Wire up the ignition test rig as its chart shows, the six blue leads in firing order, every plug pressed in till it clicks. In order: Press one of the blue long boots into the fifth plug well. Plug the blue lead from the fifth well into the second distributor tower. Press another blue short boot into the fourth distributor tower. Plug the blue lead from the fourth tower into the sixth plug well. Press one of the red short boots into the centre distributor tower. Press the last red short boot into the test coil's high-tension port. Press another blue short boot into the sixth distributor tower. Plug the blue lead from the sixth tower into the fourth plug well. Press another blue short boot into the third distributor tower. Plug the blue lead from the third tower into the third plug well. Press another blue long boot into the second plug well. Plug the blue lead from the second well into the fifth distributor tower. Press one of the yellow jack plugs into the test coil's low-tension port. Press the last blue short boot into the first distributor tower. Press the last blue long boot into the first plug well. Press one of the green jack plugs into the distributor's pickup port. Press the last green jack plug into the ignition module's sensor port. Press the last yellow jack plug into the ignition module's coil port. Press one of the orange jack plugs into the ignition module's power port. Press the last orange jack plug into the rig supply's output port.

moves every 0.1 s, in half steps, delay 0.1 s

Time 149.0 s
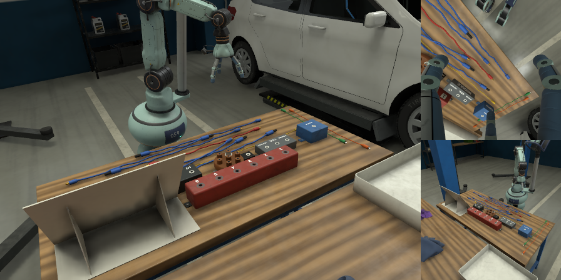C529 R510613601500600500567500574142t500418647i571541647m429541647e431529633

hold
B502502496
B508508486
B516516472
B523523460
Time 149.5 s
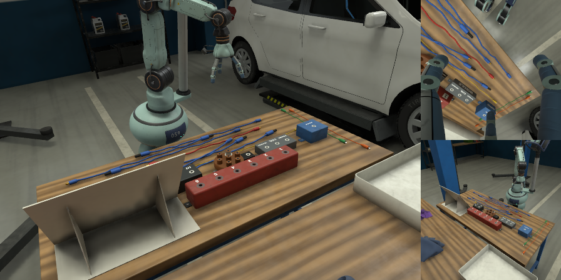C529 R511613599501600500569499572142t500418647i571541647m429541647e433529633

B529527452
B532529447
B531529447
B528527451
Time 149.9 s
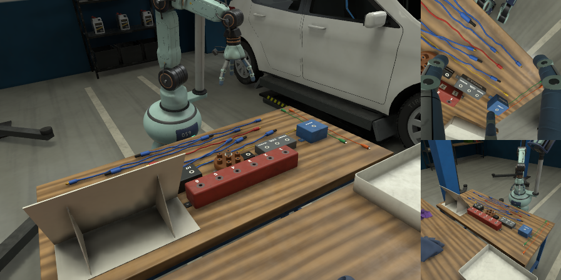C529 R523613587500600500579500561142t500418647i571541647m429541647e448529632

B524523459
B517517470
B510510482
hold
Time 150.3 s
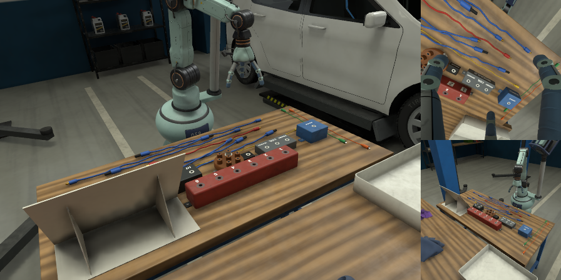C529 R531613577500600500586500551142t500418647i571541647m429541647e463529630

hold
hold
hold
hold
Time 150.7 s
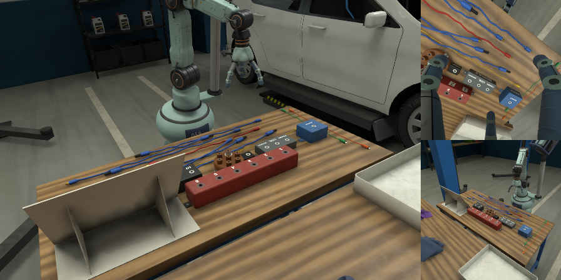C529 R530613577500600500586500551142t500418647i571541647m429541647e464529630

hold
hold
R500498500498508502500t500504500i496498500m504498500
R502496500498518504500t500512500i490494500m510494500
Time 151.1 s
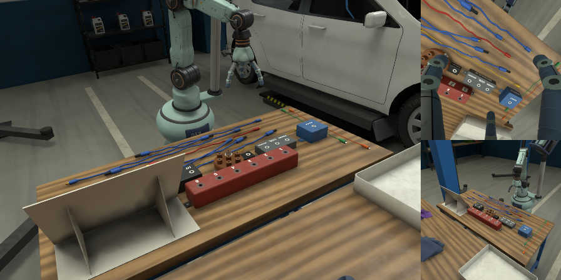C529 R530613577500600500586500550142t500418647i571541647m429541647e464529630

R502498500498526508500i490494500m510494500
R502502498496532510500t500510499i491495499m509495499
R502506498498536510500t500507500i491495500m509495500
R502508500498536510500t500506500i490495500m510495500
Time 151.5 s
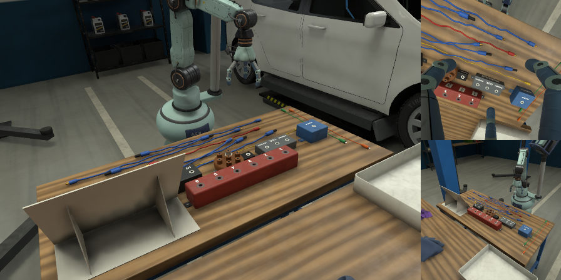C529 R530613576494600498595506531120t500431647i559534647m441534647e465529628

R504510498500536510500t500505500i490494500m510494500
R504514498500536510500t500506500i490494500m510494500
R504518498502536510500t500507500i490494500m510494500
R504518498502536510500t500508500i490494500m510494500
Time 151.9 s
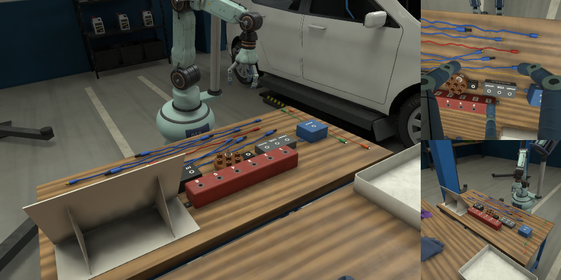C529 R531615576486599502599514504098t500439647i547527647m453527647e470530625

R504518496502536510500t500508500i490494500m510494500
R504520496504536510500t500509500i490494500m510494500
R504524496506536510500t500509500i490494500m510494500
R506524496506536510500t500509500i489494500m511494500
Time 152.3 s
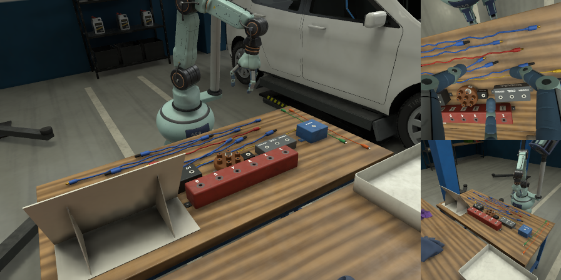C529 R532620576480598509595521477073t500449647i536521647m464521647e476532620

R504524498506536510500t500512500i489494500m511494500
R506526498506536508500t500512500i490494500m510494500
R506528496506536508500t500512500i495497500m505497500
R506526496506534508500t500512500i496498500m504498500
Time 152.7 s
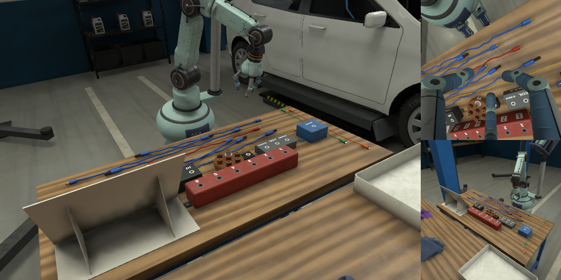C529 R533625575477595520584530454046t500462647i524514647m476514647e482535615

R506526496508534508500t500503499i496497498m504498498
R506528496508536508500t500510496i485491493m515491493
R506530496508536508500t500503499i496498499m504498499
R504530496508536506500t500512497i489494495m511493495
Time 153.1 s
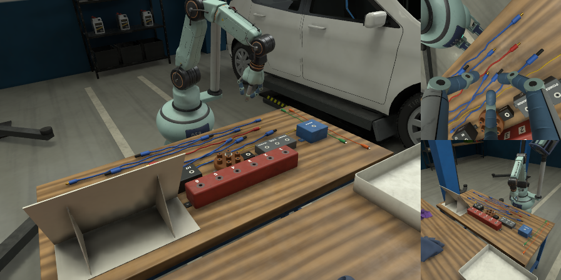C529 R534631575478592532566538435026t500473645i515509644m485509644e487538609

R504530494510536506500t500499502i508505503m492505503
R506530494510534506500t500498501i504502502m496502502
R508530496510534506500t500497503i509505504m491505504
R506530496510536506500t500500501m495503502
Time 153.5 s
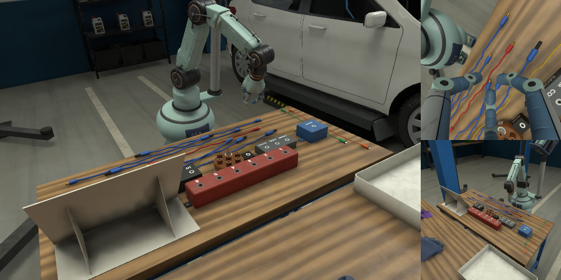C529 R535638574484589544545546423028t500474646i518510645m482510645e490542603

R506530496510536506500
R506532494510536506500
R506532494510536504500
R504530496510536504500
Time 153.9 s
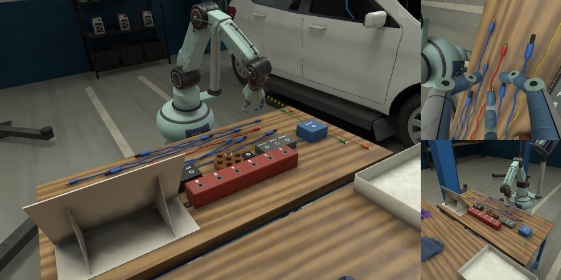C529 R537644573494584554521554418034t500475646i521512647m478512647e492546597

R504532496510536504500
R504532494510536502500
R504532496510536502500
R504532496510536502500
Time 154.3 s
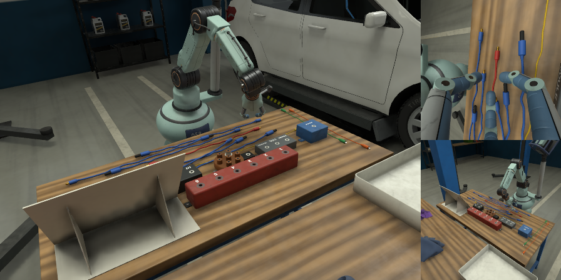C529 R538651572507579560498561420034t500475646i521512647m478512647e493549592

R504532496510536500500
R504532498510536500500
R502532498510536500500
R502532498510536498500
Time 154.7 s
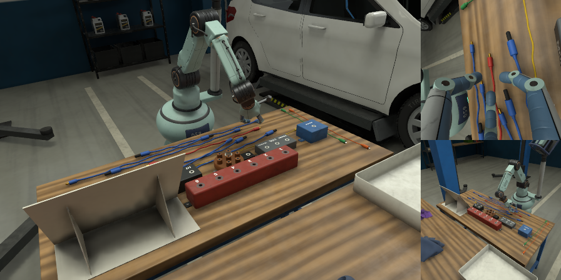C529 R540658572523575562477567429034t500475646i521512647m478512647e491552588

R504532498510538496500
R504530500510538496500
R504530500510536496500
R504528502508536496500
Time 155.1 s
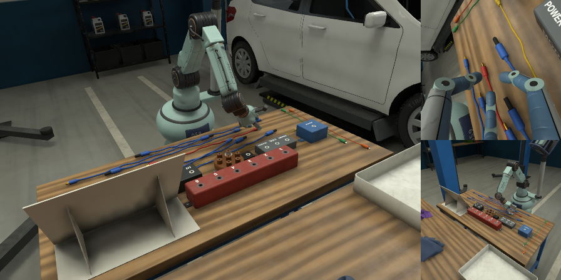C529 R541665571543569559460573444034t500475646i521512647m478512647e490554584

R504526504506532496500
R504520504506528494500
R504514504504522496500
R504510504502516498500
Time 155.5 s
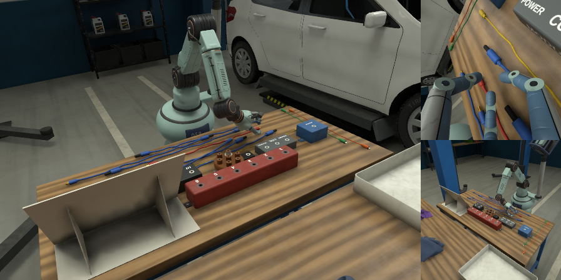C529 R542670572559564550451577459034t500475646i521512647m478513647e488555581

R502504504502508498500
hold
hold
R518504507
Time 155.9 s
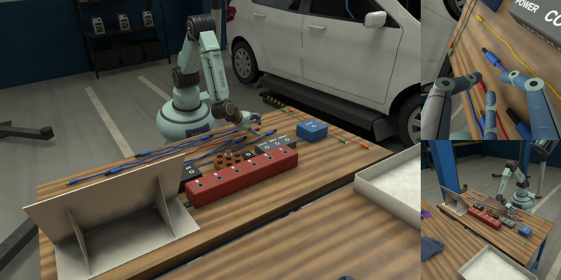C529 R543671572561563548450578461034t500475646i521512647m478513647e488555581

R541506516498502500500
R557510522498504500500
R563512525500504500500
R553522522500504500500
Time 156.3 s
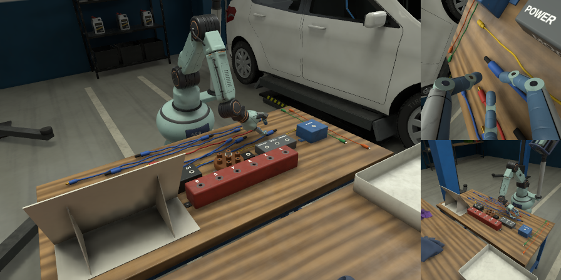C529 R554673576562563547450577462034t500475646i521512647m478513647e493556583

R535530515
R516530507500502498500
R506526504
R502520502
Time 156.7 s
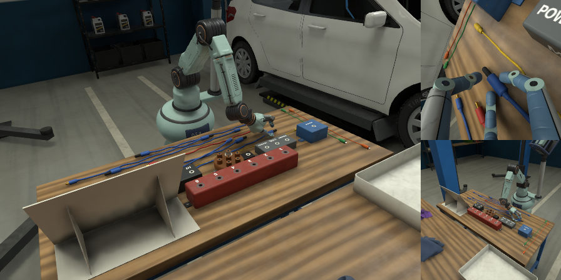C529 R559678578562563546449578462034t500475646i521512647m478513647e497560581

R500516500i499500500
R500516500t500503499i495500499m504500499
R500514500t500507498i492500498m508500498
R500512502t500509497i489500497m511500497
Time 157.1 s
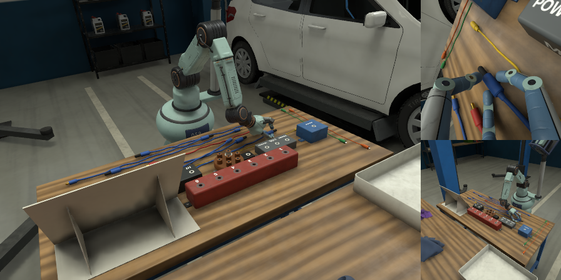C529 R558681578563563546450578462028t500476646i520505645m479505645e498562580

R500510502t500505498i494502499m507503499
Rt500506498i492501498m507502499
Rm507502499
hold
Rt500506498m507502499
R500500500
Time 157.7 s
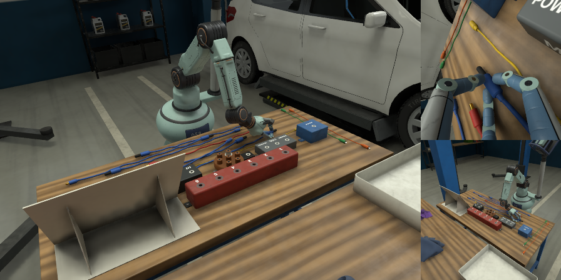C529 R559681578563563546450578463018t500481645i515503643m485503643e498562579

R500492500
R500484500i493500498m506500498
R498480500t500503499i493497497m506497497
R498486500
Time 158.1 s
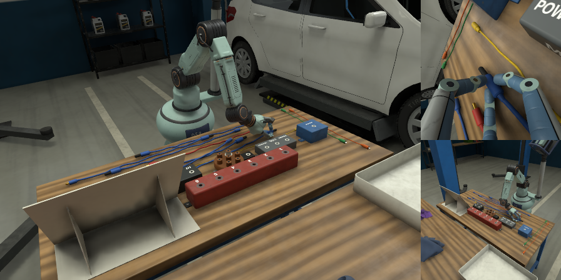C529 R559679578563563546449578462015t500484644i514505644m485506644e498561580

R500494500
Rm507498497
hold
Rt500503499i491496496m509496496
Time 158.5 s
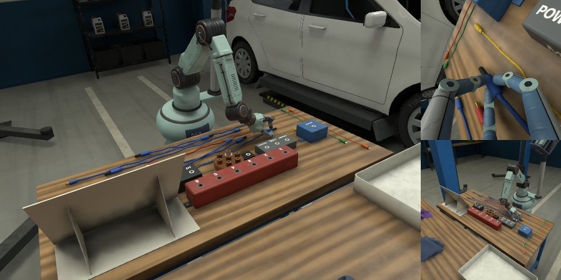C529 R559678578563563546449578463015t500484644i514505644m485505644e497560581

R500496500t500505498i489495494m511495494
R498492498
R483488489
R467486475
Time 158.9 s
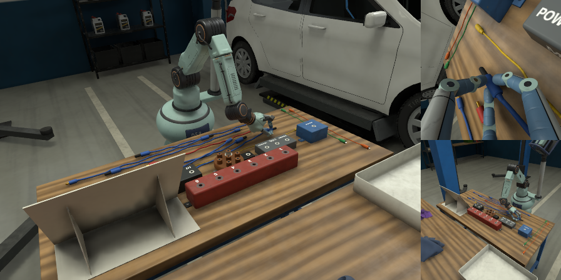C529 R558676578563563546449578463014t500484644i514504644m486504644e497559582

R444484458
R428484445
R419490439
R419494435498500504500
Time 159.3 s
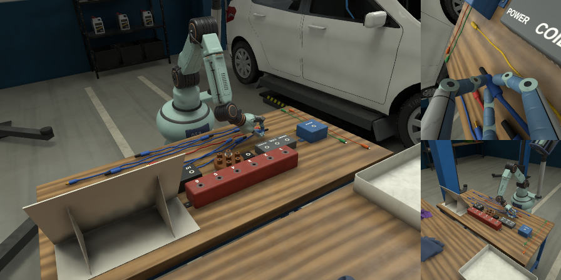C529 R545673568563563546450578463014t500484644i514504643m486504643e490558580

R427490429494500508500i490495494
R435482425489498515500m510495494
R445474420485498523500
R459466422481498529500
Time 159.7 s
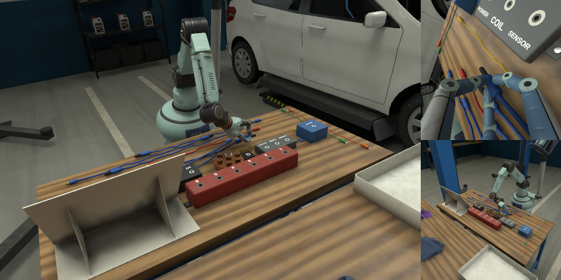C529 R529670552558570542444571458013t500484644i513504643m486504643e481557577

R469464421479498531500
R472464419477498531500
R477464421477498531500
R479464421477500529500
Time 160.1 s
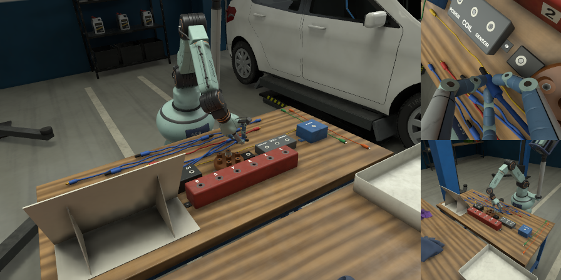C529 R521663535540586531431551448013t500484644i513504643m486504643e479553580

R480464419475500531500t500504498
R480464419475498531500
R480468419477498529500
R483472421477498529500
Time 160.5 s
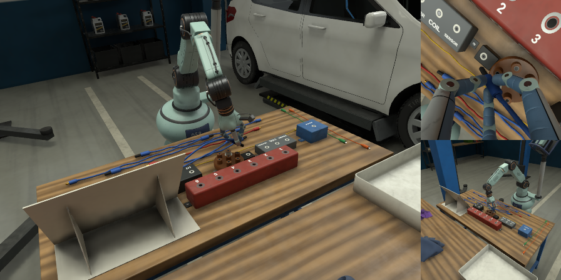C529 R515656517519597516423525441014t500484644i513503643m486503643e481553581

R483478423475498529500
R483484427475498529500
R481488427475496529500
R481490429475496531500
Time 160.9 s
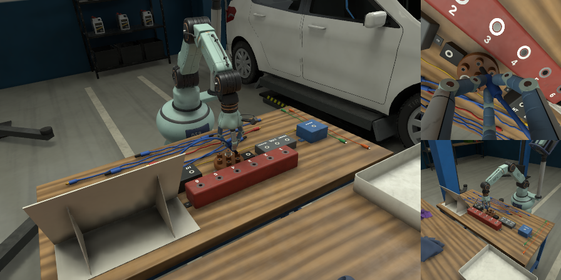C529 R510651499498600499422498438014t500484644i513503643m486503643e484557578

R479492431477496531500
R479494433475496529500
R481496433475496529500
R483498439475496529500
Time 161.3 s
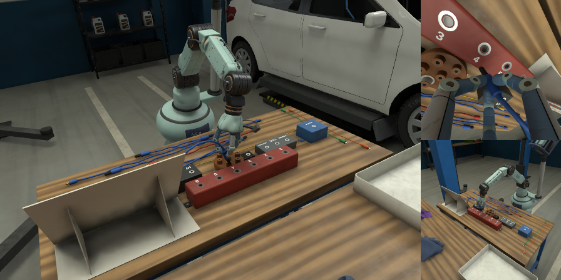C529 R504649482475595480428467439014t500484644i513503643m486503643e489565572

R484502447477498527500i491495495
R486506457479498523500
R491508472485498517500
R495510484489498513500
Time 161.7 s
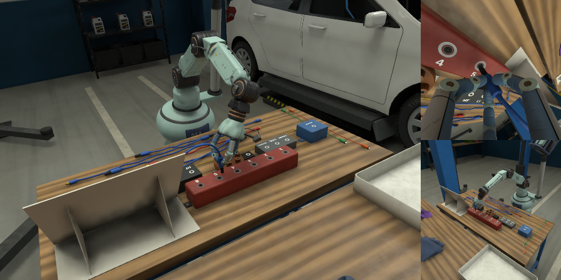C529 R500649472461586467435449444014t500484644i514503643m486503643e491569570

hold
R500502498i489496494
R500500500
hold
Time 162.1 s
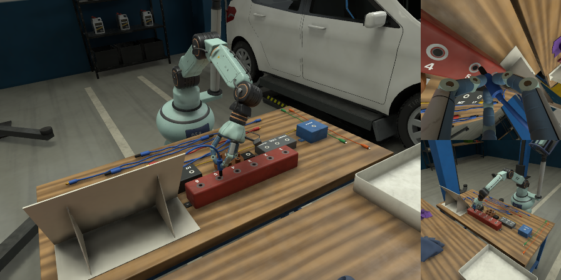C529 R500650471458583464437445446015t500484644i515503643m485503643e492571569

R500500500500500502500m512496494
R500500500
hold
hold
hold
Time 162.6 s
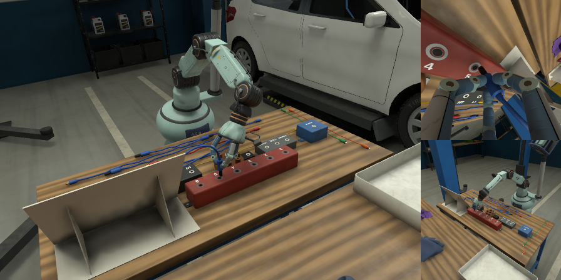C529 R500650471457583464437444446015t500484644i515503643m485503643e493571569

hold
hold
R498506506t500504499
R499510512
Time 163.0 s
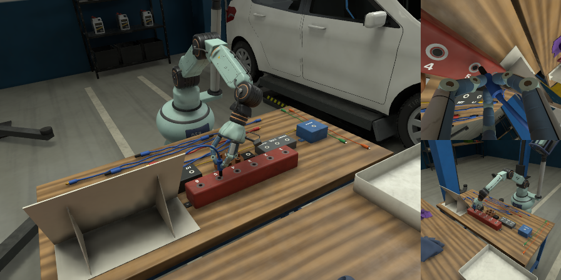C529 R500650471457583464437444446015t500484644i515503644m485503643e493571569

R499510512m513496493
R498512510t500504498i488496494
R496510504500500498500
R494508500
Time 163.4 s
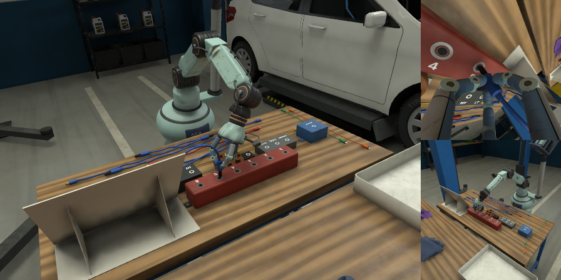C529 R499653473457583464437444446016t500483645i515503644m485503643e492570570

R494506500
R496506500
R498508500
R500510500
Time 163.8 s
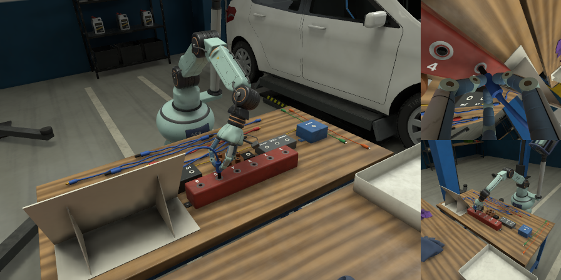C529 R498654473458583464437445446016t500483644i515503644m485503643e492570570

R500512500
R502510500
hold
R500502500i487496493
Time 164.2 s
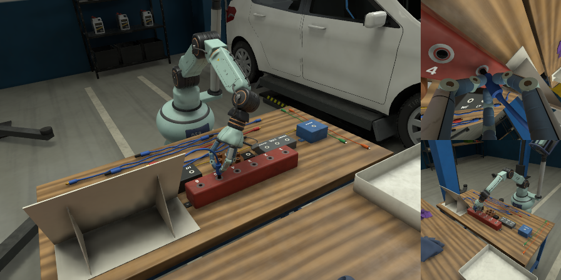C529 R498657473458583464437445446015t500484644i515503644m485503643e492570569

hold
hold
R500506500t500505498i486496492m514496492
R500510500i485495492m515495492
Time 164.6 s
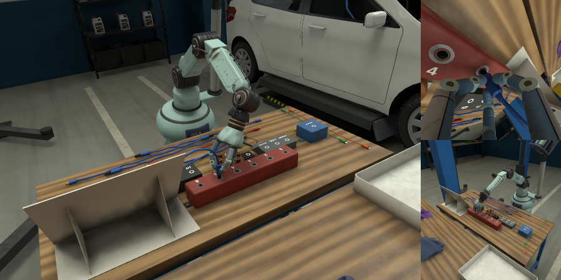C529 R498657473458583464437445446015t500484644i515503644m485503643e492571569

R500514500
R498516500m515495492
R498516498
R498514500
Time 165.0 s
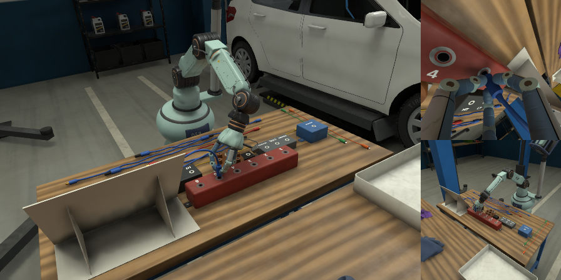C529 R498659473458583464437445446015t500484644i515503643m485503643e492571569

R498518500m516494491
R498520498i484495491
R498524498i484494491
R498526500t500502499
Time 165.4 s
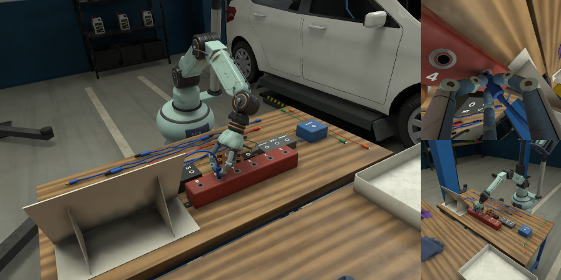C529 R498660473458583464437444446014t500485644i515504643m485504643e492572569

R498524500
R498522500
hold
R498518498t500502500
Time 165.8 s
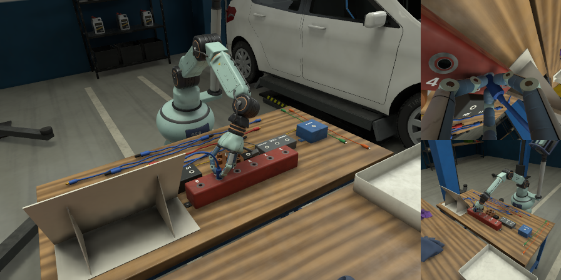C529 R498662473458583463437444446014t500485643i515505643m485505643e493573568

R498518498t500507497i486496494m513496494
hold
Rt500506497i486495494
R496512498t500504498i486494493m514494494
R496506498
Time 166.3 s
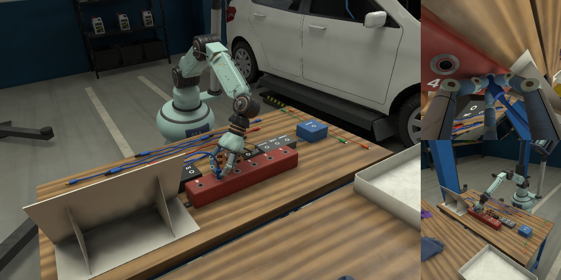C529 R499662474458583463437444446014t500488643i515506643m485506643e493573568

R496504498
R496500498500500500500i485494493
R496498498
R498498498t500506497i485495493
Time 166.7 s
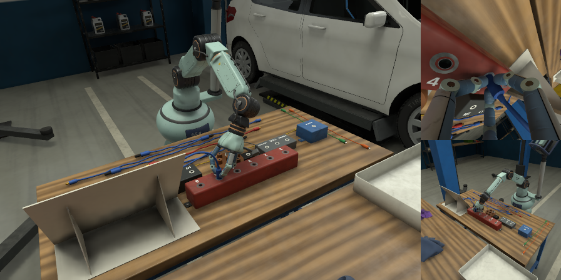C529 R499662473458583464437444446014t500486643i515505643m485505643e493572568

R498500498i485496493m514496493
Rt500505498i489497495m511497495
Rt500502499i496499498m504499498
Rt500499500i501500500m499500500
R498494500t500497500i503502500m497502500
R500486502t500499500i500501500m500501500
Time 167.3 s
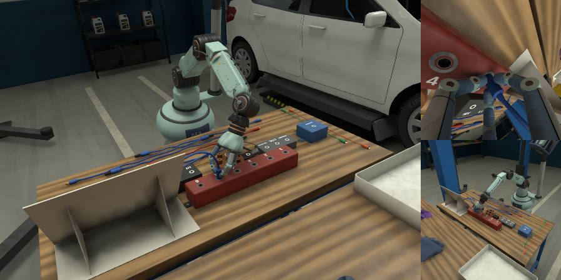C529 R498662473458583464437444446017t500484644i516504644m484504644e493572568

R506478504t500498500i501502500m499502500
R510472508i501501500m499501500
R512468509i501501500
R513470511t500498500i501501500m499501500
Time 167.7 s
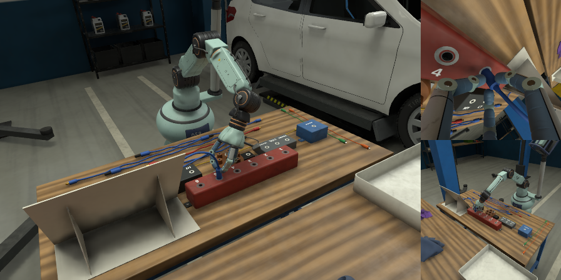C529 R500656474458583464437444446021t500482644i518506644m482506644e493570570

R508482508t500496501i502504501m497503501
Rt500495502i503505502m497505502
Rt500495502i503505502m497505502
Rm498504502
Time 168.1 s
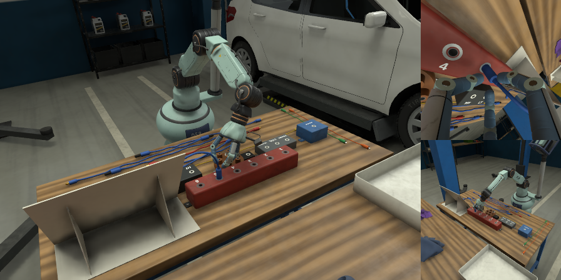C529 R501653476458583464437444446029t500478645i520510645m480509645e493568572

R502496502
R510478510t500503499i495498499m504499499
R519462517502498500500t500499500i500501500m500501500
R517462519506488496500t500504499i494497498m506497498
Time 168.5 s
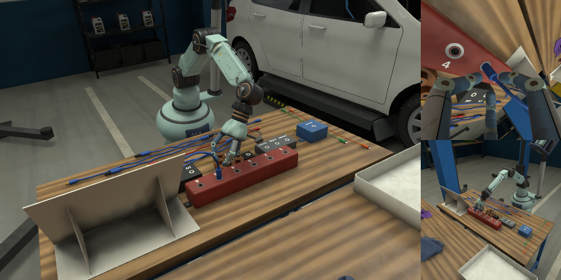C529 R503650477458583464437444446030t500477646i520511646m480512646e493567572

R509472518512478491500t500498501i501501501m498501501
R499482518516472491500t500503499i495497498m504497498
R493490516518470491500t500507497i491495496m509494496
R489494515520468493500t500500501i502501501m498501501
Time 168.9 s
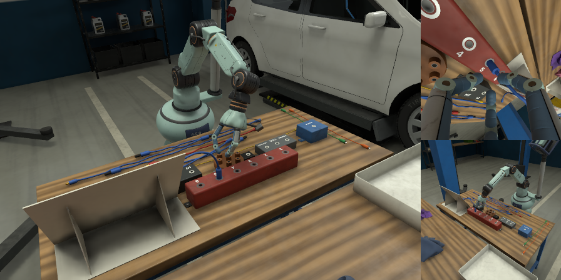C529 R504645481468588465445453431026t500478645i517510645m482510645e490560577

R487494515520468493500
R485496513520470495500
R481498513522470497500
R476500511522470497500t500499500
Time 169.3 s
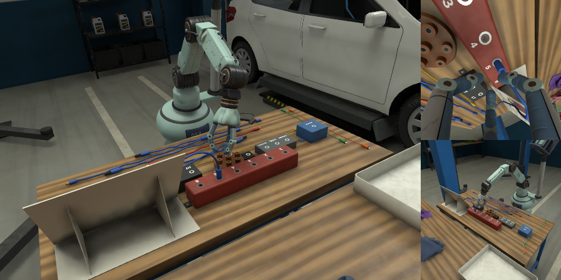C529 R501644485481594474464468412030t500477647i519511646m480512646e484556579

R476500509522470497500
R474500507522470499500
R470502505522470501500
R466502503522468501500
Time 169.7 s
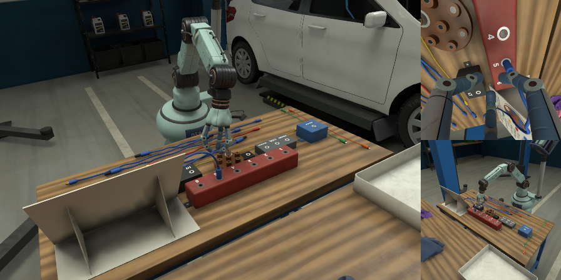C529 R496644487486598484482481403031t500477647i520511646m480512646e482557577

R464502502520468501500
R464502502520470501500
R462502502520470503500
R460502500520470503500
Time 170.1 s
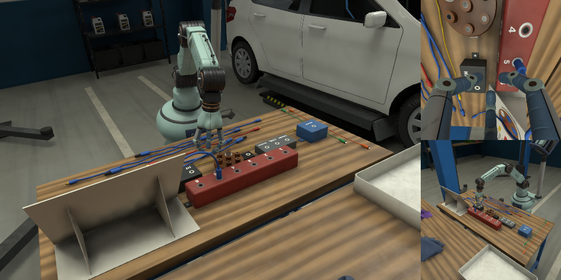C529 R489644487487599496506496400031t500477647i520511646m480512646e479560573

R458504498520470503500
R458504498520470505500
R458504498520470505500
R458504498520468505500
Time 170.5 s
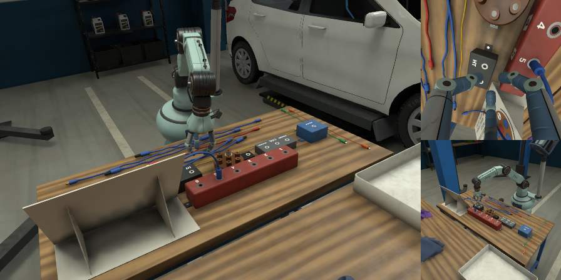C529 R479645487484598507529512405031t500476647i520511646m480512646e476565568

R456502498520468505500
R458504498518470507500
R458504498518470509500
R458504498518470509500
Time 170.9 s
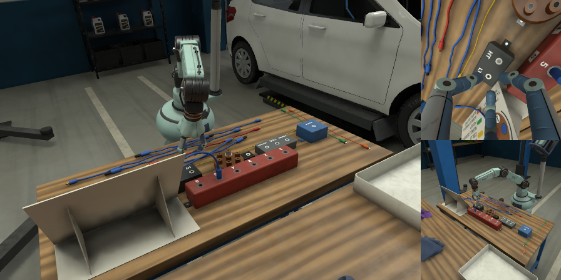C529 R470646487477596517549526417031t500476647i520511646m480512646e473571563

R458504498518468509500
R460504500517468511500
R462504500515470511500
R462506500517470513500
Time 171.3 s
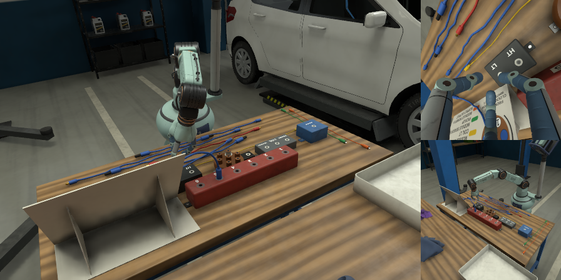C529 R460646487466591522564540435031t500476647i520511646m480512646e472577559

R460506500517468513500
R462504500513468513500
R464504502513470515500
R466506501513470517500
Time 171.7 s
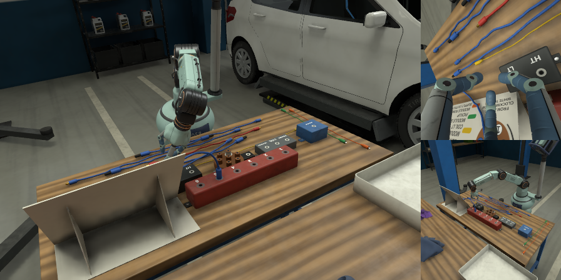C529 R451647487452585522573553456031t500476647i520511646m480512646e472578558

R466508501511468518500
R466506501509468518500
R468506503509468516500
R470510503507468518500
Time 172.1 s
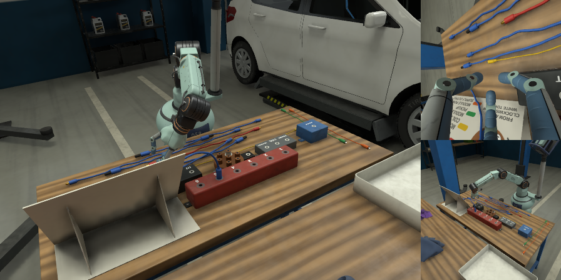C529 R443649487437576516573565478031t500476647i520511646m480512646e473576560

R472512505505470518500
R478512505505472518500
R484510503503474516500
R490512502500480510500
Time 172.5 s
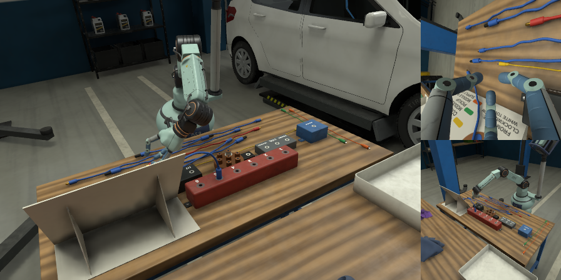C529 R437651488425567503567575497031t500476647i520511646m480512646e474571563

R496510502500488506500
R500506500500494504500
R500502500
hold
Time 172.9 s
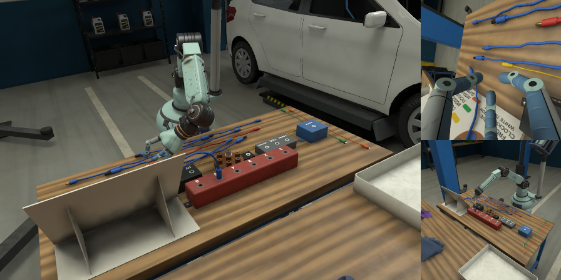C529 R437652488422563497563578503031t500476647i520511646m480512646e475569565

hold
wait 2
B500497500
B500492500
B500486499
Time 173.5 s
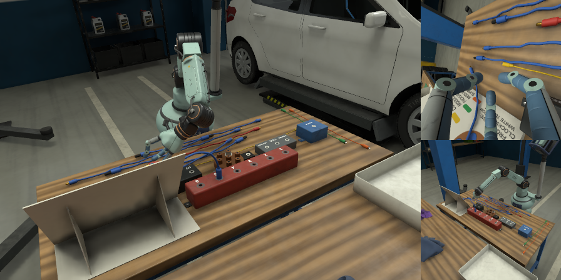C529 R436652488422563497563578503031t500476647i520511646m480512646e475569565

B500481498
B500477498
B500473498
B500469498
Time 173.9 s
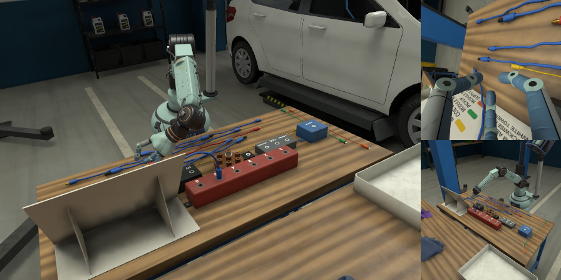C529 R428652483422563498563578502031t500476647i520511646m480512646e468569561

B500466497
B500464497
B500464497
B500464497
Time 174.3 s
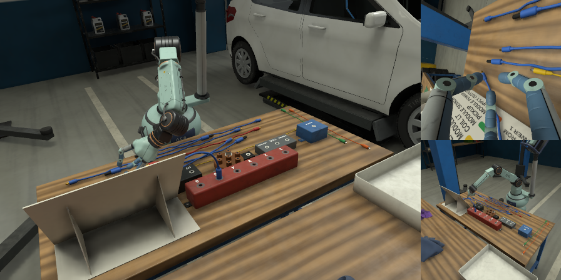C529 R413652476423563498563577502031t500476647i520511646m480512646e455569553

B501465497
B501467498
B500469498
B500473498
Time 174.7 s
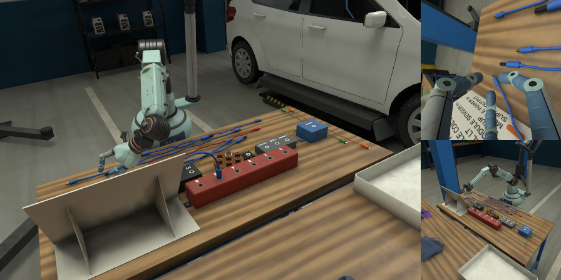C529 R399652468423563499563577502031t500476647i520511646m480512646e441569545

B500477498
B500481498
B500485499
B500491500
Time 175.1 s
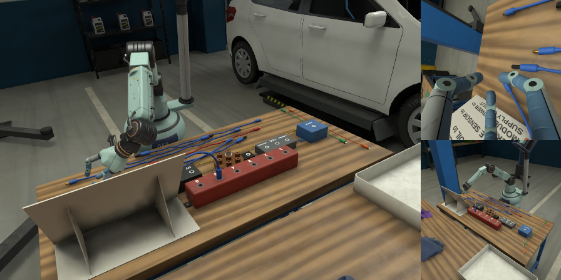C529 R390652464423563499563577501031t500476647i520511646m480512646e431569540

B500497500
hold
hold
hold
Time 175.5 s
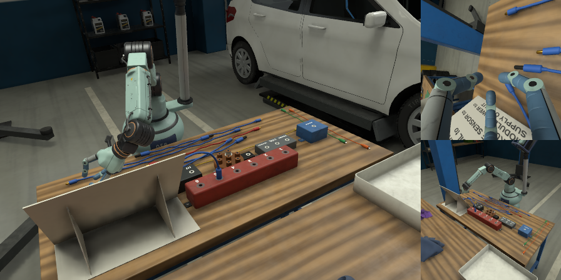C529 R389652463422563499563578501031t500476647i520511646m480512646e429569539

hold
R506522496500504496500
R511546491499506492500
R513562485499508490500
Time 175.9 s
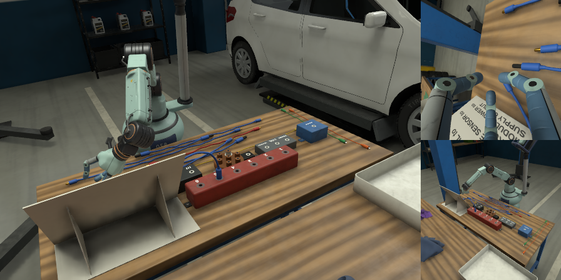C529 R390656463424565501565576500031t500476647i520511646m480512646e429570538

R513568485499508488500
R509556489499506490500
R507536491500504494500
R504516496500502496500
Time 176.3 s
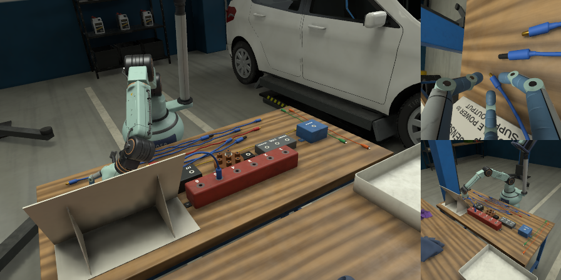C529 R392668460429570504570572496031t500476647i520511646m480512646e429579533

hold
R500500500
hold
R498502498
R487510487
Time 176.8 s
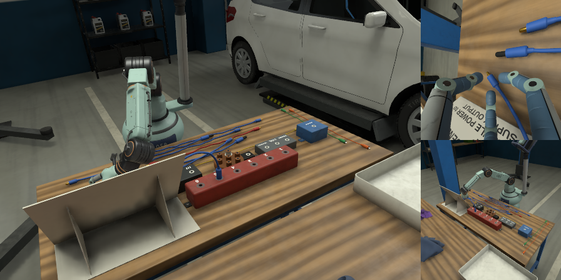C529 R392669460429571505571571496031t500476647i520511646m480512646e429581532

R476520476
R474532476498498502500
R477538482
R485534489
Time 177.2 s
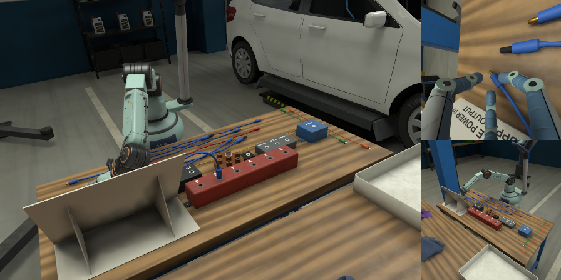C529 R388675455429570504570571496031t500476647i520511646m480512646e427589528

R492528497
R498522500
R500518500
R502514500t500504499i496499499m504499499
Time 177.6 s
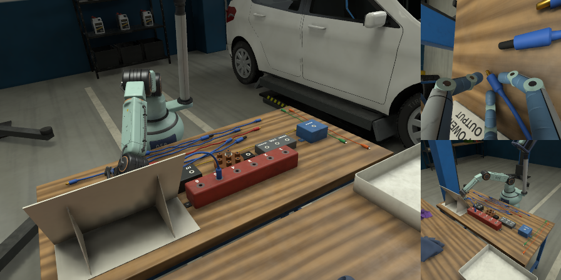C529 R386680455429570504570571496030t500476647i520510646m480510646e426591527

R500512500t500507497i492499497m508498497
R500512500t500509496i489498496m511498496
Rt500508497i489498497m510498497
hold
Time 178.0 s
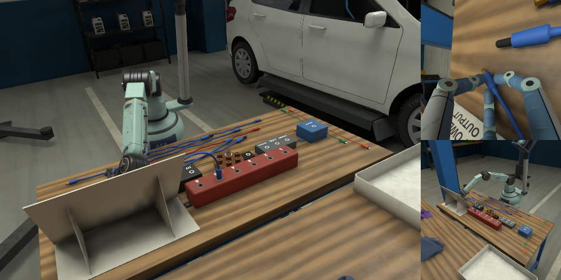C529 R387681454429570504570571496017t500482644i515504643m485505643e426592527

Rm507500498
R500506500
Ri493500497
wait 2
R500500500
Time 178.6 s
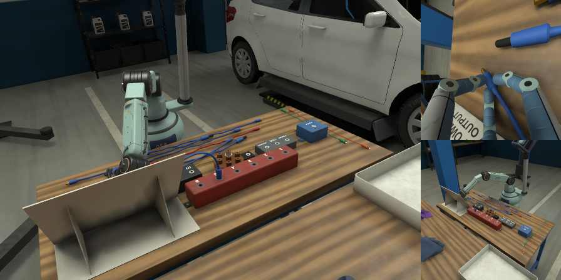C529 R387681454429570504570571496015t500483644i514504643m485504643e427592527

R500492500
R500484502
R500480502t500502499i492498497m507498497
R500484500m508498497
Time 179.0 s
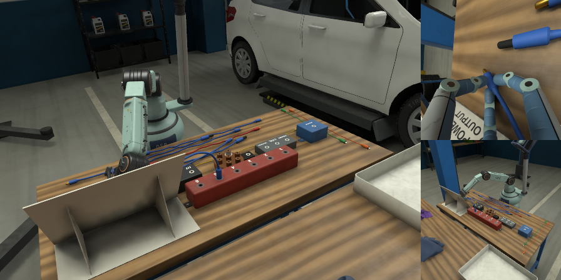C529 R387679455429570504570571496014t500486644i514505644m486505644e427591527

Ri491498496
hold
hold
R502496500t500505498i486495493m513496494
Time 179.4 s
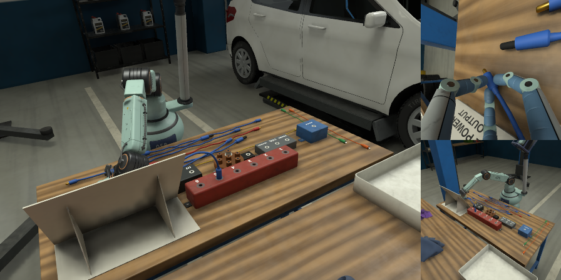C529 R387678455429570504570571496014t500485644i514505644m486505644e426590528

R504492502t500506498i485494492m514495493
R515486507500504494500t500506497m514495492
R531480516499510488500
R558472530495520482500
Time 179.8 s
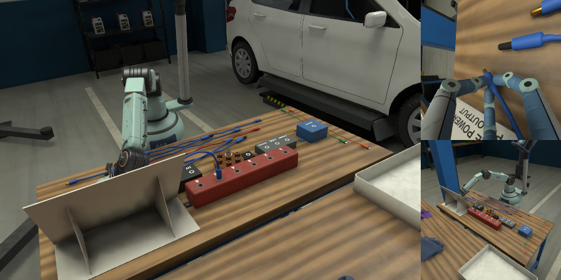C529 R389676456431572505572569494012t500487643i514505644m486505643e427588528

R579468543492526478500t500504498i485495492m514496493
R587466546490528477500i485495491
R592468550490528475500
R592470552488530477500m514497493
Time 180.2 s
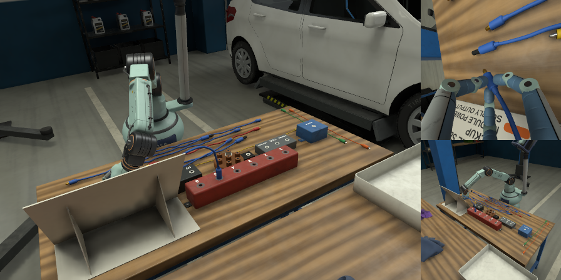C529 R406669465445583511579556476012t500486643i514505644m486504643e430578534

R592472552486530477500
R594472552486530477500
R594472552484530479500i485496492
R592472552483530481500m515497493
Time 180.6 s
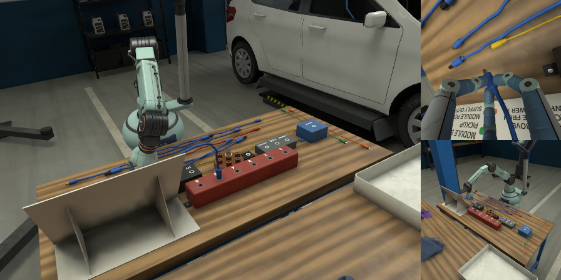C529 R430662477463592511579537451012t500486643i514505643m486504643e436563545

R592474552483530481500
R594474552481530481500
R596474551481530483500i484496491m515497492
R596476553481530485500
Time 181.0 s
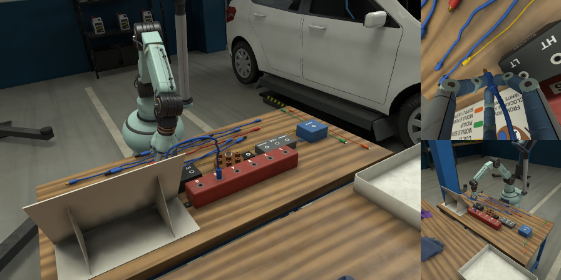C529 R450657488477597504569519430012t500486643i513505643m486505643e439552557

R594478552479528487500
R596478551477528488500
R592482550479528487500m516498492
R594486548479530485500
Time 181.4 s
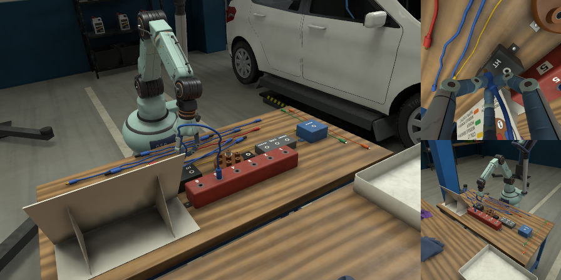C529 R469653498484598493555503417012t500486643i513505643m486505643e442547566

R591490544477528486500t500503499
R585496540477528488500
R579500539477528488500
R575502535475526488500
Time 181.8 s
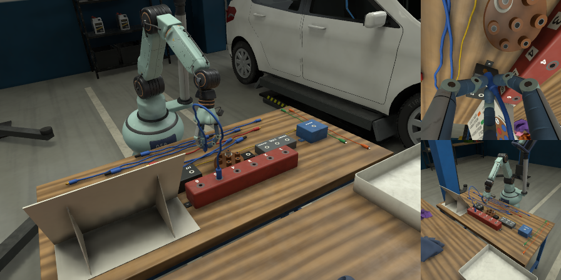C529 R488651507490597479535483408012t500486644i513505643m486505643e445543575

R570502533475526490500
R568502531473526492500
R568504531473526492500
R564506530474528494500
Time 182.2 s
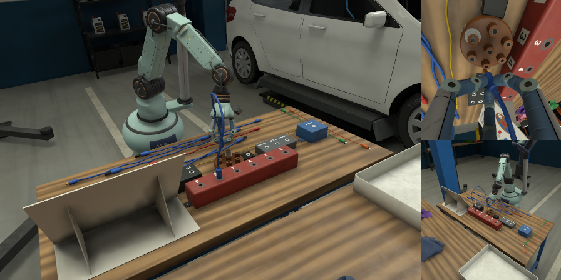C529 R504651514491592462515463408012t500486644i513505643m486505643e451543579

R558506526474528498500m516499492
R550508521476526500500
R537508515478522500500m517499492
R523510508484516501500
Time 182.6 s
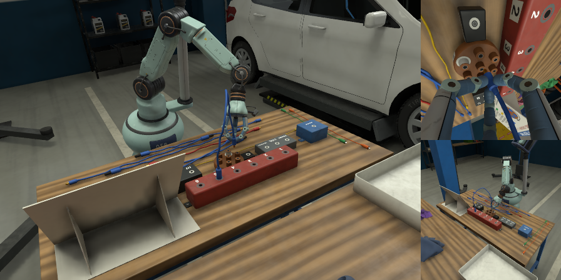C529 R515653519483584448497447415012t500486644i513505643m486505643e461547581

R512510503490510501500
R504506500494506500500
hold
Ri483495490
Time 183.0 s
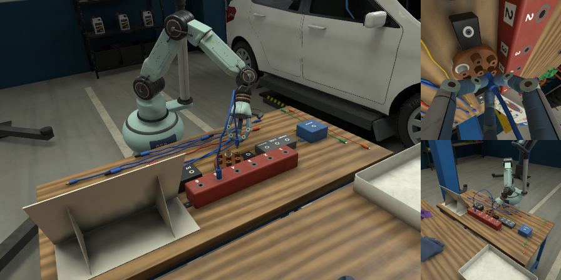C529 R517654519479580444491441420012t500486644i514505643m486505643e467551581

hold
hold
hold
hold
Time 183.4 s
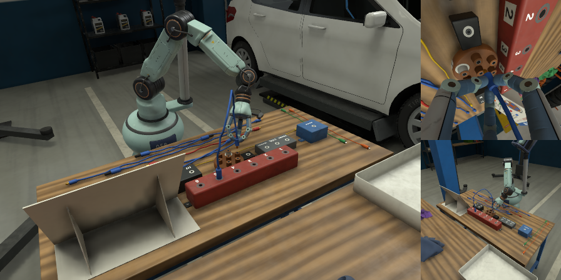C529 R517654519479580444492441420012t500486644i514505643m486505643e467551581

Rt500502499
hold
R500506502502500500500m517499492
R502516504506500498500
R502522504506500498500
R502522502506500498500
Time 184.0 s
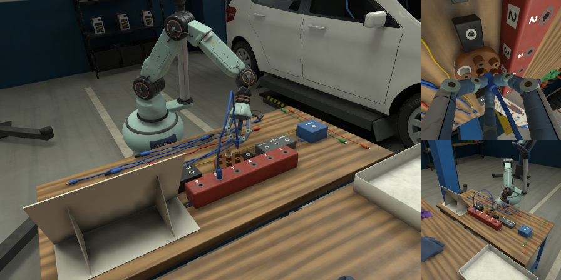C529 R517657520479581446491443418012t500486644i514505643m487505643e467551581

R500516500
R498510498
R496506498
R496504496i482496490
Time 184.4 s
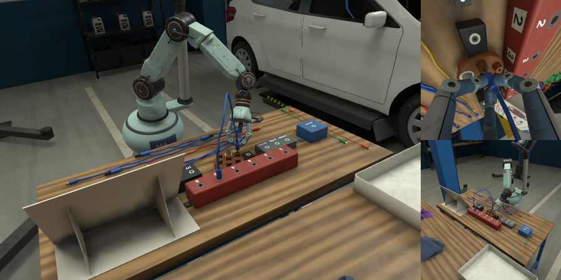C529 R517660520480583447491445417012t500486644i514505643m487505643e468553580

R498506498
R500506500
R500506500
R500506500
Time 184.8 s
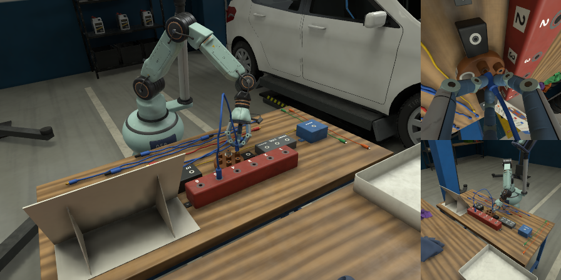C529 R517661520480583447490445417012t500486644i513505643m486505643e468553580

R500506500
Rt500501500i482495490
Rm518499491
Ri482494489
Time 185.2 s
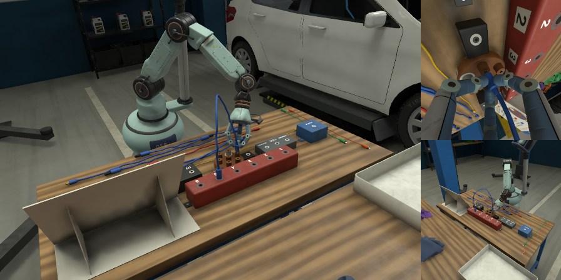C529 R517661520480583447490445417012t500487644i513506643m486505643e468553580

Rt500502499
R500506498t500504498i479493487m521497489
R500510498i479493486
R500514500m521497488
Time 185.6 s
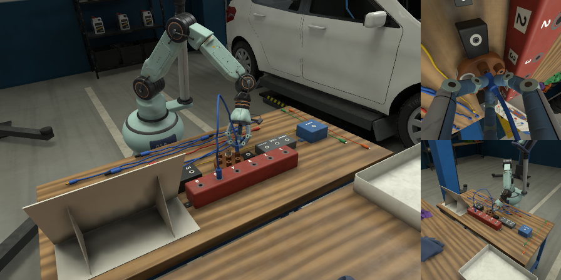C529 R517662520480583447490445417012t500487643i513506643m487506643e469553579

R500516500
R500516500
R500518498t500502499i479493487m520497489
R498520498t500501500i480492488m520496490
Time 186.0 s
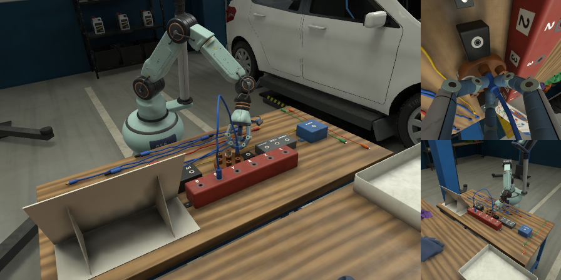C529 R517663520480582447490444417011t500488643i513507643m487507642e469554579

R498522498
R500518498
hold
Rt500507496i484491492m516491492
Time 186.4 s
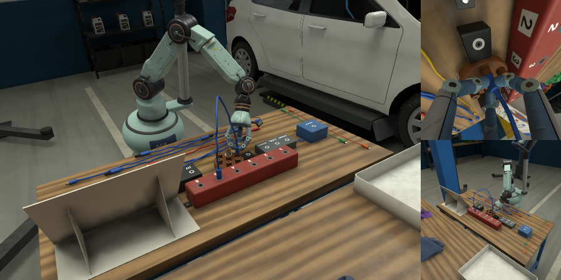C529 R517665520480582447490444418012t500489643i513507643m486507642e470555579

hold
hold
R498512498i484491491
R498506498
R498502498
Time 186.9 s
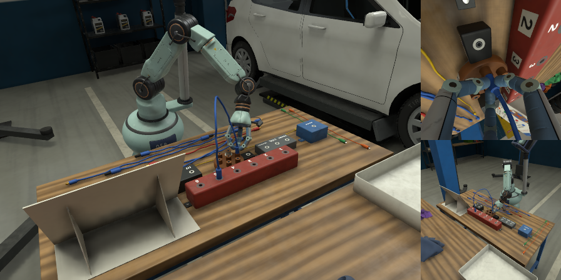C529 R517665520480582447490444417011t500490642i513507643m486507643e470555579

R498500498
R500498498
Rt500507496m516494492
Ri484493491
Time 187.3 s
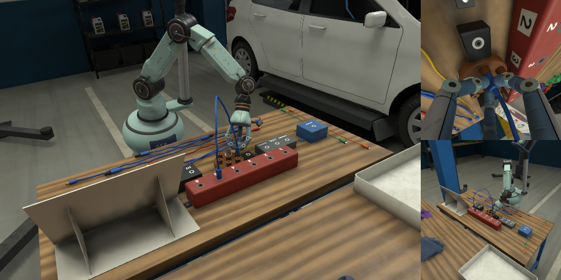C529 R517664520480583447491445417011t500488643i513506643m486505643e469554579

Rt500506497i488495494m512496494
Rt500502499i496498498m504499498
Rt500499500i501500500m499500500
R500494500t500497500i502501500m498501500
R500486502t500499500i500500499m500500499
R503478508t500499500i501501500m499501500
R505472512
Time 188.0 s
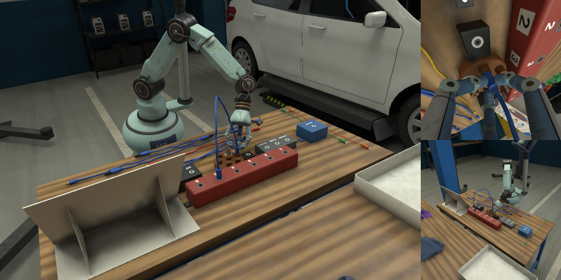C529 R517663520480583447491445417016t500486643i515506643m484505643e469554579

R505470516t500496501i502502501m498502501
R505472516t500493502i503504502m497504502
R505482510t500493503i504504503m497505503
Rt500494502i504504502m497504502
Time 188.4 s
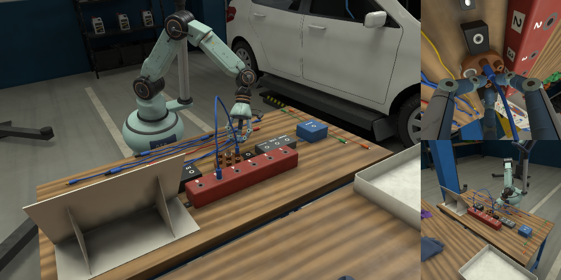C529 R518656523480583447491445417020t500483644i517508644m483507644e467551582

R500500500
Rt500498501m498502501
R500496502m499501501
R505480512i500500501
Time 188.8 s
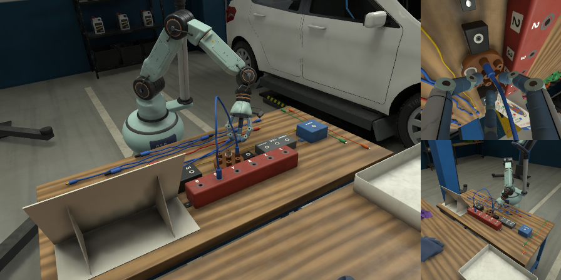C529 R518656523480583447491445417030t500477646i520511646m480511646e466550582

R510460525
R515436541
R517424549
R515434545508504497500
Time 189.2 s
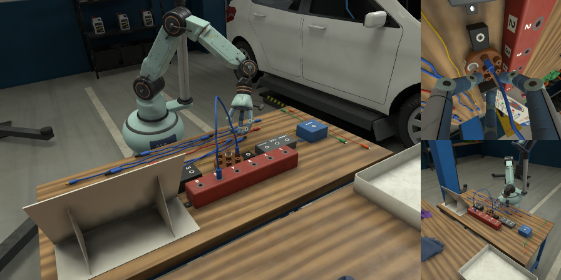C529 R520647529480583447491445417031t500476647i521512647m479512647e464547586

R509454535518508495500
R498478524526512494500
R487498517530514492500
R481510517531514488500
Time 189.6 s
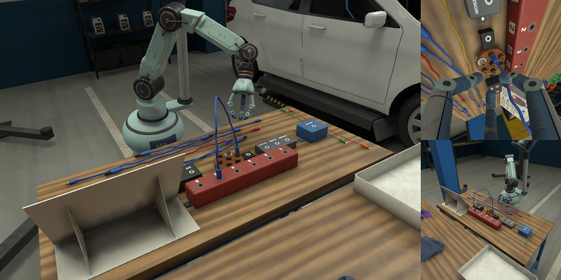C529 R522637537481589458485455412031t500477647i520512647m479512647e459543589

R479516519531516484500
R475520522531516484500
R471522522531514484500
R469524522529514482500
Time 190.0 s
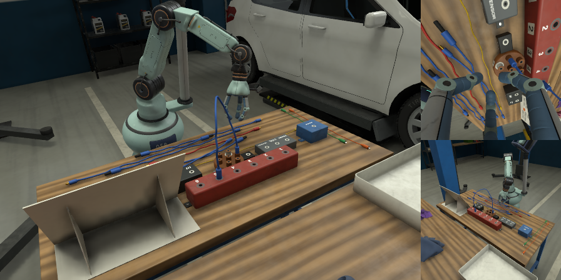C529 R518640542487597481471478407031t500477647i520512647m479512647e454541587

R466526524529516480500
R463528523529516482500
R463530523529516482500
R465530520529516482500
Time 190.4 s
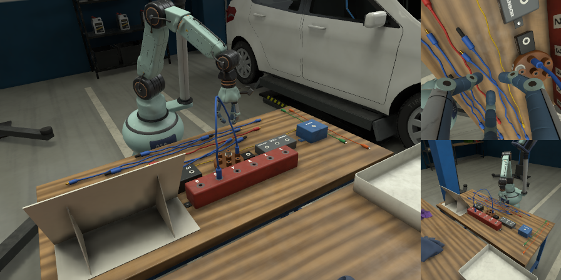C529 R511646548500600503459503409031t500477647i520512647m479512647e447539586

R465530518529514482500
R467530516529514484500
R469532516529516484500
R469534516531516482500
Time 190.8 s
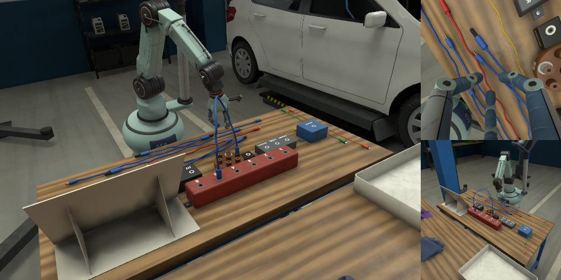C529 R503653553516595526450530419031t500477647i520512647m479512647e442539582

R471532516529514482500
R475532516529514482500
R477534518529514480500
R477536516527516478500
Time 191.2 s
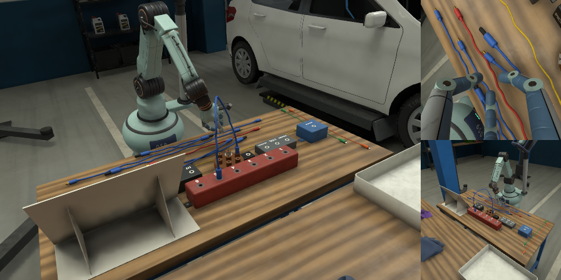C529 R498659556531586541448551432031t500477647i520512647m479512647e442541577

R479534516525516478500
R485532515523514480500
R491528515519512483500
R497520510513510485500
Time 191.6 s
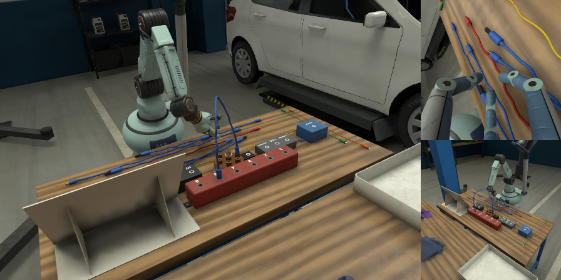C529 R494666560548571551451570449031t500477647i520512647m479512647e442546567

R501514508509508489500
hold
hold
hold
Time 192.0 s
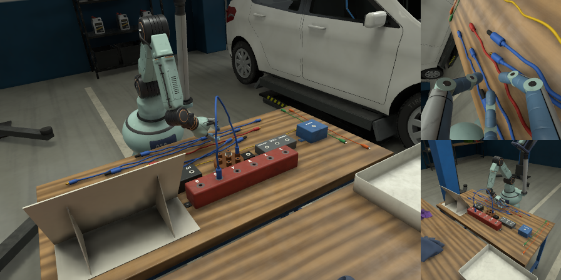C529 R494669562557563553454578457031t500477647i520512647m479512647e443550562

R516504505t500501499i498499499m502499499
R535508512t500505498i494497497m506497497
R553512514t500501500i499499500m501500500
R559516516t500503500i496498499m504498499
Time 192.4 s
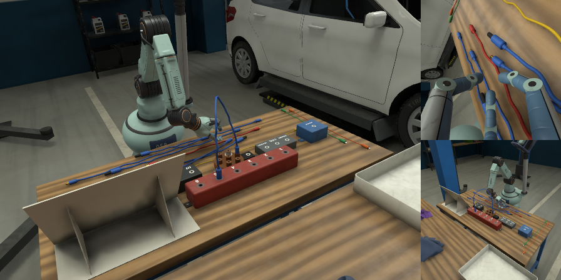C529 R498670563556563553454578457028t500478646i519511646m481511646e445551562

R547524515t500504498i493496497m507496497
R529528510500502498500t500499501i502501501m499501501
R516524505
R508520503
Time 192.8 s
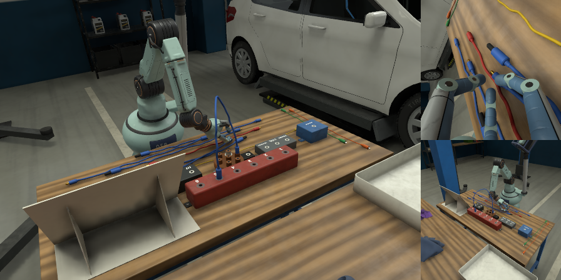C529 R508675566557563553454578457017t500482645i514508644m486508644e452555560

R504512500
R504504494
R505502492
R508504493
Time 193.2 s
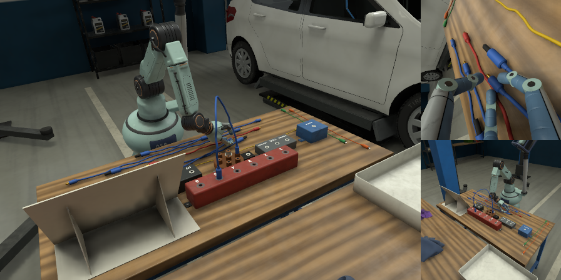C529 R510677566557563553454578457027t500478647i519511647m481511647e453557559

R508510493
R506516494
R504516498m501503500
R504514500t500502499i499502500m503504500
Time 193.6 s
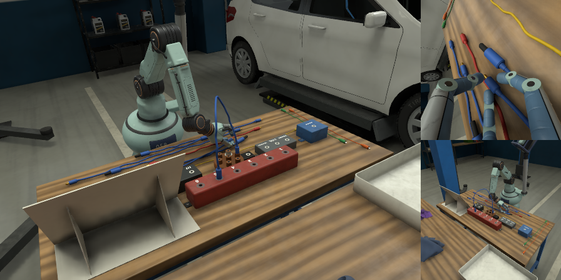C529 R510679564557563553454578457026t500478647i518508646m479506646e454559558

R502514502t500505498i495501499m507503499
R500512504t500508497i492499497m511502497
R500512504t500509497i490499496m513501496
Rt500507497i490499496m512501496
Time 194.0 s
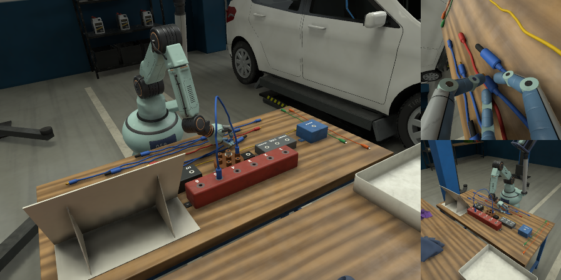C529 R510680564557563553454578457019t500482645i516504644m481502644e454559557

Rt500505498i492501497m510502498
Rt500500501i495503500m506504500
Rt500502499i492501498m509502498
hold
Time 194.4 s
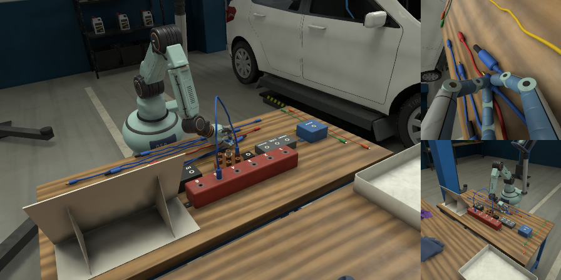C529 R510680564557563552454578457009t500489643i512501643m486500643e454560557

Rt500503499i491501497m510502498
hold
R502500504
R502492504t500503499i491501497
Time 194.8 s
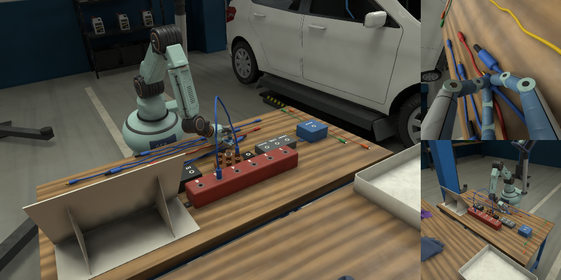C529 R510680564557563552454578457008t500489643i512501643m487500643e454560557

R502486504i490500497m510501497
R500482502m510499496
R500486500t500501500
Rt500501500
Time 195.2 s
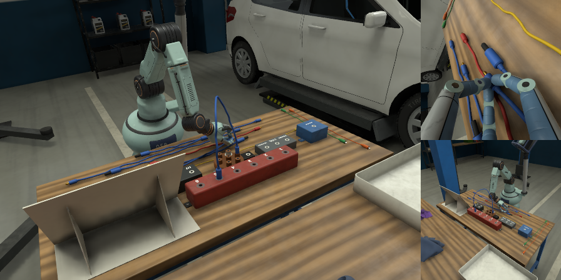C529 R510678565557563553454578457006t500492642i512503644m487503645e453558559

hold
hold
R491500493500504500500
R483500485500508500500
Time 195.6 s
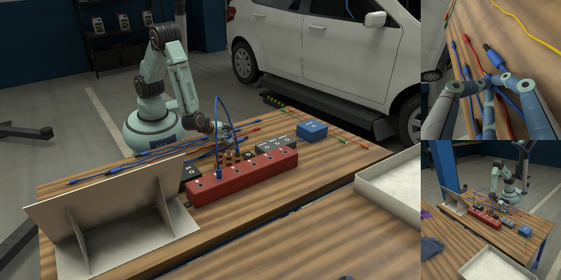C529 R510677565557563553454578457006t500493642i512503644m487503645e453557559

R474498478500512500500
R468498472500514502500
R468502472500514502500
R472506478500510500500
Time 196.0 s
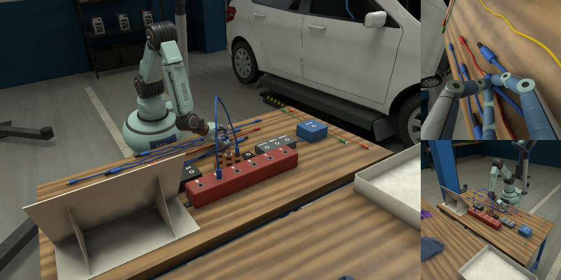C529 R505676560561563548450578461006t500493642i512503644m487503645e449556558

R479508485
R485510491500502500500
R492508495
R496506498
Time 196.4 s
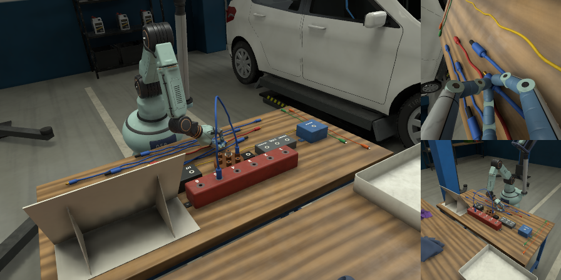C529 R500678556564563545449578464006t500493642i512503644m487503645e447557555

Rt500497501i493500497m507500497
Rt500492503i500504500m501503500
Rt500489504i504506502m497506502
Rt500491503i504507502m496506502
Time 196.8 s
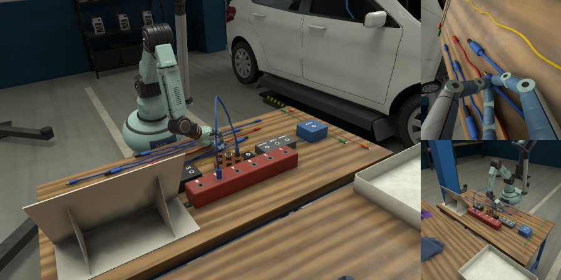C529 R500679556564563545449578464008t500490643i512503645m487503645e447557555

Ri504505502m496506502
Rt500497501i504505502m496506502
R500506500i504505501m498502500
R502510500t500497500i505506501m498501500
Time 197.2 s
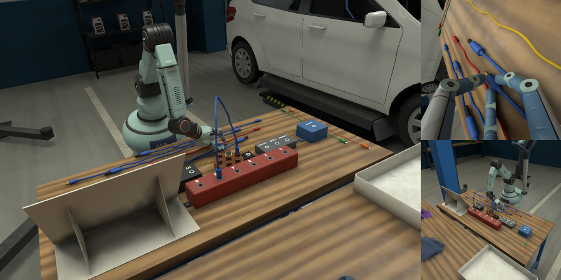C529 R500679556563563545449578464022t500481646i516508646m483510647e447557555

R500512502t500498500i506507502
R498514506t500498500i507509502m498503500
R497514510i507510503m497504501
R495512516i507512503m496506502
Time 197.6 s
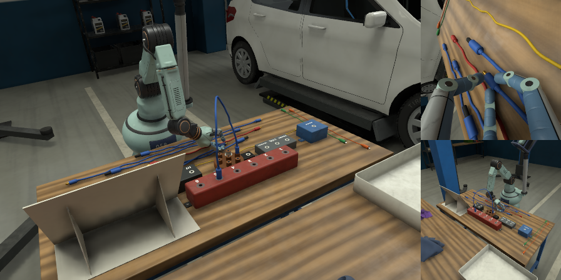C529 R499680556563563545449578463022t500479647i517505645m484507645e447558554

R493512519i505514503m494508503
R493512519i502515502m493509503
R499512510i498516502m492510504
R504514504i495517501m491511504
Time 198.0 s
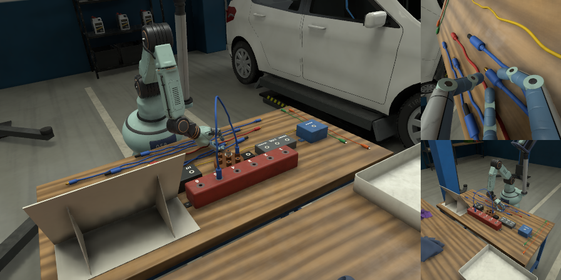C529 R498680558564563544449577463027t500478647i527506647m486506644e446557555

R504514502i493517501m490511504
Ri493518500m491512503
Ri493519500m491513503
Ri492519500m492514503
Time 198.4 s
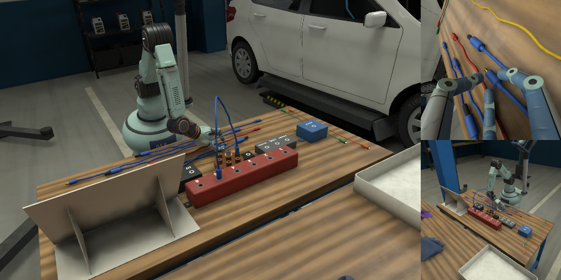C529 R499680558564563544449577463028t500478647i524507647m482507646e446557555

Ri492520500
Ri491520500m493514503
R502512504i491521500m493515503
R508504501t500502500i491517500m496512503
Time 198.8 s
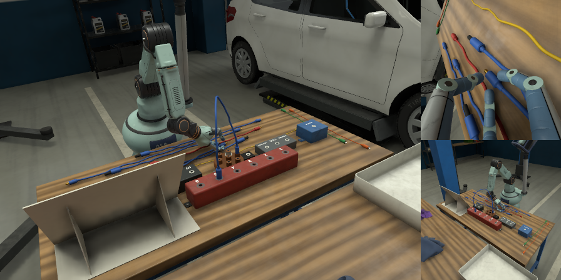C529 R499679558564563544449577462028t500478647i522508647m481508646e447557555

R508508499t500503499i495505499m503503500
R504516498t500502500i498501500m503500500
R502520498t500502499i498498499m506498498
R504518502t500505498i494499498m509498496
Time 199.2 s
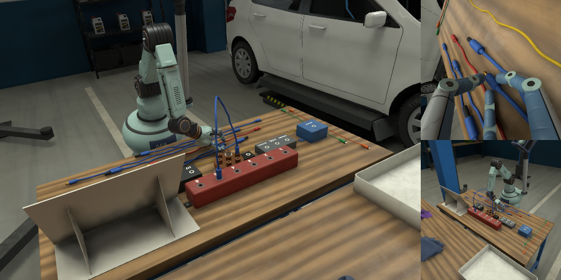C529 R500680557563564544449577463024t500480646i517506645m480508647e447557555

Rt500509497i491499497m512497495
Rt500509497i490500497m512497496
R504510506m509498497
Rt500506498i491502498m509498497
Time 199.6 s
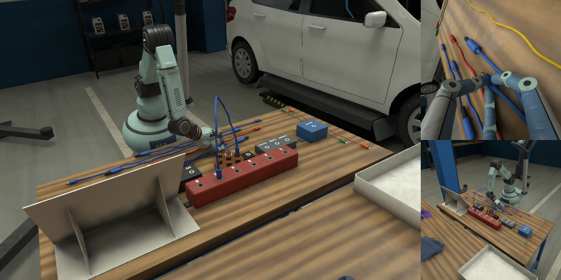C529 R500681556564563544448577463013t500486645i514501643m486505644e447558554

Rm509498496
Ri490501497
R504504506t500506497m510497496
R504496506
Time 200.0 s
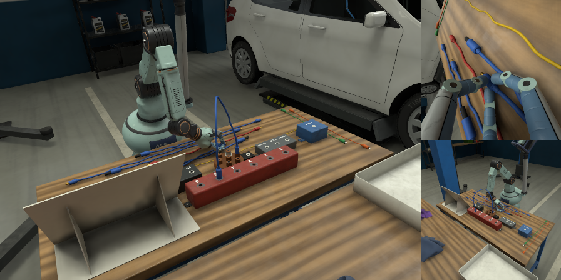C529 R500681556564563544449577463012t500486645i514501643m486505644e447558554

R504486506t500506497
R502480506
R500482502
hold
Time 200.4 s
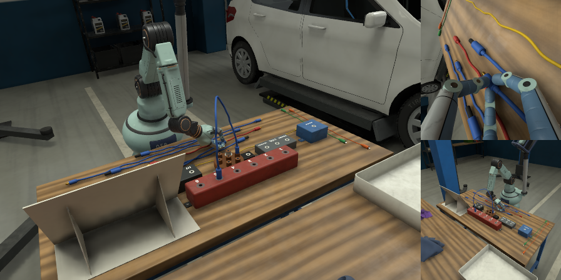C529 R500677557563563545449578464011t500489644i513503644m486506645e447556556

hold
hold
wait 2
R498506502500502502500
R496512504498504504500
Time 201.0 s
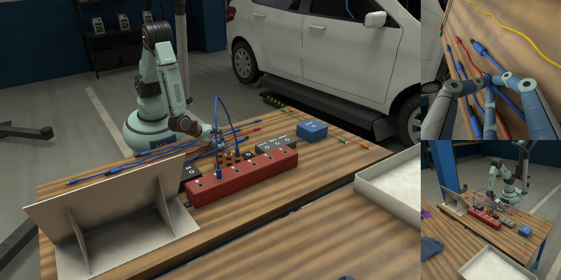C529 R500677557563563545449578464011t500489644i513503644m486506645e446556557

R498514502496502506500
R500510500494500506500t500503499i492499497m508497497
R502506500t500501500i497500499m503499499
R502500502498500502500t500499500i501501500m499500500
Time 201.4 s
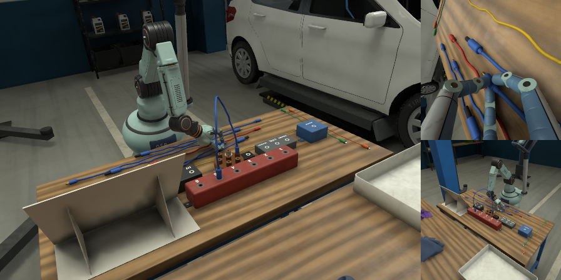C529 R500679557562566543445575463011t500489644i513503644m486506645e447556557

R504498504495500508500t500496500i503502500m497501500
R508498505489500515500
R508502505489500517500
R506508506489500517500t500498501i500501501m501500500
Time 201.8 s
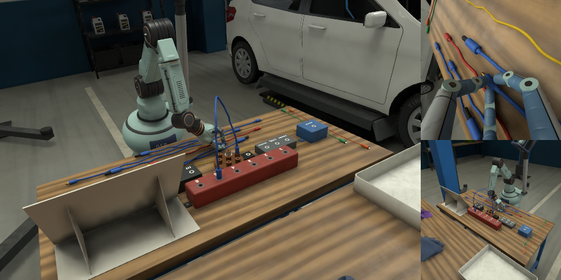C529 R501679558557572539441570460016t500486644i516505644m483507645e448553560

R502510502t500497502i500502502m501501501
R500512500t500495502i502506502m500504501
R500512500t500500501i497503500m504502500
R502512500t500504499i494502498m507501498
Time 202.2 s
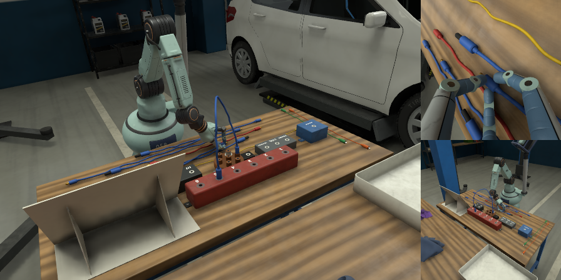C529 R501680558552578536436563456018t500483645i517504645m483505645e449551563

Ri494503499
R502512502
hold
hold
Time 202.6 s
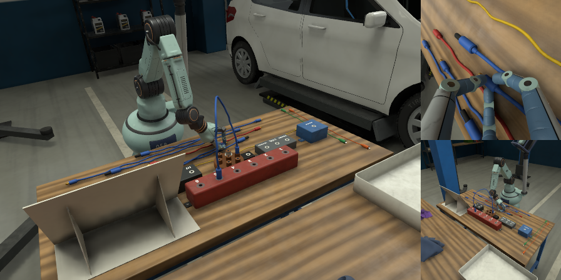C529 R501681558552577536436563456016t500484645i515503644m485504645e449551563

hold
R500510502
R500504502
R500496502
R500486502
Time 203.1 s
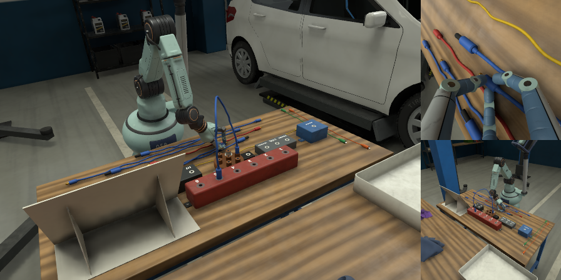C529 R501680558552578536436563456015t500484645i515504644m485506645e449551563

R500480502t500503499i494501498m506499498
R500484500t500503499i493499497m507498497
Rt500504499i492498497m508497497
Rt500504498i492497496m509496496
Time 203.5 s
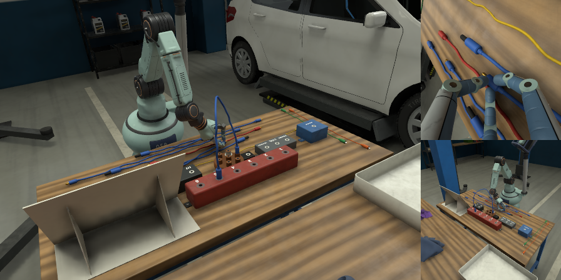C529 R501677558552578536436563456012t500488644i513506644m486506645e447549566

Rt500504498i491497496m510496495
Ri491497496m510497496
hold
R514488503500502498500
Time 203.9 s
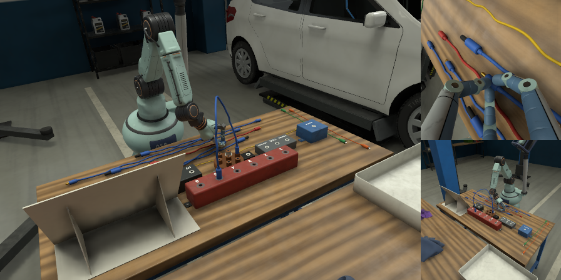C529 R501677558552578536436563456007t500492642i513504644m487505644e447549566

R534474506502506496500
R559466514504508494500
R584466520505508492500
R596478527505508492500
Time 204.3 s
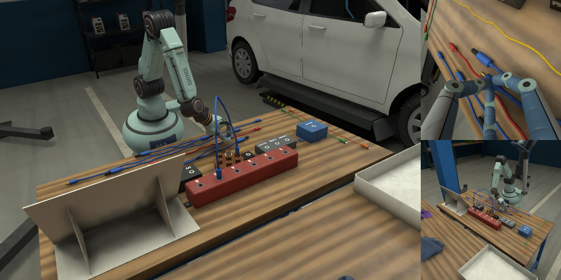C529 R511671560556575535436566460007t500492642i513504644m487505645e448547569

R601494533503506492500
R601502537504506494500
R601504537504506494500
R597516537503506492500
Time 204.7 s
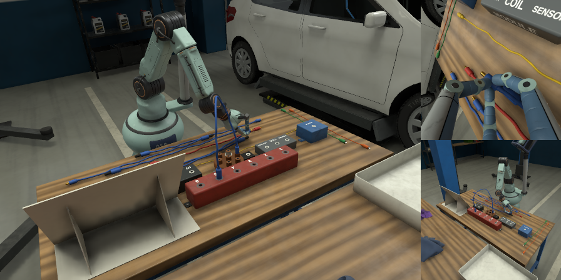C529 R533670568561571535438570465007t500492642i513504644m488504645e457550572

R591532538503510490500
R570542529505510490500
R539540517503506492500
R517530509502504496500
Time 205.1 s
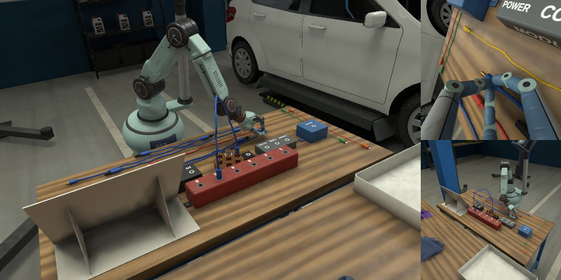C529 R550676575567567533440575471007t500492642i513504644m488504645e469557573

R506518502
R502510500t500498501i493500497m506499497
Rt500491503i500504500m500504500
Rt500486505i507508503m494507502
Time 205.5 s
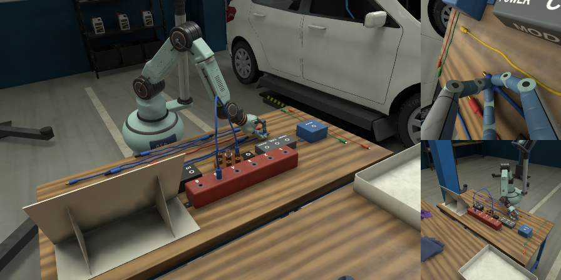C529 R552679576568566533441575472007t500492642i512502644m487503644e472561572

Rt500486503i509509503m492508502
Rt500492502i509510504m492509503
Ri505506502
Ri504506502m496505502
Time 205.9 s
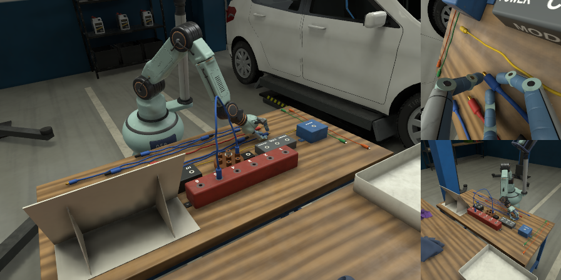C529 R552680576568565533441576472027t500477647i519509646m481509646e472561572

Rm496505501
R500498500500494498500i504506502m496505502
R500490498502486498500i505507502m496506502
R502486498502482498500
R504484498502480496500i501501500m501500500
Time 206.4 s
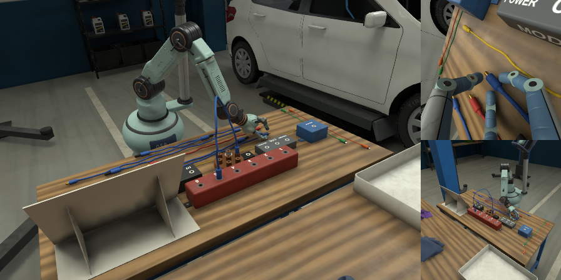C529 R552678576567565536443576469033t500477647i521513647m478513647e472561571

R502488500502484498500i498497499m502498499
R500494500m502497499
hold
hold
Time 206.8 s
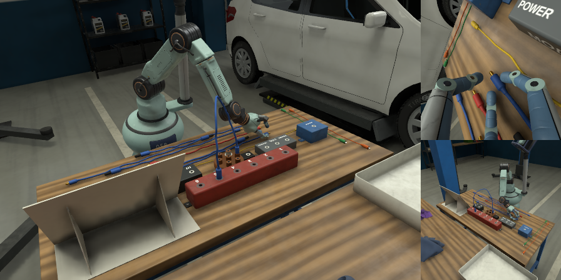C529 R552676576564563544447577464033t500477647i522513647m479513647e472562570

R502512502500510498500
R502522504500518498500
R500522504500514500500
R500516502t500501500
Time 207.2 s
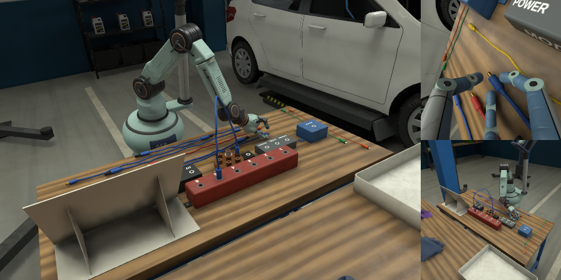C529 R553678576567563539446578468032t500477647i521512647m479512647e472562570

R500514500t500504498i495498498m505498498
R500512500t500507497i491498497m509497497
Rt500509497i488497496m512497496
R500508500t500507498m510498497
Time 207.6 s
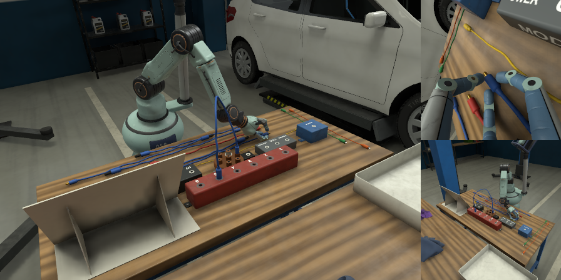C529 R553680576568563538445578469019t500482645i516506644m484506644e473564570

Rt500505498i492499497m508499497
Rt500504498m508499497
Rm508500497
Rt500504499i492500498
hold
R500500502
R500494502
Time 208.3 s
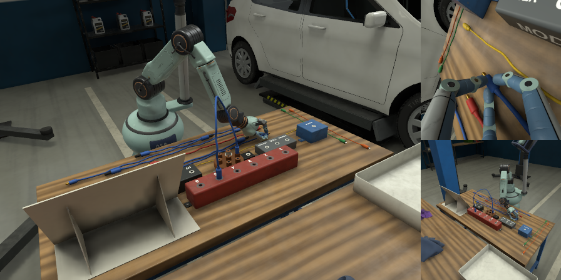C529 R552681576568563538445578469014t500485644i514504643m486504643e473564570

R500486500
R500478500t500502499i492498496m509498497
R498482500i491498496
R500492500m509498496
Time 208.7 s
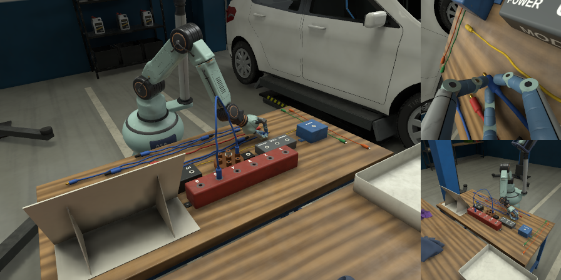C529 R552678576568563538445578469013t500487644i514505644m486506644e472562571

Rt500501499
hold
hold
R496508498i491499496
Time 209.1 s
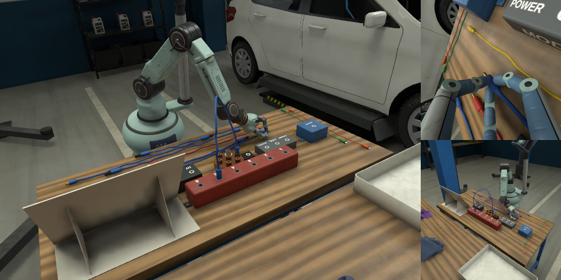C529 R552677576568563538445578469013t500487643i514505644m486506644e472561571

R496518496t500501500i493499497m507498497
R498514498t500501500i498500499m502499499
Rt500499500i501501500m499501500
R498500500t500498500i502501500m499501500
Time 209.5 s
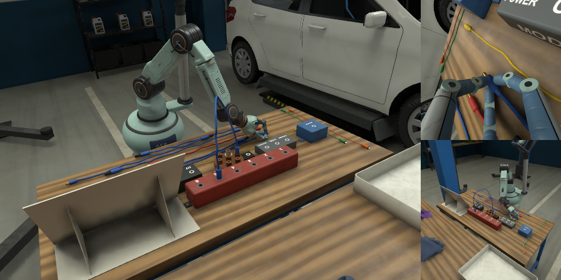C529 R552680575568563538445578469013t500487644i514505644m485505644e472563570

Rm499501500
hold
Ri499500500
R502500500t500498501i500501501m499502501
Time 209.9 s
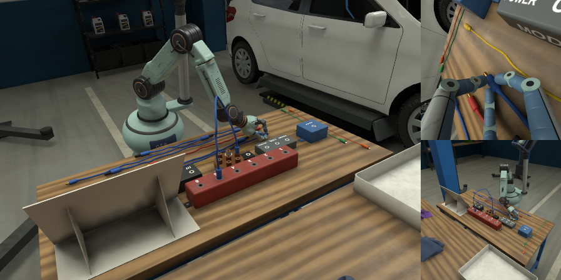C529 R552680575568563538445578469017t500485644i516506644m484506645e472563570

R502502502t500497503i500503502m500503502
R500504502t500498502i499502501m502502501
R500506500t500498502i500502502m501501502
Rt500502499i496500499m504499499
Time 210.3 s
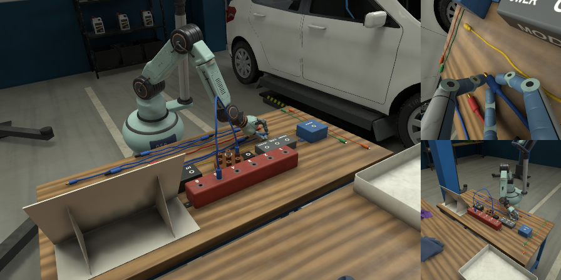C529 R552680576568563538445578469020t500482646i516508646m484508646e473563570

R500504500t500506498i492498497m508498497
R500504500t500504500i501503501m500503500
Rm499503501
Rt500497501i501503501m500503501
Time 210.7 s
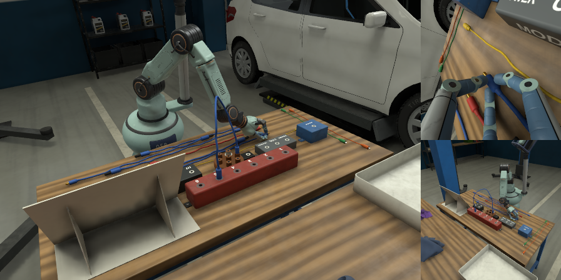C529 R552680575568563538445578469014t500486645i515506645m485506645e473563570

Rt500501499i495500499m505499499
Rt500505497i491497496m510497496
Rt500508496i488496495m512495494
hold
Rt500505498
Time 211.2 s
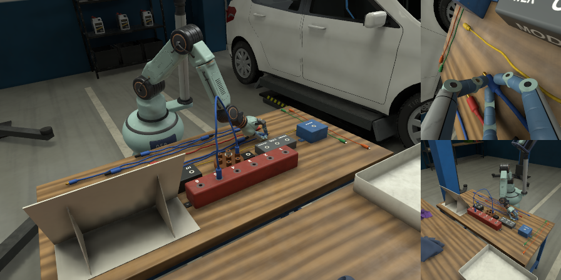C529 R552680575568563538445578469013t500487645i514505645m486505645e473563570

Rm511497495
hold
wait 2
R492484497t500508496i485495492m515495492
R477466490m516495491
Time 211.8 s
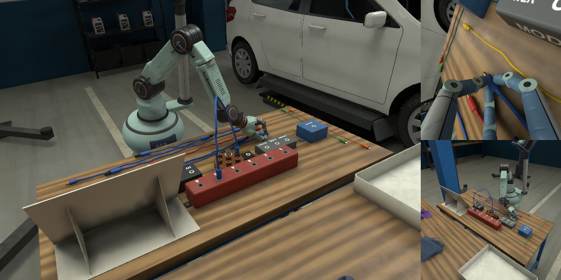C529 R552680575568563538445578469012t500488645i514505645m486505645e473563570

R448458474498500502500i484494491m517495491
R421464461496500506500
R409466456493496513500
R407470454489494519500
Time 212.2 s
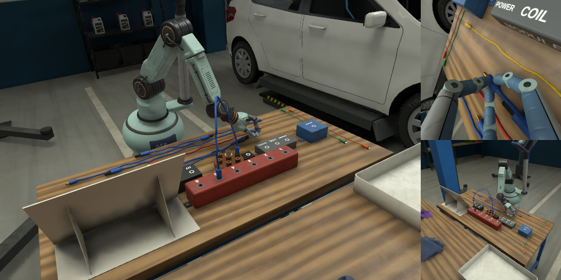C529 R539672569566566536443575468011t500489644i514505645m486505645e464556570

R412468452486492527500
R421466453484488531500
R435468458480484529500i484494491
R447472464480480529500
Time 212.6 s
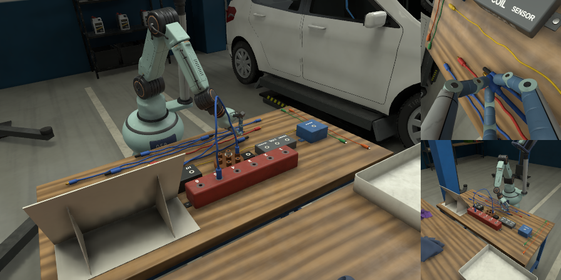C529 R520665559550580533433560456011t500489644i514505645m487505645e451546574

R457474465480478529500
R464476466480478527500
R466476466478476526500
R470478468478474524500i483495491
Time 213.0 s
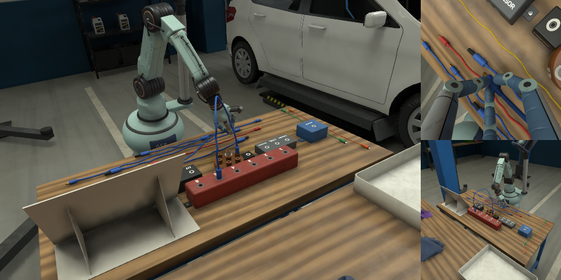C529 R510660552528592526432538438011t500489644i514505645m487505645e447542578

R472480472479474521500
R474480472477474520500
R476482472475474518500
R478484473477474518500
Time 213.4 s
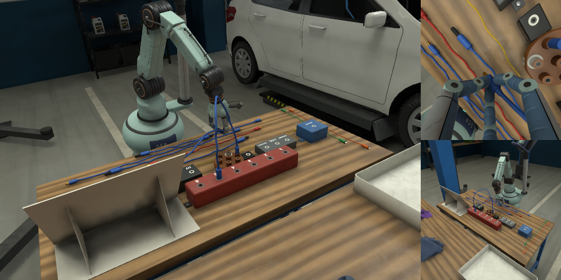C529 R503656545511598514441517421011t500489644i514505645m486505645e445540581

R480484473477472516500m517496492
R482486473475472514500
R482488471475472512500m517496491
R484490471475472510500
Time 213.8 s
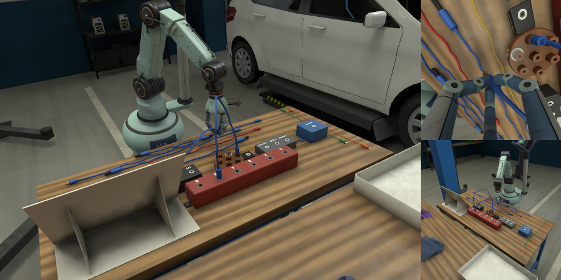C529 R499653539499600497459496409011t500489644i514506645m486505645e444538584

R488490471477472510500m518495491
R490492471476472508500
R492496468476472506500
R494496466476470504500
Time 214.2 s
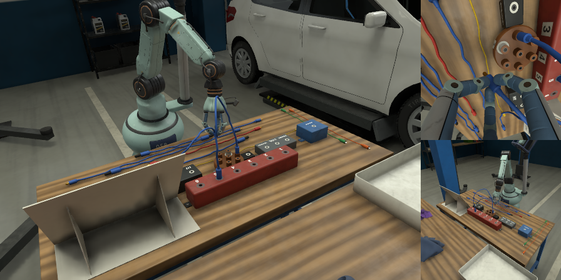C529 R496651531496598478479478405011t500489644i514506645m487505645e443537586

R498498466476468504500
R500500466476468502500t500505497
R503502464476468500500m518496490
R505502462478470498500
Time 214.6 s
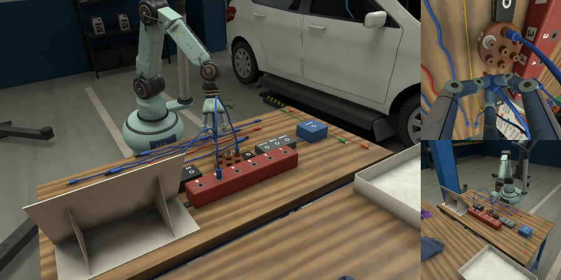C529 R496650523501592461502461408010t500490644i514506645m486505645e441536587

R511504461478470498500i483495490
R517508459476470496500
R521510458478472496500t500504498
R527512460481476493500m519497490
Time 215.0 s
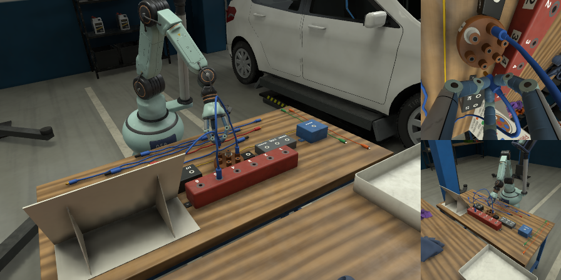C529 R499652514513584448521446418010t500490643i513506644m486505645e442537586

R530514464483480493500i483494491
R528512468488484495500t500507497i485493492m517494491
R524508476492488497500
R517506485494494496500
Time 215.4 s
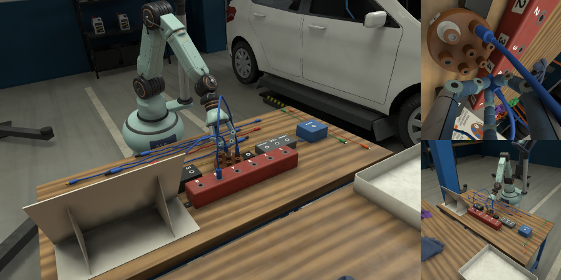C529 R505654506524578442530438428010t500491643i513506644m486504645e445540581

R509502491496498498500i485492492m517494491
Rt500506497
R500500500i485492492
Rt500506497
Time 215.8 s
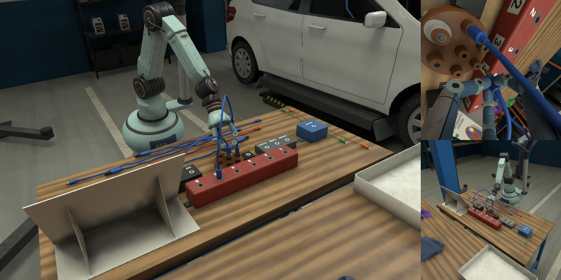C529 R507655505526577441530436430008t500492643i513506645m487501645e447541579

Rt500506497m517497492
Ri485492492
Rt500506497
Rt500506497i484491491
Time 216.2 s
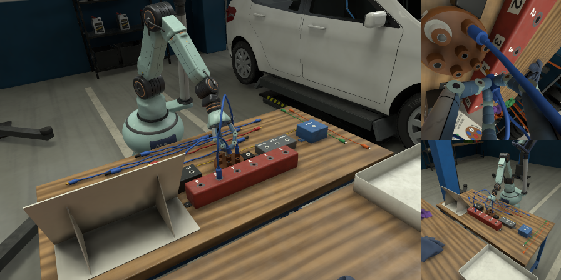C529 R507655505526577441530436430007t500492643i512507645m487501645e447541579

Rm517497491
hold
hold
hold
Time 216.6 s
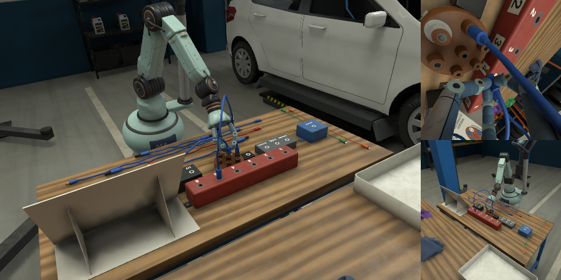C529 R507655505526577441530436430007t500493643i512507645m487500645e447541579

hold
Rt500506497
hold
hold
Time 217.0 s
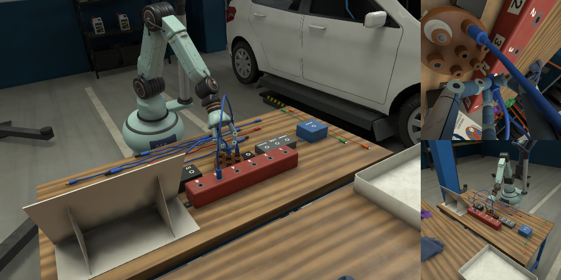C529 R507655505526577441530436430007t500493643i512507645m487500645e447541579

hold
hold
hold
hold
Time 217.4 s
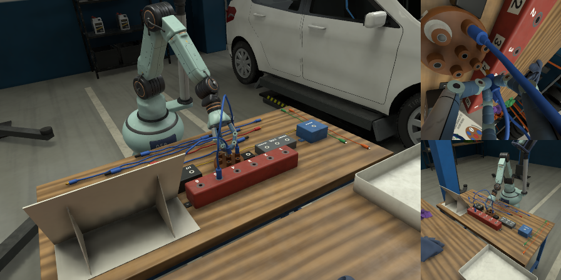C529 R507655505526577441530436430007t500493643i512507645m487500645e447541579

hold
Rt500506497
hold
hold
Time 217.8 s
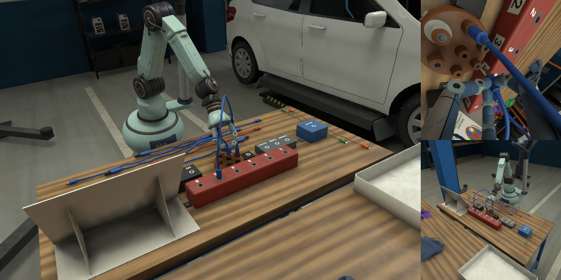C529 R507655505526577441530436430007t500493643i512507645m487500645e447541579

hold
Rm518497491
hold
hold
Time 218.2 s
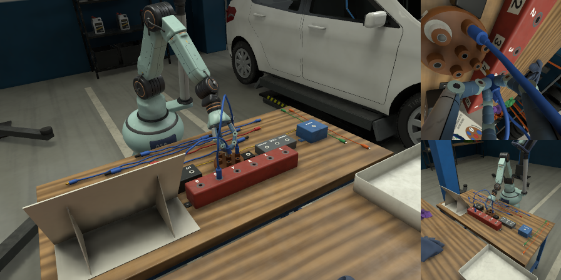C529 R507655505526577441530436430007t500493643i512507645m487500645e447541579

hold
hold
hold
hold
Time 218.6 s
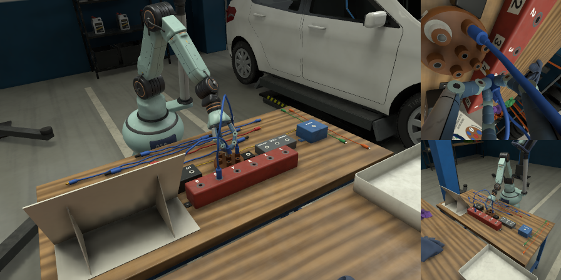C529 R507655505526577441530436430007t500493643i512507645m487500645e447541579

hold
hold
hold
hold
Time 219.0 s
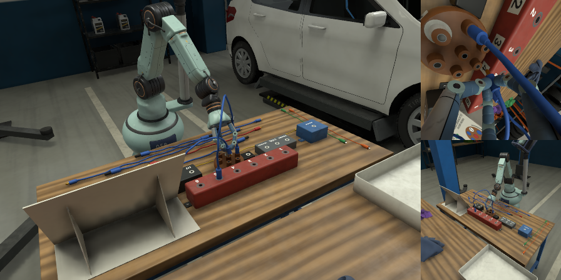C529 R507655505526577441530436430007t500493643i512507645m487500645e447541579

hold
hold
R500506500497500510500
R502512502493500521500
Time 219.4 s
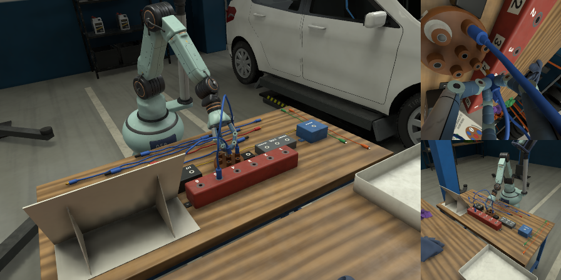C529 R507655505525577441531436430007t500493643i512507645m487500645e447541579

R502514504492500527500
R502514504494500525500
R500516504495500520500
R500516502495500516500
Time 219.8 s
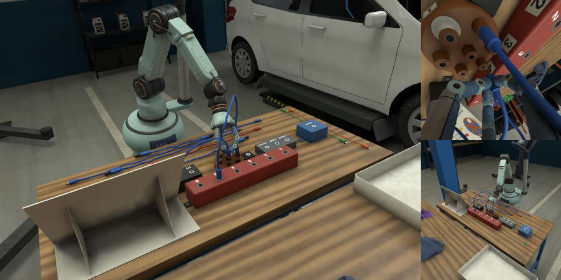C529 R507658506512577437542439433007t500493643i512507645m487500645e452544578

R500512500
R500508496
R500506494
R500506494
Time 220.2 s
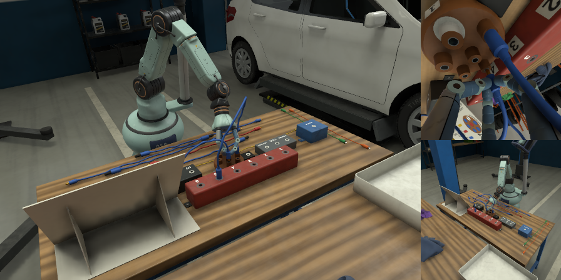C529 R507661505508577436545440434006t500493643i512507645m487500645e455546577

R500506498
R500506500
R500506500
R502506500t500506497
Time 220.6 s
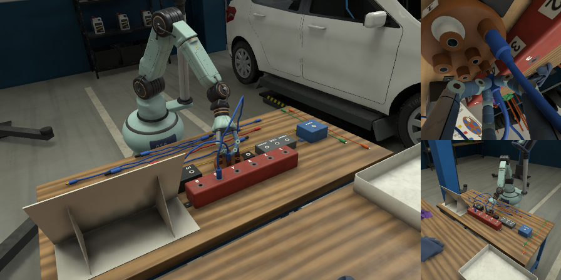C529 R506662505508577436545440434006t500493643i512508645m487500645e456547576

R502506500
Rt500506497
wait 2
R502508500t500507497i483489490m518497491
R502512500t500507496
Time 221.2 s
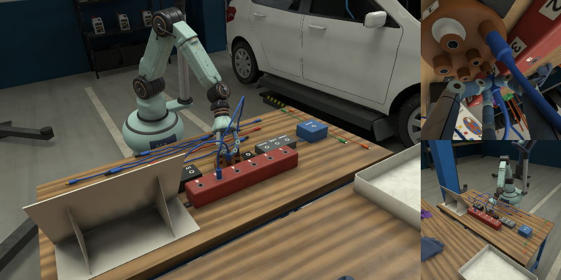C529 R507662505508577436545440434006t500494643i512508645m487500645e456547576

R502514500m519496490
R500514498t500507496i483489489
R500516498
R502520498
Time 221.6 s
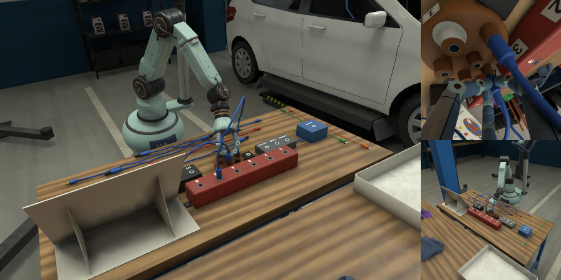C529 R507664505508576436545440434006t500495642i511509646m487500645e456547576

R502522498
R502524498
hold
hold
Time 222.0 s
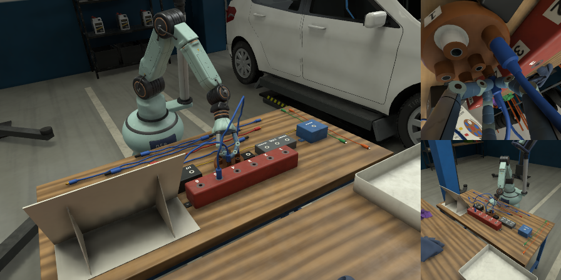C529 R506665505508576436545439434005t500497641i510511645m487500645e457548575

hold
R504522496t500508495i480482485m524493485
R504522496t500509494i479482484m526493484
R504522496i478481484
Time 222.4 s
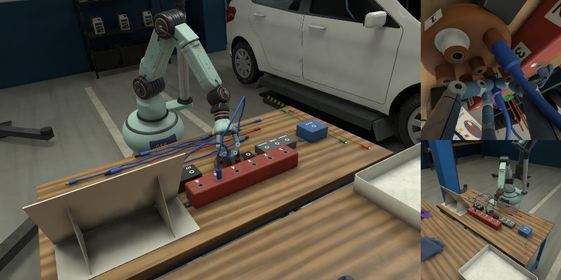C529 R507666506508576436545440434005t500497641i510512645m487500645e458549575

R504524496t500509495
hold
hold
R504522494
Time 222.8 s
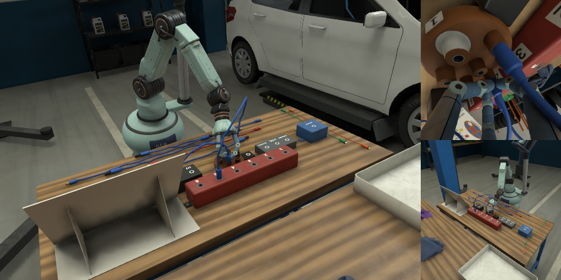C529 R507666506508576435545439434004t500498640i509513644m487500645e458549575

hold
hold
R501514492
R501508492
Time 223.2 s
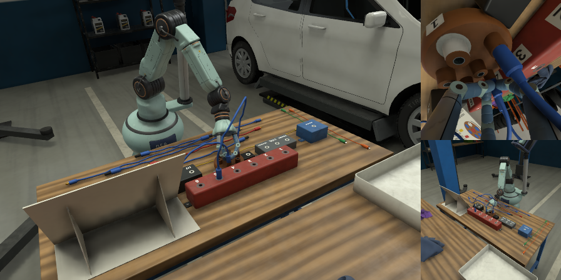C529 R507667506508576436545440434003t500499640i507513644m488497644e458549575

R501502492
R501496492
R500496494
R500496494
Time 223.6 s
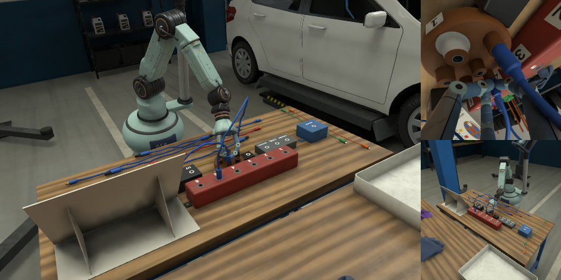C529 R507666506508577436546440434003t500497641i507512644m489495643e458549575

Rt500510494
R500498494500500500500i481482485m523496486
Rt500503498i488486490m517499491
Rt500491503i501494498m503507499
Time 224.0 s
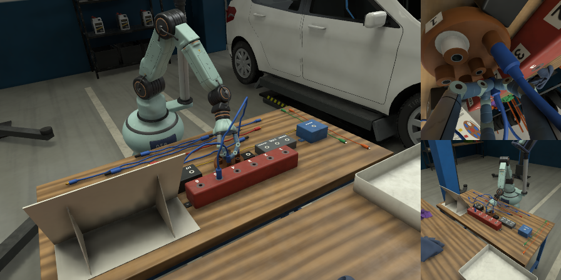C529 R507666506508577437546441434002t500497641i506511644m489495643e458548575

R498500494t500483505i511500502m493513503
Rt500483505i512503502m491514503
Ri512502502m493513503
Ri509502502m494511503
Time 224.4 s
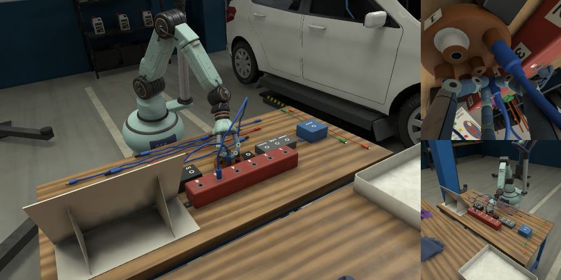C529 R507666505508577436546441434016t500484645i514510646m485501644e457548575

Ri507500501m498509501
R502498500t500497501i506501501m498505501
R500492502t500497500m499502500
R500486506i503502500
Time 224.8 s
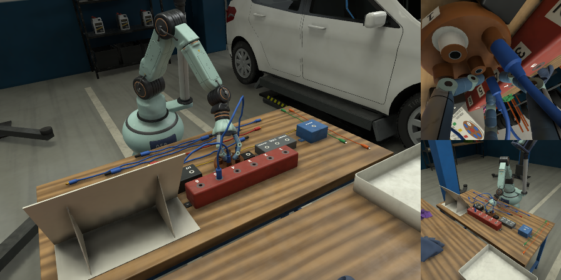C529 R507666505508577436546440434031t500479646i522511647m480512647e458548575

R499478510
R499474514i500501500
R499470518
R497474520i498500500
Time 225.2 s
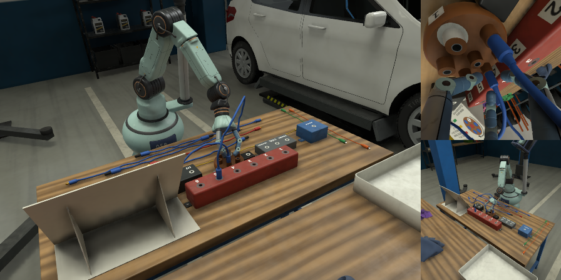C529 R507661507508577436546440434035t500476646i525513647m479512647e455546577

R499484514
Ri498499499
R500500500i498499499
hold
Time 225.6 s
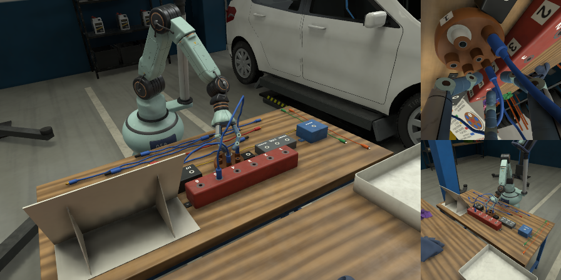C529 R507658510508577436546440434033t500476646i523513647m479512647e453544580

hold
Ri499499500
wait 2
R499480516t500499500m499500500
R496458534i501500500
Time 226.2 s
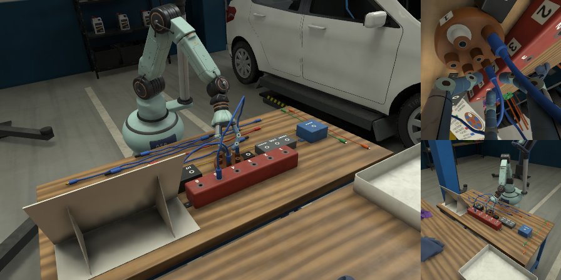C529 R506658509508577436546441434032t500476646i520512646m479512647e453544580

R494438553
R491424565
R491418569i502500501
R493418569
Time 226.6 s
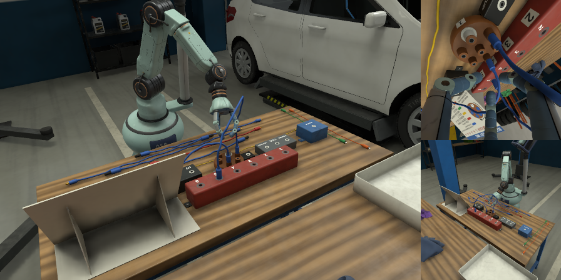C529 R505645520508577436546440434033t500475646i521512646m478512647e444537589

R493422565502498502500
R490432555506496504500i500501500
R484460529515490509500
R478486504523482514500
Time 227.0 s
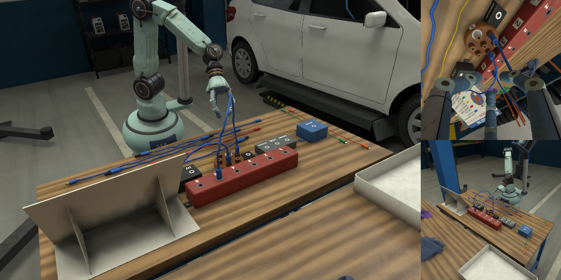C529 R503629534509578438547442434034t500475646i522512647m478512647e430531598

R471504486525480516500
R464512478525480518500
R458516473525480518500
R454520467525480520500
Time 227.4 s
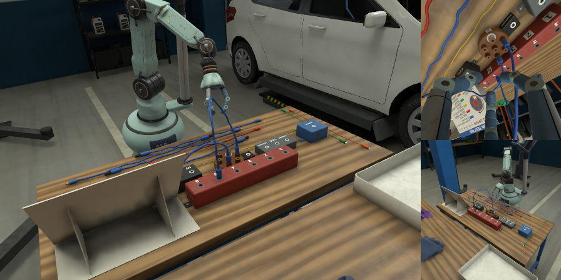C529 R497628533507588453562460433034t500475646i522513647m478512647e426530599

R449522463524480522500
R443524460524480522500
R441520454524480522500
R434520446522480525500
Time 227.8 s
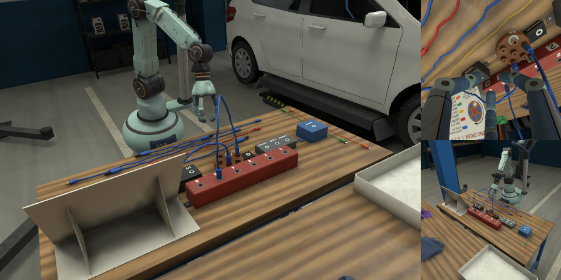C529 R486633525499596471576482438034t500475646i522513647m478512647e430531595

R430518441522478525500
R423516437522478523500
R419514434520478523500
R417512432518476525500
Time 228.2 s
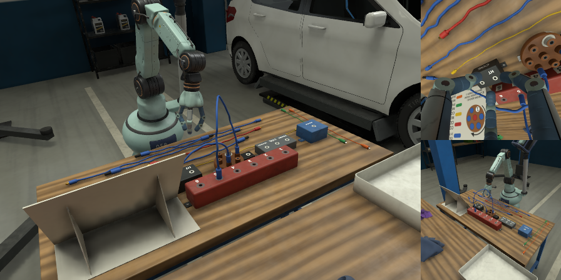C529 R470637514486598486586505450034t500475646i522513647m478512647e434535586

R417514434518476525500
R417516436516478527500
R417518438514478527500
R417520438514476527500
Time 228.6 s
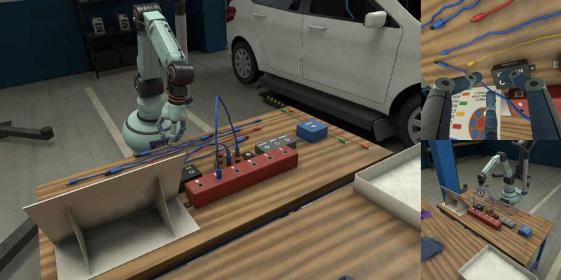C529 R452640499470595496591527468034t500475646i522513647m478512647e437541573

R418522440512478529500
R418524440510478531500
R418526440508476532500
R418526442508478532500
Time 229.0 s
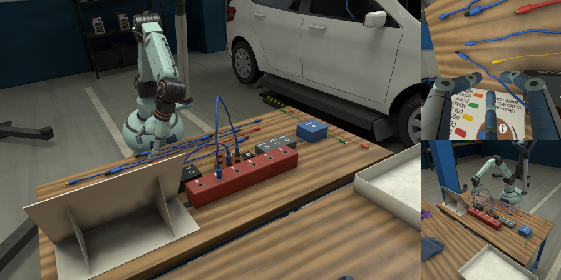C529 R433645486452588500587547486034t500475646i522513647m478512647e437550560

R416528442506478534500
R420530443502478532500
R428530449500480530500
R435530456500482528500
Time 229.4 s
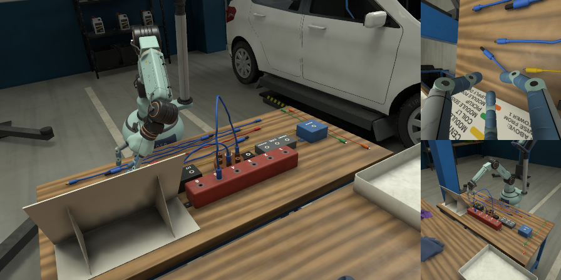C529 R414651474434575496575566503034t500475646i522513647m478512647e437559549

R452526469498486522500
R471518480497490514500
R485510491
hold
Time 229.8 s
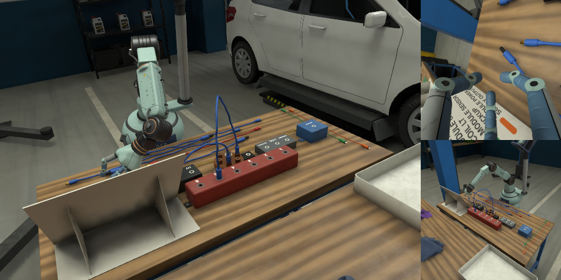C529 R402656467424564489563577510034t500475646i522513647m478512647e435565543

R502500500498498502500
hold
hold
R486512507500504500500
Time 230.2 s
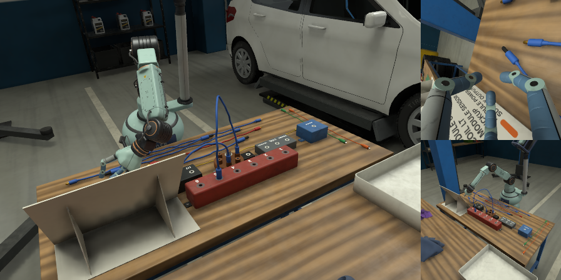C529 R402656466423563487562578510034t500475646i522513647m478512647e436565543

R475528514500508500500
R463542519500512500500
R458548523500514500500
R454556527500516500500
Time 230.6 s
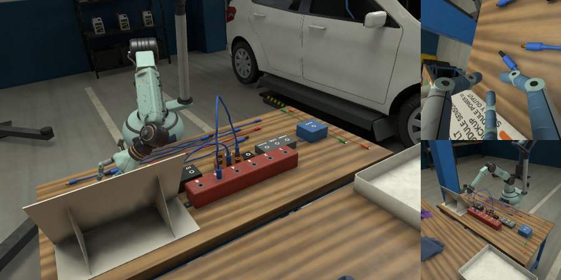C529 R397661469423563492562578506034t500475646i522513647m478512647e434567541

R458554523500516498500
R469548516
R483540509500504500500
R490532505
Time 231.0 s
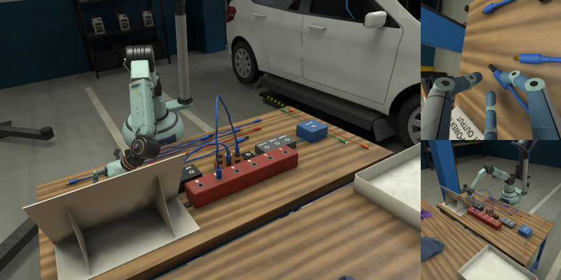C529 R388673474423563499563577500034t500475646i522513647m478512647e431573537

R496524500
R498520500
R500516500i499499500m501500500
R500512500t500503499i495497498m505497498
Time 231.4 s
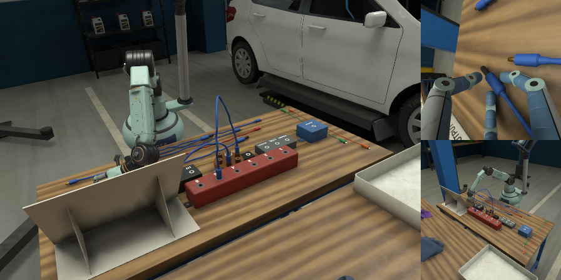C529 R387679474422563500563578500034t500475646i522512647m478512647e430577535

R500510500t500506498i491496497m509496497
R500508500t500509497i489496495m512496495
R502506498t500508497i490497496m510497496
Ri492498497m508498497
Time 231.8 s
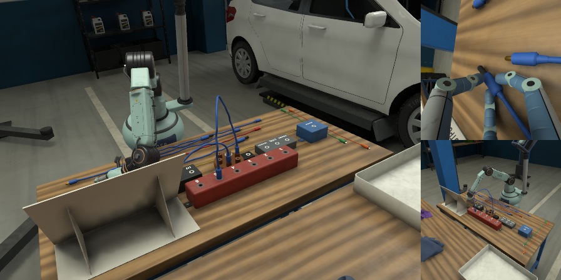C529 R387680475422563500563578500020t500480645i516507644m484507644e430577534

Rt500501500i494500499m506500499
Rt500503500i492499498m507499498
Rt500503499
Rm507499497
R500498500
R500490500
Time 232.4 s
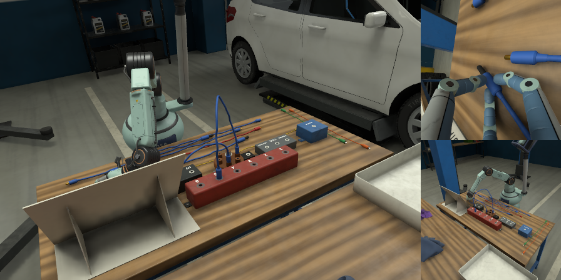C529 R387681474422563500563578500016t500484644i515505644m485506644e431578534

R500484500
R500478502t500501500m507498497
R500480502i493498497
hold
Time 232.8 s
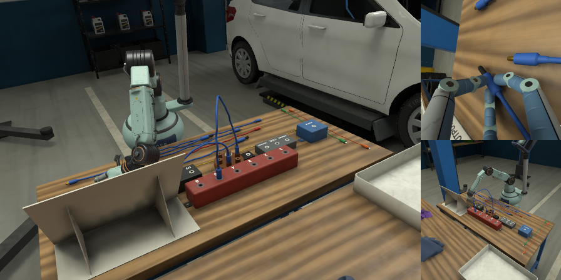C529 R387678474422563500563578500015t500485643i514506644m485506644e430575535

hold
hold
hold
hold
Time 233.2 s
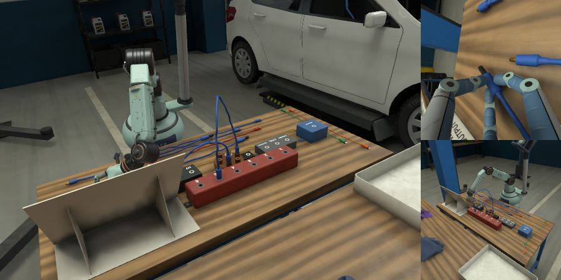C529 R387676475422563500563578500015t500485644i514506644m485506644e430575536

R500496500t500504498i490496495m511496495
R502490498i489496494m512495494
R514482499502502494500t500504498
R532472500501504484500
R560458500498508474500
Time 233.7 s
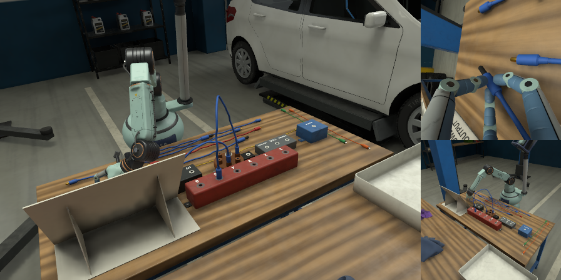C529 R389674474423564501564577500014t500485643i514505644m486505644e430573537

R580450498498508468500
R592448498497508464500
R594452499497510462500
R598452499497510460500
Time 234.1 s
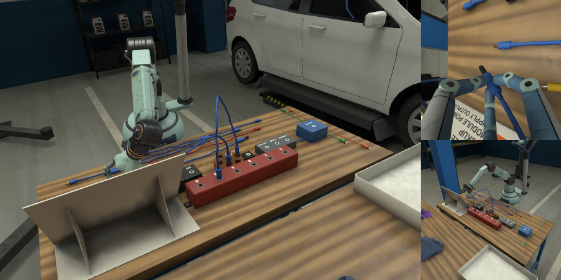C529 R405665474439579503579561495013t500485643i514505643m486505644e432565543

R598454499495510460500
R596456499495510462500
R596458497495510462500
R596460497495510462500
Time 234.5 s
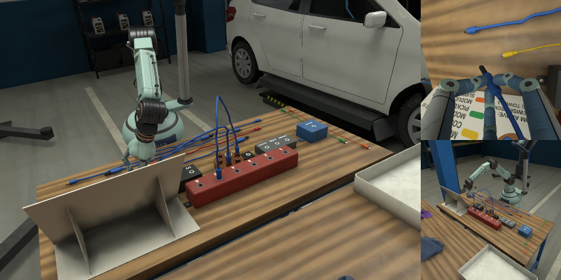C529 R427655474464593504592536487013t500485643i514505643m486505644e434558549

R596462499493510462500
R594466497493510462500
R594470495491510461500
R590476494491508463500
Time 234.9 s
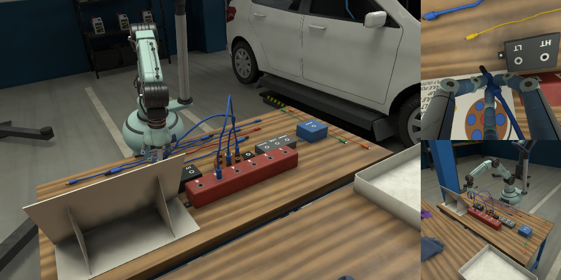C529 R448647474491600501597509479013t500485643i513505643m486505644e435555553

R586480492491508463500
R577486487491510461500i490498495
R567496481491510461500
R554506474491508463500
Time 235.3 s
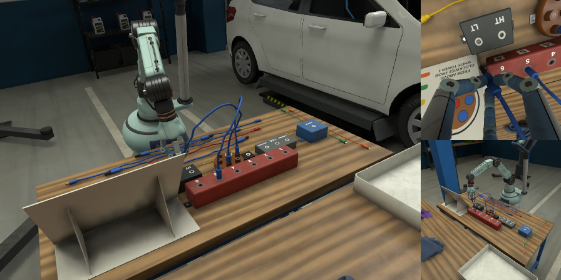C529 R467643472518598494594481473013t500485643i513505643m486505644e435553555

R542512471491508463500
R530516474489508465500
R521520481490508471500
R513520489492506478500
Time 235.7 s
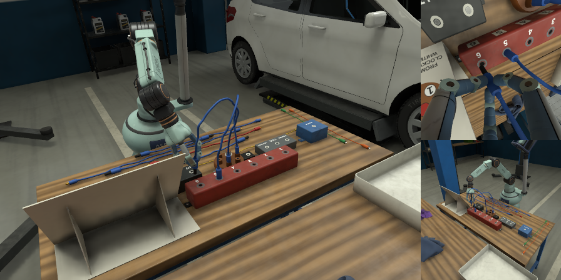C529 R478644466542590486584455470013t500485643i513505643m486505644e434554553

R508516493495504484500
R504508496495502490500
R500504500i490498496
Rm512496494
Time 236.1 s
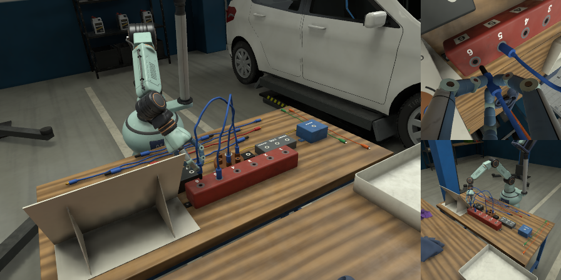C529 R480647464552583481577444469013t500485643i514505643m486505644e433555552

hold
Ri488497495
hold
R500506500500500502500m513497493
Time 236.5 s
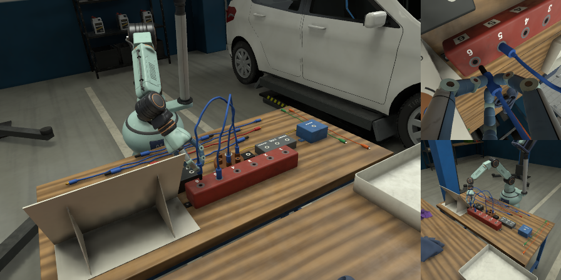C529 R480647464553583481577444469015t500485643i515505644m485505644e433555552

R498514500498500506500i487498494
R498520500496500506500
R498522500496500504500t500503499
R498520500m514497493
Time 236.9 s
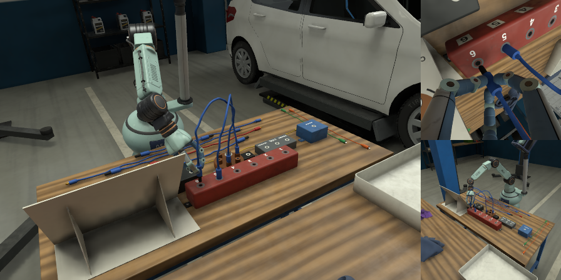C529 R480650464550584480579446470015t500485643i515505644m485505644e433555552

R502514498500500502500
R502508496
R502506496
R500506498i486498494
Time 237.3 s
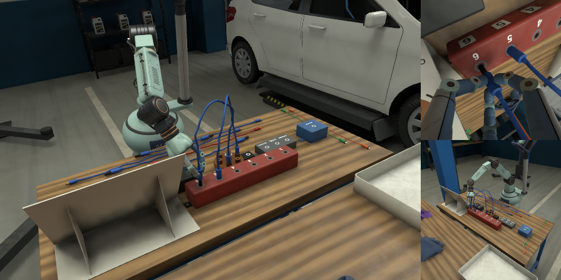C529 R480653464549585479579447470015t500485644i515505644m485505644e434556551

R500510500
R500514500i486498494
R500512500
R500508500m515498493
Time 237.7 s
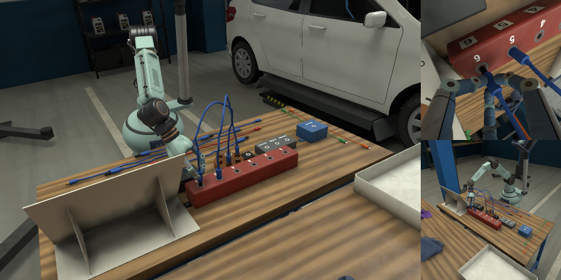C529 R480655463549585479579447470015t500486644i515505644m485505644e434557550

Rt500502499
hold
hold
hold
R500508500t500503498i484497492m517496491
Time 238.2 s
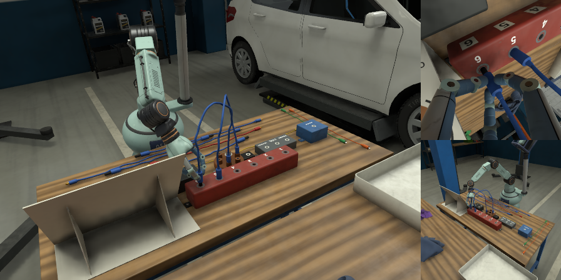C529 R480656463549585479579447471015t500486643i515506644m485506644e434557550

R500512500m518496491
R500516502
R500518502i484496492m518496490
R500520500i483496492
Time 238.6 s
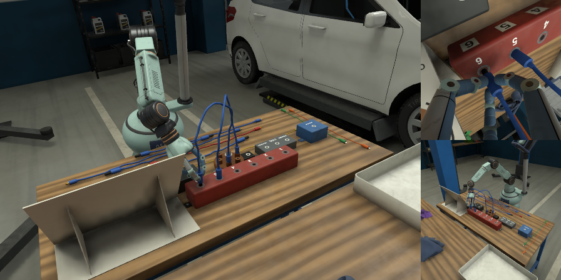C529 R480657464549585479579447470014t500487643i515506644m485506644e434558550

R500516500t500502500
R500518500
R502520500i484496492m518496491
R502524500
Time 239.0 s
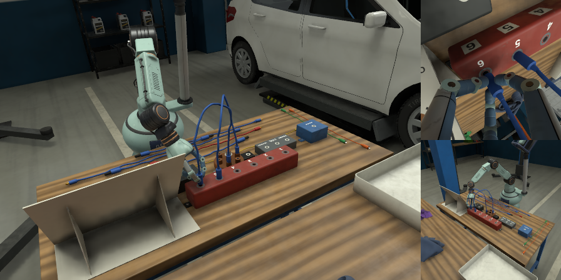C529 R480659464549584478579446471014t500488643i515507644m485507643e434558549

R502528500
R502530500t500503498i486493494m514493494
R502522500m514493493
R502518500
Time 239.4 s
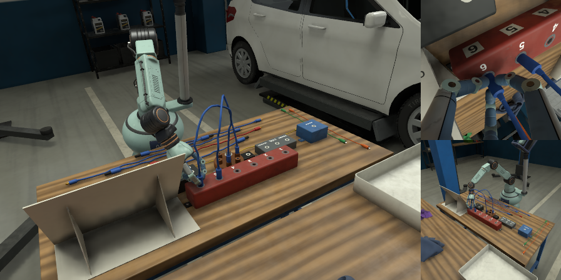C529 R480661464549584478579446471014t500488642i515507643m485508644e434559548

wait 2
R504512500
R504508500
R502504500
R502500500
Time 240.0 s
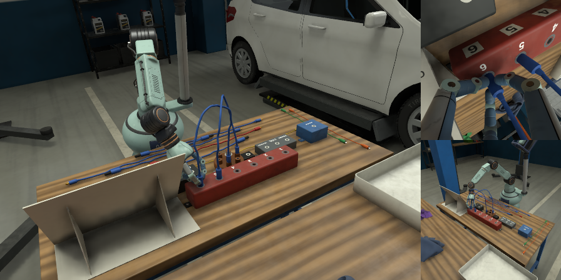C529 R480661464549584478579446471014t500488642i515507643m485507644e434559548

R502498500t500504498
hold
Rt500505497i486496493m514496493
Rt500504498i489497495m511497495
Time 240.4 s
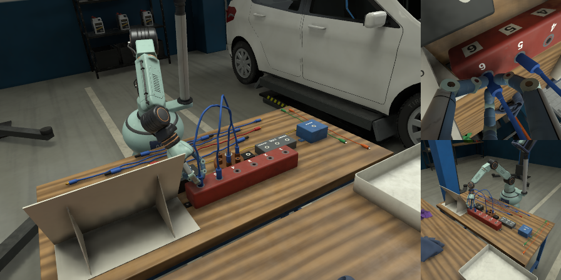C529 R480661464549585479579447470014t500487643i515505644m485506644e434559548

Rt500501500i496499499m504499499
Rt500499500i501501500m499501500
R500494500t500497500i503502500m497502500
R498486500t500500499i500500499m500500499
R492476503t500498500i501501500m499501500
R488472505t500498500i501501500m499501500
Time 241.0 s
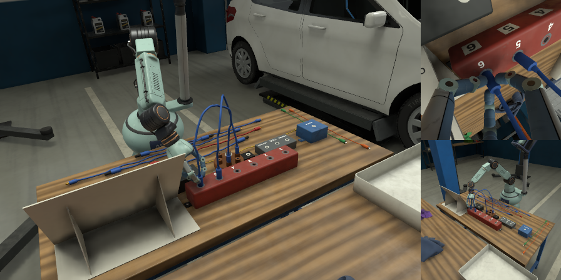C529 R480658464549585479579447471019t500485643i517507644m483507644e434558549

R486470507
R486472507t500496501i502502501m498502501
R490484505t500494503i503504502m498503502
Rt500494503i503504502m497504502
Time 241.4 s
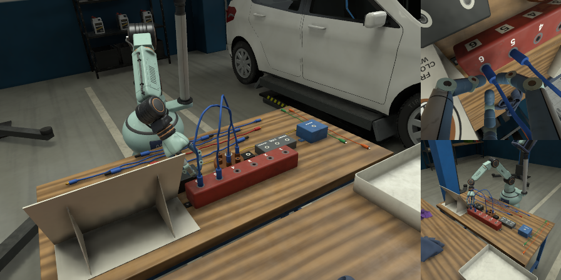C529 R477652465549585479579447470023t500482643i518508644m481508644e433555552

Rt500495503i503504502
Rt500497501m498503501
R498496500t500499501i500501501m500501501
R488478505t500503499i495498499m505498499
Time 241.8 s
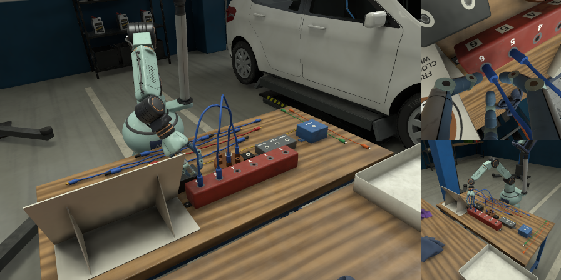C529 R476652465549585479579447470033t500476646i521512646m479512646e432554553

R477458512t500499500i499500500m500501500
R467450518502496506500t500501500m501500500
R466452524505492514500t500499501m499501501
R470472534508486524500
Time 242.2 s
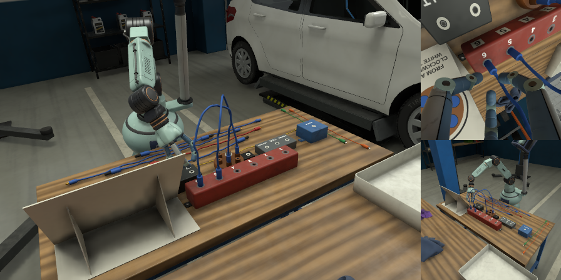C529 R471643468547586480581449472030t500476646i520512646m480512646e430550557

R477496542508482530500
R481510545508482533500
R482514551508482533500
R480514554506480534500
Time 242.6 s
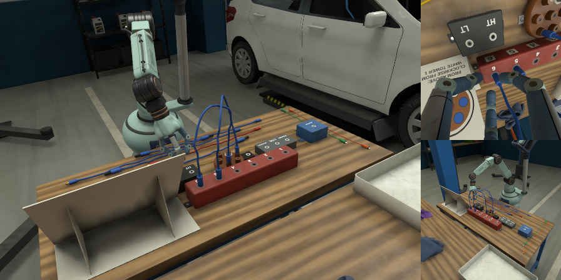C529 R465643478529595490593470480031t500476647i520512646m480512647e431547561

R482516553504480534500
R482518553503480536500
R482520555501480536500
R484520555500480534500
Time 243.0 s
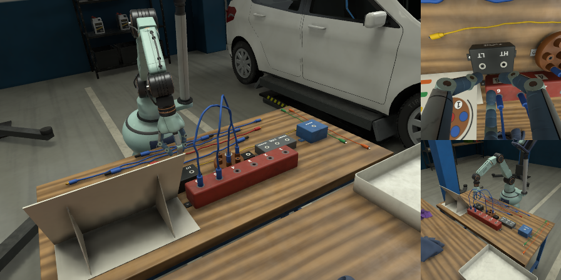C529 R460646490505600495600494494031t500476647i520512646m480512647e434544566

R484522557500480532500
R484524557500480532500
R484526557498480534500
R482528559498482534500
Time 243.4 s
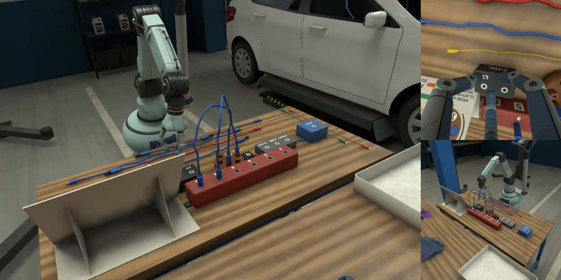C529 R456651502482598493598519509031t500476647i520512646m480512647e436541572

R482528557498482534500
R482528555498482534500
R480530556496482532500
R480532556494482532500
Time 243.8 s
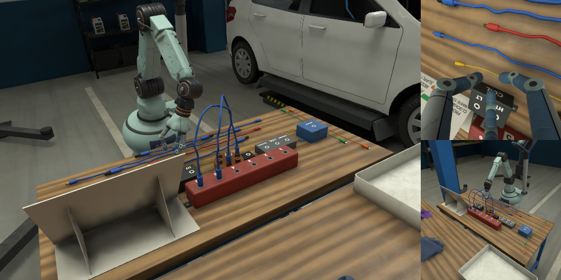C529 R451657514459590487588543521031t500476647i520512646m480512647e440541575

R480530554492482533500
R480532552490482533500
R477532548490482533500
R479528540490484529500
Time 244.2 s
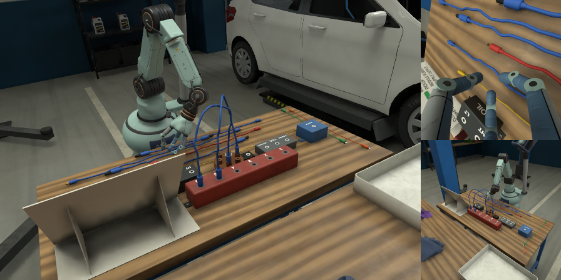C529 R446664525442577474571564529031t500476647i520512646m480512647e446543576

R480526531492486525500
R485520521493490519500
R491514509495492512500
R494506502496496506500
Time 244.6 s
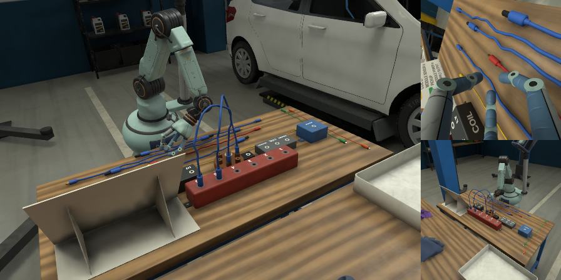C529 R442668531433565464557576531031t500476647i520512646m480512647e455547574

hold
hold
R484506497
R463510493
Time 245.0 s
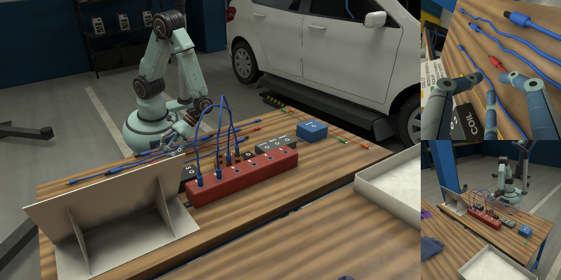C529 R441669531432563462555578530031t500476647i520512646m480512647e456549573

R447516490500502500500
R441520488
R455526491
R474530494
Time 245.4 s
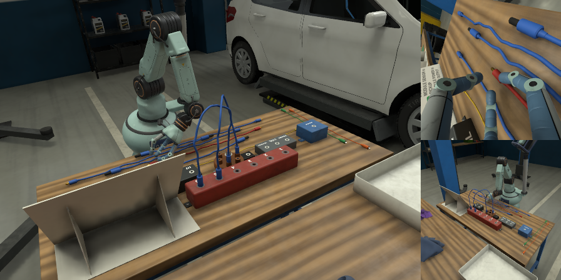C529 R430673529432563463555578530031t500476647i520512646m480512647e453550569

R488528497
R494522498
R498518498
R500516500t500501500m501499500
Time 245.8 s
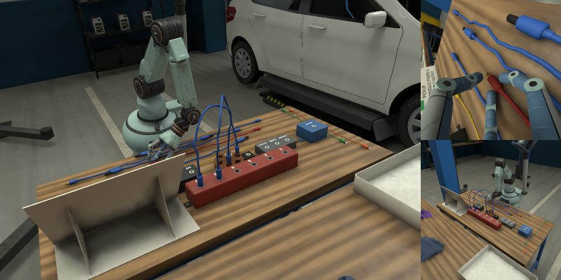C529 R427679528432563463555578530031t500476647i520512646m480512647e455554564

R502512500t500505498i496497498m505497498
R502510500t500508497i491497497m509496496
R500508500t500510496i488497496m512496495
Ri490498496m510497496
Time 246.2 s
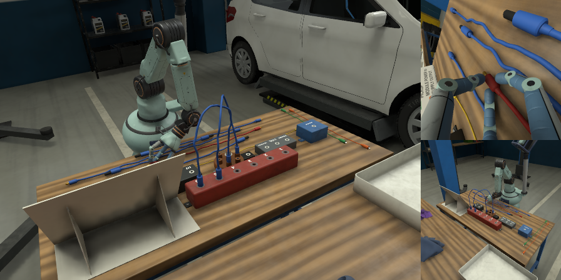C529 R428681528432563463555578530018t500482645i516506644m485506644e456555563

R500502500t500505498i492498497m509498497
Ri492499497
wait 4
R500494500
R500488500
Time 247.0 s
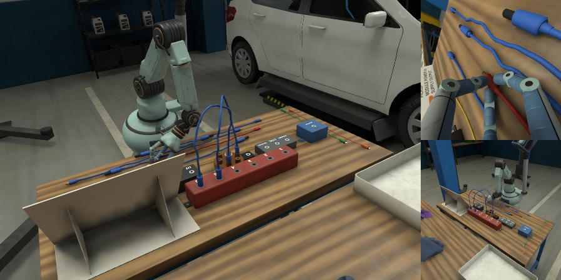C529 R428681528432563463555578530013t500486643i515505644m486505644e457556563

R500482500
R500480500t500501500i491498497
R500486502
R500494500500502500500
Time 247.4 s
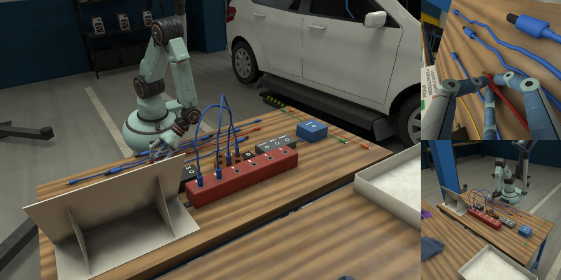C529 R428677528432563463555578530013t500487643i515506644m486505644e455553565

Ri491498496
Rm509498496
R500498502t500503499i489497495m511497495
R508486503504500494500t500505498i487495493m513495493
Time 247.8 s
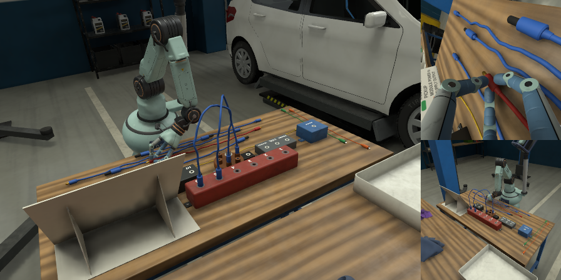C529 R428677528432563463556578530013t500487643i515505644m486505644e454553566

R519472507507502487500i486495493m514495493
R535464516511504479500
R552464522514506473500m514496493
R556468520516508469500
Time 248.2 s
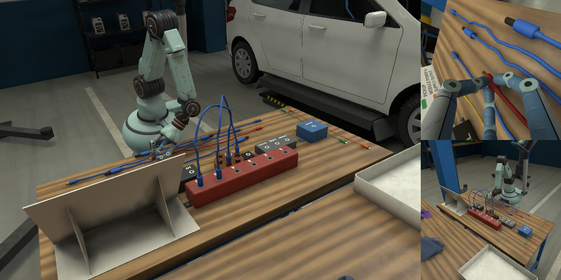C529 R432672530437571467563571532011t500488643i514505644m487504644e449546572

R555472514516510467500i486495492
R549476509516510467500m514497493
R546474505516510467500
R542474501516510467500
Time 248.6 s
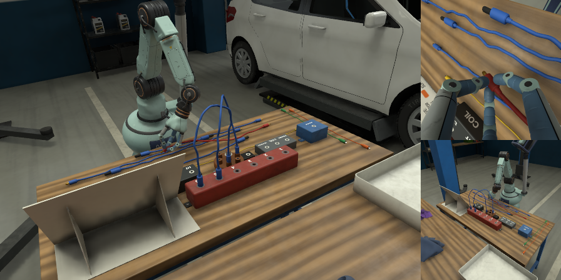C529 R444666534454586479579550535011t500488643i514505644m487504644e441538581

R540474499514510467500
R542476495512510467500
R541478491512510467500
R541480487512512465500
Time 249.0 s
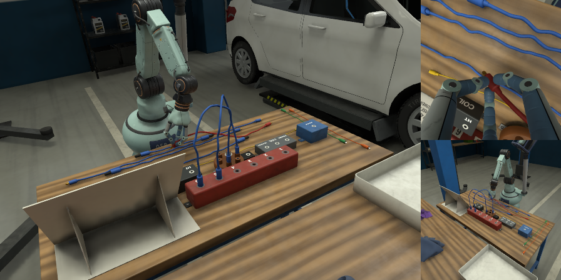C529 R455660534478597492592523532011t500488643i514505644m487504644e433535587

R539482483510514465500
R539484481510514467500
R539486479508514467500i486496492
R540488475508514467500
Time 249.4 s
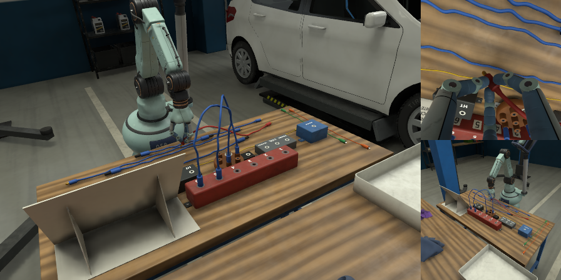C529 R463656531500600500597500524011t500488643i514505644m487504644e432534586

R540488471506516468500
R542490469504516466500
R546492471504516466500
R552496470504516466500i485496492
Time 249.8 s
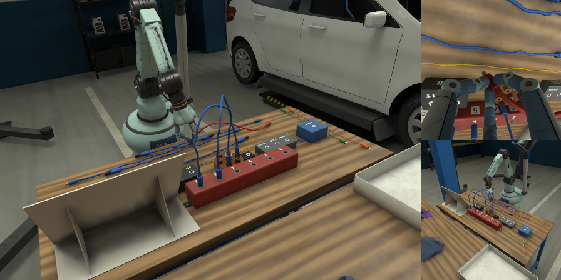C529 R473654525524597503596476513011t500488643i514505644m487505644e431535583

R558498470502516466500
R568502471500516466500
R576504475500516466500
R581508478500514470500
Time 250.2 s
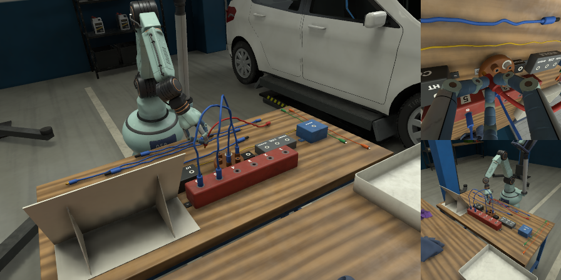C529 R487653518547588500588453501011t500489643i514505644m487505644e433538578

R577510483500510474500
R559508488499506480500t500502498m514497492
R540506493499504486500i484497492
R520504499t500502499
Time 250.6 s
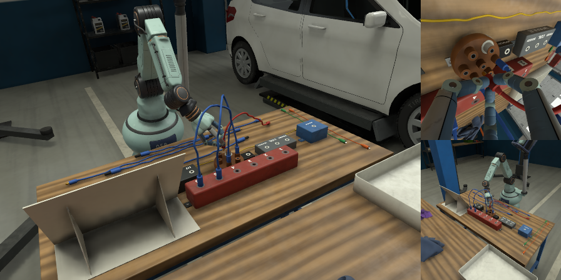C529 R503654514562578495578438495011t500489643i515505644m487505644e438542571

Rm514497493
Ri484498492
hold
hold
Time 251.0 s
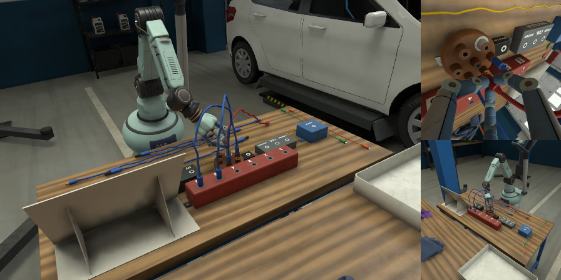C529 R505655513564576495576435494011t500488643i515504644m487505643e439543570

R500508500506500500500
R498518500512500499500i483498492
R498522498512500501500
R498520500508500501500
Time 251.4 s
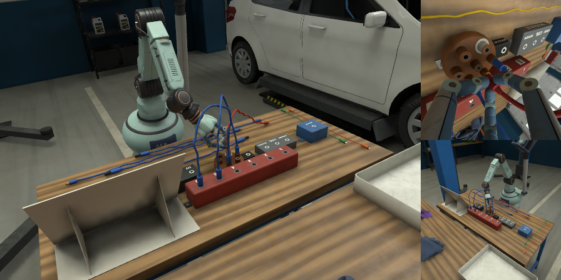C529 R505657514565576498576436491011t500488643i515505644m487505643e439544568

R500516500
R504508498
R506506498
R504506498
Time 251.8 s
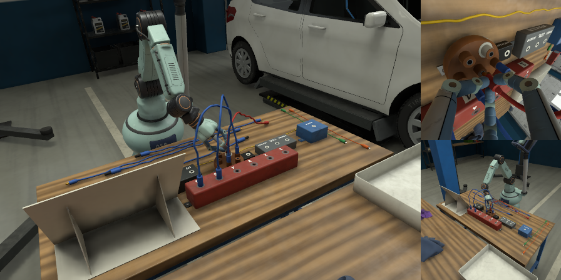C529 R505660513564577501576436489011t500488643i515505644m487505643e440547565

R502506498
R500506500i483498491
R498506500
R498506500
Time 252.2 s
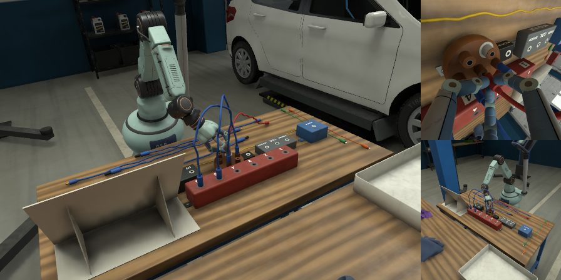C529 R506661513564577501576436489011t500489643i515505644m487505643e441547565

hold
Ri483498491
Rm514496493
hold
Ri482498491
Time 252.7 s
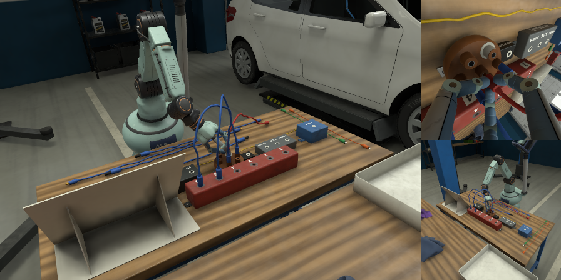C529 R505662513564577501576436489011t500489643i514505644m487506643e441548564

hold
R502506500t500505498i478496488m518494490
R502510500i478495487m519493489
R502512502
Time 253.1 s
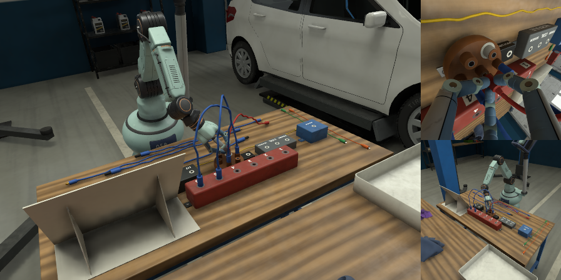C529 R506662513564577501576436489010t500490642i514506644m487506643e441548564

R500516502
R500516502
R502518500
R502520500t501502499i478494487
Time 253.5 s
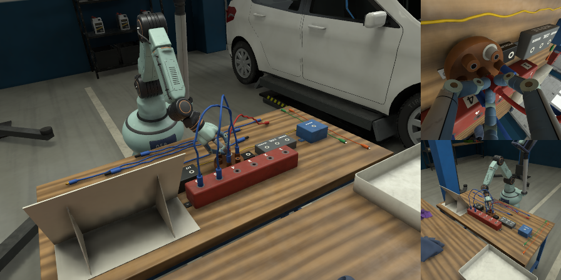C529 R505664513564577500576436489010t500491642i514506644m487506643e441548563

R502522500m518493490
hold
R504516502t500505496i482491490m516490490
hold
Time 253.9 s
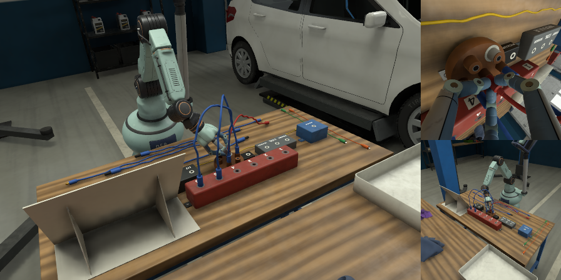C529 R505665513565576500576436490010t500491642i514507644m488508643e442549562

Rt500505497
Rt500504498i482492490
hold
R504514500
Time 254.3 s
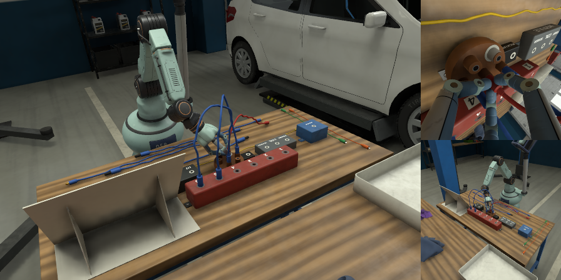C529 R505665513565576500576436490009t500493641i515506644m488508643e442549562

R504510500
R504506502
R504502502
R502498500
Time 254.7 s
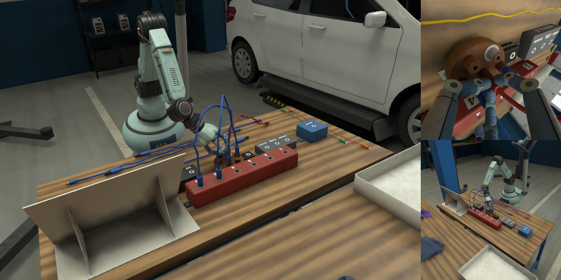C529 R505665513564577500576436490009t500492641i515506644m488506643e442549563

R502498500t500505497m516492491
Rm516494491
Rt500507496
Rt500504498i490497495m509497495
Rt500501500i499500500m501500500
R500498502t500498500i502501500m498501500
R498492502t500497500i502502500m497501500
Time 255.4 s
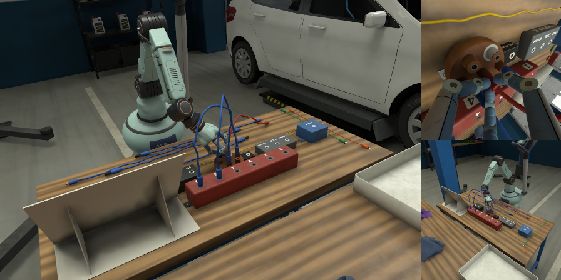C529 R506664513564577501576436489010t500491642i515505644m487505643e442549563

R496482500t500499500i500501500m500500499
R490476499t500498500i502501500m499502500
R484472499t500497501i501501500
R480470499t500493503i502503501m496504502
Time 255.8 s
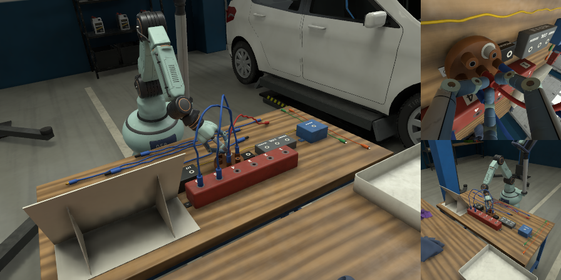C529 R504661513564577501576436489014t500488642i517506644m485506643e440547565

R484478501t500492504i502504502m496504503
R492490501t500492503i503504502m496504502
Rt500494502i502503502m497503502
Ri502502501
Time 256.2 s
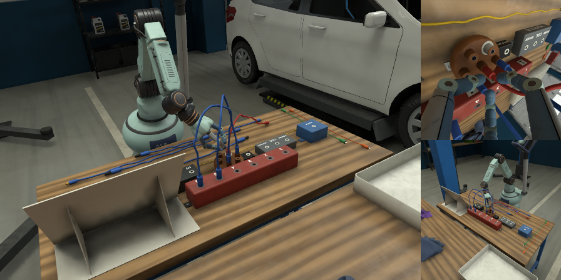C529 R501656513564577501576436489025t500480646i519509646m482510646e438544568

hold
Ri500501500
R490488501500502500500
R478472500500504502500
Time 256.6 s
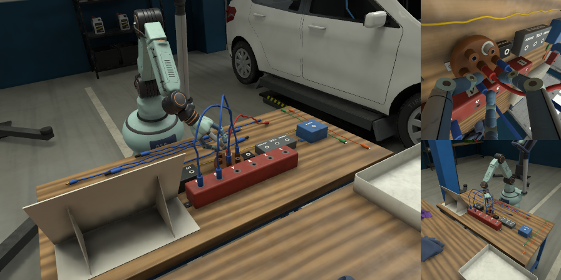C529 R501656513564577501576436489031t500477646i521511647m480511647e438544568

R472468504503512508500
R477476510505522518500
R483484515510528521500
R486488523512530523500
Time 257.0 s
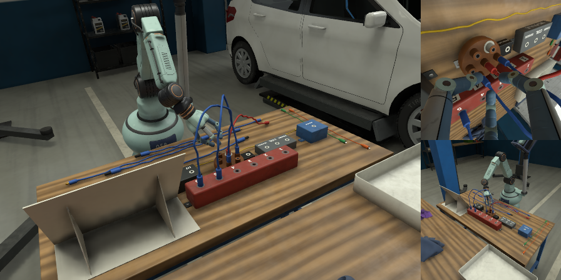C529 R496651514559581496579442481031t500477646i520512647m480512647e435540574

R488490533514530523500
R493492541516528521500
R497494546517528519500
R502494552517530519500
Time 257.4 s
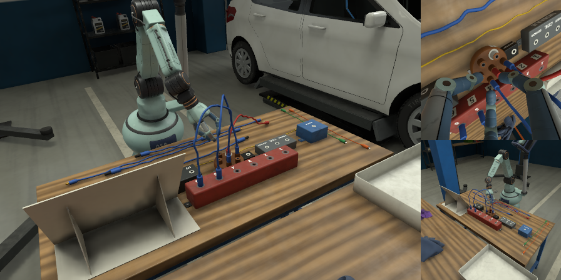C529 R493649521544590494580458458031t500477646i520512647m480512647e433536583

R508492558517530517500
R512494561517530517500
R519494567519532517500
R525494568517532517500
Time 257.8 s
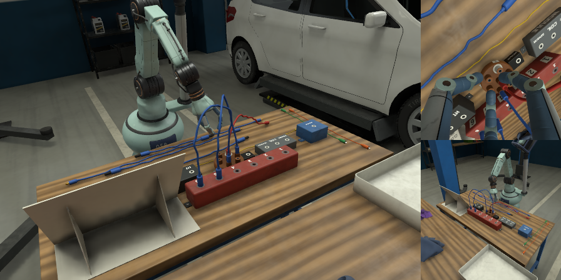C529 R494647533531595497573474437031t500477646i520512647m480512647e433534589

R531494570517532517500
R535496568517532515500
R541498569517532515500
R545500567517532513500
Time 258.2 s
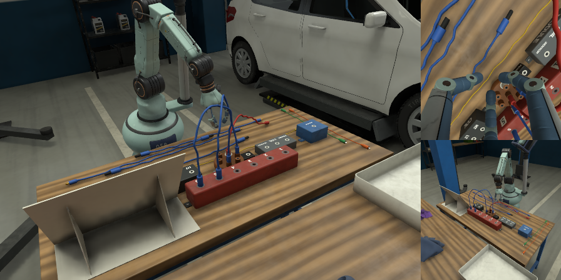C529 R500646548519598503558491419031t500477646i520512647m480512647e434533592

R549502567519532513500
R551504563519532513500
R554506560519532513500
R558508560519532511500
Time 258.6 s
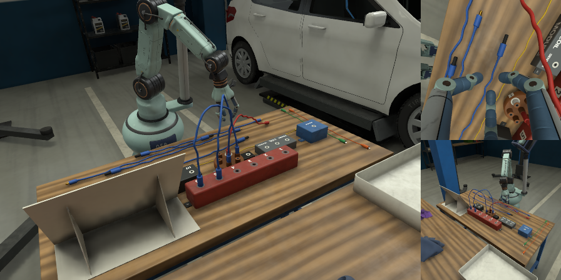C529 R510647563510599512537507407031t500477646i520512647m480512647e441535591

R558512556521532509500
R558514552521532509500
R560516550521532509500
R562520548523532506500
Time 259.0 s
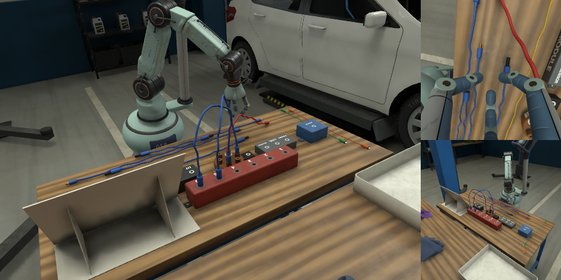C529 R524649577506597525509525404031t500477646i520512647m480512647e454541588

R561524546522532504500
R561526542522530502500
R559528542522530500500
R559532540522532498500
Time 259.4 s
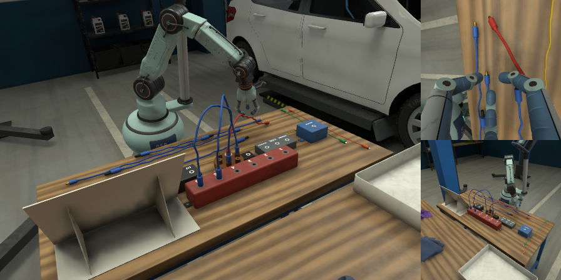C529 R536654587508592537489538408031t500477646i520512647m480512647e463546586

R553534536520530497500
R544534533518528497500
R532530526516522495500
R519524519512516495500
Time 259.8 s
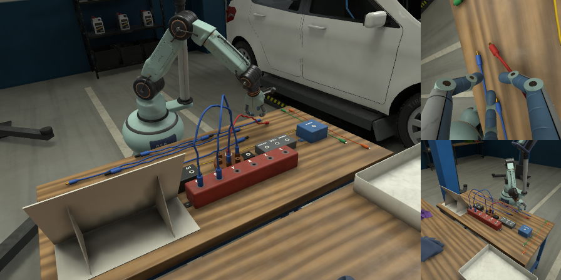C529 R548661595517586548470551419031t500477646i520512647m480512647e471552585

R509514509506510496500
hold
hold
R513508509500504500500
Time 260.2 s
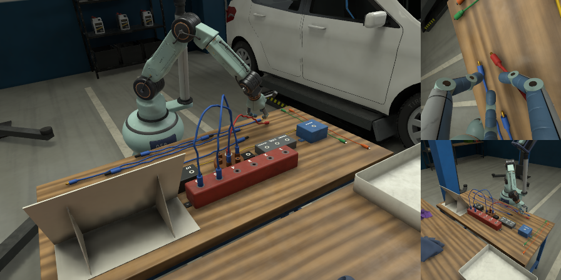C529 R551664598523583551465556425031t500477646i520512647m480512647e473554585

R526520522498512500500
R538530533498518500500
R543536537498520500500
R532538526498514500500
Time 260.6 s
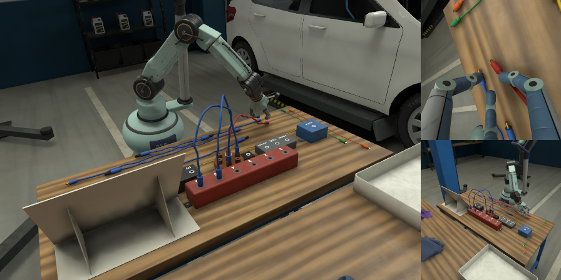C529 R557669604528583548457555428031t500477646i520512647m480512647e478558587

R517538513498508500500
R504532504
R500524500500502498500
R498518496
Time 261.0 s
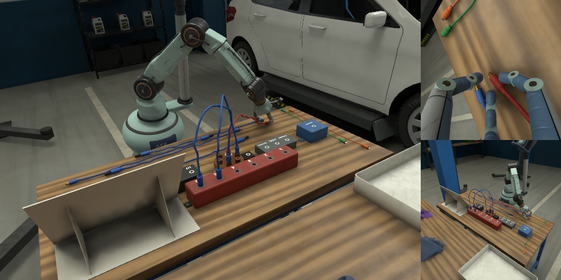C529 R560676606530584545453554430031t500477646i520512647m480512647e481561588

R496516496t500501500m501500500
R498510496t500503499i495497498m505497498
R498506496t500504500i496498500m504497500
Rt500504500i496498500
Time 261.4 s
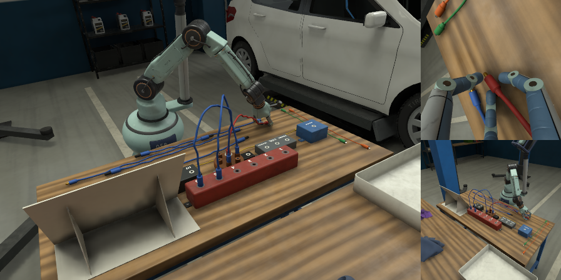C529 R560679606531584545453555430029t500477646i520511646m481511647e482562587

R500502498t500501500i499499500m501499500
R500502498t500505498i494496497m507496497
Rt500504500i496498500m504498500
Rt500503501i498499501
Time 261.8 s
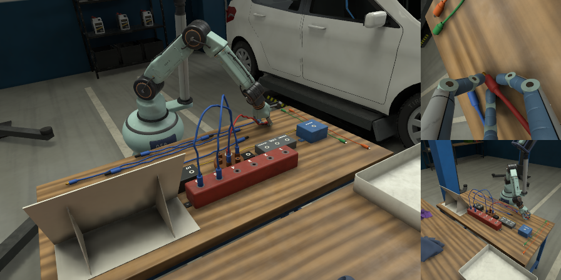C529 R560680605531584545453555430020t500481646i516509646m485508646e482562587

Rt500499500i500501500m501500500
Rt500503497i494497496m506497496
Rt500507495i490494493m510494493
hold
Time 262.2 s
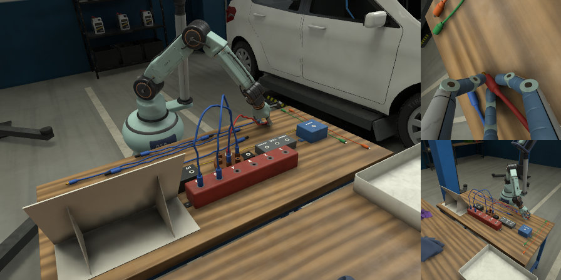C529 R559680605531584545453555430017t500482646i515508646m486507646e482562587

Rm509496495
Rt500506498i491496496
R500496500
R500490500
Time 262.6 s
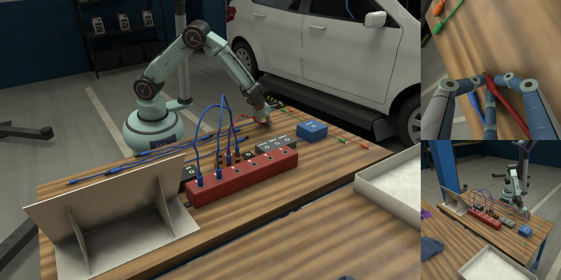C529 R560680605531584545453555430015t500483645i513507644m487506645e482562587

R500484500
R500480500
R500482500m508496496
Rt500506497
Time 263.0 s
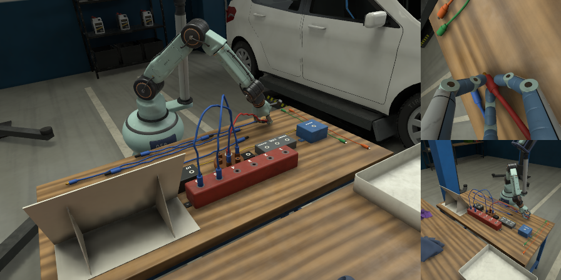C529 R560677605531584545453555430014t500483645i513507644m487506645e481561587

hold
hold
R488490497494498504500t500509496i488494494m512494494
R471476492489492509500t500510495i487494493m513494493
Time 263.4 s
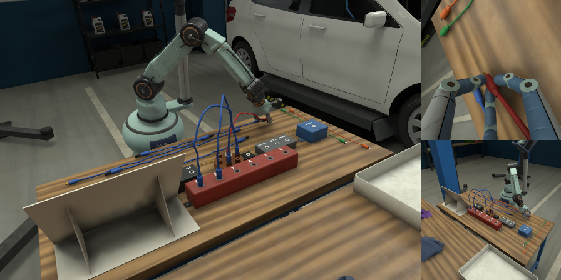C529 R560675605531584545453555430014t500484645i513507644m487506645e480560587

R455466487483484511500
R442464480477480514500i487494493
R436466474475476514500
R436470472477474512500
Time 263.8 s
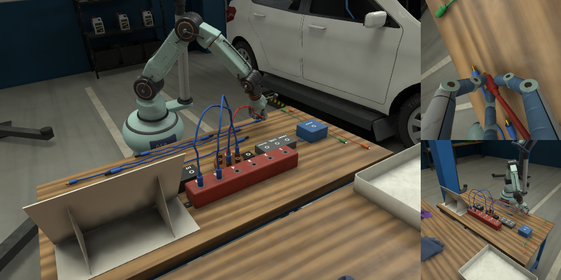C529 R550669602520591537457542420014t500484645i513507644m488506645e474553590

R438474472477472512500
R438478472477470510500
R440480472476470508500m514494492
R438482470476470508500
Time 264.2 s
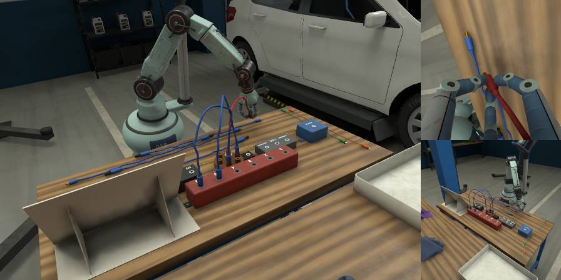C529 R536664595508597523473524407013t500484645i513507644m488506645e466546592

R438484470476470506500
R440484468476468504500m513494493
R440484468478468504500
R439486466480468501500
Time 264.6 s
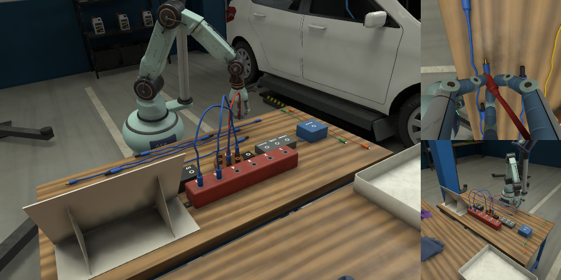C529 R523660588501600507494507400013t500484645i513507644m488506644e457540594

R439488464480468499500
R439488462480468499500
R439488460482468499500i486494493
R441490460482468497500
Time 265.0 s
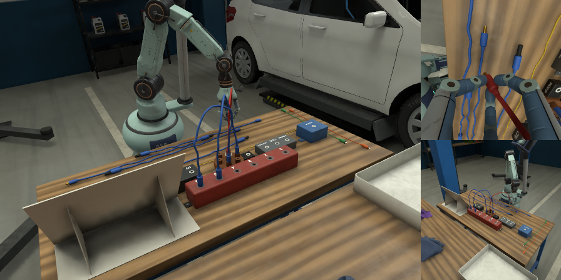C529 R510657580502600492518492402013t500484645i513507644m488506644e445535596

R441490460484466495500
R439490458486466495500
R439492456486466495500
R441494454485466493500
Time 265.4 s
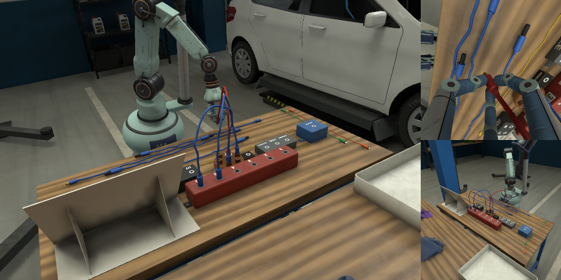C529 R497655571509598482541480411013t500484645i513507644m488506644e432531598

R445494456487468493500
R449494455490468495500
R457494459492472495500
R465494464494478494500t500510495
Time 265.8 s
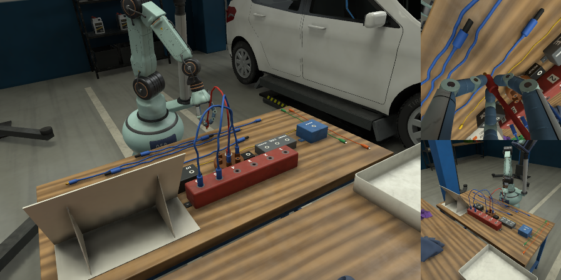C529 R485654561520595477561469427013t500484645i513507644m488506644e421529603

R472496470494482496500
R478498473494484496500
R480498477496486498500
R480498477498488498500
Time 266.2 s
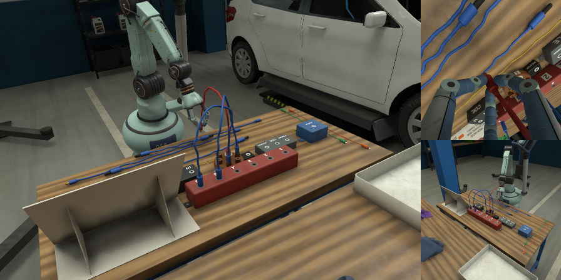C529 R479653554527593476569464438013t500484645i513507644m488506644e418529606

R482498477498488498500
R484498479496488498500
R484500479496488498500
R482500477498488496500
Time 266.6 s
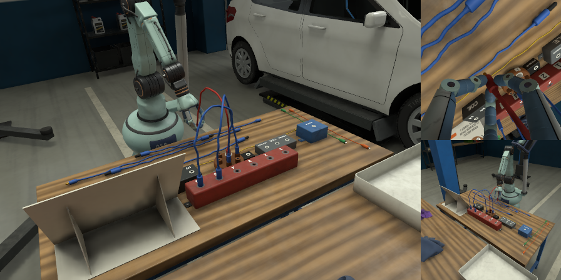C529 R475652549531592477574461445013t500484645i513507644m488506644e419529607

R482500471498486496500
R482498467496484496500
R479498457496482496500
R474498446496478494500
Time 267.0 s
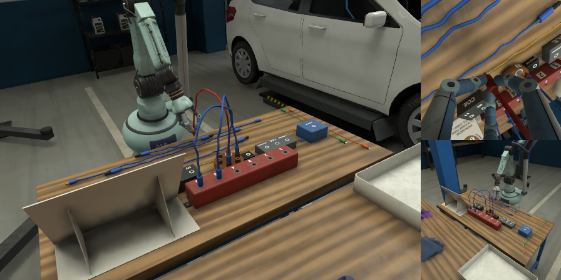C529 R471652543536591478578458453013t500484645i513507644m488506644e421529606

R471500428497472492500
R474500410497466492500
R479502397498466494500
R487504395498468494500
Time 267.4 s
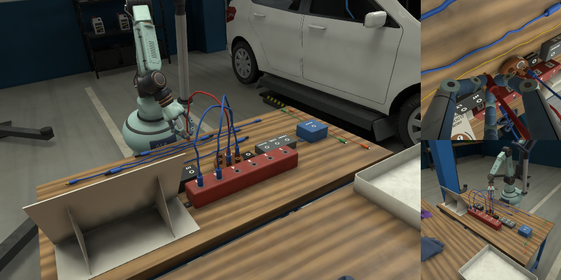C529 R466652528545588485583453471013t500484645i513507644m488506644e425531594

R499508394498472494500
R511510395500478496500
R521512406500484498500
R526512420500488498500
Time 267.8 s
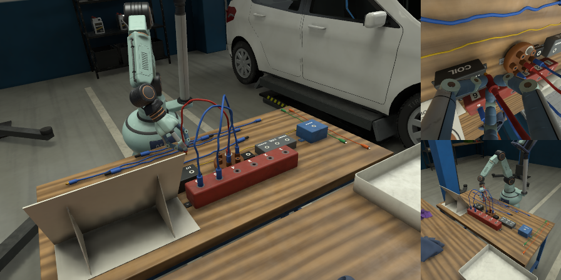C529 R465653505550586495586450489013t500485644i513507644m488506644e427540572

R524510442500494498500
R519508463500498498500
R511504481
R504500494i486495493m514495493
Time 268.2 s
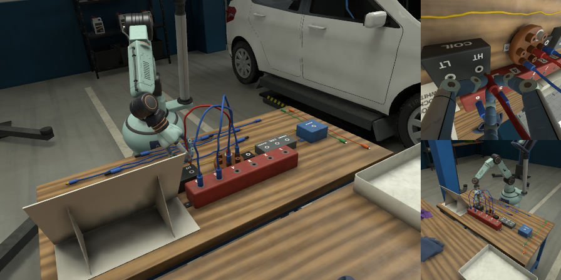C529 R470656492551586499586449494013t500485644i513507644m488506644e429547560

hold
hold
hold
R498510500503500508500t500508496i485495492
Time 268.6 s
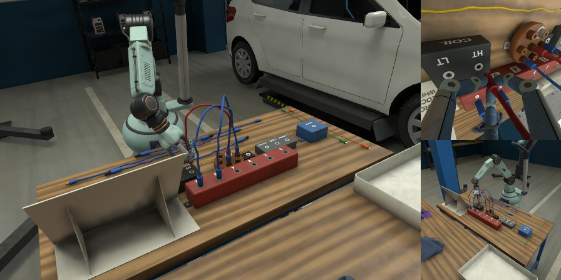C529 R471655491552586499585448494013t500486644i513507644m488507644e429548560

R498518500505500516500
R500522498505500518500
R500520498505500512500
R500516500502500506500
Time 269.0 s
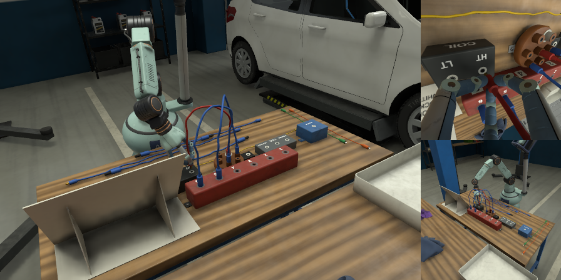C529 R470659491544590501590456493013t500486644i513507644m488507645e431549558

R502510498
R504506498
R504506498
R502506500
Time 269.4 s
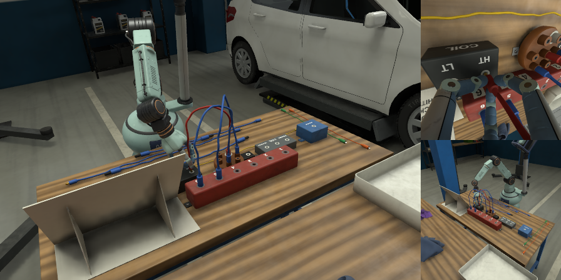C529 R470661490542591502591459493013t500486644i513507644m488507645e432551557

R500506500
R500506500
R500506500i485495492
hold
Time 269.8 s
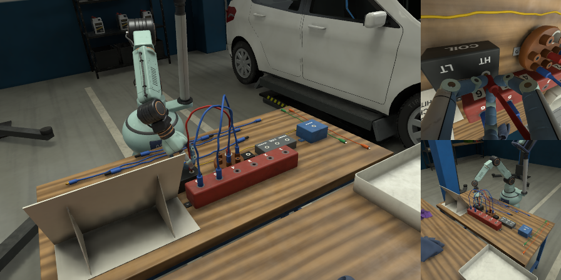C529 R471663490542591502591458493012t500486644i513507644m488507645e432551556

hold
R500508500t500509495i482494490m516492491
R502512500t500511494i480493488m518491489
R502516500i480492488
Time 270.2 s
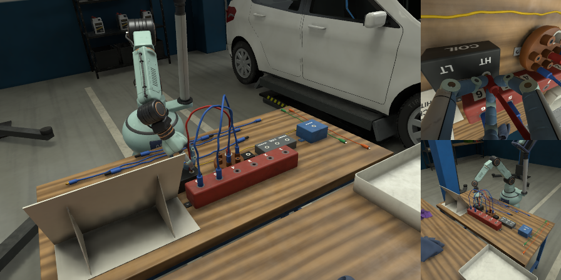C529 R471663490542591502591458493012t500486644i512508644m488507644e432551556

R502516500m519491489
R500516500t500510495
R500518500
R502522500
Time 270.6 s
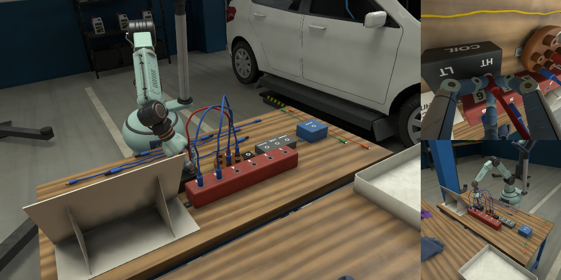C529 R471665490542591502591458493012t500487643i512508644m488508644e432552555

R502524502
R502518500t500510495i483489489m518489488
hold
hold
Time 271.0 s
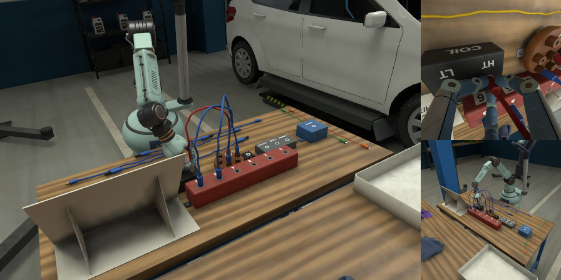C529 R471666490542591502591458493012t500488643i512508644m489508644e432553554

hold
R502512500
R502508500
R502504500
R502500500
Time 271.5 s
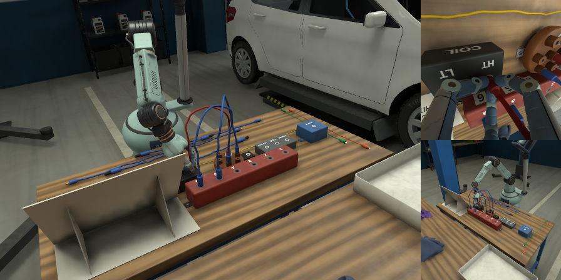C529 R471666490542591502591458493012t500488643i513508644m489508644e432553554

R502498500
R502498500
hold
R500500500t500509496i486493493m513493493
Rt500503499i495498498m505498498
Rt500499500i501501500m499501500
R500494500t500497500i503502500m498502500
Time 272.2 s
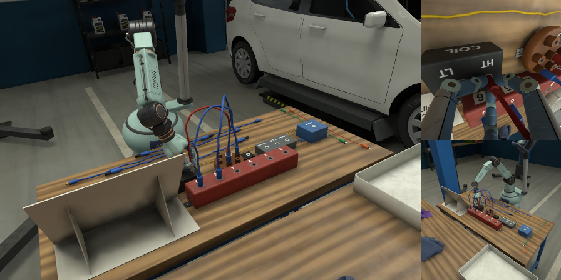C529 R471665490542591502591459493013t500486644i513507644m488507644e432552555

R498486500t500500499i500500499m500500499
R494476500t500499499i501500499m499500499
R490470499t500499500i501501500m499501500
R488466499i501501500m499501500
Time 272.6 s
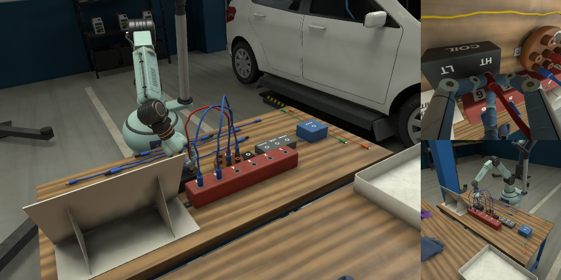C529 R470663490542591502591459493017t500484644i515508644m486508644e432551556

R488468499t500496501i503502501m496502501
R492482501t500495502i504502502m495502502
Rt500495502i504503502m495502502
Rt500496502m496502502
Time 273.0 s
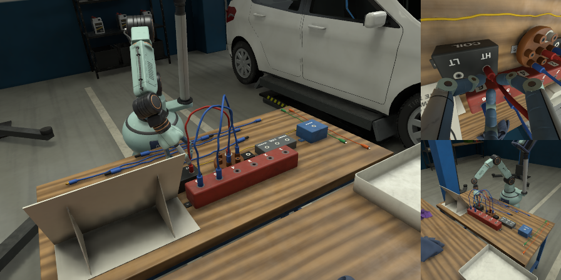C529 R468656490542591502591458493025t500480645i518510645m482510645e430549559

hold
R500496500
R490476499
R478454498
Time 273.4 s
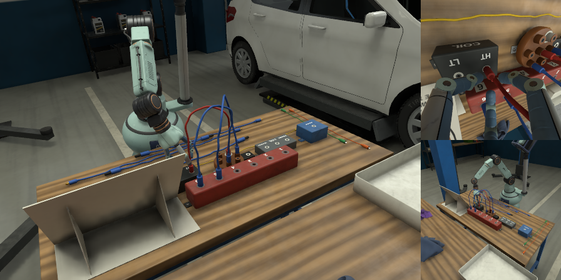C529 R468656490542591502591458493030t500477646i520512646m480511647e430548559

R466428498
R460410497
R456402497
R458412499502498504500
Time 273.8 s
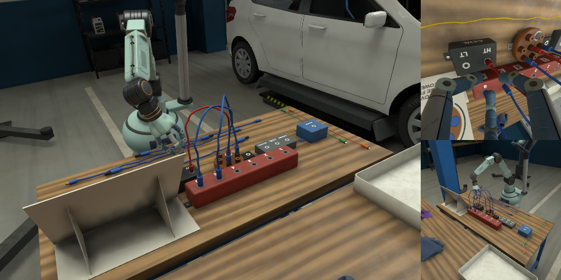C529 R461641489542591502591458493031t500477647i520512646m480512647e427544565

R466444500501492516500
R476482502500486528500
R476506502498484534500
R470518504497484536500
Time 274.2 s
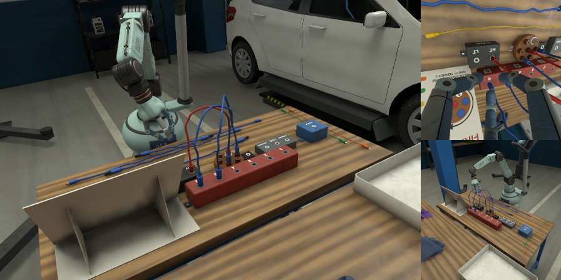C529 R453629490532595504595468498031t500477647i520512646m480512647e426541570

R467524508494486534500
R465528511494486534500
R463532509492484535500
R461534509492484535500
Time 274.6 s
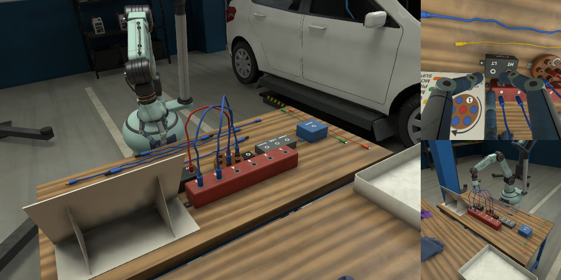C529 R445634491506600503599494509031t500477647i520512646m480512647e428541570

R459538511490484535500
R457540511490482535500
R457542509490482535500
R454546507490484533500
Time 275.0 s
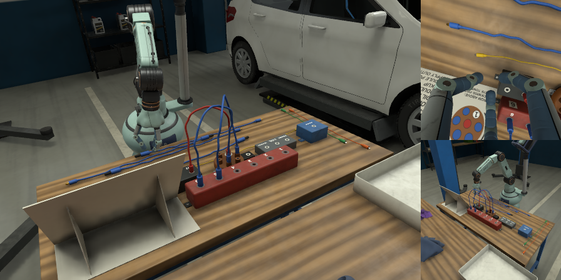C529 R435642493481598495596520521031t500477647i520512646m480512647e430540572

R452548507490484533500
R450548506490484535500
R450550505488484535500
R452552505488484533500
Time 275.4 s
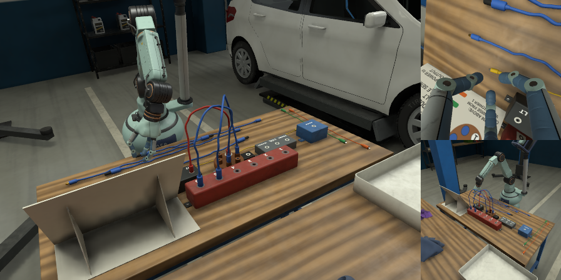C529 R424652494459590485585544530031t500477647i520512646m480512647e432542570

R450550504486484533500
R452550503486486533500
R458546503486486529500
R464542501486486525500
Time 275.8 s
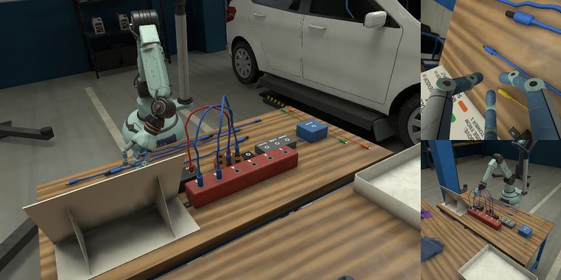C529 R413662494441575471567566534031t500477647i520512646m480512647e435546564

R474530498489490519500
R482520497493494513500
hold
hold
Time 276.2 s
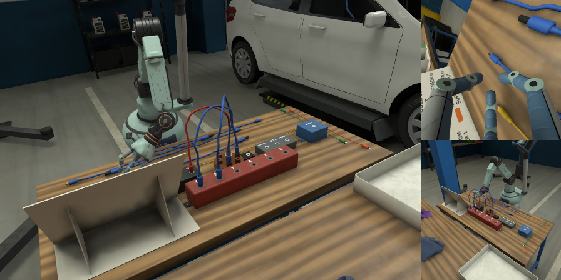C529 R407669494434564461554577533031t500477647i520512646m480512647e438552557

R500500500498500500500
hold
hold
R480504497
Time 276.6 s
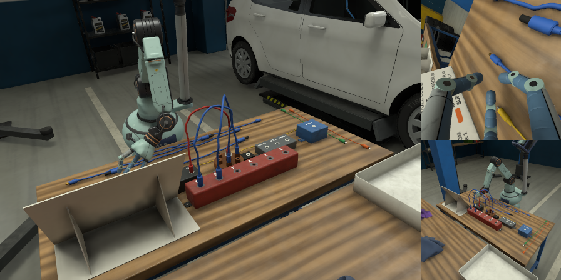C529 R407669493433563460554578532031t500477647i520512646m480512647e438552557

R462508495
R445514492
R437520490
R449526492
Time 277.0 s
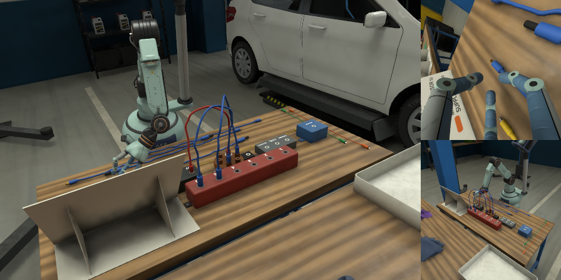C529 R400671492433563460554578532031t500477647i520512646m480512647e435553555

R470532494
R488528497
R496522498
R498518498
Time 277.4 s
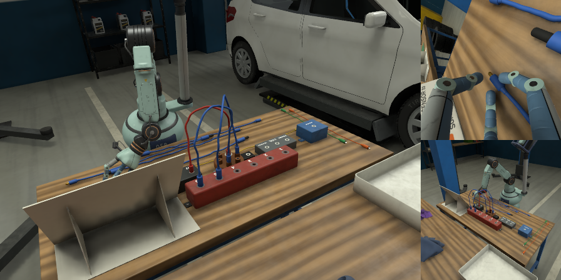C529 R392677491433563460554578532031t500477647i520512646m480512647e431557550

R500516498m501500500
R502512500t500504499i496498499m505497498
Rt500507498i492497498m509497497
R500508500t500509496i489497496m512497495
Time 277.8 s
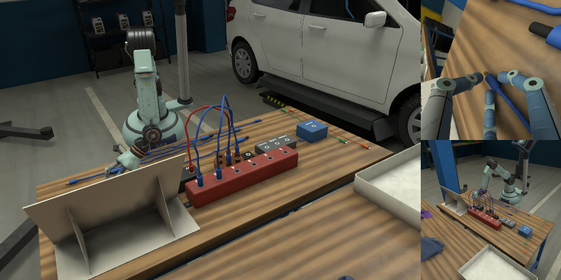C529 R392680491433563460554578532028t500477646i520508645m480508646e432559548

R500506500t500508497i489497496m511497496
Rt500506498
Rm508498497
hold
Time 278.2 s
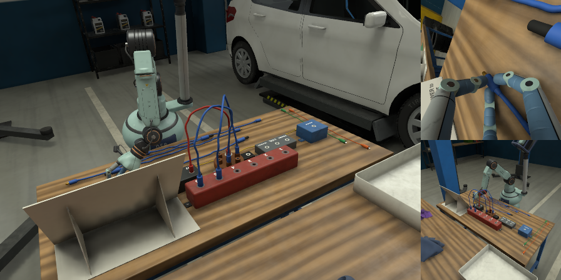C529 R392681491433563460554578532013t500486644i515505644m486505644e432560547

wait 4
R500496500
R500488500m508499497
R500480500i491499497
R500478500
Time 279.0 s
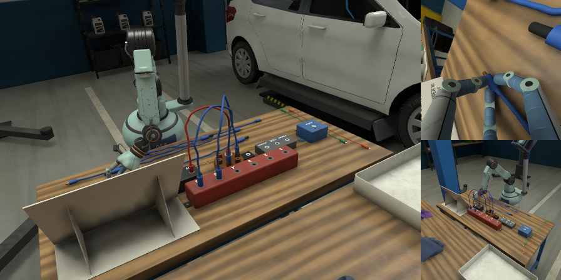C529 R392678491433563460554578532013t500487643i515506644m486505644e432558549

R500486500i491498496m509498496
hold
hold
R517490509502500500500t500503499i489497495m511497495
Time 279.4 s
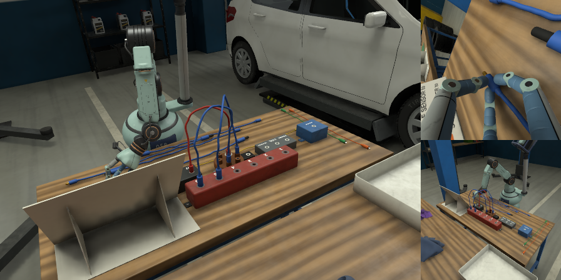C529 R392677491433563460554578532013t500487643i515506644m486506644e431557550

R535478520504500498500t500505497i487495493m514496493
R561476536504500496500m514495493
R583478546504502494500i486495493
R594484550503502492500t500504498
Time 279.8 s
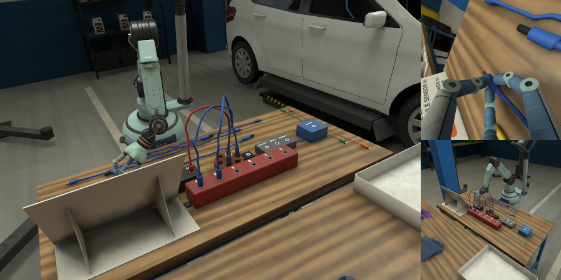C529 R402673496435565461556576534012t500488643i515505644m487505644e435553555

R594488552505502490500m514496493
R594486552509504487500
R596482551511506483500
R594480548514506477500
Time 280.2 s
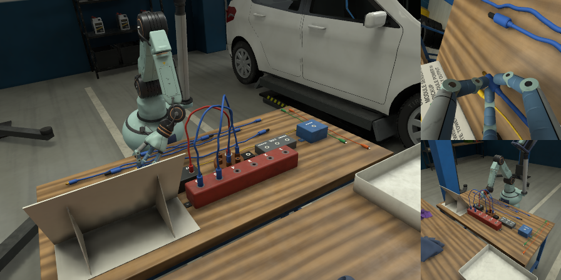C529 R423669508439572466562570536011t500488643i515505644m487505644e441548564

R591478546516506471500m514497493
R587476540518508469500t500503499
R581474534520508467500
R572476527520508465500i485496493
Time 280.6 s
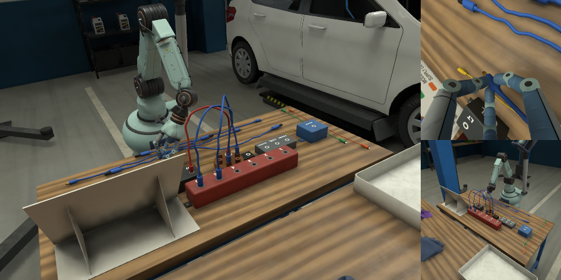C529 R442665518454586477576552539011t500488643i515505644m487505644e441542574

R566478521517508463500
R559480514517508463500
R553480508517508463500
R548482505515506463500
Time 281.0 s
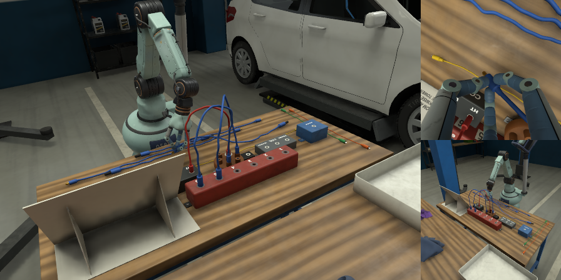C529 R457660523477597491589525539011t500488643i515505644m487505644e437538580

R544484503515506463500i485497492
R542484499515508463500
R542484497513508463500
R542486497513506463500m515497492
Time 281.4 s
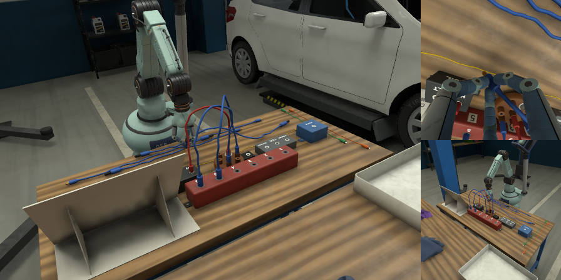C529 R467657524503600502593496536011t500488643i514505644m487505644e434537581

R544488495513506463500
R548492493513506461500
R549494491511506463500
R553498488511508463500
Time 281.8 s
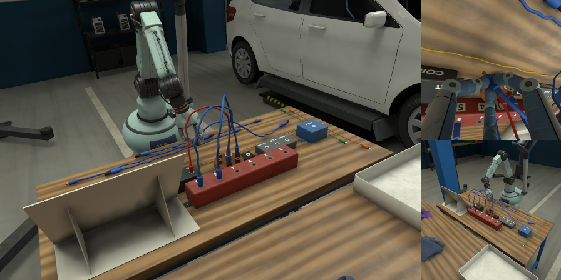C529 R479654523533594511589465529011t500488643i515505644m487505644e433538577

R557500486511508463500m515498492
R557504484509506463500
R551504482508504467500
R541504485506504475500i484497492
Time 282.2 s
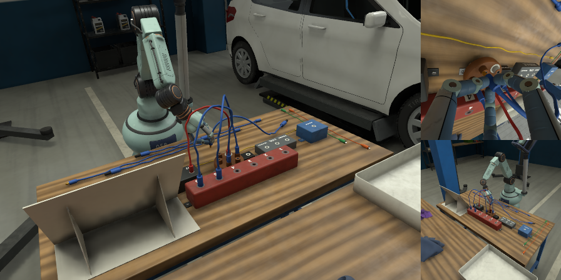C529 R491654520554583515580444523011t500489643i515505644m487505644e435541571

R529506490503504484500t500502499
R516504495501502492500
hold
hold
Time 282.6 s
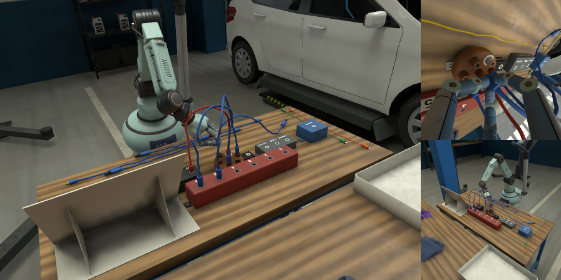C529 R496655518562577516574436520011t500489643i515505644m487505644e436545566

hold
R500500500500500498500
R498504500
R496512500502500498500
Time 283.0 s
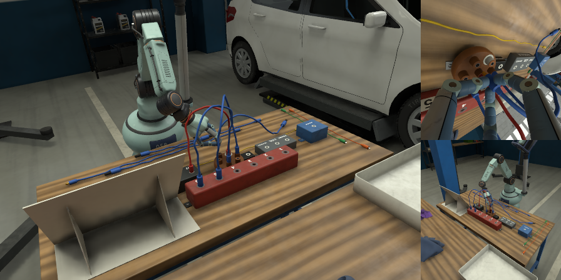C529 R496655518563576516574435520011t500489643i515505644m487505644e436545566

R494520500504500496500
R494524500504500496500
R498520500m516498492
R502514500
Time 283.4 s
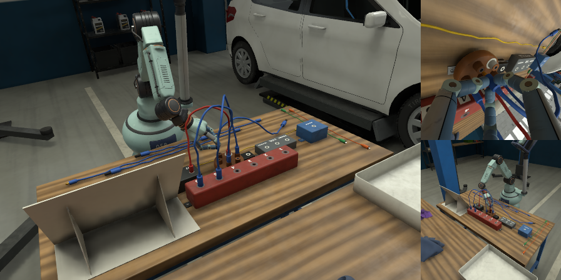C529 R495659518564575518572433519011t500489643i515505644m487505644e437547563

R504508500
R504506500i483497491
R504506500
R502506500
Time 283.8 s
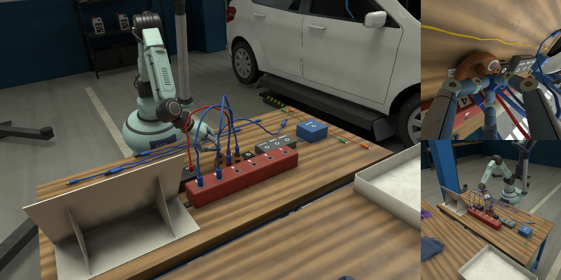C529 R496661518564575518572433519011t500489643i515505644m487506644e437548562

R500506500
R500506500
R500506500t500501500
Ri483497491
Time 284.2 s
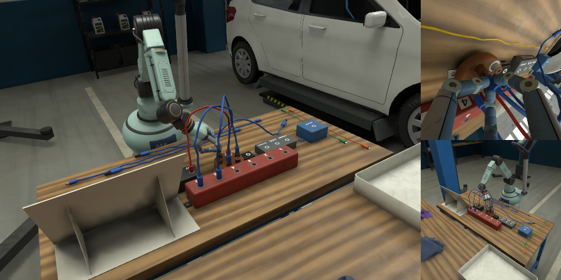C529 R496662518564575518572433519011t500489643i515506644m487506644e438549561

hold
hold
R500506500t500503498i480496489m518496490
R500512500t500504498i479495488m520494489
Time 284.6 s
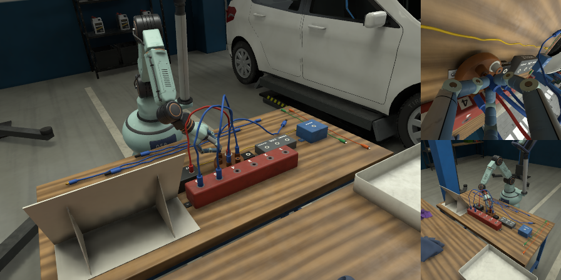C529 R496662518564574518572433519011t500489643i515506644m488507644e438549561

R502514498t500504498i478495487m520494488
R502514498
R502514500
R502518500t500502499
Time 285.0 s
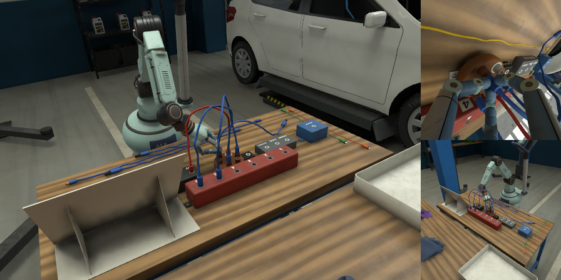C529 R496664518565574518572433519010t500491642i514507644m488507644e438550560

R502520500i478493487m521493487
R502520500t500500501m521492487
R502514500500500500500i479493488
Rt500504497i483490490m516489490
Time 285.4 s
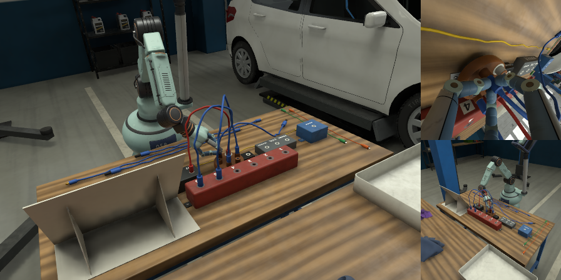C529 R496666518565574518572433519010t500492642i514508644m488509643e438551558

hold
Rt500504497
hold
R502506500m516492491
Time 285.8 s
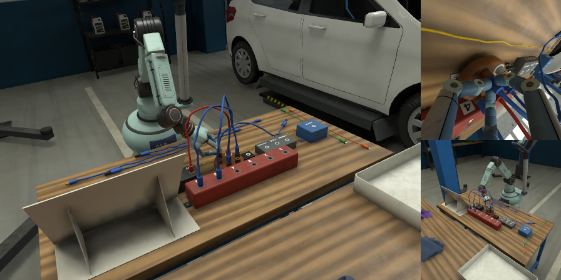C529 R496666518565574518572433519008t500493640i514507643m488506643e438551558

R502504500
R502500500
R502498500m516493491
R502498500i482493491
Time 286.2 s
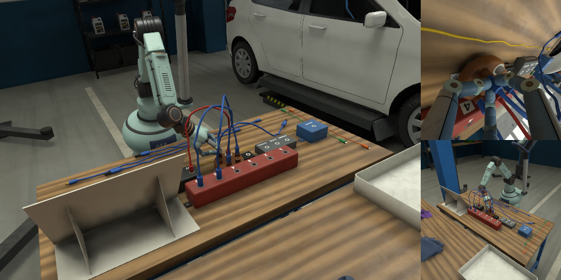C529 R496665518565574518572433519008t500492641i514506643m488505643e438551558

R500498500m516495491
hold
R500500500t500504498i487495493m513496494
Rt500501499i495498498m505499498
Rt500499500i501501500m499500500
R500494500t500497500i503502500m498501500
R496486498t500499500i500500499m500500499
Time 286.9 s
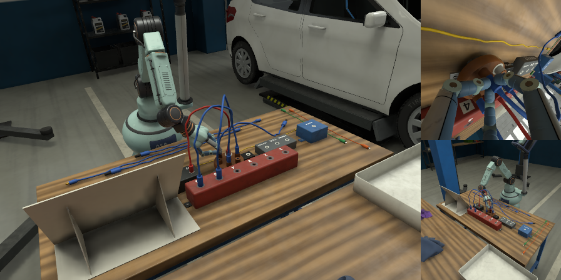C529 R496665518565574518572433519011t500491641i516506644m486505644e438551559

R492478497t500498500i501501499m499502499
R486474497t500498500i501501500m499502500
R482472495t500495502i501502501m497503501
R482474495t500492503i502503502m496504502
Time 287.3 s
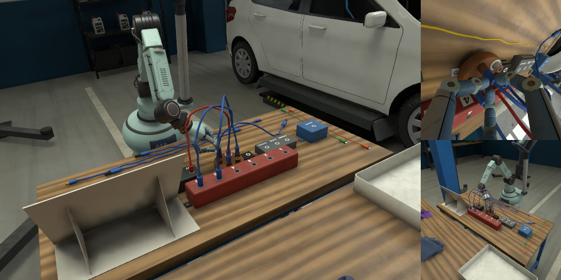C529 R494660517565574517572433519015t500488641i517507643m485507643e437548561

R488484497t500491504i503504502m495504502
Rt500492503i503503502m496503502
Rt500495502i502503501m497502502
hold
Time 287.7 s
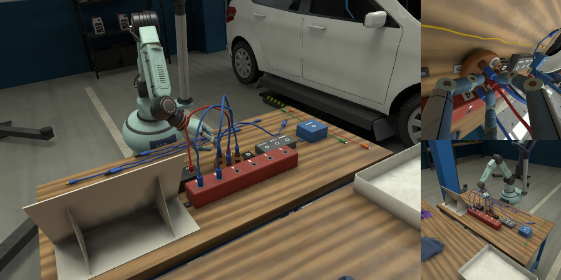C529 R492657516565574518572433519028t500479645i520510646m481510645e435547563

R498498500t500497501i502502501m498502501
R482484499500506504500
R466468500499514508500
R459464511497522512500
R459466521495528518500
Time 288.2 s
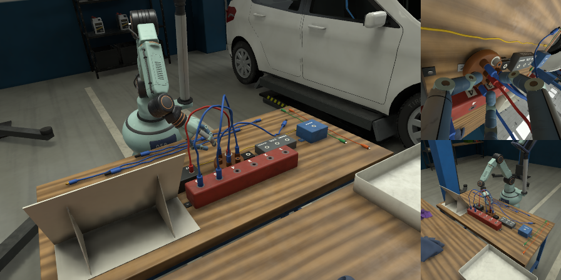C529 R488654516563576514575435515033t500475646i521512647m479512646e433544567

R468474524498530522500
R476482528500530522500
R480488529502532522500
R482490531502532524500
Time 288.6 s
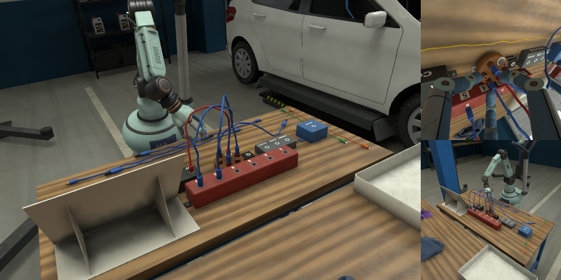C529 R481648521553585500585447499034t500475646i521512647m478512647e429535582

R488496529504530524500
R494498528506530522500
R500500524505528520500
R504500524505526520500
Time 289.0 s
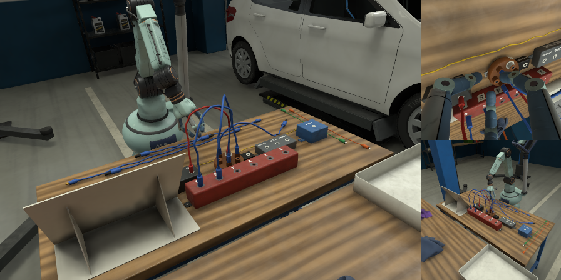C529 R477647528535593490590464474034t500475646i521512647m478512647e427531594

R506502526507526518500
R506502526509528517500
R508504526509530519500
R512506523511532519500
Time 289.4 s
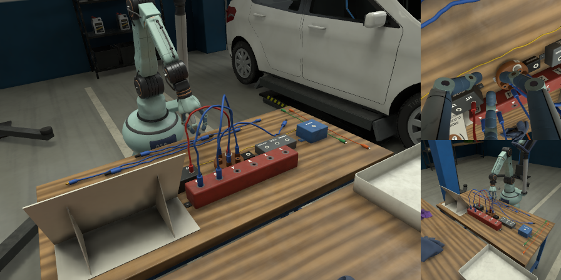C529 R478647533522597490587476458034t500475646i521512647m478512647e427531596

R514506525513532519500
R514506527513532519500
R514506525515532517500
R514508525517532515500
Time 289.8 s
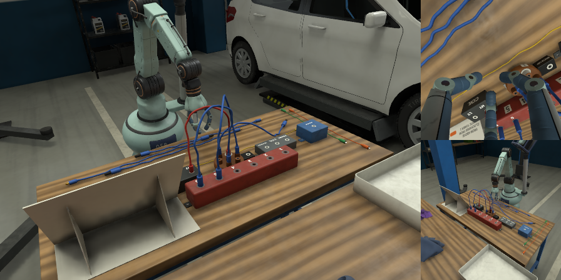C529 R480649538506600495577493437034t500475646i521512647m478512647e431532593

R516508525517532515500
R516508525517530515500
R516508525519530513500
R518508525519530511500
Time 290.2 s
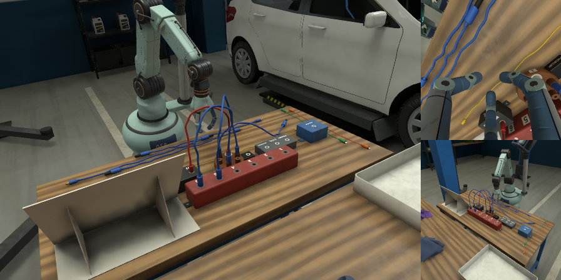C529 R483650544494600507560510420034t500475646i521512647m478512647e437535588

R518508525521532511500
R518510525521532511500
R518510523521530509500
R516510525521530507500
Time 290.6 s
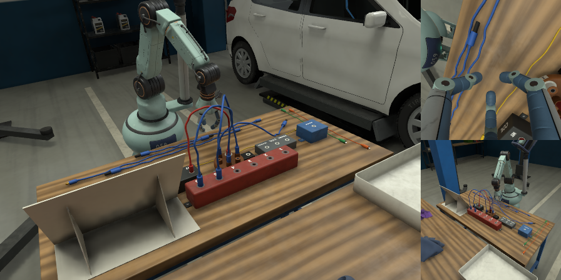C529 R487652550489596524538526411034t500475646i521512647m478512647e443538583

R516510525522530504500
R518510525522532504500
R518510523522532502500
R518512525524532502500
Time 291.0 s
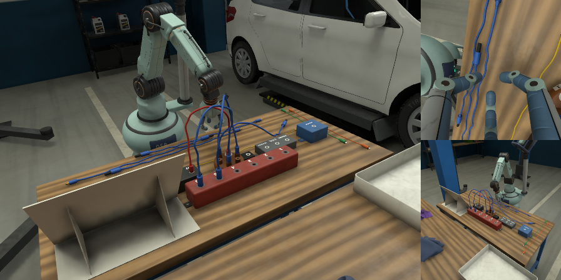C529 R491654556493591541515542410034t500475646i521512647m478512647e447542578

R518512525524530500500
R518512525522530498500
R516510525522532496500
R516510525522532496500
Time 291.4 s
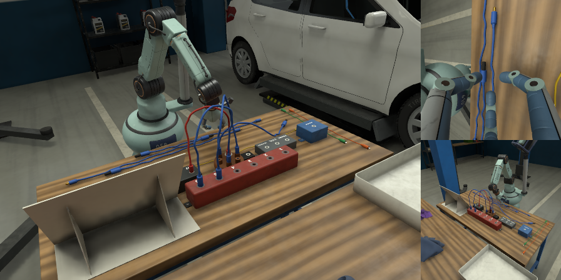C529 R495656562503582557495557418034t500475646i521512647m478512647e449545573

R518512525522532496500
R518512527522530494500
R516510523520528493500
R513508519518526493500
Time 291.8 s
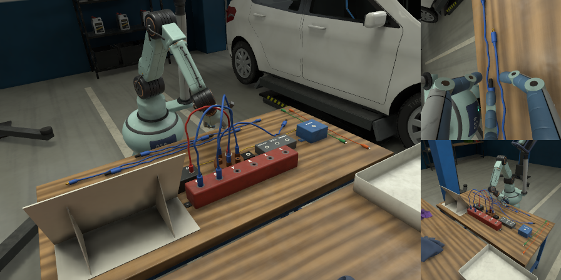C529 R499659568520572567479570431034t500475646i521512647m478512647e449547570

R511508515514520493500
R507506512508512495500
R502502506504506498500
hold
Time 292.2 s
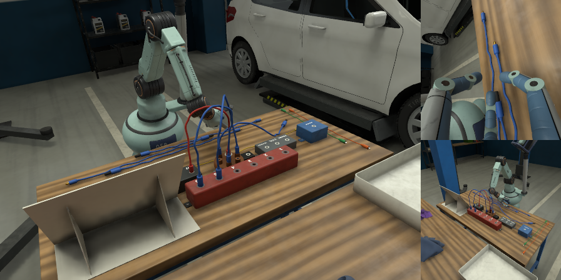C529 R502660572534564570472577443034t500475646i521512647m478512647e449549567

R500500500
hold
hold
B500503500
B500507500
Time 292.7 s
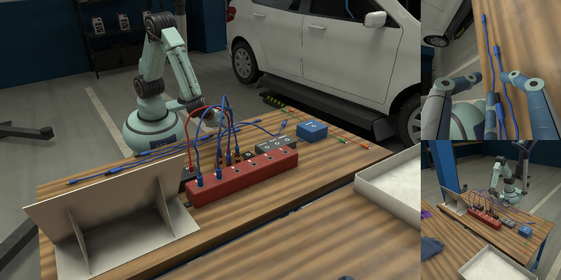C529 R502660572534563570472578443034t500475646i521512647m478512647e449549567

B500511500
B500515500
B500519500
B500523500
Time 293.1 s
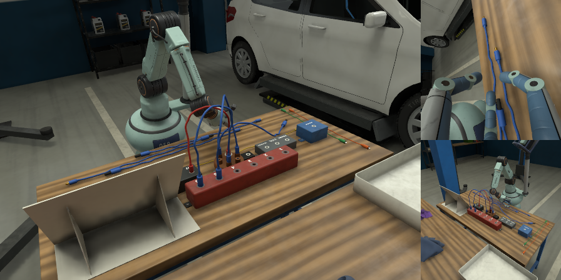C529 R507660575534563570472578443034t500475646i521512647m478512647e453549569

B500527501
B500530501
B500533500
B500535500
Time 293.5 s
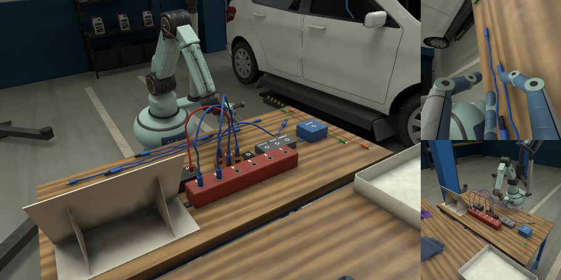C529 R517660581534563570472578443034t500475646i521512647m478512647e463549575

B500536500
B500537501
B500537501
B500537500
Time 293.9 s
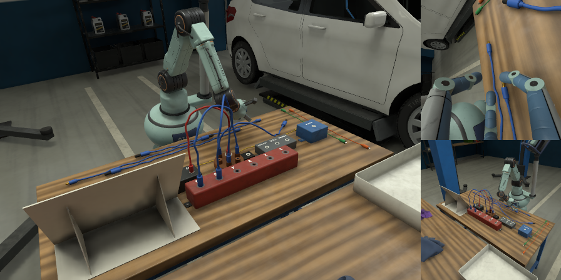C529 R531660588534563570473578443034t500475646i521512647m478512647e477549583

B501537500
B501536500
B500534501
B500532500
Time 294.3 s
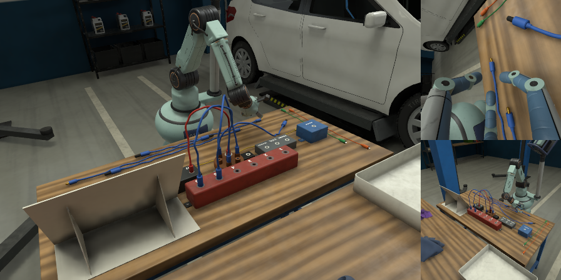C529 R546660596534563570472577443034t500475646i521512647m478512647e491549590

B500529500
B500526500
B500522501
B500518500
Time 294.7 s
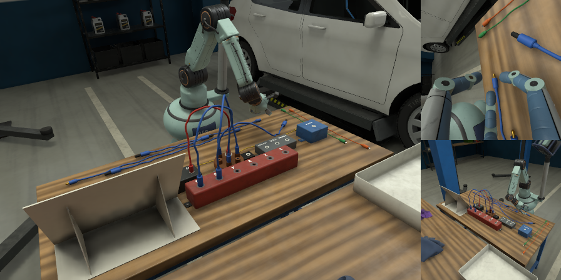C529 R556660602534563570472577443034t500475646i521512647m478512647e502549596

B500514500
B500510500
B500505500
hold
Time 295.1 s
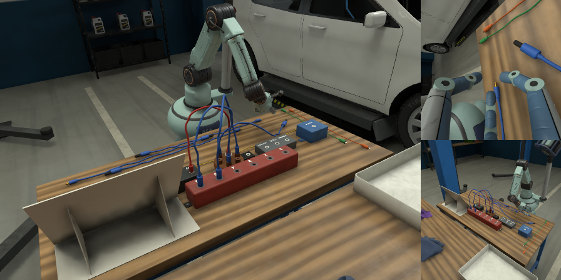C529 R561660605534563570472577443034t500475646i521512647m478512647e508549600

hold
hold
hold
R516510495
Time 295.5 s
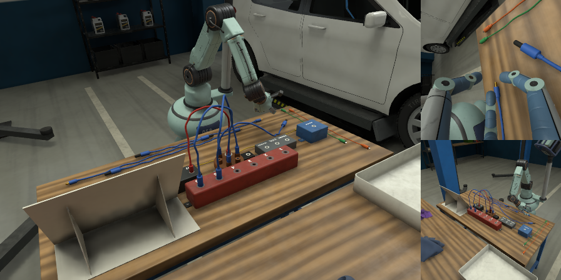C529 R561660605534563570473578443034t500475646i521512647m478512647e508549600

R533520490
R549530485
R559536482
R563540480
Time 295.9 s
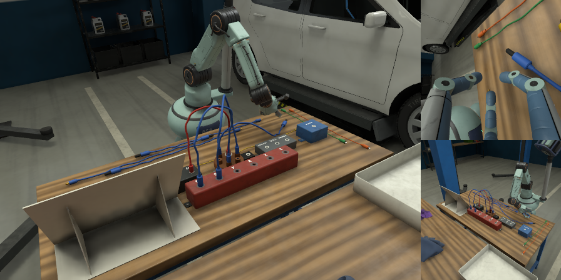C529 R569665602533563570473578443034t500475646i521512647m478512647e513553597

R559540482
R541540489
R524538496
R510532501
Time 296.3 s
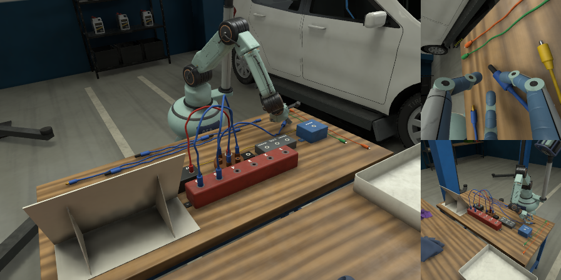C529 R580674599533563570473578443034t500475646i521512647m478512647e521563592

R504524502
R500520502
R500518500i499499500
R500512498500500500500t500503499i495497498m505497498
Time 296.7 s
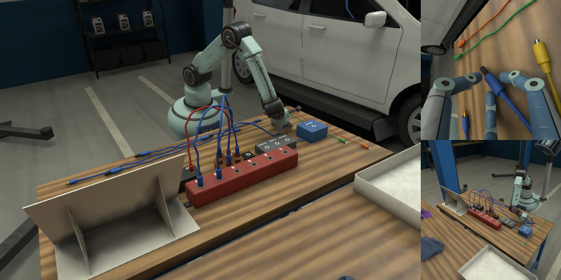C529 R581679600534563570473578443033t500475646i521512647m478512646e524567590

R500510498t500506498i491497497m509497497
Rt500509497i489496496m512496496
Rt500508498i490497497
R498502500t500503499i495500499m505500499
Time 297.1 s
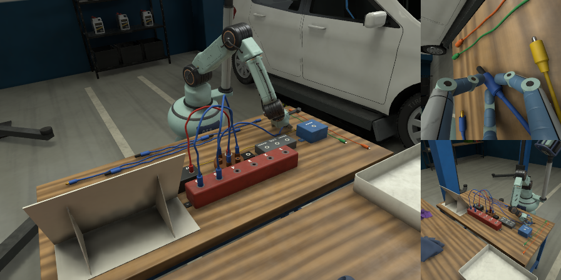C529 R581680599534563570473578443019t500482644i516506644m484507644e525568589

Rt500503499i493499497m507499497
R500502500i492499497
hold
R500500500m507499498
R500494500i493499498
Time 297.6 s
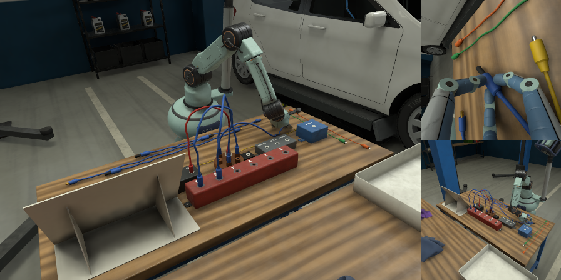C529 R581681599534563570473578443016t500484644i514505644m485506644e525568589

R500486500
R500480500m507498497
R500478500i493499497
R500486500
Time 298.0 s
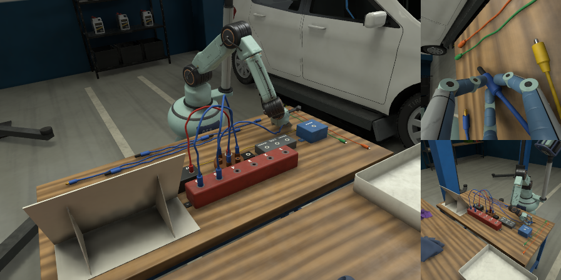C529 R581677599534563570473578443015t500485644i514506644m485507644e524567590

hold
hold
R498486494494502502500t500502499i492498496m509496496
R493472486486504507500t500504498i490496494m511495494
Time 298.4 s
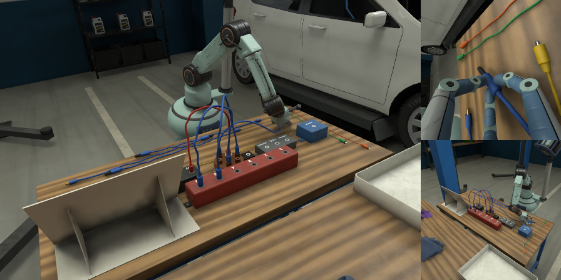C529 R581676599534563570472577443015t500485644i514506644m485507644e523565591

R488458475479508511500i489496494
R488448463471510516500t500504498
R489446455467512518500i490498495
R491452454469512518500
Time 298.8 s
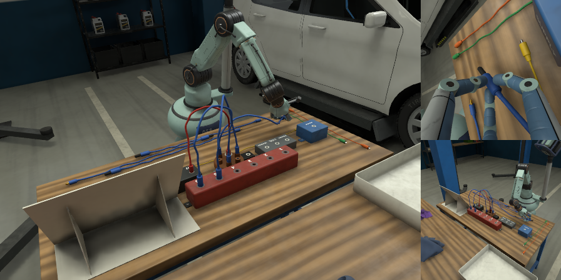C529 R578667592531578555462563432014t500485643i514505643m486506644e517555598

R491456451469512520500
R490456447469512520500
R490458441469514520500
R490462439471514522500
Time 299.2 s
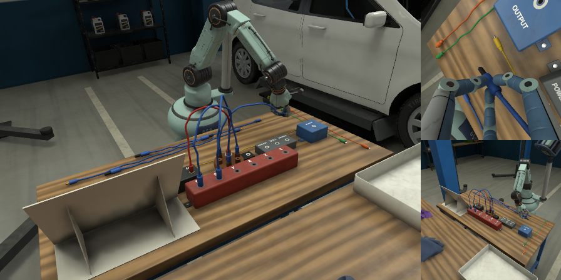C529 R576657580523592533448540425013t500486643i513505643m486505643e511547606

R490466433472514524500i490498495
R485468429472514524500
R481472425474514524500
R479474419474516524500
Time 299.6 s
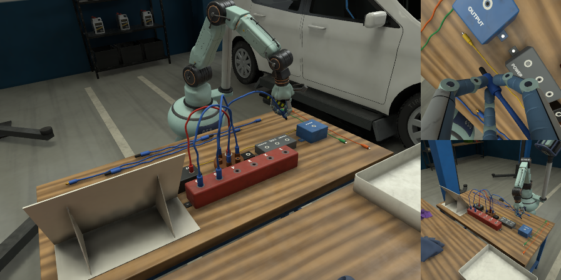C529 R572649563507599509433511426013t500486643i513505643m486505643e510545608

R476478413474516526500t500502499
R474480408476516526500
R469484402476516526500
R465486400478516526500m511496494
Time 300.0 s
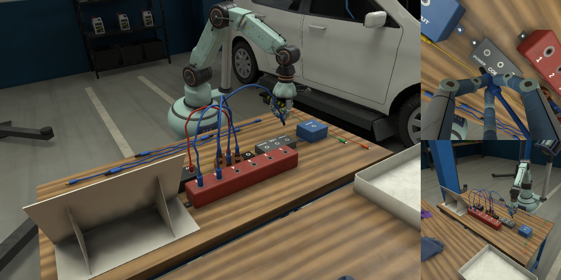C529 R567645545492599493426489434013t500486643i513505643m486505643e513548605

R461488402480516525500
R456492403482514525500m511497495
R450496403484512525500
R444498405485512523500
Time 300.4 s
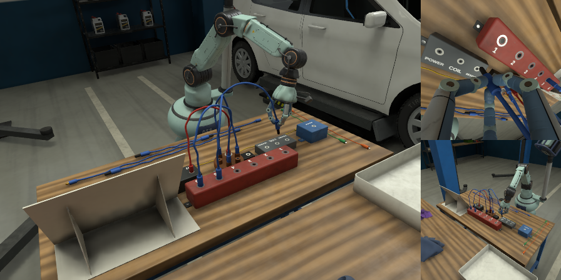C529 R557642523473594481423467446013t500486643i513505643m486505643e517555597

R438502410487510519500
R432504414489510517500
R426508419491510515500
R421510421491510513500
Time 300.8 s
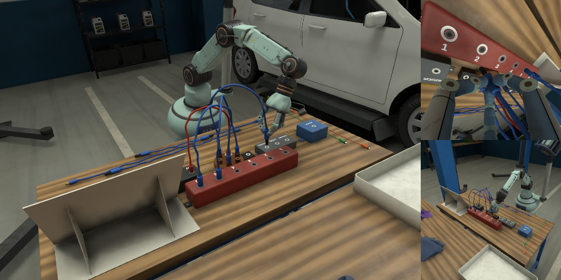C529 R543642504459588476424453456013t500486643i513505643m486505643e518565588

R419512429491510509500
R418516435490510507500
R420516443492508507500
R427516453492508505500
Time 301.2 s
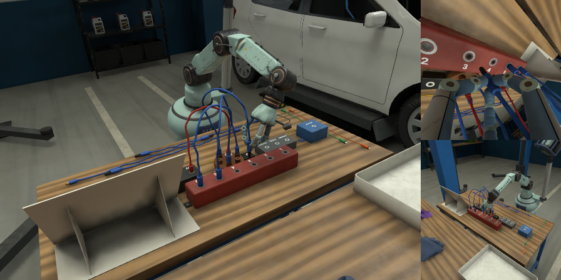C529 R525645489452584475424446465013t500486643i513505643m486505643e514572579

R446512467494508502500
R463508480496506502500i489499496
R481504489m512497494
R494502496498500500500
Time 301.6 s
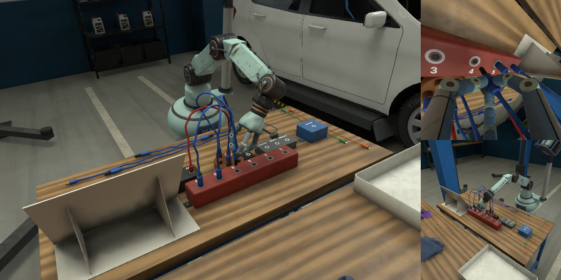C529 R515647482449582474423443471013t500486643i513505643m486505643e510575575

Ri489498495
hold
Rt500502500i488498494
R504506500502500498500i487498494m513498494
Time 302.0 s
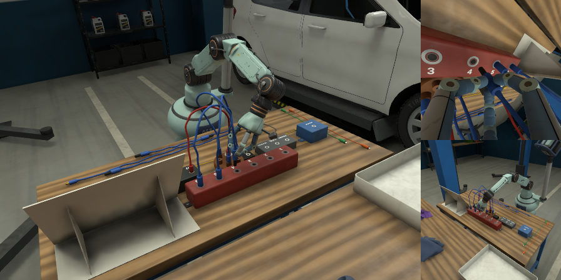C529 R514647482449582474423443471014t500486643i514505644m485505643e510575575

R506512502502500494500
R506516502501500492500
R504516502502500494500
R504516500502500496500
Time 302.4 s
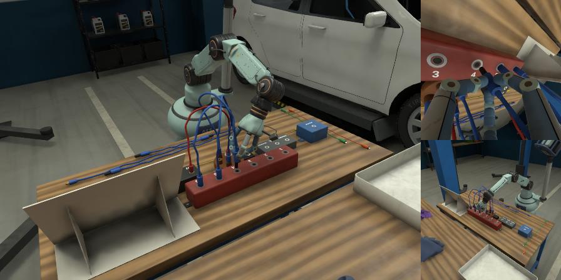C529 R516650482452584475421446471014t500486643i515505644m485505644e509575574

R502514500502500496500m514498494
R500510500i486498493m514499494
R496508500
R496506500
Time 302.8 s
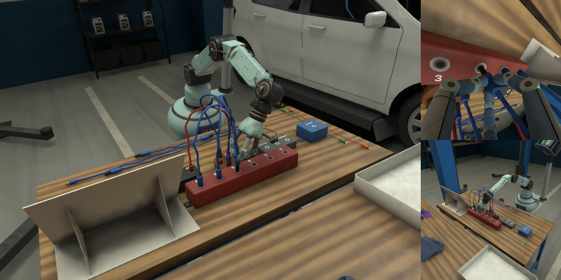C529 R516653482454585476420448470014t500486643i515505644m485505644e509576574

R496506500
R498508502
R500510500t500501499i485499493
R500510500m515499493
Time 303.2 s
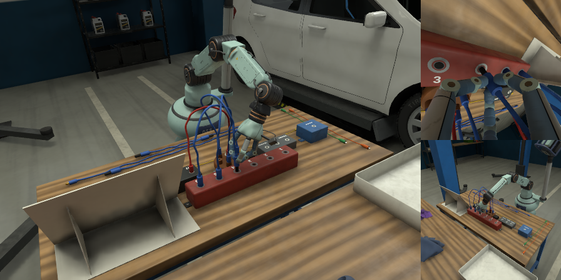C529 R515654482454585476420448470014t500486643i515505644m485506644e509576574

R500510500
R500506500
hold
hold
R500506500t500502499i483497491m517498492
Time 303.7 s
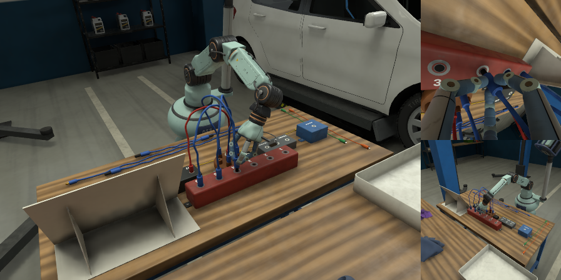C529 R515656482454585476420448470015t500486643i515506644m485506644e509576573

R498512500i482497491
R498514500
R498516500m517497492
R500514500i482497491
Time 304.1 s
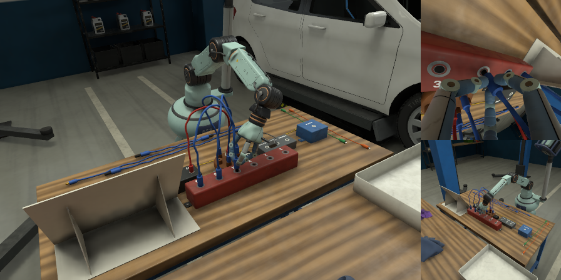C529 R515657482454585475420448470014t500487643i515506644m485507644e509577573

R500516500
R498520500t500501500
R498522500m517497492
R498524500
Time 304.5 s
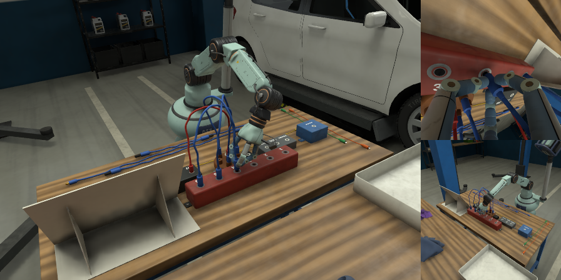C529 R515659482454585475420448470014t500488642i515507644m486507643e510577573

R498528498i482497492
R498528498t500503498i485493493m513493494
R498522500
hold
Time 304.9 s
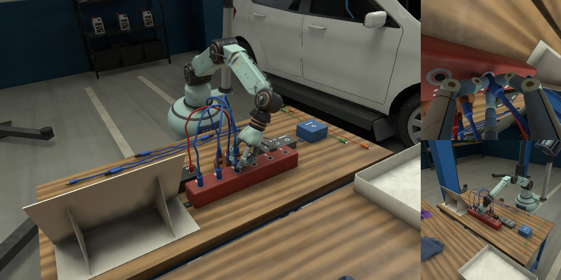C529 R515661482454585475420448470014t500488642i515507644m486508643e510579572

hold
R498514500
R498508500
R498504500
R498500500i485494493
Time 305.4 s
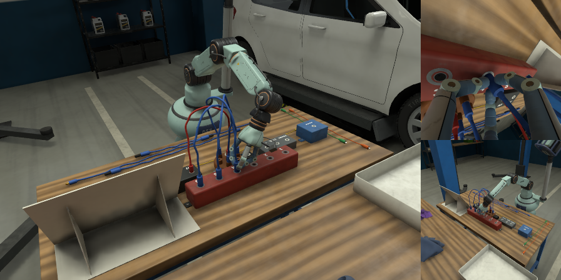C529 R515661482454585475420448470014t500489642i515506644m486507643e510578572

R498498500
Rt500504498m513495494
Ri485496493m513496494
Rt500504498i489497495m510497495
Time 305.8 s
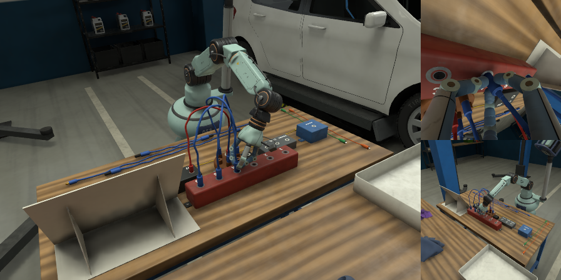C529 R515661482454585476420448470014t500487642i516505644m485506644e510578573

Rt500501500i496499499m504499499
Rt500499500i501500500m499500500
R500494500t500497500i503502500m497502500
R502486502t500500499i500500499m500500499
R506476504t500498500i501501500m499501500
R510472505t500498500i501501500m499501500
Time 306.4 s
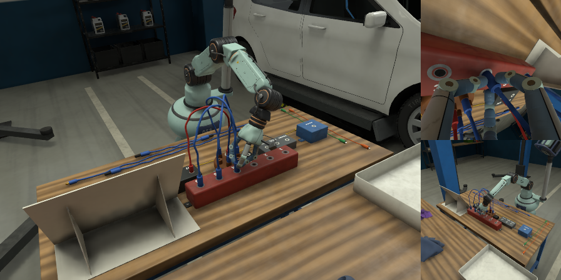C529 R516658483454585476420448470018t500486642i518506644m484506643e510577573

R514468507
R514470507t500496501i502503500m498502501
R508482503t500494503i502504502m497504502
R502494502t500493503i502505502m496504502
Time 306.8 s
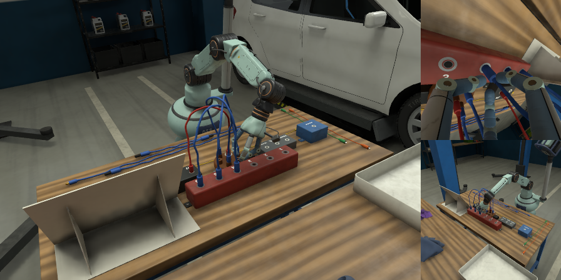C529 R518652484454585475420448470023t500482643i519508644m482508644e510575575

R500500500t500494503i502504502m497504502
hold
Rm499502501
hold
R506490504500498500500t500502499i497499499m502499499
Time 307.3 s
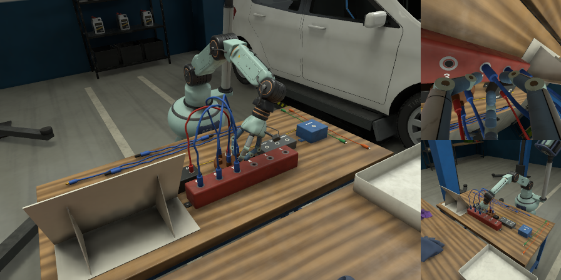C529 R518652484454585476420448470033t500475646i521512646m479512646e510575575

R519470511502496500500t500505498i493496497m507496497
R534448524506494500500t500502500i497499499m502498499
R545434539508494497500t500504499i494497498m506496498
R554432553510492493500t500497502i503502502m497502502
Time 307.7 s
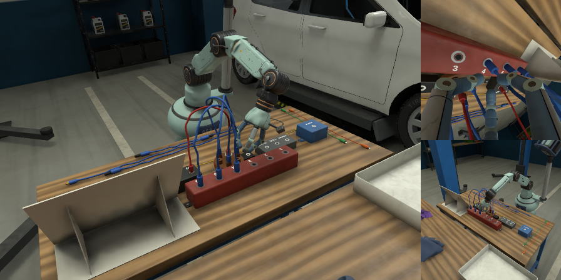C529 R524644488455586476421450466025t500479645i517510645m483510645e511572577

R554436563509492489500t500498501m497502502
R553450573511494485500
R554464583515496481500
R550478591516496475500
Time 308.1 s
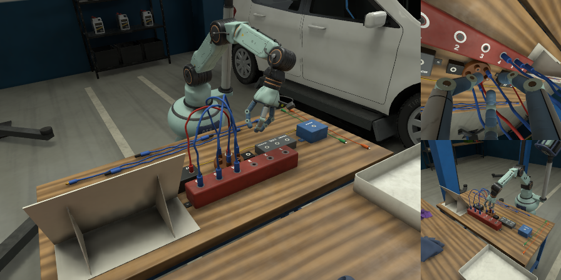C529 R536632503465591480419460458030t500477646i519512646m480511646e512562586

R542492593516496473500
R530502596518498471500
R519510601520500467500
R505518600520500467500
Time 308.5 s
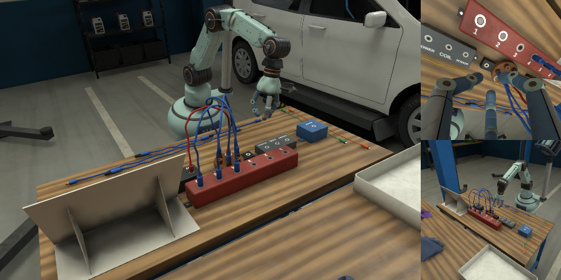C529 R544630523484598491414482452030t500477646i520512647m480512647e507550597

R492524597520500467500
R480528592520500467500
R470534588520500465500
R462538587520500467500
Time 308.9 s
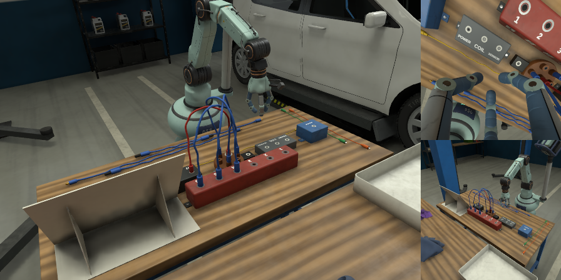C529 R542637547512599506414513451030t500477646i520512647m480512647e495538612

R454540585520500467500
R447544582520500467500
R443548578520498467500
R441552574520496469500
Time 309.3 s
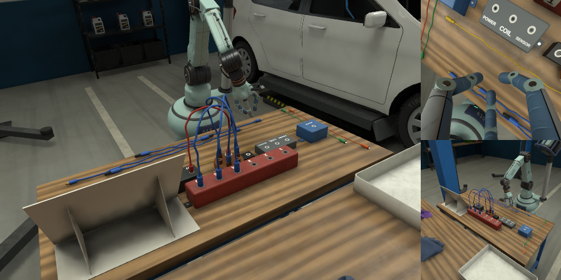C529 R533645563533593518420538454030t500477646i520512647m480512647e489535617

R438556566520494471500
R436558562520492471500
R434560556520490469500
R435560548518488473500
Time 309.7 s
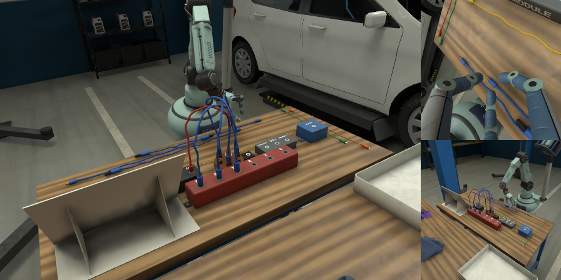C529 R518658579554577534435564458030t500477646i520512647m480512647e484538607

R439558540517488477500
R450546529515490483500
R463534520511492487500
R479522511506494494500
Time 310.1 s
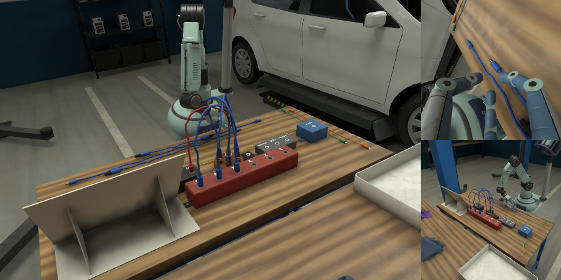C529 R508667586562565545448576462030t500477646i520512647m480512647e479546593

R490510505
hold
hold
R516504505500502500500
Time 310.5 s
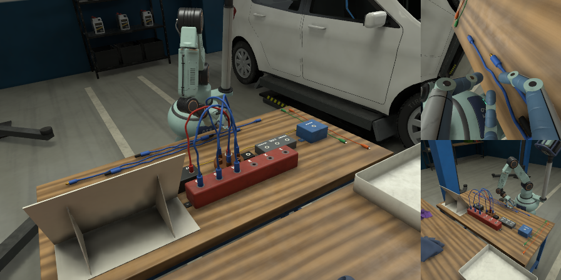C529 R506669587562563547450578462030t500477646i520512647m480512647e477549589

R533508512500506500500
R547512517500510500500
R555516520500512500500
R543522515500508500500
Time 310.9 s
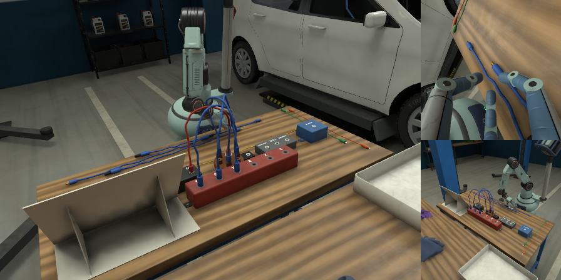C529 R514671589564563544448578465030t500477646i520512647m480512647e480549589

R527528510500506500500
R514526505
R506520504
R504514498
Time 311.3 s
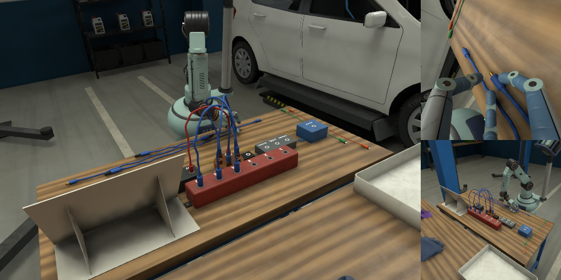C529 R520677591566563542447578467030t500477646i520512647m480512647e483552586

R504512494
R505510492
R506512494
R504512496
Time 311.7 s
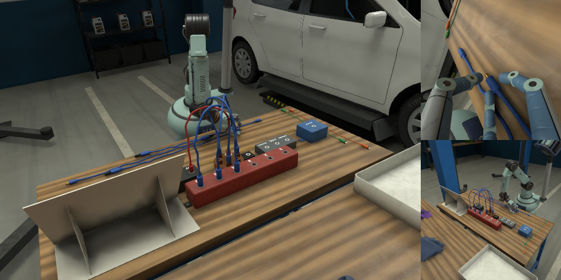C529 R520679590566563542447578467031t500477646i520512647m478509647e484554583

R502510500i500501500
R502510502t500504499i496499499m507502499
R500510504t500507498i492498497m511500497
R500510504t500509496i489497495m514499495
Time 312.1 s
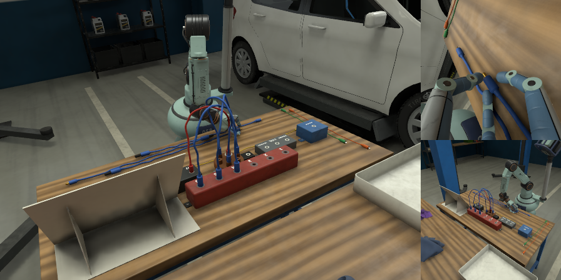C529 R520680590565563542446577467026t500478646i518507645m478505646e484555583

R502510502t500505498i493499498m510502498
Rt500505498i494498498m510502497
Ri494498498m509503498
Rt500503499i493498498m510503498
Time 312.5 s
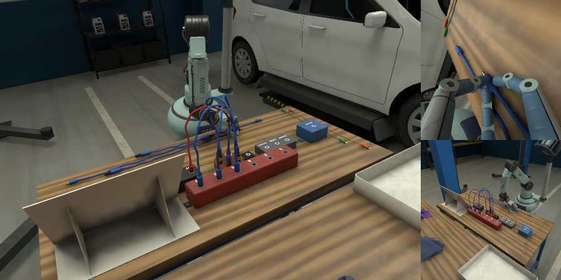C529 R519681591565563542446577467013t500486643i512505643m484501643e484556582

hold
Rt500503500m510503498
Rt500503499i493498497m511503497
R504498500
R504490500t500504499i492497497
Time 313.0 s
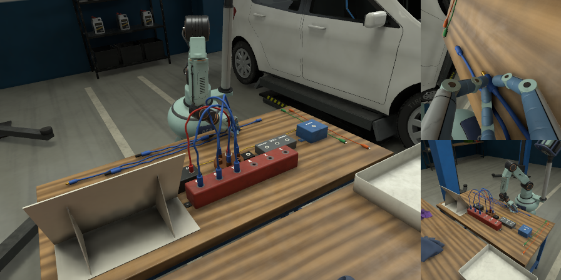C529 R519681591565563542446578467012t500487644i512505643m484500643e484556582

R504484500t500503499m511502497
R502480500
R500486500
hold
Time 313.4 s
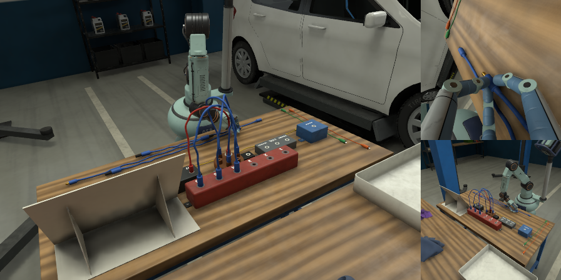C529 R520678590566563541447578467010t500489643i513506645m485503644e484553585

hold
hold
hold
R524494496500506500500
R550490493500514500500
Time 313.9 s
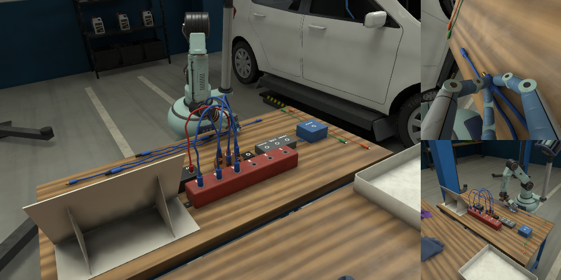C529 R520677590566563541446578467010t500489643i513506645m485503644e483553585

R573494489500522500500
R583502486500526500500
R563516490498522500500
R538524494498516498500
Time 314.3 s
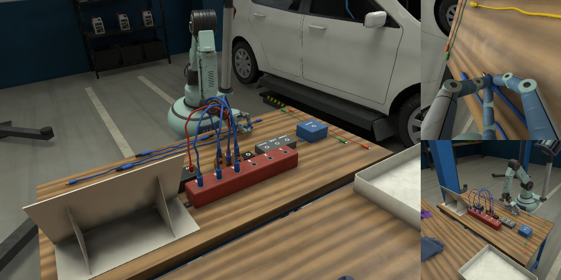C529 R536676588571563531442578476010t500489643i513505645m486503644e490552588

R516520495
R504512498500504500500i493498497m507499498
Ri498499499m503500499
Rt500499500i501501500m499501500
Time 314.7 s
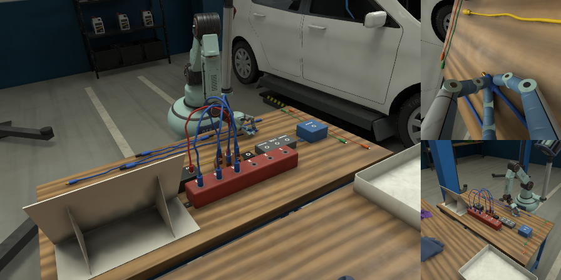C529 R539680587573563526441578479010t500489643i513505645m485502644e493555585

Rt500497500i503502500m497502500
Rt500495500i503503500m496503500
R500502500
Rm499501500
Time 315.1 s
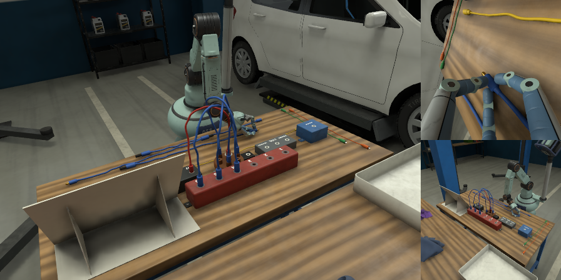C529 R539680587573563526441578479017t500486643i516506645m482504644e493555585

hold
R502498500500498500500i502503501
R504484502500492500500
R506474506500488500500i502503501
R504480506t500497502i502502501m499503501
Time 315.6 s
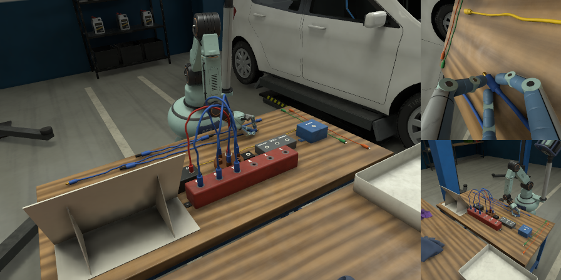C529 R540679587572563528441578477020t500484643i517508645m482505644e494554586

R502492502t500495503i502502501m499505502
Rt500494503i502502501m498505502
Rm498504502
R500502498t500497501
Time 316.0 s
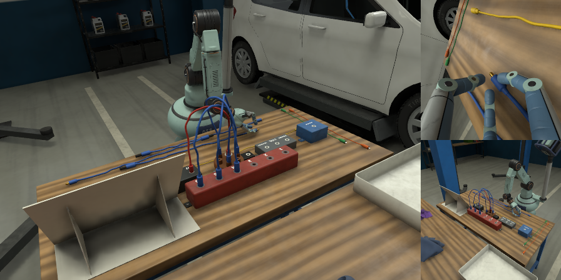C529 R540676588571563530442578475026t500480645i519510646m481509646e494552589

R500508498500502500500
R500516498500504500500m500501500
R500518498500504500500m500501500
R500516498m501500500
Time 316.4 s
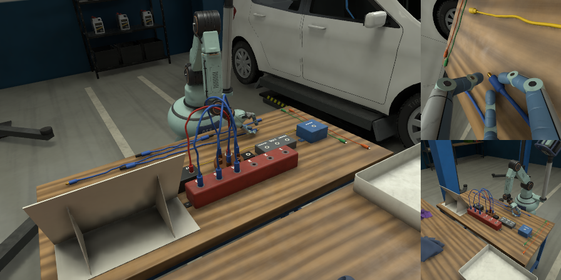C529 R540678588572563529442578476029t500477646i520511646m480511647e494553587

R498510500t500504499i496498499m506497498
R500508500t500507498i492497498m509497497
R500508500t500509496i489497495m512497495
Rt500508497i489497496m510497496
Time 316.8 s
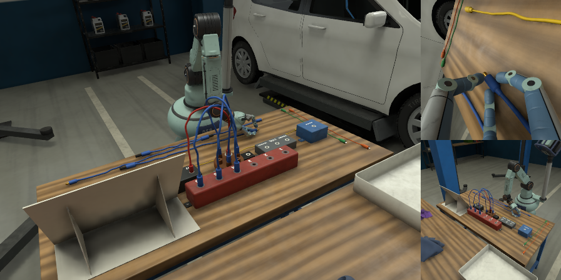C529 R540680587572563529441578477021t500480646i517506645m484507645e494555585

Rt500506498m509498497
R500502500
Rt500503499i491499497
hold
hold
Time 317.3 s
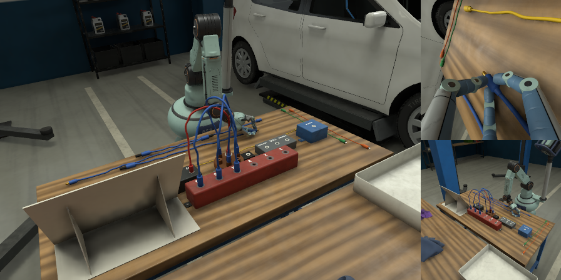C529 R540681587572563529441578477013t500486644i515504644m486504644e494555585

hold
R502498500
R502492500
R500484500m509499496
R500478500i490498496
R500482502t500501500
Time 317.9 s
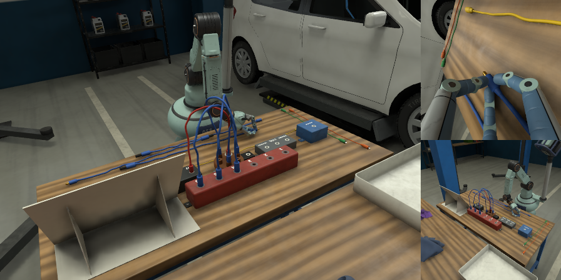C529 R540679587572563529441578477013t500487643i515505644m486505644e494554586

hold
R500498500
Ri490498495
Rt500501499m510498496
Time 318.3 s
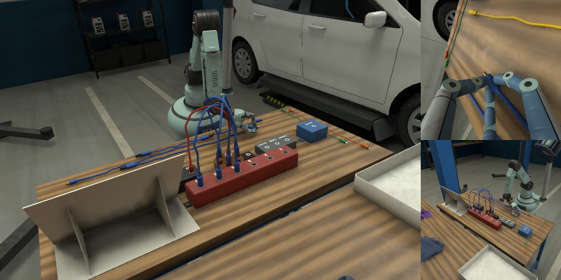C529 R540677587572563529441578477013t500487644i515505645m486505644e493552588

hold
Rm510499496
hold
hold
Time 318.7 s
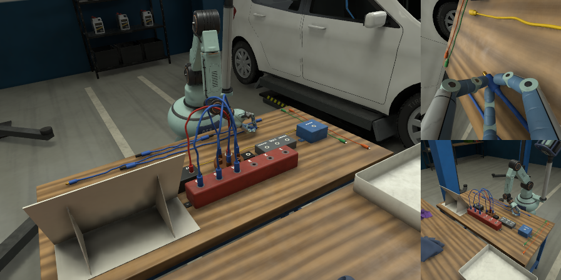C529 R540677587572563529441578477013t500487643i514505644m486505644e493552588

R516488501498504504500
R534474500497508508500t500505498i485495492m515496492
R553460490495512518500i484494491m516495491
R565450476492514527500t500505497
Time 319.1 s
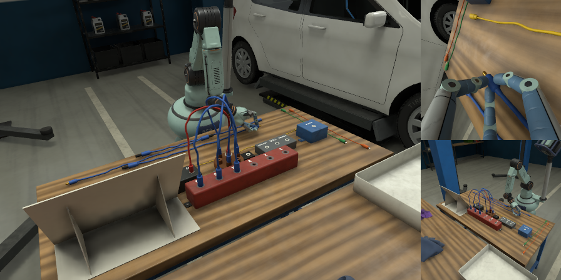C529 R544674587571566526438575477012t500487643i514505644m487505644e495549593

R558450464490514529500t500504498i483494491
R541460455492512529500i483495491
R525470452494510528500
R515474455494510526500
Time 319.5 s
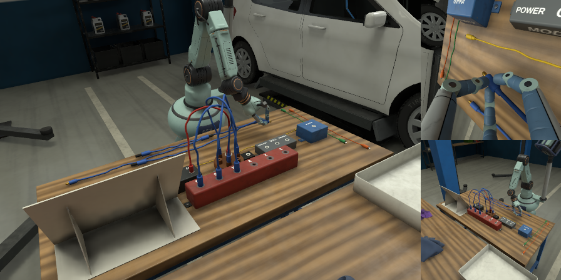C529 R556664579556582515421558480011t500488643i514505644m487505644e496539610

R507478457494508526500
R505480456494508526500m516496492
R503480452494508528500
R501480450494508530500
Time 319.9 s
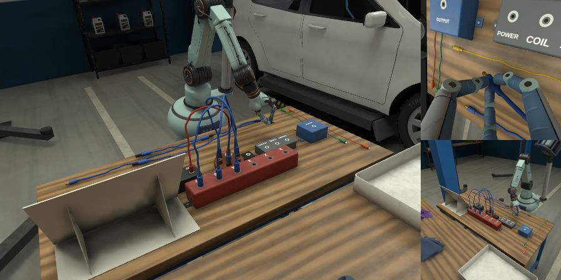C529 R557660570541591509411542483011t500488643i514505644m487505644e497538612

R496480446494508532500
R494480440494508534500
R492482438494508536500m517496491
R492482436495508538500
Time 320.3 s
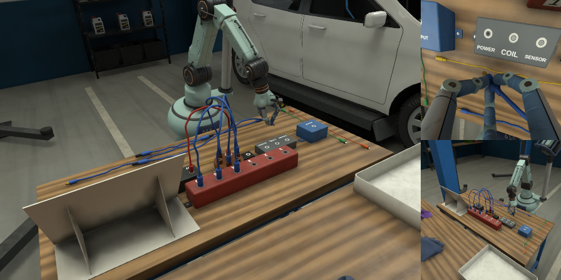C529 R556656558520598503403520487011t500488643i514505644m487505644e501540610

R490482437495508538500i482495490
R486482435497508538500
R481484431498508536500t500503499
R477488429498508536500
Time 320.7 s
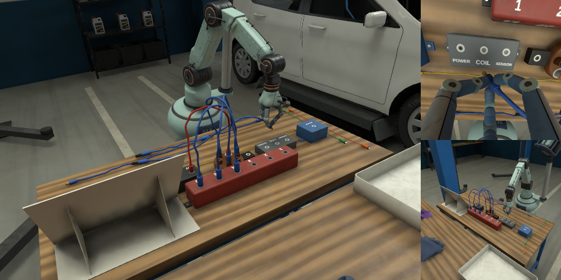C529 R553652544492600500401492492011t500488643i514505644m487505644e508547603

R471490426499508538500
R465490420499508538500m517497491
R454496417498508536500
R445502419498508534500
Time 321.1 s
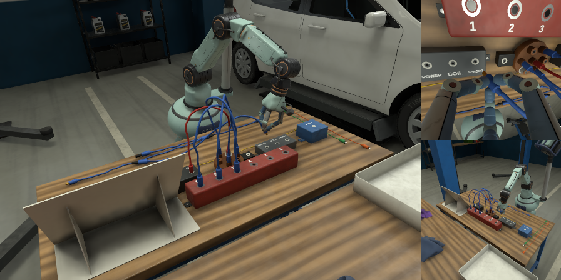C529 R546649528466594500406466499011t500488643i514505644m487505644e516559591

R431510426500508532500
R424516437500506528500i482496490
R421524453499504522500
R428526471501504516500
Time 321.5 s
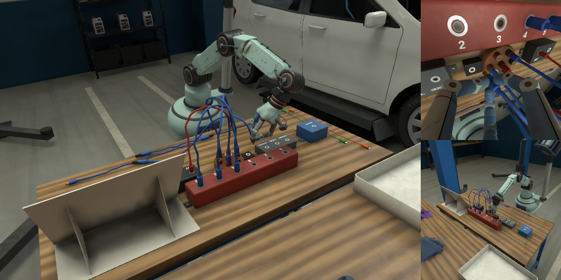C529 R531650512446584503416446505011t500488643i514505644m487505644e518574580

R445522486501502510500m518497491
R464516494498502506500i482495490
R480508499
R492502501500500502500
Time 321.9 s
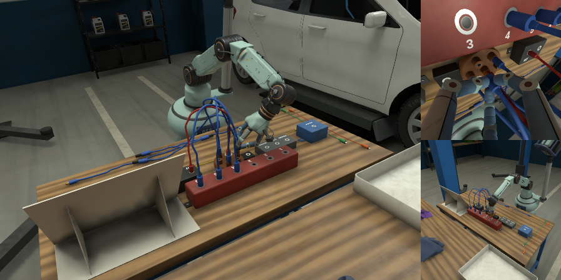C529 R518654507439579504421439507011t500489643i514505644m487505644e515577576

R500500500t500502499
Rm519498490
hold
hold
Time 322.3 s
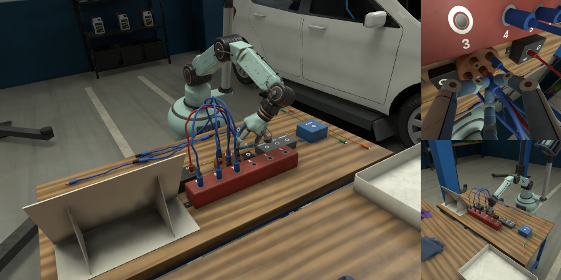C529 R518655507438579504422438507011t500489643i514505644m487505644e515577576

hold
hold
hold
hold
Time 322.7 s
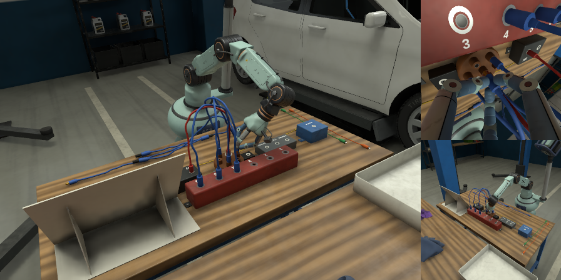C529 R518655507438579504422438507011t500489643i514505644m487505644e515577576

hold
hold
hold
Rm519499490
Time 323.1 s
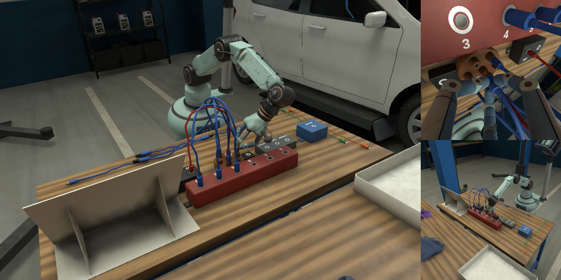C529 R518655507438579504422438507011t500489643i514505644m487505644e515577576

Rt500501500
hold
Ri481495489
hold
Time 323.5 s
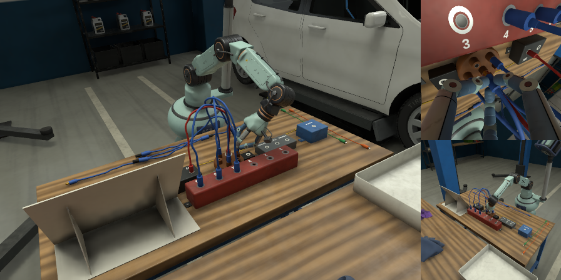C529 R518655507438579504422438507011t500488643i514505644m487505644e515577576

hold
Rm520499490
hold
hold
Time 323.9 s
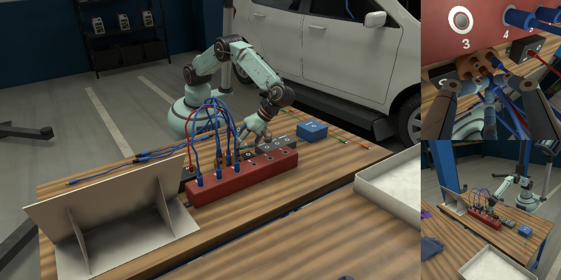C529 R518655507438579504422438507011t500488643i514505644m487505644e515577576

hold
hold
hold
hold
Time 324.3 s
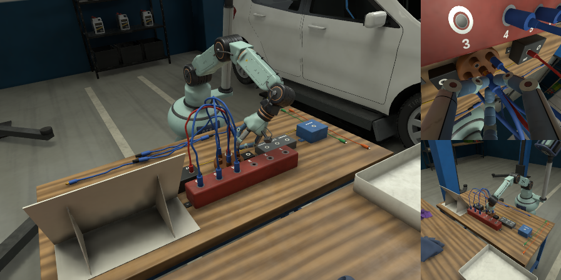C529 R518655507438579504422438507011t500488643i514505644m487505644e515577576

hold
Ri482495490
hold
hold
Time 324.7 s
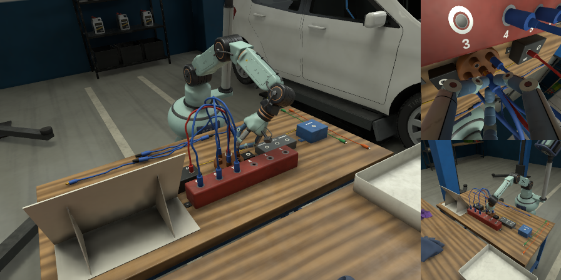C529 R518655507438579504422438507011t500488643i514505644m487505644e515577576

Ri481495490
Ri481495489
hold
hold
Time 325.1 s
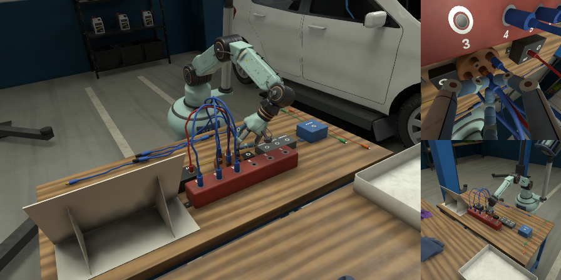C529 R518655507438579504422438507011t500488643i514505644m487505644e515577576

hold
Rt500501500
hold
R502506500502500500500
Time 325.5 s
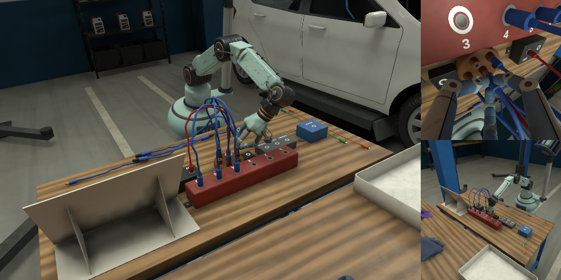C529 R518655507438579504422438507011t500488643i514505644m487505644e515577576

R506514498506500502500
R508522497508500501500i481496490
R508524497506500502500t500500499i480496489m520499489
R504520498504500502500i481496489
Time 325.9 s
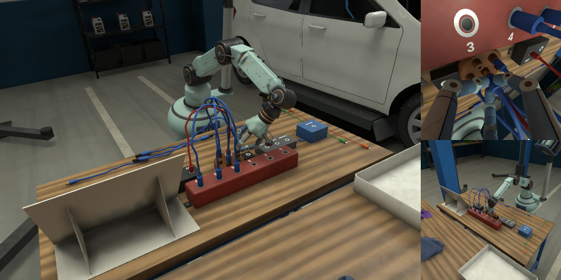C529 R519657507438578507422437505011t500488644i514505644m487505644e516581574

R498512502i481496490
R496508502
R496504502t500500501
R498506502
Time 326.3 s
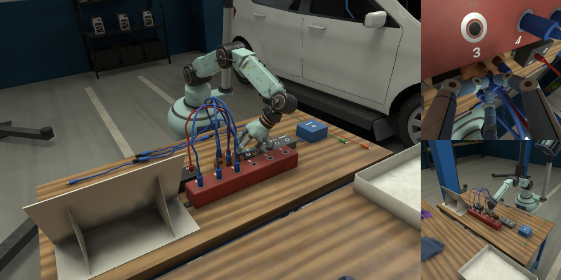C529 R519661507437577508423437503011t500488643i514505644m487505644e517583573

R498506502m520499490
R500506500
R500506498
R500506500
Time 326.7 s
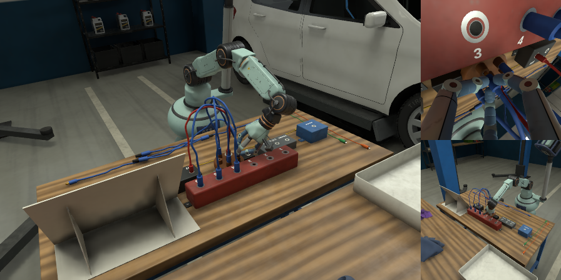C529 R518662508437577508423437503011t500488644i514505644m488505644e517583573

R500504500i480496489m519499490
hold
hold
hold
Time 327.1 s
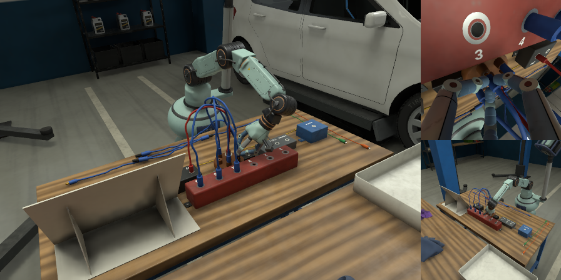C529 R519662508437577508423437503011t500488644i514505644m488506644e517584573

R500506500
R500510500t500503498i477495486m522496487
R500514500m523496487
R498516502t500503498i477494486m523495487
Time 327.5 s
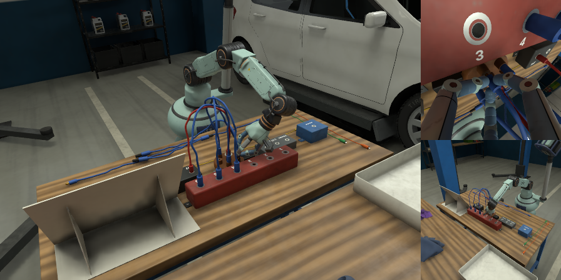C529 R519663508437577508423437504011t500488644i514505644m487506644e517584573

R498514502m522496488
R500516500i478495488
R500520500t500501500
R498522500
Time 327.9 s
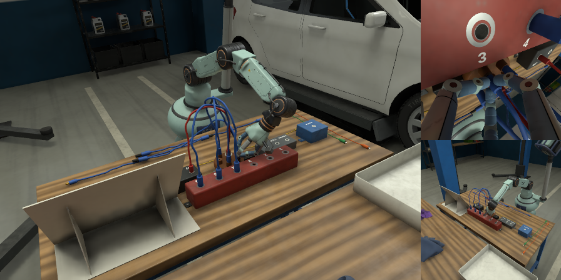C529 R519664508437577508423437504010t500490642i513506643m487507644e517585573

Rt500506496i483491490m517490489
hold
R496518500
Rm518491490
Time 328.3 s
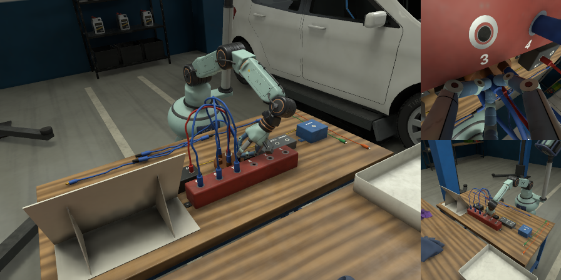C529 R519665508438578508422438504008t500493641i513506643m487506644e517584573

hold
hold
R496514500
R496510500
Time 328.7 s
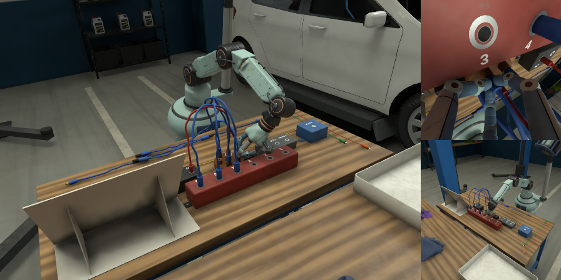C529 R519665508439579508421438504008t500493641i513506643m487506644e517584573

R496506500
R498500500
R498498500
R498498500i483494491m517493490
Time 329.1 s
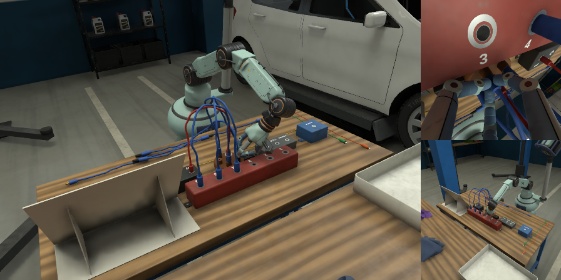C529 R519665508438578508422438504008t500492641i514505643m487505644e517584573

hold
Ri484494492m516494491
R500500500t500503498i492498496m508497496
Rt500499500i500500499m500501500
Rt500498500i502501500m499501500
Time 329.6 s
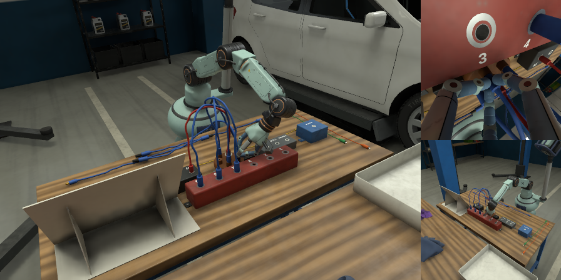C529 R518665508437577508422437503009t500491641i514504644m487504644e517584573

Rt500500499i500500499m501500500
R500496500t500498500i501501500m499501500
R502490500
R508482497t500497501i502502500m498502500
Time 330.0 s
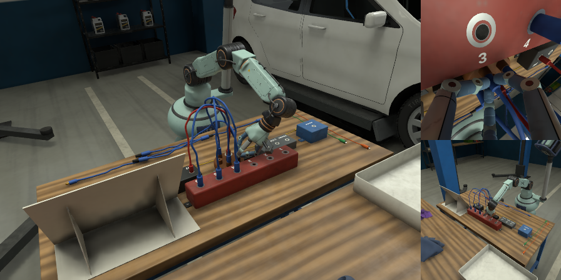C529 R518664508437577508422437503012t500489641i516505644m485505645e517584573

R512474497m498502499
R516472499t500497501i501501500m498502500
R520470499t500494503i502503502m497503501
R516480499t500492503i502504502m497504502
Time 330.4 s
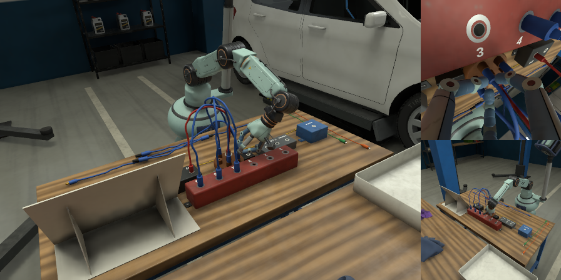C529 R521659507437577508422437503017t500487642i517506644m483507644e518584574

R506492500t500492503i503505502m497504502
Rt500495502
Rt500497502i502502501
Rt500497501i502502501m498502501
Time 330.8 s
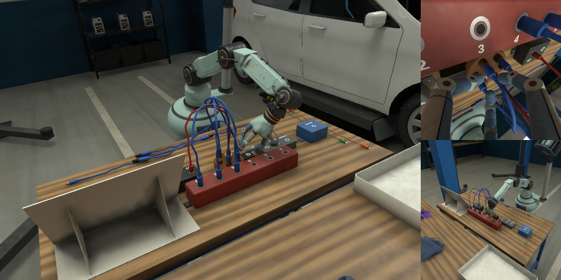C529 R523657507437577508423437503029t500478646i520511646m480511646e518584574

R510488501500498498500
R526470504498494494500
R545450513495486490500
R558440522495478486500
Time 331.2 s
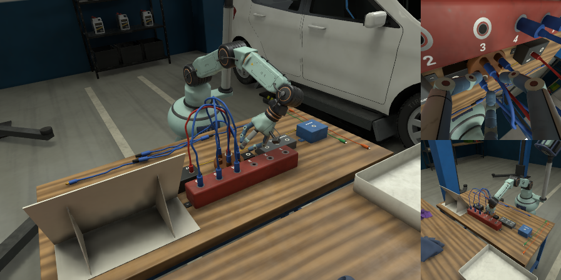C529 R526653508439579506421438502033t500475647i521512646m479512647e519582575

R560440532497472480500
R553452537499470478500
R543464539501468480500
R535474540503468480500
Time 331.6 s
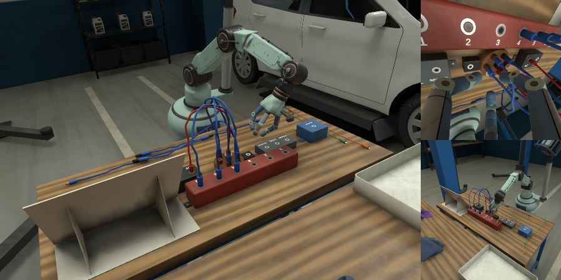C529 R538642513450586493415449488034t500475647i521512646m478512647e519567586

R527480538507468480500
R523484541507468482500
R515488539509468483500
R509490540509466483500
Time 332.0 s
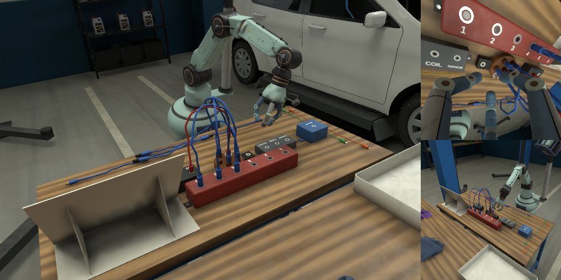C529 R545637522465592485414462465034t500475647i521512646m478512647e514555596

R502492538509466483500
R499494538511468483500
R493496539513468485500
R488496537513466487500
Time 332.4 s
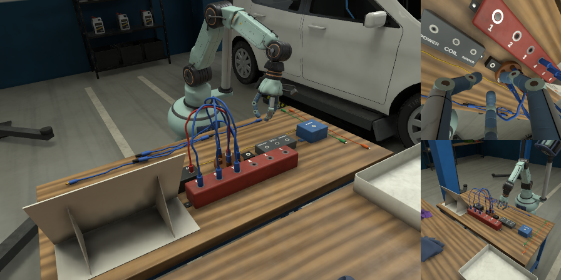C529 R546635531482597485424477439034t500475647i521512646m478512647e505544605

R486498537513466487500
R484498537513466489500
R482500537513466489500
R480500537515466491500
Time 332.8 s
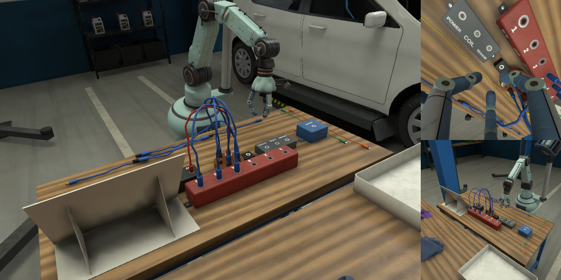C529 R544635539492599490439487422034t500475647i521512646m478512647e500540610

R476502538516466493500
R476502536516466493500
R474502534516466493500
R472504534516466495500
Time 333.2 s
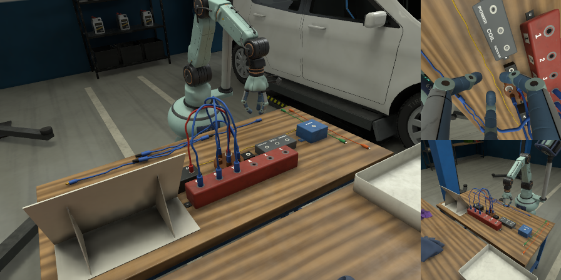C529 R539635547500600500461500408034t500475647i521512646m478512647e495537614

R472502532516466497500
R470504530516466499500
R468504530516464499500
R466504528516464499500
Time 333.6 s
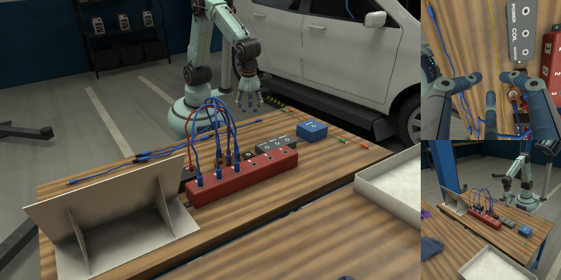C529 R533636554502599511486511402034t500475647i521512646m478512647e493536616

R466504526516466501500
R464504526514466501500
R462504525514464503500
R461504523514464503500
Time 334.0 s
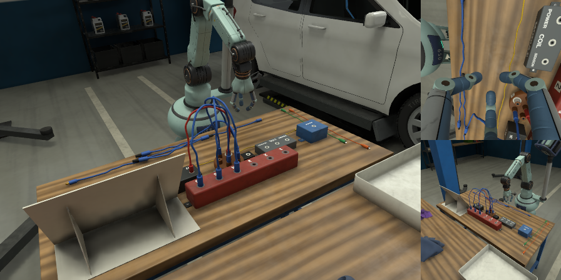C529 R525637561498598522512522403034t500475647i521512646m478512647e491535616

R459506521514464505500
R457504521512464505500
R455504519512464505500
R453506519513464507500
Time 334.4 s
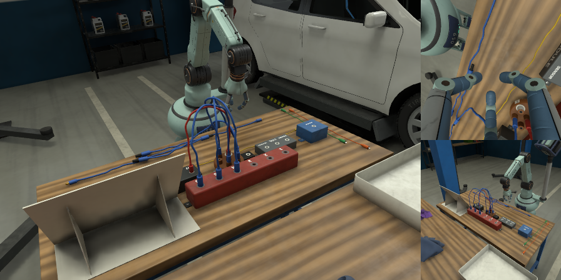C529 R516638566488595530537532413034t500475647i521512646m478512647e491535616

R451506517511464507500
R453506513509464507500
R449506513509464509500
R447506512509464509500
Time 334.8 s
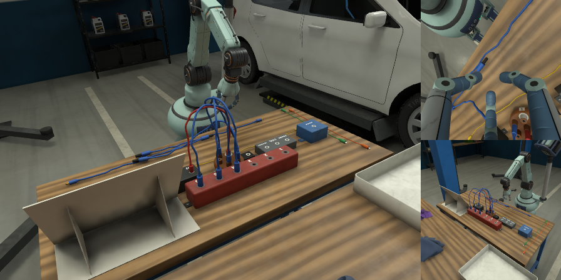C529 R505639569475591532557540429034t500475647i521512646m478512647e490535617

R447506512509464509500
R445508510507464510500
R442508506507464510500
R440510504507464512500
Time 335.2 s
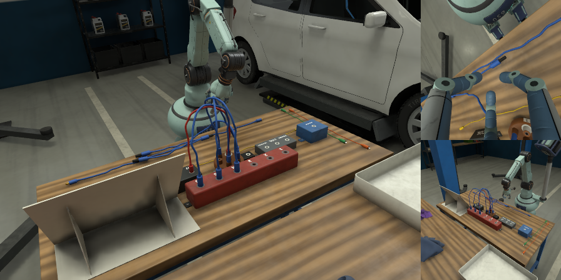C529 R493640572461588528571548449034t500475647i521512646m478512647e489534619

R440512502505464512500
R438512498505464512500
R431514494503462514500
R431516489503464514500
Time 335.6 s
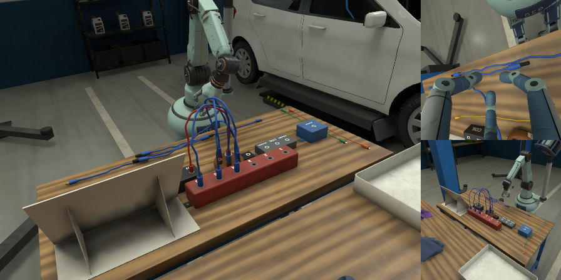C529 R479643572448583520578556472034t500475647i521512646m478512647e488533621

R427518483501464514500
R420522475501464514500
R416526467501464516500
R413530458499466516500
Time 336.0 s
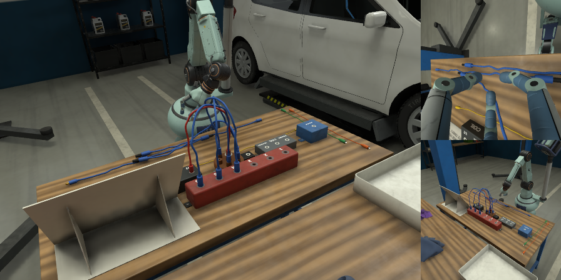C529 R462646568436577506577564494034t500475647i522512646m478513647e486533620

R416534447497470514500
R420538441497472514500
R424542435497474512500
R431544428495478510500
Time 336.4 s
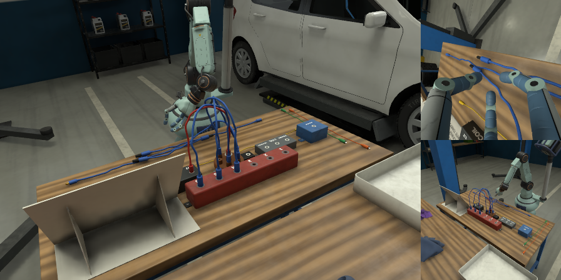C529 R443654556429570490569572511034t500475647i522513647m478513647e485537610

R441542430495482508500
R451540433497486508500
R462532444496492506500
R473526456496496504500
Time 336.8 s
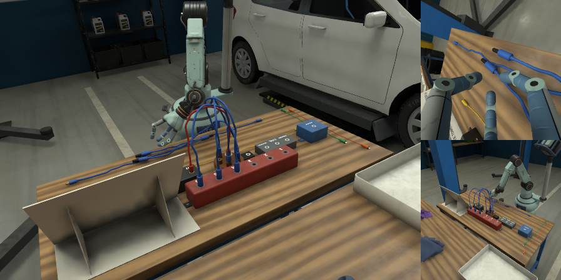C529 R429664540426564479561577519034t500475647i522513646m478513647e481547592

R486514473496496502500
hold
hold
R498502500
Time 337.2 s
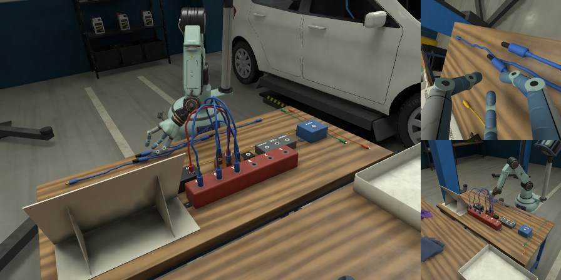C529 R426666535426563477560578519034t500475647i522513646m478513647e480549589

R484508499500496500500
R468514500500492500500
R454520501500488500500
R448526501500484500500
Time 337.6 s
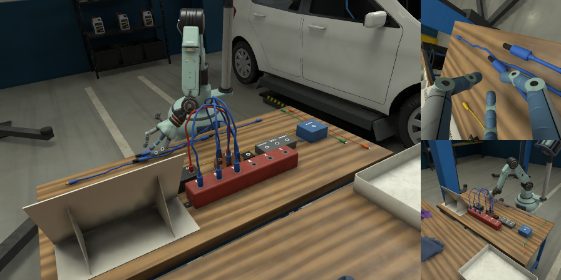C529 R423668535426563474559578521034t500475647i522513646m478513647e478550588

R460532501498488500500
R476532500498494500500
R490524499
R496518496500498500500
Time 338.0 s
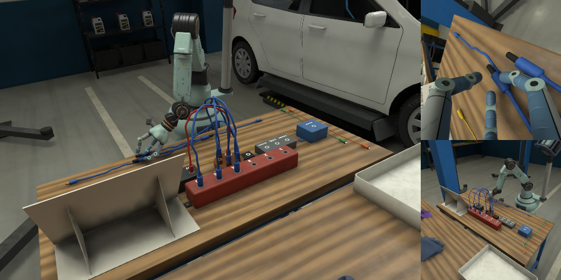C529 R414674535429563468557578525034t500475647i522513646m478513647e472553584

R501512492
R507506484
R511502479
R511504479
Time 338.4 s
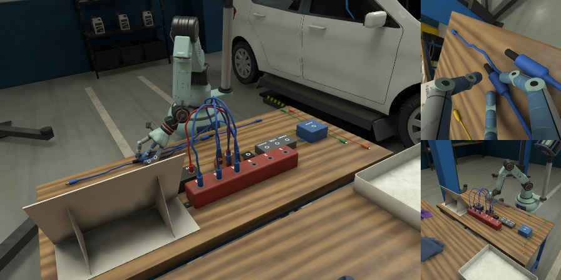C529 R414677533429563468557578526034t500475647i522513647m478513647e472556581

R507510484
R503514488
R502512494
R500510500m501499500
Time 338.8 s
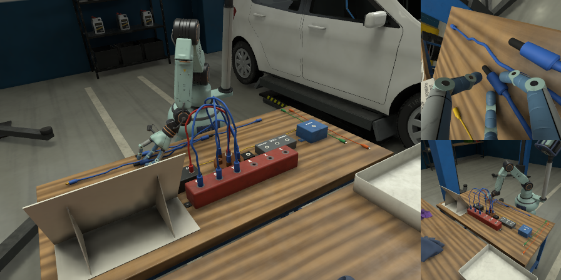C529 R416679529429563468557578526034t500475647i523512647m478513647e472558579

R498510502t500504499i494499498m505498498
R498510504t500507498i490498497m509497497
Rt500509497i488497496m512496495
R498508500t500504498i492500498m506498498
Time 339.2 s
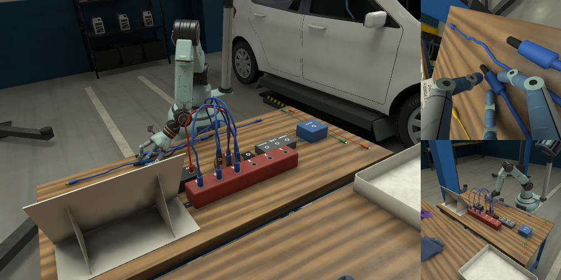C529 R416680530429563468557578526027t500478646i520507645m482509645e473559578

Rt500505498i491500497m507497497
Rt500504499i490500497m507497497
hold
hold
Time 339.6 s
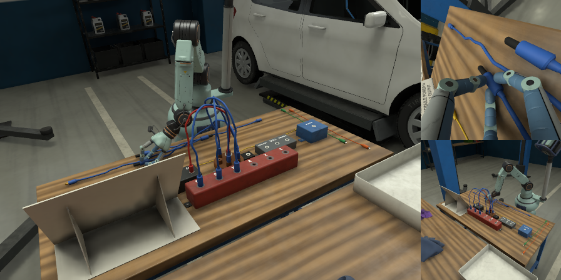C529 R416680530429563468557578526016t500485643i517504644m486507643e472559578

Rt500503499
R500502498i490500497m507497497
R500496498
R498490498
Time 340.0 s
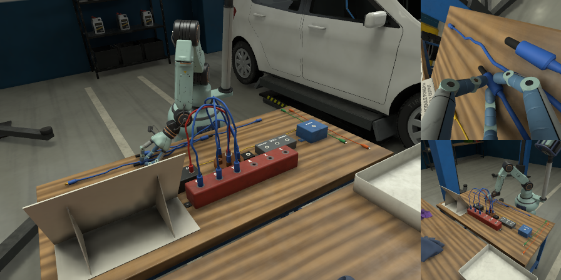C529 R416680530429563468557578526015t500485644i516504644m487506643e472559578

R498482498t500503499
R500478500
R500484500
R500494500
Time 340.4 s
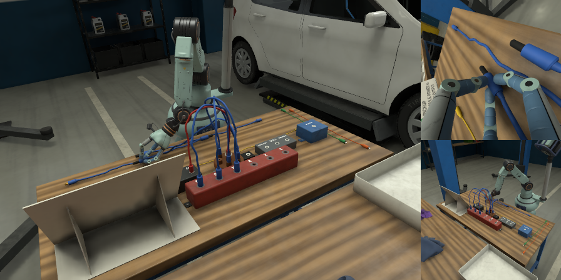C529 R416676530429563467557578526014t500486644i515505644m487506644e473556581

hold
hold
hold
R508484505502504496500t500504498i490497496m510496496
R519468513503510492500t500505498i488496495m512495495
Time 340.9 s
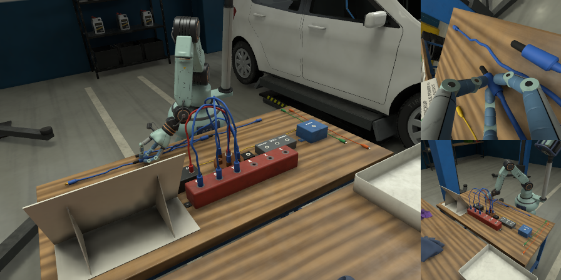C529 R416676530429563468557578526013t500486644i515505644m487506644e473556581

R533456520505516488500i487496494
R544450523507522484500m512495494
R552452527507526482500
R556458528505530480500
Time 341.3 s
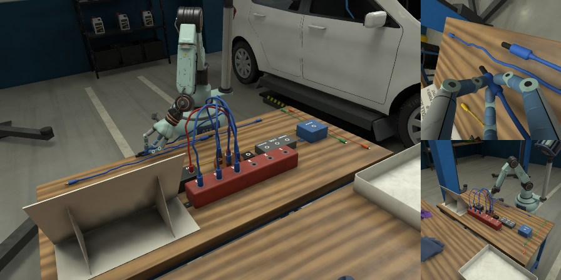C529 R424666535433571480568571520012t500487644i514505644m487506644e476548590

R558466528505532480500
R558468530505532480500
R558472530503534480500
R560476530501534478500
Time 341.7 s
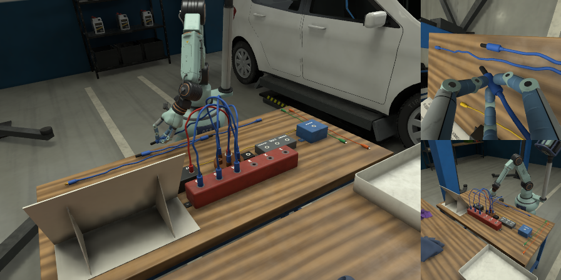C529 R439658543442582498582558502012t500487644i514505644m488506644e481541601

R560478528501534480500
R558476526501534480500
R558478526499534480500
R558480524497534482500
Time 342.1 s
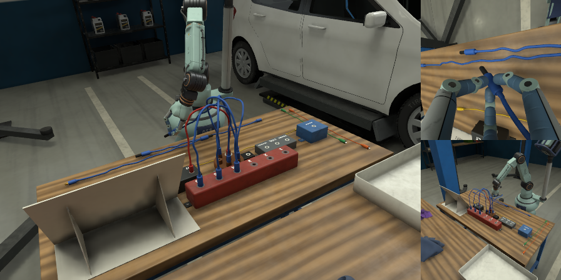C529 R450654548454588508587547483012t500487644i514505644m488505644e482539606

R560480524497536482500
R560480524495536482500
R560482524493536484500
R560482522493536484500
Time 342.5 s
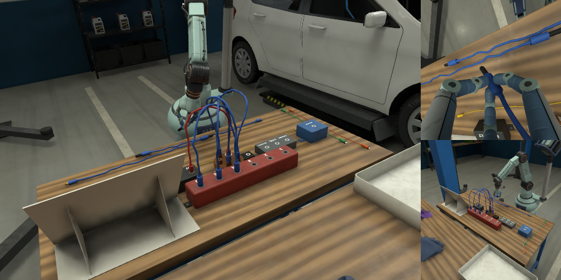C529 R464650554468594514584535459012t500487644i514505644m488505644e483536612

R559484520493536484500
R559484520493536486500
R561484520491536487500
R563486520489536487500
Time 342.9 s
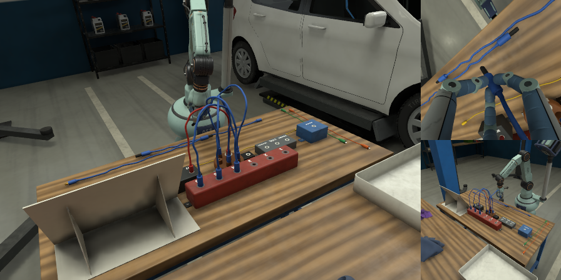C529 R479646559483598514572522434012t500487644i514505644m488505644e484533620

R563486518489536489500
R561486514489536489500
R561488510487536489500
R563488508487536491500
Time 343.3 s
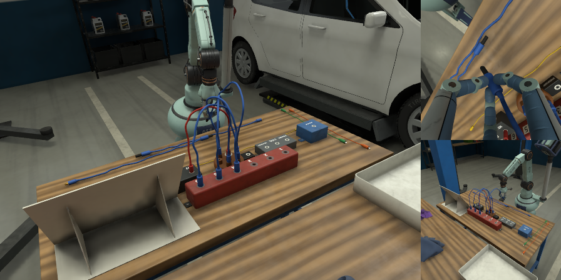C529 R493643562494599508553510416012t500487644i514505644m488505644e483531628

R562488504487534493500
R562490502486534493500
R560490498486534493500
R560490494486536493500
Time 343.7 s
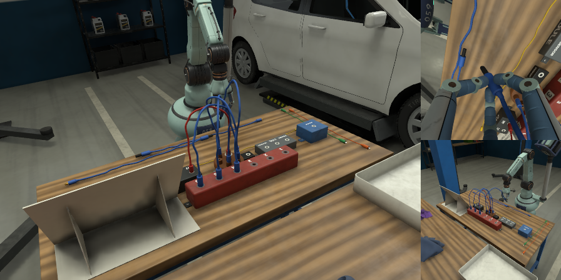C529 R505641562499600500533500405012t500487644i514505644m488505644e483530631

R559492490486534495500
R561492486484534497500
R563492482484534497500i488496494
R563494480484534497500
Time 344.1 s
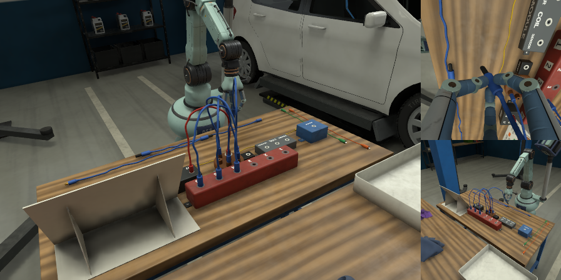C529 R518639560500599488507488401012t500487644i514505644m488505644e483530632

R561496476484534499500
R560494470484536501500
R558494466484536501500
R554496462484534503500
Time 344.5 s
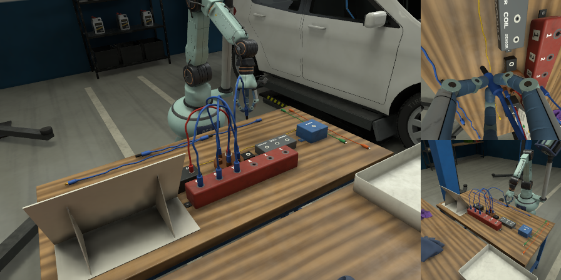C529 R532638554495597477481477405012t500487644i514505644m488505644e487531627

R551498457486534503500
R549498451486534505500
R544498445486534505500
R538500439484534507500
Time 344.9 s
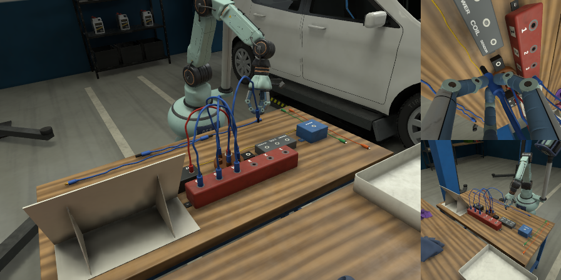C529 R542637544484594470459466415012t500487644i514505644m488505644e497536618

R533500430486536507500
R529502420487536509500
R522504408489534509500
R514504403489534509500
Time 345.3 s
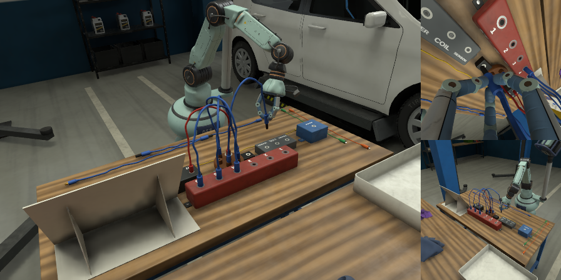C529 R549637528470590468440456433012t500487644i514505644m488505644e509545607

R499506400489534511500
R485508397491532511500
R462510406494524506500
R438516418496518502500
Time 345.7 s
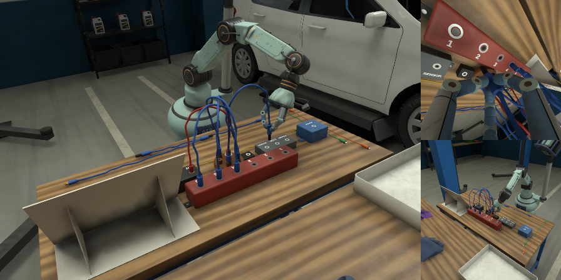C529 R547639506457586472429448452012t500487644i514505644m488505644e520562591

R434524434496512500500
R441534452496506500500
R458536471498504502500m512496494
R473530484
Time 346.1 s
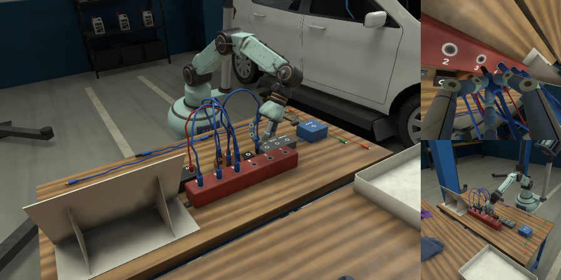C529 R533646493453585474426447459012t500487644i514505644m488505644e516572580

R487518493
hold
hold
Ri487497494
R502502500500500498500m513497494
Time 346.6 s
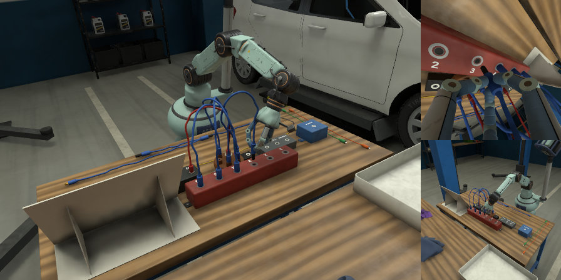C529 R531648492453584474426446460012t500487644i515504644m487505644e516573579

R502508500502500494500i486497493
R502516500503500492500
R502520500504500494500i485497493m514497493
R502522500502500496500
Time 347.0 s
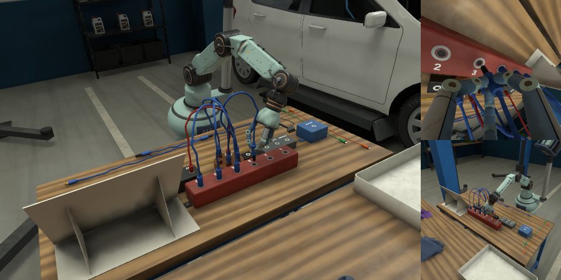C529 R532650492456586475424450459013t500487644i516504645m486505644e515573579

R500516500
R496508500502500498500
R496506500m515498493
R496506500
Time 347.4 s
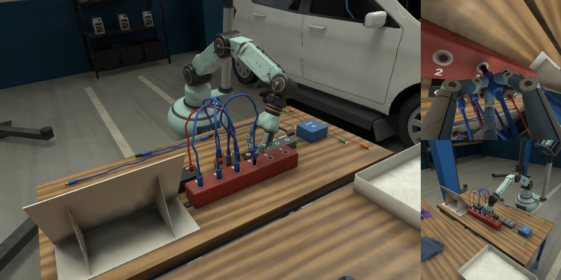C529 R532653492458588476423452458013t500487644i516504645m486505644e515574578

R498508500
R500510500i484498492
R502510500
R502510500
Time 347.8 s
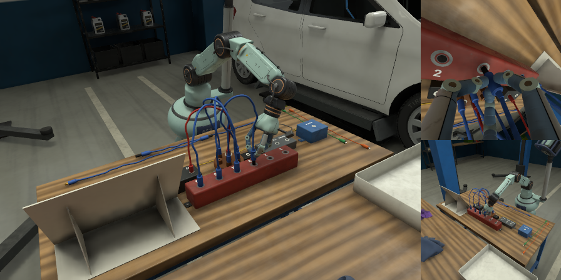C529 R531655492458588477423452458013t500488643i516504645m486505644e515574578

Rt500503498
hold
Rt500502499m516497492
Ri483497492
Rt500503498i482497491m517497491
R498508500t500504498i481496490m518497491
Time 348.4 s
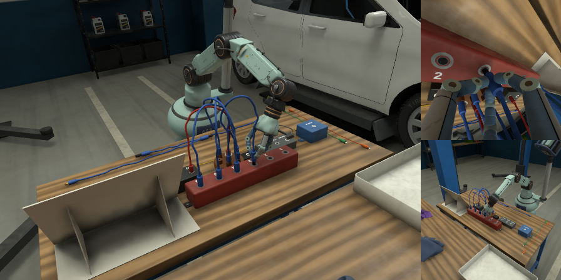C529 R532656492458588477423452458013t500488643i516505645m486506644e515574578

R498512500
R498514500i480496490
R500518500
R498516500i480497491
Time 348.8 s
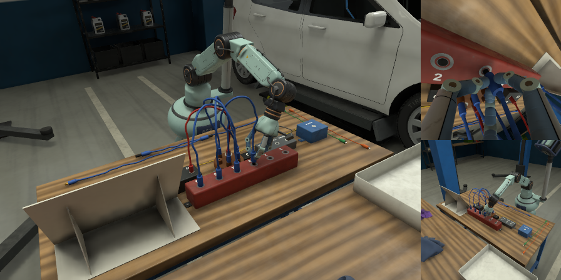C529 R531658492458588477423452458013t500489643i516505644m487506644e515575578

R498516500i481497491
R498520500t500502499
R498524500
R498526500
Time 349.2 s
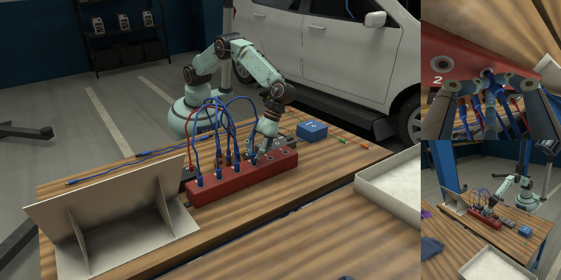C529 R532659492458588476423452459012t500490642i516506645m487507644e516575577

R496528498t500504498i483493492m514492492
R496524498
R496522500
R498522500i483494492
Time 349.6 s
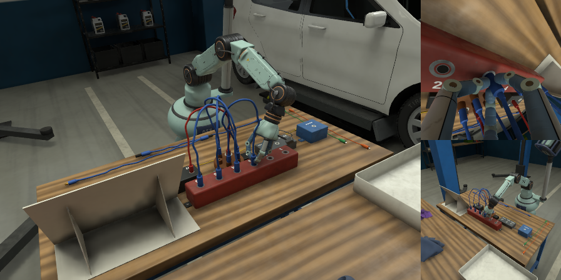C529 R532661492458588476423452459012t500490642i516506644m487507643e516576577

hold
R496520500502500500500
hold
hold
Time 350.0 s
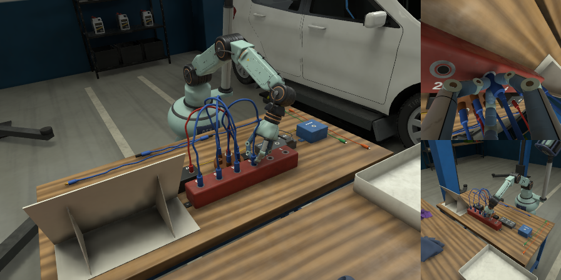C529 R532661492458587475423451459012t500491642i516506644m487507643e516576577

R496514498
R496510498
R496504500
R496500500
R496498500
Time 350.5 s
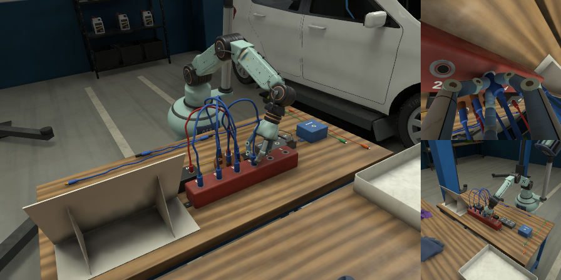C529 R532661492458588476423452458012t500490642i516505644m487506643e516576577

Rt500505497m515494493
R498500500i483496492
Rt500505498i487497495m511496495
R498502500t500502499i496499498m504499498
Rt500499500i501500500m499500500
Rt500497500i502501500m498501500
hold
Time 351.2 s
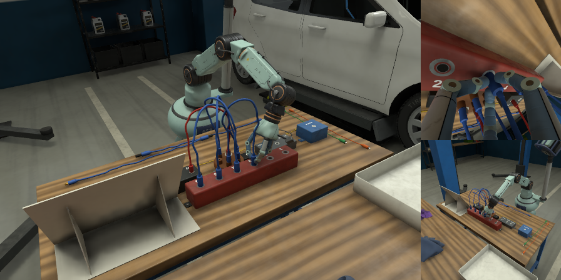C529 R531661492458588476423452458017t500486643i519505645m485506644e516576577

hold
R500500500t500497500i502502500m498502500
R500492500t500498500
R502484502t500498500i502503500
R506476504t500496502m498502501
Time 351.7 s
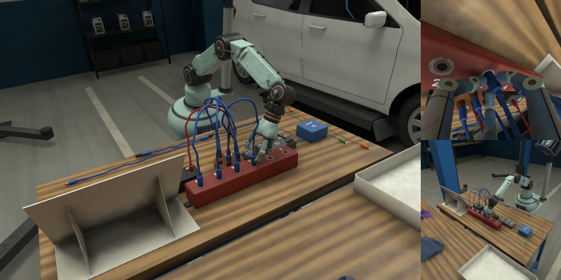C529 R531660492458588476423452458021t500484643i520507645m483507644e516576577

R510472505t500494502i501503501m497503501
R513470507t500493503i501504502m496504502
R513468507t500495502
R508480503t500496502
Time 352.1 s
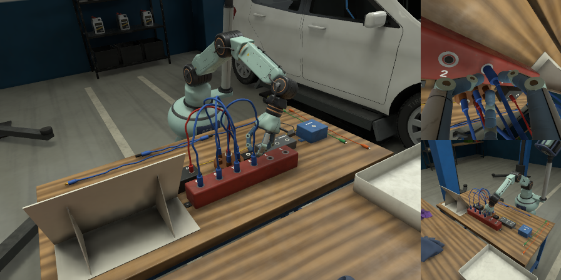C529 R534654493458588476423452458030t500478645i522510646m480511645e516573579

Ri500502500m498502501
Ri500501500
hold
R502496502
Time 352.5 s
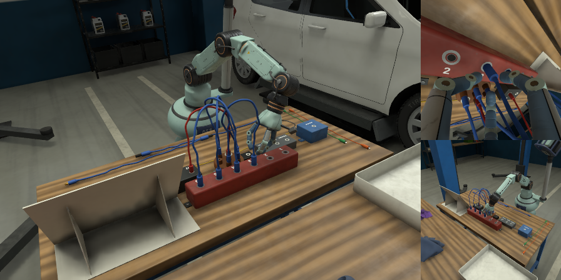C529 R534652494458588476423452458034t500475647i522512646m478513646e516573579

R513482513
R526464526502500498500
R535452552505500492500
R541450573507502487500
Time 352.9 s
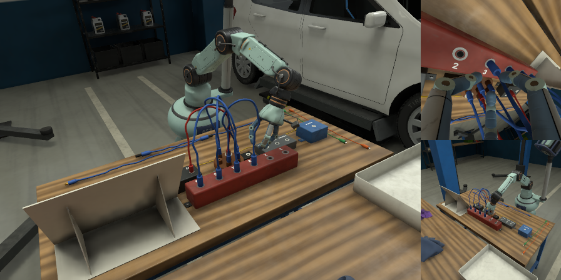C529 R538647498459589477422453458034t500475647i522512646m478513646e517571581

R536460590509502483500
R529474600513502479500
R515486607515500477500
R501494606516500473500
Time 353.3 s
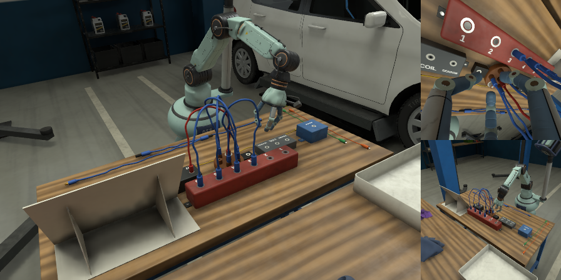C529 R546639518471594484417467456034t500475647i522512646m478513646e513557593

R483500607518500471500
R467506604518502469500
R452510599518502469500
R442514594518500469500
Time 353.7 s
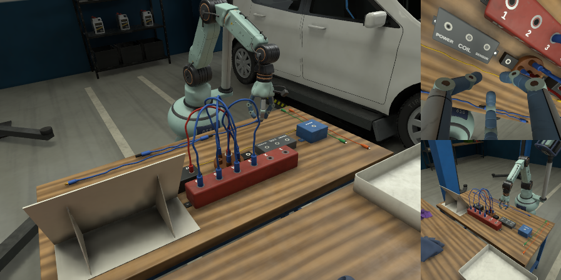C529 R542640541492600495412491453035t500475647i522512646m478513646e502542607

R434516589520500469500
R427518581520500469500
R419522576520500467500
R414524566518500469500
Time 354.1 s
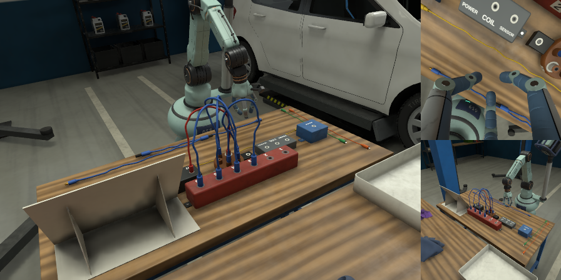C529 R527644560516598508413518453035t500475647i522512646m478513646e489534620

R407526556518500471500
R403528548518500473500
R400528539516500473500
R400528531514500475500
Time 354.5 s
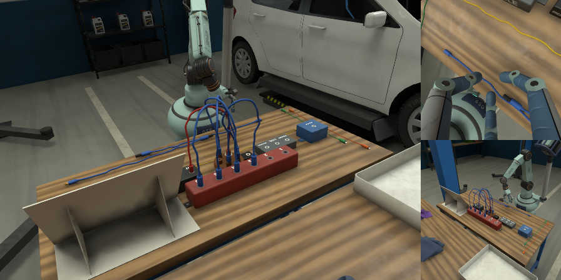C529 R508649572538590520420543457035t500475647i522512646m478513646e483532623

R395532523514500475500
R395536519516498475500
R397542513517498477500
R400548509515498477500
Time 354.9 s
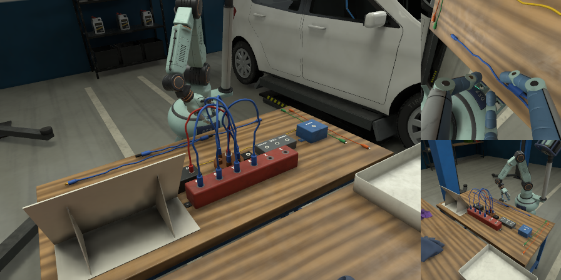C529 R486655577555578528431562463035t500475647i522512646m478513646e476536610

R410552504515496479500
R424550499513496481500
R448542497509498487500
R466532496505498492500
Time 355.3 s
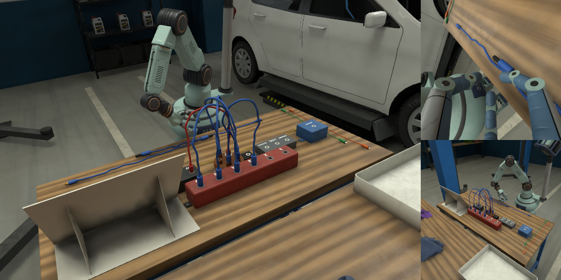C529 R468665577567565536443576468035t500475647i522512646m478513646e458549592

R482518497
R494506498502498500500
hold
hold
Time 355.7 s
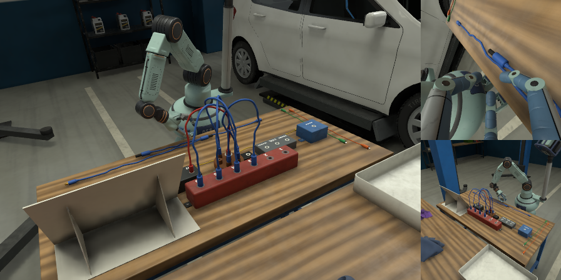C529 R465669577568563538445578469035t500475647i522512646m478513646e452554587

R516504499500502502500
R534508498500504500500
R550512497500506500500
R554516496500508500500
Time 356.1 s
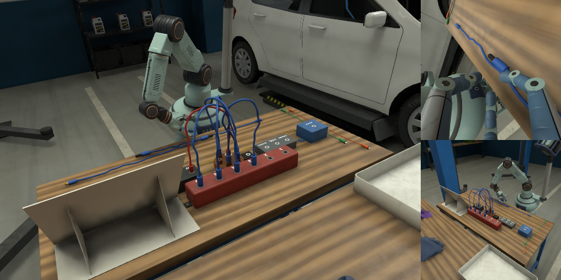C529 R470670577569563537445578471035t500475647i522512646m478513646e454554586

R546522499
R528526500
R512524501498502500500
R506518500
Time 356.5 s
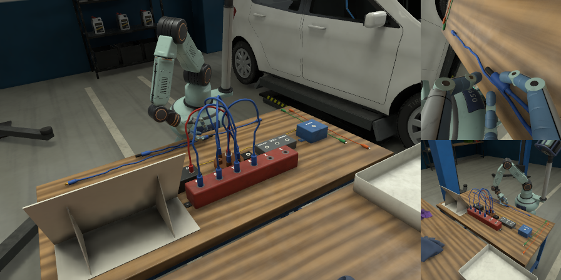C529 R478675576570563534444578472035t500475647i522512646m478513646e457556583

R505510492
R509504483
R511504481
R509506481
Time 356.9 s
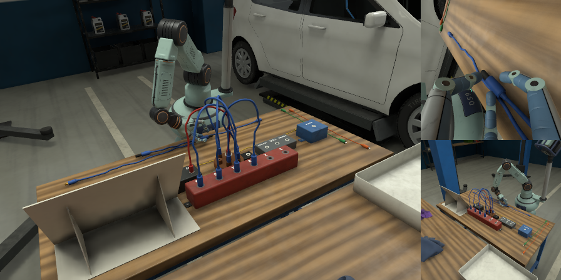C529 R480677574570563534444578472035t500475647i522512646m478512646e458558582

R507510484m501501500
R505514486m501500500
R504512494
R500510500t500501500
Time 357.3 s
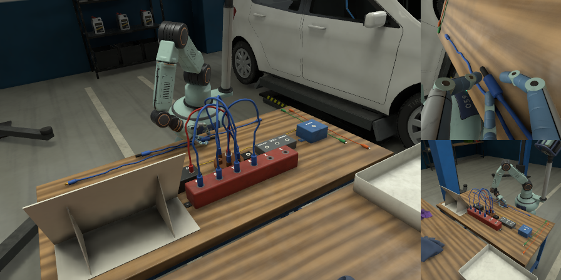C529 R481679571570563534443578472035t500475647i522512646m476510646e459560579

R500510504500500500500t500504499i495498499m506501499
R500510504t500507497i491497497m510500497
R500508504t500509496i488496495m512499496
R502508502t500505498i494498498m508501498
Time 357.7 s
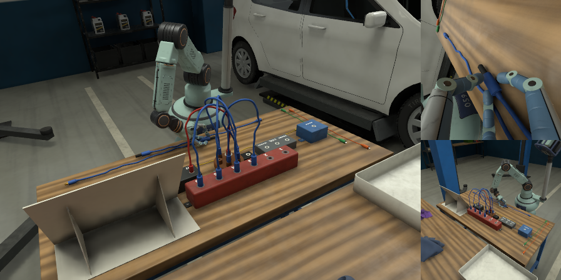C529 R480680571569563535443577473024t500480645i517509645m480505644e458560579

Rt500504499i494497498m509501498
Rt500503500
Rt500503499i494497497m509502498
Rt500503499i494497497m510502498
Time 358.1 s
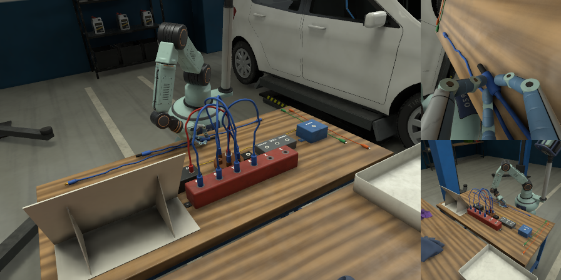C529 R480680572569563535443577473016t500485644i514507644m483503643e458561579

Rt500503499i493497497m510501498
R502502500
R502496500t500503499
R504490500t500504499
R502482500
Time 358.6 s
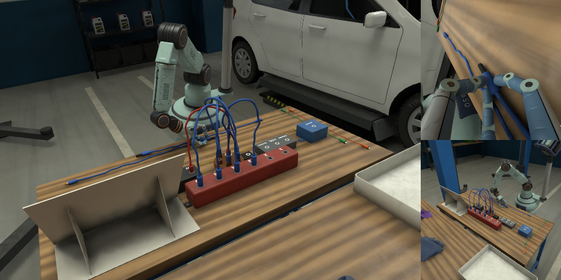C529 R480680571569563534443577473014t500486644i514507644m484504644e458560579

R500478502i492497497m509499497
R500486502
R500494500
hold
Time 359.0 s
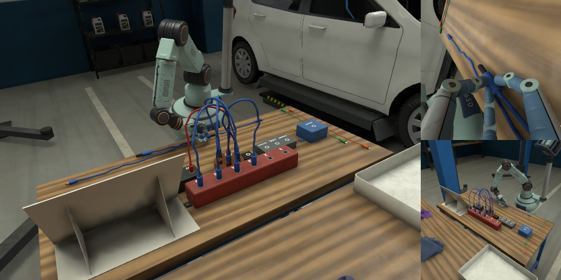C529 R481676572570563534443577472014t500487644i514507644m485505644e459558581

hold
R518494505498502502500t500504498i490496495m510497495
R541488511498504504500t500507497i487494493m513496493
R569480519498504506500m514495493
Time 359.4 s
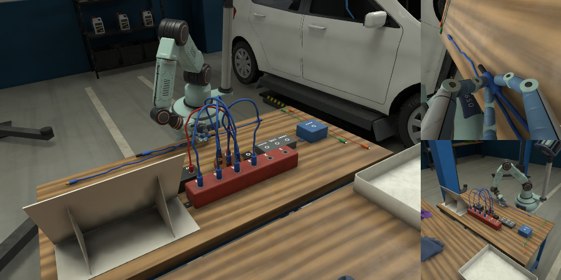C529 R482676572570564533443577472013t500487644i514507644m485505644e460557582

R590474526497504508500i486493493
R598472530495504508500
R600474531495506510500
R598478532495506510500
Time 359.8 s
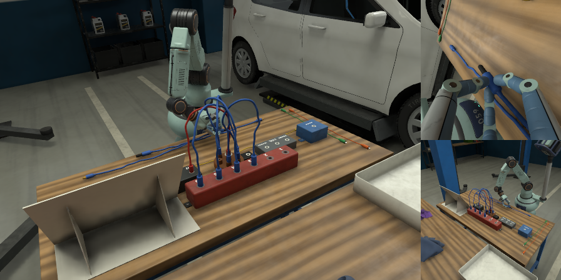C529 R500671577567568530437573472011t500488643i513506644m486505644e473548590

R600478531495506510500
R598478530495504510500
R600476527495504512500i487494492
R598474520493504516500
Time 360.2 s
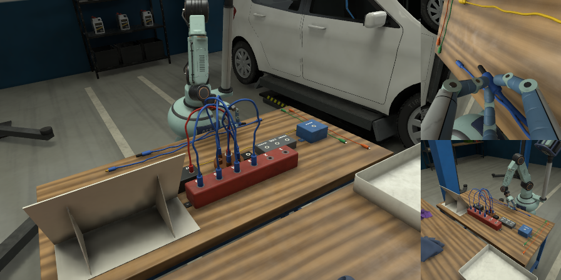C529 R522666584561575525430566472011t500488643i513506645m486505644e485540604

R595472514491502521500
R591472508491502521500
R584472500491502521500
R574472495491500521500
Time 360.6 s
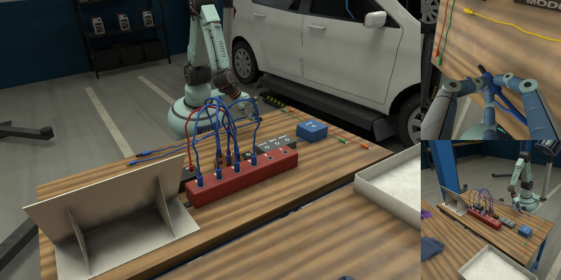C529 R542661587549585519421553470011t500488643i513506644m486505644e490535618

R568472492491498523500
R559474486491498523500
R557476480489498523500
R554474470488496527500
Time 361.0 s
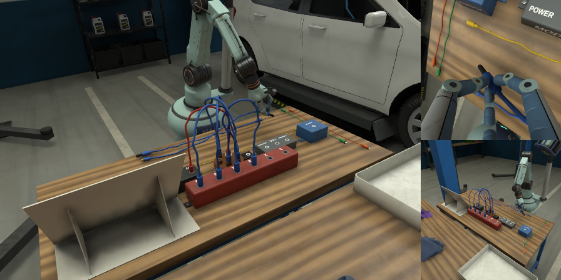C529 R557655585534593514414537466011t500488643i513506644m486505644e494534621

R553472458486494531500
R544474445486494531500
R534476438484494531500m513496493
R525476430484492533500
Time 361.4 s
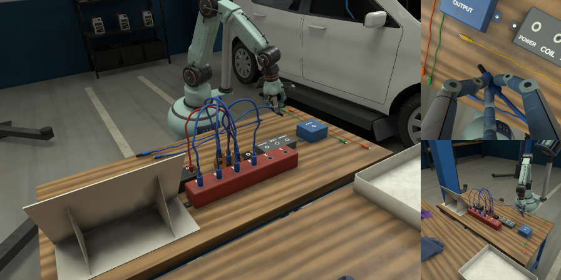C529 R567650576513599506410514460011t500488643i513506644m486505644e503538617

R519476425484490533500
R511480417482488531500
R504482412482486531500
R498484408482488531500
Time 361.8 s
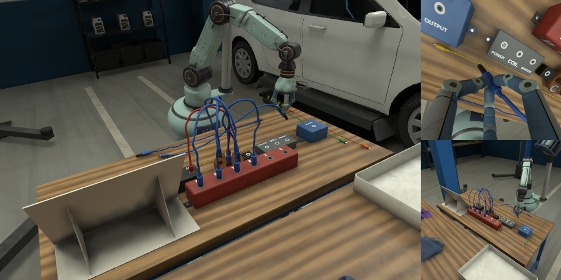C529 R571645560489599494413487453011t500488643i513506644m486505644e514546610

R492486404482488529500
R483488399482488527500
R475492399484488525500
R463496402485488521500
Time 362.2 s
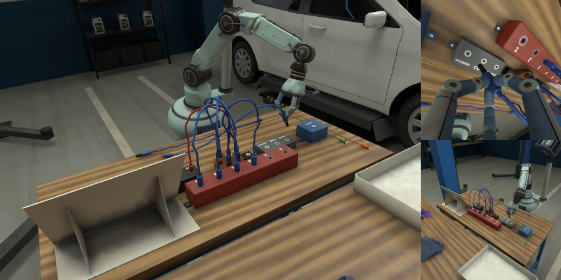C529 R569641538469593479422463449011t500488643i513506644m486504644e523556602

R456502407487490517500
R448506409491492513500
R444512411493492511500
R445520421493492511500t500504498
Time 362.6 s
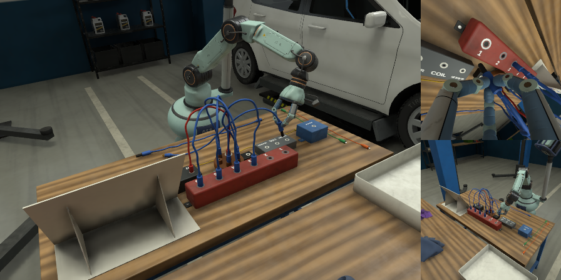C529 R560641517459586469431449448010t500490643i512506644m486504644e524563595

R452524435495492510500
R465526454497492508500m514497493
R478522471496494506500
R487514487498496504500
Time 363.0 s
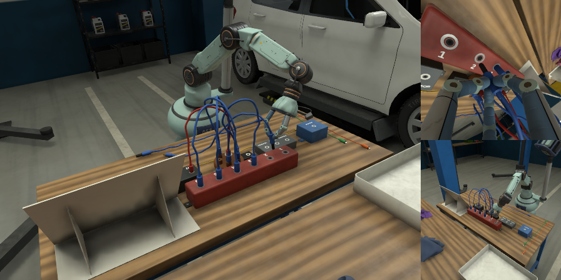C529 R549646502455581463439442447009t500490643i512506644m486504644e523568588

hold
hold
Ri487496493m514498493
hold
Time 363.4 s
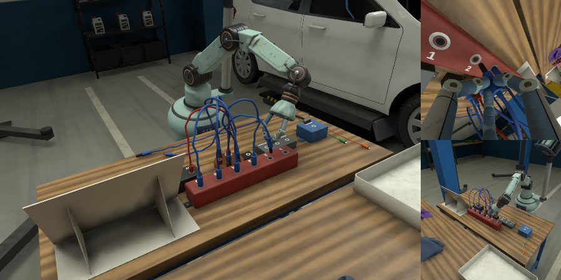C529 R548647501454581463440441446010t500489643i513505644m486503644e523569587

R502504500500500504500i486496493m515499493
R506514500503500510500
R508522499505500514500
R506524500505500512500i485496493m516499493
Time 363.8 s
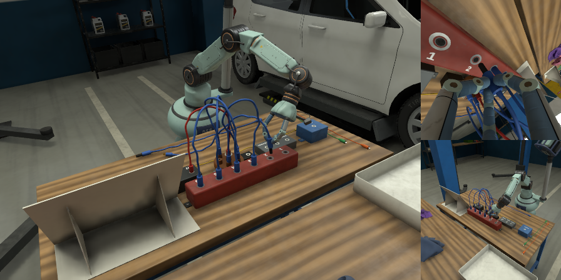C529 R548648501452579463442440446011t500490643i514506644m485503644e524571587

R502520500504500506500
R498512500t500503498
R496508500500500502500i484496492
R496506500
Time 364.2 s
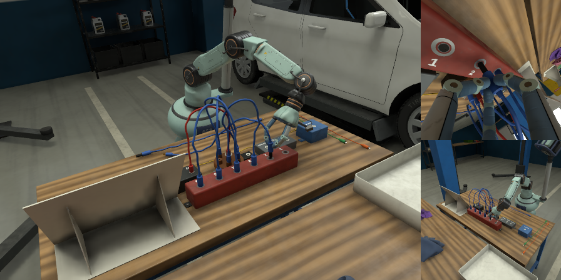C529 R549652501448578465445438444011t500490643i514506644m485504644e527576585

R498506500t500502499m517500492
R498508500
R500510500
R502512500
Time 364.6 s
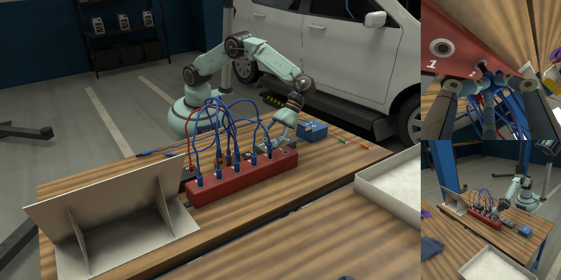C529 R548654501447577465445438444011t500490642i514506644m485504644e527577584

R500508500m518500492
R500504500
Rt500501500m518500492
Ri483496491
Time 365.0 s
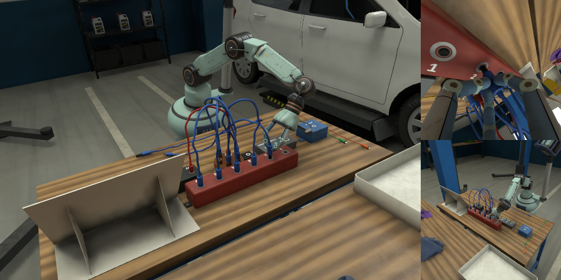C529 R549655501447577465445438444010t500491642i514506644m485504644e527577584

hold
R500504500t500502499i482495490m519500491
R500508500
R500512500i481495490m520499490
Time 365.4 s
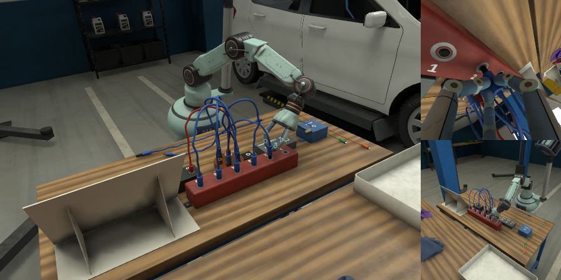C529 R549656501447577465445438444010t500491643i514506644m485504644e527577584

R500514500m520499490
R498518500i482495491m519499491
R498516500t499500500
R500516500m519500491
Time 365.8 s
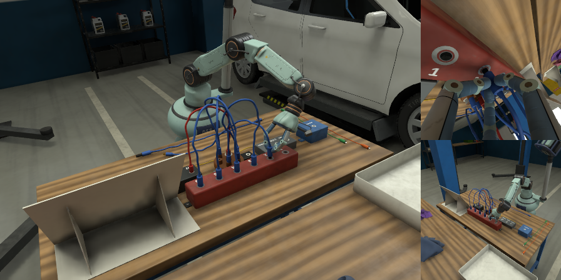C529 R549658501447577465446437444010t500492642i513507644m485505644e527578584

R498520500
R498522498t500503498i486492492m516494492
R498524498i486491492
R496528498
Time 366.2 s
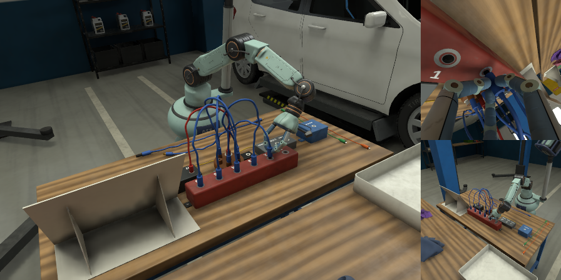C529 R549659502447577465446437445010t500492641i513508644m485507644e528579584

R496526498m516494492
R498520500
hold
hold
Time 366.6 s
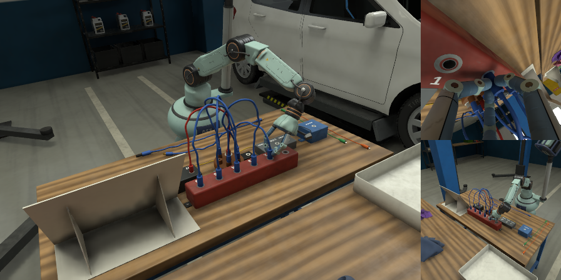C529 R549661502447577465446437444009t500493641i513508644m485505644e528580583

hold
hold
R496512498
R496508498
R496504498
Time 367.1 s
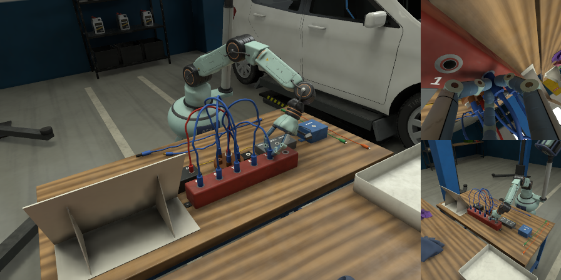C529 R549661502447577465446437444009t500493641i513507644m485505644e528579583

R496500500
R498500500
R498500500t500503498i485494493m515497493
Ri485495493
R498502500t500503499i489496495m511497495
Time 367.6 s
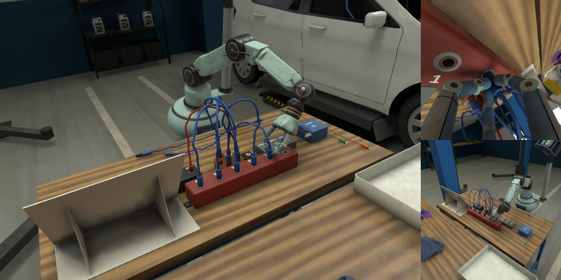C529 R549660501447577465446438444010t500492641i514506644m485504644e528579584

Rt500501500i496499499m504499499
Rt500499500i501500500m499501500
Rt500497500i503502500m497502500
Rt500497500
hold
Rt500497500i502502500m498501500
R502492500i502502500
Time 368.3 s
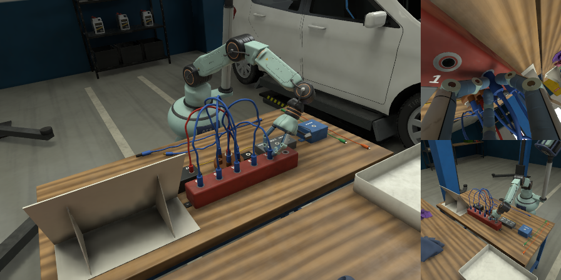C529 R549661502447577465446438444016t500489642i517507644m482505644e528579583

R504484502t500495501i503503500m498502500
R508478505t500492503i503503501m498504501
R513474507t500491504i503503502m498505502
R515470509t500492503m498505502
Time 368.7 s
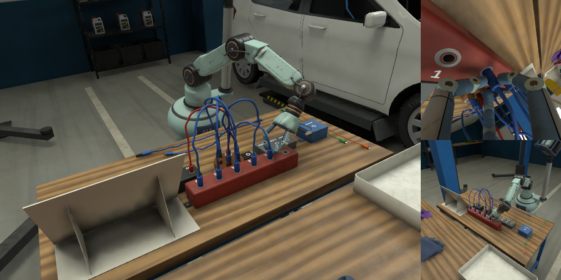C529 R549658502447577465445438444023t500484643i519510644m480507644e528578584

R515472511t500495502i501502502
R511484507t500497501i501501501m499502501
hold
hold
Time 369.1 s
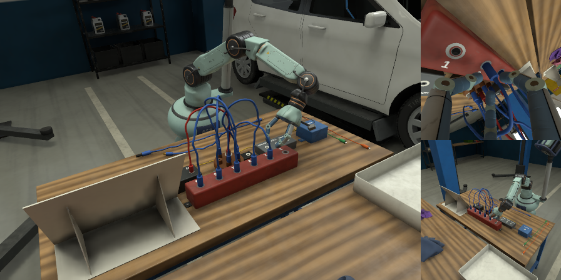C529 R552652504447577465445438444033t500476646i522512646m479512646e528576586

hold
R509482513502498498500i499500500m501500500
R518464531502494494500t500503499i495497498m506497498
R524450555505488490500t500499500i499500500m501500500
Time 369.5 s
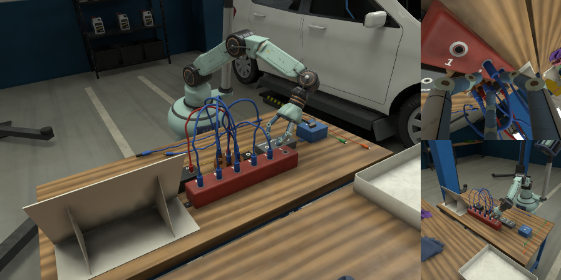C529 R554649507449579465445439442032t500476646i521512646m479512646e528572588

R523446573511480485500t500504499i495497498m506497498
R513454575513476481500t500498501i502501501m499501501
R505468572515474479500t500503500i497498499m504498499
R496478566519472481500t500499501i502501501m497502501
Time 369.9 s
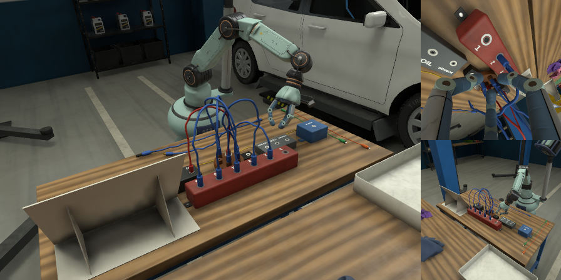C529 R558640521464586464449449431028t500477646i519511645m482510646e522559597

R490486561519472483500
R486490557519472483500
R480492555519472485500
R473494552521472487500
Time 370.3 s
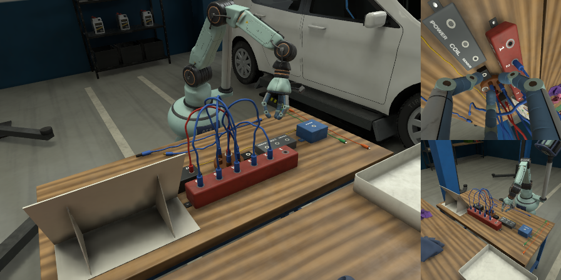C529 R556637534483594470460465415030t500477647i520511646m480512646e510545607

R469496550521470489500
R465498546521470491500
R463500545522470495500
R459502543522470497500
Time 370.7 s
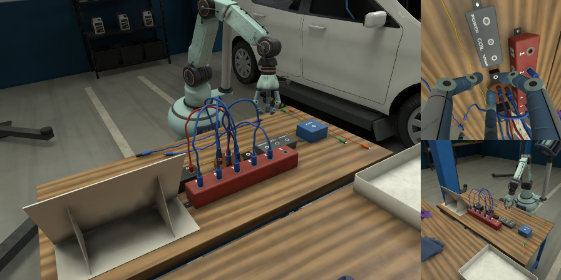C529 R550636545496598481479481404031t500477647i520511646m480512646e500538614

R457502541522470497500
R454504539520470499500
R452504537520468501500
R450506535520468501500
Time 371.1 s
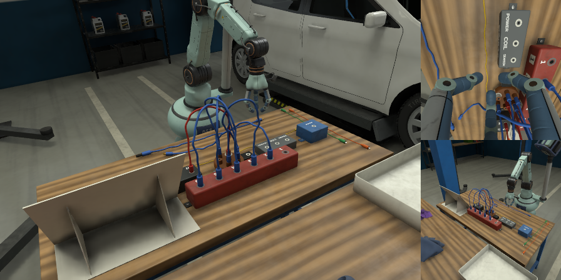C529 R540637554500600496501496400031t500476647i520511646m480512646e494535619

R450506531520468503500
R448508529520468505500
R450508525520468505500
R449508521518468507500
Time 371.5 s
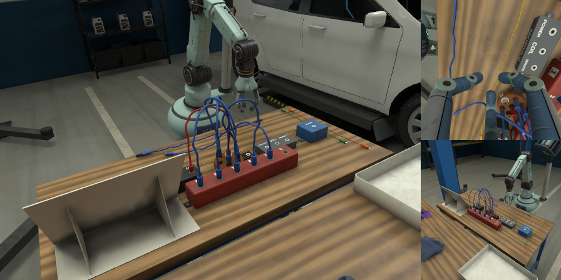C529 R529639562498599510525510404031t500477647i520511646m480512646e490534620

R447508518519468509500
R445510516519468509500
R445510512517468509500
R444510508515468511500
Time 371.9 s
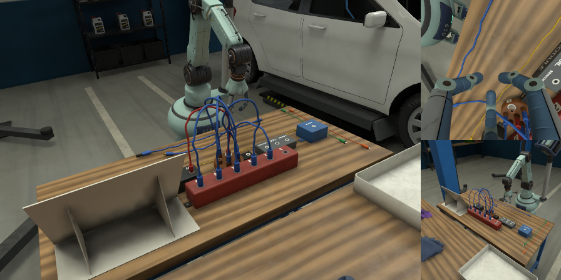C529 R515641566487597523549526417031t500477647i520511646m480512646e490534618

R444510506515466511500
R442512502515466513500
R440514498513468513500
R441514494513468513500
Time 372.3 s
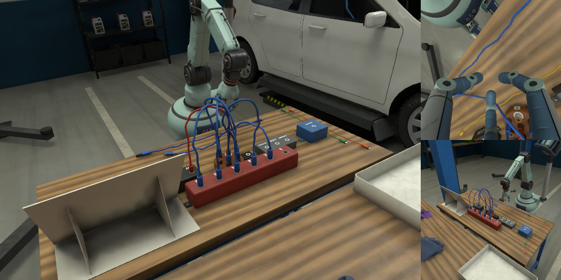C529 R504643567475593527564537432031t500477647i520511646m480512646e490535616

R443512492511468515500
R443514490509468515500
R441516490509468515500
R441518488509468515500
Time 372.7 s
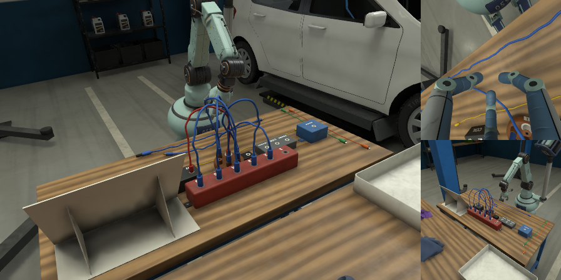C529 R490646565459587527573549453031t500477647i520511646m480512646e491537612

R443520484507466518500
R443522480507466520500
R444524478505468520500
R446528471503468518500
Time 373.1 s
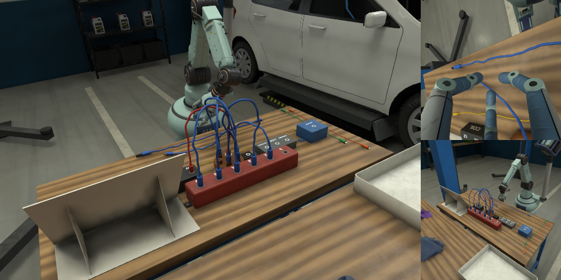C529 R477650561442579520575561475031t500477647i520511646m480512646e492539608

R446534466503468520500
R441542456503470520500
R438550448501472520500
R443550450499476516500
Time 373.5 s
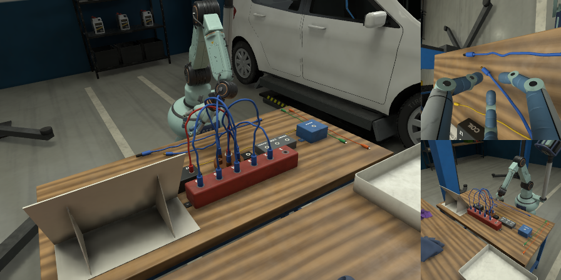C529 R464658552429570508569572494031t500477647i520511646m480512646e494544600

R451548453499482512500
R464536464499490508500
R476526476496494504500
R487514489
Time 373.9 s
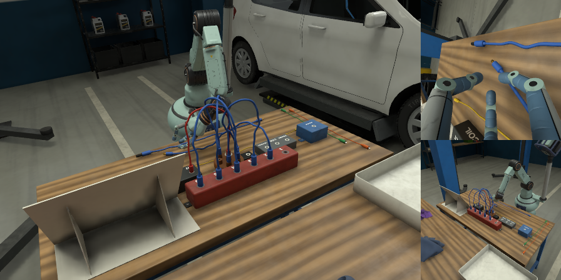C529 R454667543423563501563577501031t500477647i520511646m480512646e494552588

R498504496
hold
R500500500500500500500
R498502500
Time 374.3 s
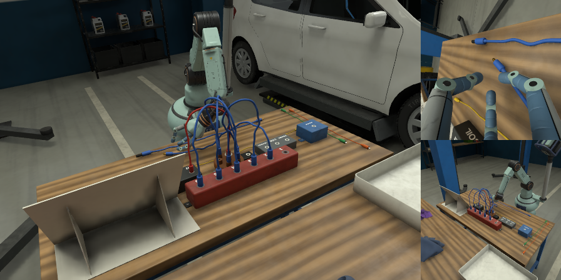C529 R453668542423563499563577501031t500477647i520511646m480512646e493553587

R486506505500504500500
R473512510500506500500
R461522513500508500500
R459530515500508502500
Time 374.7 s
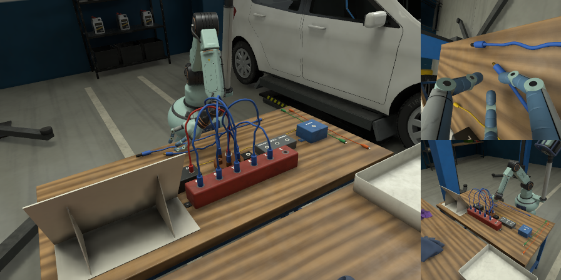C529 R449670543423563501563577499031t500477647i520511646m480512646e492554586

R469532510
R482530505500502500500
R490524503
R496518500
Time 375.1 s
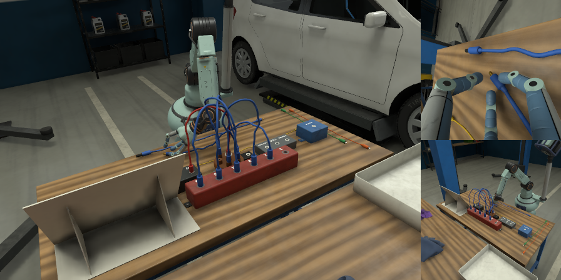C529 R443676545422563504563578497031t500477647i520511646m480512646e490558581

R500516500
R500516500t500501500
R502512500t500504499i496498499m504497499
R502508500t500507497i492496497m508496497
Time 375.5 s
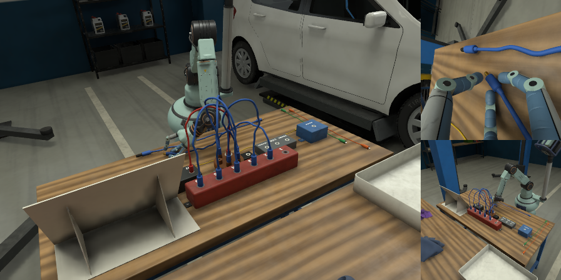C529 R443680545422563504563578497029t500477647i520510646m480510646e490560579

R500508500t500509497i489496496m511496496
R500506500t500508497i490497496m511497496
Rt500506498i492498497m508498497
Rt500501500i495500499m505500499
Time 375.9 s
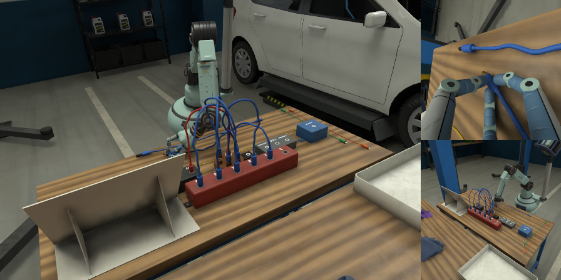C529 R443681545422563504563578497013t500486643i514505643m486505644e490561578

Rt500502499i492499497m508499497
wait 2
R500500500
R500494500
R500486500
R500480500t500501500m508498497
R500480500
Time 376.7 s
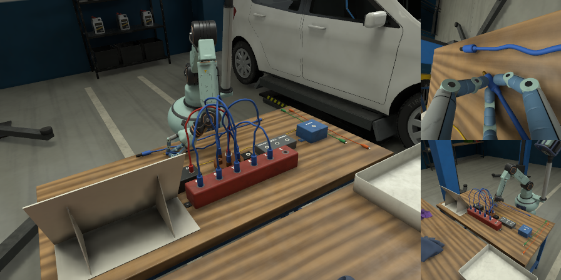C529 R443679545422563504563578497013t500487643i514505644m486505644e490560579

R500488500
Ri491498497m509498496
hold
hold
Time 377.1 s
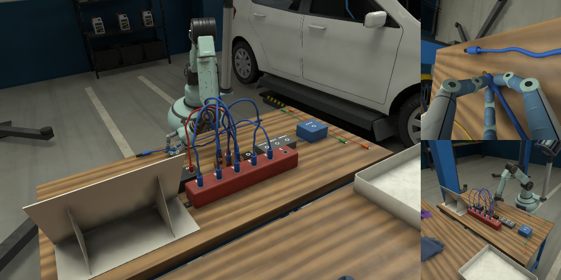C529 R443677545422563504563578497012t500487643i514505644m486505644e490558580

Ri491499496
R500498500
R502488496500500494500t500505497i486496492m514495492
R505474492499500488500t500506497i485495492m515495492
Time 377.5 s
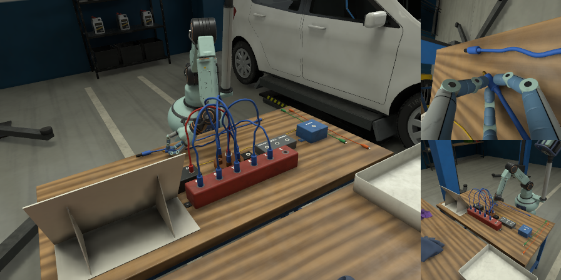C529 R443677545422563504563578497012t500487643i514505644m486505644e490558580

R511458485499500478500
R515446479498500470500t500504498
R514448475498500466500m515495492
R516454473500500464500i485496492
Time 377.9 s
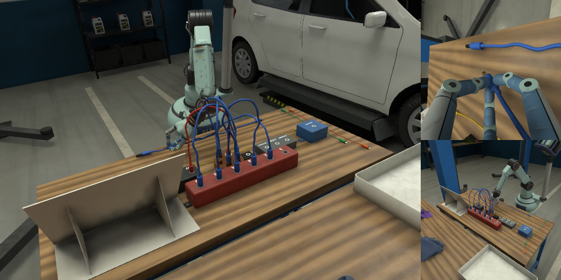C529 R446668542433574503574567496011t500489643i514505644m486505644e486550589

R518462473499500462500
R518466471498500462500m515496492
R516472473498500464500
R518474471498500464500m516496492
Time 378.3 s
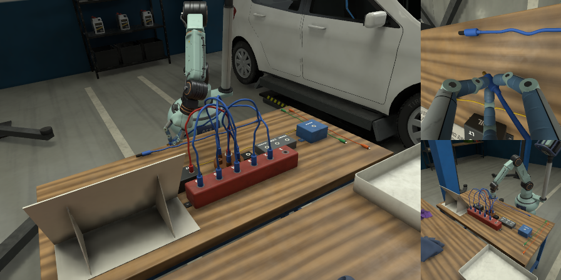C529 R450660536455590502589545496011t500489643i514505644m487505644e482543597

R520478471498500462500
R520480473499500462500
R520482475499498462500t500503499i484497492
R522484472498498462500
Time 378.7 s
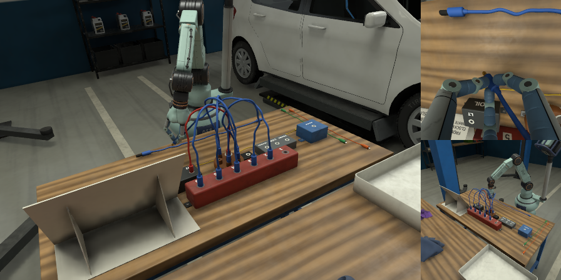C529 R455655530481598501598519495011t500489643i514505644m487505644e478542599

R522488472498498464500
R522488474500498464500
R524490474499498462500
R524492474499496462500
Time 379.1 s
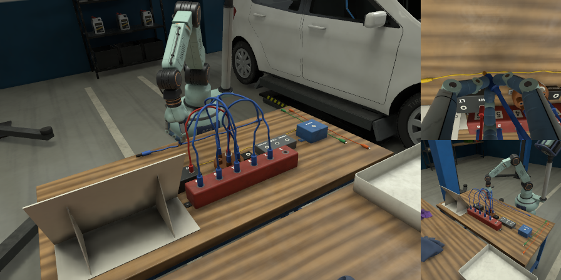C529 R461652524509600500600491497011t500489643i514505644m487505644e474544596

R526494472499496462500
R530496472499496462500m516496491
R536498472500496464500
R542500469500496464500
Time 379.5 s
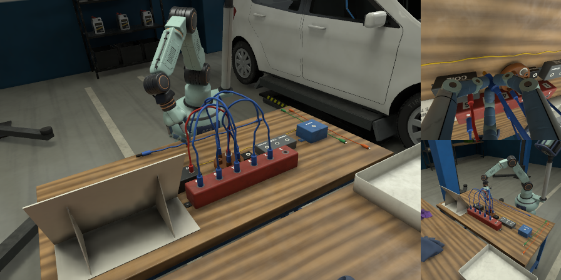C529 R468650518536593501593464500011t500489643i514505644m487505644e469548590

R560506466500494468500
R578514465500492474500
R586516472501494482500m516497492
R583516481499496490500i483498492
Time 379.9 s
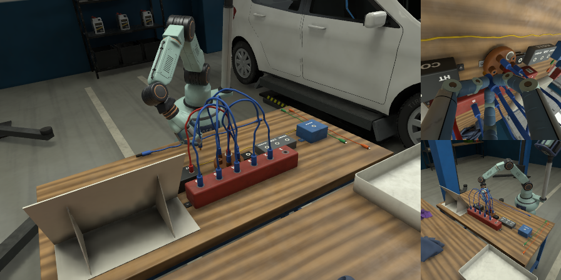C529 R481651511556583503583444504011t500489643i514505644m487505644e467556582

R565512490
R548510495
R526506498
R510502499t500507497i485494493m515494493
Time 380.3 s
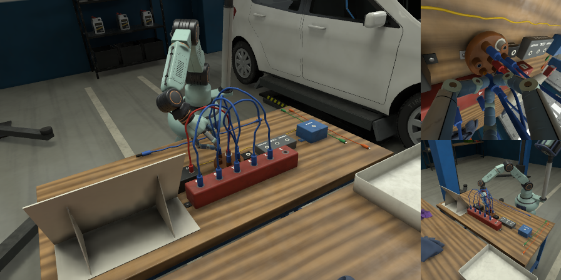C529 R496654508559580504580441506011t500489643i514505644m487505644e472558579

R502500500
Rm516494492
Rt500508497i484494492
Rt500508496i483494491m516494491
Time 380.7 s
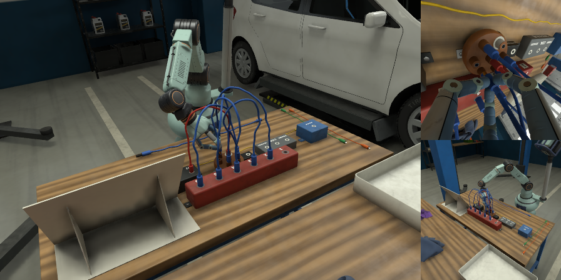C529 R497654508559580504580440506010t500489643i514504644m487505644e473558579

R500502500
R498506500502500504500t500508496m517493491
R496512500502500506500
R496514500503500508500
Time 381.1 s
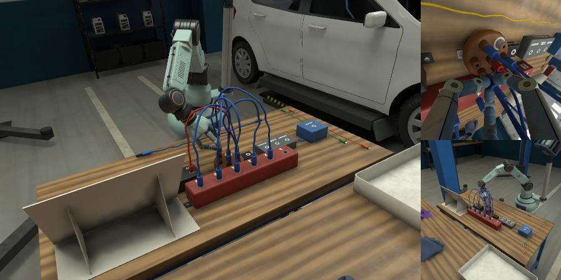C529 R497655508559581505581441505010t500490643i514504644m487505644e473558579

R494514500505500508500
R496514500505500508500i482494491
R496514500
R500510498
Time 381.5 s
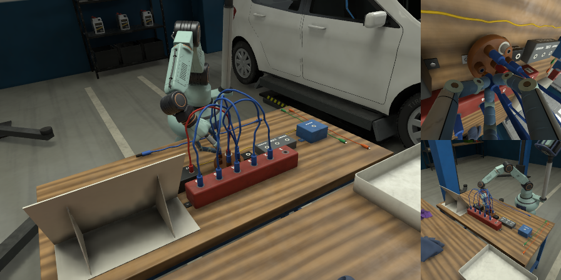C529 R496658508554584507584445504010t500490644i514504644m487505645e473560577

R502508498500500502500
R504506498
R504506498
R502506498
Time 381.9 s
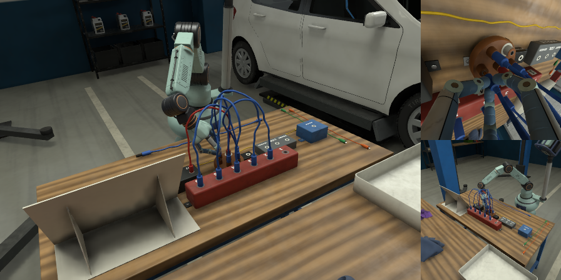C529 R496660508553584507585447504010t500490644i514504645m487505645e474561577

R500506500
R500506500
R500506502
hold
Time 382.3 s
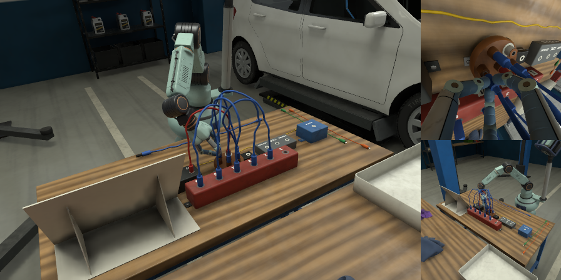C529 R496661508553584507584447504009t500490644i514504645m487505645e474561576

R500504500
hold
hold
R502508500t500509495i480493489m519492489
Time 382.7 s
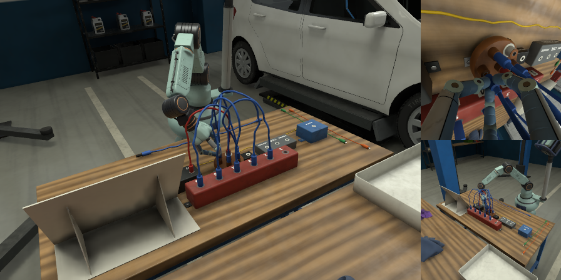C529 R496661508553584507584447504009t500490644i514504645m487505645e474561576

R502512500t500511494i479492488m520491488
R502514498i479492487
R504514498
R504516500i478491487m520490487
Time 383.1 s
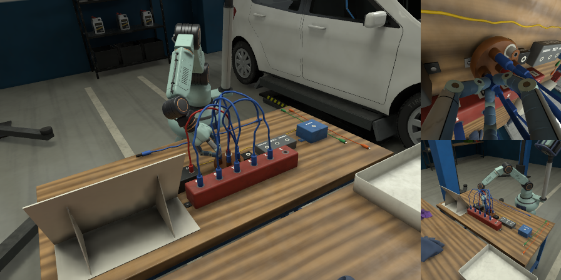C529 R496663507553584507584447504009t500491643i514504645m487505645e474562575

R502518500
R502522500t500509495
R504522500
R504516500
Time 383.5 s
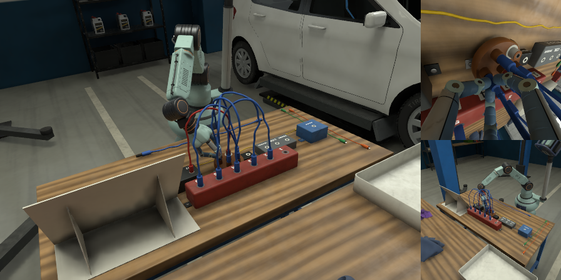C529 R496664508553584507584446504008t500492643i514505645m487506644e474563575

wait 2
R504512500
R504508500
R504504498
R504500498
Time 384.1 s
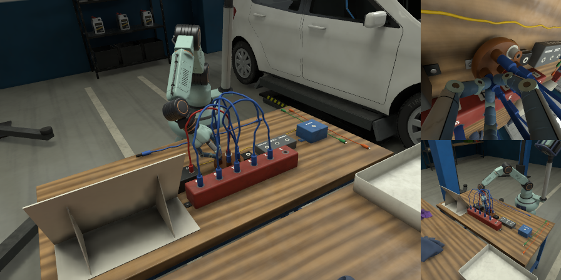C529 R496664508553584507584447504008t500492643i514504645m487505644e474563575

R504498500
Rt500510494i479492488m520491489
hold
R502500498t500508495i484494492m516494492
Rt500503498i494498497m505498497
Rt500499500i501500500m499500500
Rt500497500i502502500m497502500
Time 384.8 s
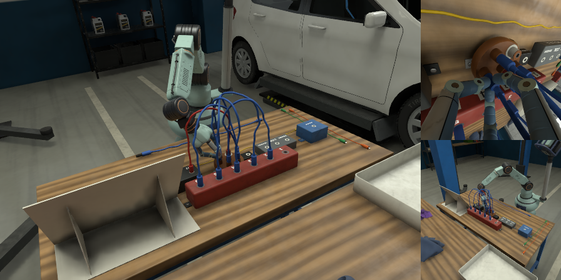C529 R496664507553585507585447504010t500490644i515504645m487505645e474563575

Rt500496500i503502500m497502500
hold
hold
Rm500500499
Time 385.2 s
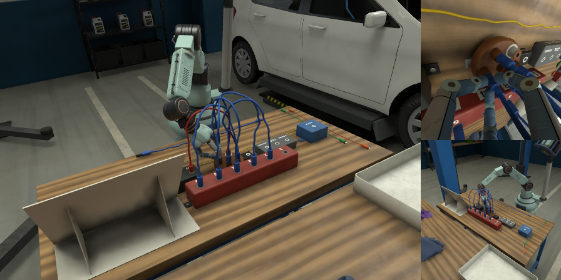C529 R496664507553585507585447504017t500486644i517505645m484507645e474563575

Rt500496501i503504500m498502500
R498494500t500493502i504507501m497503501
R496484500t500492502i505509502m496504502
R492476501t500494502i505509502m497504502
R490472501i504507502
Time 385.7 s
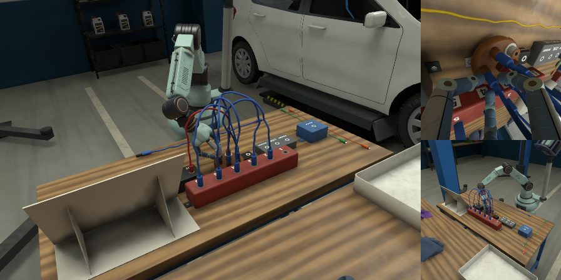C529 R496662507553585507585447504027t500479646i519510646m481509646e474562575

R486468499t500498501
R484470497i503503501
R490482499i501501501
R496494500i499497500
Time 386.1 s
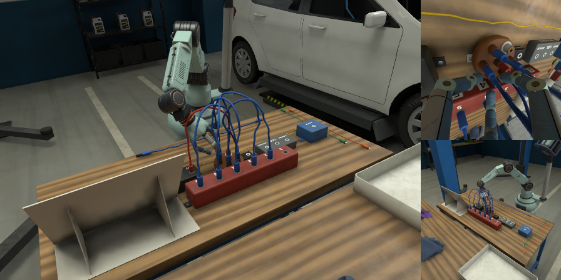C529 R493655507553585507585447504034t500476647i523516647m480511647e473560577

hold
Ri498497499
R498498500t500501500
R482486505t500504499i495497498m505497498
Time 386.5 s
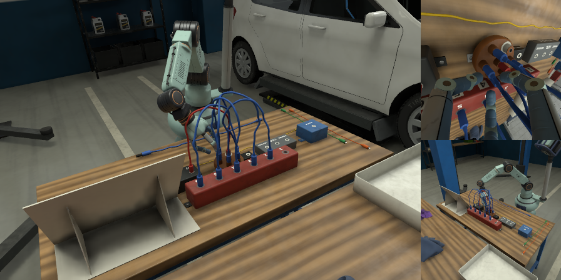C529 R493655507553585507585447504032t500476647i522513647m480511647e472560578

R461474511498502502500t500502500i498498500m501500500
R433464518497500510500t500504498i495497498m505497498
R413462524495496516500t500499501i500500501m499501501
R407468524496492524500
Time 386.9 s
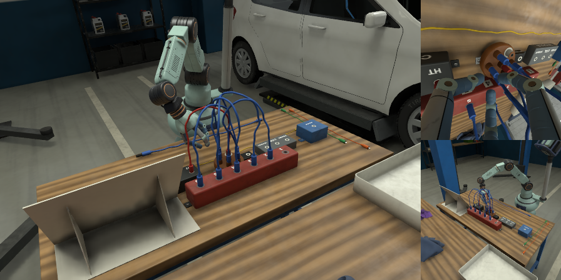C529 R482649510549587505587451505024t500480646i518510646m483510646e470556581

R409478522496488530500t500498501
R423488515494484532500
R434496506494482534500
R444502500494482534500
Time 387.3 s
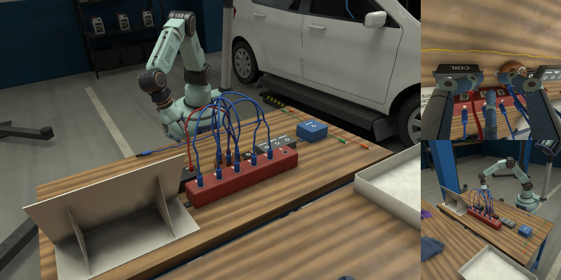C529 R463645514529596505594471515028t500478647i519511647m481511647e468551587

R451506493492482533500
R457508491490480533500
R461508489490480533500
R465510486490482533500
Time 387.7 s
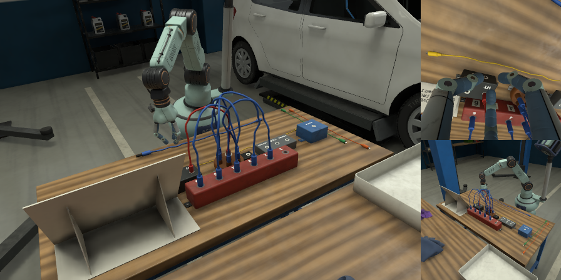C529 R452647512505600501595495529028t500478647i519511647m481511647e469549589

R467512484488482533500
R471514484488482531500
R471514484486482531500
R473518482484482531500
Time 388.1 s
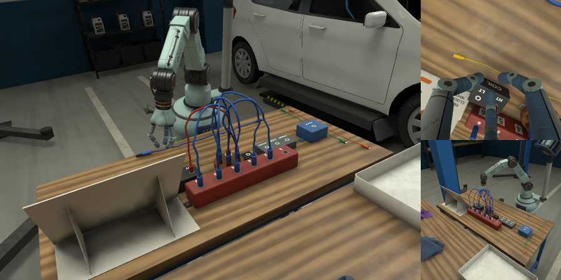C529 R444649509483598492589519541028t500478647i519511647m481511647e472548590

R475522482484482531500
R477524481484482531500
R481526481482484529500
R483526481482486527500
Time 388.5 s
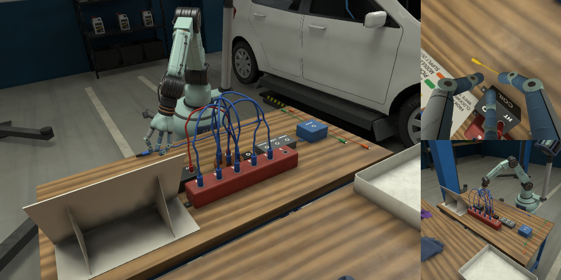C529 R437653504463590477576543549028t500478647i519511647m481511647e474548590

R485528483482486525500
R489526485483486521500
R491524485485488519500
R491524487485490519500
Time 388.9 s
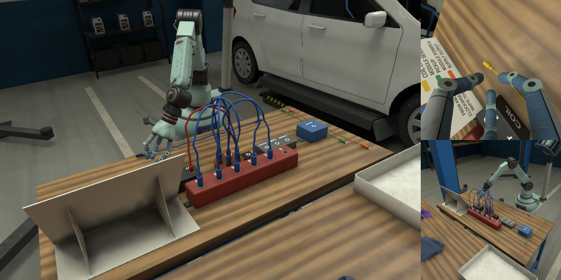C529 R434658500452579462562561549028t500478647i519511647m481511647e476550588

R493524486485492517500
R495520486485492515500
R493518486487492513500
R495516490491494511500
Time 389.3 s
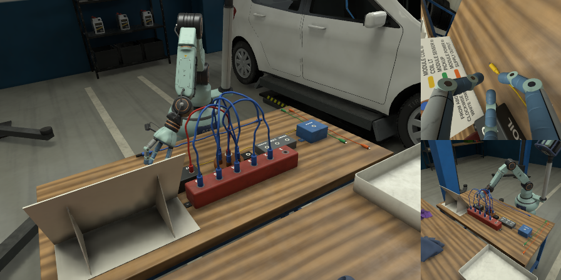C529 R432663497445568452551573546028t500478647i519511647m481511647e476553584

R497512492493496509500
R500506496494498504500
hold
hold
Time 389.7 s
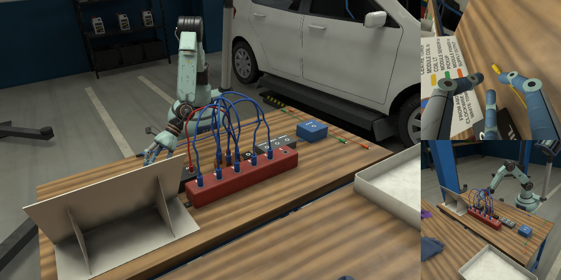C529 R432665496444563447546577543028t500478647i519511647m481511647e476556581

R487510489500498500500
R476522476500496500500
R466532464500494500500
R463538462500492500500
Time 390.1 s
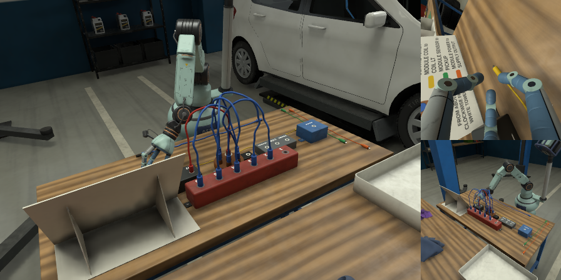C529 R428668492444563446545577544028t500478647i519511647m481511647e475558579

R470540472
R483536483
R493528490
R496522496
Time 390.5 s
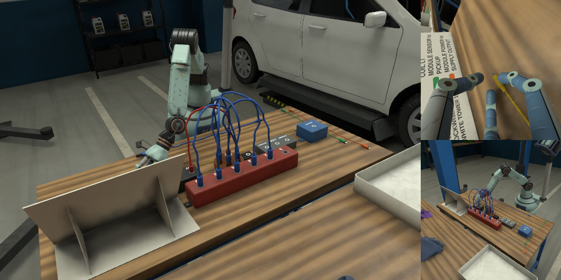C529 R423676487446563445544577546028t500478647i519511647m481511647e470566573

R498518498
R500516500t500501500i499499500
R502510500t500504499i495497498m505497498
R500510500t500506498i492497497m507497497
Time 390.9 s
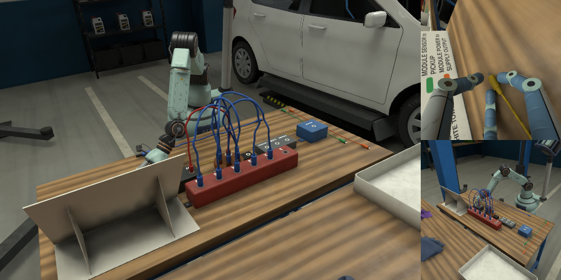C529 R423680487446563444544578545026t500478647i519509646m482509646e470569570

R500510500t500507497i490497496m509497496
Rt500506497i492498497m508498497
R502504502
Rt500500501i497501500m503501500
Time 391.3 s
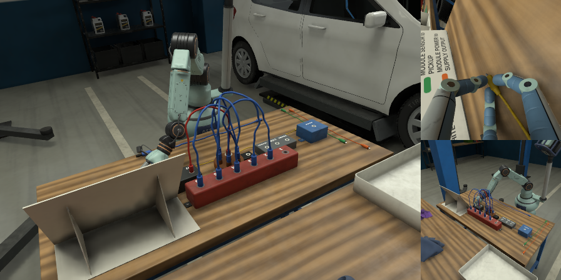C529 R423681487446563444544578545011t500486643i513504644m487505643e470570570

Rt500500501i495501499m505500499
Ri495501499
Rt500502499i495500498
Rt500501499
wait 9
R500500500
R500494500
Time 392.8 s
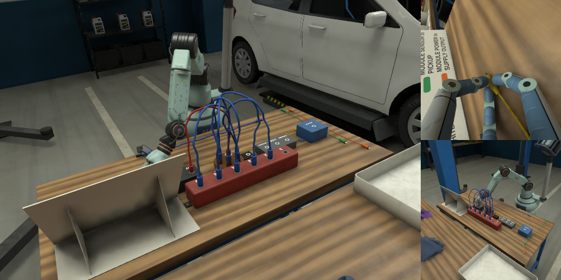C529 R423681487446563444544577545010t500487643i513503644m487504644e470570570

R500488500
R500480500m505500498
R500478500
R498486500
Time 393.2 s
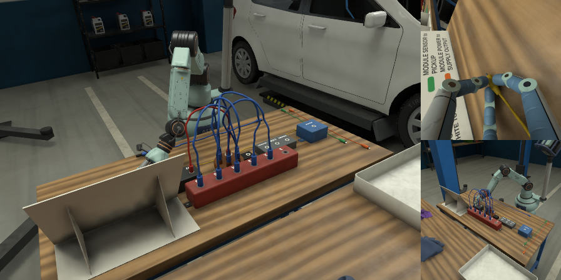C529 R423678487446563444544577545011t500487643i513504644m487505644e470568571

R498496500
hold
hold
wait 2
R500488502504502498500t500501500i493500498m506499498
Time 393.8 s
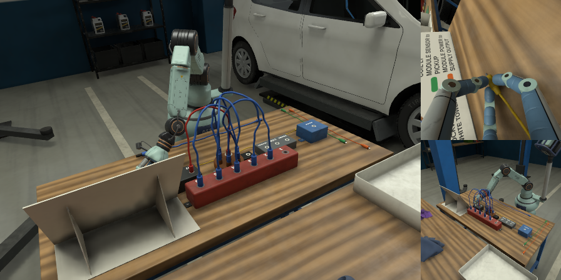C529 R423677487446563444544577545011t500487643i513504644m487505644e470567572

R502476504506504496500
R504468506507506491500i493499497m506499497
R507466508511508489500
R506466506511510489500
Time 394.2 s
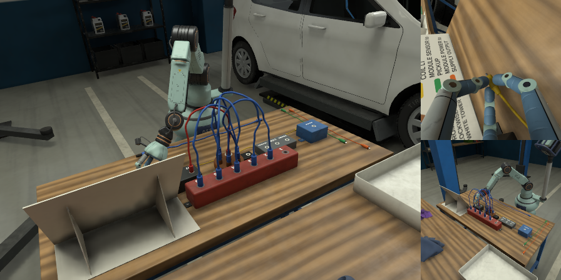C529 R423672488447568449549573547010t500488643i513504644m487505644e471563574

R508472503511510487500
R508474503511508485500
R508476505513510485500
R510474503515512483500
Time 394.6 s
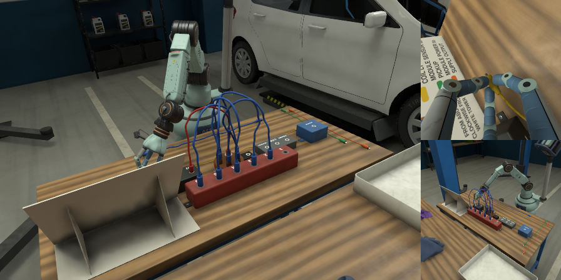C529 R425665489451577459559564549010t500488643i513504644m487505644e471559578

R514474503517514481500
R518474503519516477500
R518476503518516473500
R520478503518518469500
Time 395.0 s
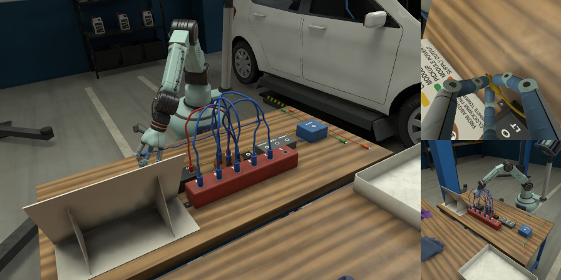C529 R429660490460588474573548549010t500488643i513504644m487505644e470558579

R520480503518520469500
R520482499516520469500
R520484499514518471500
R518486499514520471500
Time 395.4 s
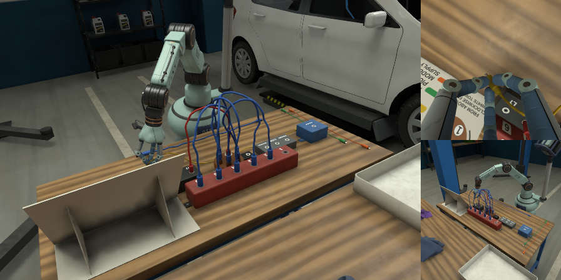C529 R434656491479597490588524542010t500488643i513504644m487505644e467561576

R518488497512522469500
R520490495510522469500
R520492495510522469500
R522494493508522469500
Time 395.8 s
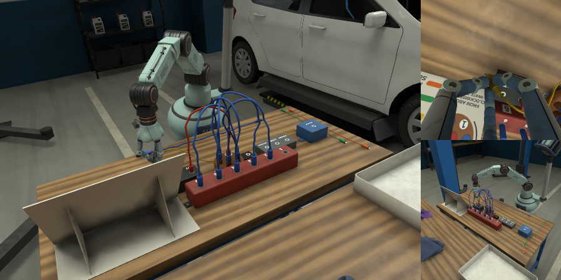C529 R439653490500600500596500528010t500488643i513504644m487505644e462567572

R522496493506522470500
R520498493504522470500
R521500491504524470500
R523502490502524470500
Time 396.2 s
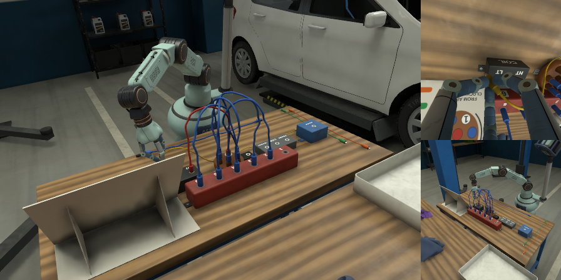C529 R444652489523597502597477511010t500488643i513504644m487505644e457573569

R525504490500524468500
R525506488496522468500
R525510488494522470500
R525512488492518472500
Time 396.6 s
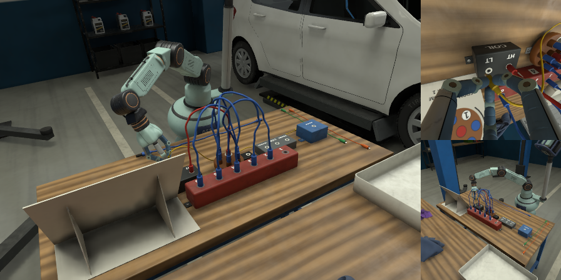C529 R450653486544590495590456496010t500488643i513504644m487505644e453576568

R525514488490514475500
R521516489491510483500
R515516491491508489500
R510510495495504492500
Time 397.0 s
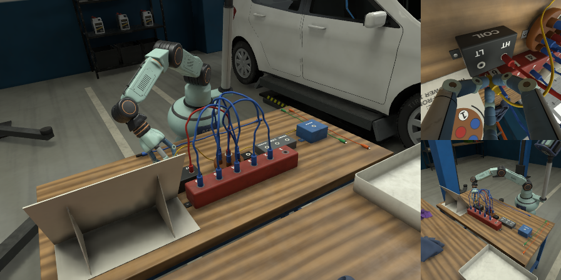C529 R456656483557581485581442490010t500488643i513504644m487505644e452576569

hold
hold
hold
hold
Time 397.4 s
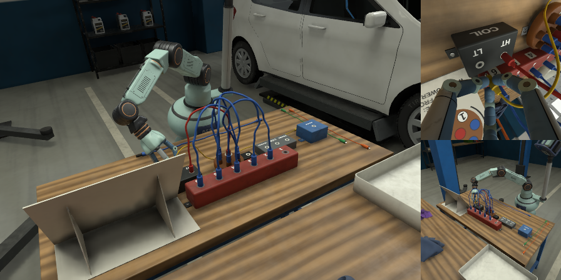C529 R457657483558580484579440490010t500488643i513504644m487505644e452577569

hold
hold
R494510504498500494500
R488520507497500490500
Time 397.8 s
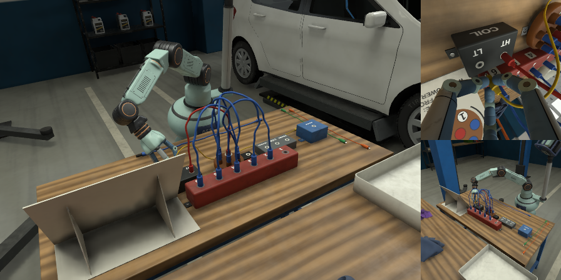C529 R457657483559579483579439491010t500488643i513504644m487505644e452576569

R488524507497500490500
R494522504497500492500
R498516502
R502508498500500498500
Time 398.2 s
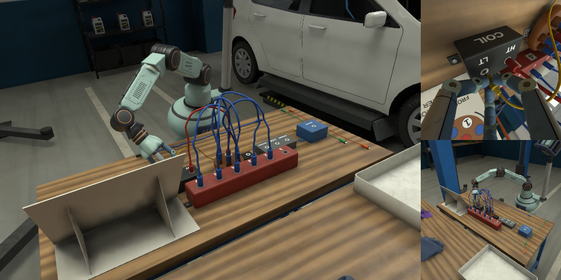C529 R455662484564575482575434492010t500488643i513504644m487505644e449579568

R504506498
R504506498
R502506498
R500506500
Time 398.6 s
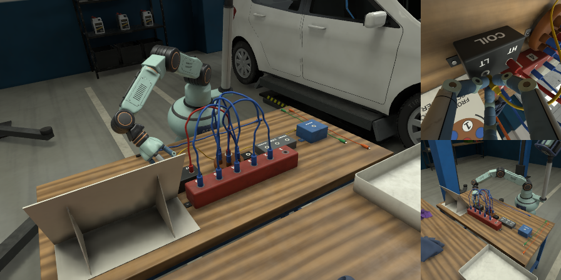C529 R456663484564574482574434492010t500488643i513504644m487505644e449580568

R500506500
R500506500
Rm506499498
hold
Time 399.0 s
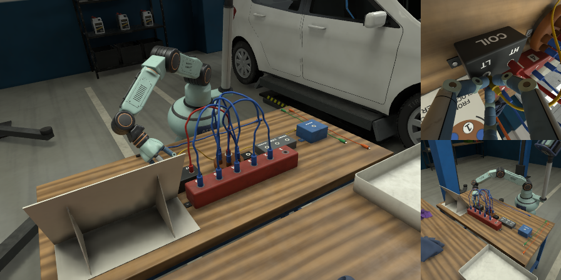C529 R455664484564574482574434492010t500488643i513504644m488505644e448581567

hold
R500502500
R500504500t500503498i490497495m510496495
R502508500t500508496i484494491m516493491
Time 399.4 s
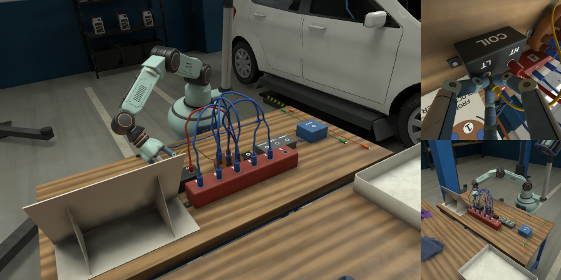C529 R455664484564574482574434492010t500488643i513504644m487505644e448581567

R502510498t500508496i484494491
R502514498
R502516498t500503498i484494490
R504518498m516493491
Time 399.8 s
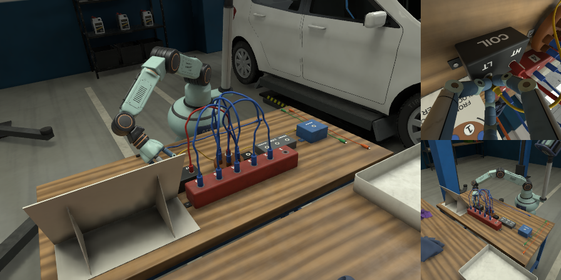C529 R455665484564574482574434492005t500493641i512504643m489505643e448582567

R504518498t500502499
R504518498i484494491
hold
Rt500502499i485494492m515493492
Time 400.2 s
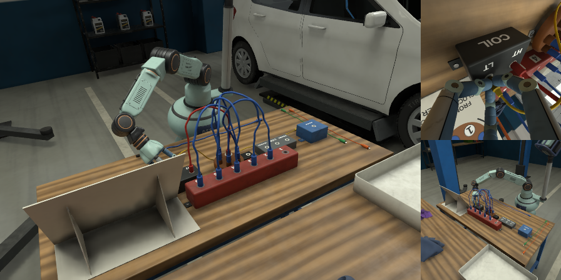C529 R455666484564574482574433492005t500494640i512504643m489505643e448582567

hold
Rt500505497i481492489m518491489
R506520498t500506496i480491487m520490487
R508522497
R508524497
R506520498
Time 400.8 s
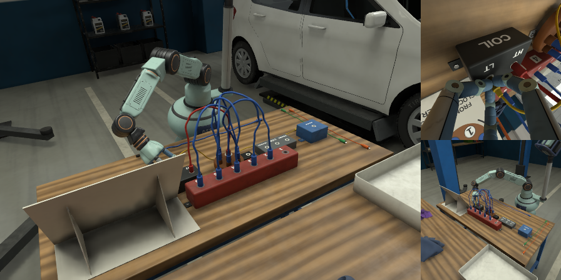C529 R456667483564574482574434492004t500495639i511504643m489505643e448583566

hold
hold
R506514498
R506508498
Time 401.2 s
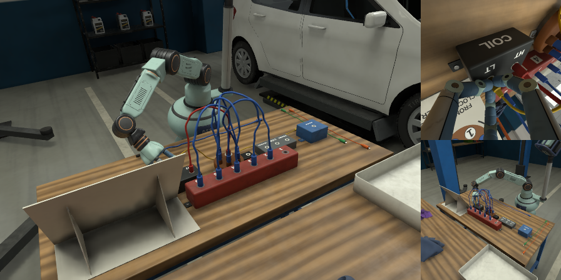C529 R456667483564574482574434492004t500495639i511505643m489505643e448583566

R506504498
R506500500
R504498500
R504498498t500507496i480492488
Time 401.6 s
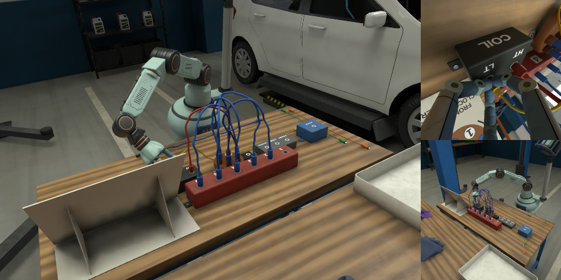C529 R456666483564575482575434491004t500493640i511503642m489504643e449582567

Rm520492488
Rt500506497i485495492m515494492
R504502500t500502498i495498497m505498497
R504500500t500499500i500501500m500501500
R502494500t500498500i502502500m498501500
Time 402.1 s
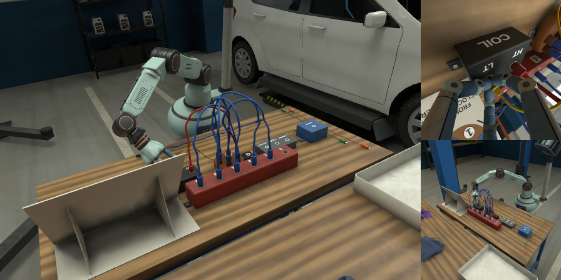C529 R456666483564575482575434491005t500493641i512503643m488503643e449582567

R498488500t500499500i500501499m500500499
R492478503t500499500i501501500m499501500
R486472503t500499500
R480472505t500496502i502502501m498503501
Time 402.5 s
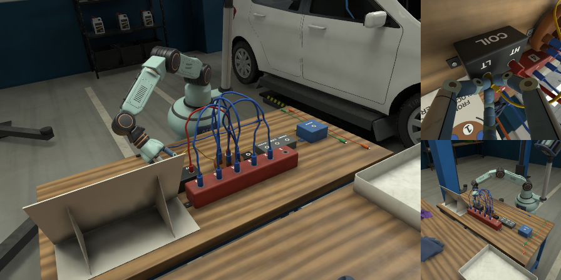C529 R456664484564575482574434492009t500491641i513504643m487504643e449581567

R480474505t500492504i503504502m496504502
R488484503t500491505i504506503m496505503
R496494500t500492504i504505503m496504503
Rt500494502i503504502m497503502
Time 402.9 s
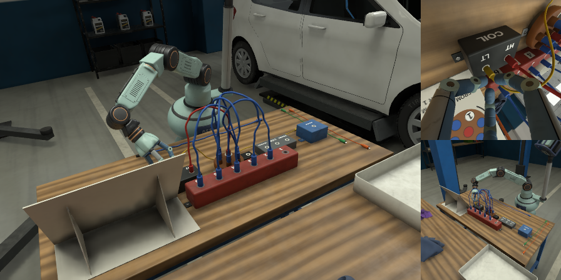C529 R452658484564575482574434492019t500484644i516507645m483507645e447579569

Ri502502501m498502501
R496498502t500495500i503503500m497503500
R480486505500498504500i503502500
R463472510503498510500
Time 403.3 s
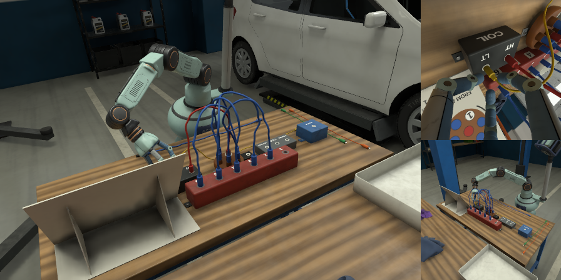C529 R452658485564575482574434492028t500478646i519511646m481511647e447579569

R443462524505496518500
R432462537508492526500
R439472542508488532500
R447482542508488536500
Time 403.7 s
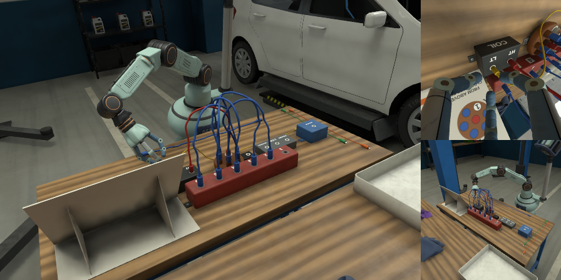C529 R440651490555582487582444492034t500475646i521512646m479512647e445575572

R457492545508488538500
R465498544508488536500
R469500546506488536500
R473504548504488538500
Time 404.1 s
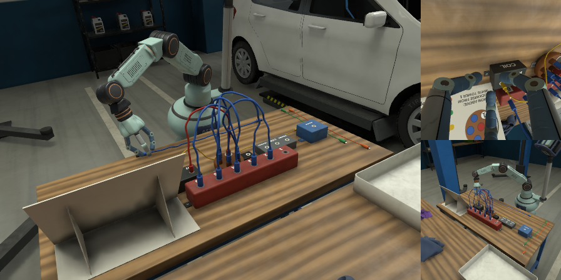C529 R429649499533594495594467497034t500475646i521512646m479512647e448567577

R477506550504488538500
R483508549502490536500
R487512549500490536500
R491512551501488538500
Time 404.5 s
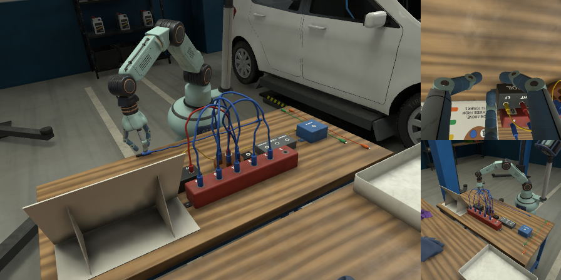C529 R423650510507600499600493505034t500475646i521512646m479512647e456556583

R495514552501488538500
R497516552498490536500
R499518552496488536500
R503518552496488536500
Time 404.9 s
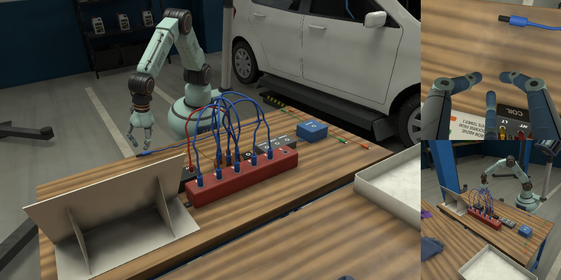C529 R421653521480598497597520513034t500475646i521512646m479512647e464548591

R507520552494488534500
R507522550494488532500
R509522546494490530500
R511522539494490528500
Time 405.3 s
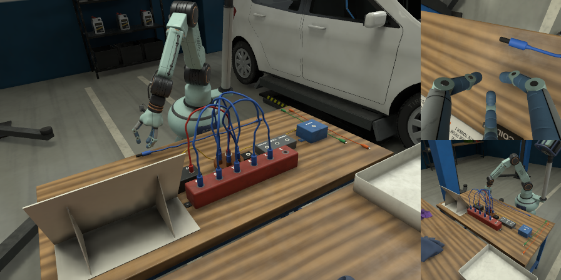C529 R421657532457590490587544520034t500475646i521512646m479512647e471542598

R510520535494492524500
R510522533493492522500
R510522535493492522500
R512524535494492524500
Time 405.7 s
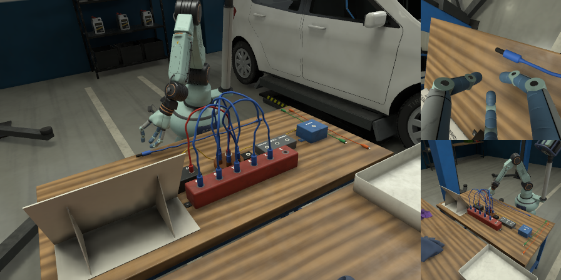C529 R423662540442579483576561522034t500475646i521512646m479512647e475542600

R514524533493492522500
R516524529493492520500
R514520523493492516500
R509516517495494512500
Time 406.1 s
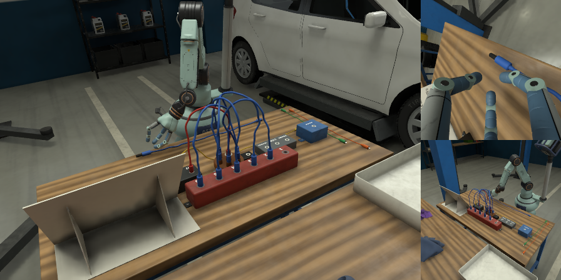C529 R426667547431568475564574524034t500475646i521512646m479512647e478544596

R505508510
R500504502498500502500
R500500500
R500500500
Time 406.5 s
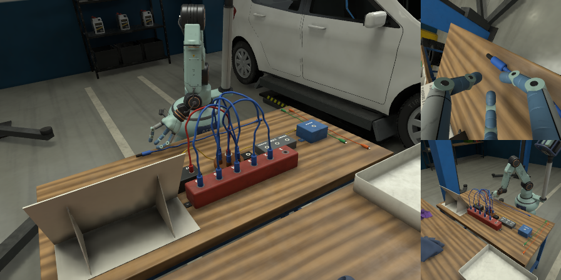C529 R427669549428563471559578523034t500475646i521512646m479512647e480546593

R498500500
R484504501500498500500
R468508502502496500500
R454516505502494500500
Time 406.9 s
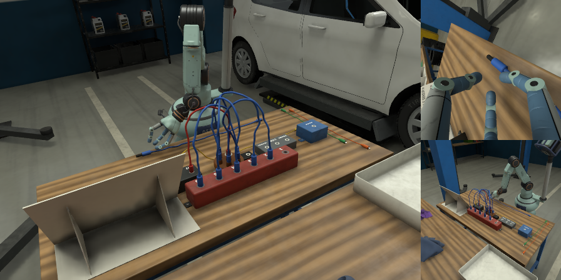C529 R425669549428563471558578524034t500475646i521512646m479512647e479546592

R448524505500492500500
R462528502
R478528499
R492524499
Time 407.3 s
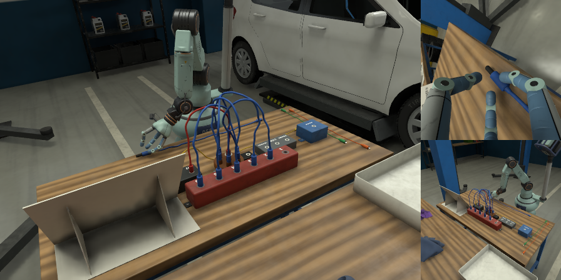C529 R416675550429563468557578526034t500475646i521512646m479512647e473550588

R496520500
R498518500
R500516500t500503500i498499500m502499500
R502512500t500502500i496498499m504498499
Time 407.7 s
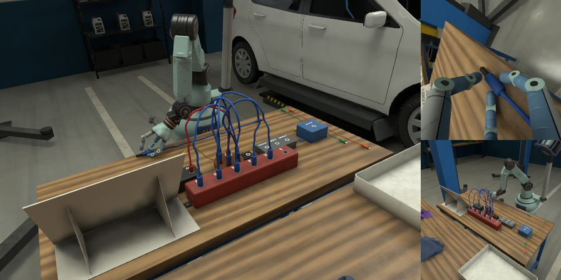C529 R415679550429563468557578526034t500475646i521512646m479512646e471554584

R502510500t500505498i492496497m508496497
Rt500507497i489496495m511496495
R500506502t500508497i490497496m510497496
Ri492498497m508498497
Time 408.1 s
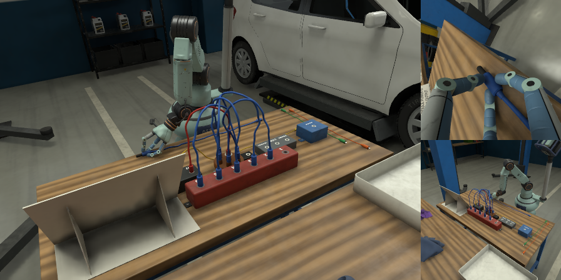C529 R415680549429563468557578526019t500481644i516507644m484507644e471555582

hold
R500500500
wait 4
R500494500
R500486500
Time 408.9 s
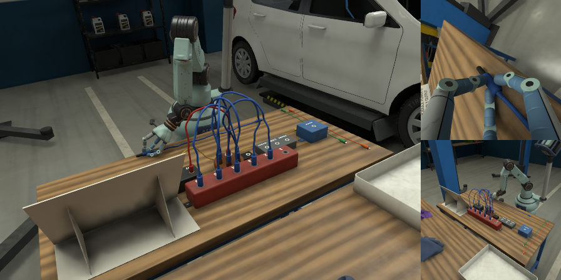C529 R415680550429563468557578526016t500483644i515506643m485506644e471555582

R500480500
R500478500t500501500i494498498
R500486500
R500494500m507498498
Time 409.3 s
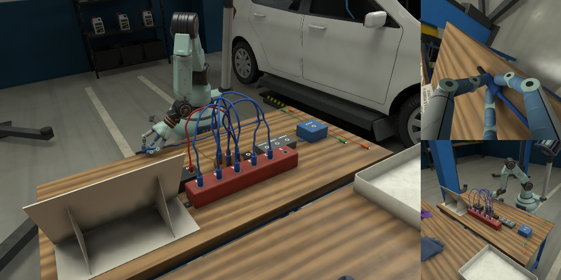C529 R415676550429563468557578526016t500484644i515506644m485506644e471552585

hold
hold
hold
R481500483500496500500i493498497m506497497
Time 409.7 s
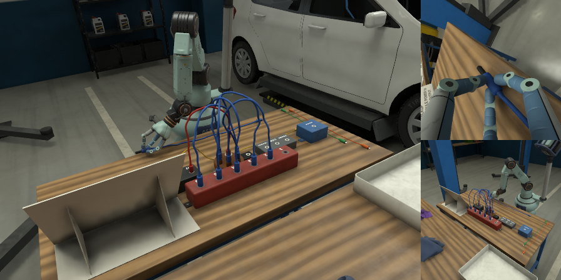C529 R415676550429563468557578526016t500483644i515506644m486506644e471552586

R460502465500494500500
R440502448500492500500
R428502435500488500500
R425502427500488500500
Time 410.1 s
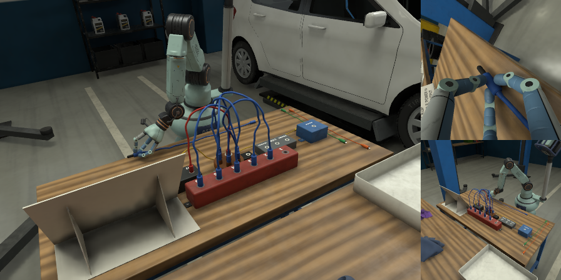C529 R405676541431563465556578529016t500483644i514506644m485506644e466553584

R427502423500490500500
R429502421498492500500
R431502420498494500500
R431502420500494500500i494498497
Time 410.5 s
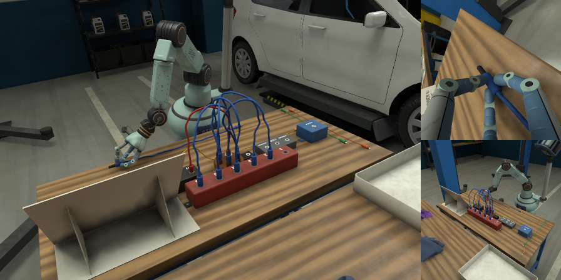C529 R389677524433563460554578533016t500483644i514506644m485506644e457559581

R433504422500492500500
R450510441498494500500
R469514462498496500500i494499498
R487512481m507498496
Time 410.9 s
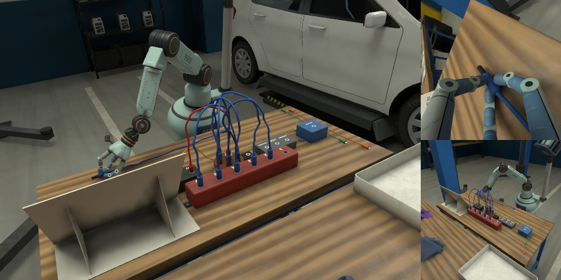C529 R377679510435563458552578535016t500483644i514506644m485506644e449567576

R496510494i496499498m505499497
R500506498t500501500i498499499m502500499
Rt500499500i501500500m499501501
Rt500496500i503502500m497502501
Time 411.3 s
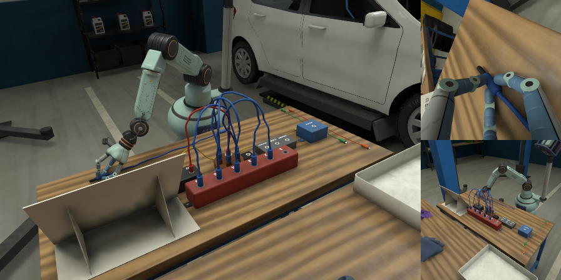C529 R376680508435563457552578535017t500483644i515506644m485506644e447570575

R500502500
hold
R500498500t500500501
R500476500500496500500t500501500
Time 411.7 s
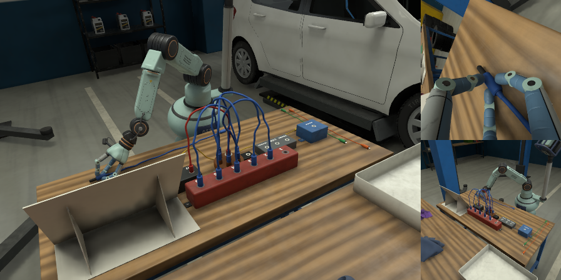C529 R376680508435563457552578535022t500480644i517507643m484506644e447570575

R498454500500492500500m498502500
R498462502500494500500t500499500i501501501m498502501
Rt500497501i502503502m497503501
Rt500496502i503504502m497504502
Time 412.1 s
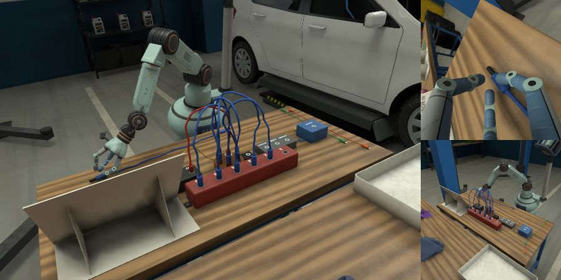C529 R376674508437563454551578537024t500480644i518508644m481508645e448565578

Rt500496502
R500498500i501502501m500502501
R504486504500504498500t500502499i496498499m505498498
R511474507502510496500t500499500i501501501m500501500
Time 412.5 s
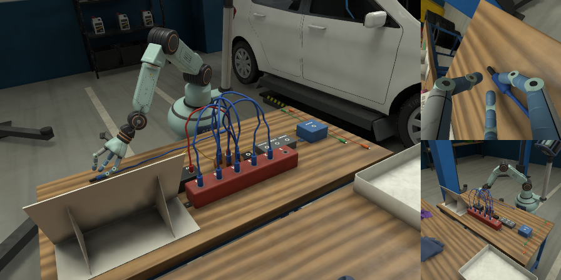C529 R376673508437563455551578537031t500476646i520511646m479512646e448565578

R515466513502516496500t500503499i497498499m504498499
R521464519504522496500t500499501i502501501m498501501
R528466524504526496500t500500501
R530470528504528494500
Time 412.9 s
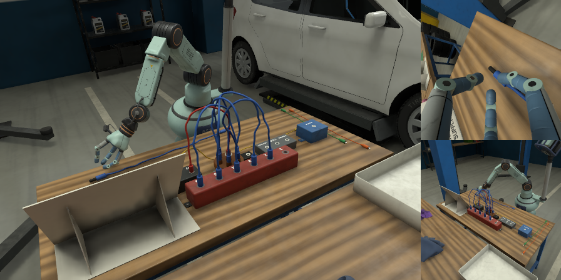C529 R379666512433565464558576531028t500477646i519511646m482511646e452560581

R536472534503532492500
R538472536503536492500
R541478537503538492500
R543480537503538492500
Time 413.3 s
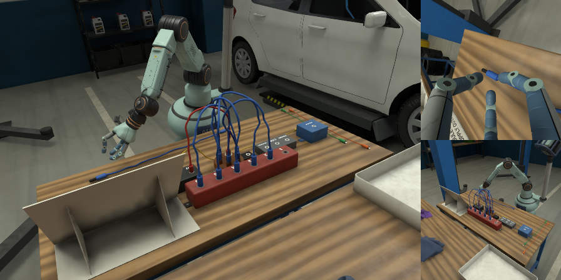C529 R387660519431570482568572517030t500477647i520511646m480512646e459554584

R543484537501538492500
R541486537501538492500
R543486537501538492500
R543488537501538492500
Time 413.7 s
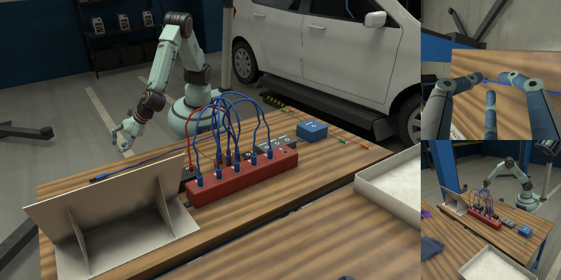C529 R396656528433574501574567497030t500477647i520511646m480512646e464552587

R542490535502538494500
R542490535500540494500
R544492535500540496500
R544494535500538496500
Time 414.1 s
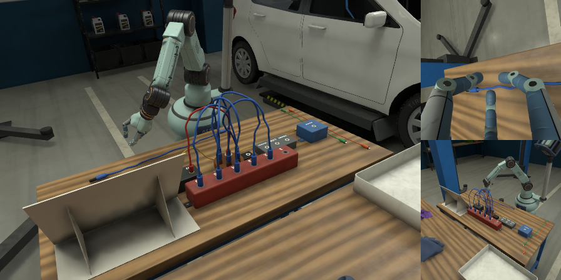C529 R406654537440577519573563476030t500477647i520511646m480512646e467550588

R546496533500538496500
R544496533500538496500
R546496533500540498500
R546498531498540498500
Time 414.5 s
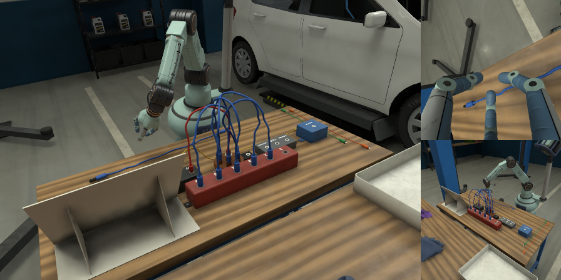C529 R417654544449579534566561456030t500477647i520511646m480512646e469550588

R546498531498540498500
R546500531500540498500
R546500529500538498500
R546502529500538500500
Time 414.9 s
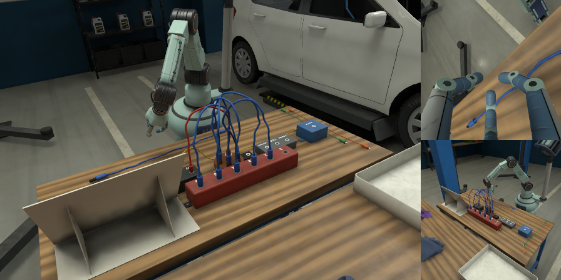C529 R427653552462580546551560438030t500477647i520511646m480512646e471549589

R546502529502538500500
R546504531502540500500
R544504529502538500500
R546506529502538500500
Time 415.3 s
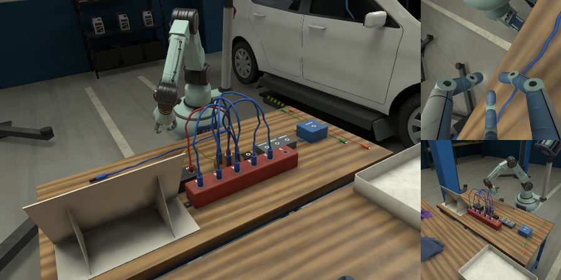C529 R438654558476580555531560426030t500477647i520511646m480512646e471549589

R544506529502538500500
R544506529504540500500
R542508527504538500500
R542510525504538500500
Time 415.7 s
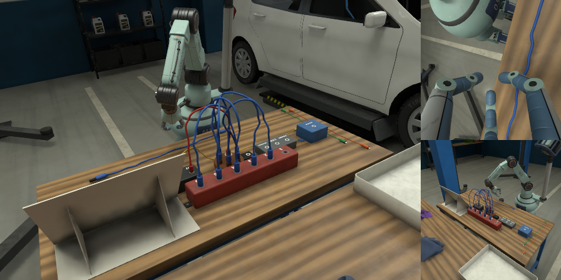C529 R449656565494579562506562422030t500477647i520511646m480512646e471548590

R542508527506538500500
R540510527506538498500
R538512526508538497500
R538512526508538497500
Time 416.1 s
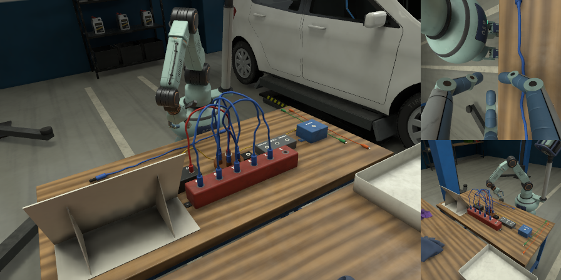C529 R458657571510576564487565425030t500477647i520511646m480512646e471548590

R540512523508536497500
R538514524508536495500
R538516526508536495500
R538516526506536496500
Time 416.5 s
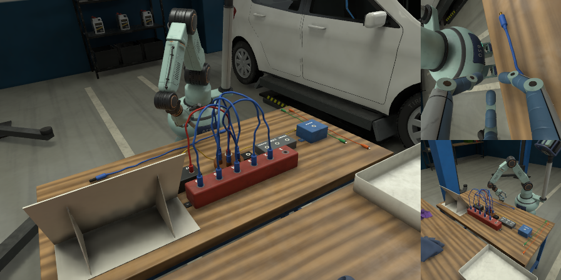C529 R467660576529572563469570435030t500477647i520511646m480512646e469549589

R540516525506538496500
R540516525506538494500
R540518525506536494500
R542520525506536494500
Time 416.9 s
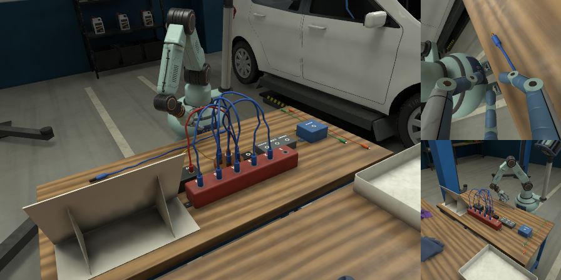C529 R476664581549567556456574449030t500477647i520511646m480512646e467549590

R538520524504534496500
R532520522504530496500
R525514516502522496500
R519510511502516498500
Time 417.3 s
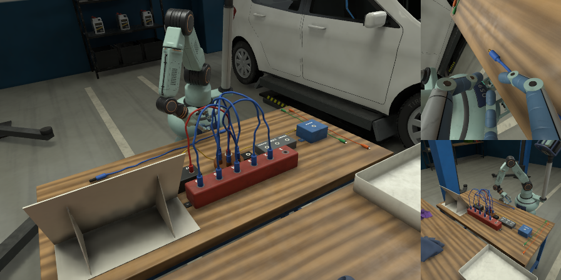C529 R484668586563564545448577464030t500477647i520511646m480512646e465549589

hold
R502502502
hold
R500500500
R502500500
R518504505
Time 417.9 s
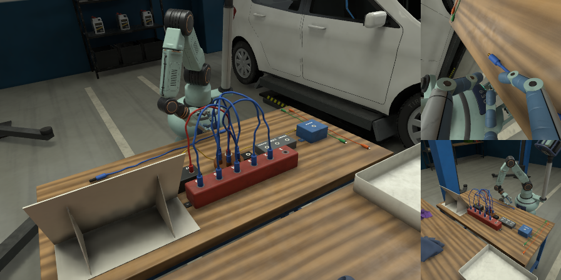C529 R486669587565563542446577467030t500477647i520511646m480512646e465549589

R537508510
R555512512
R561516514
R549526513498502498500
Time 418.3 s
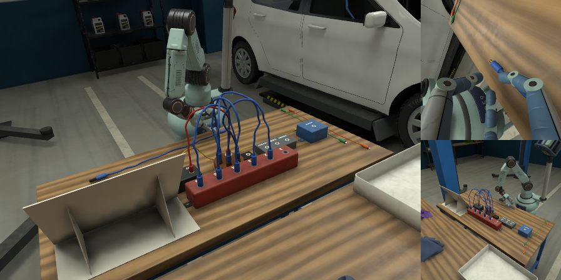C529 R493671589565563542446578466030t500477647i520511646m480512646e469549589

R531532508
R514528505
R504522502500500500500
R502518502
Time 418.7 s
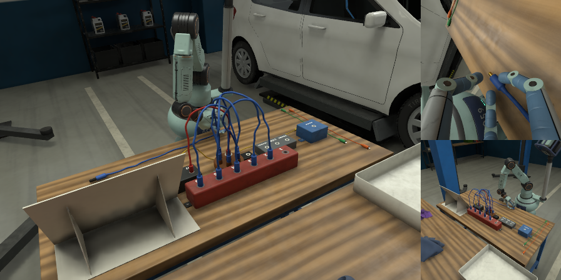C529 R501677591566563541447578466030t500477647i520511646m480512646e472553584

R500516500t500501500
R498512498t500504498i496498498m504498498
R498508498t500507497i491496497m508496497
Rt500509496i488496495m511496495
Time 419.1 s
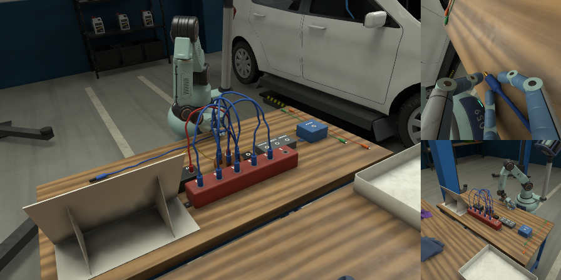C529 R501680591566563541447578466028t500478646i520509646m480509646e471556582

R500504500t500507497m510497496
Rt500505498i492497497
Rt500503500
hold
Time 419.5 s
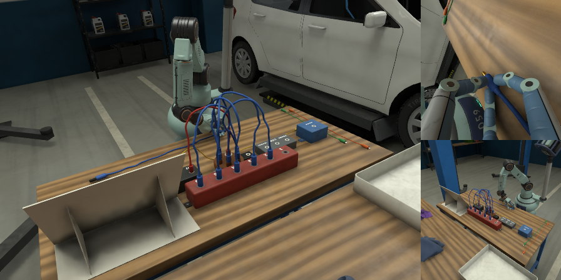C529 R501681591566563541447578466014t500486643i514506643m485506643e471556581

Rm508498498
hold
Rt500501499m508498497
R500500500
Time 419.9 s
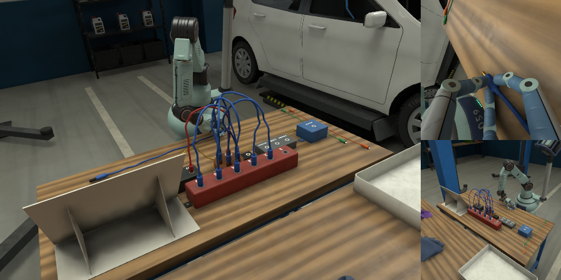C529 R501681591566563541447578466013t500487643i514505644m486506644e471556581

R500494500
R500488500i492499497
R500482500
R500480500
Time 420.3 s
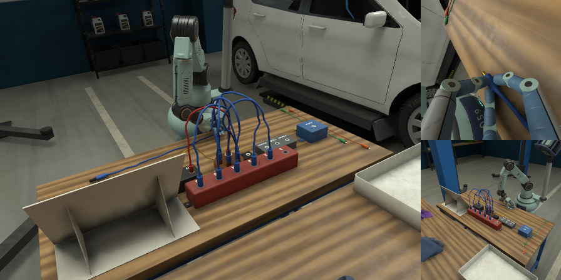C529 R501678591566563541447578466013t500487643i514505644m486506644e471554583

R500486500
hold
hold
hold
R518488501498500502500t500504498i487496494m512496494
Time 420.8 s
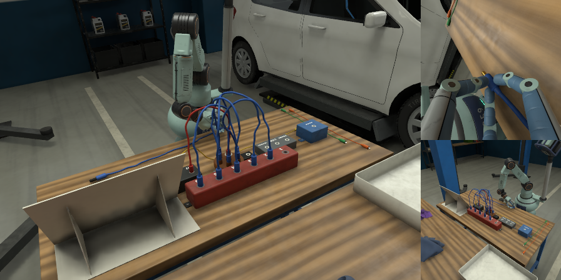C529 R501676591566563541447578466013t500487643i514505644m486506644e472553585

R538474501497500508500t500505498i486496493m513495493
R560460498489498519500m514495493
R572452491484498525500i487496493
R569454487480496529500
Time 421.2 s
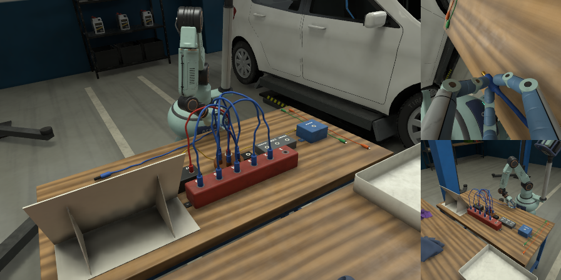C529 R508672590561569539442572463011t500489643i513505644m486505644e479546593

R559462484480496531500
R549466477478496532500
R538470473478496530500
R530474470478494528500i486496493m514496492
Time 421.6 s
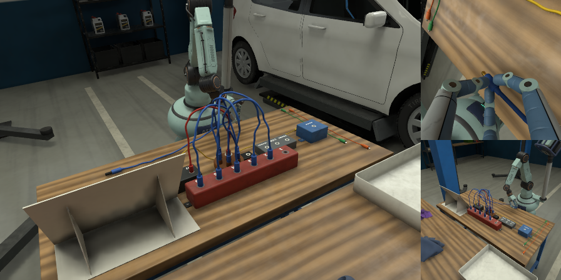C529 R521663586541586529429550451011t500489643i514505644m486505644e487535614

R522476466478492530500
R515478461478492530500
R509482459478492528500
R503484458478490528500
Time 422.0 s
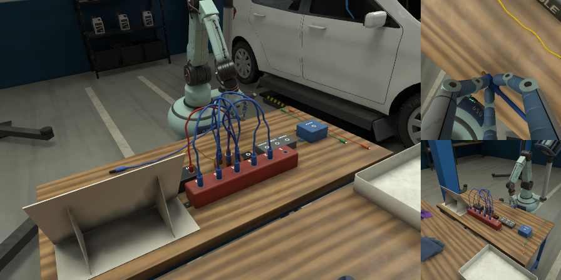C529 R526658579520597515423525441011t500489643i513505644m486505644e488533622

R499486456476490528500
R495488454476488528500m515497493
R491488452476488528500
R487488451474488526500
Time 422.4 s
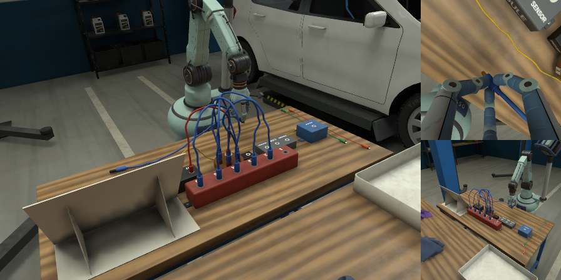C529 R525655569499600499426498433011t500489643i513505644m486505644e490533622

R485490451474486526500
R485490449474486526500i486497493m515496492
R482492445472486526500
R480494443472486524500t500502499
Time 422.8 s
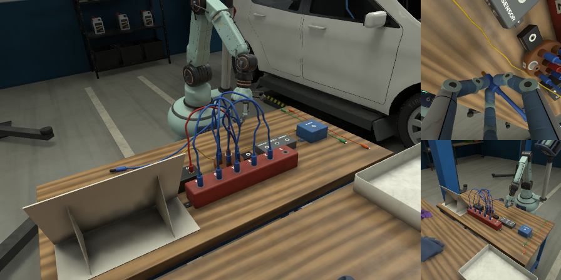C529 R522653557481596479435472429011t500489642i513505644m486506644e492534621

R478496439473484522500
R471500432473482520500
R465506422473482520500
R461510422479484515500
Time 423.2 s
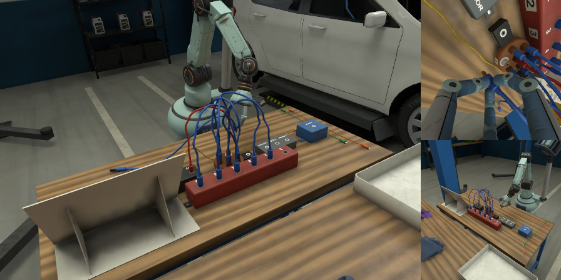C529 R516651541470584455452446431011t500489642i513505644m486505644e496537615

R461514428485486509500
R468512444488490505500
R478510463492496503500m516497492
R487506481i485497492
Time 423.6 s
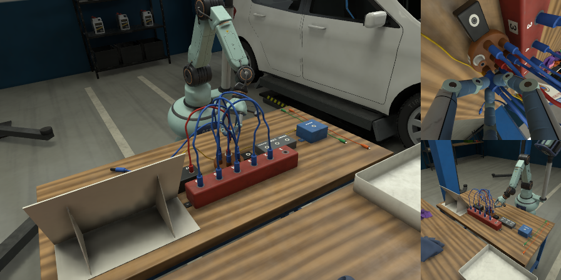C529 R510653527469578445461437433011t500489642i513505644m486505644e497539610

Rt500506498i486494493m515494493
hold
hold
Rt500506497i485494492m516494492
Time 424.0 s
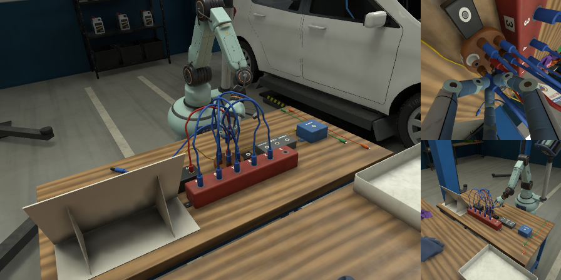C529 R508654525469577444461436434010t500490643i513505644m486505644e497540609

Rt500507497i484494492
hold
R500500500500500502500m516494491
Rm517493491
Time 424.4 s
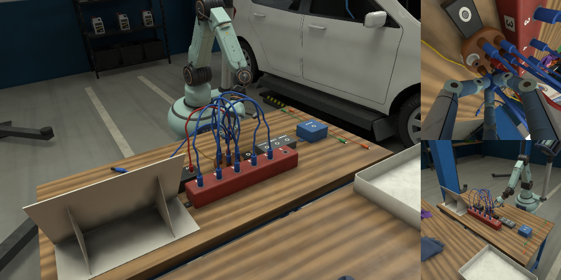C529 R508654525469577443462436434009t500490643i513505644m486505645e497540609

hold
hold
Rt500507497
Ri484493491
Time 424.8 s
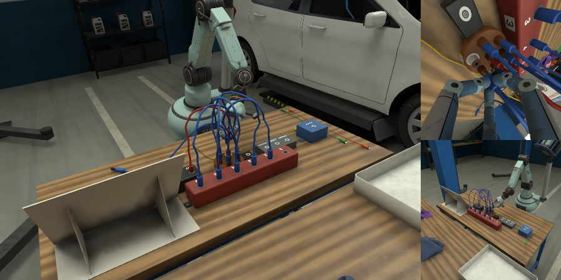C529 R508654525469576444462435434009t500490643i513505644m486504645e498540609

Rt500508496
Ri483493491
hold
Rm518493490
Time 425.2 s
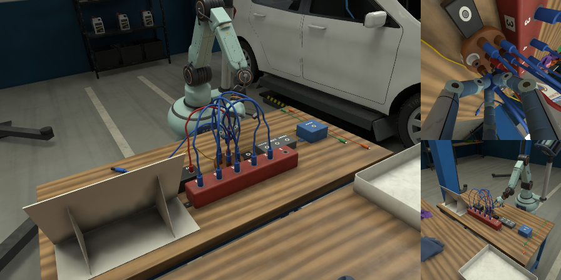C529 R508654525469576444462435434009t500491643i513504644m486504645e498540609

hold
hold
hold
hold
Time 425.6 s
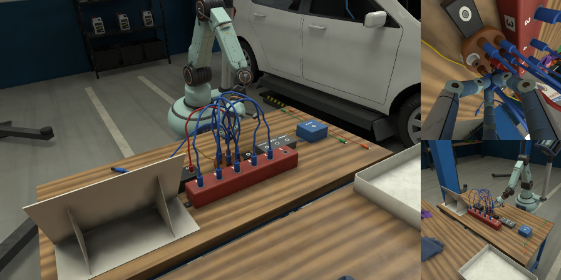C529 R508654525469576444462435434009t500491643i513504645m486504645e498540609

hold
hold
hold
hold
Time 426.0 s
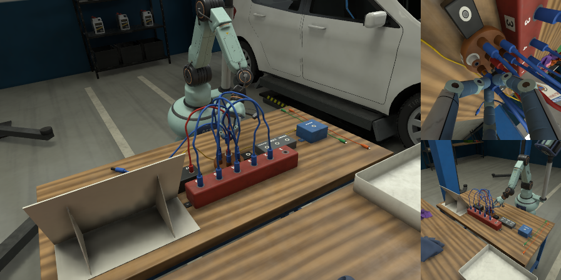C529 R508654525469576444462435434009t500491643i513504645m486504645e498540609

hold
hold
hold
hold
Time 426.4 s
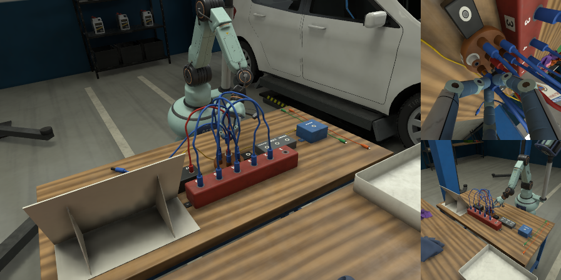C529 R508654525469576444462435434009t500491643i513504645m486504645e498540609

hold
hold
hold
hold
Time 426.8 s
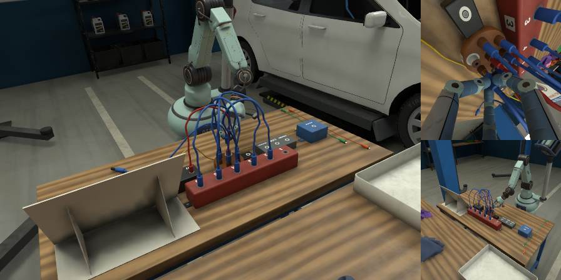C529 R508654525469576444462435434009t500491643i513504645m486504645e498540609

hold
hold
hold
hold
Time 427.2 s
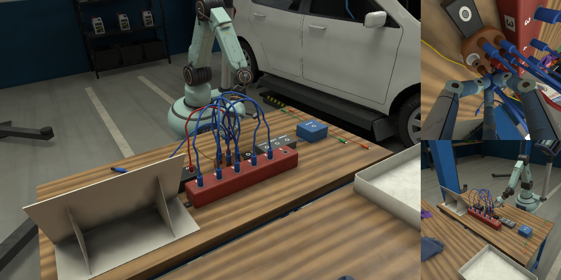C529 R508654525469576444462435434009t500491643i513504645m486504645e498540609

hold
hold
hold
hold
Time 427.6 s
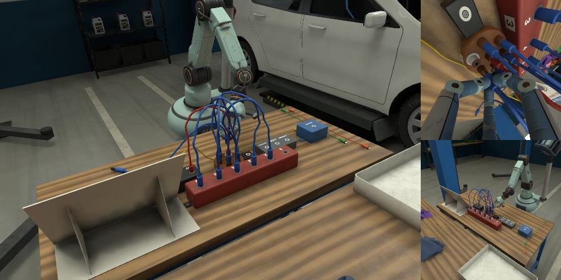C529 R508654525469576444462435434009t500491643i513504645m486504645e498540609

hold
hold
R504510502502500502500
R510520503504500506500
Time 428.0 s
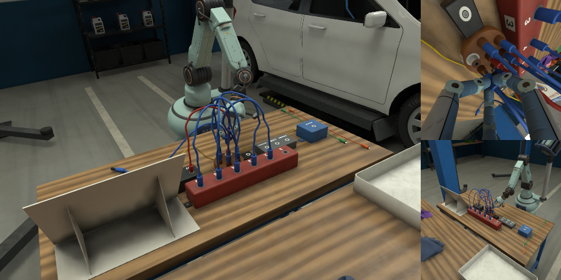C529 R508654525469576444462435434009t500491643i513505645m486504645e498540609

R510524503502500506500
R506522502502500504500
R500514500
R498506498500500502500
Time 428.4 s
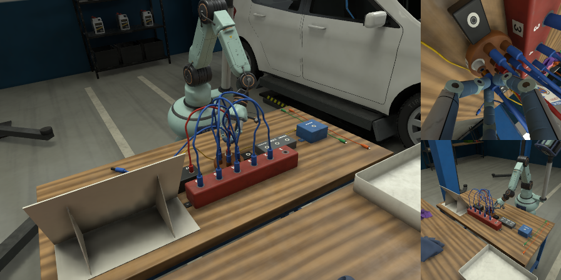C529 R510659526466577446464436432008t500491643i513505645m486504645e501543605

R496506498
R498506498
R498506500
R500506500
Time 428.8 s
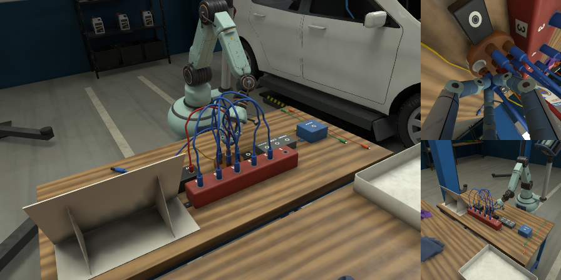C529 R509660525465576446465436432008t500491643i513505645m486504645e501543604

R500506500
R502506500t500506497
hold
Rm518495491
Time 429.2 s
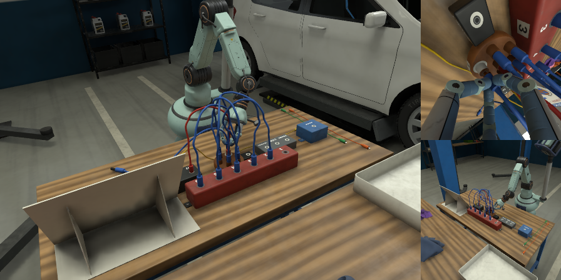C529 R509662525465576446465436432007t500493643i512505645m487503645e502544603

hold
hold
R500506500i483493490
R500512500
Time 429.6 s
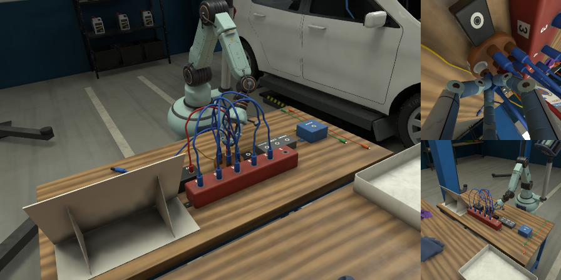C529 R509662525465576446465435432007t500493643i512505645m487504645e502544603

R500514500m518494490
R500514500
R500516500t500504498i483492490
R500518498
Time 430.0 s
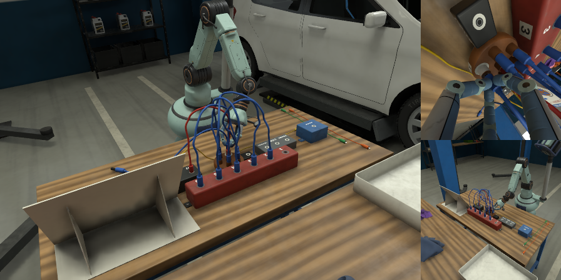C529 R509663526465576445465435432006t500494642i512505645m487504645e502545602

R500520498
R500520498
Rt500504498i484492491m517493491
hold
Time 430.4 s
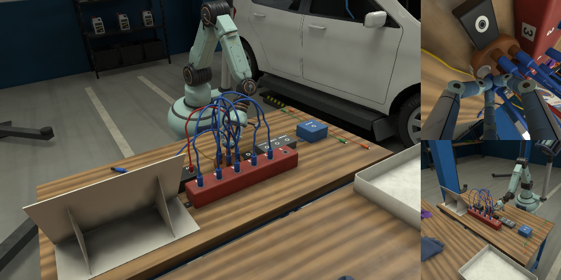C529 R509665526465576445465435433006t500495642i512506645m487505645e503546601

hold
R498510498
R498506498
R498504498
R498500498
R500500498
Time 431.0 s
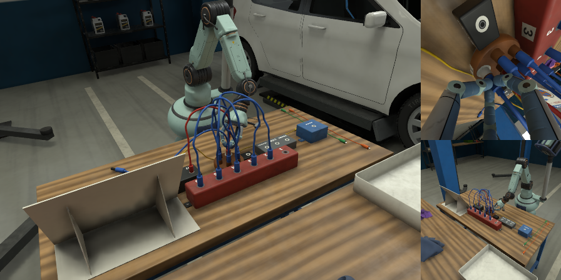C529 R509665526465576445465435432006t500495642i512506645m487505645e503545602

R500500498t500505497m517494491
Ri484493491m517495491
Rt500504498i488495494m513496494
Rt500502499i496498498m505499498
Rt500499500i501501500m499501500
Rt500497500i503502500m497502500
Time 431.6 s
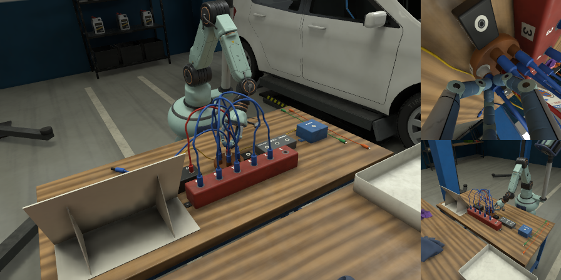C529 R509664526465576446465436432007t500493643i513505645m486504645e503545602

Rt500495500i504503500m496503500
Rt500489502i505504500m496505500
Rt500489503i506506501m496506501
Ri507507502m499504501
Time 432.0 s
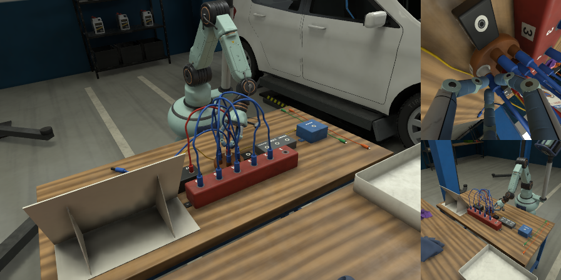C529 R509664526465576446465436432018t500486644i515507644m482507645e503545602

Rt500494502i509508503m498503501
R502494500t500496501i509508503
R502486502t500496501i510508503
R506478506i510508502m499501500
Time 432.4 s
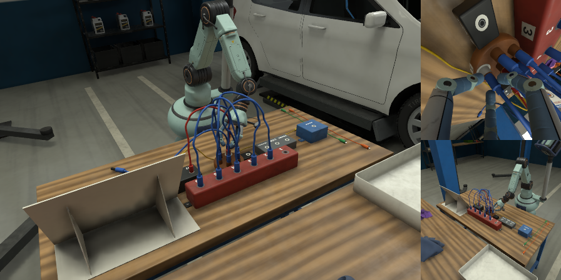C529 R509664526465576446465436432029t500478646i519511646m480511646e503545602

R509472511i509506502
R511470515i505504501
R509472515i502501501
R507484510i496496499
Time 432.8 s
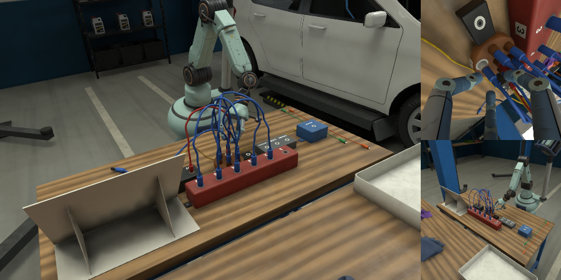C529 R511658528465576445465436432037t500476646i527518648m479512646e501542606

R502496504i494495499
R500500500
Ri496497499
R500496502t500499500i499499499m499501500
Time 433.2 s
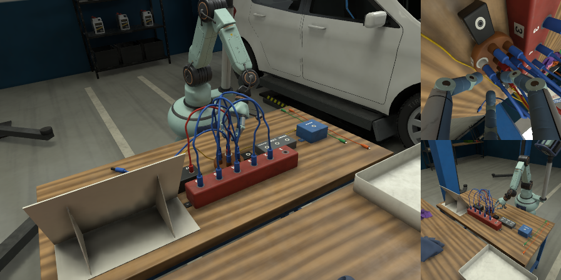C529 R511656529465576446465436432033t500476646i522513647m479512646e500541608

R505484518502498498500
R508470538504494496500
R504456560510486493500
R495452574515480491500
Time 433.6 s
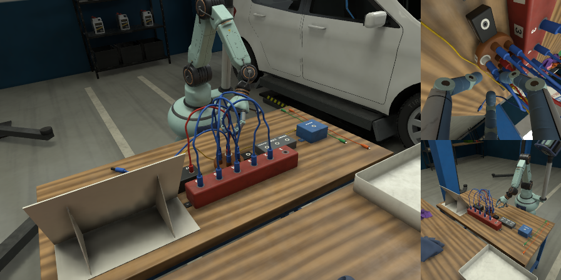C529 R513652535469578446466438430034t500475647i522512646m478512646e498538613

R485460569519476489500
R476470558523476490500
R473482544522476493500
R474488536520478493500
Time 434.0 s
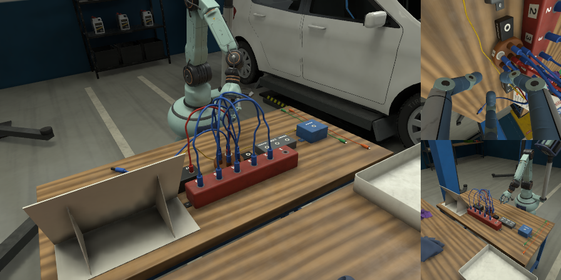C529 R509644549484587453476451416034t500475647i522512646m478513646e485531630

R474492528520480495500
R474494524518482495500
R471494520518482497500
R469494516518480499500
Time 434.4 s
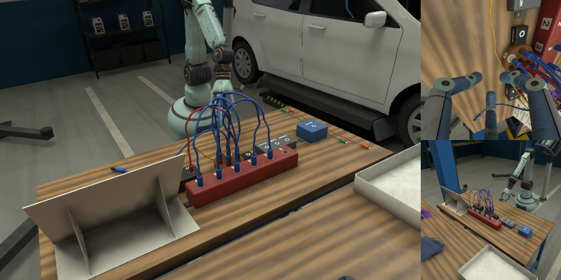C529 R503642556495594465488465407034t500475647i522512646m478513646e479529641

R465496514518480499500
R463498512518478499500
R455500511520476501500
R448500507522472501500
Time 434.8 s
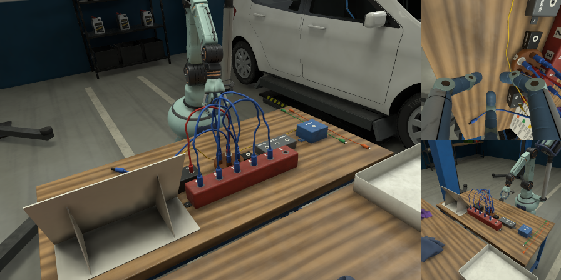C529 R496641559500597476502476403034t500475647i522512646m478513646e480529642

R444500504522470503500
R442502500522470505500
R440504496522472507500
R435504494522470507500
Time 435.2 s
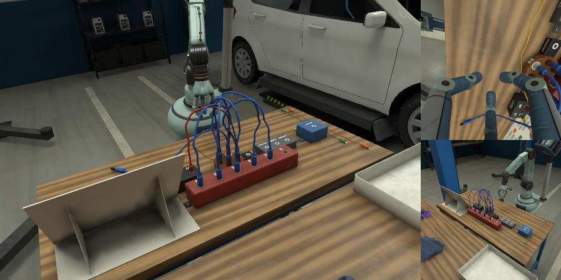C529 R484642560502600492523492403034t500475647i522512646m478513646e482529638

R433506490523470509500
R433506488523470511500
R433508484521470511500
R435510482519470513500
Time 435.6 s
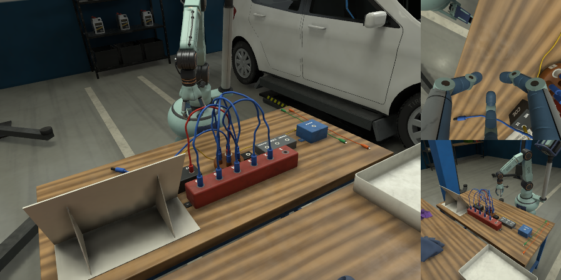C529 R469643558496600509544509411034t500475647i522512646m478513646e482531626

R434512478519472515500
R434512476519472515500
R432514472519470517500
R434514470517470517500
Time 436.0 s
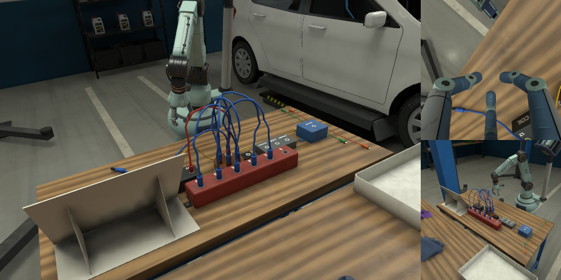C529 R454645554484596521561526425034t500475647i522512646m478513646e479535613

R434516464515470517500
R433518462515470519500
R431522458515470521500
R433524454513472521500
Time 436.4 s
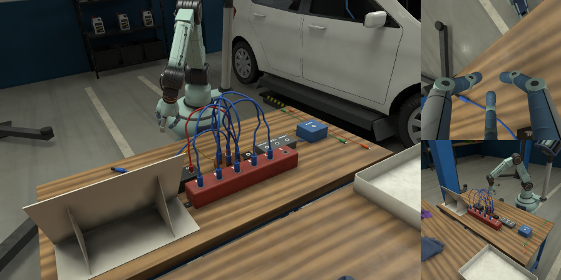C529 R439649547467590528571543444034t500475647i522512646m478513646e476541600

R433526450512470523500
R432528446510470523500
R434530440510470523500
R436532436508472524500
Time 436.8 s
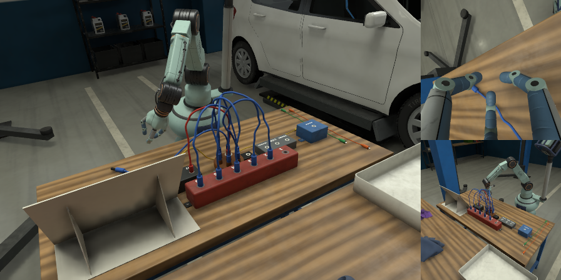C529 R423654536448581527573559465034t500475647i522513646m478513646e473550588

R435538430506472524500
R435540426506472524500
R445538429503476522500
R454536439501480518500
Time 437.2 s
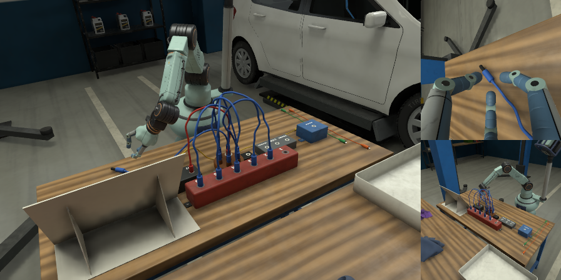C529 R409662521431570520567572482034t500475647i522513646m478513646e469562576

R467528452501484514500
R480520465499488510500
R493510480
hold
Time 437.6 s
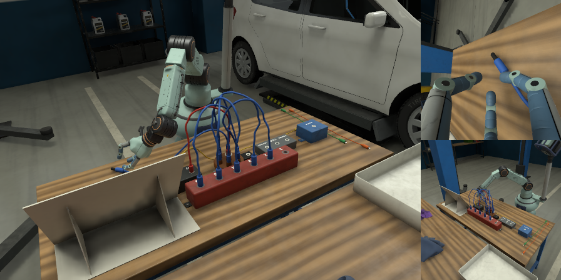C529 R402667511424563514562578490034t500475647i522513646m478513646e467572569

hold
R500500500
R498500500
R489506509500506500500
R477512518500512498500
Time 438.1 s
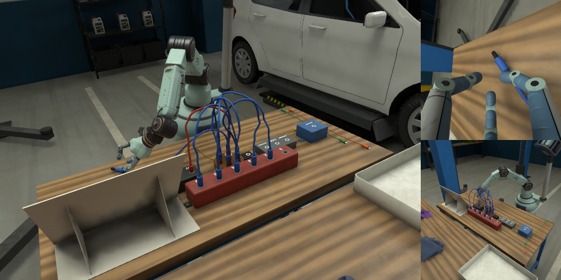C529 R402667511423563513562578489034t500475647i522513646m478513646e467572568

R466522524500516496500
R462528527500518496500
R471532520500514498500
R485530511
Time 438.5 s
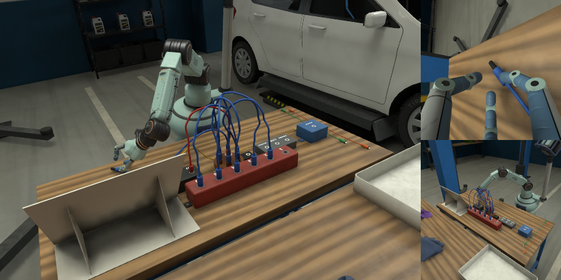C529 R394673517427565522562576482034t500475647i522513646m478513646e461577566

R494526506500502500500
R498520502
R500518500
R500518500t500502500i498499500m502499500
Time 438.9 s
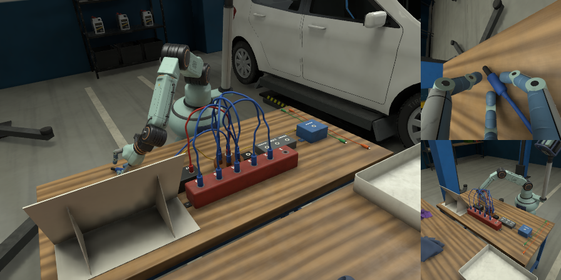C529 R393677518428565523562576480034t500475647i522513646m478513646e460579565

R500514498t500503499i497498499m504498499
R502508498t500507497i492496497m508496497
R502506500t500509497i489496496m511496496
Rm509496496
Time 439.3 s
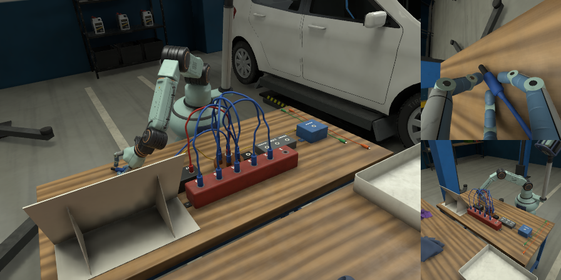C529 R393680518427565523562576480026t500478646i519509645m481509645e460581564

R500502500t500505499i493497498m507497498
Rt500503499m507498497
Ri493498498
hold
hold
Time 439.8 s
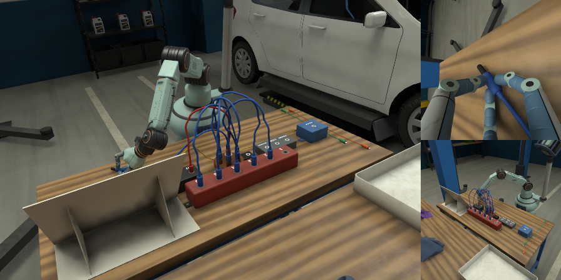C529 R393680518428565523562576480016t500485644i515507644m485507644e460581564

hold
R500494500m506498498
R500486500
R500478500
R500476500
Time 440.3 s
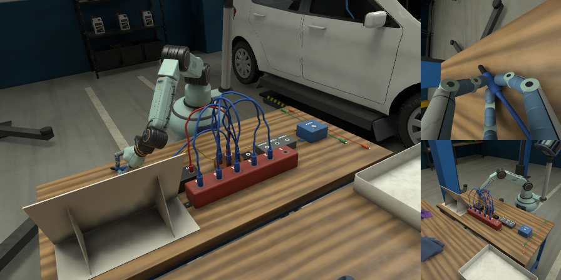C529 R393679518428565523562576480015t500485643i515507644m485506644e460580565

R500486500
R500496500
Rm507498497
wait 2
R511486511500502496500t500503499i492497496m508497496
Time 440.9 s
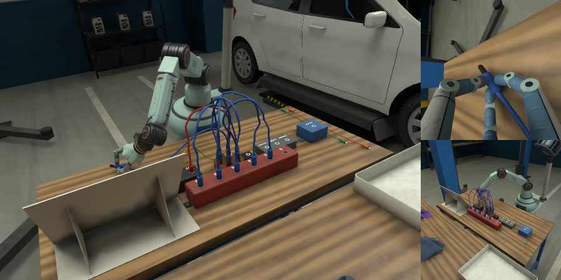C529 R393676518428565523562576480015t500485643i515507644m486506644e460578566

R524470523497506492500t500504498i490496495m510496495
R545454539495510488500t500505498i489496494m511496494
R562448554493514484500t500504498
R572450563493520480500
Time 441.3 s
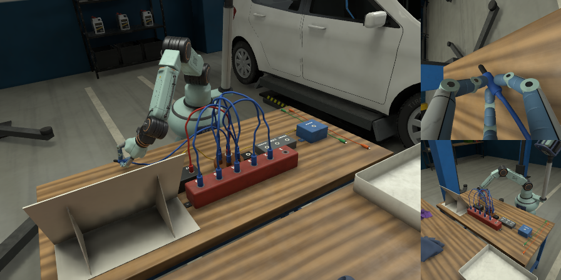C529 R399670522432569525565572477014t500486643i514506644m486506644e463571570

R574456565493522480500
R576462565491524481500
R578466565491526479500
R580468565491526479500
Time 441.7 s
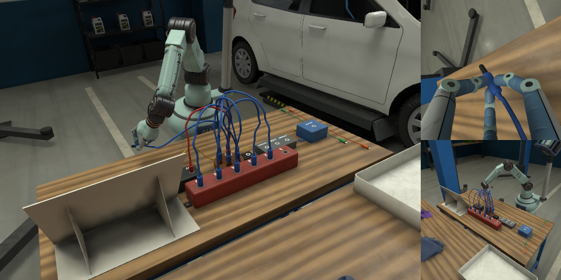C529 R415661536446579528569561462013t500486643i513506643m486506644e469555583

R582470563489526481500
R586472560489528481500i491496496
R588474558487528481500
R590474552487528483500
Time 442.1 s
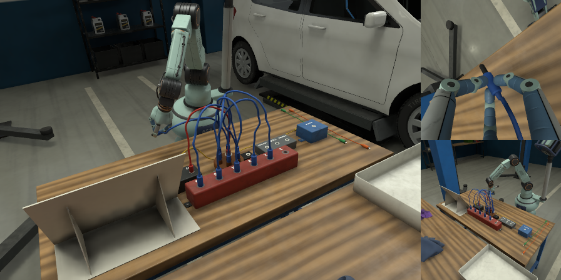C529 R434654550463588529568547444013t500486643i513506643m486506644e474543597

R591476550487528483500
R597478548485530483500
R597478544483530485500
R599480540481530485500
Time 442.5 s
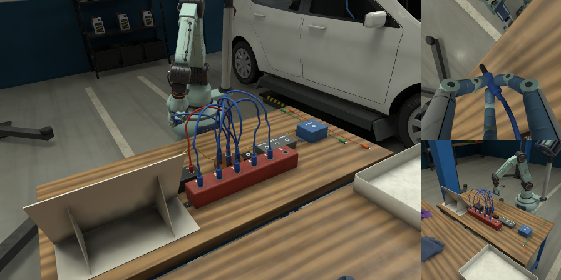C529 R454649561479595524559532426013t500486643i513506643m486506644e479535613

R601482537481530485500m511497495
R602482533481530487500
R604482529481532487500
R606484525481532489500i491496495
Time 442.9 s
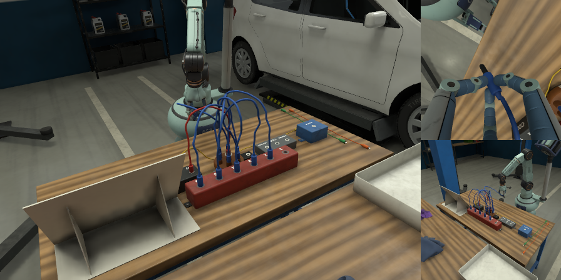C529 R476645569492599513543515411013t500486643i513506643m486506644e482530630

R605486519479530491500
R605486513479530491500
R603486507479530491500
R596488500480528493500
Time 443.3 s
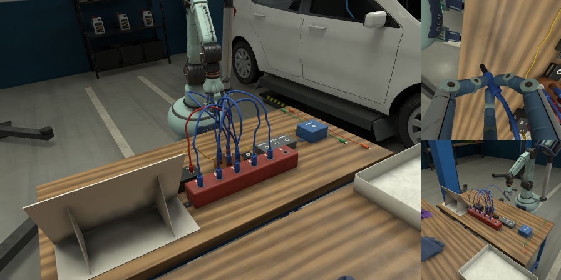C529 R501642573499600497519497402013t500486643i513506643m486505644e479528643

R592492494482526495500
R589492488482526497500
R589492482482526497500m512498495
R593494476482526497500
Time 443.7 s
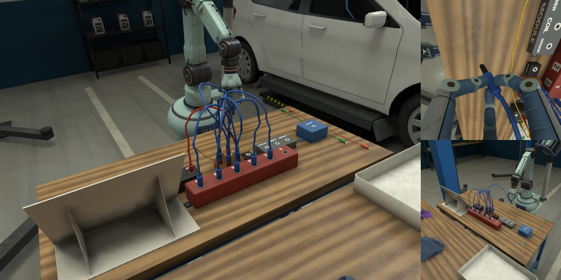C529 R518640572499599484502484401013t500486643i513506643m486505644e478529640

R594496468482526499500
R597496458480528501500
R595496452480530503500
R595496444480530503500
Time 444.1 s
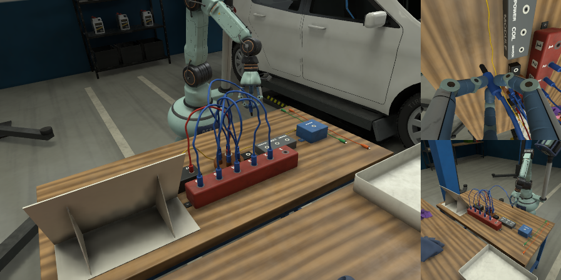C529 R538639565494596472482471406013t500486643i513506643m486506644e487531630

R588498436482530503500
R579500425482528505500
R571500415482528507500
R554502408484526507500
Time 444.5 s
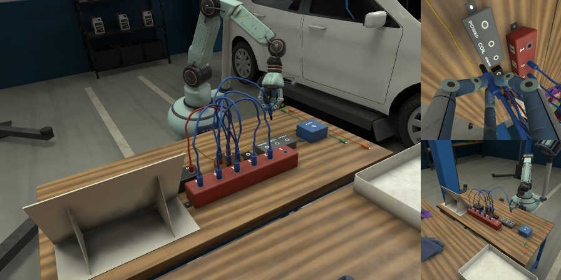C529 R558638551482591462463458417013t500486643i513506643m486506644e505539617

R539506399486524507500
R525514394488520507500
R513522395488516507500
R500528406490512507500m511498494
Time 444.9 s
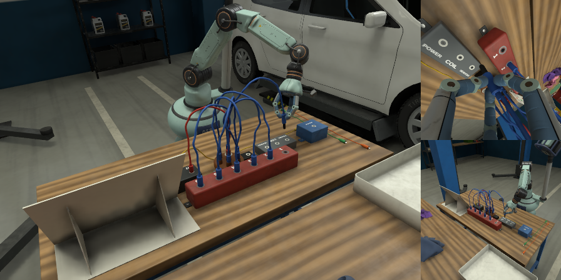C529 R567640530470586459451449429013t500486643i513506643m486506644e521553604

R489532419492508507500
R484528441494504506500
R486520463496500504500m511498495
R491510483
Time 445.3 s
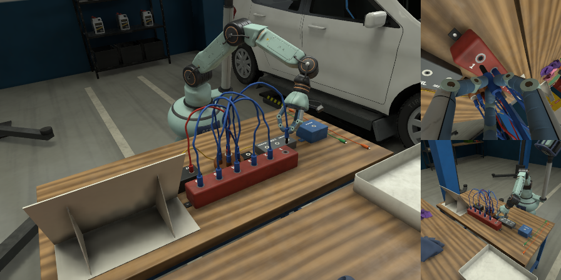C529 R565646512462582457449443436013t500486643i514506643m487506643e527566594

hold
hold
hold
R504510502504500500500
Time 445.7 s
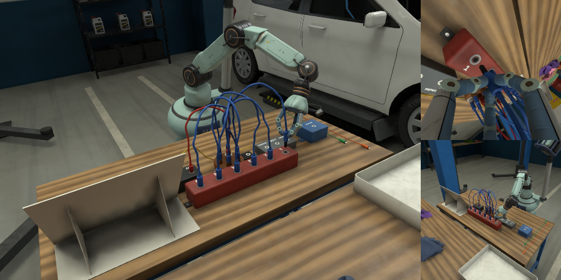C529 R564647510462582456449442436014t500486643i515506643m486506643e527567593

R506518502506500498500i488497495
R506522502506500498500
R504520502506498498500t500503499i488497494
R500516500
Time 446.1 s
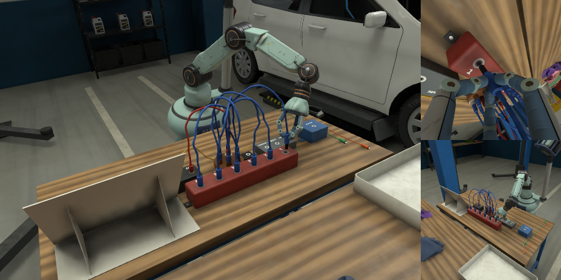C529 R565650510463583459449445434014t500486643i515506644m486506644e528569592

R496508498i487496493
R494506498i487497494
R496506498m513499494
R498508500
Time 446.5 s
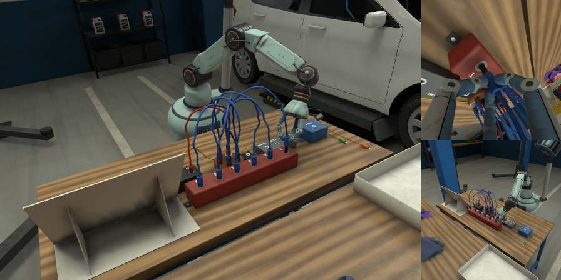C529 R565653510464584460449446433014t500486643i515506644m485505644e528569591

R500510500
R500512500
R502510500
Rm514499494
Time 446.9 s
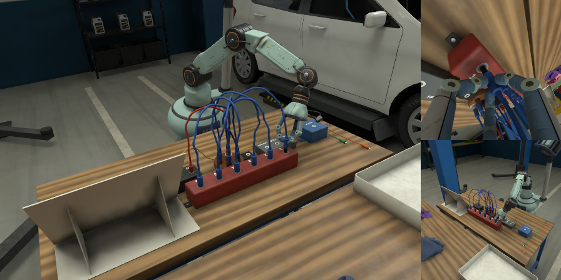C529 R564655510464584460449446433014t500487643i515506644m485506644e528570591

Ri486497493
R500500500m514500494
Rt500502499
R500502500t500503498i485496492m515499493
R500506500t500504498i484496491m516498492
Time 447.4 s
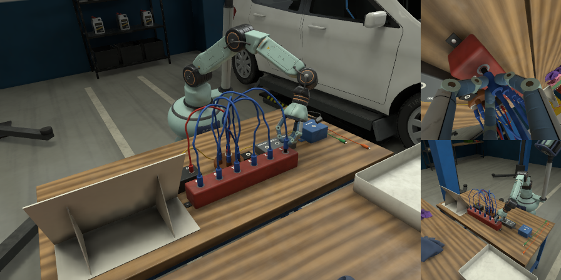C529 R565655510464584460449446433014t500487643i515506644m486506644e528570591

R498510500i483496491
R498512500
R498514500t500502499
R500518500m517497492
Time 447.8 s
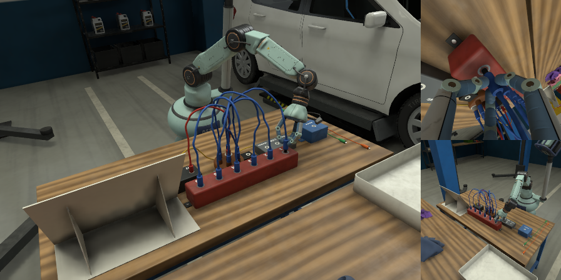C529 R564656510464584460449446433014t500488643i515507644m485507644e528570591

R500516498
R500516500
R498518500
R498522500m516498493
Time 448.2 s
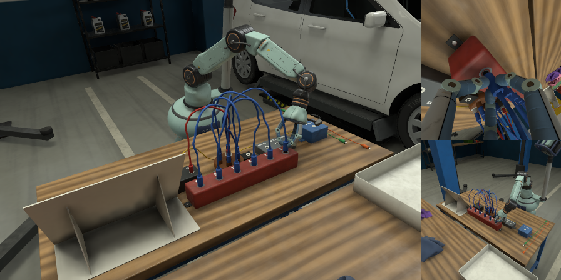C529 R564658510464584460449446433014t500488642i515508644m486507644e529571590

R498524498
R500526498t500500501
R500522498m517497492
Ri483494491
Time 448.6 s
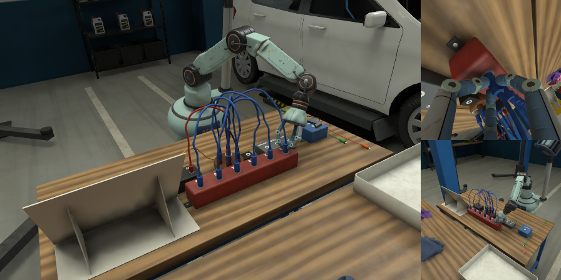C529 R565661510464584459449446433014t500489642i515509643m485508644e529572590

R498516498
hold
Ri484494492m517497493
hold
R498512498
R498506498t500499500i483494492
R498504498i483494491m517497492
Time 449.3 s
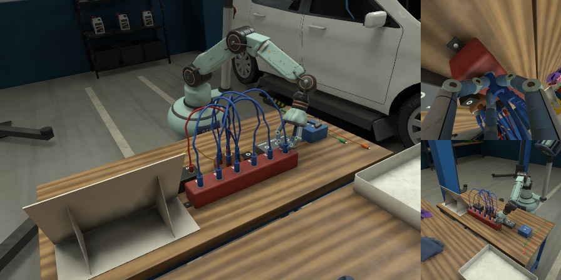C529 R565661511464584459449446433014t500489643i515509643m485509643e529572590

R498500498i482494491m518496492
R498498498
hold
hold
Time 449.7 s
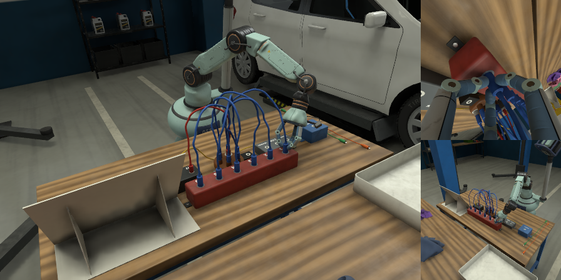C529 R564661510464584460449446433014t500487643i515507644m486507644e529572590

Ri486496493m514498494
Ri495499498m505500498
R500500500t500499500i501501500m499501500
R500494500t500497500i502502500m497502500
R502486502t500499500i500501500m500501500
R506476506t500498500i501501500m499501500
R509472509t500498500i501501500m499501500
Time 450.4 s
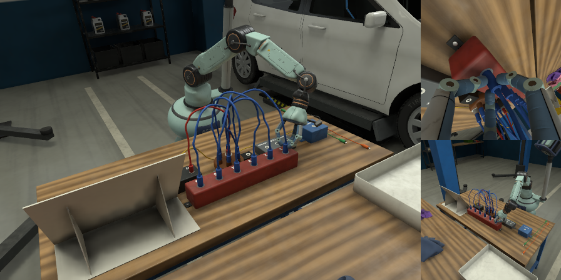C529 R565659511464584460449446433019t500486643i517509644m483508644e529571590

R511470511500502500500
R511470511t500495502i501501501m498502501
R507482508t500493503i502502502m497503502
Rt500493503i503503502m497503502
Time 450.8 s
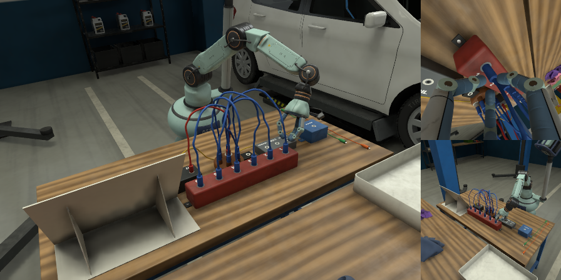C529 R567652513464584460448446433024t500482644i519510644m482509644e529569592

R500500500t500495502m497503502
Rt500497501i502502501
R502498502500498500500t500499501
R509484511502494502500t500504499i495497499m505497498
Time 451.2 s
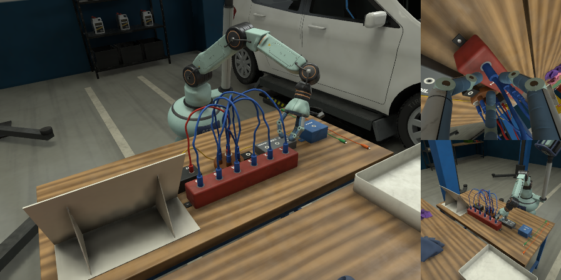C529 R567652513464584460449446433033t500476646i521512646m479512647e529569593

R517470521504490504500t500502500i498499500m502499500
R520470523506480506500t500506498i493496497m507496497
R517476519511470507500t500499501i501501501m499501501
R513482517511466509500t500504498i495497498m505497498
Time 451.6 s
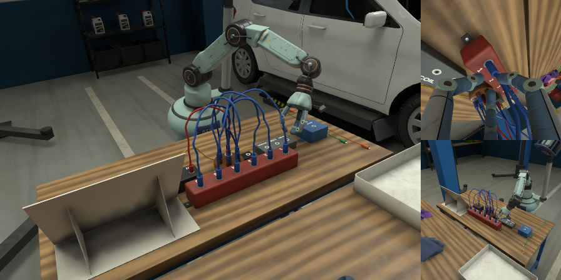C529 R570647517466585459459447426024t500480646i517510645m483510645e529566595

R513484517511466509500t500498501i502501502m498501502
R513486517511466509500m498501501
R513486515511466507500
R513488515511466507500
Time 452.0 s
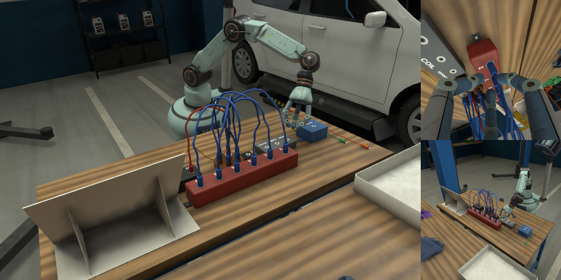C529 R573643521471586458483452414026t500479646i518510646m482510646e527562598

R513488517511466509500
R513490519509464509500
R513492517509464509500
R513490517507466510500
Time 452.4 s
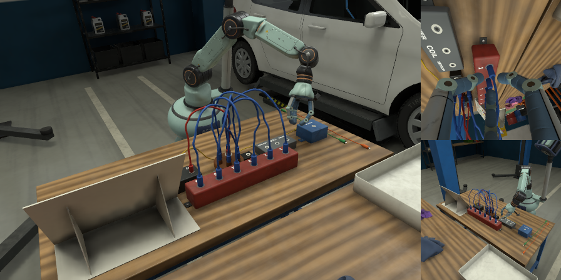C529 R577641524476587456510458410027t500478647i518511647m481511646e526558601

R515492517507466510500
R515492517507464510500
R513494519507466510500
R515496519507466510500
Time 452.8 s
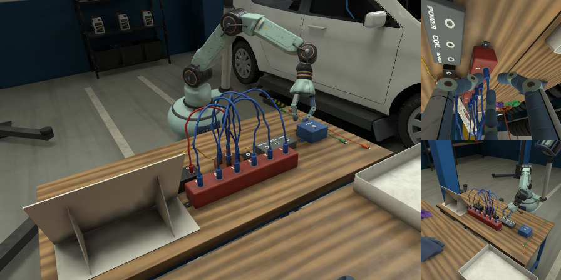C529 R580639528481587455537464414027t500478647i518511647m481511646e524556604

R515496519507464510500
R515496519505464512500
R515496519505464510500
R515500519505466510500
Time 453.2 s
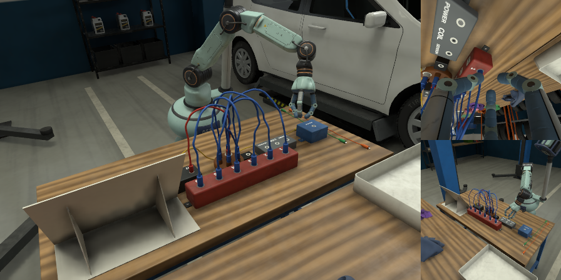C529 R583638532487588454561471426027t500478647i518511647m481511646e523553606

R515500519503466510500
R517500519503464510500
R517500521503464512500
R517500519503464512500
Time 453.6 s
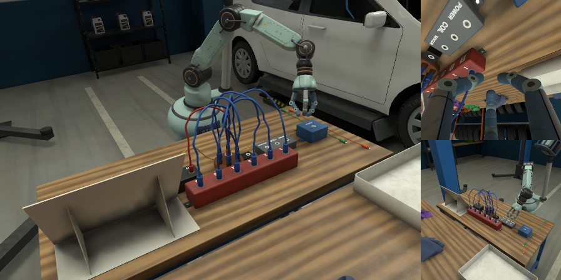C529 R587638537492588454580478445027t500478647i518511647m481511646e522552609

R517502519501464510500
R515502519501464510500
R517502519501464512500
R517502519501466510500
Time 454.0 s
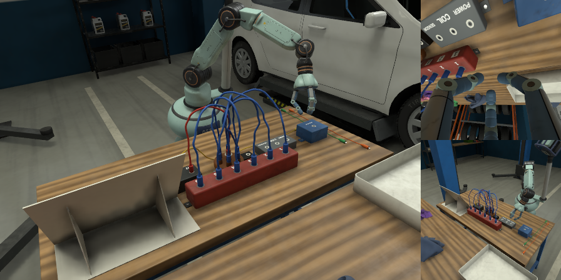C529 R591638541498588453595487472027t500478647i518511647m481511646e522550611

R517502519501466510500
R517502519499464512500
R517502517499464510500
R519504517499466510500
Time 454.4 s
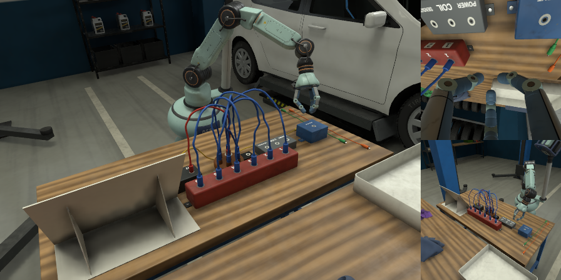C529 R595639545503588452600494495027t500478647i518511647m481511646e522549612

R517504517497466512500
R519504519497464512500
R519504519497464510500
R519506517497464510500
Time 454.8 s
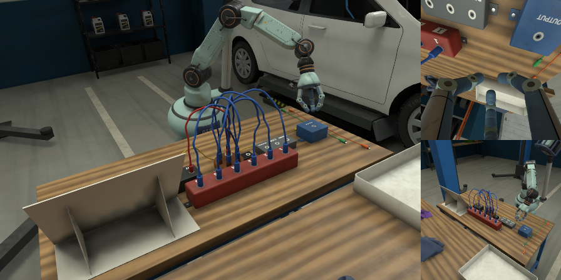C529 R599639549508587452598503521027t500478647i518511647m481511646e522549614

R517506517495466512500
R519504517495466512500
R519506517495466510500
R519506517495466510500
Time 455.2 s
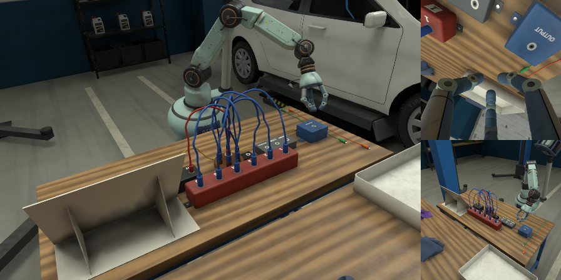C529 R603641552513586451588513546027t500478647i518511647m481511646e523549615

R521506517495464512500
R519508517493464513500
R521508517493464511500
R519506517493466511500
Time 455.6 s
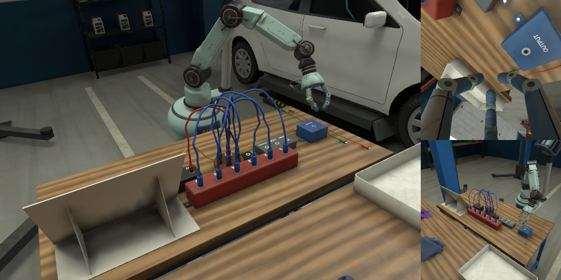C529 R608642556518585451571523566027t500478647i518511647m481511646e524549616

R519508515491466511500
R519510513491466511500
R519510513491468511500
R519510513491468513500
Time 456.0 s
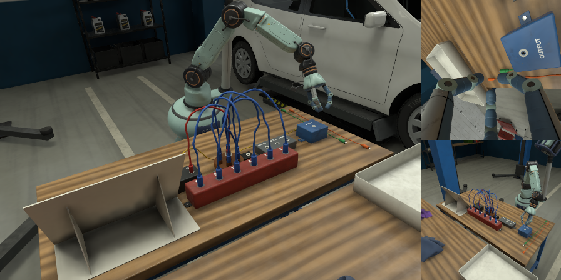C529 R612644559524584451550533580027t500478647i518511647m481511646e525549617

R519510513491466513500
R519512511489466511500
R517514509489466511500
R517514509489466511500
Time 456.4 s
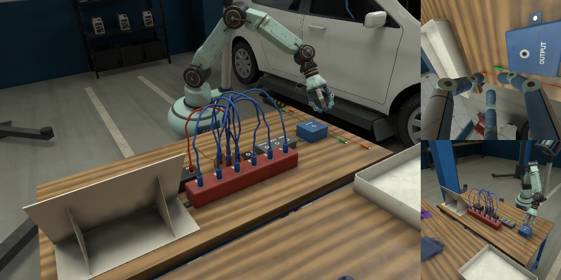C529 R616646562529582451525543587027t500478647i518511647m481511646e527550617

R516514507489466511500
R514514507487468511500
R516516507487468511500
R516516507487468511500
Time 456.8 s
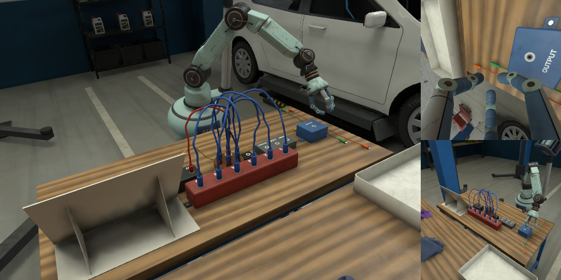C529 R620650563534580451499552585027t500478647i518511647m481511646e528552617

R516518505487468511500
R514518503485468511500
R514518503485468511500
R514520503485468511500
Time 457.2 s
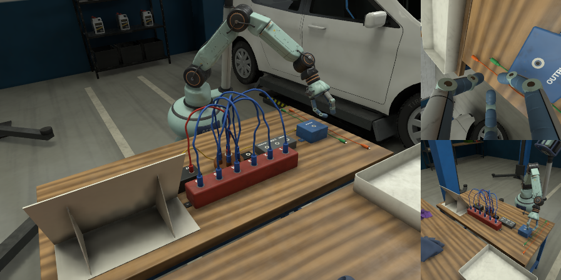C529 R624653564539578451474560576027t500478647i518511647m481511646e531554617

R514520501485470511500
R512518501485472511500
R512518501487476509500
R512522499492482507500
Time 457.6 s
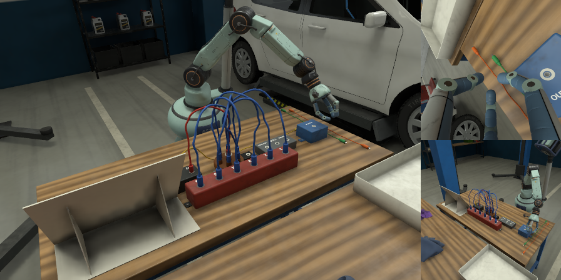C529 R627658565543576452452565559027t500478647i518511647m481511646e534557616

R512524497496490502500
R508514497498496500500
hold
R500500500
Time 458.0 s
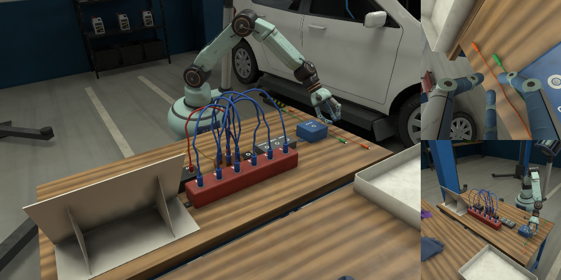C529 R629661565545576452448565555027t500478647i518511647m481511646e536559615

hold
R502502498t500499500i501501500
R509512483
R516526467500500502500
R525540448502500502500
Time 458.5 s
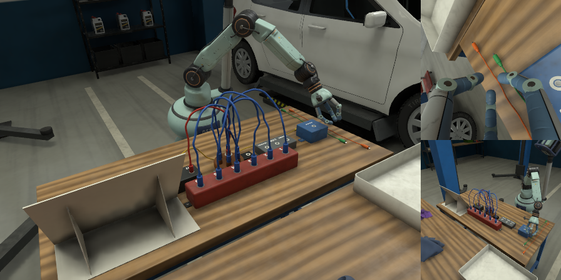C529 R629662563545576452448565555028t500478647i519511647m481511646e537560614

R530548442504500502500
R525550452
R516548469
R509538483
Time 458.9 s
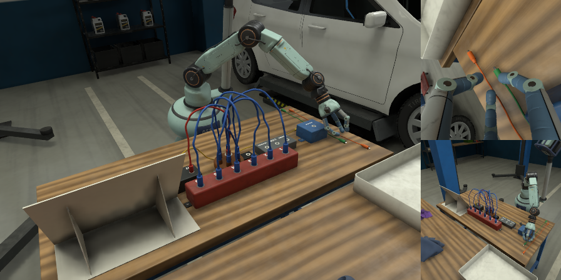C529 R635672553543578454447563557029t500477647i519511647m481511646e543571608

R506526494500500500500
R502520500
R500516500t500501500i499499500
R500512502t500504499i495497498m504498498
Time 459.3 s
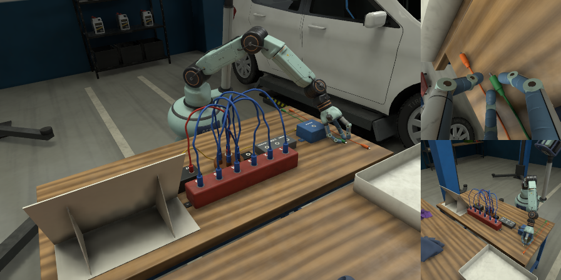C529 R636679550543578454447563557029t500477647i519511647m481511646e545577606

R498512502t500506498i493497498m507497498
Rt500507497i491497496m509497497
R498506500t500506498i493498498m508498498
Rt500502499i496500499m503500499
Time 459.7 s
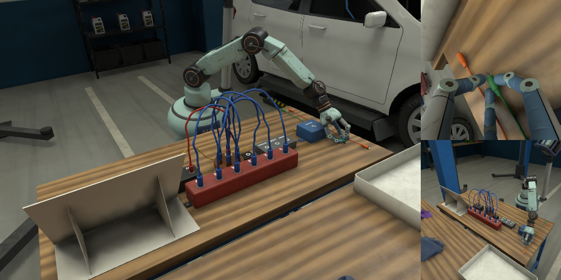C529 R636680551543578454447563557016t500483645i514506644m486506644e546577606

Rt500502500i495499499m505499499
R500504500t500501500i494499498m505499498
hold
hold
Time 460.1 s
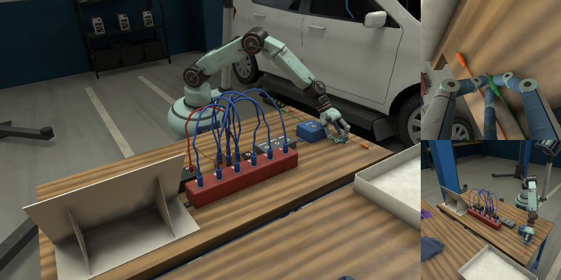C529 R636681551543578454447563557012t500486644i513505644m486505644e546577606

hold
R500502500
R500496500
R500490500
R502482500
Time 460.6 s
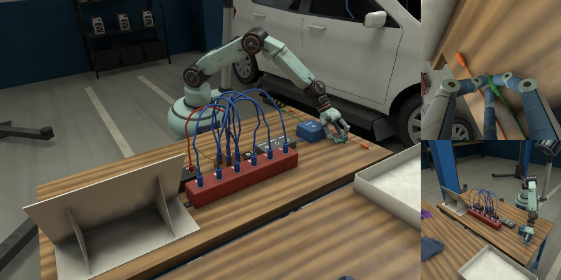C529 R635681551543578454447563557012t500486644i513505644m487505644e546577606

R502478500
R500484500
hold
hold
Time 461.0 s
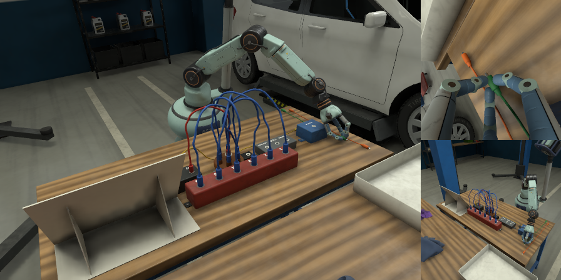C529 R636677551543578454447563557012t500486644i513505644m487505644e545575607

hold
R498480500500502500500t500501499i494499497m506499498
R494456500500506500500i493499497
R482428505502516502500
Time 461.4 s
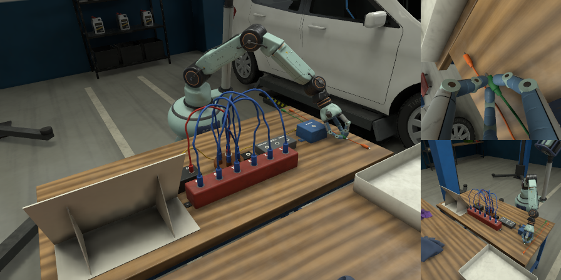C529 R635674551543578453448563557012t500486644i513505644m487505644e544574607

R470414508504528504500
R464420508506534506500t500501500
R460434509508536505500
R458448509510536505500
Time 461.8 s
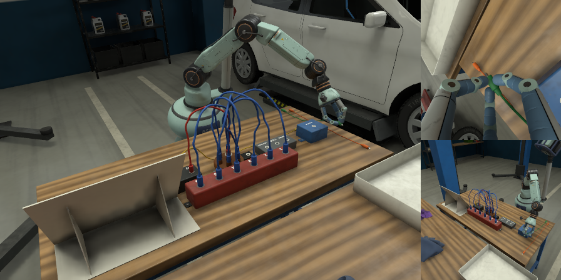C529 R629657552531580449459560569012t500487643i513505644m487505644e539565611

R456456509511536507500
R458464509512536507500
R458468507512538505500
R456474505512538503500
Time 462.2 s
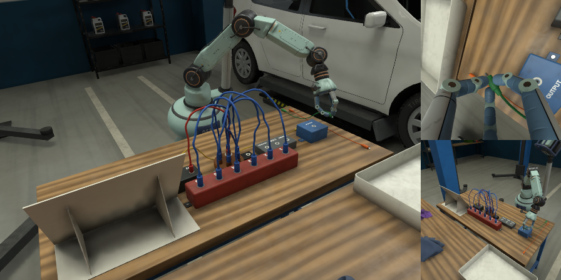C529 R619648554514585450477552582011t500487643i513505644m487505644e536560614

R456478503514536503500
R456482501514536503500
R456484501514536501500
R456486501516536501500
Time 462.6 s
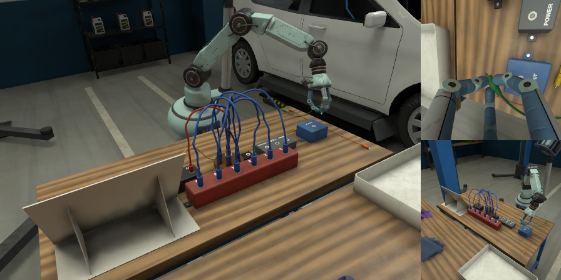C529 R609644555500590457500543590011t500487643i513505644m487505644e533557614

R454488499516534499500
R454492497516534499500
R454494497516534497500
R454496497516534495500
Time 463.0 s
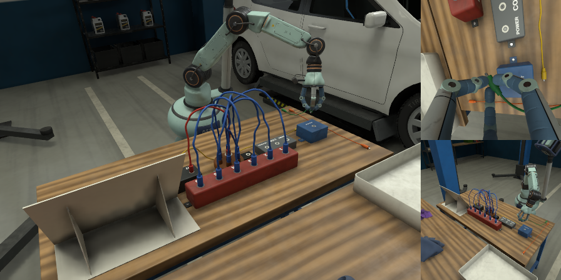C529 R598641555491595470528531591011t500487643i513505644m487505644e529555611

R452496497514534495500
R452496497514536495500
R452498497516536493500
R454500495515534491500
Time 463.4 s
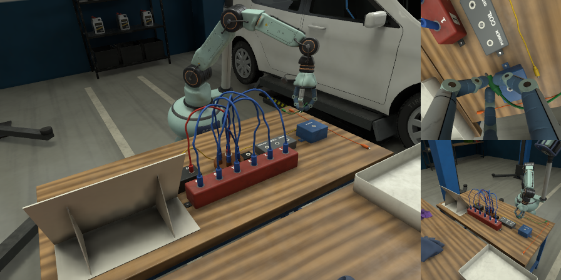C529 R588641555490598481549521584011t500487643i513505644m487506644e525552609

R454500495513532491500
R454502495513532491500
R452502495513534489500
R452502495511534489500
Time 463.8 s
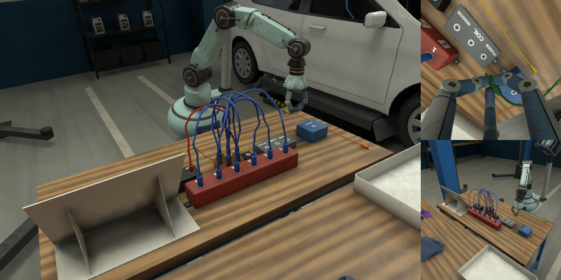C529 R578641554494600494570509571011t500487643i513505644m487506644e518549608

R452502495509534489500
R452504497509534487500
R452506495509534485500
R452506495509532485500
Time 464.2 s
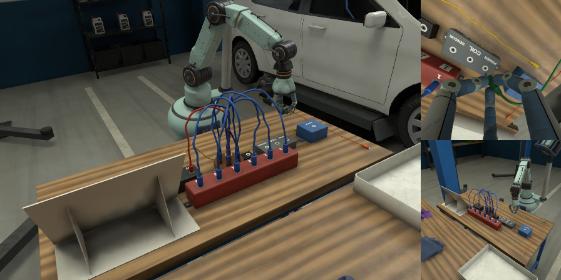C529 R568642553503600501586496550011t500487643i513505644m487506644e509545608

R452506495507532486500i493500497
R452506495507532484500
R452508495505532484500
R452510495505534484500m506498497
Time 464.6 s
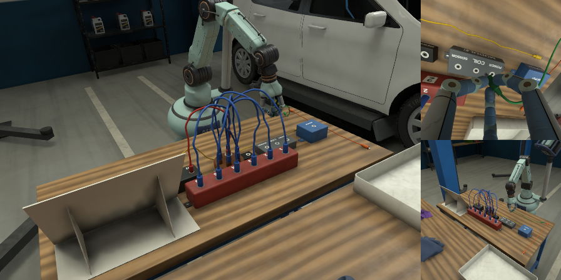C529 R558643552516599505595483527011t500487643i513505644m487506644e501541610

R454510495503534484500
R453512493501532484500
R451512493501532484500
R453512493501532484500
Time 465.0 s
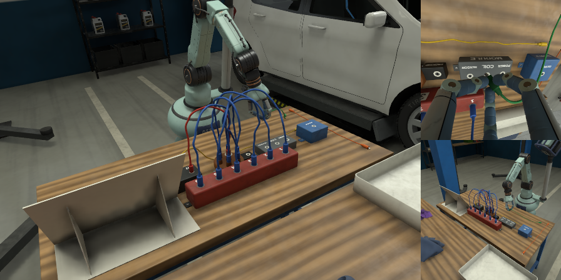C529 R548646551529596501596471503011t500487643i513505644m487505644e494537613

R455514489499534482500
R457516487497534482500
R457516485495534484500
R459518481495532484500
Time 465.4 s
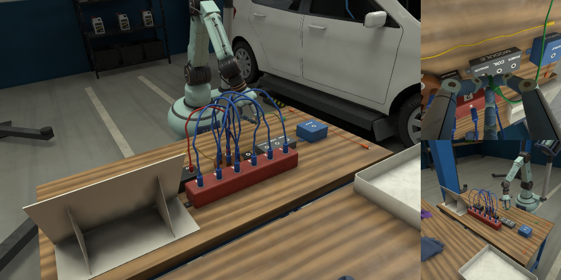C529 R538649548541591491588458480011t500487643i513505644m487505644e490535616

R462520474495532482500
R468524466493534484500
R471526460491534487500
R475530454489528487500
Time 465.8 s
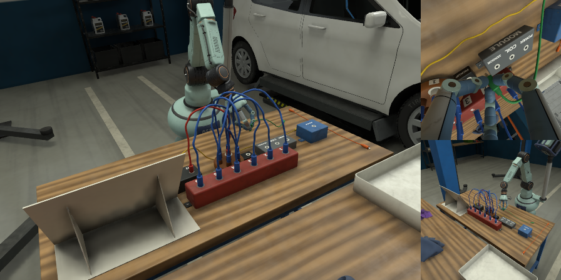C529 R531653541547585476575447461011t500487643i513505644m487505644e488535614

R478534447487524489500i493499497
R487534449484514493500
R493530456482504497500m505499498
R498522468484496501500
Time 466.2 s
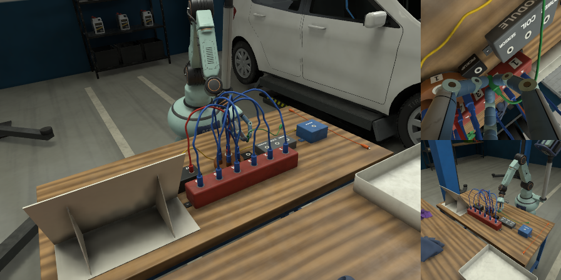C529 R527661530549578461566438457011t500487643i513505644m487505644e488539605

R501512480488494503500
R501506490
hold
hold
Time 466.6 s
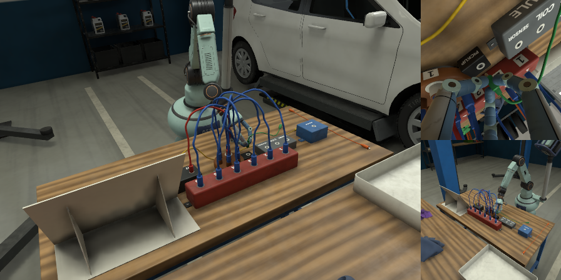C529 R526663526549576457567436463011t500487643i513505644m487505644e489542600

hold
R500510502496500496500
R500518502491500493500
R500522500492500495500
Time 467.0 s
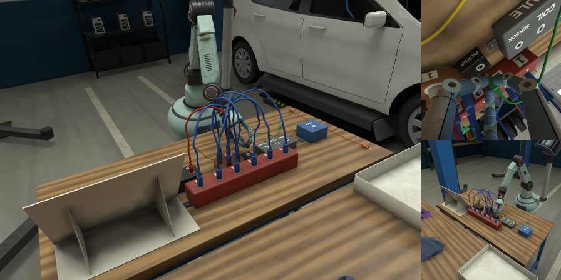C529 R527664526550574455566434465011t500487643i513505644m487505644e489543600

R500520498494500496500
R500516498
R500508496
R502504496
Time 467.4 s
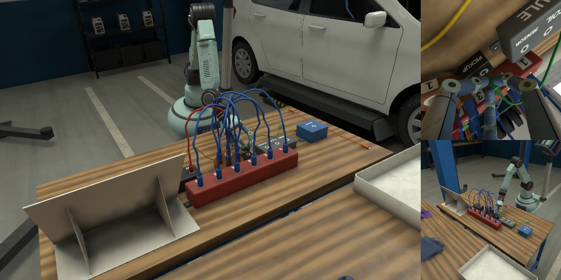C529 R527668526552571453565431467011t500487643i513505644m487505644e489546595

R502506496
R502506498
R500504502
R498502504502500502500t500501499
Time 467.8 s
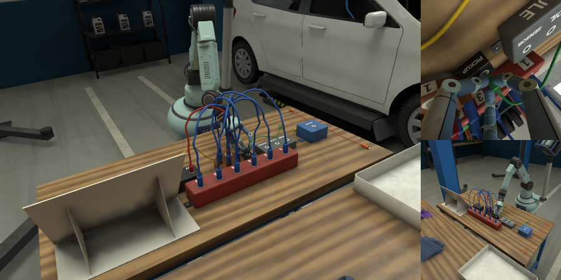C529 R527669525552571453565431467011t500487643i513505644m487505644e490547594

R498502502506500504500
R498502502506500504500m506499498
R496502504506500506500
R498502504508500505500
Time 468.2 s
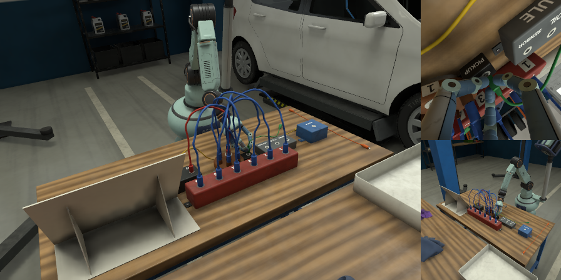C529 R526670526551574455566434465011t500488643i513505644m487506644e490546594

R500502500508500505500i494499497
R500502500
hold
hold
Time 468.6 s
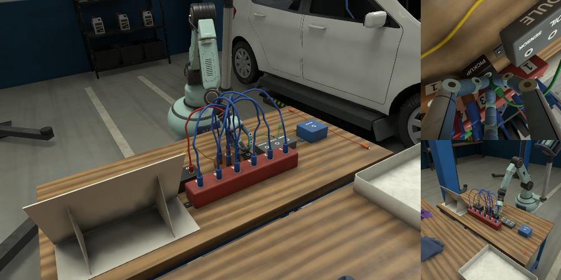C529 R526670526548577459568437462011t500488643i513505644m488507644e490546595

hold
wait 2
R500502500502500502500t500505498i487495493m512494493
R498504500504500506500t500511494i480491487m520489487
R498506498507500508500i479490486
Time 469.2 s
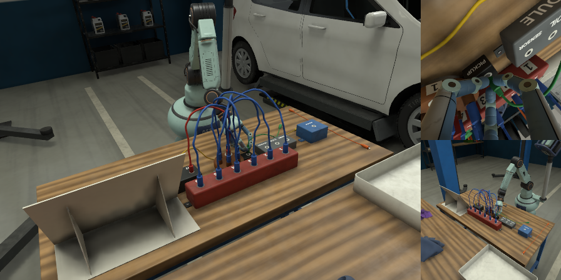C529 R526670526548578459569438462008t500490642i512505644m488506643e490546596

R498510498507500508500t500508496i478491487m521490487
R500516500
R500520500t500505498i479491487
R500522500i479490486
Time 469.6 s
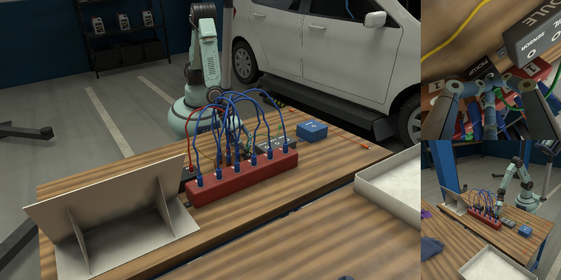C529 R526670526545581462571442460003t500495639i511504643m489505643e490546596

R500522498i478491486m521491487
Rt500504498i479491487m520491488
hold
R502518498
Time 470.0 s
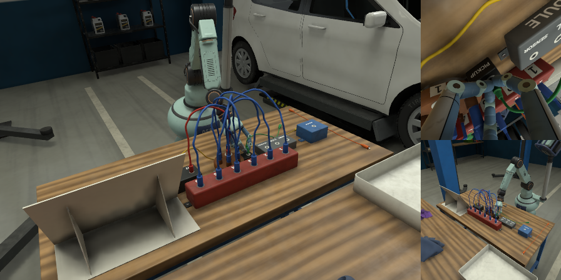C529 R525672526545580461571441460002t500497639i511504643m489504643e490546595

hold
hold
R504518496
R506518494
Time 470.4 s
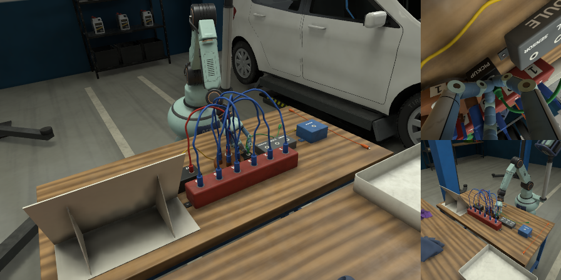C529 R526672526545580461570441460002t500497639i511504643m489504643e490546595

hold
R506518494
R504518496502500502500
R502514498m520492487
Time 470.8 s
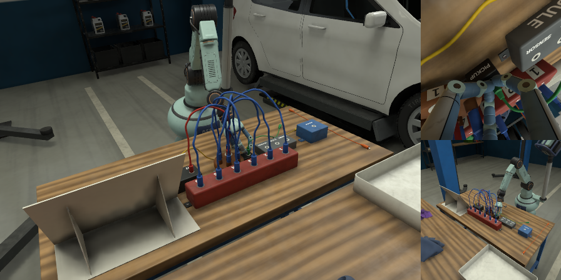C529 R526673526545581462571442460001t500498638i511504643m489503643e491547594

hold
hold
R502510498
R502506498
R502502498
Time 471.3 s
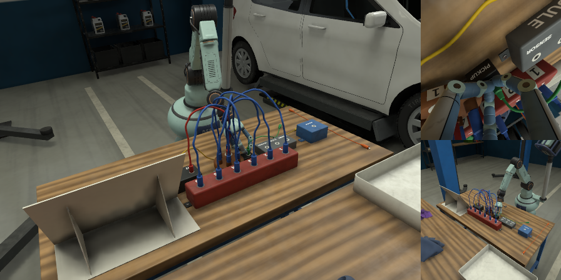C529 R526673526545581462571442460001t500498638i511504643m489503643e491547593

R502498498
R502498498
R502498498
hold
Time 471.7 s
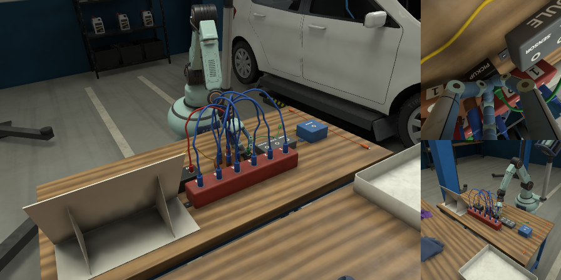C529 R526673526544581462571443460001t500497639i511503644m489502643e491547594

Ri480492486m520493487
Rt500499501i485495491m514496492
Rt500490505i497502499m503502499
Rt500484507i505507502m494507503
Rt500483508i507508503m493508504
Ri507509503m493509504
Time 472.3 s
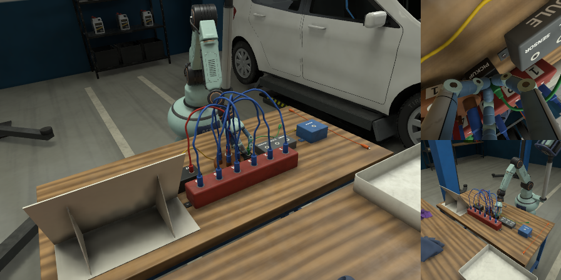C529 R526672525544581462571442460010t500490642i513504644m486503644e491547594

Rt500486505i507507502m495507502
R498498502t500484505i503503501m498503500
R494490504t500482505
R490484507t500482505i500499500
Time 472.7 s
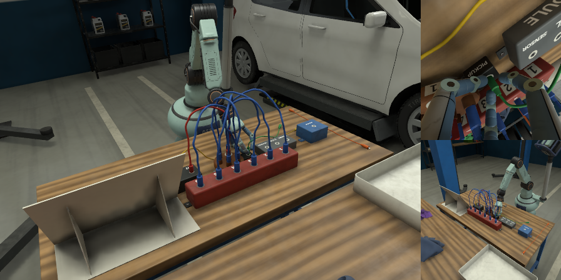C529 R526671525544581462571442460025t500483644i520512647m481511647e491546595

R489478509t500485504
R489472511
R489472511t500502500
R492482507t500509498
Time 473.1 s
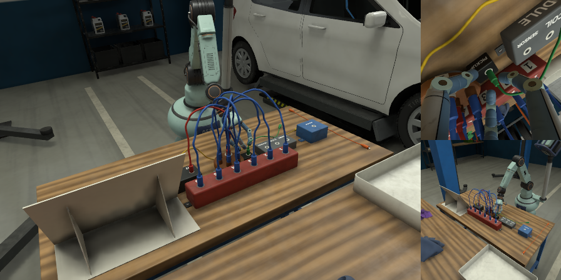C529 R524666527544581462571442460036t500467649i520511647m481511646e489543599

Rt500510498
R500500500
hold
R498498502t500502499i498499499m501499499
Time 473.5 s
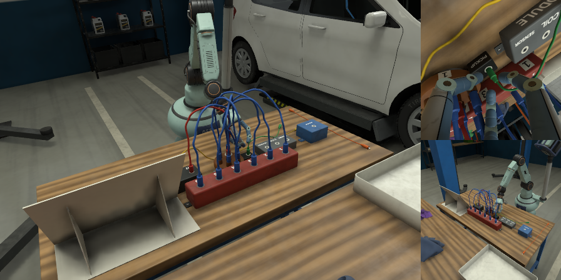C529 R523664528544581462571442460029t500477647i520511647m481511646e488542601

R489482513502502502500t500501500i499500500m500499500
R479466523504504502500m500500501
R476456536506508506500
R479458545509512507500
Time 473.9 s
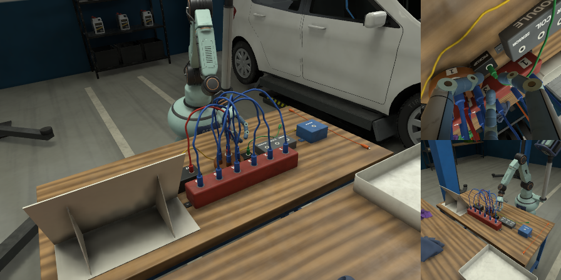C529 R520659532543583463571444457028t500478647i519511647m481511647e487539606

R485466545511512509500
R493476539513512509500
R496482532513512511500m500500499
R498488532511512509500
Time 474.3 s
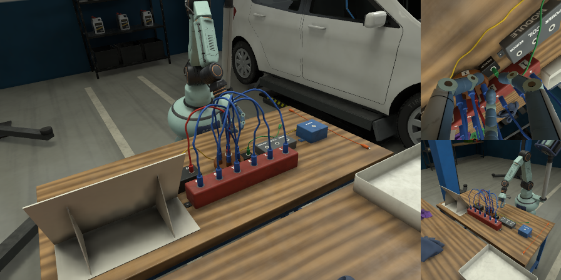C529 R517652541534588466570452446028t500478647i519511647m481511647e485533619

R498490530511514509500
R500490530513514509500
R502490532513514509500
R504492534515516509500
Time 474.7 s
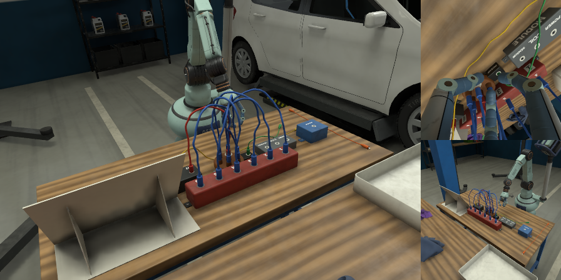C529 R517650548524592471567462436028t500478647i519511647m481511646e485531626

R506494538517518511500
R507494542519520513500
R511496543521524513500
R515496543523526513500
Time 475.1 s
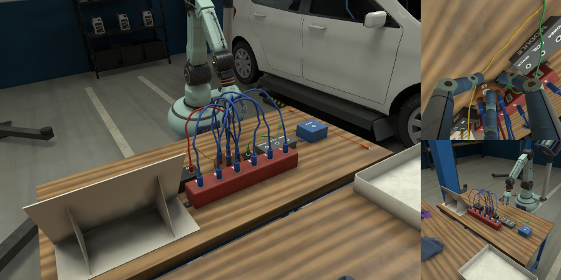C529 R518649557513597480560476423028t500478647i519511647m481511646e484530630

R519498539525524512500
R523502539525526512500
R526504534525526510500
R528506532525524510500
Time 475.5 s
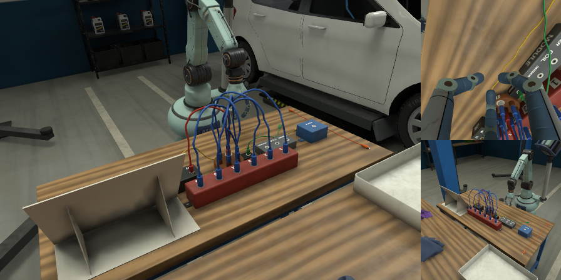C529 R522649566501600496545496411028t500478647i519511647m481511646e486531628

R530508532527524508500
R534510530526526506500
R536512526526526506500
R538514524528524506500
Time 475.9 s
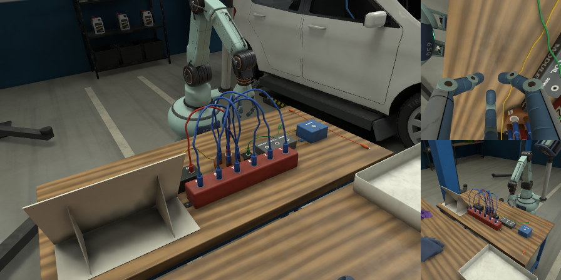C529 R529650573496599515527516405028t500478647i519511647m481511646e491534621

R539514521526524504500
R539516521526524502500
R541518519528524502500
R543520515528526500500
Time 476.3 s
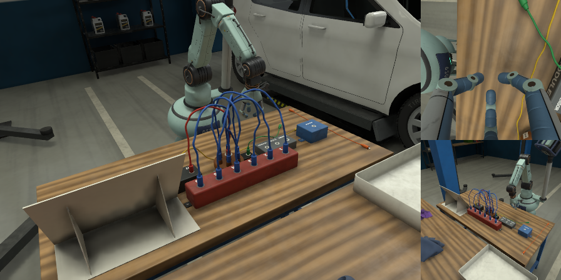C529 R537654579497593535509536407028t500478647i519511647m481511646e498539612

R543524513526526498500
R543526513526524498500
R545526511528524496500
R547528509528524496500
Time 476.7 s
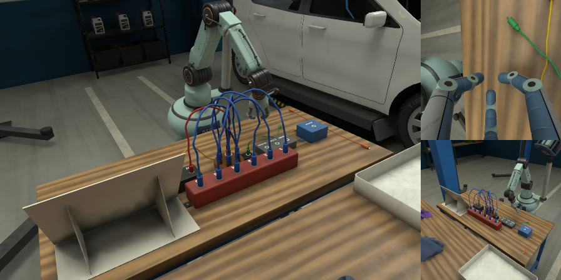C529 R547658583505584554492554416028t500478647i519511647m481511646e505546602

R547532507528524494500
R546532505526524492500
R544532501524522492500
R540528499520520493500
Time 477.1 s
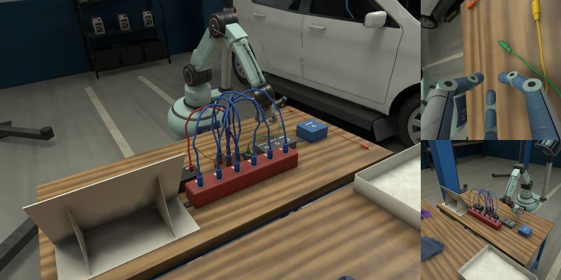C529 R558665584519571568481570431028t500478647i519511647m481511646e511556592

R532522500516516493500
R522516501510512495500
R510510499504506498500
R502504500502502498500
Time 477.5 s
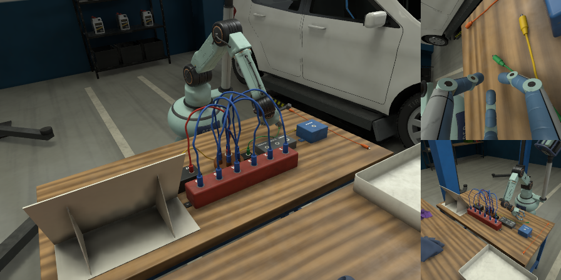C529 R565669584528563572477577441028t500478647i519511647m481511646e514563587

R500500500
hold
R502500502
R513504513
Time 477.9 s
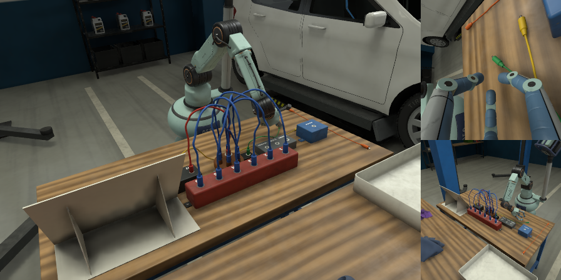C529 R565669584529563572477578441028t500478647i519511647m481511646e514564586

R526508524500498500500
R536514536
R543520539500498500500
R532526532
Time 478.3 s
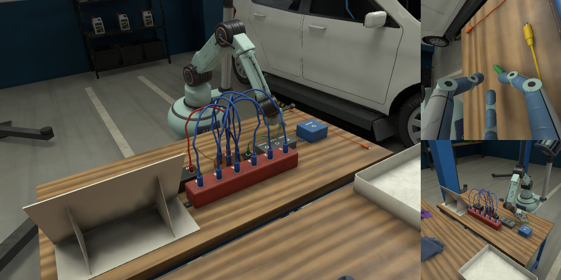C529 R571672590528563573478578441028t500478647i519511647m481511646e517564587

R517530519
R507526510500500500500
R502522506
R502518502
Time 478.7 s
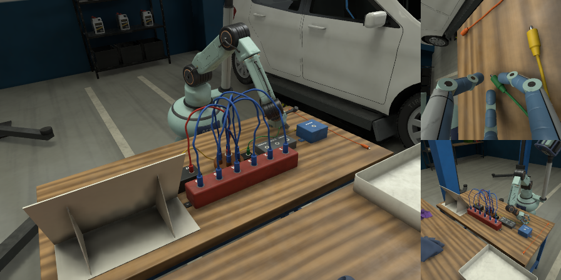C529 R574677594527563573478578441028t500478647i519511647m481511646e522568588

R500516500t500501500i499499500
R500512498t500504499i495497498m504498499
Rt500506498i492497497m507497498
R500508500t500508497i490497496m509497497
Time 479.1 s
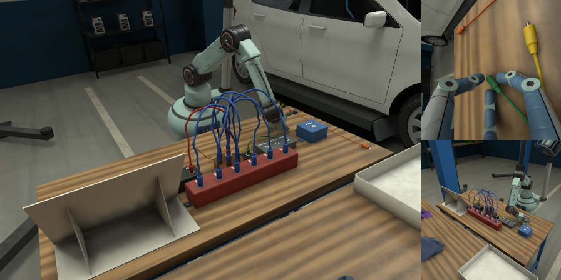C529 R574680594527563573478578441023t500480646i517507646m482507645e523570586

Rt500504498i495499498m506499498
Rt500504498i495499498m505499498
Rt500502499m505500498
Rt500502499i494499498m506500498
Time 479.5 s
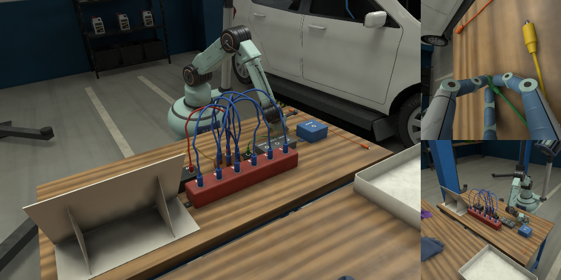C529 R574681594527563573478578441012t500486644i513505644m486505644e523570586

hold
Rt500501500
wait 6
R500500500
R500494500
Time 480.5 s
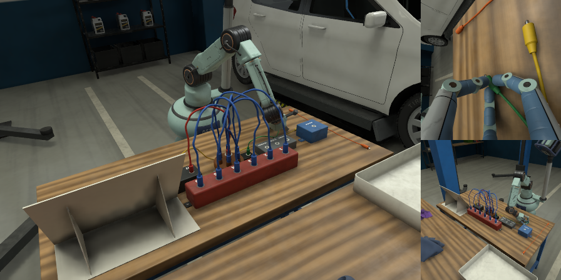C529 R574681594527563573478578441010t500488643i512504644m487505644e523570586

R500488500
R500482500
R500480500
R500486500
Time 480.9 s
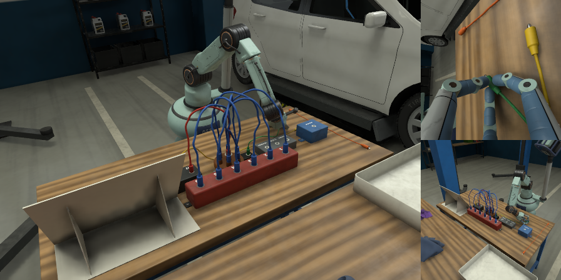C529 R574678594527563573478578441010t500488643i512505644m487505644e522569587

hold
hold
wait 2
R498498498498500500500
R495484492492500503500t500501500i494499498m506499498
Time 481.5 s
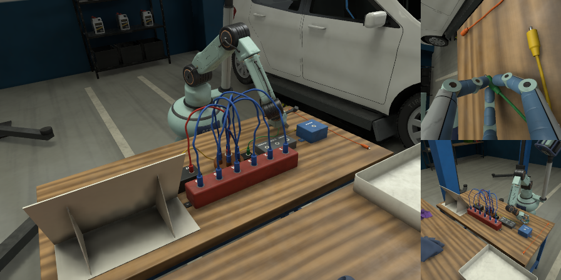C529 R574677594527563573478578441010t500488643i512505644m487505644e522568588

R493470486486502505500
R489460479479502509500
R484456471471502512500i493499497m507499497
R484460469467504514500t500502500i492498497m508498497
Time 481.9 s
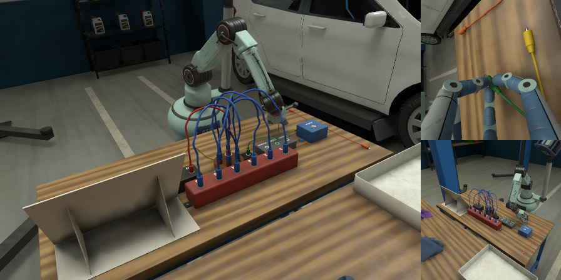C529 R573671591525571566475571434009t500489643i512504644m487505644e518561592

R484464467467504514500
R484468465467504514500
R484472467465504514500
R486474467465502516500
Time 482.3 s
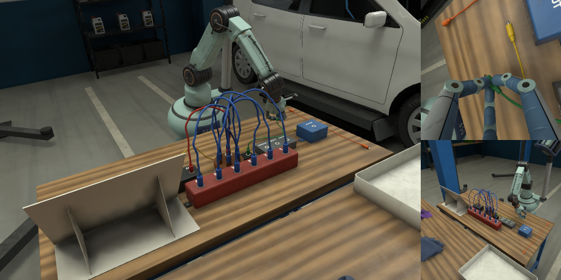C529 R569664583519587546466549420007t500491643i512504644m487505644e512550601

R486476465467502516500
R486478463467504514500
R484480463467504514500
R484482463467504516500
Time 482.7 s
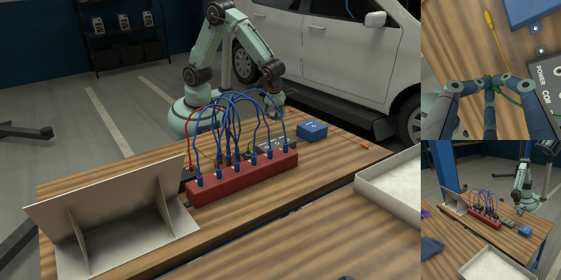C529 R565659575510597522460524412007t500491643i512504644m487505644e509544608

R483484461467506516500
R483488457465506518500
R483490455467504518500
R483492451467504516500
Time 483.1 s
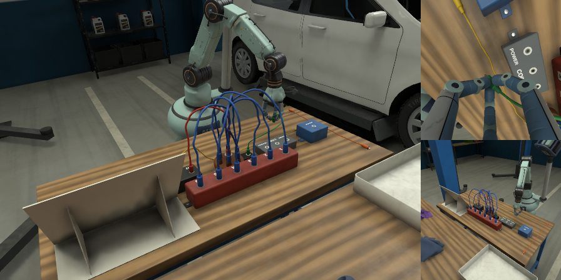C529 R561655565498600497455497411007t500491643i512504644m487505644e507542612

R480496447467506516500
R480500445467506518500
R480504443467508518500
R478510441467510516500
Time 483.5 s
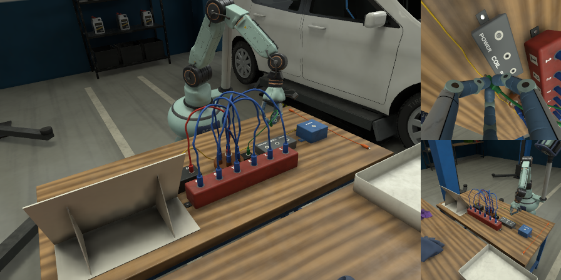C529 R557654553486596474454471416007t500491643i512504644m487505644e509543612

R478516441469512516500
R480520447473514512500
R483524453474516508500
R486522465482514505500
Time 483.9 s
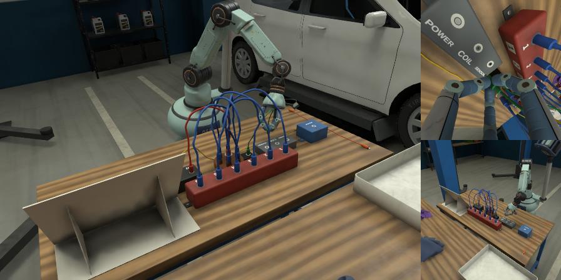C529 R552657540473586456451448430007t500491643i512504644m487505644e515547608

R490520477488510503500
R495512488
R498504496498502500500
hold
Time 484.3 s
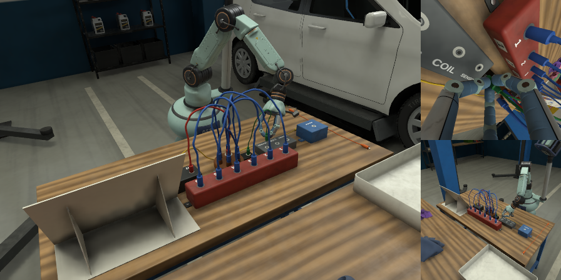C529 R550660535468581450447441439007t500491643i512504644m487505644e518551605

hold
R504512502496500506500
R506520504493500511500
R508524505493500513500
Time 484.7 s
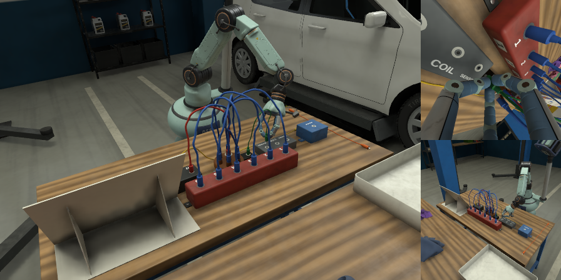C529 R550661535466580450448440440007t500491643i512504644m487505644e520552604

R506522504495500508500
R500516502498500504500
R496510500
R496506498
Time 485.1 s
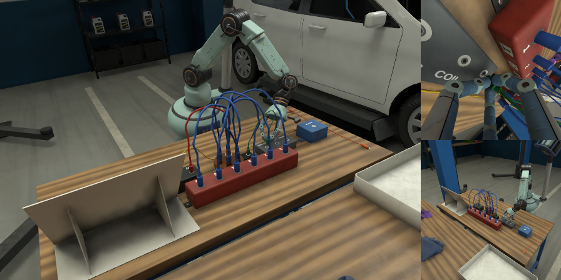C529 R551666535461575447452434442007t500491643i512504644m487505644e524556603

R496506498
R498506500
R500506500
R500506500
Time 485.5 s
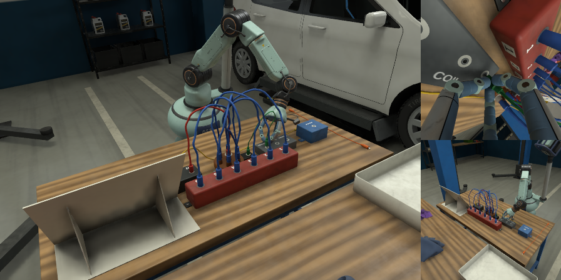C529 R550667535461575447452434442007t500491643i512504644m487505644e524557602

R500508500
hold
hold
hold
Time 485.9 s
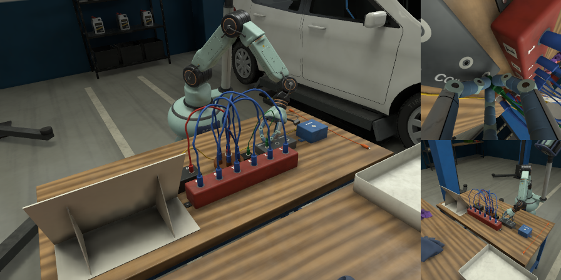C529 R551668535461575447452434442007t500491643i511504644m488505644e525557602

R498506498502500500500t500505497i487495493m513495493
R496506496504500498500t500510493i480491487m520491487
R496508494504500498500t500510494m521490487
R496512496504500498500i480491487
R496516496504500498500t500507496m520491487
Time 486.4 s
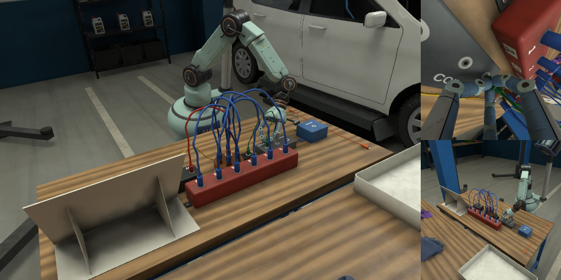C529 R550668535462577448451436441004t500494641i511503643m488504644e524557602

R496518496
R496520496i480491487
R496524496t500506497
Ri479492487m520491487
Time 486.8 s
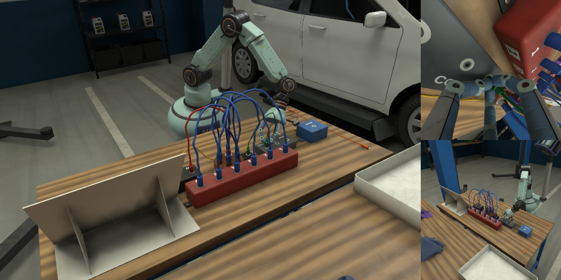C529 R550670535463578449450437440003t500494641i511503643m489504643e524558601

Rt500507496i480491488
Rm519491488
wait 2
R494512496
R494508496
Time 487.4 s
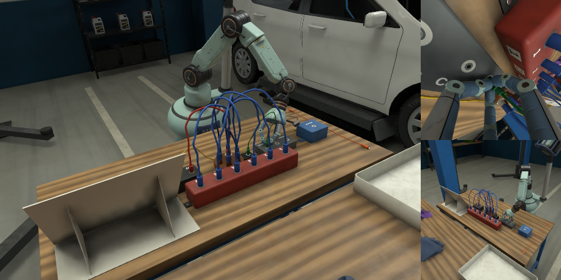C529 R551670535463577449450437440003t500495641i511503643m489504643e525558601

R494504496
R496500496
R496500496t500508495i480493488
R496500496
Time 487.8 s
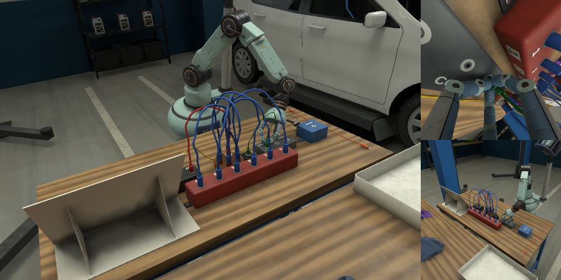C529 R550669535463578449450437440004t500494642i511502643m489503643e524557601

hold
Rt500507496i485495491m515495492
Rt500502499i495498498m505498498
Rt500499500i501500500m499501500
Rt500497500i502502500m498501500
hold
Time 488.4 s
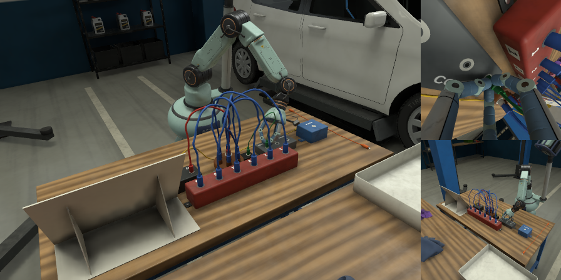C529 R550669535463578449450437440007t500492642i512502644m487503644e524557601

Rm499501500
Rt500497500i502502500m498502500
R498496500t500497501i502503501m497503500
R500486502t500496501i503503501
R505478508m500501500
R509474511
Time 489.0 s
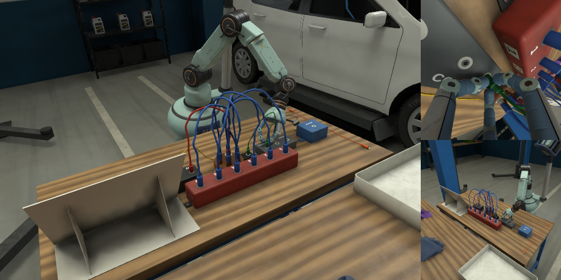C529 R550668535463578449450437440014t500488642i515505644m484506643e524557602

R511472513t500496502i502503501m499502502
R511472513t500494503i502504502m498504502
R507482510t500493503i502504502m497504502
Rt500495502i502503501
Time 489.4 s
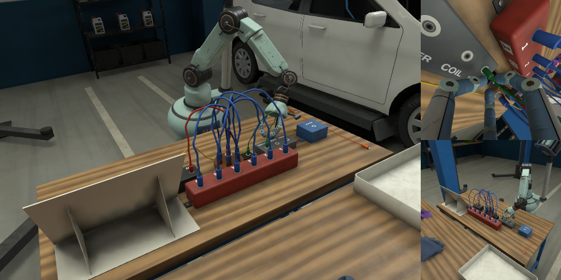C529 R552662537463578449450437440020t500483644i517507645m483508645e522554605

Rt500497501m498502501
Rt500498501i501502500
R502498502t500499500i499500500m500501500
R511484515502502498500t500500501i500501501m500501501
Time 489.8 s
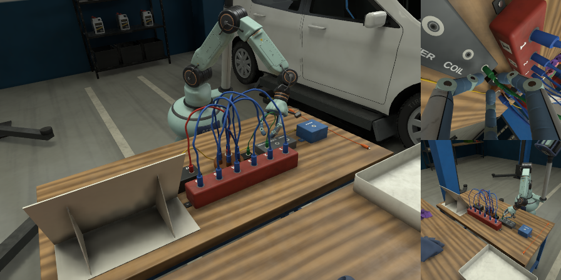C529 R552661538463578449450437440028t500478646i519511646m481511646e522553605

R522468531508502495500
R535456548515506489500
R542456559523510482500
R540466559529512478500
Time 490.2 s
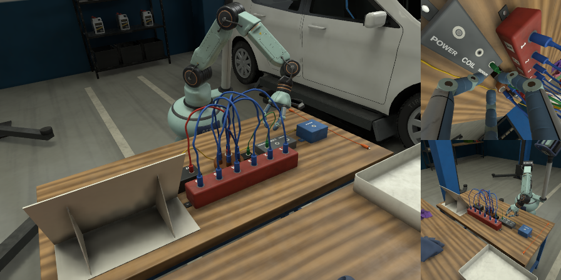C529 R558654546466584457445445437028t500478647i519511647m481511647e520550609

R535480552528512476500
R531490546528512474500
R529494544528514474500
R525498540528514474500
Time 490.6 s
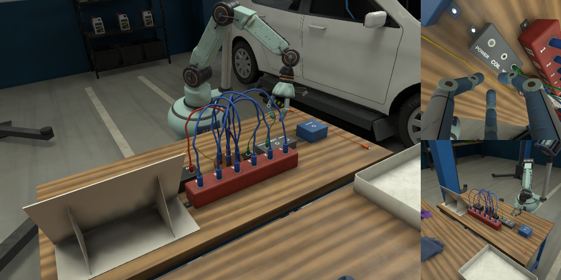C529 R566650558480595477432470434028t500478647i519511647m481511647e516546612

R523502539526512472500
R518504537526512472500
R516508535526512472500
R514512533524512470500
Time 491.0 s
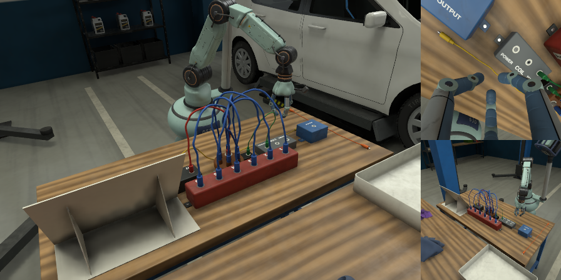C529 R571651567498600497422497437028t500478647i519511647m481511647e512544612

R514514531524512468500
R510516529524510468500
R510520527522510468500
R508522528522512468500
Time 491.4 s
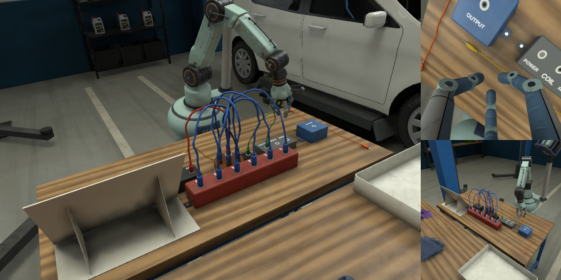C529 R575654575520597514420525445028t500479647i519511647m481511647e508542612

R506524526520512469500
R506526524520510467500
R503530522520510467500
R503534520518510467500
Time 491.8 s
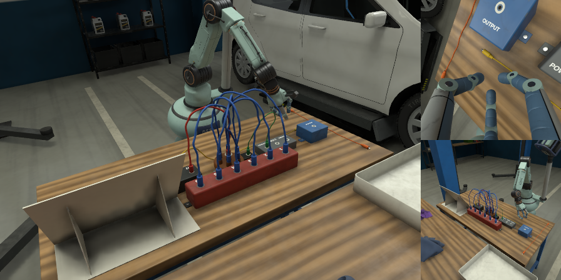C529 R577659580544586525425550457028t500479647i519511647m481511647e506543609

R503536518518510467500
R503536516516510469500
R501534512512508473500
R500526506509506479500
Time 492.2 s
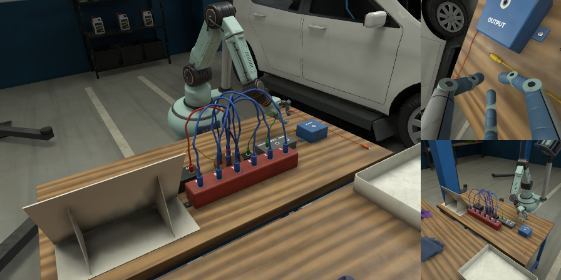C529 R578666584564570531436571470028t500479647i519511647m481511647e508547602

R500520504507504486500
hold
hold
R500500500
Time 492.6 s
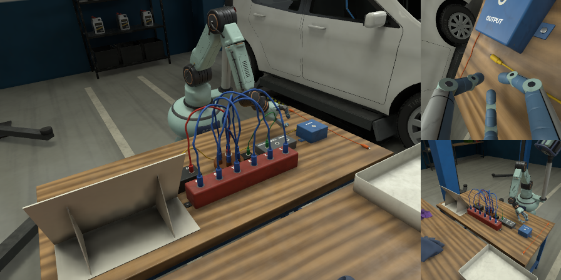C529 R579669585571563532442577474028t500478647i519511647m481511647e510552596

hold
R502502500500502500500t500499500m499500500
R518504501500506500500
R536508502500512500500
R554512502500518500500
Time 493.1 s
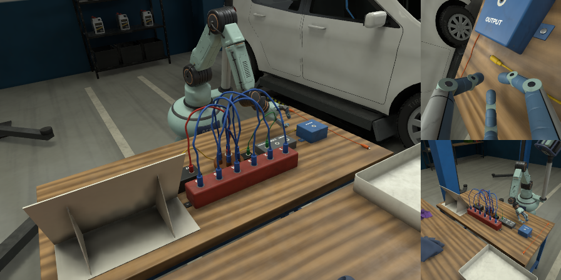C529 R581670585571563530441577476029t500478647i519511647m480511647e512552597

R562518504500520498500
R550524503500516498500
R530530502500510500500
R514528501
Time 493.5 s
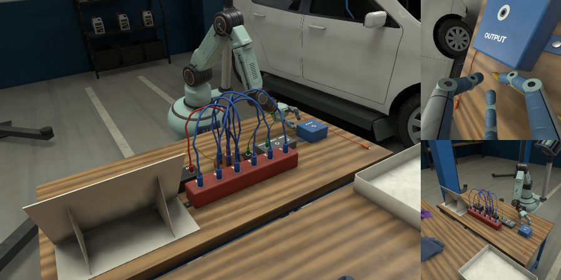C529 R592674585575563522440578483029t500478647i519511647m480511647e517555597

R506524500
R502518500i501500500
R502516500t500502499i499499499m502499499
R500512500t500505498i495496498m506496498
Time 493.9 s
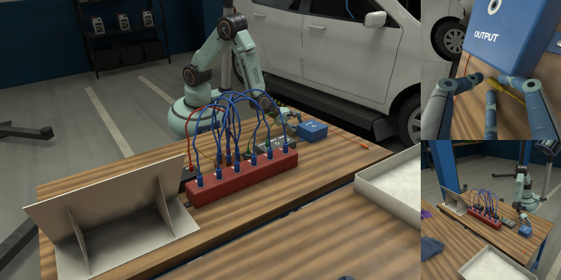C529 R594679586575563520439578484028t500478647i518510646m480510647e521560595

R500510498t500507497i493497497m508497497
R500508498500500500500t500507498i492497497m509497497
R498506500t500505498i493498497m507498497
Rt500504499i494499498m506499498
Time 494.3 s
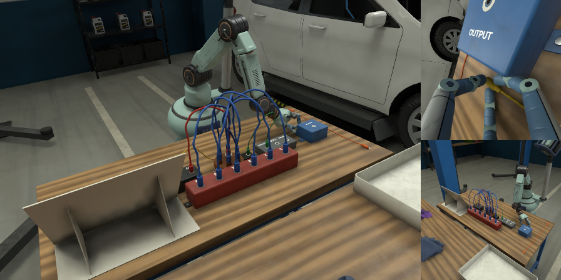C529 R594680585575563520439578484015t500484644i513505644m486505644e521560594

Ri494499498m506500498
Rt500499501i497501500m503502500
Rt500500501i495500499m505501499
Rt500501500i494500498m506500498
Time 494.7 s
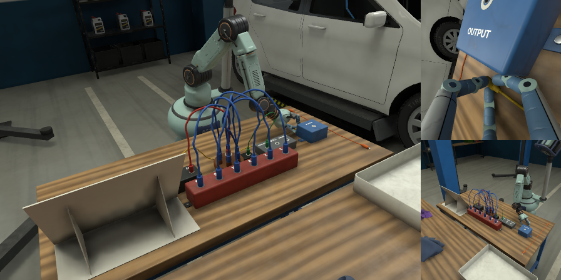C529 R594681585575563520439578484011t500487644i513504644m487504644e521561594

Ri494500498
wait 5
R500496500
R500488500
R500480500
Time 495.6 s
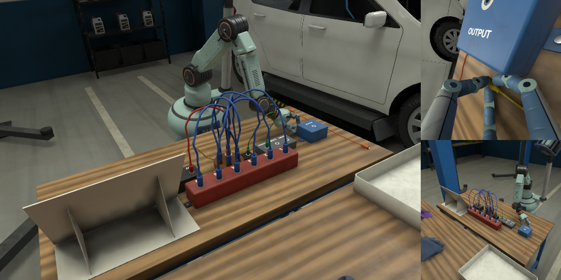C529 R594680585575563520439578484010t500488644i513504644m487504644e521560594

R500478500
R500486500
hold
hold
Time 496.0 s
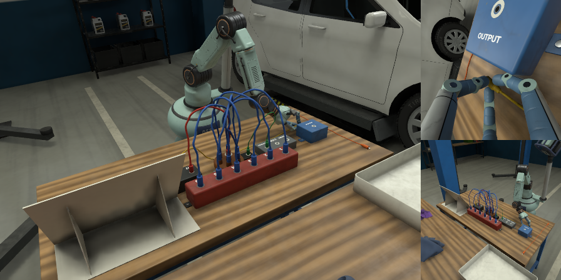C529 R593677585575563520439578484010t500488644i513504644m487504644e519558596

R492482501498502506500
R482464503497504512500t500501499i493499497m507500497
R474450502495504520500
R470448494494502528500
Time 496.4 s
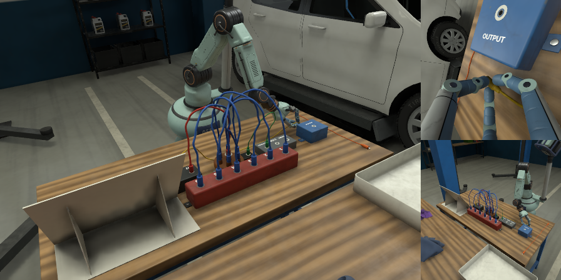C529 R591672586571568518434574484010t500489643i512505644m487504644e516553600

R471456488492502531500m507499497
R475464486492502529500
R477470485494502526500
R479476485496502526500
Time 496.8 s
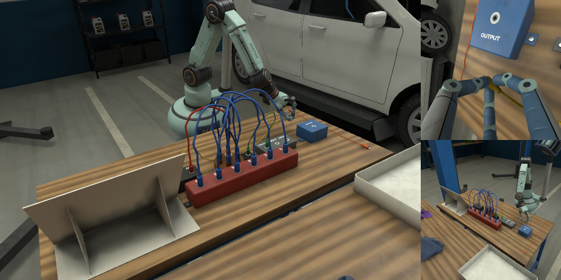C529 R584663583556582512420557482010t500489643i512505644m487504644e508543609

R481478483496502526500
R479478481494502528500
R477480479492500531500
R476480474490498533500
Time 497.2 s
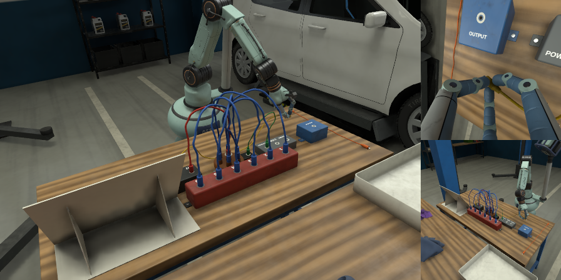C529 R579658579539592508410540481010t500489643i512505644m487504644e505540613

R476482470490498535500
R476484466488496537500
R478488463488494535500
R480490463486492535500
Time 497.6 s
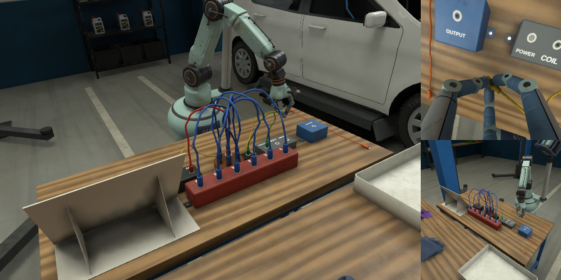C529 R573654572515599501404515476010t500489643i512505644m487504644e507541614

R481496461486490535500
R485498459484490533500
R485500459484488531500
R485502459482486531500
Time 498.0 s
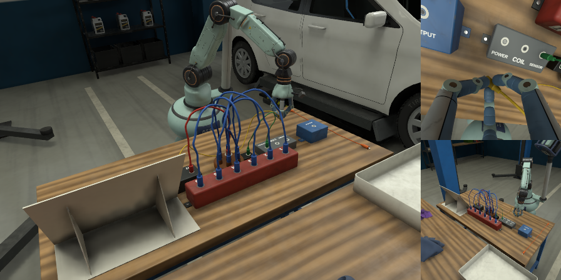C529 R569653563491599490406488469010t500489643i512505644m487504644e513544612

R487506457482486529500
R489510455482484527500
R487512453480484527500
R487516455478484526500
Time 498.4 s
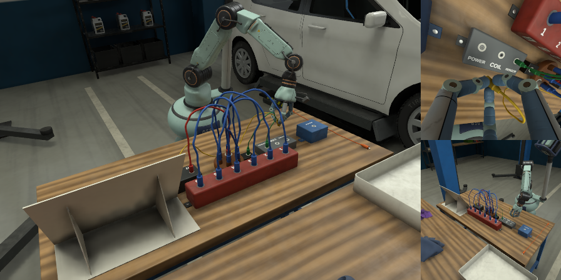C529 R565654553472593476414465463010t500489643i512505644m487504644e519549609

R489520457477486524500
R493524460479488519500
R494524468485490513500
R497520478488492507500
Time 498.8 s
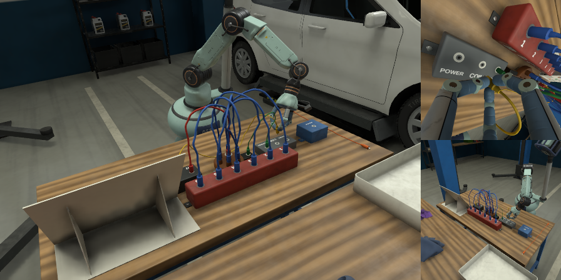C529 R563659543461583459425446462010t500489643i512505644m487504644e526555606

R497510488
R500504496498498502500
hold
hold
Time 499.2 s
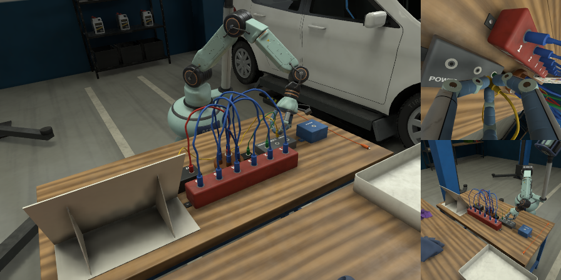C529 R563660541460580455428443462010t500489643i512505644m487504644e528558605

hold
hold
R504510502498500504500
R508520503499500508500
R508522503499500508500
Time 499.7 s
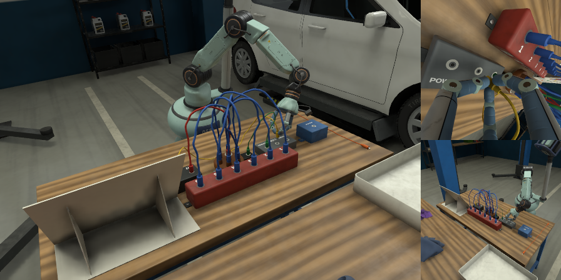C529 R563662541459579454429441462010t500489643i512505644m487504644e528558605

R504522502498500506500
R500514500
R496510498
R494506498
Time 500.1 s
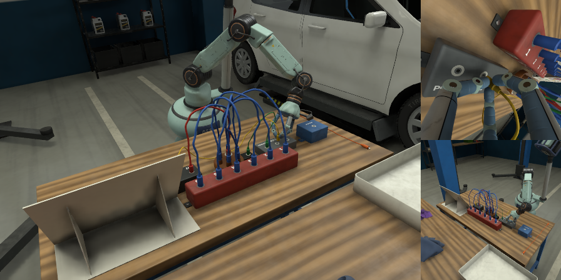C529 R564666541456577454431438463010t500489643i512505644m487504644e532562604

R496506498
R498506500
R500506500
R502506500
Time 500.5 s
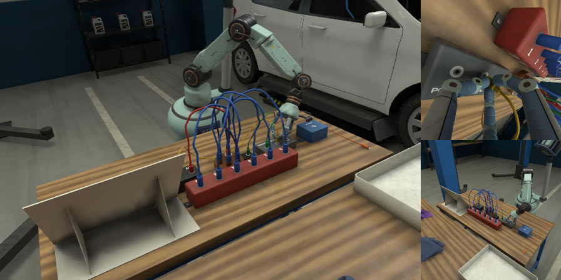C529 R563667541456577454431438463010t500489643i512505644m487504644e532563603

R502506500
R500506500
hold
hold
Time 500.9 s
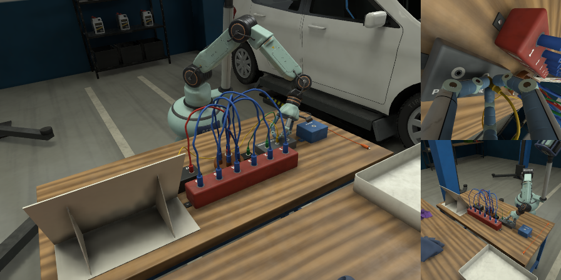C529 R563668541456577454431438463010t500489643i512505644m487505644e533563603

hold
R498504498502500498500
R498506498504500498500t500505497i487495493m513495493
R498508496504500498500t500511494i480491488m520491488
R498510496504500498500i480490487m520491487
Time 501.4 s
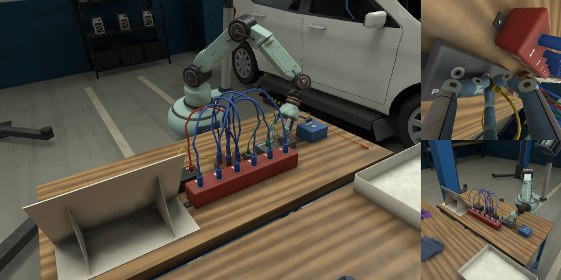C529 R563668541457578455430439462009t500490642i512505644m487505644e532563603

R498514498
R498516498t500506497m520492488
R498520498t500505497
R498522498
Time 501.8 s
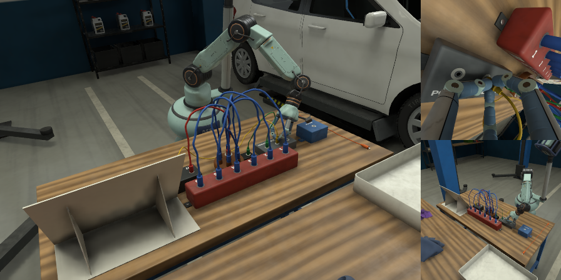C529 R563669541457579456430440461005t500494640i511504643m488504643e532563603

Ri480492488
hold
hold
R498510496t500504498i480493488
R498506496
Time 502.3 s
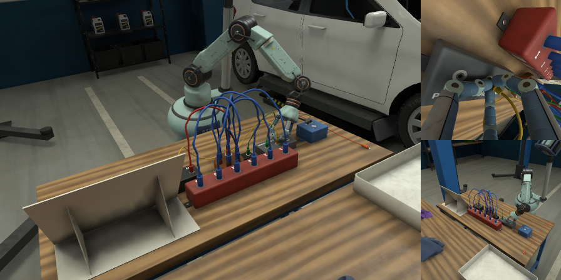C529 R563670541457579456430440461004t500494640i511504643m488505643e532564602

R498502496i479493488
R498500496
R498500498i479494488
R498498498t500506497i480495488m520493488
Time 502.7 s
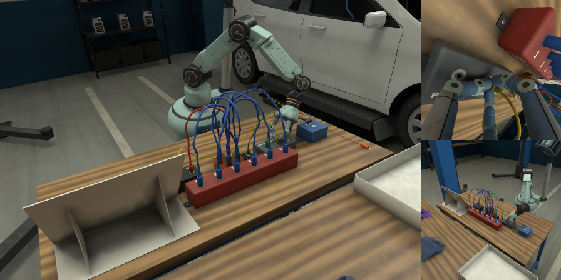C529 R563669541457579456430440461005t500493641i511503643m488503643e532563602

R498500498
Rt500505497i485495491m516495491
Rt500502499i494499498m506498498
Rt500499500i501501500m499501500
R500502498t500498500i501501500m499501500
Rt500499500
hold
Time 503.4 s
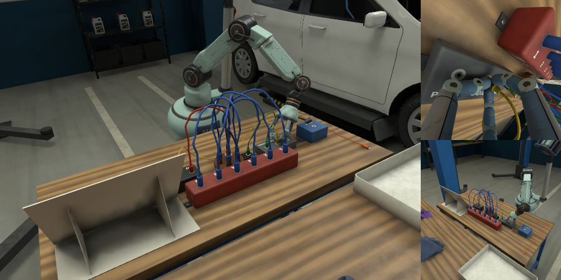C529 R563669541457579456430440461009t500491641i513503643m486504644e532563602

Rt500498500i501502500m499501500
R500494500t500497500i502502500
R502486502t500496500i502502500m498502500
R506478506t500498500
R509472509t500499501
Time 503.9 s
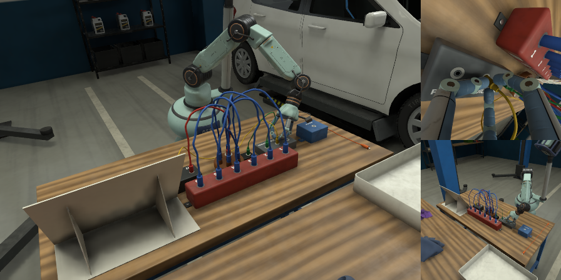C529 R563667541457579456430441461014t500488641i515505643m484505644e532563603

R511470513t500496503i502503502m499503501
R513472513t500493504i503504502m498504502
R509482507t500493504i504505503
Rt500494502m498503502
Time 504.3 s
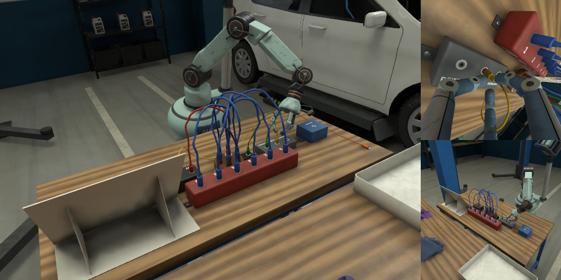C529 R565661544458579456430441461021t500483645i517508645m483508645e531560605

Ri502503501
Rt500498501
R502498502500498500500
R513486507502494500500
R523476513504488502500
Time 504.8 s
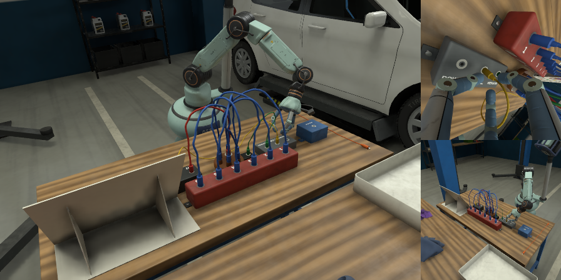C529 R566661544458579456430440461028t500478647i519511646m481510646e531560606

R525474514509480507500
R521478511511472509500
R517482509513468509500
R515484509513466511500
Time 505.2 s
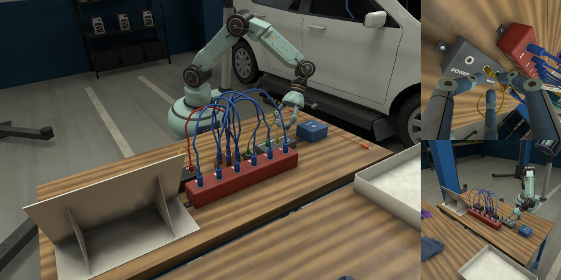C529 R571656546461580454439440448028t500478647i519511646m481510646e530558608

R516488507511466511500
R516488507511466511500
R517486509511466511500
R517486509511466511500
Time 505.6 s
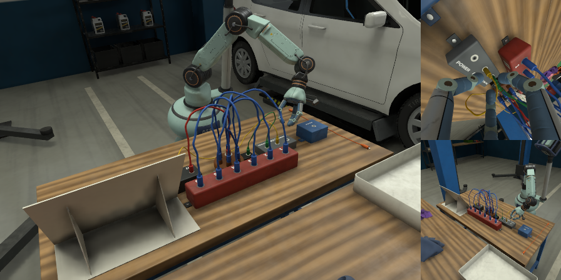C529 R574653548466581452460441429028t500478647i519511646m481510646e529555610

R517488509509466511500
R517488509509466511500
R519488509509466513500
R519488509509466513500
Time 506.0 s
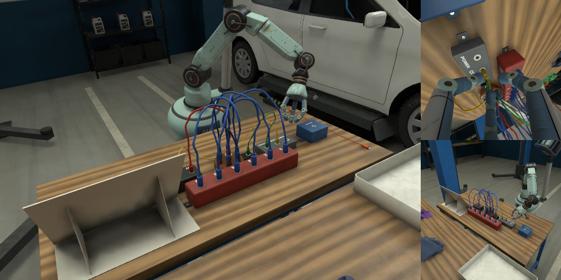C529 R578650550472582450485444418028t500478647i519511646m481511646e528553612

R519488509507466512500
R519488509507466512500
R518490507507466514500
R518490507505466514500
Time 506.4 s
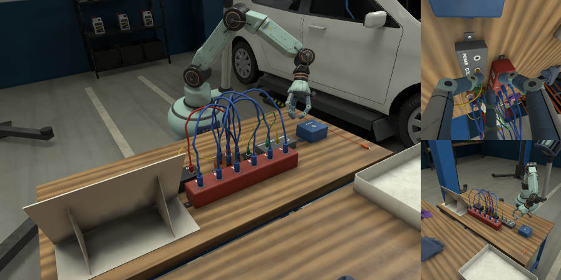C529 R582647552477582448512449415028t500478647i519511646m481511646e527552614

R519490509505466514500
R519490511505466514500
R519492509505466512500
R521492509505466514500
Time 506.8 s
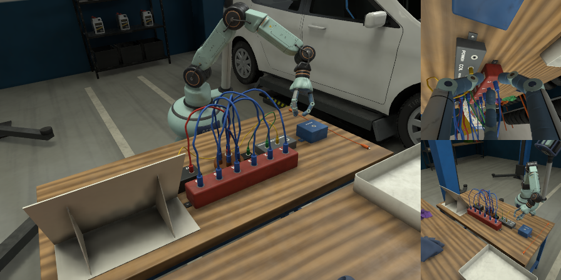C529 R587645554482582446539455420028t500478647i519511646m481511646e527551616

R521492509503466514500
R521492509503466514500
R521494509503466514500
R520494507501464514500
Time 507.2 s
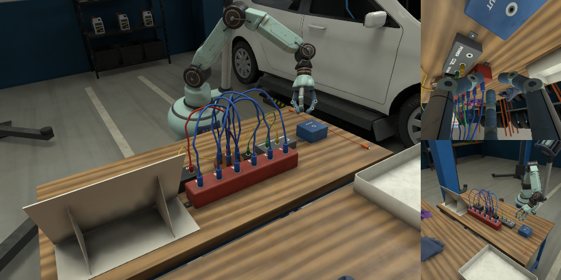C529 R591643556488582444563463432028t500478647i519511646m481511646e526550617

R520494507501466516500
R522496507501466516500
R522498507501466514500
R522498507499466514500
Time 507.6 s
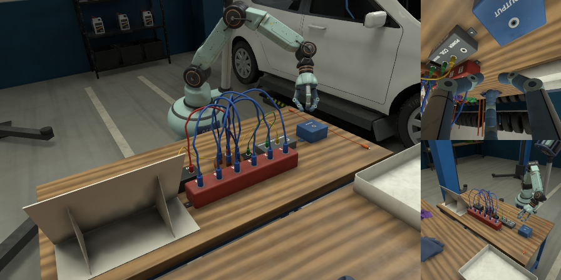C529 R596642557494582442582472451028t500478647i519511646m481511646e527550618

R522496507499466516500
R522498505499466516500
R522500505499466514500
R522500505497466514500
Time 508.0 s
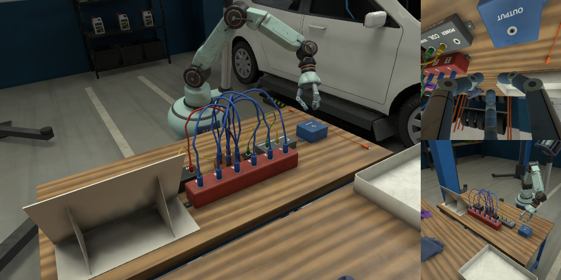C529 R601642558499581441595482474028t500478647i519511646m481511646e528551619

R522500505497466516500
R522500505497468516500
R522502505495466514500
R524502504495466514500
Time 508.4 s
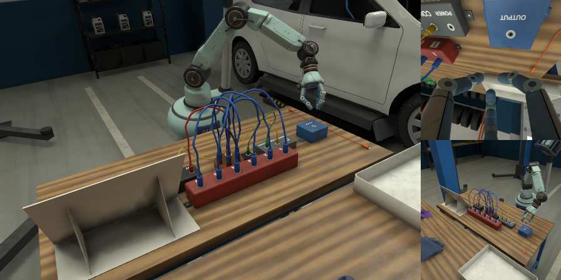C529 R606642559505580440600494499028t500478647i519511646m481511646e529551619

R524504504495468516500
R524504502495468516500
R524506502495466516500
R524506502493466514500
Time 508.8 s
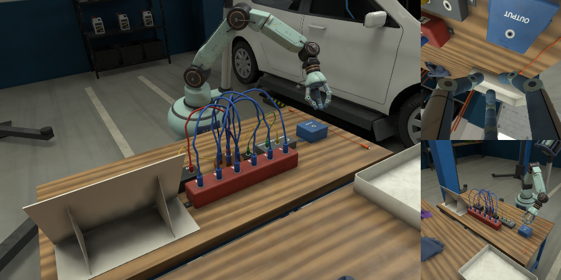C529 R612642560510578439597506524028t500478647i519511646m481511646e531552619

R524506502493468514500
R524506502493468516500
R526508500491468517500
R526508500491468517500
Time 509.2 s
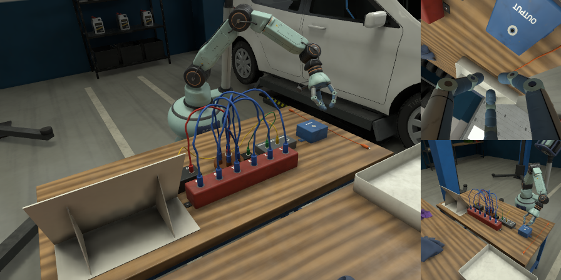C529 R617644561516577438586519547028t500478647i519511646m481511646e533554619

R524508500491468517500
R524510500489468515500
R524512498489468515500
R524514498489468517500
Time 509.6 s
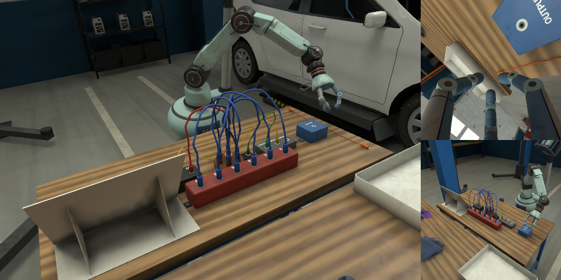C529 R623646561523574437567535565028t500478647i519511646m481511646e536557619

R524514498489468517500
R524514498489468517500
R524514496487468517500
R524516494487470515500
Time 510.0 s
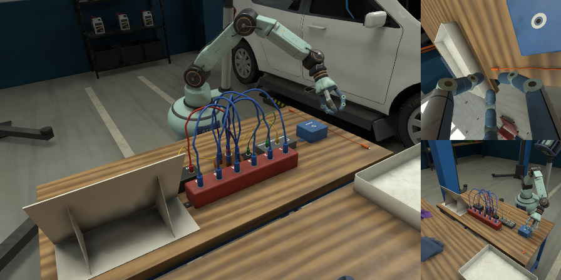C529 R628649560527573437547547575028t500478647i519511646m481511646e538559619

R522518495487470517500
R522518495487468517500
R522520493485470515500
R522522493485470515500
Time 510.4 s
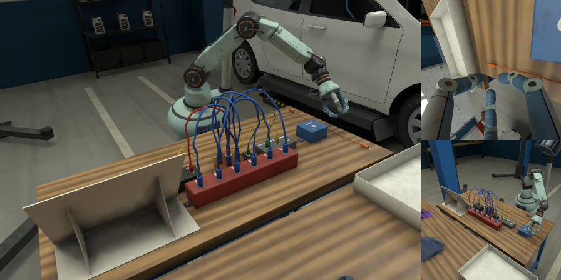C529 R633652559533570437523559578028t500478647i519511646m481511646e540562618

R522522493485470517500
R521522491483470517500
R521524491483470517500
R519524491483472515500
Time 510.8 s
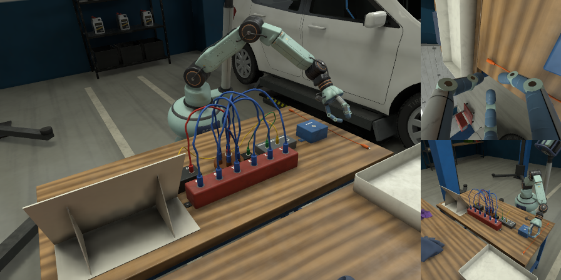C529 R639658557539567437494570571028t500478647i519511646m481511646e544568616

R519526491483472515500
R519526489483472515500
R519526489485474515500
R519528489485478513500
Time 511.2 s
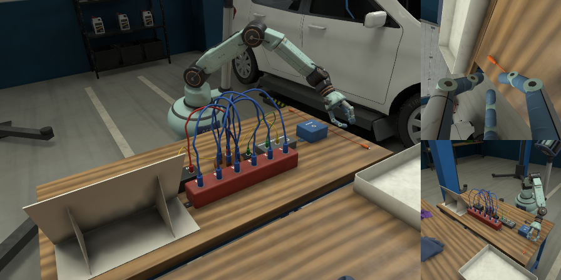C529 R643663555544564437474576560028t500478647i519511646m481511646e546572614

R519528489490486507500
R517528487496492502500
R509516491
R504504498498500500500
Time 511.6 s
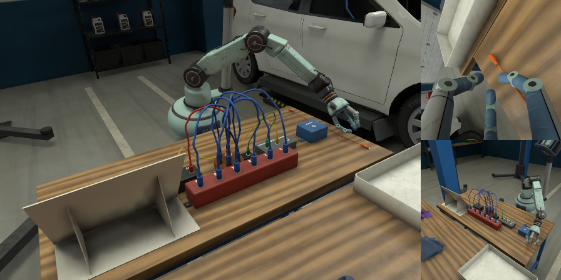C529 R647669553547563438462578551028t500478647i519511646m481511646e550578612

hold
R500500502500500500500
R500502498
R507504482
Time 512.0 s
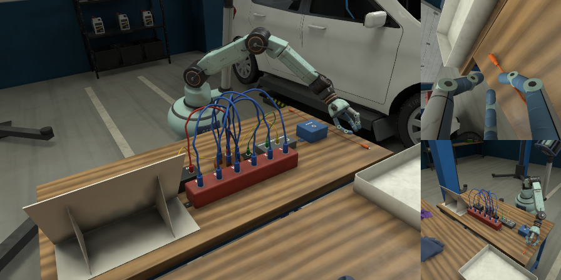C529 R647669552547563438462578550028t500478647i519511646m481511646e550579612

R516508463500502500500
R522512444500504500500
R526516436500506500500
R523524448
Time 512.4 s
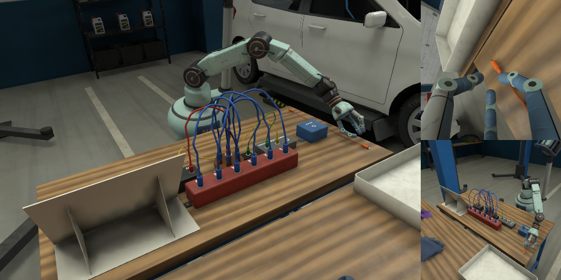C529 R650671545545563437463578551028t500478647i519511646m481511646e552585609

R516532467500502498500
R509530483
R504524494
R502518498
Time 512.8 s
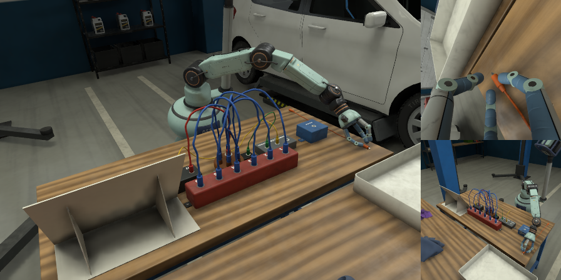C529 R654677537544563436464578552028t500478647i519511646m481511646e555597606

R500518500t500501500
R500510500t500504498i496498498m504498498
R500510500t500507498i494498498m507497498
R500510500t500507497i491497497m509497497
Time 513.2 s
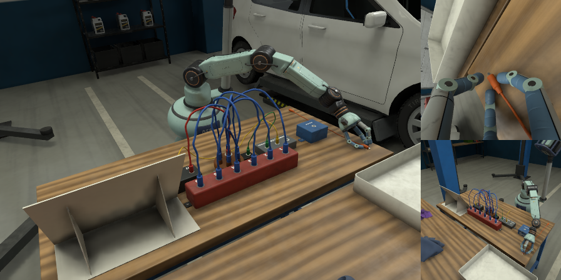C529 R654680537545563436464578551025t500479647i519509645m482509646e555598606

R498508502t500505498m507498497
Rt500504498i494499498m506499498
Ri495500499
Rt500502500m505500499
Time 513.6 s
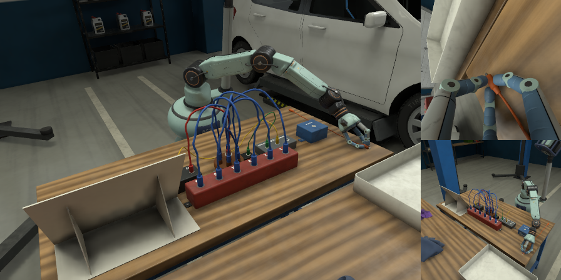C529 R654681537545563436465578552012t500486644i514505643m487505643e555599606

Rt500500501i496501500m503501500
Rt500500501i495501499m504500499
Rm505500498
Rt500501499
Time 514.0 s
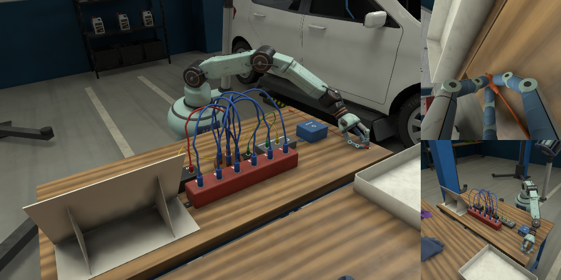C529 R653681537545563436464578552011t500487644i513504644m487504644e555599606

hold
hold
hold
hold
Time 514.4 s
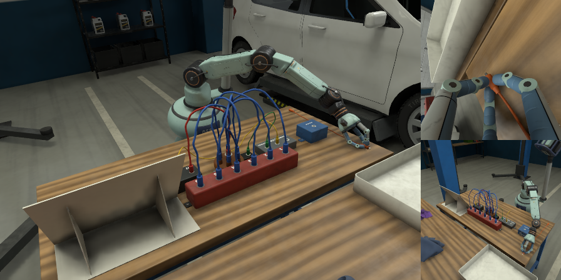C529 R653681537545563436464578552010t500488643i513504644m488504644e555599606

R500498500
R500492500
R500484500
R500478500i495500498
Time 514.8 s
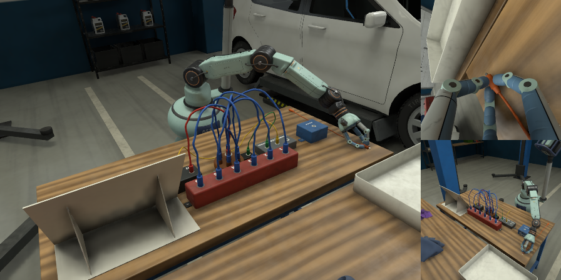C529 R654680537545563436464578552010t500488643i513505644m488504644e555597606

R500482500
hold
hold
hold
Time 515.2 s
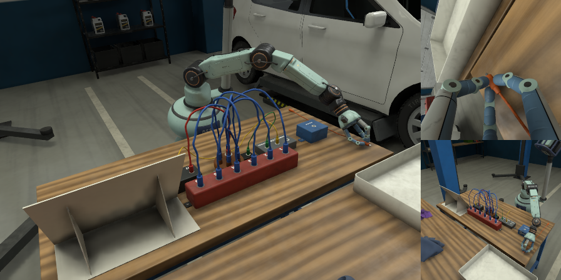C529 R653677537545563436464578552010t500488643i513505644m488505644e555596606

R500498500
hold
hold
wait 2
R492484503506506500500
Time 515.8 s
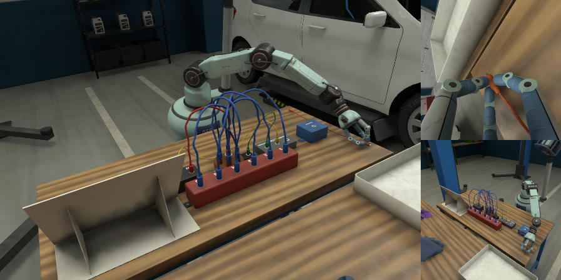C529 R653677537545563436464578552010t500488643i513505644m488505644e555596606

R482466505512512499500i494499497m506499498
R473446510516520497500t500501500
R463438510522526497500
R459436511524530494500m506499497
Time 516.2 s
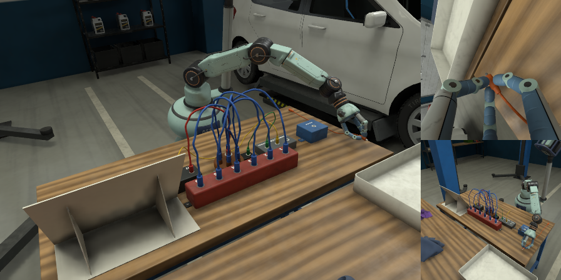C529 R649668538539568437472573562010t500489643i513505644m488505644e553589607

R458442509524530494500
R460450507524530492500
R460456505523532490500
R462460504521532491500
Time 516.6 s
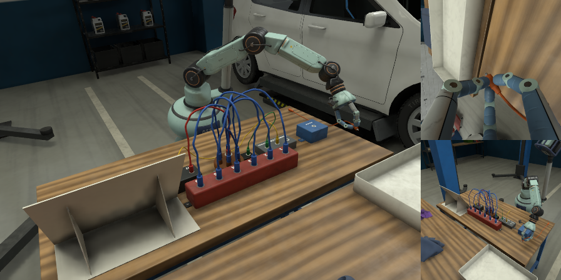C529 R639656540529577443495561579009t500489643i513505644m488504644e546576608

R462462502521532491500
R462468502519532489500
R462470502519532489500
R462474501517532489500
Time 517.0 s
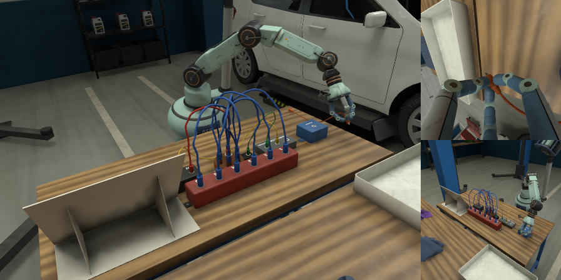C529 R632649541524582448517549585009t500489643i513505644m488504644e542570608

R462478500517532489500
R464480502517532487500
R464480502517532487500
R464484500515532489500
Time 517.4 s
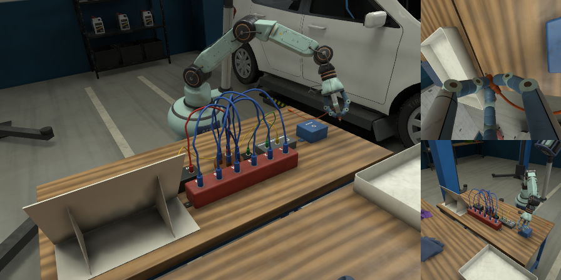C529 R623644542520586454541535584009t500489643i513505644m488504644e537564608

R462486502515534489500
R464486502515532487500
R462488502515532487500
R462490500515532487500
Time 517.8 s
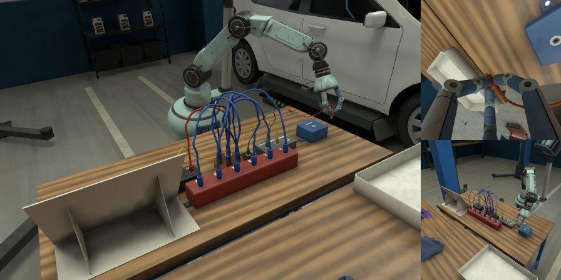C529 R615641542518590459564521574009t500489643i513505644m488504644e532559608

R462494502515532487500
R462496502515532485500
R462494501515532485500
R462496502515532485500
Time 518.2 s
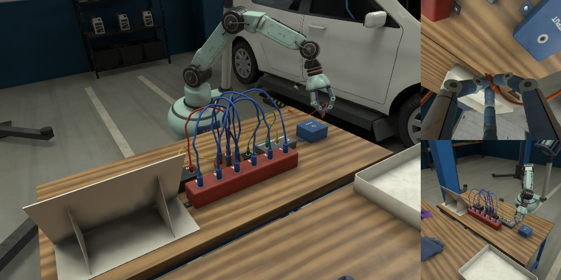C529 R607640543519592465581505558009t500489643i513505644m488504644e526554608

R460498503517532483500
R460498503515532483500
R460500503513530483500
R460502505513530481500
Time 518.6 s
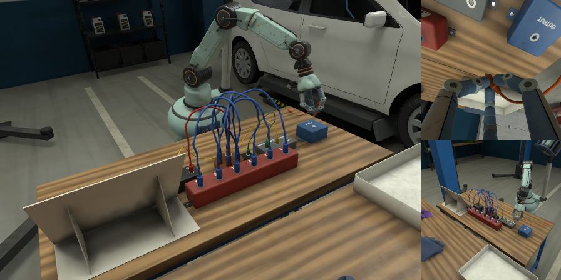C529 R599639543523593470593489536009t500489643i514505644m488504644e519549608

R460502503513532481500
R460504503513532481500
R458506505513530479500
R458508507513530479500
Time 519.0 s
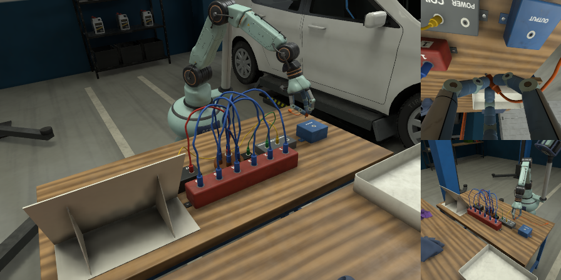C529 R590640544530591473595473512009t500489643i514505644m488504643e512545610

R458510507511528479500
R458516507513526477500
R458522509512526475500
R462528508513524477500
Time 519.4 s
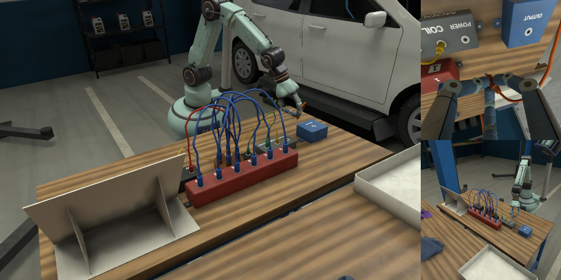C529 R581643545540588474589457489009t500489643i514505644m488504643e504540612

R466532508511518479500
R474532506509514483500
R480532503505512488500
R484534503503510490500
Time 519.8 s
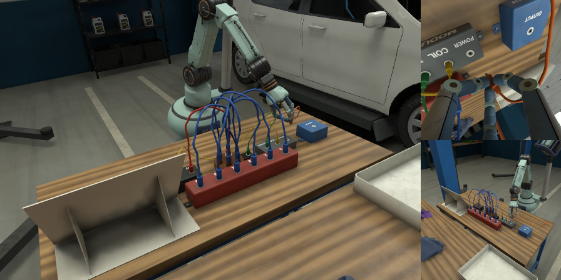C529 R575650547548584474580446474009t500489643i514505644m488504643e501539612

R486536503503506492500
R490534503502504494500
R492532503502504496500
R496526500
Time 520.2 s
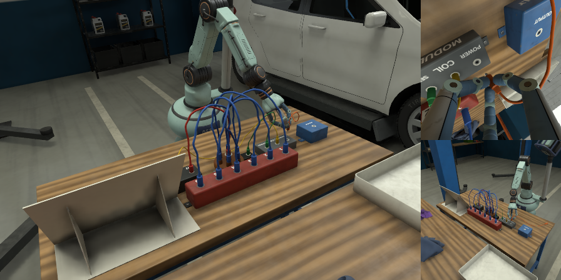C529 R572657547551581473576442470009t500489643i514505644m488504643e502541609

R498520500500502498500
hold
R500502502
hold
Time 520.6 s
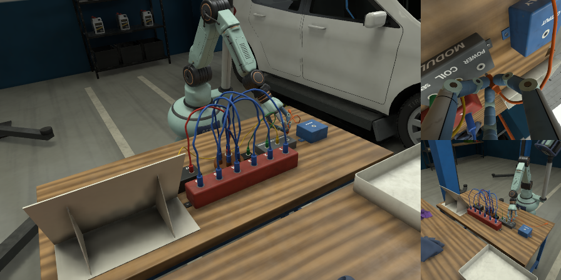C529 R572661547552581472575441469009t500489643i514505644m488504643e503542607

hold
hold
R498510504500500496500
R496518504497500492500
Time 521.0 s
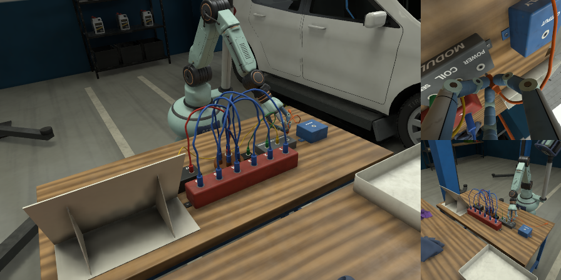C529 R572661548553580472574440469009t500489643i514505644m488504643e503543607

R496520500495500492500
R496520500
R498516498498500498500
R502508496500500498500
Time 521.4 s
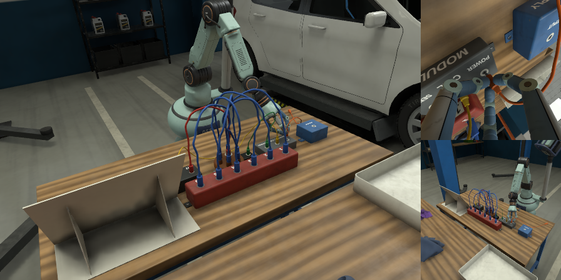C529 R571665548556578471572437470009t500489643i514505644m488504643e504544605

R504506496
R502506496
R500506498
R500504500
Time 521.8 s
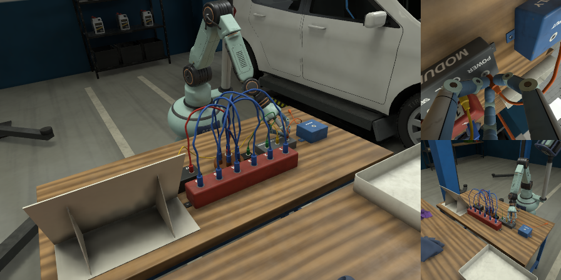C529 R572667547556577471571437470009t500489643i514505644m488504643e505545603

R500504500
R500506500
R500506500
hold
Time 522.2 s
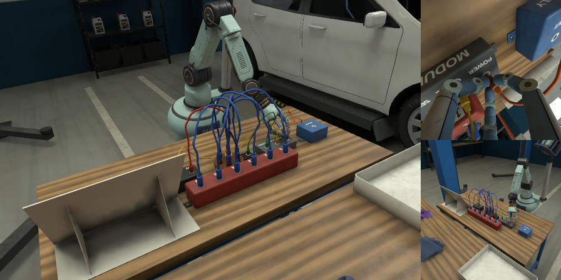C529 R571667547556577471571437470009t500489643i513505644m488505643e506546603

hold
hold
hold
R502504498500500502500t500505497i488495493m511495494
R504504498502500504500t500510494i481491488m518491489
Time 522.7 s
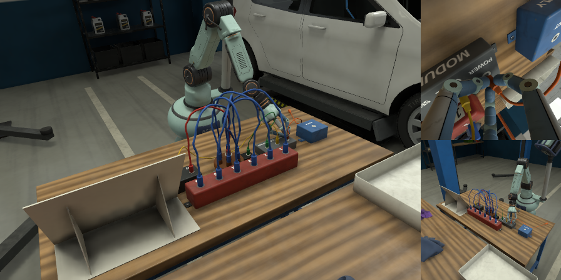C529 R571667547556577471571437470009t500489643i513506644m488505643e506546603

R504508498502500506500t500510494i481491488m518491488
R504512498t500509495i480491488m519492488
R504514498502500502500t500508496
R502516498m519492489
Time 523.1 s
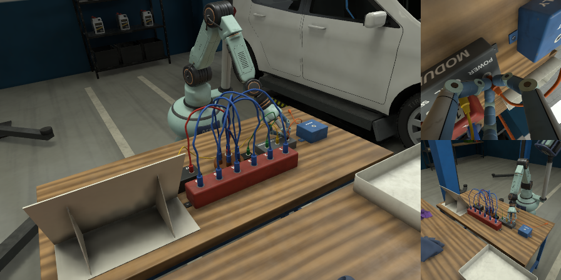C529 R572668547554579471573439469005t500493641i512505643m489504642e507547602

R502520498i480491488
R504522498
R504518498
Rt500507496
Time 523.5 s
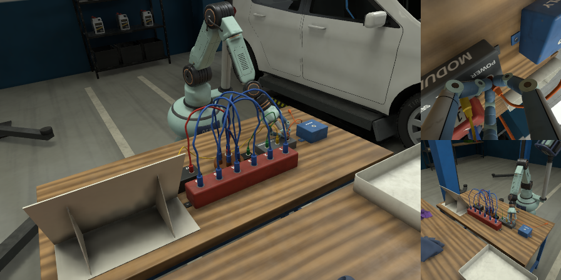C529 R572670547554579472573439469005t500494641i512505643m489504643e507547601

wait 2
R504510498
R506506498
R506502498
R504500498t500508496
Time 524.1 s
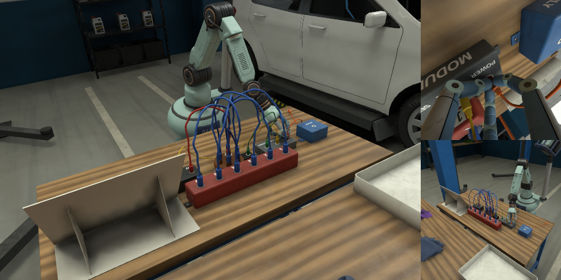C529 R572670547554579472573439469005t500493641i512505643m489504643e507547602

R504498498t500509495i481492489
hold
hold
Rt500508496i485495492m514495492
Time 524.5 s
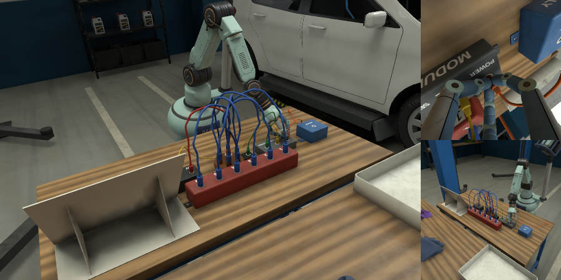C529 R572669547554579472573439469006t500492642i513504644m489503643e507547602

Rt500503499i495498498m505498498
Rt500499500i501500500m499500500
Rt500498500i502501500m498501500
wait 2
Rt500498500i501502500m498502500
R500494500t500497500i502502500
R498486502t500496500m498502500
R492478505m499501500
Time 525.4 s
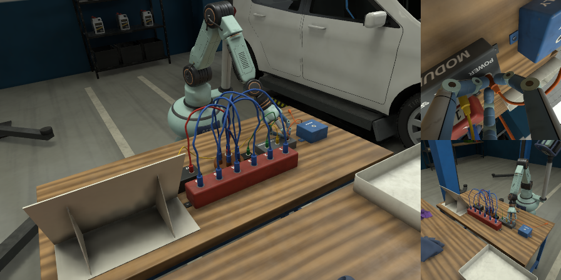C529 R572668547554579472573439469013t500488642i516505644m486504643e507547602

R488474507t500495502i501502501m498503501
R484472507t500494503i502504502m497504502
R484474507t500493504m496505503
R490482505i502504502
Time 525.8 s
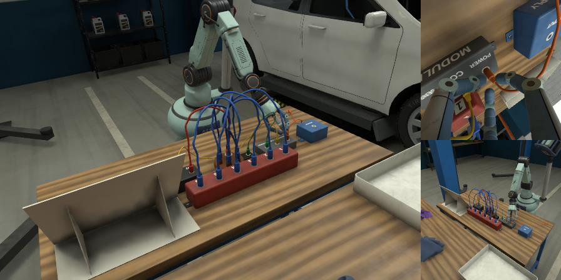C529 R569662548554579472573439469021t500482644i517508645m483507644e503543606

Rm498503502
Rt500498501
hold
R500500502t500499500
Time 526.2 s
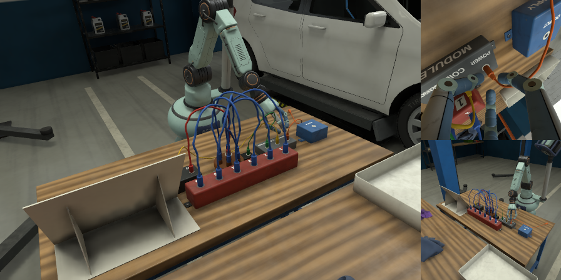C529 R568661549554579472573439469027t500478647i519511646m481511647e502542608

R500496504502500502500
R498492504502500506500
R498488506505498508500
R498484506505498508500
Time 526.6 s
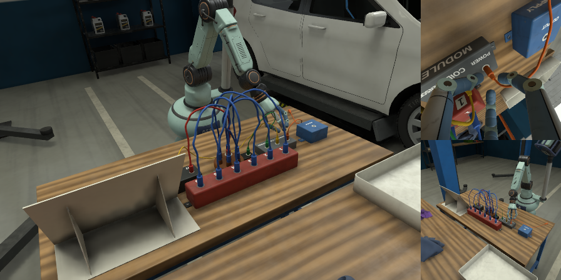C529 R568660549552581473575442468028t500478646i519511646m481511647e501541609

R498484506505500508500
R499486508507500508500
R499484510507500510500
R499482512507500512500
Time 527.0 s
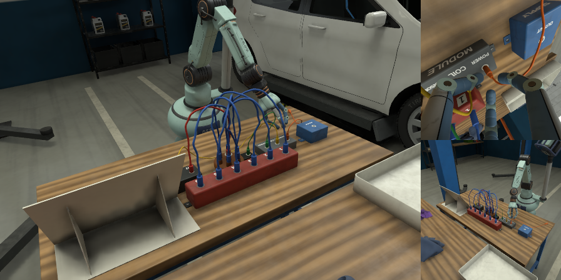C529 R568657551547585477578447466028t500478646i519511646m481511647e500540611

R499480516509502511500
R497480518509502513500
R497476522511504519500
R498474530514506525500
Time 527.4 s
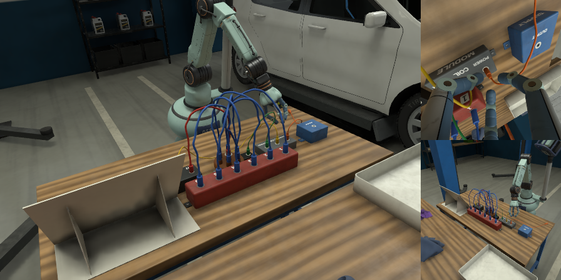C529 R567652555539590482582457463028t500478646i519511646m481511647e499538614

R499472540516510529500
R499472546516512531500
R501476550516514531500
R505482550518516529500
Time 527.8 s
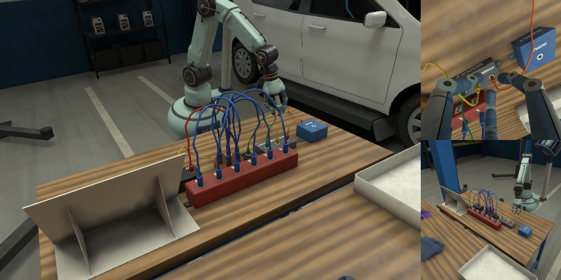C529 R566646564518598490586480453028t500478646i519511646m481511647e499537618

R509486551518518529500
R512492553520520527500
R516496553520522525500
R517500551520522523500
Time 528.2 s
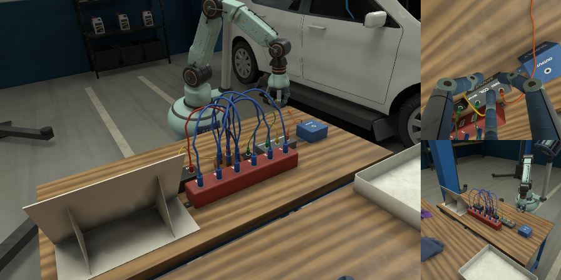C529 R568644576497600502580504440028t500478646i519511646m481511647e505539617

R522502553519524521500
R523506551519526519500
R523508549521526519500
R525512550521526517500
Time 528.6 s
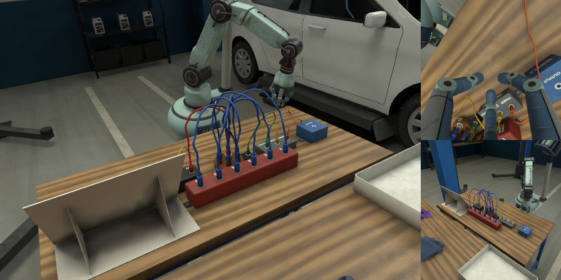C529 R572644588483597518565525428028t500478646i519511646m481511647e513543615

R527514548521528515500
R527516548521528513500
R527520546521528513500
R525524546523528511500
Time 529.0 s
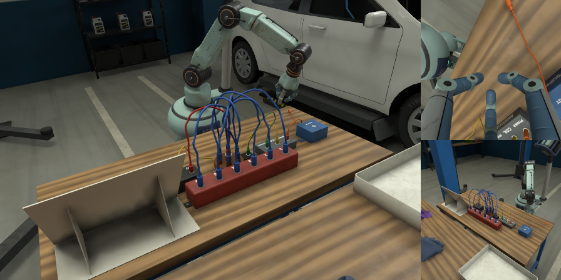C529 R577647599478591536546542422028t500478646i519511646m481511647e521549612

R525530544523530509500
R527534542523530509500
R527538542522530507500
R525540540522528505500
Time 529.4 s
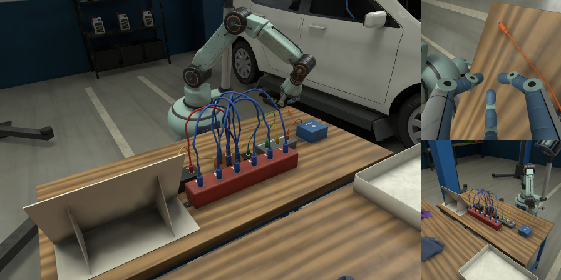C529 R583654609482581555525558423028t500478646i519511646m481511647e528555609

R525544538524528504500
R524546536524528502500
R522546535520528503500
R518542531518524501500
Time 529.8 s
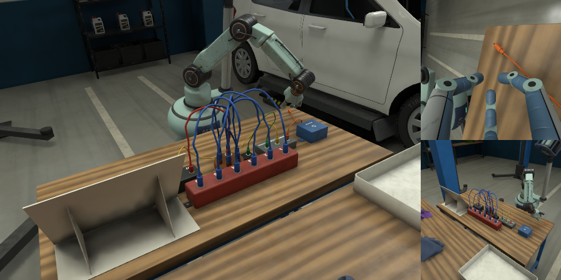C529 R590664619493569572505573431028t500478646i519511646m481511647e534564605

R514534523514518499500
R509524513510514499500
R504512506
hold
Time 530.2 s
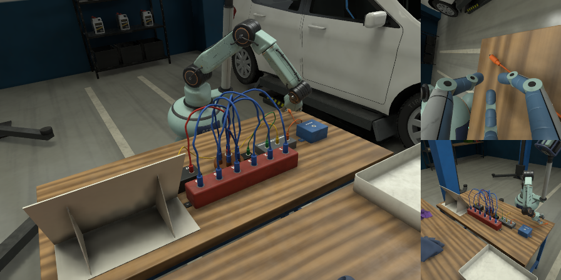C529 R592669623501563578499578437028t500478646i519511646m481511647e536568603

hold
R505504520
R513508539
R518514555
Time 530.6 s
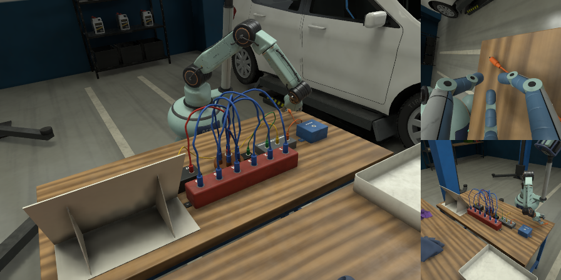C529 R593670626501563578499578437028t500478646i519511646m481511647e537568603

R520520561
R515526549
R510530531
R505528516500500498500
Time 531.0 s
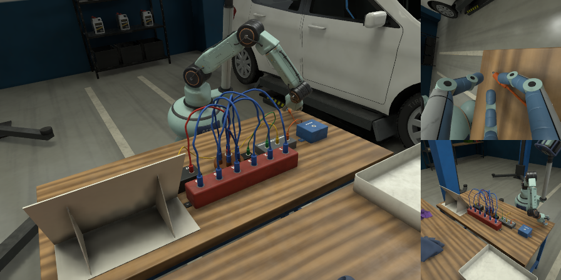C529 R596675637501563578499578437028t500478646i519511646m481511647e541569608

R500524506
R498520502
R500516500t500501500m501500500
R500512498t500503499i496498499m505497498
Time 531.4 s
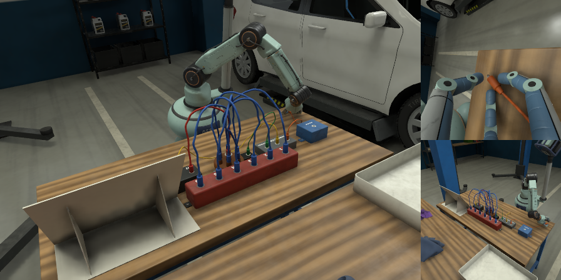C529 R597679638501563578499578437027t500478646i519510646m481510646e543572608

R500510500t500506498i494498498m508498497
R500508500t500507497i491498497m510498496
R500506500t500506498
R500504498t500504499i494500499m506499499
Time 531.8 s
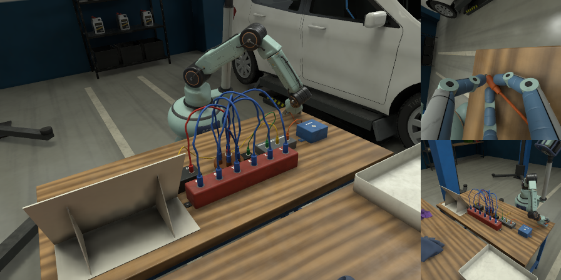C529 R597681638502563578499578437014t500484644i514505644m487505643e544573607

Rt500500501i497502500m502501500
Rt500501500i495501499m504500499
Rm505500498
Ri495501498
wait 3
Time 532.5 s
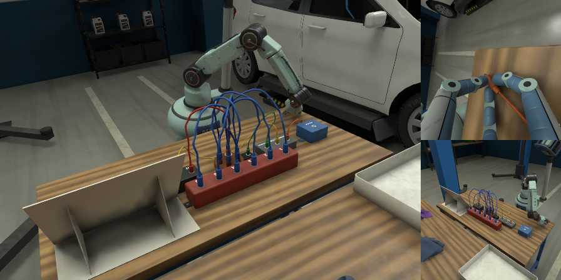C529 R597681638502563578499578437011t500487644i513504644m487504643e544574607

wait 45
R500500500
R500494500
R500488500
R500482500
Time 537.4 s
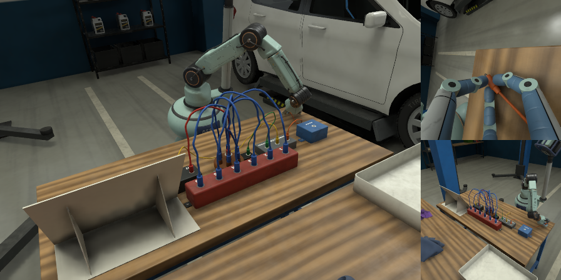C529 R597680638502563578499578437011t500487644i513505644m488504644e544573607

R500480500
R500486500
hold
hold
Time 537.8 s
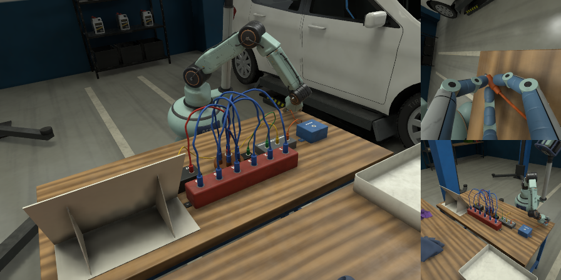C529 R597677638502563578500578437011t500487644i513505644m488504644e542571608

hold
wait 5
R502488496494500500500
R503476490486502501500t500501499i494499498m506500498
R507462484474504502500
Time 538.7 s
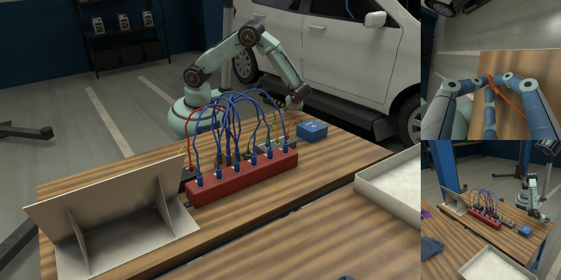C529 R597675637502565576499576435011t500487644i513505644m488504644e542570608

R509454477466504500500m506499498
R510450473464504500500
R510452469464506502500
R514454467462506502500
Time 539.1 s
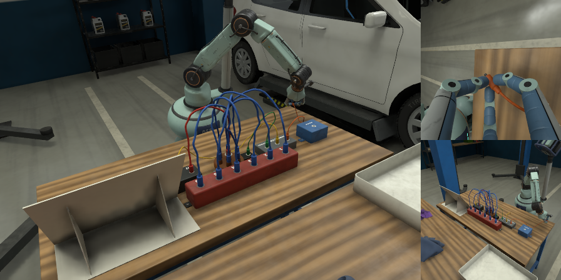C529 R599666631503582558496558419010t500488643i513505644m488504644e535559614

R514456465462506504500
R514458463464506504500
R513460459464506504500
R513464457462506504500
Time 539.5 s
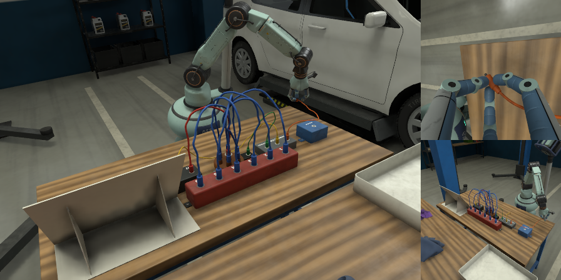C529 R602656621503595530490530405010t500488643i513505644m488504644e528550621

R513466455462506504500
R513468453462506504500
R513470451464508504500
R513474447464508506500
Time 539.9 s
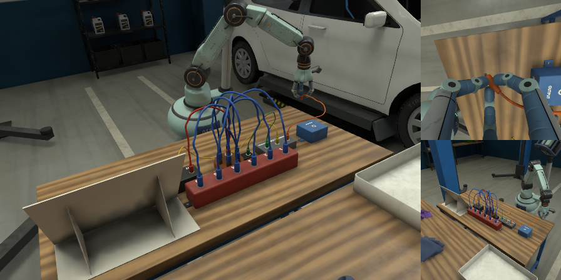C529 R605650612501600506485507401010t500488643i513505644m488504644e527548623

R510478443464506508500
R510482437462506508500
R508486433462508508500
R505494426462508508500
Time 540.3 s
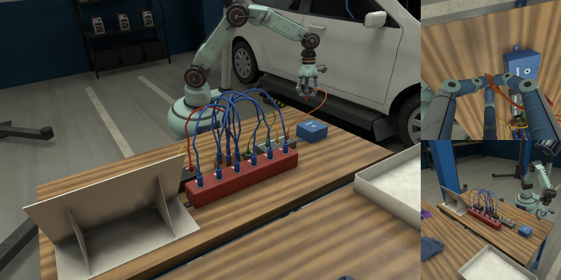C529 R607645598496598480480480404010t500488643i513505644m488504644e529550625

R505500420464508508500
R503512418464510508500
R503522418466512508500
R501538426471512510500
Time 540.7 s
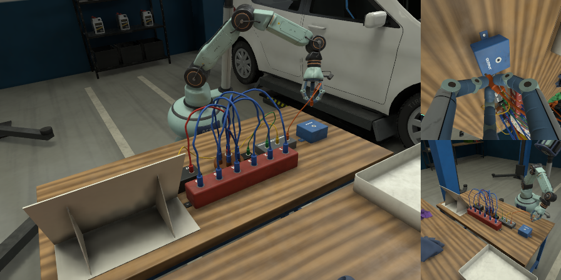C529 R608645580488589456475455414010t500488643i513505644m488504644e535555623

R500548440474512508500
R499546458482512505500
R498538476490510503500
R497522490
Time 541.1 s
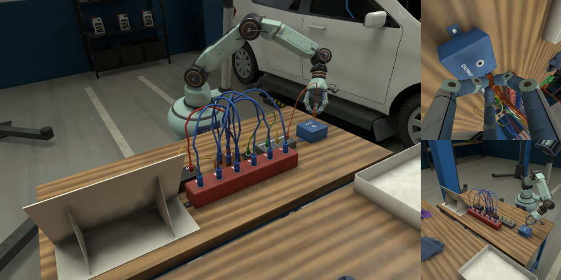C529 R608654568479581445470441425010t500488643i513505644m488504644e543564620

R498508498
hold
hold
hold
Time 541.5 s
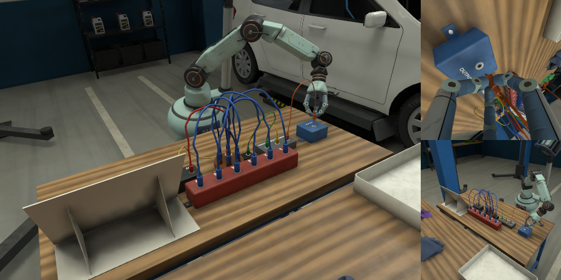C529 R607655567478580444469440426010t500488643i513505644m488504644e545566620

hold
hold
hold
hold
hold
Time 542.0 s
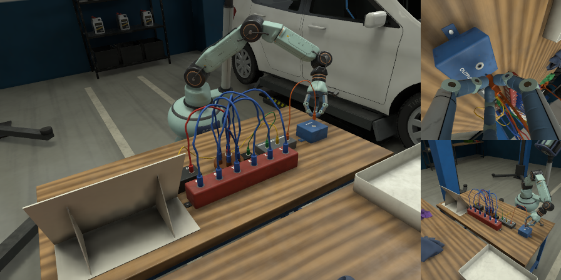C529 R607656567478580444469440426010t500488643i513505644m488504644e545566620

hold
hold
hold
hold
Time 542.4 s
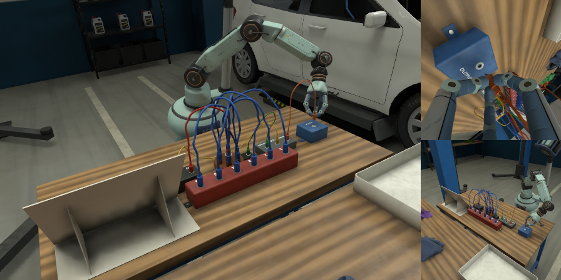C529 R607656567478580444469440426010t500488643i513505644m488504644e545566620

hold
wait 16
R506510502498500502500
R510518505496500506500
R511520507496500506500
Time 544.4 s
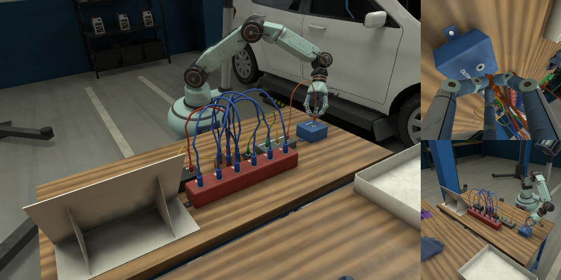C529 R608657568477579444470439426010t500488643i513505644m488504644e545567620

R508520505498500504500
R502514500
R496508496
R494506496
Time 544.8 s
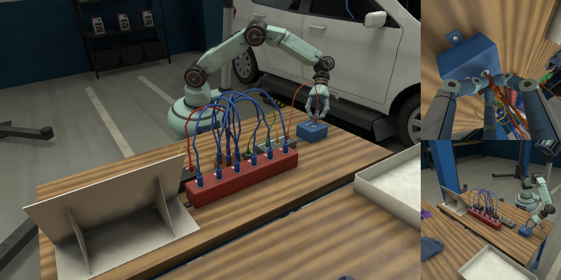C529 R609660568475578443471438427010t500488643i513505644m488504644e549572620

R496506498
R500506500
R500506500
R502506500
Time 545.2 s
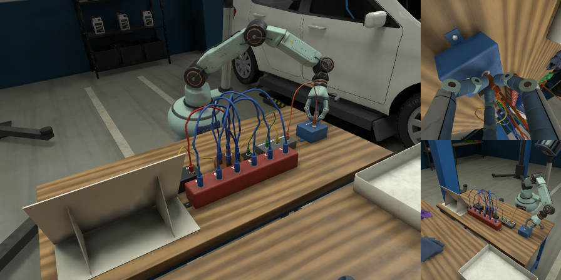C529 R608662568475578443471438427010t500488643i513505644m488504644e549572620

R502506500
hold
R500504500
hold
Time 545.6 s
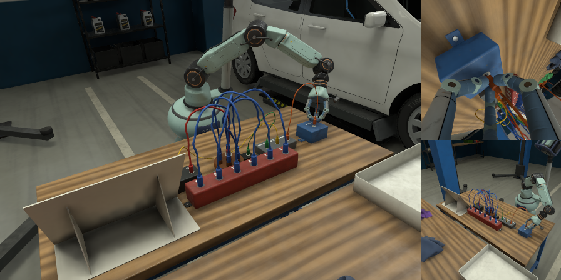C529 R609662568475578443471438427010t500488643i513505644m488505644e549572620

hold
hold
R500504498t500502499i491497496m508497496
R498506496504500498500t500508496i484493491m516493491
R498508496506500498500t500511494i481491487m519491487
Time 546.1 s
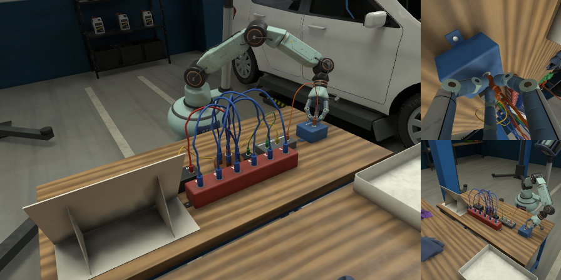C529 R609662568476579443471438427008t500490642i513505644m488504643e549572620

R498512496i481491488m519491488
R500514498502500500500t500506497
R500516500t500504498m518493489
R500518498i481493488
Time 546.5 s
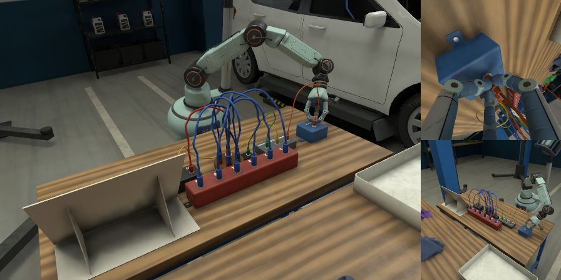C529 R608663568476580445470440426004t500494640i512504643m489503642e548572619

R500520498
R500520498
Rt500504498i482492489
hold
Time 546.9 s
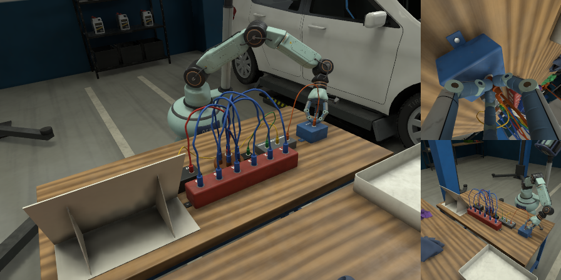C529 R608665568476580445470440426004t500494640i512504643m489504642e549572619

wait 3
R500508498
R500506498
R500504498
R500502498
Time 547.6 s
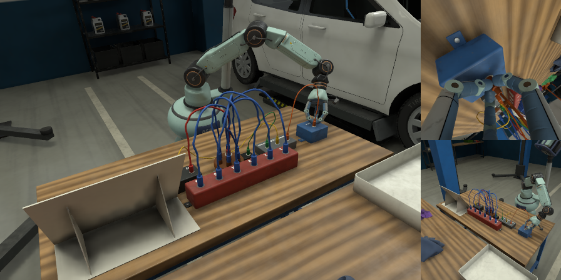C529 R608665568476580445471440426004t500494640i512504643m489504642e549572619

R502500498
R502500498
Rt500505497i482494489
Rt500504498i486495493m514495493
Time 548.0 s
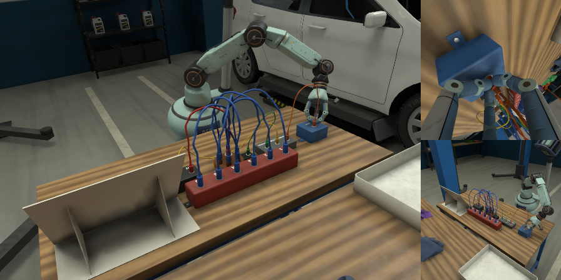C529 R608664567476580445471440426004t500494640i512503643m489503642e549572619

Rt500501499i495498498m505498498
R500500500t500499500i501500500m499500500
R500494500t500497500i502501500m498501500
R502488502t500499500i500500499m500500499
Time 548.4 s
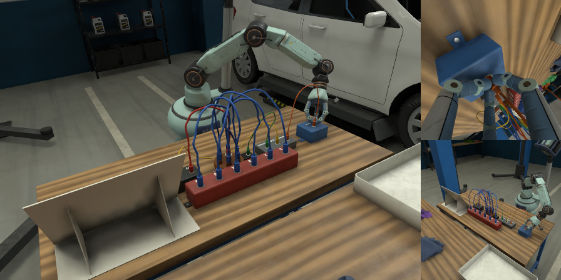C529 R608664567476580445471440426007t500492641i513504644m487504643e549572619

R505478508t500498500i501501500m499501500
R505472514i501501500m499501500
R507470516t500495502i502503501m498503501
R507472516t500492504i503505502m496505502
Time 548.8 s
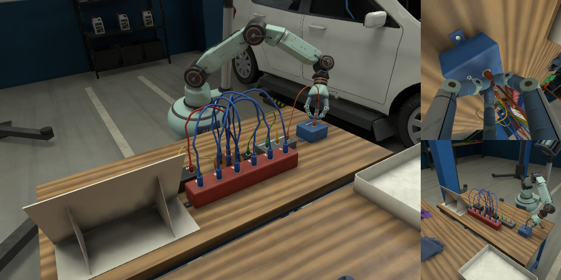C529 R609659569476580445471440426010t500490641i514504643m486504643e548570620

R505482510t500490505i504505503m496505503
Rt500492504i504504503m496504503
Ri503503502m497503502
Rt500497501
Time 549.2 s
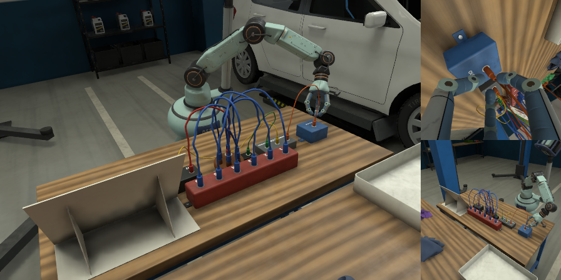C529 R610656571476580445471440426025t500480646i518509646m482509646e547569621

R500498504t500493500i505504500m495504500
R499488520500498498500t500488500i510506500m490506500
R501476542502496498500
R500462566502494498500
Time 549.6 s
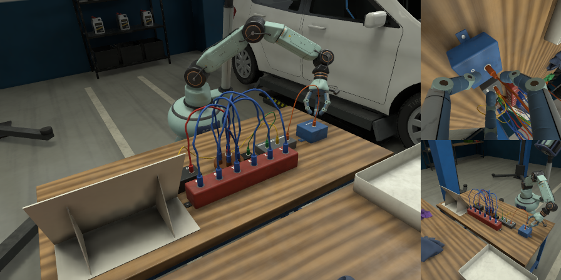C529 R610655574477580445471440425041t500471646i524514647m476514646e547568622

R497454582500492498500
R496452590500492498500
R494456591502494500500
R491462583502494500500
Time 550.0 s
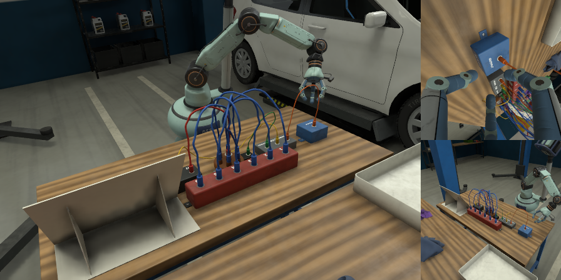C529 R610645592482581444474441423050t500467646i529516647m471516646e542559630

R491468573500494500500
R492476555500496502500
R497484538
R499492518
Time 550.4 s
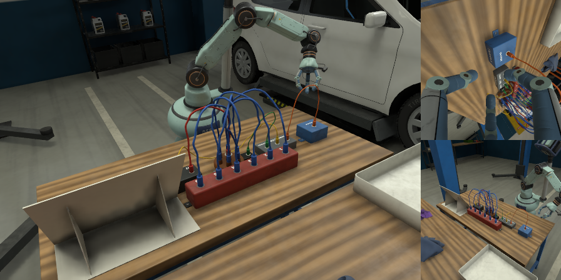C529 R608638606484581443478441422050t500467646i529516647m471516646e538554636

R500498506
hold
hold
hold
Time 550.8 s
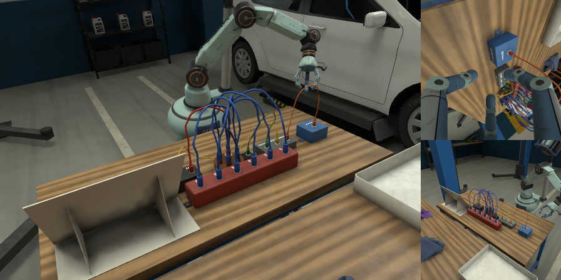C529 R608638608484581443478441422050t500467646i529516647m471516646e538553637

hold
hold
hold
hold
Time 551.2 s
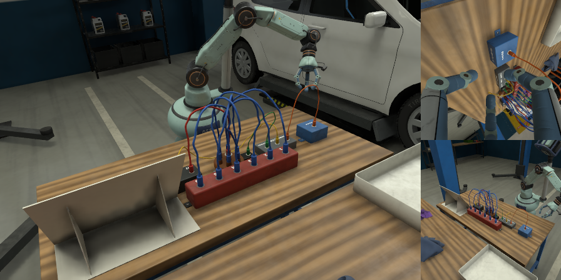C529 R608638608484581443478441422050t500467646i529516647m471516646e538553637

done
